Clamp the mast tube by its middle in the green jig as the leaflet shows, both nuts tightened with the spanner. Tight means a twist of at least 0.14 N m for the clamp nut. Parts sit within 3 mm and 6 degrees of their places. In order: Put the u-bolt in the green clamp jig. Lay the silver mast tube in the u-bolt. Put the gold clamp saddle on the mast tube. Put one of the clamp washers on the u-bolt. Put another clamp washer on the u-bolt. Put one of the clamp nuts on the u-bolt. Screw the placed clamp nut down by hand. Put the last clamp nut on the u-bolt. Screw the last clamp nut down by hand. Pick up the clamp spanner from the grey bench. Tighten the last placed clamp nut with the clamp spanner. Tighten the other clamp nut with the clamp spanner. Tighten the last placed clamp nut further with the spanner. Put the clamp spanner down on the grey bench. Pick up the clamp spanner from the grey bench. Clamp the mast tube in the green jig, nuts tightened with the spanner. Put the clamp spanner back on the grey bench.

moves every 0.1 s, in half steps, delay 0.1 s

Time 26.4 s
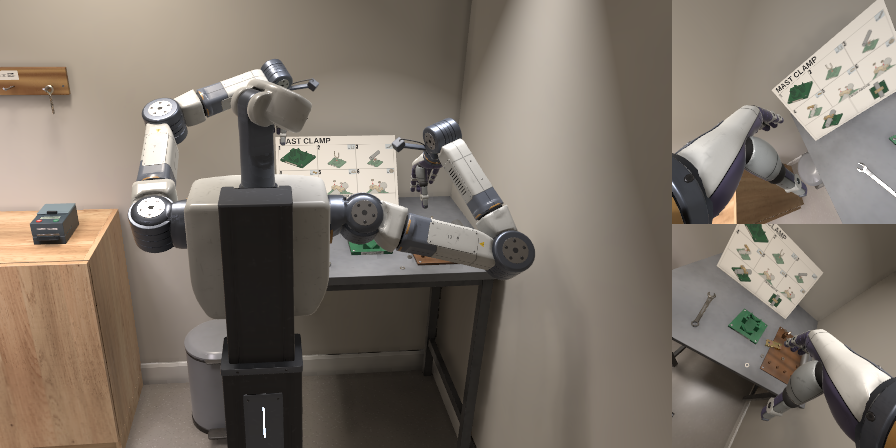C525 R559646623500600500489500599096t515488623i521606624m504606625r487607622l472604602e600653551 L462625685500600500511500401096t515512623i521394624m504394625r487393622l472396602e394599621

hold
R500494500 L500494500
R500480500e500482500 L500480500e500482500
R500462500e500462500 L500462500e500462500
R500450500e500448500 L500450500e500448500
R499448498e500448500 L499448498e500448500
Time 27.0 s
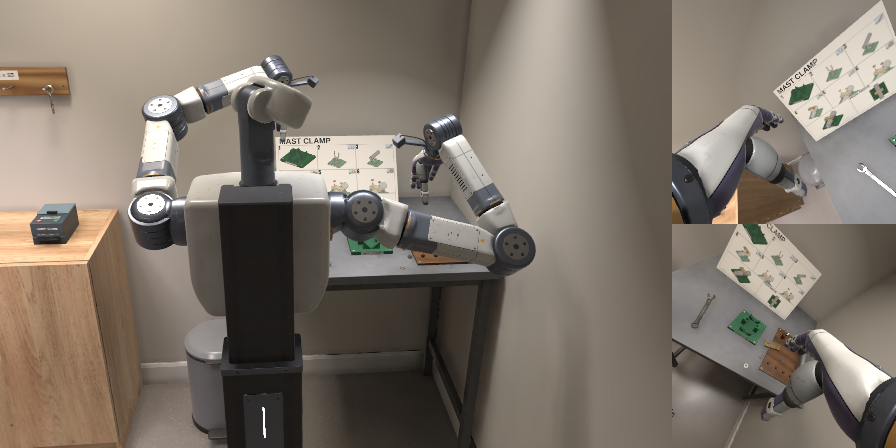C525 R559641623500600500489500599096t515488623i521606624m504606625r487607622l472604602e600647551 L462620685500600500511500401096t515512623i521394624m504394625r487393622l472396602e394593621

R500454500e499452498 L500454500e498452501
R500468500e499466496 L500468500e498466501
hold
hold
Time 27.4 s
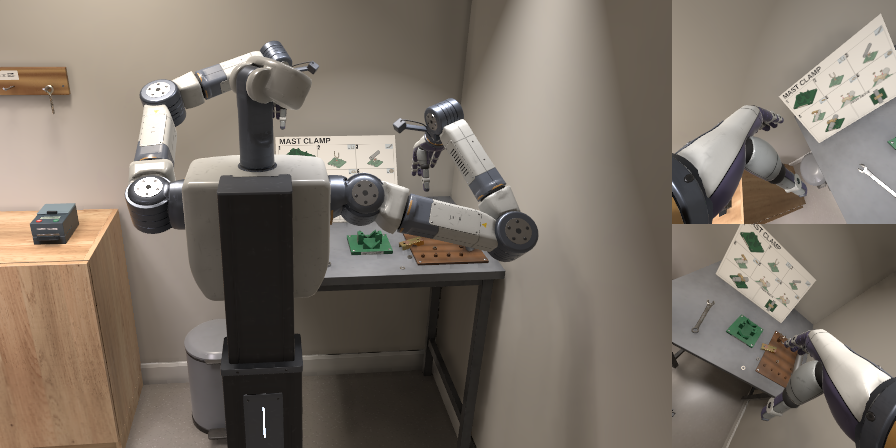C525 R559634622500600500489500599096t515488623i521606624m504606625r487607622l472604602e600640550 L462612684500600500511500401096t515512623i521394624m504394625r487393622l472396602e394586621

hold
hold
hold
hold
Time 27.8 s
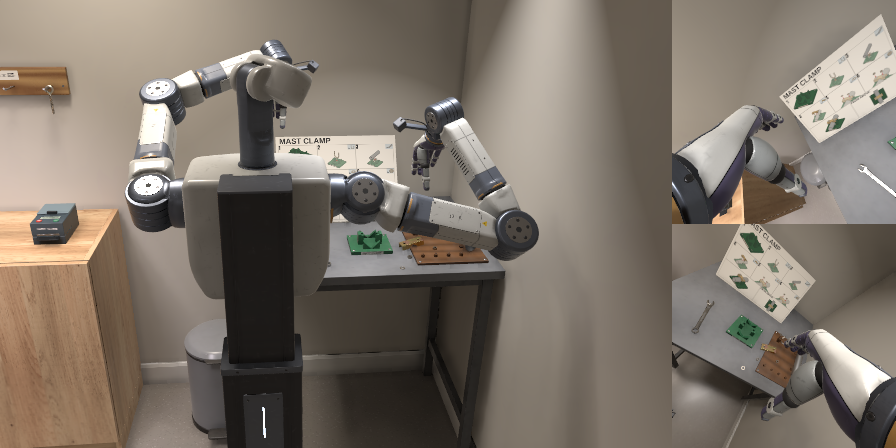C525 R559634622500600500489500599096t515488623i521606624m504606625r487607622l472604602e600640550 L462612684500600500511500401096t515512623i521394624m504394625r487393622l472396602e394587621

B500508500
B500523500
B500540500
B500551500
B500555500
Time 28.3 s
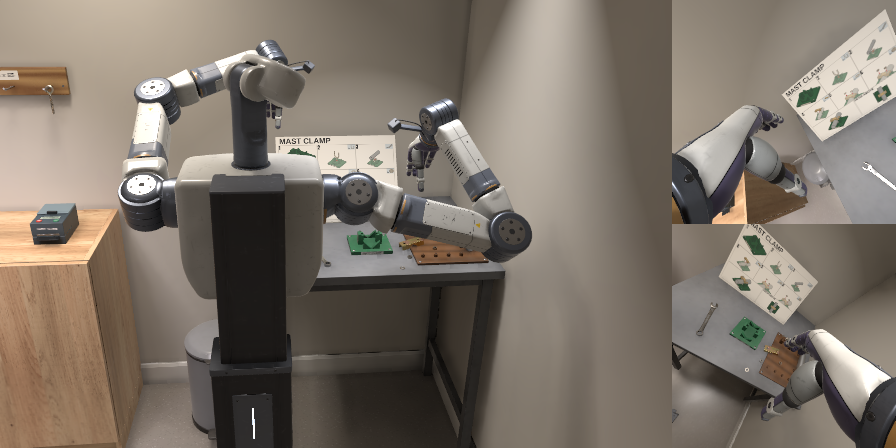C525 R550634621499600500489500599096t515488623i521606624m504606625r487607622l472604602e587640549 L453612684499600500510500401096t515512623i521394624m504394625r487393622l472396602e381587620

B499551500
B499540500
B500523500
R511504502 B501507505
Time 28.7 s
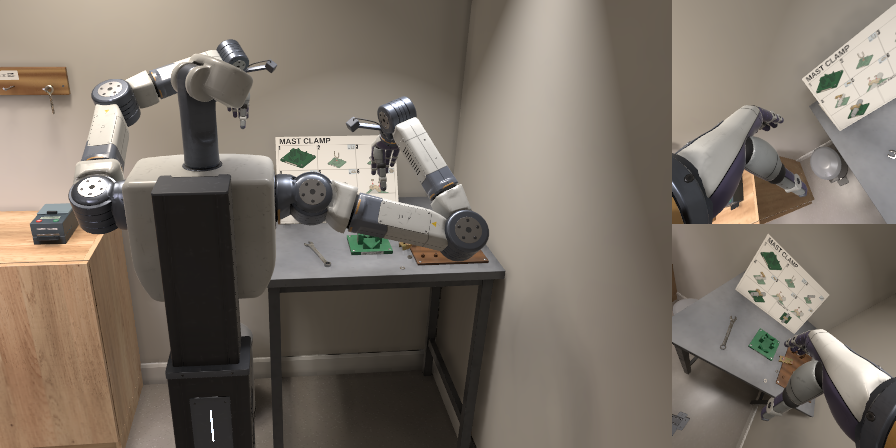C525 R527633619501600500489500599096t515488623i521606624m504606625r487607622l472604602e570640547 L430612681501600500511500401096t515512623i521394624m504394625r487393622l472396602e363587618

B500499519
B500497537
L500500500 B500499551
B500500553
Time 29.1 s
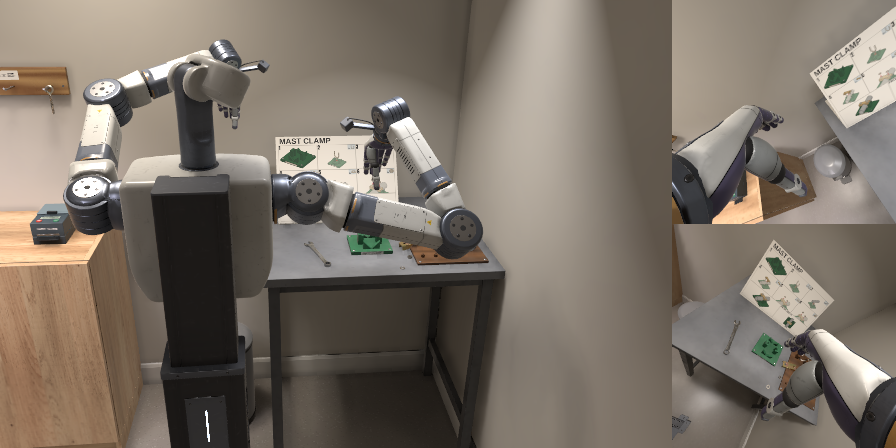C525 R524634626500600500483500599096t515488623i521606624m504606625r487607622l472604602e568640559 L423612681500600500517500401096t515512623i521394624m504394625r487393622l472396602e357587612

B500501545
B500501526
hold
hold
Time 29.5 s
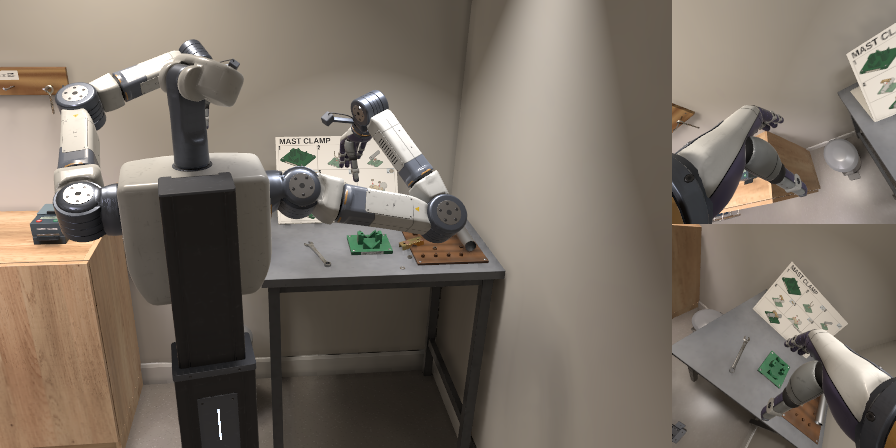C525 R511633635500600500472500596096t515488623i521606624m504606625r487607622l472604602e565640571 L405612679500600500528500404096t515512623i521394624m504394625r487393622l472396602e349587604

hold
hold
hold
hold
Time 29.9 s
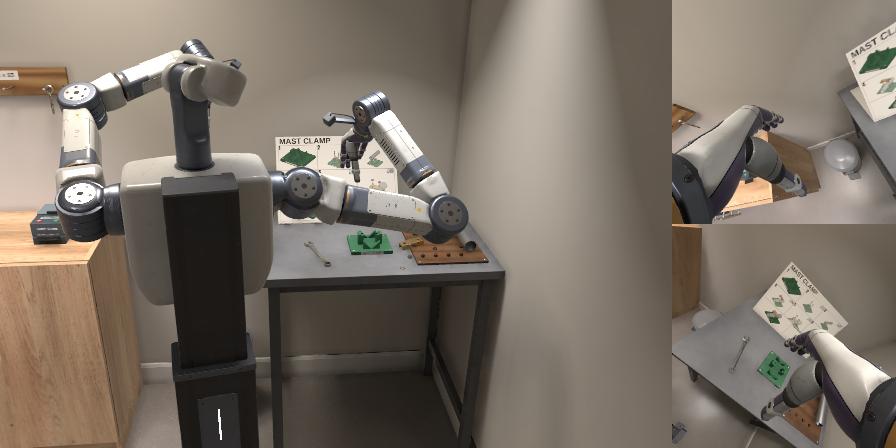C525 R512634634500600500472500596096t515488623i521606624m504606625r487607622l472604602e565640571 L406612679500600500527500404096t515512623i521394624m504394625r487393622l472396602e350587605

hold
hold
Rm500498500
Ri498500500m500481499r500489501l500498501
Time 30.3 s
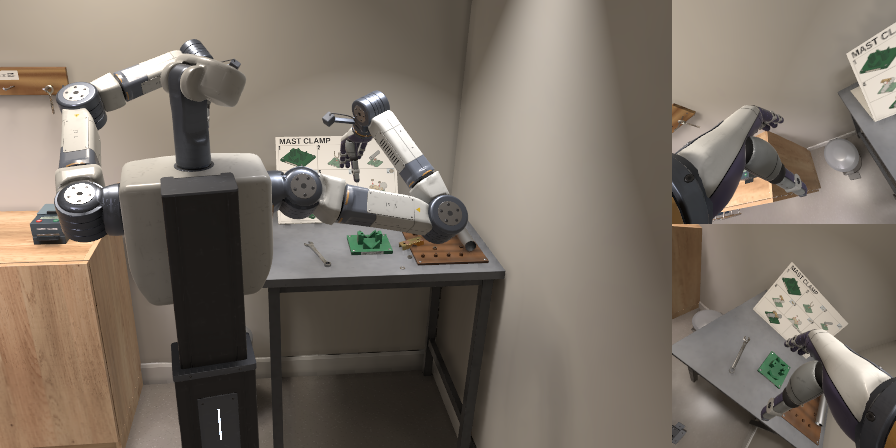C525 R512634634500600500472500596096t515488623i521606624m504606625r487607622l472604602e565640571 L406612679500600500528500404096t515512623i521394624m504394625r487393622l472396602e350587605

Ri496500500m500456485r500458494l502476507
Ri495500500m502446462r502437467l506446496
Rm502460457r503451448l507440468
Ri498500500m502484470l505463455
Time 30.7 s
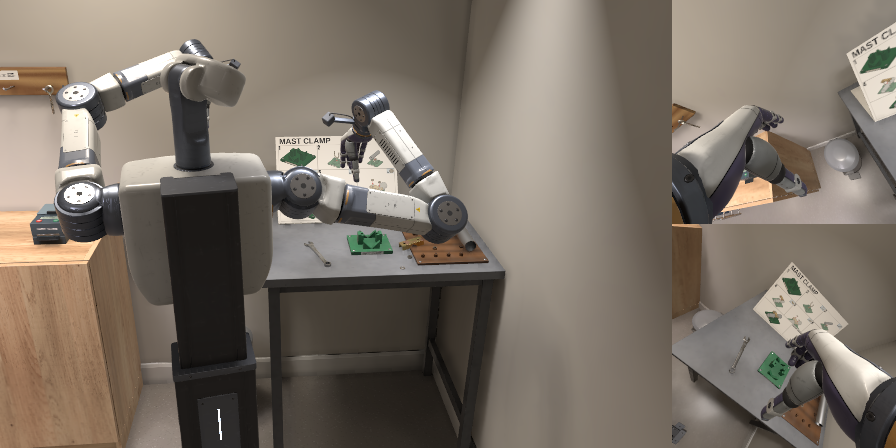C525 R512634634500600500472500596076t515488623i517605624m505552598r489549601l476561605e565640571 L406612679500600500528500404096t515512623i521394624m504394625r487393622l472396602e350587605

Rl501490466
Rm500499494l500500486
Rm500500496r500500498l500502495
Rm500500497r500501496l500501497
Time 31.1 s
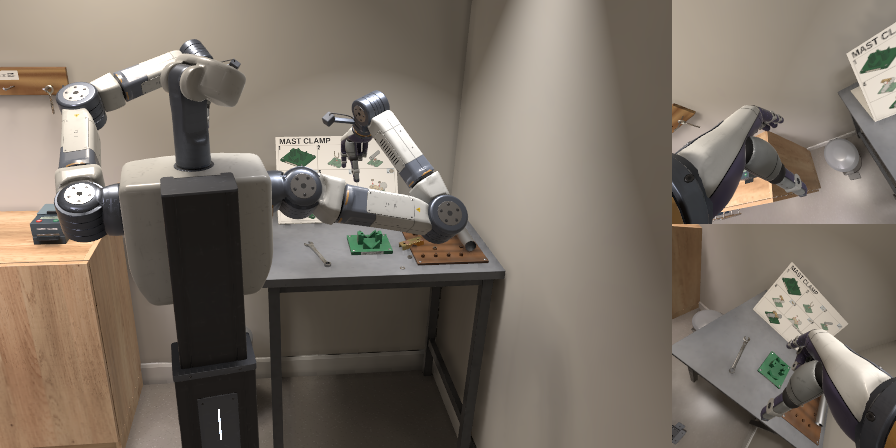C525 R512634634500600500472500596072t515488623i515605624m506544576r490540570l478538562e565640571 L406612679500600500528500404096t515512623i521394624m504394625r487393622l472396602e350587605

hold
R501502504500502503500r500500498
R500504507498502504500r500500499
R498504511496504505500e500506507
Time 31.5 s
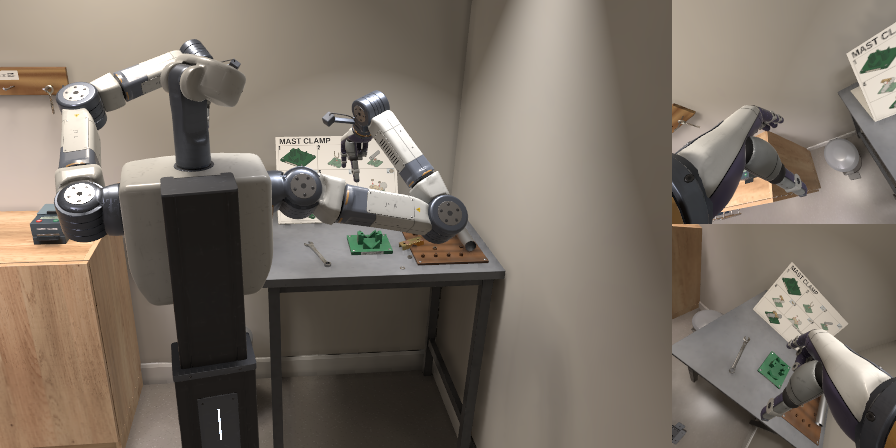C525 R512634635499600500473500596072t515488623i515606624m506544575r490540567l478539560e565640570 L406612679500600500528500404096t515512623i521394624m504394625r487393622l472396602e350587605

R498506514496504508500e497506512
R499506518496506508500e498508511
R500508520495506511500e495510514
R499508523495508511500e495510516
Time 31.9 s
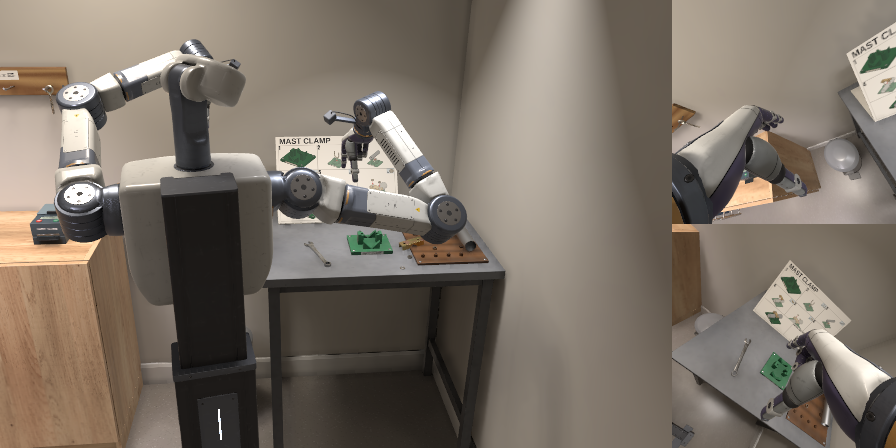C525 R511635637494600497476502597072t515488623i515606624m506544575r490540566l478539560e564641573 L406612679500600500528500404096t515512623i521394624m504394625r487393622l472396602e350587605

R499512526494510512500e495510516
R497514530492510513500e496508515
R496516532491510514500e494510519
R496518535491512514500e494510522
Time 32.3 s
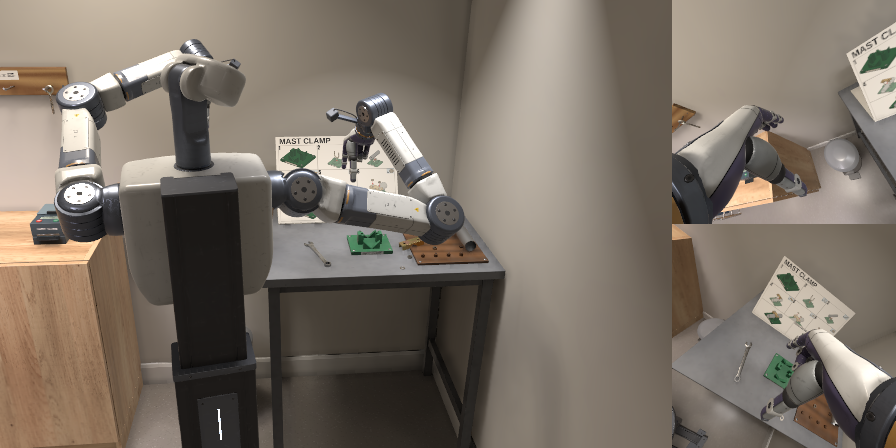C525 R511637643485599492482505598072t515488623i515606624m506544575r490540566l478539560e563643576 L406612679500600500528500404096t515512623i521394624m504394625r487393622l472396602e350587605

R496520538489514513500e493510525
R494522539489514513500e492510526
R494522542488514514500e490510530
R492526543488516514500e492508526
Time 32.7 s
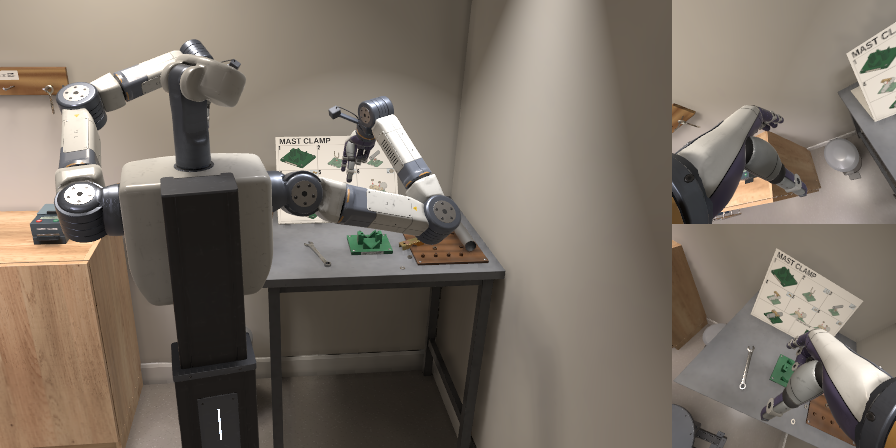C525 R509641649477596487489510599072t515488623i515606624m506544575r490540566l478539560e562645581 L406612679500600500528500404096t515512623i521394624m504394625r487393622l472396602e350586605

R491530546487516512500e491508529
R493532548485518511500e491506529
R491532549485518511500e489504533
R492536550484520509500e489502533
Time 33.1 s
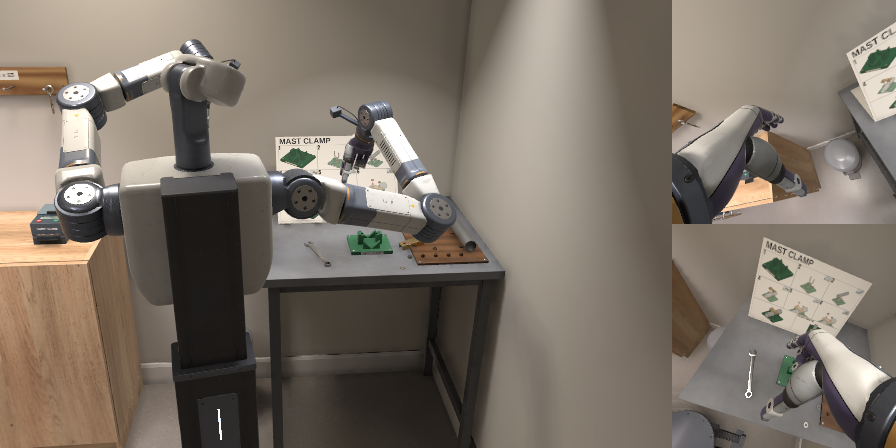C525 R508646657467593481499519598072t515488623i515606624m506544575r490540566l478539560e560646587 L406612679500600500528500404096t515512623i521394624m504394625r487393622l472396602e350587605

R491538551486520508500e488502534
R492540550485520506500e488500534
R493540552485522503500e488498534
R497542550484524502500e488494534
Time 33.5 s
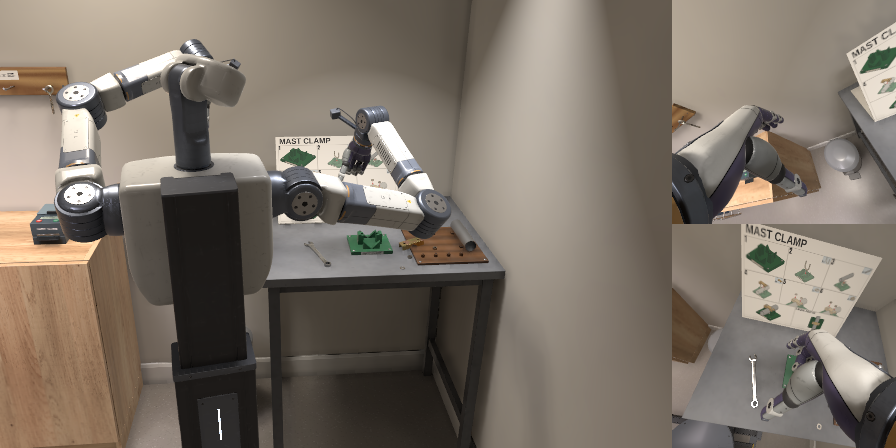C525 R506653667460589477510530595072t515488623i515606624m506544575r490540566l478539560e558645593 L406612679500600500528500404096t515512623i521394624m504394625r487393622l472396602e350587605

R499542550484524499500e489490533
R503546548486524498500e490488530
R507546547486526495500e490486530
R511544546488526494500e488484531
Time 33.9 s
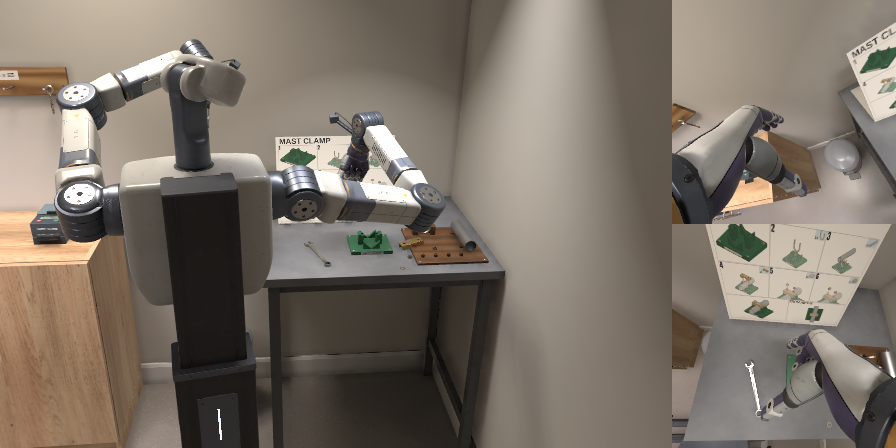C525 R506661676457586474524539589072t515488623i515606624m506544575r490540566l478539560e556643599 L406612679500600500528500404096t515512623i521394624m504394625r487393622l472396602e350587605

R516544545489528491500e490480530
R522542543490528490500e492478526
R528542539491528487500e492478523
R536538536492528486500e494476519
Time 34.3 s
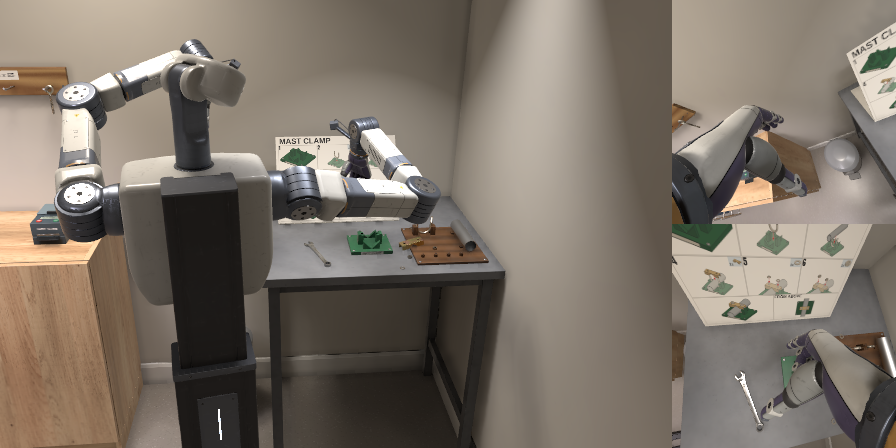C525 R510670685457587475544544578072t515488623i515606624m506544575r490540566l478539560e554640605 L406612679500600500528500404096t515512623i521394624m504394625r487393622l472396602e350587605

R543536535494530485500e494474519
R549532533495530484500e494472519
R554530530495530484500e495474516
R562526527497530482500e497474512
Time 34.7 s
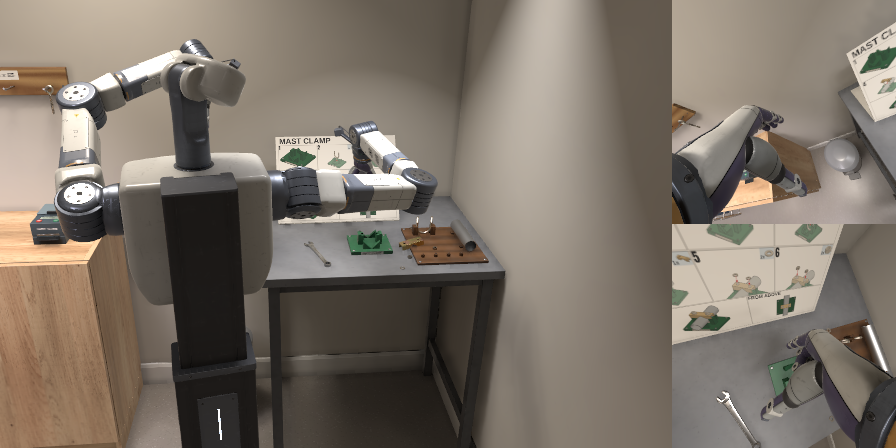C525 R518677692462590479562542566072t515488623i515606624m506544575r490540566l478539560e553635608 L406612679500600500528500404096t515512623i521394624m504394625r487393622l472396602e350587605

R567522523499530481500e497474512
R570518521500530480500e497476510
R572514517500530480500e497474510
R575510514500528480500e497474510
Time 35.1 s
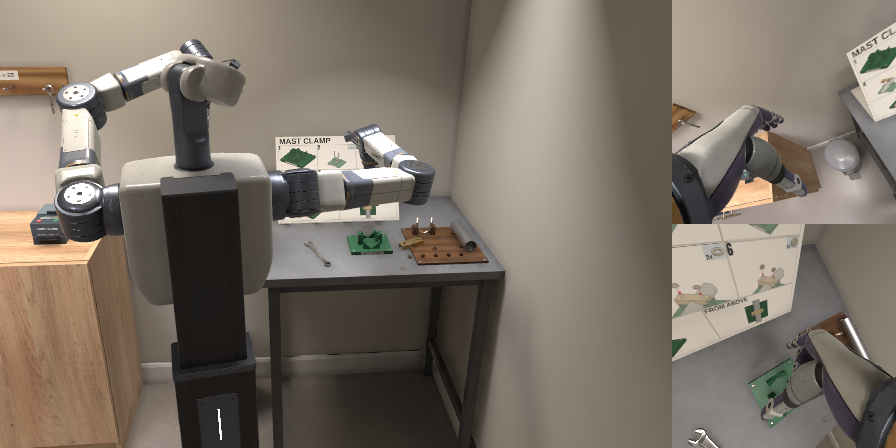C525 R532681696470594485578534552072t515488623i515606624m506544575r490540566l478539560e552630610 L406612679500600500528500404096t515512623i521394624m504394625r487393622l472396602e350586605

R575506512501528482500e499474506
R575502507503526480500e499478506
R575500504503526480500e502478499
R574496503504524482500e501478502
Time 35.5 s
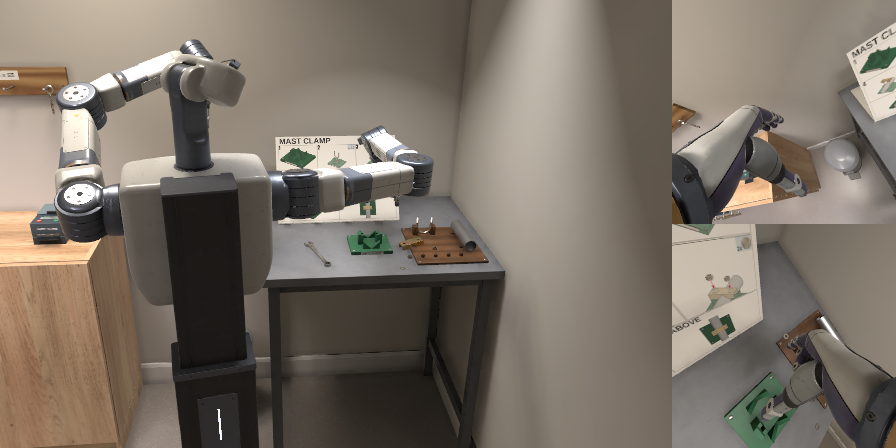C525 R544682698478597490589524540072t515488623i515606624m506544575r490540566l478539560e552625611 L406612679500600500527500404096t515512623i521394624m504394625r487393622l472396602e350586605

R573494501504522482500e502482499
R570492498504520485500e502482499 Le500500500
R564492496504518485500e503486498
R561490495504518485500e502484499 Le500500500
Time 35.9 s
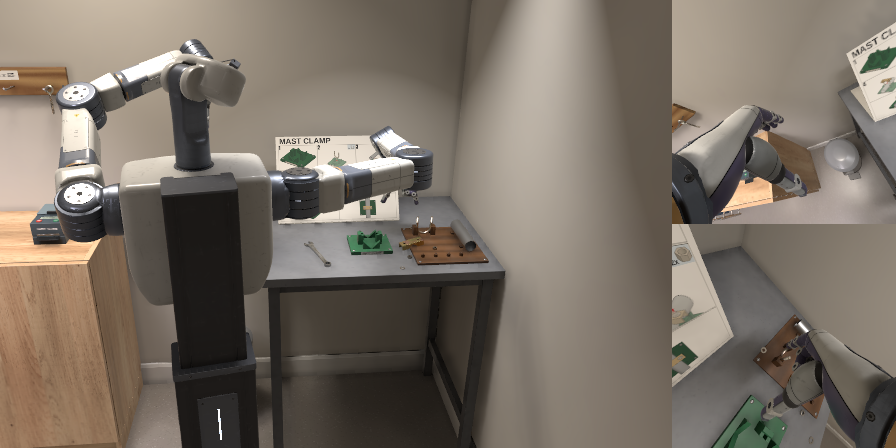C525 R560681698488599496596513525072t515488623i515606624m506544575r490540566l478539560e552622611 L406612679500600500528500404096t515512623i521394624m504394625r487393622l472396602e350587605

R555490494503516488500e500488497
R550490493503516488500e499486498
R544490493503512490500e502490499
R538490494503510490500e500490500
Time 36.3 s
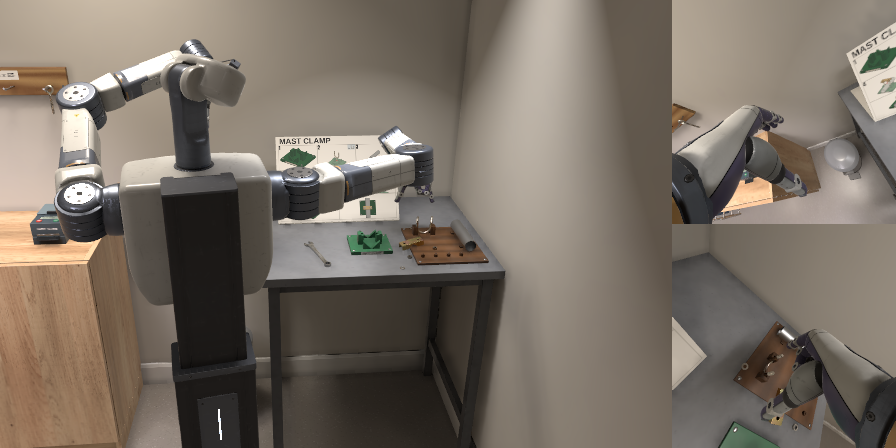C525 R569679697495600498598505517072t515488623i515606624m506544575r490540566l478539560e552620611 L406612679500600500528500404096t515512623i521394624m504394625r487393622l472396602e350586605

R531492495502508493500e502496499
R524494495501506494500e500496500
R515496497502504496500e502496499
R510498497500504497500
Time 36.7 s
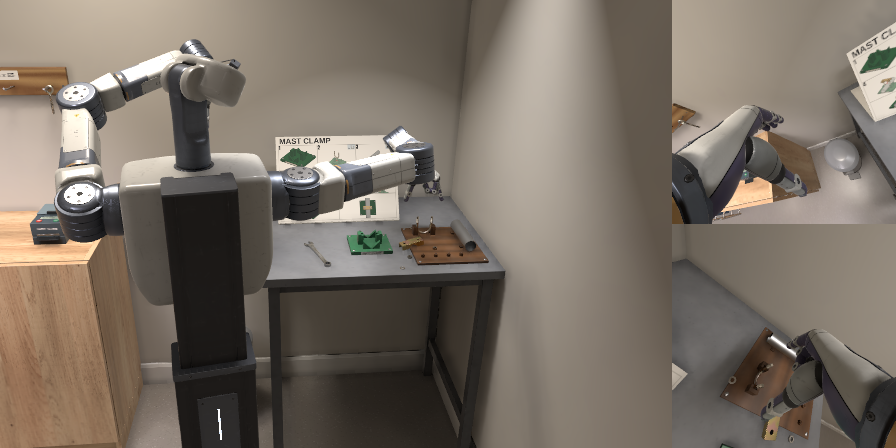C525 R575677696499600500599501512072t515488623i515606624m506544575r490540566l478539560e552619610 L406612679500600500528500404096t515512623i521394624m504394625r487393622l472396602e350587605

hold
hold
hold
R498516501t500506502i500494502
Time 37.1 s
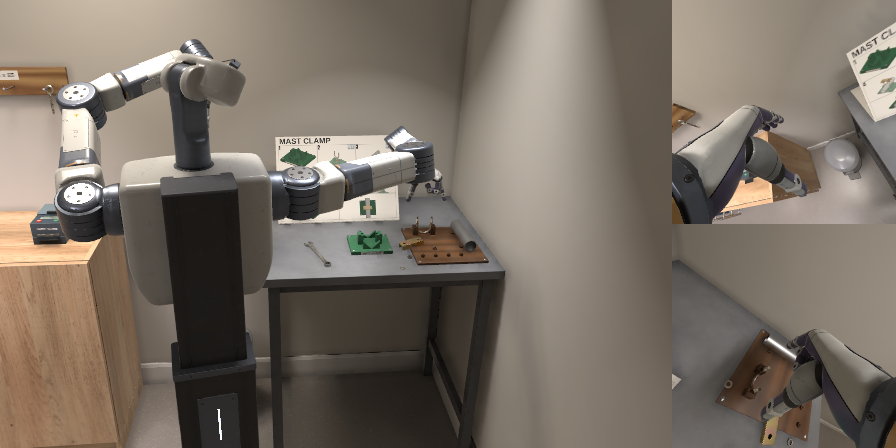C525 R576677696500600500599500511072t515488623i515606624m506544575r490540566l478539560e552619610 L406612679500600500528500404096t515512623i521394624m504394625r487393622l472396602e350587605

R498534501t500512502i500489502
R498554501t500511501i500488501
R501560502500498500500t500511500i500489500
R500558503t500504500i500498500
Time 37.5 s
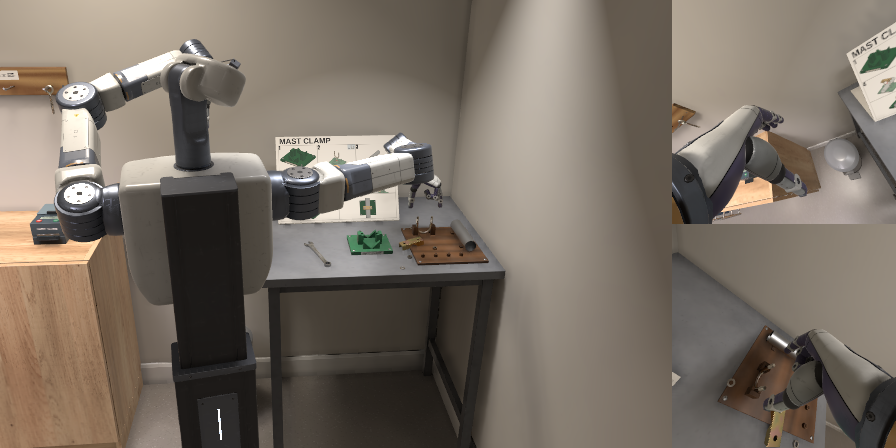C525 R575686696500600500599500511052t515501625i515591626m506544575r490540566l478539560e551621612 L406612679500600500528500404096t515512623i521394624m504394625r487393622l472396602e350587605

R500552500t500508500i500492500m500500499r500500499l501500499
R500540500t500503500i500497500m500499500r499500500l501500500
R502530499m500499500r499500500
R500516500t500507500i500493500m500500499r500500499l500500499
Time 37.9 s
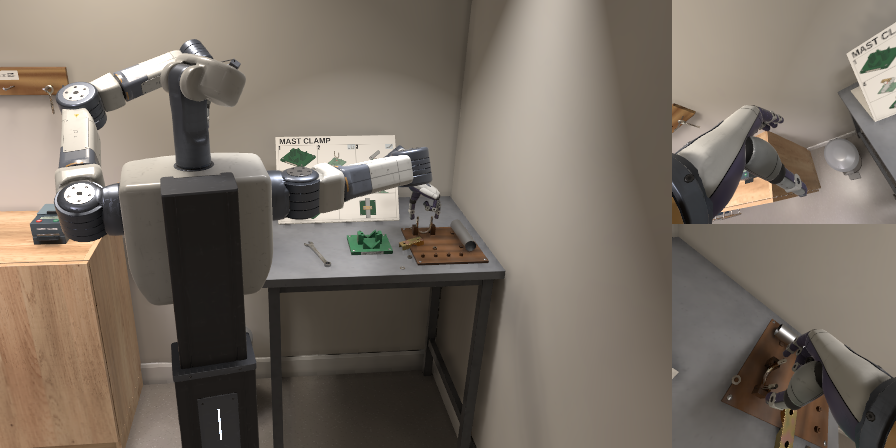C525 R576694697500600500599500512044t515506625i515587626m506543574r490540566l479539560e550623613 L406612679500600500528500404096t515512623i521394624m504394625r487393622l472396602e350587605

Rt501517499i501483499m500500497r500500497l500500497
Rt500502500i500498500m500501500r501500500l500500499
Rt499493500i499509500r500500501l500500501
Rt499491499i499510499m500500502r500500502
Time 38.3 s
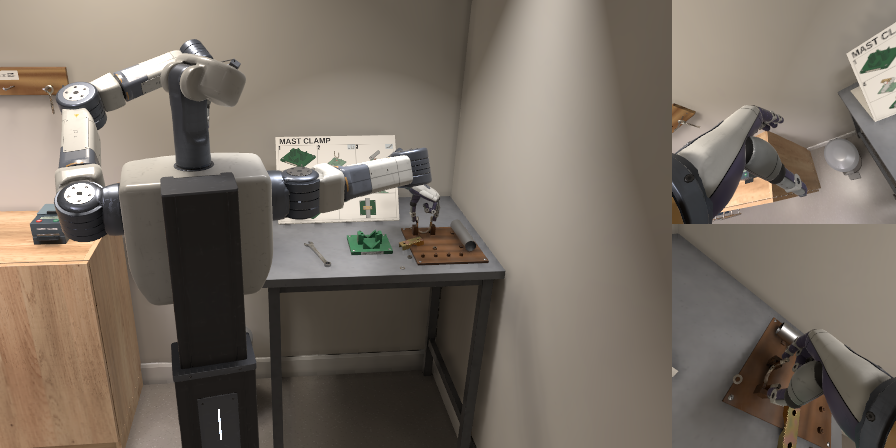C525 R575695697500600500599500512038t515510625i515583626m506544573r490540565l479539559e550623613 L406612679500600500528500404096t515512623i521394624m504394625r487393622l472396602e350587605

Rt500495499i500505499
Rt500499500
Rt500507500i500494500
Rt500506500i500493500
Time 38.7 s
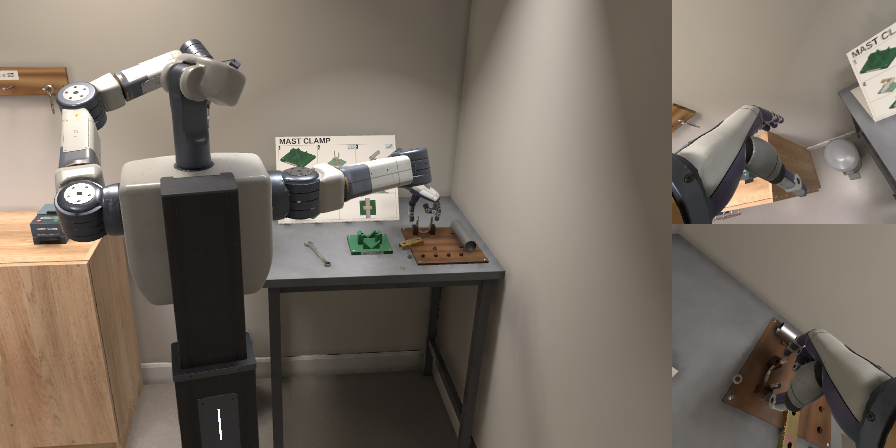C525 R575695697500600500599500512043t515507624i515587625m506543574r490540566l478539559e550623613 L406612679500600500528500404096t515512623i521394624m504394625r487393622l472396602e350587605

Ri500494500
Rt500504500i500494500
Ri500495500
Rt500503500i500495500
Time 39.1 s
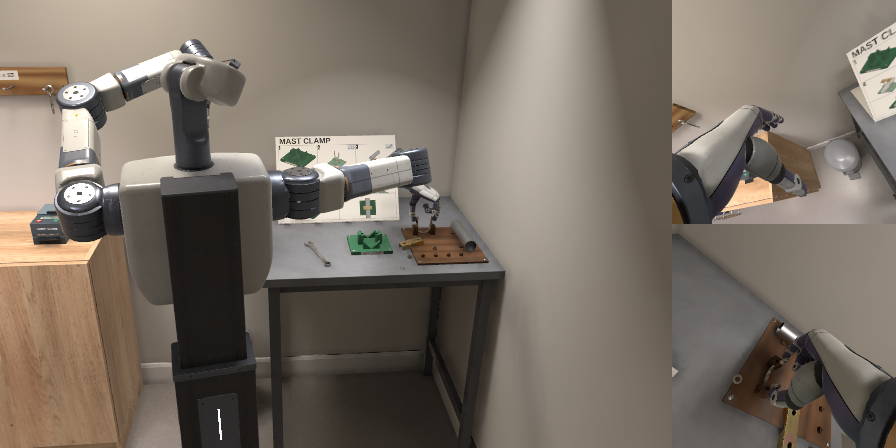C525 R575695697500600500599500512034t515512624i515579625m506543574r490540566l478539559e550623613 L406612679500600500528500404096t515512623i521394624m504394625r487393622l472396602e350587605

Rt500505500i500495500m500500499r500500499
Rt501511499i501489499m500500497r500500497l501500498
Rt502517498i502483498
Rm500500497r500500497l501500497
R500488500t501519497i502482497m500500497r500500497
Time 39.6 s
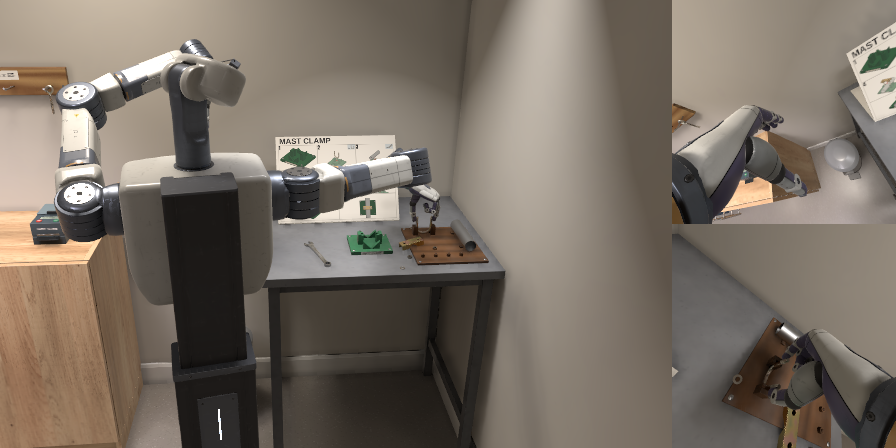C525 R576695697500600500599500512032t515514624i516577625m506544571r490540563l479539557e550623613 L406612679500600500528500404096t515512623i521394624m504394625r487393622l472396602e350587605

R500468500i501482497m500500497r500500497l501500498
R486446495m500500497r500500497l500500498
R465434486m500500497r500500497l500500498
R438444473
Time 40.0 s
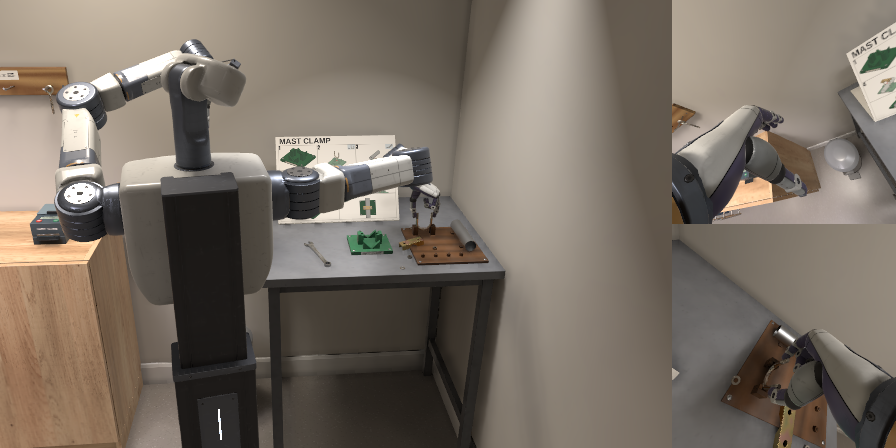C525 R574688696500600500599500511032t515514624i515578625m506544568r490540560l479539555e552621610 L406612679500600500528500404096t515512623i521394624m504394625r487393622l472396602e350587605

R413470462m500500497r500501498l500501498e514488475
R395492455498500501500e511492482
R387502454e506494491
R390504454m500501498r500501499l500501499
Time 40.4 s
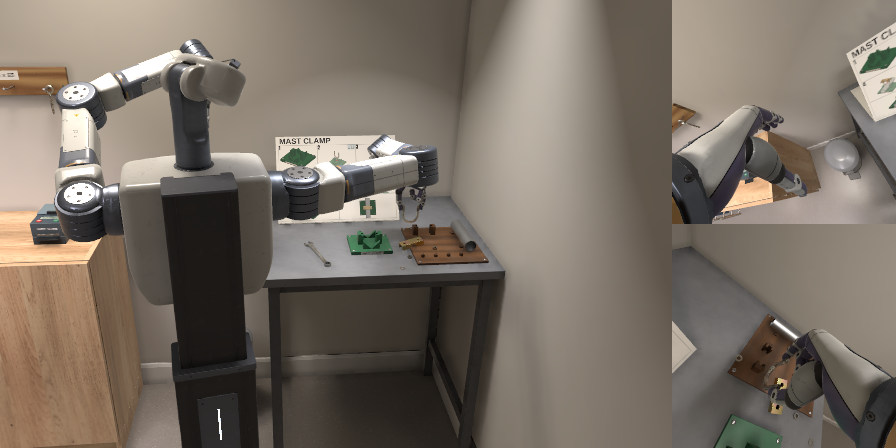C525 R555683688500600500599500511032t515514624i515578625m506544564r490541558l479540552e555620606 L406612679500600500528500404096t515512623i521394624m504394625r487393622l472396602e350587605

R394504454497500500500
R405504458
R417504464r499501499l500501499
R433504472497498502500
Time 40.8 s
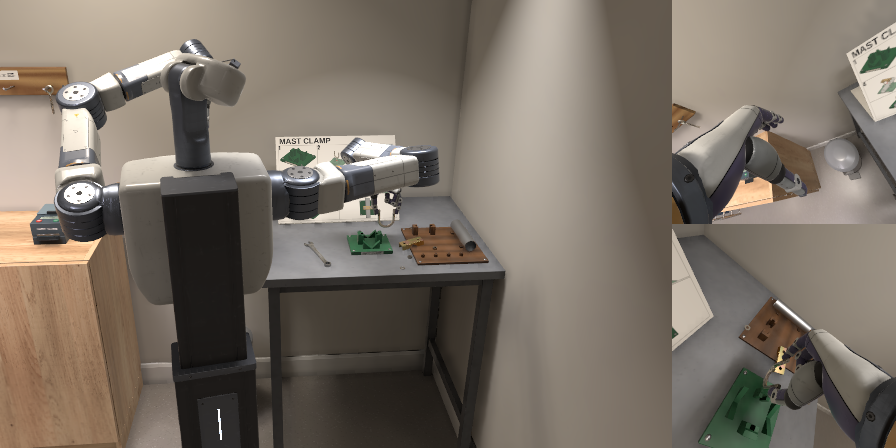C525 R539683681501600500599499512032t515514624i515578625m506545563r490542557l478541552e554620607 L406612679500600500528500404096t515512623i521394624m504394625r487393622l472396602e350586605

R449502478
R467500485
R482500493
hold
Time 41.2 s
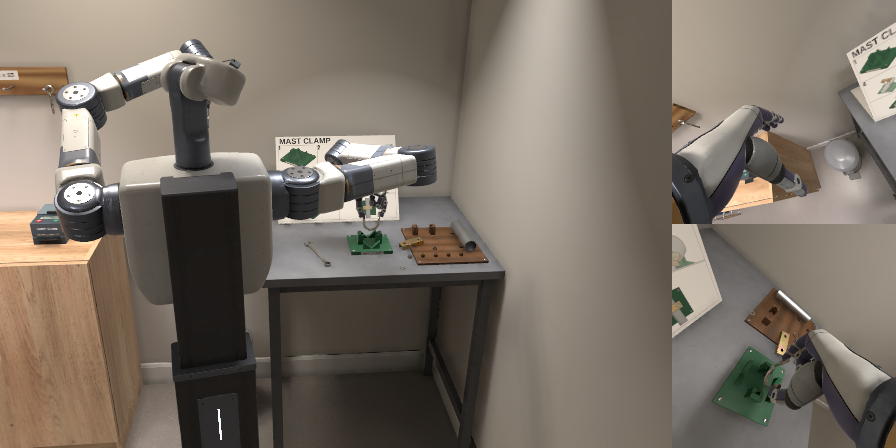C525 R530683677500600499599500512032t515514624i515578625m506545563r490542556l478542551e553620609 L406612679500600500528500404096t515512623i521394624m504394625r487393622l472396602e350586605

hold
hold
R501502502t499518498r500501499
R501508502498500501500
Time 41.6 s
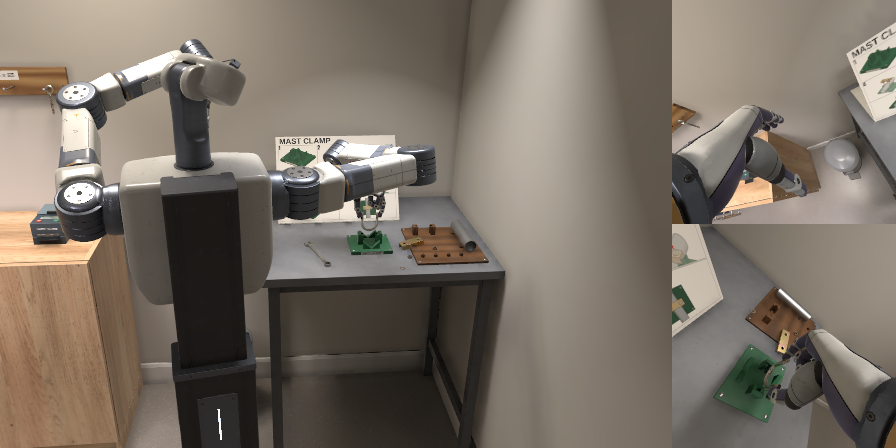C525 R530683677500600498599500512032t515514624i515578625m506545563r490542556l478542551e553620609 L406612679500600500528500404096t515512623i521394624m504394625r487393622l472396602e350586605

R501512502
R501512502497500500500
R502512503497500500500t502518497
R502512503
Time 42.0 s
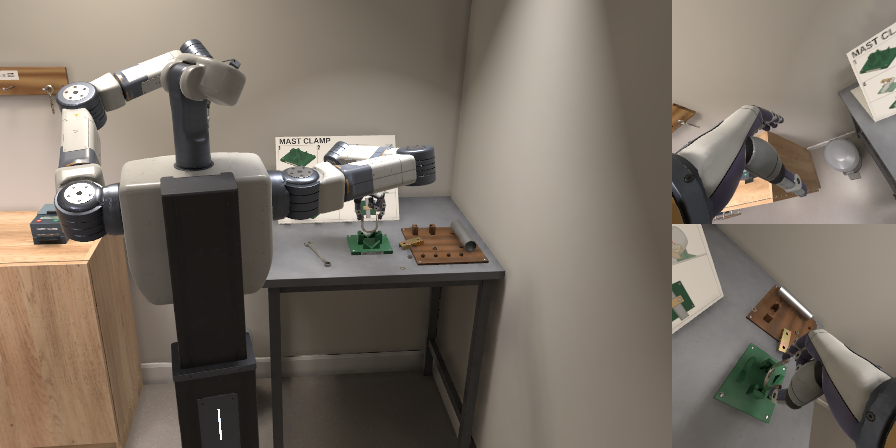C525 R530686677500600496599501512032t514514624i515578625m506545563r490543556l478542551e553620610 L406612679500600500528500404096t515512623i521394624m504394625r487393622l472396602e350586605

R503514500498500501500
R503512500498500501500
R502512499
R500512500
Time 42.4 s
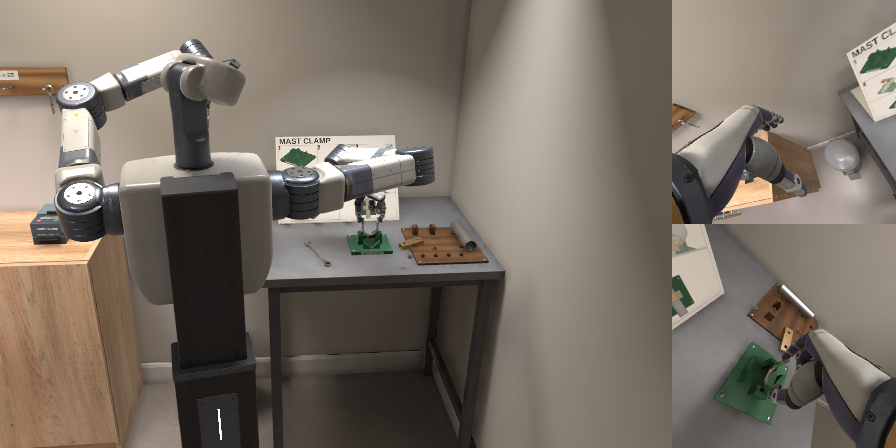C525 R530688677499600495599501512032t514514624i515578625m506545563r490543556l478542551e552621610 L406612679500600500528500404096t515512623i521394624m504394625r487393622l472396602e350586605

R500514500
R500514500e498496504 Le500502500
R500512500
R500512500
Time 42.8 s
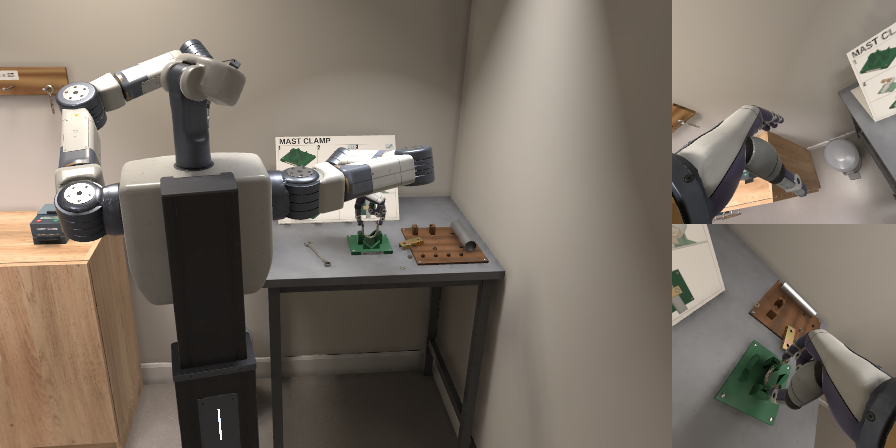C525 R530691677499600496599501512032t514514624i515578625m506545563r490543556l478542551e552620611 L406612679500600500528500404096t515512623i521394624m504394625r487393622l472396602e350587605

R500512500
R500514500
R500512500
R500512500
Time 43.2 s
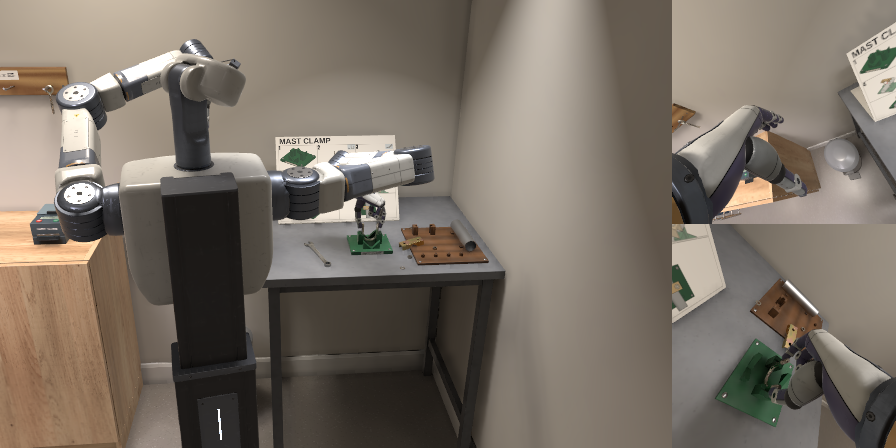C525 R530693677499600495599501512032t514514624i515578625m506545563r490543556l478542551e552621611 L406612679500600500528500404096t515512623i521394624m504394625r487393622l472396602e350587605

R500508500
hold
R500500500
hold
hold
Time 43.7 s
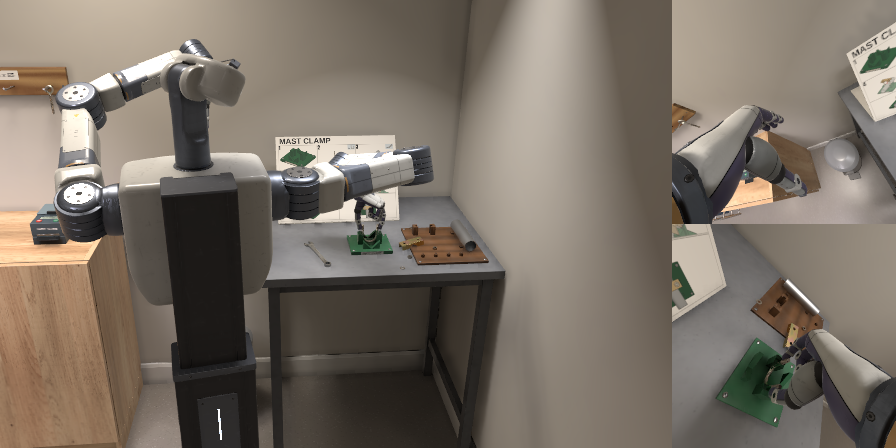C525 R530694677499600496599501512032t514514624i515578625m506545563r490543556l478542551e552621611 L406612679500600500528500404096t515512623i521394624m504394625r487393622l472396602e350587605

hold
hold
hold
Rt501511499i501489499
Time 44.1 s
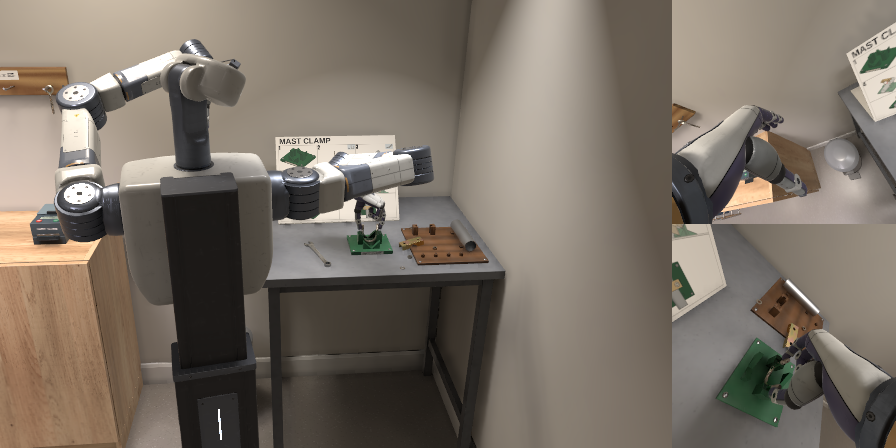C525 R530694677499600496599501512033t514514624i515578626m506545563r490543556l478542551e552621611 L406612679500600500528500404096t515512623i521394624m504394625r487393622l472396602e350587605

Rt500502500i500498500
Rt500498500i500502500
Rt500496500i500503500
Rt500495500i500505500m500500502r500499501l500499501
Rt501496500m500499506r500499502l500500503
Rt501499500m500500506r500500505l500499504
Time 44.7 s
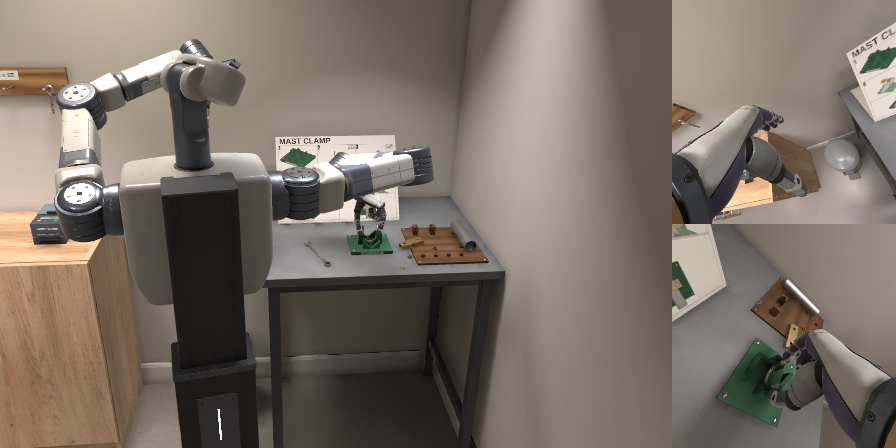C525 R530694677499600495599501512041t514508624i515584626m506544567r490542557l478542553e552621611 L406612679500600500528500404096t515512623i521394624m504394625r487393622l472396602e350587605

Rm500500506r500499504l501498506
R500492500m500500505r500498507
R502472499m500499504r500499505l500500502
R516456501m500500503r500499504l500500502
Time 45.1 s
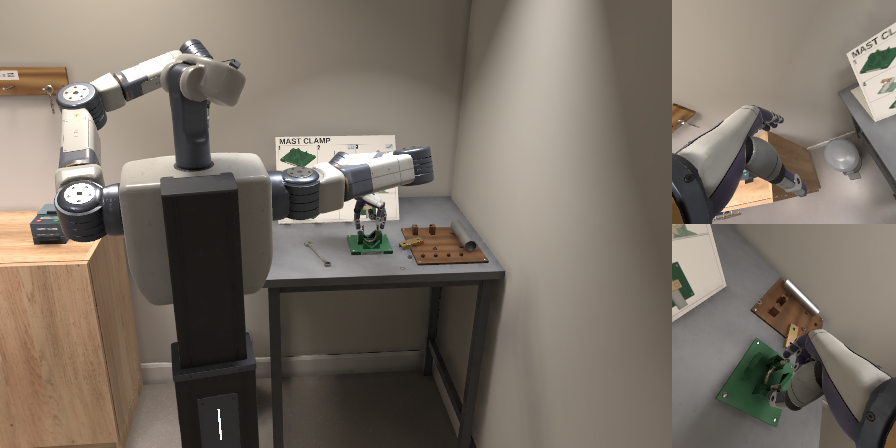C525 R531691677499600496599501512040t515509624i515584626m506543573r490540565l478540558e552621611 L406612679500600500528500404096t515512623i521394624m504394625r487393622l472396602e350587605

R548454502r500500502
R584470503m500500501l501499502
R611490503502500499500
R618506503
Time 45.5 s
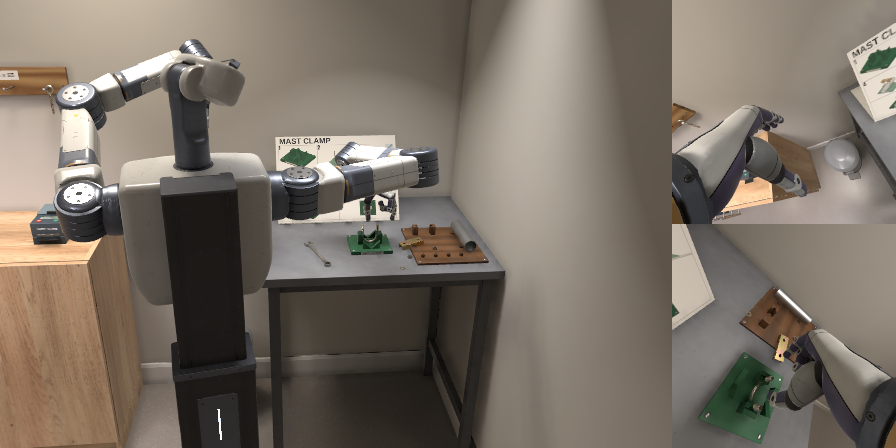C525 R543686678499600496599501512040t515509624i515584626m506544574r490540566l479539560e556621604 L406612679500600500528500404096t515512623i521394624m504394625r487393622l472396602e350587605

R624514503
R620512504503500500500
R622512505504500499500
R621512503
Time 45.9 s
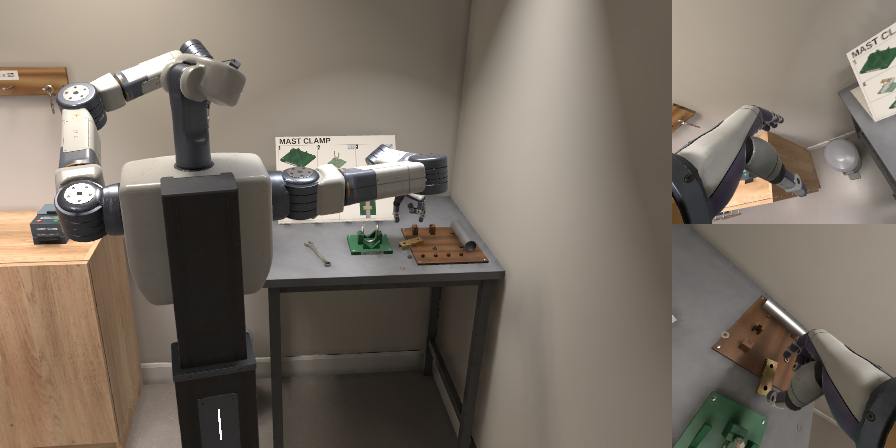C525 R569688679499600497599501513040t515509624i515584626m506544574r490540566l479539560e560622597 L406612679500600500528500404096t515512623i521394624m504394625r487393622l472396602e350587605

R624512503503502498500
R622512505503502498500
R615512505
R605512505
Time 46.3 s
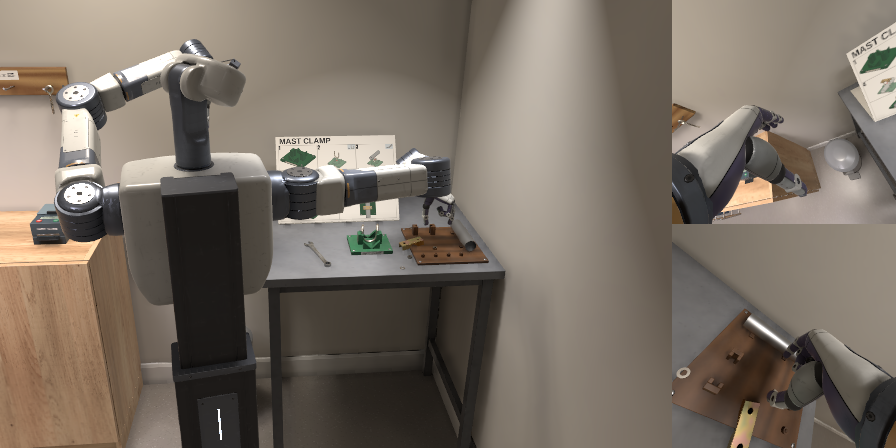C525 R591691680500600498599501512040t515509624i515584626m506544574r490540566l479539560e560623596 L406612679500600500528500404096t515512623i521394624m504394625r487393622l472396602e350587605

R592510504503500498500
R575508504
R555504504e495496516
R540502503
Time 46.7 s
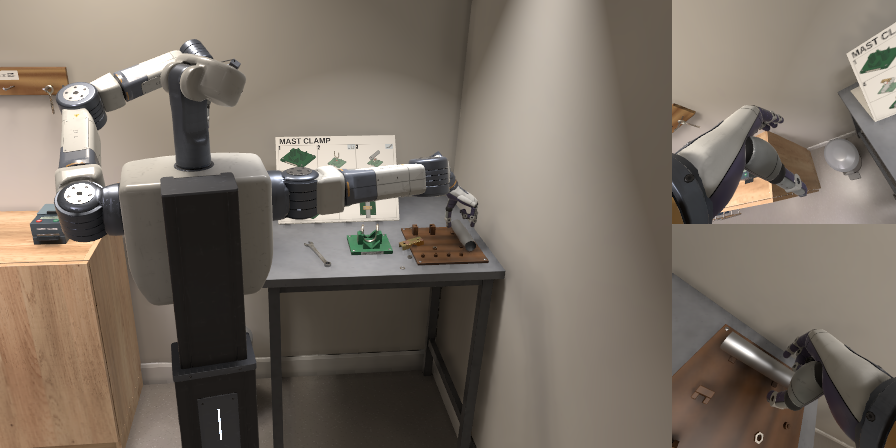C525 R604692680500600499599500512040t515509624i515584626m506544574r490540566l479539560e559623599 L406612679500600500528500404096t515512623i521394624m504394625r487393622l472396602e350587605

hold
R507502500
hold
hold
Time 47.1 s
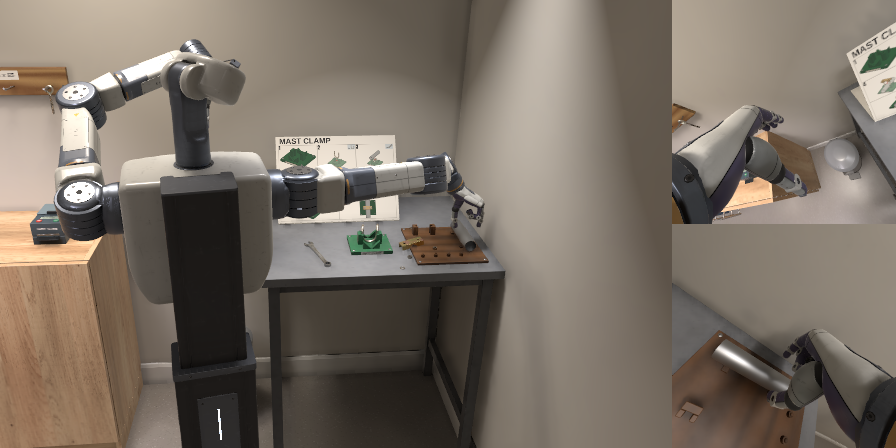C525 R607692680500600500599500512040t515509624i515584626m506544574r490540566l479539560e559623600 L406612679500600500528500404096t515512623i521394624m504394625r487393622l472396602e349586605

R498516501501500502500t500501500i500499500
R498532501t501504500i501496500m500500499r500500499l500500499
R498546501t501500500i501500500m501500500r500500499l501500500
R498546501t500501500i500501500m501500500r500500501
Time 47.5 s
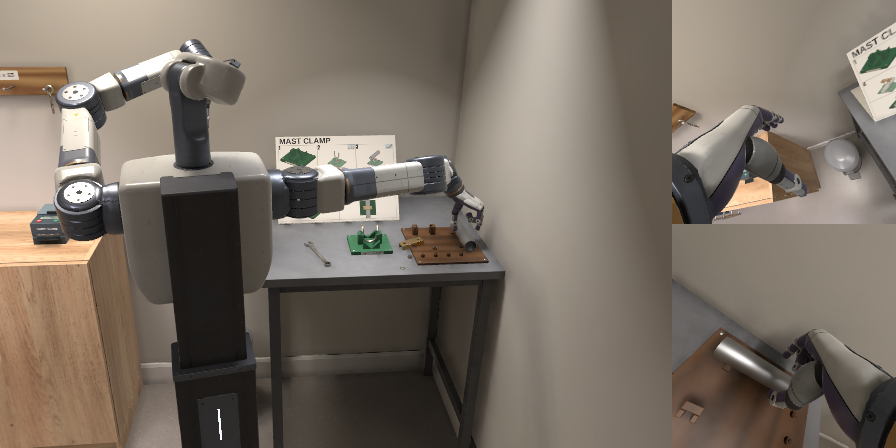C525 R607697680500600500599500512037t515511624i515582626m506544574r490540566l479539559e558624601 L406612679500600500528500404096t515512623i521394624m504394625r487393622l472396602e349586605

R497540500t500499500i500501500m500500501r500500501
R500530500m499500500
R500516500
hold
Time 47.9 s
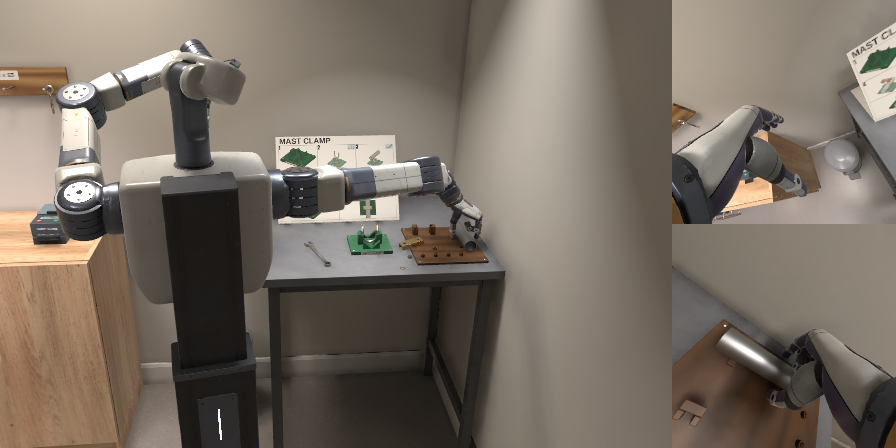C525 R607703680500600500599500512038t515510624i515583626m506544574r490540567l479539560e557625603 L406612679500600500528500404096t515512623i521394624m504394625r487393622l472396602e349586605

hold
Rt500505500i500495500
hold
Ri500496500
Rt500504500i500495500
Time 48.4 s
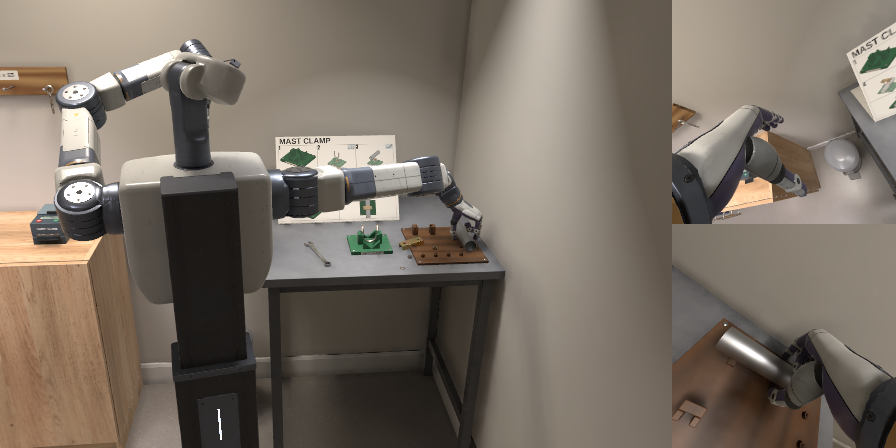C525 R606703681500600500599500512032t515514624i515579626m506544574r490540567l479539560e557625603 L406612679500600500528500404096t515512623i521394624m504394625r487393622l472396602e349586605

Ri500495500
Rt500504500i500495500
Rt500504500i500494500
Rt500504500i500494500
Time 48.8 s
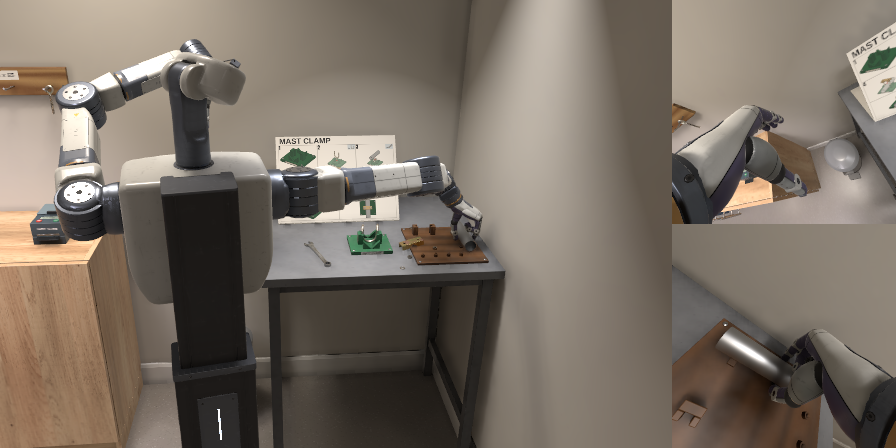C525 R607703681500600500599500512026t515518624i515574626m506543574r490540567l479539560e557625603 L406612679500600500528500404096t515512623i521394624m504394625r487393622l472396602e349586605

Rt500504500i500494500
Rt500501500i500498500
Rt500512498i501487497m500500499r500500498l500500499
Rt501524494i503476492m500500497r500500497l500500497
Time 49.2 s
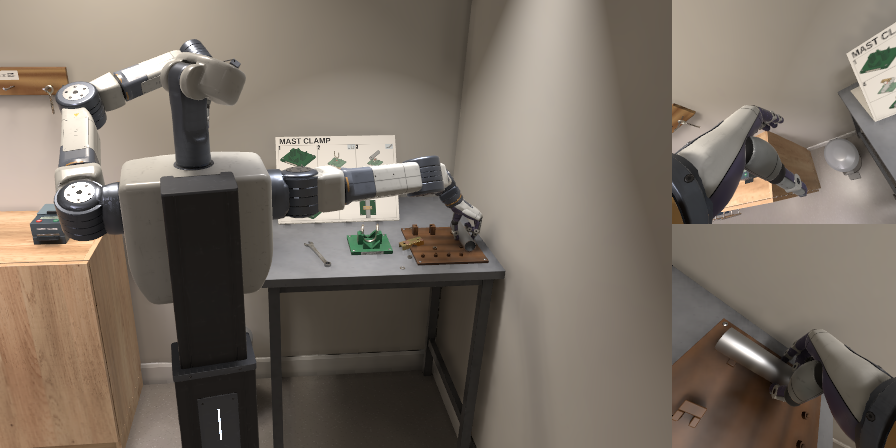C525 R607703681500600500599500512022t515520625i515570626m506543574r490540566l479539560e557625603 L406612679500600500528500404096t515512623i521394624m504394625r487393622l472396602e349586605

R499496498t503532490i505469488r500500497
R497478500m500500497r500500497l501500497
R489454498t503533489i505469488m500500497r500500497
R465436496m500500497r500500497l501500498
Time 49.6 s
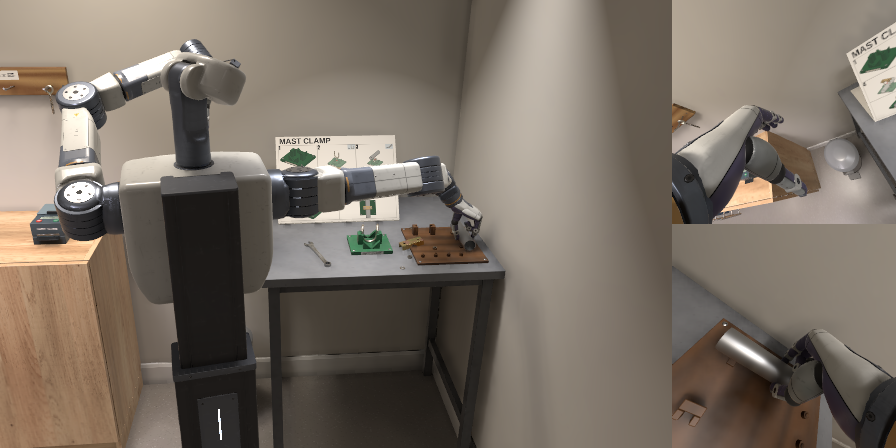C525 R606701680500600500599500512019t515522624i515568625m506543570r490540563l479539556e558624601 L406612679500600500528500404096t515512623i521394624m504394625r487393622l472396602e349586605

R435430493t503532489m500500497r500500497l500500498
R406442490
R389458487t509531490m500500497r500501497l500500498
R379470484
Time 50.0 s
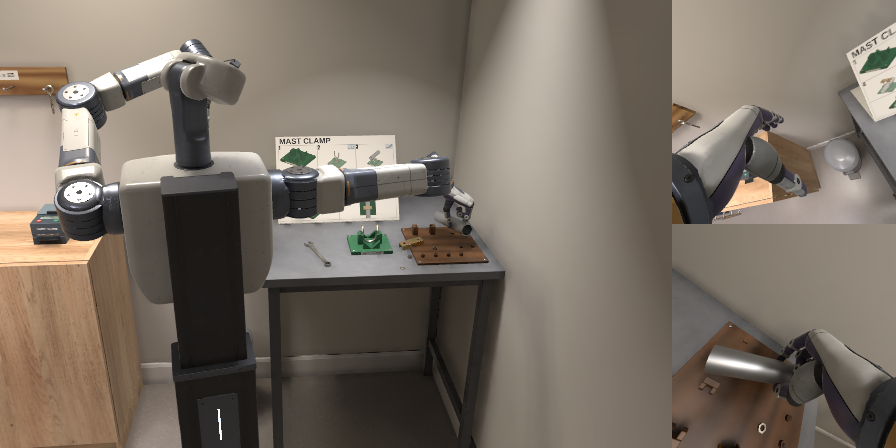C525 R593689679500600500599500512018t511523624i523568626m506543567r490540559l479539554e561622593 L406612679500600500528500404096t515512623i521394624m504394625r487393622l472396602e349586605

R378472485t511531490i497468487m500500497l500501498
R375474485
R375476485t510532489m500501498r499501499l500501499
R375480485
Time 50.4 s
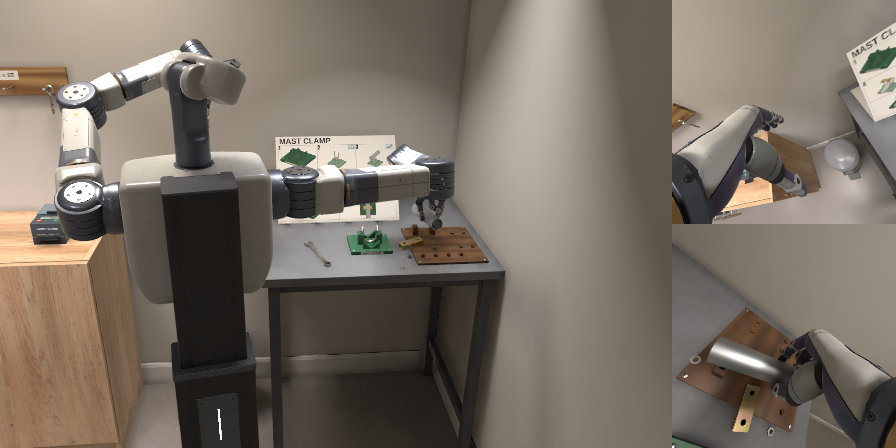C525 R571684676500600501599500512019t517522625i519568626m506544564r490541557l479540552e562622592 L406612679500600500528500404096t515512623i521394624m504394625r487393622l472396602e350586605

R375486485t504532489i501469487r500501499l500501499
R376494487
R383500486e482492540 Le502500499
R396504487r499502499l500501500
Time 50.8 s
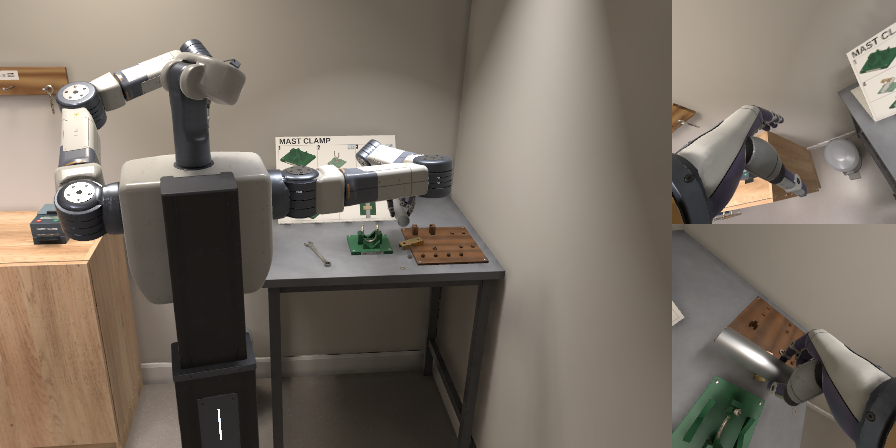C525 R548681673500600501599500512020t520522625i519568626m506545563r490542556l478541551e560622597 L406612679500600500528500404096t515512623i521394624m504394625r487393622l472396602e350586605

R413504489
R434510491498502501500
R454514494
R475510496
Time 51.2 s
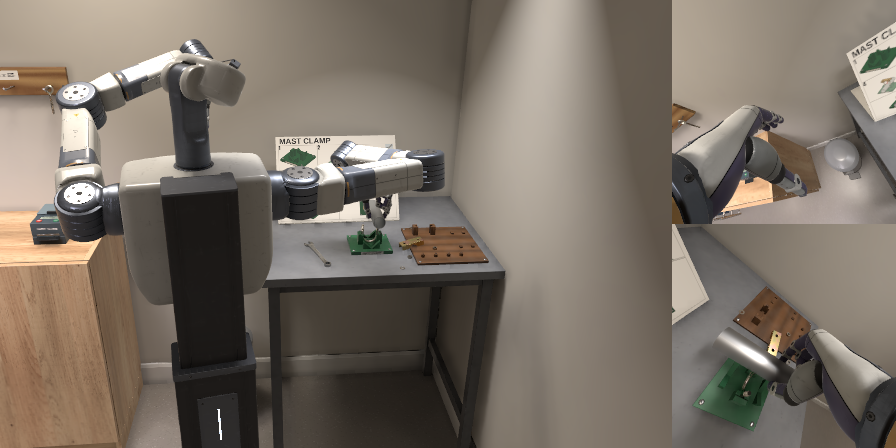C525 R533683671500600500599500511020t520522625i519568626m506545563r489543556l478542551e557621603 L406612679500600500528500404096t515512623i521394624m504394625r487393622l472396602e350586605

hold
hold
hold
R502516496506496501500
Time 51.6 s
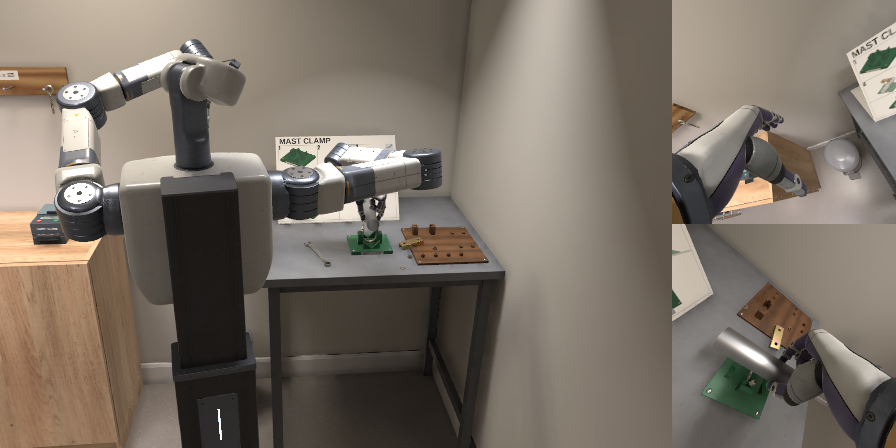C525 R531684671500600500599500511020t520522625i519568626m506545563r489543556l478542551e556621604 L406612679500600500528500404096t515512623i521394624m504394625r487393622l472396602e350586605

R504532492511494502500
R504546492511494502500
R503548498
R500550500
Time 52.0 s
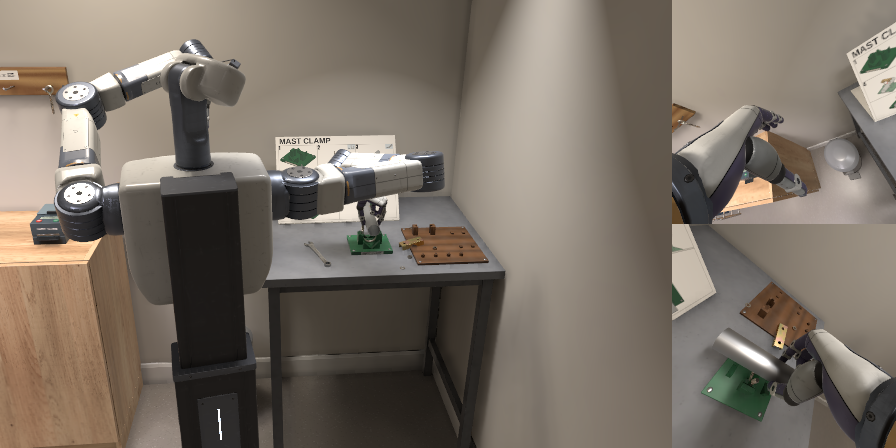C525 R531690670499600505599500514020t520522625i519568626m506545563r489543556l478542551e558622602 L406612679500600500528500404096t515512623i521394624m504394625r487393622l472396602e350586605

R500548500t501532489
R498542501
R500536500
R500522500
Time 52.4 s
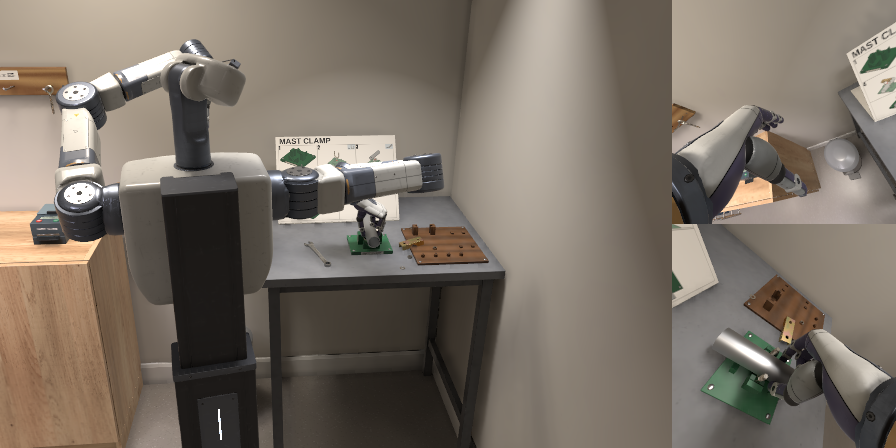C525 R531698670499600506599500514020t519522625i519568626m506545563r489543556l478542551e557623604 L406612679500600500528500404096t515512623i521394624m504394625r487393622l472396602e350586605

hold
hold
Rt501527492i500474491m500501500
Rt500523494i499479493
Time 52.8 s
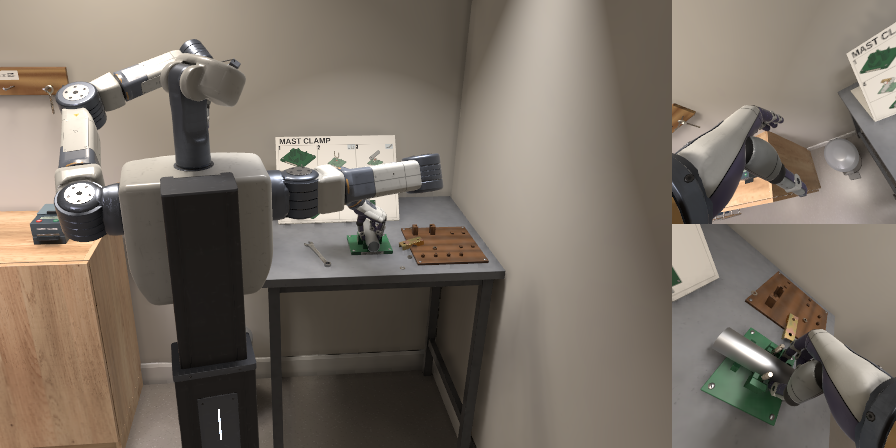C525 R531700670499600506599500514020t519522625i519568626m506545563r489543556l478542551e556624604 L406612679500600500528500404096t515512623i521394624m504394625r487393622l472396602e350586605

Rt499507500i498499501m500499503r500499501
Rt498486502i499524501m500498507r501498503l501498502
Rt498469499i499532499m500500507r500499505l501499503
Rt499471499i500526498m500500504r500499505l501498507
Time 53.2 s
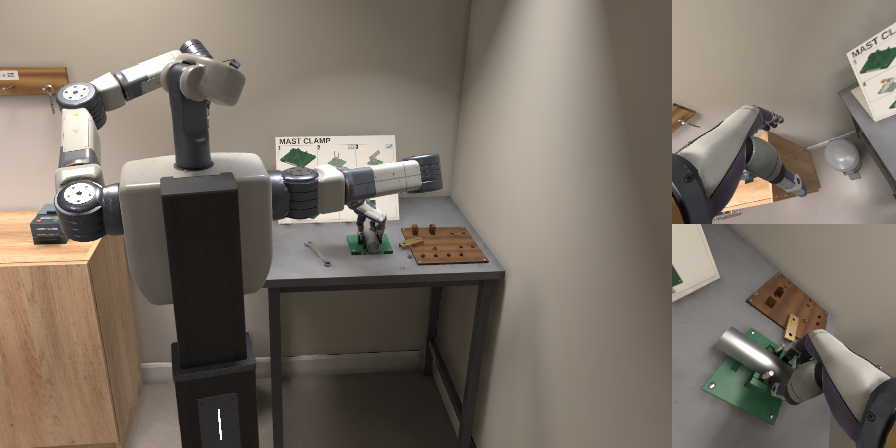C525 R531700670499600506599500514044t516509626i514590627m506544569r490542559l478541553e556624604 L406612679500600500528500404096t515512623i521394624m504394625r487393622l472396602e350586605

Rt500482497i502516496m500500506
Rt500492498r500500502
Rm500500503r500500502l500500502
Rr500500502
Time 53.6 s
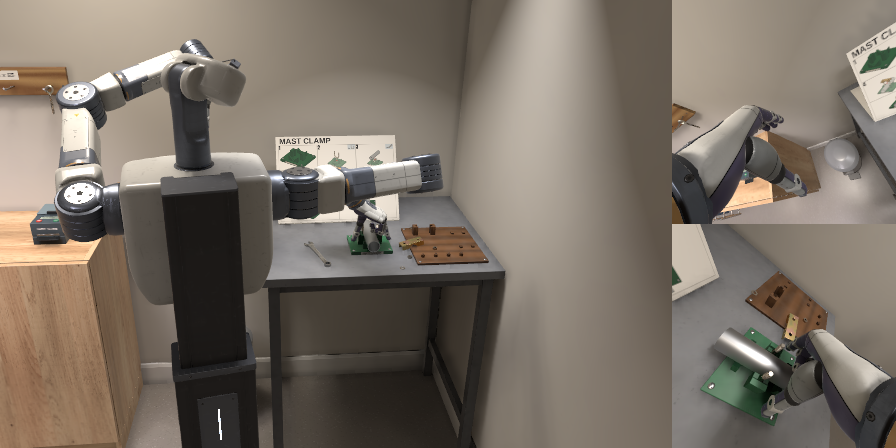C525 R531700670499600506599500514068t516490624i515602625m506543574r490541562l479539558e556624604 L406612679500600500528500404096t515512623i521394624m504394625r487393622l472396602e350586605

Rr500500502
R500496500t499505501i499495500r500499502
R500478500t499511501i499489500r500499502
R502456499t500514501
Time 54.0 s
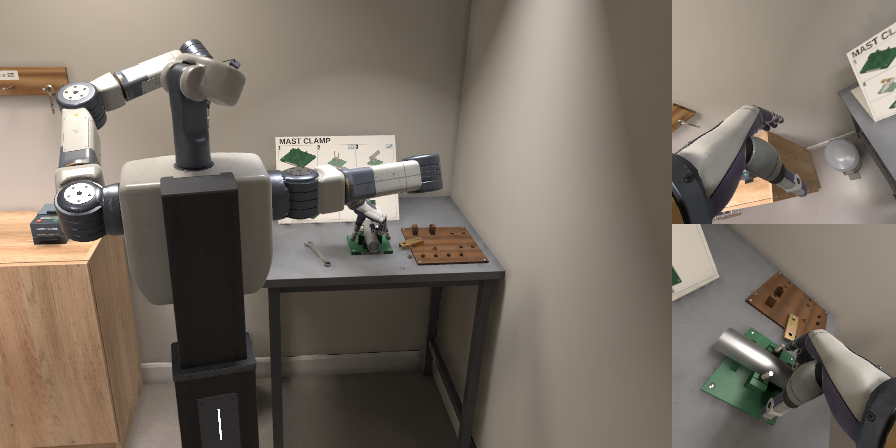C525 R531700670499600506599500514064t515492624i515597626m506544574r490541565l478539559e557624603 L406612679500600500528500404096t515512623i521394624m504394625r487393622l472396602e350586605

R508432501499490498500t500511497i500495498
R517424503497476500500t500510491i500492487
R532440506496454498500t501512483i501488482
R543466508493438498500t501510486i502490485
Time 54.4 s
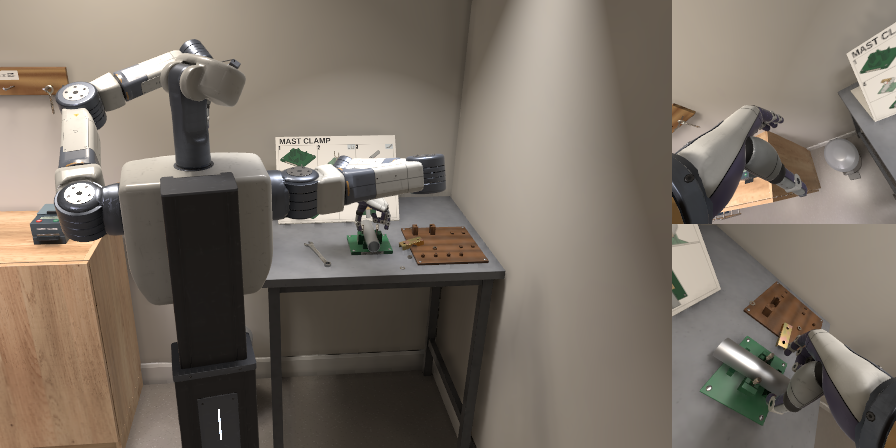C525 R533688670499600505597500524040t515508619i515583618m506544574r490540566l478539559e560622596 L406612679500600500528500404096t515512623i521394624m504394625r487393622l472396602e350586605

R549488509494428495500t500506494i500499498
R546496509494424495500t499505499i500497500m500500499r500500499l500500499
R543502508494424495500t500502498i500497498m501500500r500500501l500499500e518512427
R540504508494424495500t501502497i501498497m500500501r500500501e513516433
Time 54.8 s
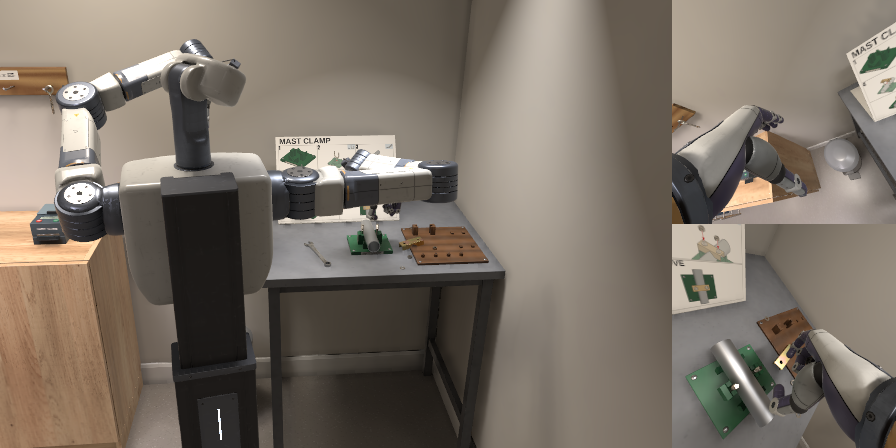C525 R543685672501600499572500569027t516518608i516575609m506544574r490540566l478539559e565623583 L406612679500600500528500404096t515512623i521394624m504394625r487393622l472396602e350587605

R543510508495424494500t500500499i500498499m500500501l501500501
R546518509497424492500t500500499i500499500
R546532506499424491500t500501500r500500499
R546540506500424493500
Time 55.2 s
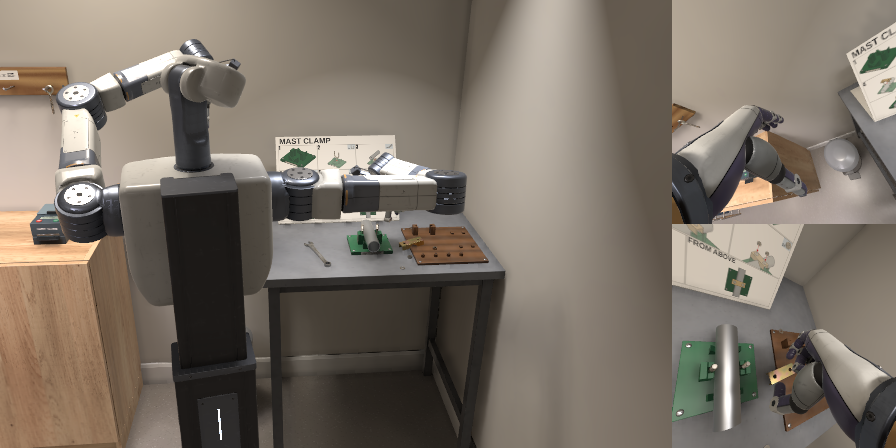C525 R551688673507600497531500595025t516519606i516574608m506544575r490540567l479539560e567625574 L406612679500600500527500404096t515512623i521394624m504394625r487393622l472396602e350587604

R544542505500428493500
R542540506500434493500e499500496
R536536506501442494500e500502503
R532530506501450494500e498504511
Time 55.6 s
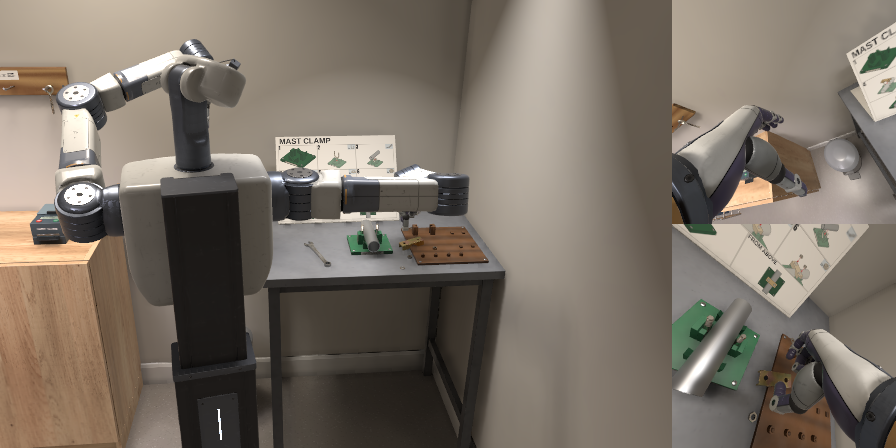C525 R558695674511599500492501600025t516520607i516574608m506544575r490540566l479539560e567625572 L406612679500600500528500404096t515512623i521394624m504394625r487393622l472396602e350586604

R524524502501460494500
R517516503502470496500
R510510500500482497500
hold
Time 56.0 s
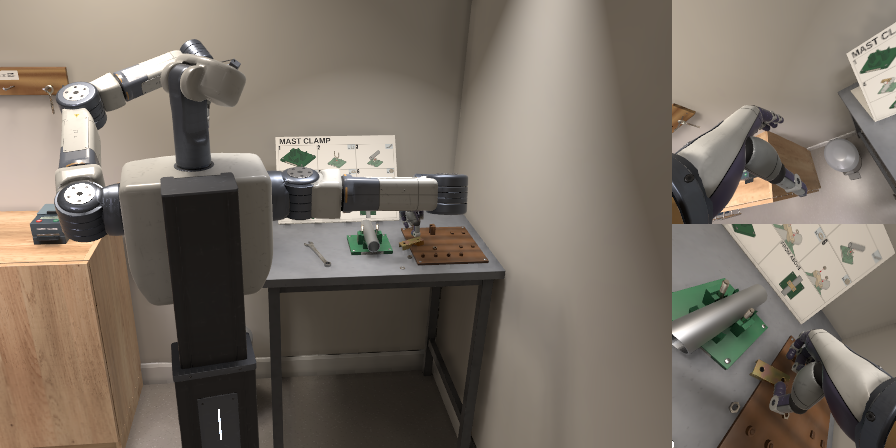C525 R563699675513599504467500594025t516520607i516574608m506544575r490540566l479539560e567625574 L406612679500600500528500404096t515512623i521394624m504394625r487393622l472396602e350586605

hold
hold
R501514502
R503528500
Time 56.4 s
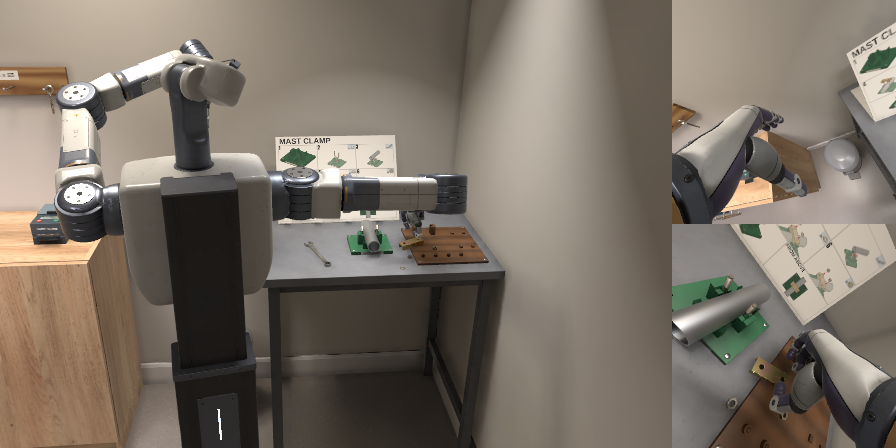C525 R563700675514599504467501594025t516520607i516574608m506544575r490540566l479539560e566625574 L406612679500600500528500404096t515512623i521394624m504394625r487393622l472396602e350586605

R504540502499502498500
R504540502
R504536502
R506528501
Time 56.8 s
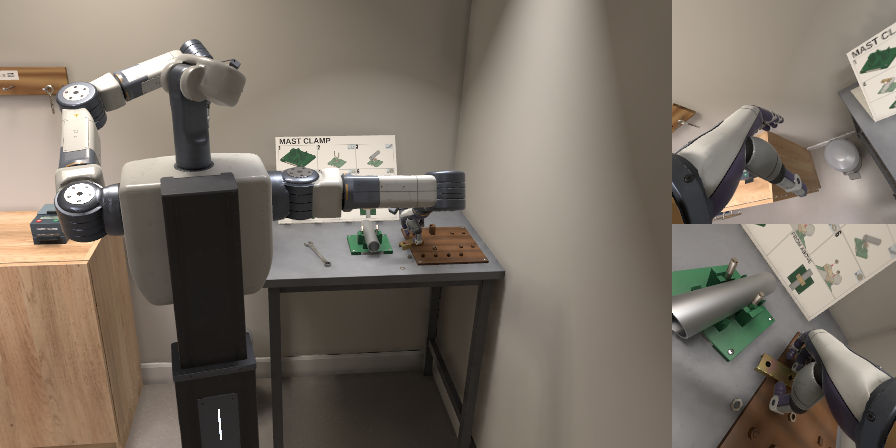C525 R564707676514599503467502595025t516520607i516574608m506544575r490540566l479539560e566625578 L406612679500600500528500404096t515512623i521394624m504394625r487393622l472396602e350586604

R503516500
hold
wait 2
Rt501504500i501495500
hold
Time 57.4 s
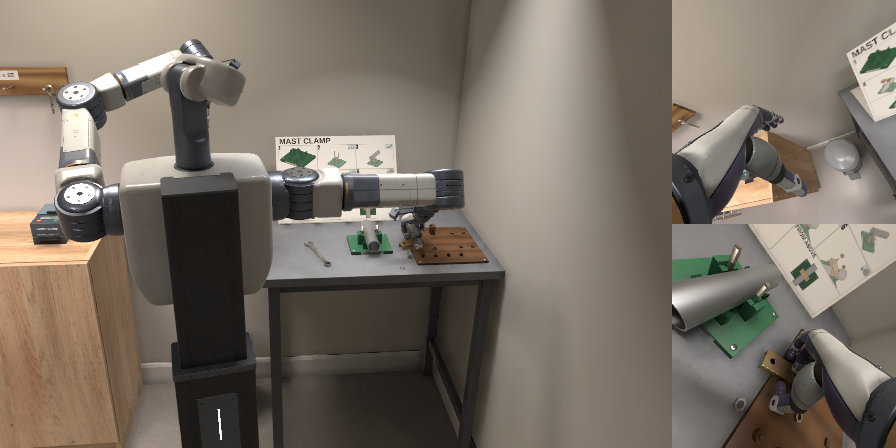C525 R564709676514599504467501595024t516520607i516574608m506544575r490540566l479539560e566625579 L406612679500600500528500404096t515512623i521394624m504394625r487393622l472396602e350586605

Ri501495500
Rt500503500i500495500
Ri500495500
Rt500503500i500495500
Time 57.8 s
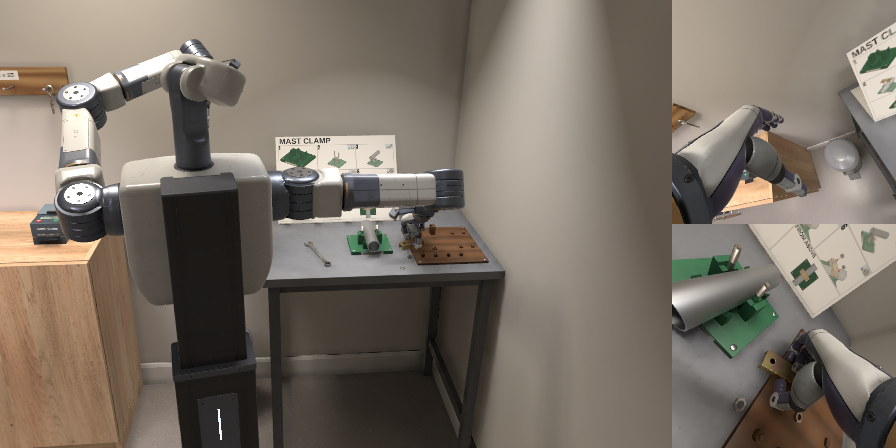C525 R564709676514599504467501595016t517525607i517567608m506544575r490540566l479539560e566625579 L406612679500600500528500404096t515512623i521394624m504394625r487393622l472396602e350586605

Rt500501500i500499500
Rt500501499i500497499m500500499l500500499
Rt500504498i501495497m500500497r500500497l500500497
Rt501507497i502492496
R500490500i501493497m500500497r500500497l501500497
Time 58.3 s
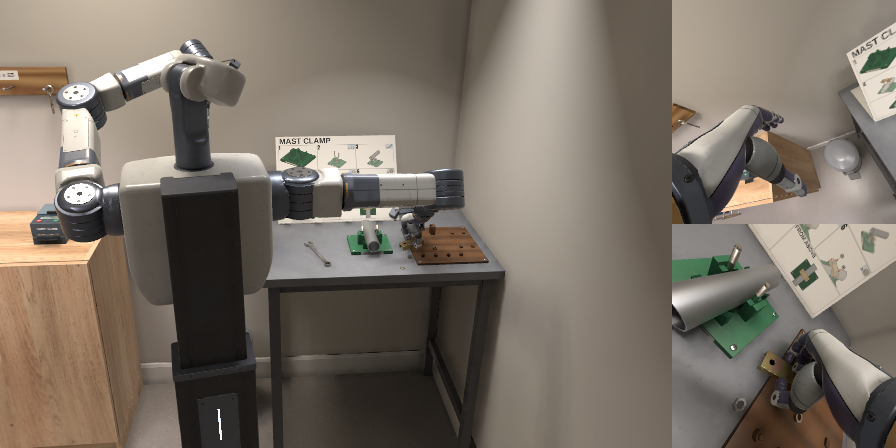C525 R564709676514599504467501595014t517526606i518565608m506544572r490540564l479539557e566625579 L406612679500600500528500404096t515512623i521394624m504394625r487393622l472396602e350586605

R496470501t500507498i501491497m500500497r500500497l501501498
R484446502501502502500m500500497l501501498
R467426502499506506500t500507497i502491496m500500497r500500497l500500498
R444418501498510507500m500500497l500500498
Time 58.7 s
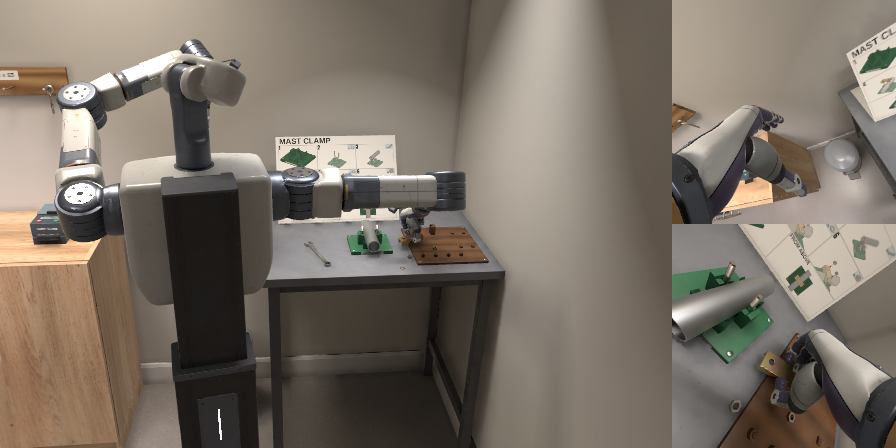C525 R561701676513599504469501595013t517527607i517565608m506544569r490540561l479540555e566624575 L406612679500600500528500404096t515512623i521394624m504394625r487393622l472396602e350586605

R425420503497514510500m500500497r500501497l500500498e501504484
R414440504498516511500
R409468505499518513500m500500497r500501498l500501498
R412492502498518511500
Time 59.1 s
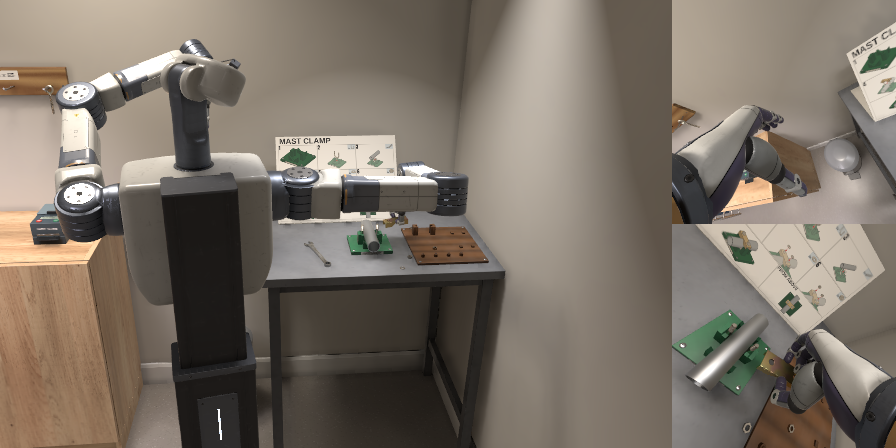C525 R546689676507600502478500598013t518527607i518565608m506544565r490541558l479540552e567625574 L406612679500600500528500404096t515512623i521394624m504394625r487393622l472396602e350586605

R420502502498516511500
R435504503497512510500m500501499r499501499l500501499
R450504502499510508500
R468502501499506506500
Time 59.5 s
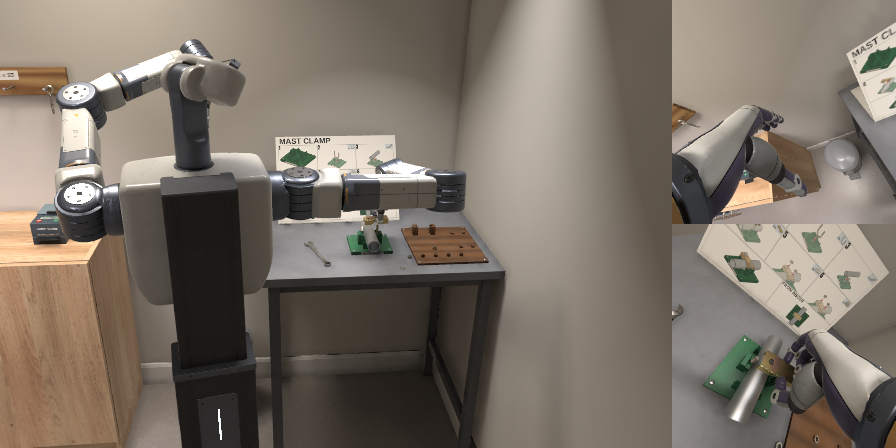C525 R533690677501600500487500599013t518527607i518565608m506545563r490542556l478542551e566624578 L406612679500600500528500404096t515512623i521394624m504394625r487393622l472396602e350586605

R483502500r500502499
hold
hold
hold
hold
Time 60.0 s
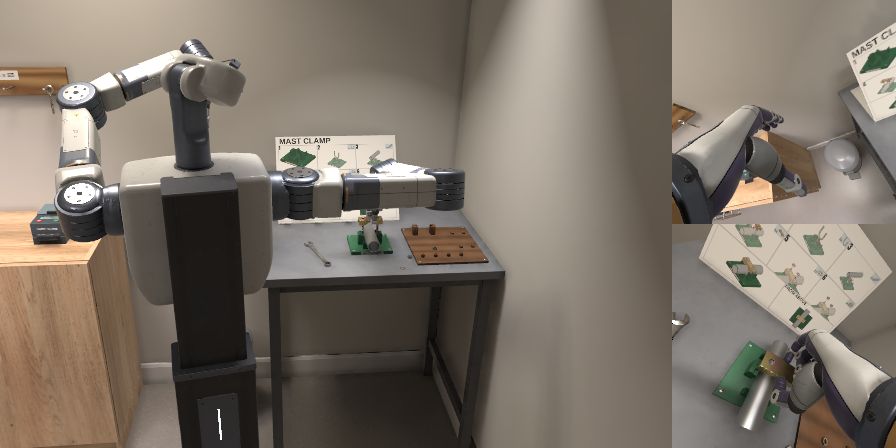C525 R531690677500600500488500599013t518527607i518565608m506545563r490543556l478542551e566624578 L406612679500600500528500404096t515512623i521394624m504394625r487393622l472396602e350586605

R500504500
R500508500501500502500
R502512499
R502512499501500502500
R502512499501500502500
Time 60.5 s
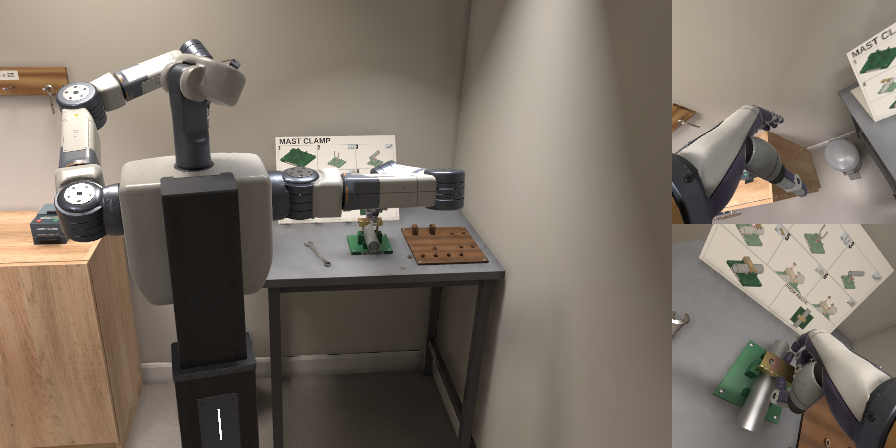C525 R531692677499600500488500599013t518527607i518565608m506545563r490543556l478542551e566624578 L406612679500600500528500404096t515512623i521394624m504394625r487393622l472396602e350586605

R500514500
R500514500
R500514500
R500512500
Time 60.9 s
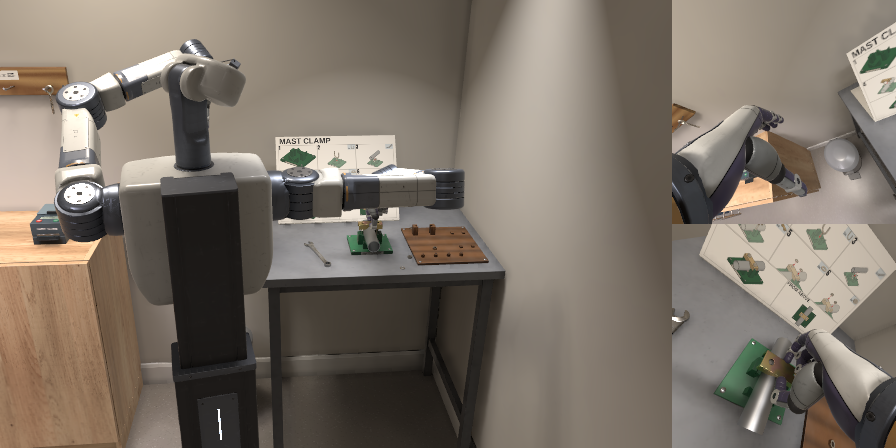C525 R531694677498600501488499599013t518527607i518565608m506545563r490543556l478542551e566624579 L406612679500600500528500404096t515512623i521394624m504394625r487393622l472396602e350586605

R500512500
R500512500
R500512500
R499512498
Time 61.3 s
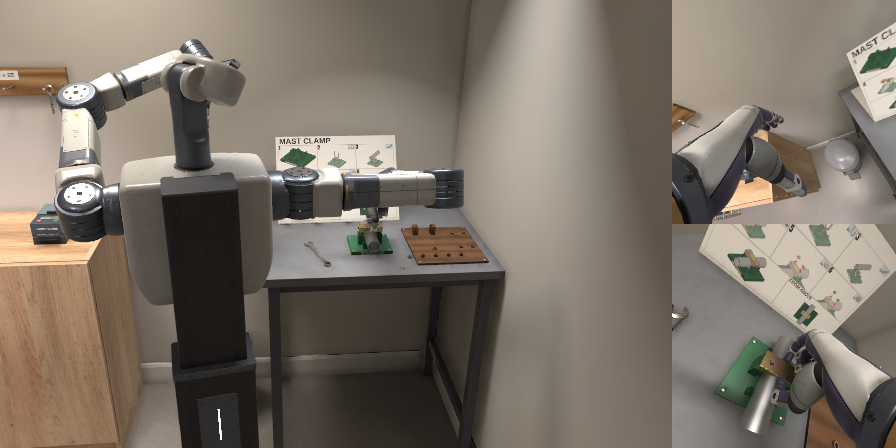C525 R531697677498600501488499599013t518527607i518565608m506545563r490543556l478542551e566624580 L406612679500600500528500404096t515512623i521394624m504394625r487393622l472396602e350586605

R499510498
hold
hold
Rt500504498i501493497
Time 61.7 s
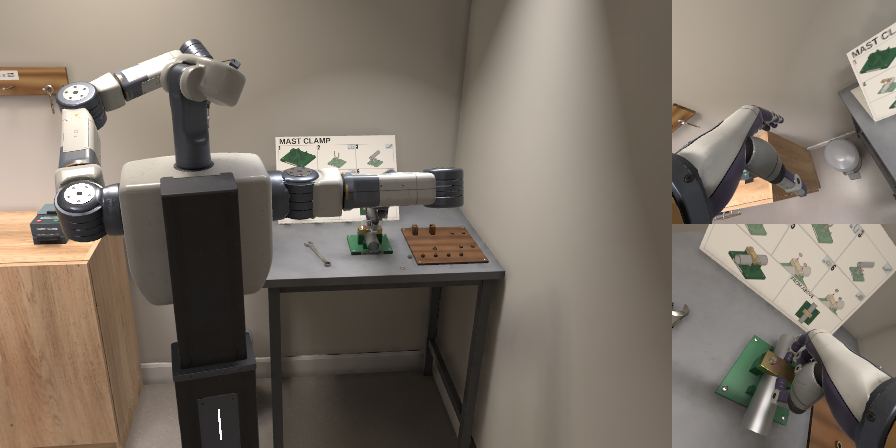C525 R531698677498600501488499599013t518527607i518565608m506545563r490543556l478542551e566624580 L406612679500600500528500404096t515512623i521394624m504394625r487393622l472396602e350586605

Rt500501500i500498500
Rt500498500i500501500
Rt500496501i500504500
Rt500495501
Rt500497500
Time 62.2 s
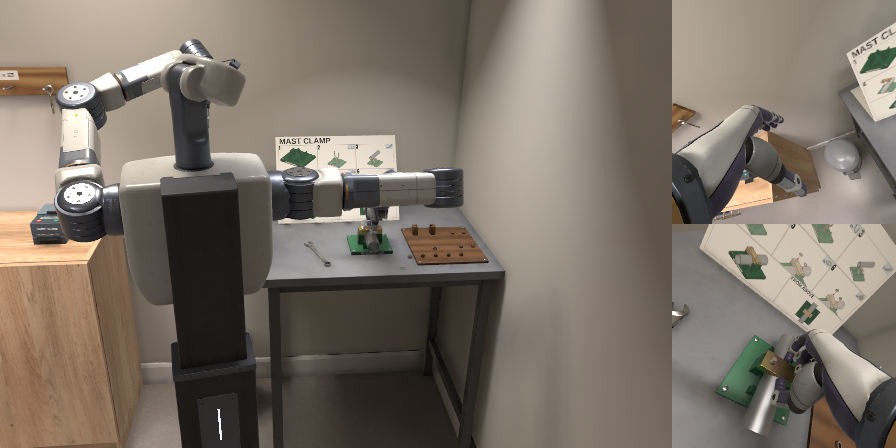C525 R531698676498600501488499599018t518524607i518568609m506545563r490543556l478542551e565624580 L406612679500600500528500404096t515512623i521394624m504394625r487393622l472396602e350586605

Rt500500499i500502500
hold
R501494502
R500478500
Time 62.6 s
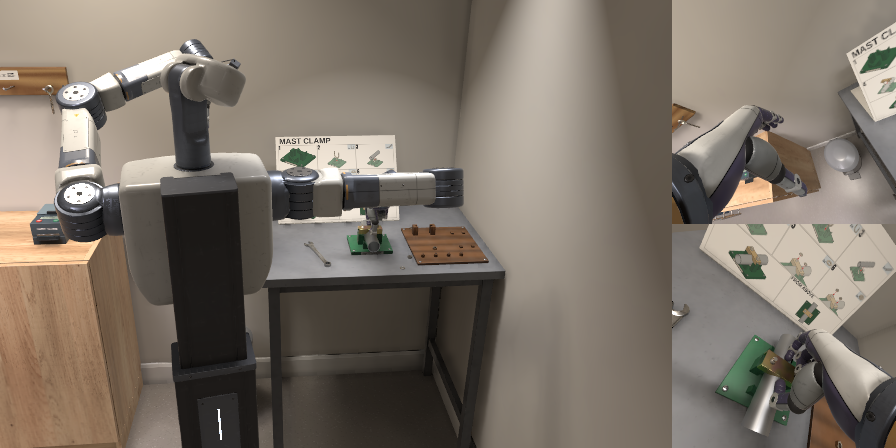C525 R531698677498600501488499599020t518523607i518570608m506545563r490543556l478542551e566624580 L406612679500600500528500404096t515512623i521394624m504394625r487393622l472396602e350586605

R505460494i499500500m500499503r500499502l500499501
R518452470m500500506r500496504l501497503e506510451
R536460444t499501500i499500499m500500506r500499505l500499504
R549482422m500500506r500499503l500499503
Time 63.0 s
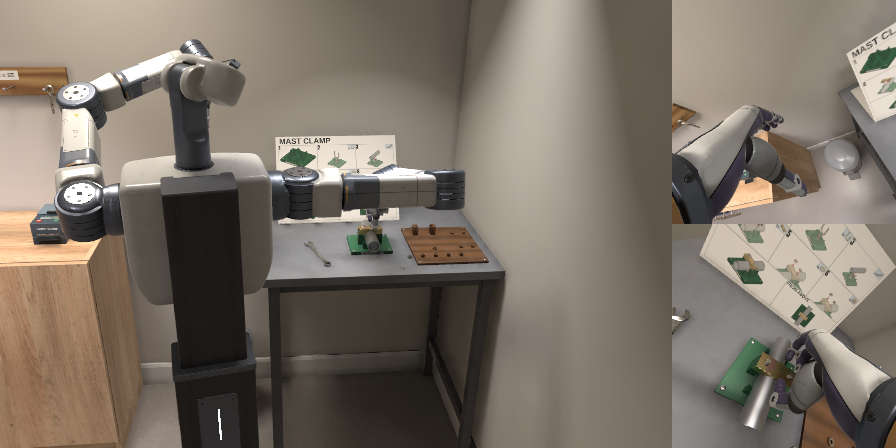C525 R533691674499600501488499599019t518523606i517570608m506544567r490540559l478540553e567625572 L406612679500600500528500404096t515512623i521394624m504394625r487393622l472396602e350586605

R558508413m500499505r500501505l501499505
R558532410499500498500e498508402
R555544415m500500502l501500504
R548550423r500500502
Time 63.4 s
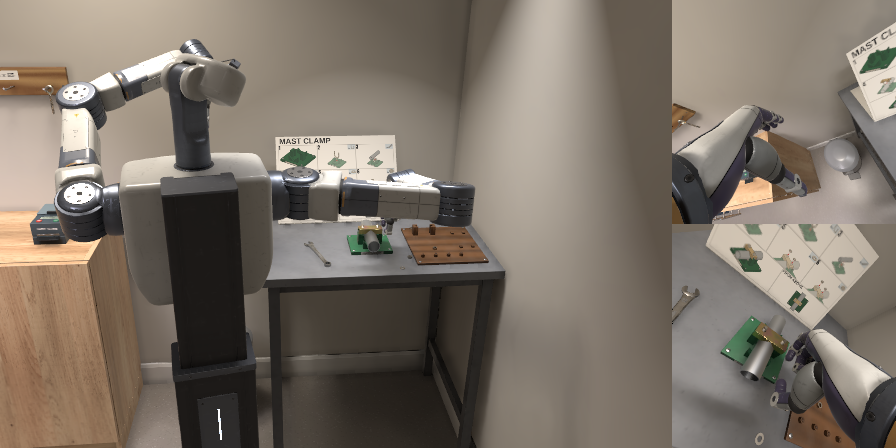C525 R543693657499600501488499599018t517524607i517570608m506543573r490541564l479539558e567626553 L406612679500600500528500404096t515512623i521394624m504394625r487393622l472396602e350586605

R543550434m500500501
R537546443500502500500r500499501
R530540453500502497500r500499501
R523530463e493504470
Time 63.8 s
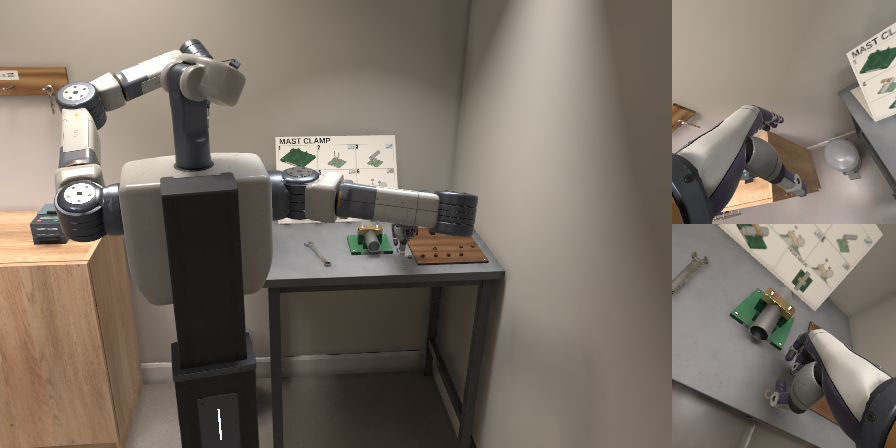C525 R551702645499600501489499599018t517524606i517570608m506543574r490541566l479539560e565625544 L406612679500600500528500404096t515512623i521394624m504394625r487393622l472396602e350586605

R517522475
R511512487
hold
hold
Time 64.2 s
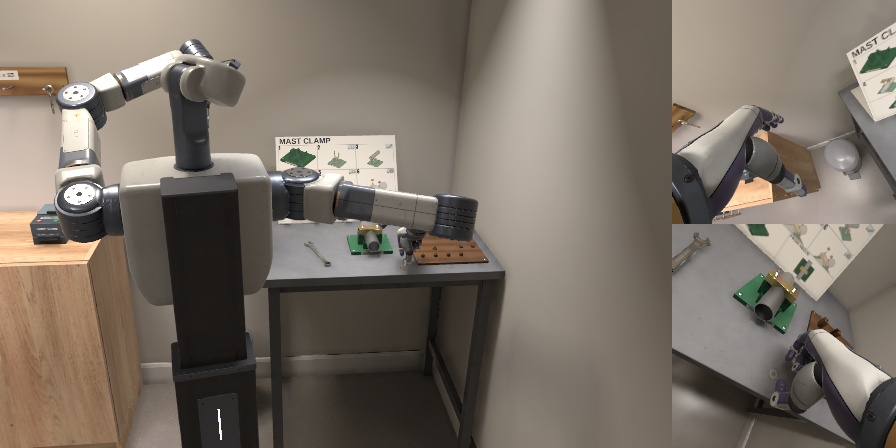C525 R554706641500600501489499599018t517524606i517570608m506543574r490540566l479539560e565626541 L406612679500600500528500404096t515512623i521394624m504394625r487393622l472396602e350587604

hold
R497516500498500501500t500501500
R496530498t500503499i500497499m500500499r500500499l500500499
R497538500t501503500i501496500m500501500r499500500l500499500
R498532501t500502499i500498499m500500499r500500499l500500499
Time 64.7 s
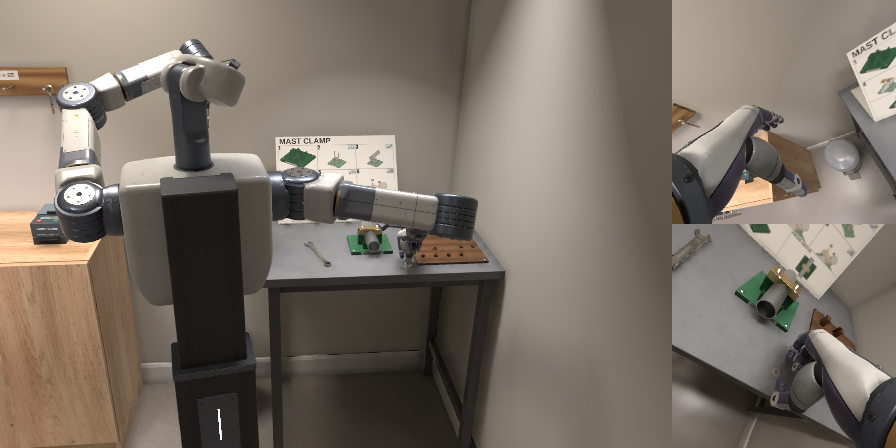C525 R554709641500600500489500599016t517526606i517569607m506543574r490540566l479539559e565626543 L406612679500600500528500404096t515512623i521394624m504394625r487393622l472396602e350587604

R500520500t500501500i500499500m500500501r500500501l500500501
Ri500498500m500499500r501500500l500501500
R500502500t500499501i500501501m500500501r500500501
Rt500502500i500498500m500500499r500500499l500500499
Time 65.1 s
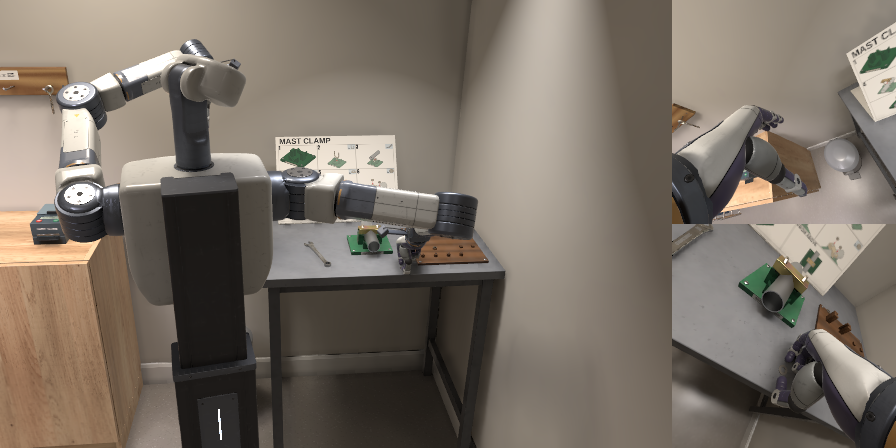C525 R554713641500600500489500599013t517527606i517567607m506543574r490540566l478540559e565626544 L406612679500600500528500404096t515512623i521394624m504394625r487393622l472396602e350587605

Rt501500500i500500501m500501500r499500500l500499500
Rt500505500i500495500
Rt500504500m500500501r500500501
R500500500i501495500l501500500
Rt500502500i500495500
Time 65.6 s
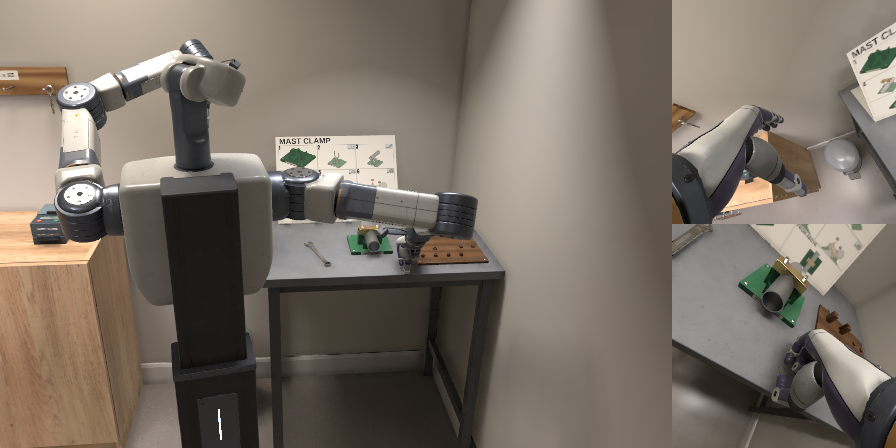C525 R554713641500600500489500599006t517532606i518562608m506544574r490540566l478539560e566626545 L406612679500600500528500404096t515512623i521394624m504394625r487393622l472396602e350587605

Ri500495500
Rt500502500i500495500
Rt500503500i500495500
Rt500500499i500499499m500500499r500500499
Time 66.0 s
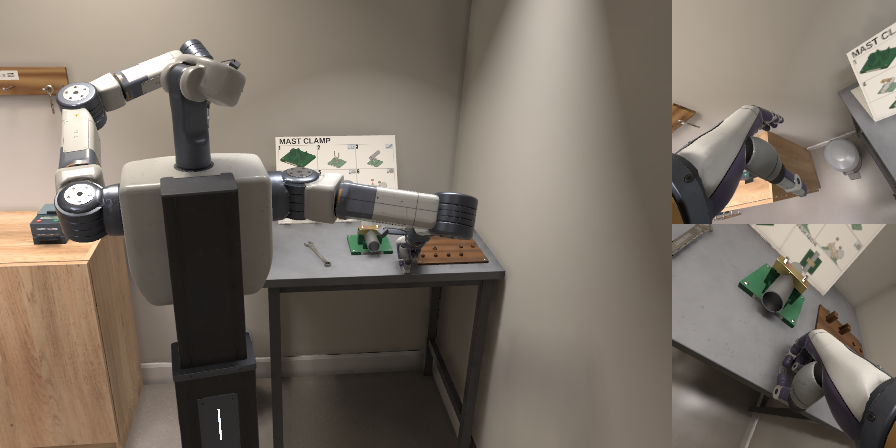C525 R554712641500600501489499599003t517533607i518558608m506543574r490540566l479539560e566626545 L406612679500600500528500404096t515512623i521394624m504394625r487393622l472396602e350587605

Rt501503497i501497497m500500497r500500497l500500498
R500504500
R500502500t501504498i501496498m500500497r500500497l501500497
R500502500m500500497r500500497
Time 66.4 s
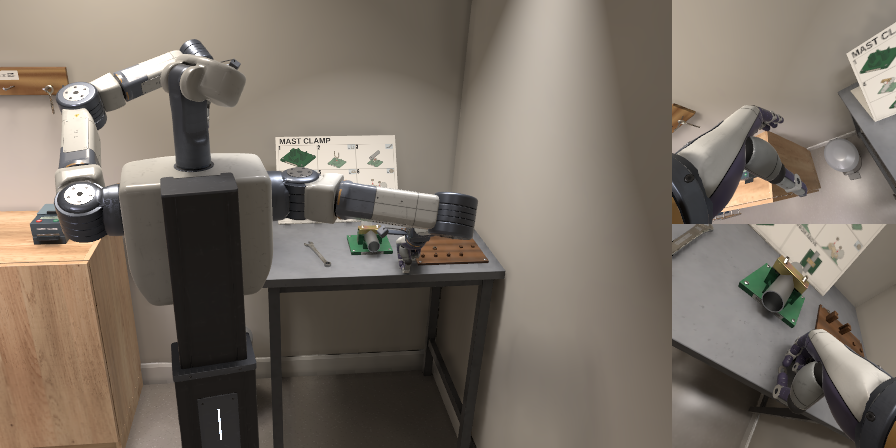C525 R554713641500600500489499599003t518533606i519559608m507544572r490540564l479539558e566626545 L406612679500600500528500404096t515512623i521394624m504394625r487393622l472396602e350587605

Rm500500497r500500497l501501497
Rm500500497r500500497
R500504500
Rm500500497r500501498l500501498
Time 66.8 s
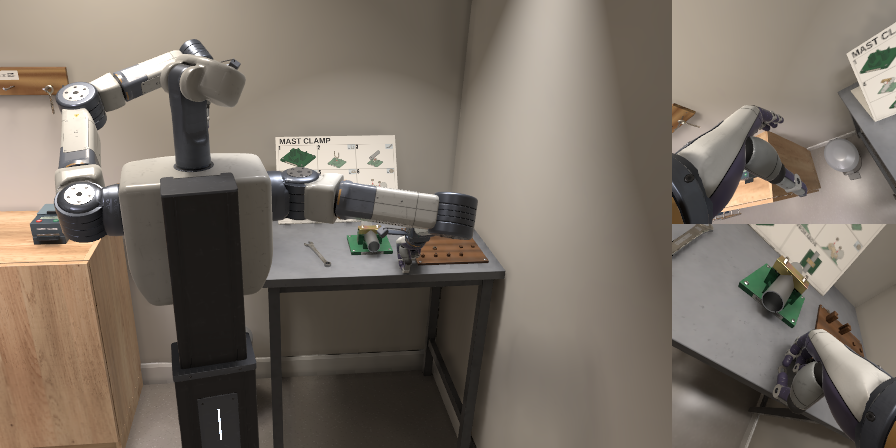C525 R553713641500600501489499599003t518533606i519559608m507544567r490540560l479540554e566626545 L406612679500600500528500404096t515512623i521394624m504394625r487393622l472396602e350587605

hold
hold
R500482503m500501499r500501499l500501499
R495458511
R486436538
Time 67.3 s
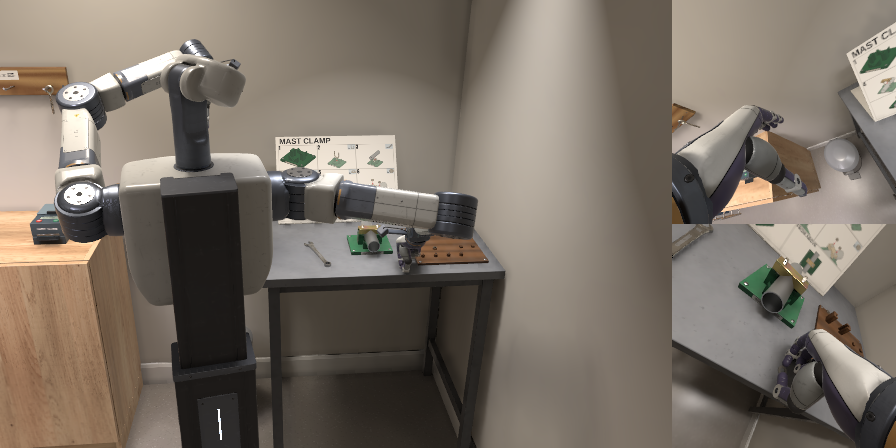C525 R553710642500600501489499599004t518533606i519558608m507544565r490541558l479541552e565626544 L406612679500600500528500404096t515512623i521394624m504394625r487393622l472396602e350587605

R476432562i501495498r499501499
R468432585e510502565
R464436596e510504577
R463442599e507504587
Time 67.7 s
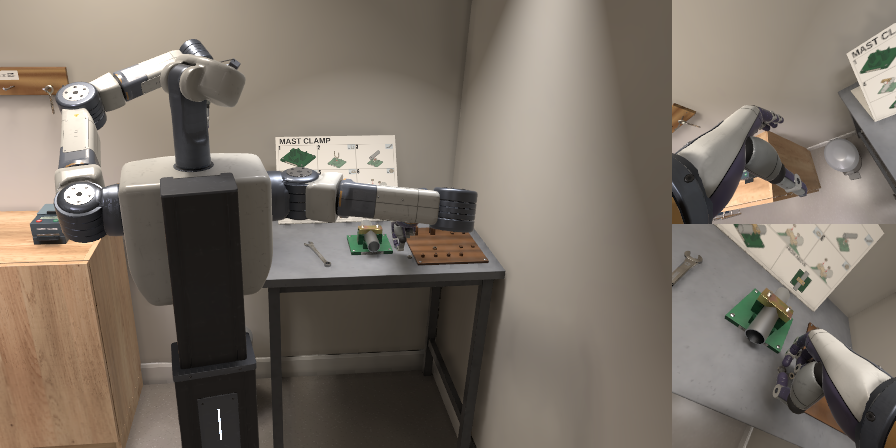C525 R548697655500600500489500599004t518533606i519558608m507545565r490542557l479542552e567625554 L406612679500600500528500404096t515512623i521394624m504394625r487393622l472396602e350586604

R464450596
R468470585
R470486574
R478500558500498500500
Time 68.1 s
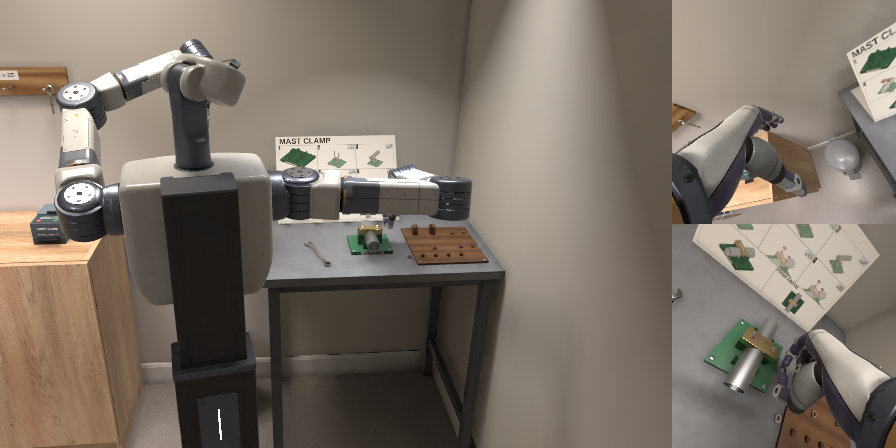C525 R542690672500600500489500599004t518533606i519558608m507545565r490542557l479542552e567624570 L406612679500600500528500404096t515512623i521394624m504394625r487393622l472396602e350586604

R483502545
R492504523
R496502508
hold
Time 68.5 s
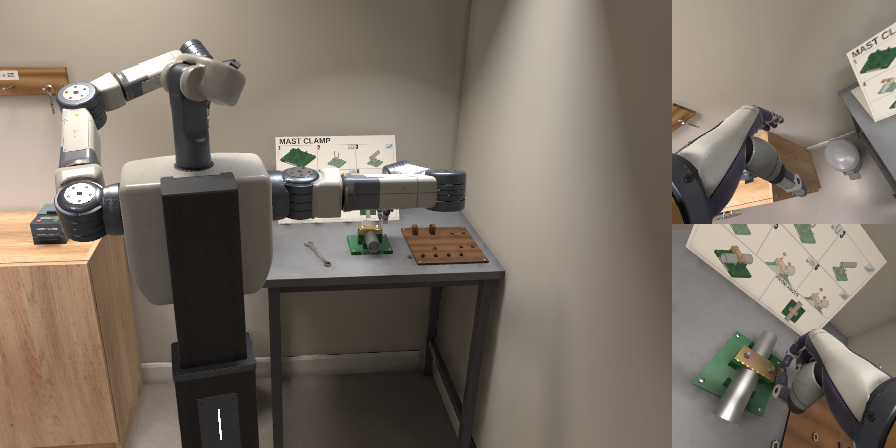C525 R539691678500600500488500599004t518533606i519558608m507545565r490542557l479542552e566624577 L406612679500600500528500404096t515512623i521394624m504394625r487393622l472396602e350586605

hold
hold
R498502501
R494504499500502500500
R490506500
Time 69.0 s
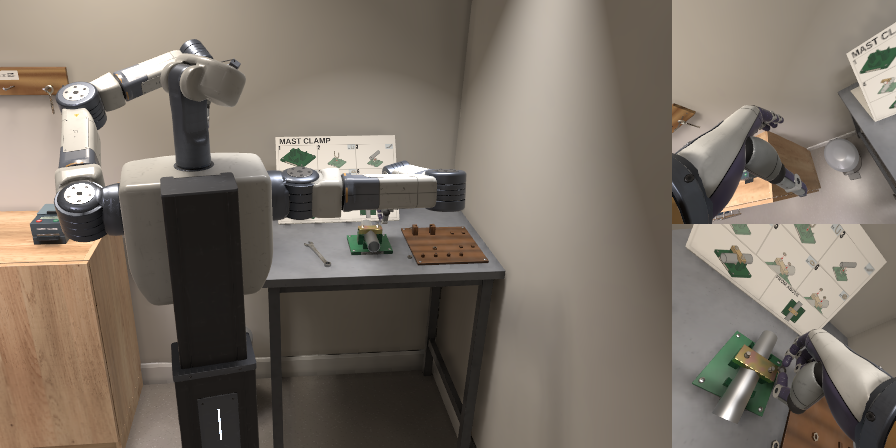C525 R539691678500600500488500599004t518533606i519558608m507545565r490542557l479542552e566624577 L406612679500600500528500404096t515512623i521394624m504394625r487393622l472396602e350586605

R487506499502502499500
R487506499
R490506500
R494508499
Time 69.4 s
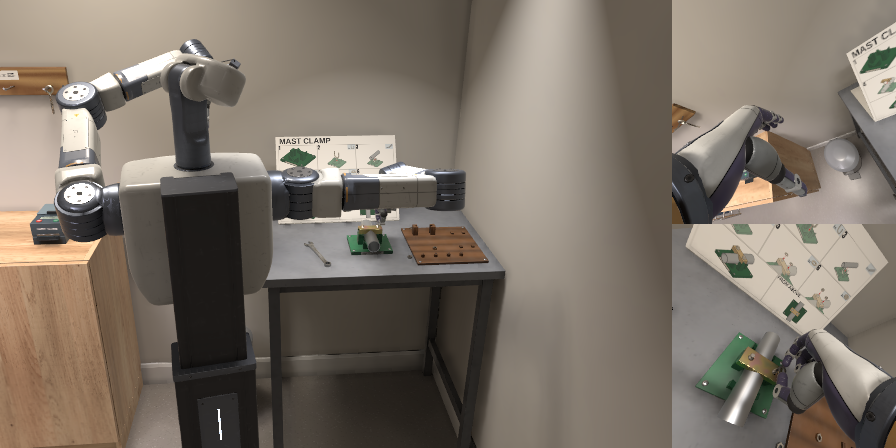C525 R537692677500600501489499599004t518533606i519558608m507545565r490542557l479542552e566624577 L406612679500600500528500404096t515512623i521394624m504394625r487393622l472396602e350586605

R497510500
R500512500
R500512500
R502512499
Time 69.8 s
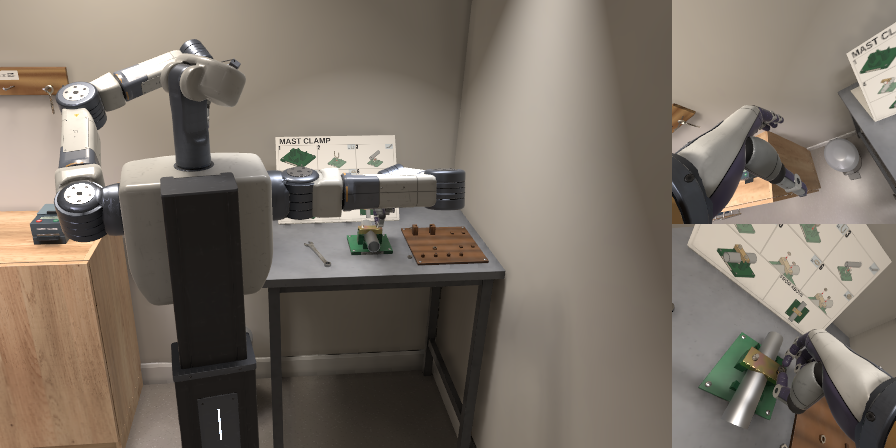C525 R537694678500600501489499599004t518533606i519558608m507545565r490542557l479542552e566624578 L406612679500600500528500404096t515512623i521394624m504394625r487393622l472396602e350586605

R500514500
R500512500
hold
hold
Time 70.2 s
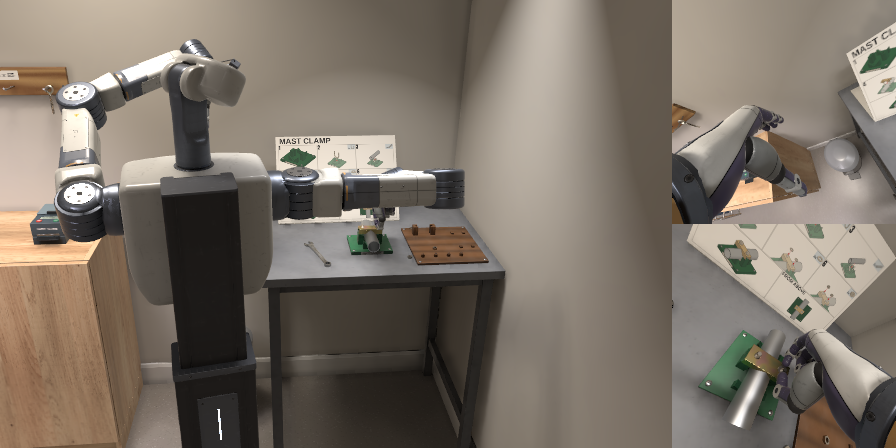C525 R536696678500600501489499599004t518533606i519558608m507545565r490542557l479542552e566624579 L406612679500600500528500404096t515512623i521394624m504394625r487393622l472396602e350586605

Rt500503499
Rt500501500i500498499
Rt500499500i500501500
Rt500497501i500503500
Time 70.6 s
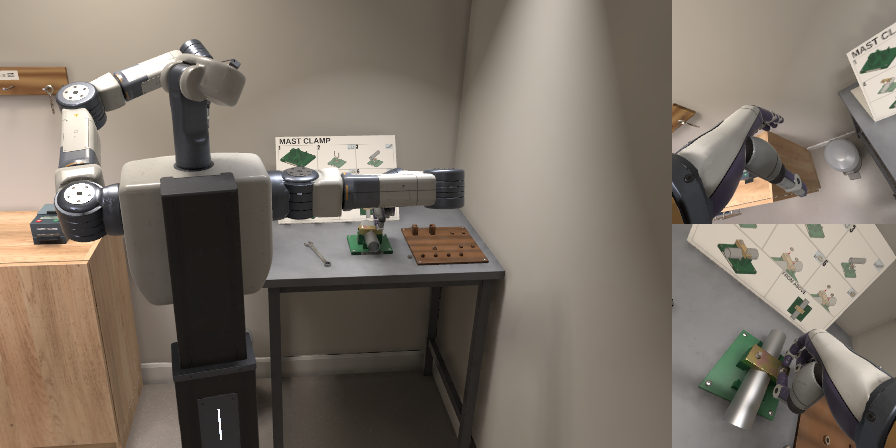C525 R537696677500600501489499599004t518533607i519558608m507545565r490542557l479542552e566624579 L406612679500600500528500404096t515512623i521394624m504394625r487393622l472396602e350586605

Rt500495501i500506500
Rt500494500i499509500m500499504r500499502l500499502
Ri498508500m500500506r501497503
Ri499504500m500500506r500499506l501497504
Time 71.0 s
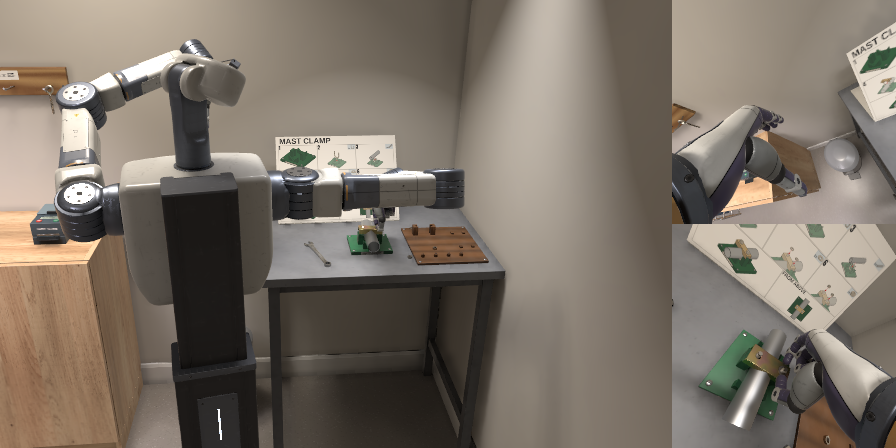C525 R537696677500600501489499599014t518527607i518567608m507544568r490541559l478541554e566624579 L406612679500600500528500404096t515512623i521394624m504394625r487393622l472396602e350586605

R501500502i499500500m500500505l501498503
R502482503l501499503
R508462507t500501500m500500502r500500502l500500502
R521458519500520500500i500499500r500500502l500500502
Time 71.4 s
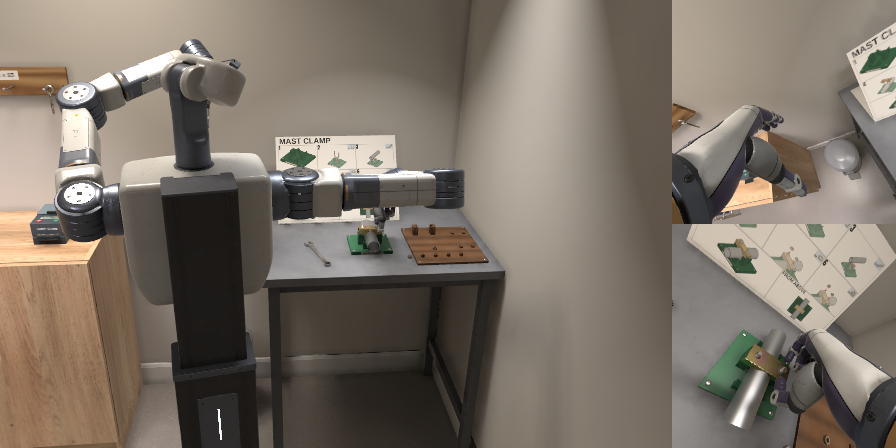C525 R537695678500600501489499599015t518526607i517567608m507544573r490541564l479539557e566624578 L406612679500600500528500404096t515512623i521394624m504394625r487393622l472396602e350586605

R536470533500548500500r500500502
R545490544500568500500l500500501
R549502551500576500500l500500501
R553514553499578498500
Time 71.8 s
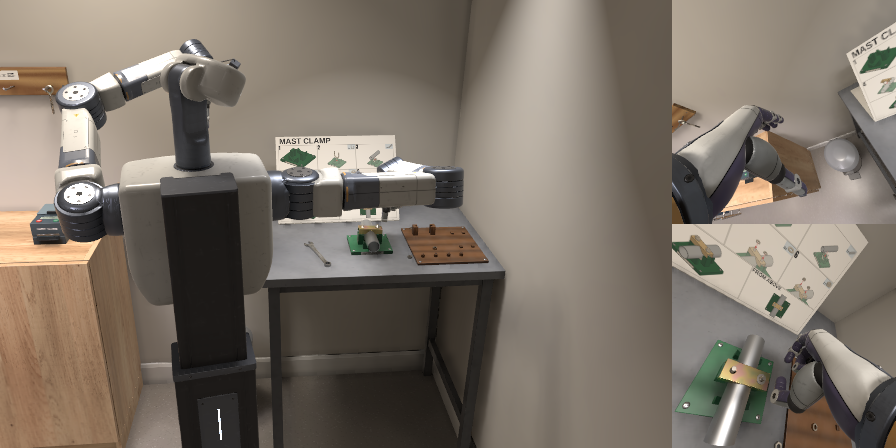C525 R543690684500600501519499598013t518527607i517567608m507544574r490540566l478539559e565623584 L406612679500600500528500404096t515512623i521394624m504394625r487393622l472396602e350586605

R556520556499580498500
R557524555502580499500
R556526556502580499500e460498594
R556528553502578499500e452498597
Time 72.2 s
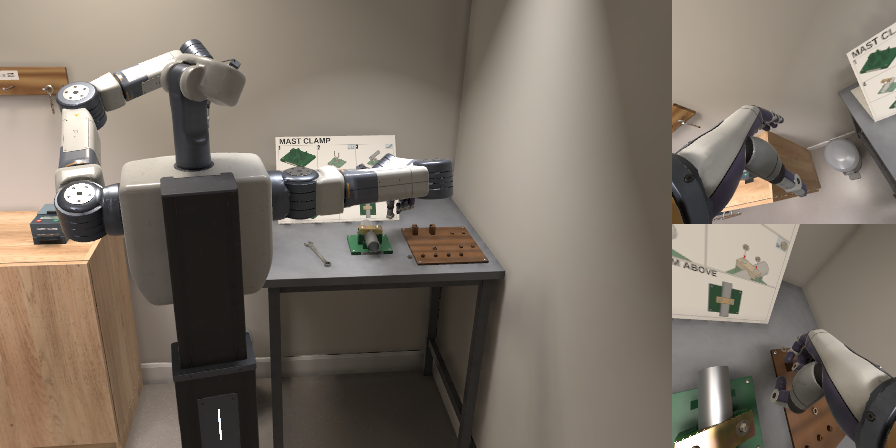C525 R554693694500600500565500576013t518527607i517567608m507544574r490540566l478539559e559623599 L406612679500600500528500404096t515512623i521394624m504394625r487393622l472396602e350586605

R553526553499576498500e442500600
R547530545499566498500e439508592
R540532540499554498500
R531534529500542500500
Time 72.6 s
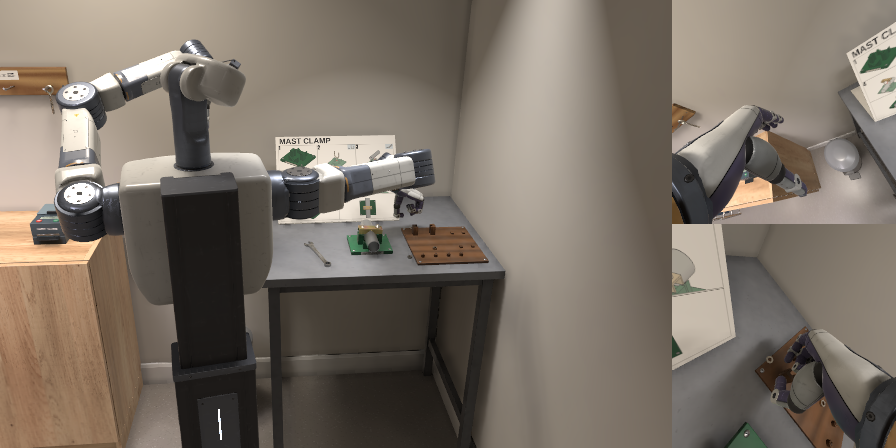C525 R564699703500600500592500538013t518527607i517567608m507544574r490540566l478539559e548624616 L406612679500600500528500404096t515512623i521394624m504394625r487393622l472396602e350586605

R523532521502530499500
R514522512502518499500
hold
hold
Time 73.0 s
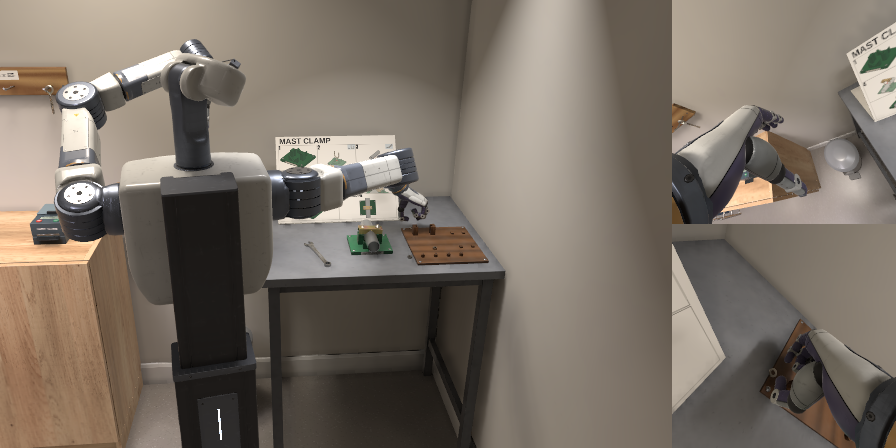C525 R568704707500600500598500521013t518527607i517567608m507544574r490540566l478539559e542627623 L406612679500600500528500404096t515512623i521394624m504394625r487393622l472396602e350586605

hold
R499516498
R499532498499498498500
R499540498
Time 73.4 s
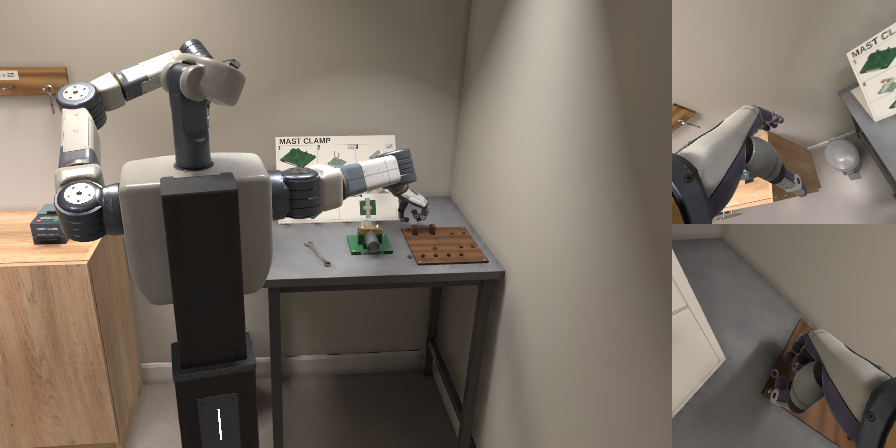C525 R567707707501600500598499522013t518527607i517567608m507544574r490540566l478539559e541628623 L406612679500600500528500404096t515512623i521394624m504394625r487393622l472396602e350586605

R500534500
R500520500
hold
hold
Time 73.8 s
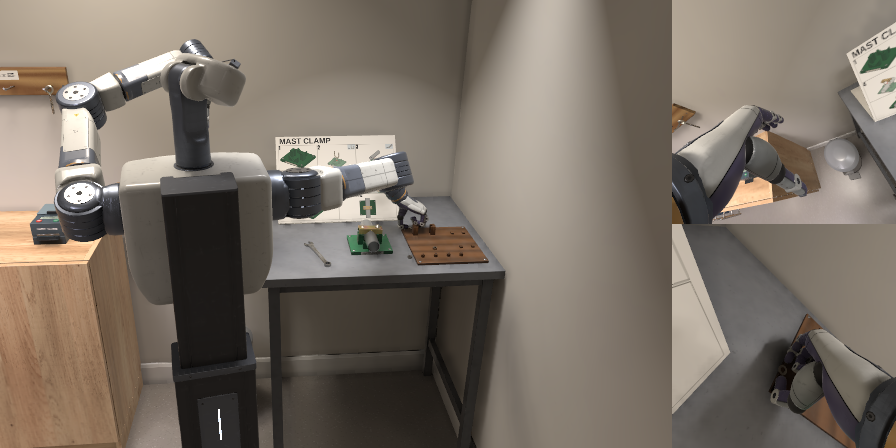C525 R567711707501600500598499522013t518527606i517566608m507544574r490541566l478539559e540630624 L406612679500600500528500404096t515512623i521394624m504394625r487393622l472396602e350586605

Rt499500500
hold
Rt500505500i501495500
R502502499
Ri500495500
Ri500495500
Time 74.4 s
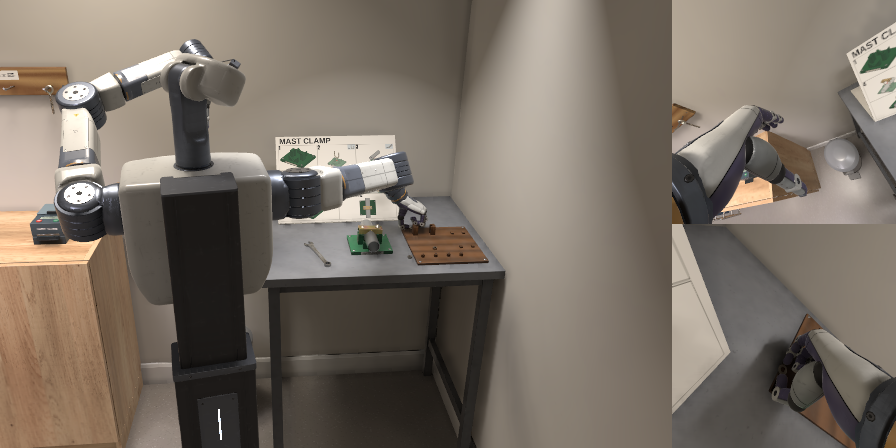C525 R567711707501600500598499522006t518532606i518561608m507544574r490541566l478539559e540630624 L406612679500600500528500404096t515512623i521394624m504394625r487393622l472396602e350586605

Rt500501500i500495500
R500504500t500502500i501495500
Rt500503500i501495500
R500502500t500501499i500499499
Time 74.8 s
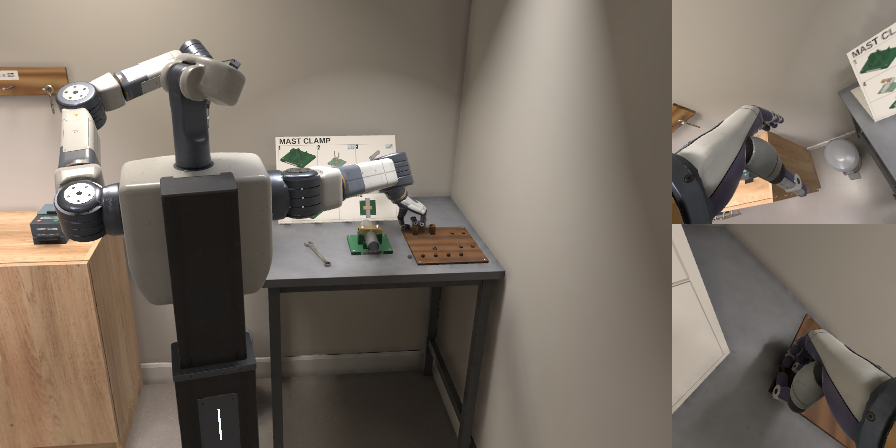C525 R567711707501600500598499522003t518533607i519557608m507544574r490540566l478539559e540631624 L406612679500600500528500404096t515512623i521394624m504394625r487393622l472396602e350586605

Rt500503498i500497498m500500497r500500497l501501498
hold
Rt501504498i501496498m500500497r500500497l501501497
Rm500500497r500500497
Rt500503498m500500497l500500498
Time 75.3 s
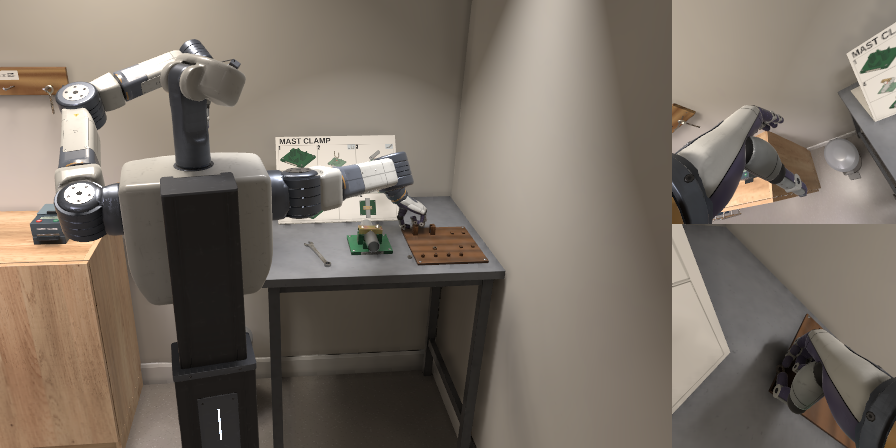C525 R567711707501600500598499522003t518533606i519558608m507544570r490541562l479540556e540631624 L406612679500600500528500404096t515512623i521394624m504394625r487393622l472396602e350586605

Rm500500497r500500497l500500498
hold
R500500500m500500497r500501497l500501498
R499480498
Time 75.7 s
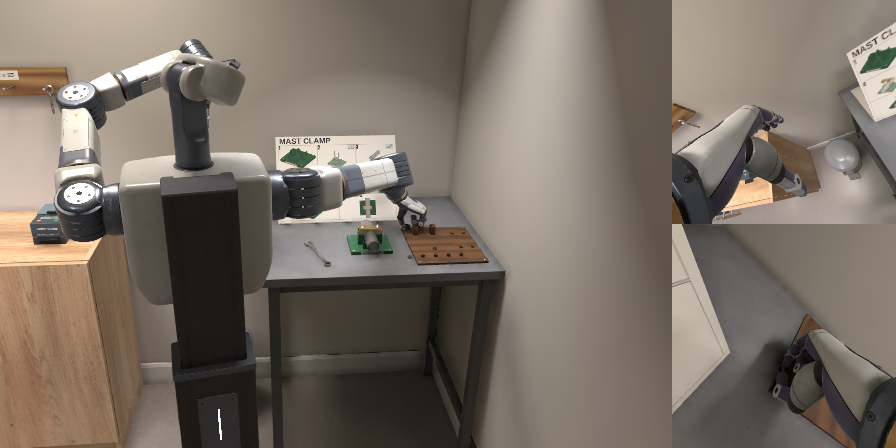C525 R567711707501600500598499522003t518533606i519558608m507544566r490541559l478540554e540630624 L406612679500600500528500404096t515512623i521394624m504394625r487393622l472396602e350586605

R492458493500496500500
R473436480501476502500t500503499r500501499l500501499
R453430463501452502500t499502499i500497499m500500501
R437438452501434502500m500500502r500500501l501500501
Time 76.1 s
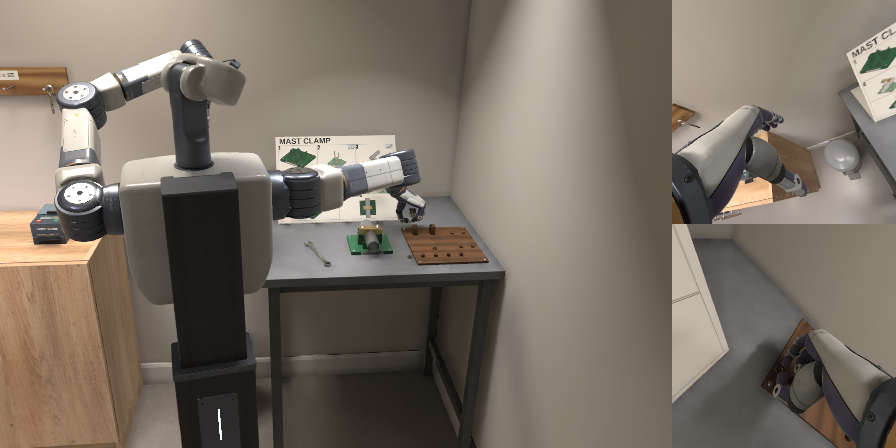C525 R563701704501600500594499535003t518533607i519558608m507544565r490542558l478542553e548625616 L406612679500600500528500404096t515512623i521394624m504394625r487393622l472396602e350586605

R430452445500424500500t500502499l501499502
R425464446498420501500i501496498
R427468444498420501500t501503499i501495498
R425472446500420503500l500500499
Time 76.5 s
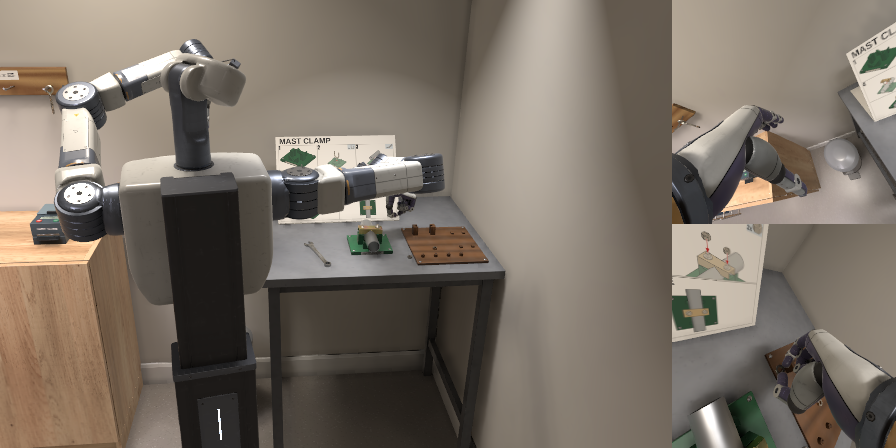C525 R548692692501600500560499580003t518533607i519557608m507544567r490542559l479541554e559623598 L406612679500600500528500404096t515512623i521394624m504394625r487393622l472396602e350586605

R427478444500420503500t500504498m500500499r500500499
R428490446500424503500m500500498
R432498448498428501500r500501498l500500499
R440504455498436501500
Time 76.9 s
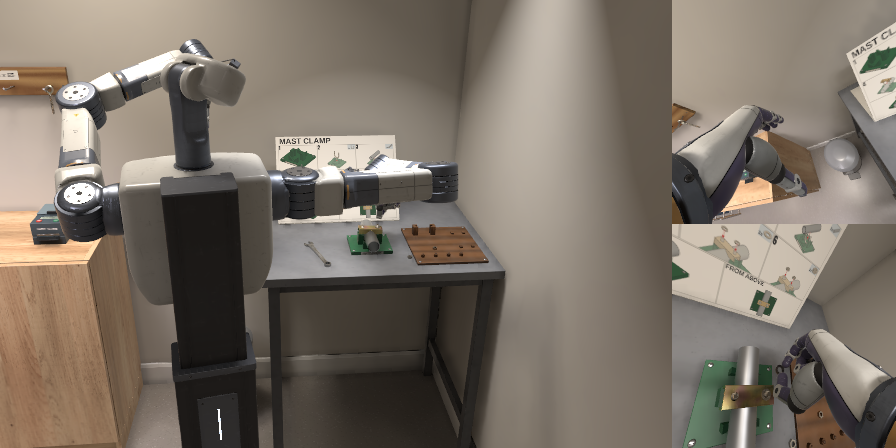C525 R537690683501600500522500598003t518533607i518557608m507544565r490542558l478541553e564623585 L406612679500600500528500404096t515512623i521394624m504394625r487393622l472396602e350586605

R450506465498446501500e506506468
R463506473500458503500
R470504480500468503500
Rt500503498i500497498m500500501r500500501
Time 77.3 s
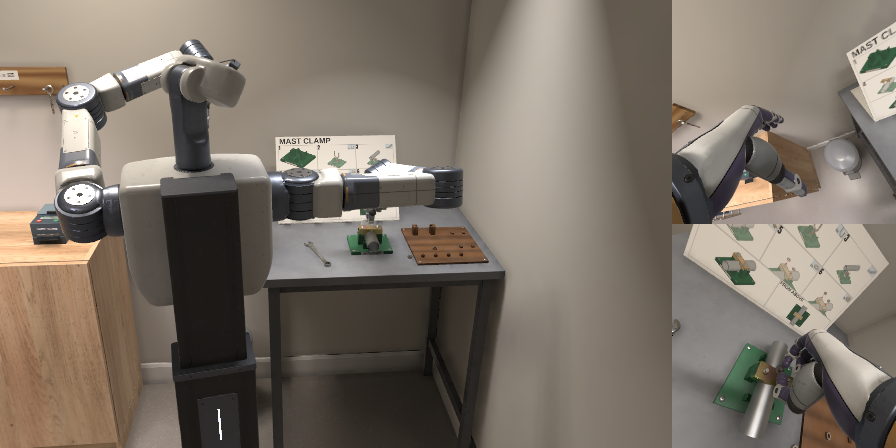C525 R529691677500600500492500600003t518533607i518557608m507544565r490543557l478541553e566624580 L406612679500600500528500404096t515512623i521394624m504394625r487393622l472396602e350587604

R494500495m500500502r500499502l501500501
R499500498500498500500l501500502
Rt500502499i501496498m500500502r500499502
hold
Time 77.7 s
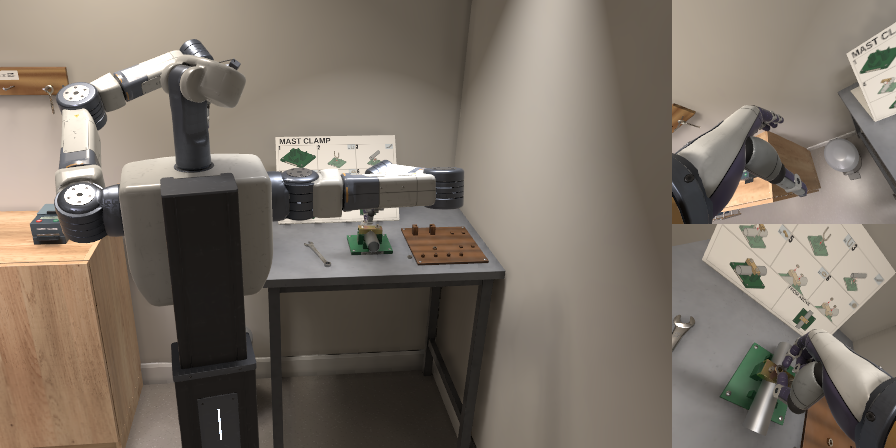C525 R528691676500600500489500599003t518533607i518557608m507544567r490541560l479541554e566624579 L406612679500600500528500404096t515512623i521394624m504394625r487393622l472396602e350587604

hold
R498502501
R493504500
R490506500
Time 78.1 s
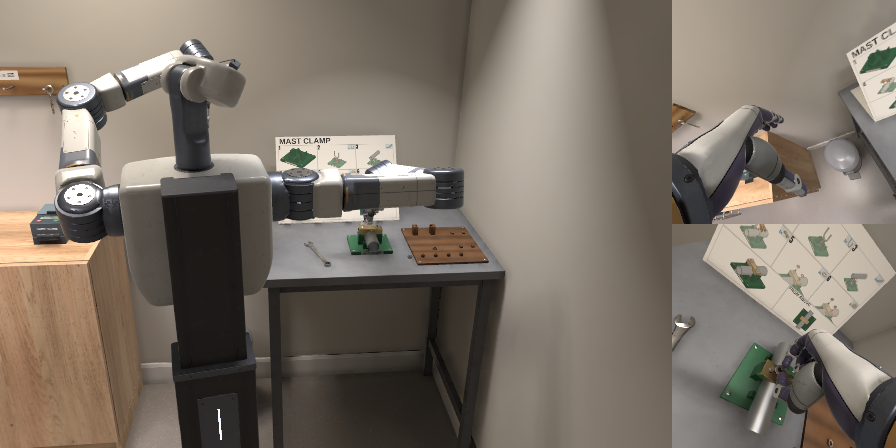C525 R527691676500600500489500599003t518533607i519557608m507544568r490541560l479541554e566624580 L406612679500600500528500404096t515512623i521394624m504394625r487393622l472396602e350587604

R489508498501502502500
R492508499
R496510501
R498510501
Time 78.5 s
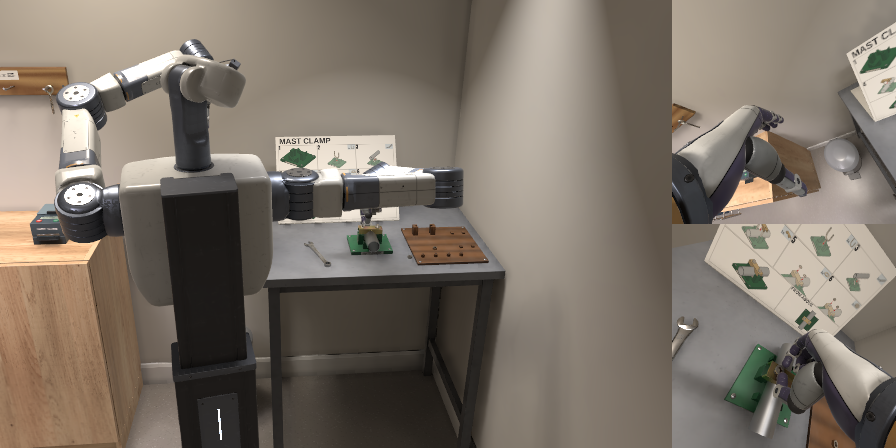C525 R526693676499600500490500599003t518533607i519557608m507544568r490541560l479541554e565624580 L406612679500600500528500404096t515512623i521394624m504394625r487393622l472396602e350587604

R501512502
R500512500
R500514500
R500512500
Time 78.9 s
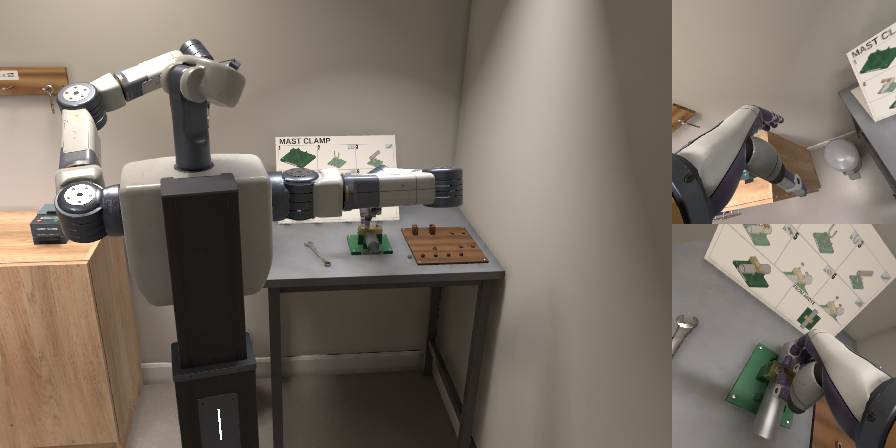C525 R526696676499600500490500599003t518533607i519557608m507544568r490541560l479541554e565624581 L406612679500600500528500404096t515512623i521394624m504394625r487393622l472396602e350587604

R502510499
hold
R500500500
hold
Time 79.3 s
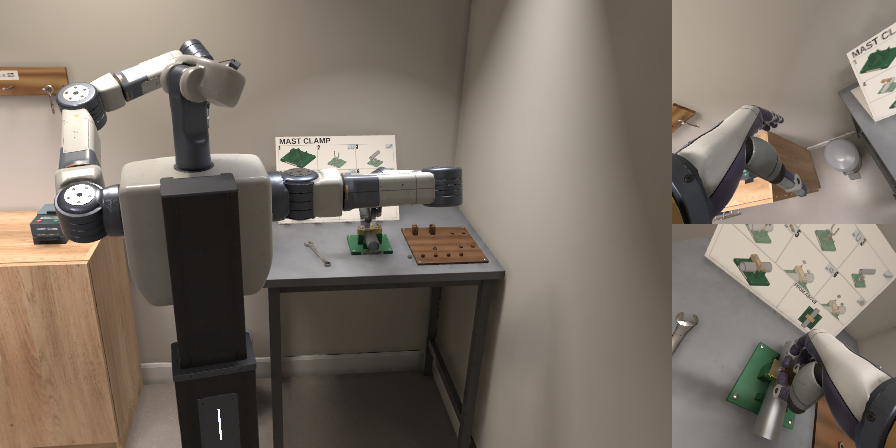C525 R526696676499600500490499599003t518533607i519557608m507544568r490541560l479541554e565624581 L406612679500600500528500404096t515512623i521394624m504394625r487393622l472396602e350587604

hold
hold
hold
hold
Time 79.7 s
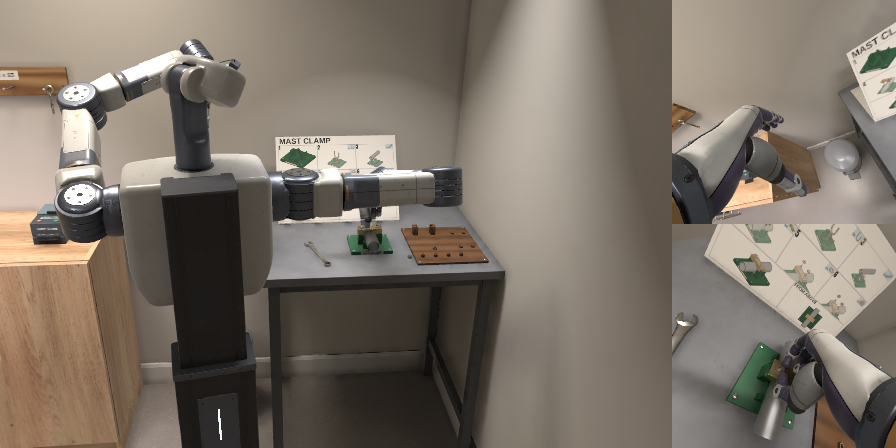C525 R526696676499600500490500599003t518533607i519557608m507544568r490541560l479541554e565624581 L406612679500600500528500404096t515512623i521394624m504394625r487393622l472396602e350587604

hold
Rt500501499i500499499
Rt500499500i500501500
Rt500497500i500503500
Rt500495500i500505500
Ri499507500m500500503r500500502l500500502
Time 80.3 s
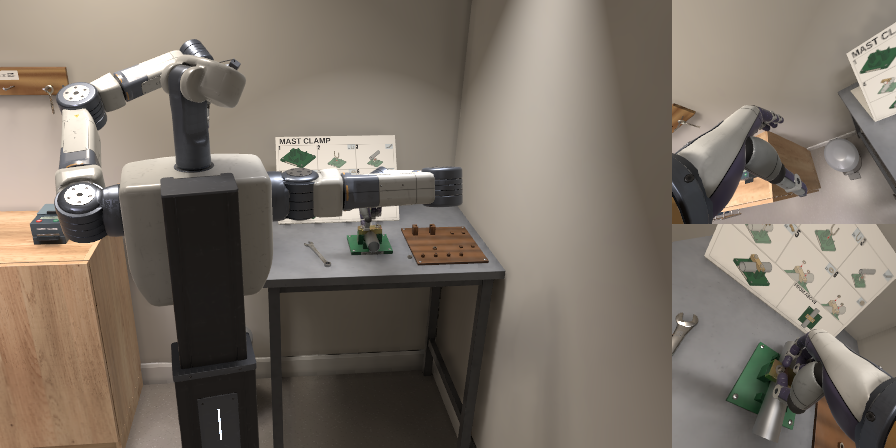C525 R526696676499600500490500599007t518530607i519560608m507544568r490541560l479541554e565624582 L406612679500600500528500404096t515512623i521394624m504394625r487393622l472396602e350587604

Rm500500505r500499503
R502500499r500498503l500500502
Rm499500503r500499503l500500502
R502486499t500501500
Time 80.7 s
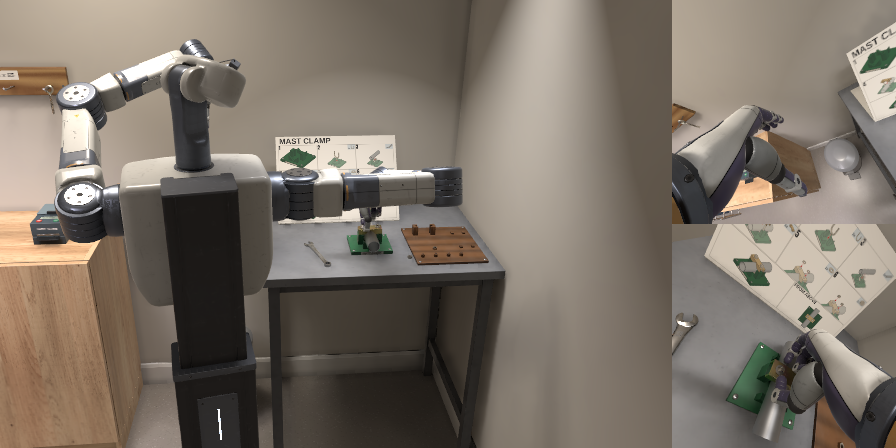C525 R526696676499600500490500599012t518528607i518565608m506544573r490539564l479540557e565624581 L406612679500600500528500404096t515512623i521394624m504394625r487393622l472396602e350587604

R504468499m500500501
R530460498500494500500m500500501r500501501l500499501
R561466492499488498500
R592482490499482498500
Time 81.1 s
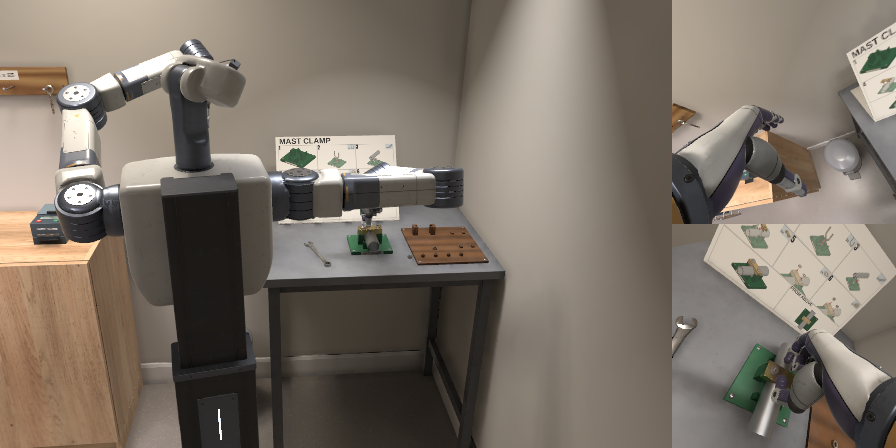C525 R529691676499600500488500599011t518529607i518565608m506544574r490540565l479540558e566623577 L406612679500600500528500404096t515512623i521394624m504394625r487393622l472396602e350587604

R605496488500480500500l500499501
R611512488500478500500
R609524487500478500500e500508483
R607534486502478499500e500512493
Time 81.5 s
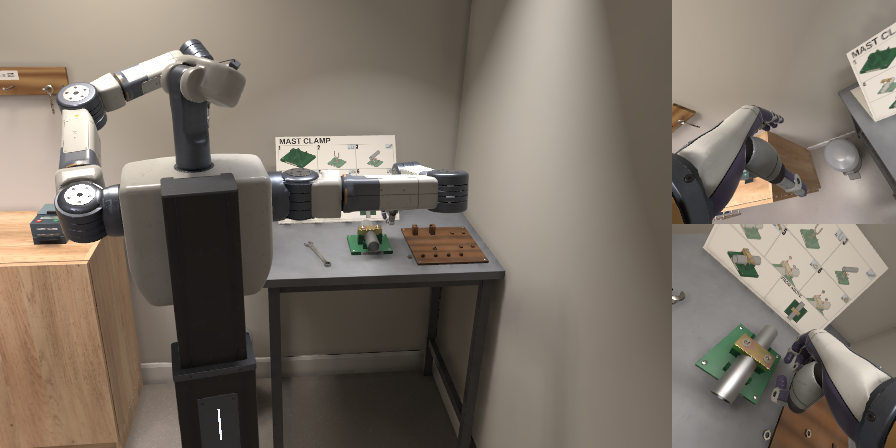C525 R551691673500600500473500596011t518529607i518565608m506544574r490541566l478539559e567623572 L406612679500600500528500404096t515512623i521394624m504394625r487393622l472396602e350587604

R605540488502478499500e498514504
R599540490502480499500
R592538490499482498500
R580534491499484498500
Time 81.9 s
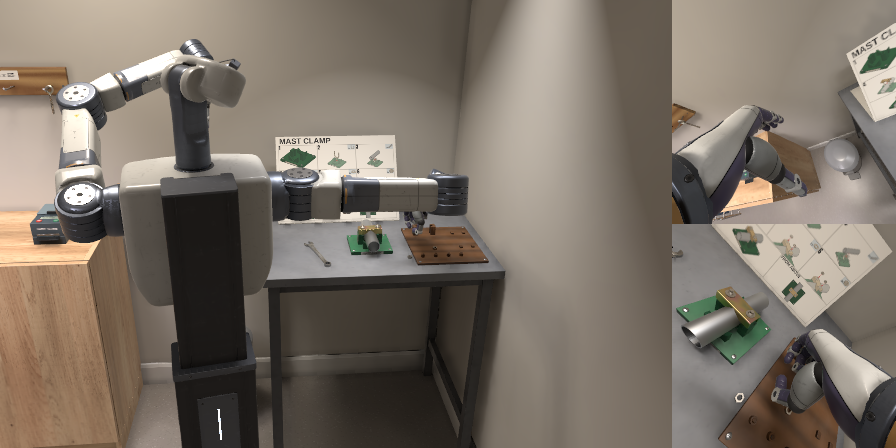C525 R567698672500600500462500593011t518529607i518565608m506544574r490541566l478539560e566625574 L406612679500600500528500404096t515512623i521394624m504394625r487393622l472396602e350587604

R567528493499486498500
R552520494502488499500
R544516495502492499500
R526510496500494500500
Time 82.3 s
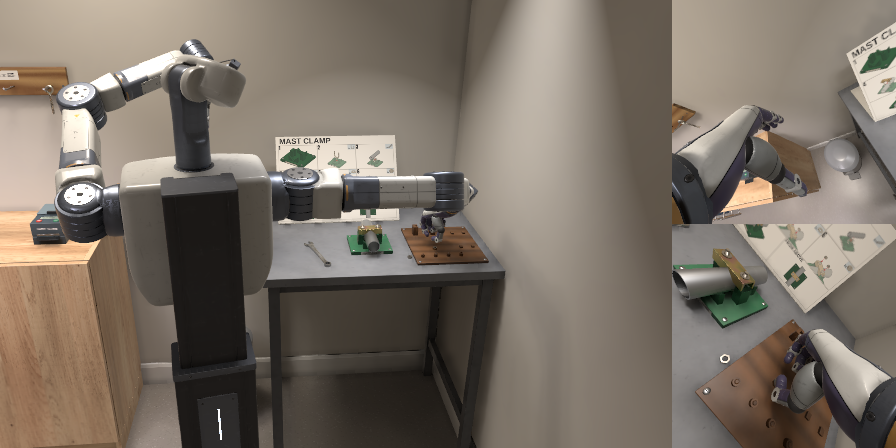C525 R580703670500600500454500589011t518529607i518565608m506544574r490541566l478539560e565626580 L406612679500600500528500404096t515512623i521394624m504394625r487393622l472396602e350587604

hold
hold
R500500500
hold
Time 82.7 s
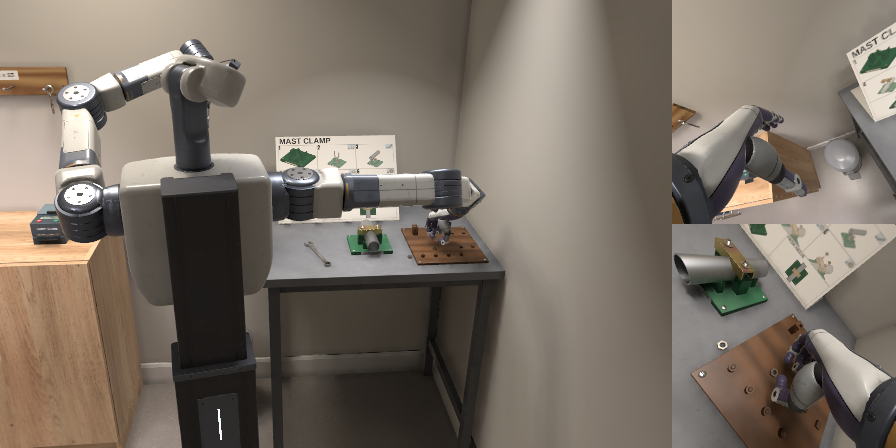C525 R582703670500600500453500588011t518529607i518565608m506544574r490541566l478539560e565626582 L406612679500600500528500404096t515512623i521394624m504394625r487393622l472396602e350587604

R500506500i500499500
R498520501500504500500
R498534501
R498538501
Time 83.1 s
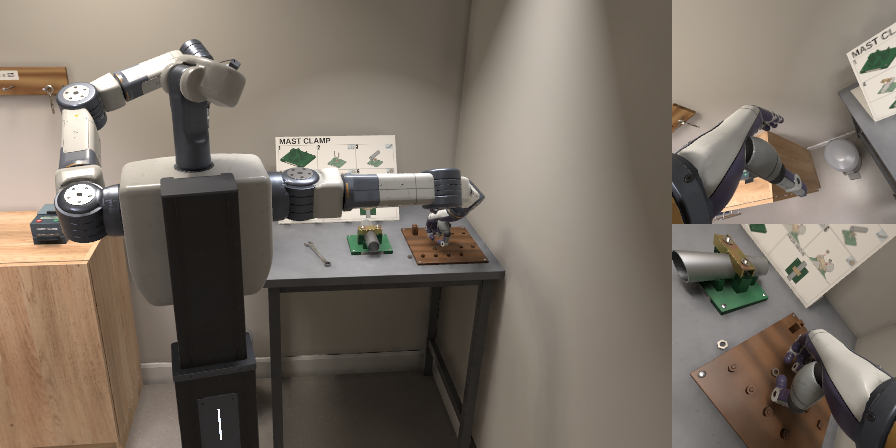C525 R582708670500600500454500589010t518529607i518565608m506544574r490541566l478539560e565625583 L406612679500600500528500404096t515512623i521394624m504394625r487393622l472396602e350587604

R500530500
R500518500
R500506500
hold
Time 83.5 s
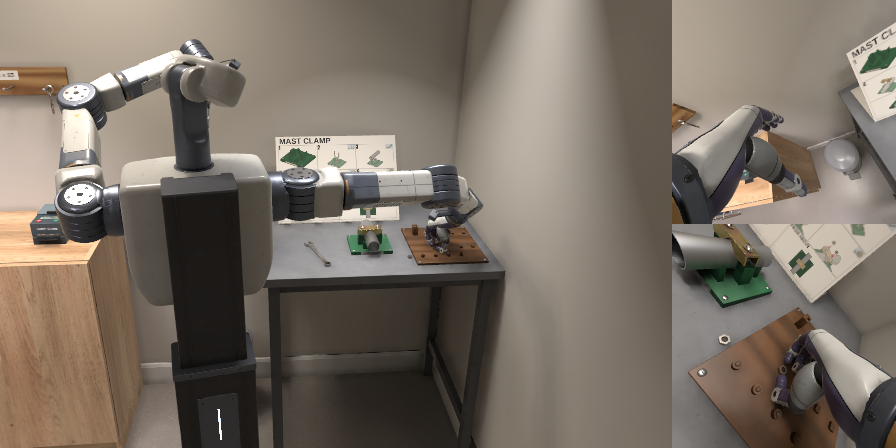C525 R582710670500600500454500589010t518529607i518564608m506544574r490541566l478539560e564625585 L406612679500600500528500404096t515512623i521394624m504394625r487393622l472396602e350587604

hold
Rt500502500i500497500
Rt500505500i501495500
Ri501495500
Ri501495500
Ri500495500
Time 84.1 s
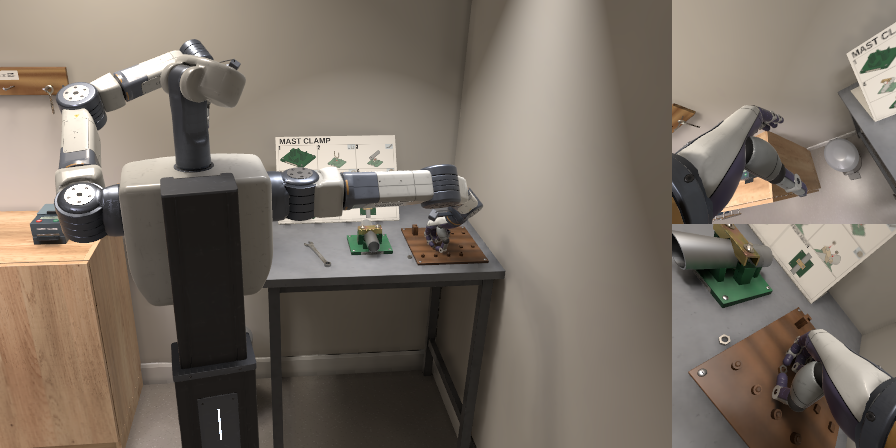C525 R582711670500600500454500589004t518533607i519560608m506544574r490541566l478539560e564625585 L406612679500600500528500404096t515512623i521394624m504394625r487393622l472396602e350587604

Rt500498499i500499499
R502502499t500501498i500498498m500500498r500500499l501501499
Rt500503497i500497497m500500497r500500497l501501497
R500502500m500500497
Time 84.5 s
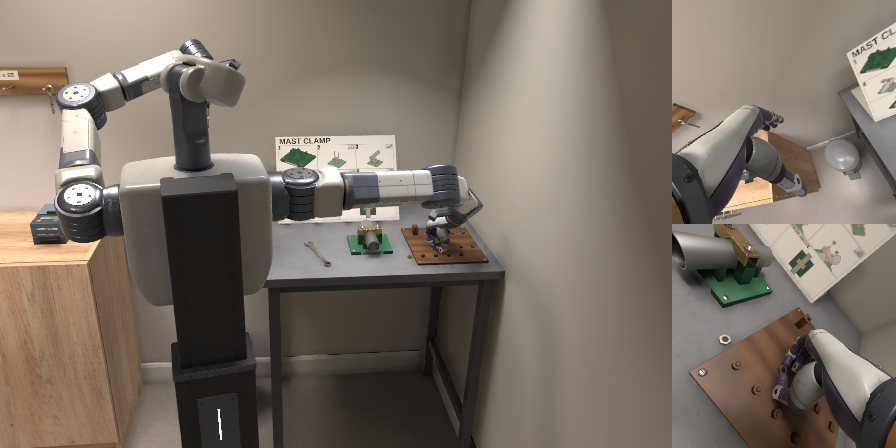C525 R582711670500600500454500589003t518533606i518558607m506544572r490541564l479540558e564625585 L406612679500600500528500404096t515512623i521394624m504394625r487393622l472396602e350587604

R498502501t501504499i501496499m500500497r500500497l501500497
R498504501t500503499m500500497r499500497
Rm500500497l500500498
Rm500500497r500500497l500500498
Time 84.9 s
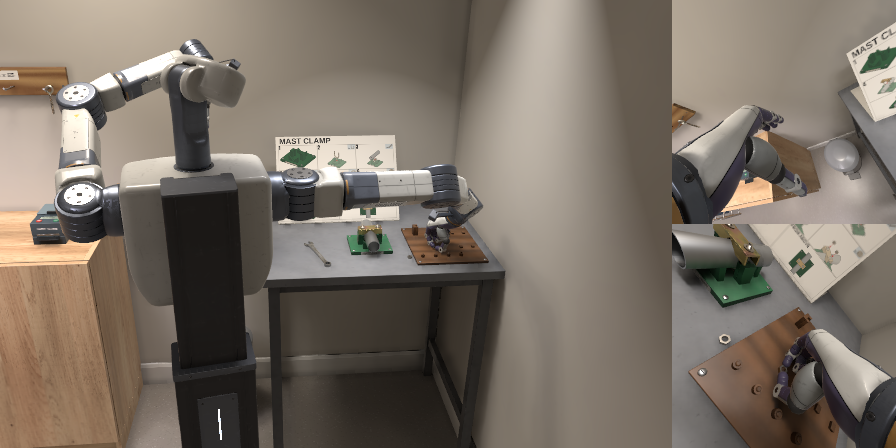C525 R582711670500600500454500589002t518534606i519558607m506544569r490540561l479540555e564625586 L406612679500600500528500404096t515512623i521394624m504394625r487393622l472396602e350587604

hold
Rm500500497r500501497l500501498
hold
Rm500500497l500501498
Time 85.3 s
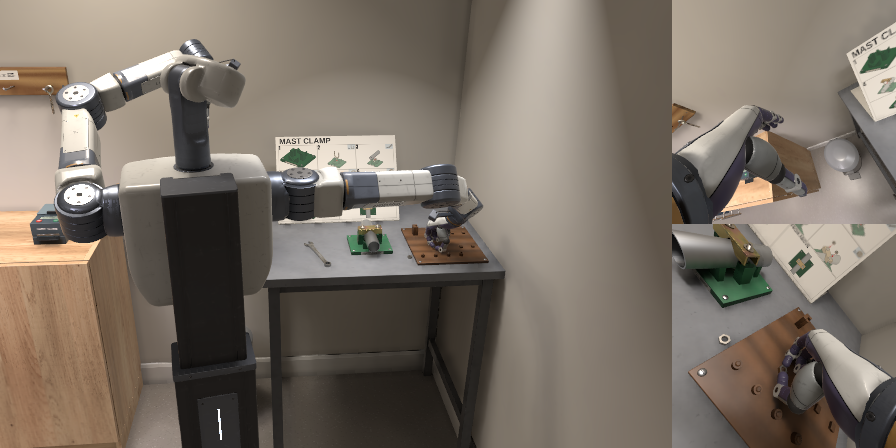C525 R582711670500600500454500589002t518534606i519558607m506544564r490541557l478541552e564625586 L406612679500600500528500404096t515512623i521394624m504394625r487393622l472396602e350587604

Rm500501498r500501498
R499498498
R494478499
R484458502500494500500
R465446506502470499500t500504499i500494498r499501500l500501500
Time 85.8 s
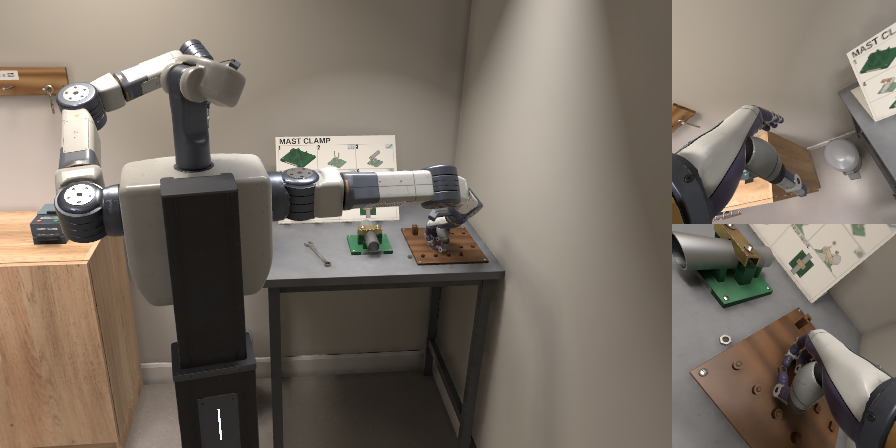C525 R581709670500600500454500589003t518534606i519558608m506545563r490542556l478541551e565625583 L406612679500600500528500404096t515512623i521394624m504394625r487393622l472396602e350587604

R444450509502446499500
R427456512500428500500
R421464513497422500500
R419466512497422500500
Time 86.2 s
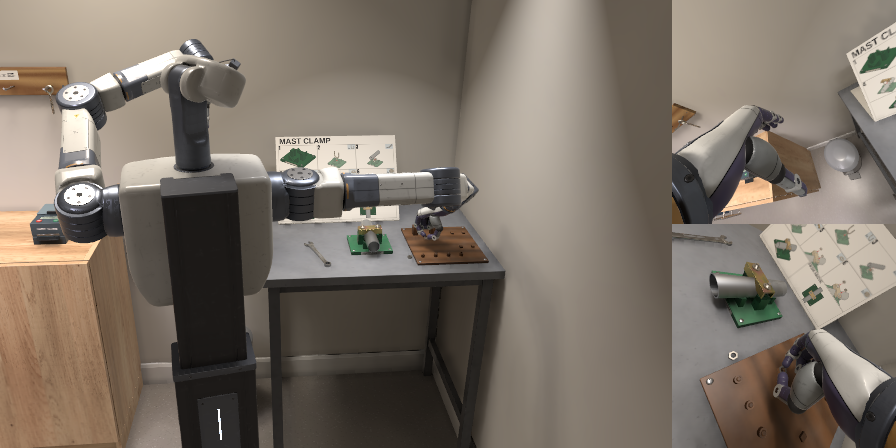C525 R571700671500600501427500568003t517534606i518557608m506545563r490543556l478542551e564624587 L406612679500600500528500404096t515512623i521394624m504394625r487393622l472396602e350587604

R418464510500420500500
R417464509500420500500
R415468510498420501500
R417478511498422501500
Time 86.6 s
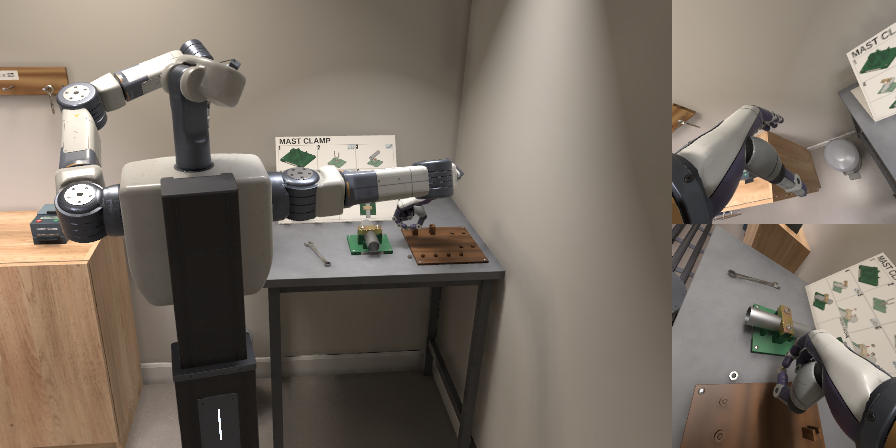C525 R553692673501600501401501517003t517534607i518557608m506545563r490543556l478542551e560623598 L406612679500600500528500404096t515512623i521394624m504394625r487393622l472396602e350587604

R415486513498420501500e460484574 Le500500500
R417496511498422501500e454482573
R417498511500422500500
R421502511500424500500
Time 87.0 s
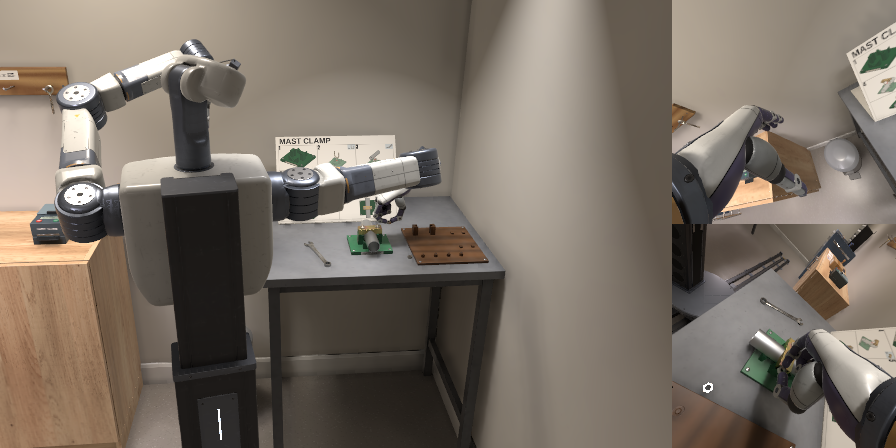C525 R540691675500600501404500472003t517534606i518557609m506545563r490543556l478542551e552620611 L406612679500600500528500404096t515512623i521394624m504394625r487393622l472396602e350587604

R425502510500430500500
R434504508497438500500
R446502507497448500500
R459500505500462500500
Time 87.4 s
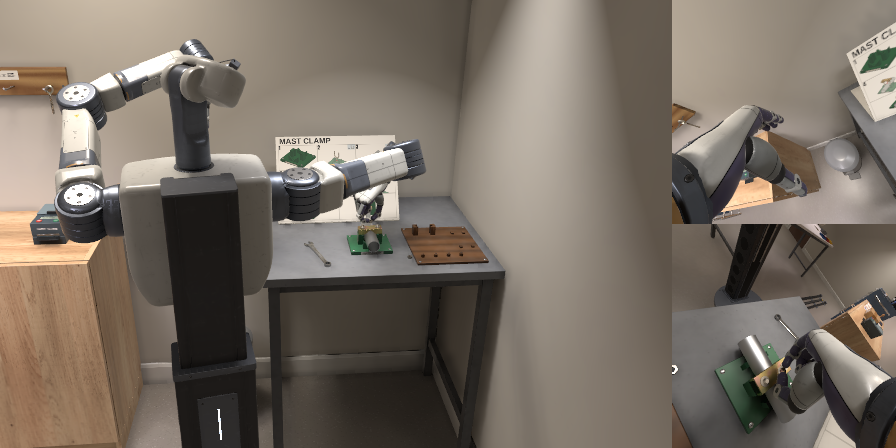C525 R526691677500600501426500433003t517534607i518557608m506545563r489543556l478542551e544620621 L406612679500600500528500404096t515512623i521394624m504394625r487393622l472396602e350587604

R472500503500474500500
R486500501500486500500
hold
hold
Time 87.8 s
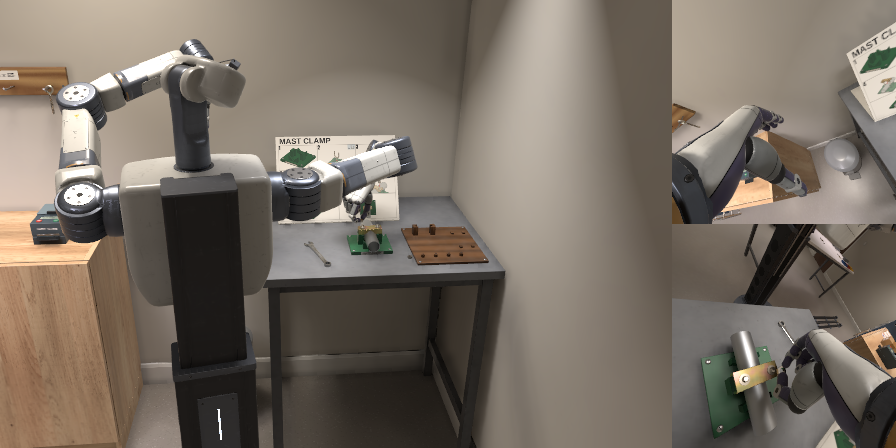C525 R521691678500600500437500422003t517533607i518557608m506545563r490543556l478542551e541620623 L406612679500600500528500404096t515512623i521394624m504394625r487393622l472396602e350587604

hold
R502502499502500496500
R504502495504500492500
R507502492505500486500
R509502491507500485500e512484486
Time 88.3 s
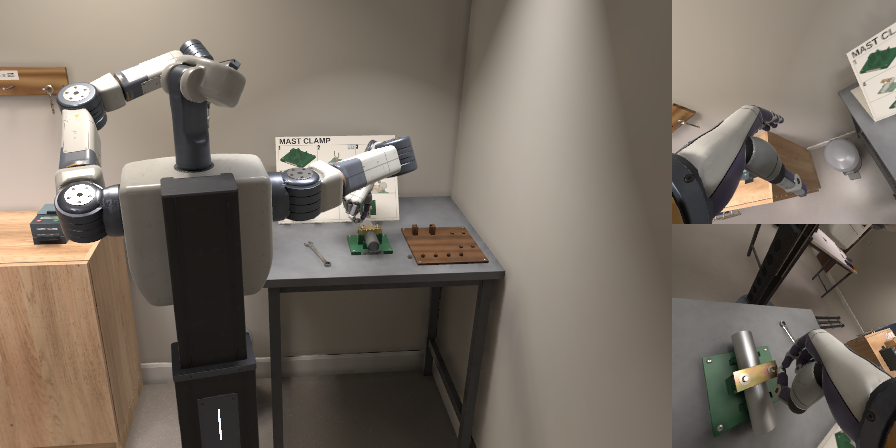C525 R522691677503600502437503422003t517533607i518557608m506545563r490543556l478542551e542619622 L406612679500600500528500404096t515512623i521394624m504394625r487393622l472396602e350587604

R509502491505500486500
R504504495
R502508499
R500512500
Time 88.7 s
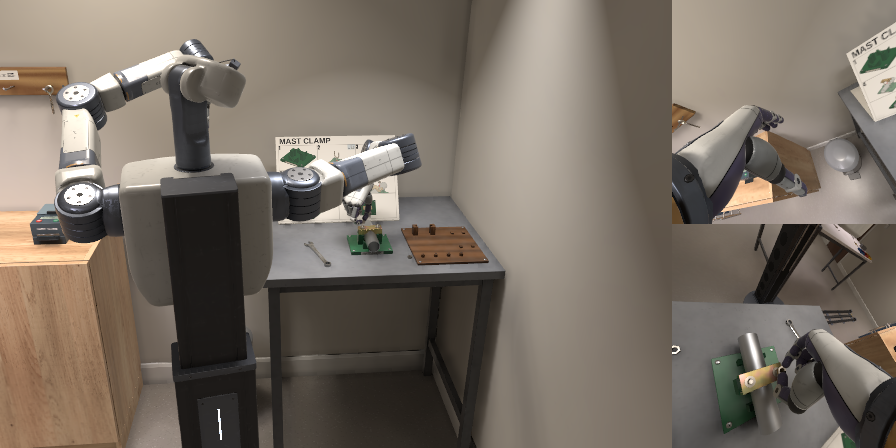C525 R523692676510599505438510422003t517533607i518557608m506545563r490543556l478542551e544617621 L406612679500600500528500404096t515512623i521394624m504394625r487393622l472396602e350587604

R500512500
R500510500
Rt501506498i501494497
R502498499
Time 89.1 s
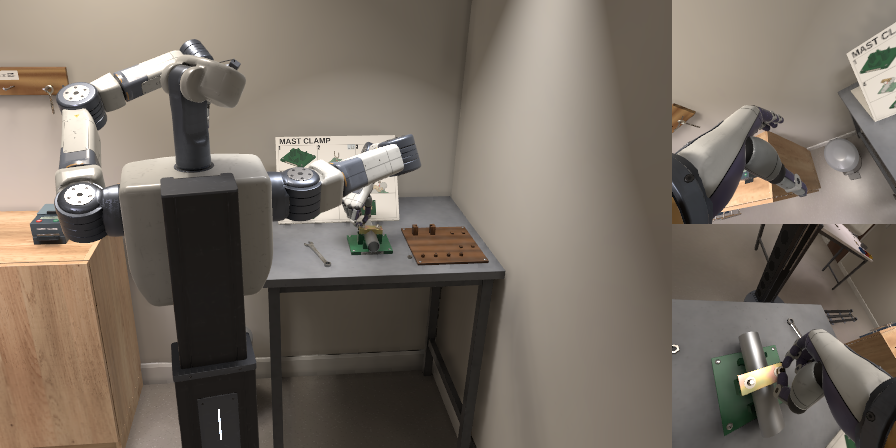C525 R523694676510599505438510422003t517533607i518557608m506545563r490543556l478542551e543618621 L406612679500600500528500404096t515512623i521394624m504394625r487393622l472396602e350587604

R503498500
hold
hold
hold
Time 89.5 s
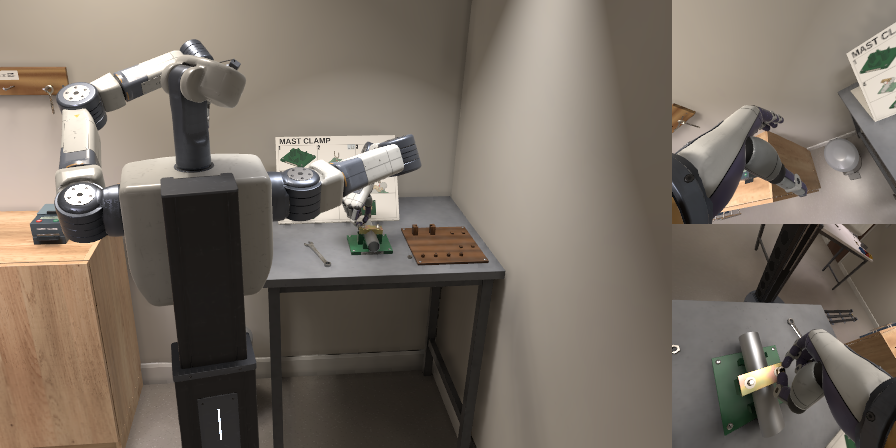C525 R523693676510599505438510422002t517534607i518556608m506545563r490543556l478542551e543618621 L406612679500600500528500404096t515512623i521394624m504394625r487393622l472396602e350587604

hold
R500500500500508500500t501508496i502492495
R501500502500518500500t501509496
R500502503500540500500
R502502503500562500500t501508496
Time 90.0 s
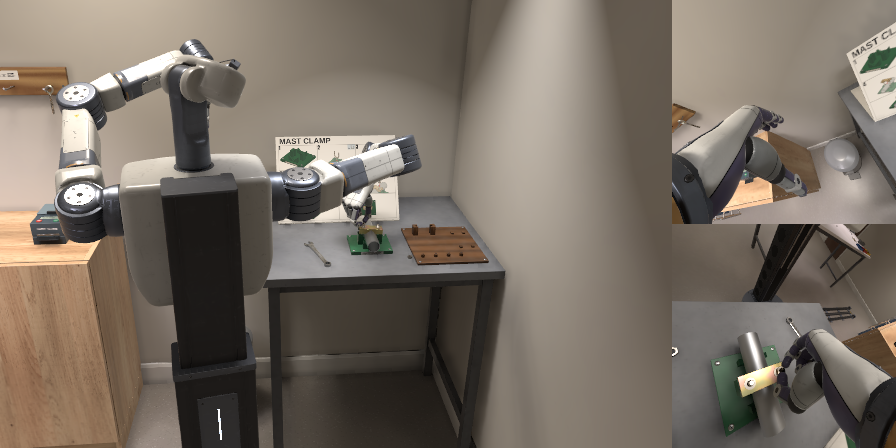C525 R523693676511599503430510430002t518534607i519557608m506545563r490543556l478542551e544618620 L406612679500600500528500404096t515512623i521394624m504394625r487393622l472396602e350587604

R502502503500590500500
R505502504500612500500e549500435
R505502504500626500500t501509495i501491495
R507502502501628502500
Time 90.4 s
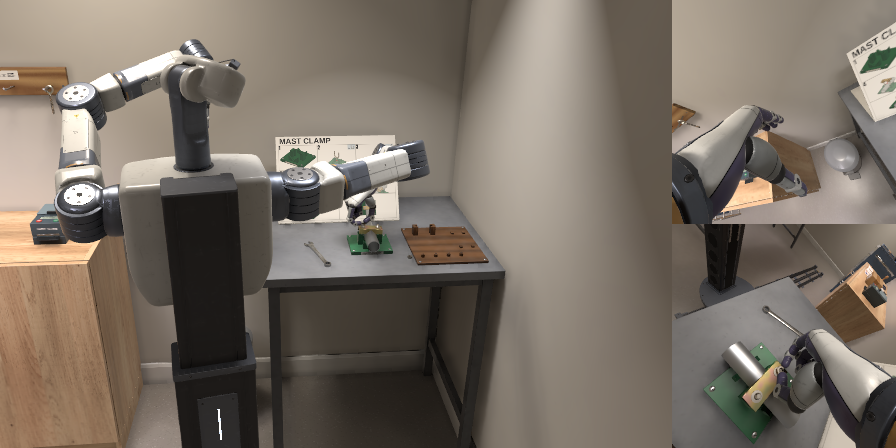C525 R524693677512599497403511478002t518534607i519556608m506545563r490543556l478542551e553619610 L406612679500600500528500404096t515512623i521394624m504394625r487393622l472396602e350587604

R506502501501626502500
R506502501501624502500
R504502499501614502500
R504500499503602500500
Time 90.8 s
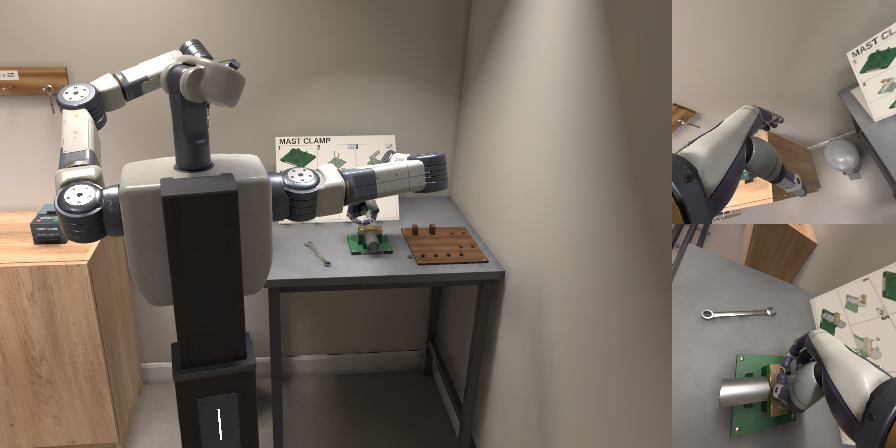C525 R524694677506599489417511555002t518534607i519556608m506545563r490543556l478542551e561623593 L406612679500600500528500404096t515512623i521394624m504394625r487393622l472396602e350587604

R504500499502596499500
R503500498500594500500
R503500498500592500500
R502500499501592502500
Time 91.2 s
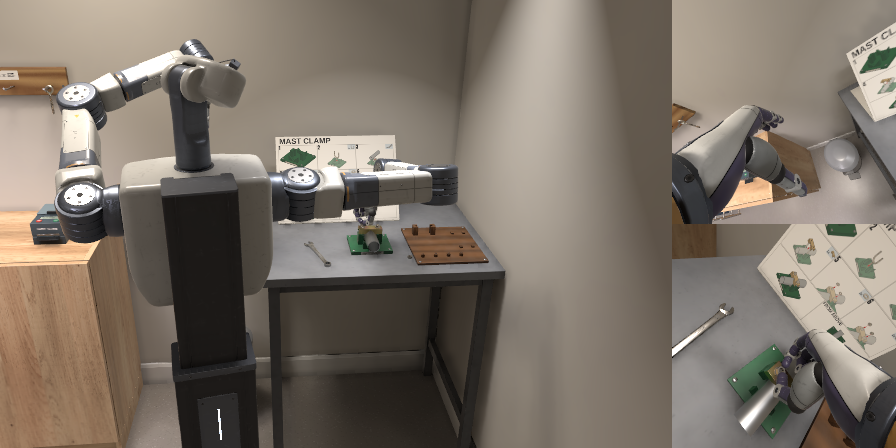C525 R525694676498599488472511595002t518533607i519556608m506545563r489543556l478542551e564625585 L406612679500600500528500404096t515512623i521394624m504394625r487393622l472396602e350587604

R500500497500596500500
R500500497500598500500
R500500497500604500500
R499500496500614500500
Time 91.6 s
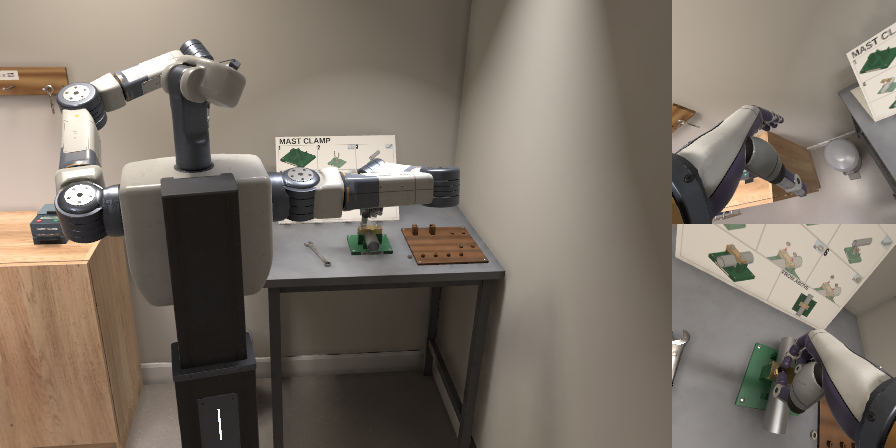C525 R525694676491599492534511594002t518533607i519556608m506545563r490543556l478542551e564624587 L406612679500600500528500404096t515512623i521394624m504394625r487393622l472396602e350587604

R498500497499622498500e472478577 Le500500500
R498500497499628498500
R499498498499628498500
R496500495499628498500e445474597
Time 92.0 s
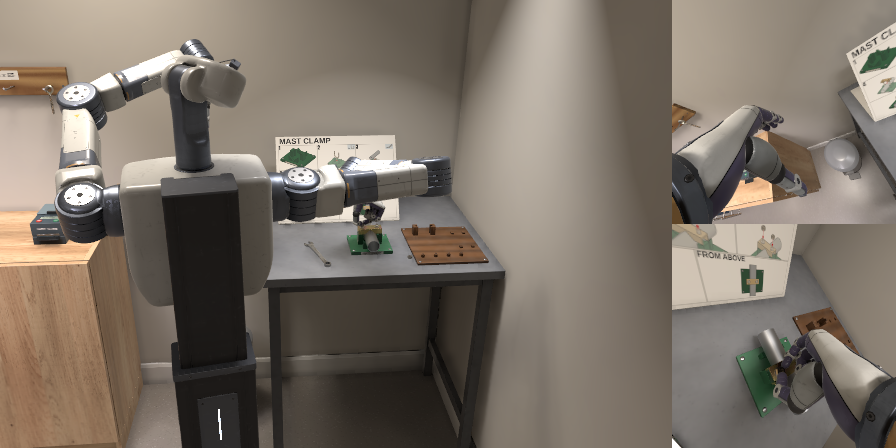C525 R525694676488599502591511541002t518533607i519556608m506545563r490543556l478542551e558620601 L406612679500600500528500404096t515512623i521394624m504394625r487393622l472396602e350587604

R495500496497606500500
R496500498497578500500
R499500498497542500500
R499500498
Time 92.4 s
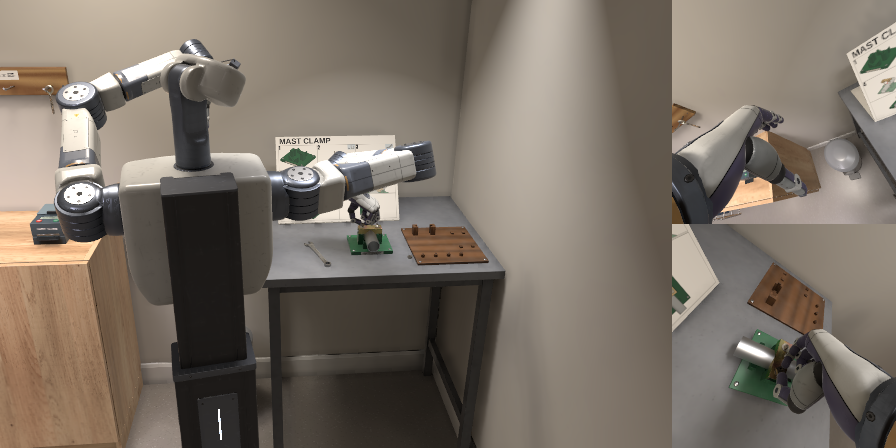C525 R524694675491599507599510488002t518533607i519556608m506545563r489543556l478542551e551618612 L406612679500600500528500404096t515512623i521394624m504394625r487393622l472396602e350586604

hold
hold
R498502501493490490500t501506497i501495497
R497502502487472479500t500501499i500499499
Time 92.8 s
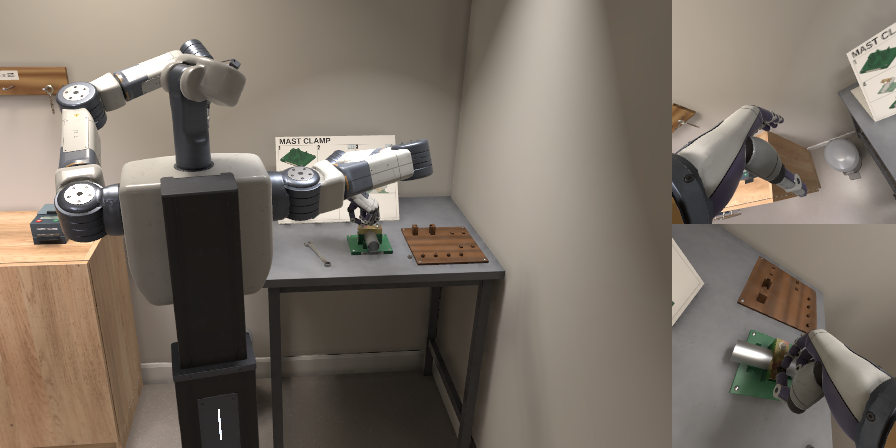C525 R524694675491599507599510486002t518533607i519556608m506545563r490543556l478542551e550618613 L406612679500600500528500404096t515512623i521394624m504394625r487393622l472396602e350586604

R498504504490432480500t500498500i500502500
R501504502496398491500t500496501i500504500
R506502501499378498500t500495501
R504500499500370500500t500497500
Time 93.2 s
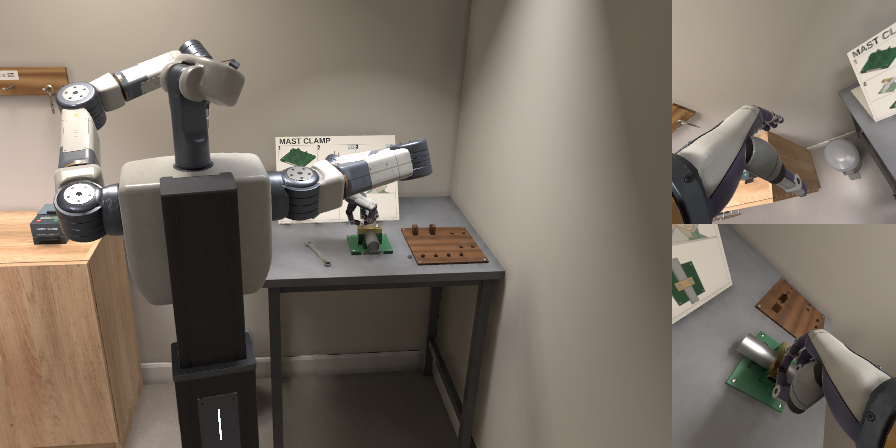C525 R524694676500600500595501532007t518531608i519559608m506545563r489543556l478542551e555619606 L406612679500600500528500404096t515512623i521394624m504394625r487393622l472396602e350587604

R501498502501368502500t499501499i499502500m500499504r500498502l500499501
R500498503501370502500t499503499m500500506r500499504l501498505
R501498504503384500500t500503499m500500506l500499503
R501498502503398500500m500500506r500499506l501499505
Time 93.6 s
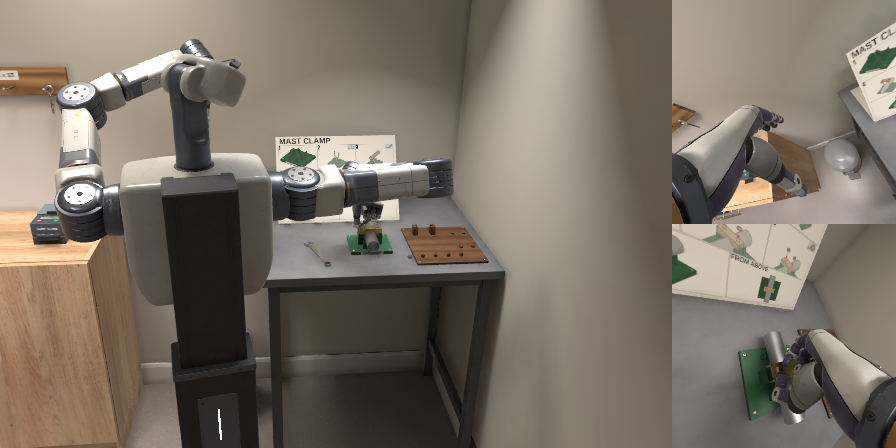C525 R525694676500600498531501595007t517531607i518562608m506544568r490541560l478540555e564624587 L406612679500600500528500404096t515512623i521394624m504394625r487393622l472396602e350587604

R501500502501408502500m500500502l501499504
R501500502501414502500m500500502r500499505
R501500504502420503500m500500502r500500502
R500498503502422503500i500500499l500500501
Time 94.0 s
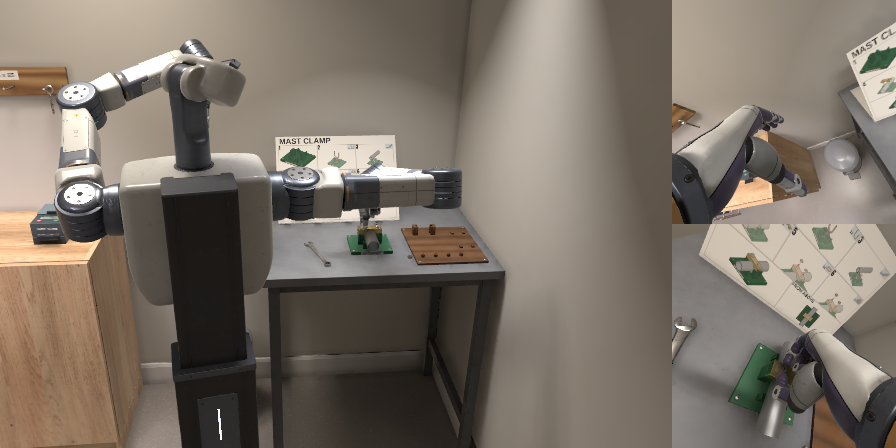C525 R525694676501600499481501598006t518532606i518562608m506544571r490540565l479539559e565625581 L406612679500600500528500404096t515512623i521394624m504394625r487393622l472396602e350586604

R500498503501422502500
R500500503500420500500m500500501
R498500504500420500500
R497500502501414502500
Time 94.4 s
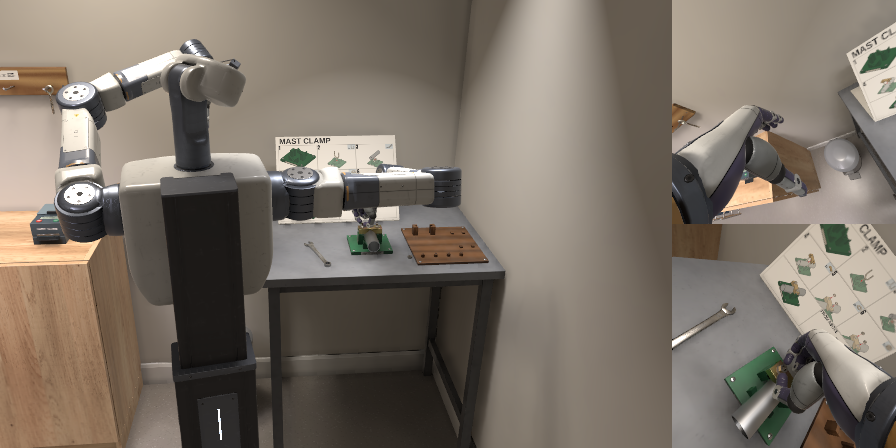C525 R525694677501600499432501573006t518532606i518562607m506544573r490540565l478539559e564624586 L406612679500600500528500404096t515512623i521394624m504394625r487393622l472396602e350586604

R496500501500402500500m500500501r500500501
R496500501500390500500
R496500501500380500500
R496500501498374501500
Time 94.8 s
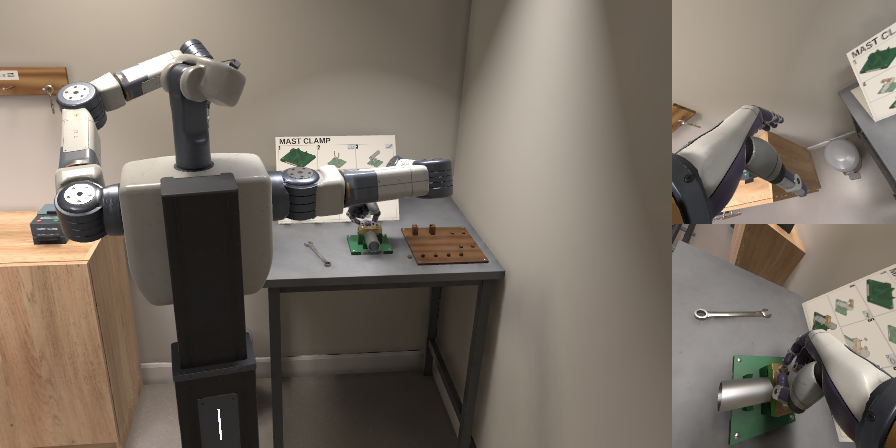C525 R524694677501600500403501523006t518532606i518562607m506544574r490540566l478539559e558622601 L406612679500600500528500404096t515512623i521394624m504394625r487393622l472396602e350586604

R494500499498370501500e432498610
R496500498499374498500
R498498497499390498500
R498500497499412498500e450498557 Le502500499
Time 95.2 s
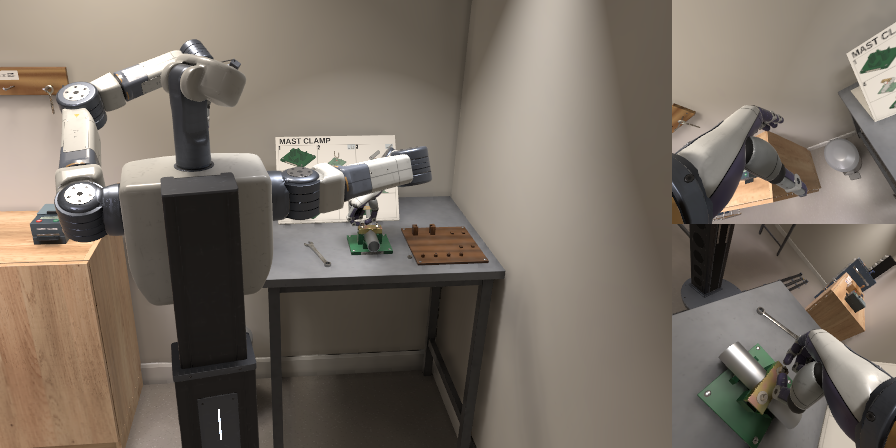C525 R523694677500600501416500445006t518532606i518562607m506544574r490540566l479539559e546623618 L406612679500600500528500404096t515512623i521394624m504394625r487393622l472396602e350586604

R500502497499438498500
R502500499499458498500
R502500499499478498500
hold
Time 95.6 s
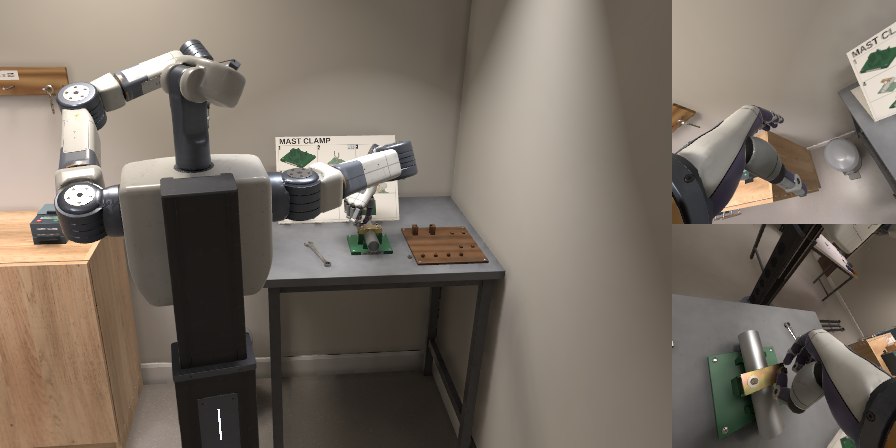C525 R523694676499600500443500418006t518532606i518562607m506544574r490540566l479539559e541622623 L406612679500600500528500404096t515512623i521394624m504394625r487393622l472396602e350586604

hold
hold
R500500500500502500500t500505500i501495500
R500500500500506500500
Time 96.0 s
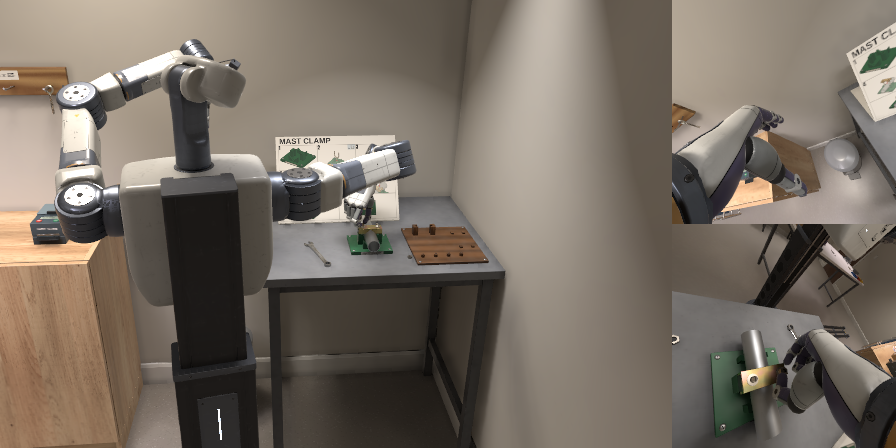C525 R523694676500600500445500417005t518533606i518561608m506544574r490540566l479539559e541622624 L406612679500600500528500404096t515512623i521394624m504394625r487393622l472396602e350586604

R500500500500518500500i500495500
R500500500500538500500t500498500i499500500
R501502502500574500500t500501498i500497498m500500499r500500499l500500499
R504502502500608500500t500502498m500500497r500500497l500500498e560498433
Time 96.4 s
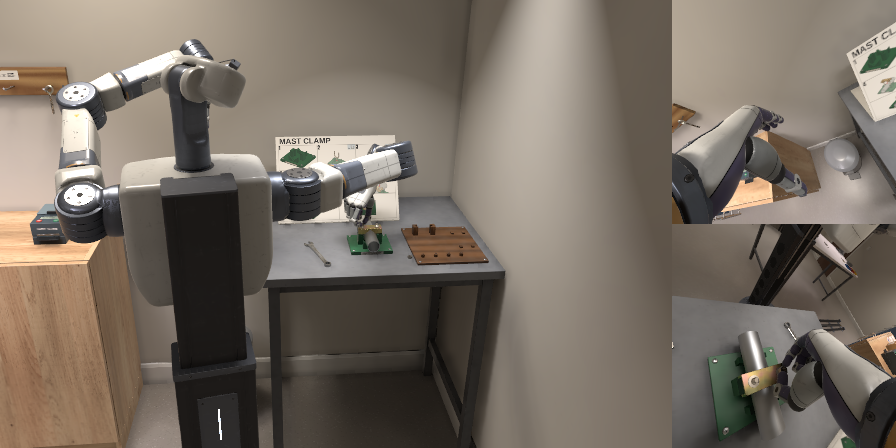C525 R523694676500600500432500427003t518534607i518559608m506544574r490540566l478539559e544623620 L406612679500600500528500404096t515512623i521394624m504394625r487393622l472396602e350586604

R507500502500630500500t501504498i501495498l501500497
R506500501500638500500t501505498m500500497r500500497
R506502501501636502500i501494497m500500497r500500497l501501498
R506502501503630500500t500506498i501493497m500500497r500500497l500500498
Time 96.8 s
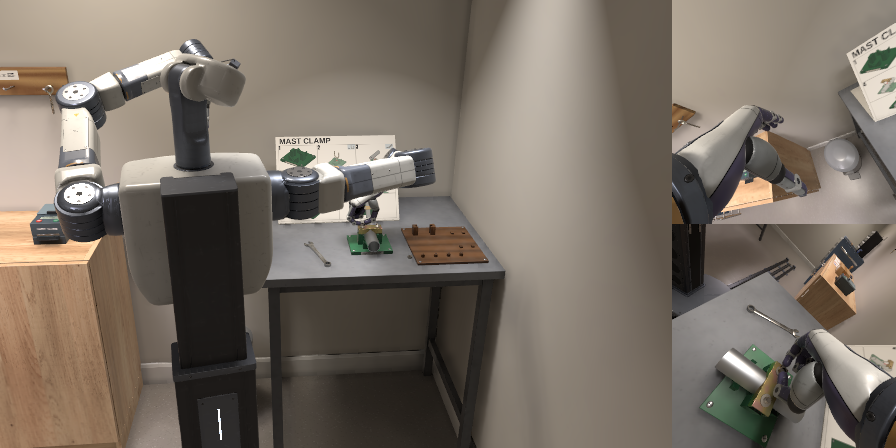C525 R524694677501600499401501510002t518534606i518559608m506544570r490540562l479539556e557623602 L406612679500600500528500404096t515512623i521394624m504394625r487393622l472396602e350586604

R506502501503616500500m500500497r500500497l500500498
R504502499503604500500t500506497i501492496m500500497r500501497l500501498
R503502498501592502500e520510436
R503502498501586502500t500506497m500500497r500501498l500501498
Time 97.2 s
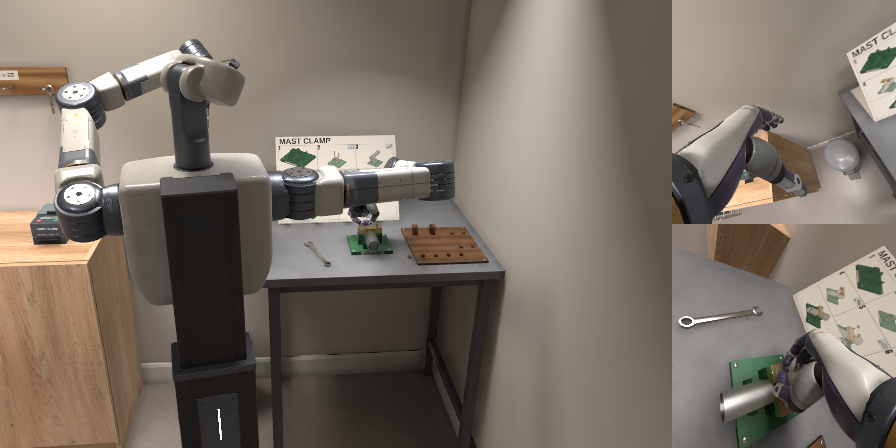C525 R524694677500600499431501572002t518535606i518559608m506544566r490541559l478541553e564624586 L406612679500600500528500404096t515512623i521394624m504394625r487393622l472396602e350586604

R503502498500580500500
R503502498502578499500
R502502499500578500500i502492495m500501498r500501498l500501499
R502502499500582500500
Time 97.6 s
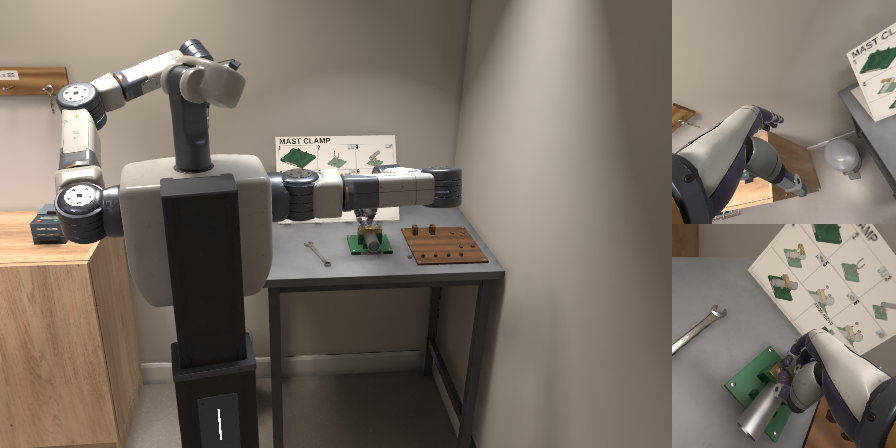C525 R525694676500600499469501595002t518535606i518559608m506544564r490541558l478541552e565624581 L406612679500600500528500404096t515512623i521394624m504394625r487393622l472396602e350587604

R502502499501586502500
R502502499503590500500
R500502500500602500500
R500502500500614500500i501492496r500501499e475498581
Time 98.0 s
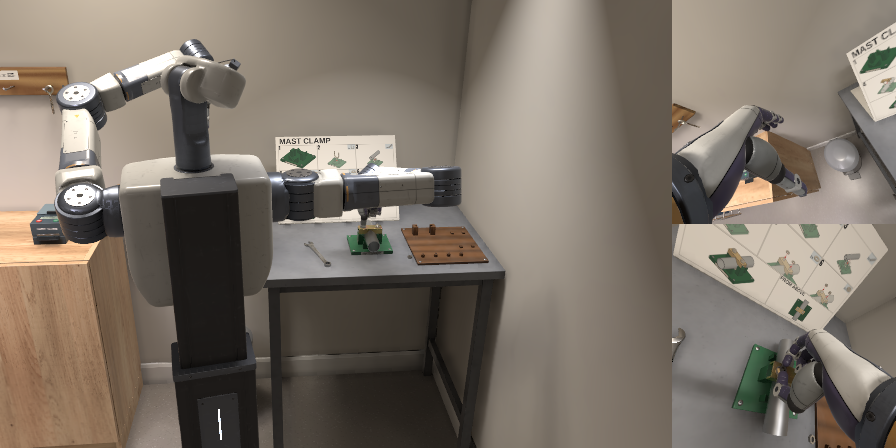C525 R525694676499600500532501595002t518535606i519559608m506545563r490542556l478542551e564624586 L406612679500600500528500404096t515512623i521394624m504394625r487393622l472396602e350587604

R499502498500626500500e461490603 Le498500501
R499502498499632498500
R499502498499636498500
R497502500497632500500e436494606
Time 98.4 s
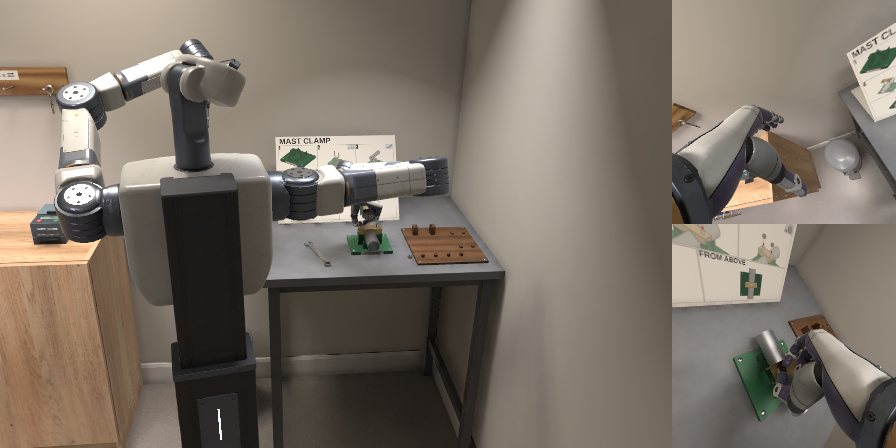C525 R525694676499600501587500550002t518534606i519558608m506545563r490543556l478542551e556622605 L406612679500600500528500404096t515512623i521394624m504394625r487393622l472396602e350587604

R496502498497608500500
R497502500497574500500
R499502498497538500500
hold
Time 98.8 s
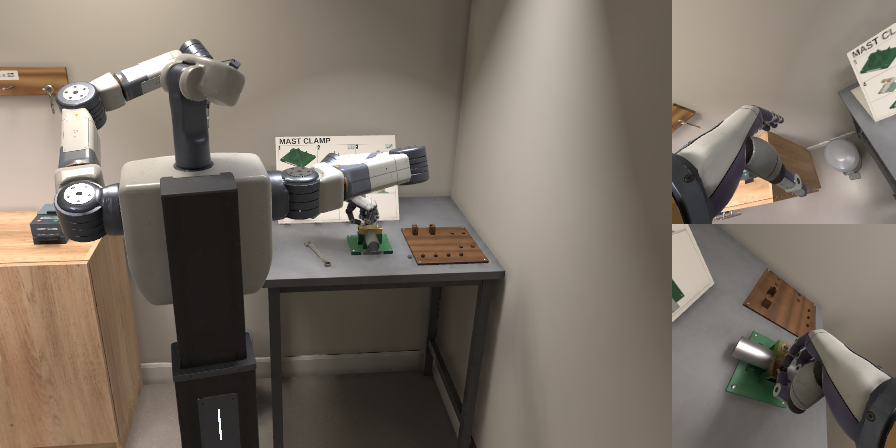C525 R524694675500600501599500489003t518534606i519558608m506545563r490543556l478542551e548622616 L406612679500600500528500404096t515512623i521394624m504394625r487393622l472396602e350586604

hold
hold
R500502500500488500500t500504499i501496498
R501502502500472500500t500501500i500499500
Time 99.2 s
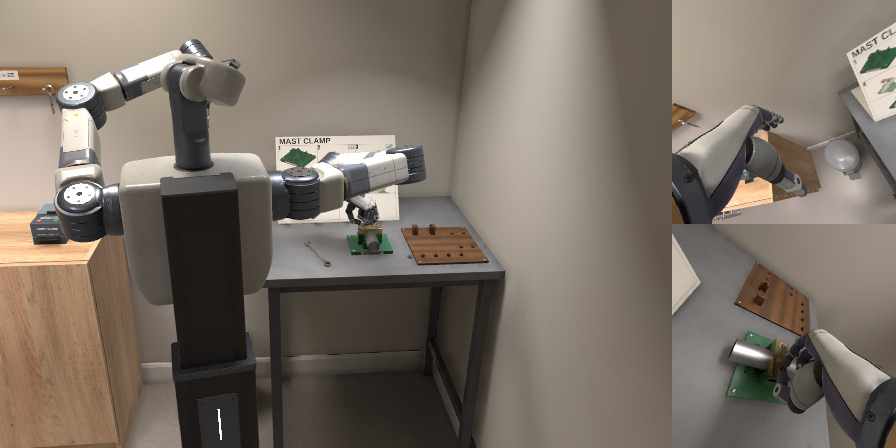C525 R524694675500600500599500487003t518534606i519558608m506545563r490543556l478542551e548622616 L406612679500600500528500404096t515512623i521394624m504394625r487393622l472396602e350586604

R503502500500434500500t500498500i500502500
R506502501500400500500t500497500i500503500
R506500501500376500500
R504498502500370500500
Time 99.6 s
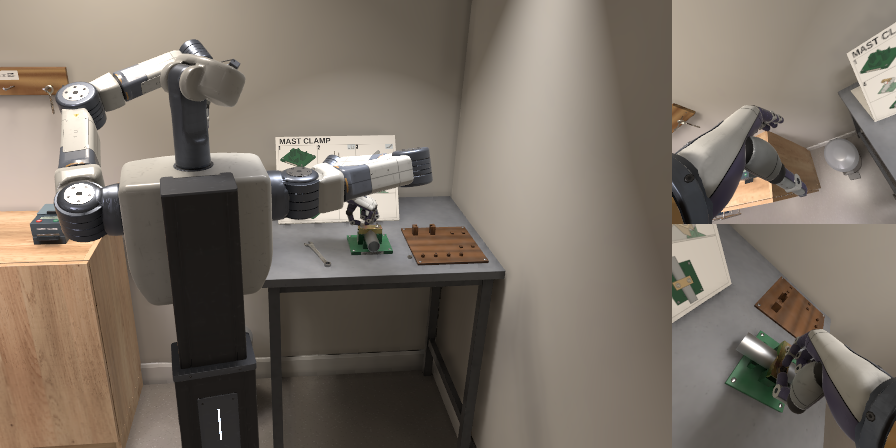C525 R525694676500600500591500541007t518532606i519560608m506545563r490543556l478542551e555623606 L406612679500600500527500404096t515512623i521394624m504394625r487393622l472396602e350586604

R501498502500366500500
R500500503501368502500
R500498503503382500500t500501500i500501500m500499502r500499502l500499501e530508409
R500498503504398502500i499501500m500499506r500499504l501498503
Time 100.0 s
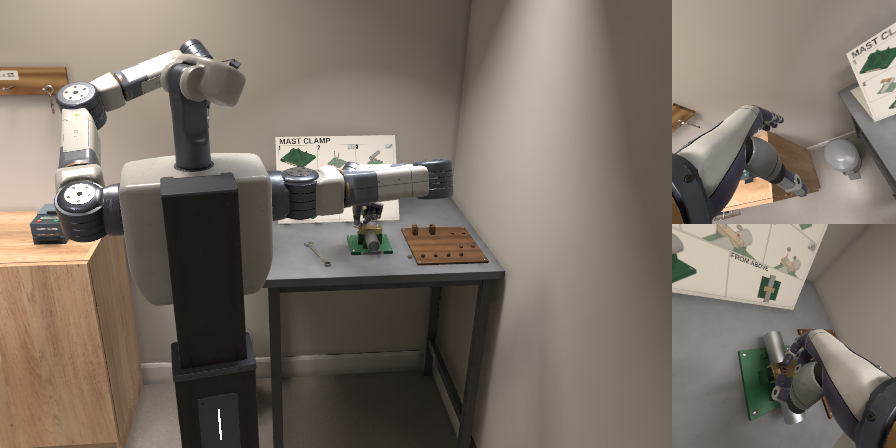C525 R525695676500600498539502592007t518531606i519561608m506545563r490543556l478542551e564623587 L406612679500600500528500404096t515512623i521394624m504394625r487393622l472396602e350587604

R500498503501408502500r500498507l501497504
R501496504501414502500m500500506l501499505
R501498504501420502500m500500506e502504489
R501498504501422502500t499500500m500500502r500500502l500500503
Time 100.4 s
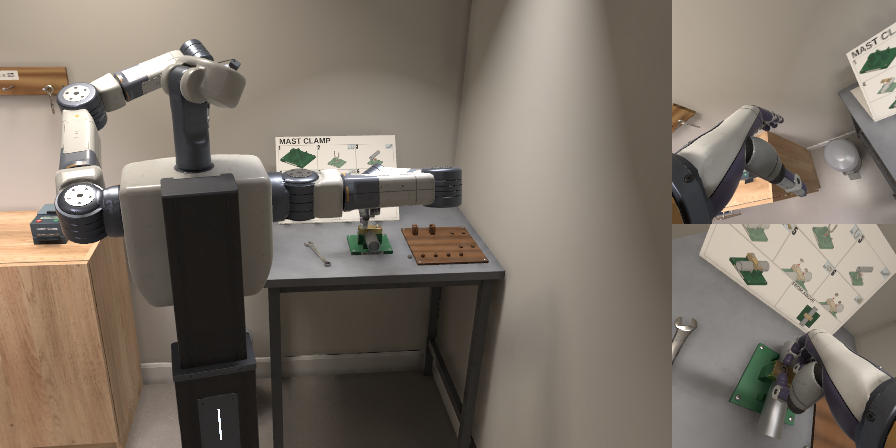C525 R525694676501600499475501597006t518532606i518562608m507544571r490540563l479539557e565624581 L406612679500600500528500404096t515512623i521394624m504394625r487393622l472396602e350587604

R501498504501424502500m500500502r500500502
R500498503501422502500m500500502r500500502l500500502
R497500502501420502500r500500502
R496500501501414502500e485492553
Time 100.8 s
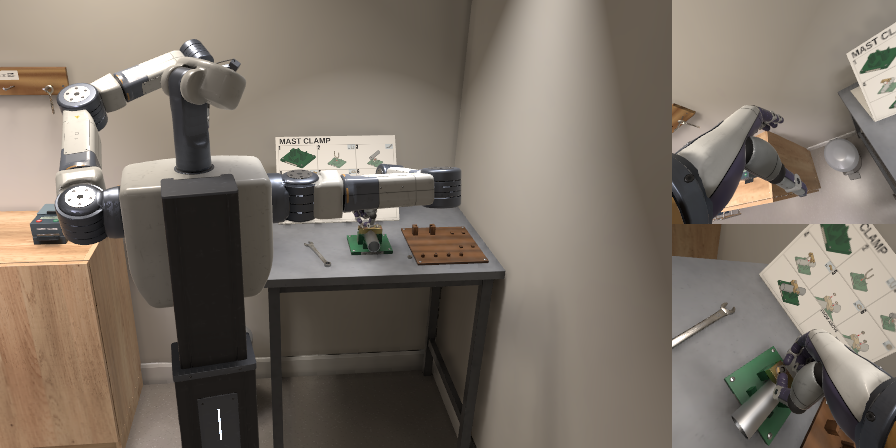C525 R525694677500600499437501577006t517532606i518562608m507543573r490540565l478539559e564625585 L406612679500600500528500404096t515512623i521394624m504394625r487393622l472396602e350587604

R496500501500402500500
R496500501500390500500e465486590 Le497496500
R496500501500380500500
R497498502500372500500
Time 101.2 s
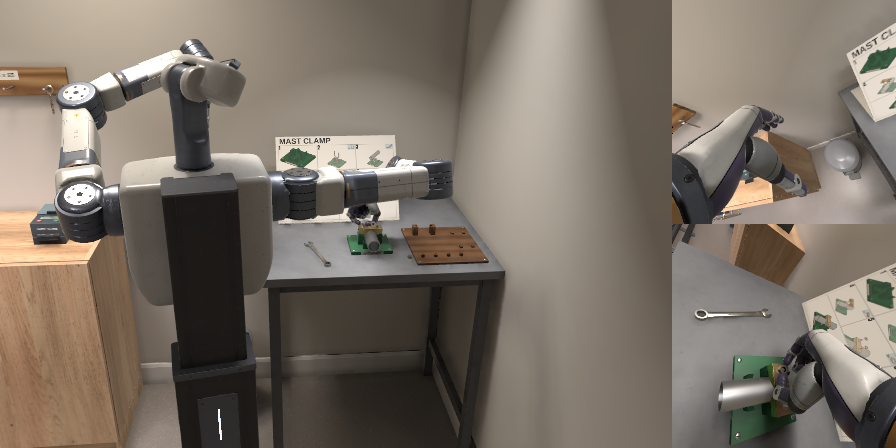C525 R524694677501600500401501514006t517532606i518562608m507543574r490540566l478539560e558623601 L406612679500600500528500404096t515512623i521394624m504394625r487393622l472396602e350587604

R496500498500370500500
R496502498500374500500e430498601
R496500498499390498500
R499500498498412497500
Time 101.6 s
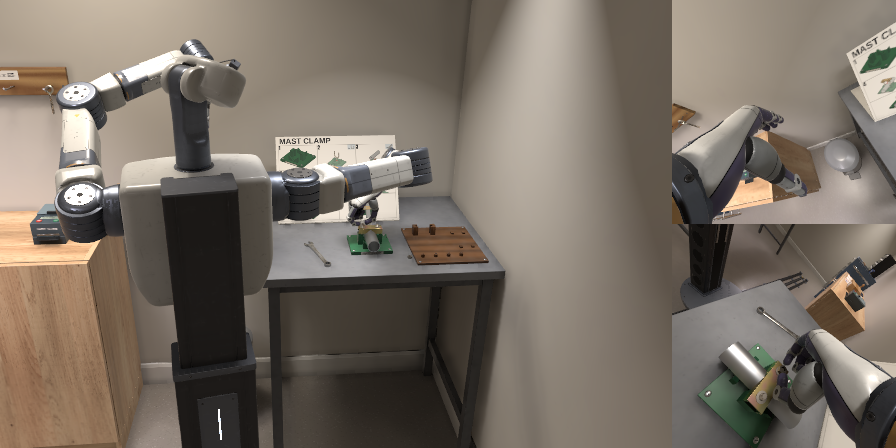C525 R524694677499600501416500445006t517532606i518562608m507543574r490540566l478539560e546622618 L406612679500600500528500404096t515512623i521394624m504394625r487393622l472396602e350586604

R499500498498438497500
R502502499499458498500
R502502499499478498500
hold
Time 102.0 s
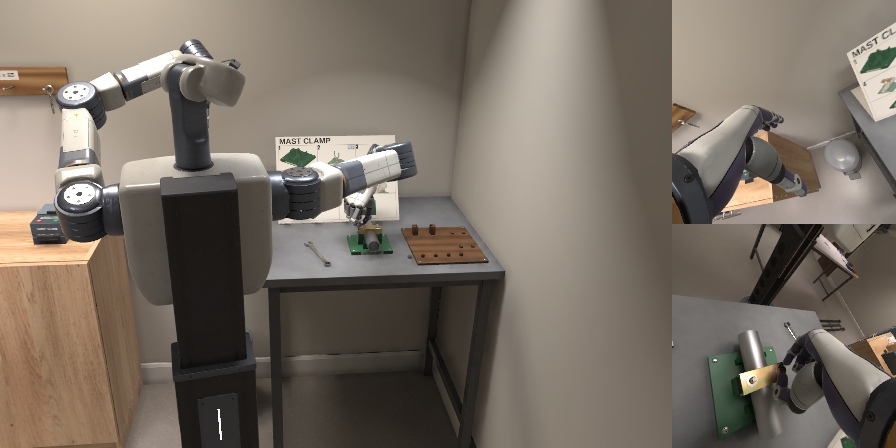C525 R523694676500600500443500418006t517532606i518562608m507543574r490540566l478539560e541623623 L406612679500600500528500404096t515512623i521394624m504394625r487393622l472396602e350586604

R500500500
R500500500500500500500
hold
R500500500t500501500i500499500
Rt500505500i500495500
R500500500500504500500
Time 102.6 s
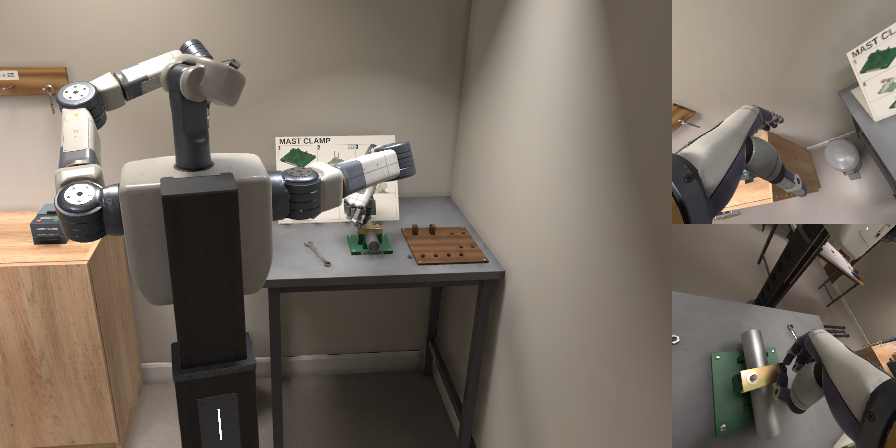C525 R523694676500600500445500417005t517533606i518561608m507543574r490540566l478539560e541623624 L406612679500600500528500404096t515512623i521394624m504394625r487393622l472396602e350586604

R500500500500514500500i500495500
R500500500500528500500t501499499i501498498
R501502502500558500500t501502498i501496497m500500498r500500498l501500498e529496472
R502502503500594500500m500500497r500500497
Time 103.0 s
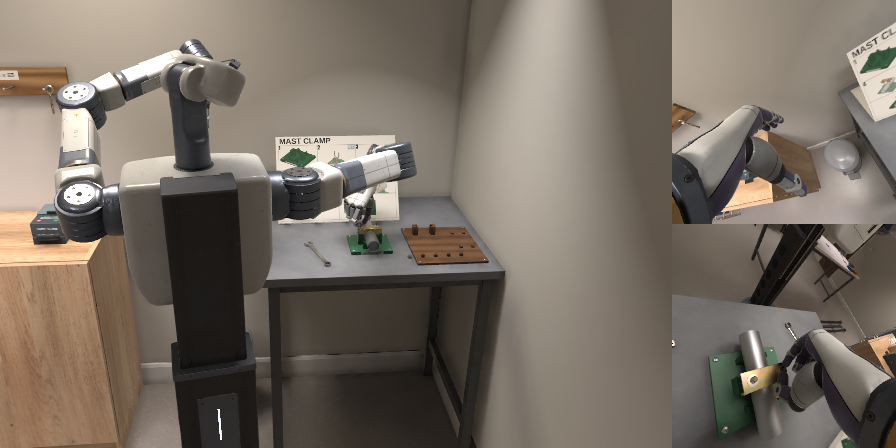C525 R523694676500600500435500424002t517534606i518558608m507543574r490540566l479539560e543623621 L406612679500600500528500404096t515512623i521394624m504394625r487393622l472396602e350586604

R504500502500622500500t501504499m500500497l500500497
R506500501501634502500t501505498i501496498m500500497r500500497
R506500498501638502500i501495498m500500497r500500497l500500498
R506502498501636502500t501506498i501494498m500500497r500500497l501501498
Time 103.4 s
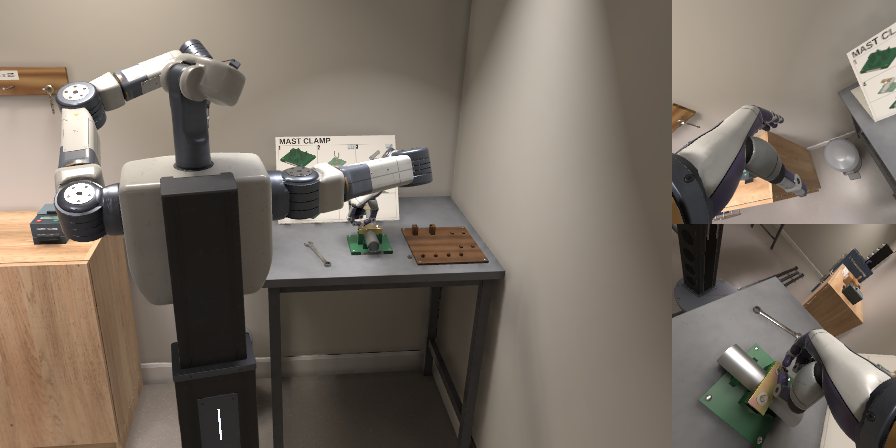C525 R524694677501600499401501490002t518534606i519559608m507544570r490540562l479539556e556623604 L406612679500600500528500404096t515512623i521394624m504394625r487393622l472396602e350586604

R504500499501624502500
R503502500503608500500t501507497i501493497m500500497r500501498l500501498
R503502500503596500500i501492496m500500497r500501498l500500498e522510429
R503502498502590499500
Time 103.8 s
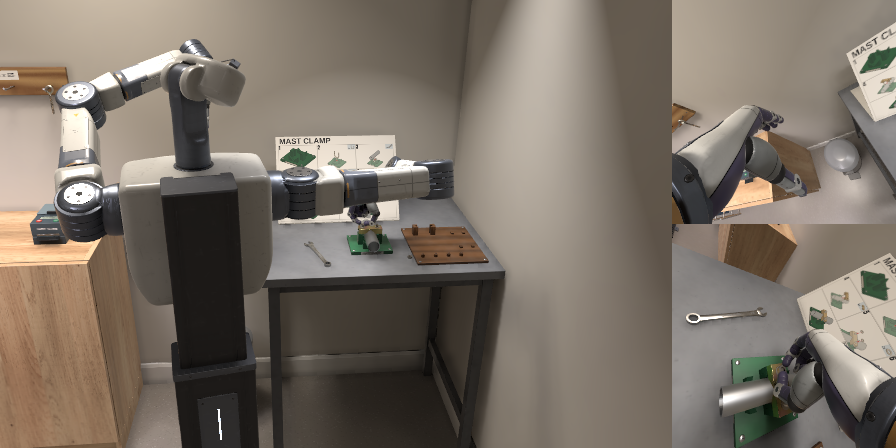C525 R524694677501600499421501562001t518535606i519559608m507544566r491541559l479541554e563623587 L406612679500600500528500404096t515512623i521394624m504394625r487393622l472396602e350586604

R503502498501584502500m500501498r499501498l500501498
R502502499501578502500
R502502499501578502500e504506485 Le498500501
R499502498500580500500t500507496m500501499r500501499
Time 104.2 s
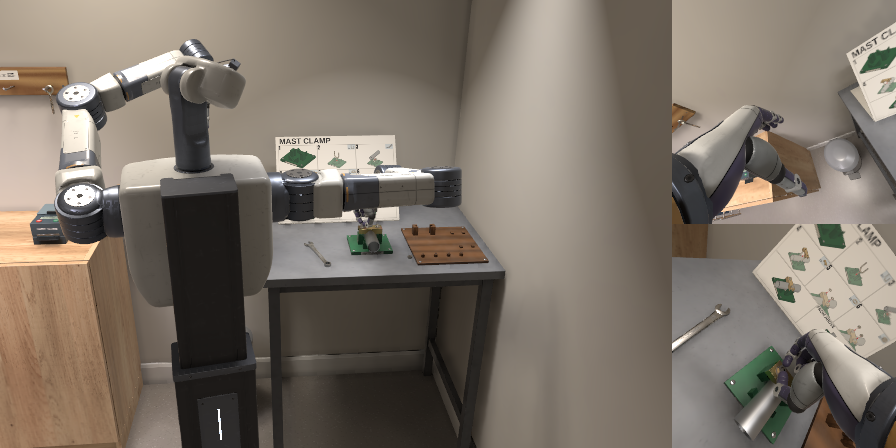C525 R525694676500600499464501593002t518535606i518558608m507545564r490542557l478542552e565624581 L406612679500600500528500404096t515512623i521394624m504394625r487393622l472396602e350587604

R502502499500584500500
R500502500502586499500
R502502499500596500500
R499502498500610500500
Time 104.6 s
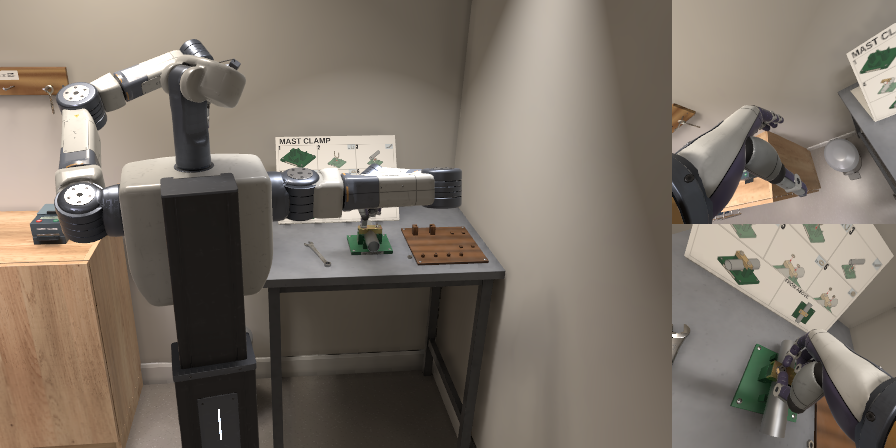C525 R525694676500600500517500599002t518535606i518558608m507545563r490543556l478542552e564624585 L406612679500600500528500404096t515512623i521394624m504394625r487393622l472396602e350587604

R499502498499624498500
R499502498499632498500
R499502498499636498500e440486618 Le500500500
R498502497497636500500
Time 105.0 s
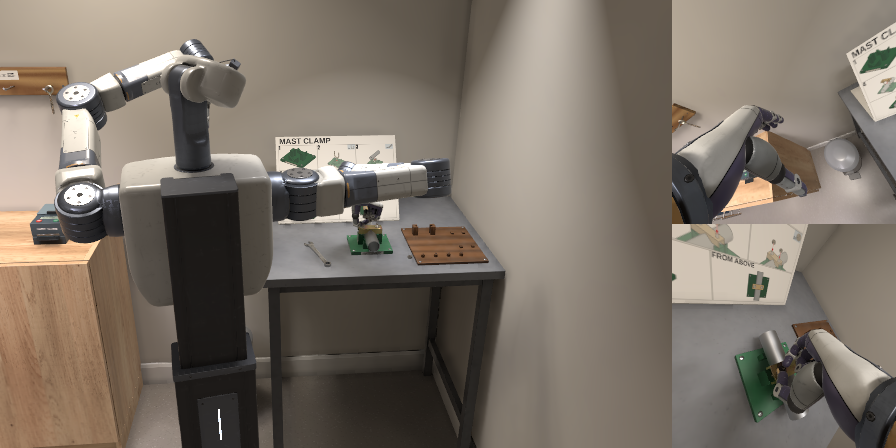C525 R525694676499600501582500557003t518534606i518558608m507545563r490543556l478542552e557623603 L406612679500600500528500404096t515512623i521394624m504394625r487393622l472396602e350587604

R496502498497620500500
R497502500497588500500
R497502500497552500500
hold
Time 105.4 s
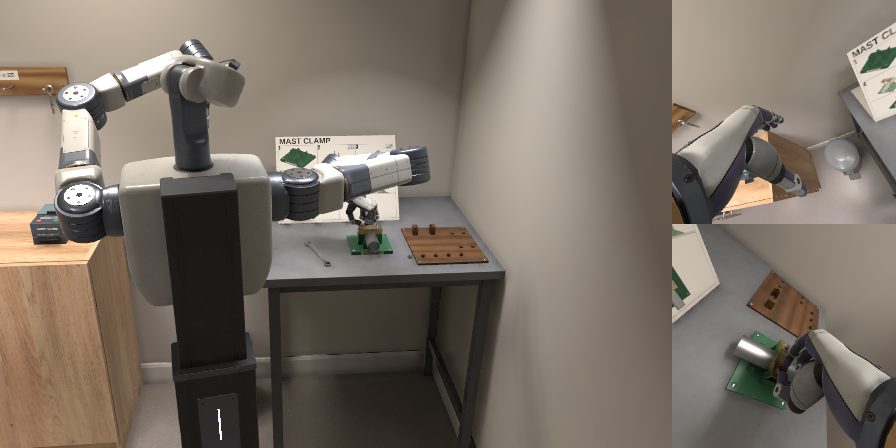C525 R524694675500600501600500491003t518534606i518558608m507545563r490543556l478542552e548622616 L406612679500600500528500404096t515512623i521394624m504394625r487393622l472396602e350587604

hold
R500502500498502501500
hold
hold
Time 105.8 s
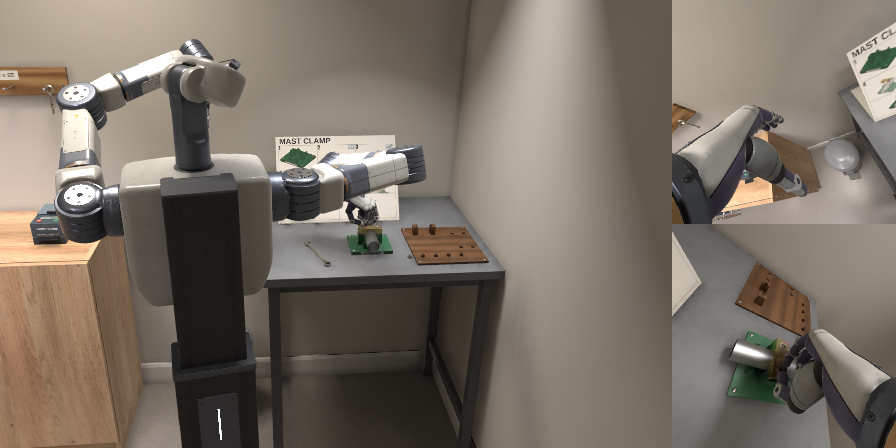C525 R524694675500600501599500486003t518534606i518558608m507545563r490543556l478542552e548622617 L406612679500600500528500404096t515512623i521394624m504394625r487393622l472396602e350587604

R500502500500488500500t500506497i501494497
R502502499500470500500t500502499i500498499
R503502500500432500500t500499500i500501500e534494458
R506502501500398500500t500497500i500503500
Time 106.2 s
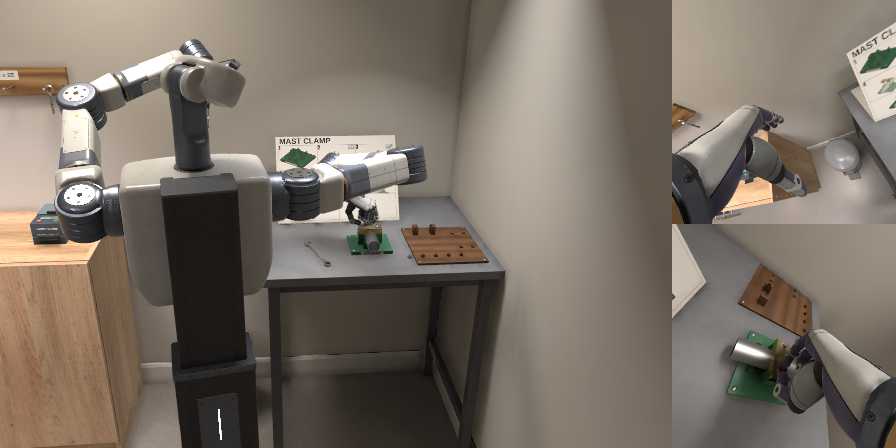C525 R524694675500600500600500497003t518534606i518558608m507545563r490543556l478542552e550622613 L406612679500600500528500404096t515512623i521394624m504394625r487393622l472396602e350587604

R506500501500376500500
R503500500500370500500
R501498502500368500500
R500498503501370502500t500501500i500501500m500499504r500499502l500499501e541512393
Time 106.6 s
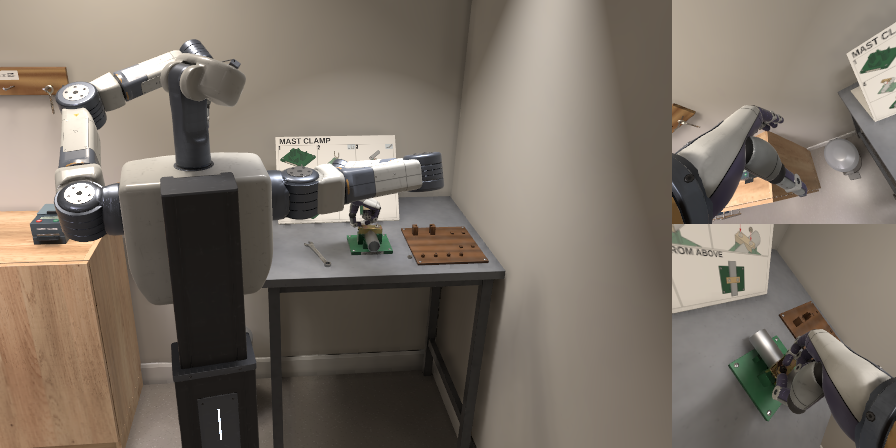C525 R525695676500600499565501576007t518531606i518561608m507545563r490543556l478542552e561623596 L406612679500600500528500404096t515512623i521394624m504394625r487393622l472396602e350586605

R501498504503384500500m500498507r500497504l500500503
R501498504503398500500m500498508r500498506l500499504
R502498503503410500500m500500506
R501500502501414502500m500500504r500499503l501498504e506504474
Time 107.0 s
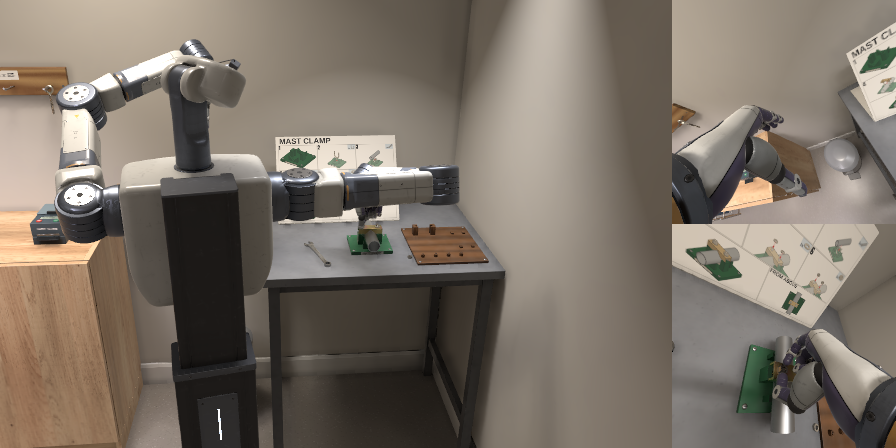C525 R525695676501600499509501600005t518532606i518562608m507543571r490540562l478541555e565624583 L406612679500600500527500404096t515512623i521394624m504394625r487393622l472396602e350587604

R501500502501418502500r500500502
R498498504501422502500r500500502l501499503
R501498504501424502500l500500502
R500500503501422502500r500500502
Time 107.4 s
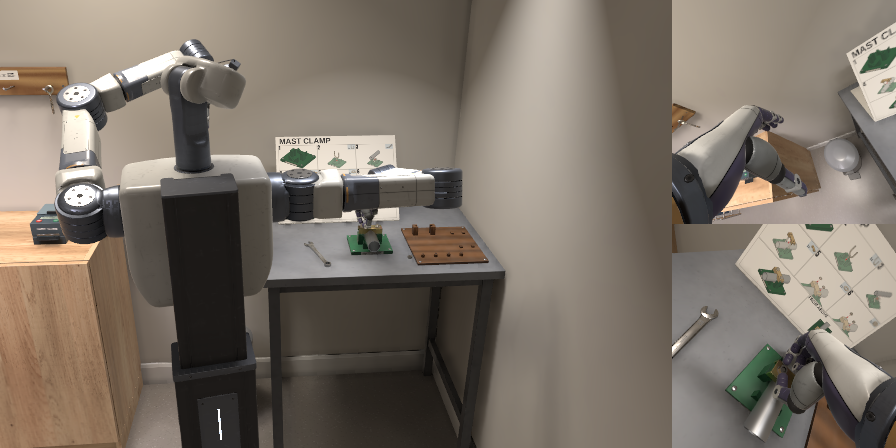C525 R525695676501600499457501590006t518532606i518562608m507543574r490540565l479539559e565624583 L406612679500600500528500404096t515512623i521394624m504394625r487393622l472396602e350587604

R498500504501420502500
R497500502501414502500
R496500501500402500500e478492571
R496500501500390500500
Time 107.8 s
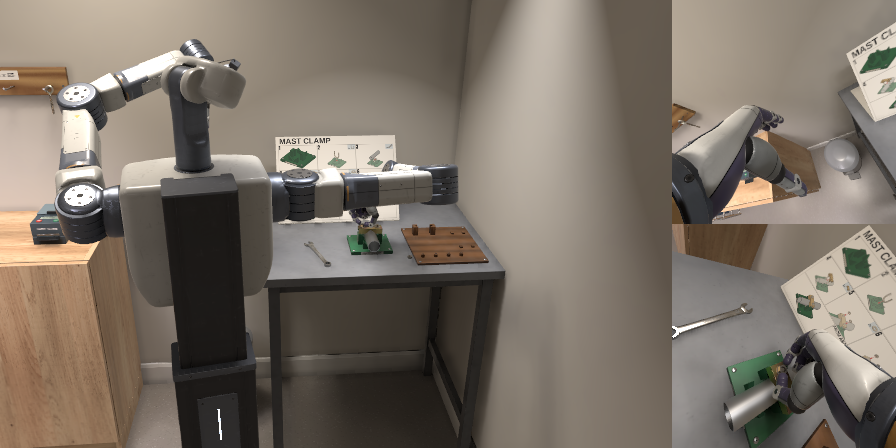C525 R525695677500600500418500557006t518532606i518562608m507543574r490540566l479539560e562624591 L406612679500600500528500404096t515512623i521394624m504394625r487393622l472396602e350587604

R496500501500378500500e451486605 Le500498500
R496500501500374500500
R496498501500370500500
R496500498499372498500
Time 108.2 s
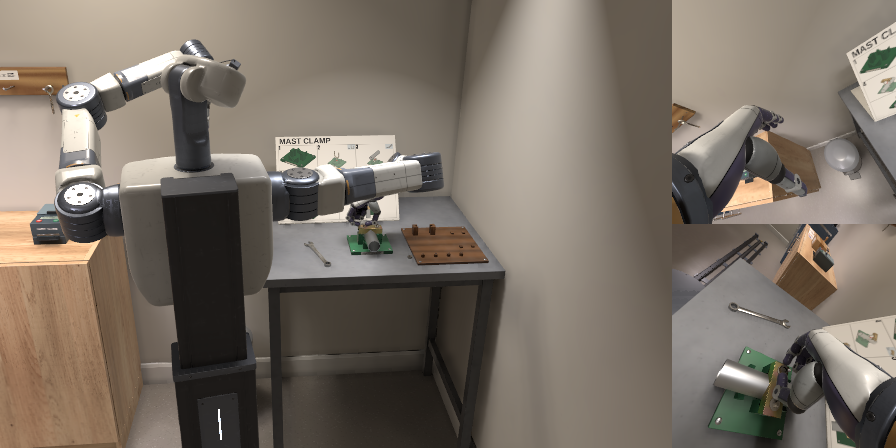C525 R524694677500600501404500473006t518532606i518562608m507543574r490540566l479539560e552622611 L406612679500600500528500404096t515512623i521394624m504394625r487393622l472396602e350587604

R498502497499386498500e436500582
R498500497499408498500
R500500497498434497500
R500500497498456497500
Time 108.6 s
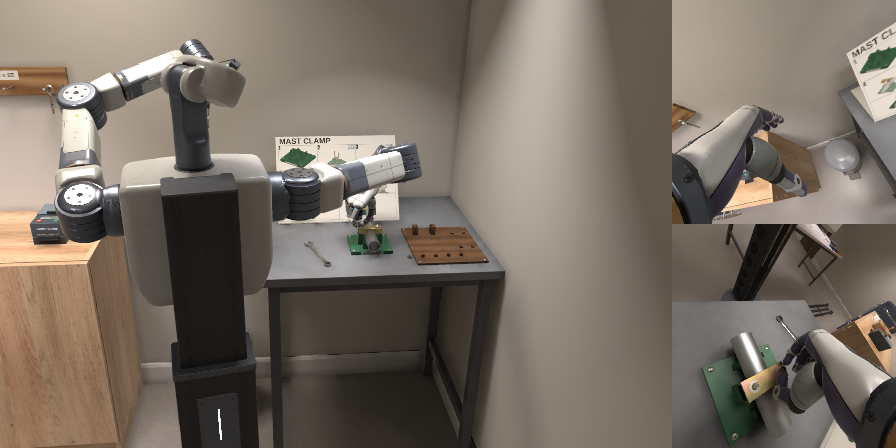C525 R523694676499600501438500421006t518532606i518562608m507543574r490540566l479539560e542622622 L406612679500600500528500404096t515512623i521394624m504394625r487393622l472396602e350587604

R502502499499476498500
hold
hold
hold
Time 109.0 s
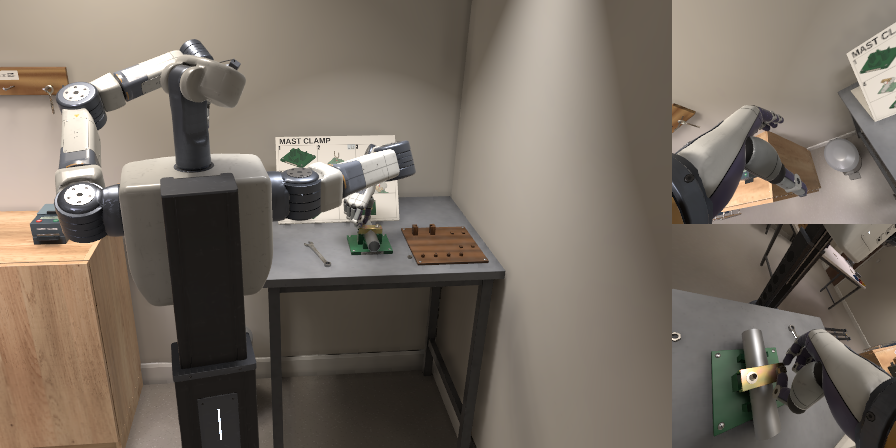C525 R523694676500600500447500415006t518532606i518562608m507543574r490540566l479539560e541623624 L406612679500600500528500404096t515512623i521394624m504394625r487393622l472396602e350587604

R500500500499502498500t500505500i500495500
R500500500500506500500
R500500500500520500500i501495500
R503500500500538500500t500499500i500498499e520496483
R503502500500570500500t501502498i501496497m500500499r500501498l500500498
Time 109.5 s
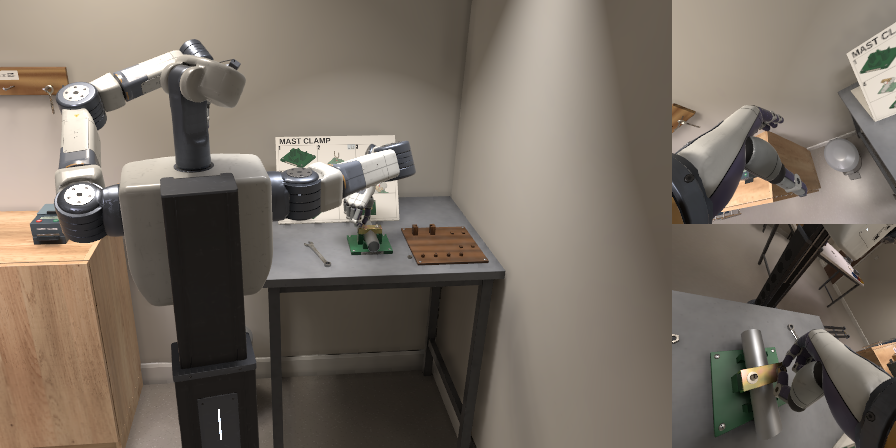C525 R523694676500600500441500419001t517535607i518559609m507543574r490540566l479539560e542623623 L406612679500600500528500404096t515512623i521394624m504394625r487393622l472396602e350587604

R504502502500598500500m500500497r500500497
R504502502500618500500t501504498i501496498r500500497l501500497
R504500502500624500500i501495498m500500497r500500497e571498404
R504500499501626502500t501505498m500500497l501501498
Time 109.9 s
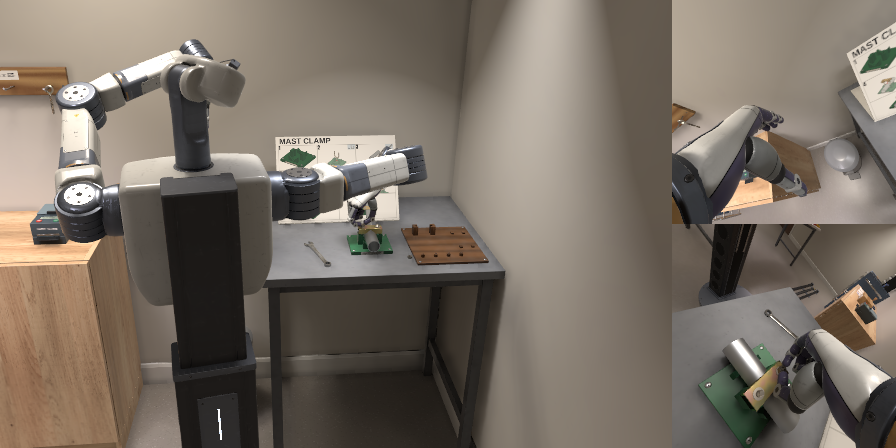C525 R524694677501600499402501479002t518534606i519559608m507543571r490540563l479539557e553623610 L406612679500600500528500404096t515512623i521394624m504394625r487393622l472396602e350586604

R504500499503624500500i501494497m500500497r500501497l500500498
R504500499503618500500t501506498i501493497m500500497l500500498
R504502499503610500500
R504502499501600502500t501507497i501492496m500500497r500501498l500501498
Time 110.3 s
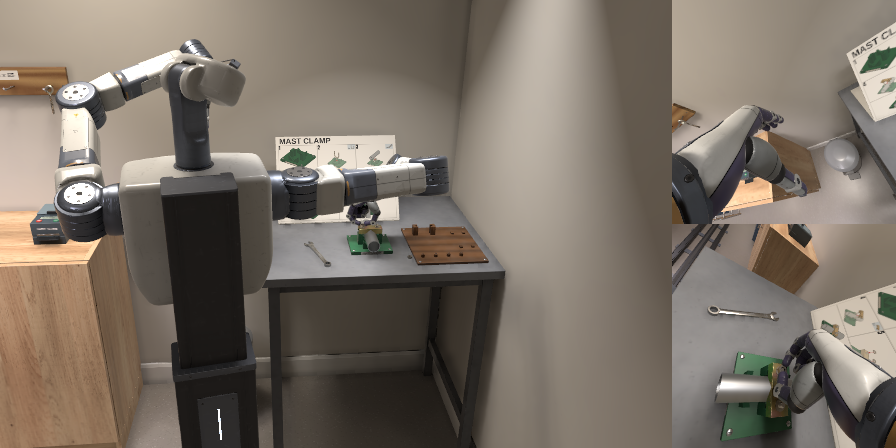C525 R524694677501600499411501545002t518535606i519559608m507543567r490541560l479539555e562623591 L406612679500600500528500404096t515512623i521394624m504394625r487393622l472396602e350586604

R502502499501588502500
R502502499501582502500t500507497m500501498r500501498l500501498e511506457
R502502499502578499500
R502500499502576499500m500501498r499501498l500501498
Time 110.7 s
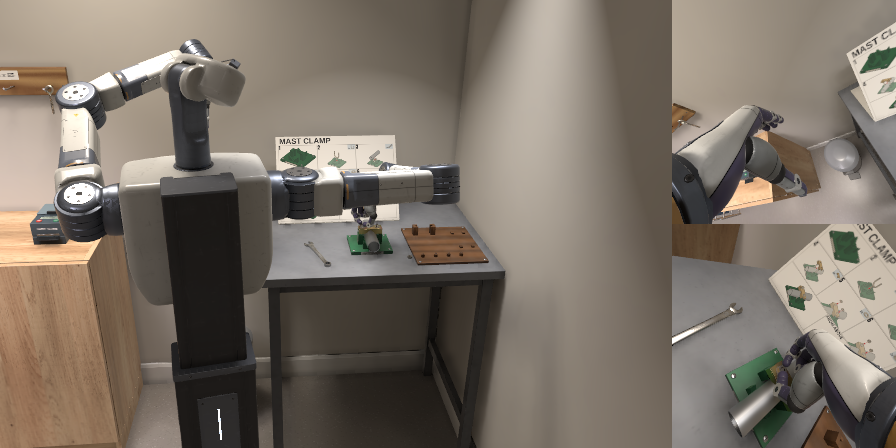C525 R525694676500600499455501589002t518535606i518559608m507544564r490542558l478541552e565624583 L406612679500600500528500404096t515512623i521394624m504394625r487393622l472396602e350587604

R502500499502576499500
R502502499501576502500
R502502499500586500500
R500502500500592500500
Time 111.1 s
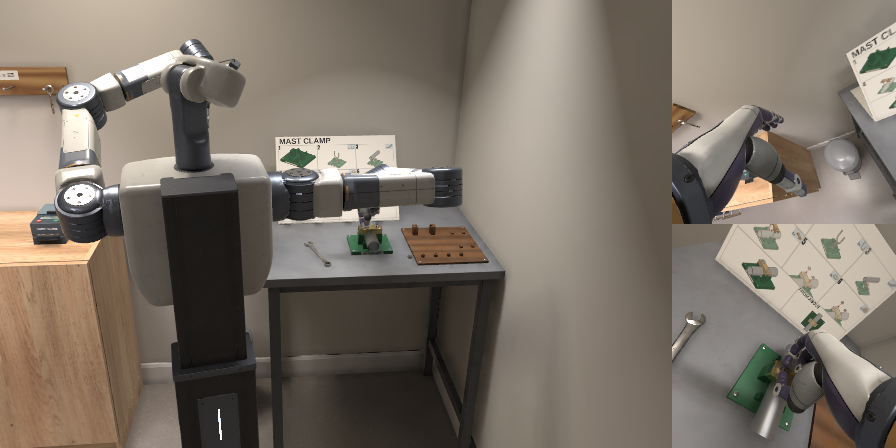C525 R525694676499600499503501600002t518535606i518558608m507545563r490542556l478542551e565624582 L406612679500600500528500404096t515512623i521394624m504394625r487393622l472396602e350587604

R500502500500604500500
R500502500500614500500
R499502498500620500500e463498599
R499502498499624498500
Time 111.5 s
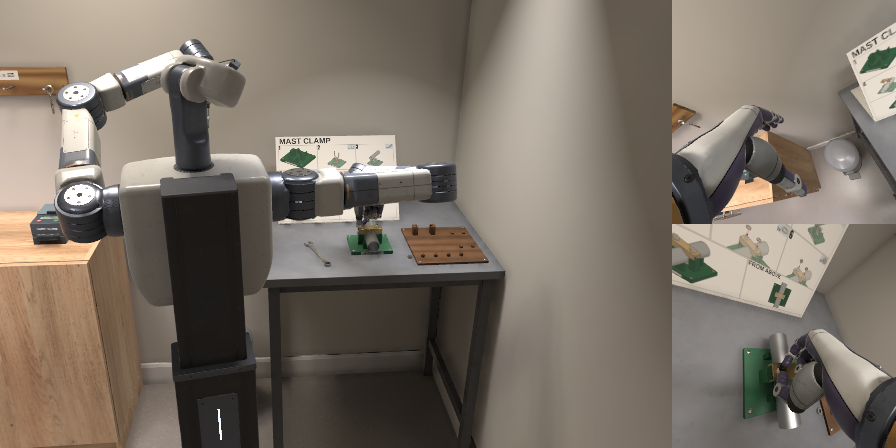C525 R525694676499600500560501580002t518535606i518558608m507545563r490542556l478542551e561624595 L406612679500600500528500404096t515512623i521394624m504394625r487393622l472396602e350586604

R499502498499624498500e445490607 Le500498500
R498502497497624500500
R499502498497606500500
R497502500497580500500e460498557
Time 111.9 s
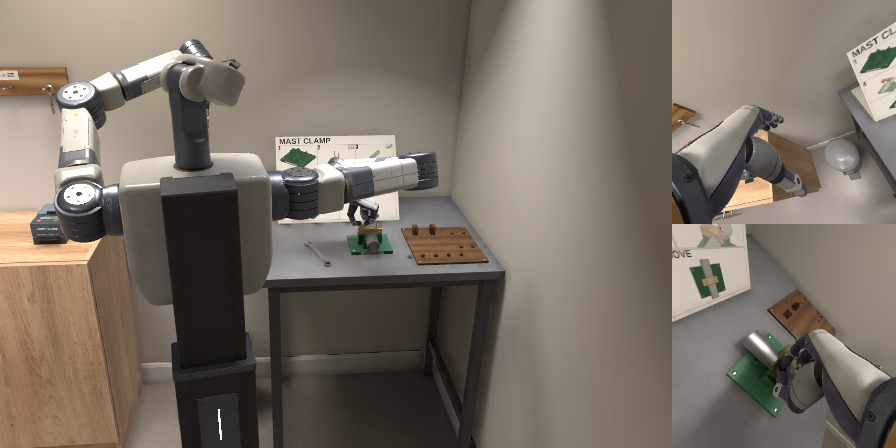C525 R525694675499600502599501514002t518534606i518558608m507545563r490542556l478542551e551623612 L406612679500600500528500404096t515512623i521394624m504394625r487393622l472396602e350586604

R499502498497546500500
hold
hold
R500502500
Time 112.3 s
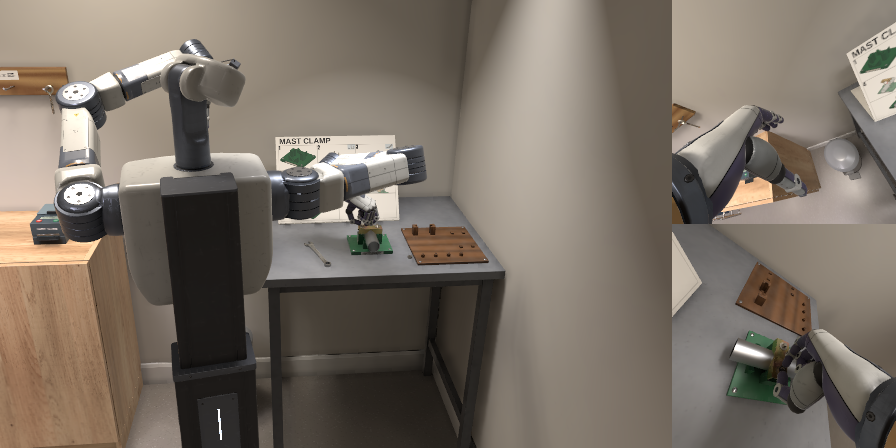C525 R524694675500600501599500486002t518534606i518558608m507545563r490542556l478542551e548623616 L406612679500600500528500404096t515512623i521394624m504394625r487393622l472396602e350586604

hold
R500502500500498500500t500505497i501495497
R500502500500488500500t500502499i500498499
R503502500500468500500t500499500i500501500
R504502502498430501500t500497500i500503500
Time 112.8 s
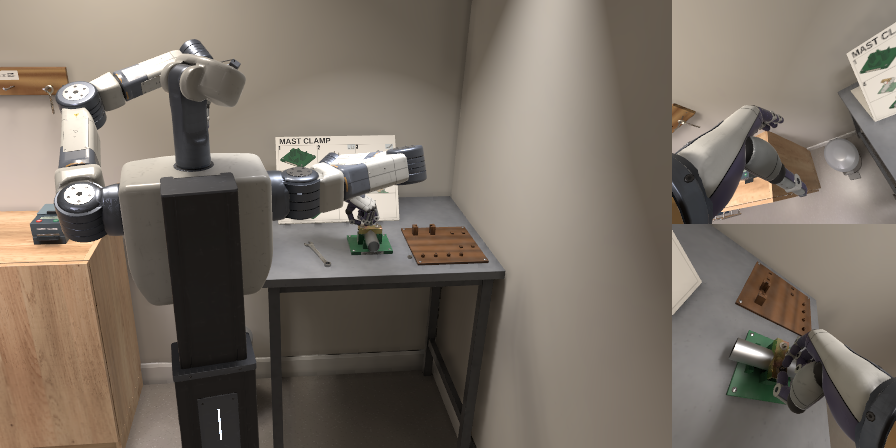C525 R524695675500600501600500490002t518534606i518558608m507545563r490542556l478542551e549623615 L406612679500600500528500404096t515512623i521394624m504394625r487393622l472396602e350586604

R504502502500396500500
R503500500500374500500
R503498500502368499500
R501498502500368500500i500501500m500500501
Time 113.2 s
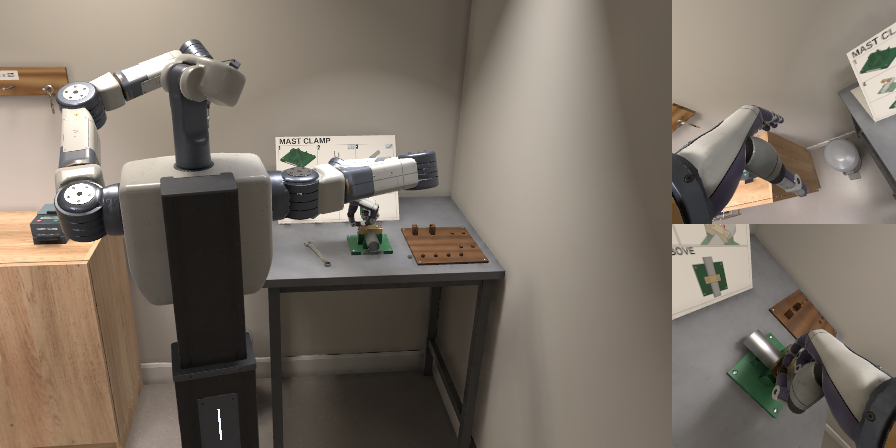C525 R525695676500600499578501562007t518531606i518561608m507545563r490542556l478542551e559623600 L406612679500600500527500404096t515512623i521394624m504394625r487393622l472396602e350586604

R500498503501372502500t500501500m500499505r500499504l500499501
R500498503503384500500m500499506l501498505e527506416
R502498503503400500500m500500506r500499507l501499504
R501498504501410502500m499500506r500499505l500499503
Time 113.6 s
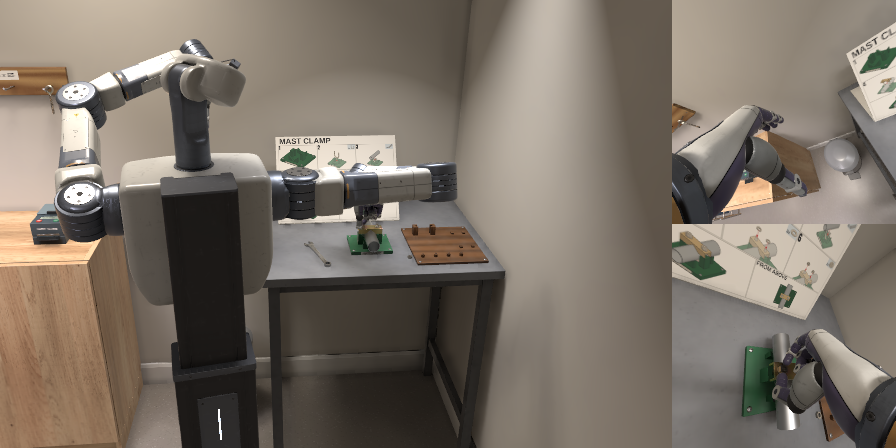C525 R525695676500600499521501598006t518532606i518562608m507544568r490541560l478540554e564624584 L406612679500600500528500404096t515512623i521394624m504394625r487393622l472396602e350587604

R501498504501416502500r500499504l500500502
R500498503501420502500t499500500m500500503r500500502e500504490
R500498503501424502500r500500502l501500502
R500500503501424502500m500500501
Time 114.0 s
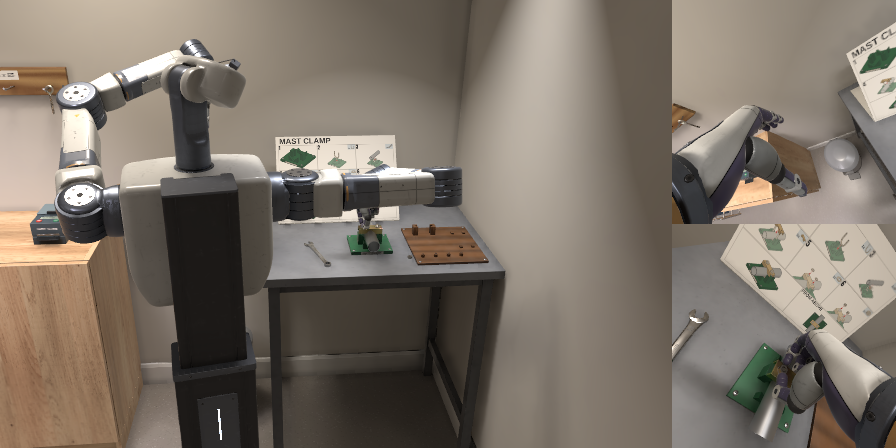C525 R525695676501600499468501595006t518532606i518562608m506544573r490540565l478540557e565624582 L406612679500600500528500404096t515512623i521394624m504394625r487393622l472396602e350587604

R500500503501422502500m500500501l500500502
R497500502501420502500l500500502
R497498502501416502500
R497498502500404500500e476494569
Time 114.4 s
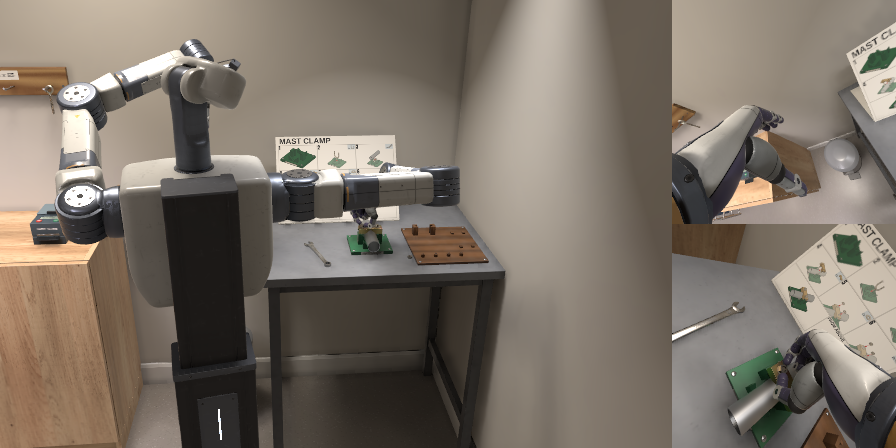C525 R525695677500600499427501568006t517532606i518562608m506544574r490540566l478539559e563624588 L406612679500600500528500404096t515512623i521394624m504394625r487393622l472396602e350587604

R496500501500392500500e465488588 Le498498501
R496500501500378500500
R496500501500372500500
R494502499500370500500
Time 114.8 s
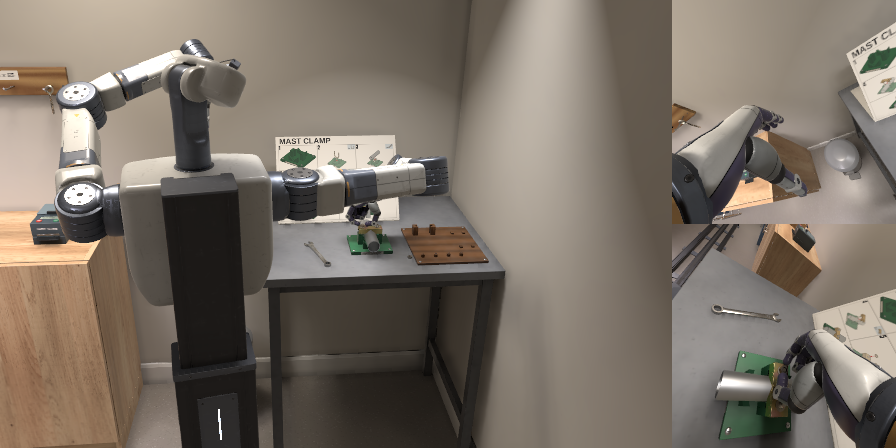C525 R524694677500600500400500504006t517532606i518562608m506544574r490540566l478539559e555623605 L406612679500600500528500404096t515512623i521394624m504394625r487393622l472396602e350586604

R496502498499370498500e426502606
R498500497499386498500
R499500498498410497500
R500502497498436497500
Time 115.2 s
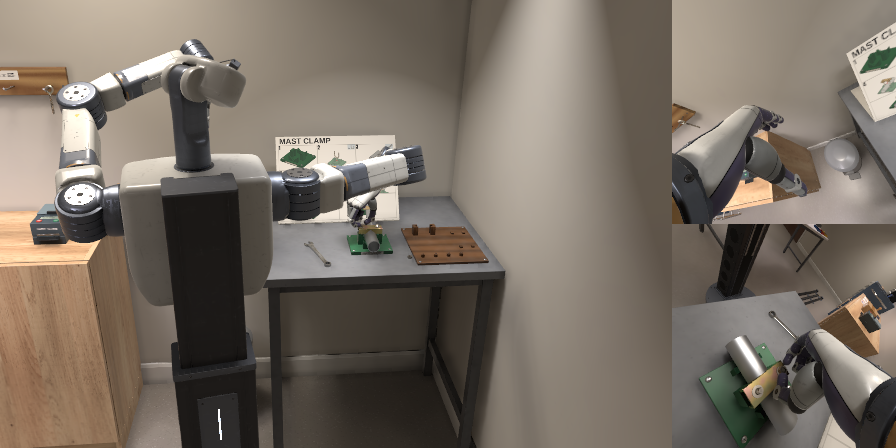C525 R523694677499600501431500428006t517532606i518562608m506544574r490540566l478539559e544623621 L406612679500600500528500404096t515512623i521394624m504394625r487393622l472396602e350586604

R500502497499456498500
R502500499499476498500
hold
hold
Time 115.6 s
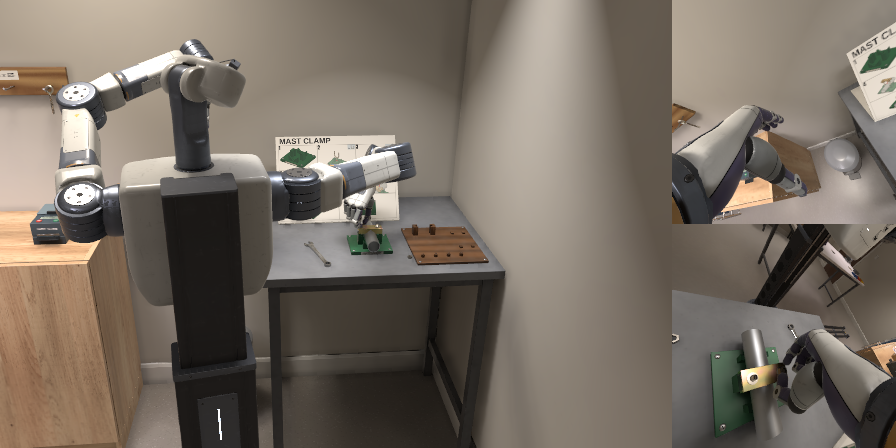C525 R523695676500600500447500415006t517532606i518562608m506544574r490540566l478539559e541623624 L406612679500600500528500404096t515512623i521394624m504394625r487393622l472396602e350586604

hold
R500500500500502500500t500505500i500495500
R500500500500506500500e502494499
R500500500500520500500i500495500e508494494
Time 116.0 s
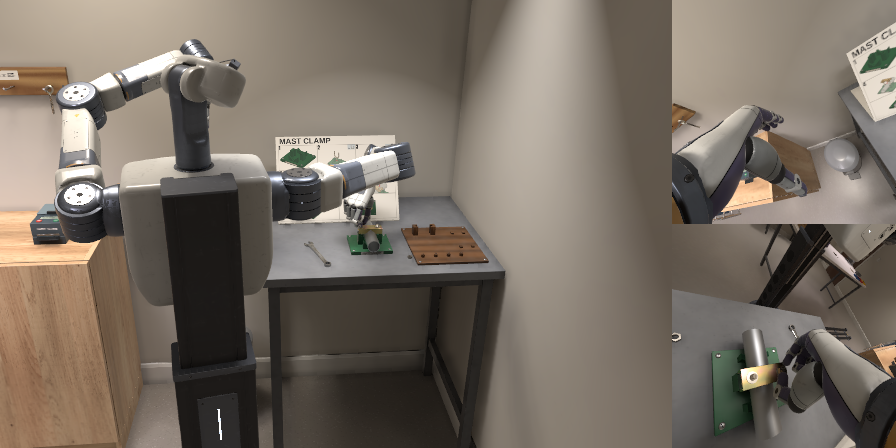C525 R523694676500600500446500416002t517535606i518559608m506544574r490540566l478539559e541623624 L406612679500600500528500404096t515512623i521394624m504394625r487393622l472396602e350586604

R500502500500538500500t500499500i500498499
R503502500500570500500t501502498i501496497m500500498r500500498l501500499
R504502502500598500500t501503497i501495496m500500497r500500497l501500497
R506502501500616500500t502503498i501496498m500500497
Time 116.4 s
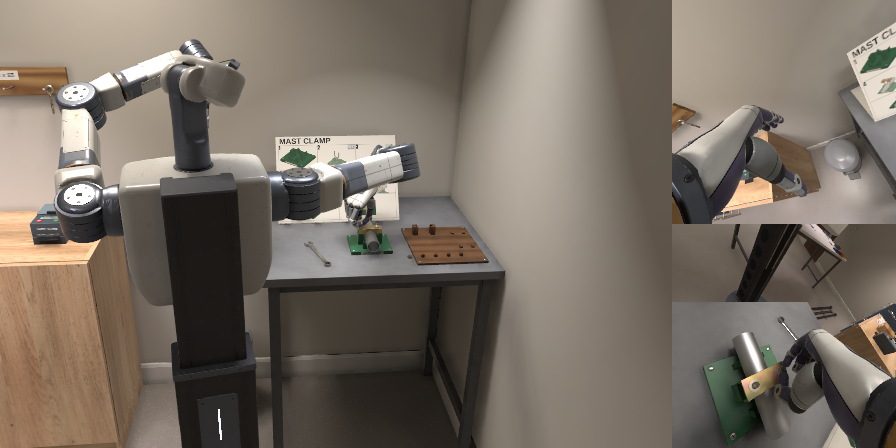C525 R523695677501600500413501452002t517534606i518558608m506544572r490540564l479539557e546623618 L406612679500600500528500404096t515512623i521394624m504394625r487393622l472396602e350586604

R506502501501624502500t501505498i501495498m500500497r500500497l500500498e571496404
R504502499501624502500m500500497r500500497l500500498
R506500501501624502500t501506498i501493497m500500497l500500498
R504502499501618502500m500500497r500500497l501501498
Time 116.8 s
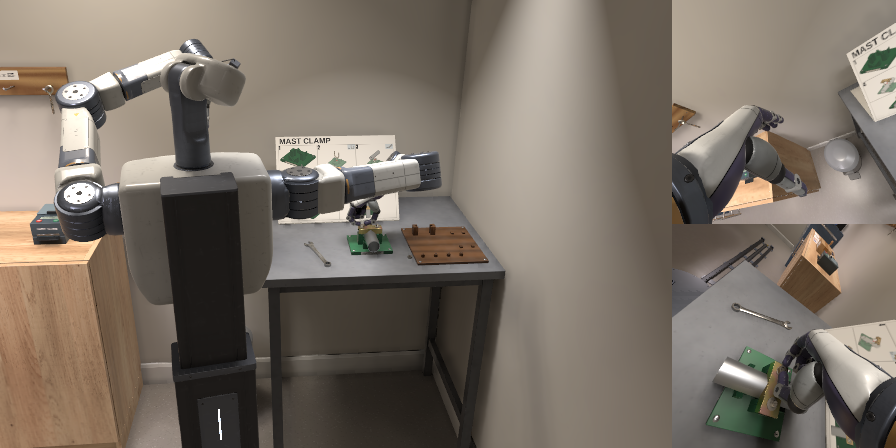C525 R524695677501600499404501529002t518535606i518558608m507544568r490540561l479540555e558623600 L406612679500600500528500404096t515512623i521394624m504394625r487393622l472396602e350586604

R504502499503610500500
R504502499503598500500t501507497i502492496m500500497r500501497l500501498e524510425
R503502498502588499500
R503502498500582500500
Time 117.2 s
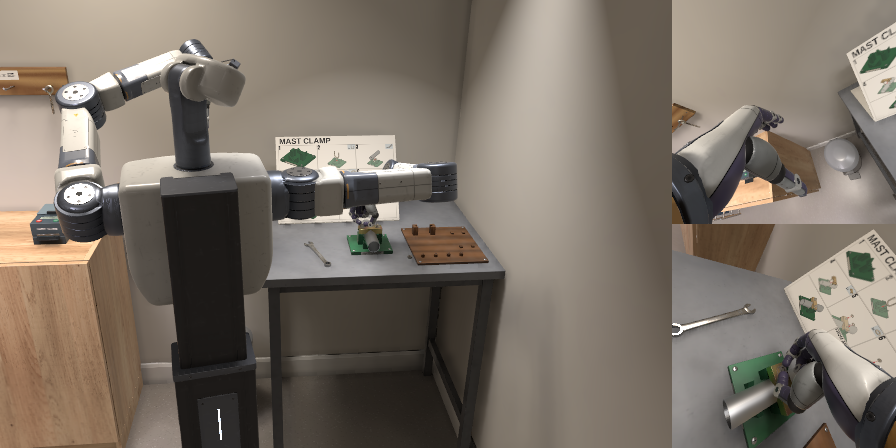C525 R525695677500600499434501575002t518535606i519558608m507544565r490541558l478541553e564624586 L406612679500600500528500404096t515512623i521394624m504394625r487393622l472396602e350587604

R502502499500578500500t500507497m500501498r500501498l500501498
R502502499501578502500
R500502497503576500500
R500502497502580499500i500492496r500502499
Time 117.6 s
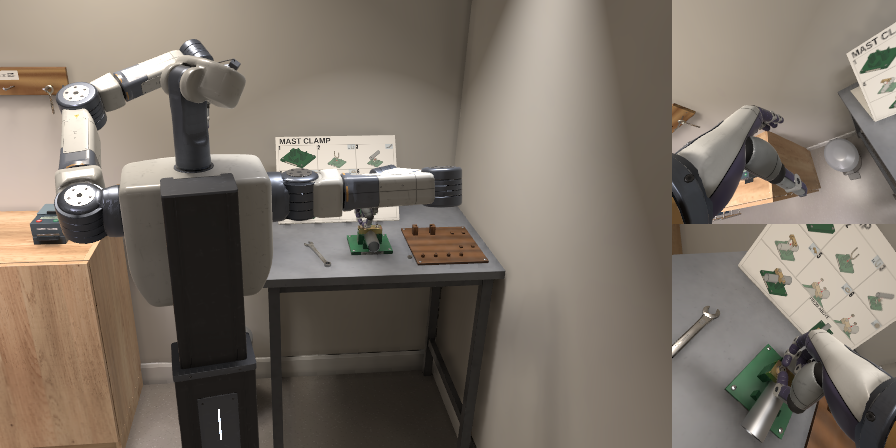C525 R525695676500600499478501598002t518535606i520558608m507545563r490542556l478542551e565624581 L406612679500600500528500404096t515512623i521394624m504394625r487393622l472396602e350587604

R502502499500588500500
R500502500500596500500
R500502500500606500500
R500502500500614500500e473500582
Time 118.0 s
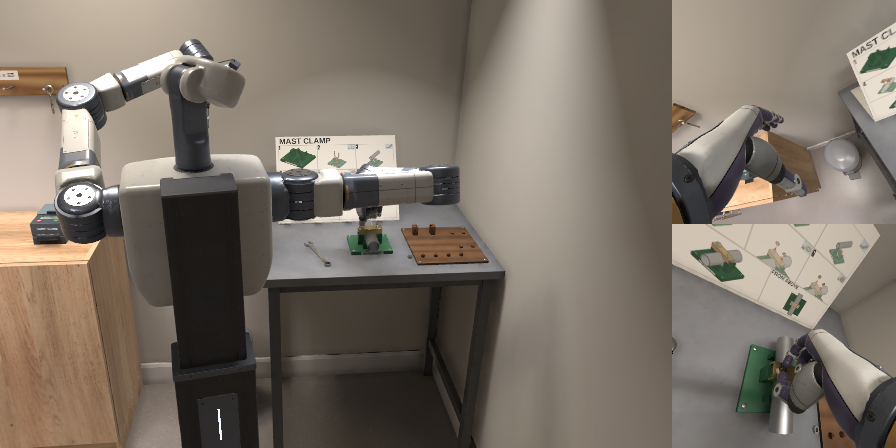C525 R525695676499600500545501589002t518534606i518558608m507545563r490543556l478542551e564624587 L406612679500600500528500404096t515512623i521394624m504394625r487393622l472396602e350587604

R500502500500622500500e460492601 Le500498500
R499502498499624498500
R500500497498624497500
R498502497497624500500
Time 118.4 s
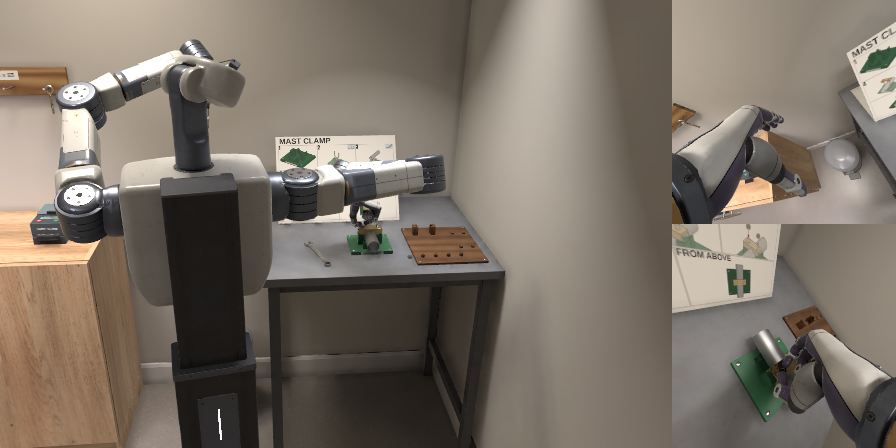C525 R525695675499600501595500530002t517534606i518558608m507545563r490543556l478542551e555623606 L406612679500600500528500404096t515512623i521394624m504394625r487393622l472396602e350586604

R499502498497602500500
R497502500497574500500e463498554
R499502498497542500500
hold
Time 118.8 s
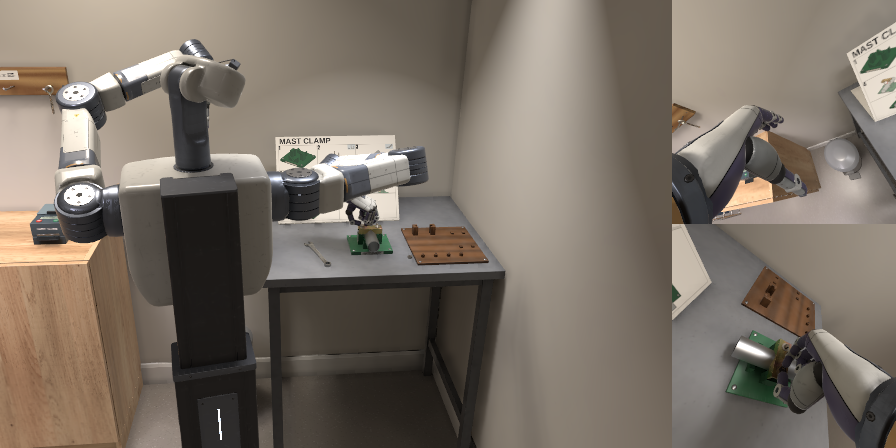C525 R524695675500600501599500488002t517534606i518558608m507545563r490543556l478542551e548622616 L406612679500600500528500404096t515512623i521394624m504394625r487393622l472396602e350586604

R500502500498506501500
hold
hold
R500502500500488500500t501505498i501495498
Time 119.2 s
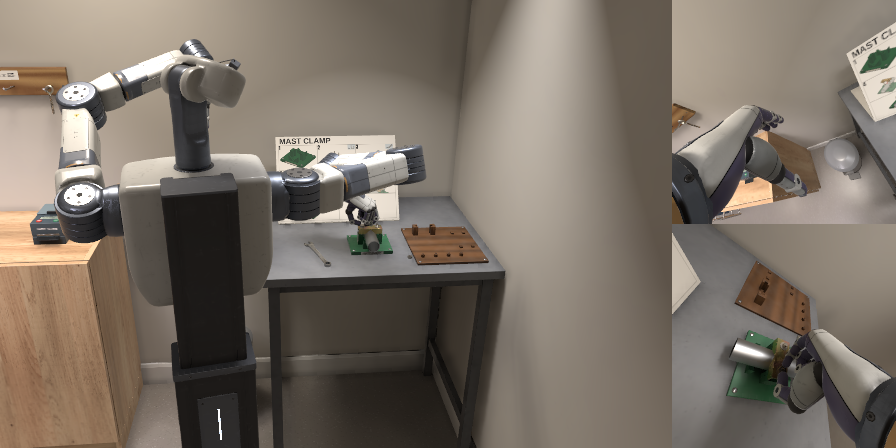C525 R524695675500600501599500485002t517534606i518558608m507545563r490543556l478542551e547622617 L406612679500600500528500404096t515512623i521394624m504394625r487393622l472396602e350586604

R502502499500470500500t500501499i500499499
R503502500500434500500t500498500i500502500
R504502502500398500500t500496501i500503500
R504500502500376500500t500497501
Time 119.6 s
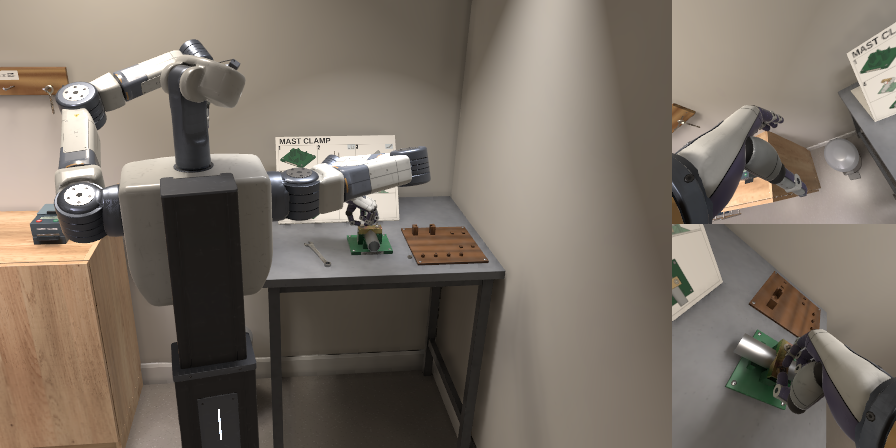C525 R525695676500600500595500532006t518531607i518560608m507545563r490543556l478542551e553623610 L406612679500600500528500404096t515512623i521394624m504394625r487393622l472396602e350586604

R504498502500368500500t500499500
R501498502500368500500
R501500502500370500500
R500498503503384500500t500501500i500502500m500499503r500499502l500499501
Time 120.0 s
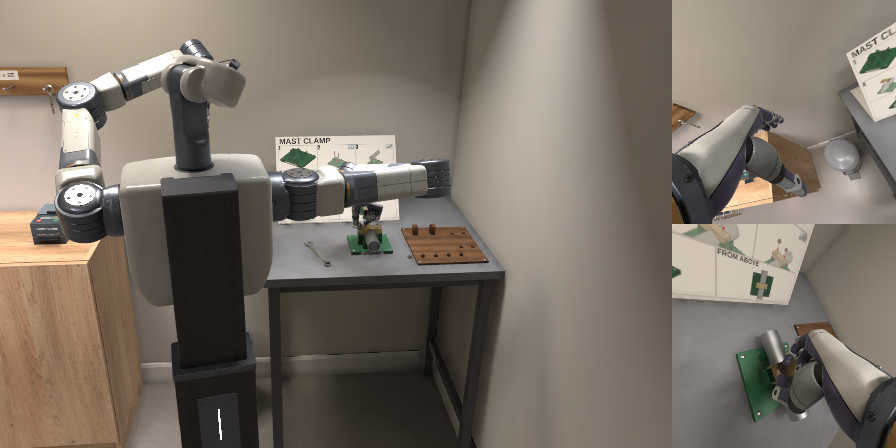C525 R525695676500600498548501588007t518531607i518560608m507545563r490543556l478542551e562624591 L406612679500600500528500404096t515512623i521394624m504394625r487393622l472396602e350586604

R500498503504398502500m500499506r500496504l501497503
R500498503502408503500m500500506r500499505l500499504
R502500503501416502500m500500506r500499503l500499503e504504475
R502498503501422502500m500500505r499501505l500501504
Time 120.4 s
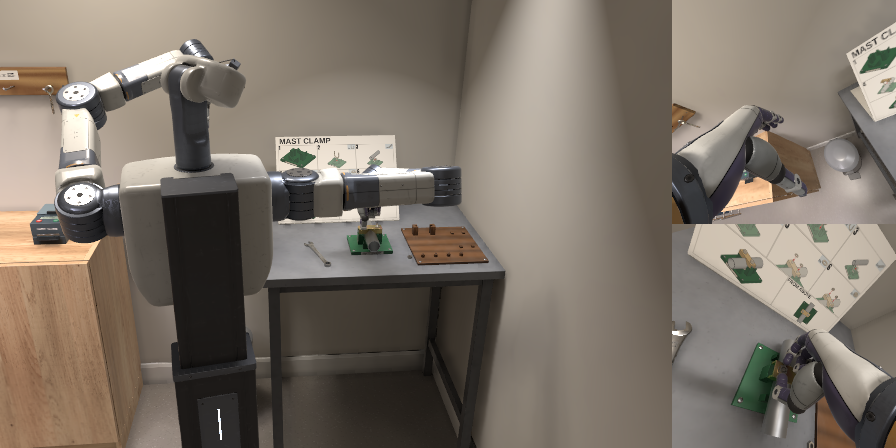C525 R525695676500600499482501598007t518532607i518562608m507544571r490541561l478540555e565624582 L406612679500600500528500404096t515512623i521394624m504394625r487393622l472396602e350586604

R501498504501424502500l501499504
R500498503501424502500m500500502l501499504
R498500504500422500500r500500502
R497500502501420502500
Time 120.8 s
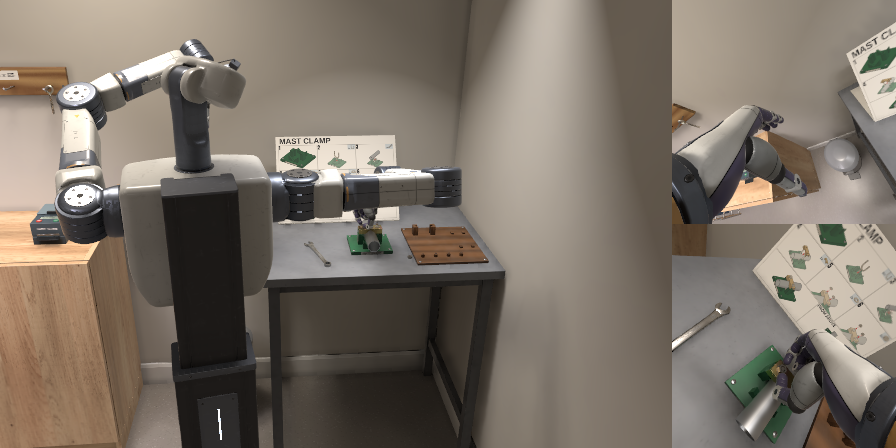C525 R525695677501600499437501578007t518532607i518562608m507544574r490541565l479539559e565624584 L406612679500600500528500404096t515512623i521394624m504394625r487393622l472396602e350587604

R497500502501416502500r500499501
R496500501501404502500
R496500501500394500500e467490586 Le498500501
R496500501500382500500
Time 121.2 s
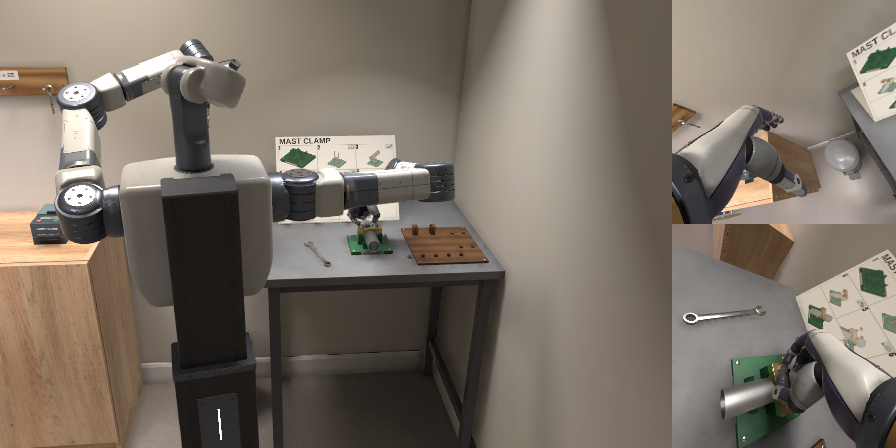C525 R524695676500600499404500527007t518532607i518562608m507544574r490540566l479539560e561624595 L406612679500600500528500404096t515512623i521394624m504394625r487393622l472396602e350587604

R497498502500374500500
R494500499500370500500
R496500498500368500500e428500605
R498500497499386498500
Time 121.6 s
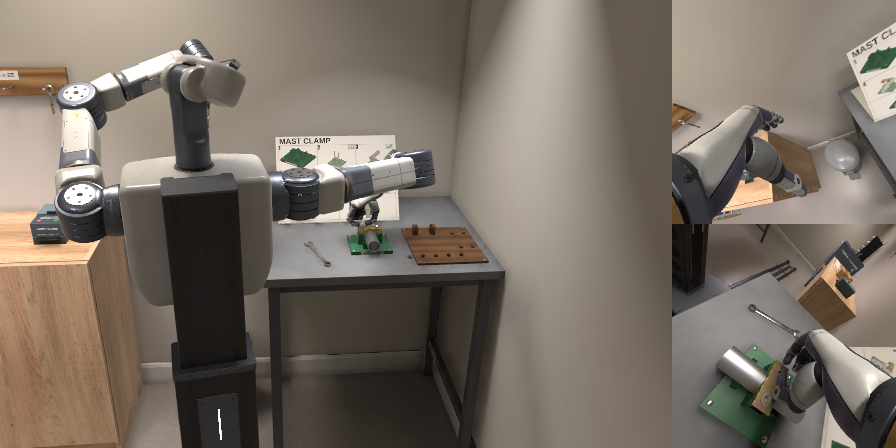C525 R523695677499600501415500447007t518532607i518562608m507544574r490540566l479539560e549623614 L406612679500600500528500404096t515512623i521394624m504394625r487393622l472396602e350587604

R499500498498406497500
R500502497498434497500
R500502497499454498500
R502500499499474498500
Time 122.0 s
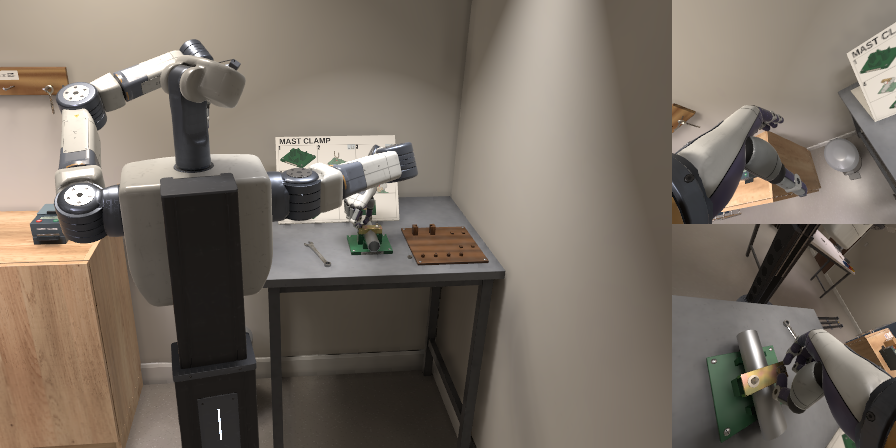C525 R523695676500600500442500419007t518532607i518562608m507544574r490540566l479539560e542623623 L406612679500600500528500404096t515512623i521394624m504394625r487393622l472396602e350587604

R500500500
hold
hold
R500500500500502500500t500505500i500495500
R500500500500506500500
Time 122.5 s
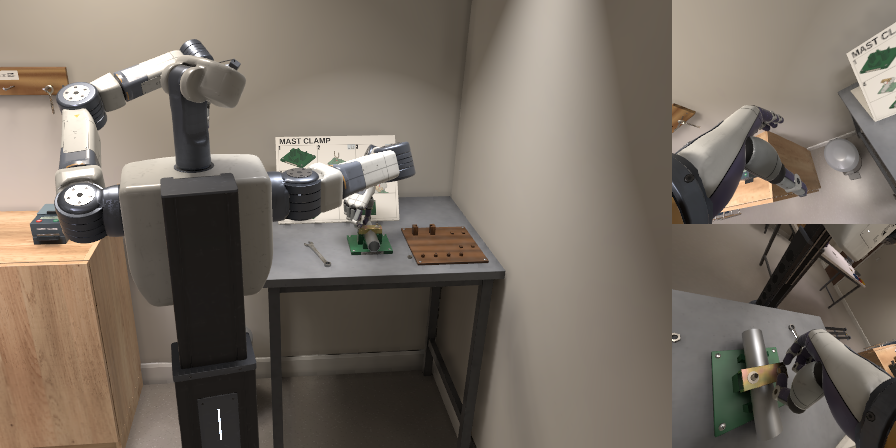C525 R523695676500600500446500416005t518533607i518561608m507544574r490540566l479539560e541623624 L406612679500600500528500404096t515512623i521394624m504394625r487393622l472396602e350587604

R500500500500520500500i500495500
R501500502500538500500t500498499i500499499e519494481
R503502500502574499500t501501498i501496497m500500499r500500499l500500499
R504502502502608499500m500500497r500500497l500501498
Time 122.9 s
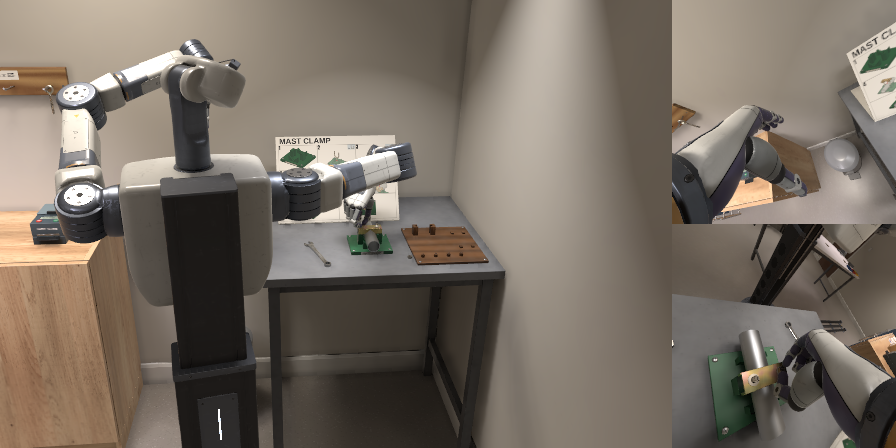C525 R523695677501600500433500426003t517534606i518559608m507544574r490540566l479539560e544623621 L406612679500600500528500404096t515512623i521394624m504394625r487393622l472396602e350587604

R506502501500632500500t501504498i501496498l501500497
R507500500501636502500i501495498m500500497r500500497l501500497
R507500500501636502500t501505498m500500497r500500497l501500498
R507502500501632502500i501494497m500500497l500501498
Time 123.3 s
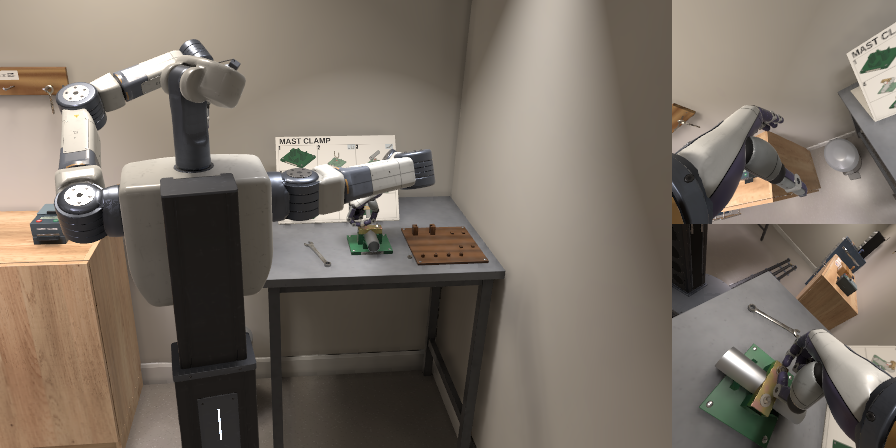C525 R524695677501600499400501498002t518534606i519559608m507544570r490540562l479539556e557623602 L406612679500600500528500404096t515512623i521394624m504394625r487393622l472396602e350587604

R506502501501618502500t500506498i501493497m500500497r500501497l500501498
R504502499503602500500t500506497m500500497l500501498
R503502498503590500500i501492496m500500497r500501497l500501498
R503502498503584500500m500500497l500501498
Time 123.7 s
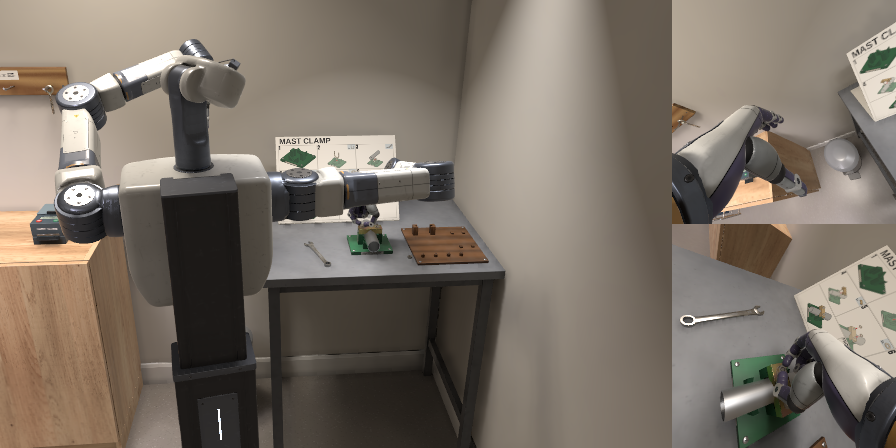C525 R524695677501600499424501565002t518535606i519559608m507544566r490541559l478540554e564624587 L406612679500600500528500404096t515512623i521394624m504394625r487393622l472396602e350587604

R503502498501580502500t500506497m500501498r500501498l500501498
R502502499500576500500e507506475 Le501500502
R502502499500576500500
R502502499500580500500
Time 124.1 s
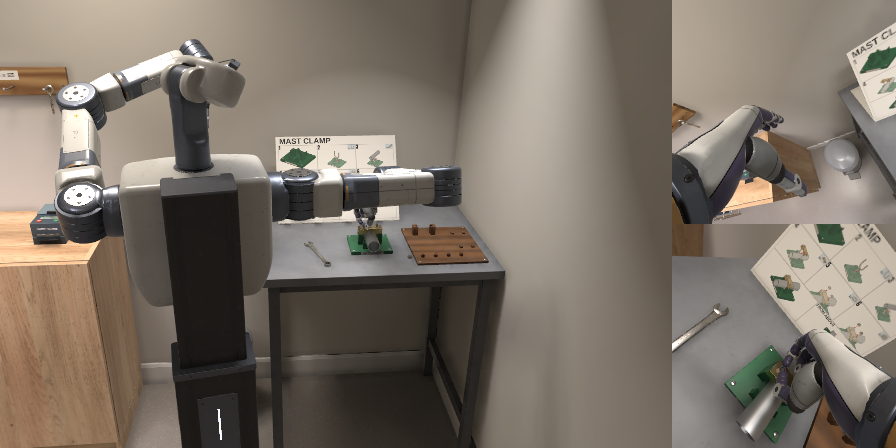C525 R525695676500600499466501594002t518535606i518558608m507545564r490542557l478541551e565625581 L406612679500600500528500404096t515512623i521394624m504394625r487393622l472396602e350587604

R502502499500582500500
R502500499502584499500m500500499r500501499
R500502500502596499500
R500502500500610500500
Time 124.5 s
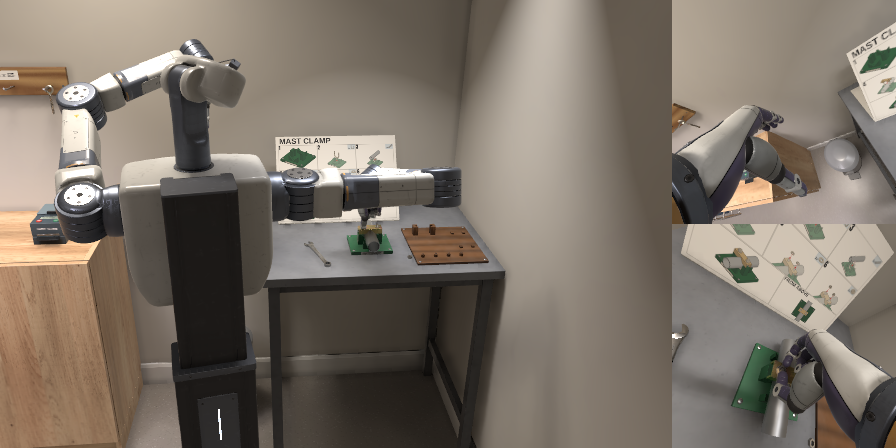C525 R525695676500600500527500596002t518534606i518558607m507545563r490543556l478542551e564624585 L406612679500600500528500404096t515512623i521394624m504394625r487393622l472396602e350587604

R499502498500624500500
R499502498500632500500e452492614
R497502500499636498500
R497500500497638500500e434492613
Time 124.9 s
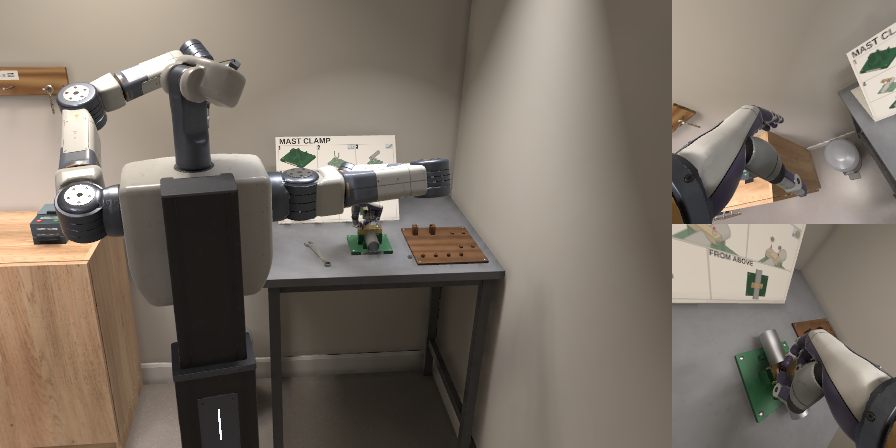C525 R525695676499600501583500556003t518534606i518558607m507545563r490543556l478542551e556623604 L406612679500600500528500404096t515512623i521394624m504394625r487393622l472396602e350586604

R496502498497618500500
R497502500497584500500
R499502498497548500500
hold
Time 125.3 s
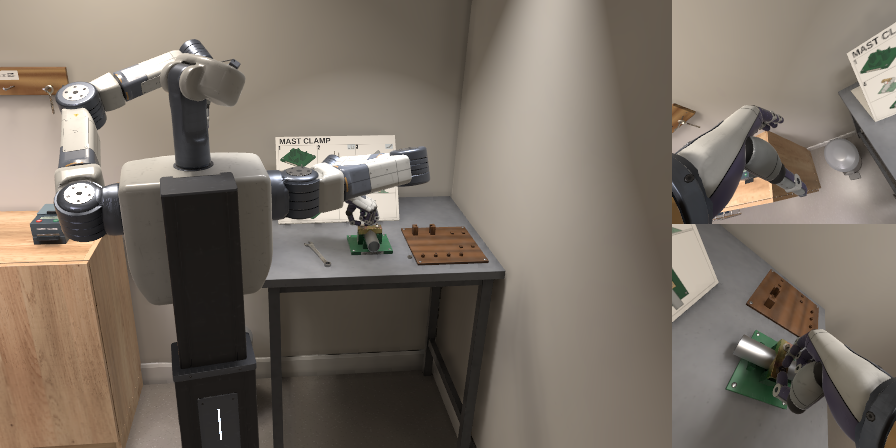C525 R524695675500600501600500491003t518534606i518558607m507545563r490543556l478541551e548623616 L406612679500600500528500404096t515512623i521394624m504394625r487393622l472396602e350586605

hold
R500502500
hold
R500502500500498500500t500505498i501495498
R500502500500488500500t500502499i500499499
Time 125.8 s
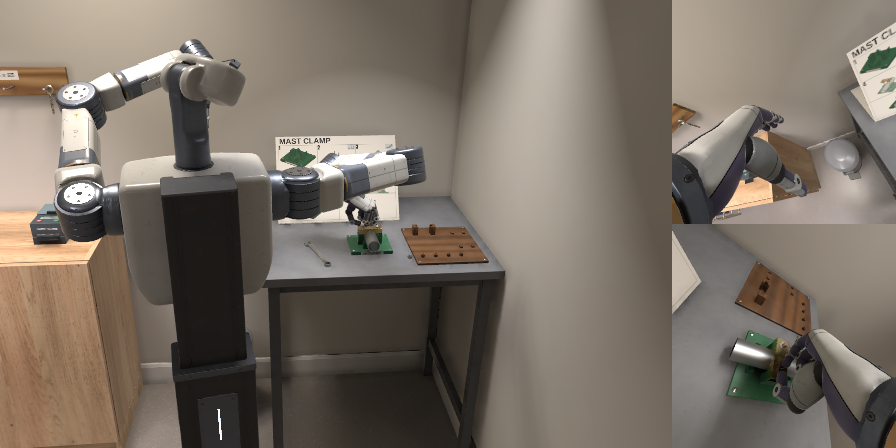C525 R524695675500600500599500486003t518534606i518558607m507545563r490543556l478541551e548623617 L406612679500600500528500404096t515512623i521394624m504394625r487393622l472396602e350586605

R503502500500470500500t500499500i500501500
R503502500498430501500t500497501i500503500
R504500502500394500500t500497501
R504500502500374500500t500498500
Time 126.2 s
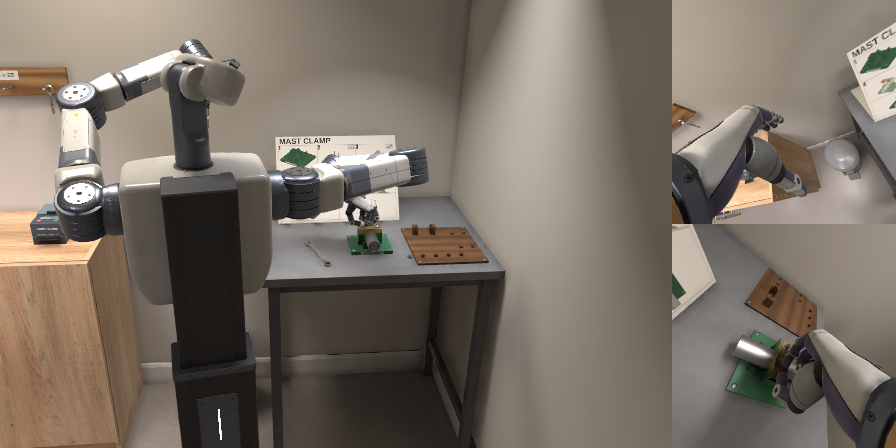C525 R524695675500600500599500515005t518532607i518559607m507545563r490543556l478541551e553623610 L406612679500600500528500404096t515512623i521394624m504394625r487393622l472396602e350586605

R503498500500368500500
R501498502500368500500
R500498503501370502500t500501500i500501500m500500502r500499501l500499501e541504393
R501498504504384502500m500499506r500500503l500499504
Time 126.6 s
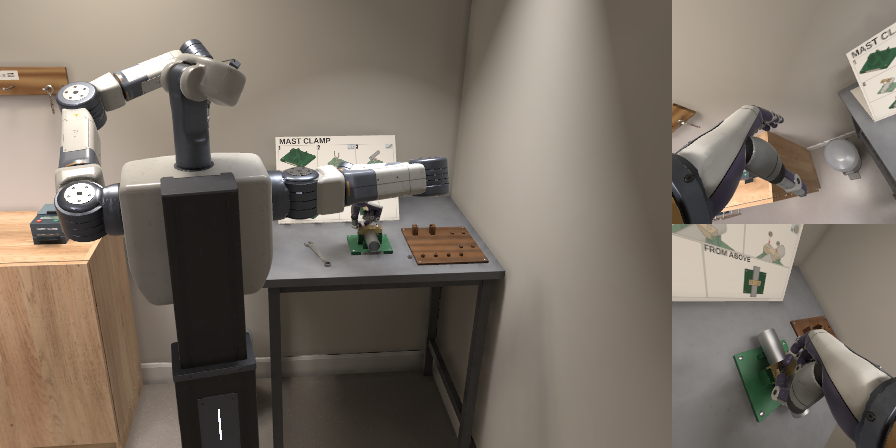C525 R525695676500600498547501588007t518531606i518561607m507545563r490543556l478541551e562623591 L406612679500600500528500404096t515512623i521394624m504394625r487393622l472396602e350587605

R501498504504398502500t499501500m500498507r500499504l500499503e517508435
R500498503501412502500m500499507r500498507l501499505
R500498503501416502500m500500505l501499504
R500498503501420502500r500499505l501499504
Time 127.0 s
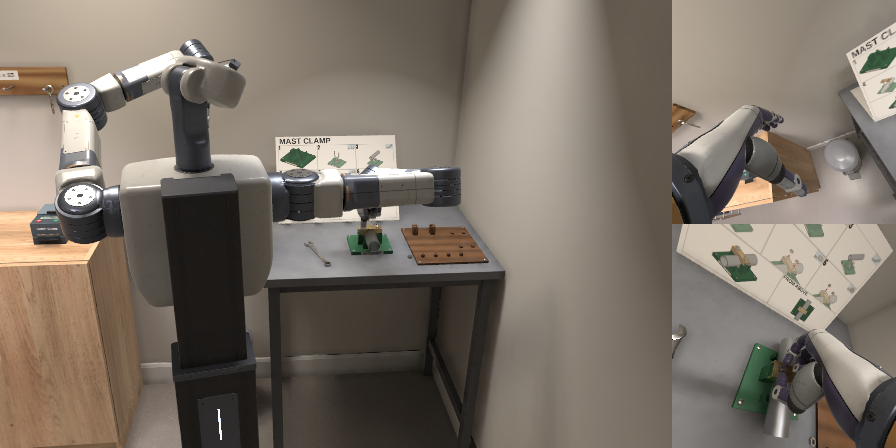C525 R525695676501600498487502599006t518532606i518561608m507543572r490540563l478539557e565624582 L406612679500600500527500404096t515512623i521394624m504394625r487393622l472396602e350587604

R501498504501424502500m500500502r500500502
R500500503501426502500
R500500503501422502500
R498498504501420502500r500500501
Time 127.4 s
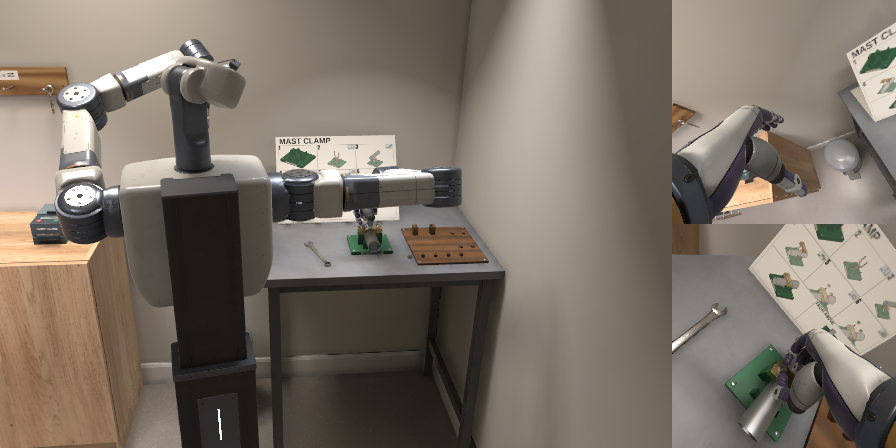C525 R525695676500600499442501581006t518532606i518561608m507543574r490540565l479539559e565624584 L406612679500600500528500404096t515512623i521394624m504394625r487393622l472396602e350587604

R497498502500414500500
R496500501500402500500e476494569
R496500501500392500500
R496500501500380500500e451488605 Le500496500
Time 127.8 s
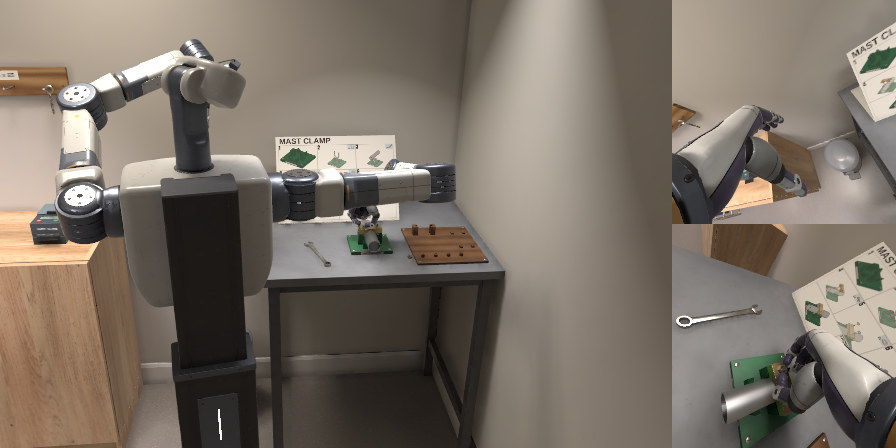C525 R524695677501600500406501533006t518532606i518562608m507543574r490540566l479539559e560623596 L406612679500600500528500404096t515512623i521394624m504394625r487393622l472396602e350586604

R496502501500372500500
R496498501500368500500
R496500498497370500500
R498500497499388498500e436500582
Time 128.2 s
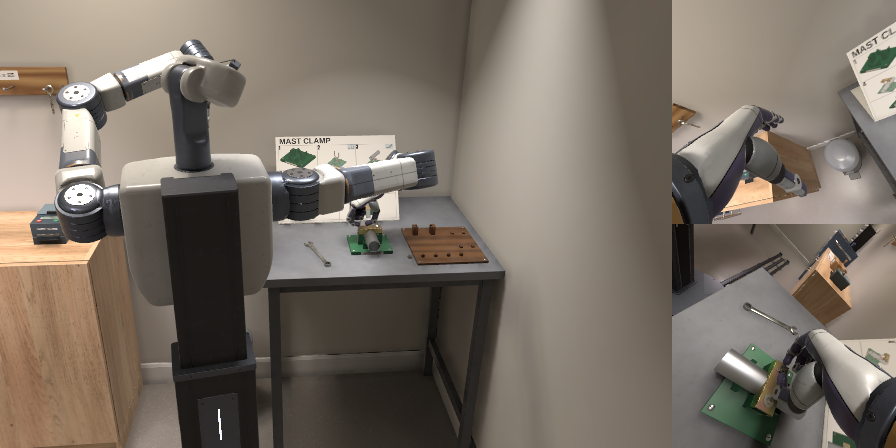C525 R523695677500600501412500453006t518532606i518562608m507543574r490540566l479539559e549623615 L406612679500600500528500404096t515512623i521394624m504394625r487393622l472396602e350586604

R500502497499410498500
R500500497499436498500
R500502497499456498500
R500500500499476498500
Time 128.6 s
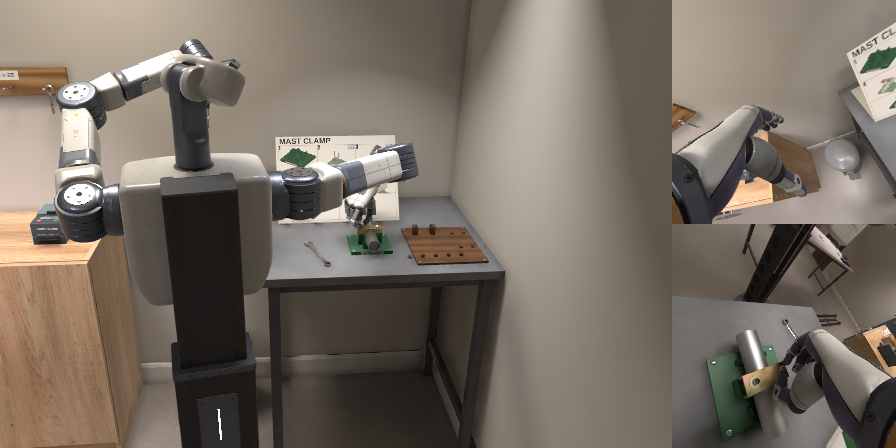C525 R523695676499600500443500418006t518532606i518562608m507543574r490540566l479539559e541623623 L406612679500600500528500404096t515512623i521394624m504394625r487393622l472396602e350586604

hold
R500500500
hold
hold
R500500500500502500500t500505500i500495500
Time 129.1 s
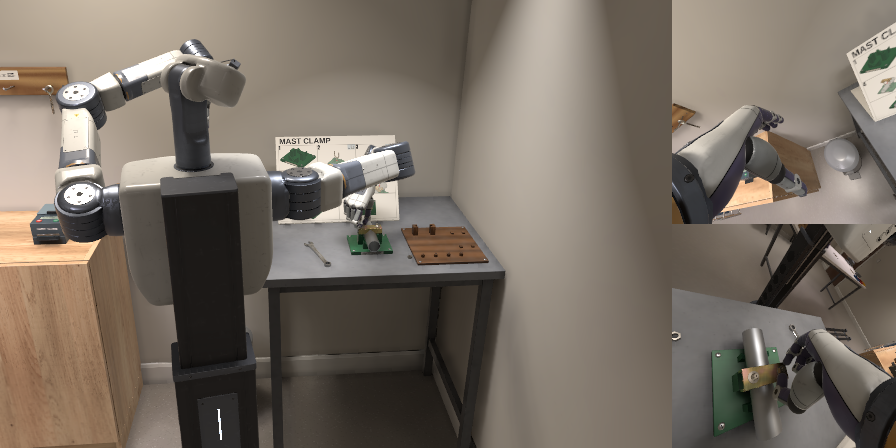C525 R523695676500600500447500415006t518532606i518562608m507543574r490540566l479539559e541623624 L406612679500600500528500404096t515512623i521394624m504394625r487393622l472396602e350586604

R500500500500506500500
R501500502500520500500i500495500
R501500502500538500500t500499499i500499499
R503502500500570500500t501502497i501496497m500500499r500500498l500500499e536496464
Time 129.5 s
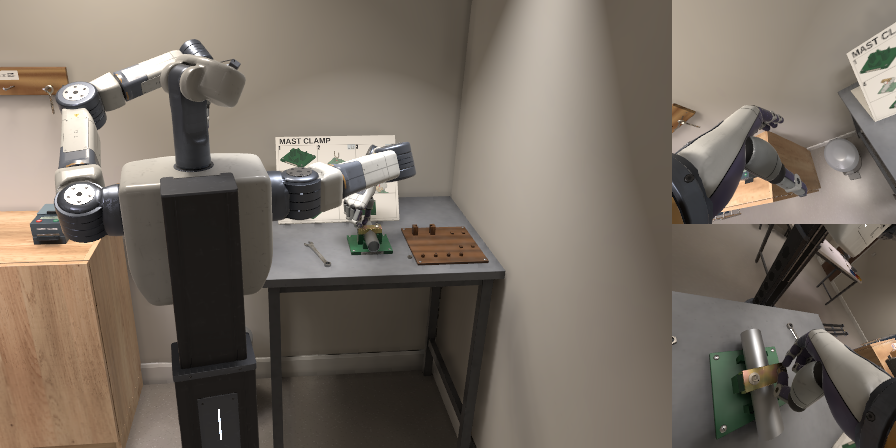C525 R523695676500600500437500422002t517534607i518559608m507543574r490540566l479539559e542623623 L406612679500600500528500404096t515512623i521394624m504394625r487393622l472396602e350586604

R503502500500598500500t501504497i501495497m500500497r500500497l500500497
R504502502500616500500t501505498i501494498r500500497
R506502501500622500500t501506498i501494497m500500497r500500497l501501497
R506502501503624500500t501507498i502493497m500500497r500500497
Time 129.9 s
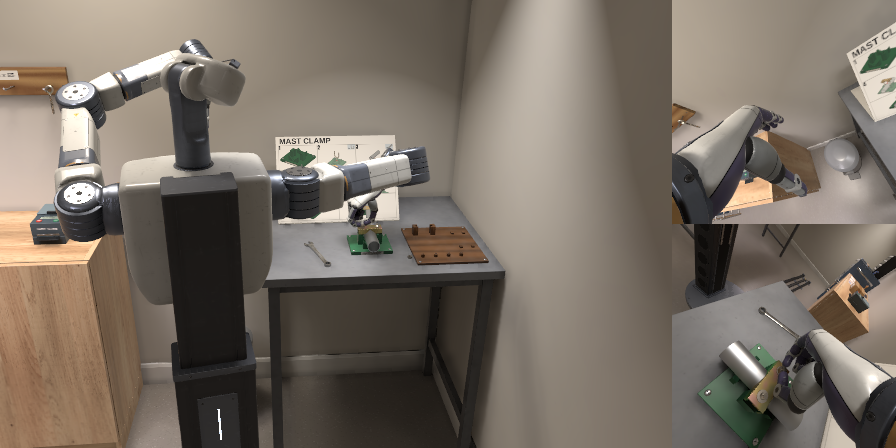C525 R524695677501600499402501479002t518534606i518558608m507543571r490540563l479539556e553623610 L406612679500600500528500404096t515512623i521394624m504394625r487393622l472396602e350586604

R506502501503624500500t501507497i502492496m500500497r500500497l501501498
R506502498501618502500m500500497r500500497l500500498
R506502498501610502500
R505502496501600502500m500500497r500501497l500500498e526508424
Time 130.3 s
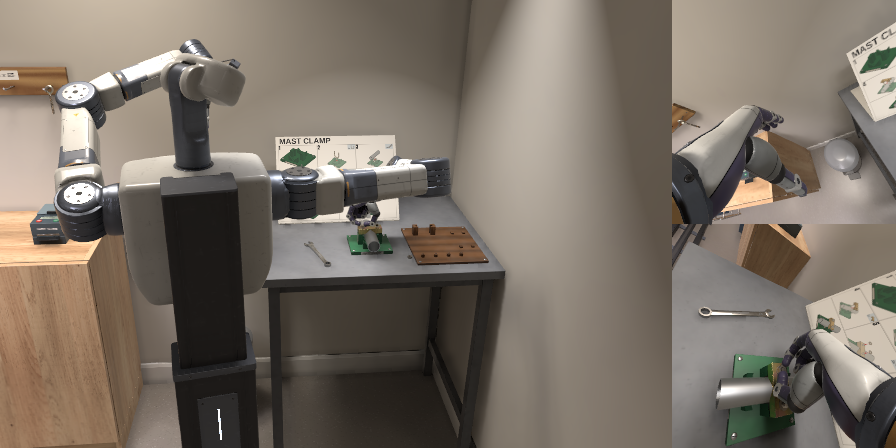C525 R524695677500600499419501559001t518535606i519558608m507543567r490540559l479540553e562623592 L406612679500600500528500404096t515512623i521394624m504394625r487393622l472396602e350586604

R503502498502588499500
R503502498502582499500
R502502499502578499500m500501498r499501499l500501499e509506469 Le500498500
R502502499501576502500
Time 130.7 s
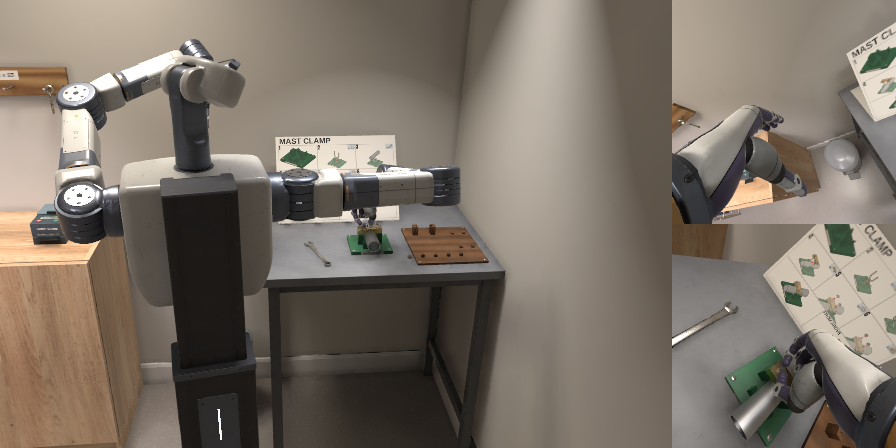C525 R525695676501600499455501589001t518535606i519558608m507544564r490541557l479540552e565624582 L406612679500600500528500404096t515512623i521394624m504394625r487393622l472396602e350587604

R502502499501574502500
R502504499501576502500m500501499r500501499l500501499
R502502499500584500500
R502502499500592500500
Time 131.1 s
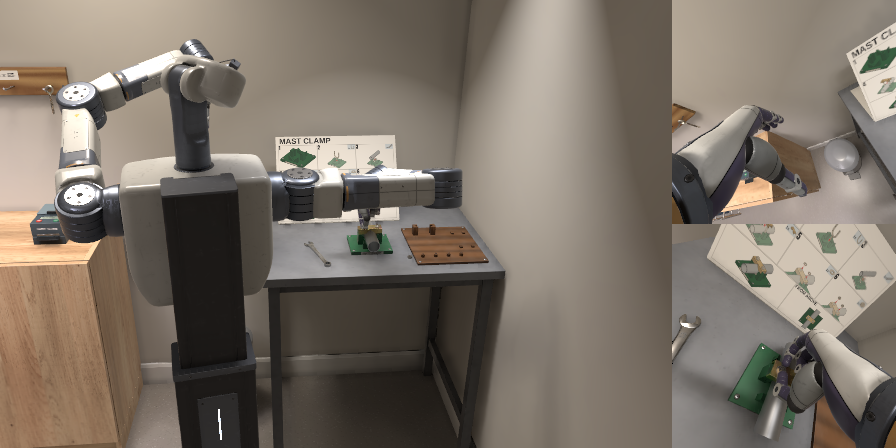C525 R525695676499600500503501600002t518535606i519558608m507545563r490542556l478542551e565624582 L406612679500600500528500404096t515512623i521394624m504394625r487393622l472396602e350586604

R500502500500600500500
R499502498500610500500
R499502498499618498500
R499502498499624498500e452492610
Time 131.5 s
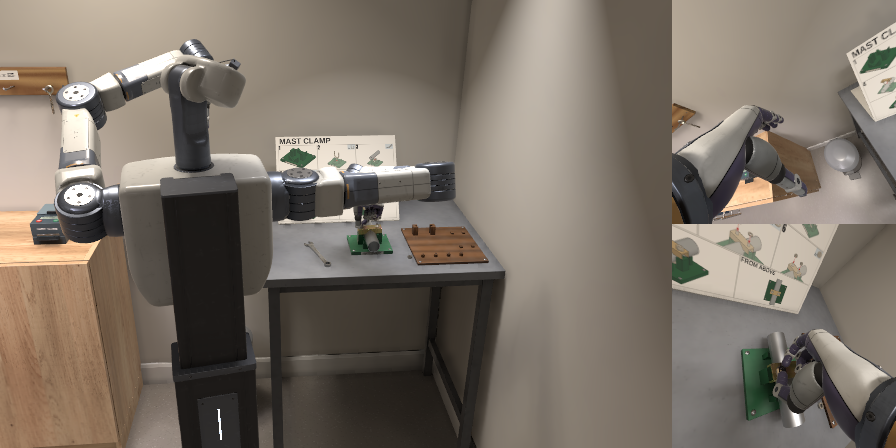C525 R525695676499600501573500568002t518534606i519558608m507545563r490542556l478542551e561624595 L406612679500600500528500404096t515512623i521394624m504394625r487393622l472396602e350586604

R499502498499624498500
R499502498497624500500e438492602 Le500498500
R496502498497610500500
R497502500497582500500
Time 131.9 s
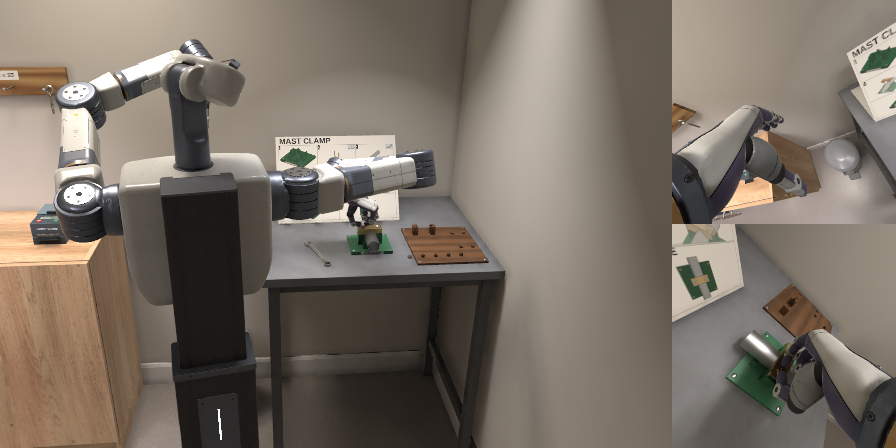C525 R524695675500600501600500507003t518534606i519557608m507545563r490542556l478542551e551622613 L406612679500600500528500404096t515512623i521394624m504394625r487393622l472396602e350586604

R497502500497548500500
R499502498498522501500
hold
R500502500
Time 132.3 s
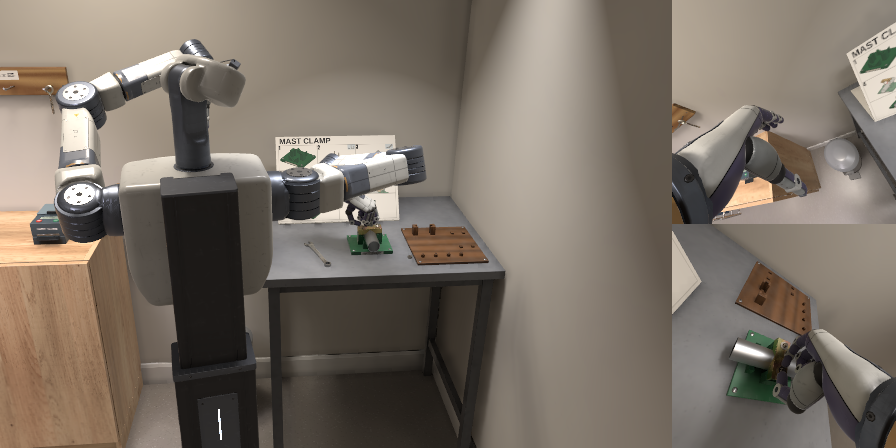C525 R524695675500600501599500486003t518534606i519557608m507545563r490542556l478542551e548623617 L406612679500600500528500404096t515512623i521394624m504394625r487393622l472396602e350586604

hold
Rt500506497i500495497
R500502500500488500500t500502499i500498499
R501502502500472500500t500499500i500501500
R503502500500436500500t500496501i500503500
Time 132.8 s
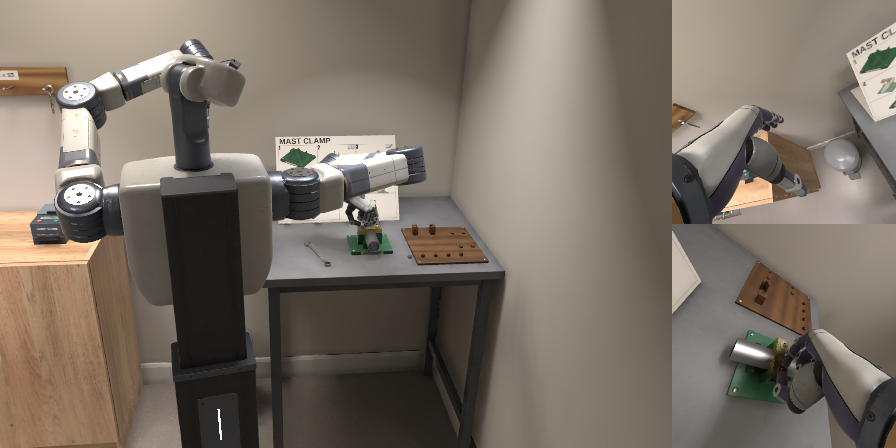C525 R524695675500600501599500490003t518534606i519558608m507545563r490542556l478542551e549623615 L406612679500600500528500404096t515512623i521394624m504394625r487393622l472396602e350586604

R504502502500402500500i500503500
R506500501500378500500t500499500
R503498500500372500500i500502500m500499505r500500503l500498504
R501498502500372500500i499501500m500498507r500499504l500499503
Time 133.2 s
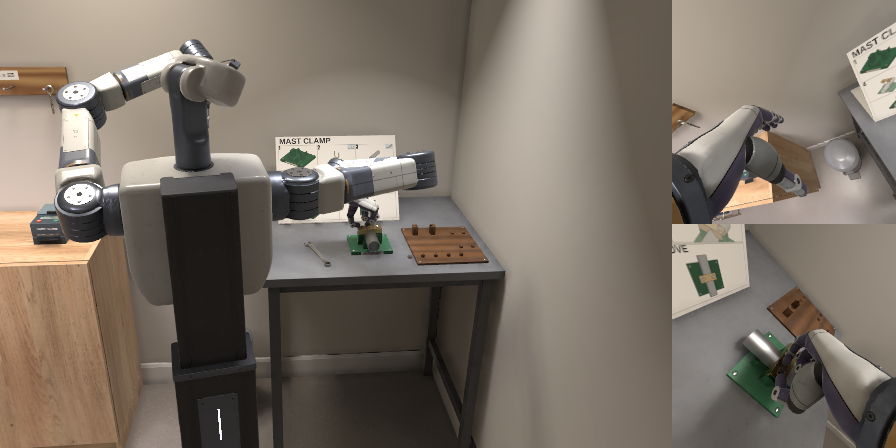C525 R525696676499600500587501550007t518531607i519561608m507545563r490542556l478542551e558623601 L406612679500600500528500404096t515512623i521394624m504394625r487393622l472396602e350586604

R500498503502374499500t499501500m500499507r500499503
R501498504503384500500m499500505r500497504l501498503
R501500502501394502500m499500504r500498504l501498503e521506430
R501498502501406502500l501499503
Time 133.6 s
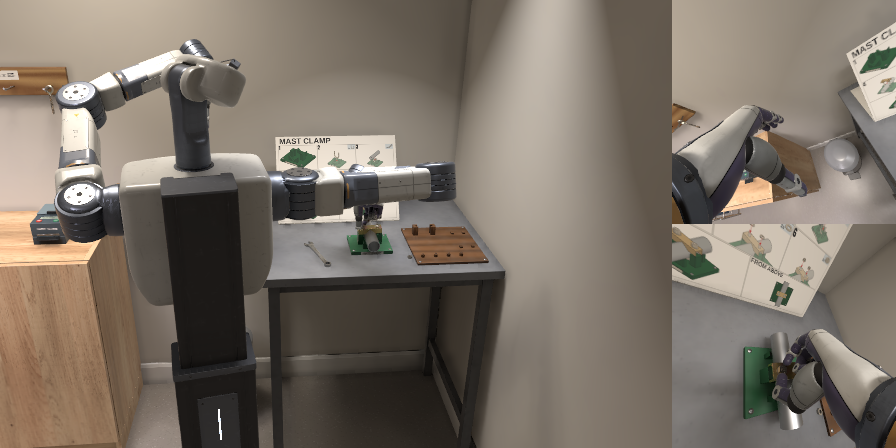C525 R525696676500600499519501598006t517532607i518562608m506543572r490539562l479539556e564624585 L406612679500600500528500404096t515512623i521394624m504394625r487393622l472396602e350586604

R500498503501414502500m500500502r500500502
R501496504502428503500r500500502l500500502
R499498506502444503500
R501498504503462500500r500501502l500500502
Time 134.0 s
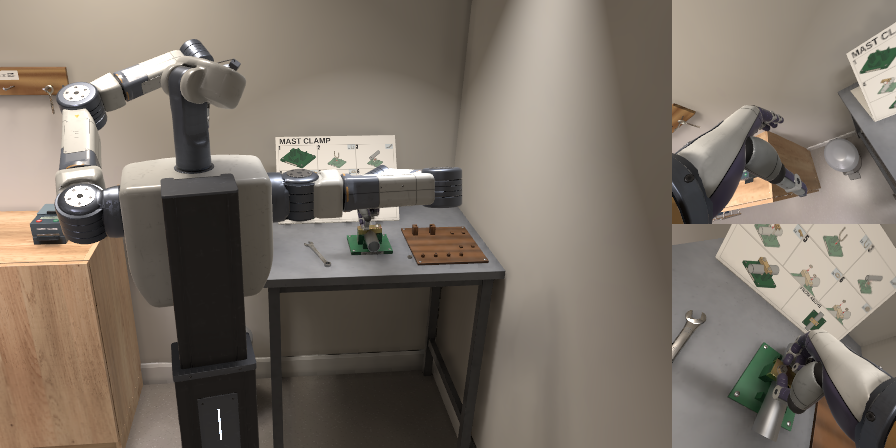C525 R525695676500600499474501597006t517532607i518562608m506543573r490539565l479539558e565624582 L406612679500600500528500404096t515512623i521394624m504394625r487393622l472396602e350587604

hold
Rm500500501
hold
hold
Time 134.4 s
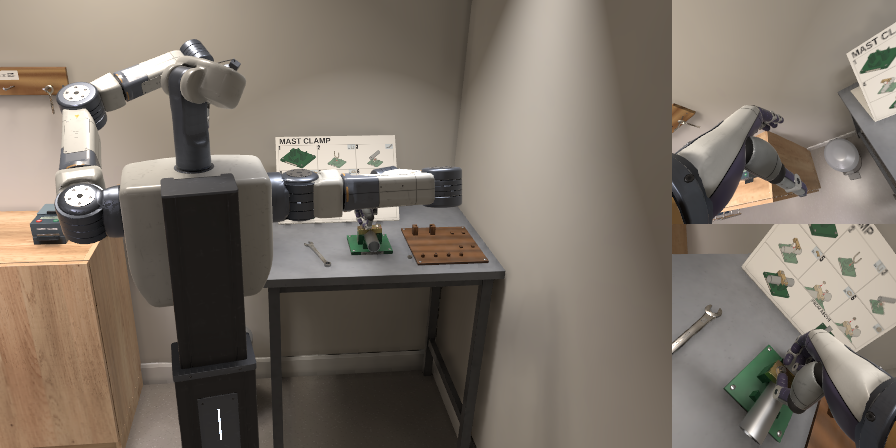C525 R525695677500600500463500593006t517532607i518562608m506543574r490540566l478539560e565624582 L406612679500600500528500404096t515512623i521394624m504394625r487393622l472396602e350587604

Rt500505500i500495500
R502502499500506500500
R500502497498518501500i500495500
R500502497498534501500t500499499i500499499
R500502497498554501500t501502498i501496498m500500499r500500498l500500499
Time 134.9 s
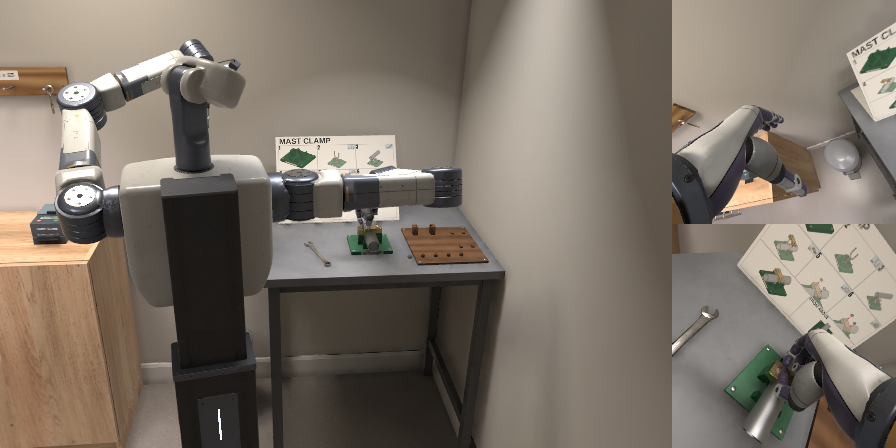C525 R525695676500600499472500596002t517535607i518559608m506543574r490540566l479539560e565624582 L406612679500600500528500404096t515512623i521394624m504394625r487393622l472396602e350587604

R502502499500570500500m500500497r500500497l501500498
R500502497500578500500r500500497l501500497
R499502498500590500500t501504498i501496498m500500497r500500497
R499502498500604500500t501505497i501495498m500500497r500500497l500500498
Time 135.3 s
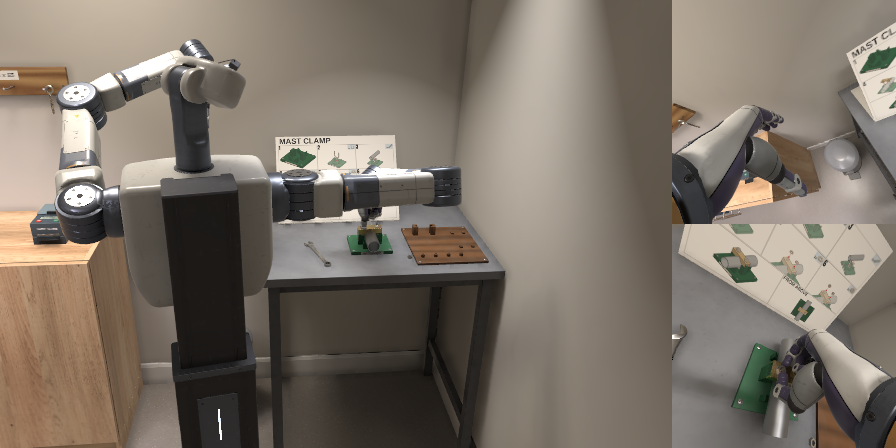C525 R525695676499600499520501598002t518534606i519558608m506543571r490540563l479539557e564624585 L406612679500600500528500404096t515512623i521394624m504394625r487393622l472396602e350587604

R499502498500616500500t501506497m500500497r500500497l500501498
R499502498499624498500
R496502498499628498500t501507497i501493497m500500497r500501498l500501498e452504610
R496502498499628498500t501508496m500500497r500501498l500501498
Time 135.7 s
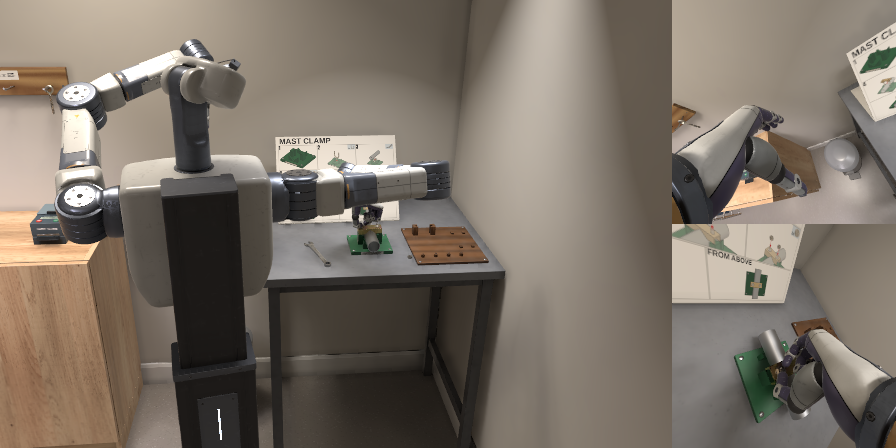C525 R525695675499600501583500555002t518534606i519558608m506543568r490541560l479540554e558625601 L406612679500600500528500404096t515512623i521394624m504394625r487393622l472396602e350587604

R496502498499608498500
R497502500497580500500m500501498r500501498l500501498
R497502500497546500500
hold
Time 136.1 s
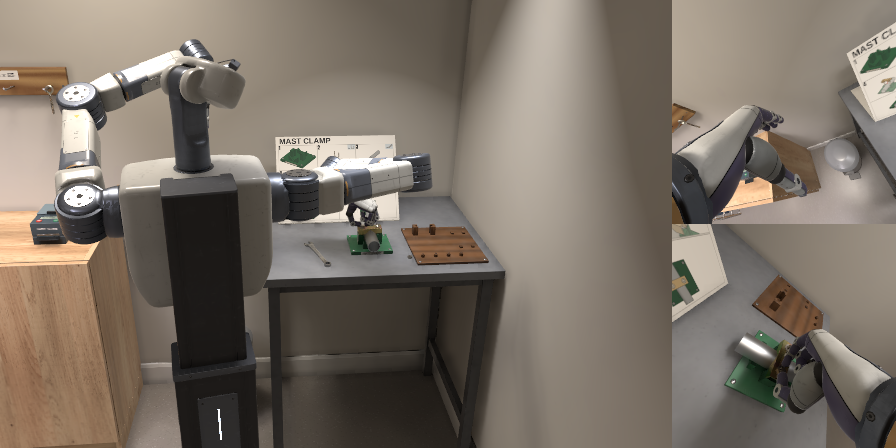C525 R524695675501600501600499503002t518534606i519558608m506544565r490542557l478541552e550626613 L406612679500600500528500404096t515512623i521394624m504394625r487393622l472396602e350587604

R498502501498506501500m500501498r499501499l500501499
hold
hold
Rt500506497i500495497
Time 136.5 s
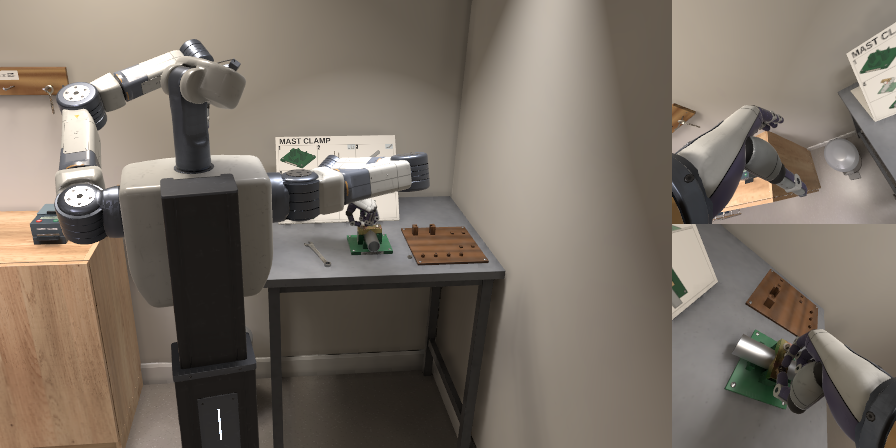C525 R524695675500600501600500500003t518534606i519558608m506545563r490543556l478542551e550626614 L406612679500600500528500404096t515512623i521394624m504394625r487393622l472396602e350587604

Rt500502499i500498499
Rt500499500i500501500m500500501
R500502500t500496500i500503500
Rt500494501i500505500
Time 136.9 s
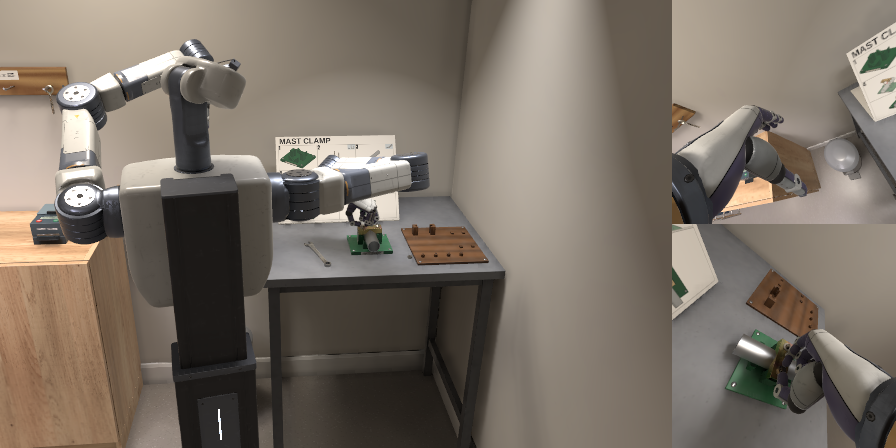C525 R524695675500600500600500500006t517532606i519560608m506545563r490543556l478542551e550626614 L406612679500600500528500404096t515512623i521394624m504394625r487393622l472396602e350587604

Rt500496500
Ri499504500m500499504r501498503l500499501
Rm500499507r501497504l501497503
R502494499m500499507r500499506l501497504
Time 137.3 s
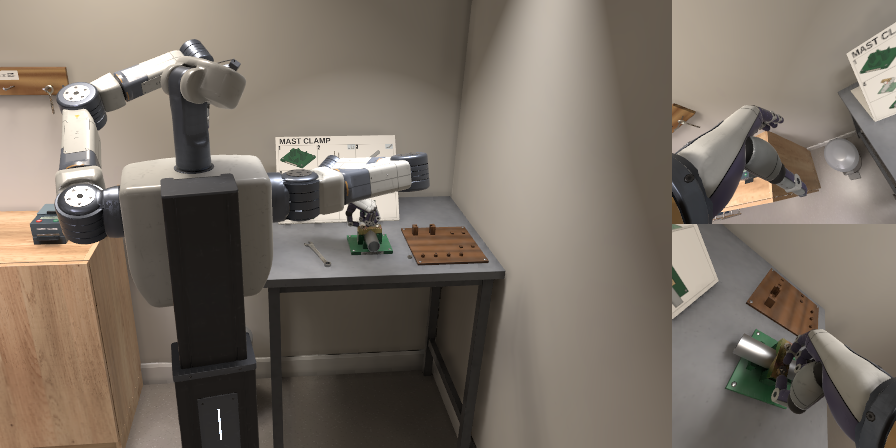C525 R524695675500600500600500500011t517529606i518564608m506544567r490541559l478541552e550626614 L406612679500600500528500404096t515512623i521394624m504394625r487393622l472396602e350587604

R506476498m500500506r500500505l501499505
R514460495500494500500r500499503l500500504
R529462486500472500500r500500502l500500503
R545476477500448500500m500500501r500500502
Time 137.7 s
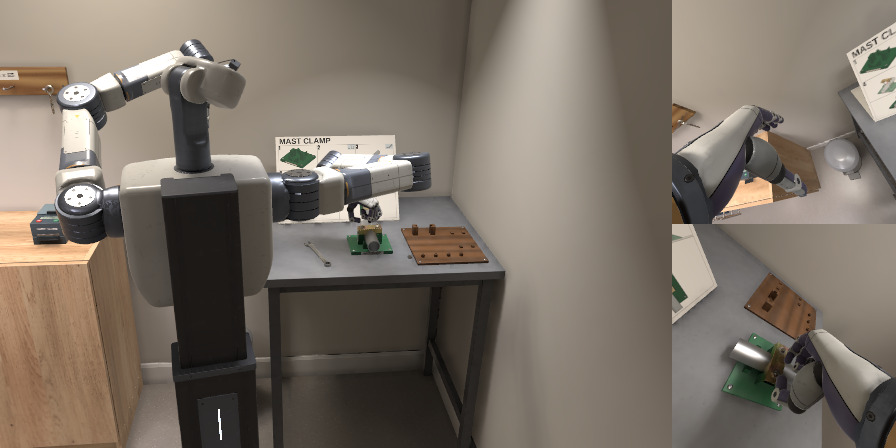C525 R527690674500600500600500506011t517529606i518565608m506544573r490540564l478539558e553625610 L406612679500600500528500404096t515512623i521394624m504394625r487393622l472396602e350587604

R558492470500428500500m500500501l500500502
R560500471500422500500
R562506470500422500500
R563512471500422500500
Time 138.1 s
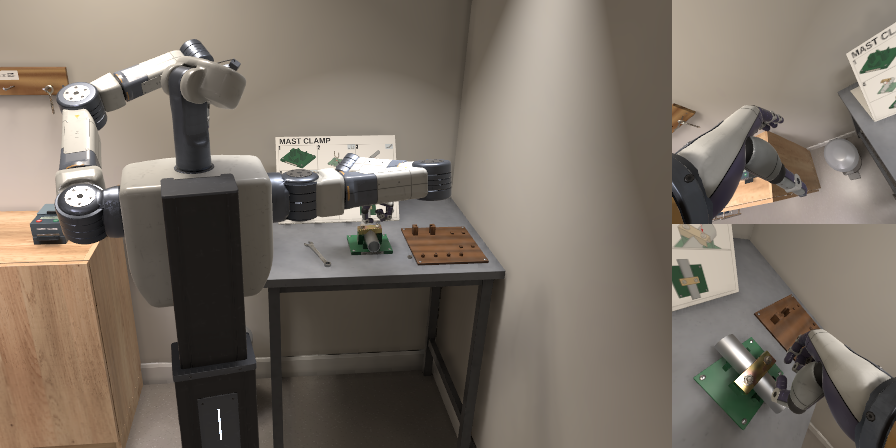C525 R538689669500600500586500552011t517529606i518565608m506544574r490540566l478539560e563624589 L406612679500600500527500404096t515512623i521394624m504394625r487393622l472396602e350587604

R568526468500422500500e529500370 Le500500500
R576542464501422502500
R571552465501424502500
R565556467501428502500
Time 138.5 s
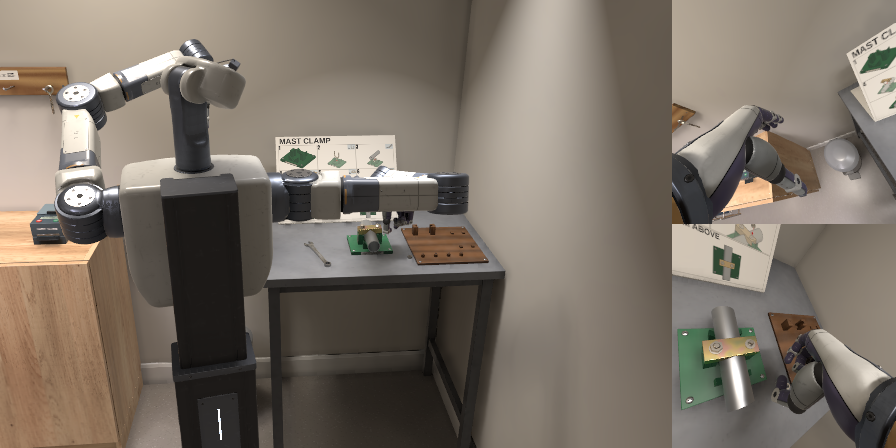C525 R551696663500600499550501587011t517529606i518565608m506544574r490540566l478539560e567623567 L406612679500600500528500404096t515512623i521394624m504394625r487393622l472396602e350587604

R553552474501436502500
R545544480501448502500
R535532487503460500500
R526524488502472499500
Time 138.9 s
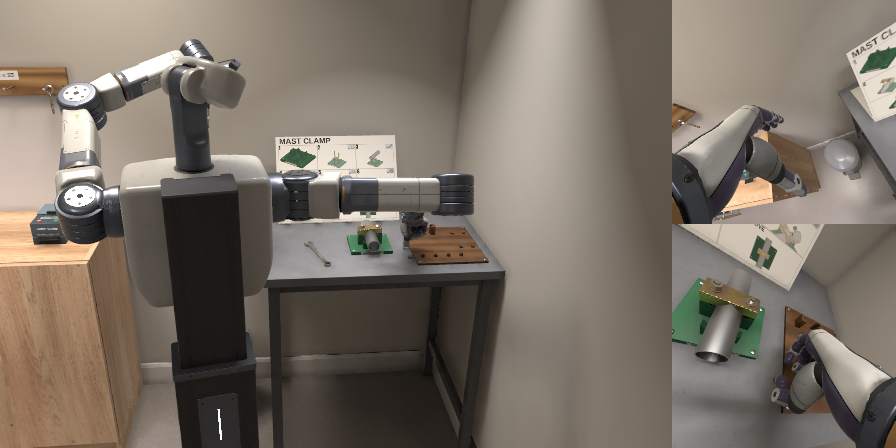C525 R560705659500600500514500599011t517529606i518565608m506544574r490540566l478539560e567620561 L406612679500600500528500404096t515512623i521394624m504394625r487393622l472396602e350587604

R515512494500484500500
R506506498500494500500
hold
hold
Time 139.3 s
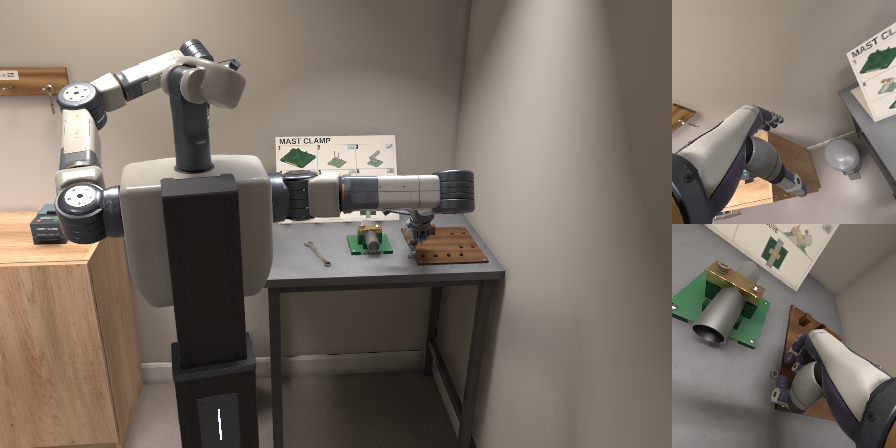C525 R561706658500600500509500600011t517529606i518565608m506544574r490540566l478539560e567619561 L406612679500600500528500404096t515512623i521394624m504394625r487393622l472396602e350587604

R500502500
R499514498
R499528496
R498536497
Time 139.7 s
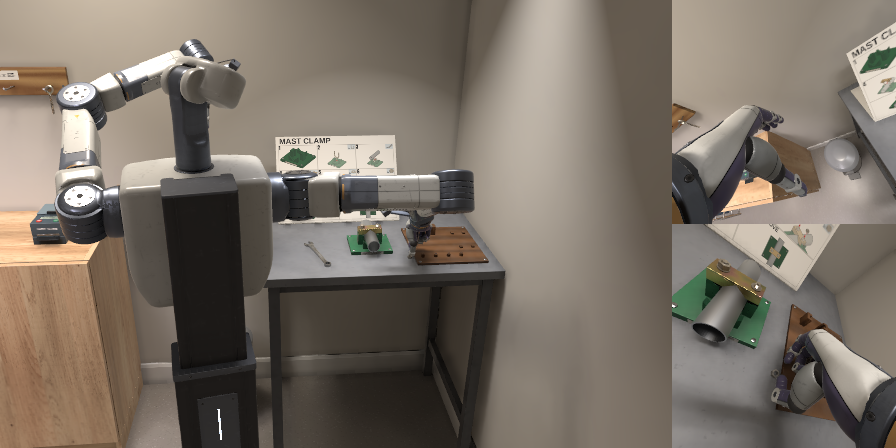C525 R561708658500600500509500600011t517529606i518565608m506544574r490540566l478539560e567619562 L406612679500600500528500404096t515512623i521394624m504394625r487393622l472396602e350587604

R499532498
R500520500
hold
hold
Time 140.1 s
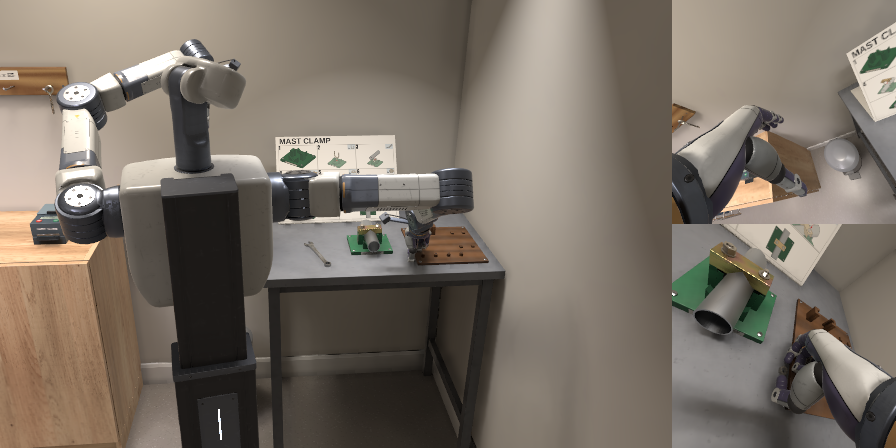C525 R561712658500600500509500600011t517529606i518565607m506544574r490540566l478539560e567620564 L406612679500600500528500404096t515512623i521394624m504394625r487393622l472396602e350587604

hold
Ri500499500
Rt500505500i500495500
hold
Ri500495500
Rt500502500i501495500
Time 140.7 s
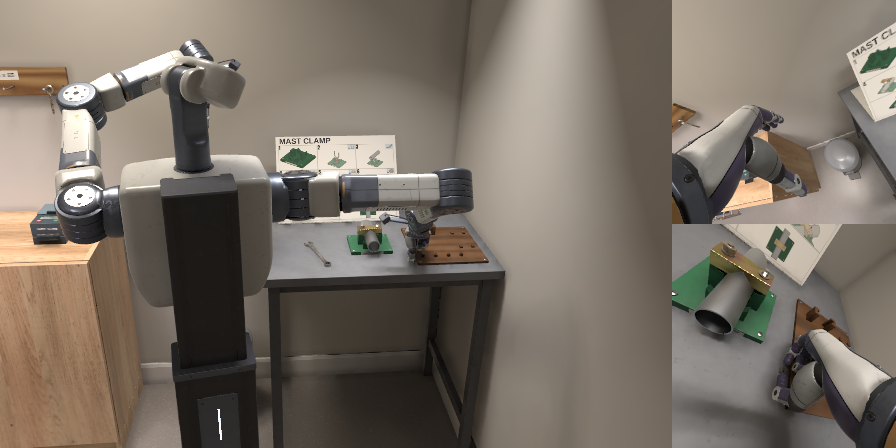C525 R561712658500600500509500600004t518533606i518561608m506544574r490540566l478539560e567620564 L406612679500600500528500404096t515512623i521394624m504394625r487393622l472396602e350587604

Ri501495500
Rt500498500i500499500
R500502500t500500499i500499499m500500499l501500499
R500504500m500500497r500500497l501500497
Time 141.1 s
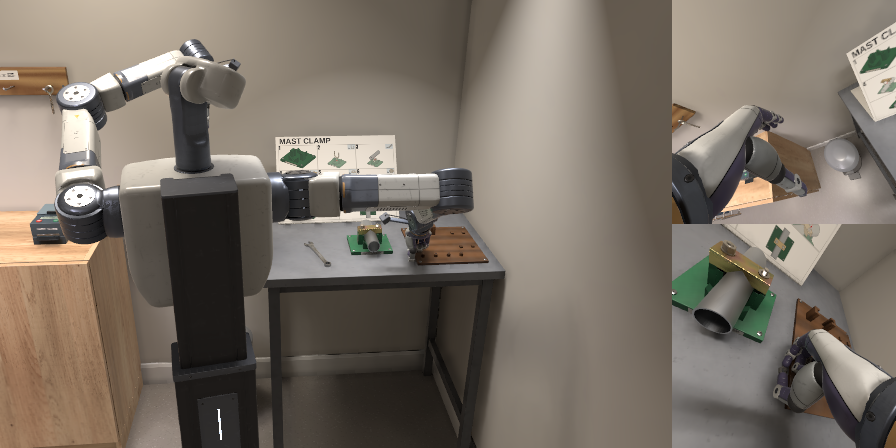C525 R561712657500600500509500600004t517533606i519558608m506544574r490540566l478539560e567620564 L406612679500600500528500404096t515512623i521394624m504394625r487393622l472396602e350587604

Rt500503499i500498499
Rm500500497r500500497l500500497
Rm500500497r500501498
Rt501502499i500497499m500500497r500501498l500501498
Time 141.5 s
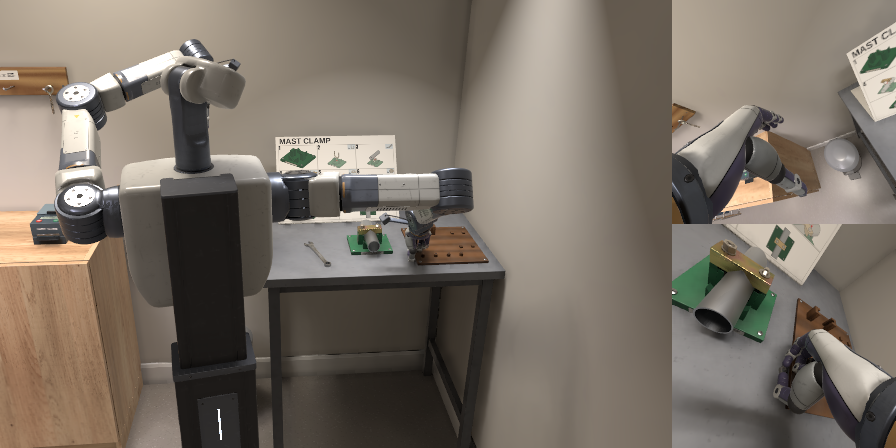C525 R561712657500600500509500600003t517534606i518558607m506544570r490540562l479539556e567620564 L406612679500600500528500404096t515512623i521394624m504394625r487393622l472396602e350587604

Rt501503499m500500497r499501498l500501498
Ri501496499m500500497r499501498
Rm500500497r500501497l500501498
Rt501504498i501496498l500501498
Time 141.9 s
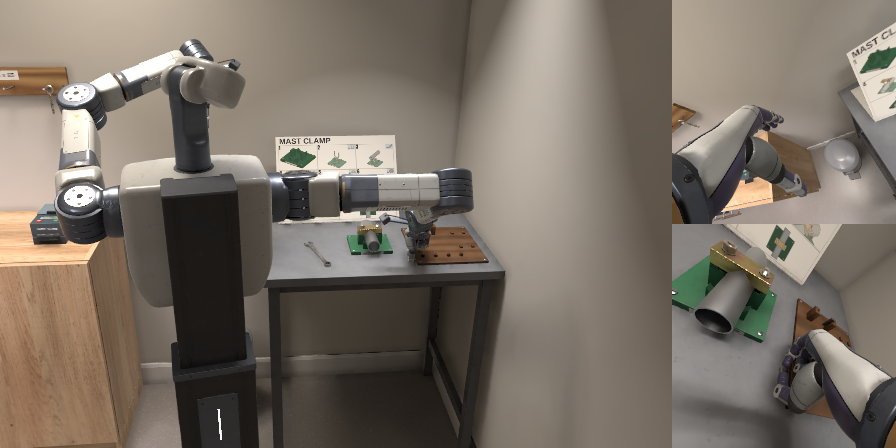C525 R561712657500600500509500600002t517534606i519558608m506544566r490541560l478540554e567620564 L406612679500600500528500404096t515512623i521394624m504394625r487393622l472396602e350587604

Rm500501498r500501498l500501498
Rm500501498r500501498
hold
R500498500
R498482501
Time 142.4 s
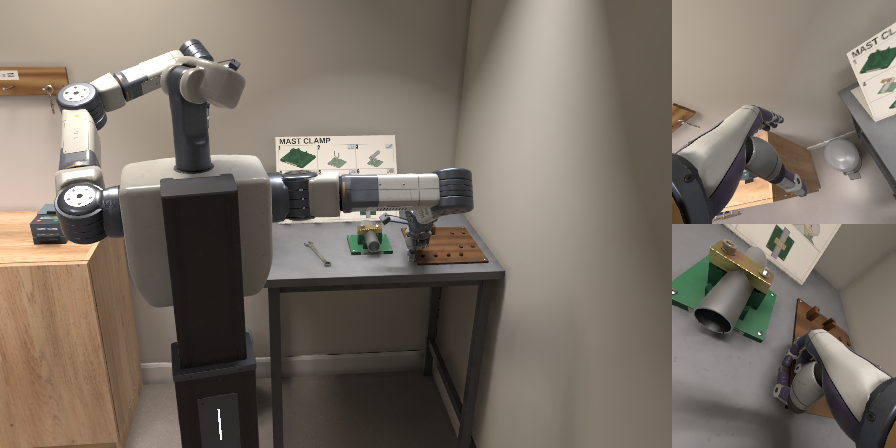C525 R561712657500600500509500600003t518534606i519558608m506545563r490543557l478542552e567620564 L406612679500600500528500404096t515512623i521394624m504394625r487393622l472396602e350587604

R496462505500498500500t500503499l500500499
R490452510500480500500t500501499i500498499m500500501r499500501l501500500
R482452513500458500500m500499502r500499502l501499502
R479458518500442500500m500499503r500499503e500506507
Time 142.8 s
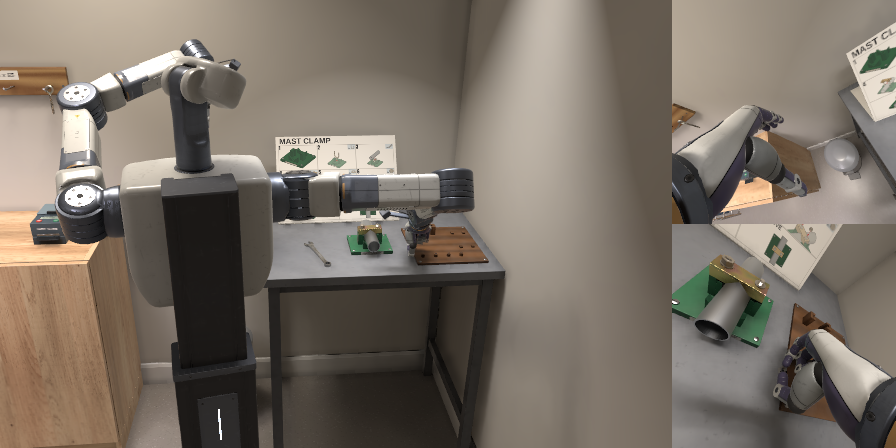C525 R560706658500600500502500600003t518534606i519558608m506545564r490543557l478542551e567618563 L406612679500600500528500404096t515512623i521394624m504394625r487393622l472396602e350587604

R475464521500436500500m500499503l500499502e501522512
R473466524500430500500e501530522
R472466523500426500500e500526534
R471466524500424500500e496522545
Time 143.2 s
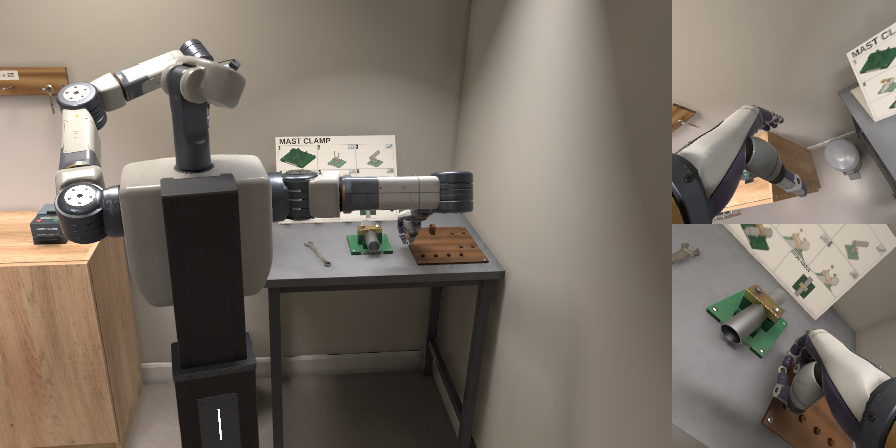C525 R555699662500600499461501592002t518534606i518558608m506543567r490542559l478540554e567622566 L406612679500600500528500404096t515512623i521394624m504394625r487393622l472396602e350587604

R471466524500426500500
R467468526500426500500
R466468528500426500500
R464476529500426500500r500500501l501500501
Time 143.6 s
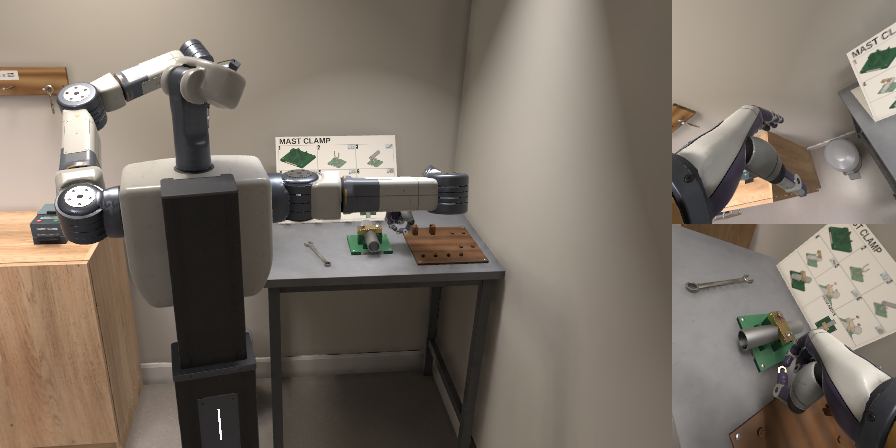C525 R549692667501600500419501558002t518534606i518558608m506543567r490542560l478540554e566624578 L406612679500600500528500404096t515512623i521394624m504394625r487393622l472396602e350587604

R465486530500426500500m500500501
R467496529500426500500
R469500525498426501500
R471502524498426501500
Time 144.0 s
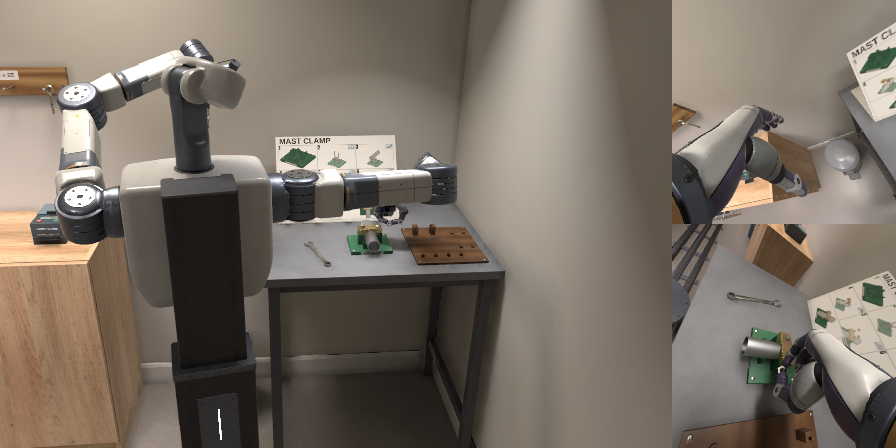C525 R543690672500600501402500520002t518534606i518558608m506543568r490542560l479540555e561624594 L406612679500600500528500404096t515512623i521394624m504394625r487393622l472396602e350587604

R471502524500426500500e455498595
R472502523500430500500e451496585
R474502522499434498500
R477502519499442498500
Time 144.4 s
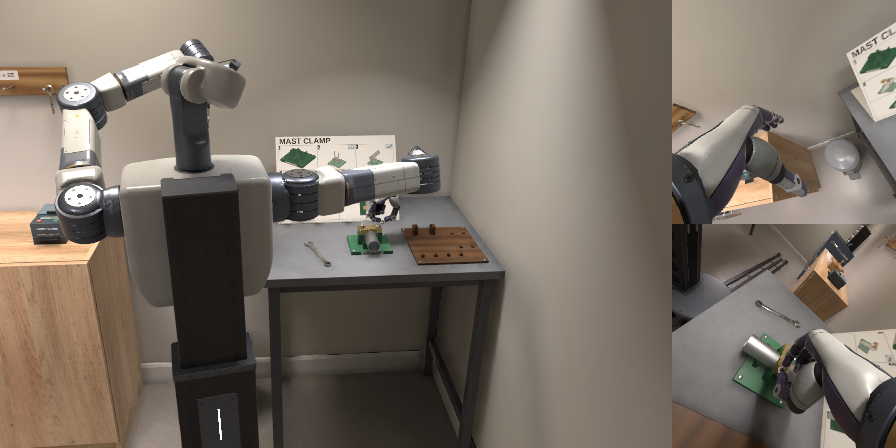C525 R537690677499600500405500468002t518534606i518558608m506543568r490542561l479540555e552624611 L406612679500600500528500404096t515512623i521394624m504394625r487393622l472396602e350587604

R482502516499450498500
R487502512500460500500
R489502508500470500500
R494502505500482500500
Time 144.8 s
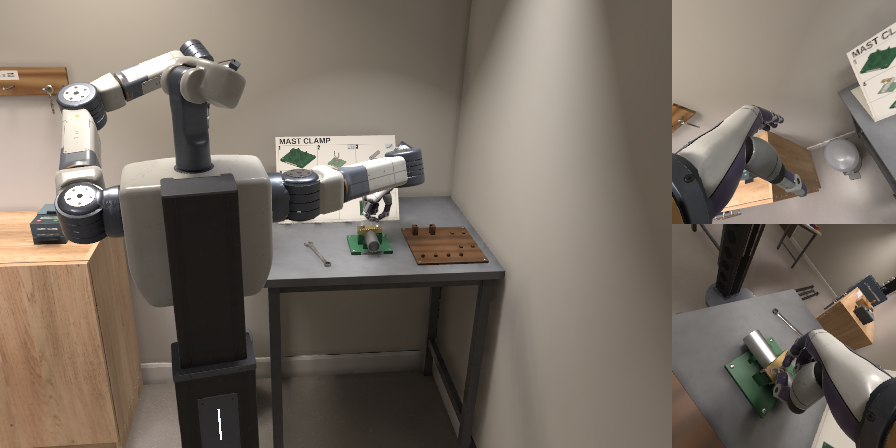C525 R534691679499600500416500445002t518534606i518558608m506543568r490542561l479540555e545625619 L406612679500600500528500404096t515512623i521394624m504394625r487393622l472396602e350587604

R497500502
hold
hold
R501500502490520497500
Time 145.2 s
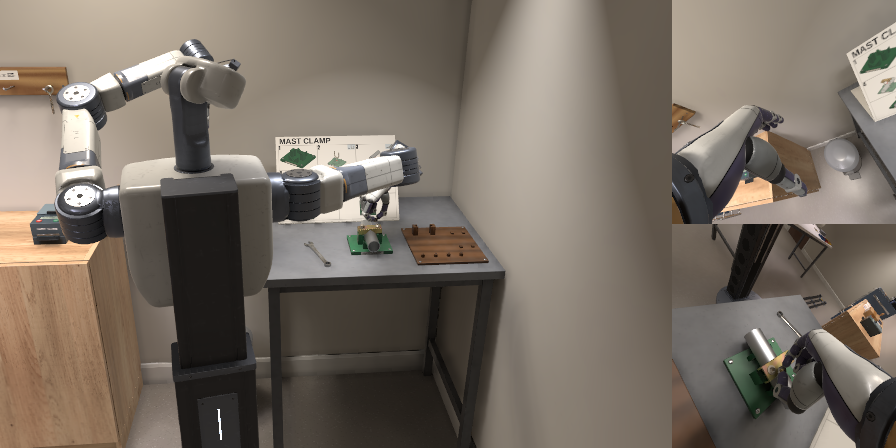C525 R534691680500600500420500441002t518534606i518558608m506543568r490542561l479540555e544625620 L406612679500600500528500404096t515512623i521394624m504394625r487393622l472396602e350587604

R504500502482540496500
R505500504475554496500
R505500504473556497500
R505500504473556497500e491504509
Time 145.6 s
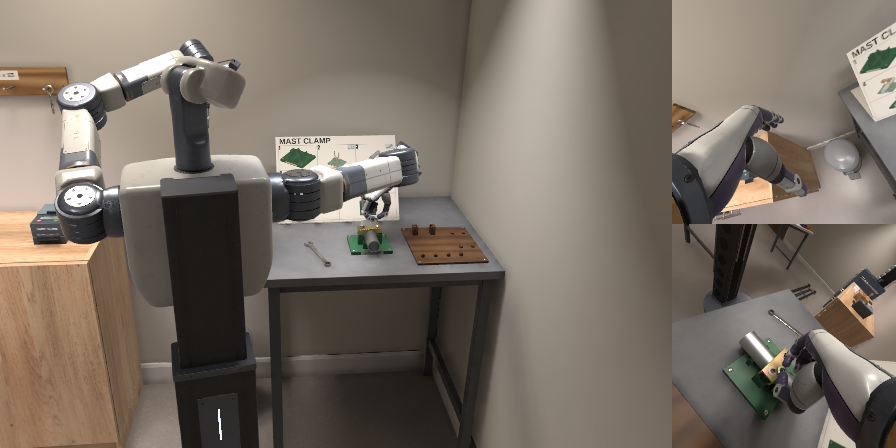C525 R534691680500599486406495467002t518534606i518558608m506543568r490542561l479540555e543627622 L406612679500600500528500404096t515512623i521394624m504394625r487393622l472396602e350587604

R507502502473556497500
R508500504475556496500
R508502504473558497500
R508500504473558497500
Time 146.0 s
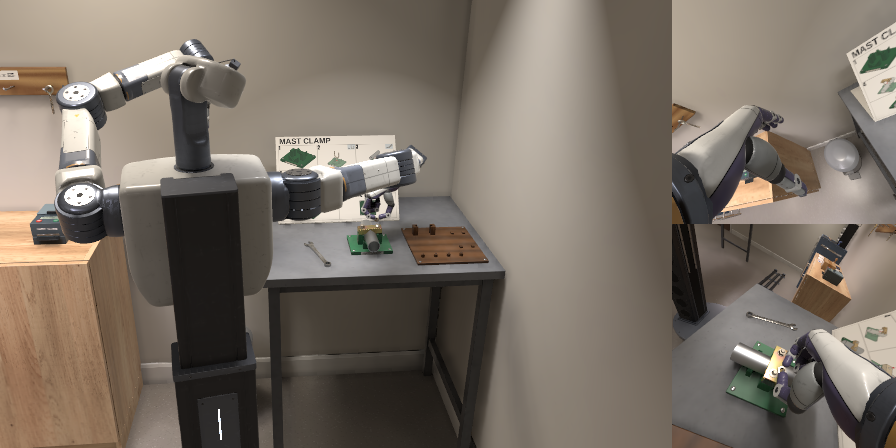C525 R535691680495596472400495499002t518534606i518558608m506543568r490542561l479540555e542628622 L406612679500600500528500404096t515512623i521394624m504394625r487393622l472396602e350586604

R508502501473556497500
R508502501478548497500
R506502501482540499500
R503500500490524500500
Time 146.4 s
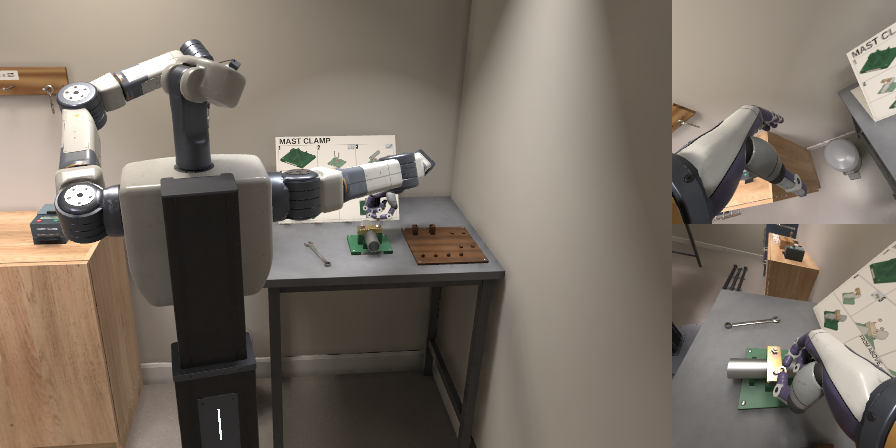C525 R536691680484590459407500536002t518534606i518558608m506543568r490542561l479540555e544629620 L406612679500600500528500404096t515512623i521394624m504394625r487393622l472396602e350586604

hold
hold
hold
R499500498
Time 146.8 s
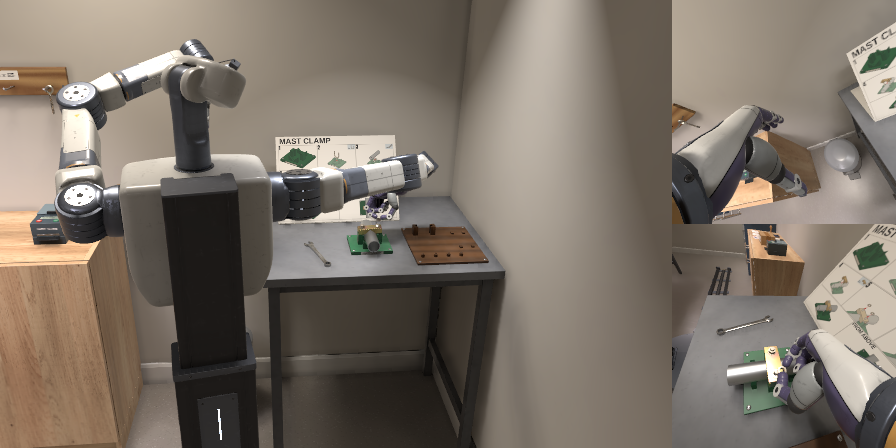C525 R536691680482589458409500540002t518534606i518558608m506543568r490542561l479540555e545629619 L406612679500600500528500404096t515512623i521394624m504394625r487393622l472396602e350586604

R496502495
R496504491497498500500
R495504489
R497506492
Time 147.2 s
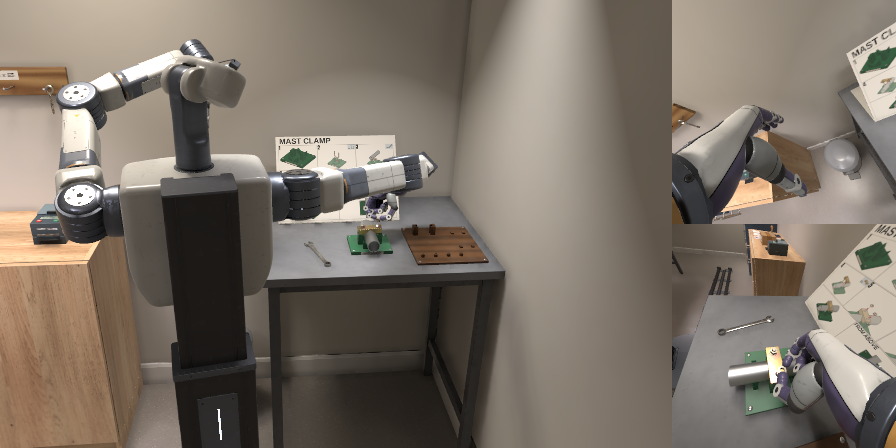C525 R535691678482589457408501540002t518534606i518558608m506543568r490542561l479540555e546629618 L406612679500600500528500404096t515512623i521394624m504394625r487393622l472396602e350586604

R499508496
R500510500
R500512500
R500512500
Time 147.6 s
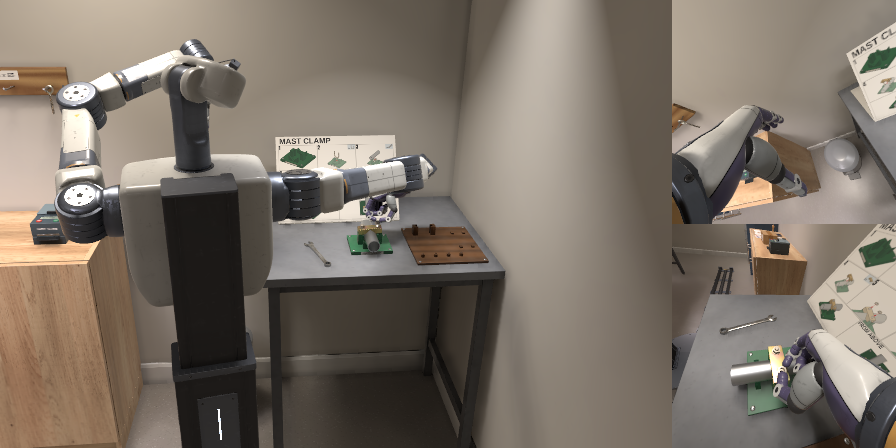C525 R535693678482589457408501540002t518534606i518558608m506543568r490542561l479540555e546630618 L406612679500600500528500404096t515512623i521394624m504394625r487393622l472396602e350586604

hold
R500500500
hold
hold
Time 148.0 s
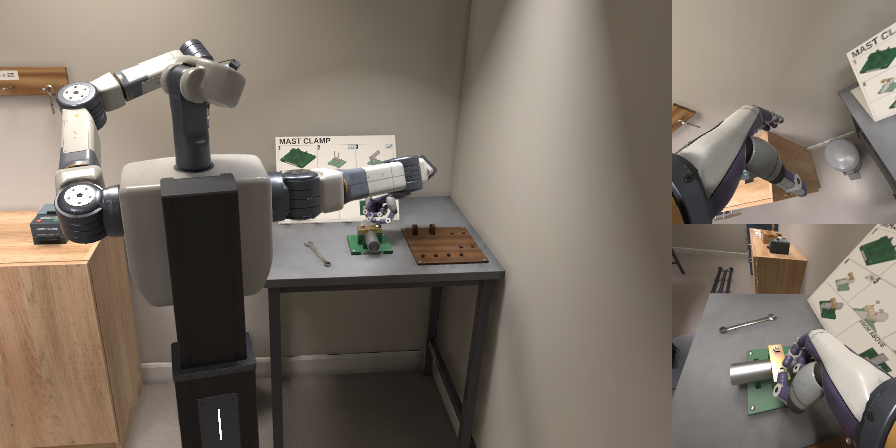C525 R536693678482589457408501540002t518534606i518558607m506543568r490542561l479540555e546630618 L406612679500600500528500404096t515512623i521394624m504394625r487393622l472396602e350586604

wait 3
R500500500500508503500i500497499m500501499r500500499l500500499
R502500499500520503500
R503500498500542503500t500502499r500500498
R505500496500562500500i501496498m500500499
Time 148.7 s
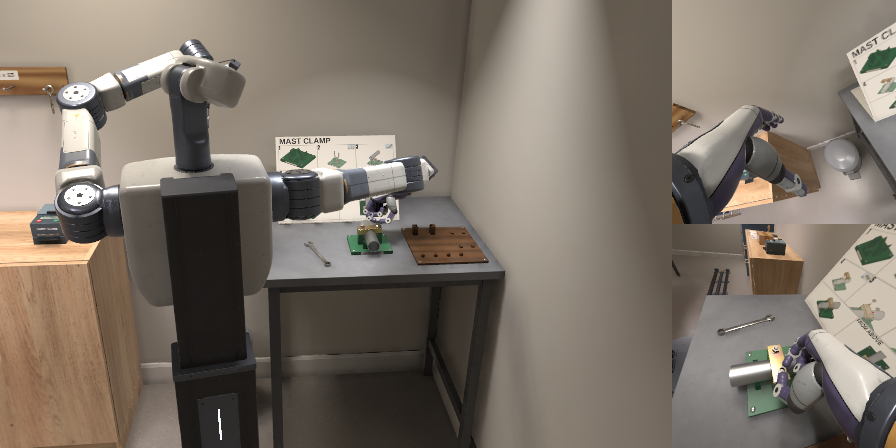C525 R535693678478588458412500547002t518534606i518558608m506544567r490542560l479540554e550629614 L406612679500600500528500404096t515512623i521394624m504394625r487393622l472396602e350586604

R506500495500582500500t501503499l500501499
R505500494501596502500t501504499i501495498m500500498r500501498l500501498
R504500492501604502500t501505498i501494497m500501498
R503500490500602500500t501506498i501493497m500501498
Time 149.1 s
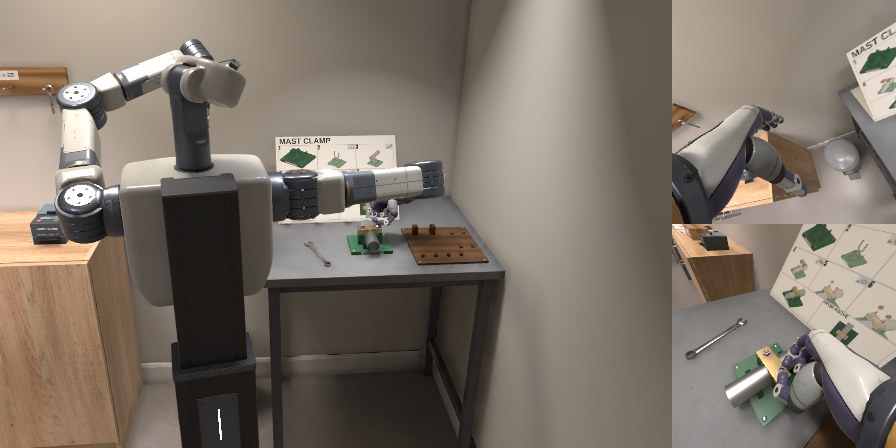C525 R536693678460588475448500585002t518534606i519558608m506544565r490542558l478541552e562625592 L406612679500600500527500404096t515512623i521394624m504394625r487393622l472396602e350586604

R501500494502586499500t501507497i501493496m500500498r499501499
R499500496502568496500i501492496l500501499
R499502498502556496500t501508496m500500499
R499502496501552494500t500507497i501494497r500500499
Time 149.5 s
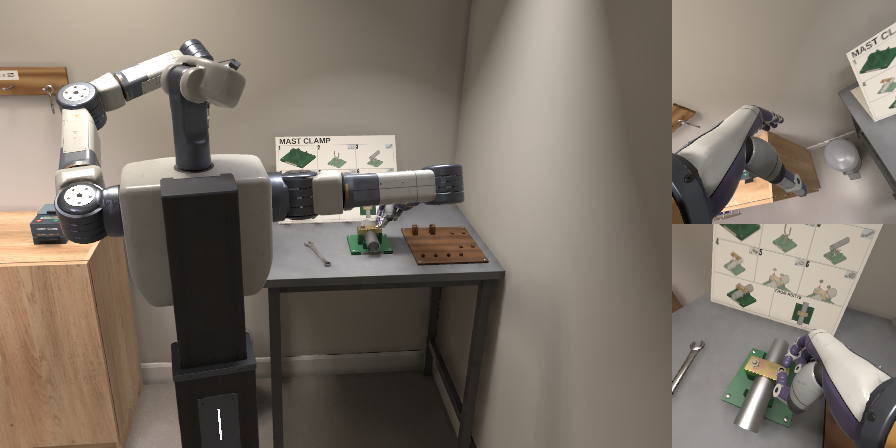C525 R536693678455589501502500600003t518534606i518557608m507545563r490543557l478542551e566620577 L406612679500600500528500404096t515512623i521394624m504394625r487393622l472396602e350586604

R498502497498546494500t501507496i502493496
R496500495497542492500t501508496
R496500498497538492500i501492496e501494494
R496500498497538490500
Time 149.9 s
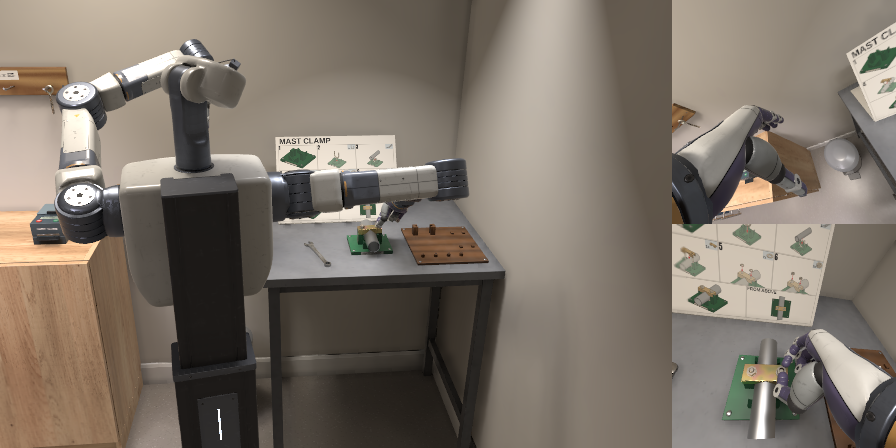C525 R536693677460591511527500596002t518534606i520557608m507545563r490543556l478542551e566616575 L406612679500600500528500404096t515512623i521394624m504394625r487393622l472396602e350586604

R497502500497538490500e502518499
R496502498493550488500
R496502498488574484500
R494502499483594480500
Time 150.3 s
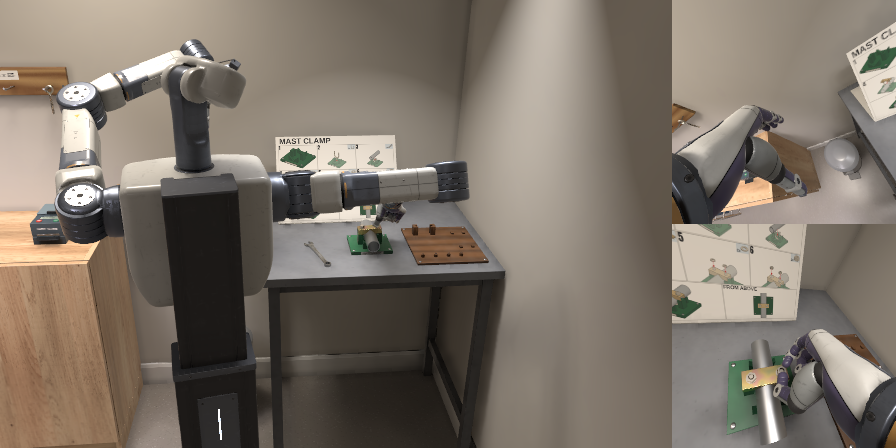C525 R536693677470594518553500585003t518534606i518557608m507545563r490543556l478542551e566619576 L406612679500600500528500404096t515512623i521394624m504394625r487393622l472396602e350587604

R494500502477604479500
R494500502474606484500
R497502502471606487500e449530634
R496500501470604492500
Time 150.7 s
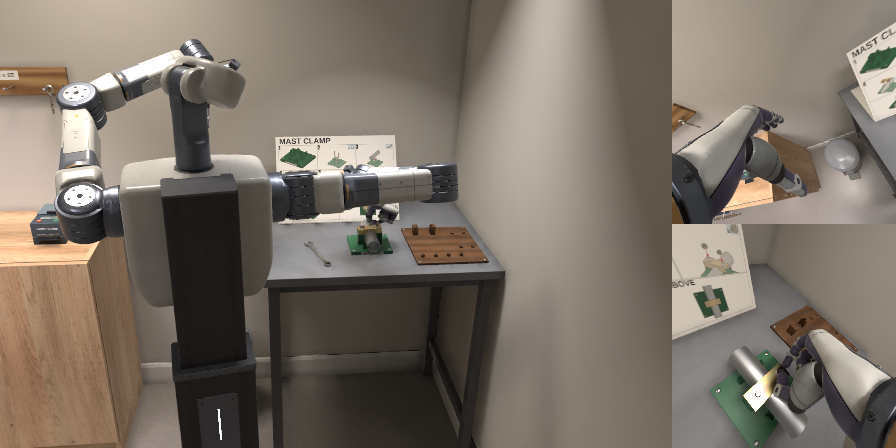C525 R536693677495599516596501527003t518534606i518557608m507545563r490543556l478542551e560626596 L406612679500600500528500404096t515512623i521394624m504394625r487393622l472396602e350586604

R496500501469602498500
R496500501474592502500e441514593
R496500501484572502500
R497500500493546500500
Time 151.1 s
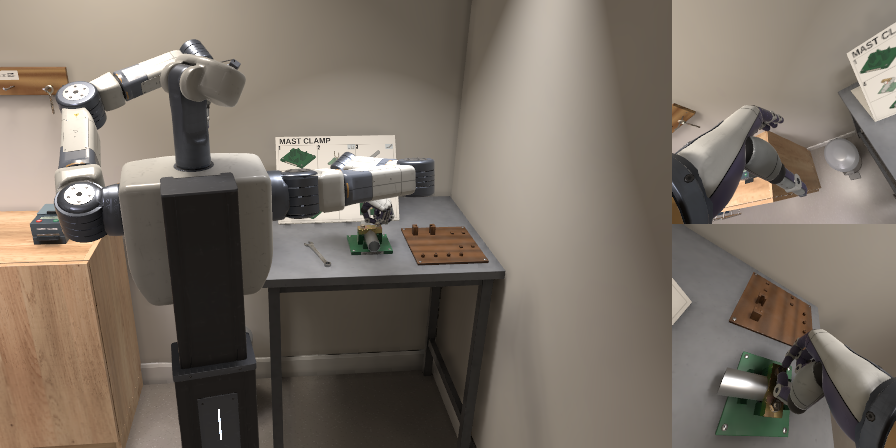C525 R536693677501600502595500469003t517534606i518557608m507545563r490543556l478542551e550628613 L406612679500600500528500404096t515512623i521394624m504394625r487393622l472396602e350587604

R499500498496522501500
R499500498
R499500498497502500500t501505498i501495497
Rt501503499i501497498
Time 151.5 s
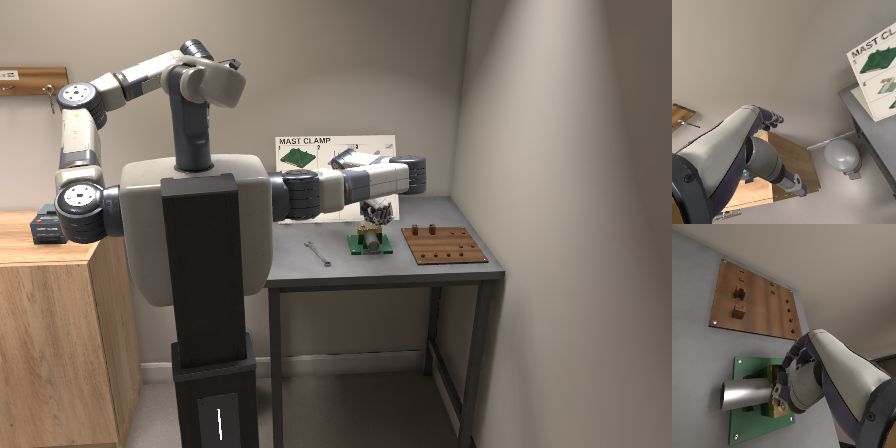C525 R536693677501600500592500460003t518534606i518557608m507545563r490543556l478542551e549629615 L406612679500600500528500404096t515512623i521394624m504394625r487393622l472396602e350586604

Rm500500501r500500501l501499501
R500500500500498500500t500502499
R500502500500488500500t500501500i500499500r500499500l500500501
R500502500500472500500t500499500i500501500m500500499r500500499l500501499
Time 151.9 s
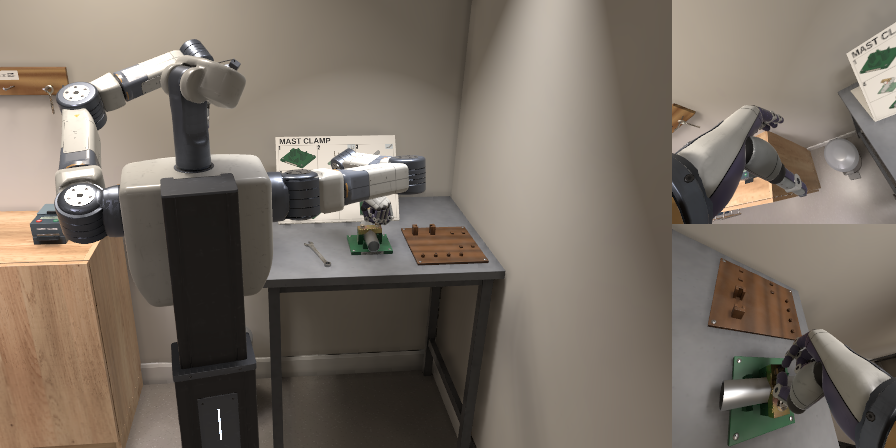C525 R536693677501600500592499462003t518534607i519557608m506545564r490543557l478541552e549629615 L406612679500600500528500404096t515512623i521394624m504394625r487393622l472396602e350586604

R503502500500434500500t500496501i499503500m500500499
R503502500500400500500i499503500
R504502499500378500500t500499500
R504500499500372500500i500502500m500499505r500498503l500499501
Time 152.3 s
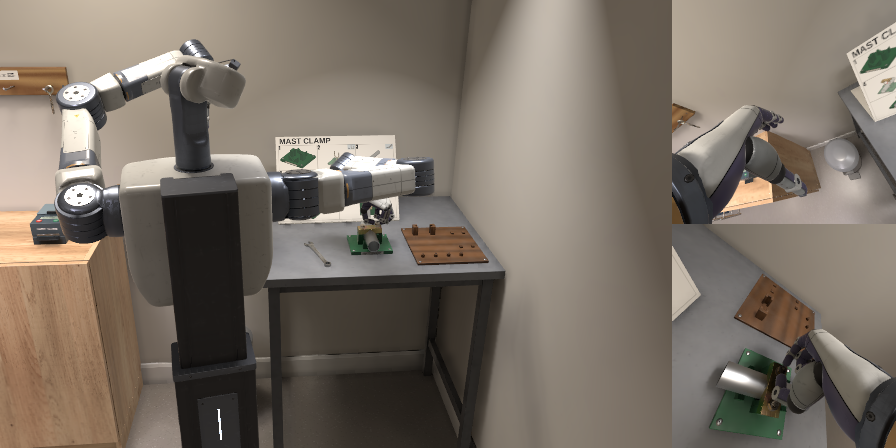C525 R536694677501600500599499516008t518530607i518560608m507545563r490543556l478542551e556627605 L406612679500600500528500404096t515512623i521394624m504394625r487393622l472396602e350587604

R503498500500372500500r500497503l501497503
R502498503501374502500m500500506r500499506
R502498503501380502500m500500505r500500505l501499505
R502498503501384502500m500499505r500499503l500500504
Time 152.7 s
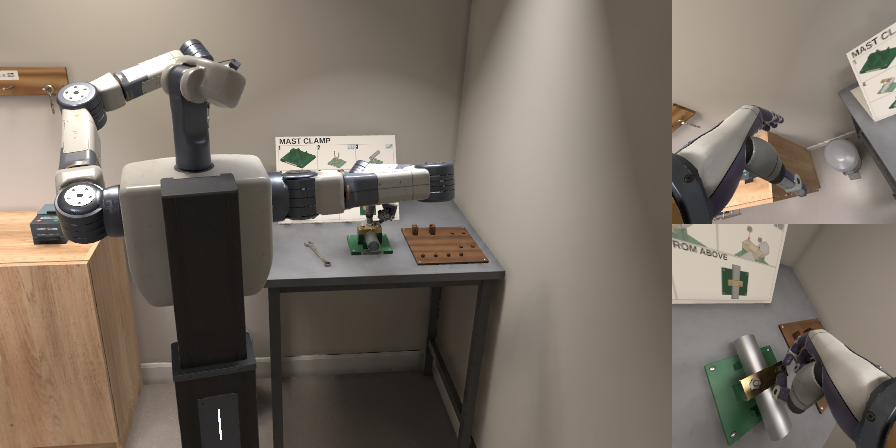C525 R536694677500600499556500583007t518531607i518562608m507544570r490541562l479539555e564623587 L406612679500600500528500404096t515512623i521394624m504394625r487393622l472396602e350587604

R501498502501398502500m500499504r500499503l500500503
R502498503501412502500m500500502r500500502l500500502e510494463
R501500504501422502500l500500502
R501500504501426502500r500500501
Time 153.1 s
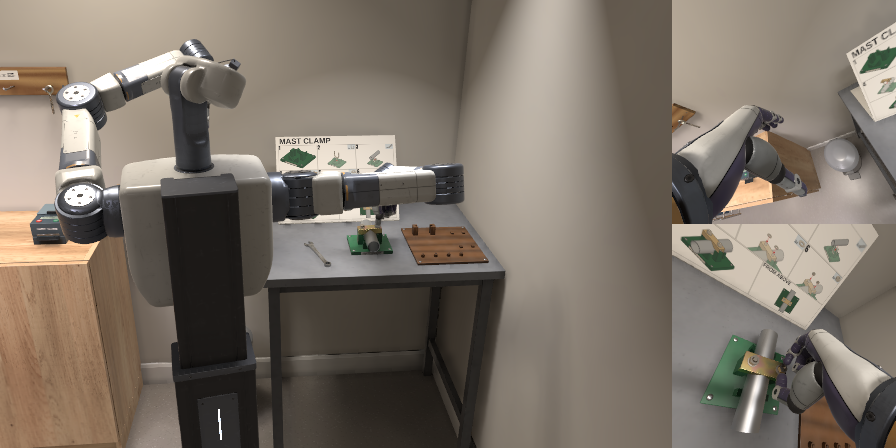C525 R536694677500600499492501600007t518531607i518562608m507543573r490540565l478539559e566622579 L406612679500600500528500404096t515512623i521394624m504394625r487393622l472396602e350587604

R500500503501428502500r500500501
R501498502501430502500
R500498503501428502500m500500501
R500500503501422502500
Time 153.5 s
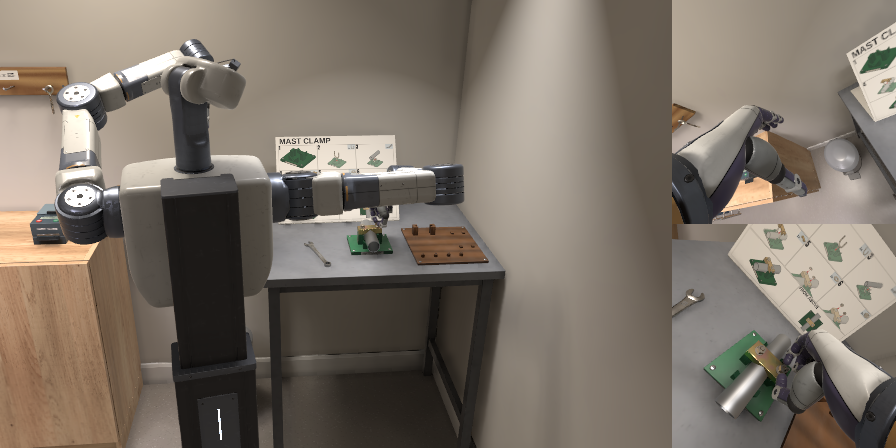C525 R537694678500600499454500589007t518531607i518562608m507543574r490540566l478539559e565622581 L406612679500600500528500404096t515512623i521394624m504394625r487393622l472396602e350587604

R497500502501414502500
R497500502501406502500
R496500501500396500500
R496500501500384500500e460514601
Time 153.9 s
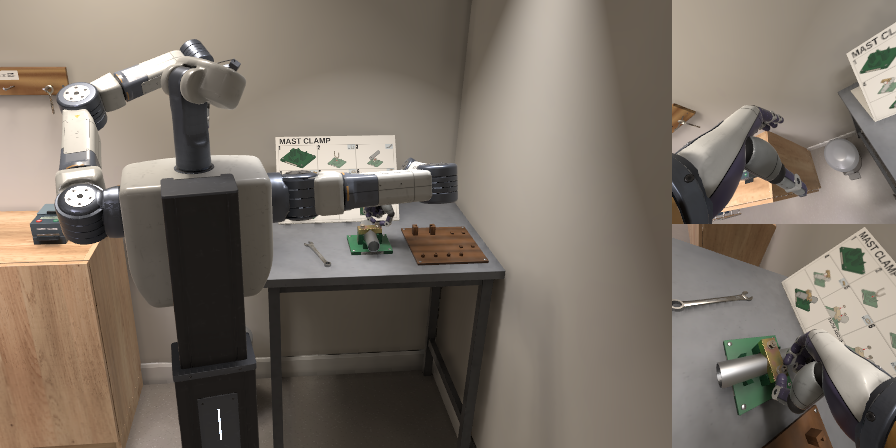C525 R536694678500600500408500540007t518531607i518562608m507543574r490540566l478539559e562625591 L406612679500600500528500404096t515512623i521394624m504394625r487393622l472396602e350587604

R496500501500374500500
R496500501500372500500e435512617
R494502499499386498500
R497500500499406498500l501500501
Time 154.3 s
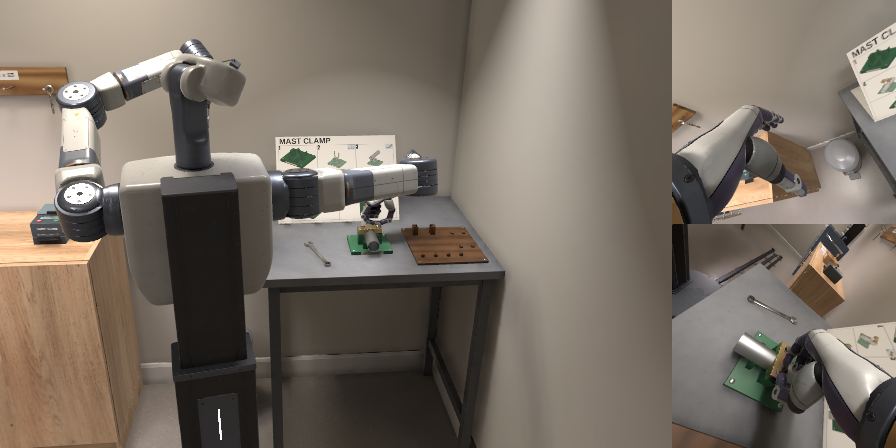C525 R535694678499600500404499472007t518531607i518562608m507543574r490540566l478539559e552627611 L406612679500600500528500404096t515512623i521394624m504394625r487393622l472396602e350586604

R499500498499430498500
R500500497499452498500
R502500499499472498500
R500500500
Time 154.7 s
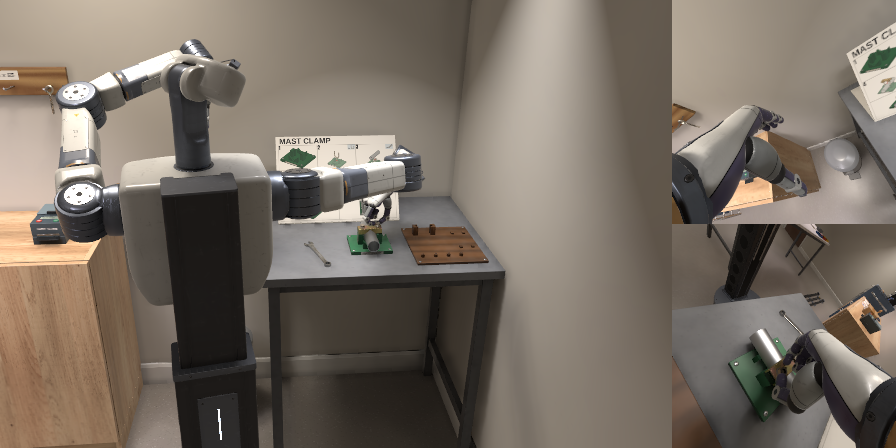C525 R535694678499600500420499440007t518531607i518562608m507543574r490540566l479539560e545629619 L406612679500600500528500404096t515512623i521394624m504394625r487393622l472396602e350586604

hold
hold
hold
R500500500500502500500t499505500i500495500
R500500500500506500500
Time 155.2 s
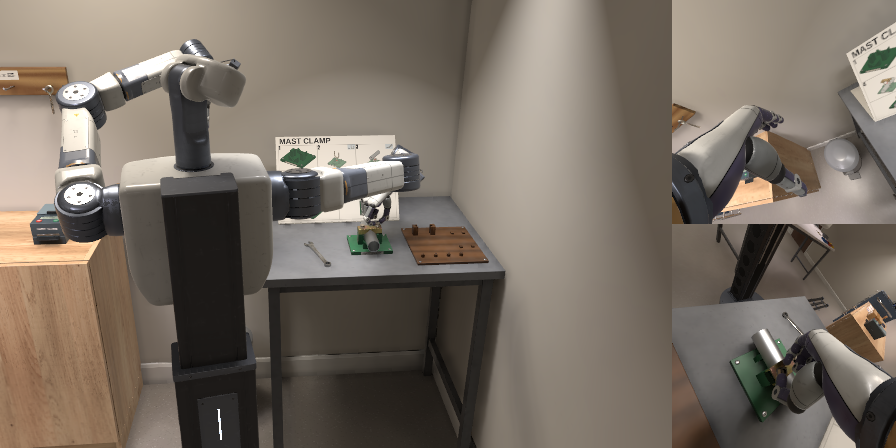C525 R535694678499600499421499439005t518532607i518561608m507543574r490540566l479539560e545629619 L406612679500600500528500404096t515512623i521394624m504394625r487393622l472396602e350586604

R500500500500520500500i501495500
R500500500500538500500t500498499i500499499
R503502500500574500500t501501498i501497498m500500499l500500499e544488445
R504502502500606500500t501503497i501496497m500500497r500500498l500500497
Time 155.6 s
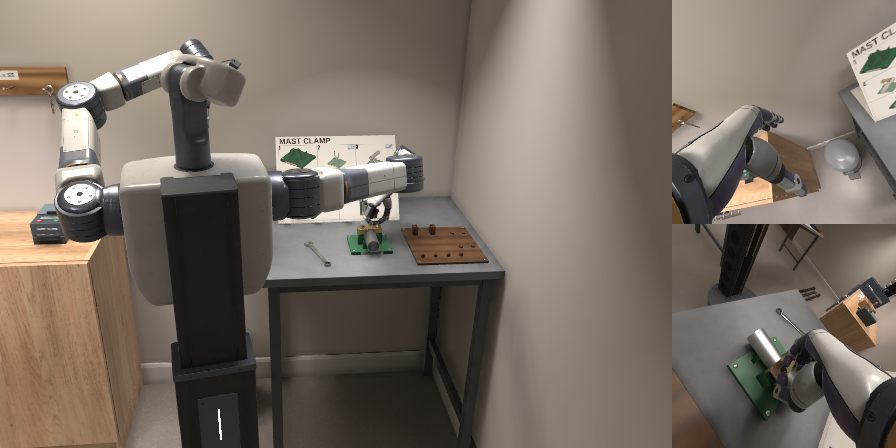C525 R535694678500600500409500459003t517533606i519558608m507543574r490540566l479539560e549628615 L406612679500600500528500404096t515512623i521394624m504394625r487393622l472396602e350586604

R506502501500628500500t501505498i501496498r500500497
R506500498500634500500m500500497r500500497l500500497
R505500496501628502500t500505498i500495498m500500497r500500497l500500498
R503500498503618500500i500494498m500500497r500500497l500500498
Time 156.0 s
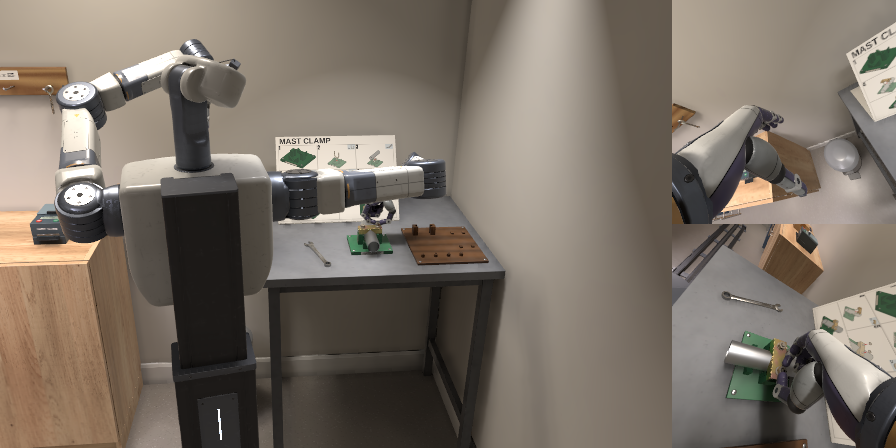C525 R536694678500600499408501539002t518534606i519558608m507544570r490540562l479540556e561625595 L406612679500600500527500404096t515512623i521394624m504394625r487393622l472396602e350586604

R502500499503606500500t500506497i501493497m500500497l500501498
R502500499503592500500t500507497i501492496m500500497r500501498l501501498
R502502499501580502500t501508496m500500497r500501498l501501498e514492455
R502502499500574500500
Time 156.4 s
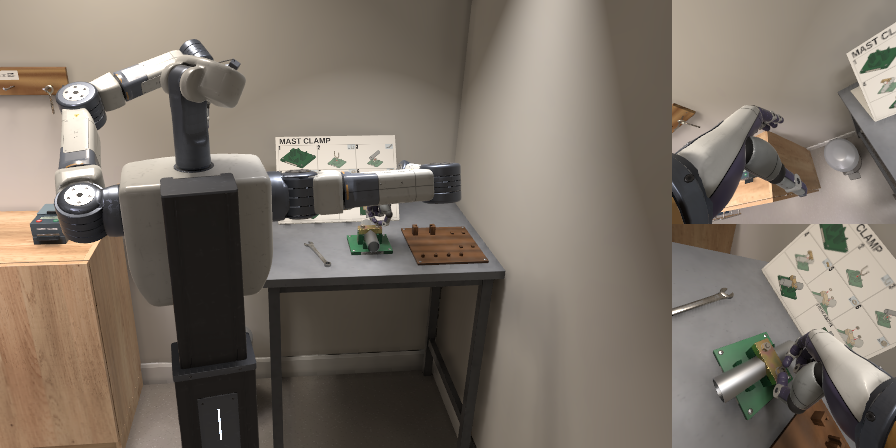C525 R536694678499600500453500588002t518534606i518558608m507544566r490541559l479541553e565622582 L406612679500600500528500404096t515512623i521394624m504394625r487393622l472396602e350586604

R500502497500574500500i502491495m500501498r500501498l500501498
R500502497502574499500
R499502498502572499500
R499502498500576500500m500501498r499501499l500500499
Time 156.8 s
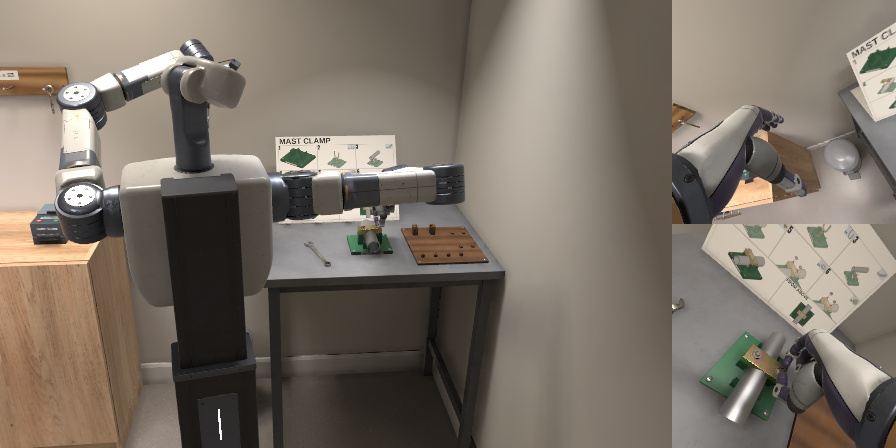C525 R537694677499600500499500600003t518534606i519558608m507545564r490542557l479542552e566621579 L406612679500600500528500404096t515512623i521394624m504394625r487393622l472396602e350587604

R499502498500586500500
R499502498500594500500
R499502498499608498500
R499502498499620498500
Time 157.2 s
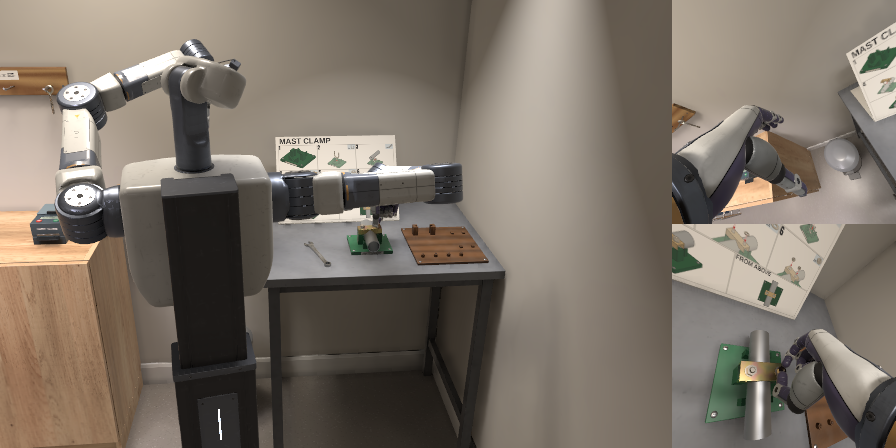C525 R537694677499600501558500582003t519534606i519557608m507545562r490542557l478542551e564622585 L406612679500600500528500404096t515512623i521394624m504394625r487393622l472396602e350587604

R496502498499632498500e462524604
R496502498499636498500
R496502498496636498500e444518613
R496502498496636498500
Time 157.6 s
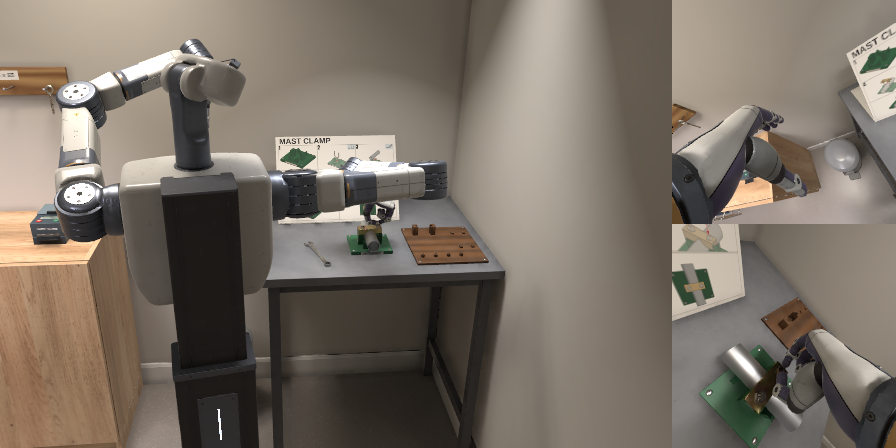C525 R536694677499600502600501509003t519534606i519557608m507545562r490542557l478542551e557627603 L406612679500600500528500404096t515512623i521394624m504394625r487393622l472396602e350586604

R494502499496614498500
R496502501496584498500
R497502500497546500500
R499502498497520500500
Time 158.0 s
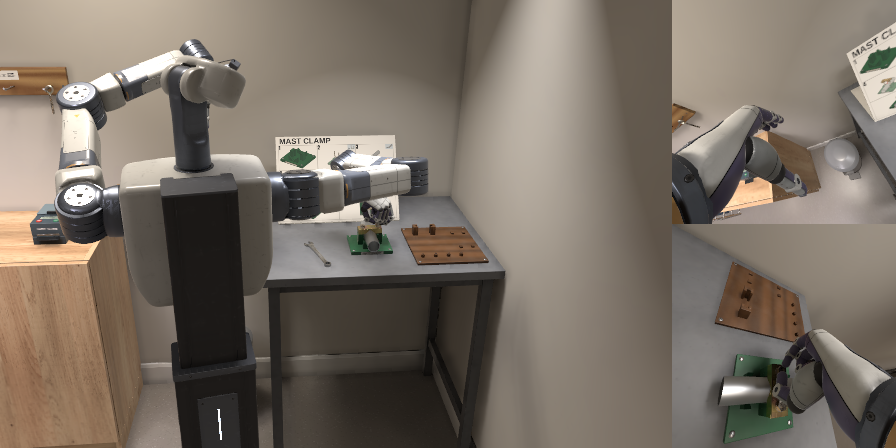C525 R536694677501600501593500462003t519534606i519557608m507545562r490542557l478542551e549629614 L406612679500600500528500404096t515512623i521394624m504394625r487393622l472396602e350586604

Rt499507497r500501499
hold
R498502501
R498502501500498500500t500505498i501494496
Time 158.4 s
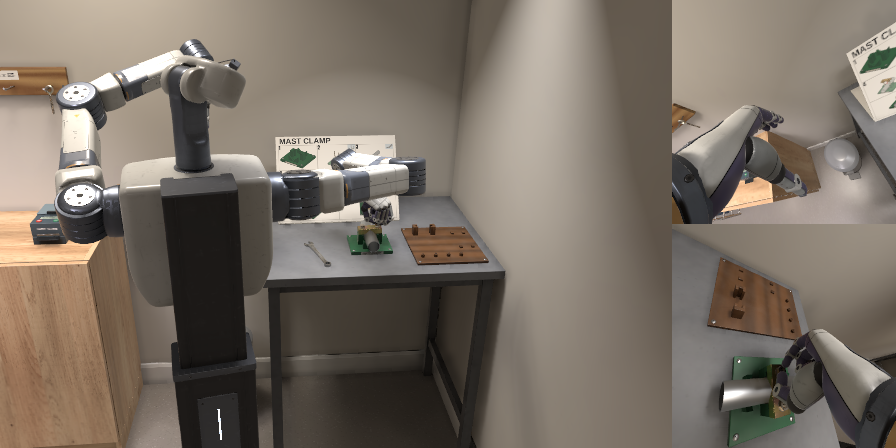C525 R536694676501600500592499460003t519534606i519557608m507545562r490543556l478542551e549630615 L406612679500600500528500404096t515512623i521394624m504394625r487393622l472396602e350586604

R500502500500488500500t500502499i500498499
R500502500500468500500t500499500i500501500
R503502500500430500500t500496501i500503500
R503500500500394500500i500503500
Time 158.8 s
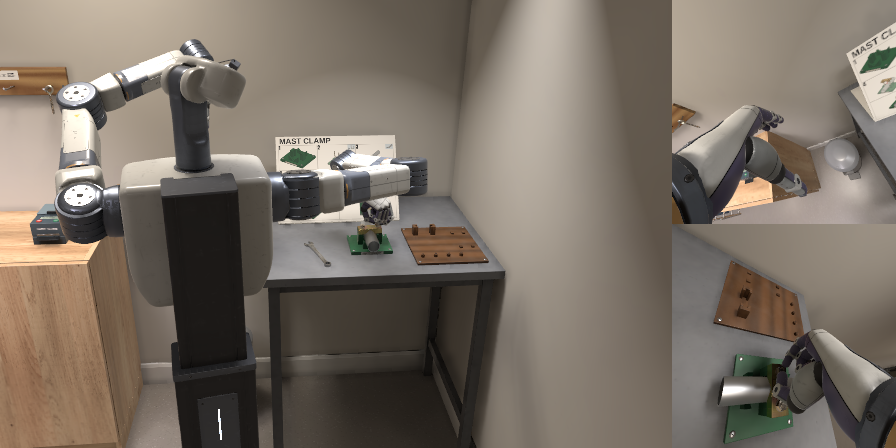C525 R536694677501600500598499479005t519533606i519559608m507545562r490543556l478542551e551629612 L406612679500600500528500404096t515512623i521394624m504394625r487393622l472396602e350587604

R504500499500374500500t500499500
R504498499500370500500i500502500m500499503r500498502l500499502
R504500502500370500500t499501500m500498507r500499504l500499503
R502498503500370500500t499501500i499501500m500498507r500497505l501497504
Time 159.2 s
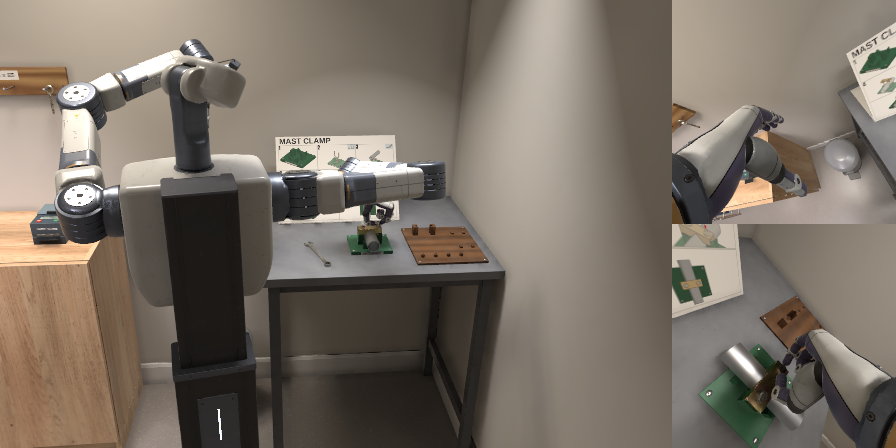C525 R536694677500600500582500557007t518531606i519562608m507544566r490541558l478541553e561625595 L406612679500600500528500404096t515512623i521394624m504394625r487393622l472396602e350587604

R502498503501378502500m500499507r500499506l501499505
R501498502503386500500m499500505
R502498503504400502500r500501503l500500503e515490447
R502498503501414502500r500500502
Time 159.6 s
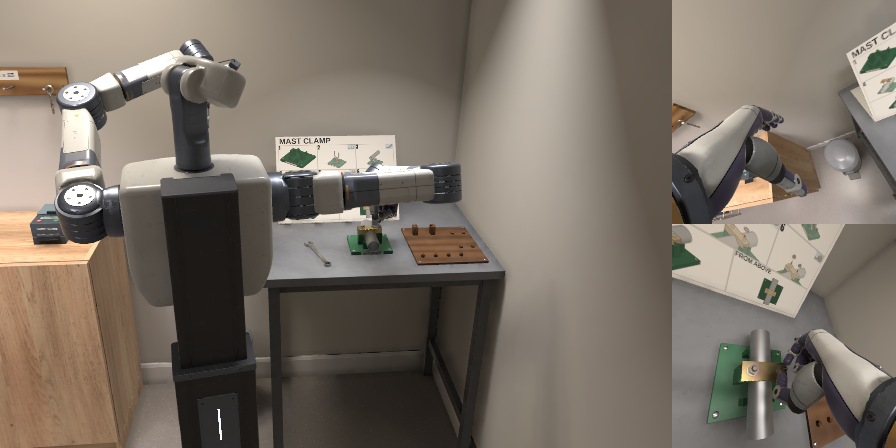C525 R536694677500600500521500598006t518532606i518562608m506543573r490540564l479539558e565621581 L406612679500600500528500404096t515512623i521394624m504394625r487393622l472396602e350587604

R502498503501424502500r500500502l500500502
R501498504501428502500
R502500503501428502500m500501501
R501500504501428502500
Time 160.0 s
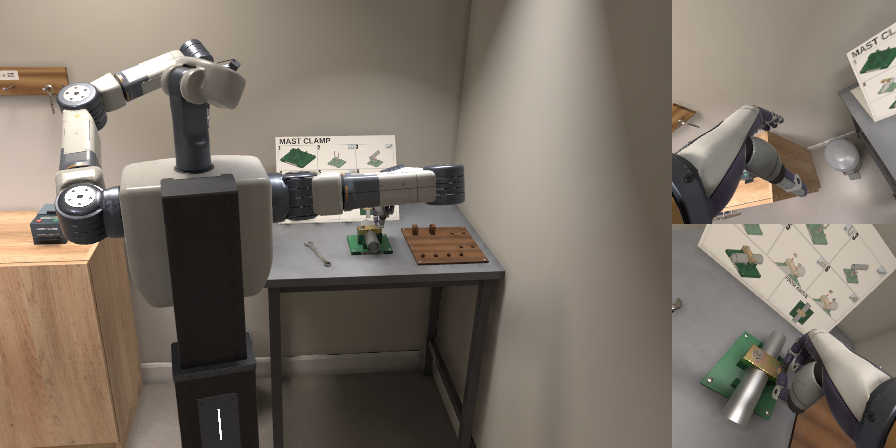C525 R536694678500600500473500596006t518532606i518562608m506543573r490540566l478539560e566621579 L406612679500600500528500404096t515512623i521394624m504394625r487393622l472396602e350587604

R500500503500428500500
R497500502500426500500
R497500502500414500500
R496500501501404502500
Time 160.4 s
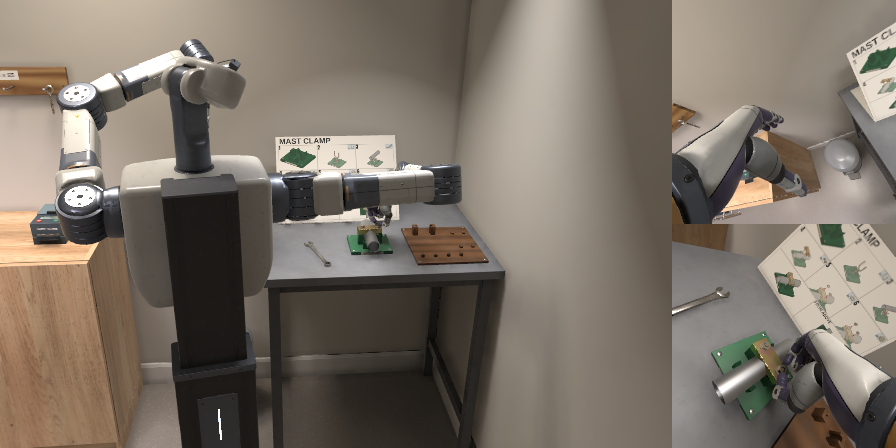C525 R536694678500600499431501572006t518532606i518562608m506544574r490541566l478539560e564623585 L406612679500600500528500404096t515512623i521394624m504394625r487393622l472396602e350587604

R497498502501392502500e471514583
R496500501500380500500
R496500501500370500500e443514621
R494502499500368500500
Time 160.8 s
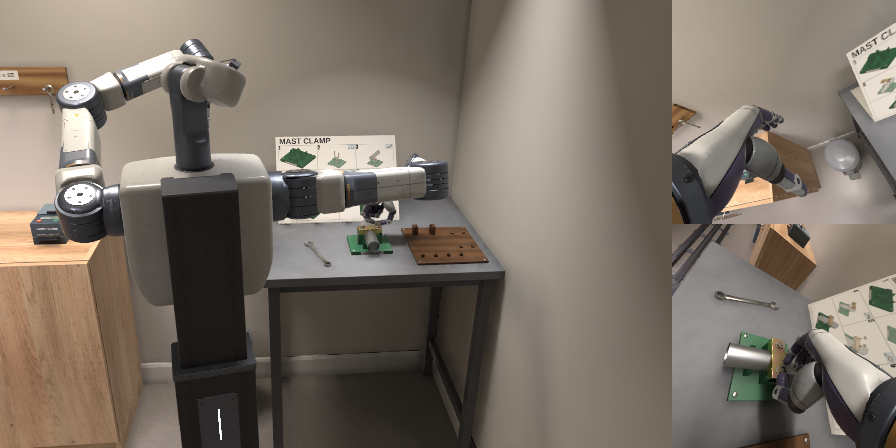C525 R536694678499600500400499506006t518532606i518562608m506544574r490541566l478539560e557626602 L406612679500600500528500404096t515512623i521394624m504394625r487393622l472396602e350586604

R496498501499382498500
R496500498499402498500
R500502497498428497500
R502502496498448497500
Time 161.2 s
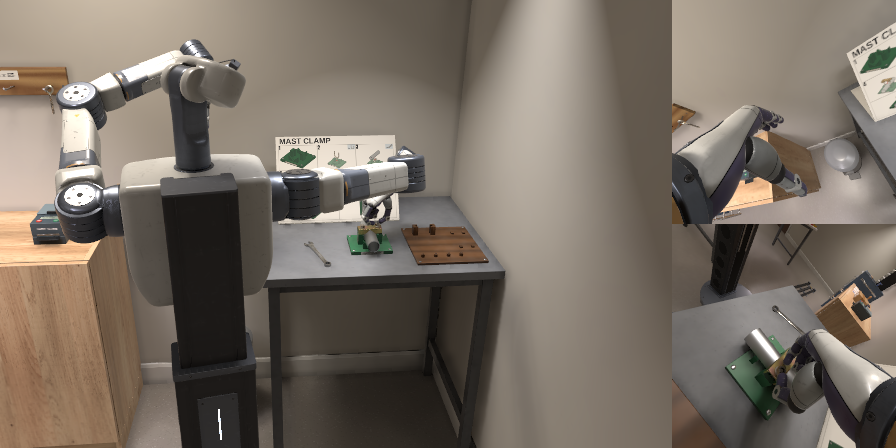C525 R535694678499600500420499440006t518532606i518562608m506544574r490541566l478539560e546629618 L406612679500600500528500404096t515512623i521394624m504394625r487393622l472396602e350586604

R502502499498472497500
R500500500499488498500
hold
hold
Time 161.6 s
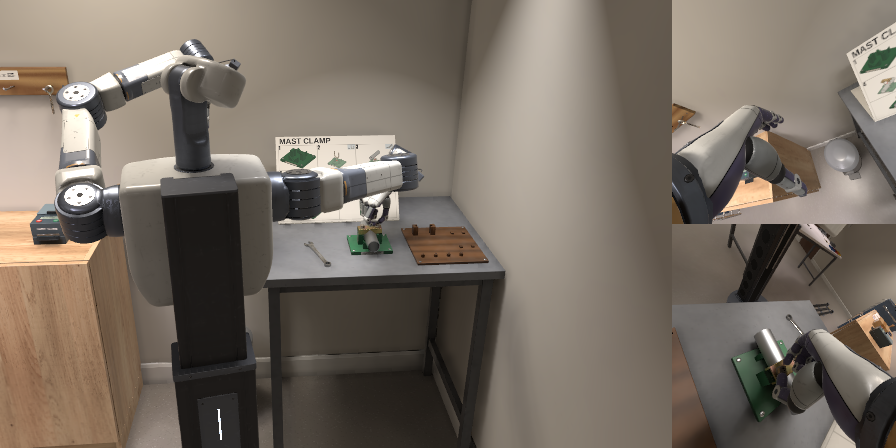C525 R535694678500600499426500433006t518532606i518562608m506544574r490541566l478539560e544629620 L406612679500600500528500404096t515512623i521394624m504394625r487393622l472396602e350586604

hold
R500502500500502500500t500505500i501495500
R500502500500506500500
R500500500500518500500i501494500
R500500500500536500500t500498499i500499499
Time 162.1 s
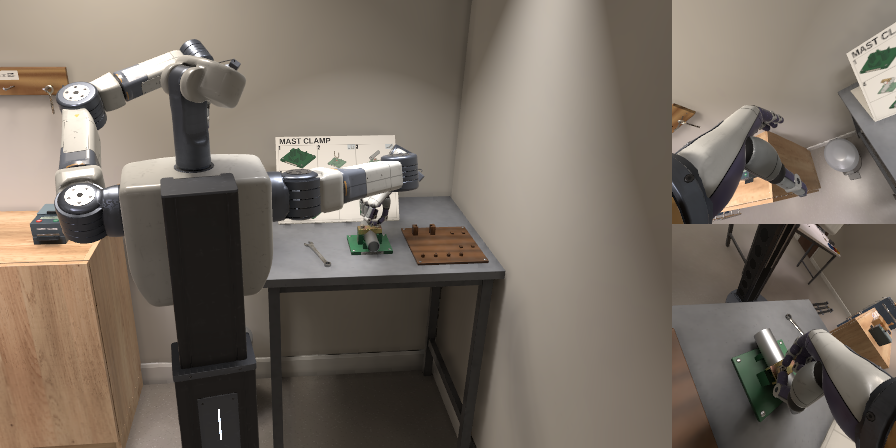C525 R535694678500600499421500439002t518535607i519558609m506544574r490541566l478539560e545629620 L406612679500600500528500404096t515512623i521394624m504394625r487393622l472396602e350586604

R503502500500570500500t500501498i500497497m500500499r500500499l500500499e540490453
R503502500500600500500t500502498i500496497m500500497r500500497l501500498
R506500501501618502500t501504499l501500497
R504500499501624502500t501504498m500500497r500500497
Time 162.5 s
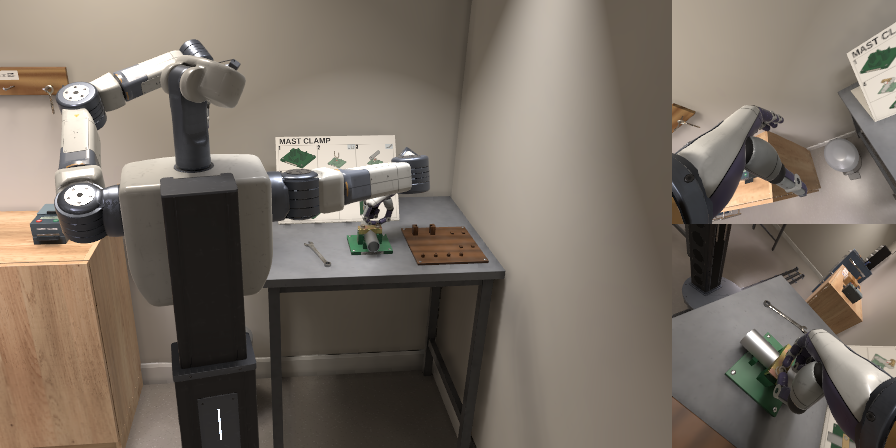C525 R535694678500600499401500487003t517534606i518558607m506544572r490540564l479539558e554627608 L406612679500600500528500404096t515512623i521394624m504394625r487393622l472396602e350586604

R504500499501624502500t501505498i501496499m500500497r500500497l500500498
R502500499501620502500t501506497i501495498m500500497r500500497l500500498
R502500499503610500500t501507497i501494498m500500497r500500497l500500498
R502500499503600500500t501508496i501493497m500500497l500501498
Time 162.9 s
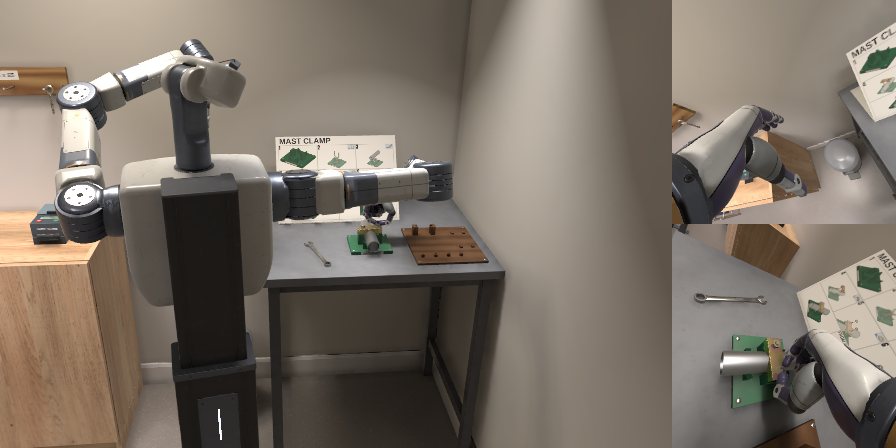C525 R536694678500600499425500566002t518534606i518558608m506544567r490540560l479539554e563624589 L406612679500600500528500404096t515512623i521394624m504394625r487393622l472396602e350586604

R502500499502590499500m500500497r500501498l501501498
R500502497500582500500e512492459
R500502497501576502500t501508496i502492496m500501497r500501498l500501498
R499502498501572502500
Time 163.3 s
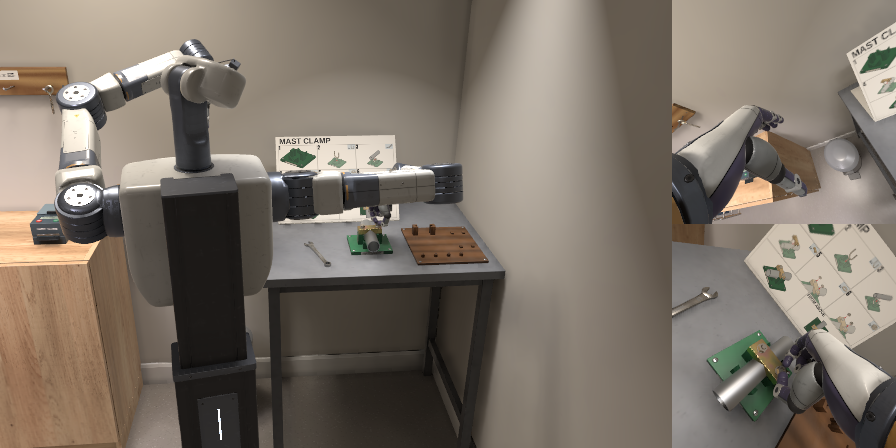C525 R537694678499600500469500595003t518534606i519558608m506545564r490541558l479541552e565622580 L406612679500600500528500404096t515512623i521394624m504394625r487393622l472396602e350587604

R498502497502574499500
R498502497499574498500r499501499l500501499
R496502498502576499500
R497502500500586500500
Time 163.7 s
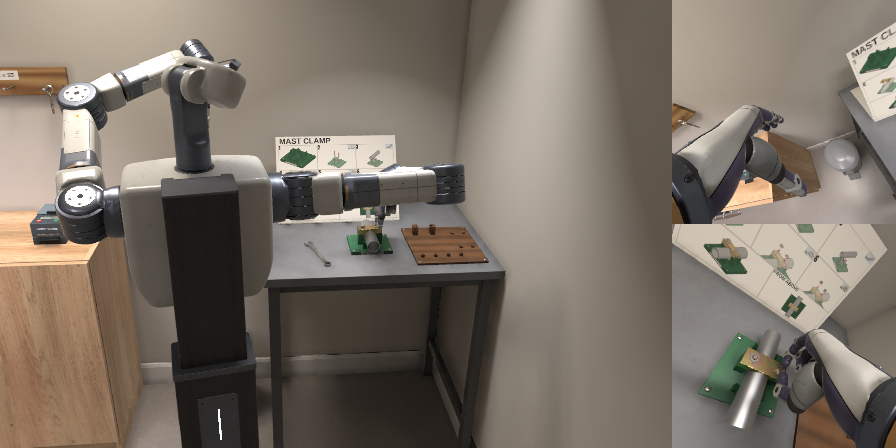C525 R537694677499600500516500599003t518534606i519558608m506545563r490542557l478542551e566621580 L406612679500600500528500404096t515512623i521394624m504394625r487393622l472396602e350587604

R497502500502600499500
R497502500499614498500
R494502499499622498500
R494502499499624498500e463522602
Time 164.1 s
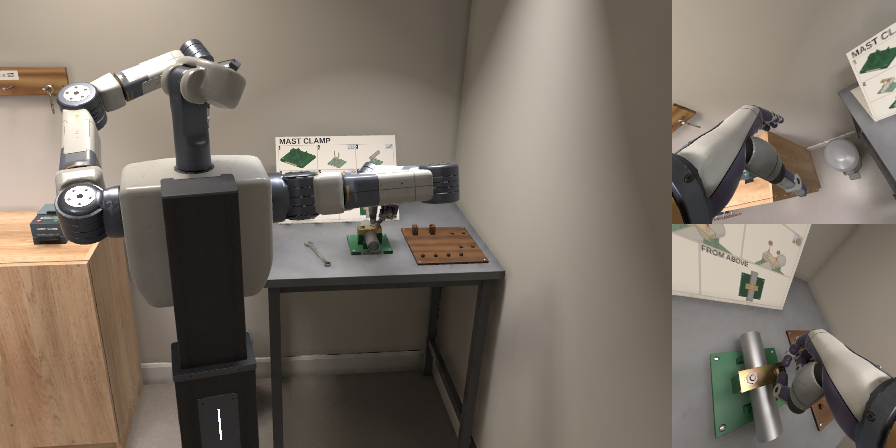C525 R537694677499600501571500570003t518534606i519558608m506545563r490542556l478542551e563624590 L406612679500600500528500404096t515512623i521394624m504394625r487393622l472396602e350587604

R494502499499624498500
R494502499499622498500
R496502501497624500500e444516596
R496502501497608500500
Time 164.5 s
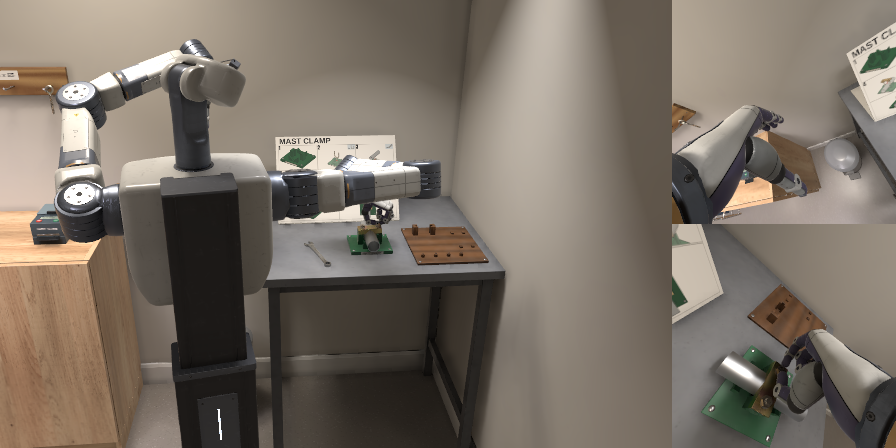C525 R536694676500600501599501488002t518534606i519558608m506545563r490542556l478542551e554628608 L406612679500600500528500404096t515512623i521394624m504394625r487393622l472396602e350586604

R496500501496580498500
R497500500496548498500
hold
R500500500500508500500
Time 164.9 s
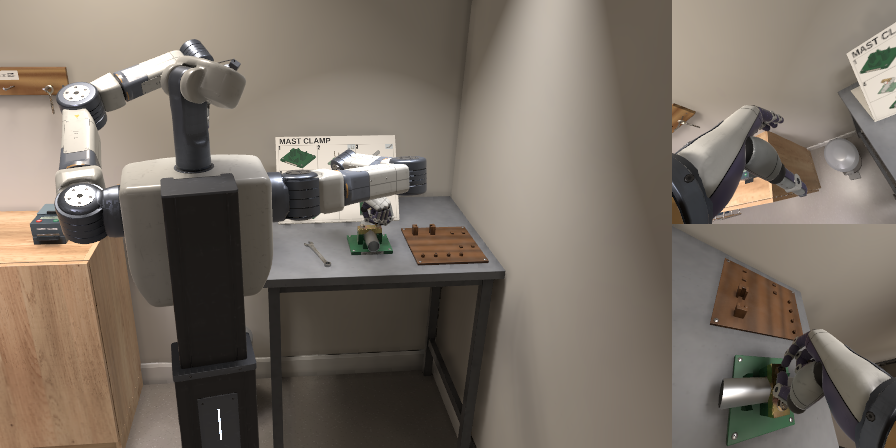C525 R536694676501600500592499460002t518534606i519558608m506545563r490542556l478542551e549629615 L406612679500600500528500404096t515512623i521394624m504394625r487393622l472396602e350587604

hold
hold
R500502500500488500500t500506497i500494497r500501499
R500502500500470500500t500502499i500498499r500501500
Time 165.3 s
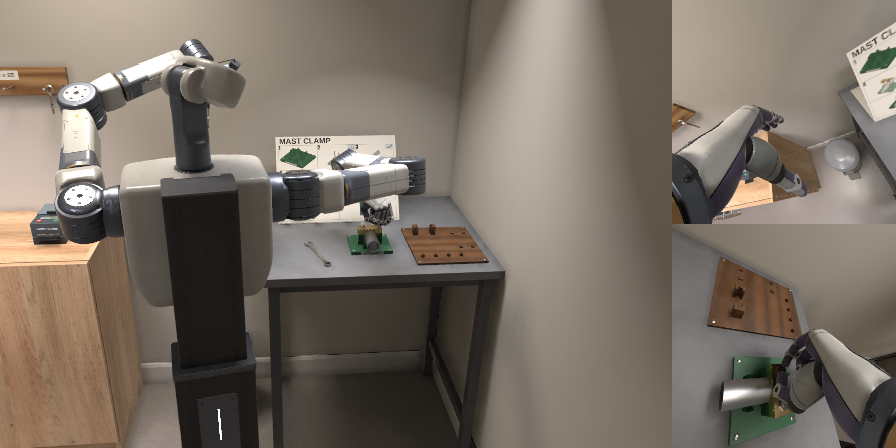C525 R536694677501600500593499463002t518534606i519558608m506545563r490543556l478542551e549629615 L406612679500600500528500404096t515512623i521394624m504394625r487393622l472396602e350587604

R503502500500432500500t500499500i500501500r500499500
R503502500500398500500t500496501i500503500r500499500
R504500502500376500500i500503500
R503500500500370500500t500498500
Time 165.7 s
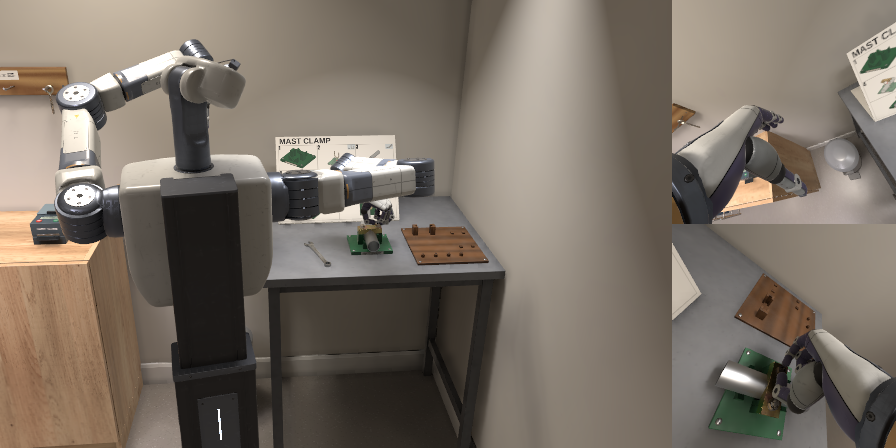C525 R536694677500600500599500516007t518531607i519560608m506545563r490542556l478542551e556627605 L406612679500600500528500404096t515512623i521394624m504394625r487393622l472396602e350587604

R504498502500366500500t500501499
R503500500500370500500i500501500m500499505r500499502l500498504
R502498503503376500500i499501500m500500506r500499506l500499503
R501500502503386500500m500500506l501498505
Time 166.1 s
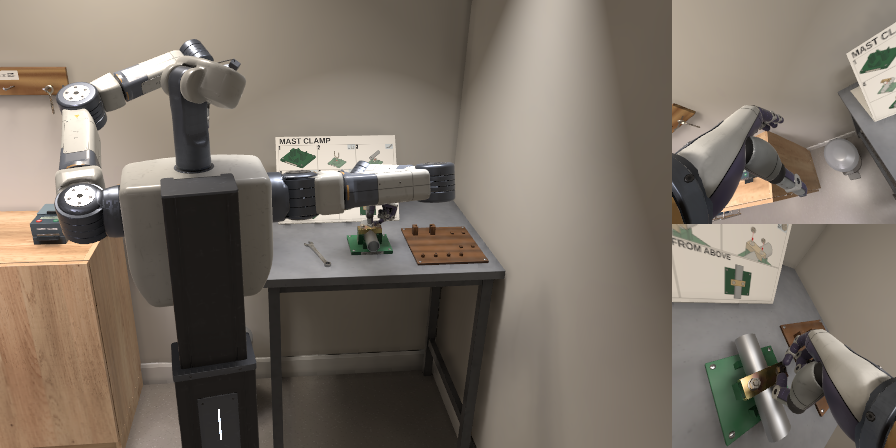C525 R536694677500600499553500584006t518532606i519561608m506544567r490541559l478541554e564623587 L406612679500600500528500404096t515512623i521394624m504394625r487393622l472396602e350587604

R500498503501398502500t499500501m500499505l501499504
R501498502501412502500m500499504r500500502l501499503
R501498504501424502500m500500502r500500502
R502500503501428502500m500500501r500500502l500500501
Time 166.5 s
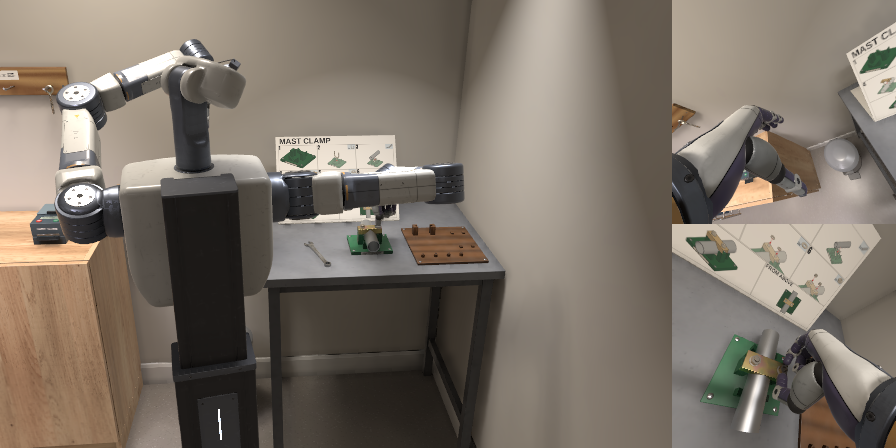C525 R536694677500600500491501600006t517532607i518562608m506544572r490541564l479539558e566621579 L406612679500600500528500404096t515512623i521394624m504394625r487393622l472396602e350587604

R501500504501430502500m500500501r500500502l500500502
R501500504501430502500m500500502
R500500503501428502500r500500501
R498500501500426500500
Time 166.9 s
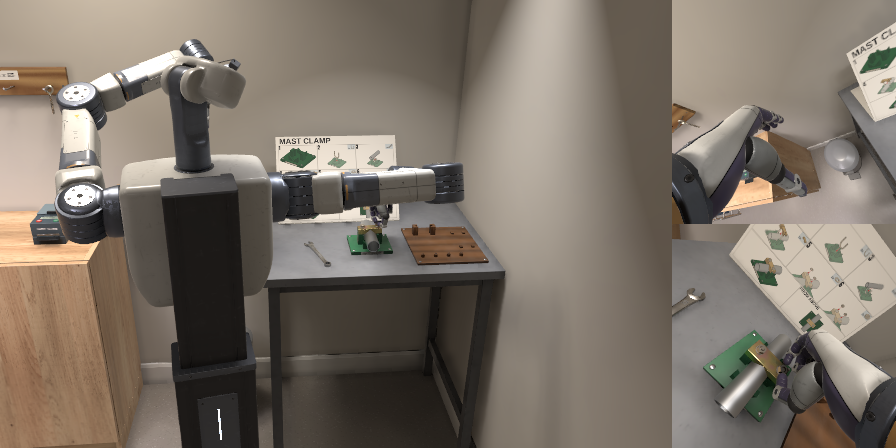C525 R536694678500600500448500585006t517532607i518562608m506543574r490541565l478539559e565621582 L406612679500600500528500404096t515512623i521394624m504394625r487393622l472396602e350587604

R498498501500416500500
R497498502500406500500r500500501
R497500502501394502500
R494500502500382500500e460518601
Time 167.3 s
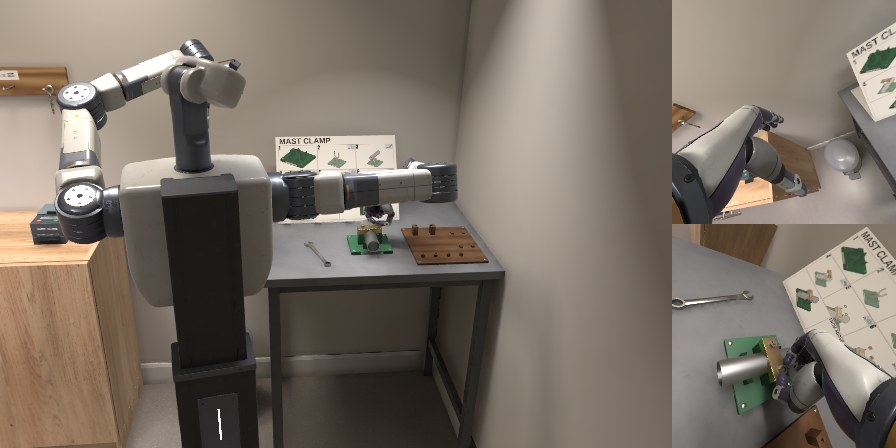C525 R536694678500600500412500547006t517532607i518562608m506544574r490541566l478539559e562625592 L406612679500600500528500404096t515512623i521394624m504394625r487393622l472396602e350587604

R496502501500372500500
R496500501500368500500e432514617
R496502498497378500500
R496498498499398498500
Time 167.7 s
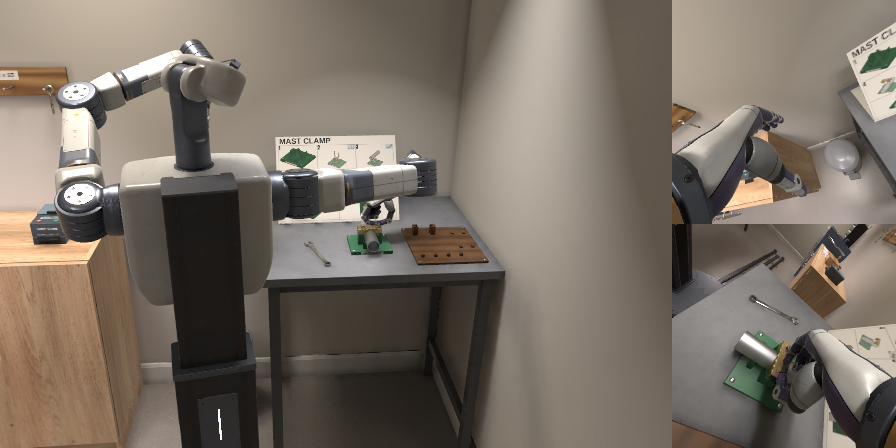C525 R535694678499600501405499468006t517532607i518562608m506544574r490541566l479539560e551628612 L406612679500600500528500404096t515512623i521394624m504394625r487393622l472396602e350586604

R499500498498424497500
R500500497499446498500
R502500499499466498500
R500500500499484498500
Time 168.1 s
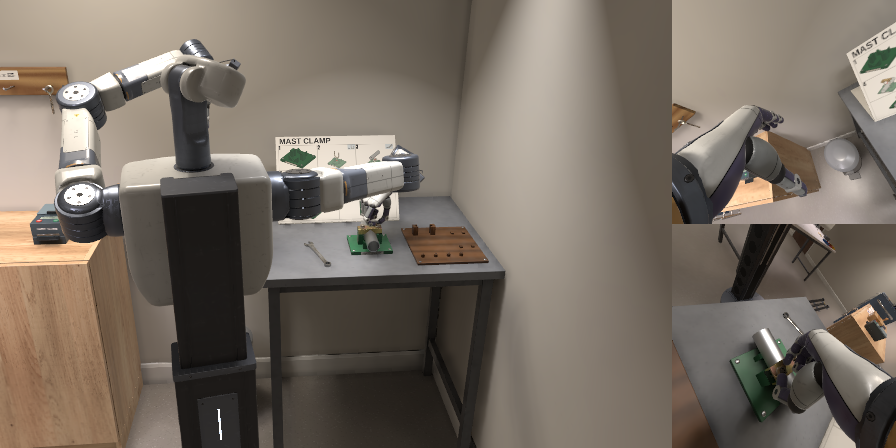C525 R535694678499600500425499434006t517532607i518562608m506544574r490541566l479539560e544629620 L406612679500600500528500404096t515512623i521394624m504394625r487393622l472396602e350586604

hold
R500502500
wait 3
Rt500505500i500495500
R500500500500506500500
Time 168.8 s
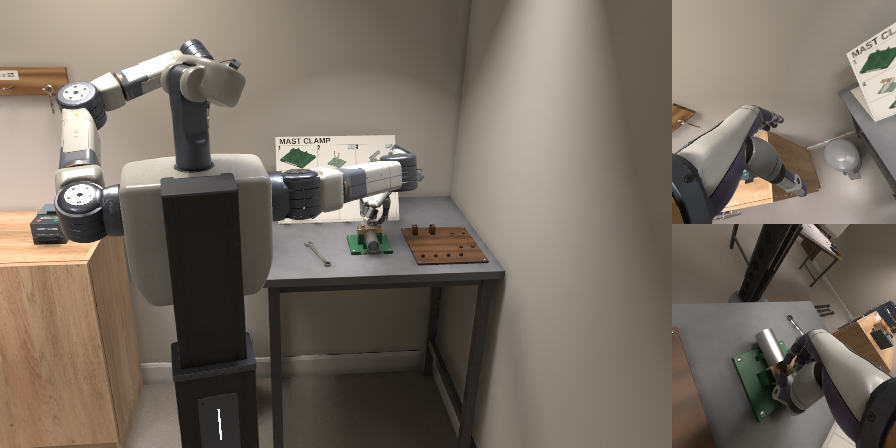C525 R535694678500600499426499432006t517532607i518562608m506544574r490541566l479539560e544629621 L406612679500600500528500404096t515512623i521394624m504394625r487393622l472396602e350586604

R500500500500518500500t500502500i501495500
R500500500500538500500t500498499i500499499
R503502500500570500500t501502498i501497498m500500499r500500499l500500499e541490450
R503502500500600500500t501504497i501497497m500500497r500500497l500500498
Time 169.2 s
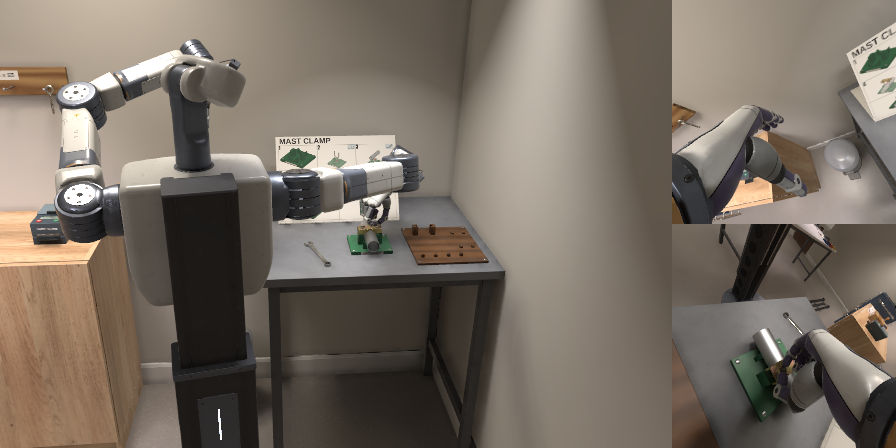C525 R535694678500600499413500451003t517533607i519558608m506544574r490541566l478539559e547629617 L406612679500600500528500404096t515512623i521394624m504394625r487393622l472396602e350586604

R506500501500618500500i501497499l501500497
R504500499501622502500i500496499m500500497r500500497
R504500499501624502500i500495498m500500497r500500497l501501498
R503500498503622500500t500505498m500500497l500500498
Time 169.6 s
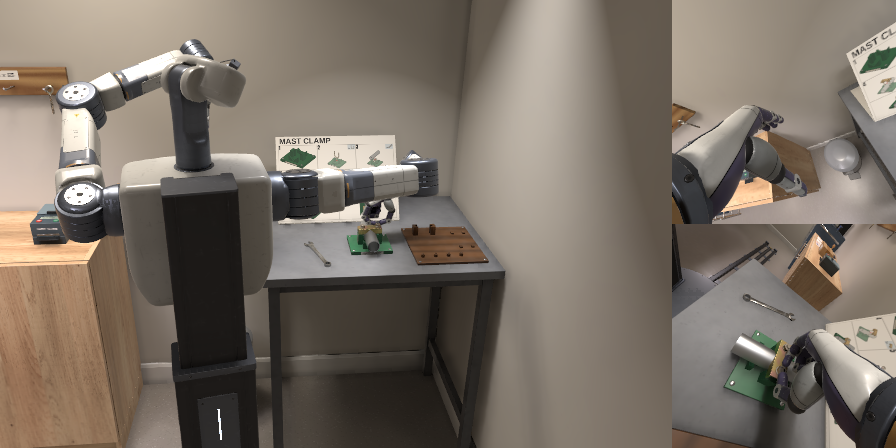C525 R536694678500600499401500516002t518534606i519558608m506544570r490541563l479539557e559626598 L406612679500600500527500404096t515512623i521394624m504394625r487393622l472396602e350586604

R503500498503612500500i501494497m500500497r500500497l500500498
R503500498503600500500t500507497i501493497m500500497l500500498
R502500499501590502500
R502500499500582500500t501508496i501492496m500500497r500501498l500501498
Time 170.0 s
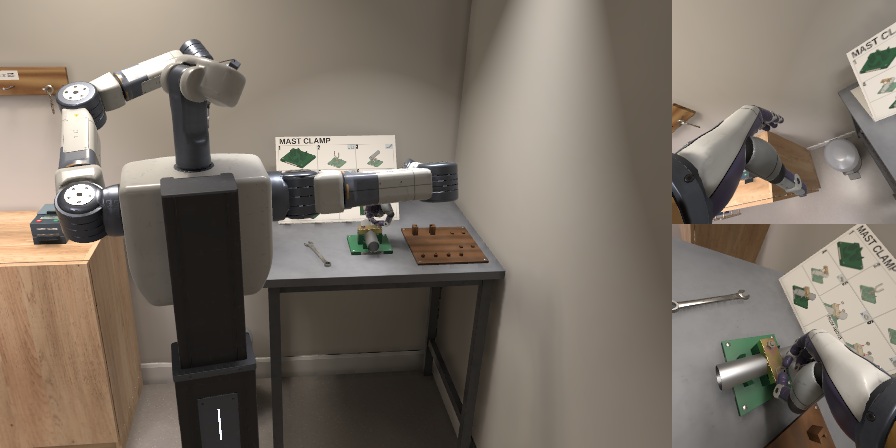C525 R537694678500600500440500580002t517534606i518558608m506544566r490540559l479540554e565622584 L406612679500600500528500404096t515512623i521394624m504394625r487393622l472396602e350586604

R499500498500574500500
R499500498502572499500e506496481
R499502498502572499500m500501499r500501498l500501499
R499502498500574500500
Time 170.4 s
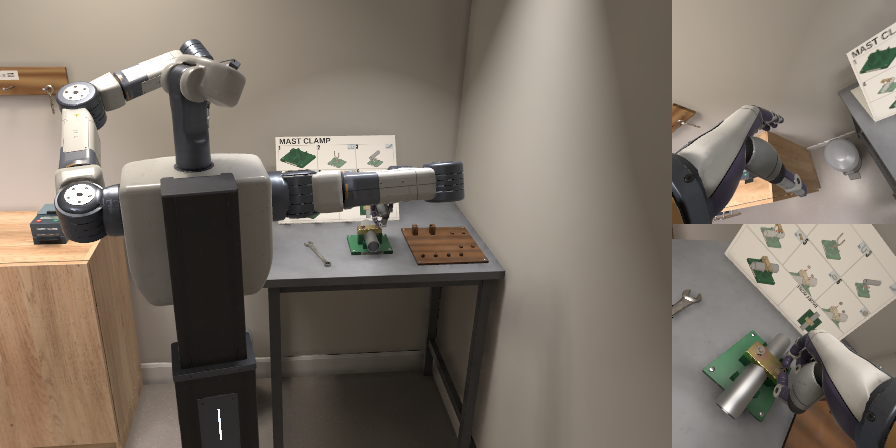C525 R537694678500600500484500599002t517534606i518558608m506544564r490541557l478541552e566620579 L406612679500600500528500404096t515512623i521394624m504394625r487393622l472396602e350587604

R499502498500574500500
R499502498500580500500
R499502498500596500500
R499502498500612500500
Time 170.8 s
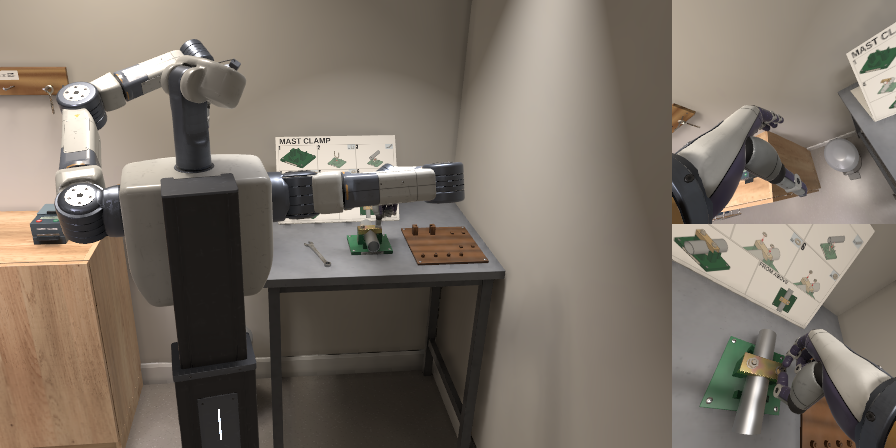C525 R537694677499600500527500596003t517534606i518558608m506545563r490542556l478542552e565621583 L406612679500600500528500404096t515512623i521394624m504394625r487393622l472396602e350586604

R497502500499622498500
R496502498499624498500
R496502498499624498500e457528601
R496502498497624500500
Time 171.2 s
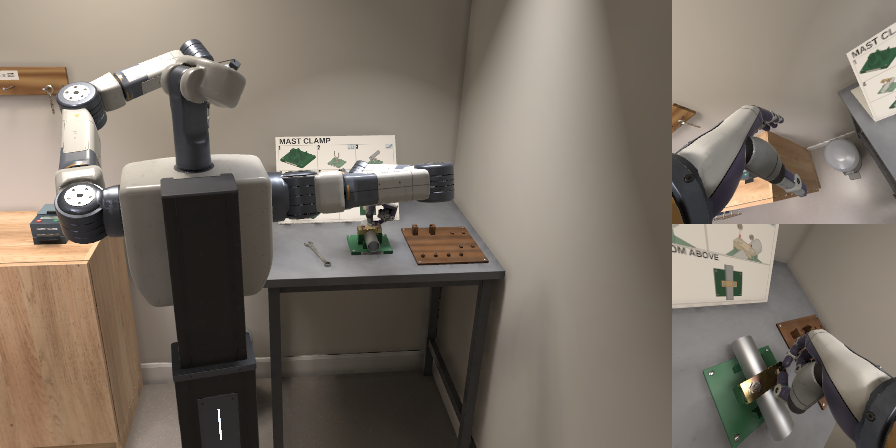C525 R536694677499600502587500550003t518534606i518558608m506545563r490542556l478542552e559627598 L406612679500600500528500404096t515512623i521394624m504394625r487393622l472396602e350586604

R496502498496624498500
R494502499496616498500e444520586
R494502499496586498500
R497500500497554500500
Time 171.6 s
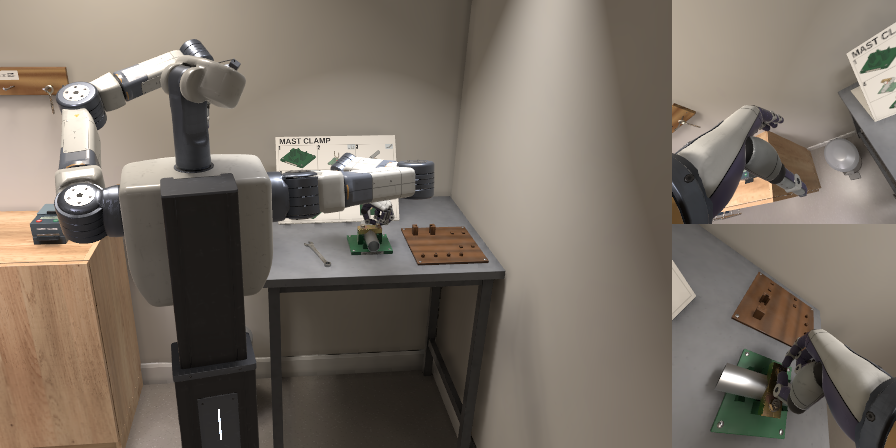C525 R536694677501600501596499471002t518534606i518558608m506545563r490542556l478542552e550630613 L406612679500600500528500404096t515512623i521394624m504394625r487393622l472396602e350586604

R497500500498526501500
hold
hold
R500502500498488501500t501506498m500500499r500501499l500500499
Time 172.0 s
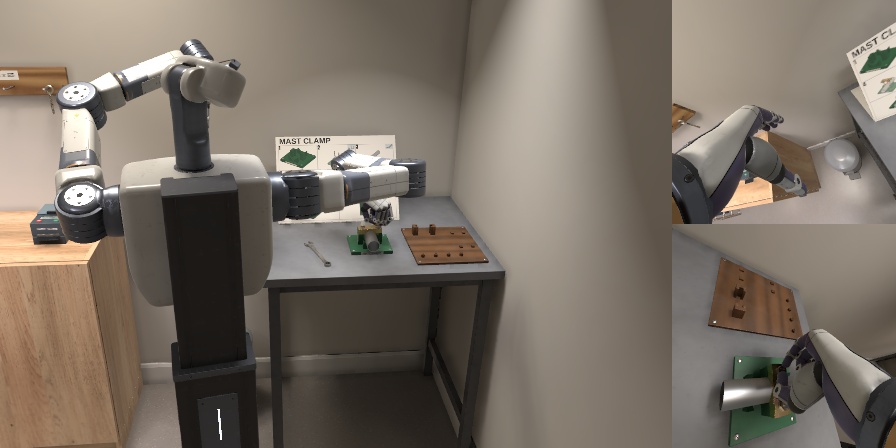C525 R536694677501600501592500460002t518534606i518558608m506545563r490542556l478542552e549631615 L406612679500600500528500404096t515512623i521394624m504394625r487393622l472396602e350586604

R500502500498470501500t500503499i500497498l500500499
R503502500500432500500t500499500i500501500m500500501r500499500l500500501
R503502500500398500500t500497500i500503500m500500501r500499501l500500501
R504502499500374500500t500496500
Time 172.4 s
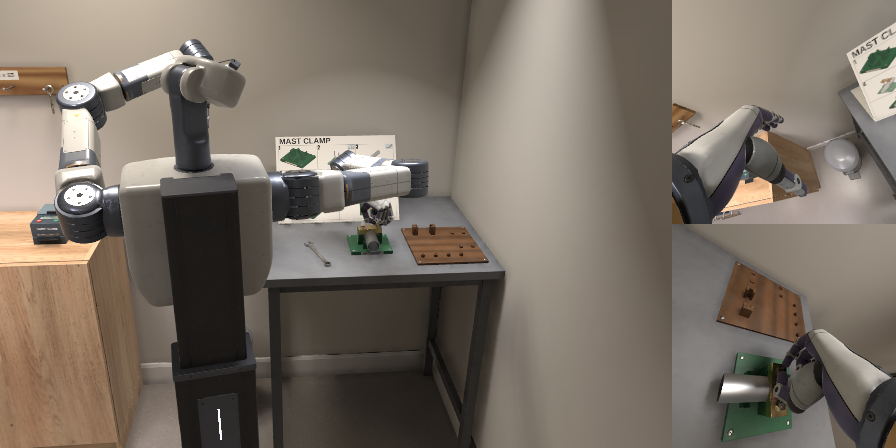C525 R536694677500600500600500496004t518533606i518559608m506545564r490542556l478542552e553629609 L406612679500600500528500404096t515512623i521394624m504394625r487393622l472396602e350586604

R503500500500368500500
R504498502502366499500t499500500
R502498503502368499500t500501500i500502500
R501498502503376500500t500501500m500500501r500500501l501500501
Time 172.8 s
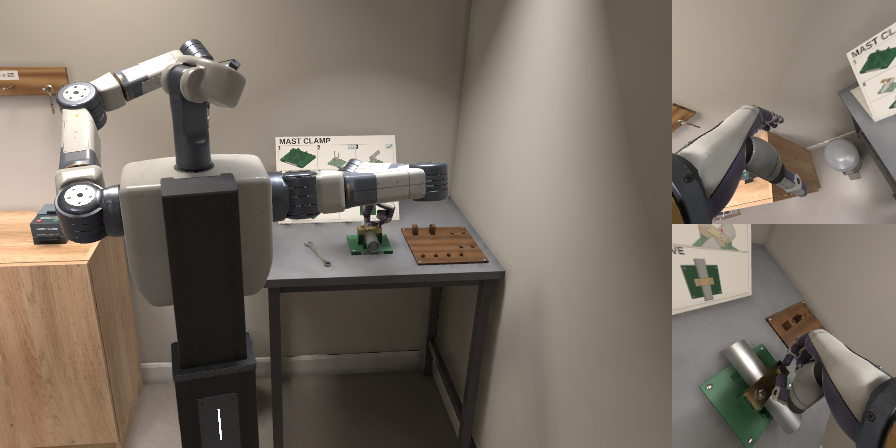C525 R536695677500600500576500565007t518531606i518561608m506545564r490542557l478542552e562624591 L406612679500600500528500404096t515512623i521394624m504394625r487393622l472396602e350586604

R501498502501386502500m500499505r500499502l501498503
R502498503501400502500m500499507r500499506l500499503e515486449
R502498503501412502500m500500506l501498503
R502498503501424502500m500500504r500500504l501498503
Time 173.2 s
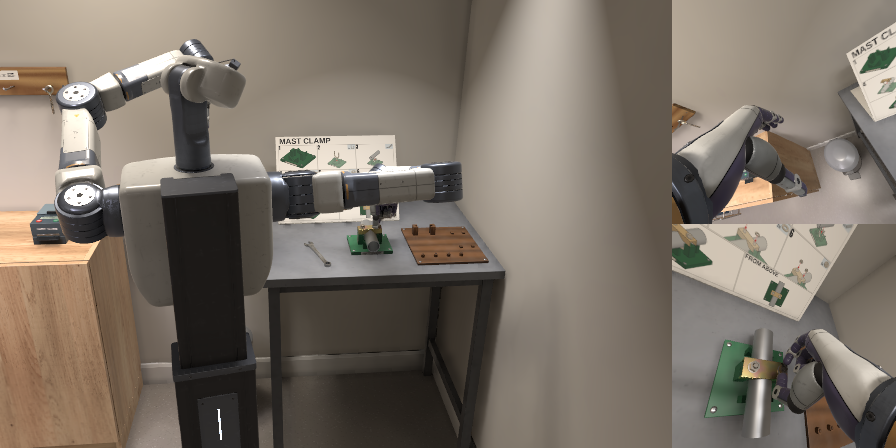C525 R536695677500600499508500600007t518532606i518563608m506544570r490541562l478540555e565621580 L406612679500600500528500404096t515512623i521394624m504394625r487393622l472396602e350587604

R502498503501428502500i500499499m500500503l501499503
R502500503501430502500r500500502
R501500504501428502500m500500502r500500502l500500502
R500500503501428502500
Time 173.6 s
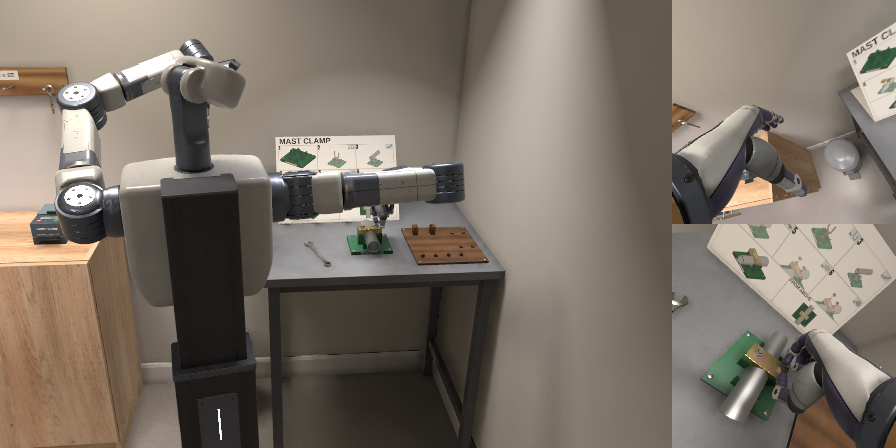C525 R537695678500600500462500593006t518532606i518562607m506544573r490541565l479539558e565621581 L406612679500600500528500404096t515512623i521394624m504394625r487393622l472396602e350587604

R497498502501426502500r500500501
R497500502500416500500
R497500502500406500500
R497500502500394500500
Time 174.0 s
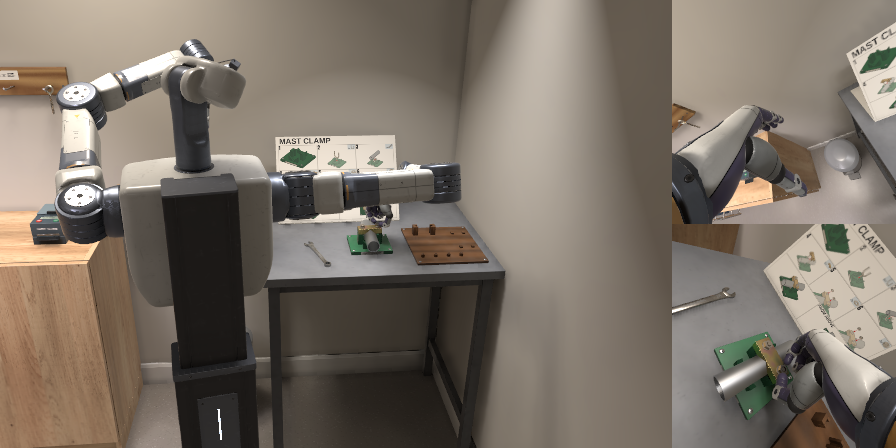C525 R536694678500600500426500567006t518532606i518562607m506544574r490541566l479539559e563624588 L406612679500600500528500404096t515512623i521394624m504394625r487393622l472396602e350587604

R496500501500380500500e460522601
R496500501500372500500
R496498501500366500500
R496502498499378498500
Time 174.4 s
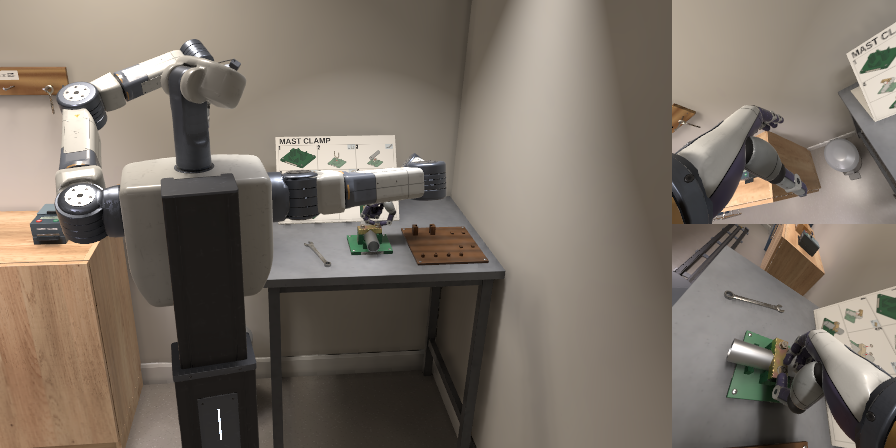C525 R536694678499600501400499496006t518532606i518562607m506544574r490541566l479539559e554628608 L406612679500600500528500404096t515512623i521394624m504394625r487393622l472396602e350586604

R496502498497398500500e436510582
R498500497499422498500
R500500497498446497500
R500502497498466497500
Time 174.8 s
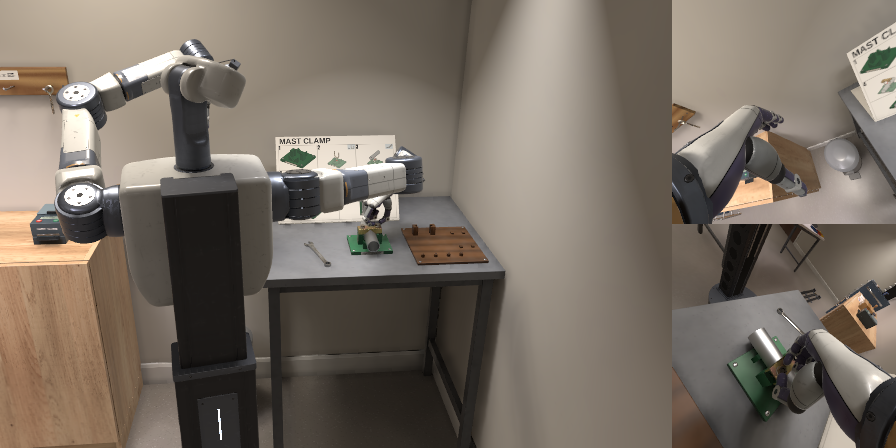C525 R535694678499600500421499439006t518532606i518562607m506544574r490541566l479539559e545629619 L406612679500600500528500404096t515512623i521394624m504394625r487393622l472396602e350586604

hold
hold
hold
hold
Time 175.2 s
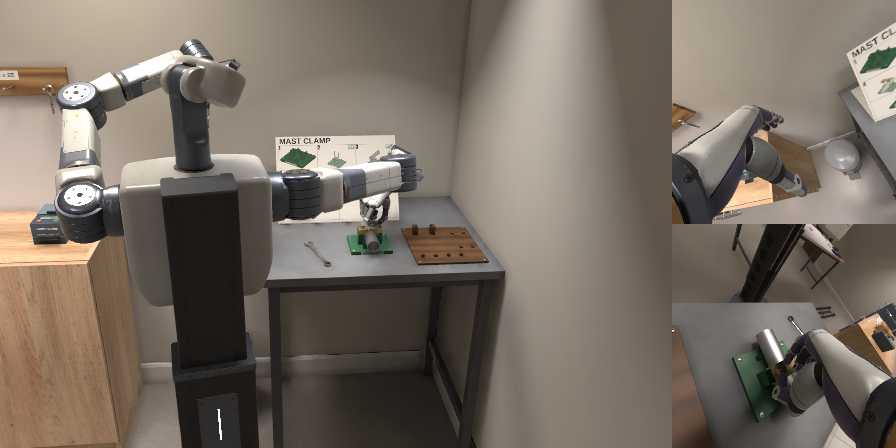C525 R535694678500600499428499431006t518532606i518562607m506544574r490541566l479539559e543630621 L406612679500600500528500404096t515512623i521394624m504394625r487393622l472396602e350586604

R500500500502502499500t499505500i500496500
R500500500502506499500
R501500502500518500500t500499500i500496500
R501500502500536500500i500495500
R503500500500570500500t500500499i500499499
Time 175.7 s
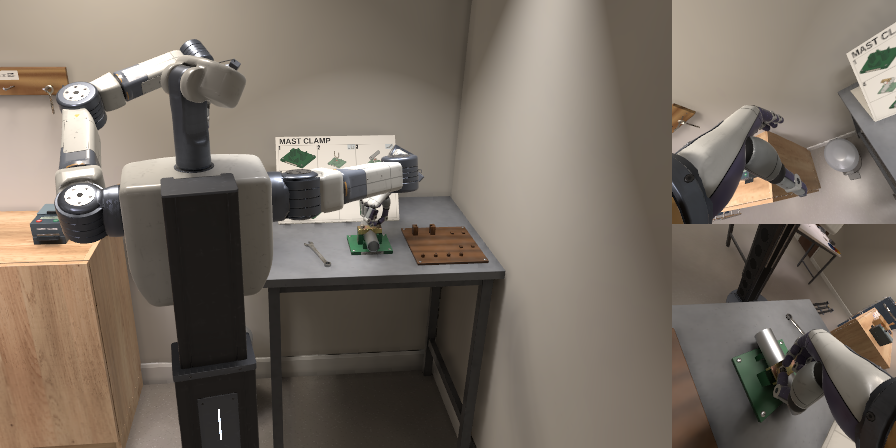C525 R535694678500600499418500443003t517532606i518557608m506544574r490541566l479539559e545630619 L406612679500600500528500404096t515512623i521394624m504394625r487393622l472396602e350586604

R503500500500600500500t500504498i500499498m500500498r500500498l500501499
R506500501501620502500t501505498i501498498m500500497r500500497l501501498
R504500499501624502500t501505498i501495498m500500497l501500497
R504500499501626502500t501505498i501494498m500500497r500500497l500500498
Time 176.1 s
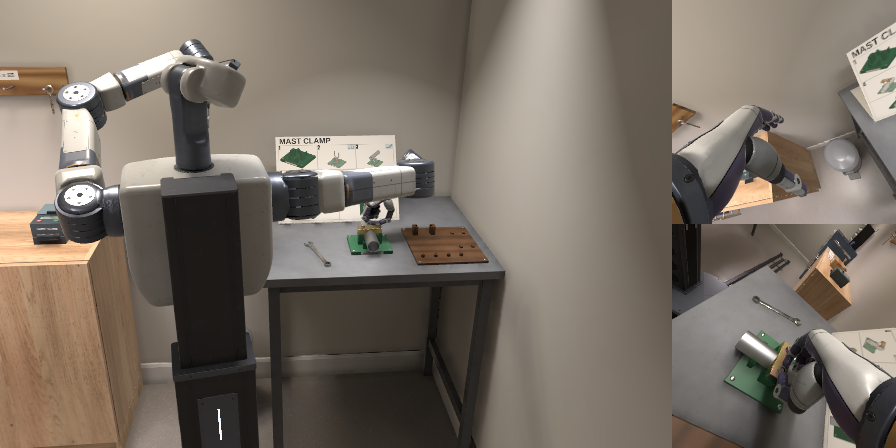C525 R536694678500600499401500514003t518534606i519558607m506544571r491541563l479539557e556628604 L406612679500600500527500404096t515512623i521394624m504394625r487393622l472396602e350586604

R502500499501624502500t501506498m500500497r500500497l500500498
R502500499503614500500t501507497i501493497m500500497l500500498
R503502498503602500500i501492496m500500497r499500497l501501498
R502502499503588500500e516486441 Le499500498
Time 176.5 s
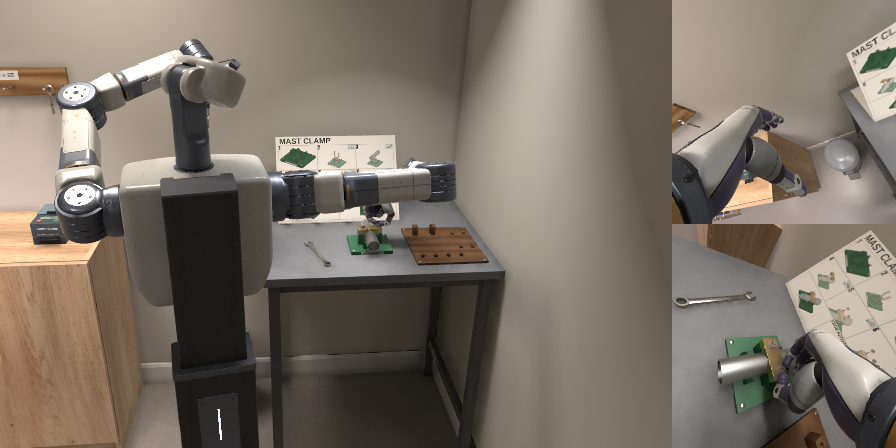C525 R536694678500600499434500575003t518534606i518558608m507544567r490540559l479540554e564623586 L406612679500600500528500404096t515512623i521394624m504394625r487393622l472396602e350586604

R500502497501582502500t501508496m500500497r500501497l500501498
R499502498501576502500
R499502498500572500500
R499502498500570500500m500501498r499501499l500501499
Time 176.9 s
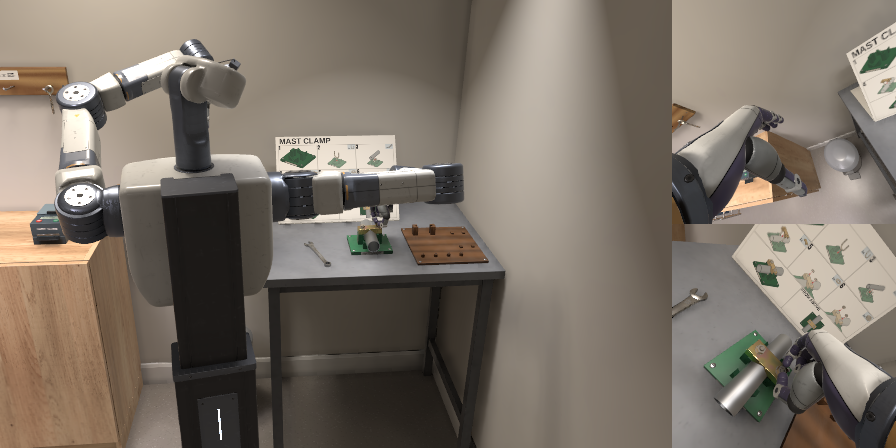C525 R537694678499600500472500596002t518534606i518558608m507544565r490541557l479540552e566621580 L406612679500600500528500404096t515512623i521394624m504394625r487393622l472396602e350586604

R499502498500570500500
R499502498502572499500
R497502500500578497500r500501499l500501499
R496502498499592498500
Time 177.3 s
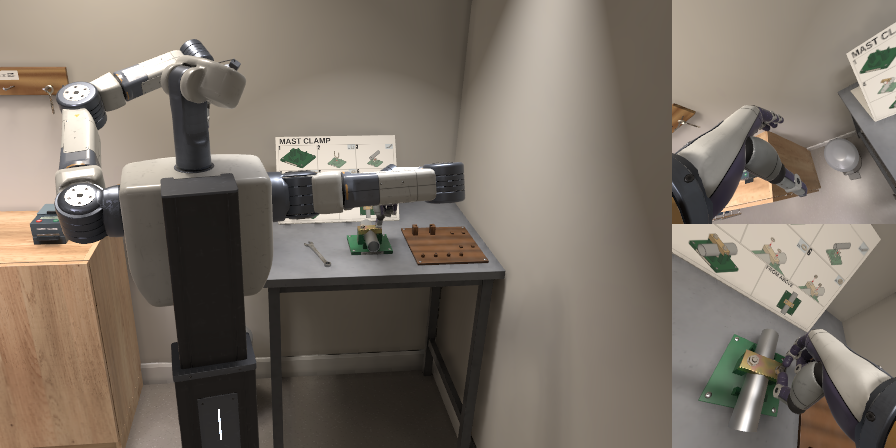C525 R537694677499600500525500597003t518534606i518558608m507545563r490542556l478542551e565621580 L406612679500600500528500404096t515512623i521394624m504394625r487393622l472396602e350586604

R497502500499606498500
R497502500500618500500
R497502500499622498500
R496502498499622498500e459528600
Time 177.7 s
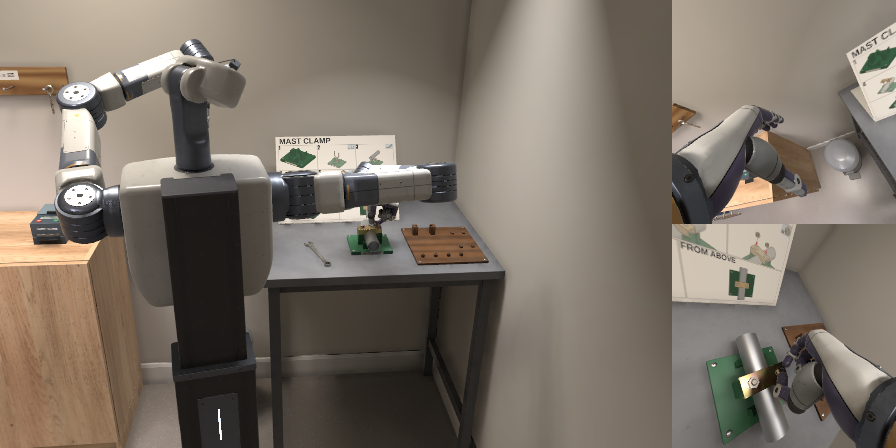C525 R537694677499600501584500554003t518534606i518558608m507545563r490543556l478542551e562625593 L406612679500600500528500404096t515512623i521394624m504394625r487393622l472396602e350586604

R496502498498624497500
R494502499499626498500
R494502499497618500500
R494502499497594500500e454514566
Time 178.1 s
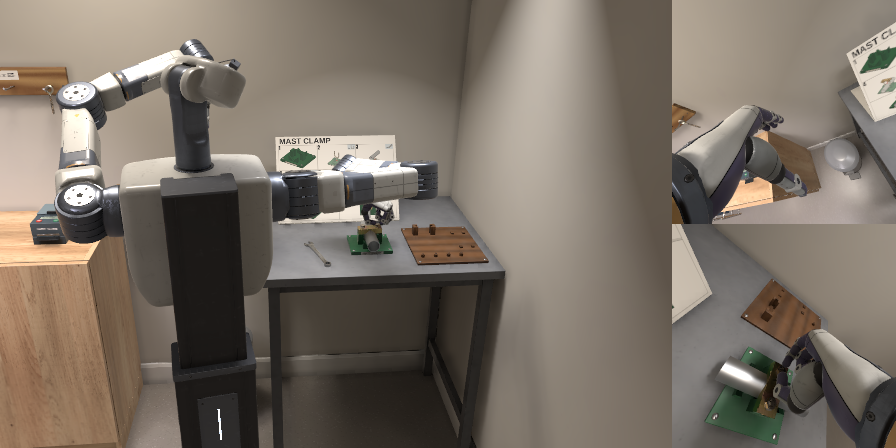C525 R536694677500600502598500479003t518534606i518558608m507545563r490543556l478542551e553630609 L406612679500600500528500404096t515512623i521394624m504394625r487393622l472396602e350586604

R497502500497562500500
R497502500497532500500
hold
hold
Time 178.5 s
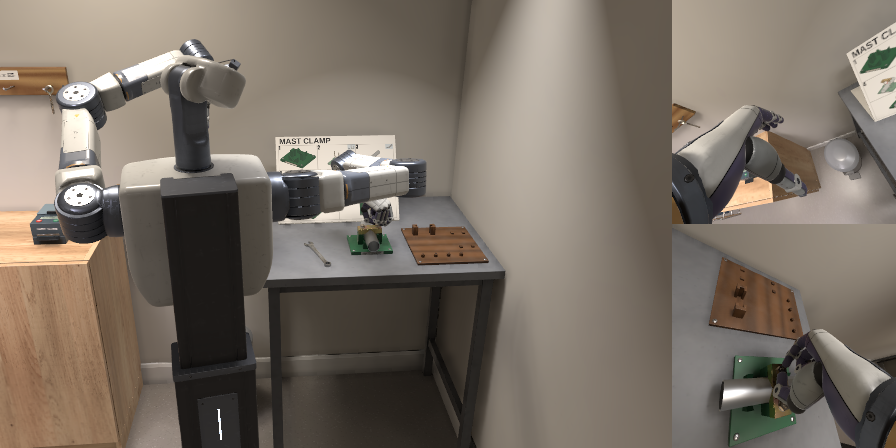C525 R536694676501600501591500460003t518534606i518558608m507545563r490543556l478542551e549631615 L406612679500600500528500404096t515512623i521394624m504394625r487393622l472396602e350586604

R500502500498498501500t500508496
R500502500500488500500t500504498i501496498
R501502502500470500500t500499500i500501500
R503502500500432500500t500497500i500502500
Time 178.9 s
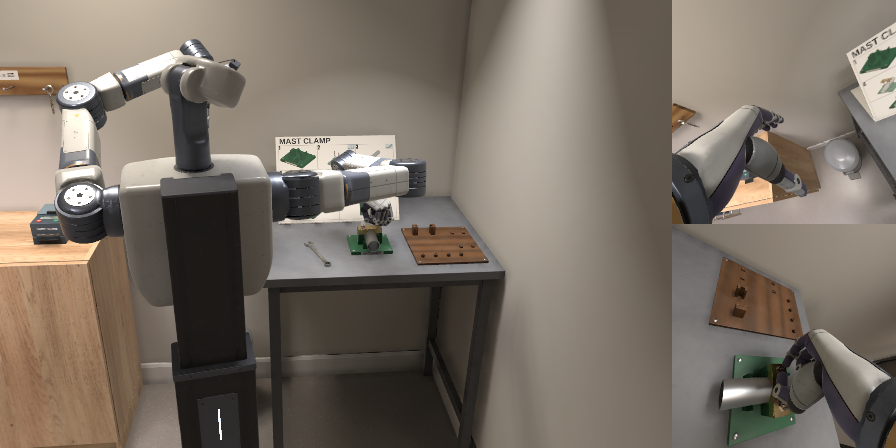C525 R536695677501600501596500471003t518533606i518558607m507545563r490543556l478542551e549630614 L406612679500600500528500404096t515512623i521394624m504394625r487393622l472396602e350586604

R504502502500396500500i500503500
R504500499500370500500t500499500
R503498500500364500500i500502500m500499504r500500503l501498502
R503498500500364500500m500499507r500499504l500499502
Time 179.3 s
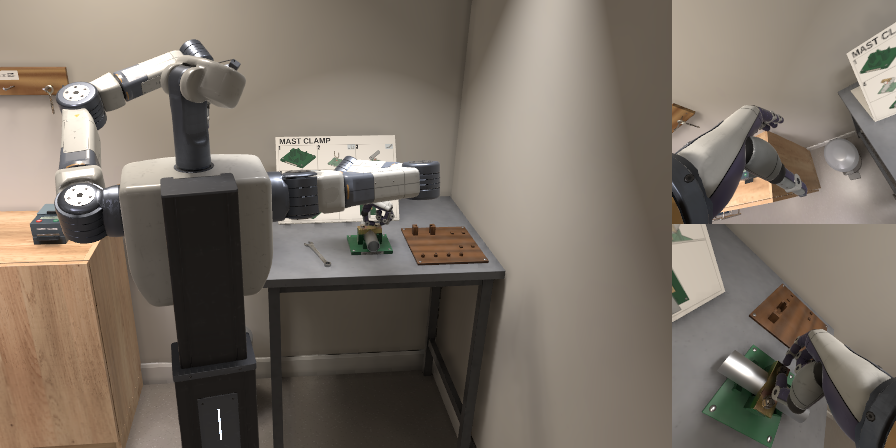C525 R536695677500600500592500539006t518532606i518561607m507544564r490543557l478542551e558627600 L406612679500600500528500404096t515512623i521394624m504394625r487393622l472396602e350586604

R502498503502364499500m500499507r500498507l500499504
R502498503503376500500t499500500m500500506l500499503
R501498502503390500500m500500504r500501503l501498504
R501498502501402502500r500500502l501499503
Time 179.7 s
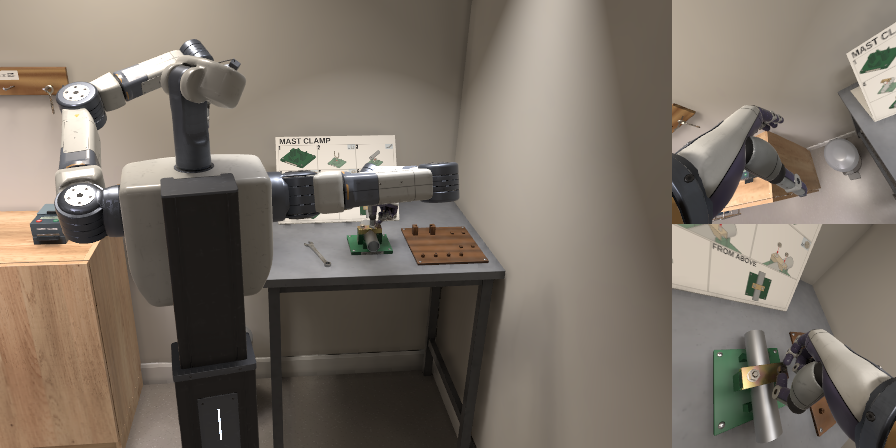C525 R536695677500600500536500593006t518532606i518562608m507543573r490541563l478540556e565622584 L406612679500600500528500404096t515512623i521394624m504394625r487393622l472396602e350586604

R502498503501412502500r500500502l501499503e509492469
R502498503501424502500r500499502
R501498504501430502500m500500501l500500502
R501498504501432502500
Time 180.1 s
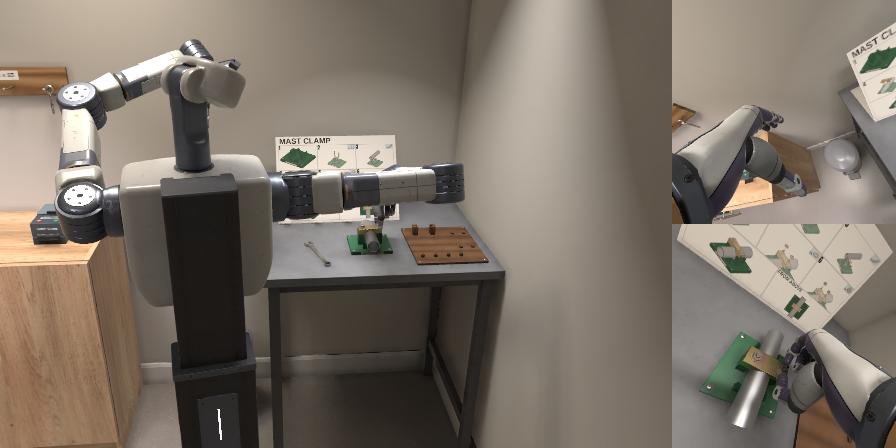C525 R536695677500600499484501599006t517532606i518562608m507543574r490541566l479539559e566621580 L406612679500600500528500404096t515512623i521394624m504394625r487393622l472396602e350586604

R501498504501430502500
R500500503501428502500
R498500501500428500500
R498500501500420500500
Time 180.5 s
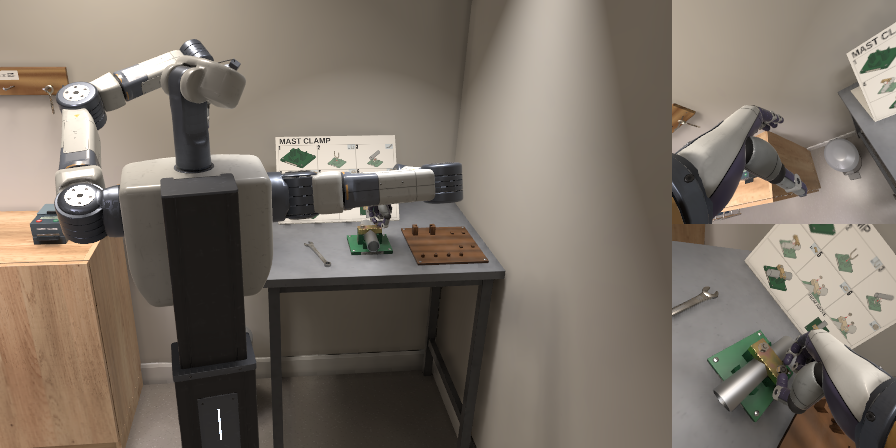C525 R536695678500600499442500581006t517532606i518562608m507543574r490540566l478539560e565622583 L406612679500600500528500404096t515512623i521394624m504394625r487393622l472396602e350586604

R497500502500408500500
R497500502501394502500
R494500502501382502500
R496500501500372500500e446522612
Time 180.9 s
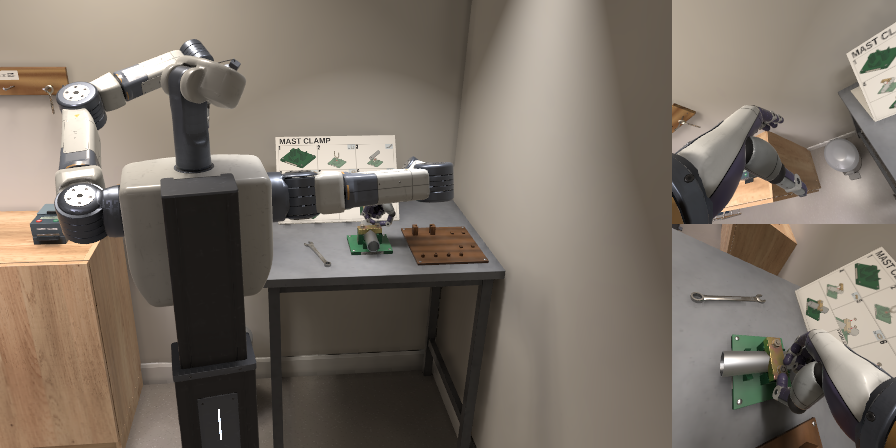C525 R536695678499600500405499530006t517532606i518562608m507543574r490540566l478539560e560626596 L406612679500600500528500404096t515512623i521394624m504394625r487393622l472396602e350586604

R494502499499364498500
R497498500499366498500
R496500498499384498500
R498500497499410498500
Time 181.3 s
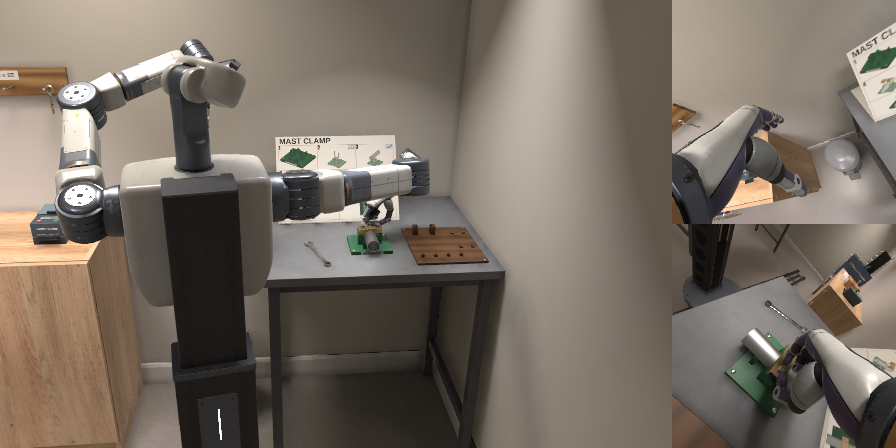C525 R535694678499600500417499444006t517532606i518562608m507543574r490540566l478539560e548630616 L406612679500600500528500404096t515512623i521394624m504394625r487393622l472396602e350586604

R500500497498436497500
R502500496498456497500
R502502499499476498500
R500502500
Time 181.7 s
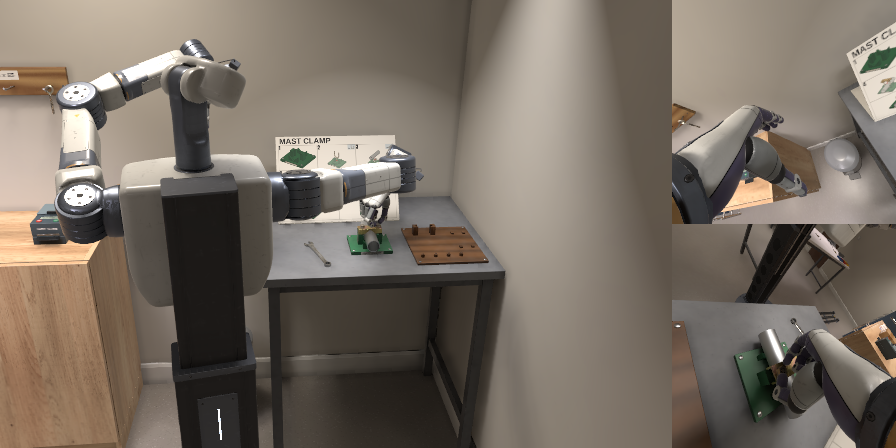C525 R535694678499600500435499424006t517532606i518562608m507543574r490540566l478539560e542630622 L406612679500600500528500404096t515512623i521394624m504394625r487393622l472396602e350586604

hold
hold
R500500500499502498500t500505500i500495500
R500500500499506498500
R500500500500518500500i500495500e509492491
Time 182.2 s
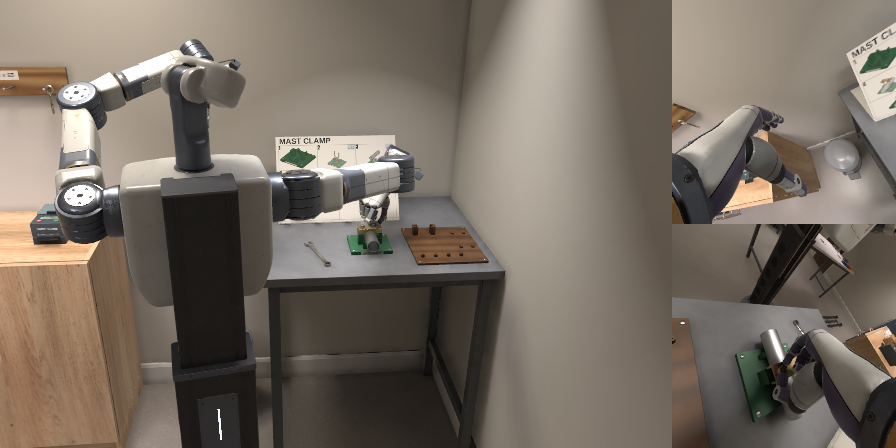C525 R535694678500600499435499424003t517534606i518559608m507543574r490540566l478539560e542631622 L406612679500600500528500404096t515512623i521394624m504394625r487393622l472396602e350586604

R501500502500538500500t500499499i500499499
R503502500500572500500t501502498i501497498m500500499r500500499l500500499
R503502500500602500500m500500497r500500497l501500497
R506502501501622502500t501504498i501496498
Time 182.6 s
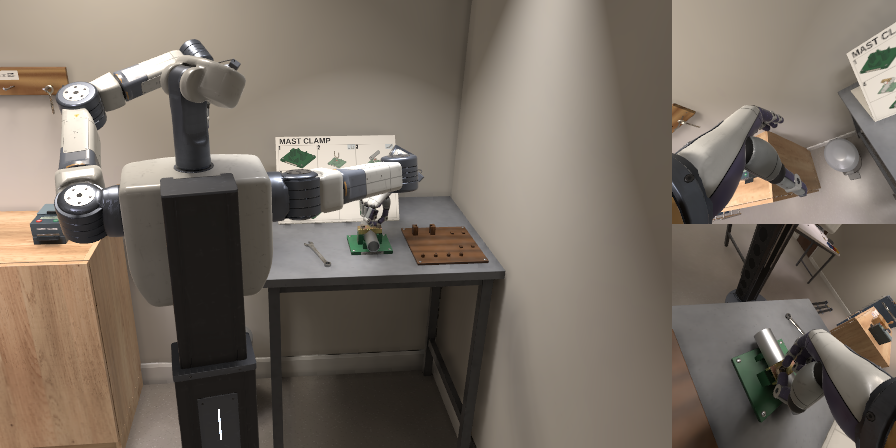C525 R535695678500600499410500456002t518534606i519558607m507543573r490540564l479539558e548630615 L406612679500600500528500404096t515512623i521394624m504394625r487393622l472396602e350586604

R504500502501626502500t500505498m500500497r500500497l501500497
R504500499501628502500t500506498i500495498m500500497r500500497l500500498
R502500499502626499500t500506497i500494497m500500497l500500498
R502500499503618500500t501507497i501493497m500500497r500500497l500501498
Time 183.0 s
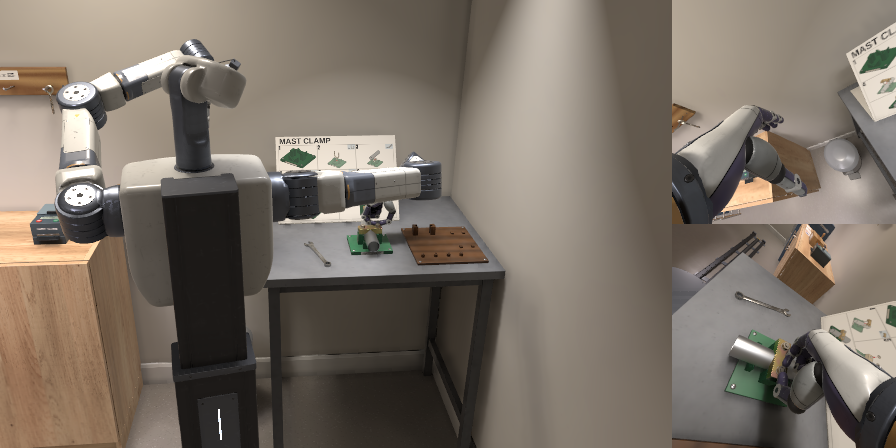C525 R536695678500600499403500526002t517534606i518558607m507543569r490540561l479539556e560626596 L406612679500600500527500404096t515512623i521394624m504394625r487393622l472396602e350586604

R502500499503608500500
R503502498501596502500t501508496m500500497r500501497l501501498
R500502497501584502500e513488451 Le500500500
R500502497503576500500m500500497l500501498
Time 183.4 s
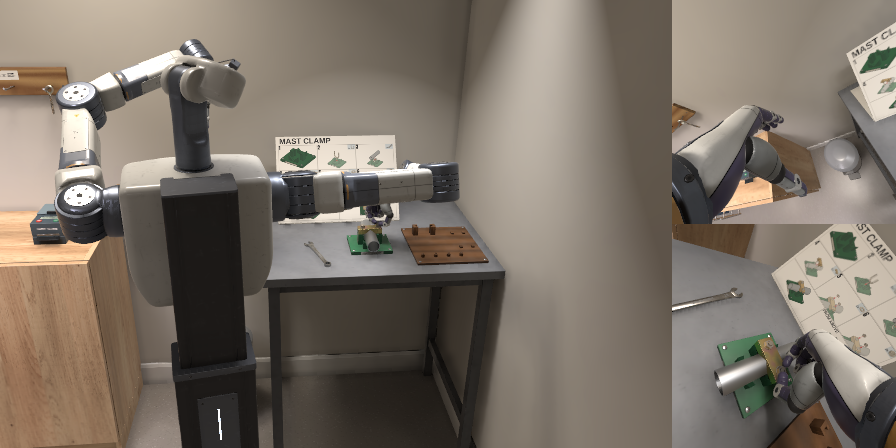C525 R537695678500600499441500581002t518534606i518558608m507544566r490541558l479540553e565621583 L406612679500600500528500404096t515512623i521394624m504394625r487393622l472396602e350586604

R499500498502572499500
R499502498500570500500i502492496m500501498r499501499
R499502498500570500500
R498502497502570499500
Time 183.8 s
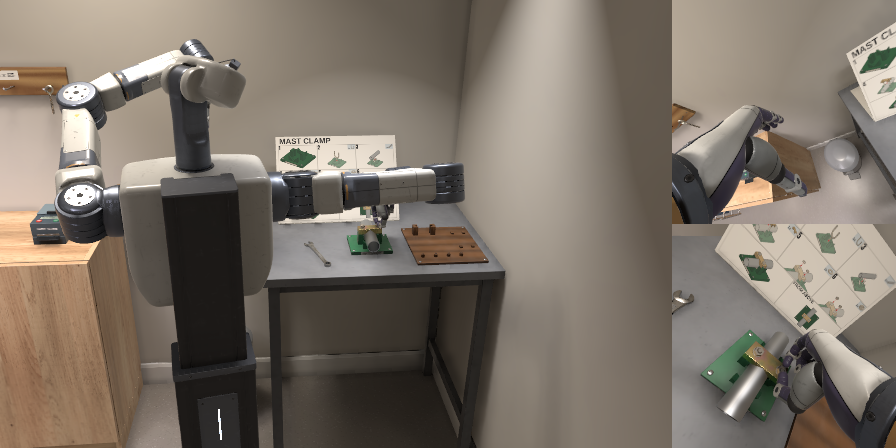C525 R537695678499600500484500599002t518534606i519558608m507544563r490542557l478541552e566620579 L406612679500600500528500404096t515512623i521394624m504394625r487393622l472396602e350586604

R496502498500576497500i501492496r500501499l500501499
R497502500500590500500
R497502500500602500500
R497502500502616499500
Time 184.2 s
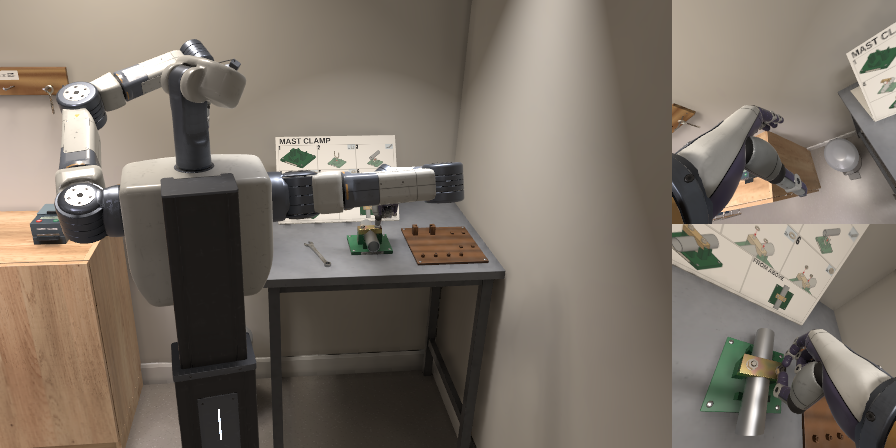C525 R537695677499600500536500593002t518534606i519558608m507545563r490542556l478542551e565622584 L406612679500600500528500404096t515512623i521394624m504394625r487393622l472396602e350586604

R496502498500622497500
R494502499499626498500
R494502499497628500500e451528605
R494502499497628500500
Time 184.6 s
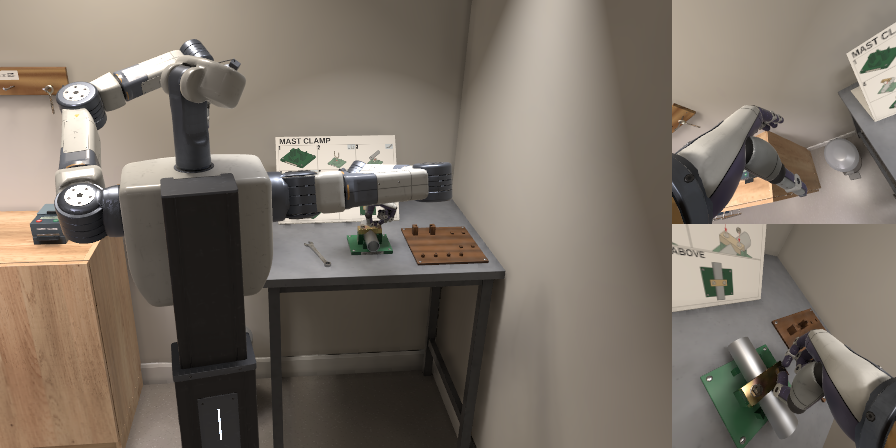C525 R536695677499600501595500531002t518534606i519558608m507545563r490543556l478542551e558627600 L406612679500600500528500404096t515512623i521394624m504394625r487393622l472396602e350586604

R496502501496624498500
R496502501496602498500
R496500501499570498500
R497500500499536498500
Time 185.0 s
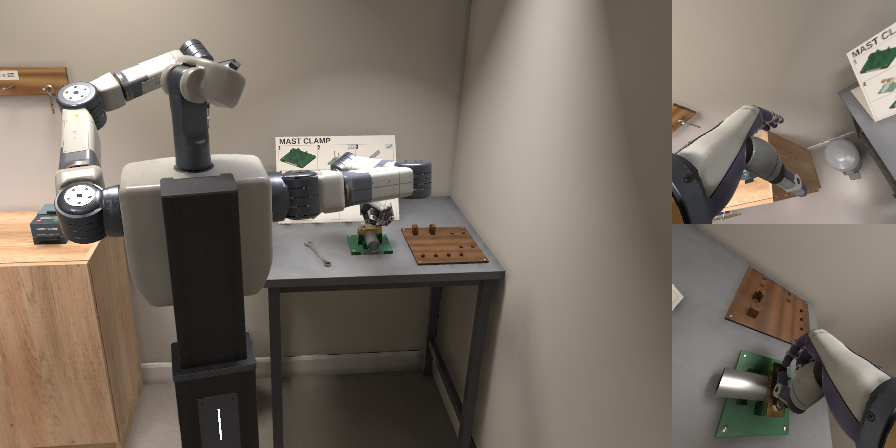C525 R536695676500600501594500466002t518534606i519558608m507545563r490543556l478542551e550631613 L406612679500600500528500404096t515512623i521394624m504394625r487393622l472396602e350586604

hold
hold
hold
R498502501500500500500
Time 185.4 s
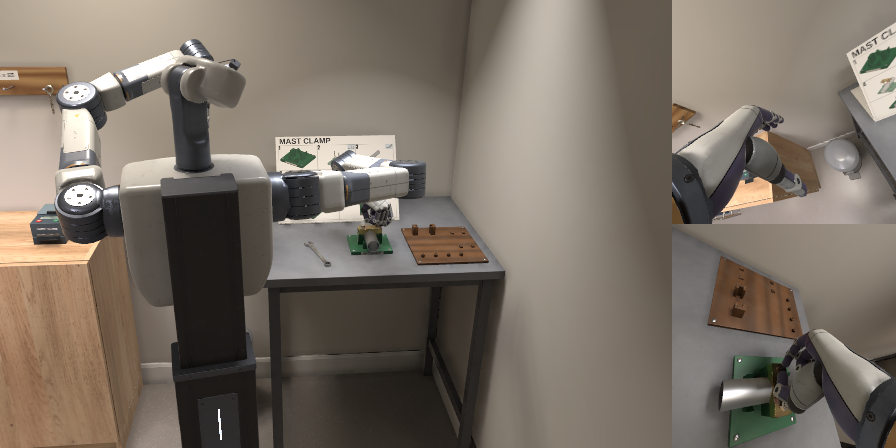C525 R536695676501600500592499460002t518534606i519558608m507545563r490543556l478542551e549632615 L406612679500600500528500404096t515512623i521394624m504394625r487393622l472396602e350586604

hold
R500502500500496500500t500504498i500495497
R501502502498484501500t500501500i500499500
R501502502498458501500t500498500i500502500
R502502503500420503500t500496501i500503500
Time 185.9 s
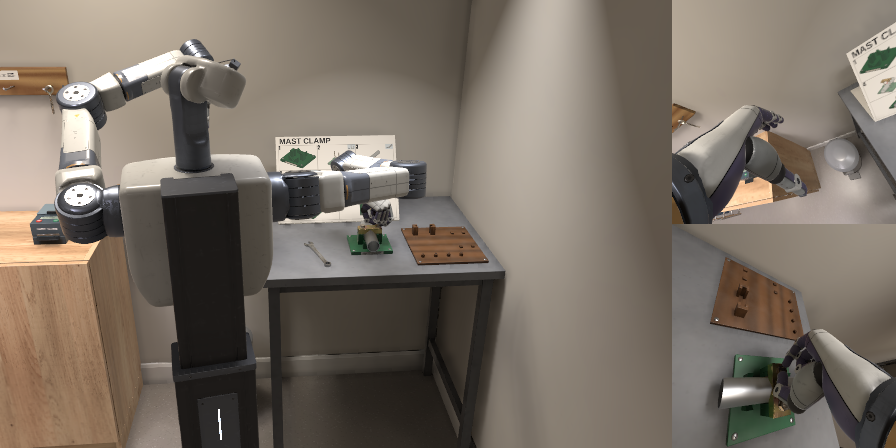C525 R536695677500600500596500470003t518534606i519559608m507545563r490543556l478542551e550631613 L406612679500600500528500404096t515512623i521394624m504394625r487393622l472396602e350586604

R503502500500390500500t500497500
R504500499500376500500t500499500
R503500500502374499500i500502500m500500501r500500501l500500501
R504498502501372502500i500501500m500499503r500499502l500499501
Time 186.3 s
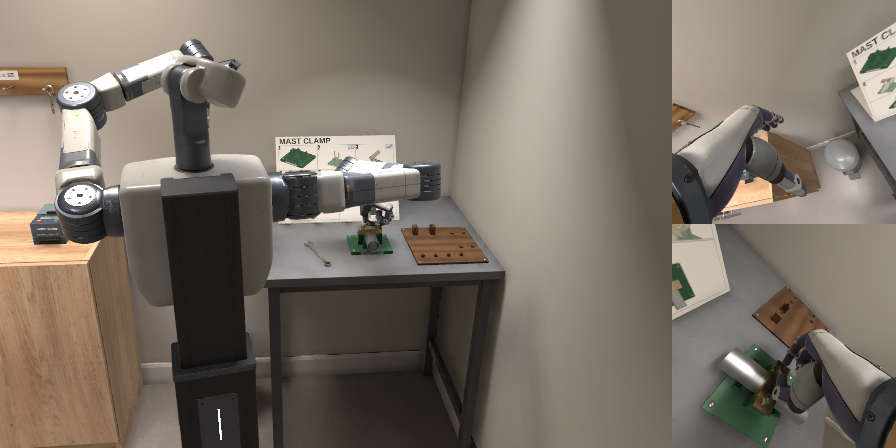C525 R536695677500600499590500543007t518532606i518561608m507545563r490543556l478542551e559627599 L406612679500600500528500404096t515512623i521394624m504394625r487393622l472396602e350586604

R502498503501374502500m500499506r500499504l500498503
R502498503501380502500m500499507l501498505
R501498502501386502500m500500506r500499507
R501498502501402502500m499500505r500499505l500500502
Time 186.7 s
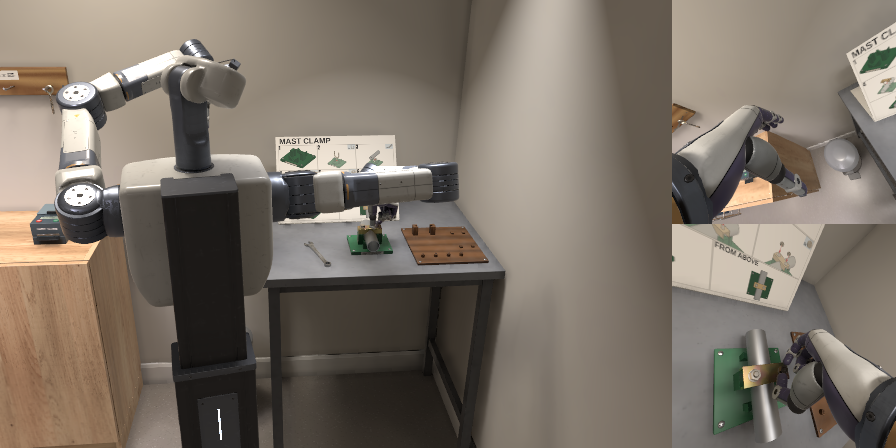C525 R536695677501600498534501594006t518532606i518562608m507543571r490541561l478540556e565622584 L406612679500600500528500404096t515512623i521394624m504394625r487393622l472396602e350586604

R502498503504416502500r500499504l500500502e509492471
R501498504502426503500
R502498503501430502500r500500501
R501498504501430502500r500500501l501500501
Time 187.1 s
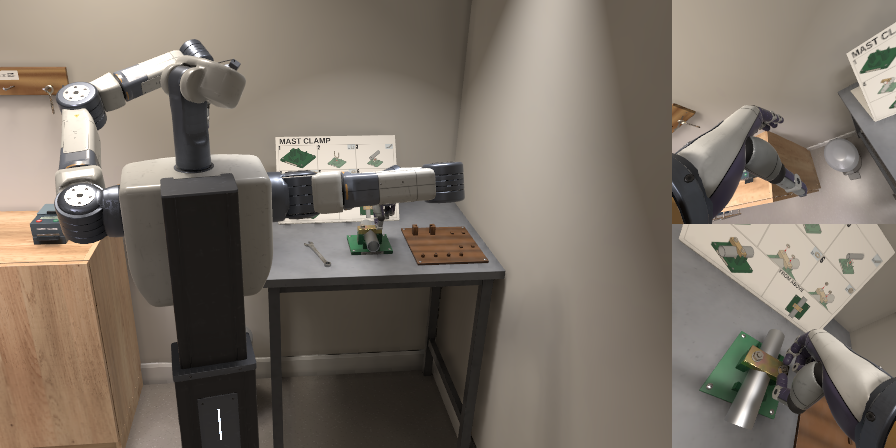C525 R536695678500600499483501598006t518532606i518562608m506543574r490540565l478540558e565620580 L406612679500600500528500404096t515512623i521394624m504394625r487393622l472396602e350586604

R501500504502428499500
R500500503500426500500l500500501
R498500501500420500500
R497500502501412502500
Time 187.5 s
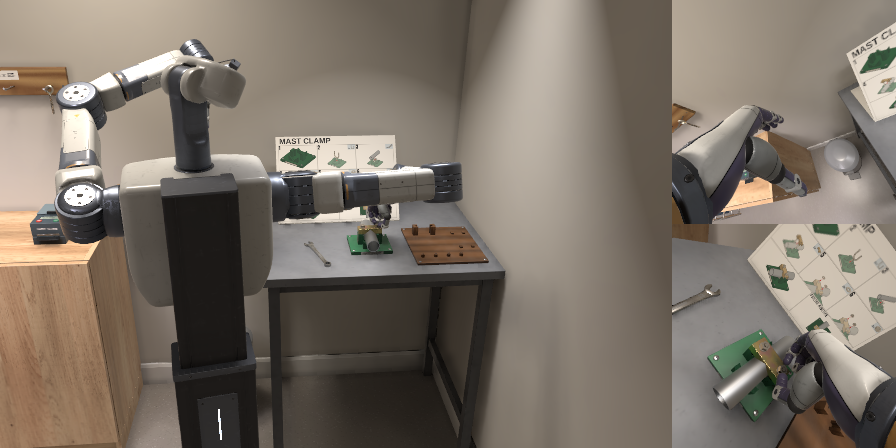C525 R536695678501600499434501575006t518532606i518562608m506543574r490540566l478540559e564622584 L406612679500600500528500404096t515512623i521394624m504394625r487393622l472396602e350586604

R497500502501400502500l501499501
R496500501501388502500
R496500501500378500500e457524604
R496500501500372500500
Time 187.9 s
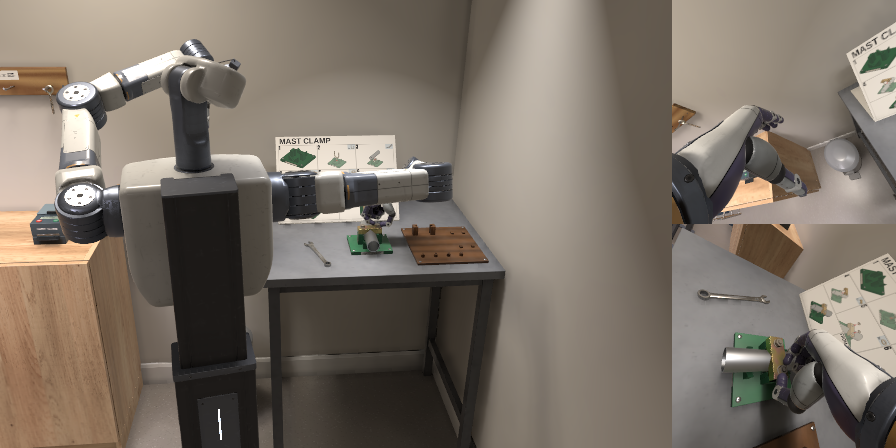C525 R536695678500600501403500523006t518532606i518562608m506543574r490540566l479539559e559627598 L406612679500600500528500404096t515512623i521394624m504394625r487393622l472396602e350586604

R496498501499378498500
R496500498499396498500
R496500498499420498500
R500500497499442498500
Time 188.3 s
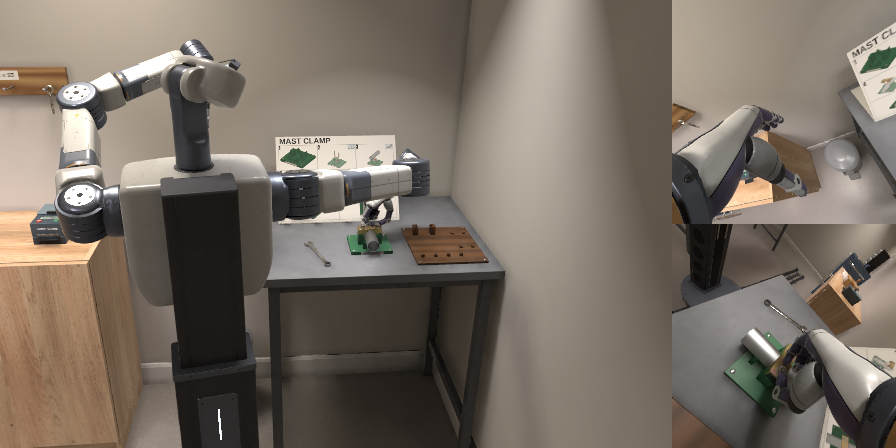C525 R535695678499600501410499456006t518532606i518562608m506543574r490540566l479539559e549630615 L406612679500600500528500404096t515512623i521394624m504394625r487393622l472396602e350586604

R502500499498462497500
R502502499498480497500
R500502500
hold
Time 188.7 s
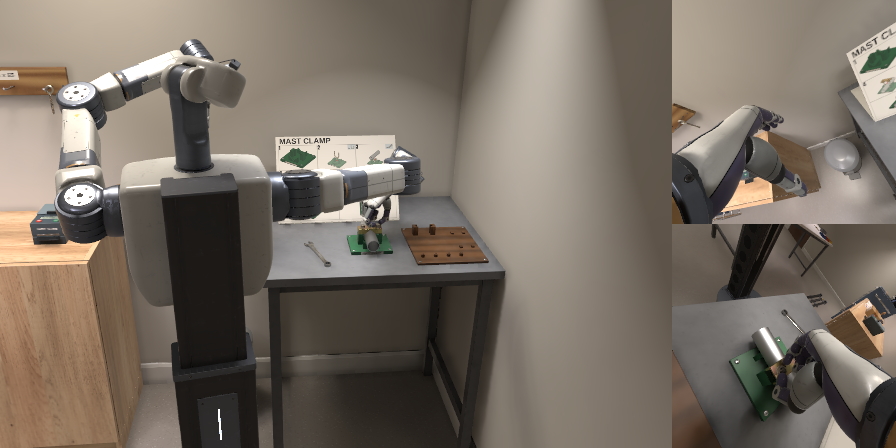C525 R535695678500600500420500440006t518532606i518562608m506543574r490540566l479539559e546630618 L406612679500600500528500404096t515512623i521394624m504394625r487393622l472396602e350586604

hold
R500500500500502500500t500505500i500495500
R500500500500506500500
R500500500500520500500i500495499
R500500500500538500500t500499500i500498499
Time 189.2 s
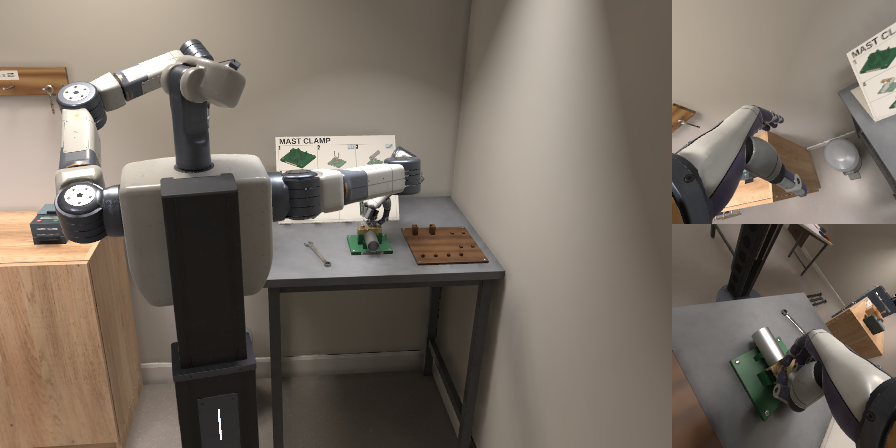C525 R535695678500600500417500444002t518534607i518559609m506543574r490540566l479539559e546630618 L406612679500600500528500404096t515512623i521394624m504394625r487393622l472396602e350586604

R503502500500574500500t500502498i501496497m500500499r500500498l500500499
R504502502500606500500i501496498m500500497r500500497l500500498e561480413
R506502501501626502500t501504498r500500497l500500497
R504500499503632500500t501505498m500500497r500500497
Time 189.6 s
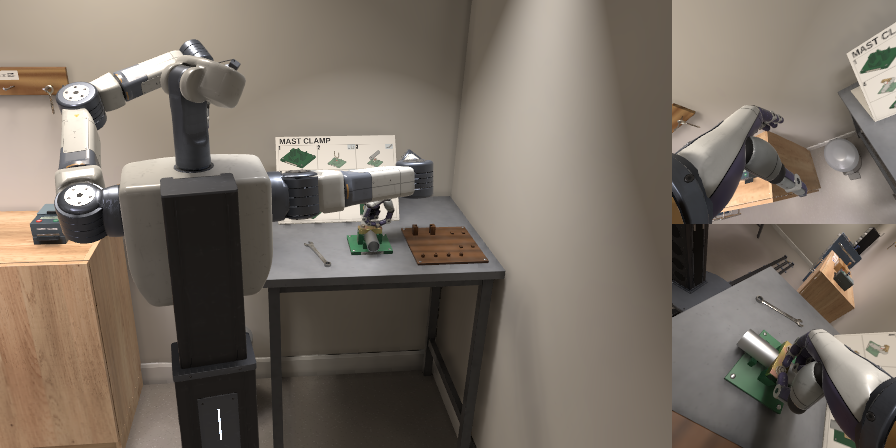C525 R536695678501600499400501500003t517533606i519558608m506543571r490540564l479539557e556628605 L406612679500600500528500404096t515512623i521394624m504394625r487393622l472396602e350586604

R503500498501626502500i501495498m500500497r500500497l501501498
R502500499501620502500t501506497m501500497l501501498
R502502499501606502500t502507496i501494497m501500497r500501498l500501498
R500502497503590500500
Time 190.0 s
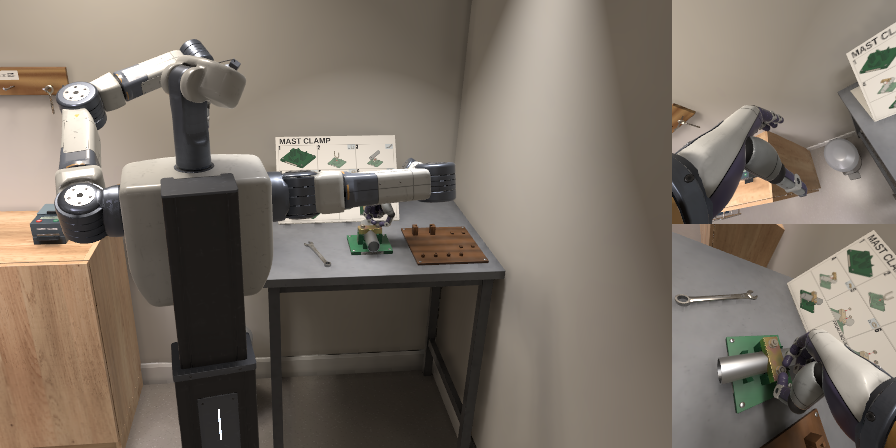C525 R537695678500600499434501575002t517534606i519558608m507543567r490540560l479540554e564623587 L406612679500600500528500404096t515512623i521394624m504394625r487393622l472396602e350586604

R500502497502578499500t502508496i501492497m500501497r500501497l500501498
R499502498502572499500
R499502498500570500500
R498502497500570500500m500501498r500501498l500501498e506500488
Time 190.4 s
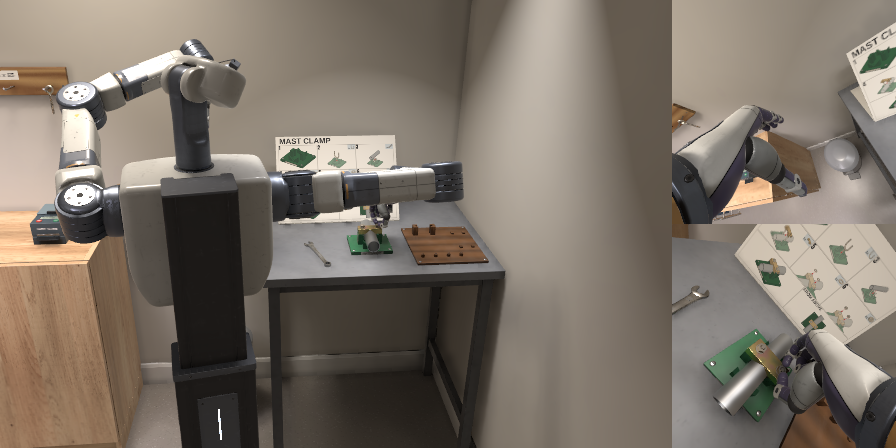C525 R537695678500600499470501596003t517534606i519558608m507544565r490541558l479541553e565620581 L406612679500600500528500404096t515512623i521394624m504394625r487393622l472396602e350586604

R496502498500570500500
R496502498502574499500
R497504500502584499500t502509496r499501499
R497504500502594499500
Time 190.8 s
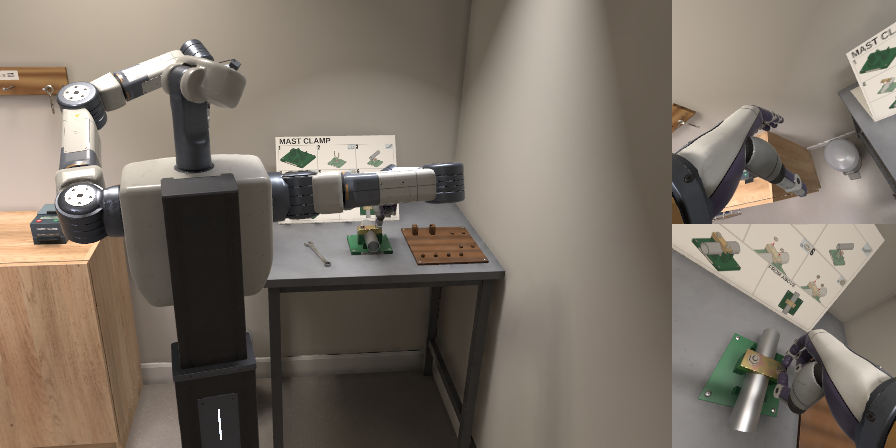C525 R537695677500600500517500598003t517534606i519558608m507545563r490542556l478542551e565621581 L406612679500600500527500404096t515512623i521394624m504394625r487393622l472396602e350586604

R497504500499608498500
R497504500499620498500
R496504501499628498500
R496504501499634498500
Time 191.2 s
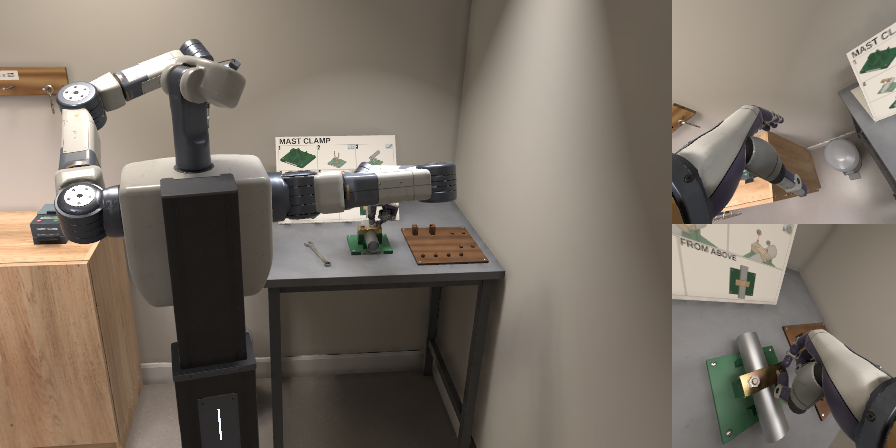C525 R537695677499600501585500552003t516534606i519558608m507545563r490542556l478542551e561625593 L406612679500600500528500404096t515512623i521394624m504394625r487393622l472396602e350586604

R496502501499636498500e445530607
R496502501497636500500
R494502502497616500500
R494502502497586500500
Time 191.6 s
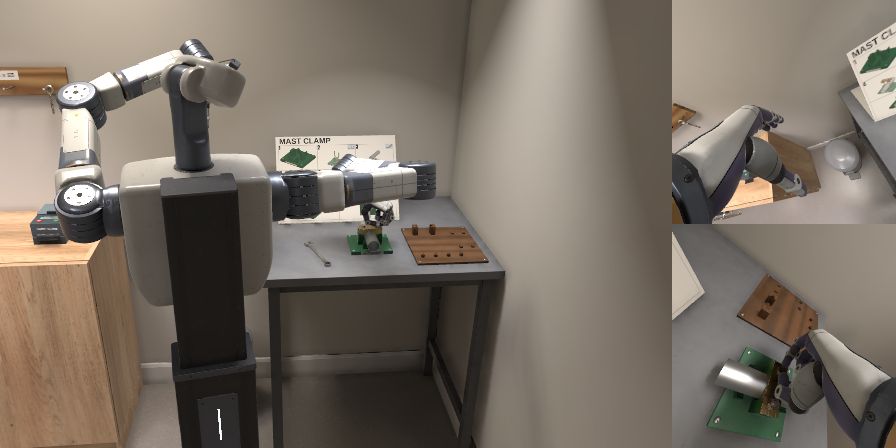C525 R536695677499600501597501474002t516534606i519558608m507545563r490542556l478542551e552630611 L406612679500600500528500404096t515512623i521394624m504394625r487393622l472396602e350586604

R496504501498550497500
R497504500499524498500
R498504501
hold
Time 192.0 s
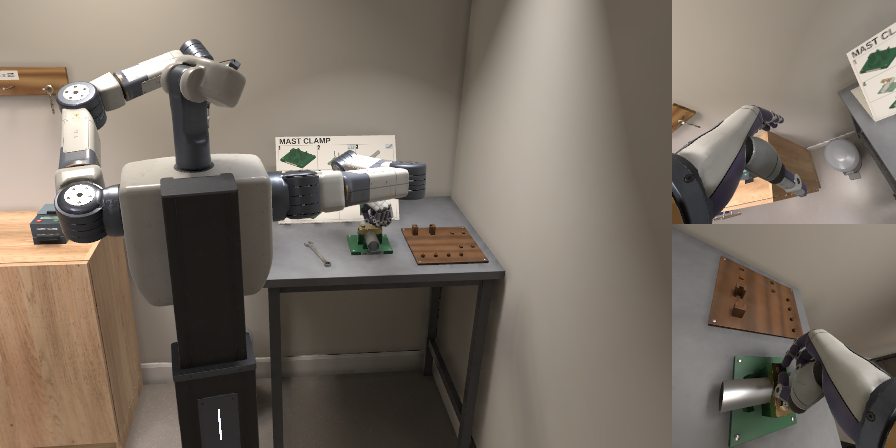C525 R536695676500600501591500459002t516535606i519558608m507545563r490542556l478542551e549632614 L406612679500600500528500404096t515512623i521394624m504394625r487393622l472396602e350586604

hold
hold
hold
Rt504508496
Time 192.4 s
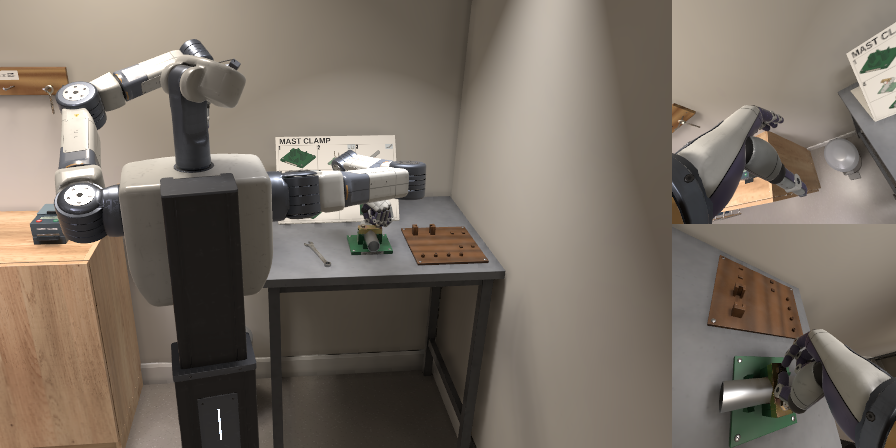C525 R536695677500600501591500459002t517535606i519558608m507545563r490542556l478542551e549632615 L406612679500600500528500404096t515512623i521394624m504394625r487393622l472396602e350586604

hold
hold
hold
hold
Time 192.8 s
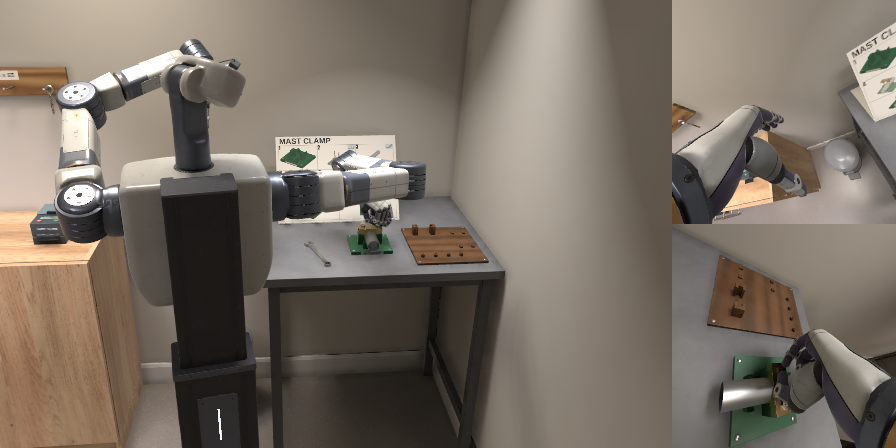C525 R536695676500600501591500459002t518535606i519558608m507545563r490542556l478542551e549632614 L406612679500600500528500404096t515512623i521394624m504394625r487393622l472396602e350586604

hold
hold
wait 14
R501500502500500500500
hold
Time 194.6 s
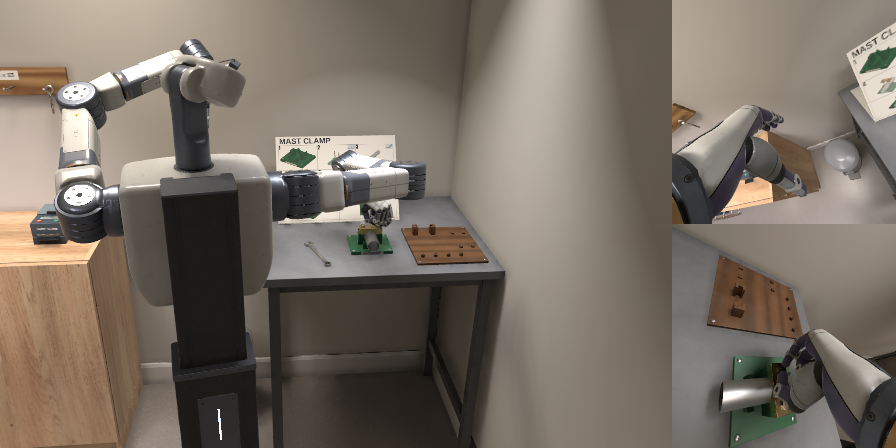C525 R536695676500600501591500459002t518535606i519558608m507545563r490542556l478542551e549632614 L406612679500600500528500404096t515512623i521394624m504394625r487393622l472396602e350586604

hold
R498502501
R500500500
hold
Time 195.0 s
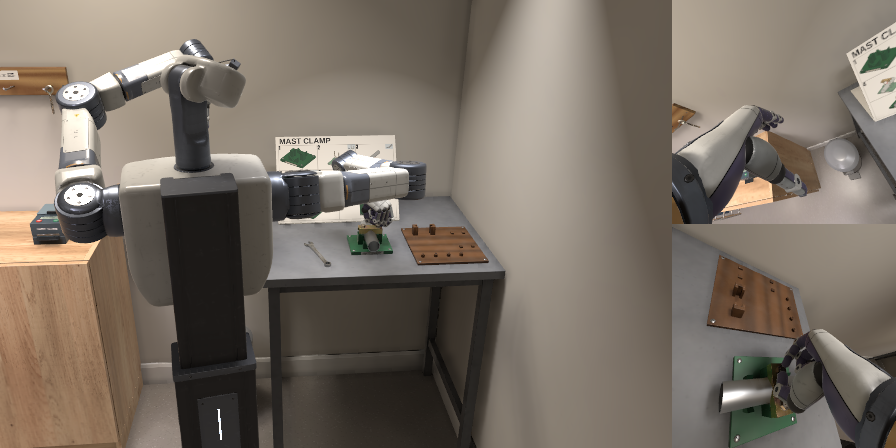C525 R536695676500600501591500459002t518535606i519558608m507545563r490542556l478542551e549632614 L406612679500600500528500404096t515512623i521394624m504394625r487393622l472396602e350586604

hold
hold
R500502503498488501500t502507496i501494497
R500504503498470501500t501503499i500497499
R500504503500434500500t500499500i500501500
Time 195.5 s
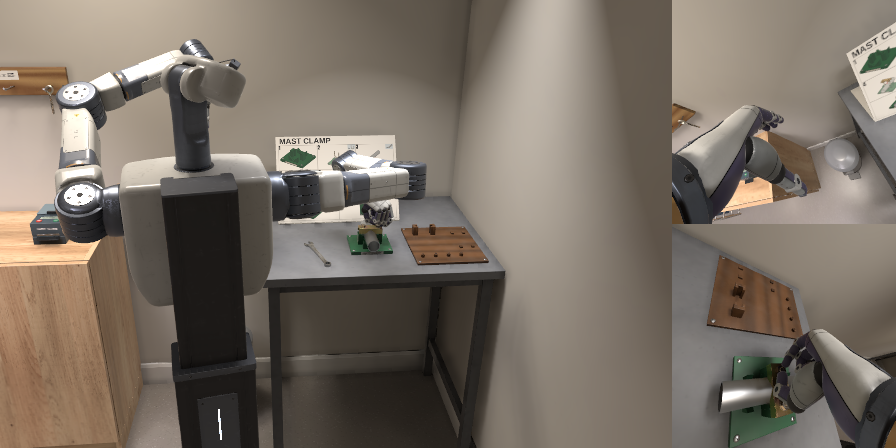C525 R536695676500600500593500463002t519535606i519558609m507545563r490542556l478542551e549632613 L406612679500600500528500404096t515512623i521394624m504394625r487393622l472396602e350586604

R501504504500400500500t500497501i500503500
R501504504500380500500t500496502i500503500
R502502503500374500500t500498500
R503500500502374499500
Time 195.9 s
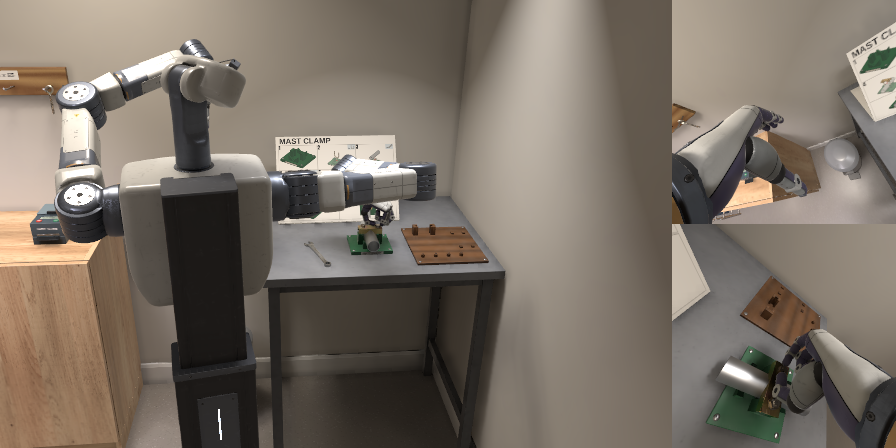C525 R536695677500600500597500524007t519532608i519561609m507545563r490542556l478542551e558628601 L406612679500600500528500404096t515512623i521394624m504394625r487393622l472396602e350586604

R503498500502374499500i500501500m500499503r500499502l500499502
R503498500500374500500t499500499i500501499m500499506r500499504l501498503
R501498502500378500500m500500506r501497505l501498505
R501498502501394502500t499500500m500500506r500499506l500499504
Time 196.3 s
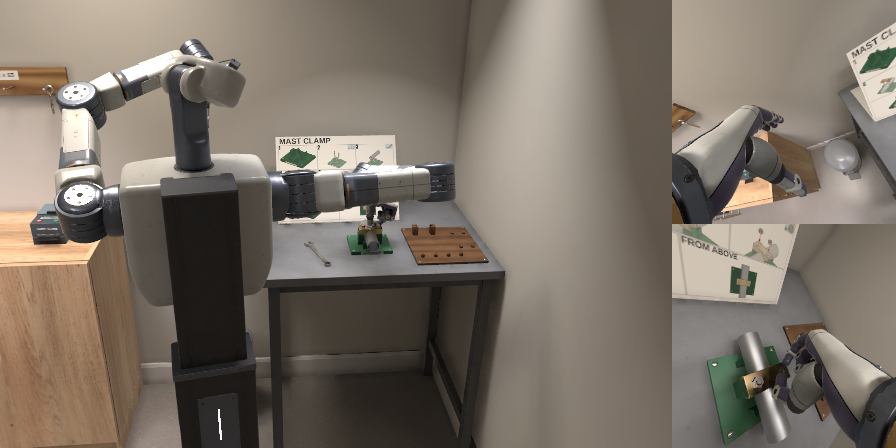C525 R536695677501600498540501592007t518532606i518562608m507544568r490541560l479540554e564622585 L406612679500600500528500404096t515512623i521394624m504394625r487393622l472396602e350586604

R501498502502412503500m499500505
R502498503504436502500m499499504r500501503l500500502e508496477
R502498503503456500500r500500502
R502500503503476500500m500500501r500500502l501500502
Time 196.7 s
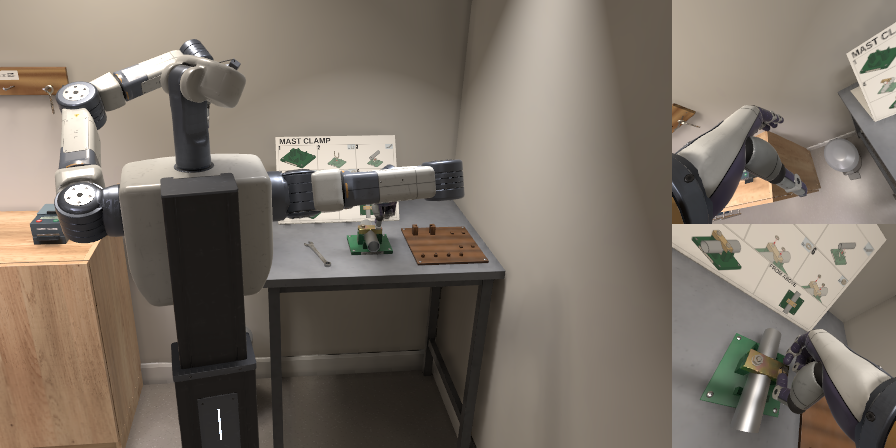C525 R536695678501600500498500600006t518532606i518562608m506543573r490540564l478540557e565620580 L406612679500600500528500404096t515512623i521394624m504394625r487393622l472396602e350586604

R503500500
Ri499499500
R500500500498500501500l500499501
hold
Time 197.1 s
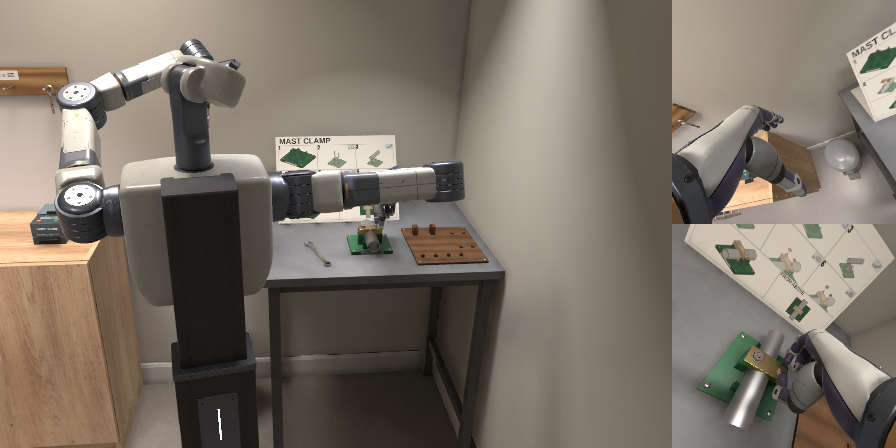C525 R537695678500600501490499600006t518532606i518562608m506543574r490540566l479539559e565620580 L406612679500600500528500404096t515512623i521394624m504394625r487393622l472396602e350586604

hold
R500500500
Rt500505500i501495500
R500500500500502500500
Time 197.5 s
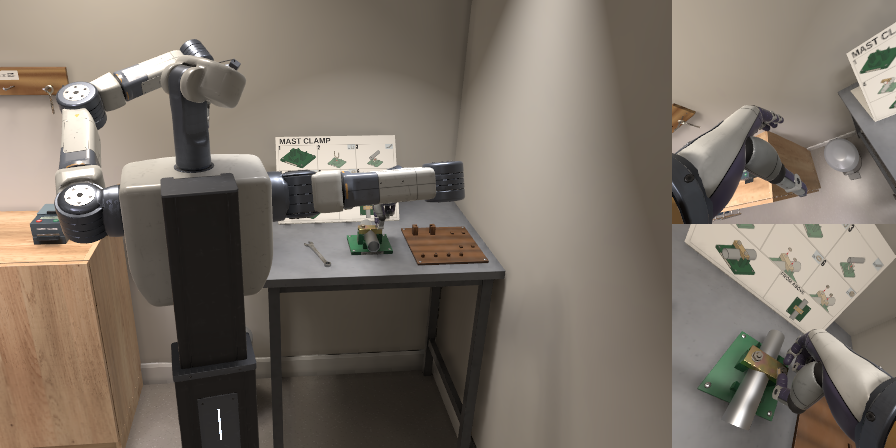C525 R537695678500600500490500600003t517534607i518560608m506543574r490540566l478539560e565620580 L406612679500600500528500404096t515512623i521394624m504394625r487393622l472396602e350586604

R500500500500510500500i501495500
R500502500500524500500t500498500i500499500
R499502498500544500500t500501498i500497498r500500499l501500499
R499502498500568500500t501503497m500500498r500500497l501501498
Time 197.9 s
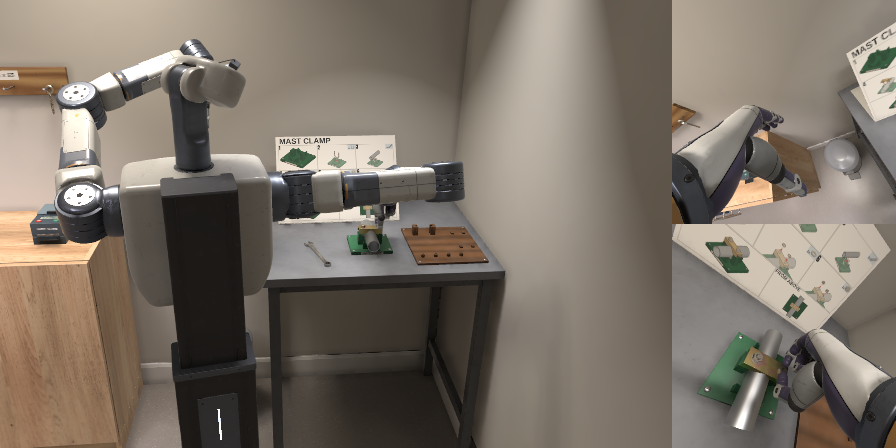C525 R537695678500600500504500600003t517533607i519558608m506543574r490540566l479539560e565620580 L406612679500600500528500404096t515512623i521394624m504394625r487393622l472396602e350586604

R499502498500586500500t501504498i501496498m500500497l501500497
R499500498500598500500t501504499i501495498m500500497r500500497
R500502497500606500500t501505498i501493497m500500497r500500497l500500498
R500502497499610498500m500500497r500500497l500500498
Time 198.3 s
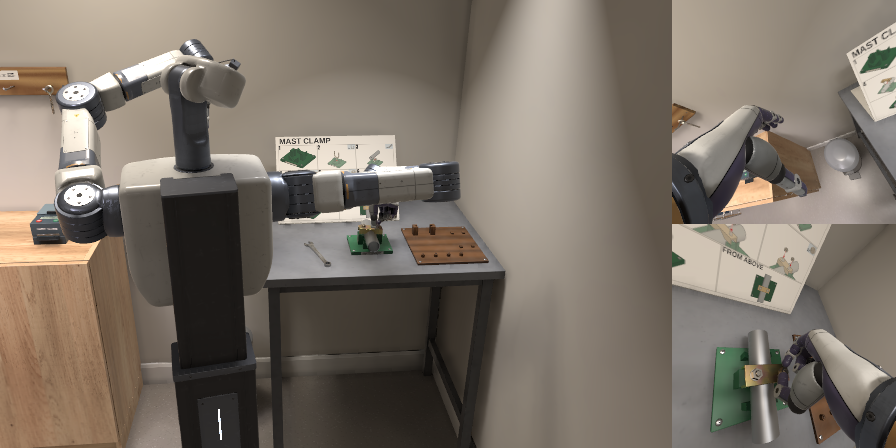C525 R536695678499600501566500575002t517535606i519558608m506544570r490540562l479539556e563623588 L406612679500600500528500404096t515512623i521394624m504394625r487393622l472396602e350586604

R499502496499610498500t501506497i501492496m500500497r500500497l500501498
R500502493497610500500t501506497i501492496m500500497l501501498
R499502491497602500500t501506497i501492495m500500497r500501498l501501498e461520576
R499502488497584500500t501506497i501491495m500500497r500501498l500501498
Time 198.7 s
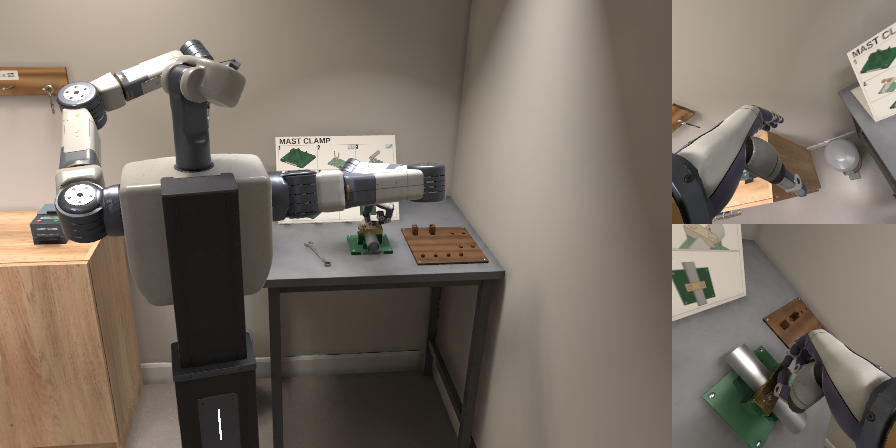C525 R536695678500600501597500523000t519538604i519557607m506544566r490540559l479540554e556629603 L406612679500600500528500404096t515512623i521394624m504394625r487393622l472396602e350586604

R496500488497558500500t500504498r500501498
R498502487497530500500i501494498m500501498l500501498
R498502487498512501500t500504499r500501498
R499504488m500501499l500501499
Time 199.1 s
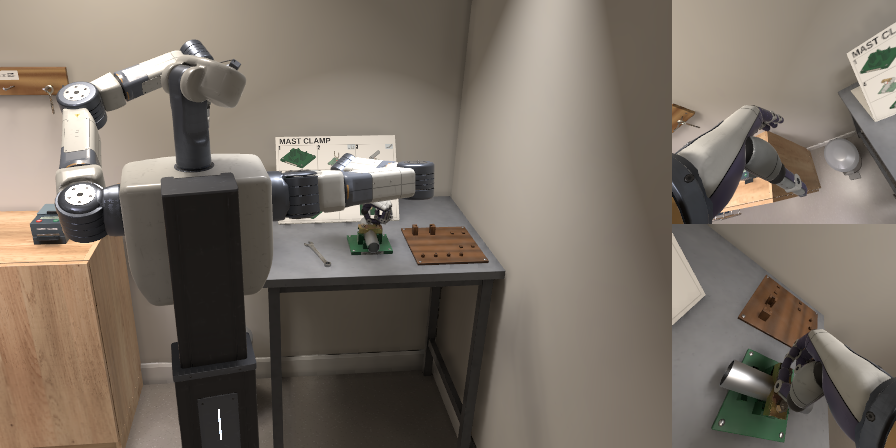C525 R536695678500600501600500497000t519540604i520551605m506544563r490541557l479541551e553630609 L406612679500600500528500404096t515512623i521394624m504394625r487393622l472396602e350586604

Rt499504499i500496500r499501499
Rr499501499
R499504491t499502500i500498501r500501500
R498506494t499501500i500499501m500500502r500500502l500499502
R498504497m500499503r500499503
R497504500t499502499i500498500m500499504r500499503l501499502
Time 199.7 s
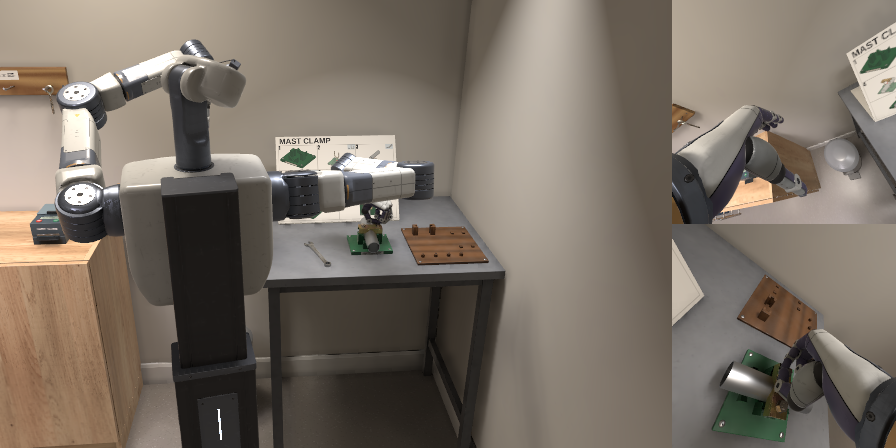C525 R536695678500600501600500497000t519540605i520551606m506544565r490542558l478541552e553630609 L406612679500600500528500404096t515512623i521394624m504394625r487393622l472396602e350586604

R498504501t499503499m500500502
R500502503i501497499
R501500502t500505498i501496498m500501499r500501499
R500498503i501495498r500501498l500500499
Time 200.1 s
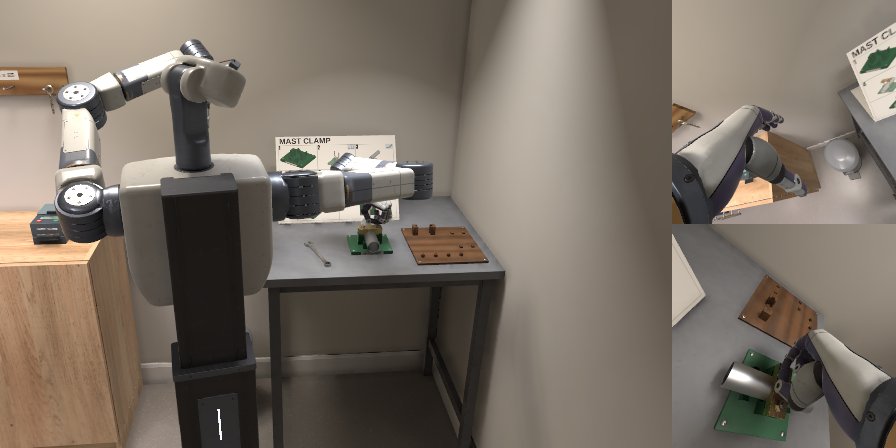C525 R536695679500600500600500497000t518540605i520551606m506544566r490542559l479541553e552630610 L406612679500600500528500404096t515512623i521394624m504394625r487393622l472396602e350586604

R500492503t500506497i500494497m500500498l500501499
R500486503500500500500t500507497m500500498r500501498l500501498
Ri501494497m500500498
R500494500
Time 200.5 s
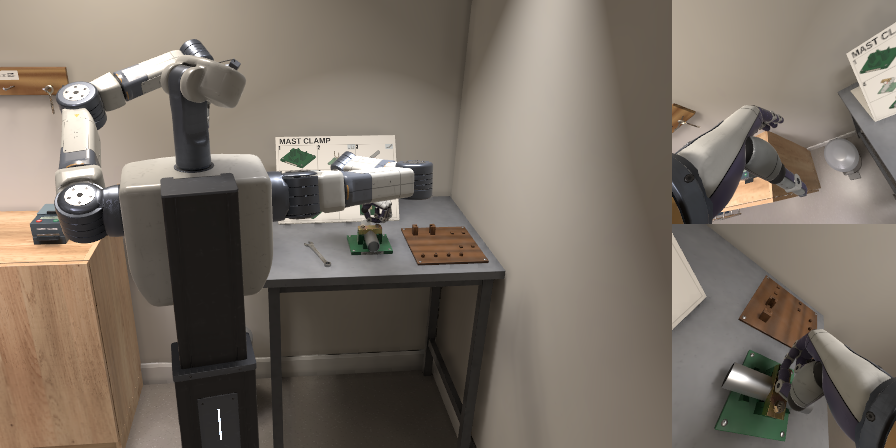C525 R536693679500600500600500497000t518540606i519550607m506545564r490543557l478542552e552630610 L406612679500600500528500404096t515512623i521394624m504394625r487393622l472396602e350586604

Rr499500499
R500500500t500506497i501495497m500501498r499501498l500501499
Rt500501499i500499499
Rm500500501r500499501l500499501
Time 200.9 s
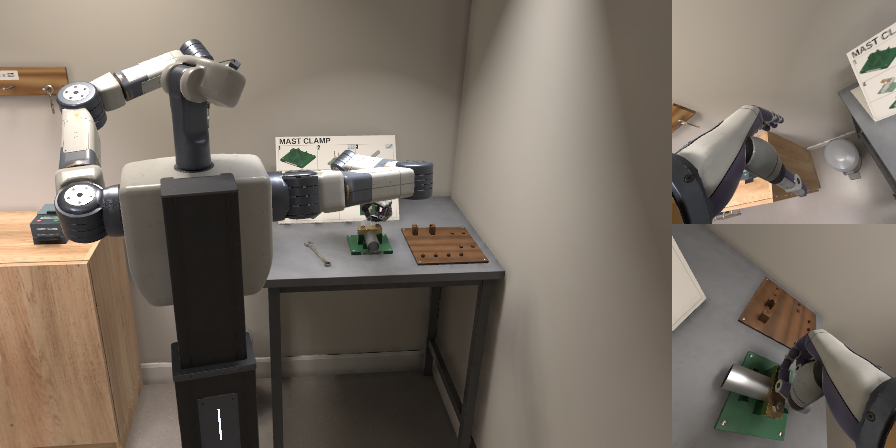C525 R536693679500600500600500497000t518540606i519550607m506545562r490543556l478542551e552630610 L406612679500600500528500404096t515512623i521394624m504394625r487393622l472396602e350586604

Ri500499500r500499502l500499501
R493486498t500499500i500502500r500500503l500499501
R484468495500498500500t500493501i499509501m500499507r500499504l501498505
R457468485500490497500t500490500i499514500m500499509r500498507l502497505
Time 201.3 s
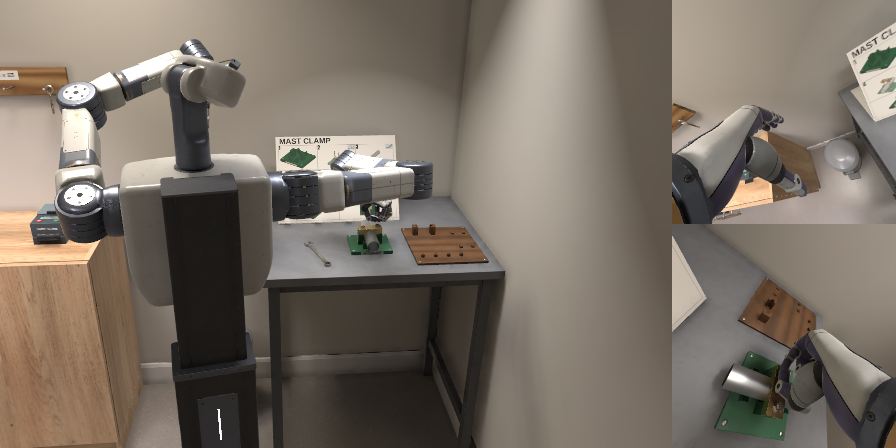C525 R535691679500600500600500497000t518539606i519553607m506545564r490543558l478541552e552629610 L406612679500600500528500404096t515512623i521394624m504394625r487393622l472396602e350586604

R426484473500480493500t500489501i498512500r500499504l501499506
R398504463500472490500t500494501m500500505r500500502
R389514460500468490500t500498500r500500502l500500503
R389530460500470490500
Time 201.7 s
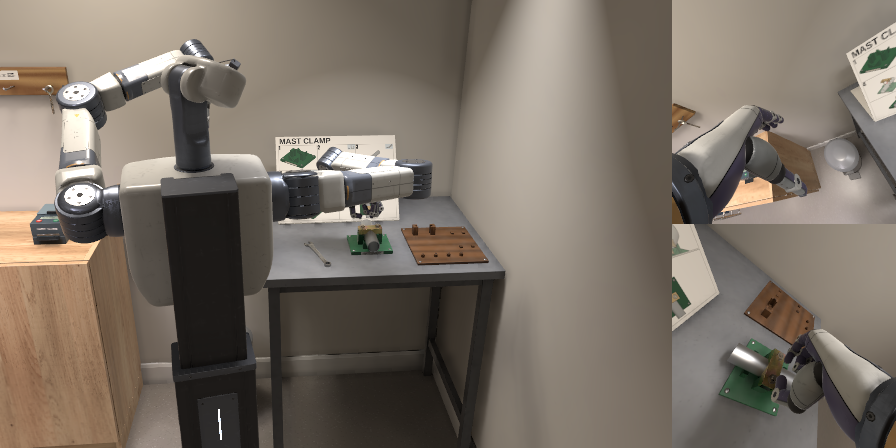C525 R521689674504600501599495510012t518528607i517566608m506544574r490541563l479539558e550631613 L406612679500600500528500404096t515512623i521394624m504394625r487393622l472396602e350586604

R394542461501472492500i500499500e464520542
R401554463501474492500r500499501e457528544
R409554467502476493500e460530540
R422552471501478494500
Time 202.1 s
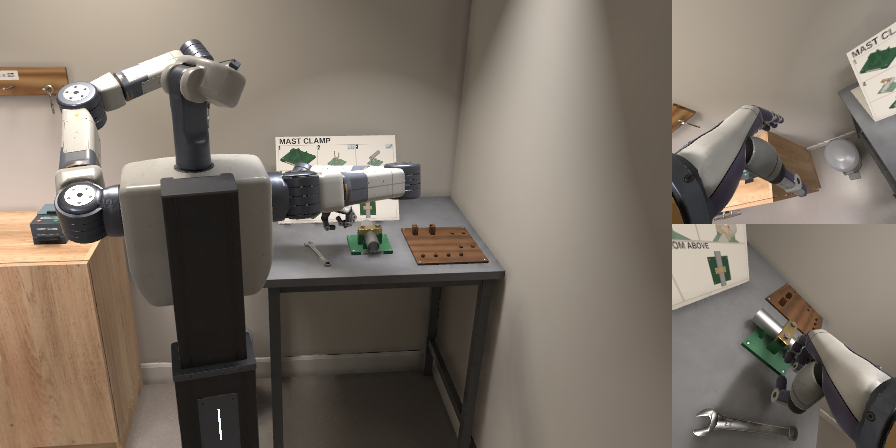C525 R500698666511599504595489530012t518528606i517566608m506544574r490540566l479539560e543636620 L406612679500600500528500404096t515512623i521394624m504394625r487393622l472396602e350586604

R432544475502482496500
R450532482500486497500
R461526484500490497500
R479516491
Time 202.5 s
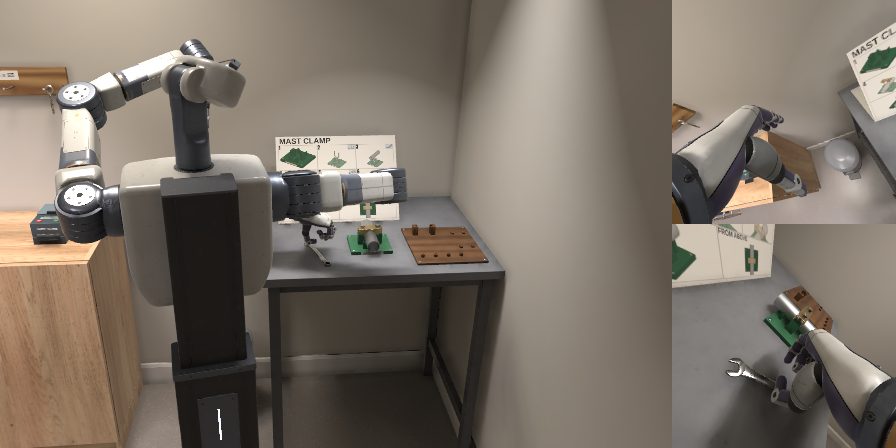C525 R489705662513599506591486539012t518528606i517566608m506544574r490540566l479539560e536642625 L406612679500600500528500404096t515512623i521394624m504394625r487393622l472396602e350586604

R489508495500498500500
hold
hold
hold
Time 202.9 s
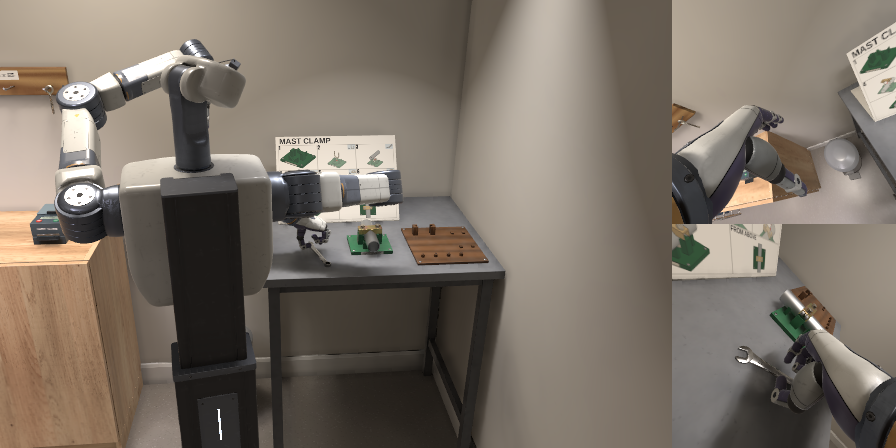C525 R488706661513599506590486540012t518528606i517566608m506544574r490540566l479539560e535642626 L406612679500600500528500404096t515512623i521394624m504394625r487393622l472396602e350586604

R504514502500498500500
R505530504500496500500
R508538504
R507532502
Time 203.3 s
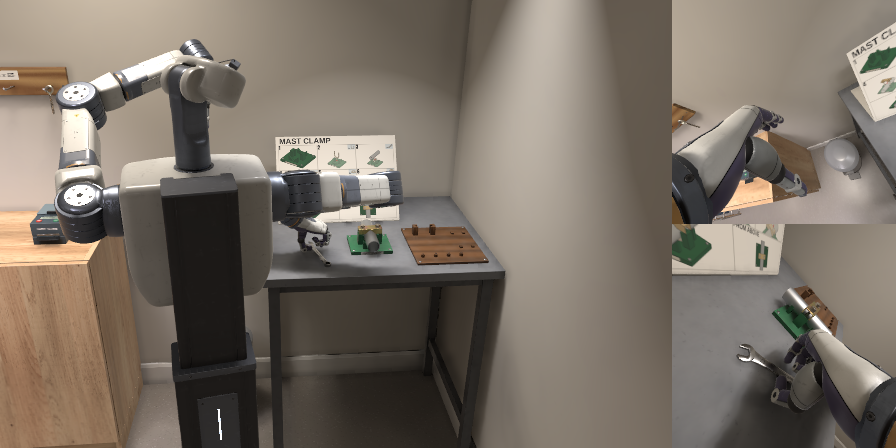C525 R489711662513599506590486542012t518528606i517566608m506544574r490540566l479539560e535644625 L406612679500600500528500404096t515512623i521394624m504394625r487393622l472396602e350586604

R504518502
hold
hold
hold
Rt500504501i501495500
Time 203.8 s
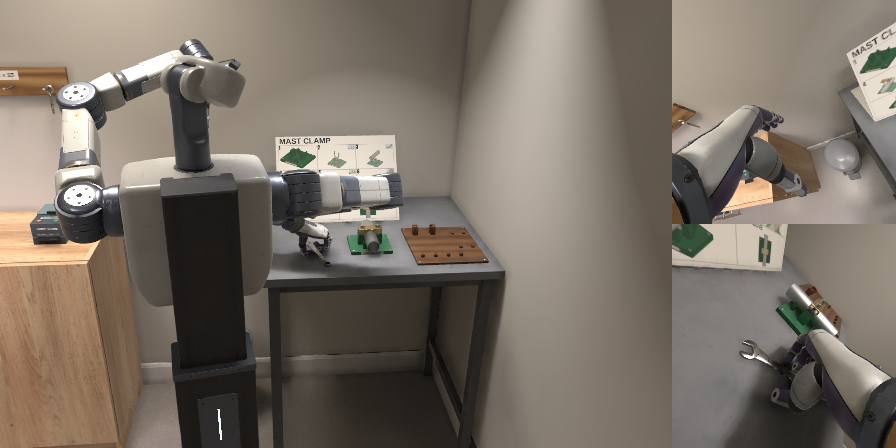C525 R489712662513599506590486542011t517529606i517566608m506544574r490540566l479539560e535645625 L406612679500600500528500404096t515512623i521394624m504394625r487393622l472396602e350586604

hold
Ri500495500
Rt500502500i500495500
Rt500502500i500495500
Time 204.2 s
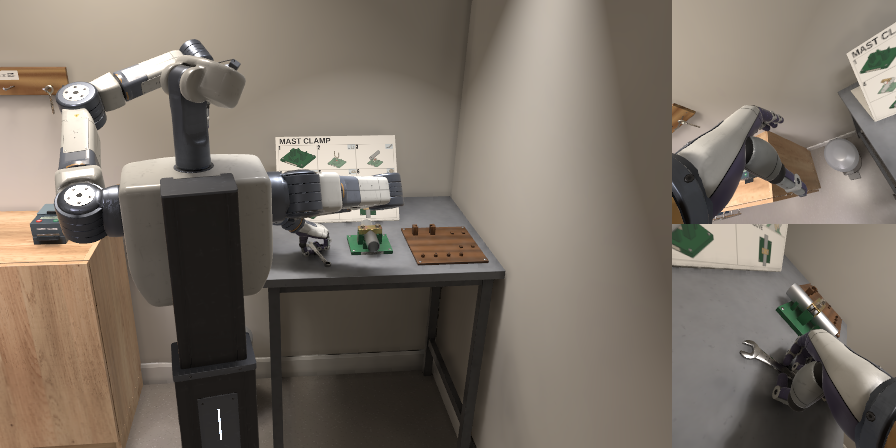C525 R489712662513599506590486542003t517533606i518559608m506544574r490540566l479539560e535645625 L406612679500600500528500404096t515512623i521394624m504394625r487393622l472396602e350586604

Rt500502500i501495500
R500502500t500499500i500499500
Rt501501499i501497498m500500499r500500499l500501499
Rt501502498m500500497r500500497l501500497
Rt501504498i501496498l501500497
Rt500503499m500500497r500500497l501500497
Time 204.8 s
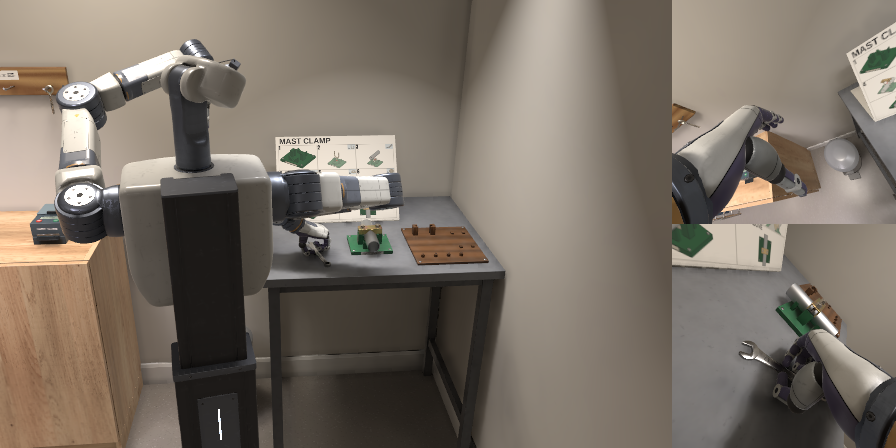C525 R489712662513599506590486542002t518534606i519558608m507544572r490540563l479539557e535645625 L406612679500600500528500404096t515512623i521394624m504394625r487393622l472396602e350586604

Rm500500497r500500497l500500497
R500502500i500495498m500500497
hold
R500490500m500500497r500501498l500501499
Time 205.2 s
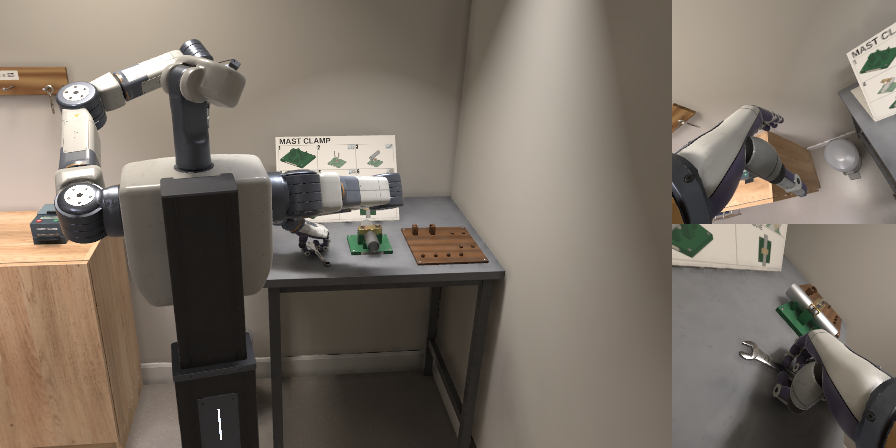C525 R489712662513599506590486542002t518534606i518558608m507544568r490540560l479539555e535645625 L406612679500600500528500404096t515512623i521394624m504394625r487393622l472396602e350586604

R503468500
R512440506500492500500
R527418513502476499500t500504498i501495497m500501498r500501499l500501498
R545406521502460499500
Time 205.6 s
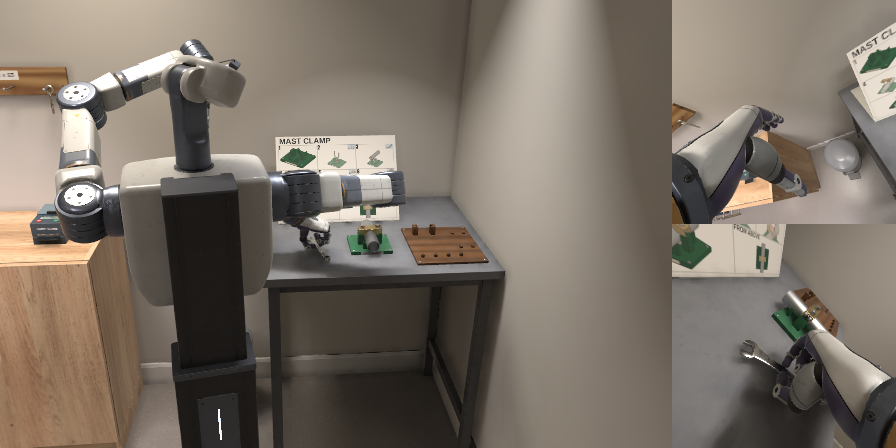C525 R491703663513599507587486547002t518534606i518557608m507544566r490541559l478540553e539640623 L406612679500600500528500404096t515512623i521394624m504394625r487393622l472396602e350586604

R563410528503448500500m500501498r500501498
R576428533501440502500
R579458534503436500500m500500498r500501498l500501499
R578480535503434500500
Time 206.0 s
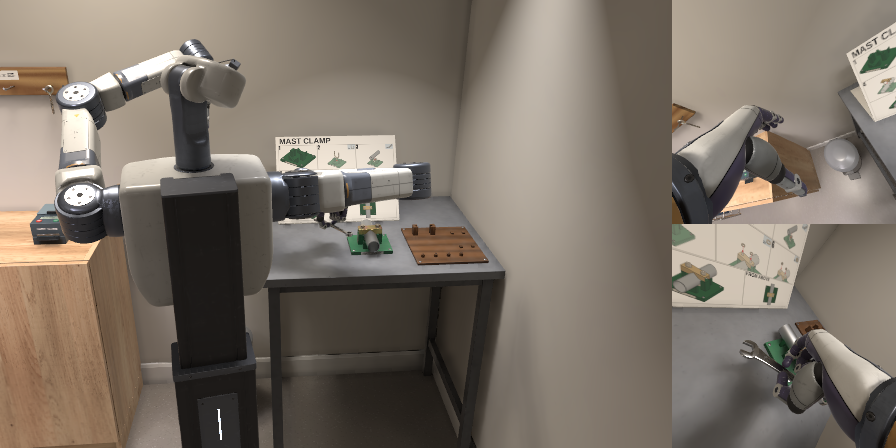C525 R504689669509599512565486575003t518534606i518557608m507545563r490542557l478541552e555629605 L406612679500600500527500404096t515512623i521394624m504394625r487393622l472396602e350586604

R579492537503432500500
R579500537501432502500
R582504537501432502500
R578506535501434504500
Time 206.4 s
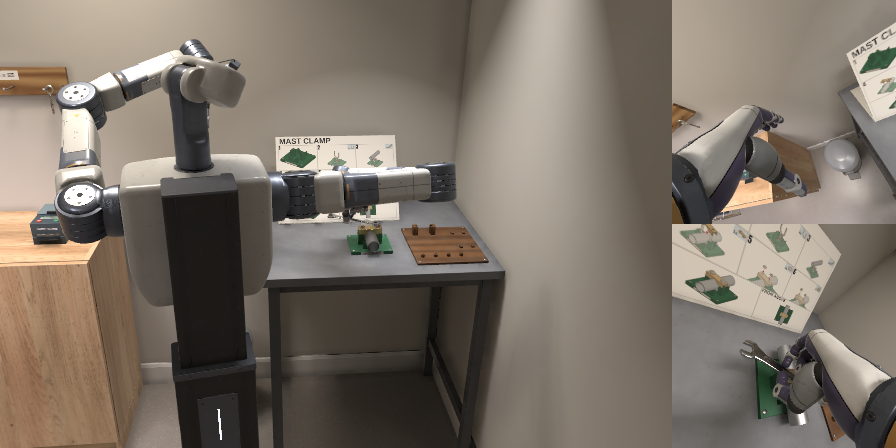C525 R518689676503599514527486595003t518534606i518557608m507545563r490542556l478542551e564622585 L406612679500600500528500404096t515512623i521394624m504394625r487393622l472396602e350586604

R575506534502438503500
R567506530502444503500
R560506528502452503500
R551502525501460502500
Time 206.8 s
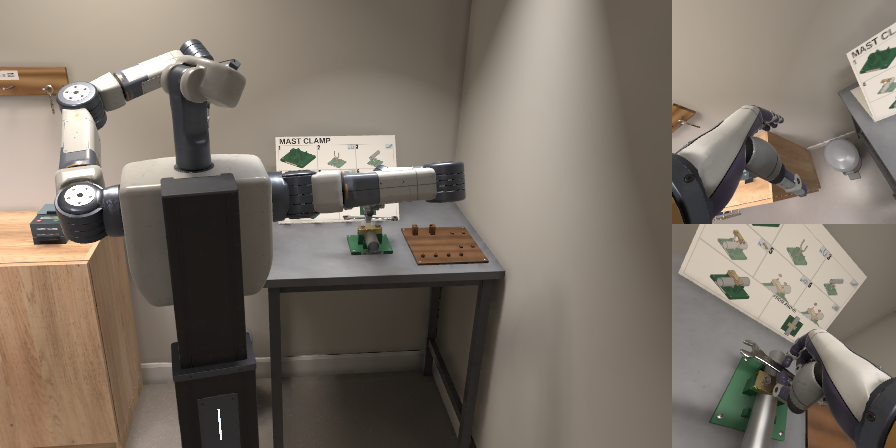C525 R531690682496599514491485598003t518534606i518557608m507545563r490542556l478542551e566619579 L406612679500600500528500404096t515512623i521394624m504394625r487393622l472396602e350586604

R547502523501464502500
R543502521501466502500
R545504521501464502500
R544506523500462500500
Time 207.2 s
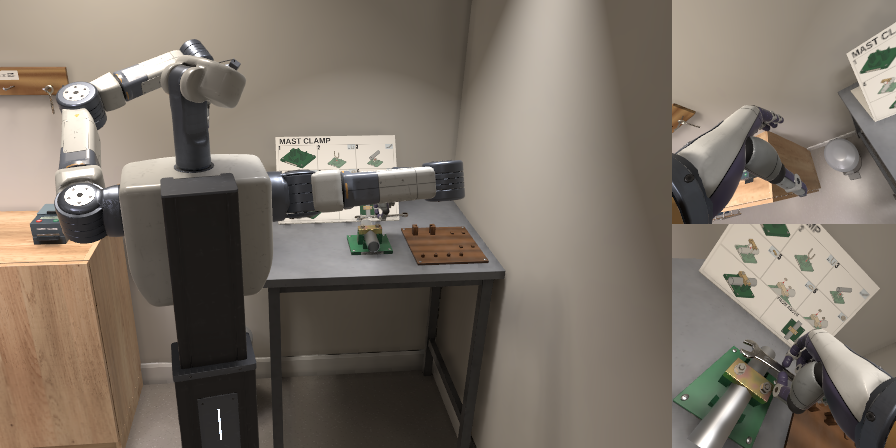C525 R539691686492599513469485594003t518534606i518557608m507545563r490542556l478542551e565620581 L406612679500600500528500404096t515512623i521394624m504394625r487393622l472396602e350586604

R545504524503460500500
R545504524501460502500t499503499i501494497
R547502523501460502500
R537500520501464502500
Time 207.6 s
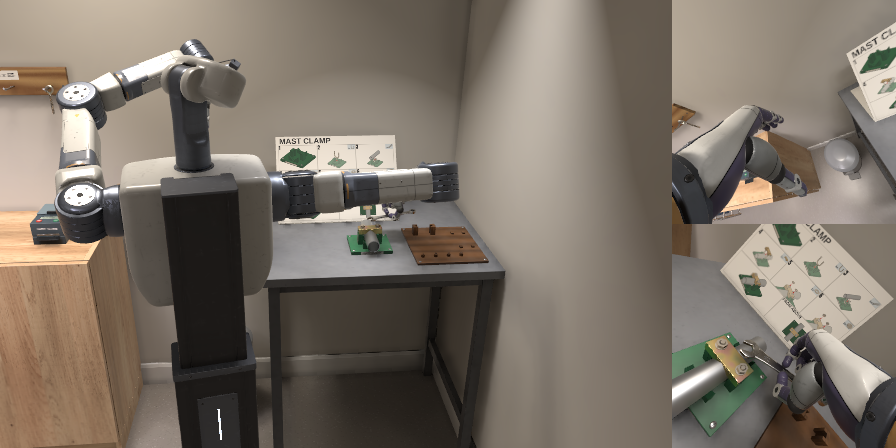C525 R549691691487599511444484581003t518534607i518557608m507545563r490542556l478542551e563624589 L406612679500600500528500404096t515512623i521394624m504394625r487393622l472396602e350586604

R528500514503472500500
R516500508
hold
hold
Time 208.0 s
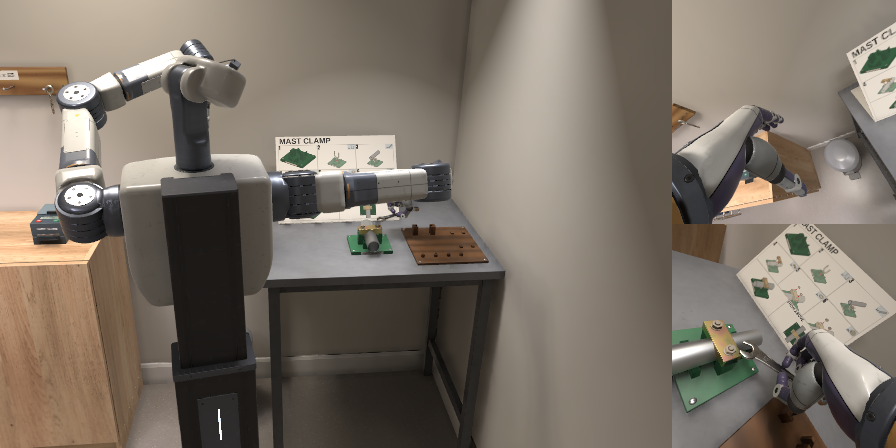C525 R551691692486598511436483575003t518533607i518557608m507545563r490542556l478542551e561626595 L406612679500600500528500404096t515512623i521394624m504394625r487393622l472396602e350586604

hold
hold
R500502500497496500500
R498504501493490498500
R497508502492488496500
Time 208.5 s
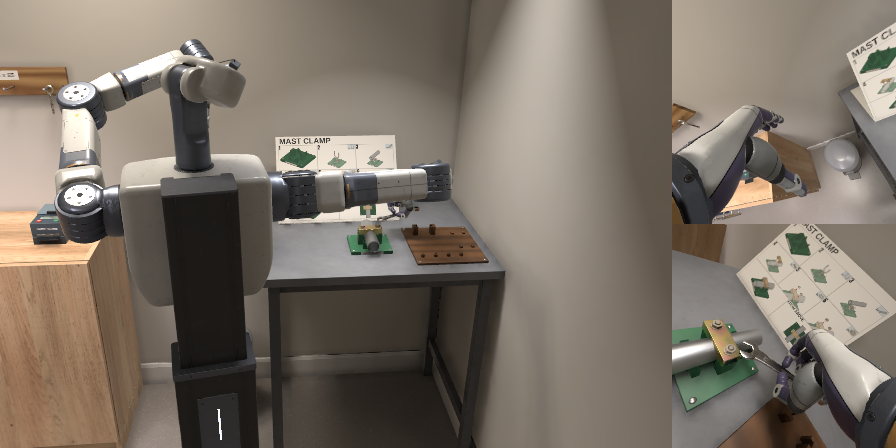C525 R551692692486599509435484574003t518533607i518557608m507545563r490542556l478542551e560626596 L406612679500600500528500404096t515512623i521394624m504394625r487393622l472396602e350586604

R497510502495492496500
R497512500
R500512497
R499508496500502500500
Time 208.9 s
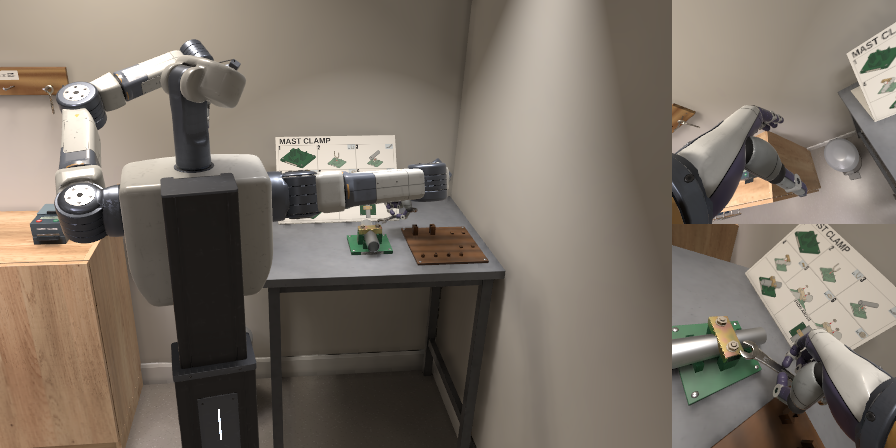C525 R551694692487599506432487572003t518533607i518557608m507545563r490542556l478542551e559627598 L406612679500600500528500404096t515512623i521394624m504394625r487393622l472396602e350586604

R499504491500506500500
R497500490500510500500
R497500490
R492500493
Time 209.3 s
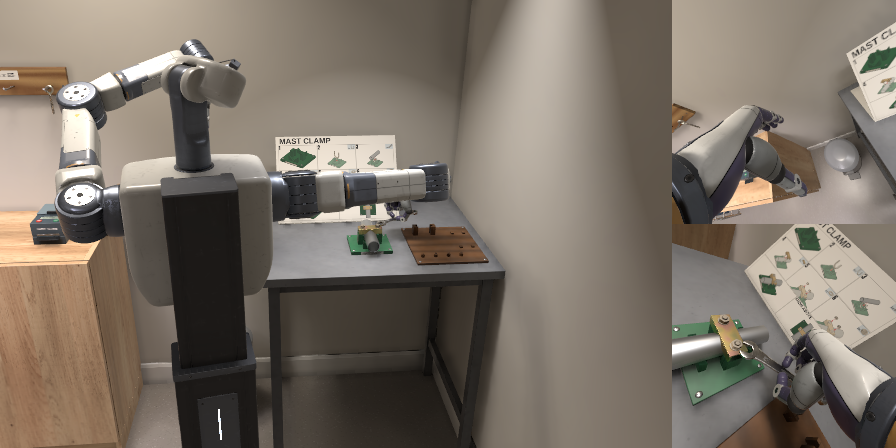C525 R551695691488599506435487575003t518533607i518557608m507545563r490542556l478542551e560626596 L406612679500600500528500404096t515512623i521394624m504394625r487393622l472396602e350586604

R491500494500498500500
R489500495500494500500
R491500494500492500500
R491500494500492500500
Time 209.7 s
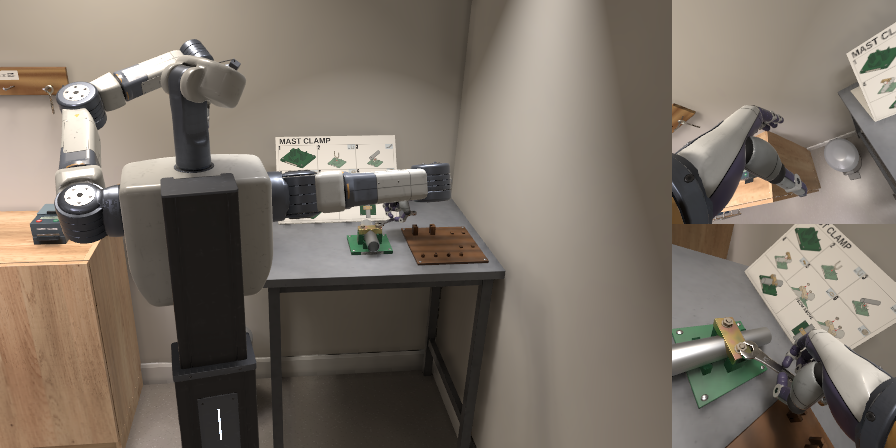C525 R549695690488599506434487574003t518533607i518557608m507545563r490542556l478542551e561626595 L406612679500600500528500404096t515512623i521394624m504394625r487393622l472396602e350586604

R494500495
R495500496
hold
hold
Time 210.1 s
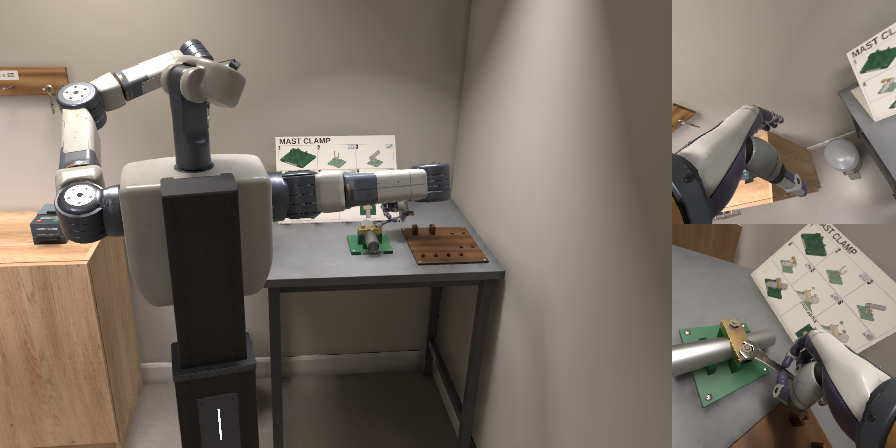C525 R548695689487599506431487572003t518533607i518557608m507545563r490542556l478542551e561626595 L406612679500600500528500404096t515512623i521394624m504394625r487393622l472396602e350586604

hold
R502500499500504500500t499507496i501493495m500500501
R504502495500508500500t499508496i502492495
R507502492500514500500
R507502490500518500500
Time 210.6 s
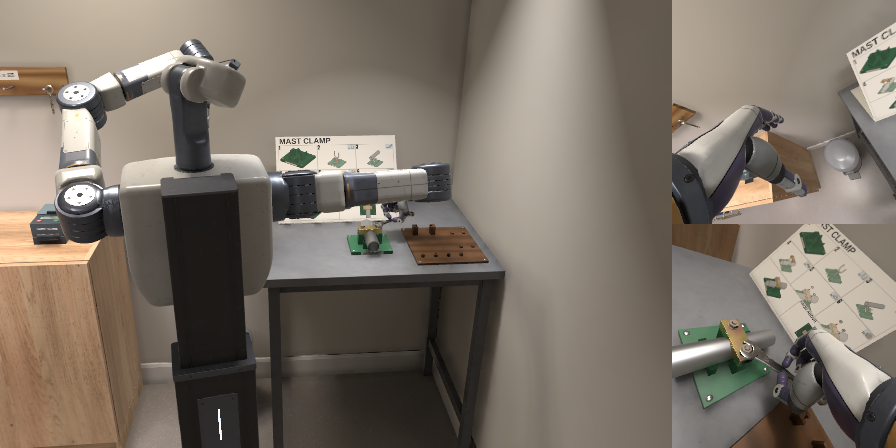C525 R548695688488599506434487574003t518533607i519557608m507545563r490542556l478542551e561626593 L406612679500600500528500404096t515512623i521394624m504394625r487393622l472396602e350586604

R507502490500522500500m500500499
R508502487500522500500
R508500487500522500500
R508500487500522500500
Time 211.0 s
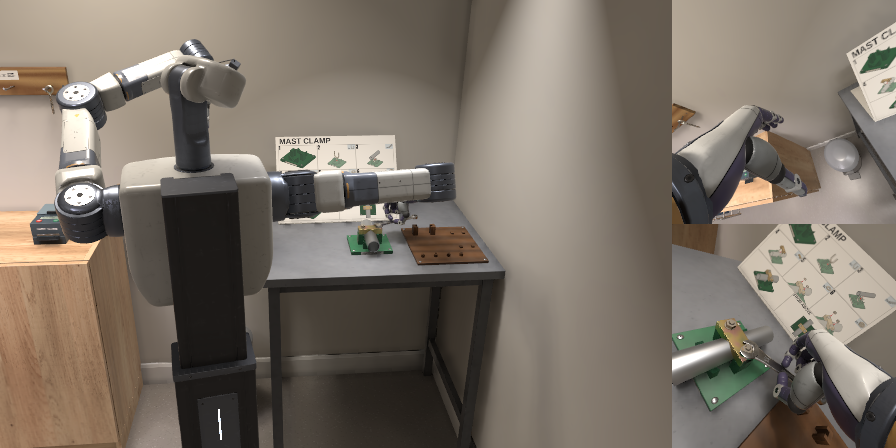C525 R550696687489599508445487582003t518534607i519557608m507545563r490542556l478542551e563623588 L406612679500600500528500404096t515512623i521394624m504394625r487393622l472396602e350586604

R506500488500522500500
R506498488500522500500
R505498486500522500500
R505498486500522500500
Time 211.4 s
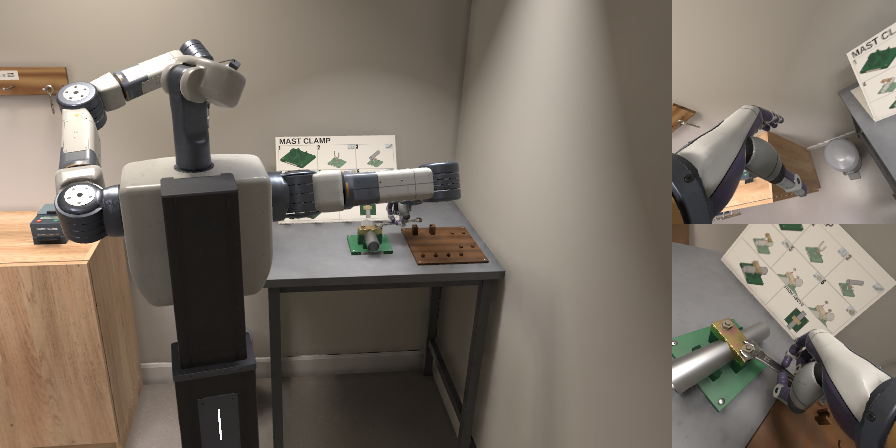C525 R551695685490599509457487590003t518534607i519557608m507545562r490542556l478542551e565621583 L406612679500600500528500404096t515512623i521394624m504394625r487393622l472396602e350586604

R505498486500522500500
R505498486500522500500
R505498486500522500500
R504498485500522500500
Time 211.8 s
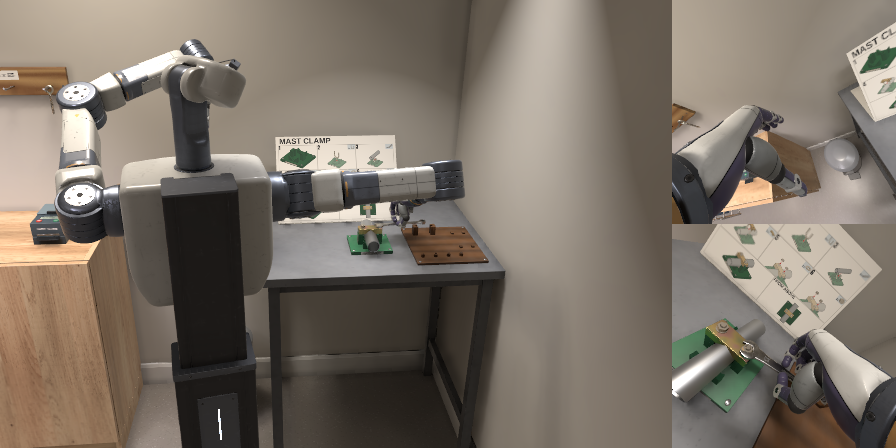C525 R552695682491599511471487595003t518534607i519557608m507545562r490542556l478542551e566619579 L406612679500600500528500404096t515512623i521394624m504394625r487393622l472396602e350586604

R502498486500522500500
R502498486500522500500
R502500486500522500500
R501500484500522500500
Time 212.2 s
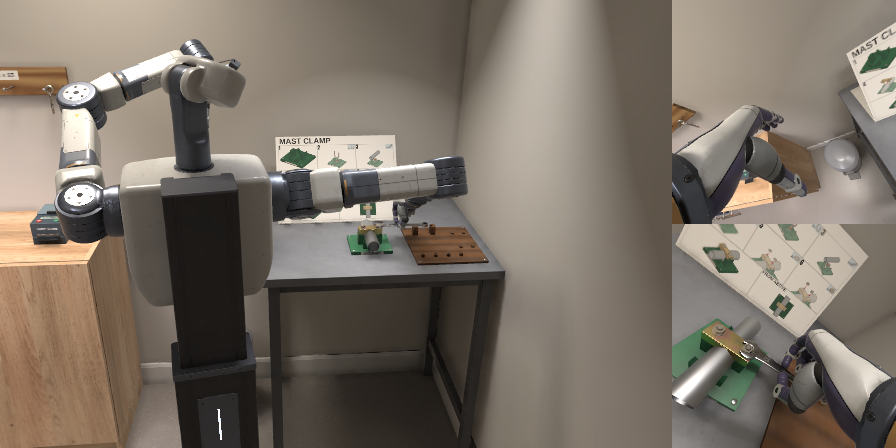C525 R553695680493599512485487598003t518534607i519557608m507545562r490542556l478542551e566615577 L406612679500600500528500404096t515512623i521394624m504394625r487393622l472396602e350586604

R499498486500522500500
R499498486500522500500
R498500487500522500500
R498500487500522500500t500508495
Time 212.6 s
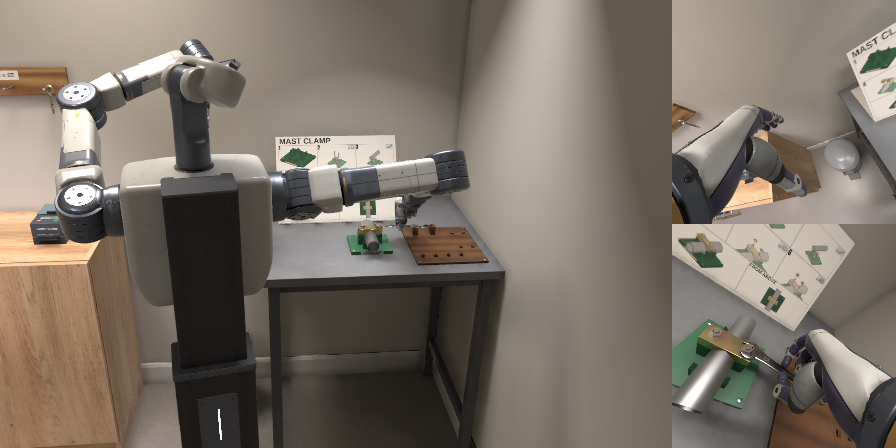C525 R553695677495599513500487599003t518534607i519557608m507545562r490542556l478542551e566612575 L406612679500600500528500404096t515512623i521394624m504394625r487393622l472396602e350586604

R497500485498524501500
R497498485500524500500
R497500485500522500500
R498498487500522500500
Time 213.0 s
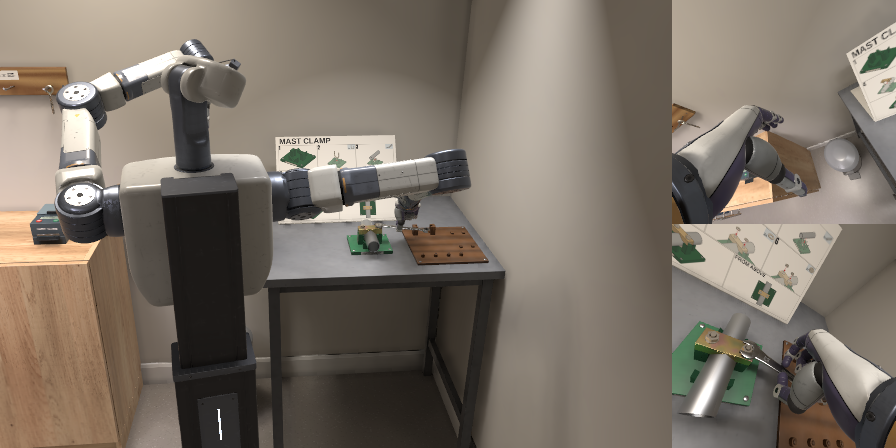C525 R552695675497599513515488598003t518534607i519557608m507545562r490542556l478542551e566612573 L406612679500600500528500404096t515512623i521394624m504394625r487393622l472396602e350586604

R498500487500522500500
R495500486500522500500
R495500486500522500500
R495498486500522500500
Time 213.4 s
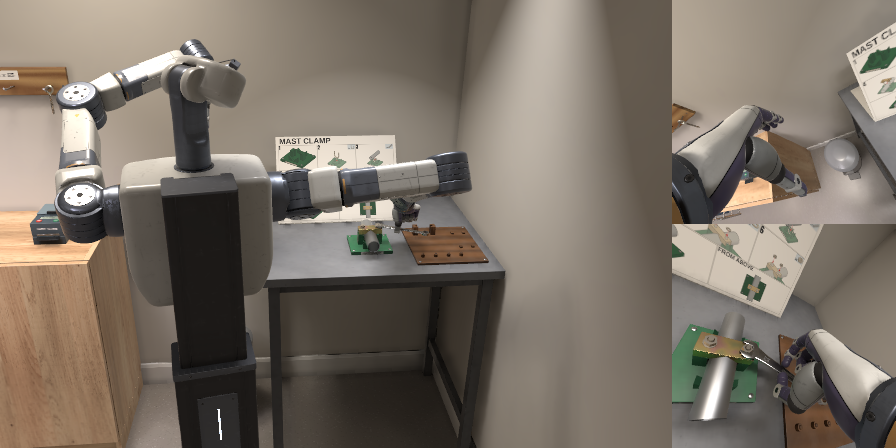C525 R552695672499599514531487594003t518534607i519557608m507545562r490542556l478542551e566613571 L406612679500600500528500404096t515512623i521394624m504394625r487393622l472396602e350586604

R495500486500522500500
R493500488500522500500
R493500488500522500500
R493498488500522500500
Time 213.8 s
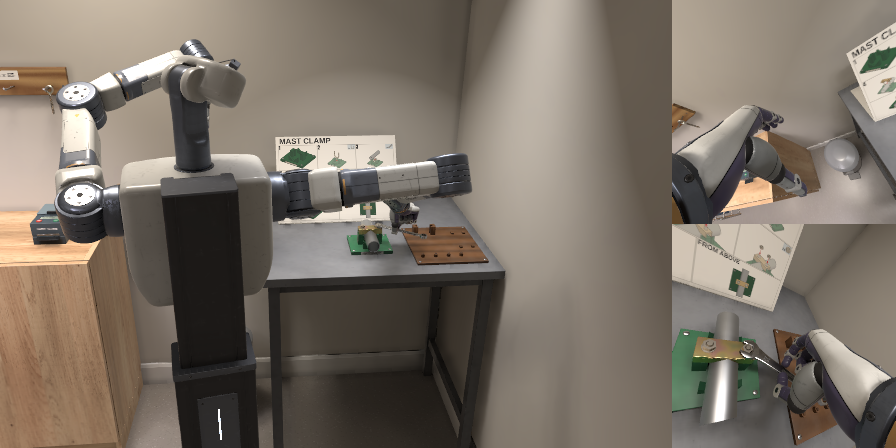C525 R551695670501599514543487589003t518534607i519557608m507545562r490542556l478542551e566614571 L406612679500600500528500404096t515512623i521394624m504394625r487393622l472396602e350586604

R493500488498522501500
R492500489498522501500
R492500489500522500500
R492500489499522498500
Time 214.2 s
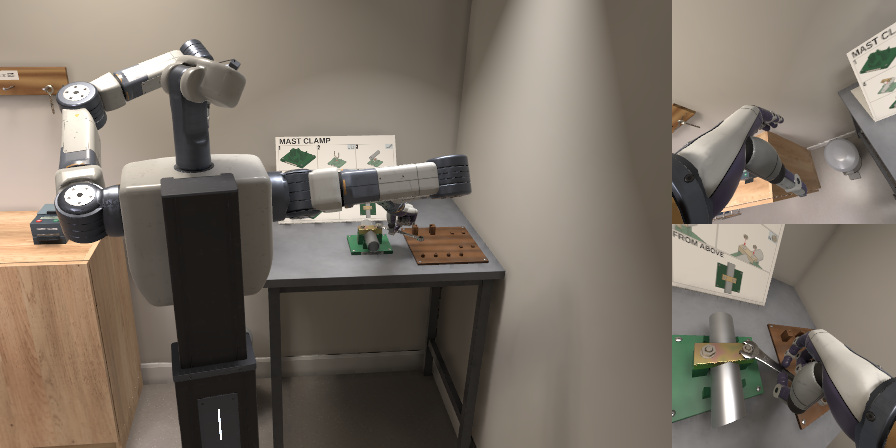C525 R550695668503599513557487581003t518534607i519557608m507545562r490542556l478542551e566615572 L406612679500600500528500404096t515512623i521394624m504394625r487393622l472396602e350586604

R492500489499522498500
R490498490500520500500
R490498490500520500500
R490498490500522500500
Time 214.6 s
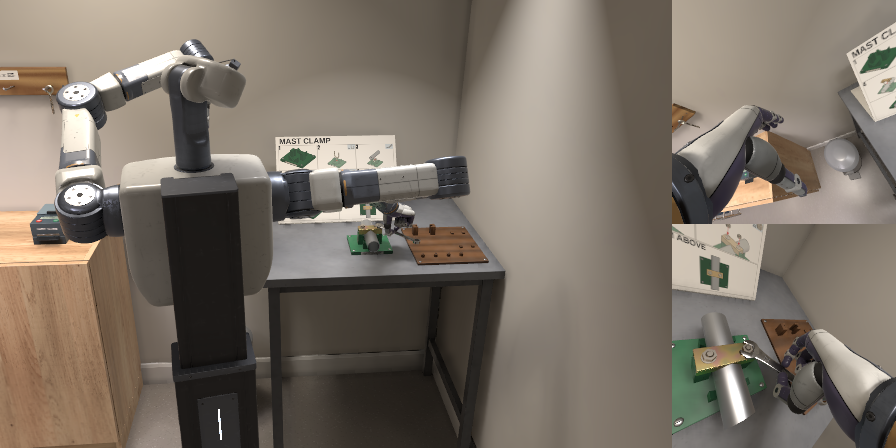C525 R548695666505599513568487572003t518534607i519557608m507545562r490542556l478542551e566616575 L406612679500600500528500404096t515512623i521394624m504394625r487393622l472396602e350586604

R489500491500522500500
R489500491500522500500
R489500491500522500500
R489498491500522500500
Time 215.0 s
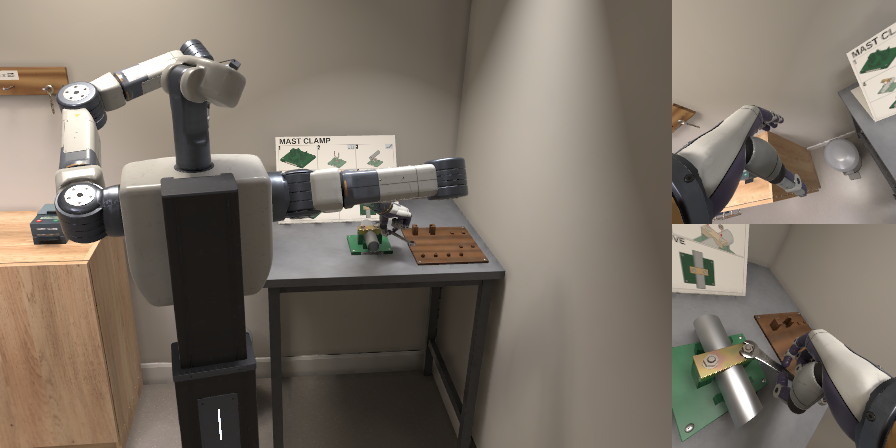C525 R546695664507599512578487561003t518534607i519557608m507545562r490542556l478542551e566618578 L406612679500600500528500404096t515512623i521394624m504394625r487393622l472396602e350586604

R489498491500522500500
R487500492498522501500
R487500492498522501500
R487500492500522500500
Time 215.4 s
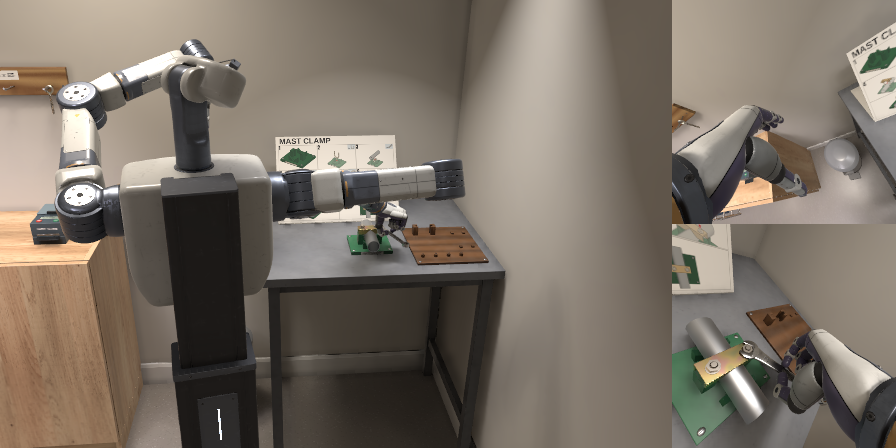C525 R544695663508599511586488550003t518534607i519557608m507545562r490542556l478542551e565620582 L406612679500600500528500404096t515512623i521394624m504394625r487393622l472396602e350586604

R487498492500522500500
R488500494500522500500
R488500494500522500500
R486500495500522500500
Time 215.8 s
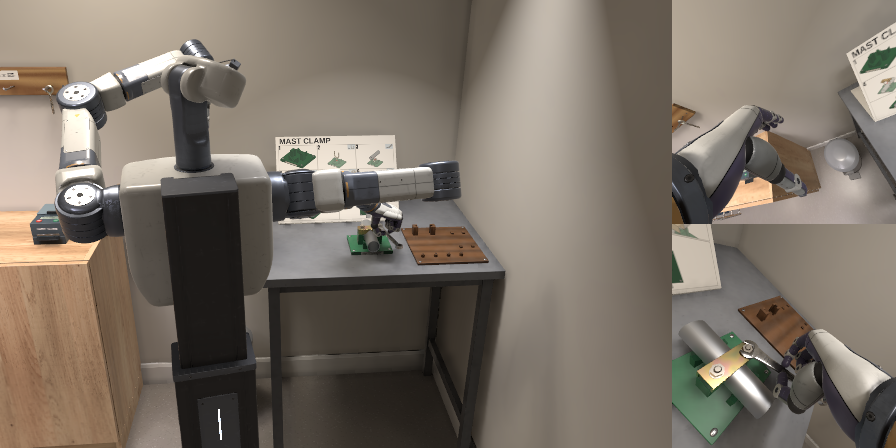C525 R542695662509599510592487538003t518534607i519557608m507545562r490542556l478542551e564623587 L406612679500600500528500404096t515512623i521394624m504394625r487393622l472396602e350586604

R486498495499522498500
R485500496498522501500
R485500496500522500500
R486500498500522500500
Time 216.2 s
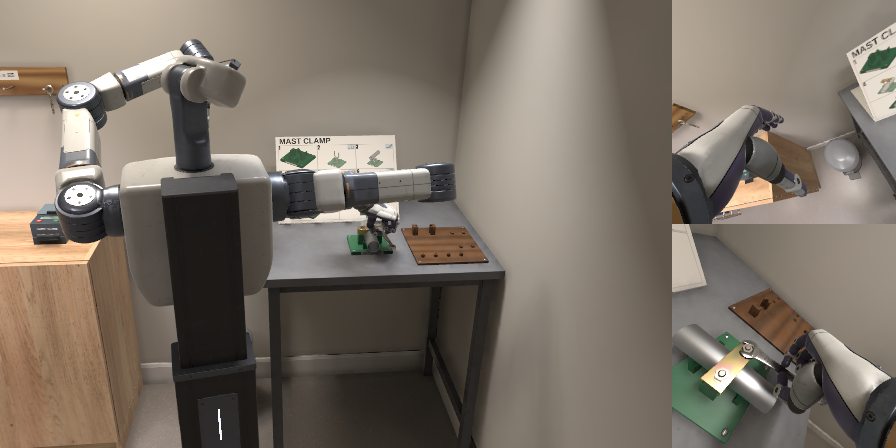C525 R540695661511599508596488524003t518534607i519557608m507545562r490542556l478542551e562625592 L406612679500600500528500404096t515512623i521394624m504394625r487393622l472396602e350586604

R486498498500522500500
R486498498500522500500
R486498498500522500500
R486500498500522500500
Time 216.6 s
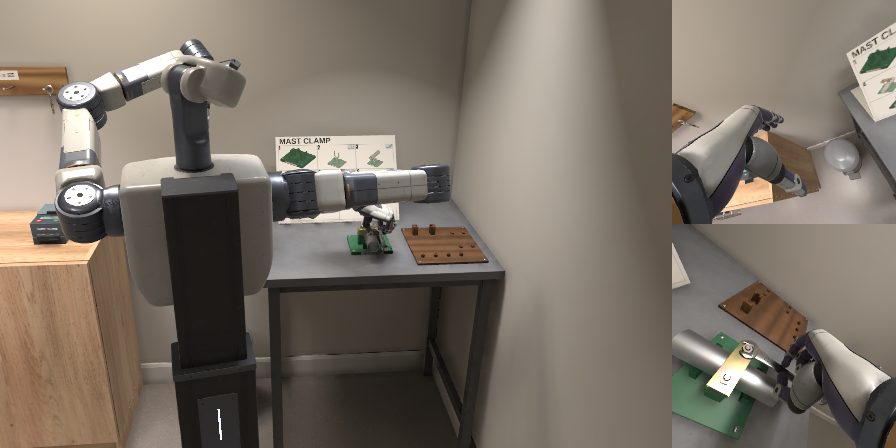C525 R538695660512599507599487510003t518534607i519557608m507545562r490542556l478542551e560628597 L406612679500600500528500404096t515512623i521394624m504394625r487393622l472396602e350586604

Re490502520
R494500499500506500500
hold
hold
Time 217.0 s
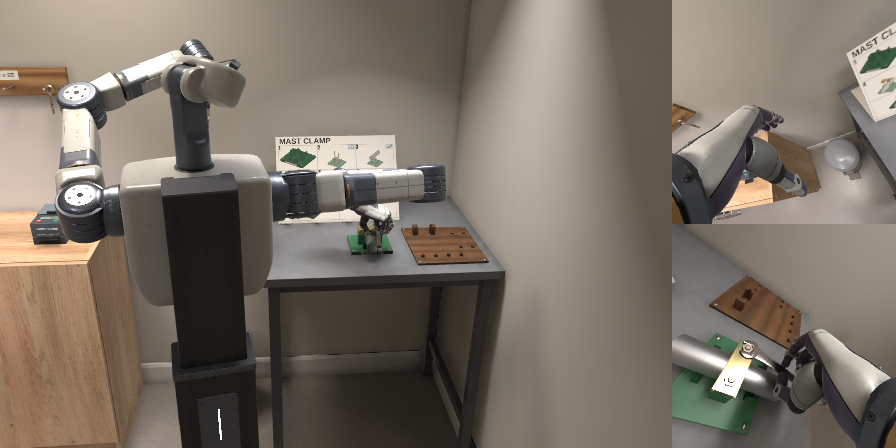C525 R536695660513599506599487501003t518534607i519557608m507545562r490542556l478542551e559628599 L406612679500600500528500404096t515512623i521394624m504394625r487393622l472396602e350586604

hold
R503500500498494501500
R507500500500488500500
R509500499500486500500t501508495
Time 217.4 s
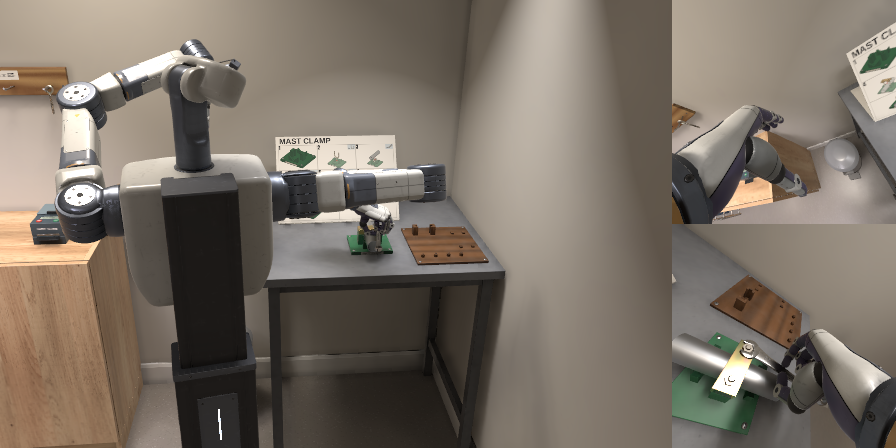C525 R537695660512599506599487506003t518534606i519557608m507545562r490542556l478542551e559628598 L406612679500600500528500404096t515512623i521394624m504394625r487393622l472396602e350586604

R509500499500486500500
R506500501500490500500
R503500500500492500500
hold
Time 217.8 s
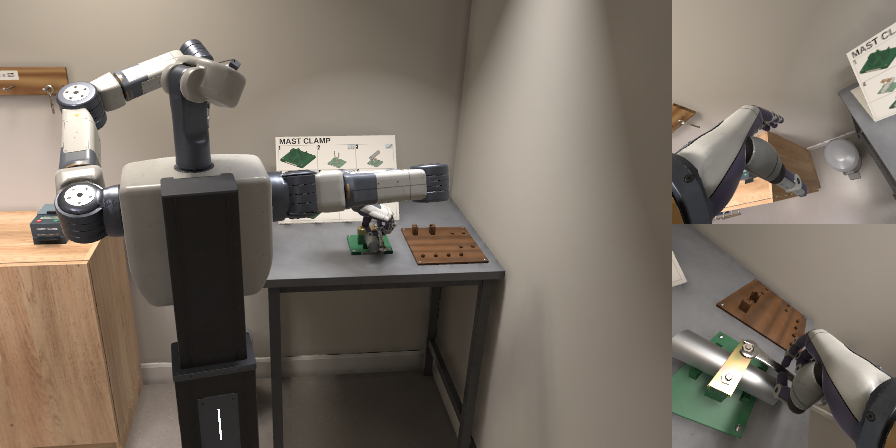C525 R538695660512599507598487512003t518534606i519557608m507545562r490542556l478542551e560627596 L406612679500600500528500404096t515512623i521394624m504394625r487393622l472396602e350586604

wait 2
R502500499t501507496i501493496
R502500496t501506497
R501498492i500494497
R501498487t500505497
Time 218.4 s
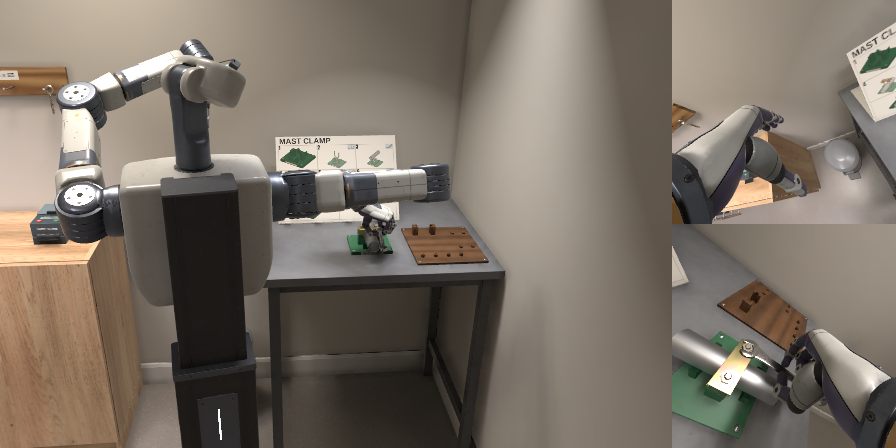C525 R538695660512599507598488512003t519534606i519557608m507545562r490542556l478542551e561627595 L406612679500600500528500404096t515512623i521394624m504394625r487393622l472396602e350586604

R502498486
R503500488i501495497
R503500488t500504498
R503500488
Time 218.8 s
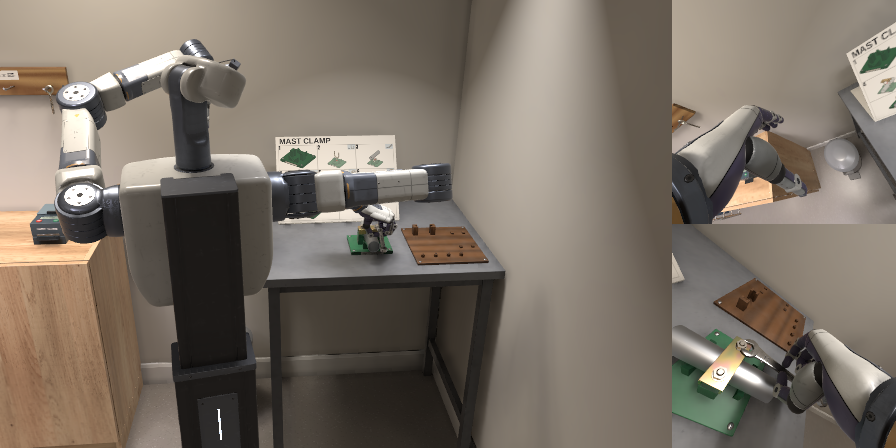C525 R539695657512599507598487512003t519534606i518557608m507545562r490542556l478542551e561626593 L406612679500600500528500404096t515512623i521394624m504394625r487393622l472396602e350586604

R503496488
R503494490
R502492493
hold
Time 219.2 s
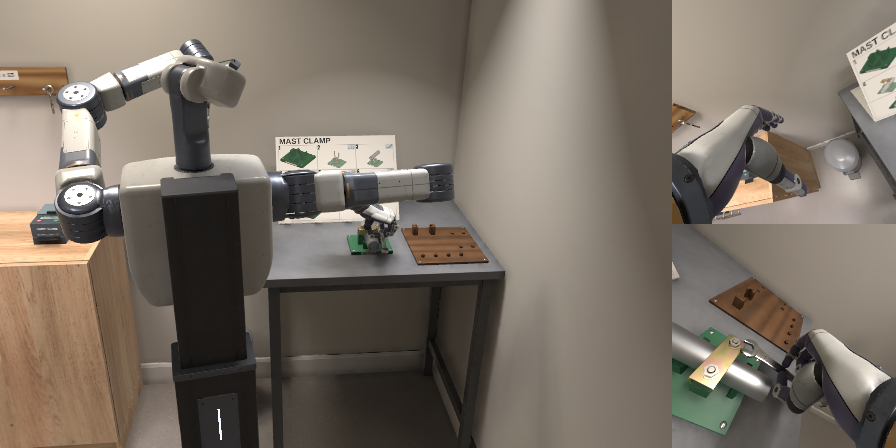C525 R539694655512599507598488512003t519534606i518557608m507545562r490542556l478542551e562625591 L406612679500600500528500404096t515512623i521394624m504394625r487393622l472396602e350586604

hold
hold
R500490500
R500482500
R500478500
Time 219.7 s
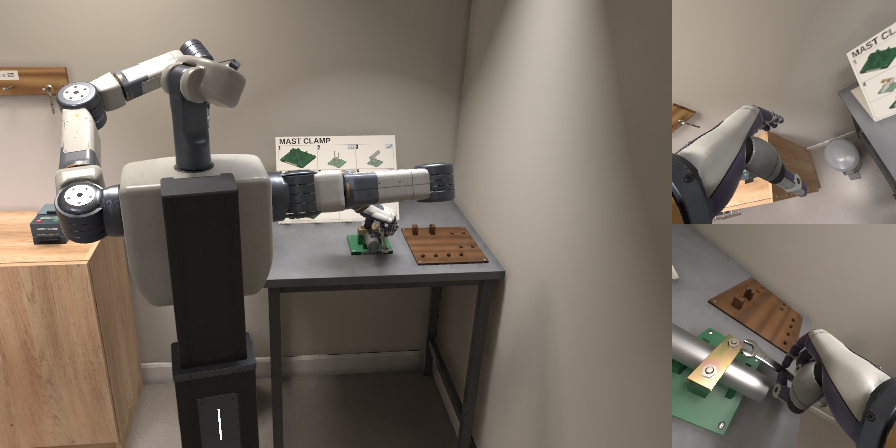C525 R539693655512599507598488512003t519534606i518557608m507545562r490542556l478542551e562625591 L406612679500600500528500404096t515512623i521394624m504394625r487393622l472396602e350586604

R500480500
R500488500
hold
hold
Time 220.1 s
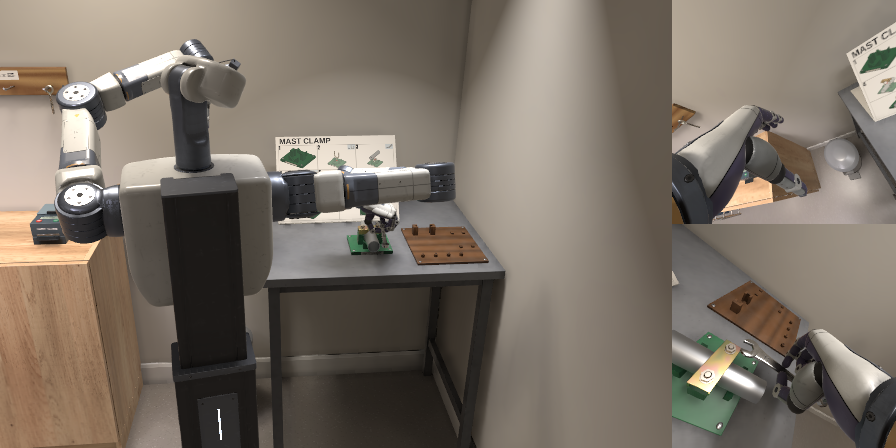C525 R539690655512599507598488512003t519534606i518557608m507545562r490542556l478542551e563624590 L406612679500600500528500404096t515512623i521394624m504394625r487393622l472396602e350586604

hold
R502500499 B500501500
R506500501 B500503500
R510498500 B501505500
R513498501 B502506500
R517498503 B502508500
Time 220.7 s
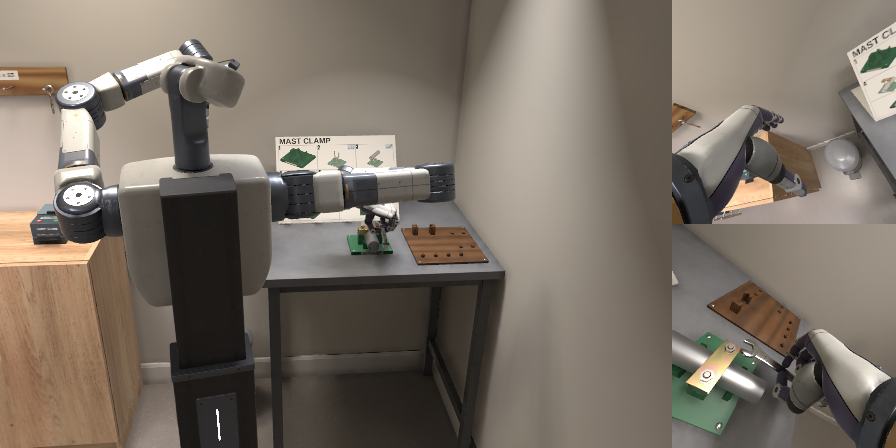C525 R539690655512599507598488512003t519534606i518557608m507545562r490542556l478542551e561624589 L404612679500600500528500404096t515512623i521394624m504394625r487393622l472396602e348586604

R520500503 B501510500
R526500501 B501512500
R527498500t499504498 B502513500
R530498503 B503514500
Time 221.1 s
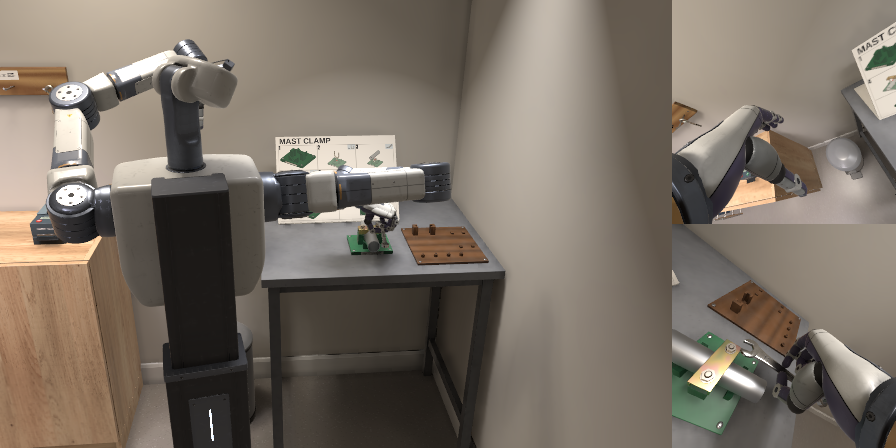C525 R539690655512599507598488512003t518534606i518557608m507545562r490542556l478542551e557623586 L400612678500600500528500404096t515512623i521394624m504394625r487393622l472396602e344586603

R531500505 B503515500
R534500505 B503516500
R537498503 B503516500
R537498503 B502516500
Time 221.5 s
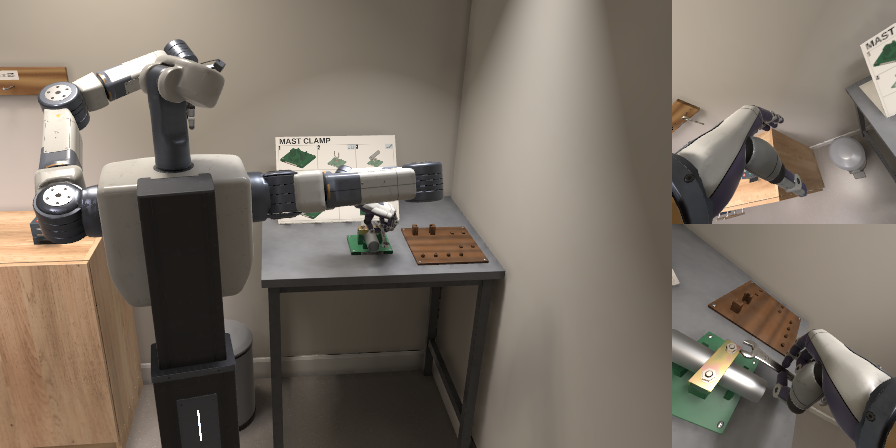C525 R539690655512599507598488512003t518534606i518557608m507545562r490542556l478542551e552621583 L393612678500600500528500404096t515512623i521394624m504394625r487393622l472396602e337586603

R537498503 B502517500
R535500504 B503517500
R534500505 B504517500
R535500504 B503516500
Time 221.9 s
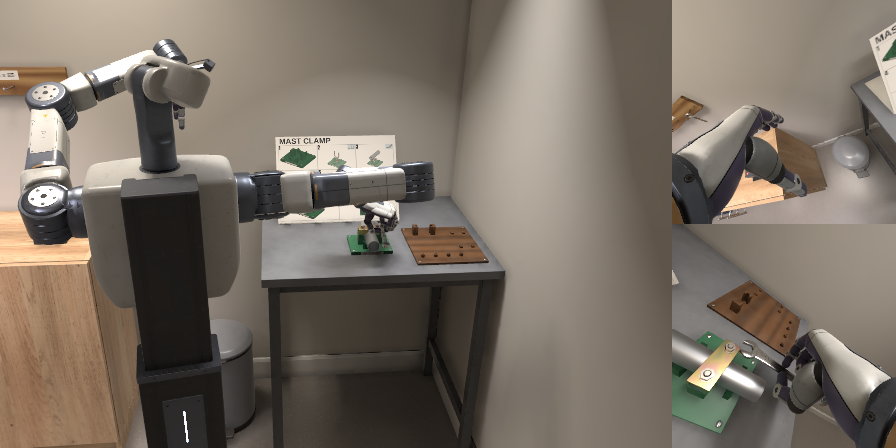C525 R539690655512599507598488512003t518534606i518557608m507545562r490542556l478542551e545620579 L387612677500600500528500404096t515512623i521394624m504394625r487393622l472396602e330586602

R534500502 B502516500
R533498501 B502514499
R528498502 B503513499
R525500504 B502512500
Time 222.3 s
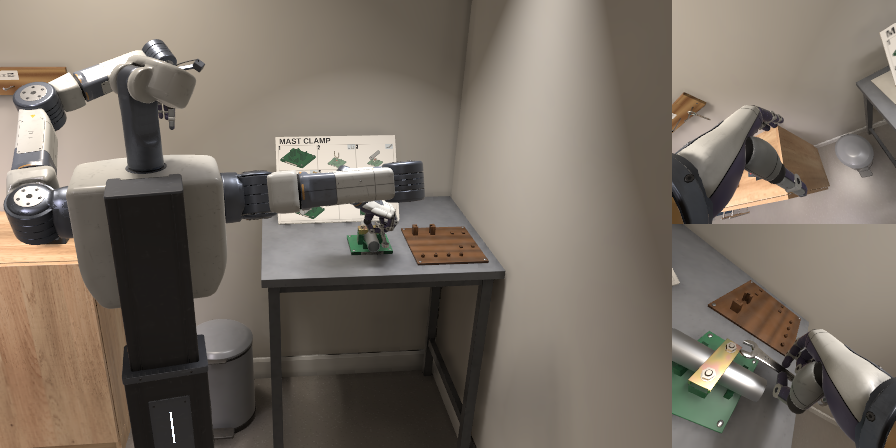C525 R539690655512599507598488512003t518534606i518557608m507545562r490542556l478542551e540619576 L381612676500600500527500404096t515512623i521394624m504394625r487393622l472396602e324586602

R521502505 B501511501
R518500501 B502509500
R517498500 B502506500
R513500501 B501505500
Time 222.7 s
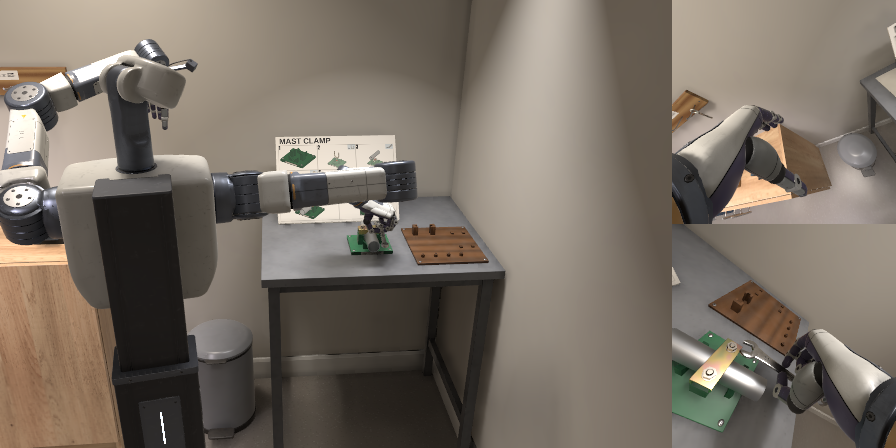C525 R538690655512599507598487512003t518534606i518557608m507545562r490542556l478542551e536619575 L377612676500600500527500404096t515512623i521394624m504394625r487393622l472396602e320586601

R508500501
R506500501
R506498498 B500500501
R508500494500502500500 B500500503
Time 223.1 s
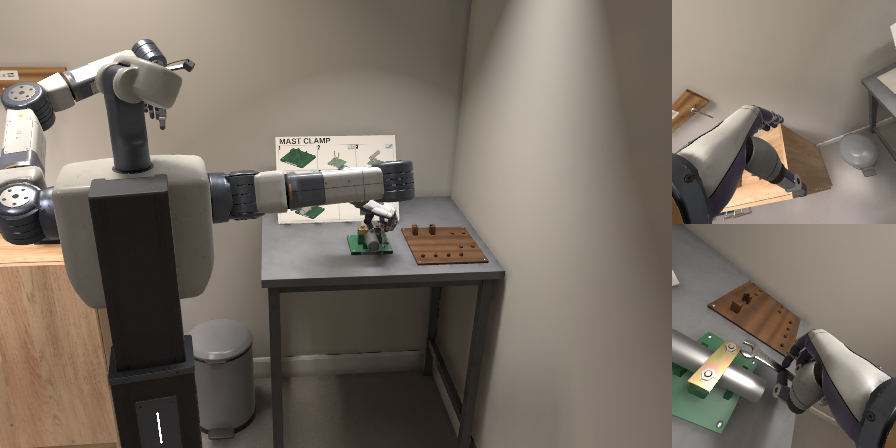C525 R539690655512599507598488512003t518534606i518557608m507545562r490542556l478542551e536618575 L376612675500600500528500404096t515512623i521394624m504394625r487393622l472396602e320586601

R513500488500504500500 B500500506
R516500481500504500500 B500500509
R522498476500506500500 B500500511
R524498472500506500500e504496475 B500500513
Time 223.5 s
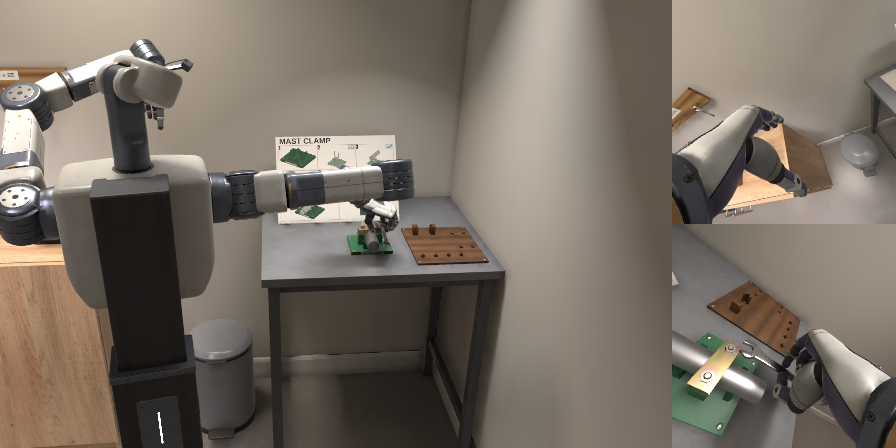C525 R539690655512599507599488512003t518534606i518557608m507545562r490542556l478542551e535617575 L372612675500600500530500405096t515512623i521394624m504394625r487393622l472396602e318586599

R529500469500506500500 B500500516
R533500464500506500500 B500501518
R536500458500508500500t498503498 B500500519
R539498454500510500500 B500500521
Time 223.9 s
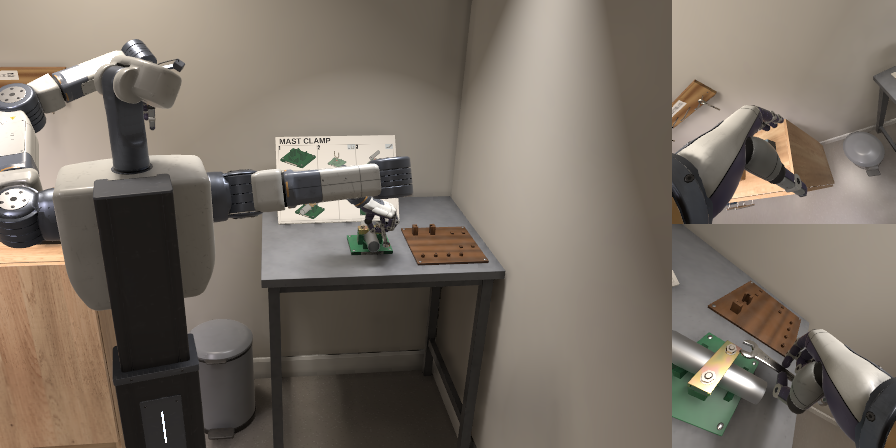C525 R539690656512599507598488512003t518534606i518557608m507545562r490542556l478542551e533615575 L366612674500600500534500406096t515512623i521394624m504394625r487393622l472396602e315586595

R542498452500510500500 B500500522
R543500451500510500500 B500500523
R545500450500510500500 B500500524
R547500449500512500500 B500500525
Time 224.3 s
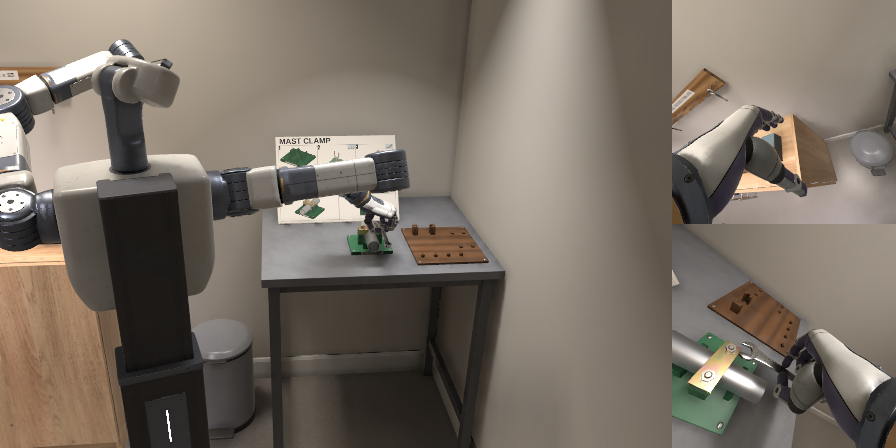C525 R539690655512599507598488512003t517534606i518557609m507545562r490542556l478542551e531612576 L357612671500600500540500408096t515512623i521394624m504394625r487393622l472396602e310586589

R548498447500512500500e503486453 B500500525
R547498446500512500500e503488453 B500500525
R547498449500510500500 B500500525
R547500449500510500500 B500500524
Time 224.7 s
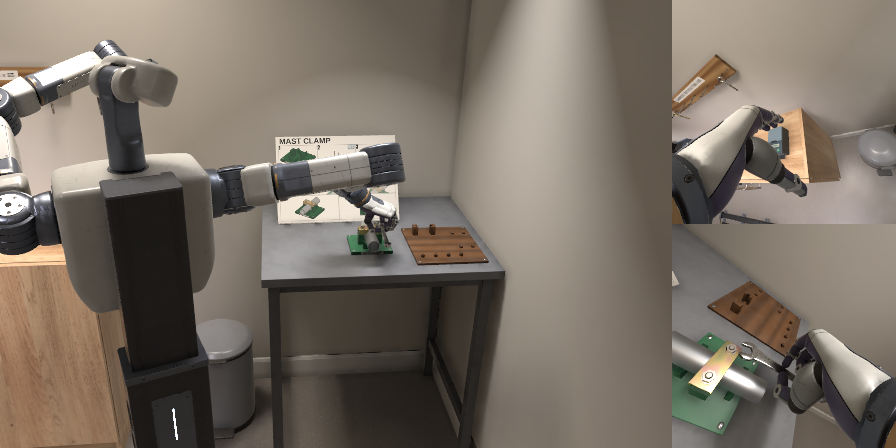C525 R539690656511599507599488512003t517534606i518557609m507545562r490543556l478542551e528609577 L347612667500600500546500411096t515512623i521394624m504394625r487393622l472396602e306586582

R545500450499510498500 B500500523
R543500451500510500500 B500500523
R540500453500510500500 B500500522
R538500457500508500500 B500500520
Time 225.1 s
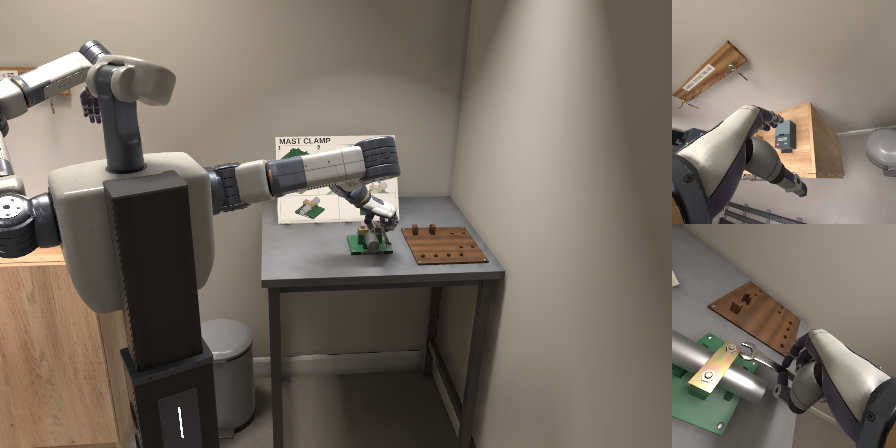C525 R539690656512599507598488512003t517534606i518557609m507545562r490543556l478542551e525606578 L337612663500600500552500415096t515512623i521394624m504394625r487393622l472396602e302586576

R536498461500508500500 B500500518
R532498466500508500500 B500500517
R528500470500506500500 B500500515
R523500473499506498500 B500500513
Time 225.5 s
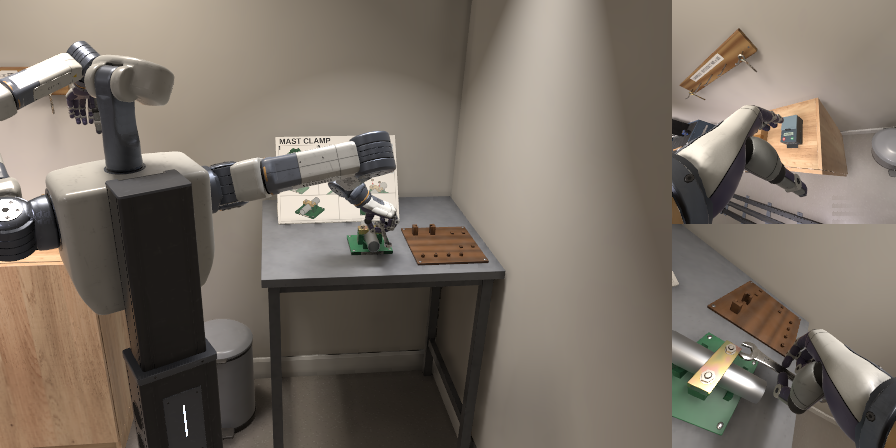C525 R539690656511599507599488512003t517534606i518557609m507545562r490543556l478542551e522603579 L330612660500600500556500417096t515512623i521394624m504394625r487393622l472396602e300586571

R519500479 B500500510
R515500484500504500500e501502484 B500500507
R512500489 B500500505
hold
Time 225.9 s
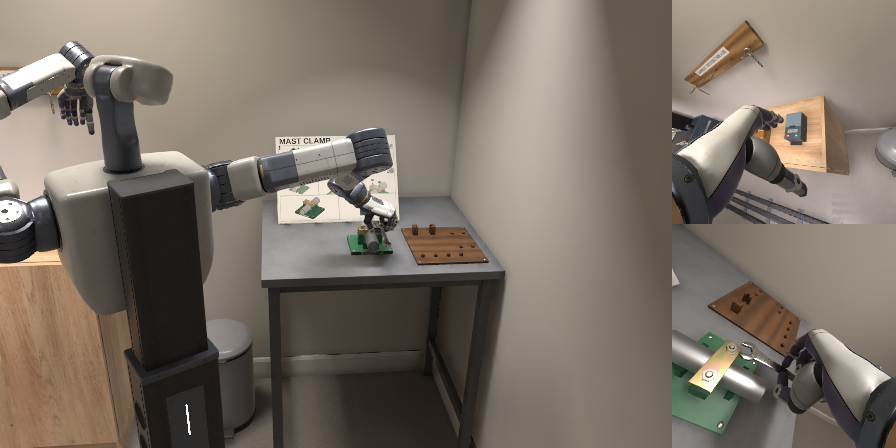C525 R539690655512599507598487512003t517534606i518557609m507545562r490542556l478542551e521603578 L327612658500600500558500419096t515512623i521394624m504394625r487393622l472396602e299586568

hold
hold
R482500499499502498500
R463502497500504497500
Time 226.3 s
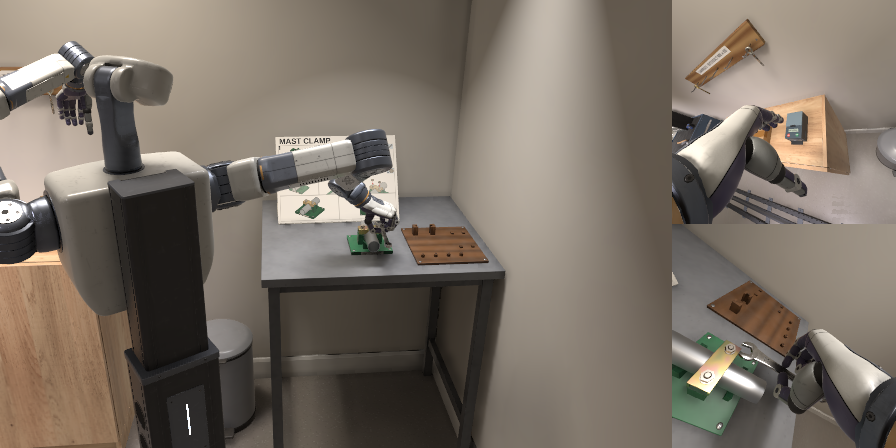C525 R539690655512599506599487511003t517534606i518557609m507545562r490543556l478542551e521603579 L327612657500600500559500419096t515512623i521394624m504394625r487393622l472396602e299586568

R445502496499504496500
R442502495499506496500
R448502496
R462502498499504498500
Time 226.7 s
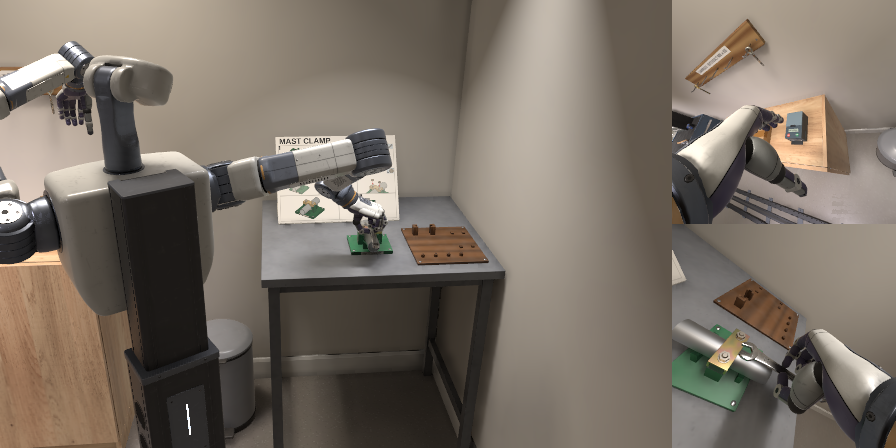C525 R528691654515599506598485508003t517534606i518557609m507545562r490543556l478542551e521604583 L326612657500600500559500419096t515512623i521394624m504394625r487393622l472396602e299586568

R479500498
R492500499
hold
hold
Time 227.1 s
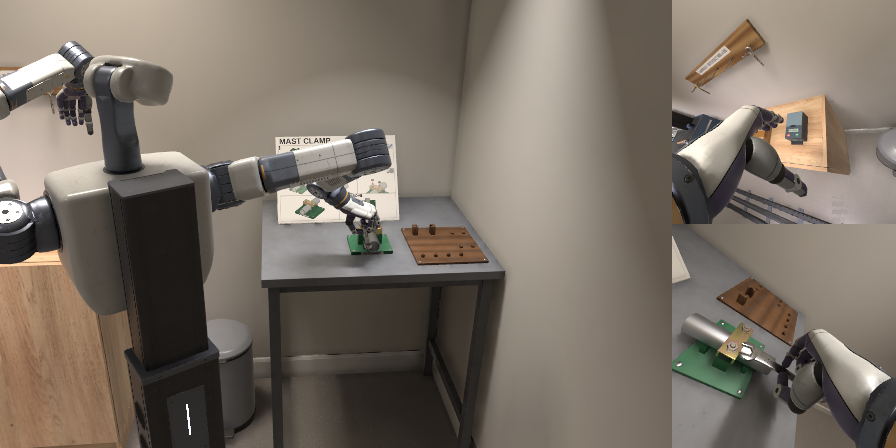C525 R526691654515599505598485508003t517534606i518557609m507545562r490543556l478542551e521604584 L327612657500600500559500419096t515512623i521394624m504394625r487393622l472396602e299586568

hold
R498502501503504500500
R498506501507508502500
R498510501509512506500i501494496
R500512503
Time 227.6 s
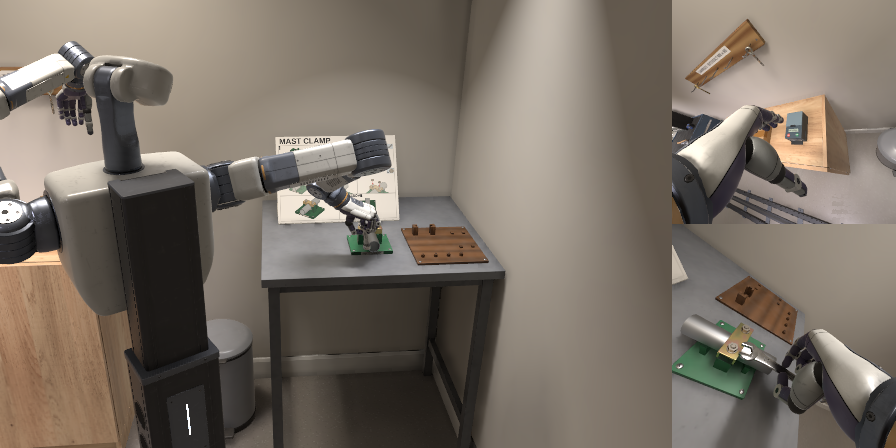C525 R526692654514599508599486503003t517534606i518557608m507545562r490543556l478542551e521605584 L327612657500600500559500419096t515512623i521394624m504394625r487393622l472396602e299586568

R500514503
R500512503
R500510503500502500500
R496504505500506500500
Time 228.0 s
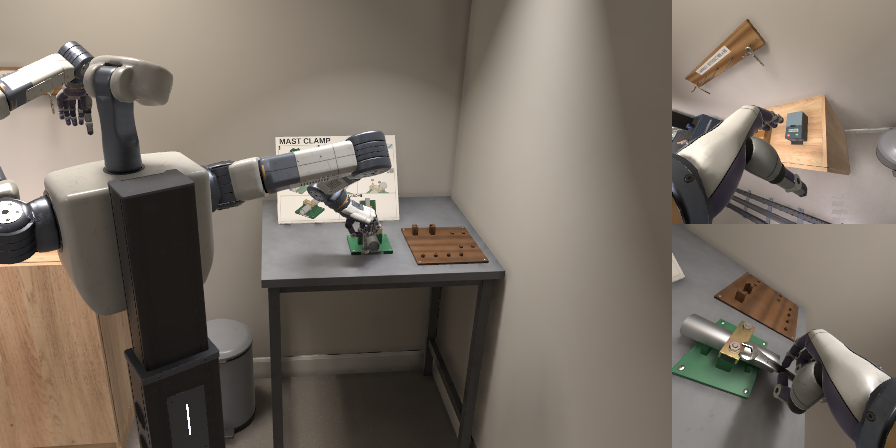C525 R525694655513599509599487501003t517534607i518557608m507545562r490543556l478542551e521606586 L327612657500600500559500419096t515512623i521394624m504394625r487393622l472396602e299586568

R492502506500510500500
R491500509500508500500
R497500510
R503500510500498500500
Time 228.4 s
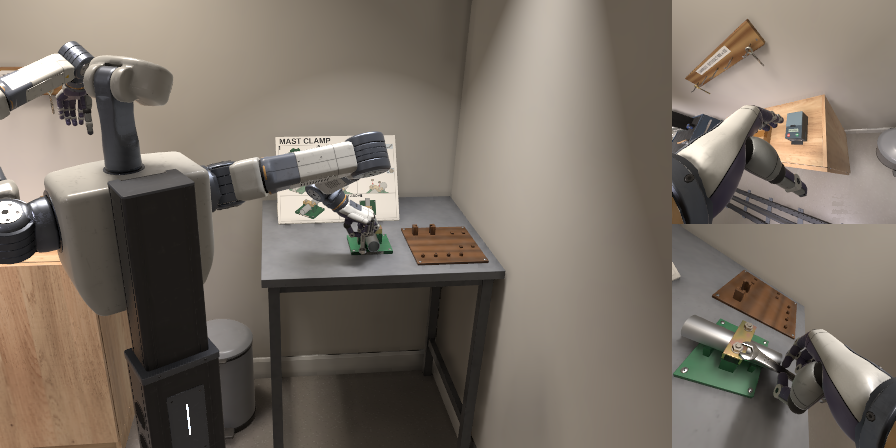C525 R524695656513599508599487496003t517534607i518557608m507545562r490543556l478542551e521607588 L327612657500600500559500419096t515512623i521394624m504394625r487393622l472396602e299586568

R505500511500494500500
R503500510500492500500
R503500510500494500500
R499500508500496500500
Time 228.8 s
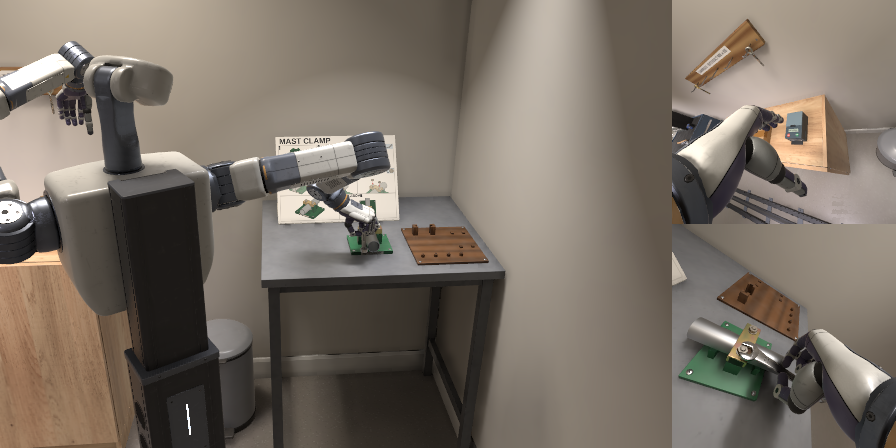C525 R525695658513599509599487500003t517534607i518557608m507545562r490543556l478542551e521607589 L327612657500600500559500419096t515512623i521394624m504394625r487393622l472396602e299586568

R499500506
R498500504
hold
R500500500
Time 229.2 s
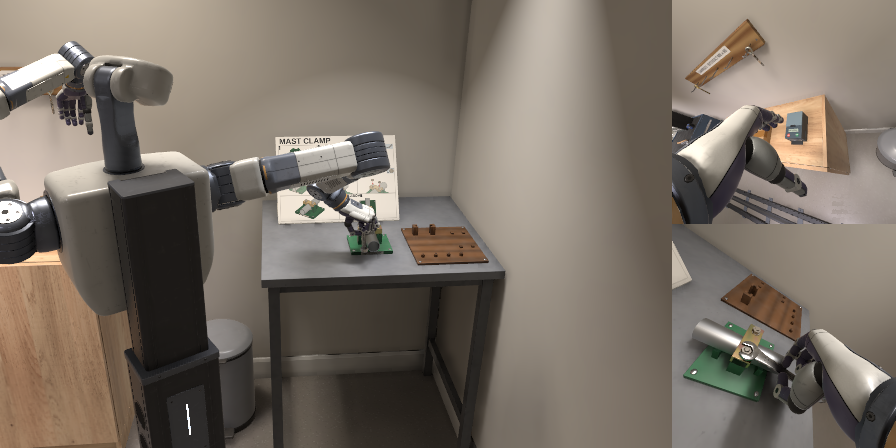C525 R525695659513599509599487501003t517534607i518557608m507545562r490542556l478542551e520608589 L327612657500600500559500419096t515512623i521394624m504394625r487393622l472396602e299586568

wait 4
R502500499
hold
hold
R500502500
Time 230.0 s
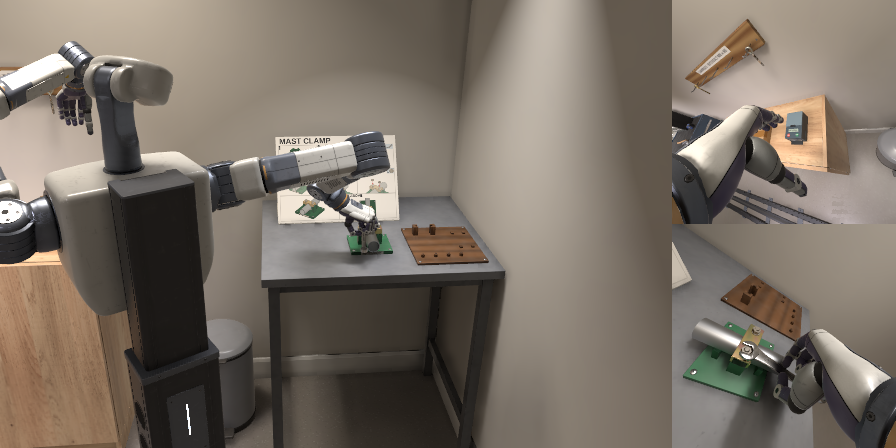C525 R525695659513599509599487501003t517534607i518557608m507545562r490543556l478542551e520608589 L327612657500600500559500419096t515512623i521394624m504394625r487393622l472396602e299586568

R500504500
R500504500
R500504500
hold
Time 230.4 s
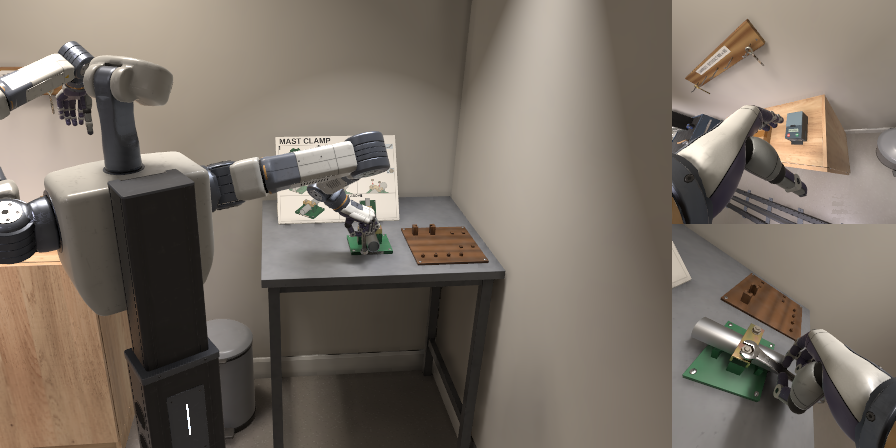C525 R525696659513599509599487501003t517534607i518557608m507545562r490542556l478542551e520608589 L327612657500600500559500419096t515512623i521394624m504394625r487393622l472396602e299586568

R500502500
hold
hold
R503500490
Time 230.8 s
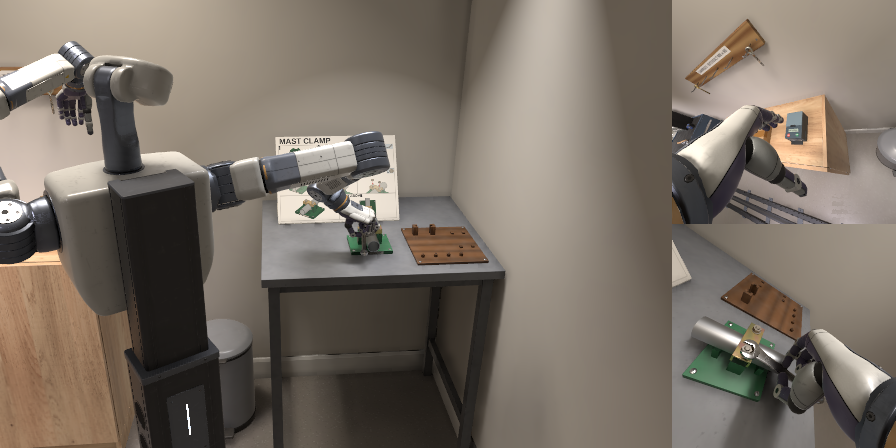C525 R525696659513599509599487501003t517534607i518557608m507545562r490543556l478542551e520608590 L327612657500600500559500419096t515512623i521394624m504394625r487393622l472396602e299586568

R504498482
R505496476496500501500
R503494480491500501500
R502490486482502506500
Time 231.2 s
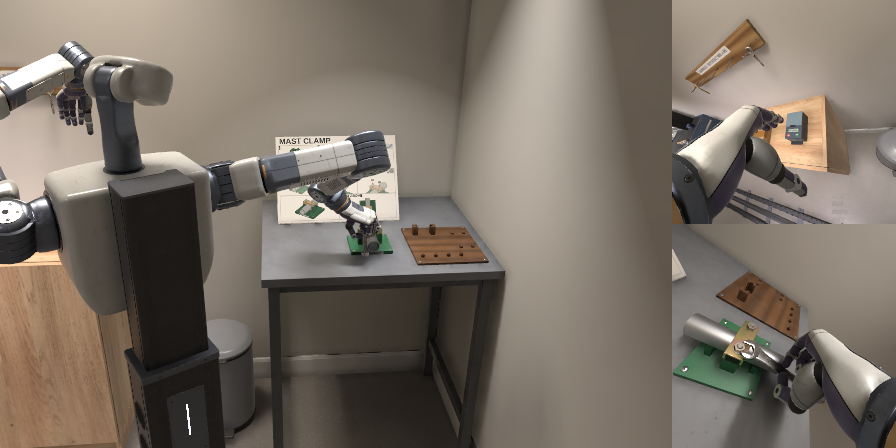C525 R526695655512599505599488501003t517534607i518557608m507545562r490543556l478542551e521606587 L327612657500600500559500419096t515512623i521394624m504394625r487393622l472396602e299586568

R500486493478502507500
R499488498482502506500
R497494500
hold
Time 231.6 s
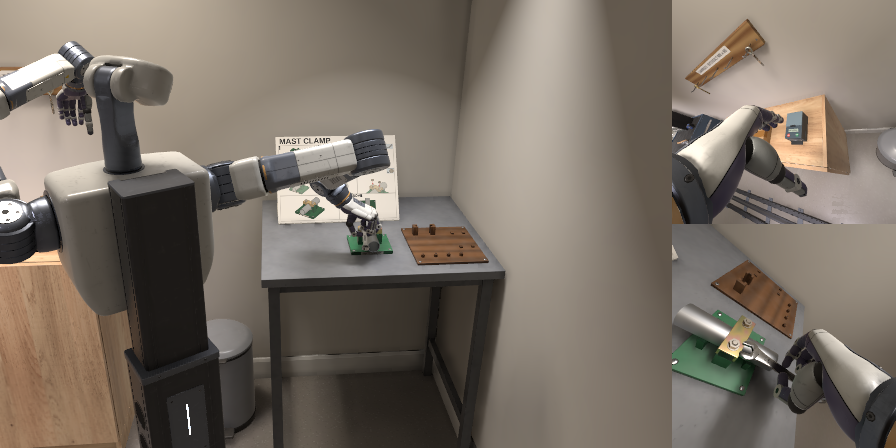C525 R526694654509599496600491501003t517534607i518557608m507545562r490542556l478542551e520606588 L327612657500600500559500419096t515512623i521394624m504394625r487393622l472396602e299586568

hold
R498502501504500499500e502508496
R497506502510504497500
R495508504513508498500
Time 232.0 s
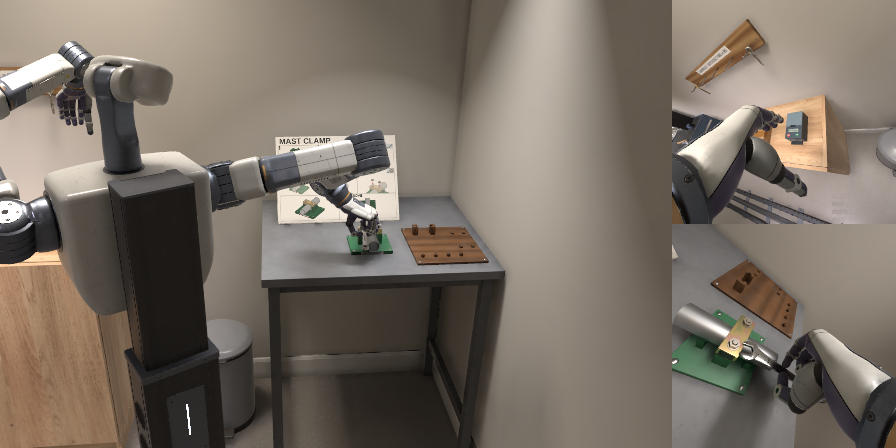C525 R525694655510599499599490499003t517534607i518557608m507545562r490543556l478542551e521607588 L327612657500600500559500419096t515512623i521394624m504394625r487393622l472396602e299586568

R494504505510510497500
R491502509504510499500
R494500509500508500500
R500500510t501504498i501495497
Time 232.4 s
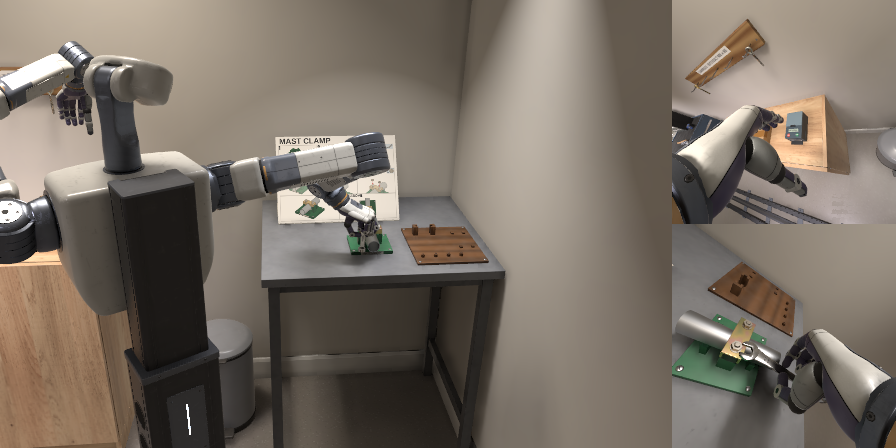C525 R524695656511599502599489493003t517533607i518557608m507545562r490543556l478542551e520608590 L327612657500600500559500419096t515512623i521394624m504394625r487393622l472396602e299586568

R504500509500498500500
R504500512500492500500
R503500510500490500500
R501500512
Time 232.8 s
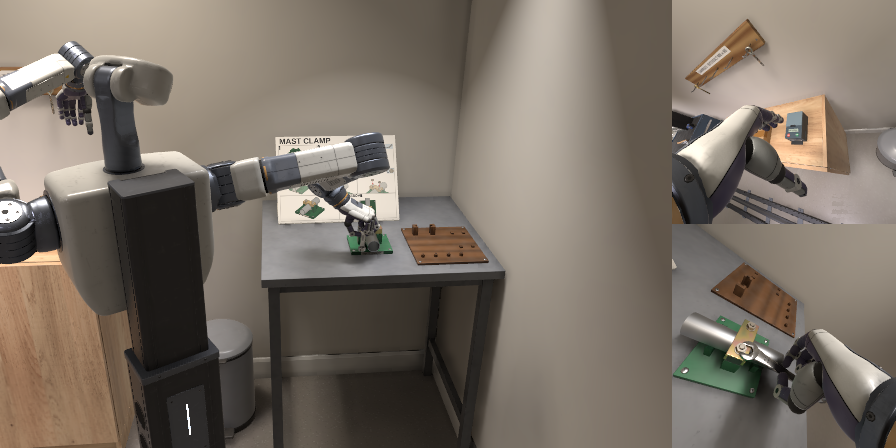C525 R525695658510599502599490498003t517533607i518557608m507545562r490543556l478542551e520608591 L327612657500600500559500419096t515512623i521394624m504394625r487393622l472396602e299586568

R501500509
R499502506500498500500
R500500503
hold
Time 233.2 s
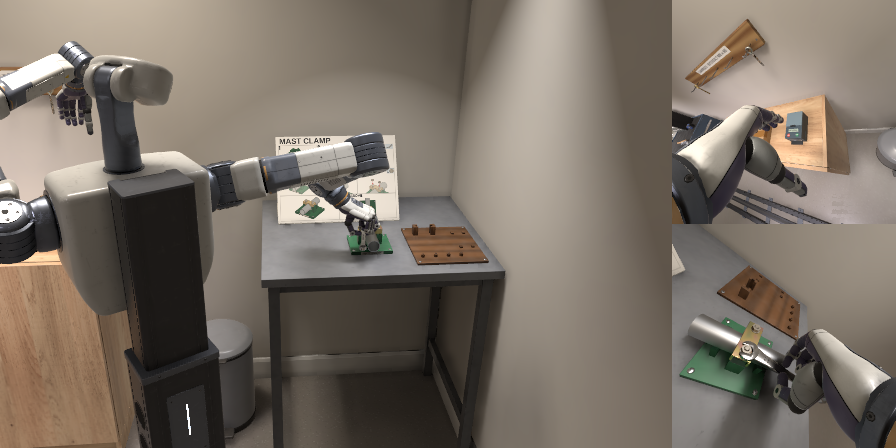C525 R525695659510599502599490499003t517533607i518557608m507545562r490543556l478542551e520608591 L327612657500600500559500419096t515512623i521394624m504394625r487393622l472396602e299586568

hold
R497500500500504500500t501507496i502493496m500500501
R494500499501510502500t501508495i502491495
R491502501500516503500
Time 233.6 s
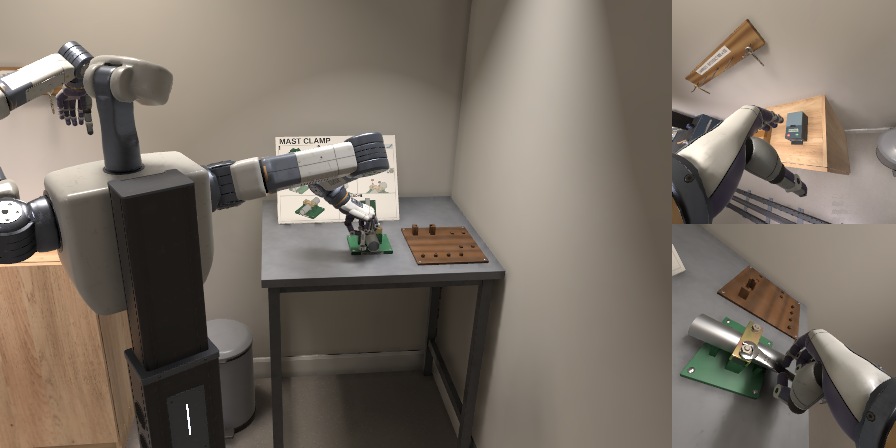C525 R524695659510599502599490496003t518534607i519557608m507545563r490543556l478542551e520609592 L327612657500600500559500419096t515512623i521394624m504394625r487393622l472396602e299586568

R488500501500520503500t500508496
R487500502500522500500m500500499
R487500502500522500500
R487500502500522500500
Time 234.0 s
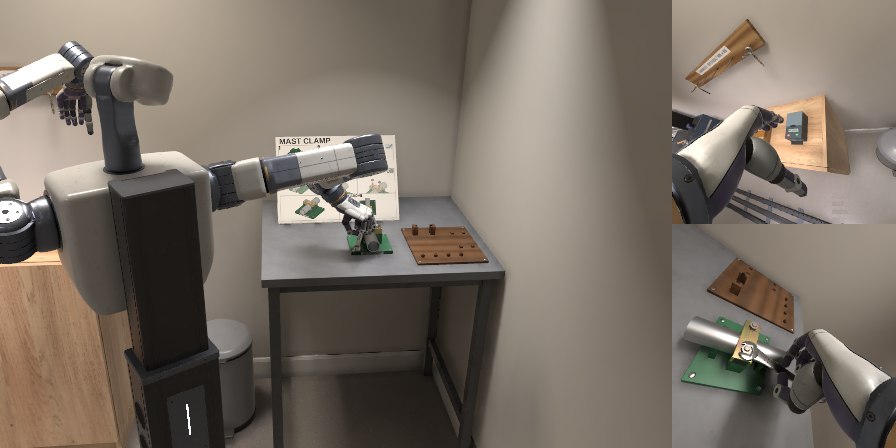C525 R522695659510600501598491481003t517533607i519557608m507545563r490543556l478542551e520611595 L327612657500600500559500419096t515512623i521394624m504394625r487393622l472396602e299586568

R485500503500522500500
R485500503500522500500
R486500505500522500500
R486500505500522500500
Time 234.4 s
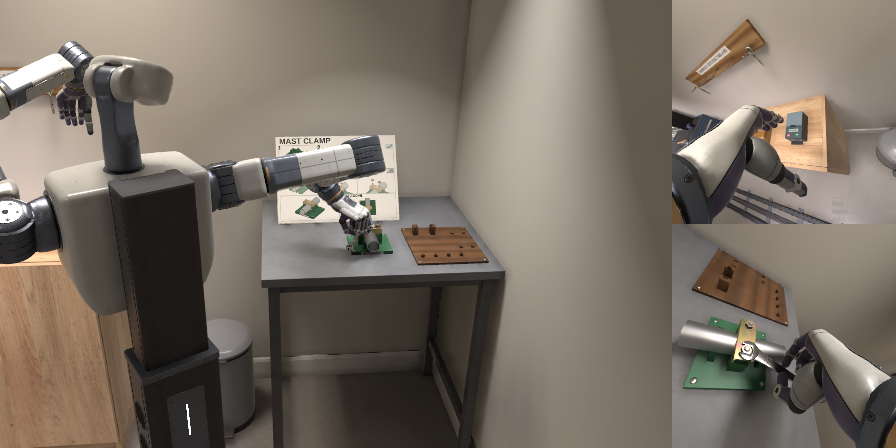C525 R520695660510600500595491469003t517533607i519557608m507545562r490543556l478542551e519613600 L327612657500600500559500419096t515512623i521394624m504394625r487393622l472396602e299586568

R486500505500522500500
R486500505500522500500
R488500507500522500500
R488500507500522500500
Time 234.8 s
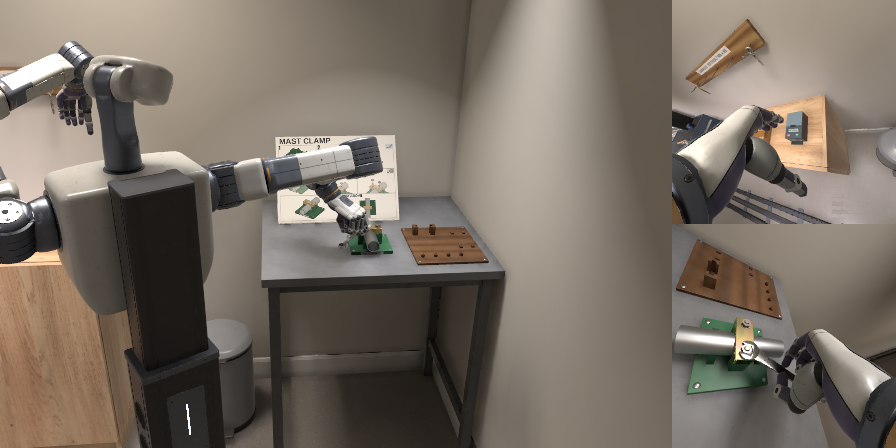C525 R517695661510600498588491454003t517533607i519557608m507545562r490543556l478542551e517615604 L327612657500600500559500419096t515512623i521394624m504394625r487393622l472396602e299586568

R488500507498522501500
R488500507498522501500
R489500508500522500500
R489500508500524500500
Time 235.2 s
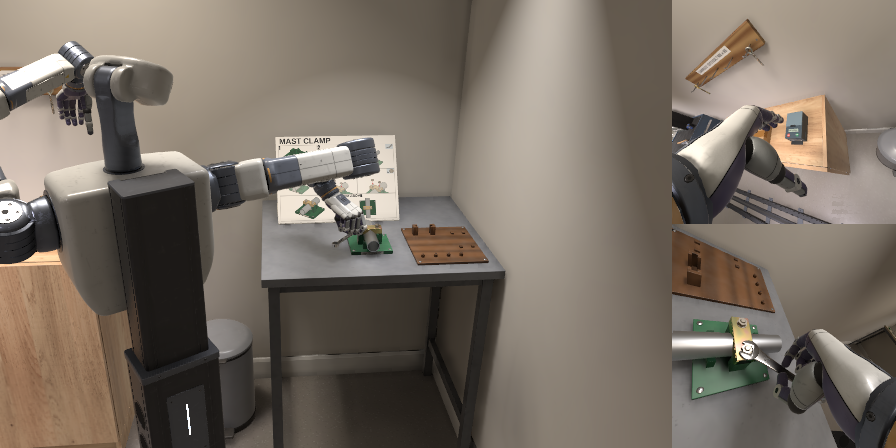C525 R515695662509600496581491442003t517533607i519557608m507545562r490543556l478542551e516616608 L327612657500600500559500419096t515512623i521394624m504394625r487393622l472396602e299586568

R489500508500524500500
R490500510500522500500
R490500510500522500500
R490498510500522500500
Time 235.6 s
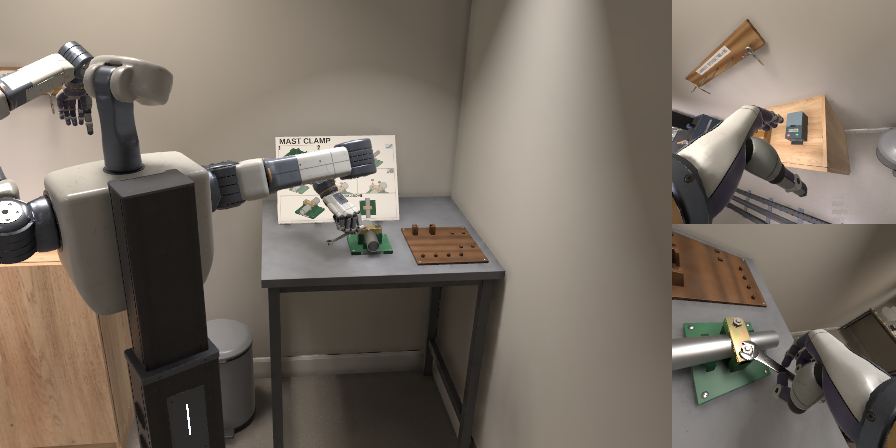C525 R513696663509600495573491432003t517533607i519557608m507545562r490543556l478542551e514618612 L327612657500600500559500419096t515512623i521394624m504394625r487393622l472396602e299586568

R490498510500524500500
R491500511500522500500
R493500510500522500500t501508495i501492496
R493500510500518500500
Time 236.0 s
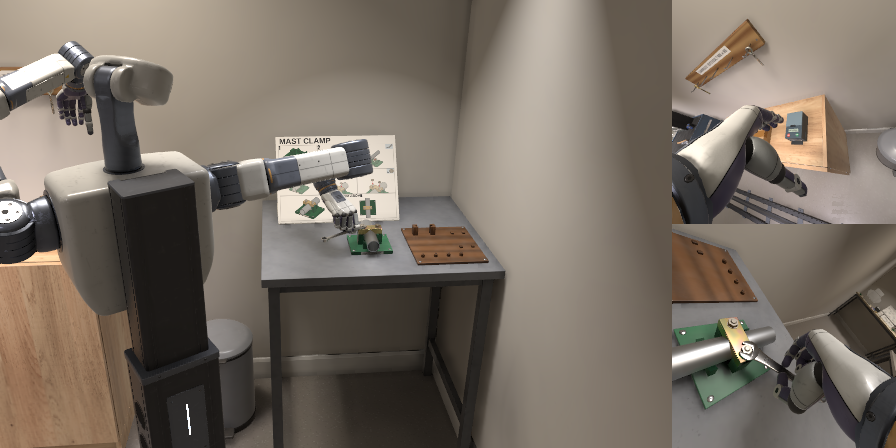C525 R511695665508600494560490421003t517533607i519557608m507545562r490543556l478542551e512619616 L327612657500600500559500419096t515512623i521394624m504394625r487393622l472396602e299586568

R495500506500512500500
hold
hold
R503500498500494500500
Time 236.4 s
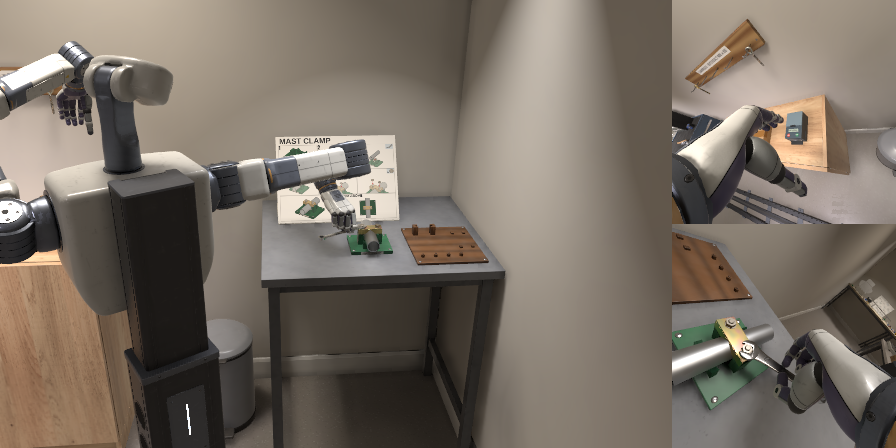C525 R511695666507600494557490419003t517533607i519557608m507545562r490543556l478542551e511620617 L327612657500600500559500419096t515512623i521394624m504394625r487393622l472396602e299586568

R504498495500488500500
R507498492500486500500
R505498494500486500500
R505500494500490500500
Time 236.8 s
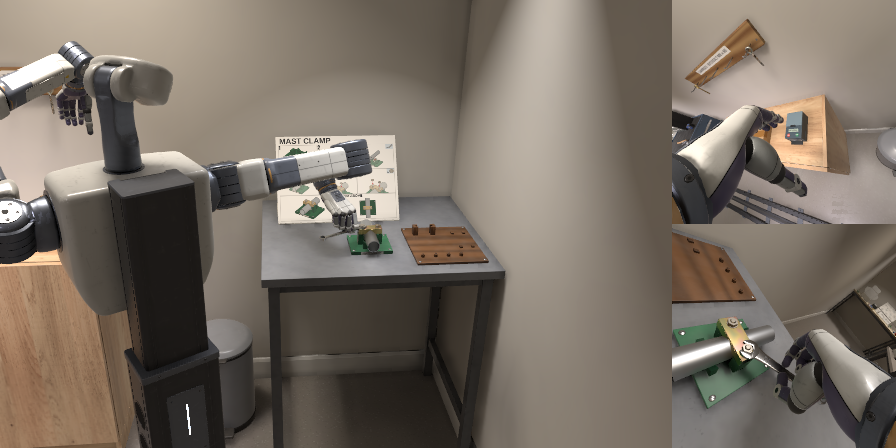C525 R512695665508600494564490423003t518534607i519557608m507545562r490543556l478542551e512619615 L327612657500600500559500419096t515512623i521394624m504394625r487393622l472396602e299586568

hold
R502500499500498500500
hold
hold
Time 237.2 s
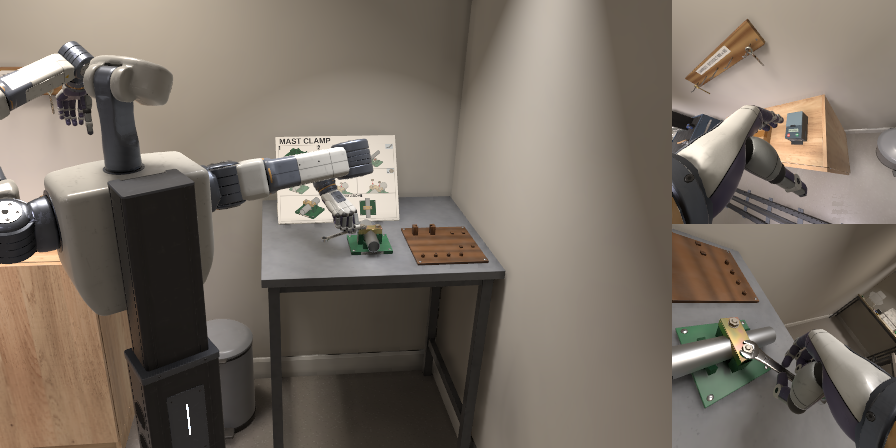C525 R512695665508600494566490425003t518534607i519557608m507545562r490543556l478542551e513619614 L326612657500600500559500419096t515512623i521394624m504394625r487393622l472396602e299586568

hold
R499498498
R496498495t501506496i501493496e504506495
R495500494i501494497
R493500490t501505497
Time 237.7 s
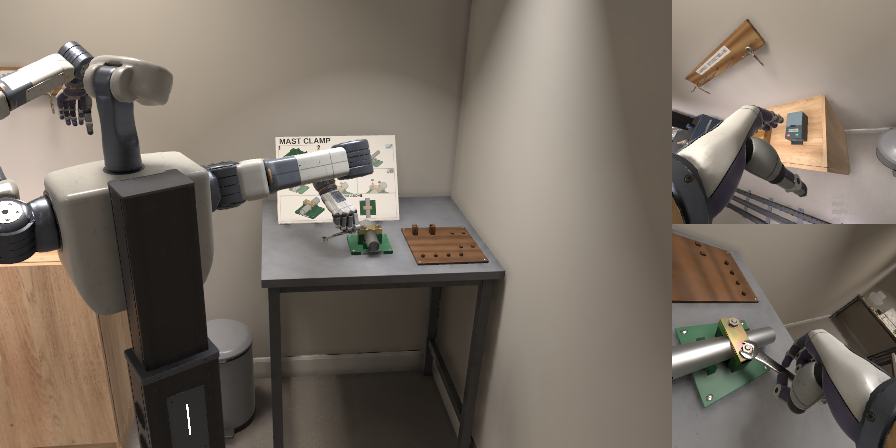C525 R511695664508600494566490425003t518534606i519557608m507545562r490543556l478542551e513620614 L327612657500600500559500419096t515512623i521394624m504394625r487393622l472396602e299586568

R491500491i501495497
R490498490
R492498489
R492498489
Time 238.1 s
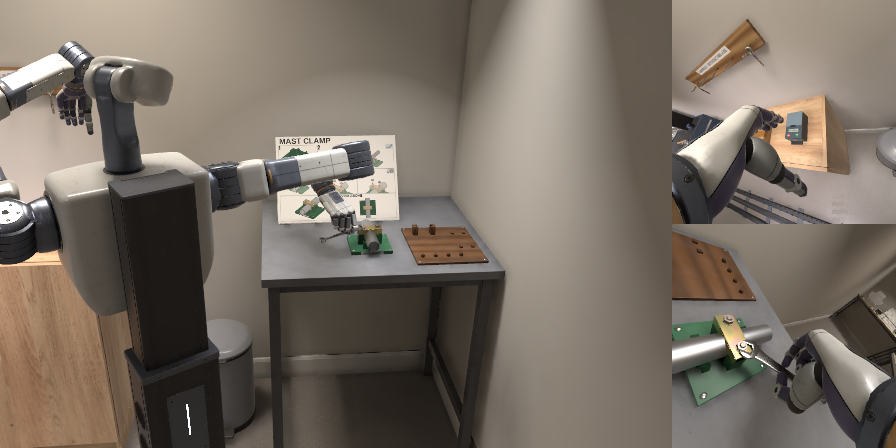C525 R510695662508600494566490425003t519534606i519557608m507545562r490543556l478542551e513619613 L327612657500600500559500419096t515512623i521394624m504394625r487393622l472396602e299586568

R492498489
R494494492
R495494494t500504498
hold
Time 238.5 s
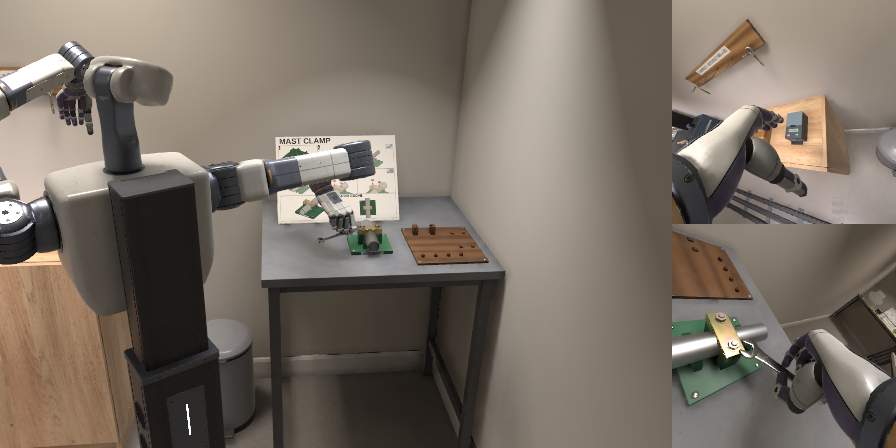C525 R509694660508600495566490425003t519534606i519557608m507545562r490543556l478542551e514619612 L327612657500600500559500419096t515512623i521394624m504394625r487393622l472396602e299586568

hold
hold
R507480502500498500500
R515464504500492500500
R531462505500474500500
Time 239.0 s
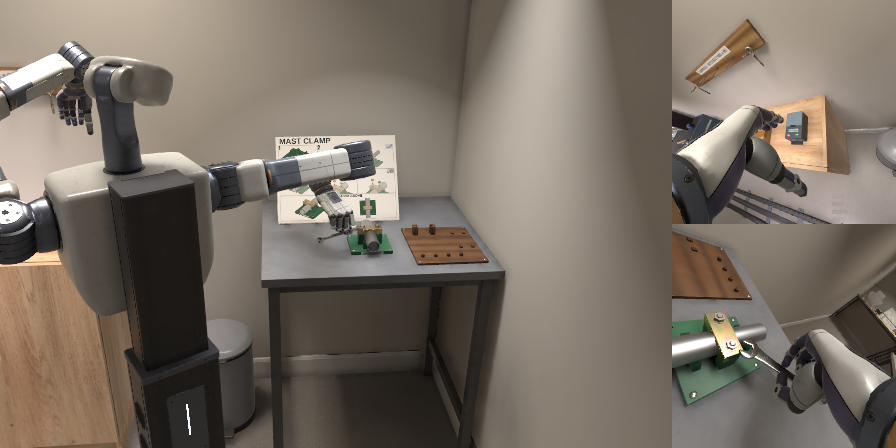C525 R509692661508600495566490426003t519534606i519557608m507545562r490543556l478542551e515618610 L327612657500600500559500419096t515512623i521394624m504394625r487393622l472396602e299586568

R541476505500454500500
R549490506499438498500
R553496508500432497500e518478447
R553498508500432497500e517478445
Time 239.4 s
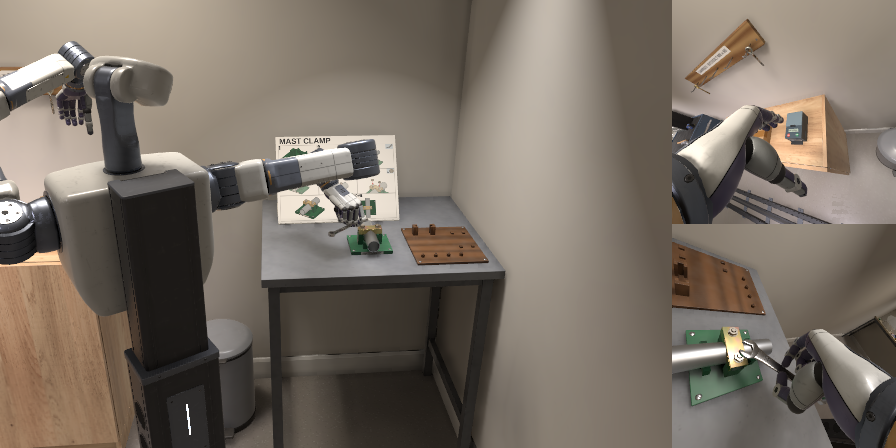C525 R517688662510599497585490449003t519534606i519557608m507545562r490543556l478542551e518615603 L327612657500600500559500419096t515512623i521394624m504394625r487393622l472396602e299586568

R555498507500432497500e517478438
R555498507500432497500
R555498507500430497500
R555498507500430497500
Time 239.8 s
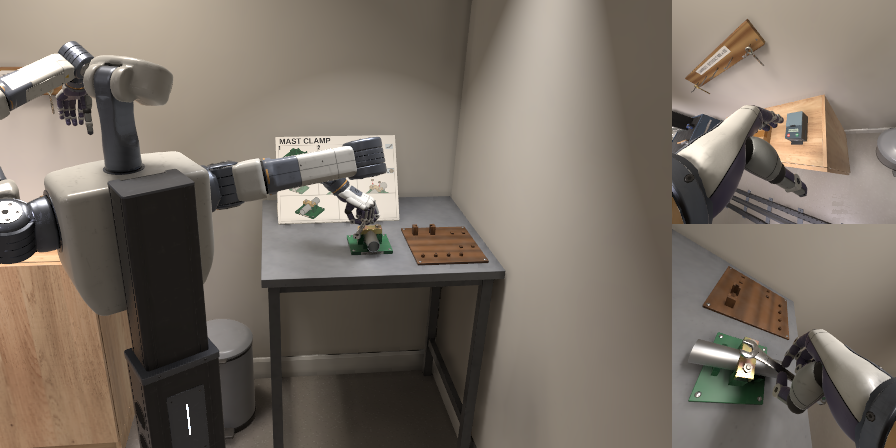C525 R527688664511599501599489490003t519534606i519557608m507545562r490543556l478542551e520610591 L327612657500600500559500419096t515512623i521394624m504394625r487393622l472396602e299586568

R555498507500430497500
R556498506502432499500
R555498507502432499500
R558498507503432498500
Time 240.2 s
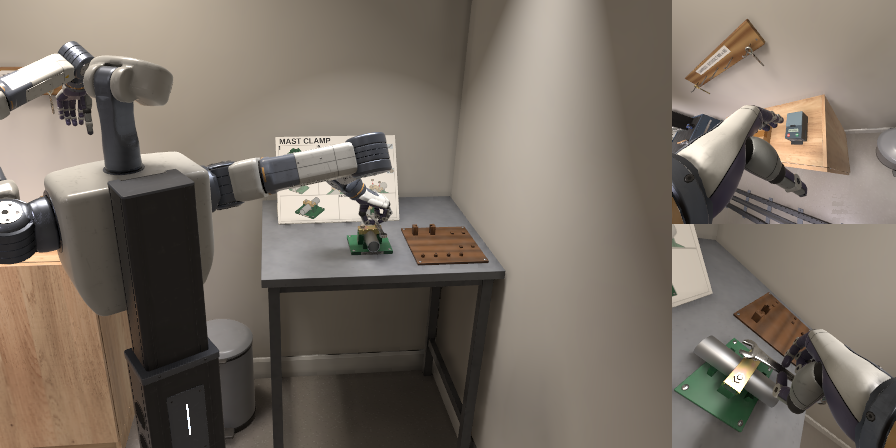C525 R539688666511599507591488539003t519534606i519557608m507545562r490543556l478542551e521604579 L327612657500600500559500419096t515512623i521394624m504394625r487393622l472396602e299586568

R556500509502432499500
R555502507502434499500
R552504507502436499500
R549510506502444499500
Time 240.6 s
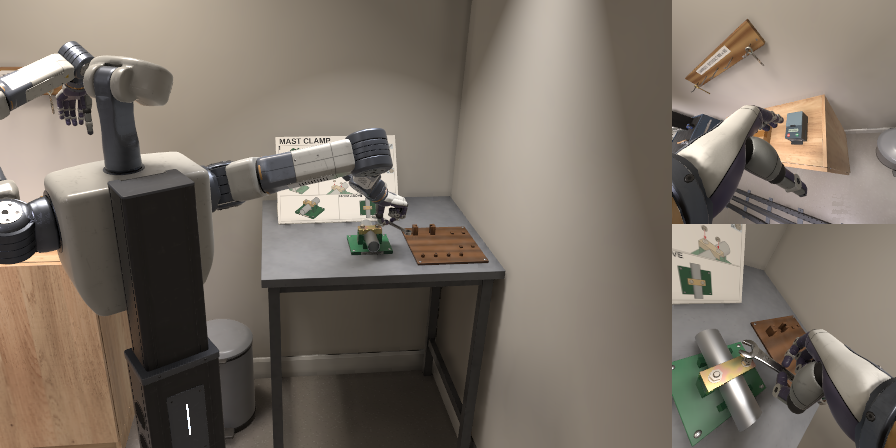C525 R547688667509599510570487570003t519534606i519557608m507545562r490543556l478542551e520600574 L327612657500600500559500419096t515512623i521394624m504394625r487393622l472396602e299586568

R545514507502454499500
R535516507502466499500
R525516504502474499500
R514510502
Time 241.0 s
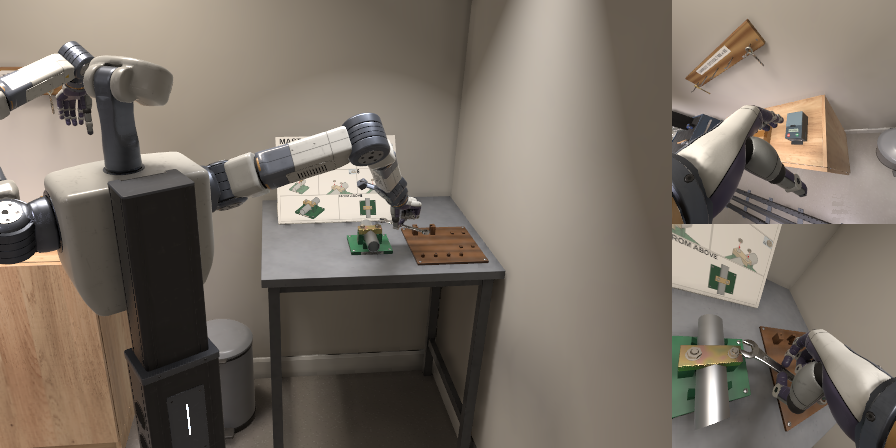C525 R555691668506599513547486587003t519534606i519557608m507545562r490543556l478542551e518594583 L327612657500600500559500419096t515512623i521394624m504394625r487393622l472396602e299586568

hold
hold
hold
hold
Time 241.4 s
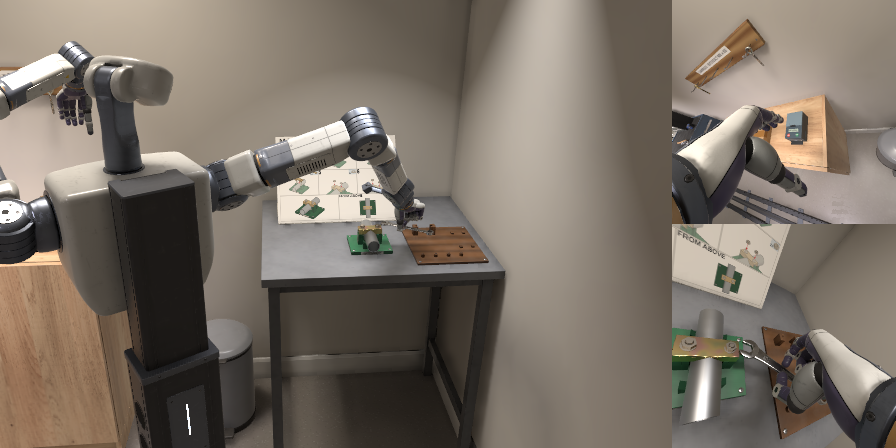C525 R556692668506599514543485589003t519534606i519557608m507545562r490543556l478542551e517594584 L327612657500600500559500419096t515512623i521394624m504394625r487393622l472396602e299586568

R500502500501498502500
R500508500502496503500
R499512498501496504500
R498512501501498504500
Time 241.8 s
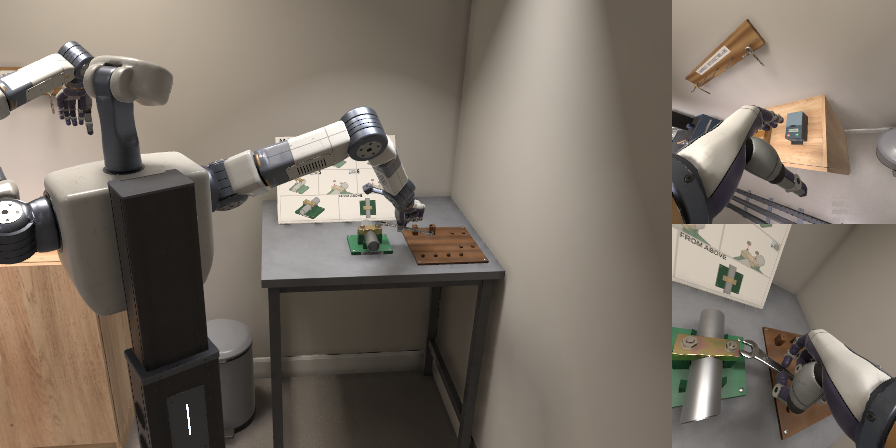C525 R556693668503599514542486590003t519534606i519557608m507545562r490543556l478542551e517594586 L327612657500600500559500419096t515512623i521394624m504394625r487393622l472396602e299586568

R498510501
R496508501501502502500
R492504499500506500500
R489502495500510500500
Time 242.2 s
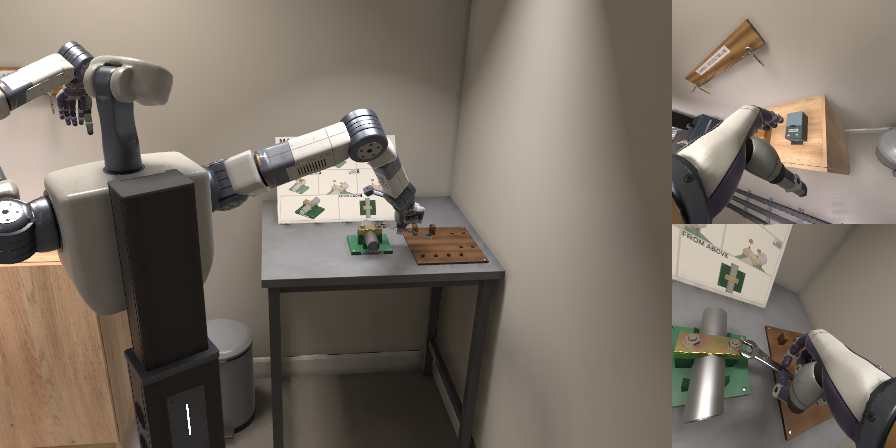C525 R555695669503599515543486589003t519534606i519557608m507545562r490543556l478542551e518596585 L327612657500600500559500419096t515512623i521394624m504394625r487393622l472396602e299586568

R489500498
R491500501
R492500506500498500500
R491500509500494500500
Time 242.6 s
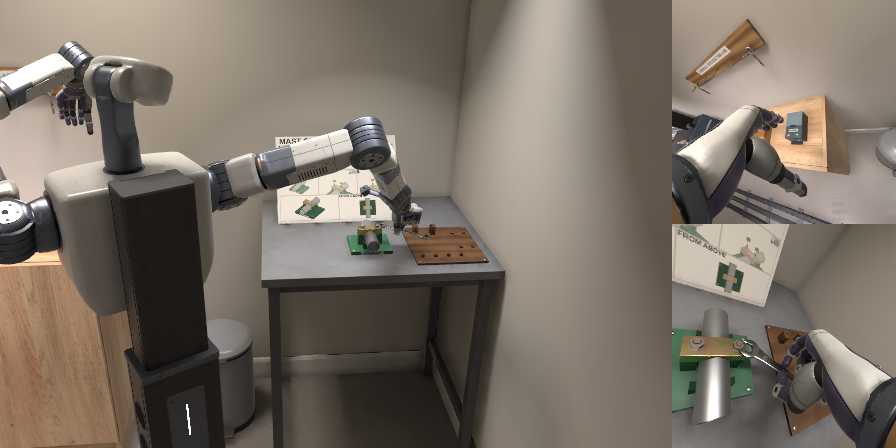C525 R553695669503599515546486588003t519534606i519557608m507545562r490543556l478542551e519598581 L327612657500600500559500419096t515512623i521394624m504394625r487393622l472396602e299586568

R490500507500492500500
R490500507500492500500t499504498
R492500503
R495500504
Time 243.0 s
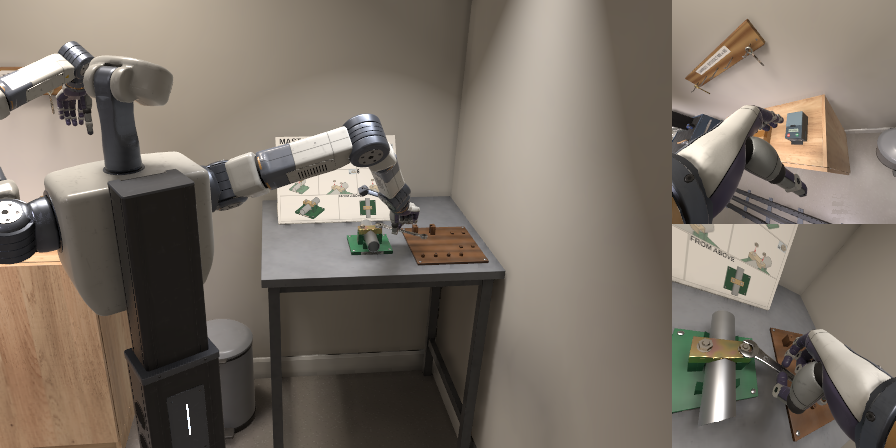C525 R552695670502599515542486590003t519534606i519557608m507545562r490543556l478542551e519597583 L327612657500600500559500419096t515512623i521394624m504394625r487393622l472396602e299586568

hold
hold
hold
hold
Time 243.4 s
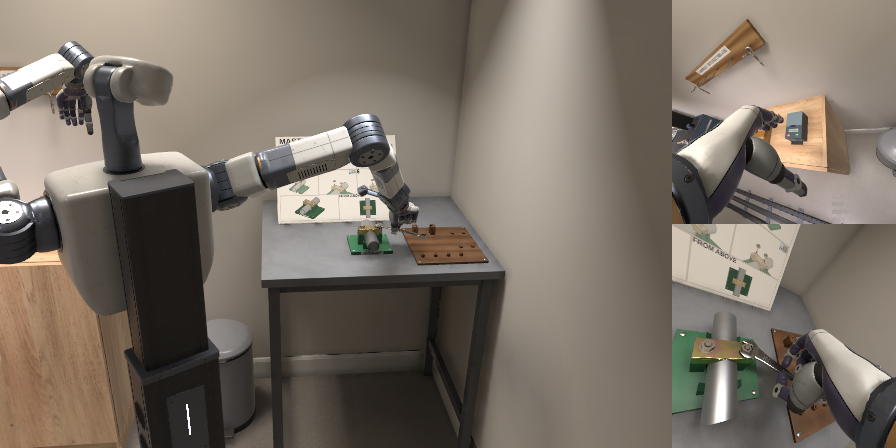C525 R552695670502599515542486590003t518534606i519557608m507545562r490543556l478542551e519597583 L327612657500600500559500419096t515512623i521394624m504394625r487393622l472396602e299586568

hold
hold
hold
hold
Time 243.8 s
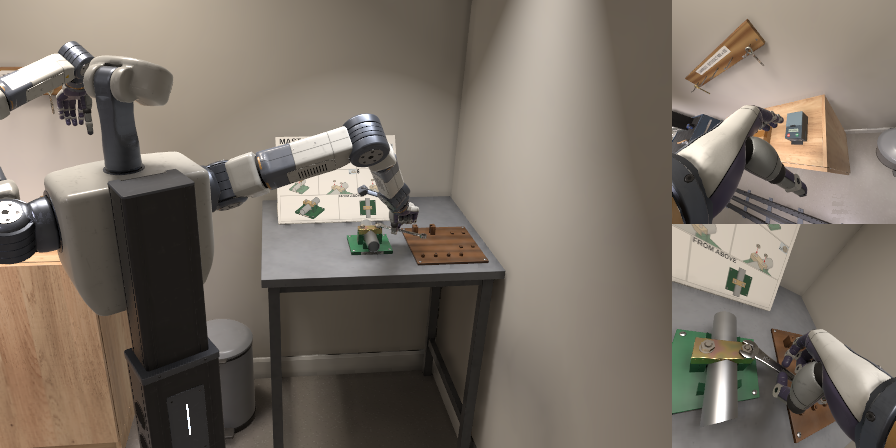C525 R552695670502599515542486590003t518534606i519557608m507545562r490543556l478542551e519597583 L327612657500600500559500419096t515512623i521394624m504394625r487393622l472396602e299586568

hold
hold
hold
hold
hold
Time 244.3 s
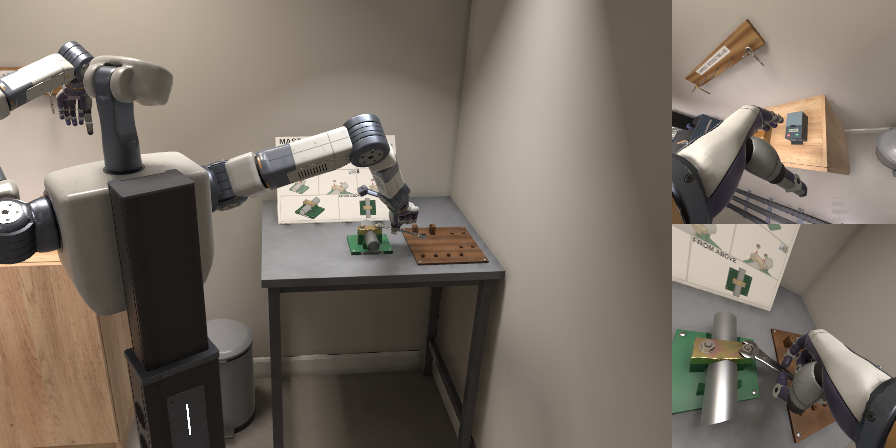C525 R552695670502599515542486590003t518534606i519557608m507545562r490543556l478542551e519597583 L327612657500600500559500419096t515512623i521394624m504394625r487393622l472396602e299586568

hold
hold
hold
hold
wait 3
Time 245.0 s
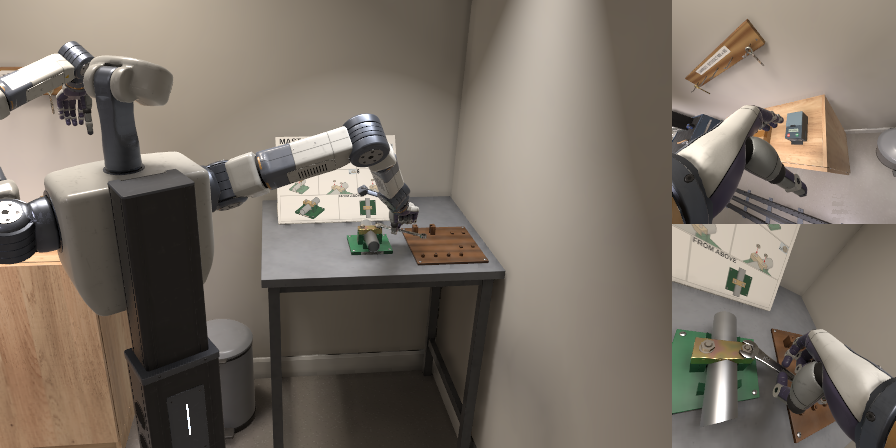C525 R552695670502599515542486590003t518534606i519557608m507545562r490543556l478542551e519597583 L327612657500600500559500419096t515512623i521394624m504394625r487393622l472396602e299586568

R499500498
hold
hold
hold
hold
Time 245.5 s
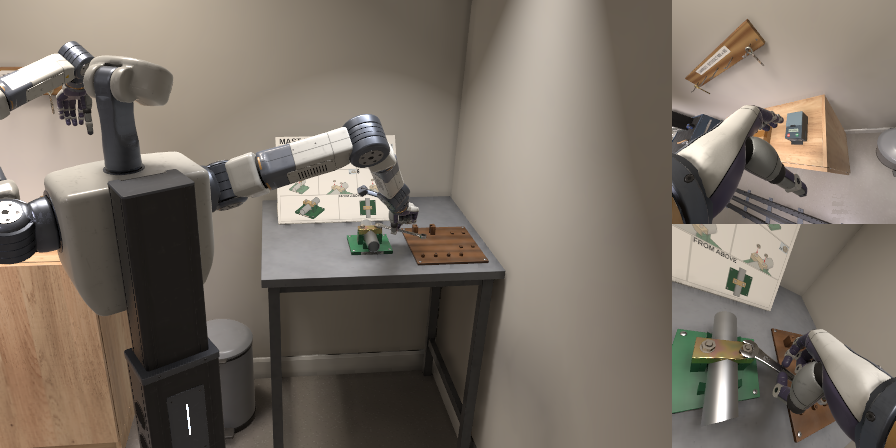C525 R551695670502599515542486590003t518534606i519557608m507545562r490543556l478542551e519597583 L327612657500600500559500419096t515512623i521394624m504394625r487393622l472396602e299586568

hold
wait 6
Rt499505497i501493496m500500501
R498498497500506500500t499508496i501491495
R497500492500512500500e513534453
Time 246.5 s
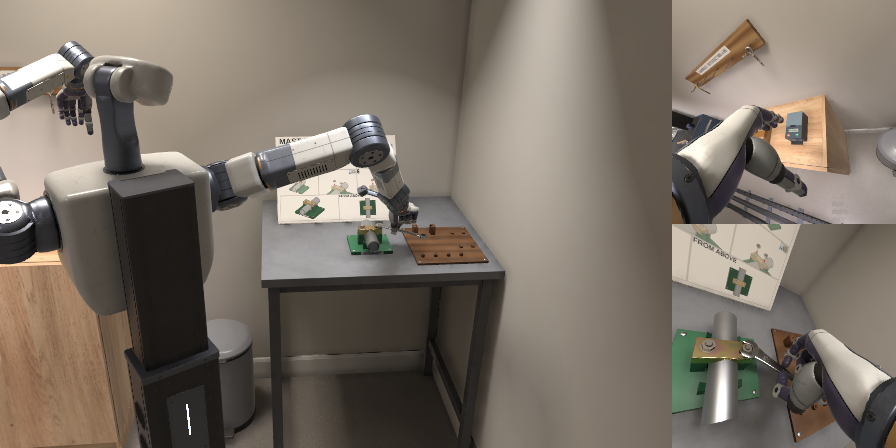C525 R551695670502599515542486590003t518534606i519557608m507545563r490543556l478542551e519598582 L327612657500600500559500419096t515512623i521394624m504394625r487393622l472396602e299586568

R495500489502520499500e517552438
R493502488500522500500m500500499e514554445
R492500489499522498500
R492500489497522500500
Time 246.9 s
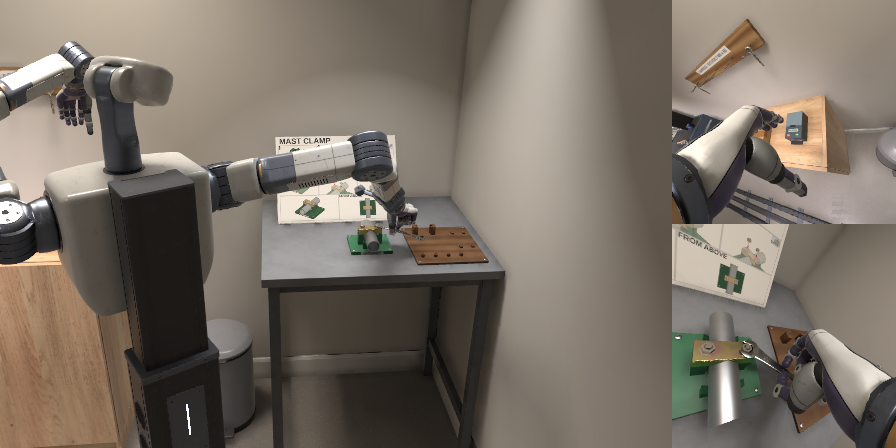C525 R551695668504599515553485584003t518534606i518557608m507545563r490543556l478542551e522607572 L327612657500600500559500419096t515512623i521394624m504394625r487393622l472396602e299586568

R490500490500522500500
R492500489500522500500
R492500489500522500500
R490500490500522500500
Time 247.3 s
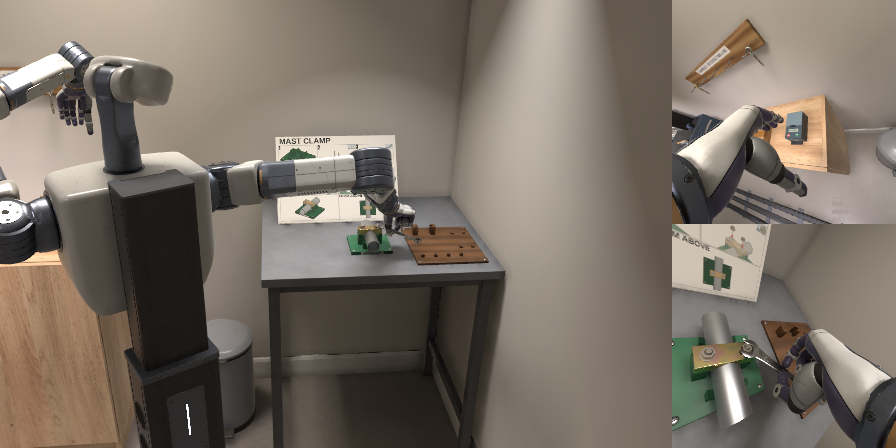C525 R549695666507599513565486574003t518534606i518557608m507545562r490543556l478542551e522612568 L327612657500600500559500419096t515512623i521394624m504394625r487393622l472396602e299586568

R489500491500522500500
R489498491500522500500
R489498491500520500500
R490500493500520500500
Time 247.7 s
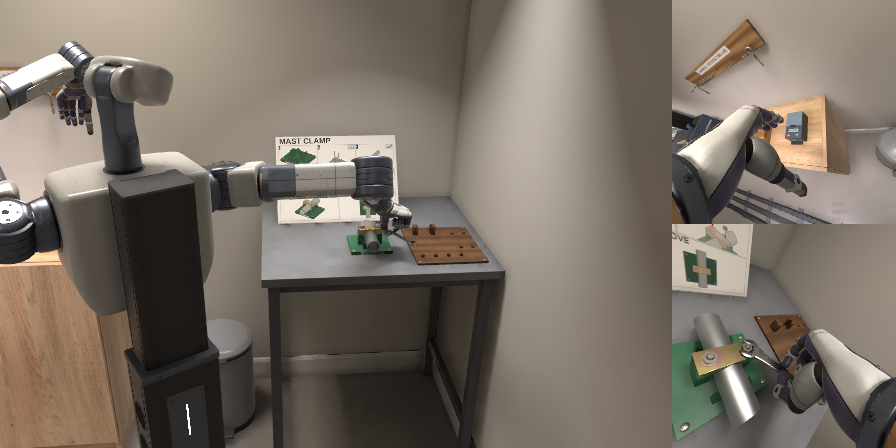C525 R547695664509599512575485564003t518534606i518557608m507545562r490543556l478542551e523615567 L327612657500600500559500419096t515512623i521394624m504394625r487393622l472396602e299586568

R489500491500522500500
R489500491498522501500
R487500492498522501500
R488500494500522500500e501514509
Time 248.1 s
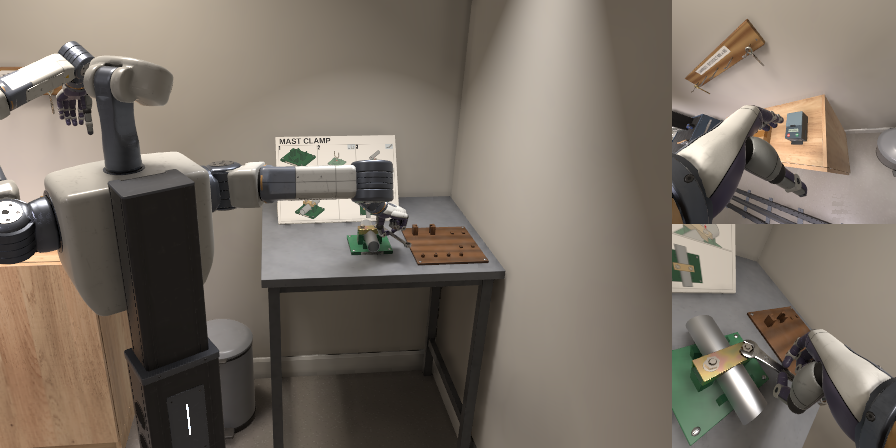C525 R545695663510599511584486553003t518534607i518557608m507545562r490543556l478542551e523616568 L327612657500600500559500419096t515512623i521394624m504394625r487393622l472396602e299586568

R488500494499522498500e502516506
R488498494500522500500e501512512
R488500494500522500500
R486500495500522500500
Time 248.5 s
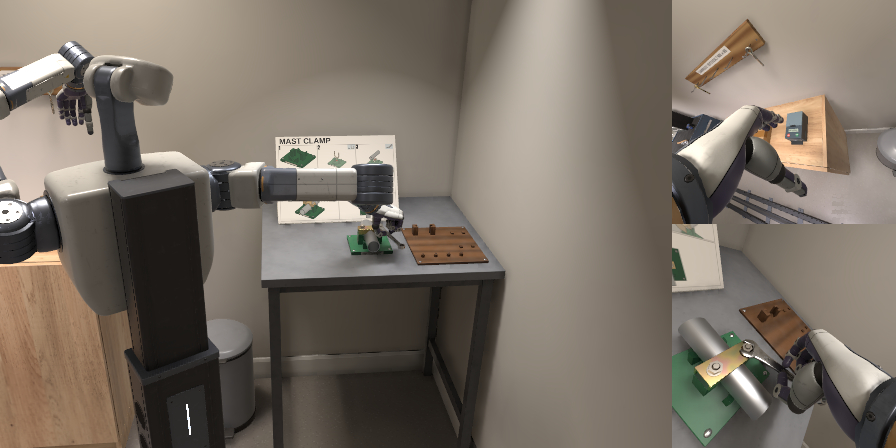C525 R543695662512599509590486542003t518534607i518557608m507545562r490543556l478542551e523619570 L327612657500600500559500419096t515512623i521394624m504394625r487393622l472396602e299586568

R486500495499522498500
R486498495500522500500
R486498495500522500500
R486500495498522501500
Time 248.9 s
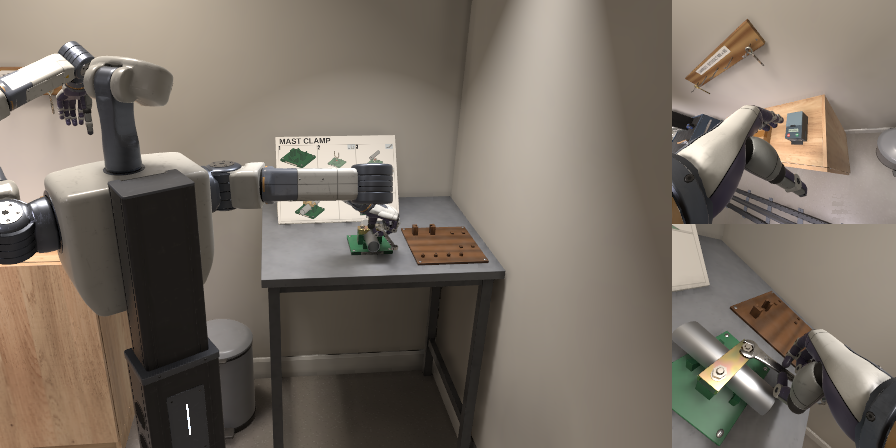C525 R541695661513599508595485528003t518534607i518557608m507545562r490543556l478542551e523620573 L327612657500600500559500419096t515512623i521394624m504394625r487393622l472396602e299586568

R485500496498522501500
R486500498500522500500
R486500498500522500500
R486500498500522500500
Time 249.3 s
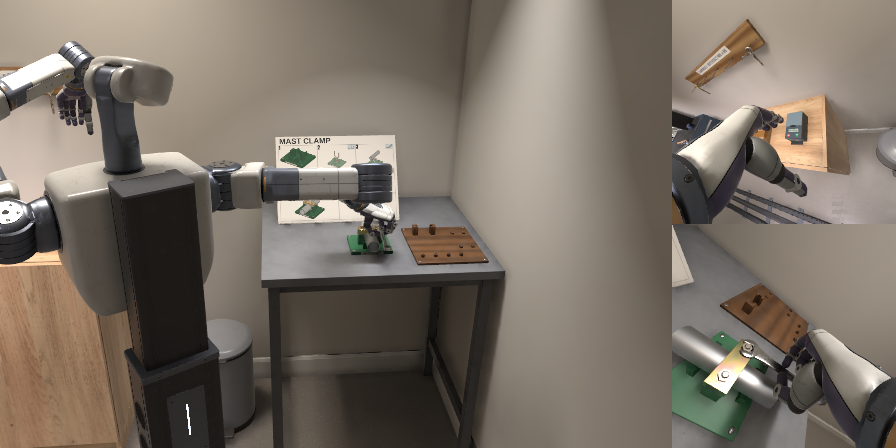C525 R538695660514599506598485514003t518534607i518557608m507545562r490543556l478542551e523621578 L327612657500600500559500419096t515512623i521394624m504394625r487393622l472396602e299586568

R486500498498522501500
R487498499500522500500
R487498499500522500500
R486498501500522500500
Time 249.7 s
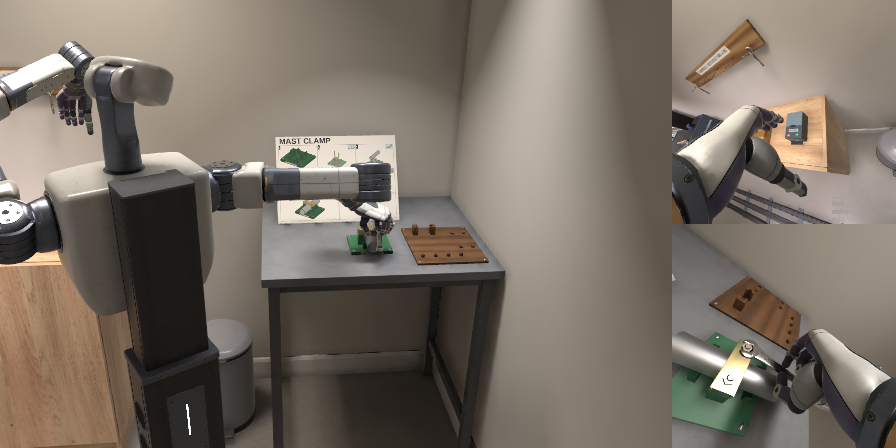C525 R536695660515599503599485498003t518534607i518557608m507545562r490543556l478542551e523622583 L327612657500600500559500419096t515512623i521394624m504394625r487393622l472396602e299586568

R486500501500522500500e496512525
R486500501500522500500e496514525
R486500501500522500500
R485500503498522501500
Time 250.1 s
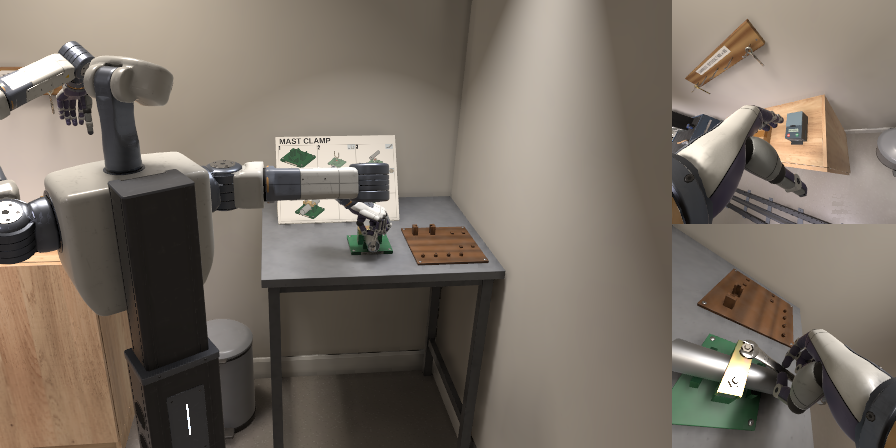C525 R533695660515599501598485484003t518534607i518557608m507545562r490543556l478542551e522624588 L327612657500600500559500419096t515512623i521394624m504394625r487393622l472396602e299586568

R485500503500524500500
R485500503500524500500
R488500504500522500500
R486500505498522501500
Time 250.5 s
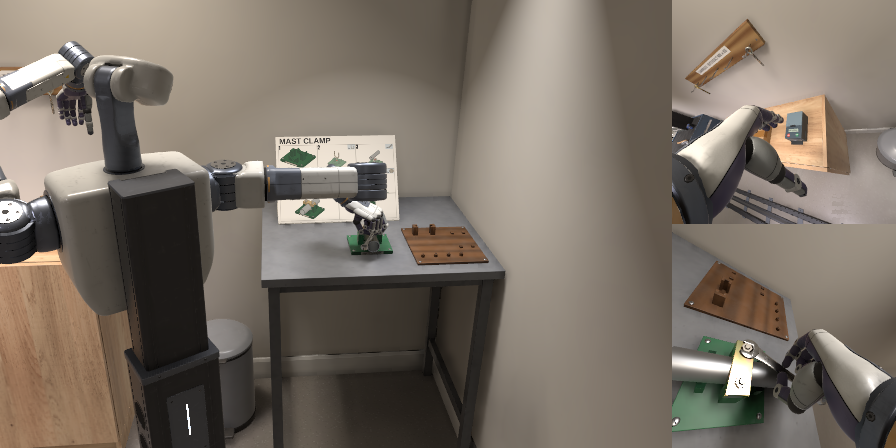C525 R531695661515599499595485471003t518534607i518557608m507545562r490543556l478542551e521625593 L327612657500600500559500419096t515512623i521394624m504394625r487393622l472396602e299586568

R486498505500522500500
R486498505500522500500
R488500507500522500500
R488500507500522500500
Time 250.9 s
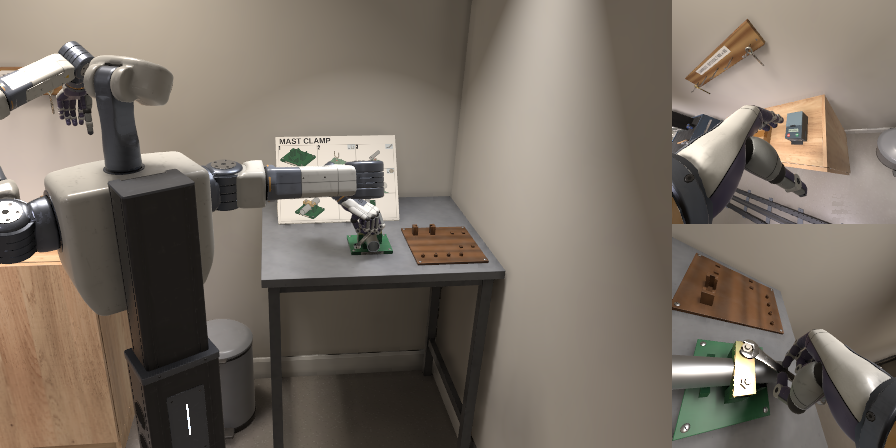C525 R528695662515599497589486456003t518534607i518557608m507545562r490543556l478542551e519626599 L327612657500600500559500419096t515512623i521394624m504394625r487393622l472396602e299586568

R488500507500522500500
R488500507500522500500
R489500508500522500500
R487498509500522500500
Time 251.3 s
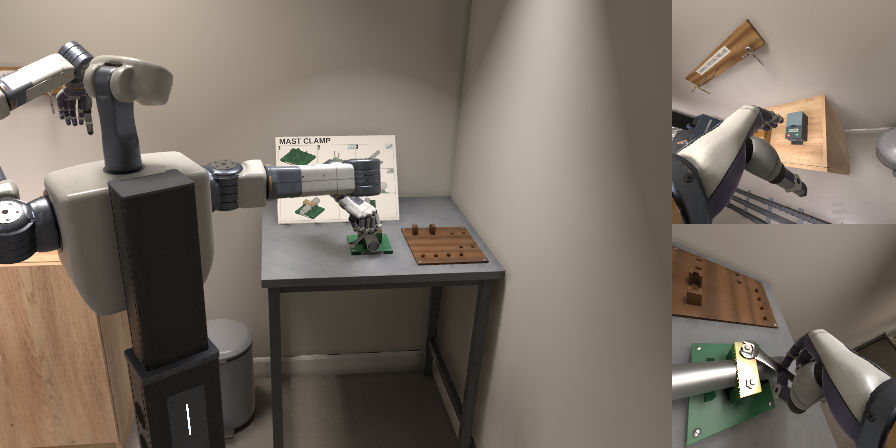C525 R526695663514599495582485445003t518534607i518557608m507545562r490543556l478542551e518626604 L327612657500600500559500419096t515512623i521394624m504394625r487393622l472396602e299586568

R487498509500522500500
R489498508500522500500
R490500510500522500500
R490500510500522500500
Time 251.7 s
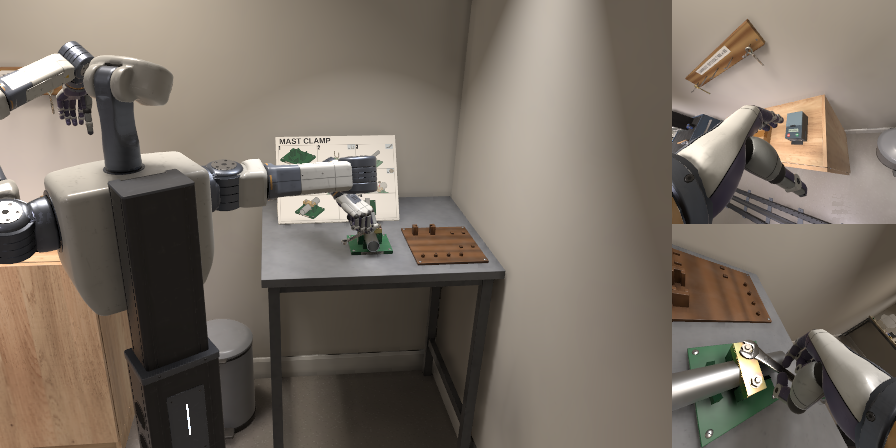C525 R524695664514599493574485434003t518534607i518557608m507545562r490543556l478542551e515626609 L327612657500600500559500419096t515512623i521394624m504394625r487393622l472396602e299586568

R490500510500522500500
R491500511500522500500
R493500510498518501500
hold
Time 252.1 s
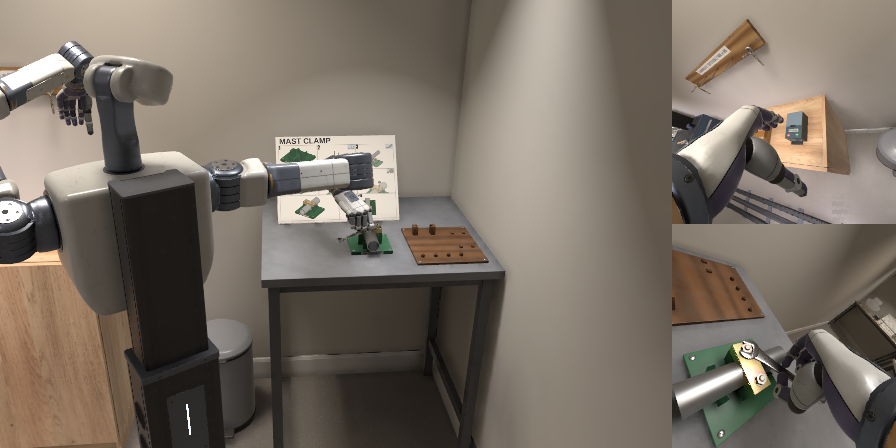C525 R523695666512599491563485424003t518534607i518557608m507545562r490543556l478542551e513626614 L327612657500600500559500419096t515512623i521394624m504394625r487393622l472396602e299586568

hold
hold
R502500496500494500500
R504500495500488500500
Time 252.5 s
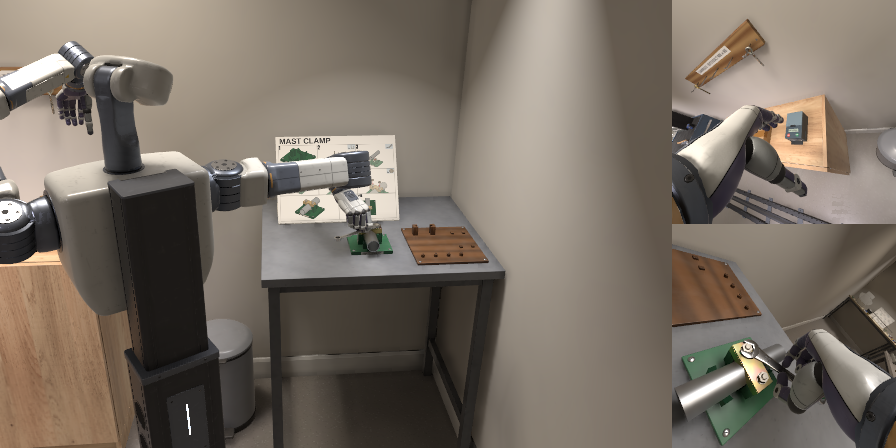C525 R522695666512599490561485422003t518534607i518557608m507545562r490543556l478542551e513626614 L327612657500600500559500419096t515512623i521394624m504394625r487393622l472396602e299586568

R507500492500484500500
R505500494500484500500
R505500494500488500500
hold
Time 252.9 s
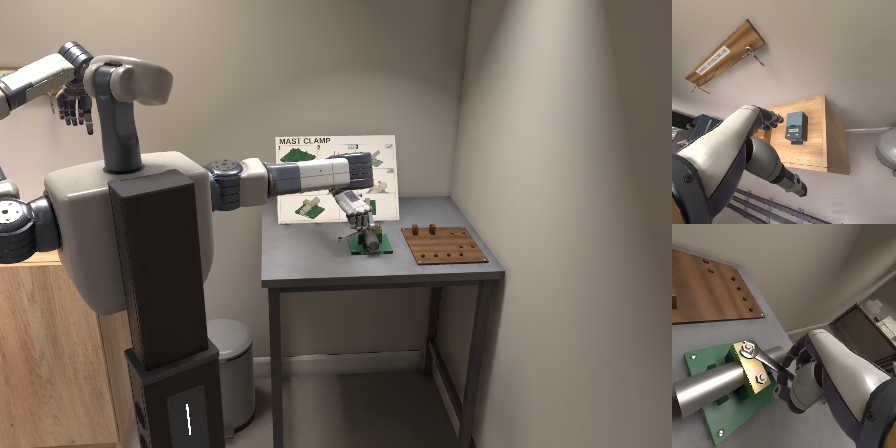C525 R523695665513599492569485429003t518534607i518557608m507545562r490543556l478542551e514626611 L327612657500600500559500419096t515512623i521394624m504394625r487393622l472396602e299586568

hold
hold
hold
R499500498t498506496
R496500495t498506497i502492495
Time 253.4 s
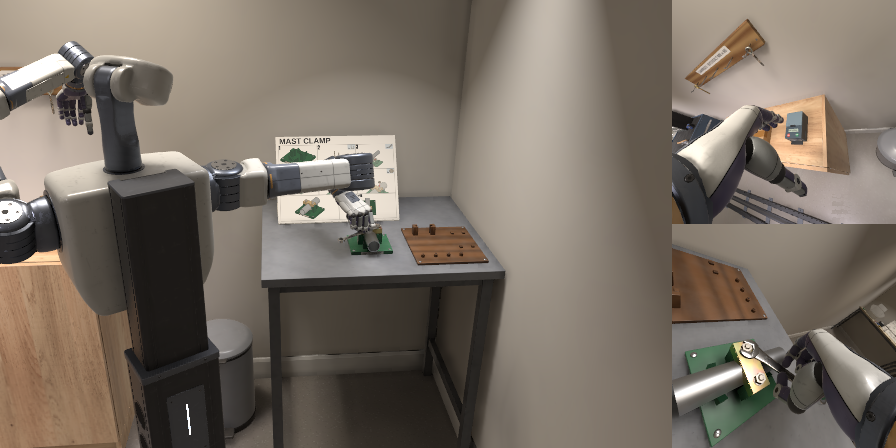C525 R524695665513599492570485430003t518534607i518557608m507545562r490543556l478542551e515626611 L327612657500600500559500419096t515512623i521394624m504394625r487393622l472396602e299586568

R495500494t498505497i502493495
R491500491i501493496
R491498491t498504497i501494496
R492498489
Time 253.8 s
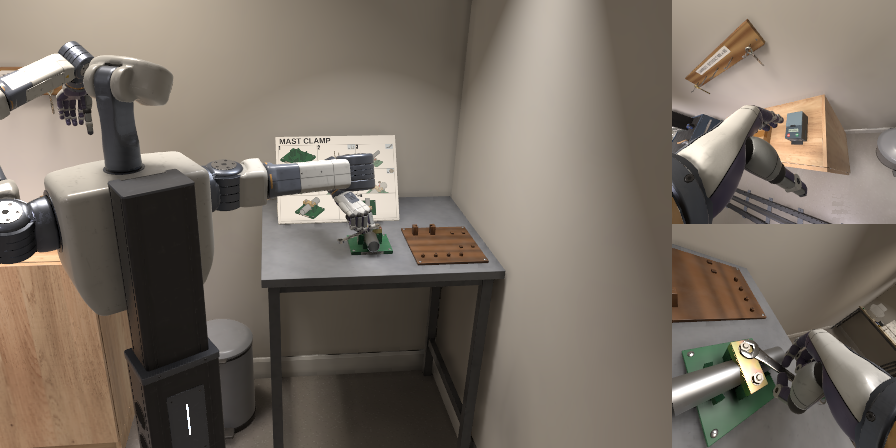C525 R522695663513599492570485430003t517534607i518557608m507545562r490543556l478542551e515626610 L327612657500600500559500419096t515512623i521394624m504394625r487393622l472396602e299586568

R492498489
R492500489t499504498
R493498490i501494497e504488495
R496494491e504484492
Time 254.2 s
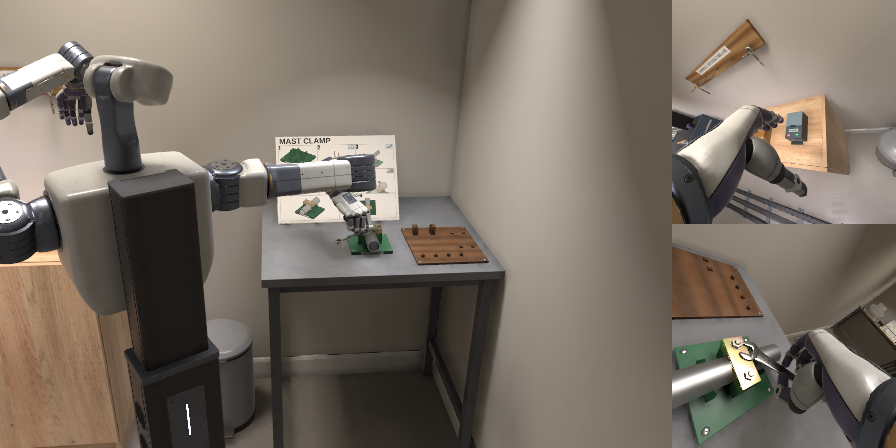C525 R521695661513599492570485430003t517534607i519557608m507545562r490543556l478542551e516626608 L327612657500600500559500419096t515512623i521394624m504394625r487393622l472396602e299586568

R496492495
hold
hold
R500500500
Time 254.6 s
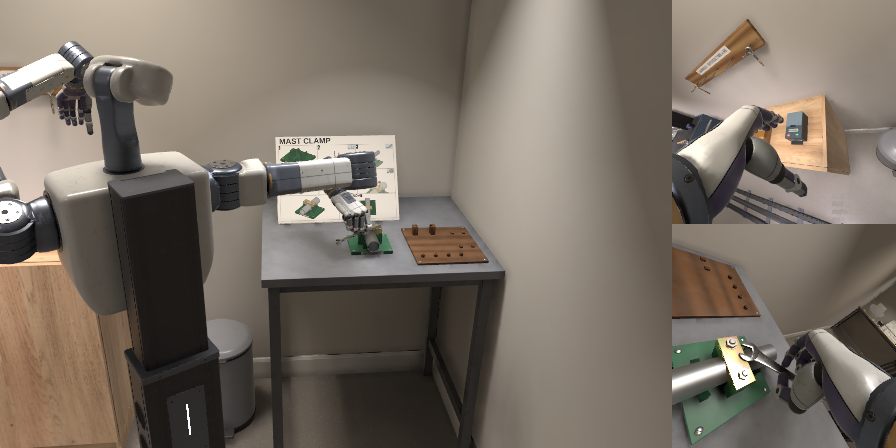C525 R520694661513599492570485430003t516534607i519557608m507545562r490543556l478542551e516624608 L327612657500600500559500419096t515512623i521394624m504394625r487393622l472396602e299586568

hold
R502496499
R506482501
R512466503500496500500e505484489 Le501500502
R521466505501478502500e507474480
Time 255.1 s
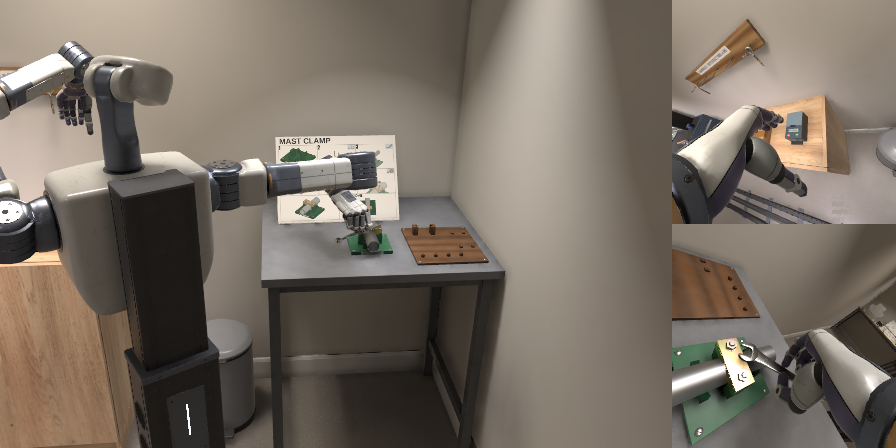C525 R521691661513599492570485430003t516534607i519557608m507545562r490543556l478542551e516623607 L327612657500600500559500419096t515512623i521394624m504394625r487393622l472396602e299586568

R528478507501458502500e510470470
R531490509500442500500
R534494510502438499500
R537496510502436499500
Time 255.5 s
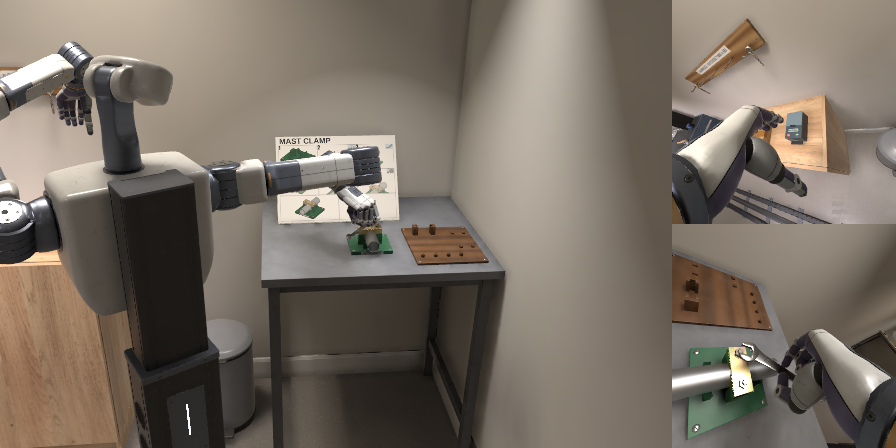C525 R528688663514599497591486460003t516534607i519557608m507545562r490543556l478542551e519618601 L326612657500600500559500419096t515512623i521394624m504394625r487393622l472396602e299586568

R537498510501436502500
R537498510501436502500
R537498510501436502500
R538498507503436500500
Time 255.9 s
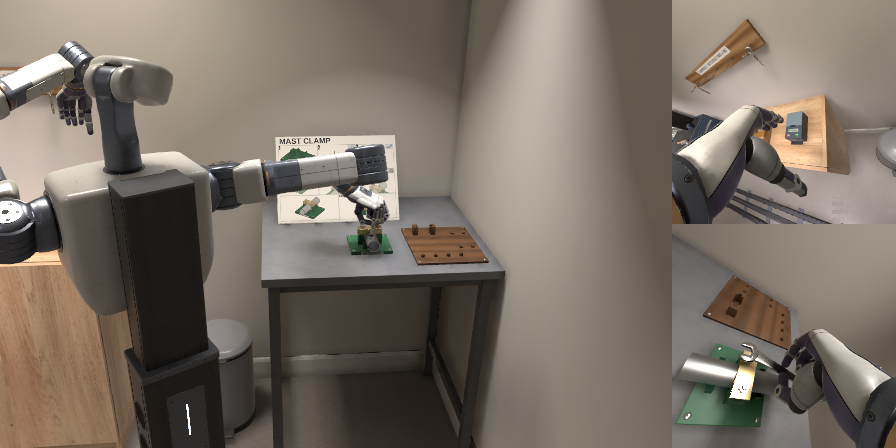C525 R534688665513599502599487496003t516534607i519557608m507545562r490543556l478542551e521614590 L327612657500600500559500419096t515512623i521394624m504394625r487393622l472396602e299586568

R539498509500436500500e508484432
R539498509501436502500
R537498510501436502500t501504498
R539500509503436500500
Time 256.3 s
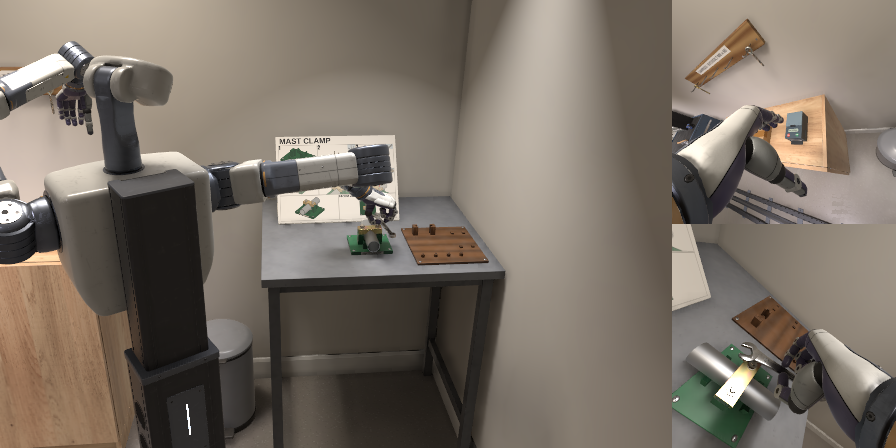C525 R541688667511599507592487536003t517534607i519557608m507545562r490543556l478542551e522611578 L327612657500600500559500419096t515512623i521394624m504394625r487393622l472396602e299586568

R539500509501436502500
R539500509501438502500
R540500510502438503500
R537502510502442503500e494472499
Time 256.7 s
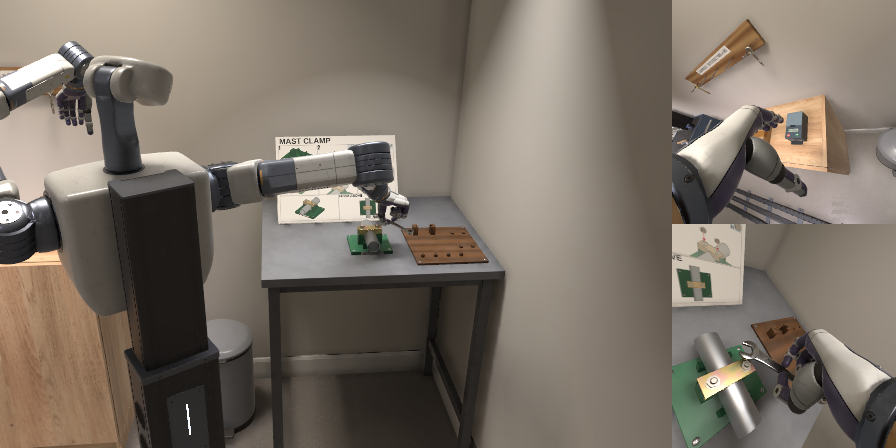C525 R548688669506599511570488570003t517533607i519557608m507545562r490543556l478542551e522607572 L327612657500600500559500419096t515512623i521394624m504394625r487393622l472396602e299586568

R531504509501446502500e493464520
R529508509501454502500e494472532
R531508509502464499500e502508516
R530512508502472499500e510550490
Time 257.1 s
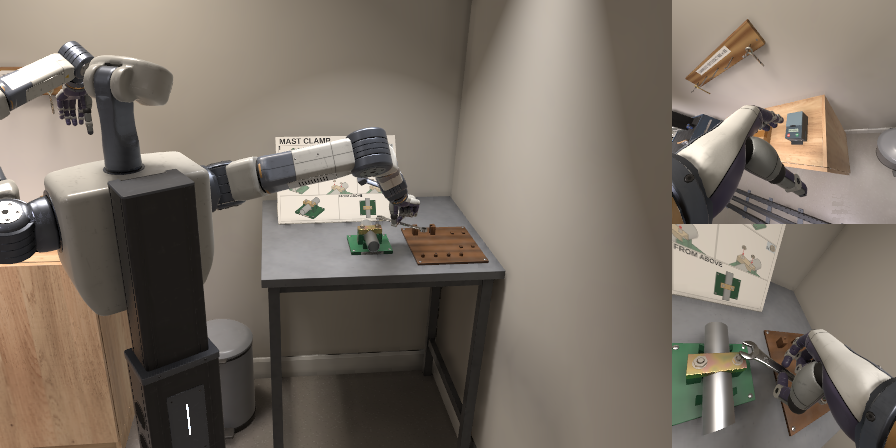C525 R554690671501599512544488589003t517533607i519557608m507545562r490543556l478542551e521602576 L326612658500600500559500419096t515512623i521394624m504394625r487393622l472396602e299586568

R522514506502476499500
R512514503501480502500
R507508502
R501504502500496500500
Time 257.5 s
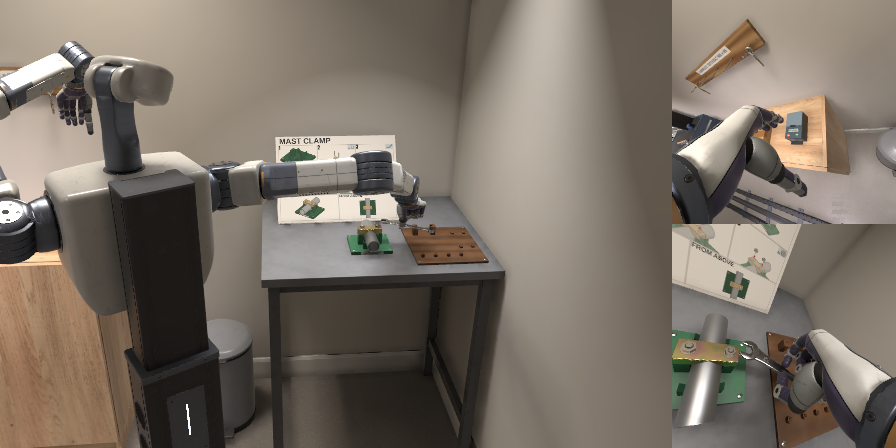C525 R557692672499599513534488593003t517533607i519557608m507545562r490543556l478542551e523615572 L327612657500600500559500419096t515512623i521394624m504394625r487393622l472396602e299586568

hold
hold
hold
R500502497500498500500
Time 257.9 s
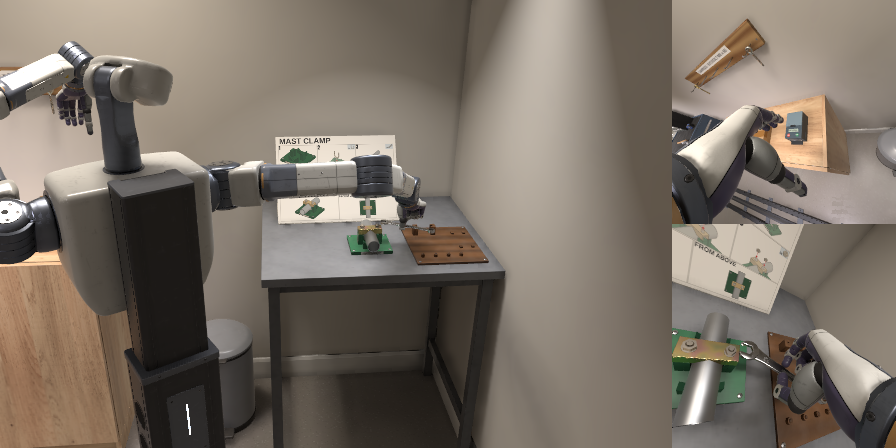C525 R556692672500599513534488593003t517533607i519557608m507545562r490543556l478542551e523615572 L327612657500600500559500419096t515512623i521394624m504394625r487393622l472396602e299586568

R499508498499494498500
R499510498499492498500
R497510500
R496508498
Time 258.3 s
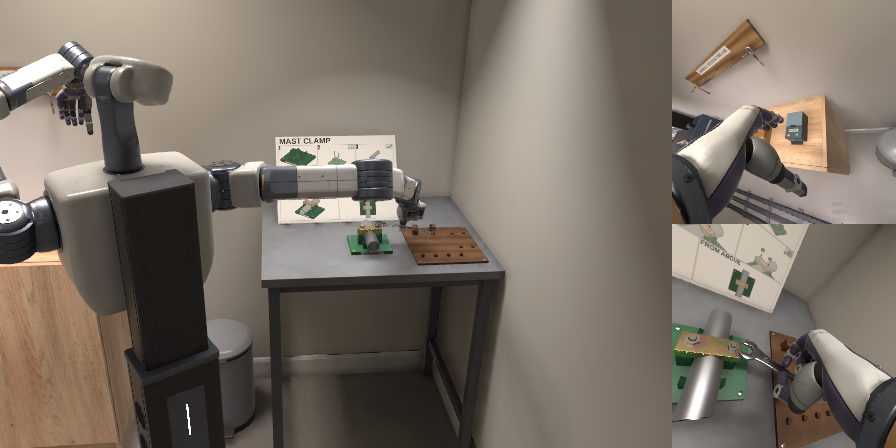C525 R556694672500599513530488595003t517533607i519557608m507545562r490543556l478542551e523618572 L327612657500600500559500419096t515512623i521394624m504394625r487393622l472396602e299586568

R495506496500506500500
R491502494500510500500
R488500497500510500500
R488500501
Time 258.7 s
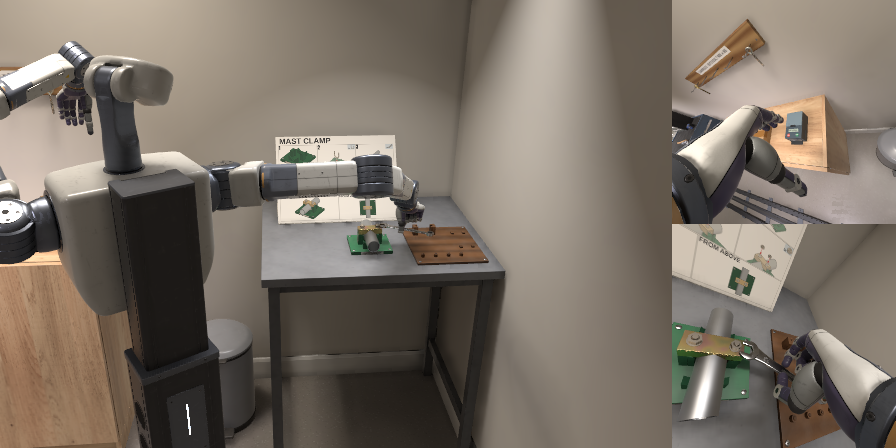C525 R555694671501599513535488593003t517533607i519557608m507545562r490543556l478542551e523613573 L327612657500600500559500419096t515512623i521394624m504394625r487393622l472396602e299586568

R489500505500498500500t501504497i500495497
R490502507500492500500
R490500507500492500500
R491500504500494500500
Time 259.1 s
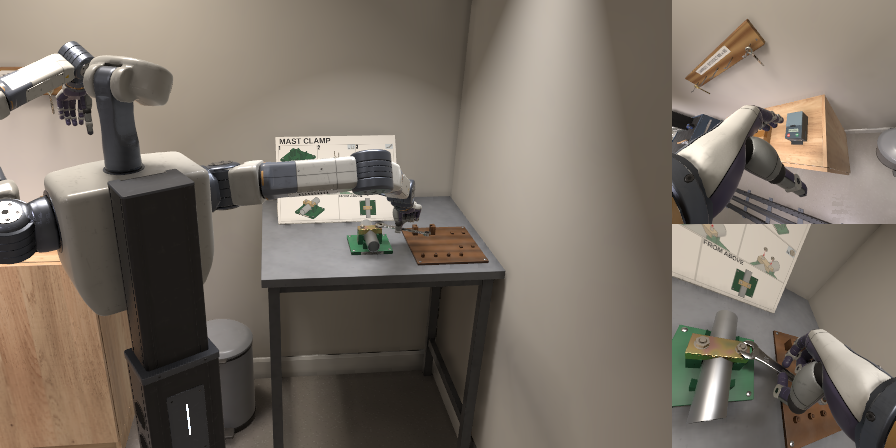C525 R553695672500599513532488594003t517533607i518557608m507545562r490543556l478542551e523614573 L327612657500600500559500419096t515512623i521394624m504394625r487393622l472396602e299586568

R491500504500496500500
hold
hold
R500500500
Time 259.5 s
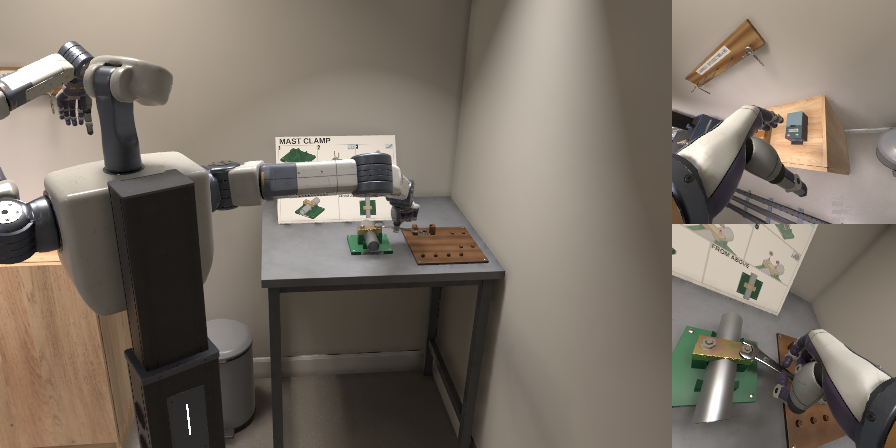C525 R552695673500599513530488595003t518533607i518557608m507545562r490543556l478542551e523615573 L326612657500600500559500419096t515512623i521394624m504394625r487393622l472396602e299586568

hold
hold
R499500498t500506497i501494497m500500501
R499500496500506500500t501508496i502492496
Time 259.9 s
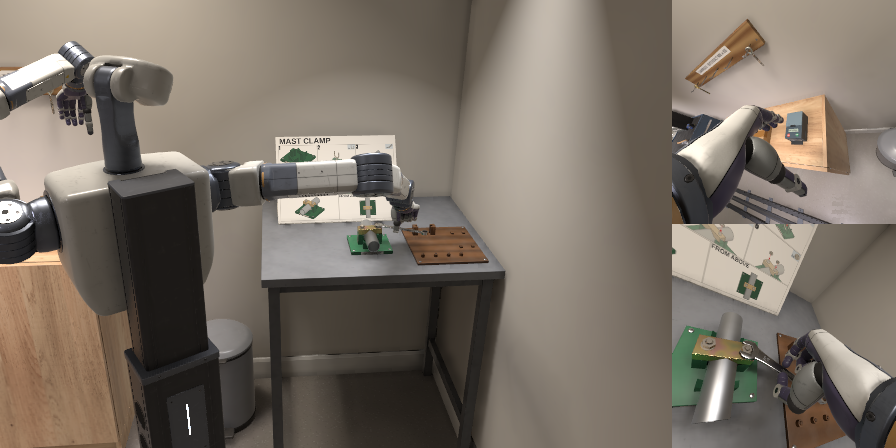C525 R552695673500599513530488595003t518534606i518557608m507545563r490543556l478542551e523614573 L327612657500600500559500419096t515512623i521394624m504394625r487393622l472396602e299586568

R500500493500512500500i502492495
R496500491500518500500
R495502489500520500500e488436534
R492502489498520501500e490456520
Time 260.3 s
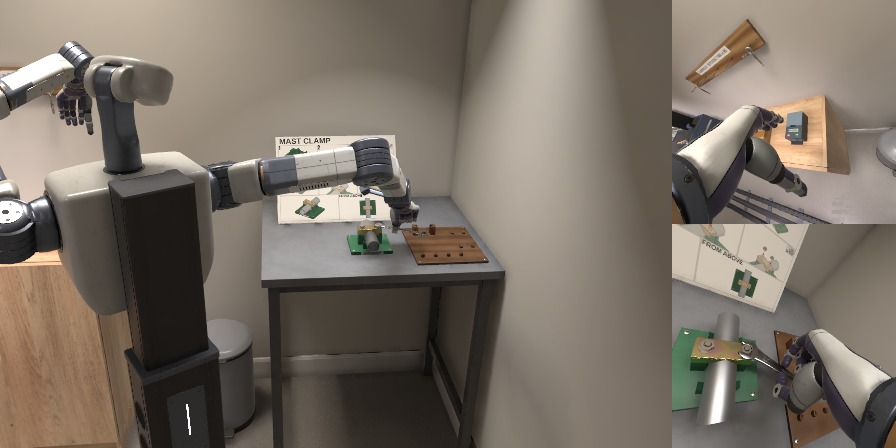C525 R551695671501599512539488591003t518534607i519557608m507545563r490543556l478542551e521604578 L327612657500600500559500419096t515512623i521394624m504394625r487393622l472396602e299586568

R491500487500520503500e501502484
R491500487501522502500e508532460
R492498489503524500500
R492498489502524499500
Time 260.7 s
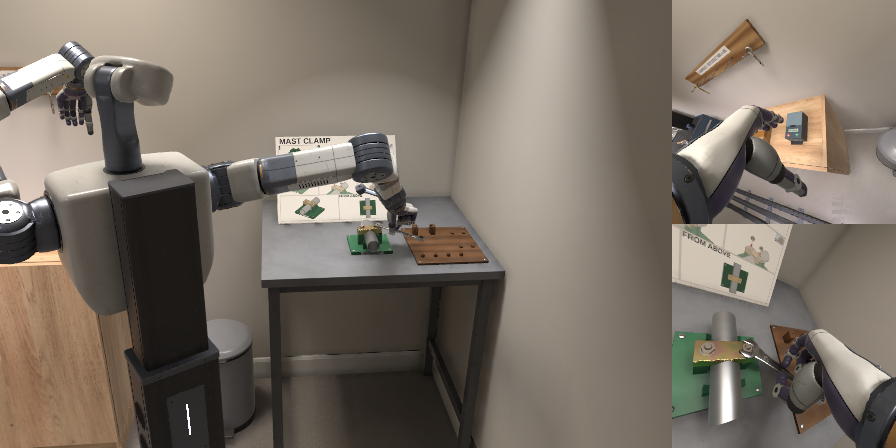C525 R550695668503599513553488584003t518534607i519557608m507545563r490543556l478542551e522607573 L327612657500600500559500419096t515512623i521394624m504394625r487393622l472396602e299586568

R492498489500524500500
R490500490500524500500
R490500490500524500500
R490500490500522500500
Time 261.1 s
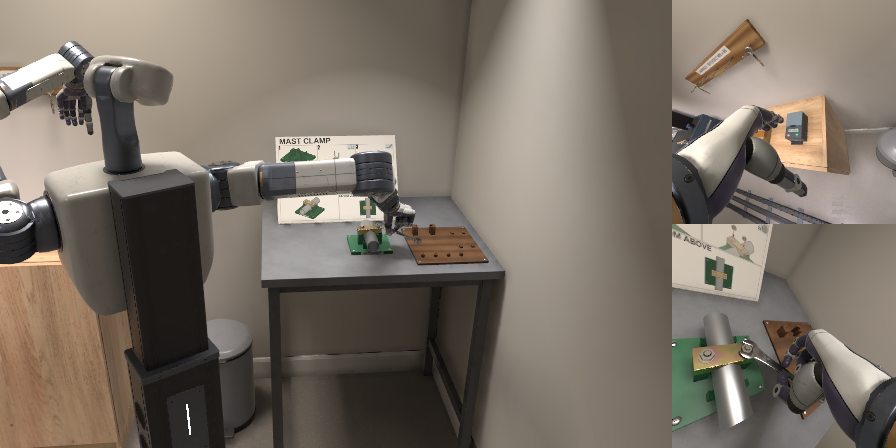C525 R549695667505599512564488576003t518534607i519557608m507545563r490543556l478542551e523614568 L327612657500600500559500419096t515512623i521394624m504394625r487393622l472396602e299586568

R501498502500494500500
hold
R505498506500488500500
hold
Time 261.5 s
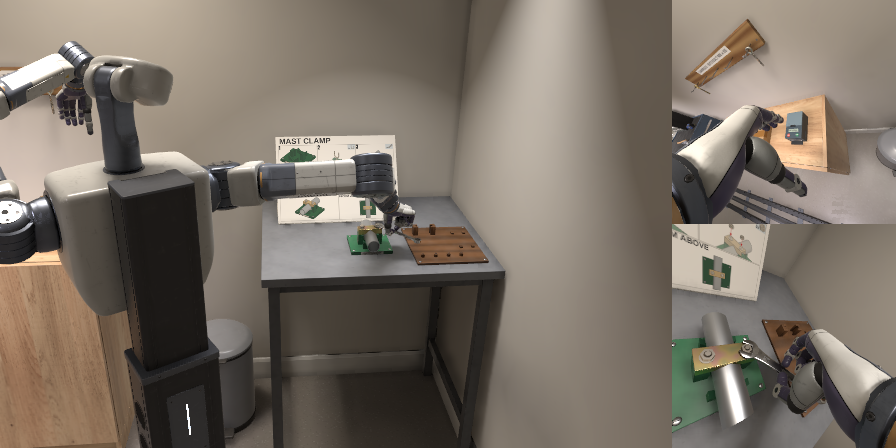C525 R549695667504599512562488577003t518534607i519557608m507545563r490543556l478542551e523613568 L327612657500600500559500419096t515512623i521394624m504394625r487393622l472396602e299586568

hold
hold
R499500498500504500500
R498500497500508500500
hold
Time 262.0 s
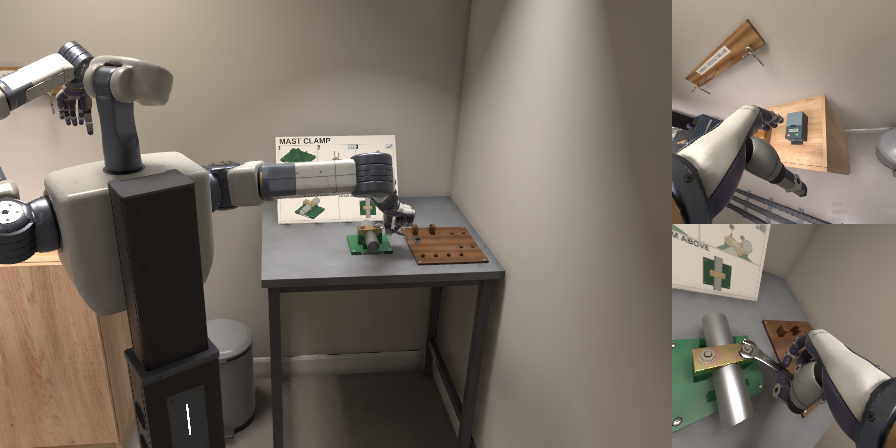C525 R549695667504599512563488576003t518534607i519557608m507545563r490543556l478542551e523614568 L327612657500600500559500419096t515512623i521394624m504394625r487393622l472396602e299586568

hold
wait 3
R499500498500502500500
R498500497500504500500
R498500497500504500500
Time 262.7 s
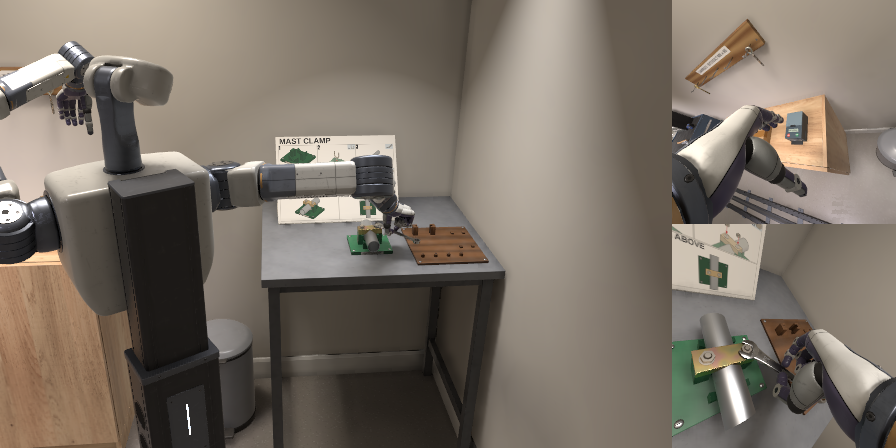C525 R549695666505599512566488574003t518534607i519557608m507545563r490543556l478542551e523614568 L327612657500600500559500419096t515512623i521394624m504394625r487393622l472396602e299586568

hold
hold
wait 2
R499498498500502500500
R498498497500504500500
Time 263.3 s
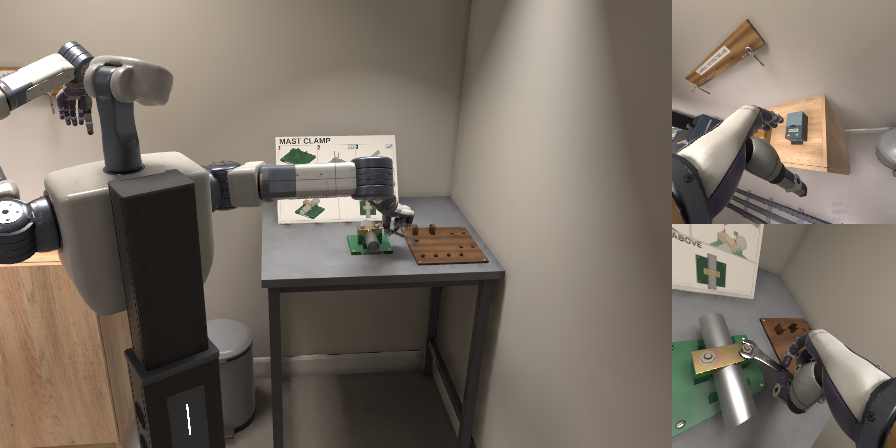C525 R549695666505599512567488574003t518534607i519557608m507545563r490543556l478542551e523615567 L327612657500600500559500419096t515512623i521394624m504394625r487393622l472396602e299586568

R496498498500504500500
hold
hold
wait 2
R499500498500504500500
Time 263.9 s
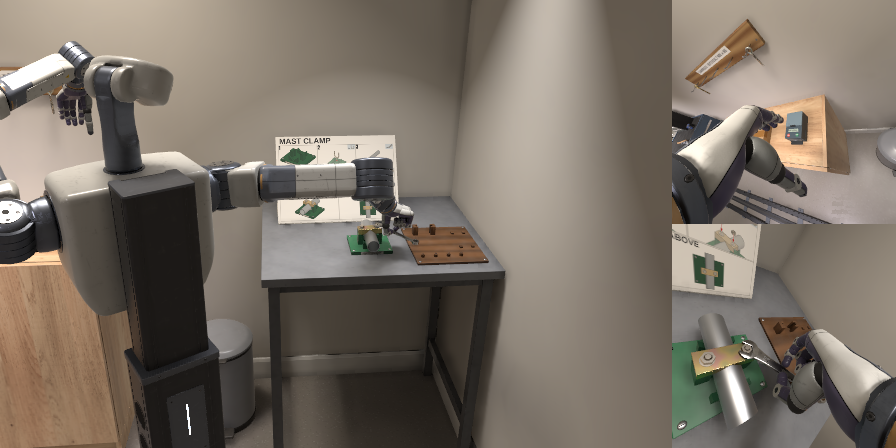C525 R548695666505599512568488572003t518534607i519557608m507545563r490543556l478542551e523615567 L327612657500600500559500419096t515512623i521394624m504394625r487393622l472396602e299586568

R495500496500510500500
R494500495498514501500
R490500493500520500500
R490500493500522500500
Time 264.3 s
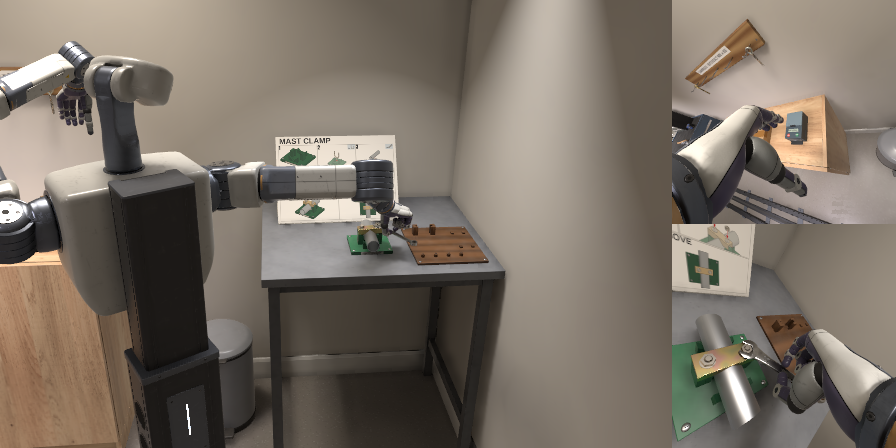C525 R547695665506599511575488565003t518534607i519557608m507545563r490543556l478542551e523616567 L327612657500600500559500419096t515512623i521394624m504394625r487393622l472396602e299586568

R489500491500524500500
R489500491500522500500
R487500492500522500500
R487500492500522500500
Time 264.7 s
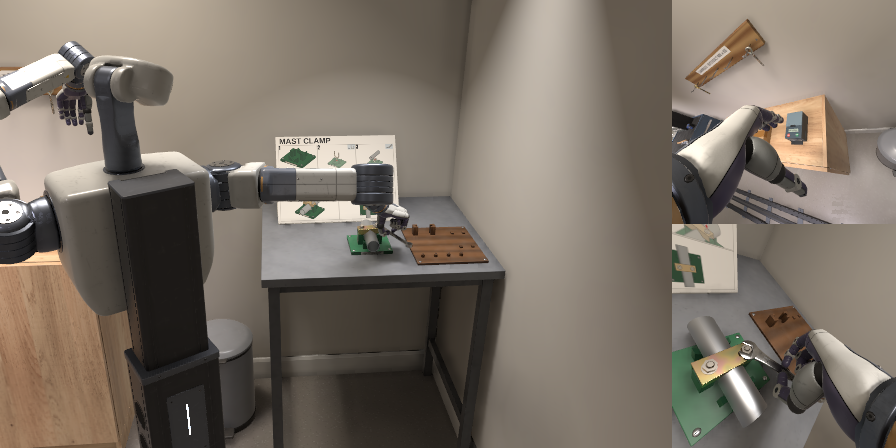C525 R545695664508599511583488555003t518534607i519557608m507545563r490543556l478542551e523618567 L327612657500600500559500419096t515512623i521394624m504394625r487393622l472396602e299586568

R488498494498522501500
R486498495498522501500
R486500495499522498500
R485500493499524498500
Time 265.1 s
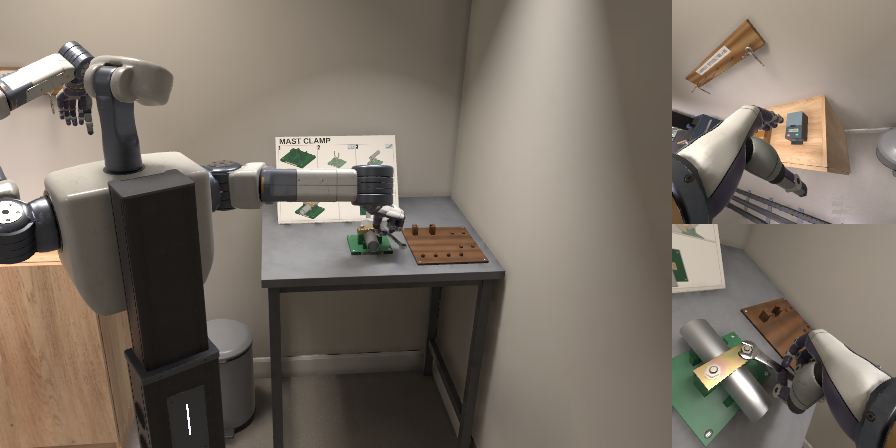C525 R543695662509599509590488541003t518534607i519557608m507545563r490543556l478542551e523619570 L327612657500600500559500419096t515512623i521394624m504394625r487393622l472396602e299586568

R501498502500494500500
hold
hold
R500500500
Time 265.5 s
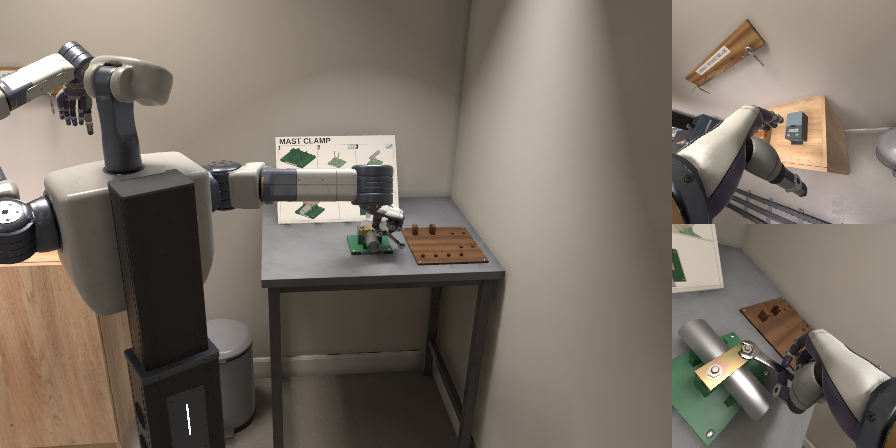C525 R544695662509599510589488545003t518534607i519557608m507545563r490543556l478542551e523619569 L327612657500600500559500419096t515512623i521394624m504394625r487393622l472396602e299586568

hold
hold
R497498500500504500500
R496498498500508500500
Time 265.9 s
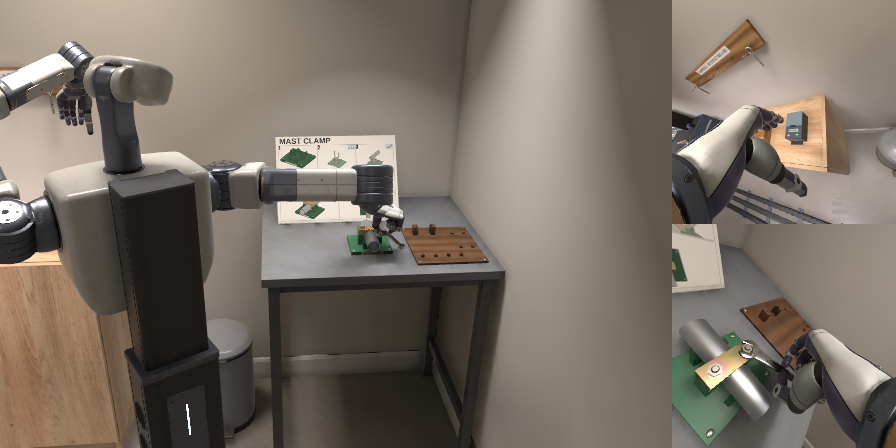C525 R544695662509599509589488544003t518534607i519557608m507545563r490543556l478542551e523619569 L327612657500600500559500419096t515512623i521394624m504394625r487393622l472396602e299586568

hold
hold
hold
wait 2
R497500500500504500500
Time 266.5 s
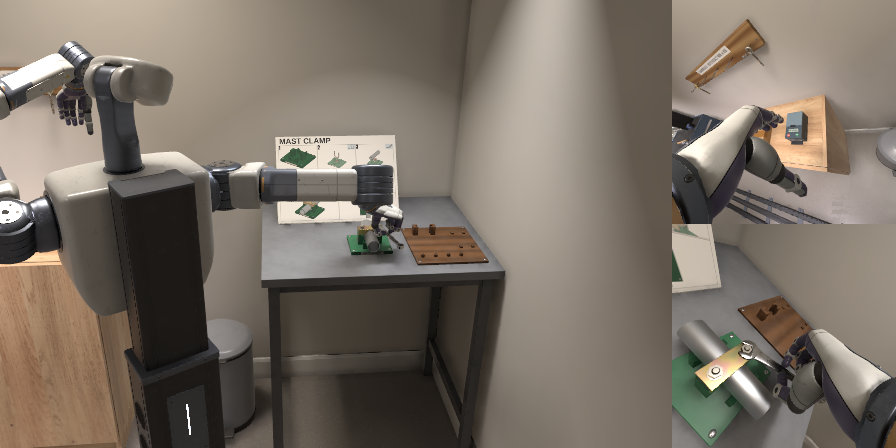C525 R543695662509599509590488542003t518534607i519557608m507545563r490543556l478542551e523619570 L327612657500600500559500419096t515512623i521394624m504394625r487393622l472396602e299586568

hold
R497500500500504500500
hold
hold
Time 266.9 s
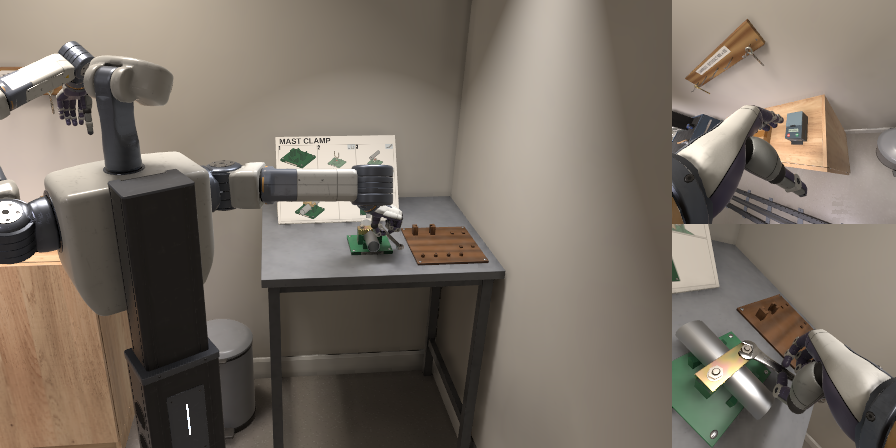C525 R543695662509599509591488540003t518534607i519557608m507545563r490543556l478542551e523619570 L327612657500600500559500419096t515512623i521394624m504394625r487393622l472396602e299586568

hold
hold
R497498500500502500500
R496498498500504500500
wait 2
R500500500
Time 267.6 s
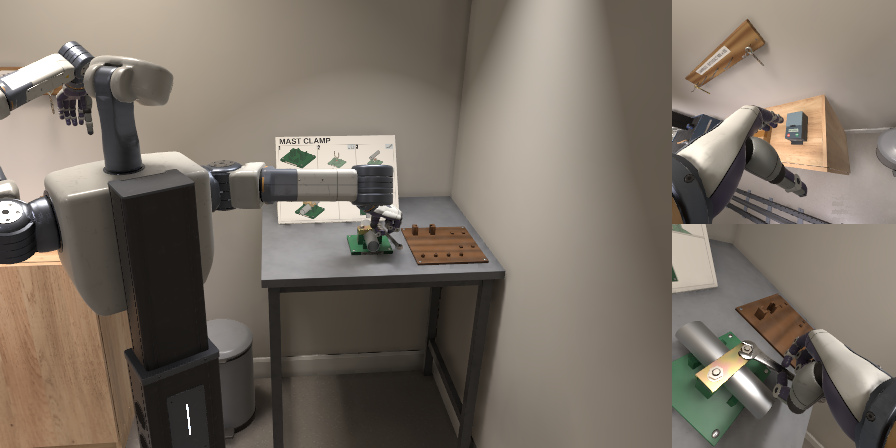C525 R543695662509599509592488538003t518534607i519557608m507545563r490543556l478542551e523619570 L327612657500600500559500419096t515512623i521394624m504394625r487393622l472396602e299586568

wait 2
R497500500500504500500
R494500499500510500500
R490500497500516500500
R488500497500520500500
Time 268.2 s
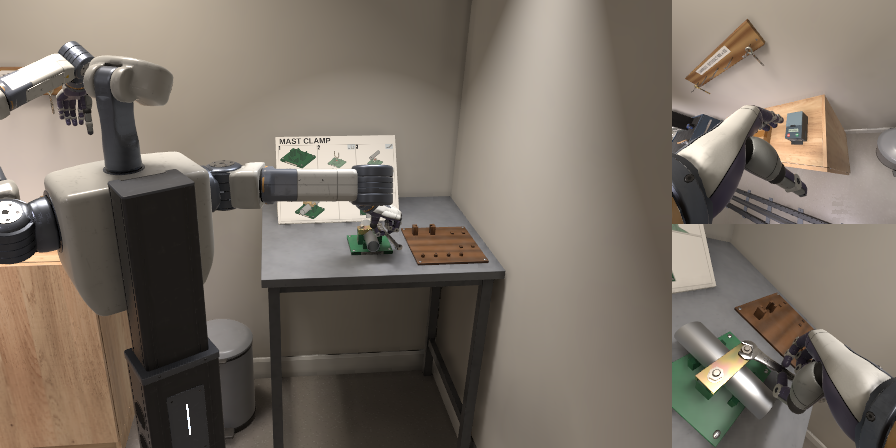C525 R542695662510599508594488533003t518534607i519557608m507545563r490543556l478542551e523620572 L327612657500600500559500419096t515512623i521394624m504394625r487393622l472396602e299586568

R488500497500522500500
R500498500500500500500
hold
hold
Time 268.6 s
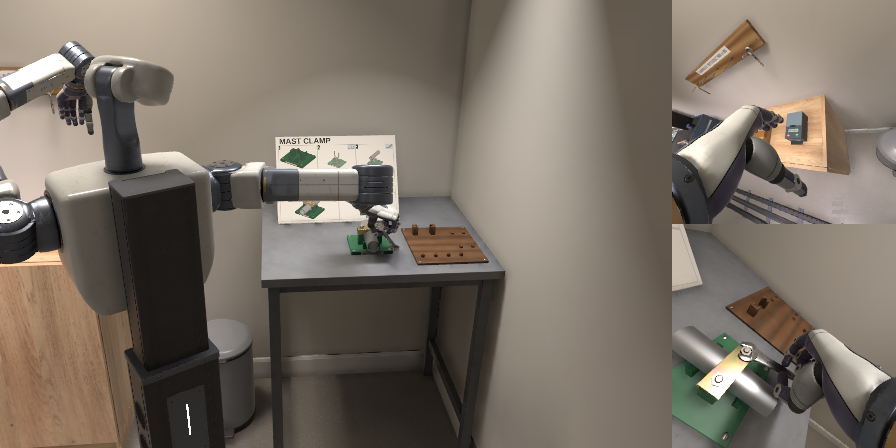C525 R542695661510599508595488530003t518534607i519558608m507545563r490543556l478542551e523620573 L327612658500600500559500419096t515512623i521394624m504394625r487393622l472396602e299586568

Rt502508495i501491496m500500499
hold
hold
R496500498500504500500
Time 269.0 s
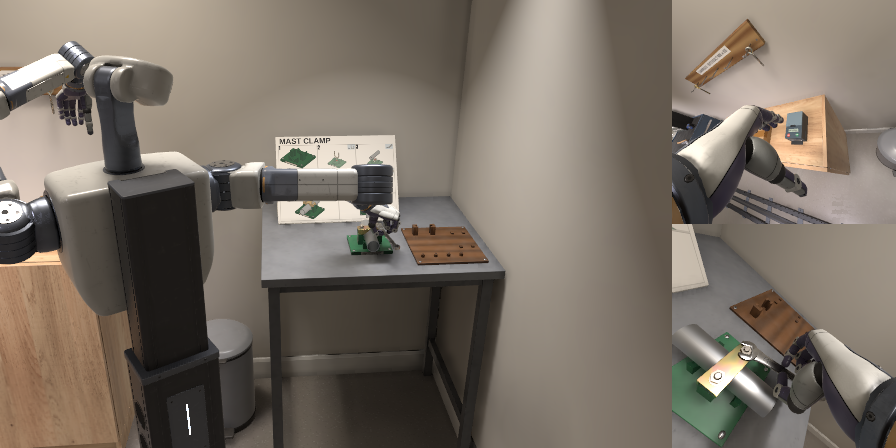C525 R542695661510599508595488530003t518534607i519557608m507545562r490543556l478542551e523620572 L327612657500600500559500419096t515512623i521394624m504394625r487393622l472396602e299586568

R494500499500506500500
R494500499500506500500
hold
hold
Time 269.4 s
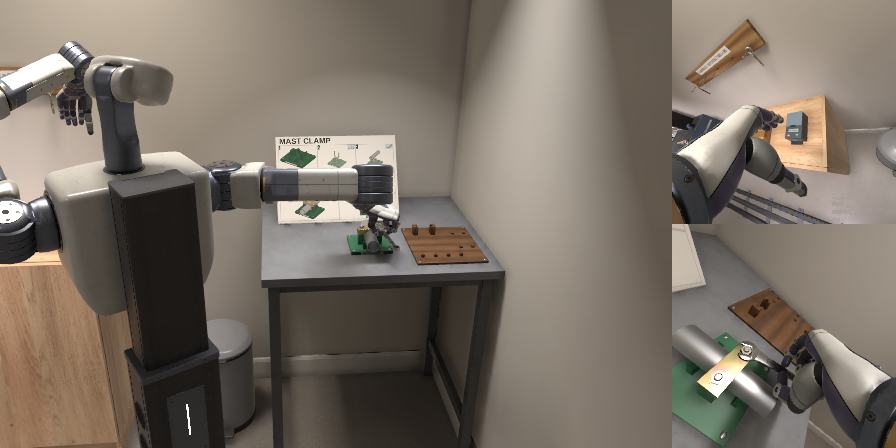C525 R541695661511599508595488527002t519534606i519558609m507545562r490543556l478542551e523620573 L327612657500600500559500419096t515512623i521394624m504394625r487393622l472396602e299586568

hold
hold
R496500498500502500500
R494500499500504500500
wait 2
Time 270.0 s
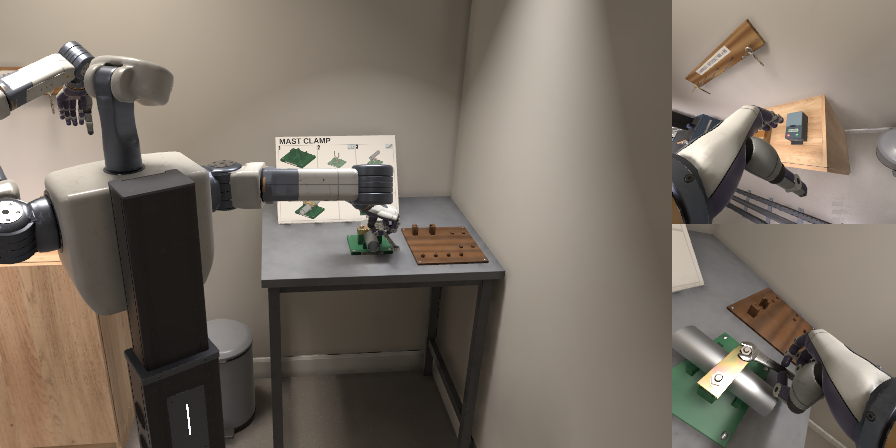C525 R541695661511599508596487526002t519534606i519558609m507545562r490543556l478542551e523620574 L327612657500600500559500419096t515512623i521394624m504394625r487393622l472396602e299586568

hold
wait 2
R500500500500492500500
R506500501500484500500
R508500504500480500500
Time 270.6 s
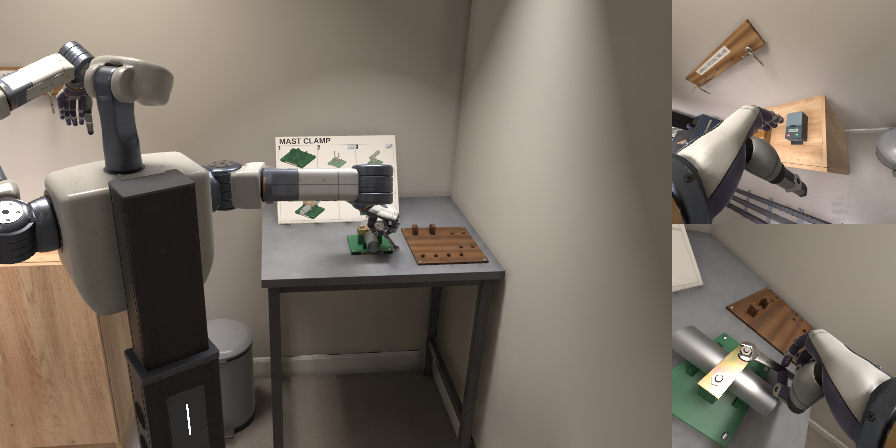C525 R541695661511599508595488528002t519534606i519558609m507545562r490543556l478542551e523620573 L327612657500600500559500419096t515512623i521394624m504394625r487393622l472396602e299586568

R510500503500482500500
R508500504500486500500
R504500502500492500500t500507497i501490494
R501500502500496500500
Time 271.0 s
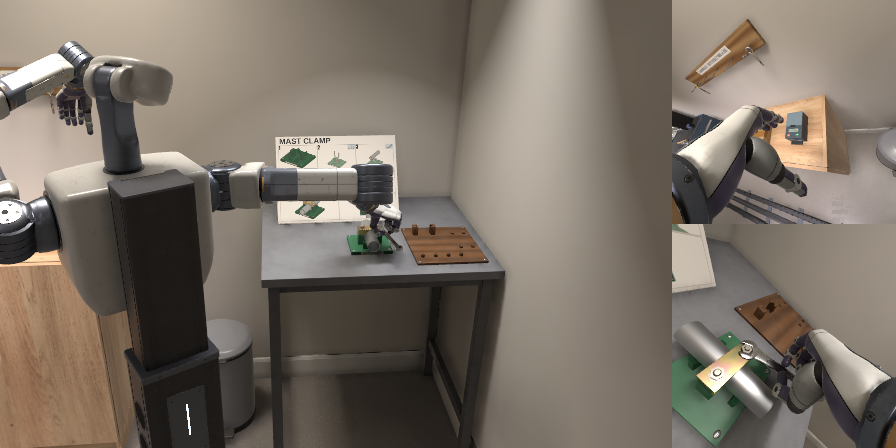C525 R543695662509599509592488538002t519534606i519558609m507545562r490543556l478542551e523619571 L327612657500600500559500419096t515512623i521394624m504394625r487393622l472396602e299586568

R500498500
hold
hold
hold
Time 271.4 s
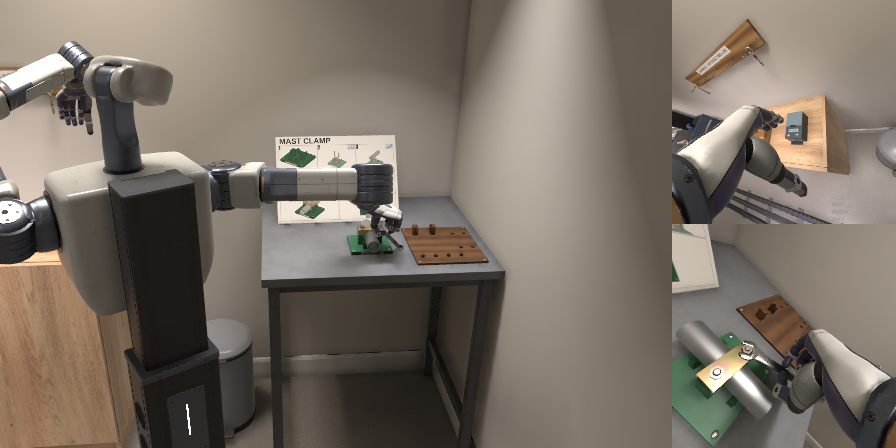C525 R543695662509599509591488539003t519534606i518558609m507545562r490543556l478542551e523619571 L327612657500600500559500419096t515512623i521394624m504394625r487393622l472396602e299586568

hold
R500500497t500506497i502492495
R504500495i502493495
R506500491t500505497
R506500488t499504498
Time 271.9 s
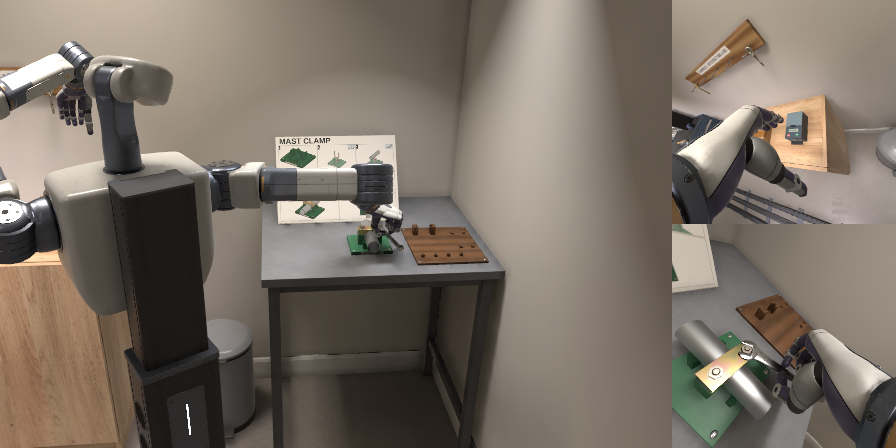C525 R543695662509599509591488539003t519534606i519558609m507545562r490543556l478542551e523619570 L326612657500600500559500419096t515512623i521394624m504394625r487393622l472396602e299586568

R507500485i500494496
R508500487
R508498487
R509498489
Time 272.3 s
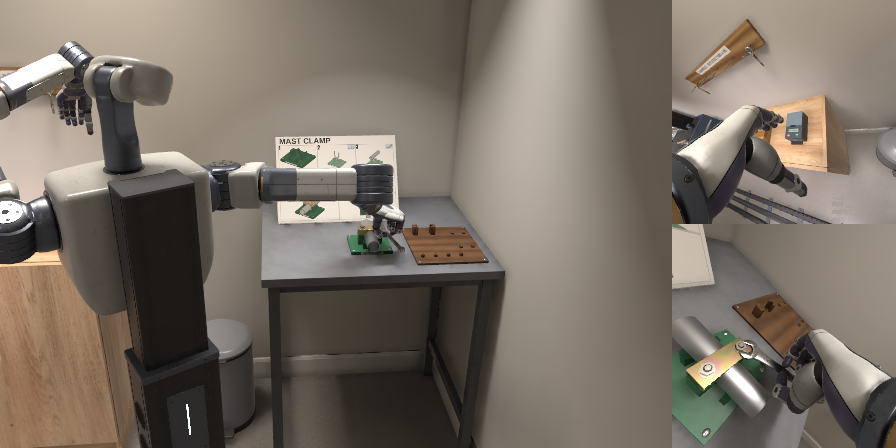C525 R545695659509599509591488539003t519533607i518557608m507545562r490543556l478542551e523618568 L327612657500600500559500419096t515512623i521394624m504394625r487393622l472396602e299586568

R507494490
R505492494
hold
Ri501495497
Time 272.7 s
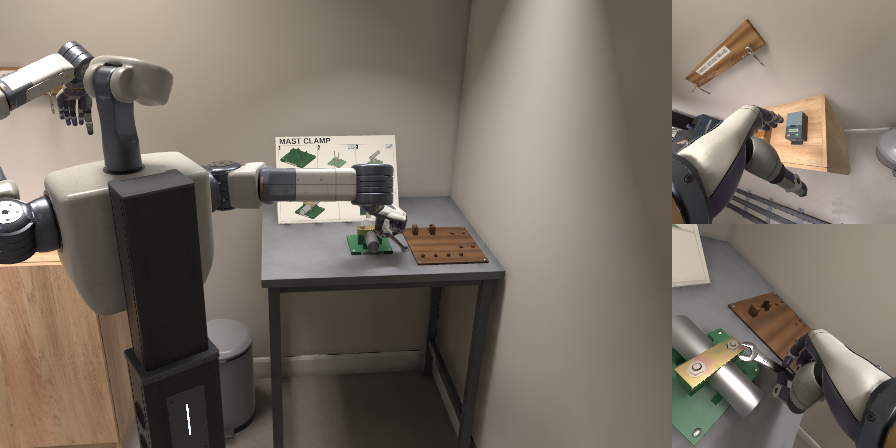C525 R546694658509599509591488539003t518533607i518557608m507545562r490543556l478542551e523618566 L327612657500600500559500419096t515512623i521394624m504394625r487393622l472396602e299586568

hold
hold
R494482499
R483466500
R455462503498500501500
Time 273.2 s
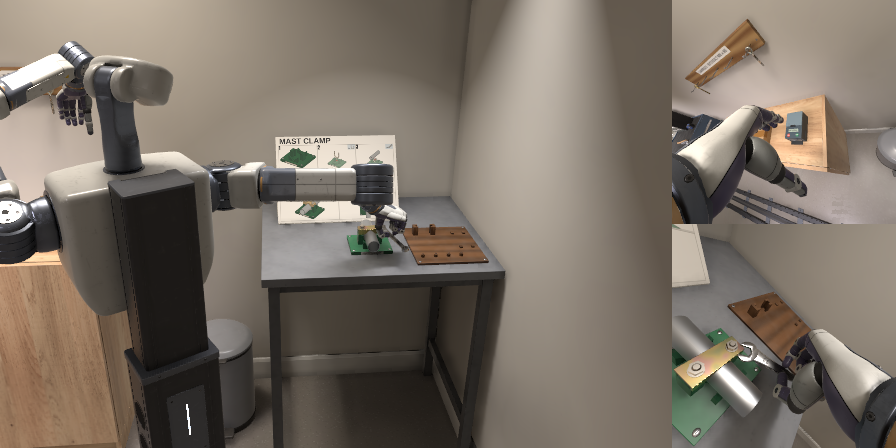C525 R545693658509599509591488539003t518533607i518557608m507545562r490543556l478542551e523616565 L327612657500600500559500419096t515512623i521394624m504394625r487393622l472396602e299586568

R423474507496498505500e500498507
R401486510494498509500
R391494510494498509500
R389498512494500509500
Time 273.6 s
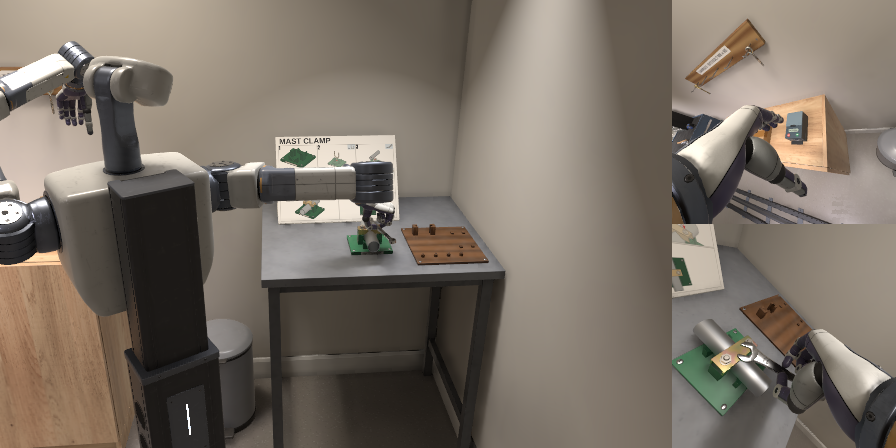C525 R531688659506600507591492540003t518533607i518557608m507545562r490543556l478542551e523616568 L326612657500600500559500419096t515512623i521394624m504394625r487393622l472396602e299586568

R387500511494498509500
R388506510494498509500
R393516509494498509500
R403540509496500508500e498518566
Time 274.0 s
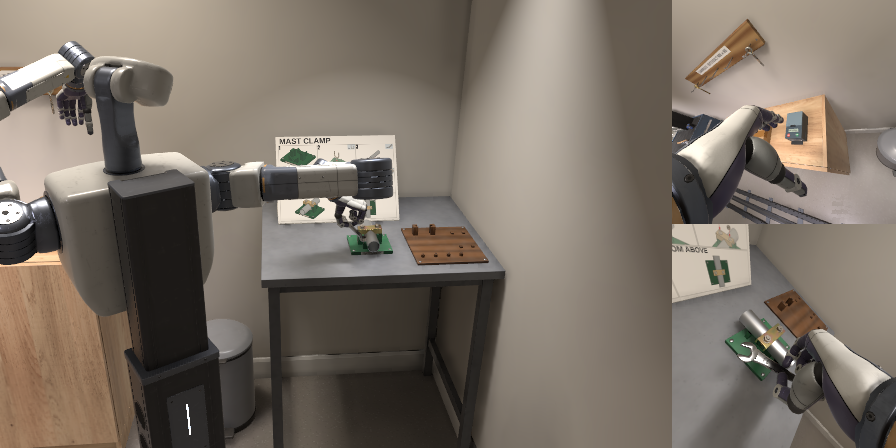C525 R510689660501600504591498541003t518533607i518557608m507545562r490543556l478542551e523617578 L327612657500600500559500419096t515512623i521394624m504394625r487393622l472396602e299586568

R417560509496500508500e492524573
R430572506496500505500
R442572505496498505500
R460566502
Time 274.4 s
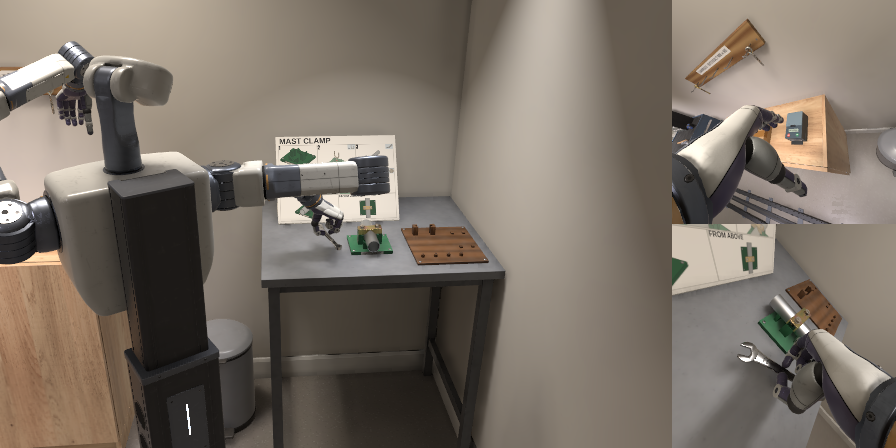C525 R494700662497600501591503541003t518533607i518557608m507545562r490543556l478542551e521621592 L327612657500600500559500419096t515512623i521394624m504394625r487393622l472396602e299587568

R474558502
R488546501
R496534501
R500520500
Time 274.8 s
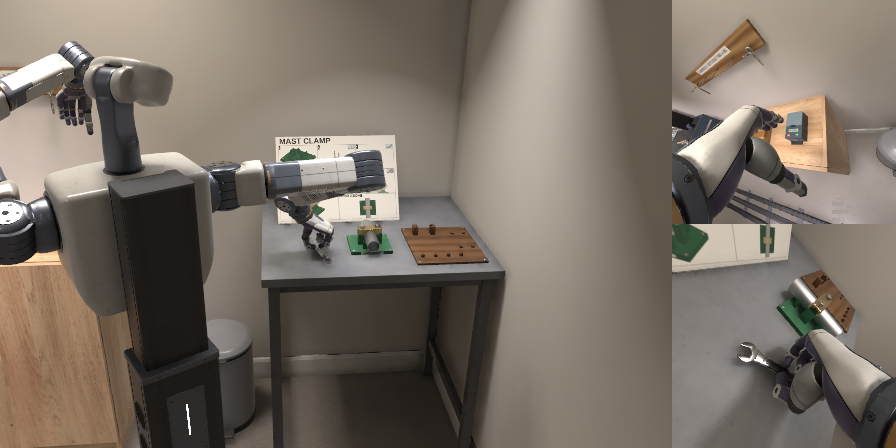C525 R489710662495600501591504542003t518533607i518557608m507545562r490543556l478542551e519621599 L327612657500600500559500419096t515512623i521394624m504394625r487393622l472396602e299587568

hold
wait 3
Rt500502499i501497499
Rt500501500i500499500
Rt500498500i500502500
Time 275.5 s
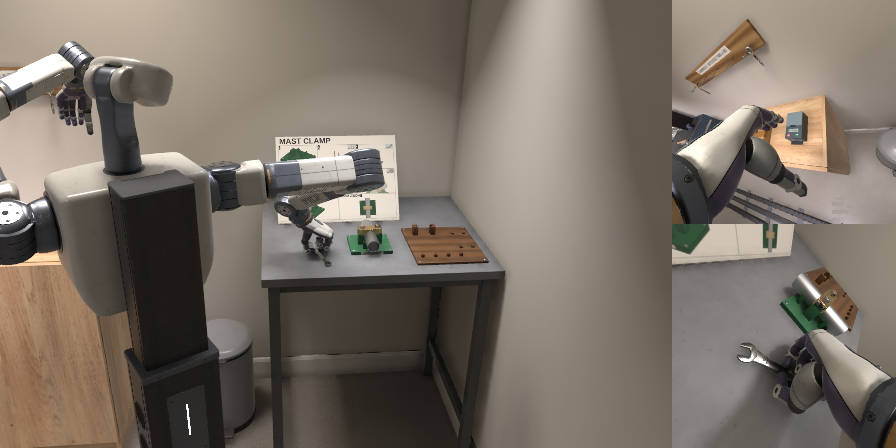C525 R489712662495600501591504542004t518533607i518557608m507545562r490543556l478542551e519621600 L327612657500600500559500419096t515512623i521394624m504394625r487393622l472396602e299587568

Rt500495501i499505500
Rt500493501i499508500m500499503r500499502l500499501
Rt499497500m500499507r500497503l501498505
Rt499500499m500498507r500498506l501499503
Rm500500506r500499504l501498503
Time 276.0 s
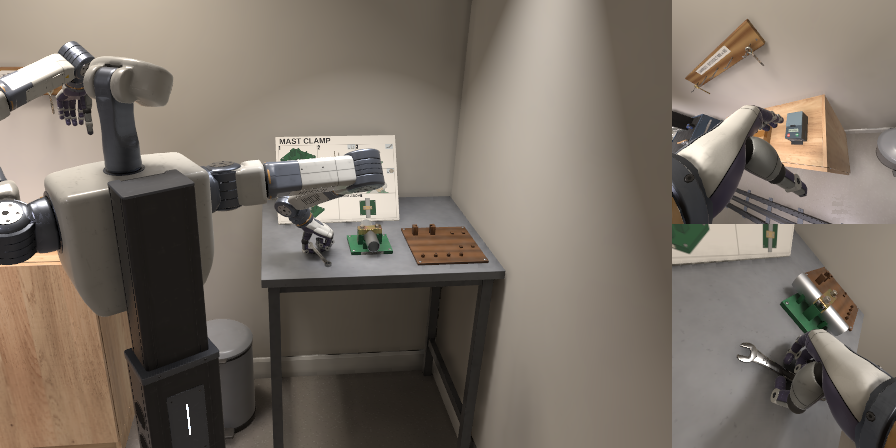C525 R489712662495600501591504542012t517528607i517565608m507543569r490540560l478540555e519621600 L327612657500600500559500419096t515512623i521394624m504394625r487393622l472396602e299587568

R500490500m500500505r500500503l501498503
R499472498r500500502
R499464498502500496500r500500502l500500502
R496468498503502488500m500500501r500500502
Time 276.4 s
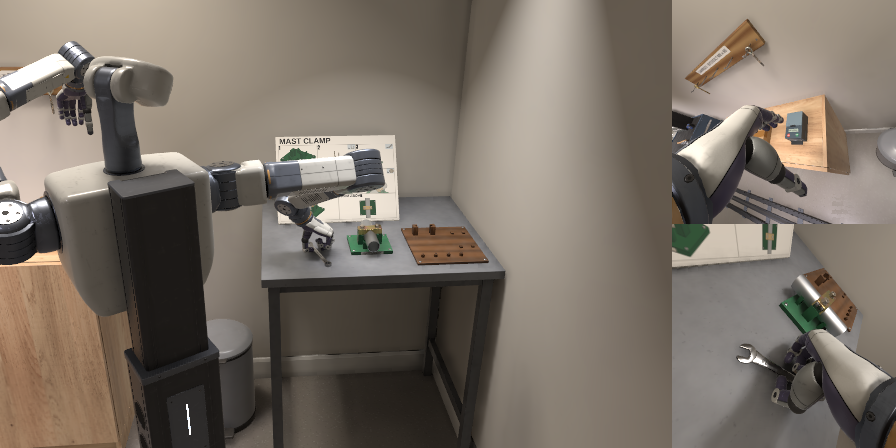C525 R489708662496600501591503542011t517528607i517565608m507543573r490540563l479538558e520621598 L327612657500600500559500419096t515512623i521394624m504394625r487393622l472396602e299587568

R493482498505500479500r500500502l500500501
R489492498506500478500l500500501
R492500499506500481500r500500501
R494502499504502485500l500501501
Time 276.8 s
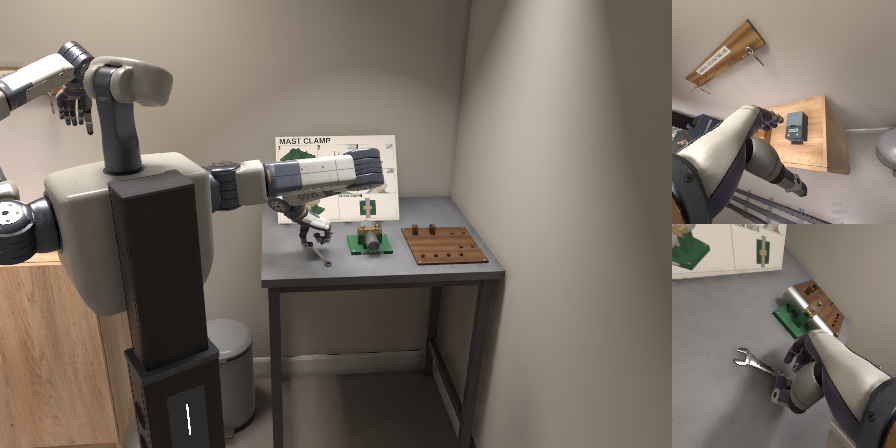C525 R488705662507600504591492541011t517528607i517565608m507543574r490540565l479538559e518621603 L326612657500600500559500419096t515512623i521394624m504394625r487393622l472396602e299587568

R496502498502500489500
R498502497501500494500
hold
R500500500
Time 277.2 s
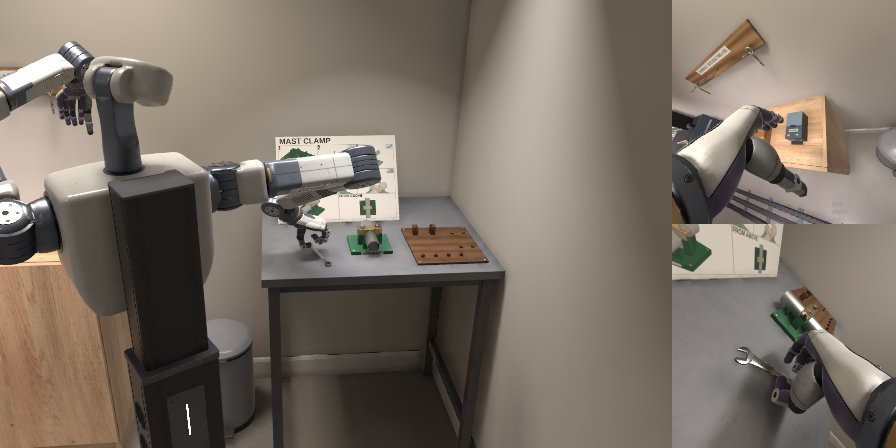C525 R488706661513599506590486541011t517528607i517565608m507543574r490540566l478539559e517621606 L327612657500600500559500419096t515512623i521394624m504394625r487393622l472396602e299587568

hold
R501502502
R504516502500496500500
R507530502500494500500
R507536502
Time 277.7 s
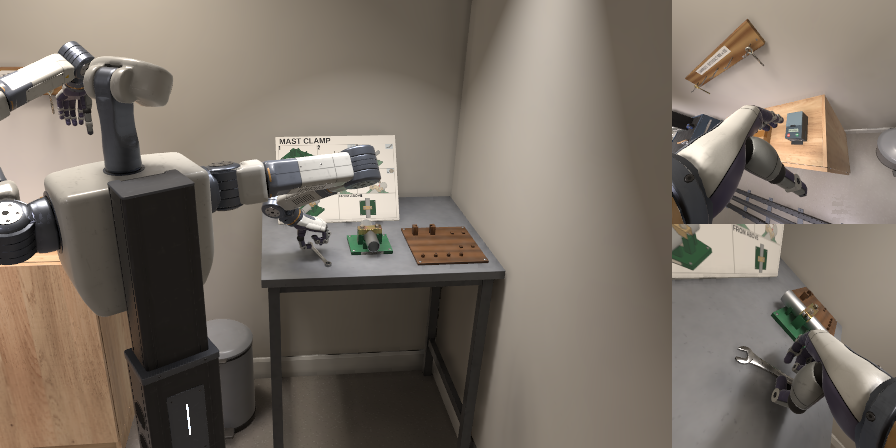C525 R489709662513599506589485543011t517528607i517565608m507543574r490540566l478539559e517621606 L327612657500600500559500419096t515512623i521394624m504394625r487393622l472396602e299587568

R504530502
R501518502
hold
R502504499
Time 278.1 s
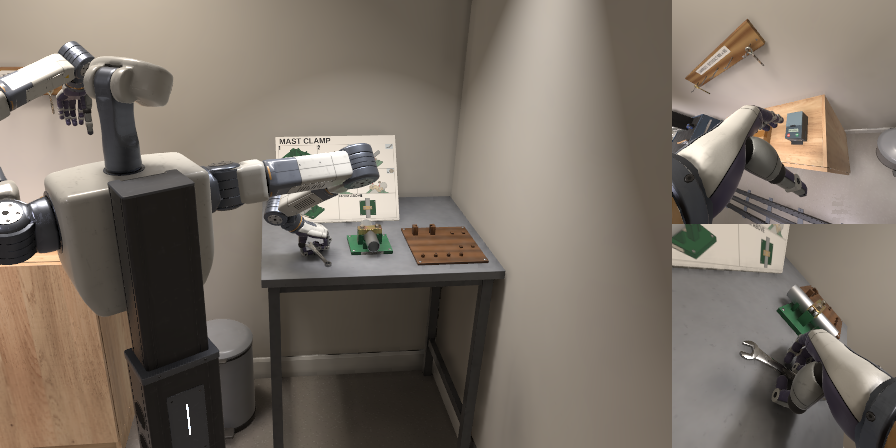C525 R489712662513599506589485543011t517529606i517565608m507543574r490540566l478539559e516621608 L326612657500600500559500419096t515512623i521394624m504394625r487393622l472396602e299587568

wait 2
Rt500504501i500495500
hold
Ri501495499
Rt501502500i501494500
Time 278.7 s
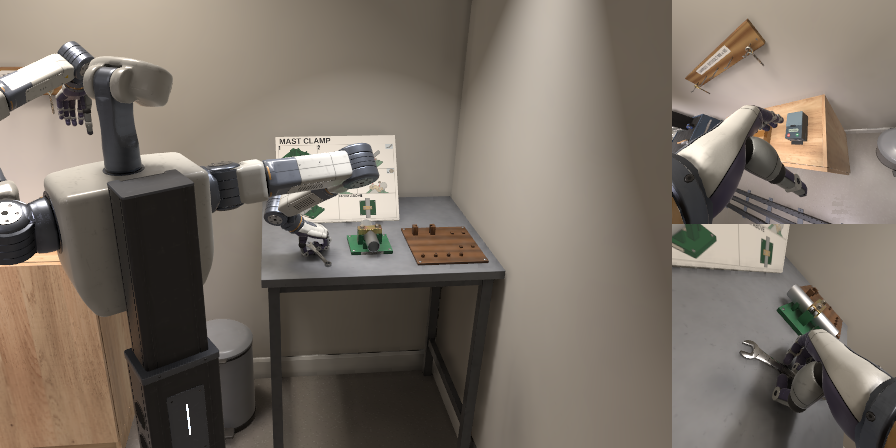C525 R489712662513599506589486543005t517532606i518561608m507543574r490540566l478539559e516621608 L326612657500600500559500419096t515512623i521394624m504394625r487393622l472396602e299587568

hold
Rt500502500i500501500
R500502500t500499500i500499499
Rt500502499i500496498m500500498r500501498l501500498
Rt500501499m500500497r500500497
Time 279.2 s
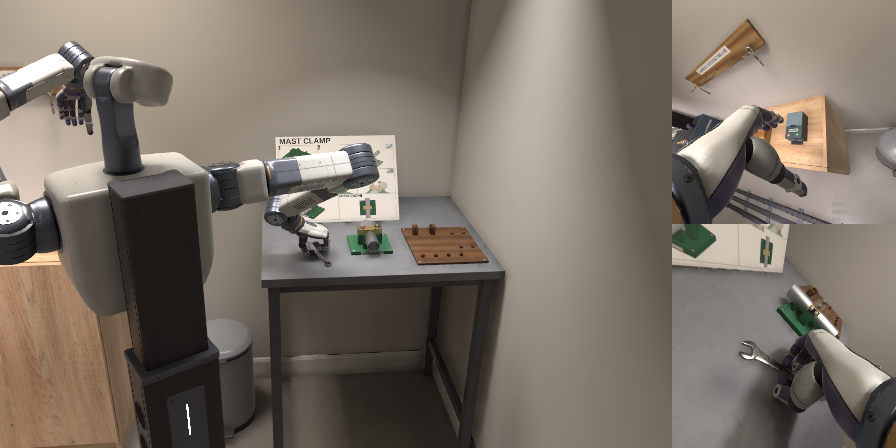C525 R489712662513599506589485543003t517534606i518559608m507543574r490540566l478539559e516621608 L326612657500600500559500419096t515512623i521394624m504394625r487393622l472396602e299587568

Rt501502499i501495498m500500497l501500497
Rt501503499m500500497r500500497
Ri501495498m500500497r500500497l500500498
Rm500500497r500500497l500500498
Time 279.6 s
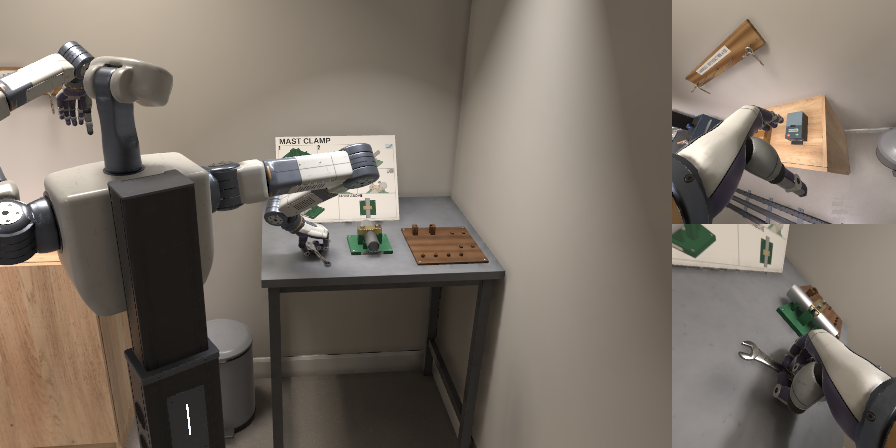C525 R489712662513599506589485543002t518534606i519558608m507543569r491540561l479539556e516621608 L327612657500600500559500419096t515512623i521394624m504394625r487393622l472396602e299587568

R500498500
R500482500m500500497r500500497l500501498
R504460499
R518432497500502500500m500500497r499501498l500501498
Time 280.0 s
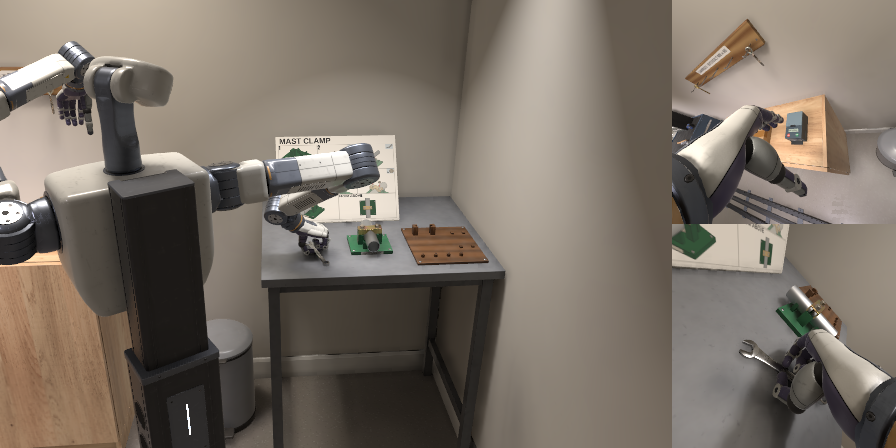C525 R489709662513599506589486543002t519534606i519557608m507543566r491540558l479540553e517621606 L327612658500600500559500419096t515512623i521394624m504394625r487393622l472396602e299587568

R532414494503506500500
R553408491503512500500
R569414486503516500500t499503498m500501499r500501499l500501499
R587438483502518499500
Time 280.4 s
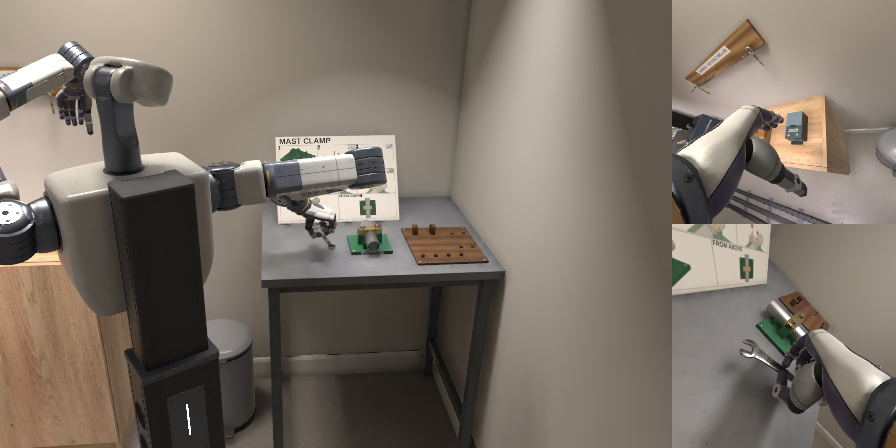C525 R500691660513599506592486536002t518534606i519557608m507544564r490541557l478541552e521617592 L327612657500600500559500419096t515512623i521394624m504394625r487393622l472396602e299587568

R599462482503520498500e514490421
R603486482503520498500m500501499r500502499e507496435
R599498482504520499500
R584510483503518500500
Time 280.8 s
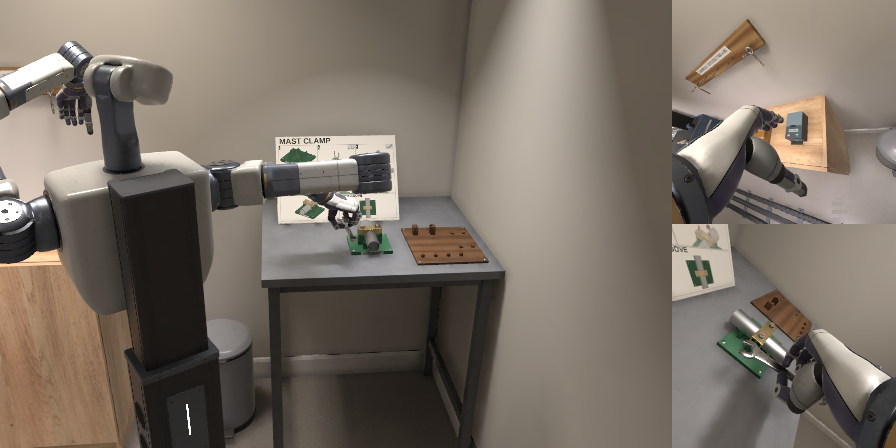C525 R519689657515599507596484523003t518534606i519557608m507545563r490543556l478542551e523616579 L327612657500600500559500419096t515512623i521394624m504394625r487393622l472396602e299587568

R569516486503516500500
R550520491502512499500
R535518494
R519512496502504499500
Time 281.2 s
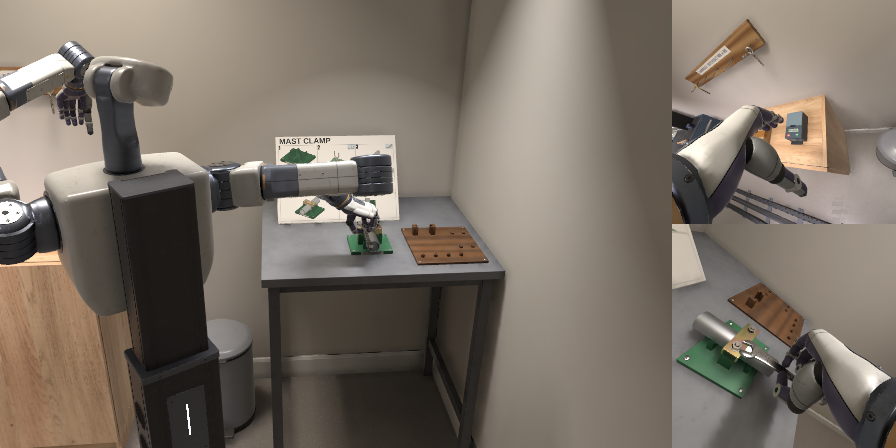C525 R527692655515599507597484517003t518534606i519557608m507545563r490543556l478542551e523616576 L327612657500600500559500419096t515512623i521394624m504394625r487393622l472396602e299586568

hold
hold
hold
R500502500499498498500
R500508500498496494500
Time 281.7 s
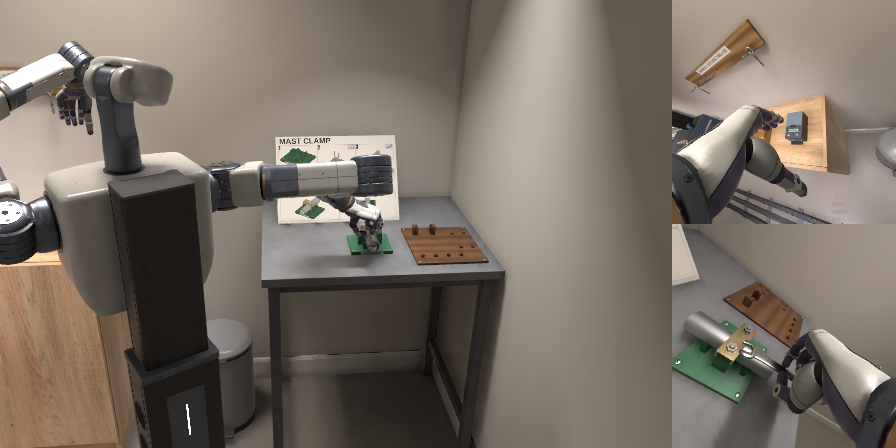C525 R528693655515599507597484516003t518534606i519557608m507545563r490543556l478542551e523616576 L327612657500600500559500419096t515512623i521394624m504394625r487393622l472396602e299586568

R498512501498494494500
R498512501499496496500
R498508504500500497500
R495504506500506500500
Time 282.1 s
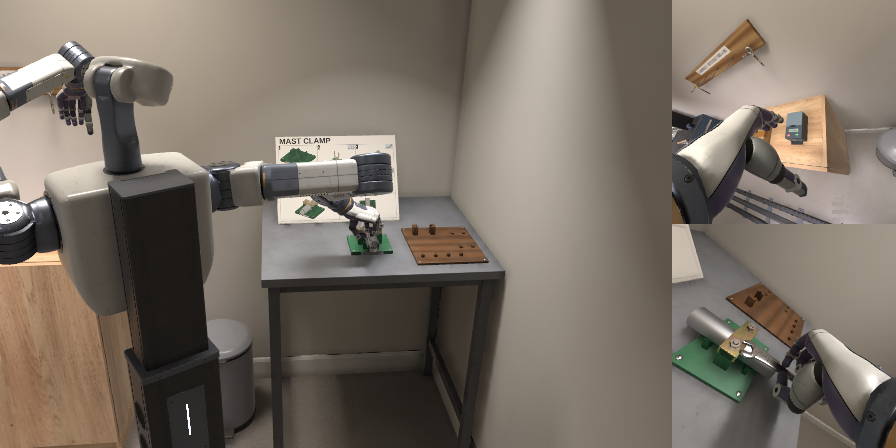C525 R528695655519598507596480518003t518534606i519557608m507545563r490543556l478542551e523616577 L327612657500600500559500419096t515512623i521394624m504394625r487393622l472396602e299586568

R490500507500510500500
R493500508
R499500508
R501500509500498500500
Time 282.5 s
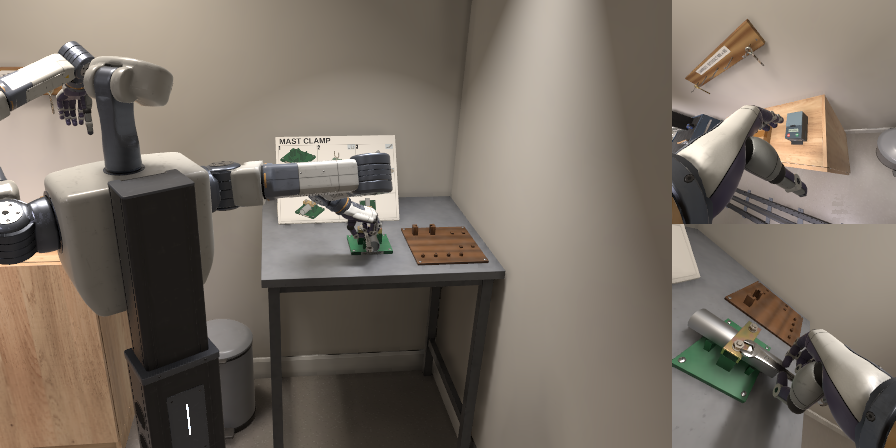C525 R527695657519598506597480514003t518534606i519557608m507545563r490543556l478542551e523617581 L327612657500600500559500419096t515512623i521394624m504394625r487393622l472396602e299586568

R501500512500494500500
R499500513500492500500
R499500513500492500500
R497500510
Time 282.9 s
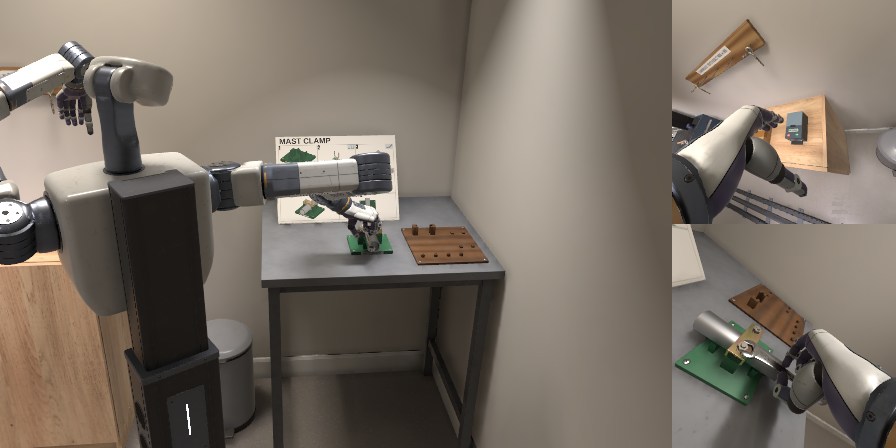C525 R528695659518598507596481519003t518534606i518557608m507545563r490543556l478542551e523617581 L327612657500600500559500419096t515512623i521394624m504394625r487393622l472396602e299586568

R498500507
hold
hold
R500500500
hold
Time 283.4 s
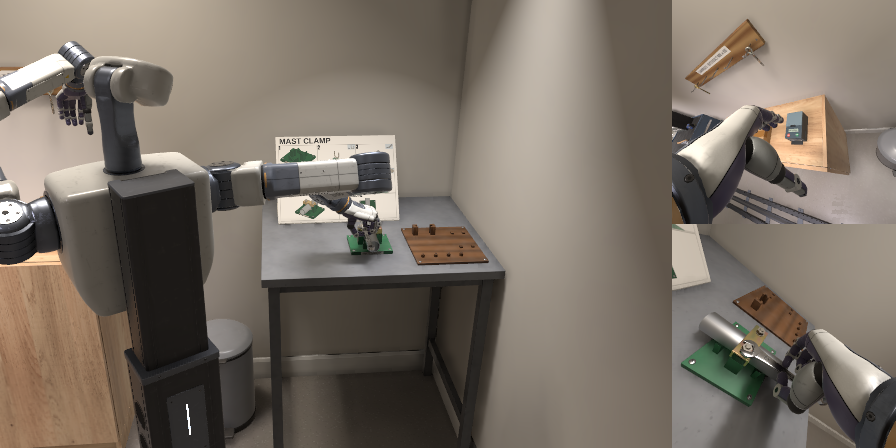C525 R527695659518598507596481519003t518534606i518557608m507545563r490543556l478542551e523617582 L327612657500600500559500419096t515512623i521394624m504394625r487393622l472396602e299586568

Rt498503498i501495496
R499500498500502500500t499505497i502493495m500500501
R496500498501508502500t499507497i502491495
R492500499501514502500
R487500499501520502500i501491495
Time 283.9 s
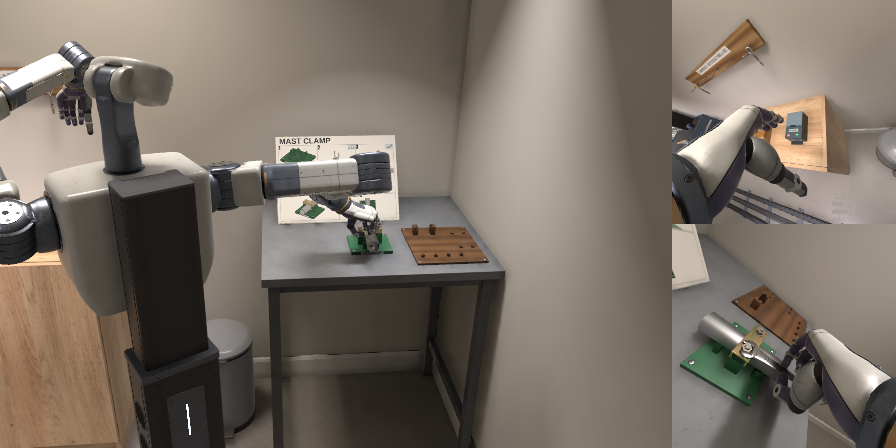C525 R527695659518598507597481515003t518534606i519557608m507545563r490543556l478542551e523617583 L327612657500600500559500419096t515512623i521394624m504394625r487393622l472396602e299586568

R484500499500522500500t499507496m500500499
R486500501500524500500
R486500501500524500500
R486500501500524500500e495518531
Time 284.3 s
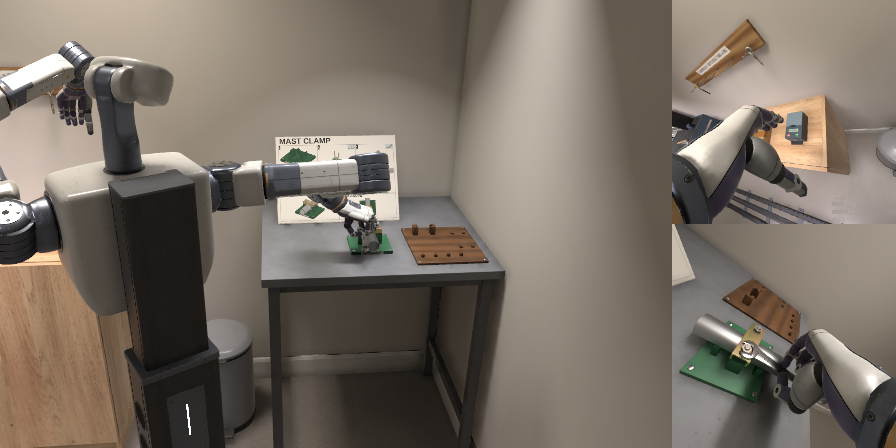C525 R524695659519598504598481500003t517534607i519557608m507545563r490543556l478542551e522619588 L327612657500600500559500419096t515512623i521394624m504394625r487393622l472396602e299586568

R486500501500522500500
R486500501498522501500
R486500501498522501500
R485500503500524500500
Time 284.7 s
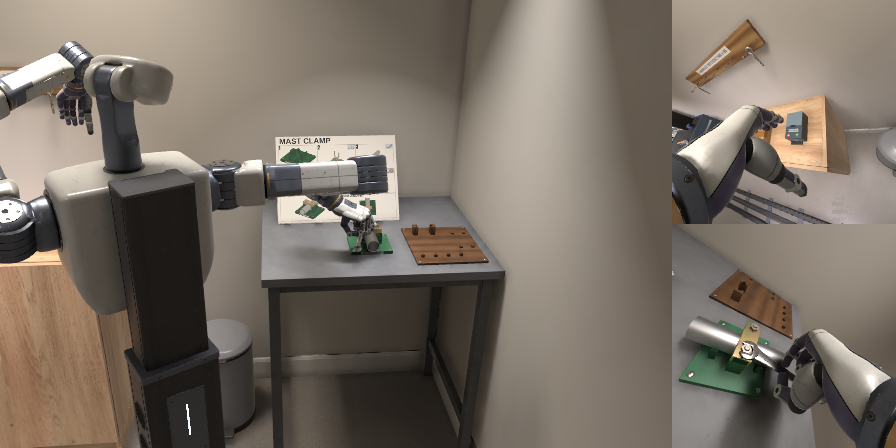C525 R522695659519598501597481487003t517534607i519557608m507545562r490543556l478542551e521621593 L327612657500600500559500419096t515512623i521394624m504394625r487393622l472396602e299586568

R485500503500524500500
R485500503500524500500
R486500505500524500500
R486500505500522500500
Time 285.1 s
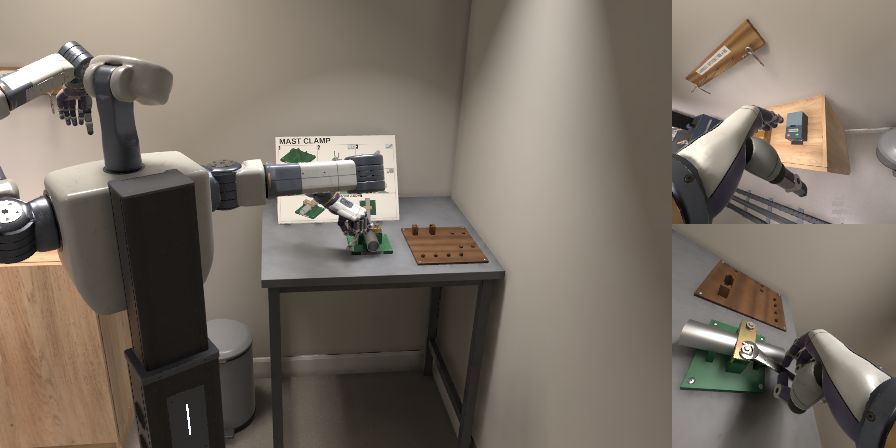C525 R520696659519598499594482472003t517534607i519557608m507545562r490543556l478542551e519623599 L327612657500600500559500419096t515512623i521394624m504394625r487393622l472396602e299586568

R485498506500522500500
R485498506500522500500
R486500508500522500500
R489500505499520498500
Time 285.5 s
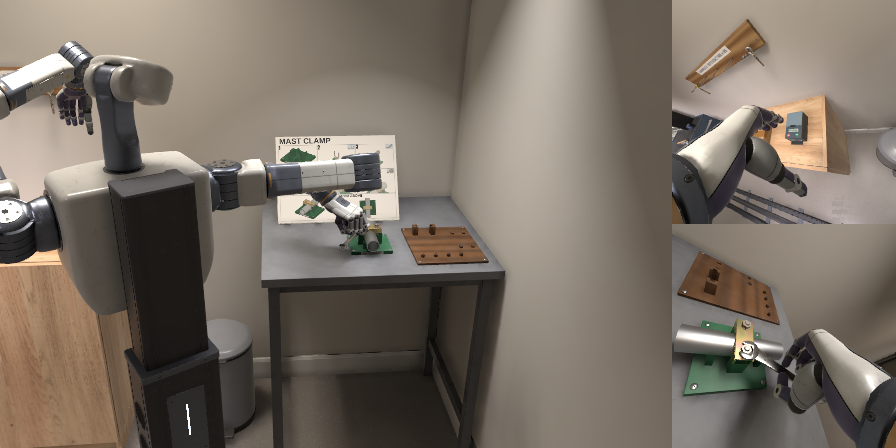C525 R517696660519598496588481457003t517534607i519557608m507545562r490543556l478542551e517624604 L327612657500600500559500419096t515512623i521394624m504394625r487393622l472396602e299586568

hold
hold
hold
hold
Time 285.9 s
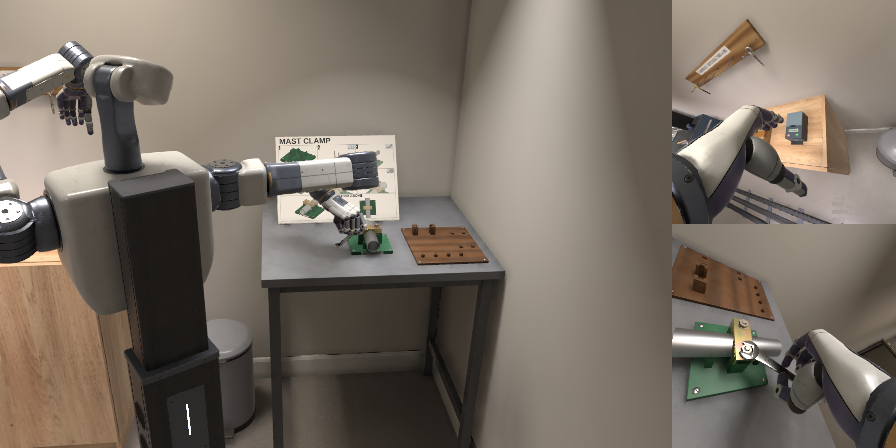C525 R516696661519598494586481453003t517534607i519557608m507545562r490543556l478542551e517624606 L327612657500600500559500419096t515512623i521394624m504394625r487393622l472396602e299586568

R502498499501494502500
R505498496500486500500
R509498496500484500500
R509500496500484500500
Re505504484
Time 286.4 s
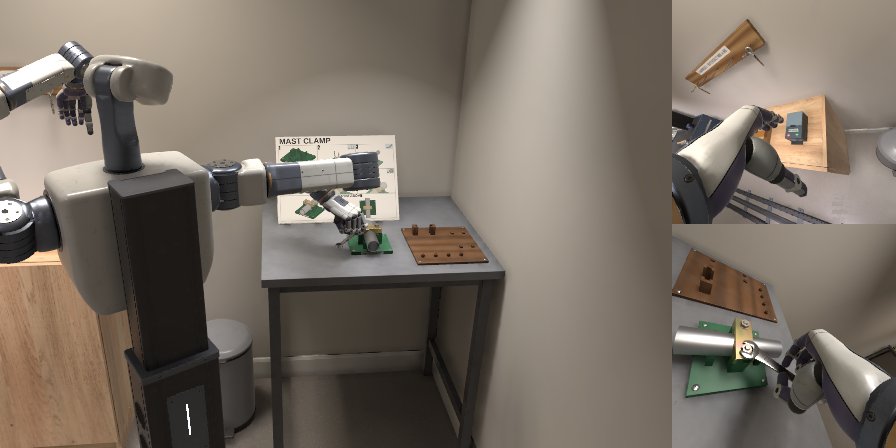C525 R517695660519598496590481460003t517534606i519557608m507545562r490543556l478542551e518623603 L327612657500600500559500419096t515512623i521394624m504394625r487393622l472396602e299586568

R503500498500494500500
hold
R502498499500498500500
hold
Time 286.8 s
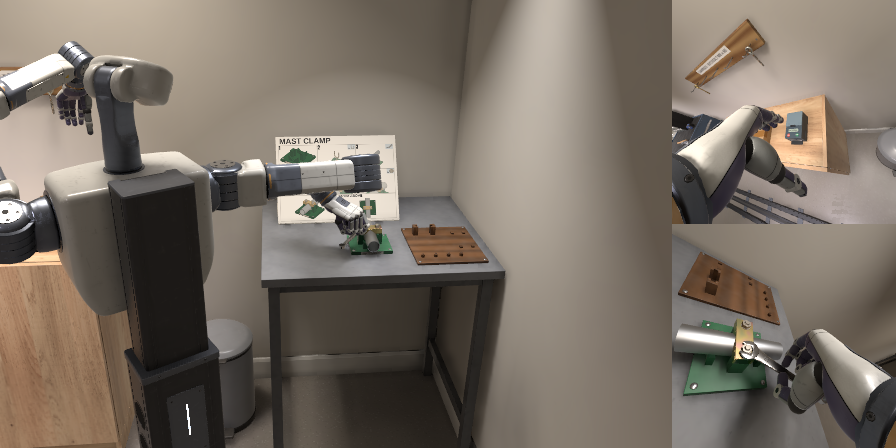C525 R518695660519598496591481463003t517534606i519557608m507545562r490543556l478542551e518624602 L327612657500600500559500419096t515512623i521394624m504394625r487393622l472396602e299586568

R500500500
hold
hold
R499500498t500506496i501492495
R498498497t501505497i501493496
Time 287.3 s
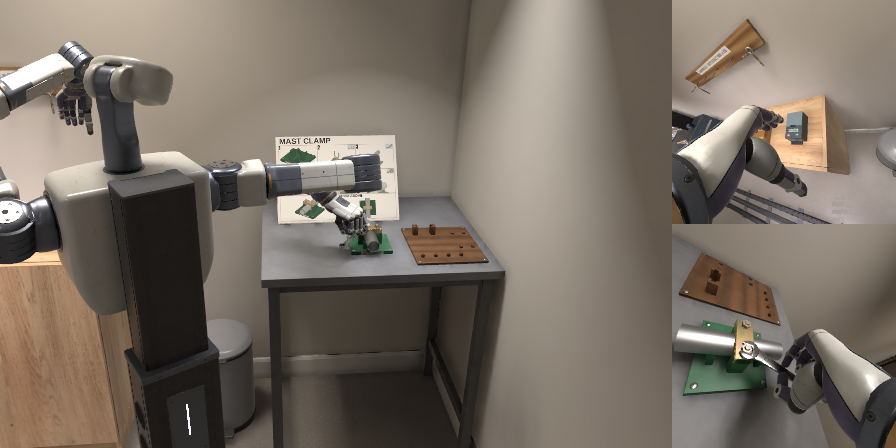C525 R518695660519598497591481463003t517534606i519557608m507545562r490543556l478542551e518624602 L327612657500600500559500419096t515512623i521394624m504394625r487393622l472396602e299586568

R497498492
R496498488t500504497i501494496
R496500488t500504498
R498500487i501494497
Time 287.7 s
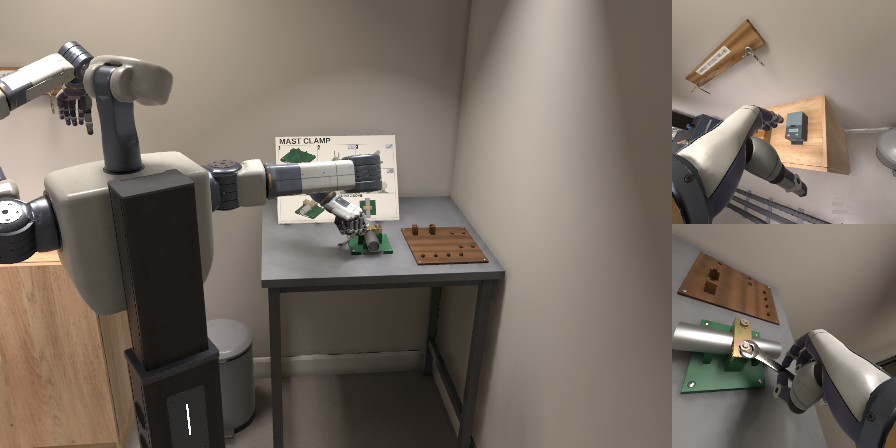C525 R517695658519598497591481463003t517534606i518557608m507545562r490543556l478542551e519624601 L327612657500600500559500419096t515512623i521394624m504394625r487393622l472396602e299586568

R498500487t500503498
R498500487i501495497
R496496488
R497494490
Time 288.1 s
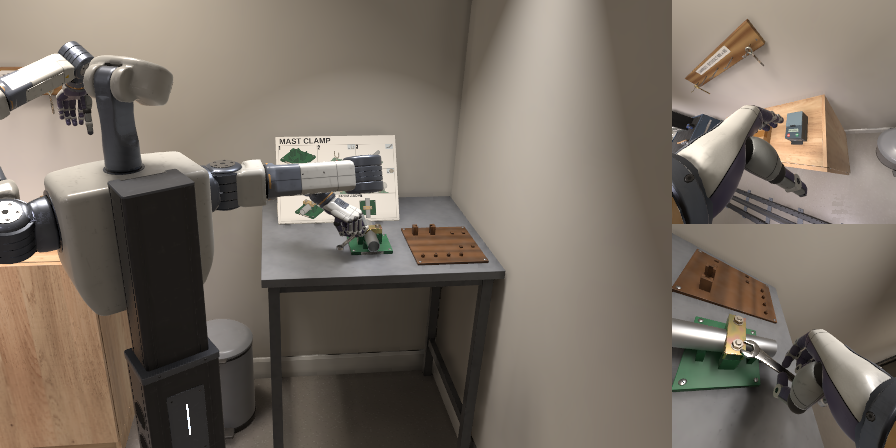C525 R517695656519598497591481463003t518534606i518557608m507545562r490543556l478542551e519623599 L327612657500600500559500419096t515512623i521394624m504394625r487393622l472396602e299586568

R498492494
R500496497
hold
hold
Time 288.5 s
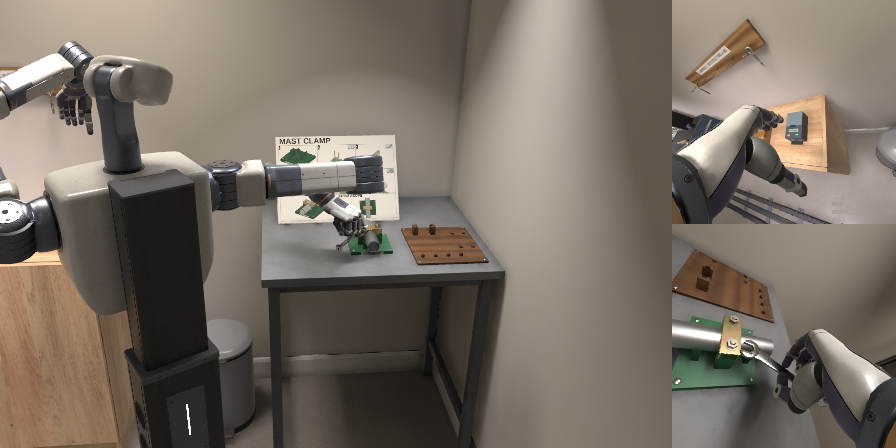C525 R517694655519598497591481463003t518534606i518557608m507545562r490543556l478542551e520623598 L327612657500600500559500419096t515512623i521394624m504394625r487393622l472396602e299586568

R507482500498498501500
R516468501500492500500e505482484 Le501500502
R527468503500474500500e508474464
R534484505500452500500
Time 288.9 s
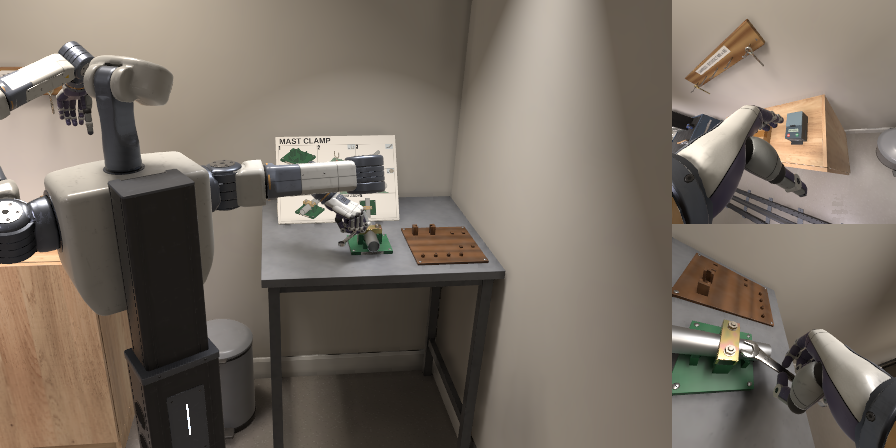C525 R519690655519598498593481469003t518534606i518557608m507545562r490543556l478542551e520621595 L327612657500600500559500419096t515512623i521394624m504394625r487393622l472396602e299586568

R540496508501438502500
R542502506501434502500
R544506505501432502500
R544508505501432502500
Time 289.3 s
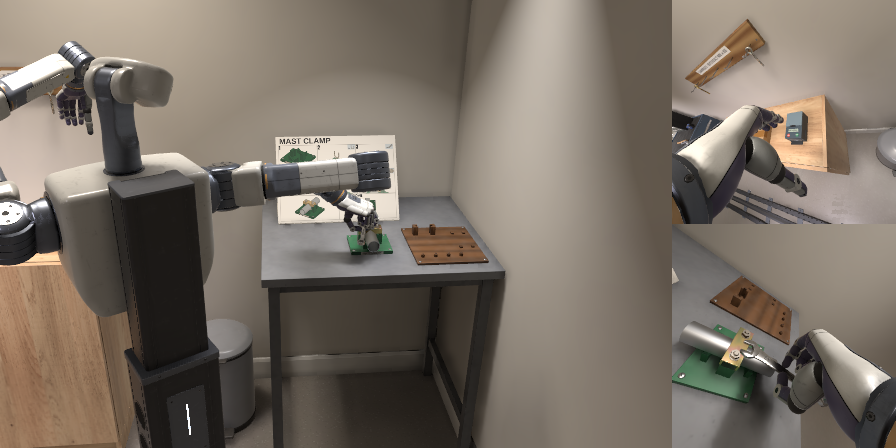C525 R527690657517598505598482509003t518534606i518557608m507545562r490543556l478542551e522615581 L327612657500600500559500419096t515512623i521394624m504394625r487393622l472396602e299587568

R542506506503432500500
R539506506503436500500e497480428
R536506506501444502500e496486441
R531506505501452502500e496488454
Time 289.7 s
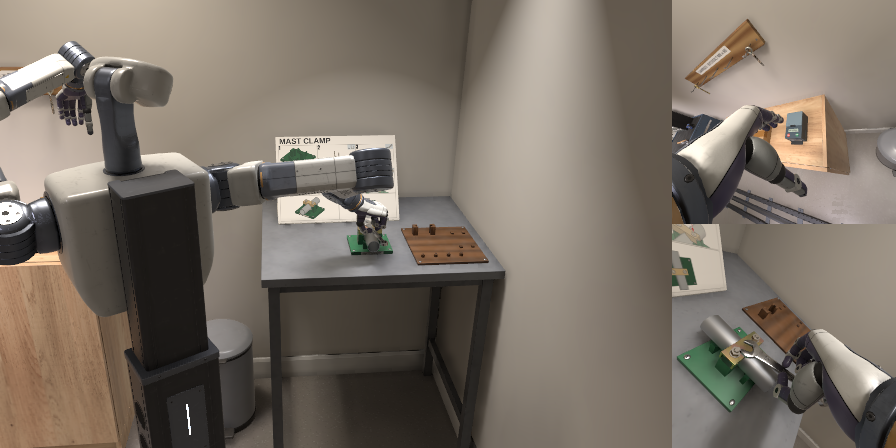C525 R534692659513598512587483547003t518534606i518557608m507545562r490543556l478542551e522610568 L327612657500600500559500419096t515512623i521394624m504394625r487393622l472396602e299586568

R525504504501464502500
R518504501503472500500
hold
hold
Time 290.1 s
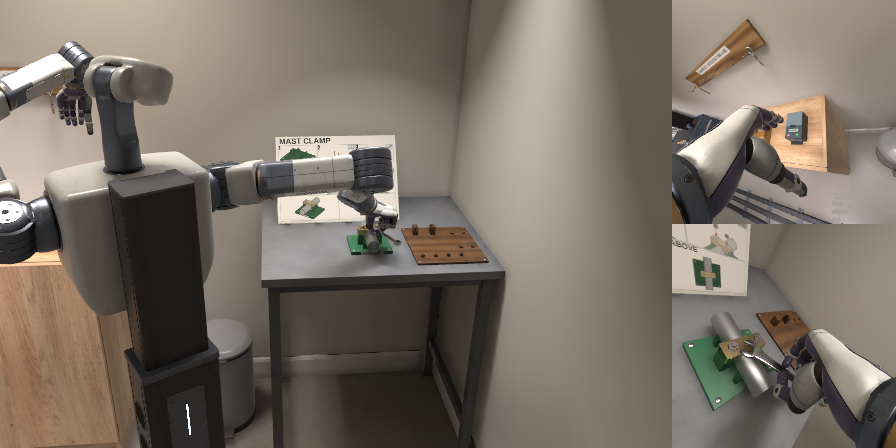C525 R538692659510598515576483563003t518534606i518557608m507545562r490543556l478542551e522609564 L327612657500600500559500419096t515512623i521394624m504394625r487393622l472396602e299586568

hold
hold
R498504501498500501500
R498510501497502502500
R498512501497502502500
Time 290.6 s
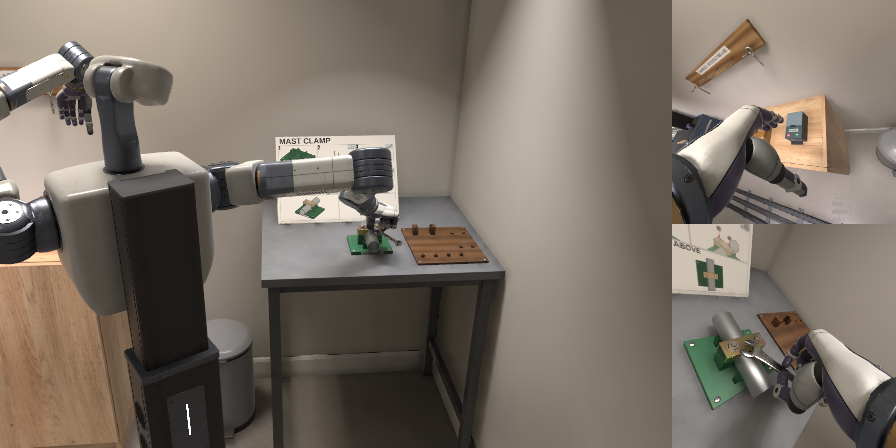C525 R538693659509599514576484563003t518534606i518557608m507545562r490543556l478542551e522609565 L327612657500600500559500419096t515512623i521394624m504394625r487393622l472396602e299586568

R498512501
R497508502498502501500
R492504503500506500500
R490500503500510500500
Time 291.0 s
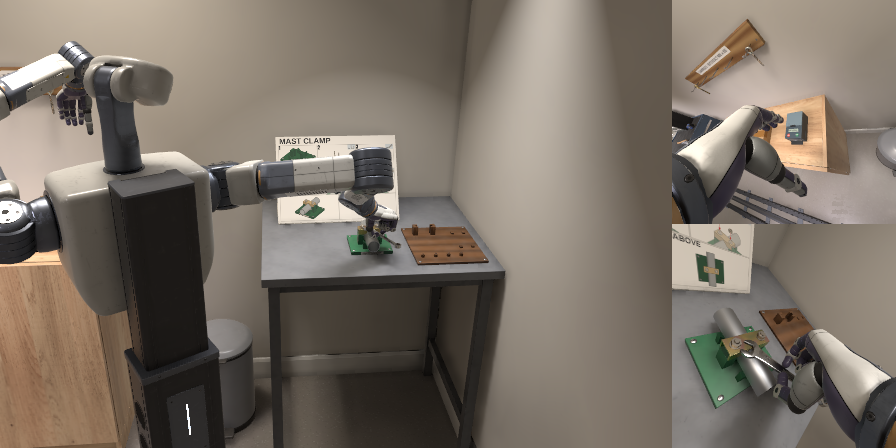C525 R537695660509599513578485561003t518534606i518557608m507545562r490543556l478542551e522610566 L327612657500600500559500419096t515512623i521394624m504394625r487393622l472396602e299586568

R489500505500508500500
R493500508
R496500508500498500500
R497500510500494500500
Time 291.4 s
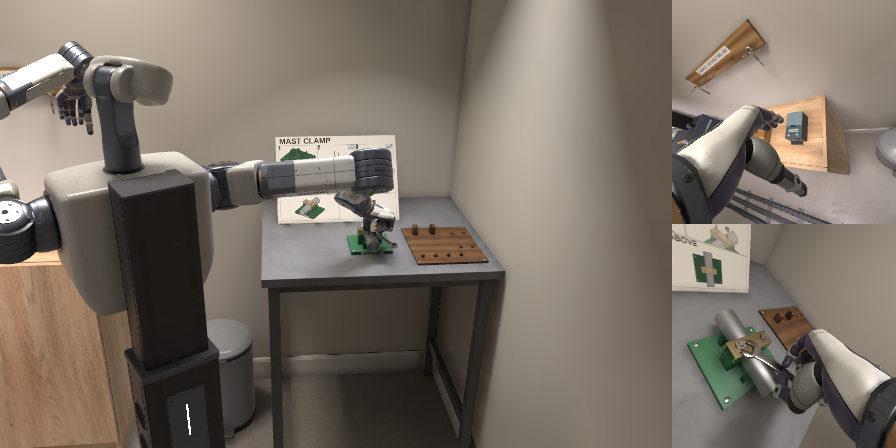C525 R536695661509599513579485559003t518534606i518557608m507545562r490543556l478542551e522610568 L327612657500600500559500419096t515512623i521394624m504394625r487393622l472396602e299586568

R495500511500492500500
R493502510500494500500
R493502508500496500500
R495502506
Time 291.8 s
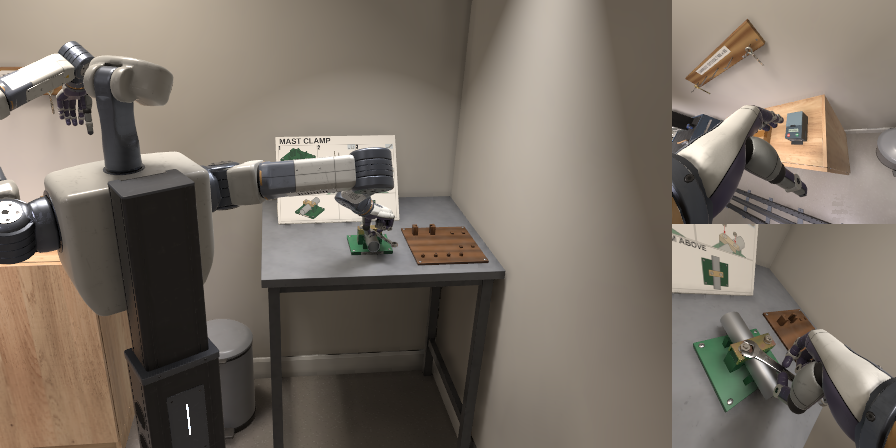C525 R535695663509599513577485562003t518534606i518557608m507545562r490543556l478542551e522610569 L327612657500600500559500419096t515512623i521394624m504394625r487393622l472396602e299586568

hold
hold
hold
R499498498t499504498i501493496
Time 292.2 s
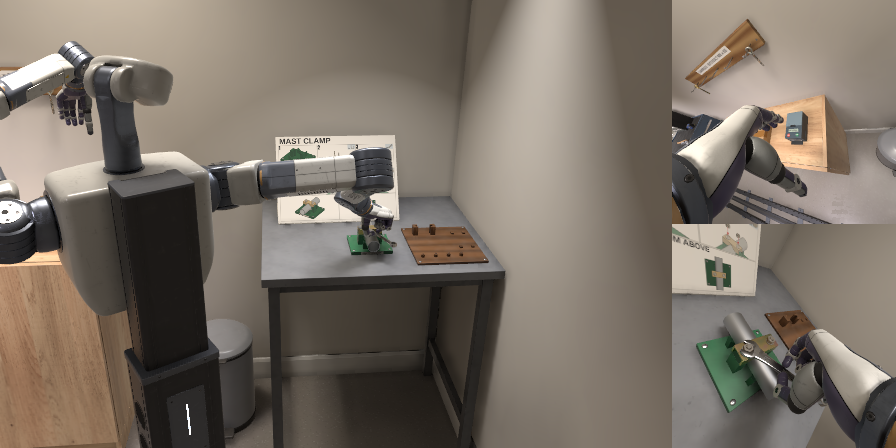C525 R534695663509599513577485562003t518534606i518557608m507545562r490543556l478542551e522610569 L327612657500600500559500419096t515512623i521394624m504394625r487393622l472396602e299586568

R498498497500506500500t500507496i502491494
R494498495500512500500
R491500494500518500500
R490500493500522500500
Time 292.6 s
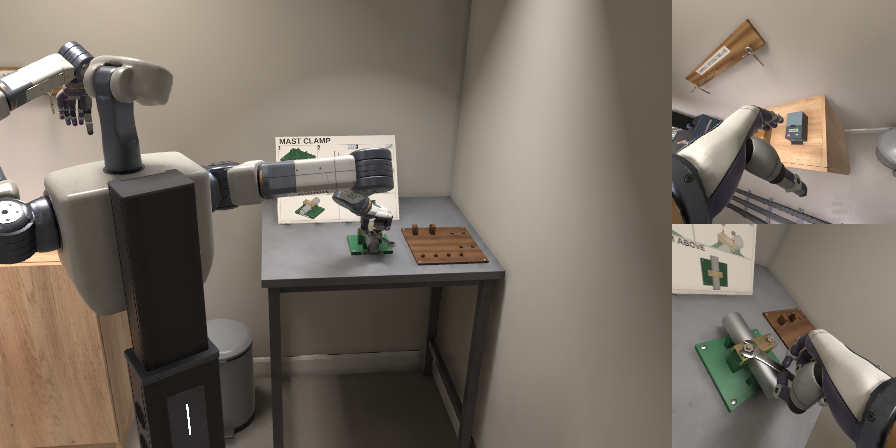C525 R533695662510599513582485556003t517534606i519557608m507545562r490543556l478542551e522611570 L327612657500600500559500419096t515512623i521394624m504394625r487393622l472396602e299586568

R487500492500524500500
R486498491500524500500
R500498500500498500500
R504500499500492500500
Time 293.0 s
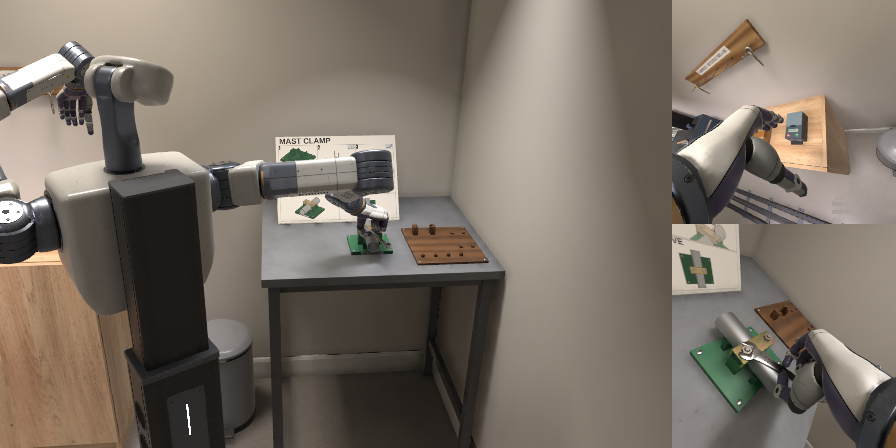C525 R532695662511599511587485547003t517534606i519558608m507545562r490543556l478542551e523612572 L327612658500600500559500419096t515512623i521394624m504394625r487393622l472396602e299586568

hold
hold
hold
hold
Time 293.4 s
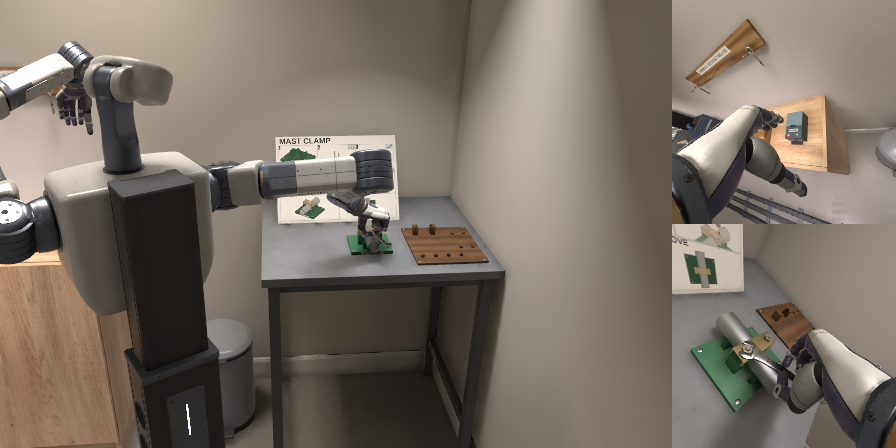C525 R533695662511599512585485551003t517534606i519558608m507545562r490543556l478542551e523612571 L327612658500600500559500419096t515512623i521394624m504394625r487393622l472396602e299586568

R497498500500506500500
R496498498500510500500
hold
hold
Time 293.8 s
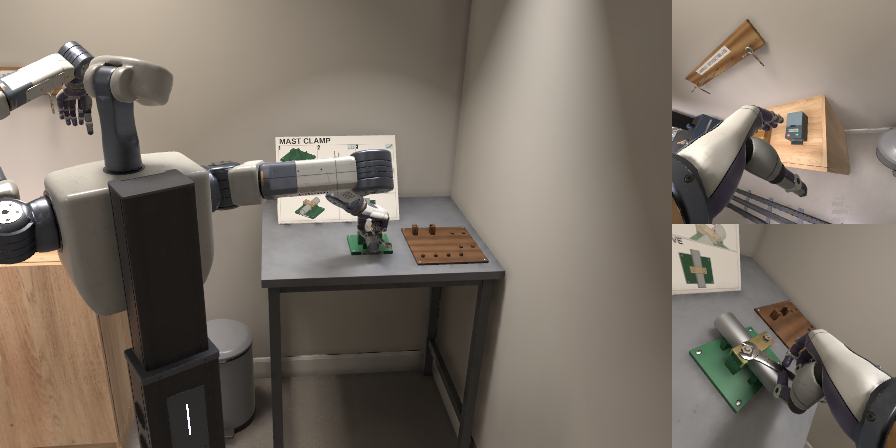C525 R532695661511599511587485547003t517534606i519558608m507545562r490543556l478542551e523612572 L327612657500600500559500419096t515512623i521394624m504394625r487393622l472396602e299586568

hold
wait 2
R498500497500502500500
R496500498500504500500
hold
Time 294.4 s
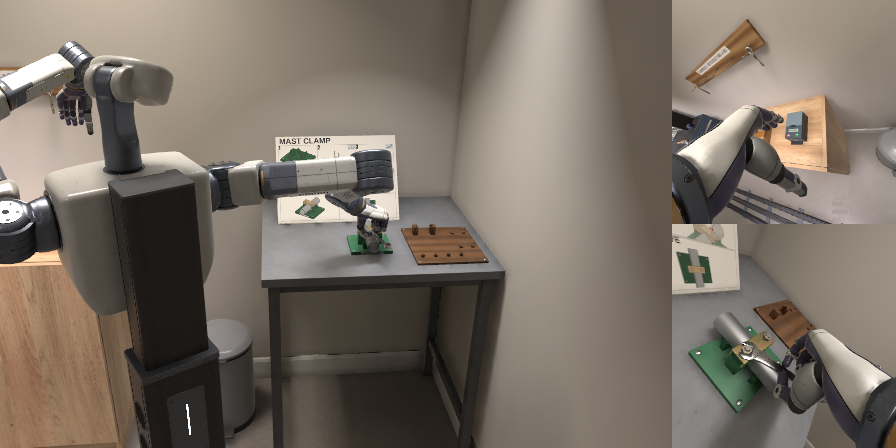C525 R532695661511599511587485546003t517534606i519558608m507545562r490543556l478542551e523612573 L327612657500600500559500419096t515512623i521394624m504394625r487393622l472396602e299586568

hold
R499498498500502500500
hold
hold
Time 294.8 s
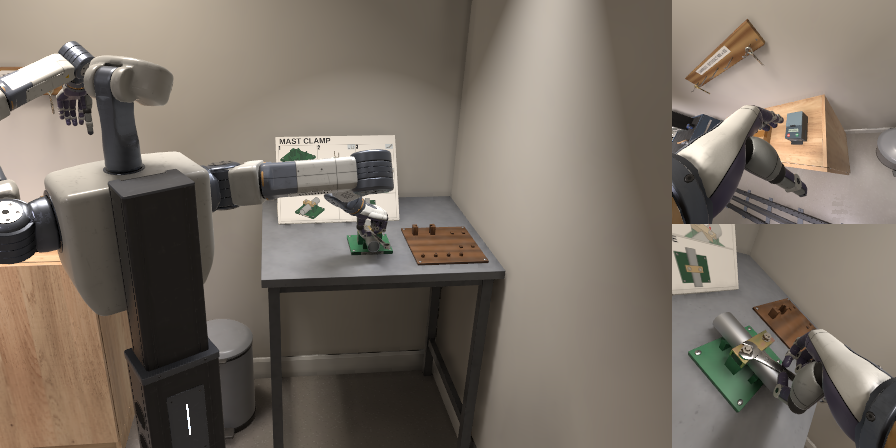C525 R532695661511599511588485545003t517534606i519558608m507545562r490543556l478542551e523613573 L327612657500600500559500419096t515512623i521394624m504394625r487393622l472396602e299586568

hold
R495498496500506500500
R491498494500512500500
R486498495500518500500
R486498495500522500500
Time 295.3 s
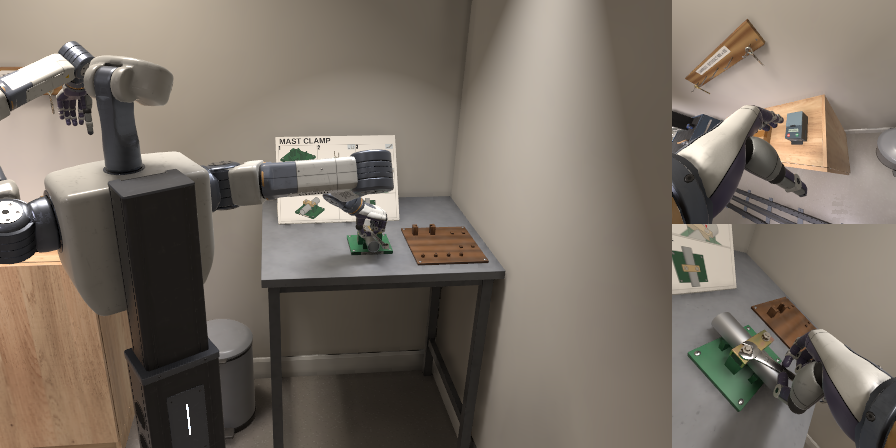C525 R531695661512599510591485539003t517534606i519558608m507545562r490543556l478542551e523613574 L327612657500600500559500419096t515512623i521394624m504394625r487393622l472396602e299586568

R486498495500524500500
R486498495500522500500
R485498496500522500500
R485498496500522500500
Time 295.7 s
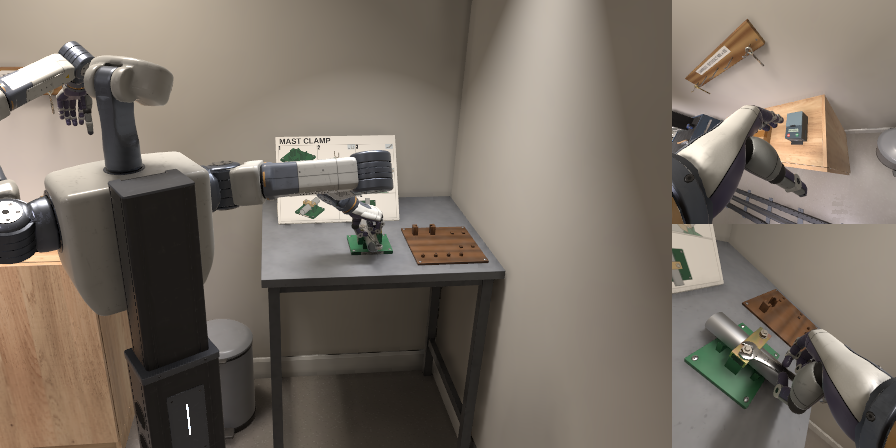C525 R529695660514599508596485525003t517534606i519558608m507545562r490543556l478542551e523615578 L327612658500600500559500419096t515512623i521394624m504394625r487393622l472396602e299586568

R485498496498524501500
R485500496498524501500
R486500498500524500500
R486500498500522500500
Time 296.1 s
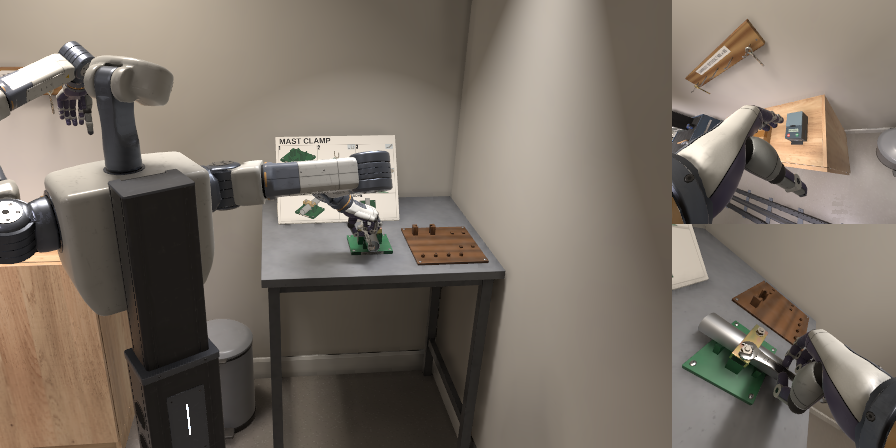C525 R526695659514599506598485512003t517534606i519558608m507545562r490543556l478542551e522616584 L327612658500600500559500419096t515512623i521394624m504394625r487393622l472396602e299586568

R486498498500522500500
R484498499500522500500
R484498499500522500500
R503498500500494500500
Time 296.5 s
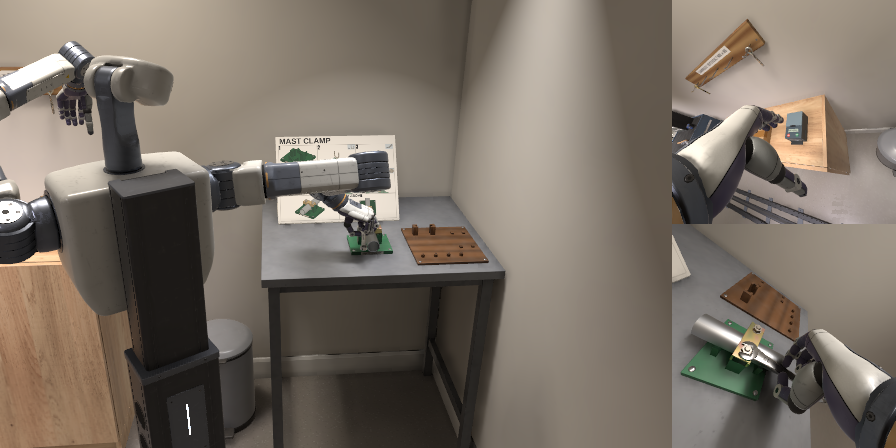C525 R524695659515599504599485496003t517534606i519558608m507545562r490543556l478542551e522618589 L327612657500600500559500419096t515512623i521394624m504394625r487393622l472396602e299586568

R509498499
hold
hold
hold
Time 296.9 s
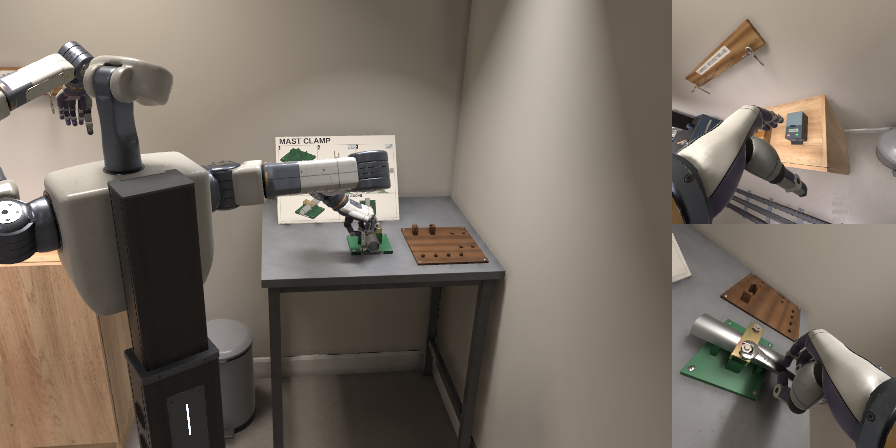C525 R525695659515599505599485502003t518534606i519558608m507545562r490543556l478542551e522617586 L327612657500600500559500419096t515512623i521394624m504394625r487393622l472396602e299586568

hold
R497500500500504500500
R494500499500508500500
R496500501
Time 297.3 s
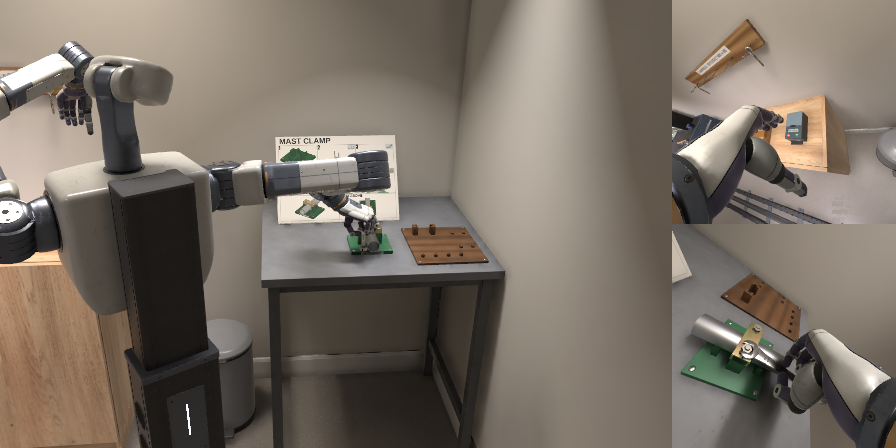C525 R524695659515599505599485501003t518534606i519558608m507545562r490543556l478542551e522617587 L327612657500600500559500419096t515512623i521394624m504394625r487393622l472396602e299586568

hold
hold
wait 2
R498500501500502500500
R497500500500504500500
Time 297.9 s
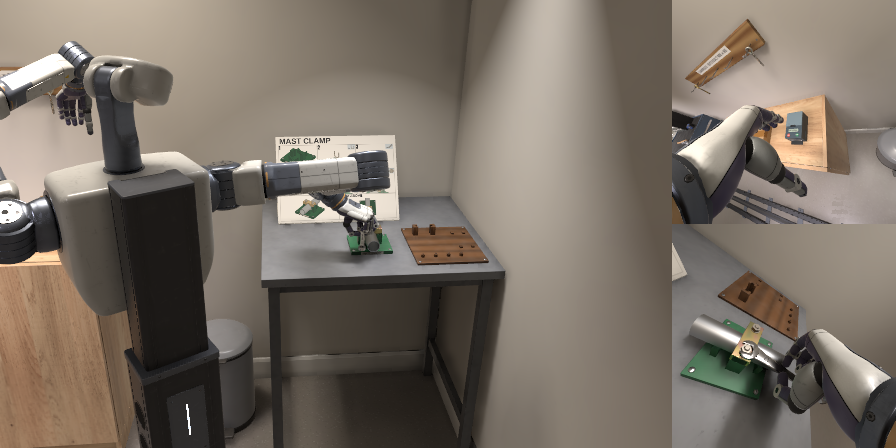C525 R524695659515599504599485499003t517534606i519558608m507545562r490543556l478542551e522617588 L327612657500600500559500419096t515512623i521394624m504394625r487393622l472396602e299586568

hold
hold
hold
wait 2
R497500500500504500500
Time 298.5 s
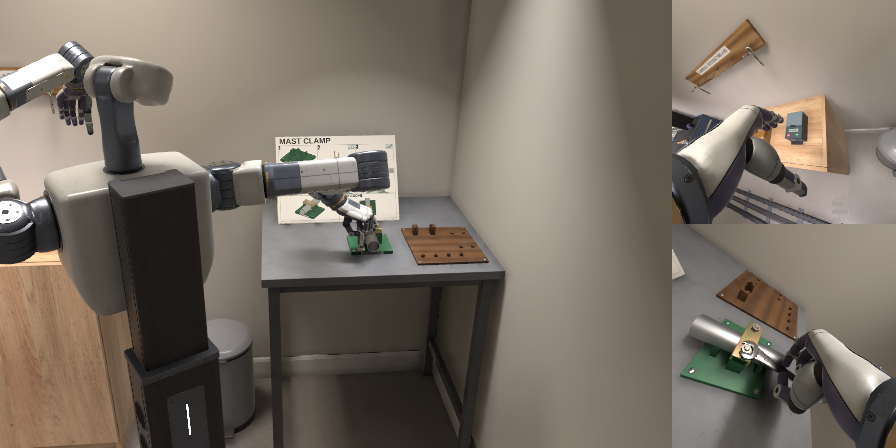C525 R524695659515599504599485497003t517534606i519558608m507545562r490543556l478542551e522618588 L327612657500600500559500419096t515512623i521394624m504394625r487393622l472396602e299586568

R496500501
R496498501500504500500
hold
hold
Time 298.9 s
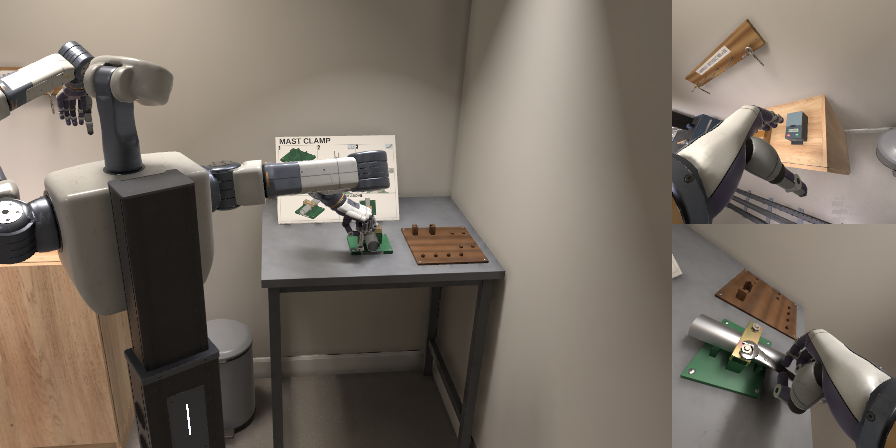C525 R523695659515599504599485495003t517534606i519558608m507545562r490543556l478542551e522618589 L327612657500600500559500419096t515512623i521394624m504394625r487393622l472396602e299586568

R500500500
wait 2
R496500501500504500500
R492502503499510498500
R488502504499516498500
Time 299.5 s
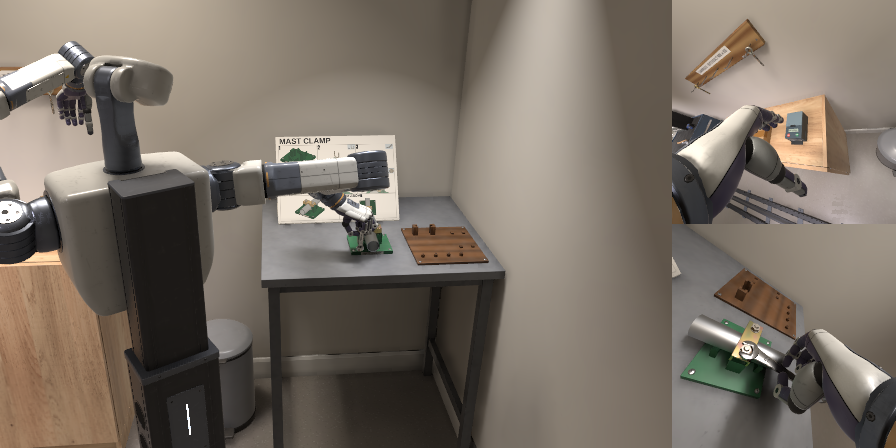C525 R523695659515599503599485493003t517534606i519558608m507545562r490543556l478542551e521618590 L327612657500600500559500419096t515512623i521394624m504394625r487393622l472396602e299586568

R500500500500500500500
R503498500500498500500
hold
R500500500500502500500
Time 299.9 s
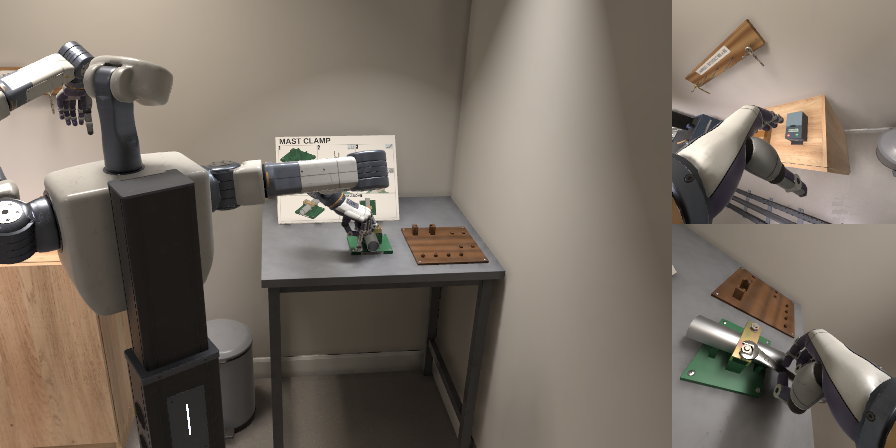C525 R523695659516599503598485491003t517534606i519558608m507545562r490543556l478542551e521618591 L327612657500600500559500419096t515512623i521394624m504394625r487393622l472396602e299586568

hold
hold
R498500501500502500500i502491496
R498500501500506500500
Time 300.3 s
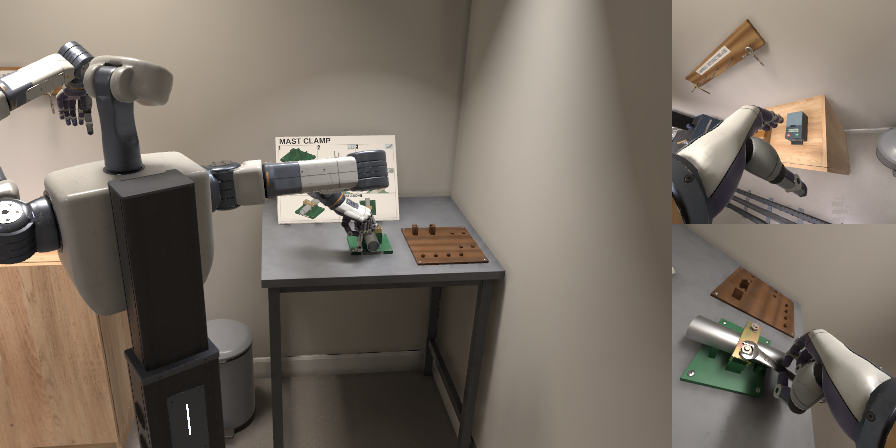C525 R523695659515599503598485491003t517534606i519558608m507545562r490543556l478542551e521618591 L327612657500600500559500419096t515512623i521394624m504394625r487393622l472396602e299586568

R497500502500510500500
R495500504
hold
hold
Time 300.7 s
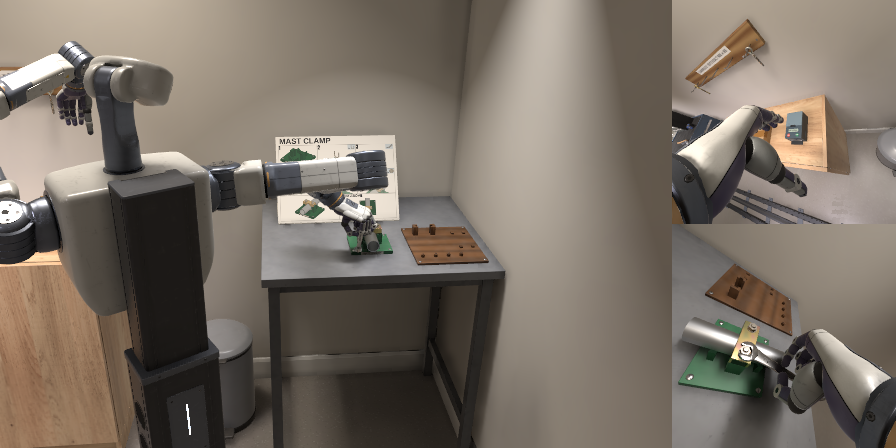C525 R523695659516599502598485486003t517534607i520557608m507545562r490543556l478542551e521619592 L327612657500600500559500419096t515512623i521394624m504394625r487393622l472396602e299586568

hold
hold
R497500502500502500500
R495500504500504500500
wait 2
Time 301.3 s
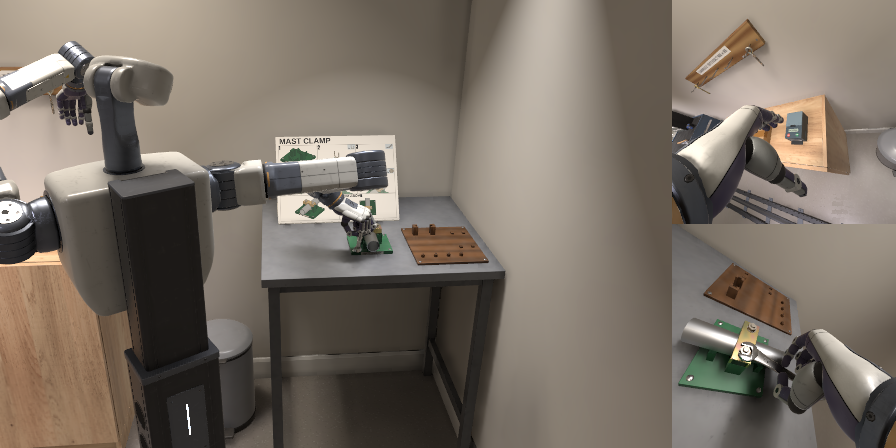C525 R523696659516599502598485484003t517534607i520557608m507545562r490543556l478542551e521619593 L327612657500600500559500419096t515512623i521394624m504394625r487393622l472396602e299586568

hold
hold
R497500502
hold
hold
R497500502500502500500t501508495
R495500504
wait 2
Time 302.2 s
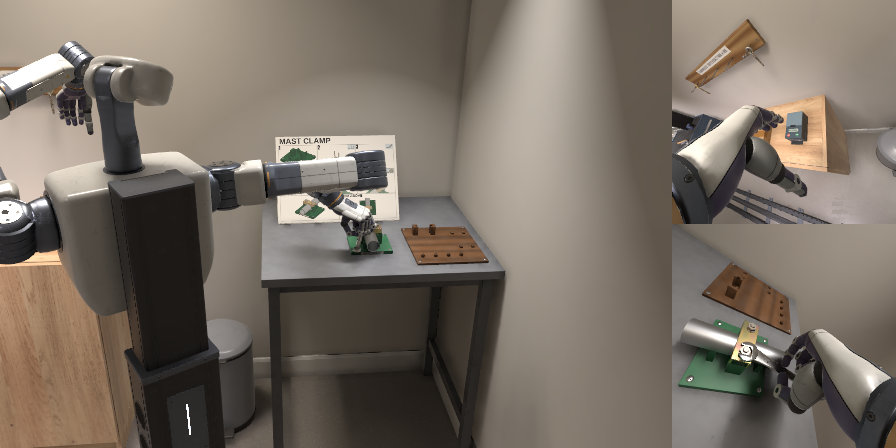C525 R522696659516599502597484483003t517534606i520557608m507545562r490543556l478542551e521619594 L327612657500600500559500419096t515512623i521394624m504394625r487393622l472396602e299586568

R497498502
hold
hold
R497500502
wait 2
R501500502500494500500
R506500501500486500500t502508495
R508498501500482500500
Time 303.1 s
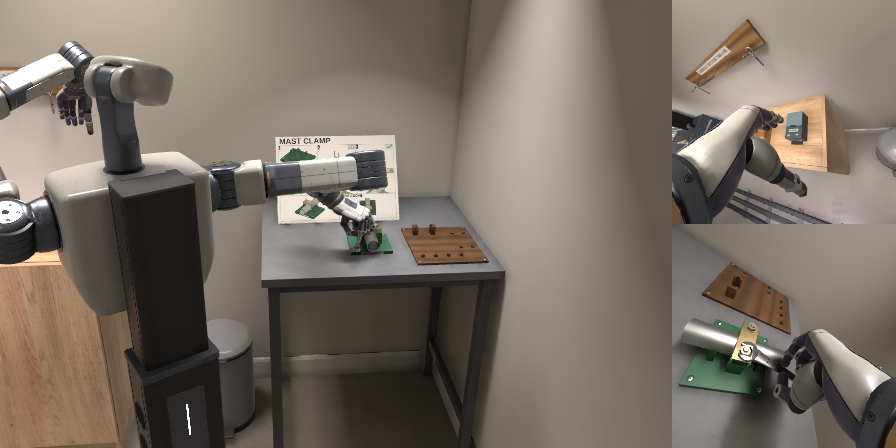C525 R522696659516599502598484485003t517534606i520557608m507545562r490543556l478542551e521618592 L327612657500600500559500419096t515512623i521394624m504394625r487393622l472396602e299586568

R508498501500482500500
R506500501500488500500
R504500499500492500500
hold
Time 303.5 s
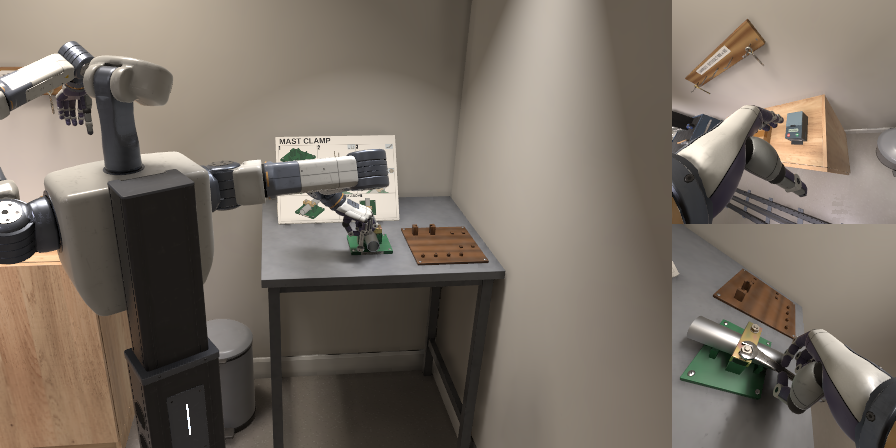C525 R524695659516599504599484495003t518534606i520558609m507545562r490543556l478542551e521617590 L327612657500600500559500419096t515512623i521394624m504394625r487393622l472396602e299586568

hold
hold
Rt502506497i500492495
R499500496t502505497i500493495
R500500493i500494496
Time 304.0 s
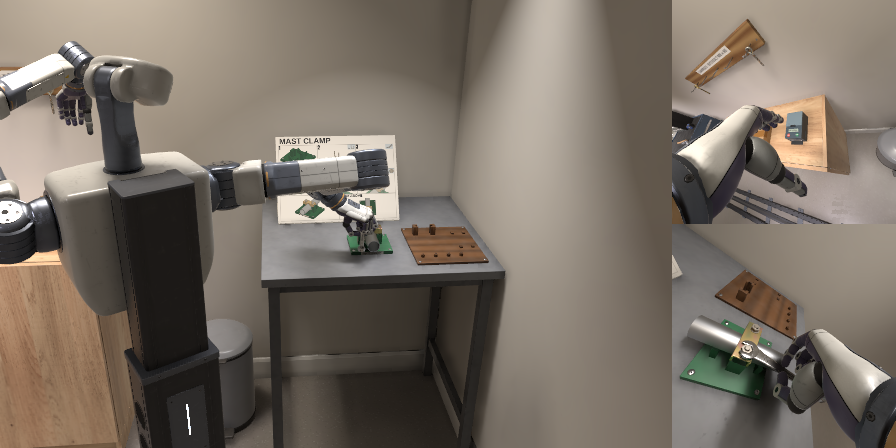C525 R524695659516599504599485496003t518534606i519557609m507545562r490543556l478542551e522617589 L327612657500600500559500419096t515512623i521394624m504394625r487393622l472396602e299586568

R501500487t501504498
R502500486i501495497
R502500486
R502500486
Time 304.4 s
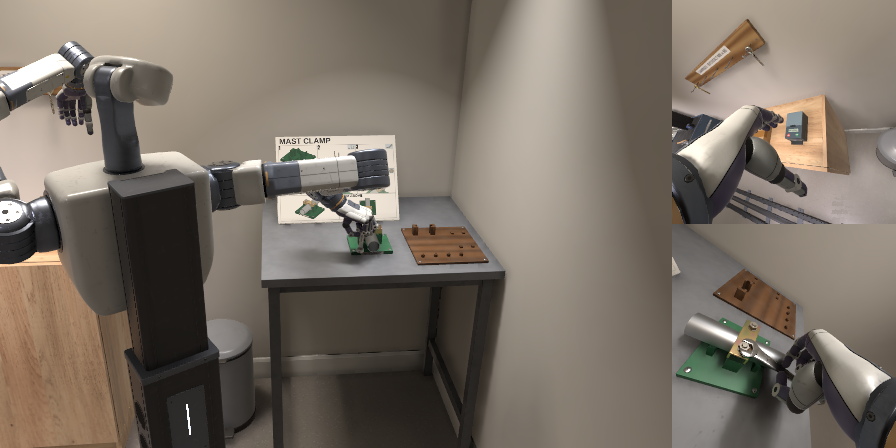C525 R524696657516599504599484496003t519534606i519557608m507545562r490543556l478542551e522617587 L327612657500600500559500419096t515512623i521394624m504394625r487393622l472396602e299586568

R501498487
R501496487t499503498
R500494490
R501494492
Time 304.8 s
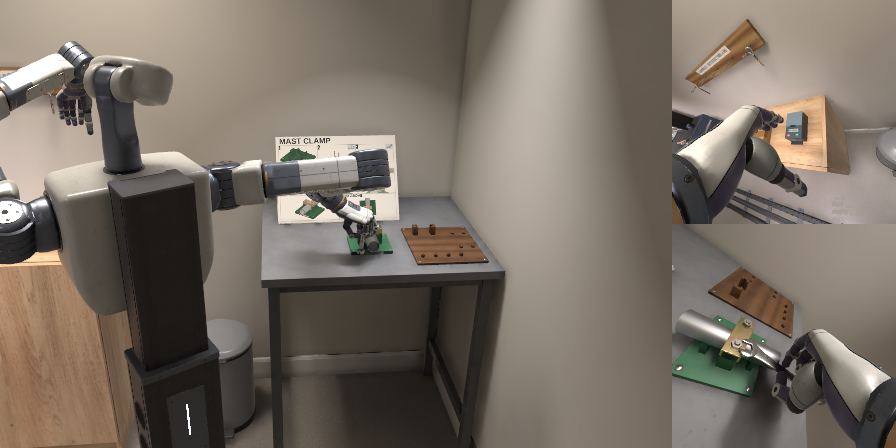C525 R524695655516599504599484496003t520534606i519557608m507545562r490543556l478542551e522616585 L327612657500600500559500419096t515512623i521394624m504394625r487393622l472396602e299586568

hold
hold
hold
R501480502
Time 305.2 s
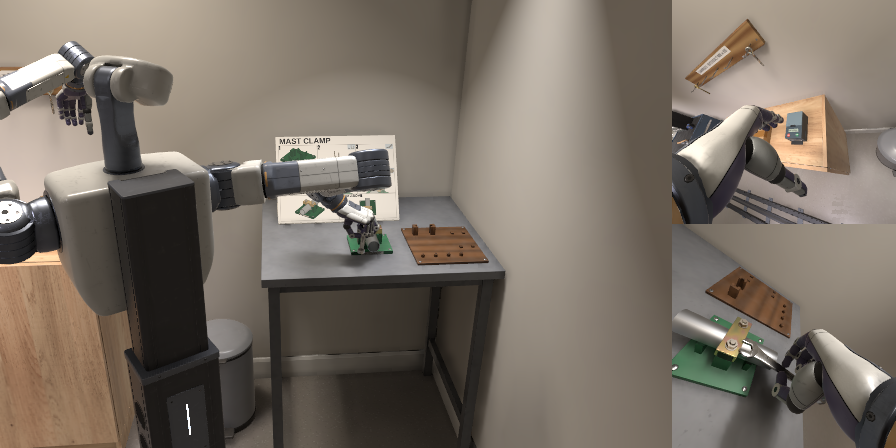C525 R524695654516599504599484496003t520534606i519557608m507545562r490543556l478542551e522616585 L327612657500600500559500419096t515512623i521394624m504394625r487393622l472396602e299586568

R506462505500496500500e501500482
R521456515500478500500
R537470523500458500500
R547484527500444500500
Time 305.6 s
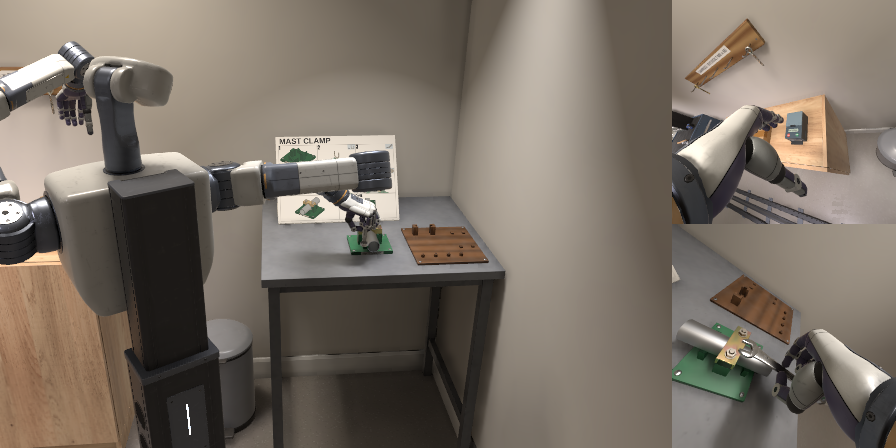C525 R528688656515599505598485508003t520534606i519557608m507545562r490543556l478542551e523614579 L326612657500600500559500419096t515512623i521394624m504394625r487393622l472396602e299587568

R547494527500438500500
R546498529498436501500
R544500527500436503500
R546500529501436502500
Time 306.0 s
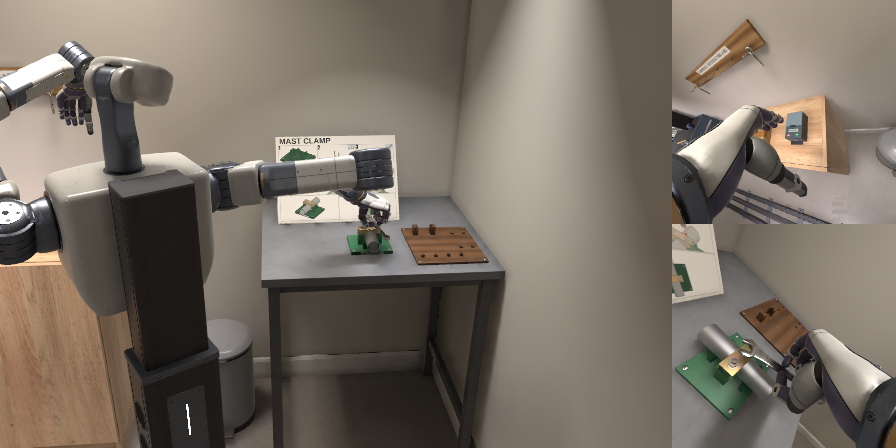C525 R537688663510599510585486550003t519534606i519557608m507545562r490543556l478542551e522610570 L327612657500600500559500419096t515512623i521394624m504394625r487393622l472396602e299587568

R546500529501436502500
R544500530500436500500
R544500527500438500500
R535500521501450502500t498503498
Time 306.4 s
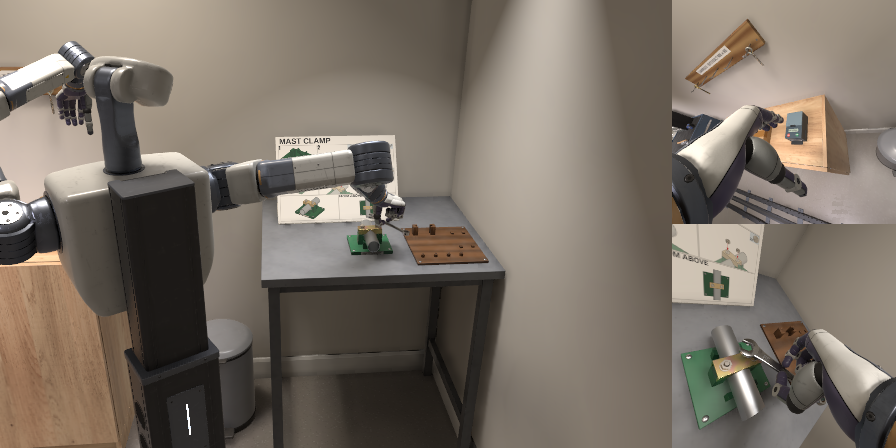C525 R544688668506599512562487577003t519534606i519557608m507545562r490543556l478542551e521604569 L327612657500600500559500419096t515512623i521394624m504394625r487393622l472396602e299587568

R525498514501464502500e490458534
R515500511501474502500e490462540
R521496512503480498500e483452552
R525494517505482496500e470434584
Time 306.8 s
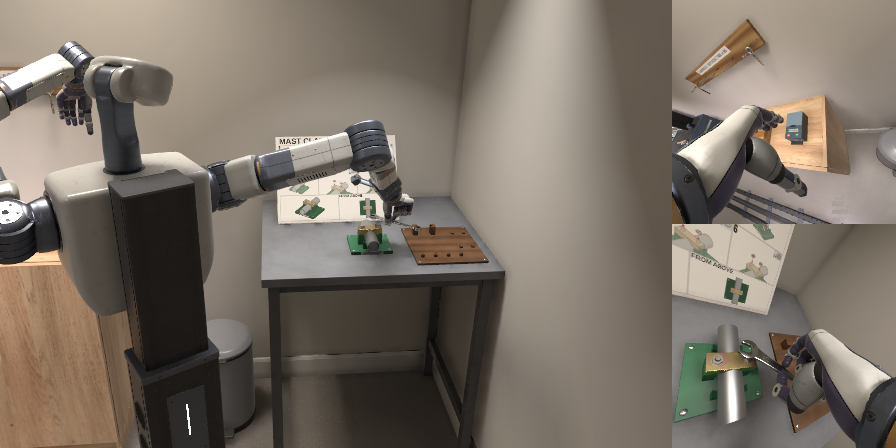C525 R548688670502599514545487588003t519534606i519558608m507545562r490543556l478542551e519595577 L327612657500600500559500419096t515512623i521394624m504394625r487393622l472396602e299586568

R522498516502474499500e460434611
R521504519498462501500e460462618
R526510518495454504500
R533514521500456503500
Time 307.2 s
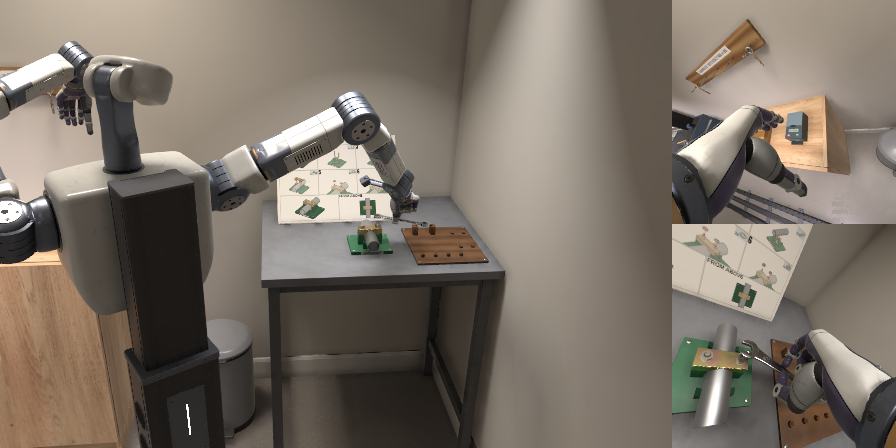C525 R553688674500599514525487596003t518534606i519558608m507545562r490543556l478542551e512588598 L326612657500600500559500419096t515512623i521394624m504394625r487393622l472396602e299586568

R533516518500462503500
R525520514500470500500
R515516511500480500500
R505510506
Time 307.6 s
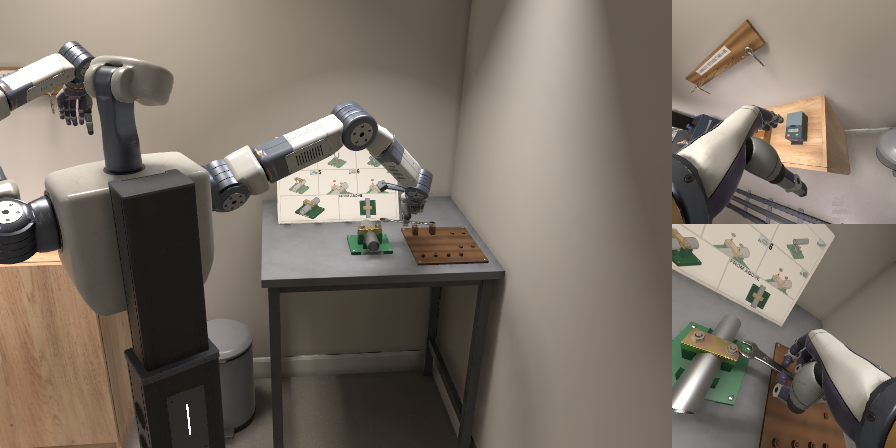C525 R558691677496599513505487599003t518534606i519558608m507545562r490543556l478542551e512596606 L327612657500600500559500419096t515512623i521394624m504394625r487393622l472396602e299586568

hold
hold
hold
hold
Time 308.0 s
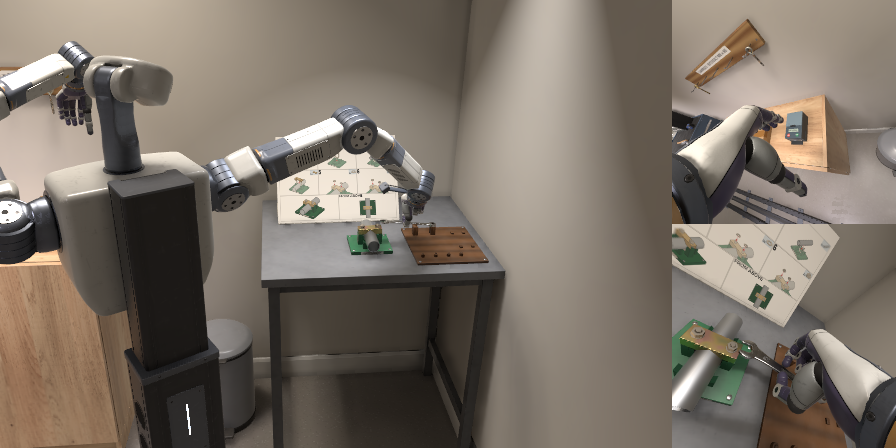C525 R558692677496599513504487599003t518534606i519558608m507545562r490543556l478542551e512597607 L327612657500600500559500419096t515512623i521394624m504394625r487393622l472396602e299586568

R502500499505506494500
R502500496512514486500
R501504492512514486500
R500508493
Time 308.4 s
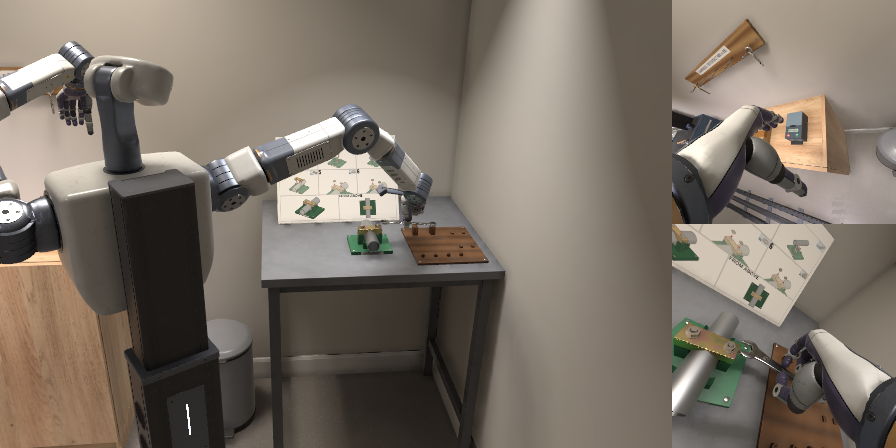C525 R558692677503598519509481598003t518534606i519558608m507545562r490543556l478542551e514596601 L327612657500600500559500419096t515512623i521394624m504394625r487393622l472396602e299586568

R499512498
R498512501t498502499i501494496
R494508499500504500500
R491504494500508500500
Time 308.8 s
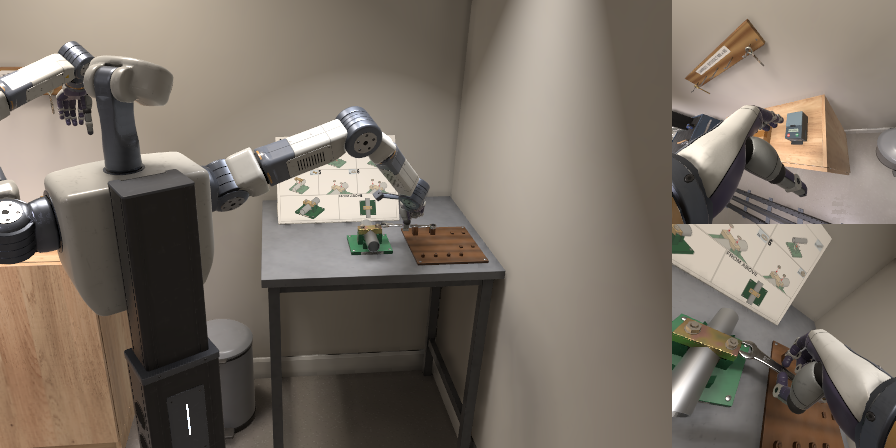C525 R558694676504598519510480598003t518533607i518557608m507545562r490543556l478542551e515597600 L327612658500600500559500419096t515512623i521394624m504394625r487393622l472396602e299586568

R490500493500510500500
R489498495
R491498501
R491500504500496500500
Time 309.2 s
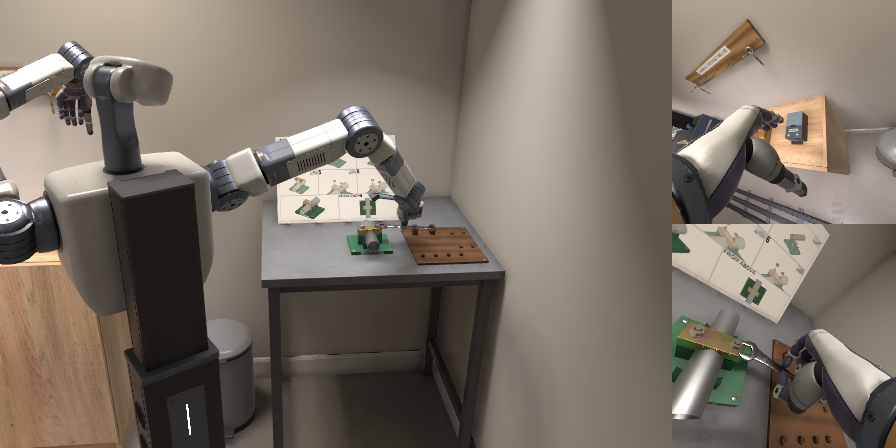C525 R556694675505598519514480597003t517533607i518557608m507545562r490543556l478542551e515596597 L327612657500600500559500419096t515512623i521394624m504394625r487393622l472396602e299586568

R489502505500492500500
R487502502500492500500
R487502502500494500500
R500498500500500500500
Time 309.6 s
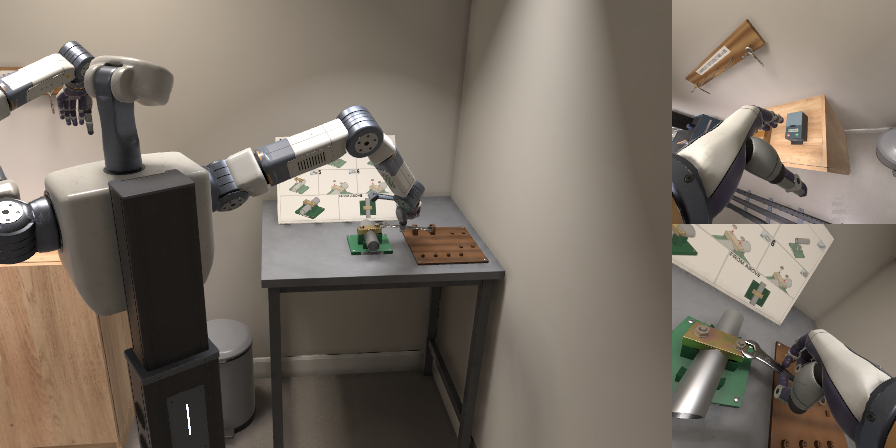C525 R555695676504598519510480598003t516533607i518557608m507545562r490543556l478542551e515596598 L327612657500600500559500419096t515512623i521394624m504394625r487393622l472396602e299586568

R501498502500500500500
R501498502
Rt501504497i501495497
hold
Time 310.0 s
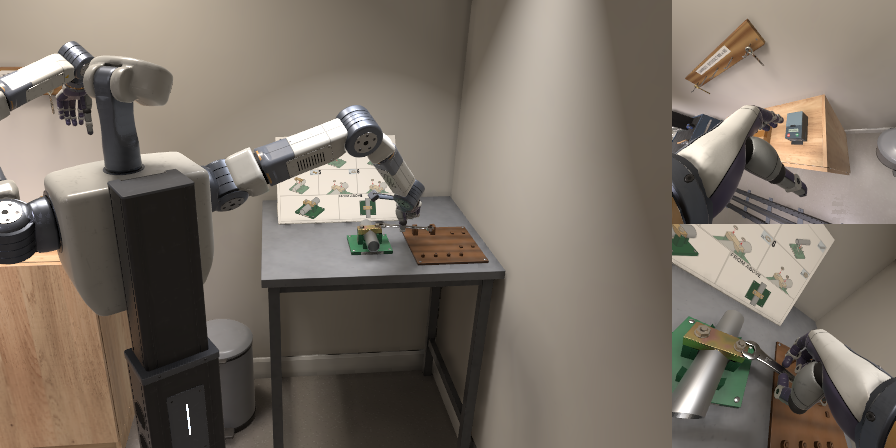C525 R555694676504598519510481598003t516533607i519557608m507545562r490543556l478542551e515596598 L327612657500600500559500419096t515512623i521394624m504394625r487393622l472396602e299586568

hold
hold
R500498503494498505500
R504500505485496513500
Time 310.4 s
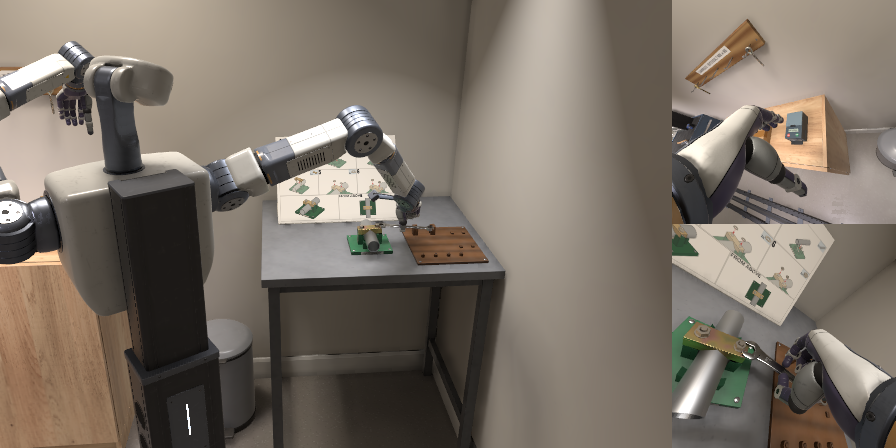C525 R555694676502598517510483598003t516533607i519557608m507545562r490543556l478542551e515596599 L327612657500600500559500419096t515512623i521394624m504394625r487393622l472396602e299586568

R504502505482492513500
R502500506487490509500
R501498504495490504500
R500496500
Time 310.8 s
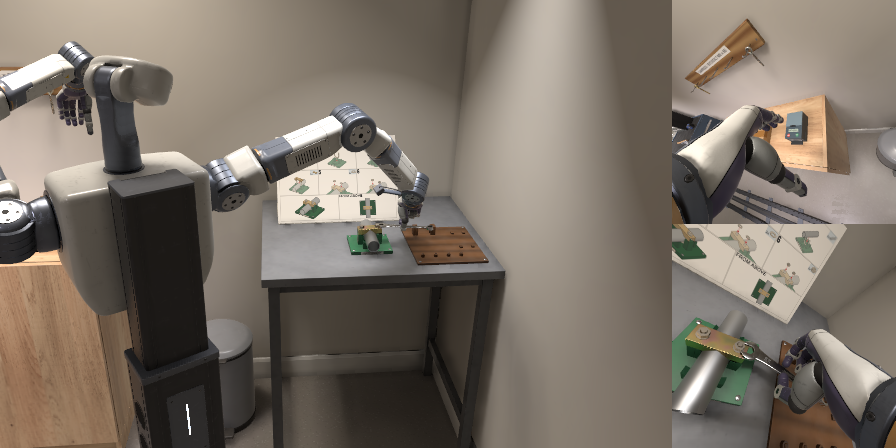C525 R555694677496599510505490599003t516533607i519557608m507545562r490543556l478542551e511597608 L327612658500600500559500419096t515512623i521394624m504394625r487393622l472396602e299586568

hold
hold
hold
hold
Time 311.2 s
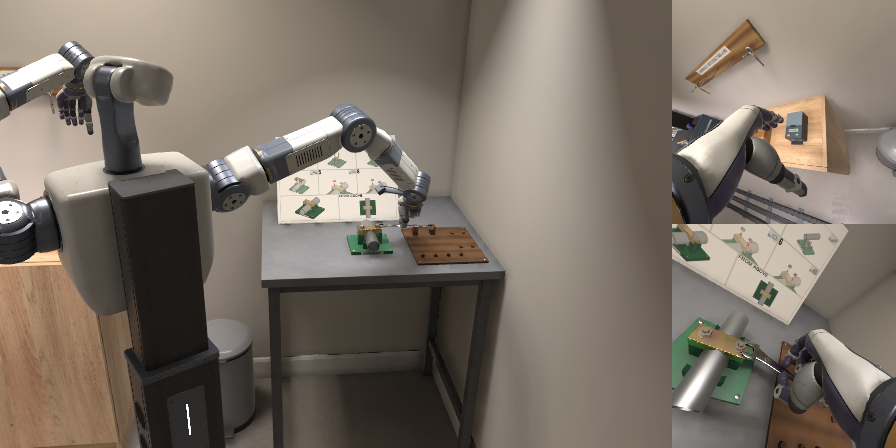C525 R555694677496599510505490599003t516533607i518557608m507545562r490543556l478542551e511597608 L327612657500600500559500419096t515512623i521394624m504394625r487393622l472396602e299586568

R500498500
R499496498
R497496500
R493498500t502504497i501495498
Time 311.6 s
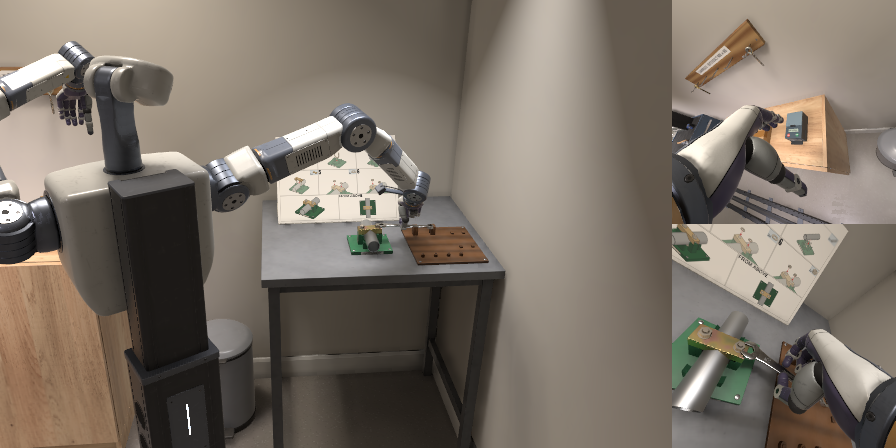C525 R555694677496599510505490599003t516533607i518557608m507545562r490543556l478542551e511596608 L327612657500600500559500419096t515512623i521394624m504394625r487393622l472396602e299586568

R490500500
R487500499
R500498500
R506498501
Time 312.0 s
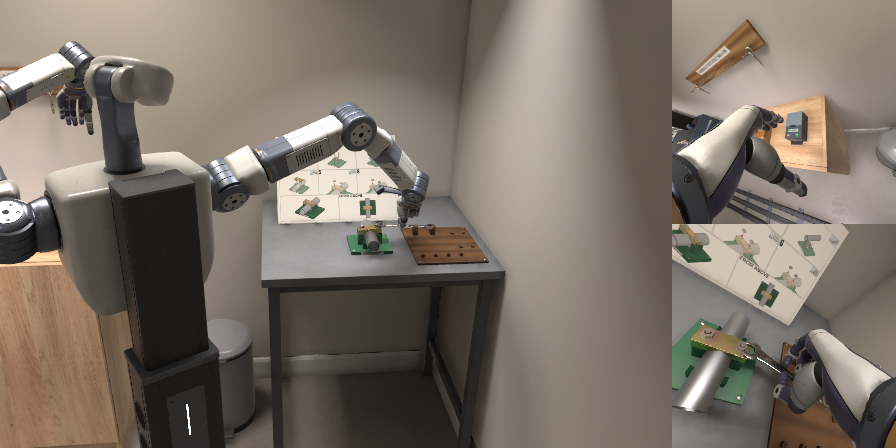C525 R554694677496599510505490599003t517534606i519558608m507545562r490543556l478542551e511596608 L327612657500600500559500419096t515512623i521394624m504394625r487393622l472396602e299586568

hold
hold
hold
hold
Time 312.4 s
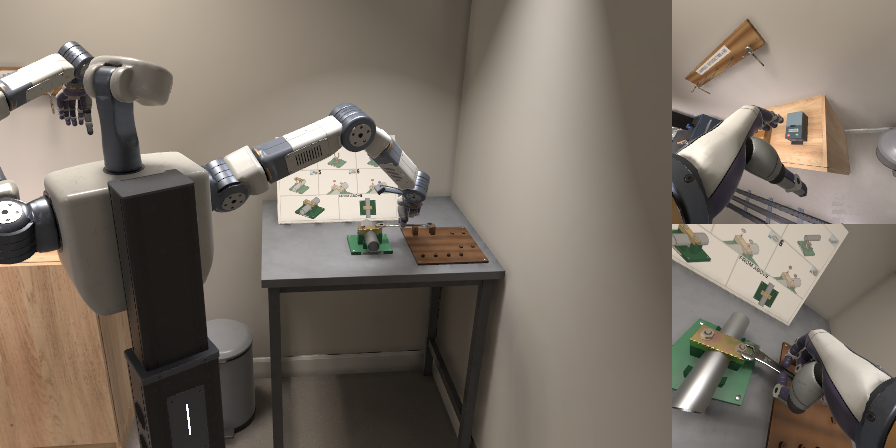C525 R555694677496599510505490599003t518534606i519557608m507545562r490543556l478542551e511596608 L327612657500600500559500419096t515512623i521394624m504394625r487393622l472396602e299586568

hold
hold
R496498498
R493498498
R492498496
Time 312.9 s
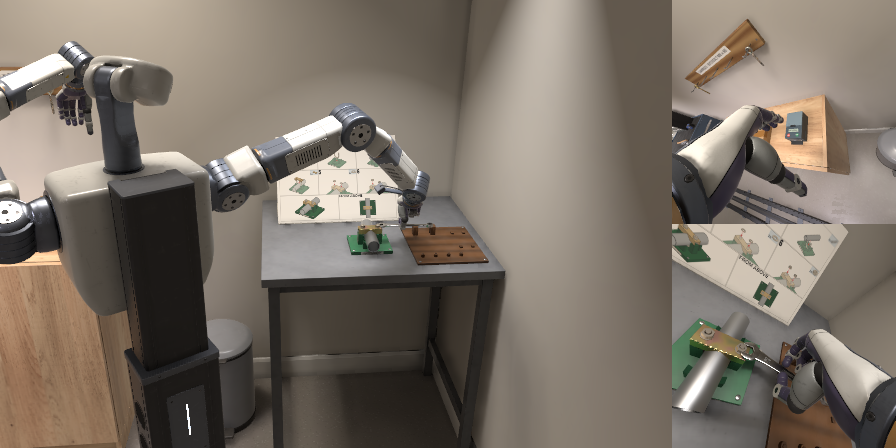C525 R554694676496599510505490599003t518534606i519557608m507545562r490543556l478542551e511596607 L327612657500600500559500419096t515512623i521394624m504394625r487393622l472396602e299586568

R492500499
R490500500
R487502499
hold
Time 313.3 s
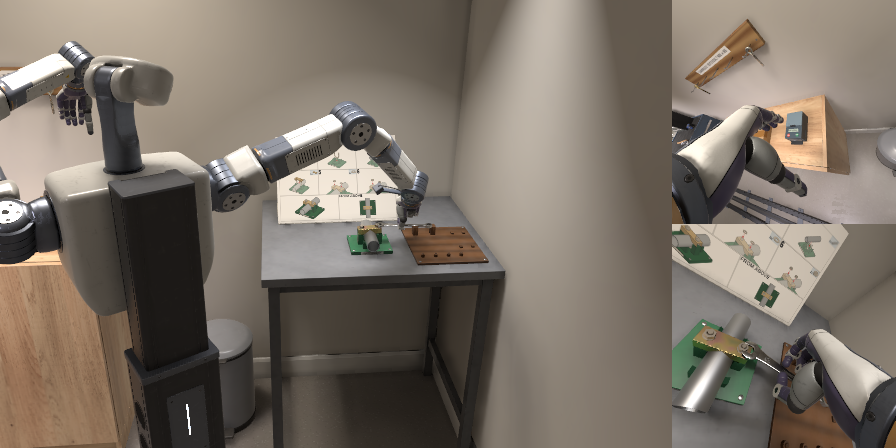C525 R553694676496599510505490599003t518534606i519557608m507545562r490543556l478542551e511595607 L327612657500600500559500419096t515512623i521394624m504394625r487393622l472396602e299586568

R493500498
hold
Rt499503498
hold
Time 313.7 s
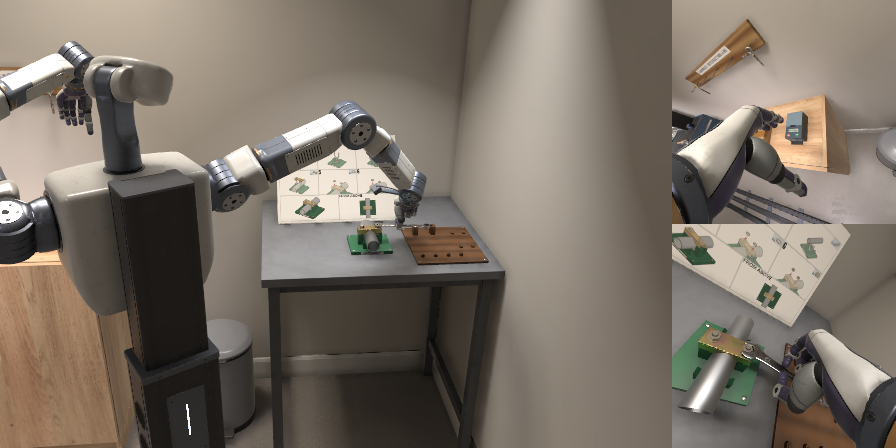C525 R552694676496599510505490599003t518534606i519558608m507545562r490543556l478542551e511594606 L327612657500600500559500419096t515512623i521394624m504394625r487393622l472396602e299586568

hold
hold
R499500498500502500500t499506497i501493496m500500501
R499500496500508500500t500507496i502491495
R499500491500514500500
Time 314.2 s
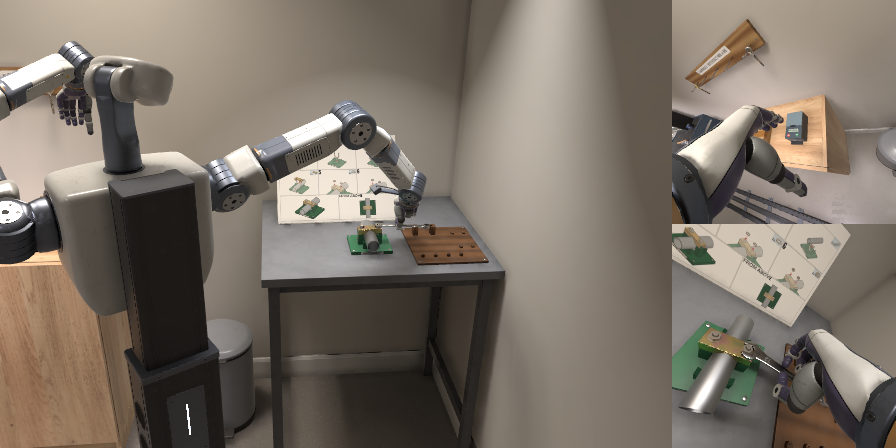C525 R552694676496599510507490599003t518534606i518557608m507545563r490543556l478542551e511594606 L327612657500600500559500419096t515512623i521394624m504394625r487393622l472396602e299586568

R499500488500520500500
R497500485500522500500m500500499
R497500485500524500500
R500498500500496500500
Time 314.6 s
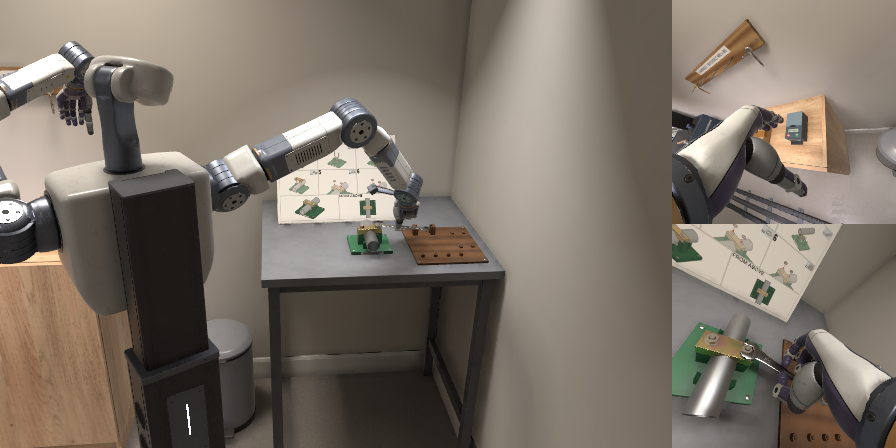C525 R552694675497599511518490598003t518534607i519558608m507545563r490543556l478542551e512591603 L327612658500600500559500419096t515512623i521394624m504394625r487393622l472396602e299586568

hold
hold
hold
hold
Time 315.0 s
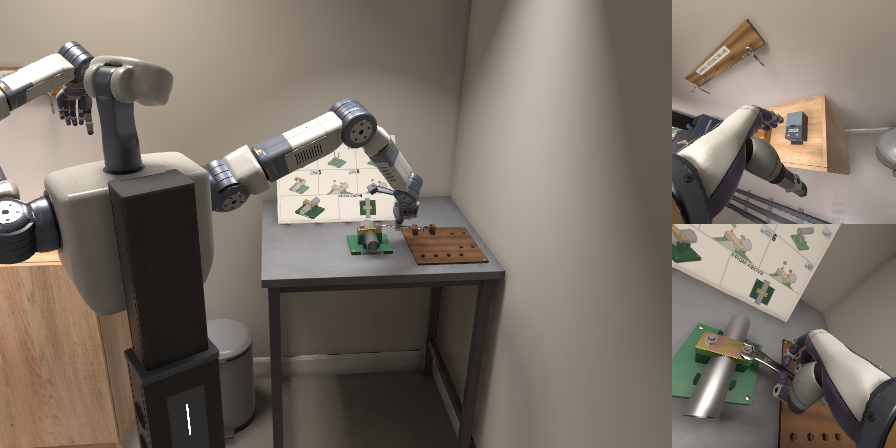C525 R552694675497599511515490598003t518534607i519558608m507545562r490543556l478542551e512592604 L327612658500600500559500419096t515512623i521394624m504394625r487393622l472396602e299586568

hold
R499498496500502500500
R499498496500504500500
hold
hold
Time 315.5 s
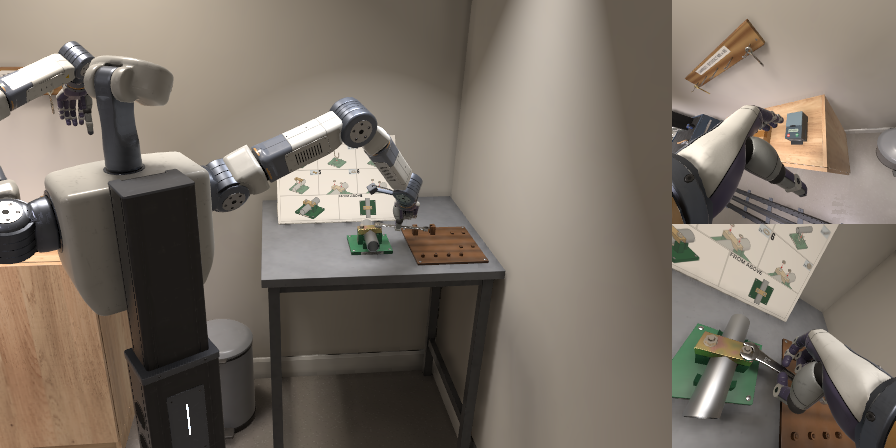C525 R552694675497599511517490598003t518534607i519558608m507545562r490543556l478542551e512592604 L327612658500600500559500419096t515512623i521394624m504394625r487393622l472396602e299586568

hold
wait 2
R501500502500492500500
R501500504500484500500
R501500509499480498500
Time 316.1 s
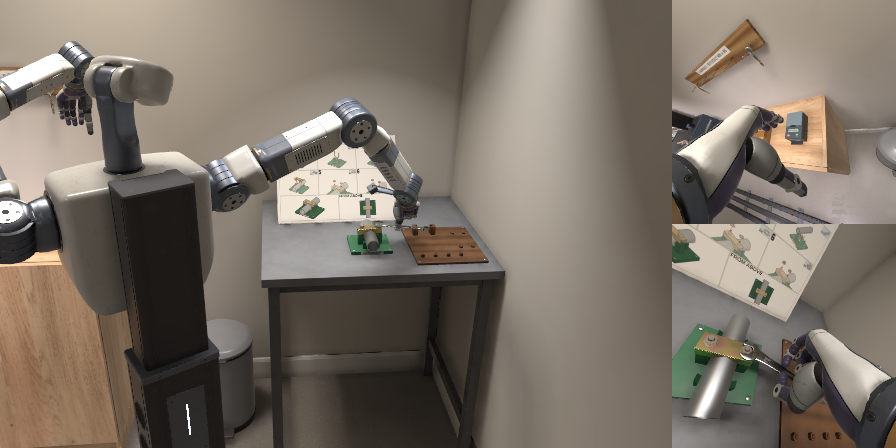C525 R552694675496599510511490599003t518534607i519558608m507545562r490543556l478542551e511593605 L327612657500600500559500419096t515512623i521394624m504394625r487393622l472396602e299586568

R501500509500482500500
R500500507500488500500
R500498503500492500500
hold
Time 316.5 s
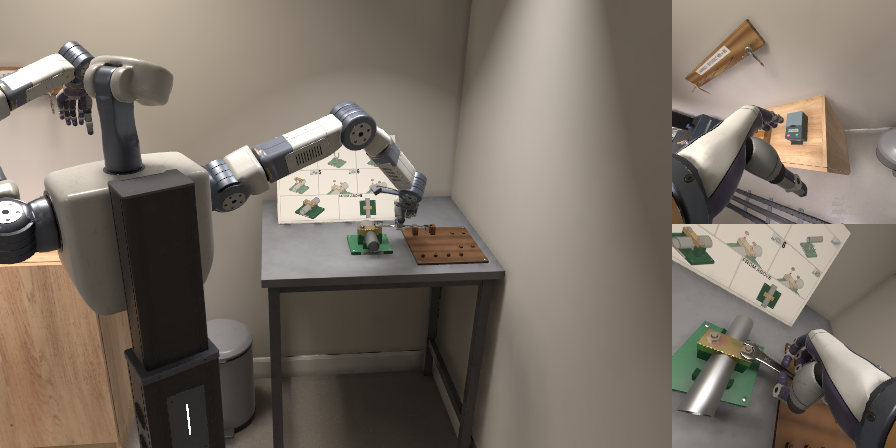C525 R552694677495599510504490599003t518534606i519557608m507545562r490543556l478542551e511595607 L327612657500600500559500419096t515512623i521394624m504394625r487393622l472396602e299586568

hold
R500500500
hold
hold
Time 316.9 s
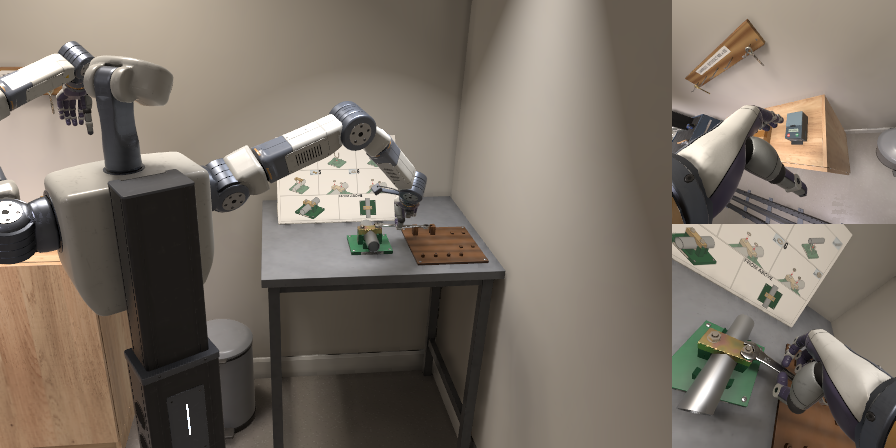C525 R552694677495599510504490599003t518534606i519557608m507545562r490543556l478542551e511595607 L327612657500600500559500419096t515512623i521394624m504394625r487393622l472396602e299586568

hold
Rt500506496i501492495
R504500499t499505497i500493496
R507500500
R512498499t500504497i501494496
R513498501
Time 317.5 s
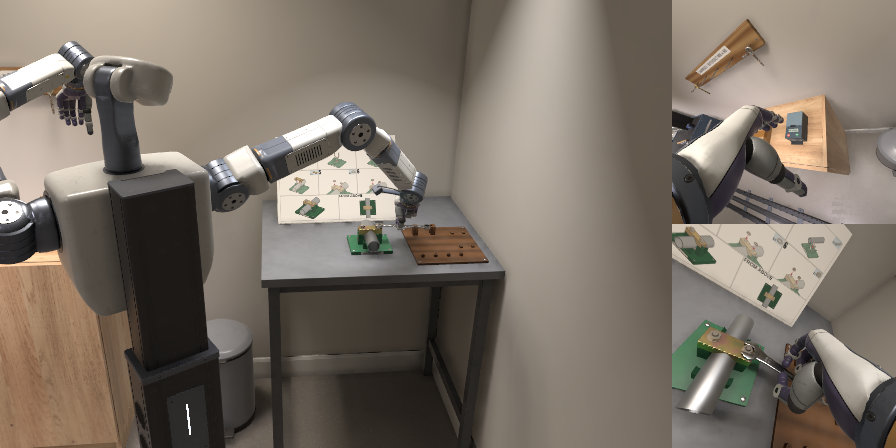C525 R553694677495599510503490599003t518534606i518557608m507545562r490543556l478542551e511596608 L327612657500600500559500419096t515512623i521394624m504394625r487393622l472396602e299586568

R514498499t500504498i501494497
R513500501
R513500501i501495497
R512498503
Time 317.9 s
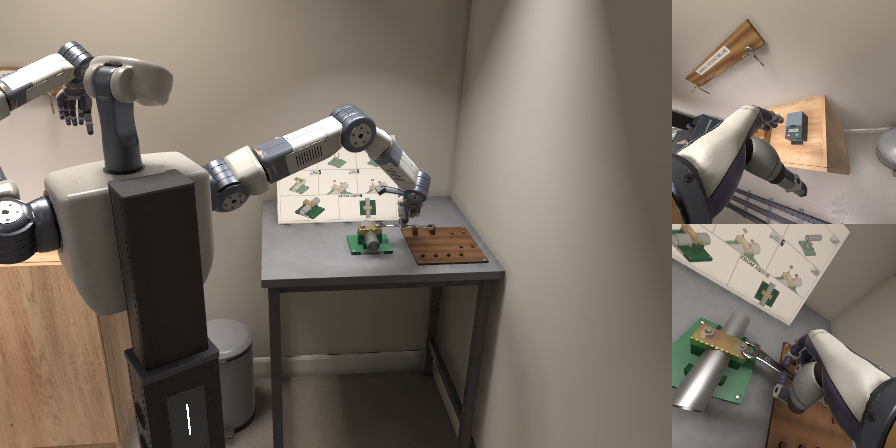C525 R555694677495599510503490599003t518534607i518557608m507545562r490543556l478542551e511597609 L327612657500600500559500419096t515512623i521394624m504394625r487393622l472396602e299586568

R511494502t500503498
R508492501
hold
hold
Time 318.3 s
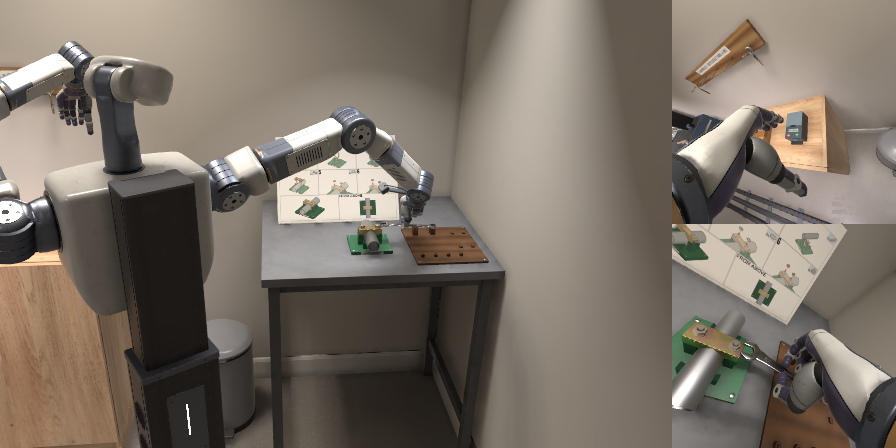C525 R557693677495599510503490599003t518534607i519557608m507545562r490543556l478542551e511598609 L327612657500600500559500419096t515512623i521394624m504394625r487393622l472396602e299586568

hold
R496480501
R487462499502504499500
R460456492502516499500
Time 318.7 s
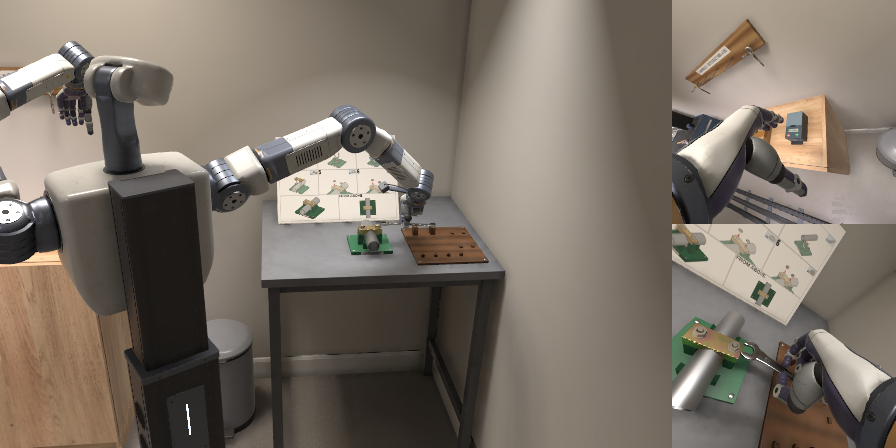C525 R557690677496599510504490599003t518534607i519557608m507545562r490543556l478542551e511595608 L327612658500600500559500419096t515512623i521394624m504394625r487393622l472396602e299586568

R428468483503530498500
R414484481502536496500
R421494483500536497500
R432502485499532498500
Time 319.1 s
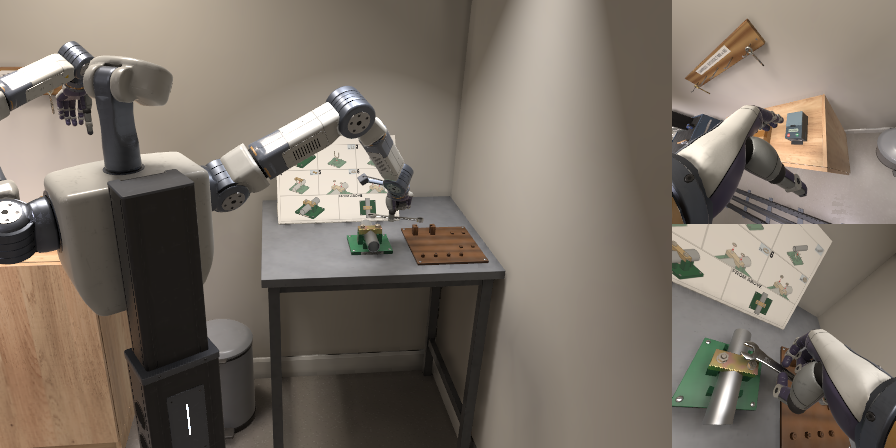C525 R543686674500599512524488596003t518534607i519557608m507545562r490543556l478542551e511584595 L326612657500600500559500419096t515512623i521394624m504394625r487393622l472396602e299586568

R429506485499532498500e547554381
R421506481499536498500e545574393
R414504481502540496500e531570428
R401502480502546496500e521560467
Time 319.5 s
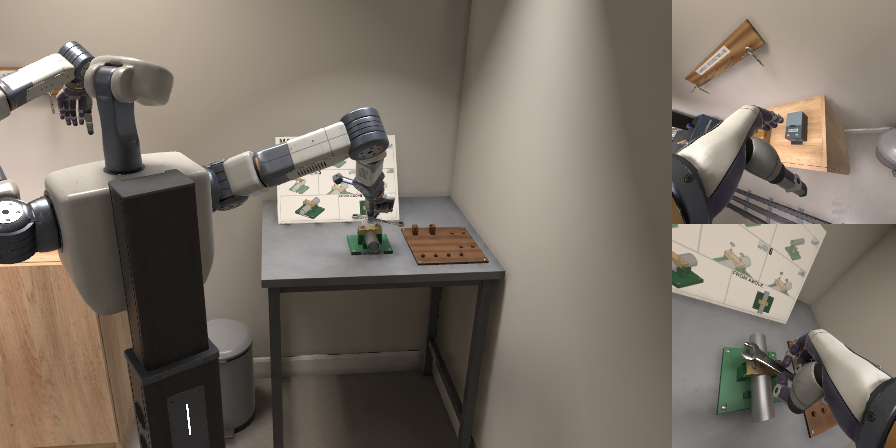C525 R529687671504599512545488588003t518534607i519557608m507545562r490543556l478542551e519595576 L327612657500600500559500419096t515512623i521394624m504394625r487393622l472396602e299586568

R390504482502550496500e515554504
R387508481501554494500
R389516480501554494500
R396536480501550494500
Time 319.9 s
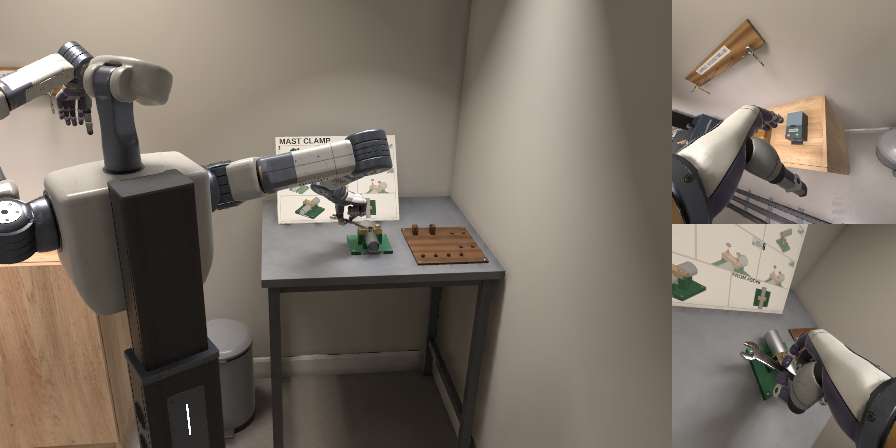C525 R509688667511599511571484568003t518534606i519557608m507545562r490543556l478542551e521605580 L327612657500600500559500419096t515512623i521394624m504394625r487393622l472396602e299586568

R405558483499542496500
R419576485498536497500
R435578488498532497500
R455574489498524497500
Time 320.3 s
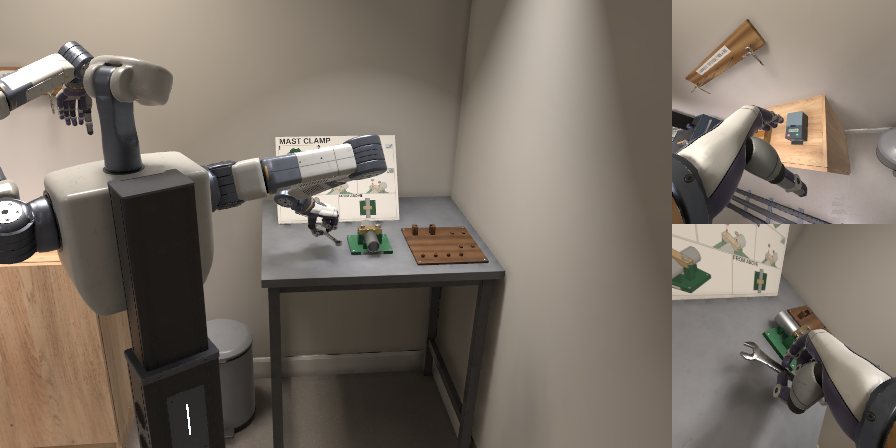C525 R493700664516598508586482548003t518534606i519557608m507545562r490543556l478542551e518614602 L327612657500600500559500419096t515512623i521394624m504394625r487393622l472396602e299586568

R470564492499514498500
R485552496
R493538498
R499522498
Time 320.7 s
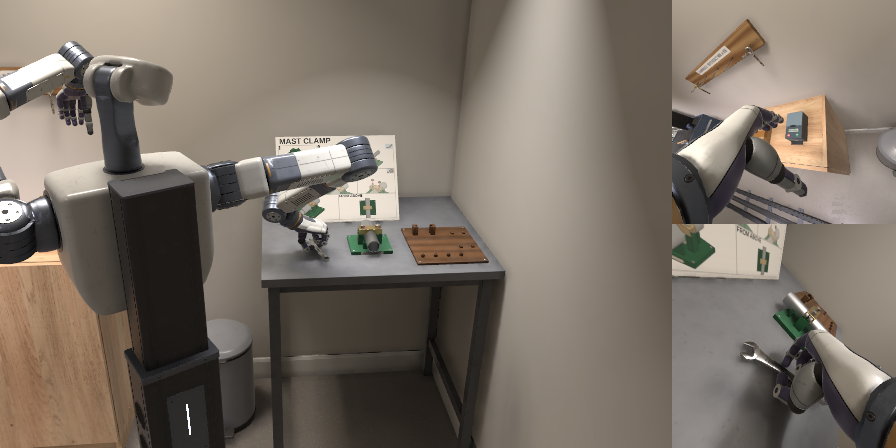C525 R489711663517598507588482543003t518534606i519557608m507545562r490543556l478542551e514618612 L327612657500600500559500419096t515512623i521394624m504394625r487393622l472396602e299586568

hold
hold
hold
R500500500t500502499i500497499
Rt500501500i500499500
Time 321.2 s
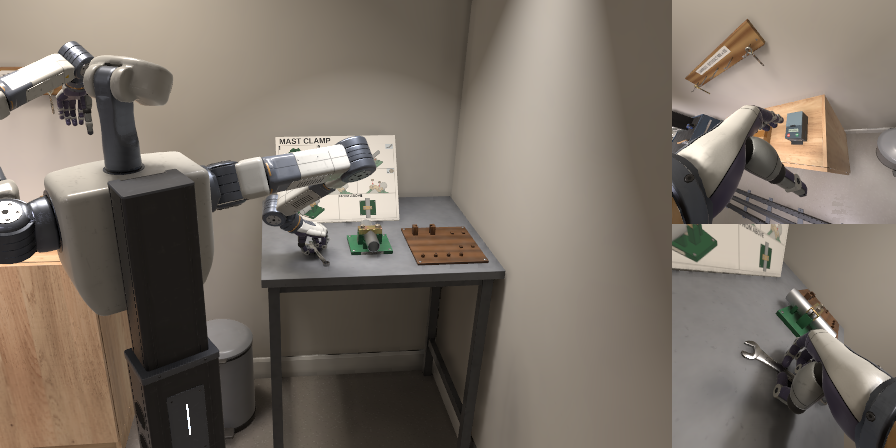C525 R489712663517598507588482543003t518534606i519557608m507545562r490543556l478542551e513618613 L327612657500600500559500419096t515512623i521394624m504394625r487393622l472396602e299586568

Rt500498500i500502500
Rt500495501i500504500
Rt499491500i499511500m500499502r500499502l500499501
Rt499492501i498511500m500499507r500498504
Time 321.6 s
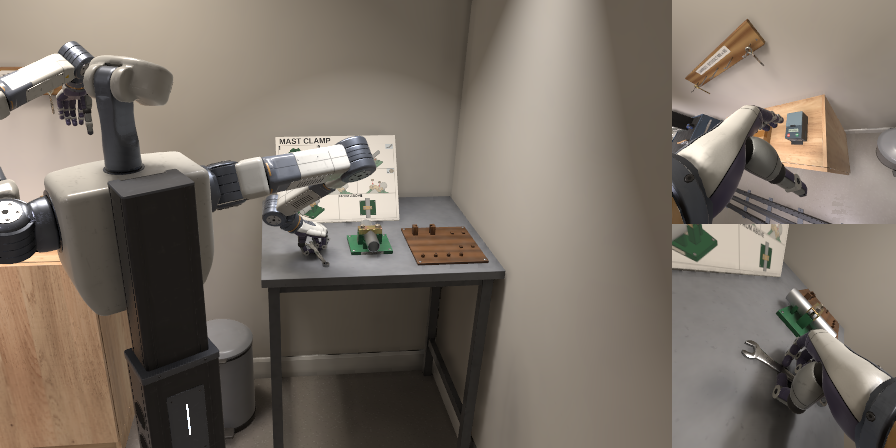C525 R489712663517598507588482543008t518530607i519560609m507545562r490543556l478542551e513618613 L327612657500600500559500419096t515512623i521394624m504394625r487393622l472396602e299586568

Ri499507499m500499509r500499503l501498505
Rt500498499m500499507r500499506l500500504
R500492500m499500505l500499503
R500472500r500499504l500500502
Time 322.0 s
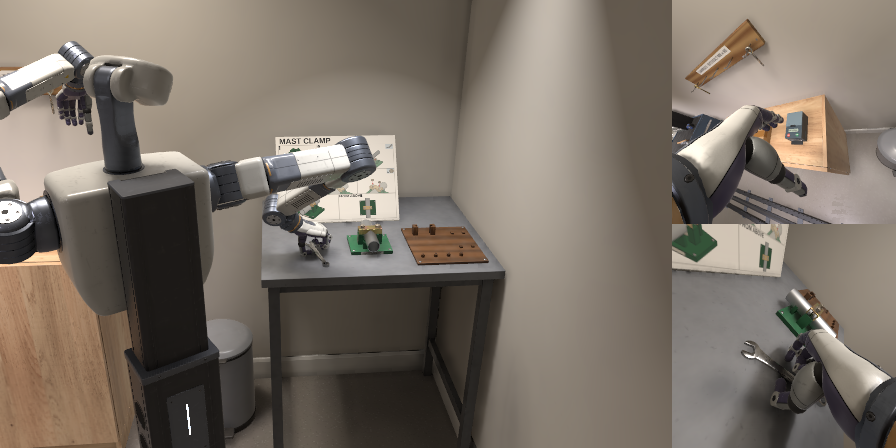C525 R489711663517598507588482543018t517524606i517569608m506543572r490541563l478540556e514618613 L327612657500600500559500419096t515512623i521394624m504394625r487393622l472396602e299586568

R500450497498498501500
R501436494498488504500t500501500m500500501r500500502l501500502
R502434489493478508500e529476422
R505438486493468510500e529470407
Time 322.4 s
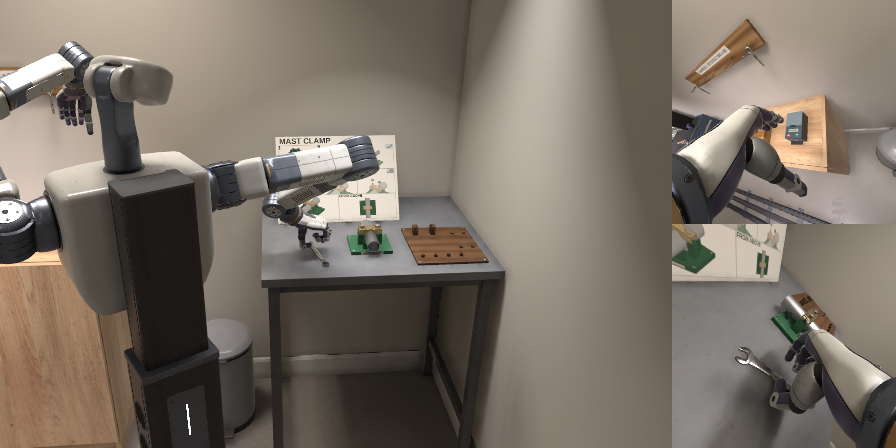C525 R489702662515599506587484547018t517524606i517569608m506544574r490540565l479540558e517614603 L326612657500600500559500419096t515512623i521394624m504394625r487393622l472396602e299586568

R505444484491464511500l500500501
R505448484492464513500
R502454486494466512500
R502458489495470511500
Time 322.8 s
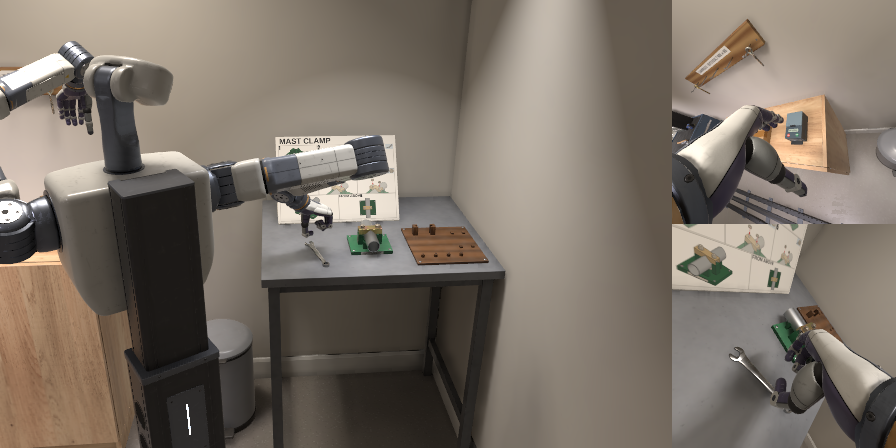C525 R490691659505600503573494568017t517525606i517569608m506543574r490540566l479540559e521608586 L327612657500600500559500419096t515512623i521394624m504394625r487393622l472396602e299586568

R501468492496476508500
R502474493495482506500
R502484496496488505500
hold
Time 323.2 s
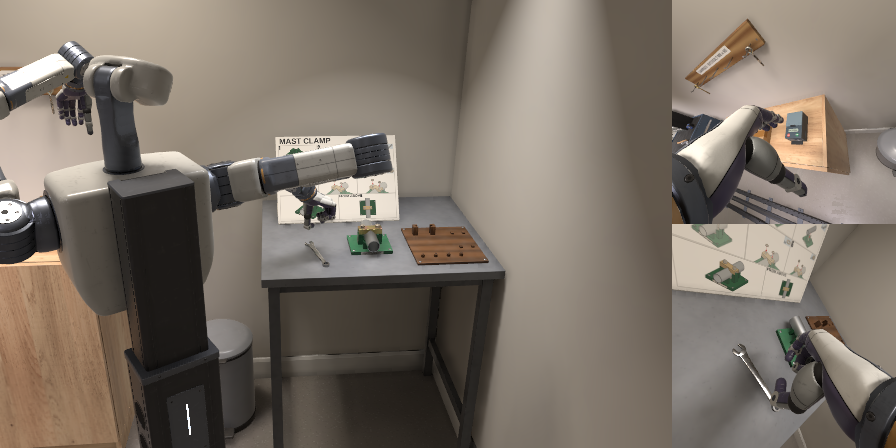C525 R490686657501600501564499577017t517525606i517569608m506543574r490540566l479540559e521604578 L327612657500600500559500419096t515512623i521394624m504394625r487393622l472396602e299586568

hold
hold
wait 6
R500498500
hold
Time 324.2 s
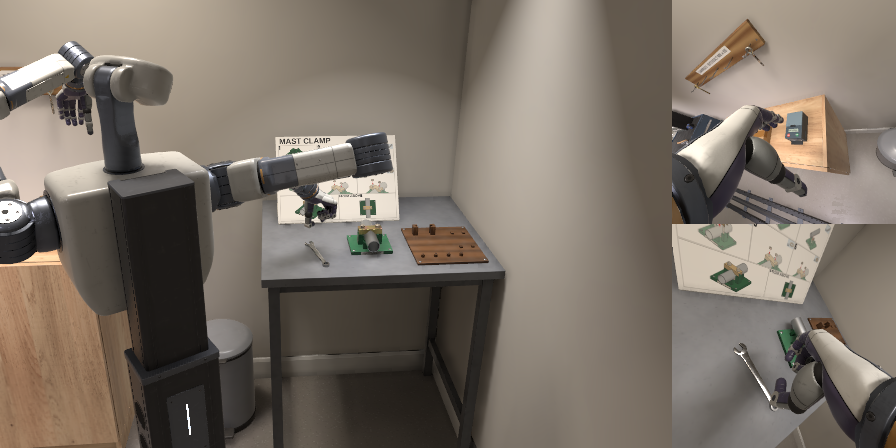C525 R490685657500600500563500577017t517525606i517569608m506543574r490540566l479540559e521604577 L327612657500600500559500419096t515512623i521394624m504394625r487393622l472396602e299586568

hold
hold
hold
hold
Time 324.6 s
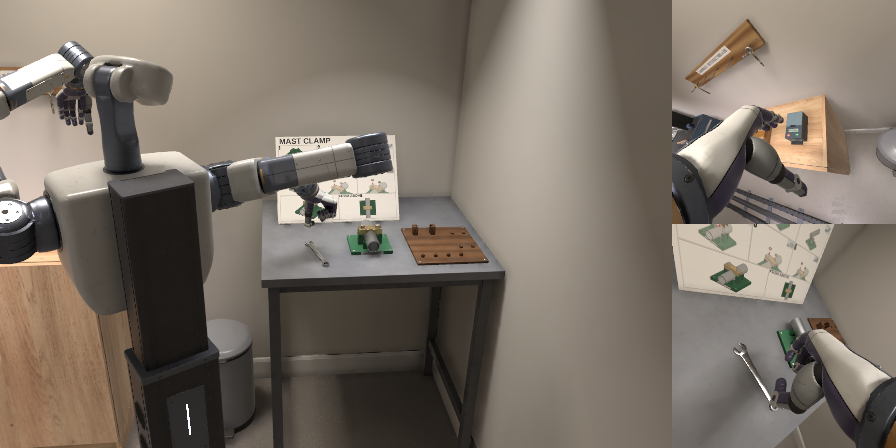C525 R490685657500600500563500577017t517525606i517569608m506543574r490540566l479540559e521604577 L327612657500600500559500419096t515512623i521394624m504394625r487393622l472396602e299586568

done
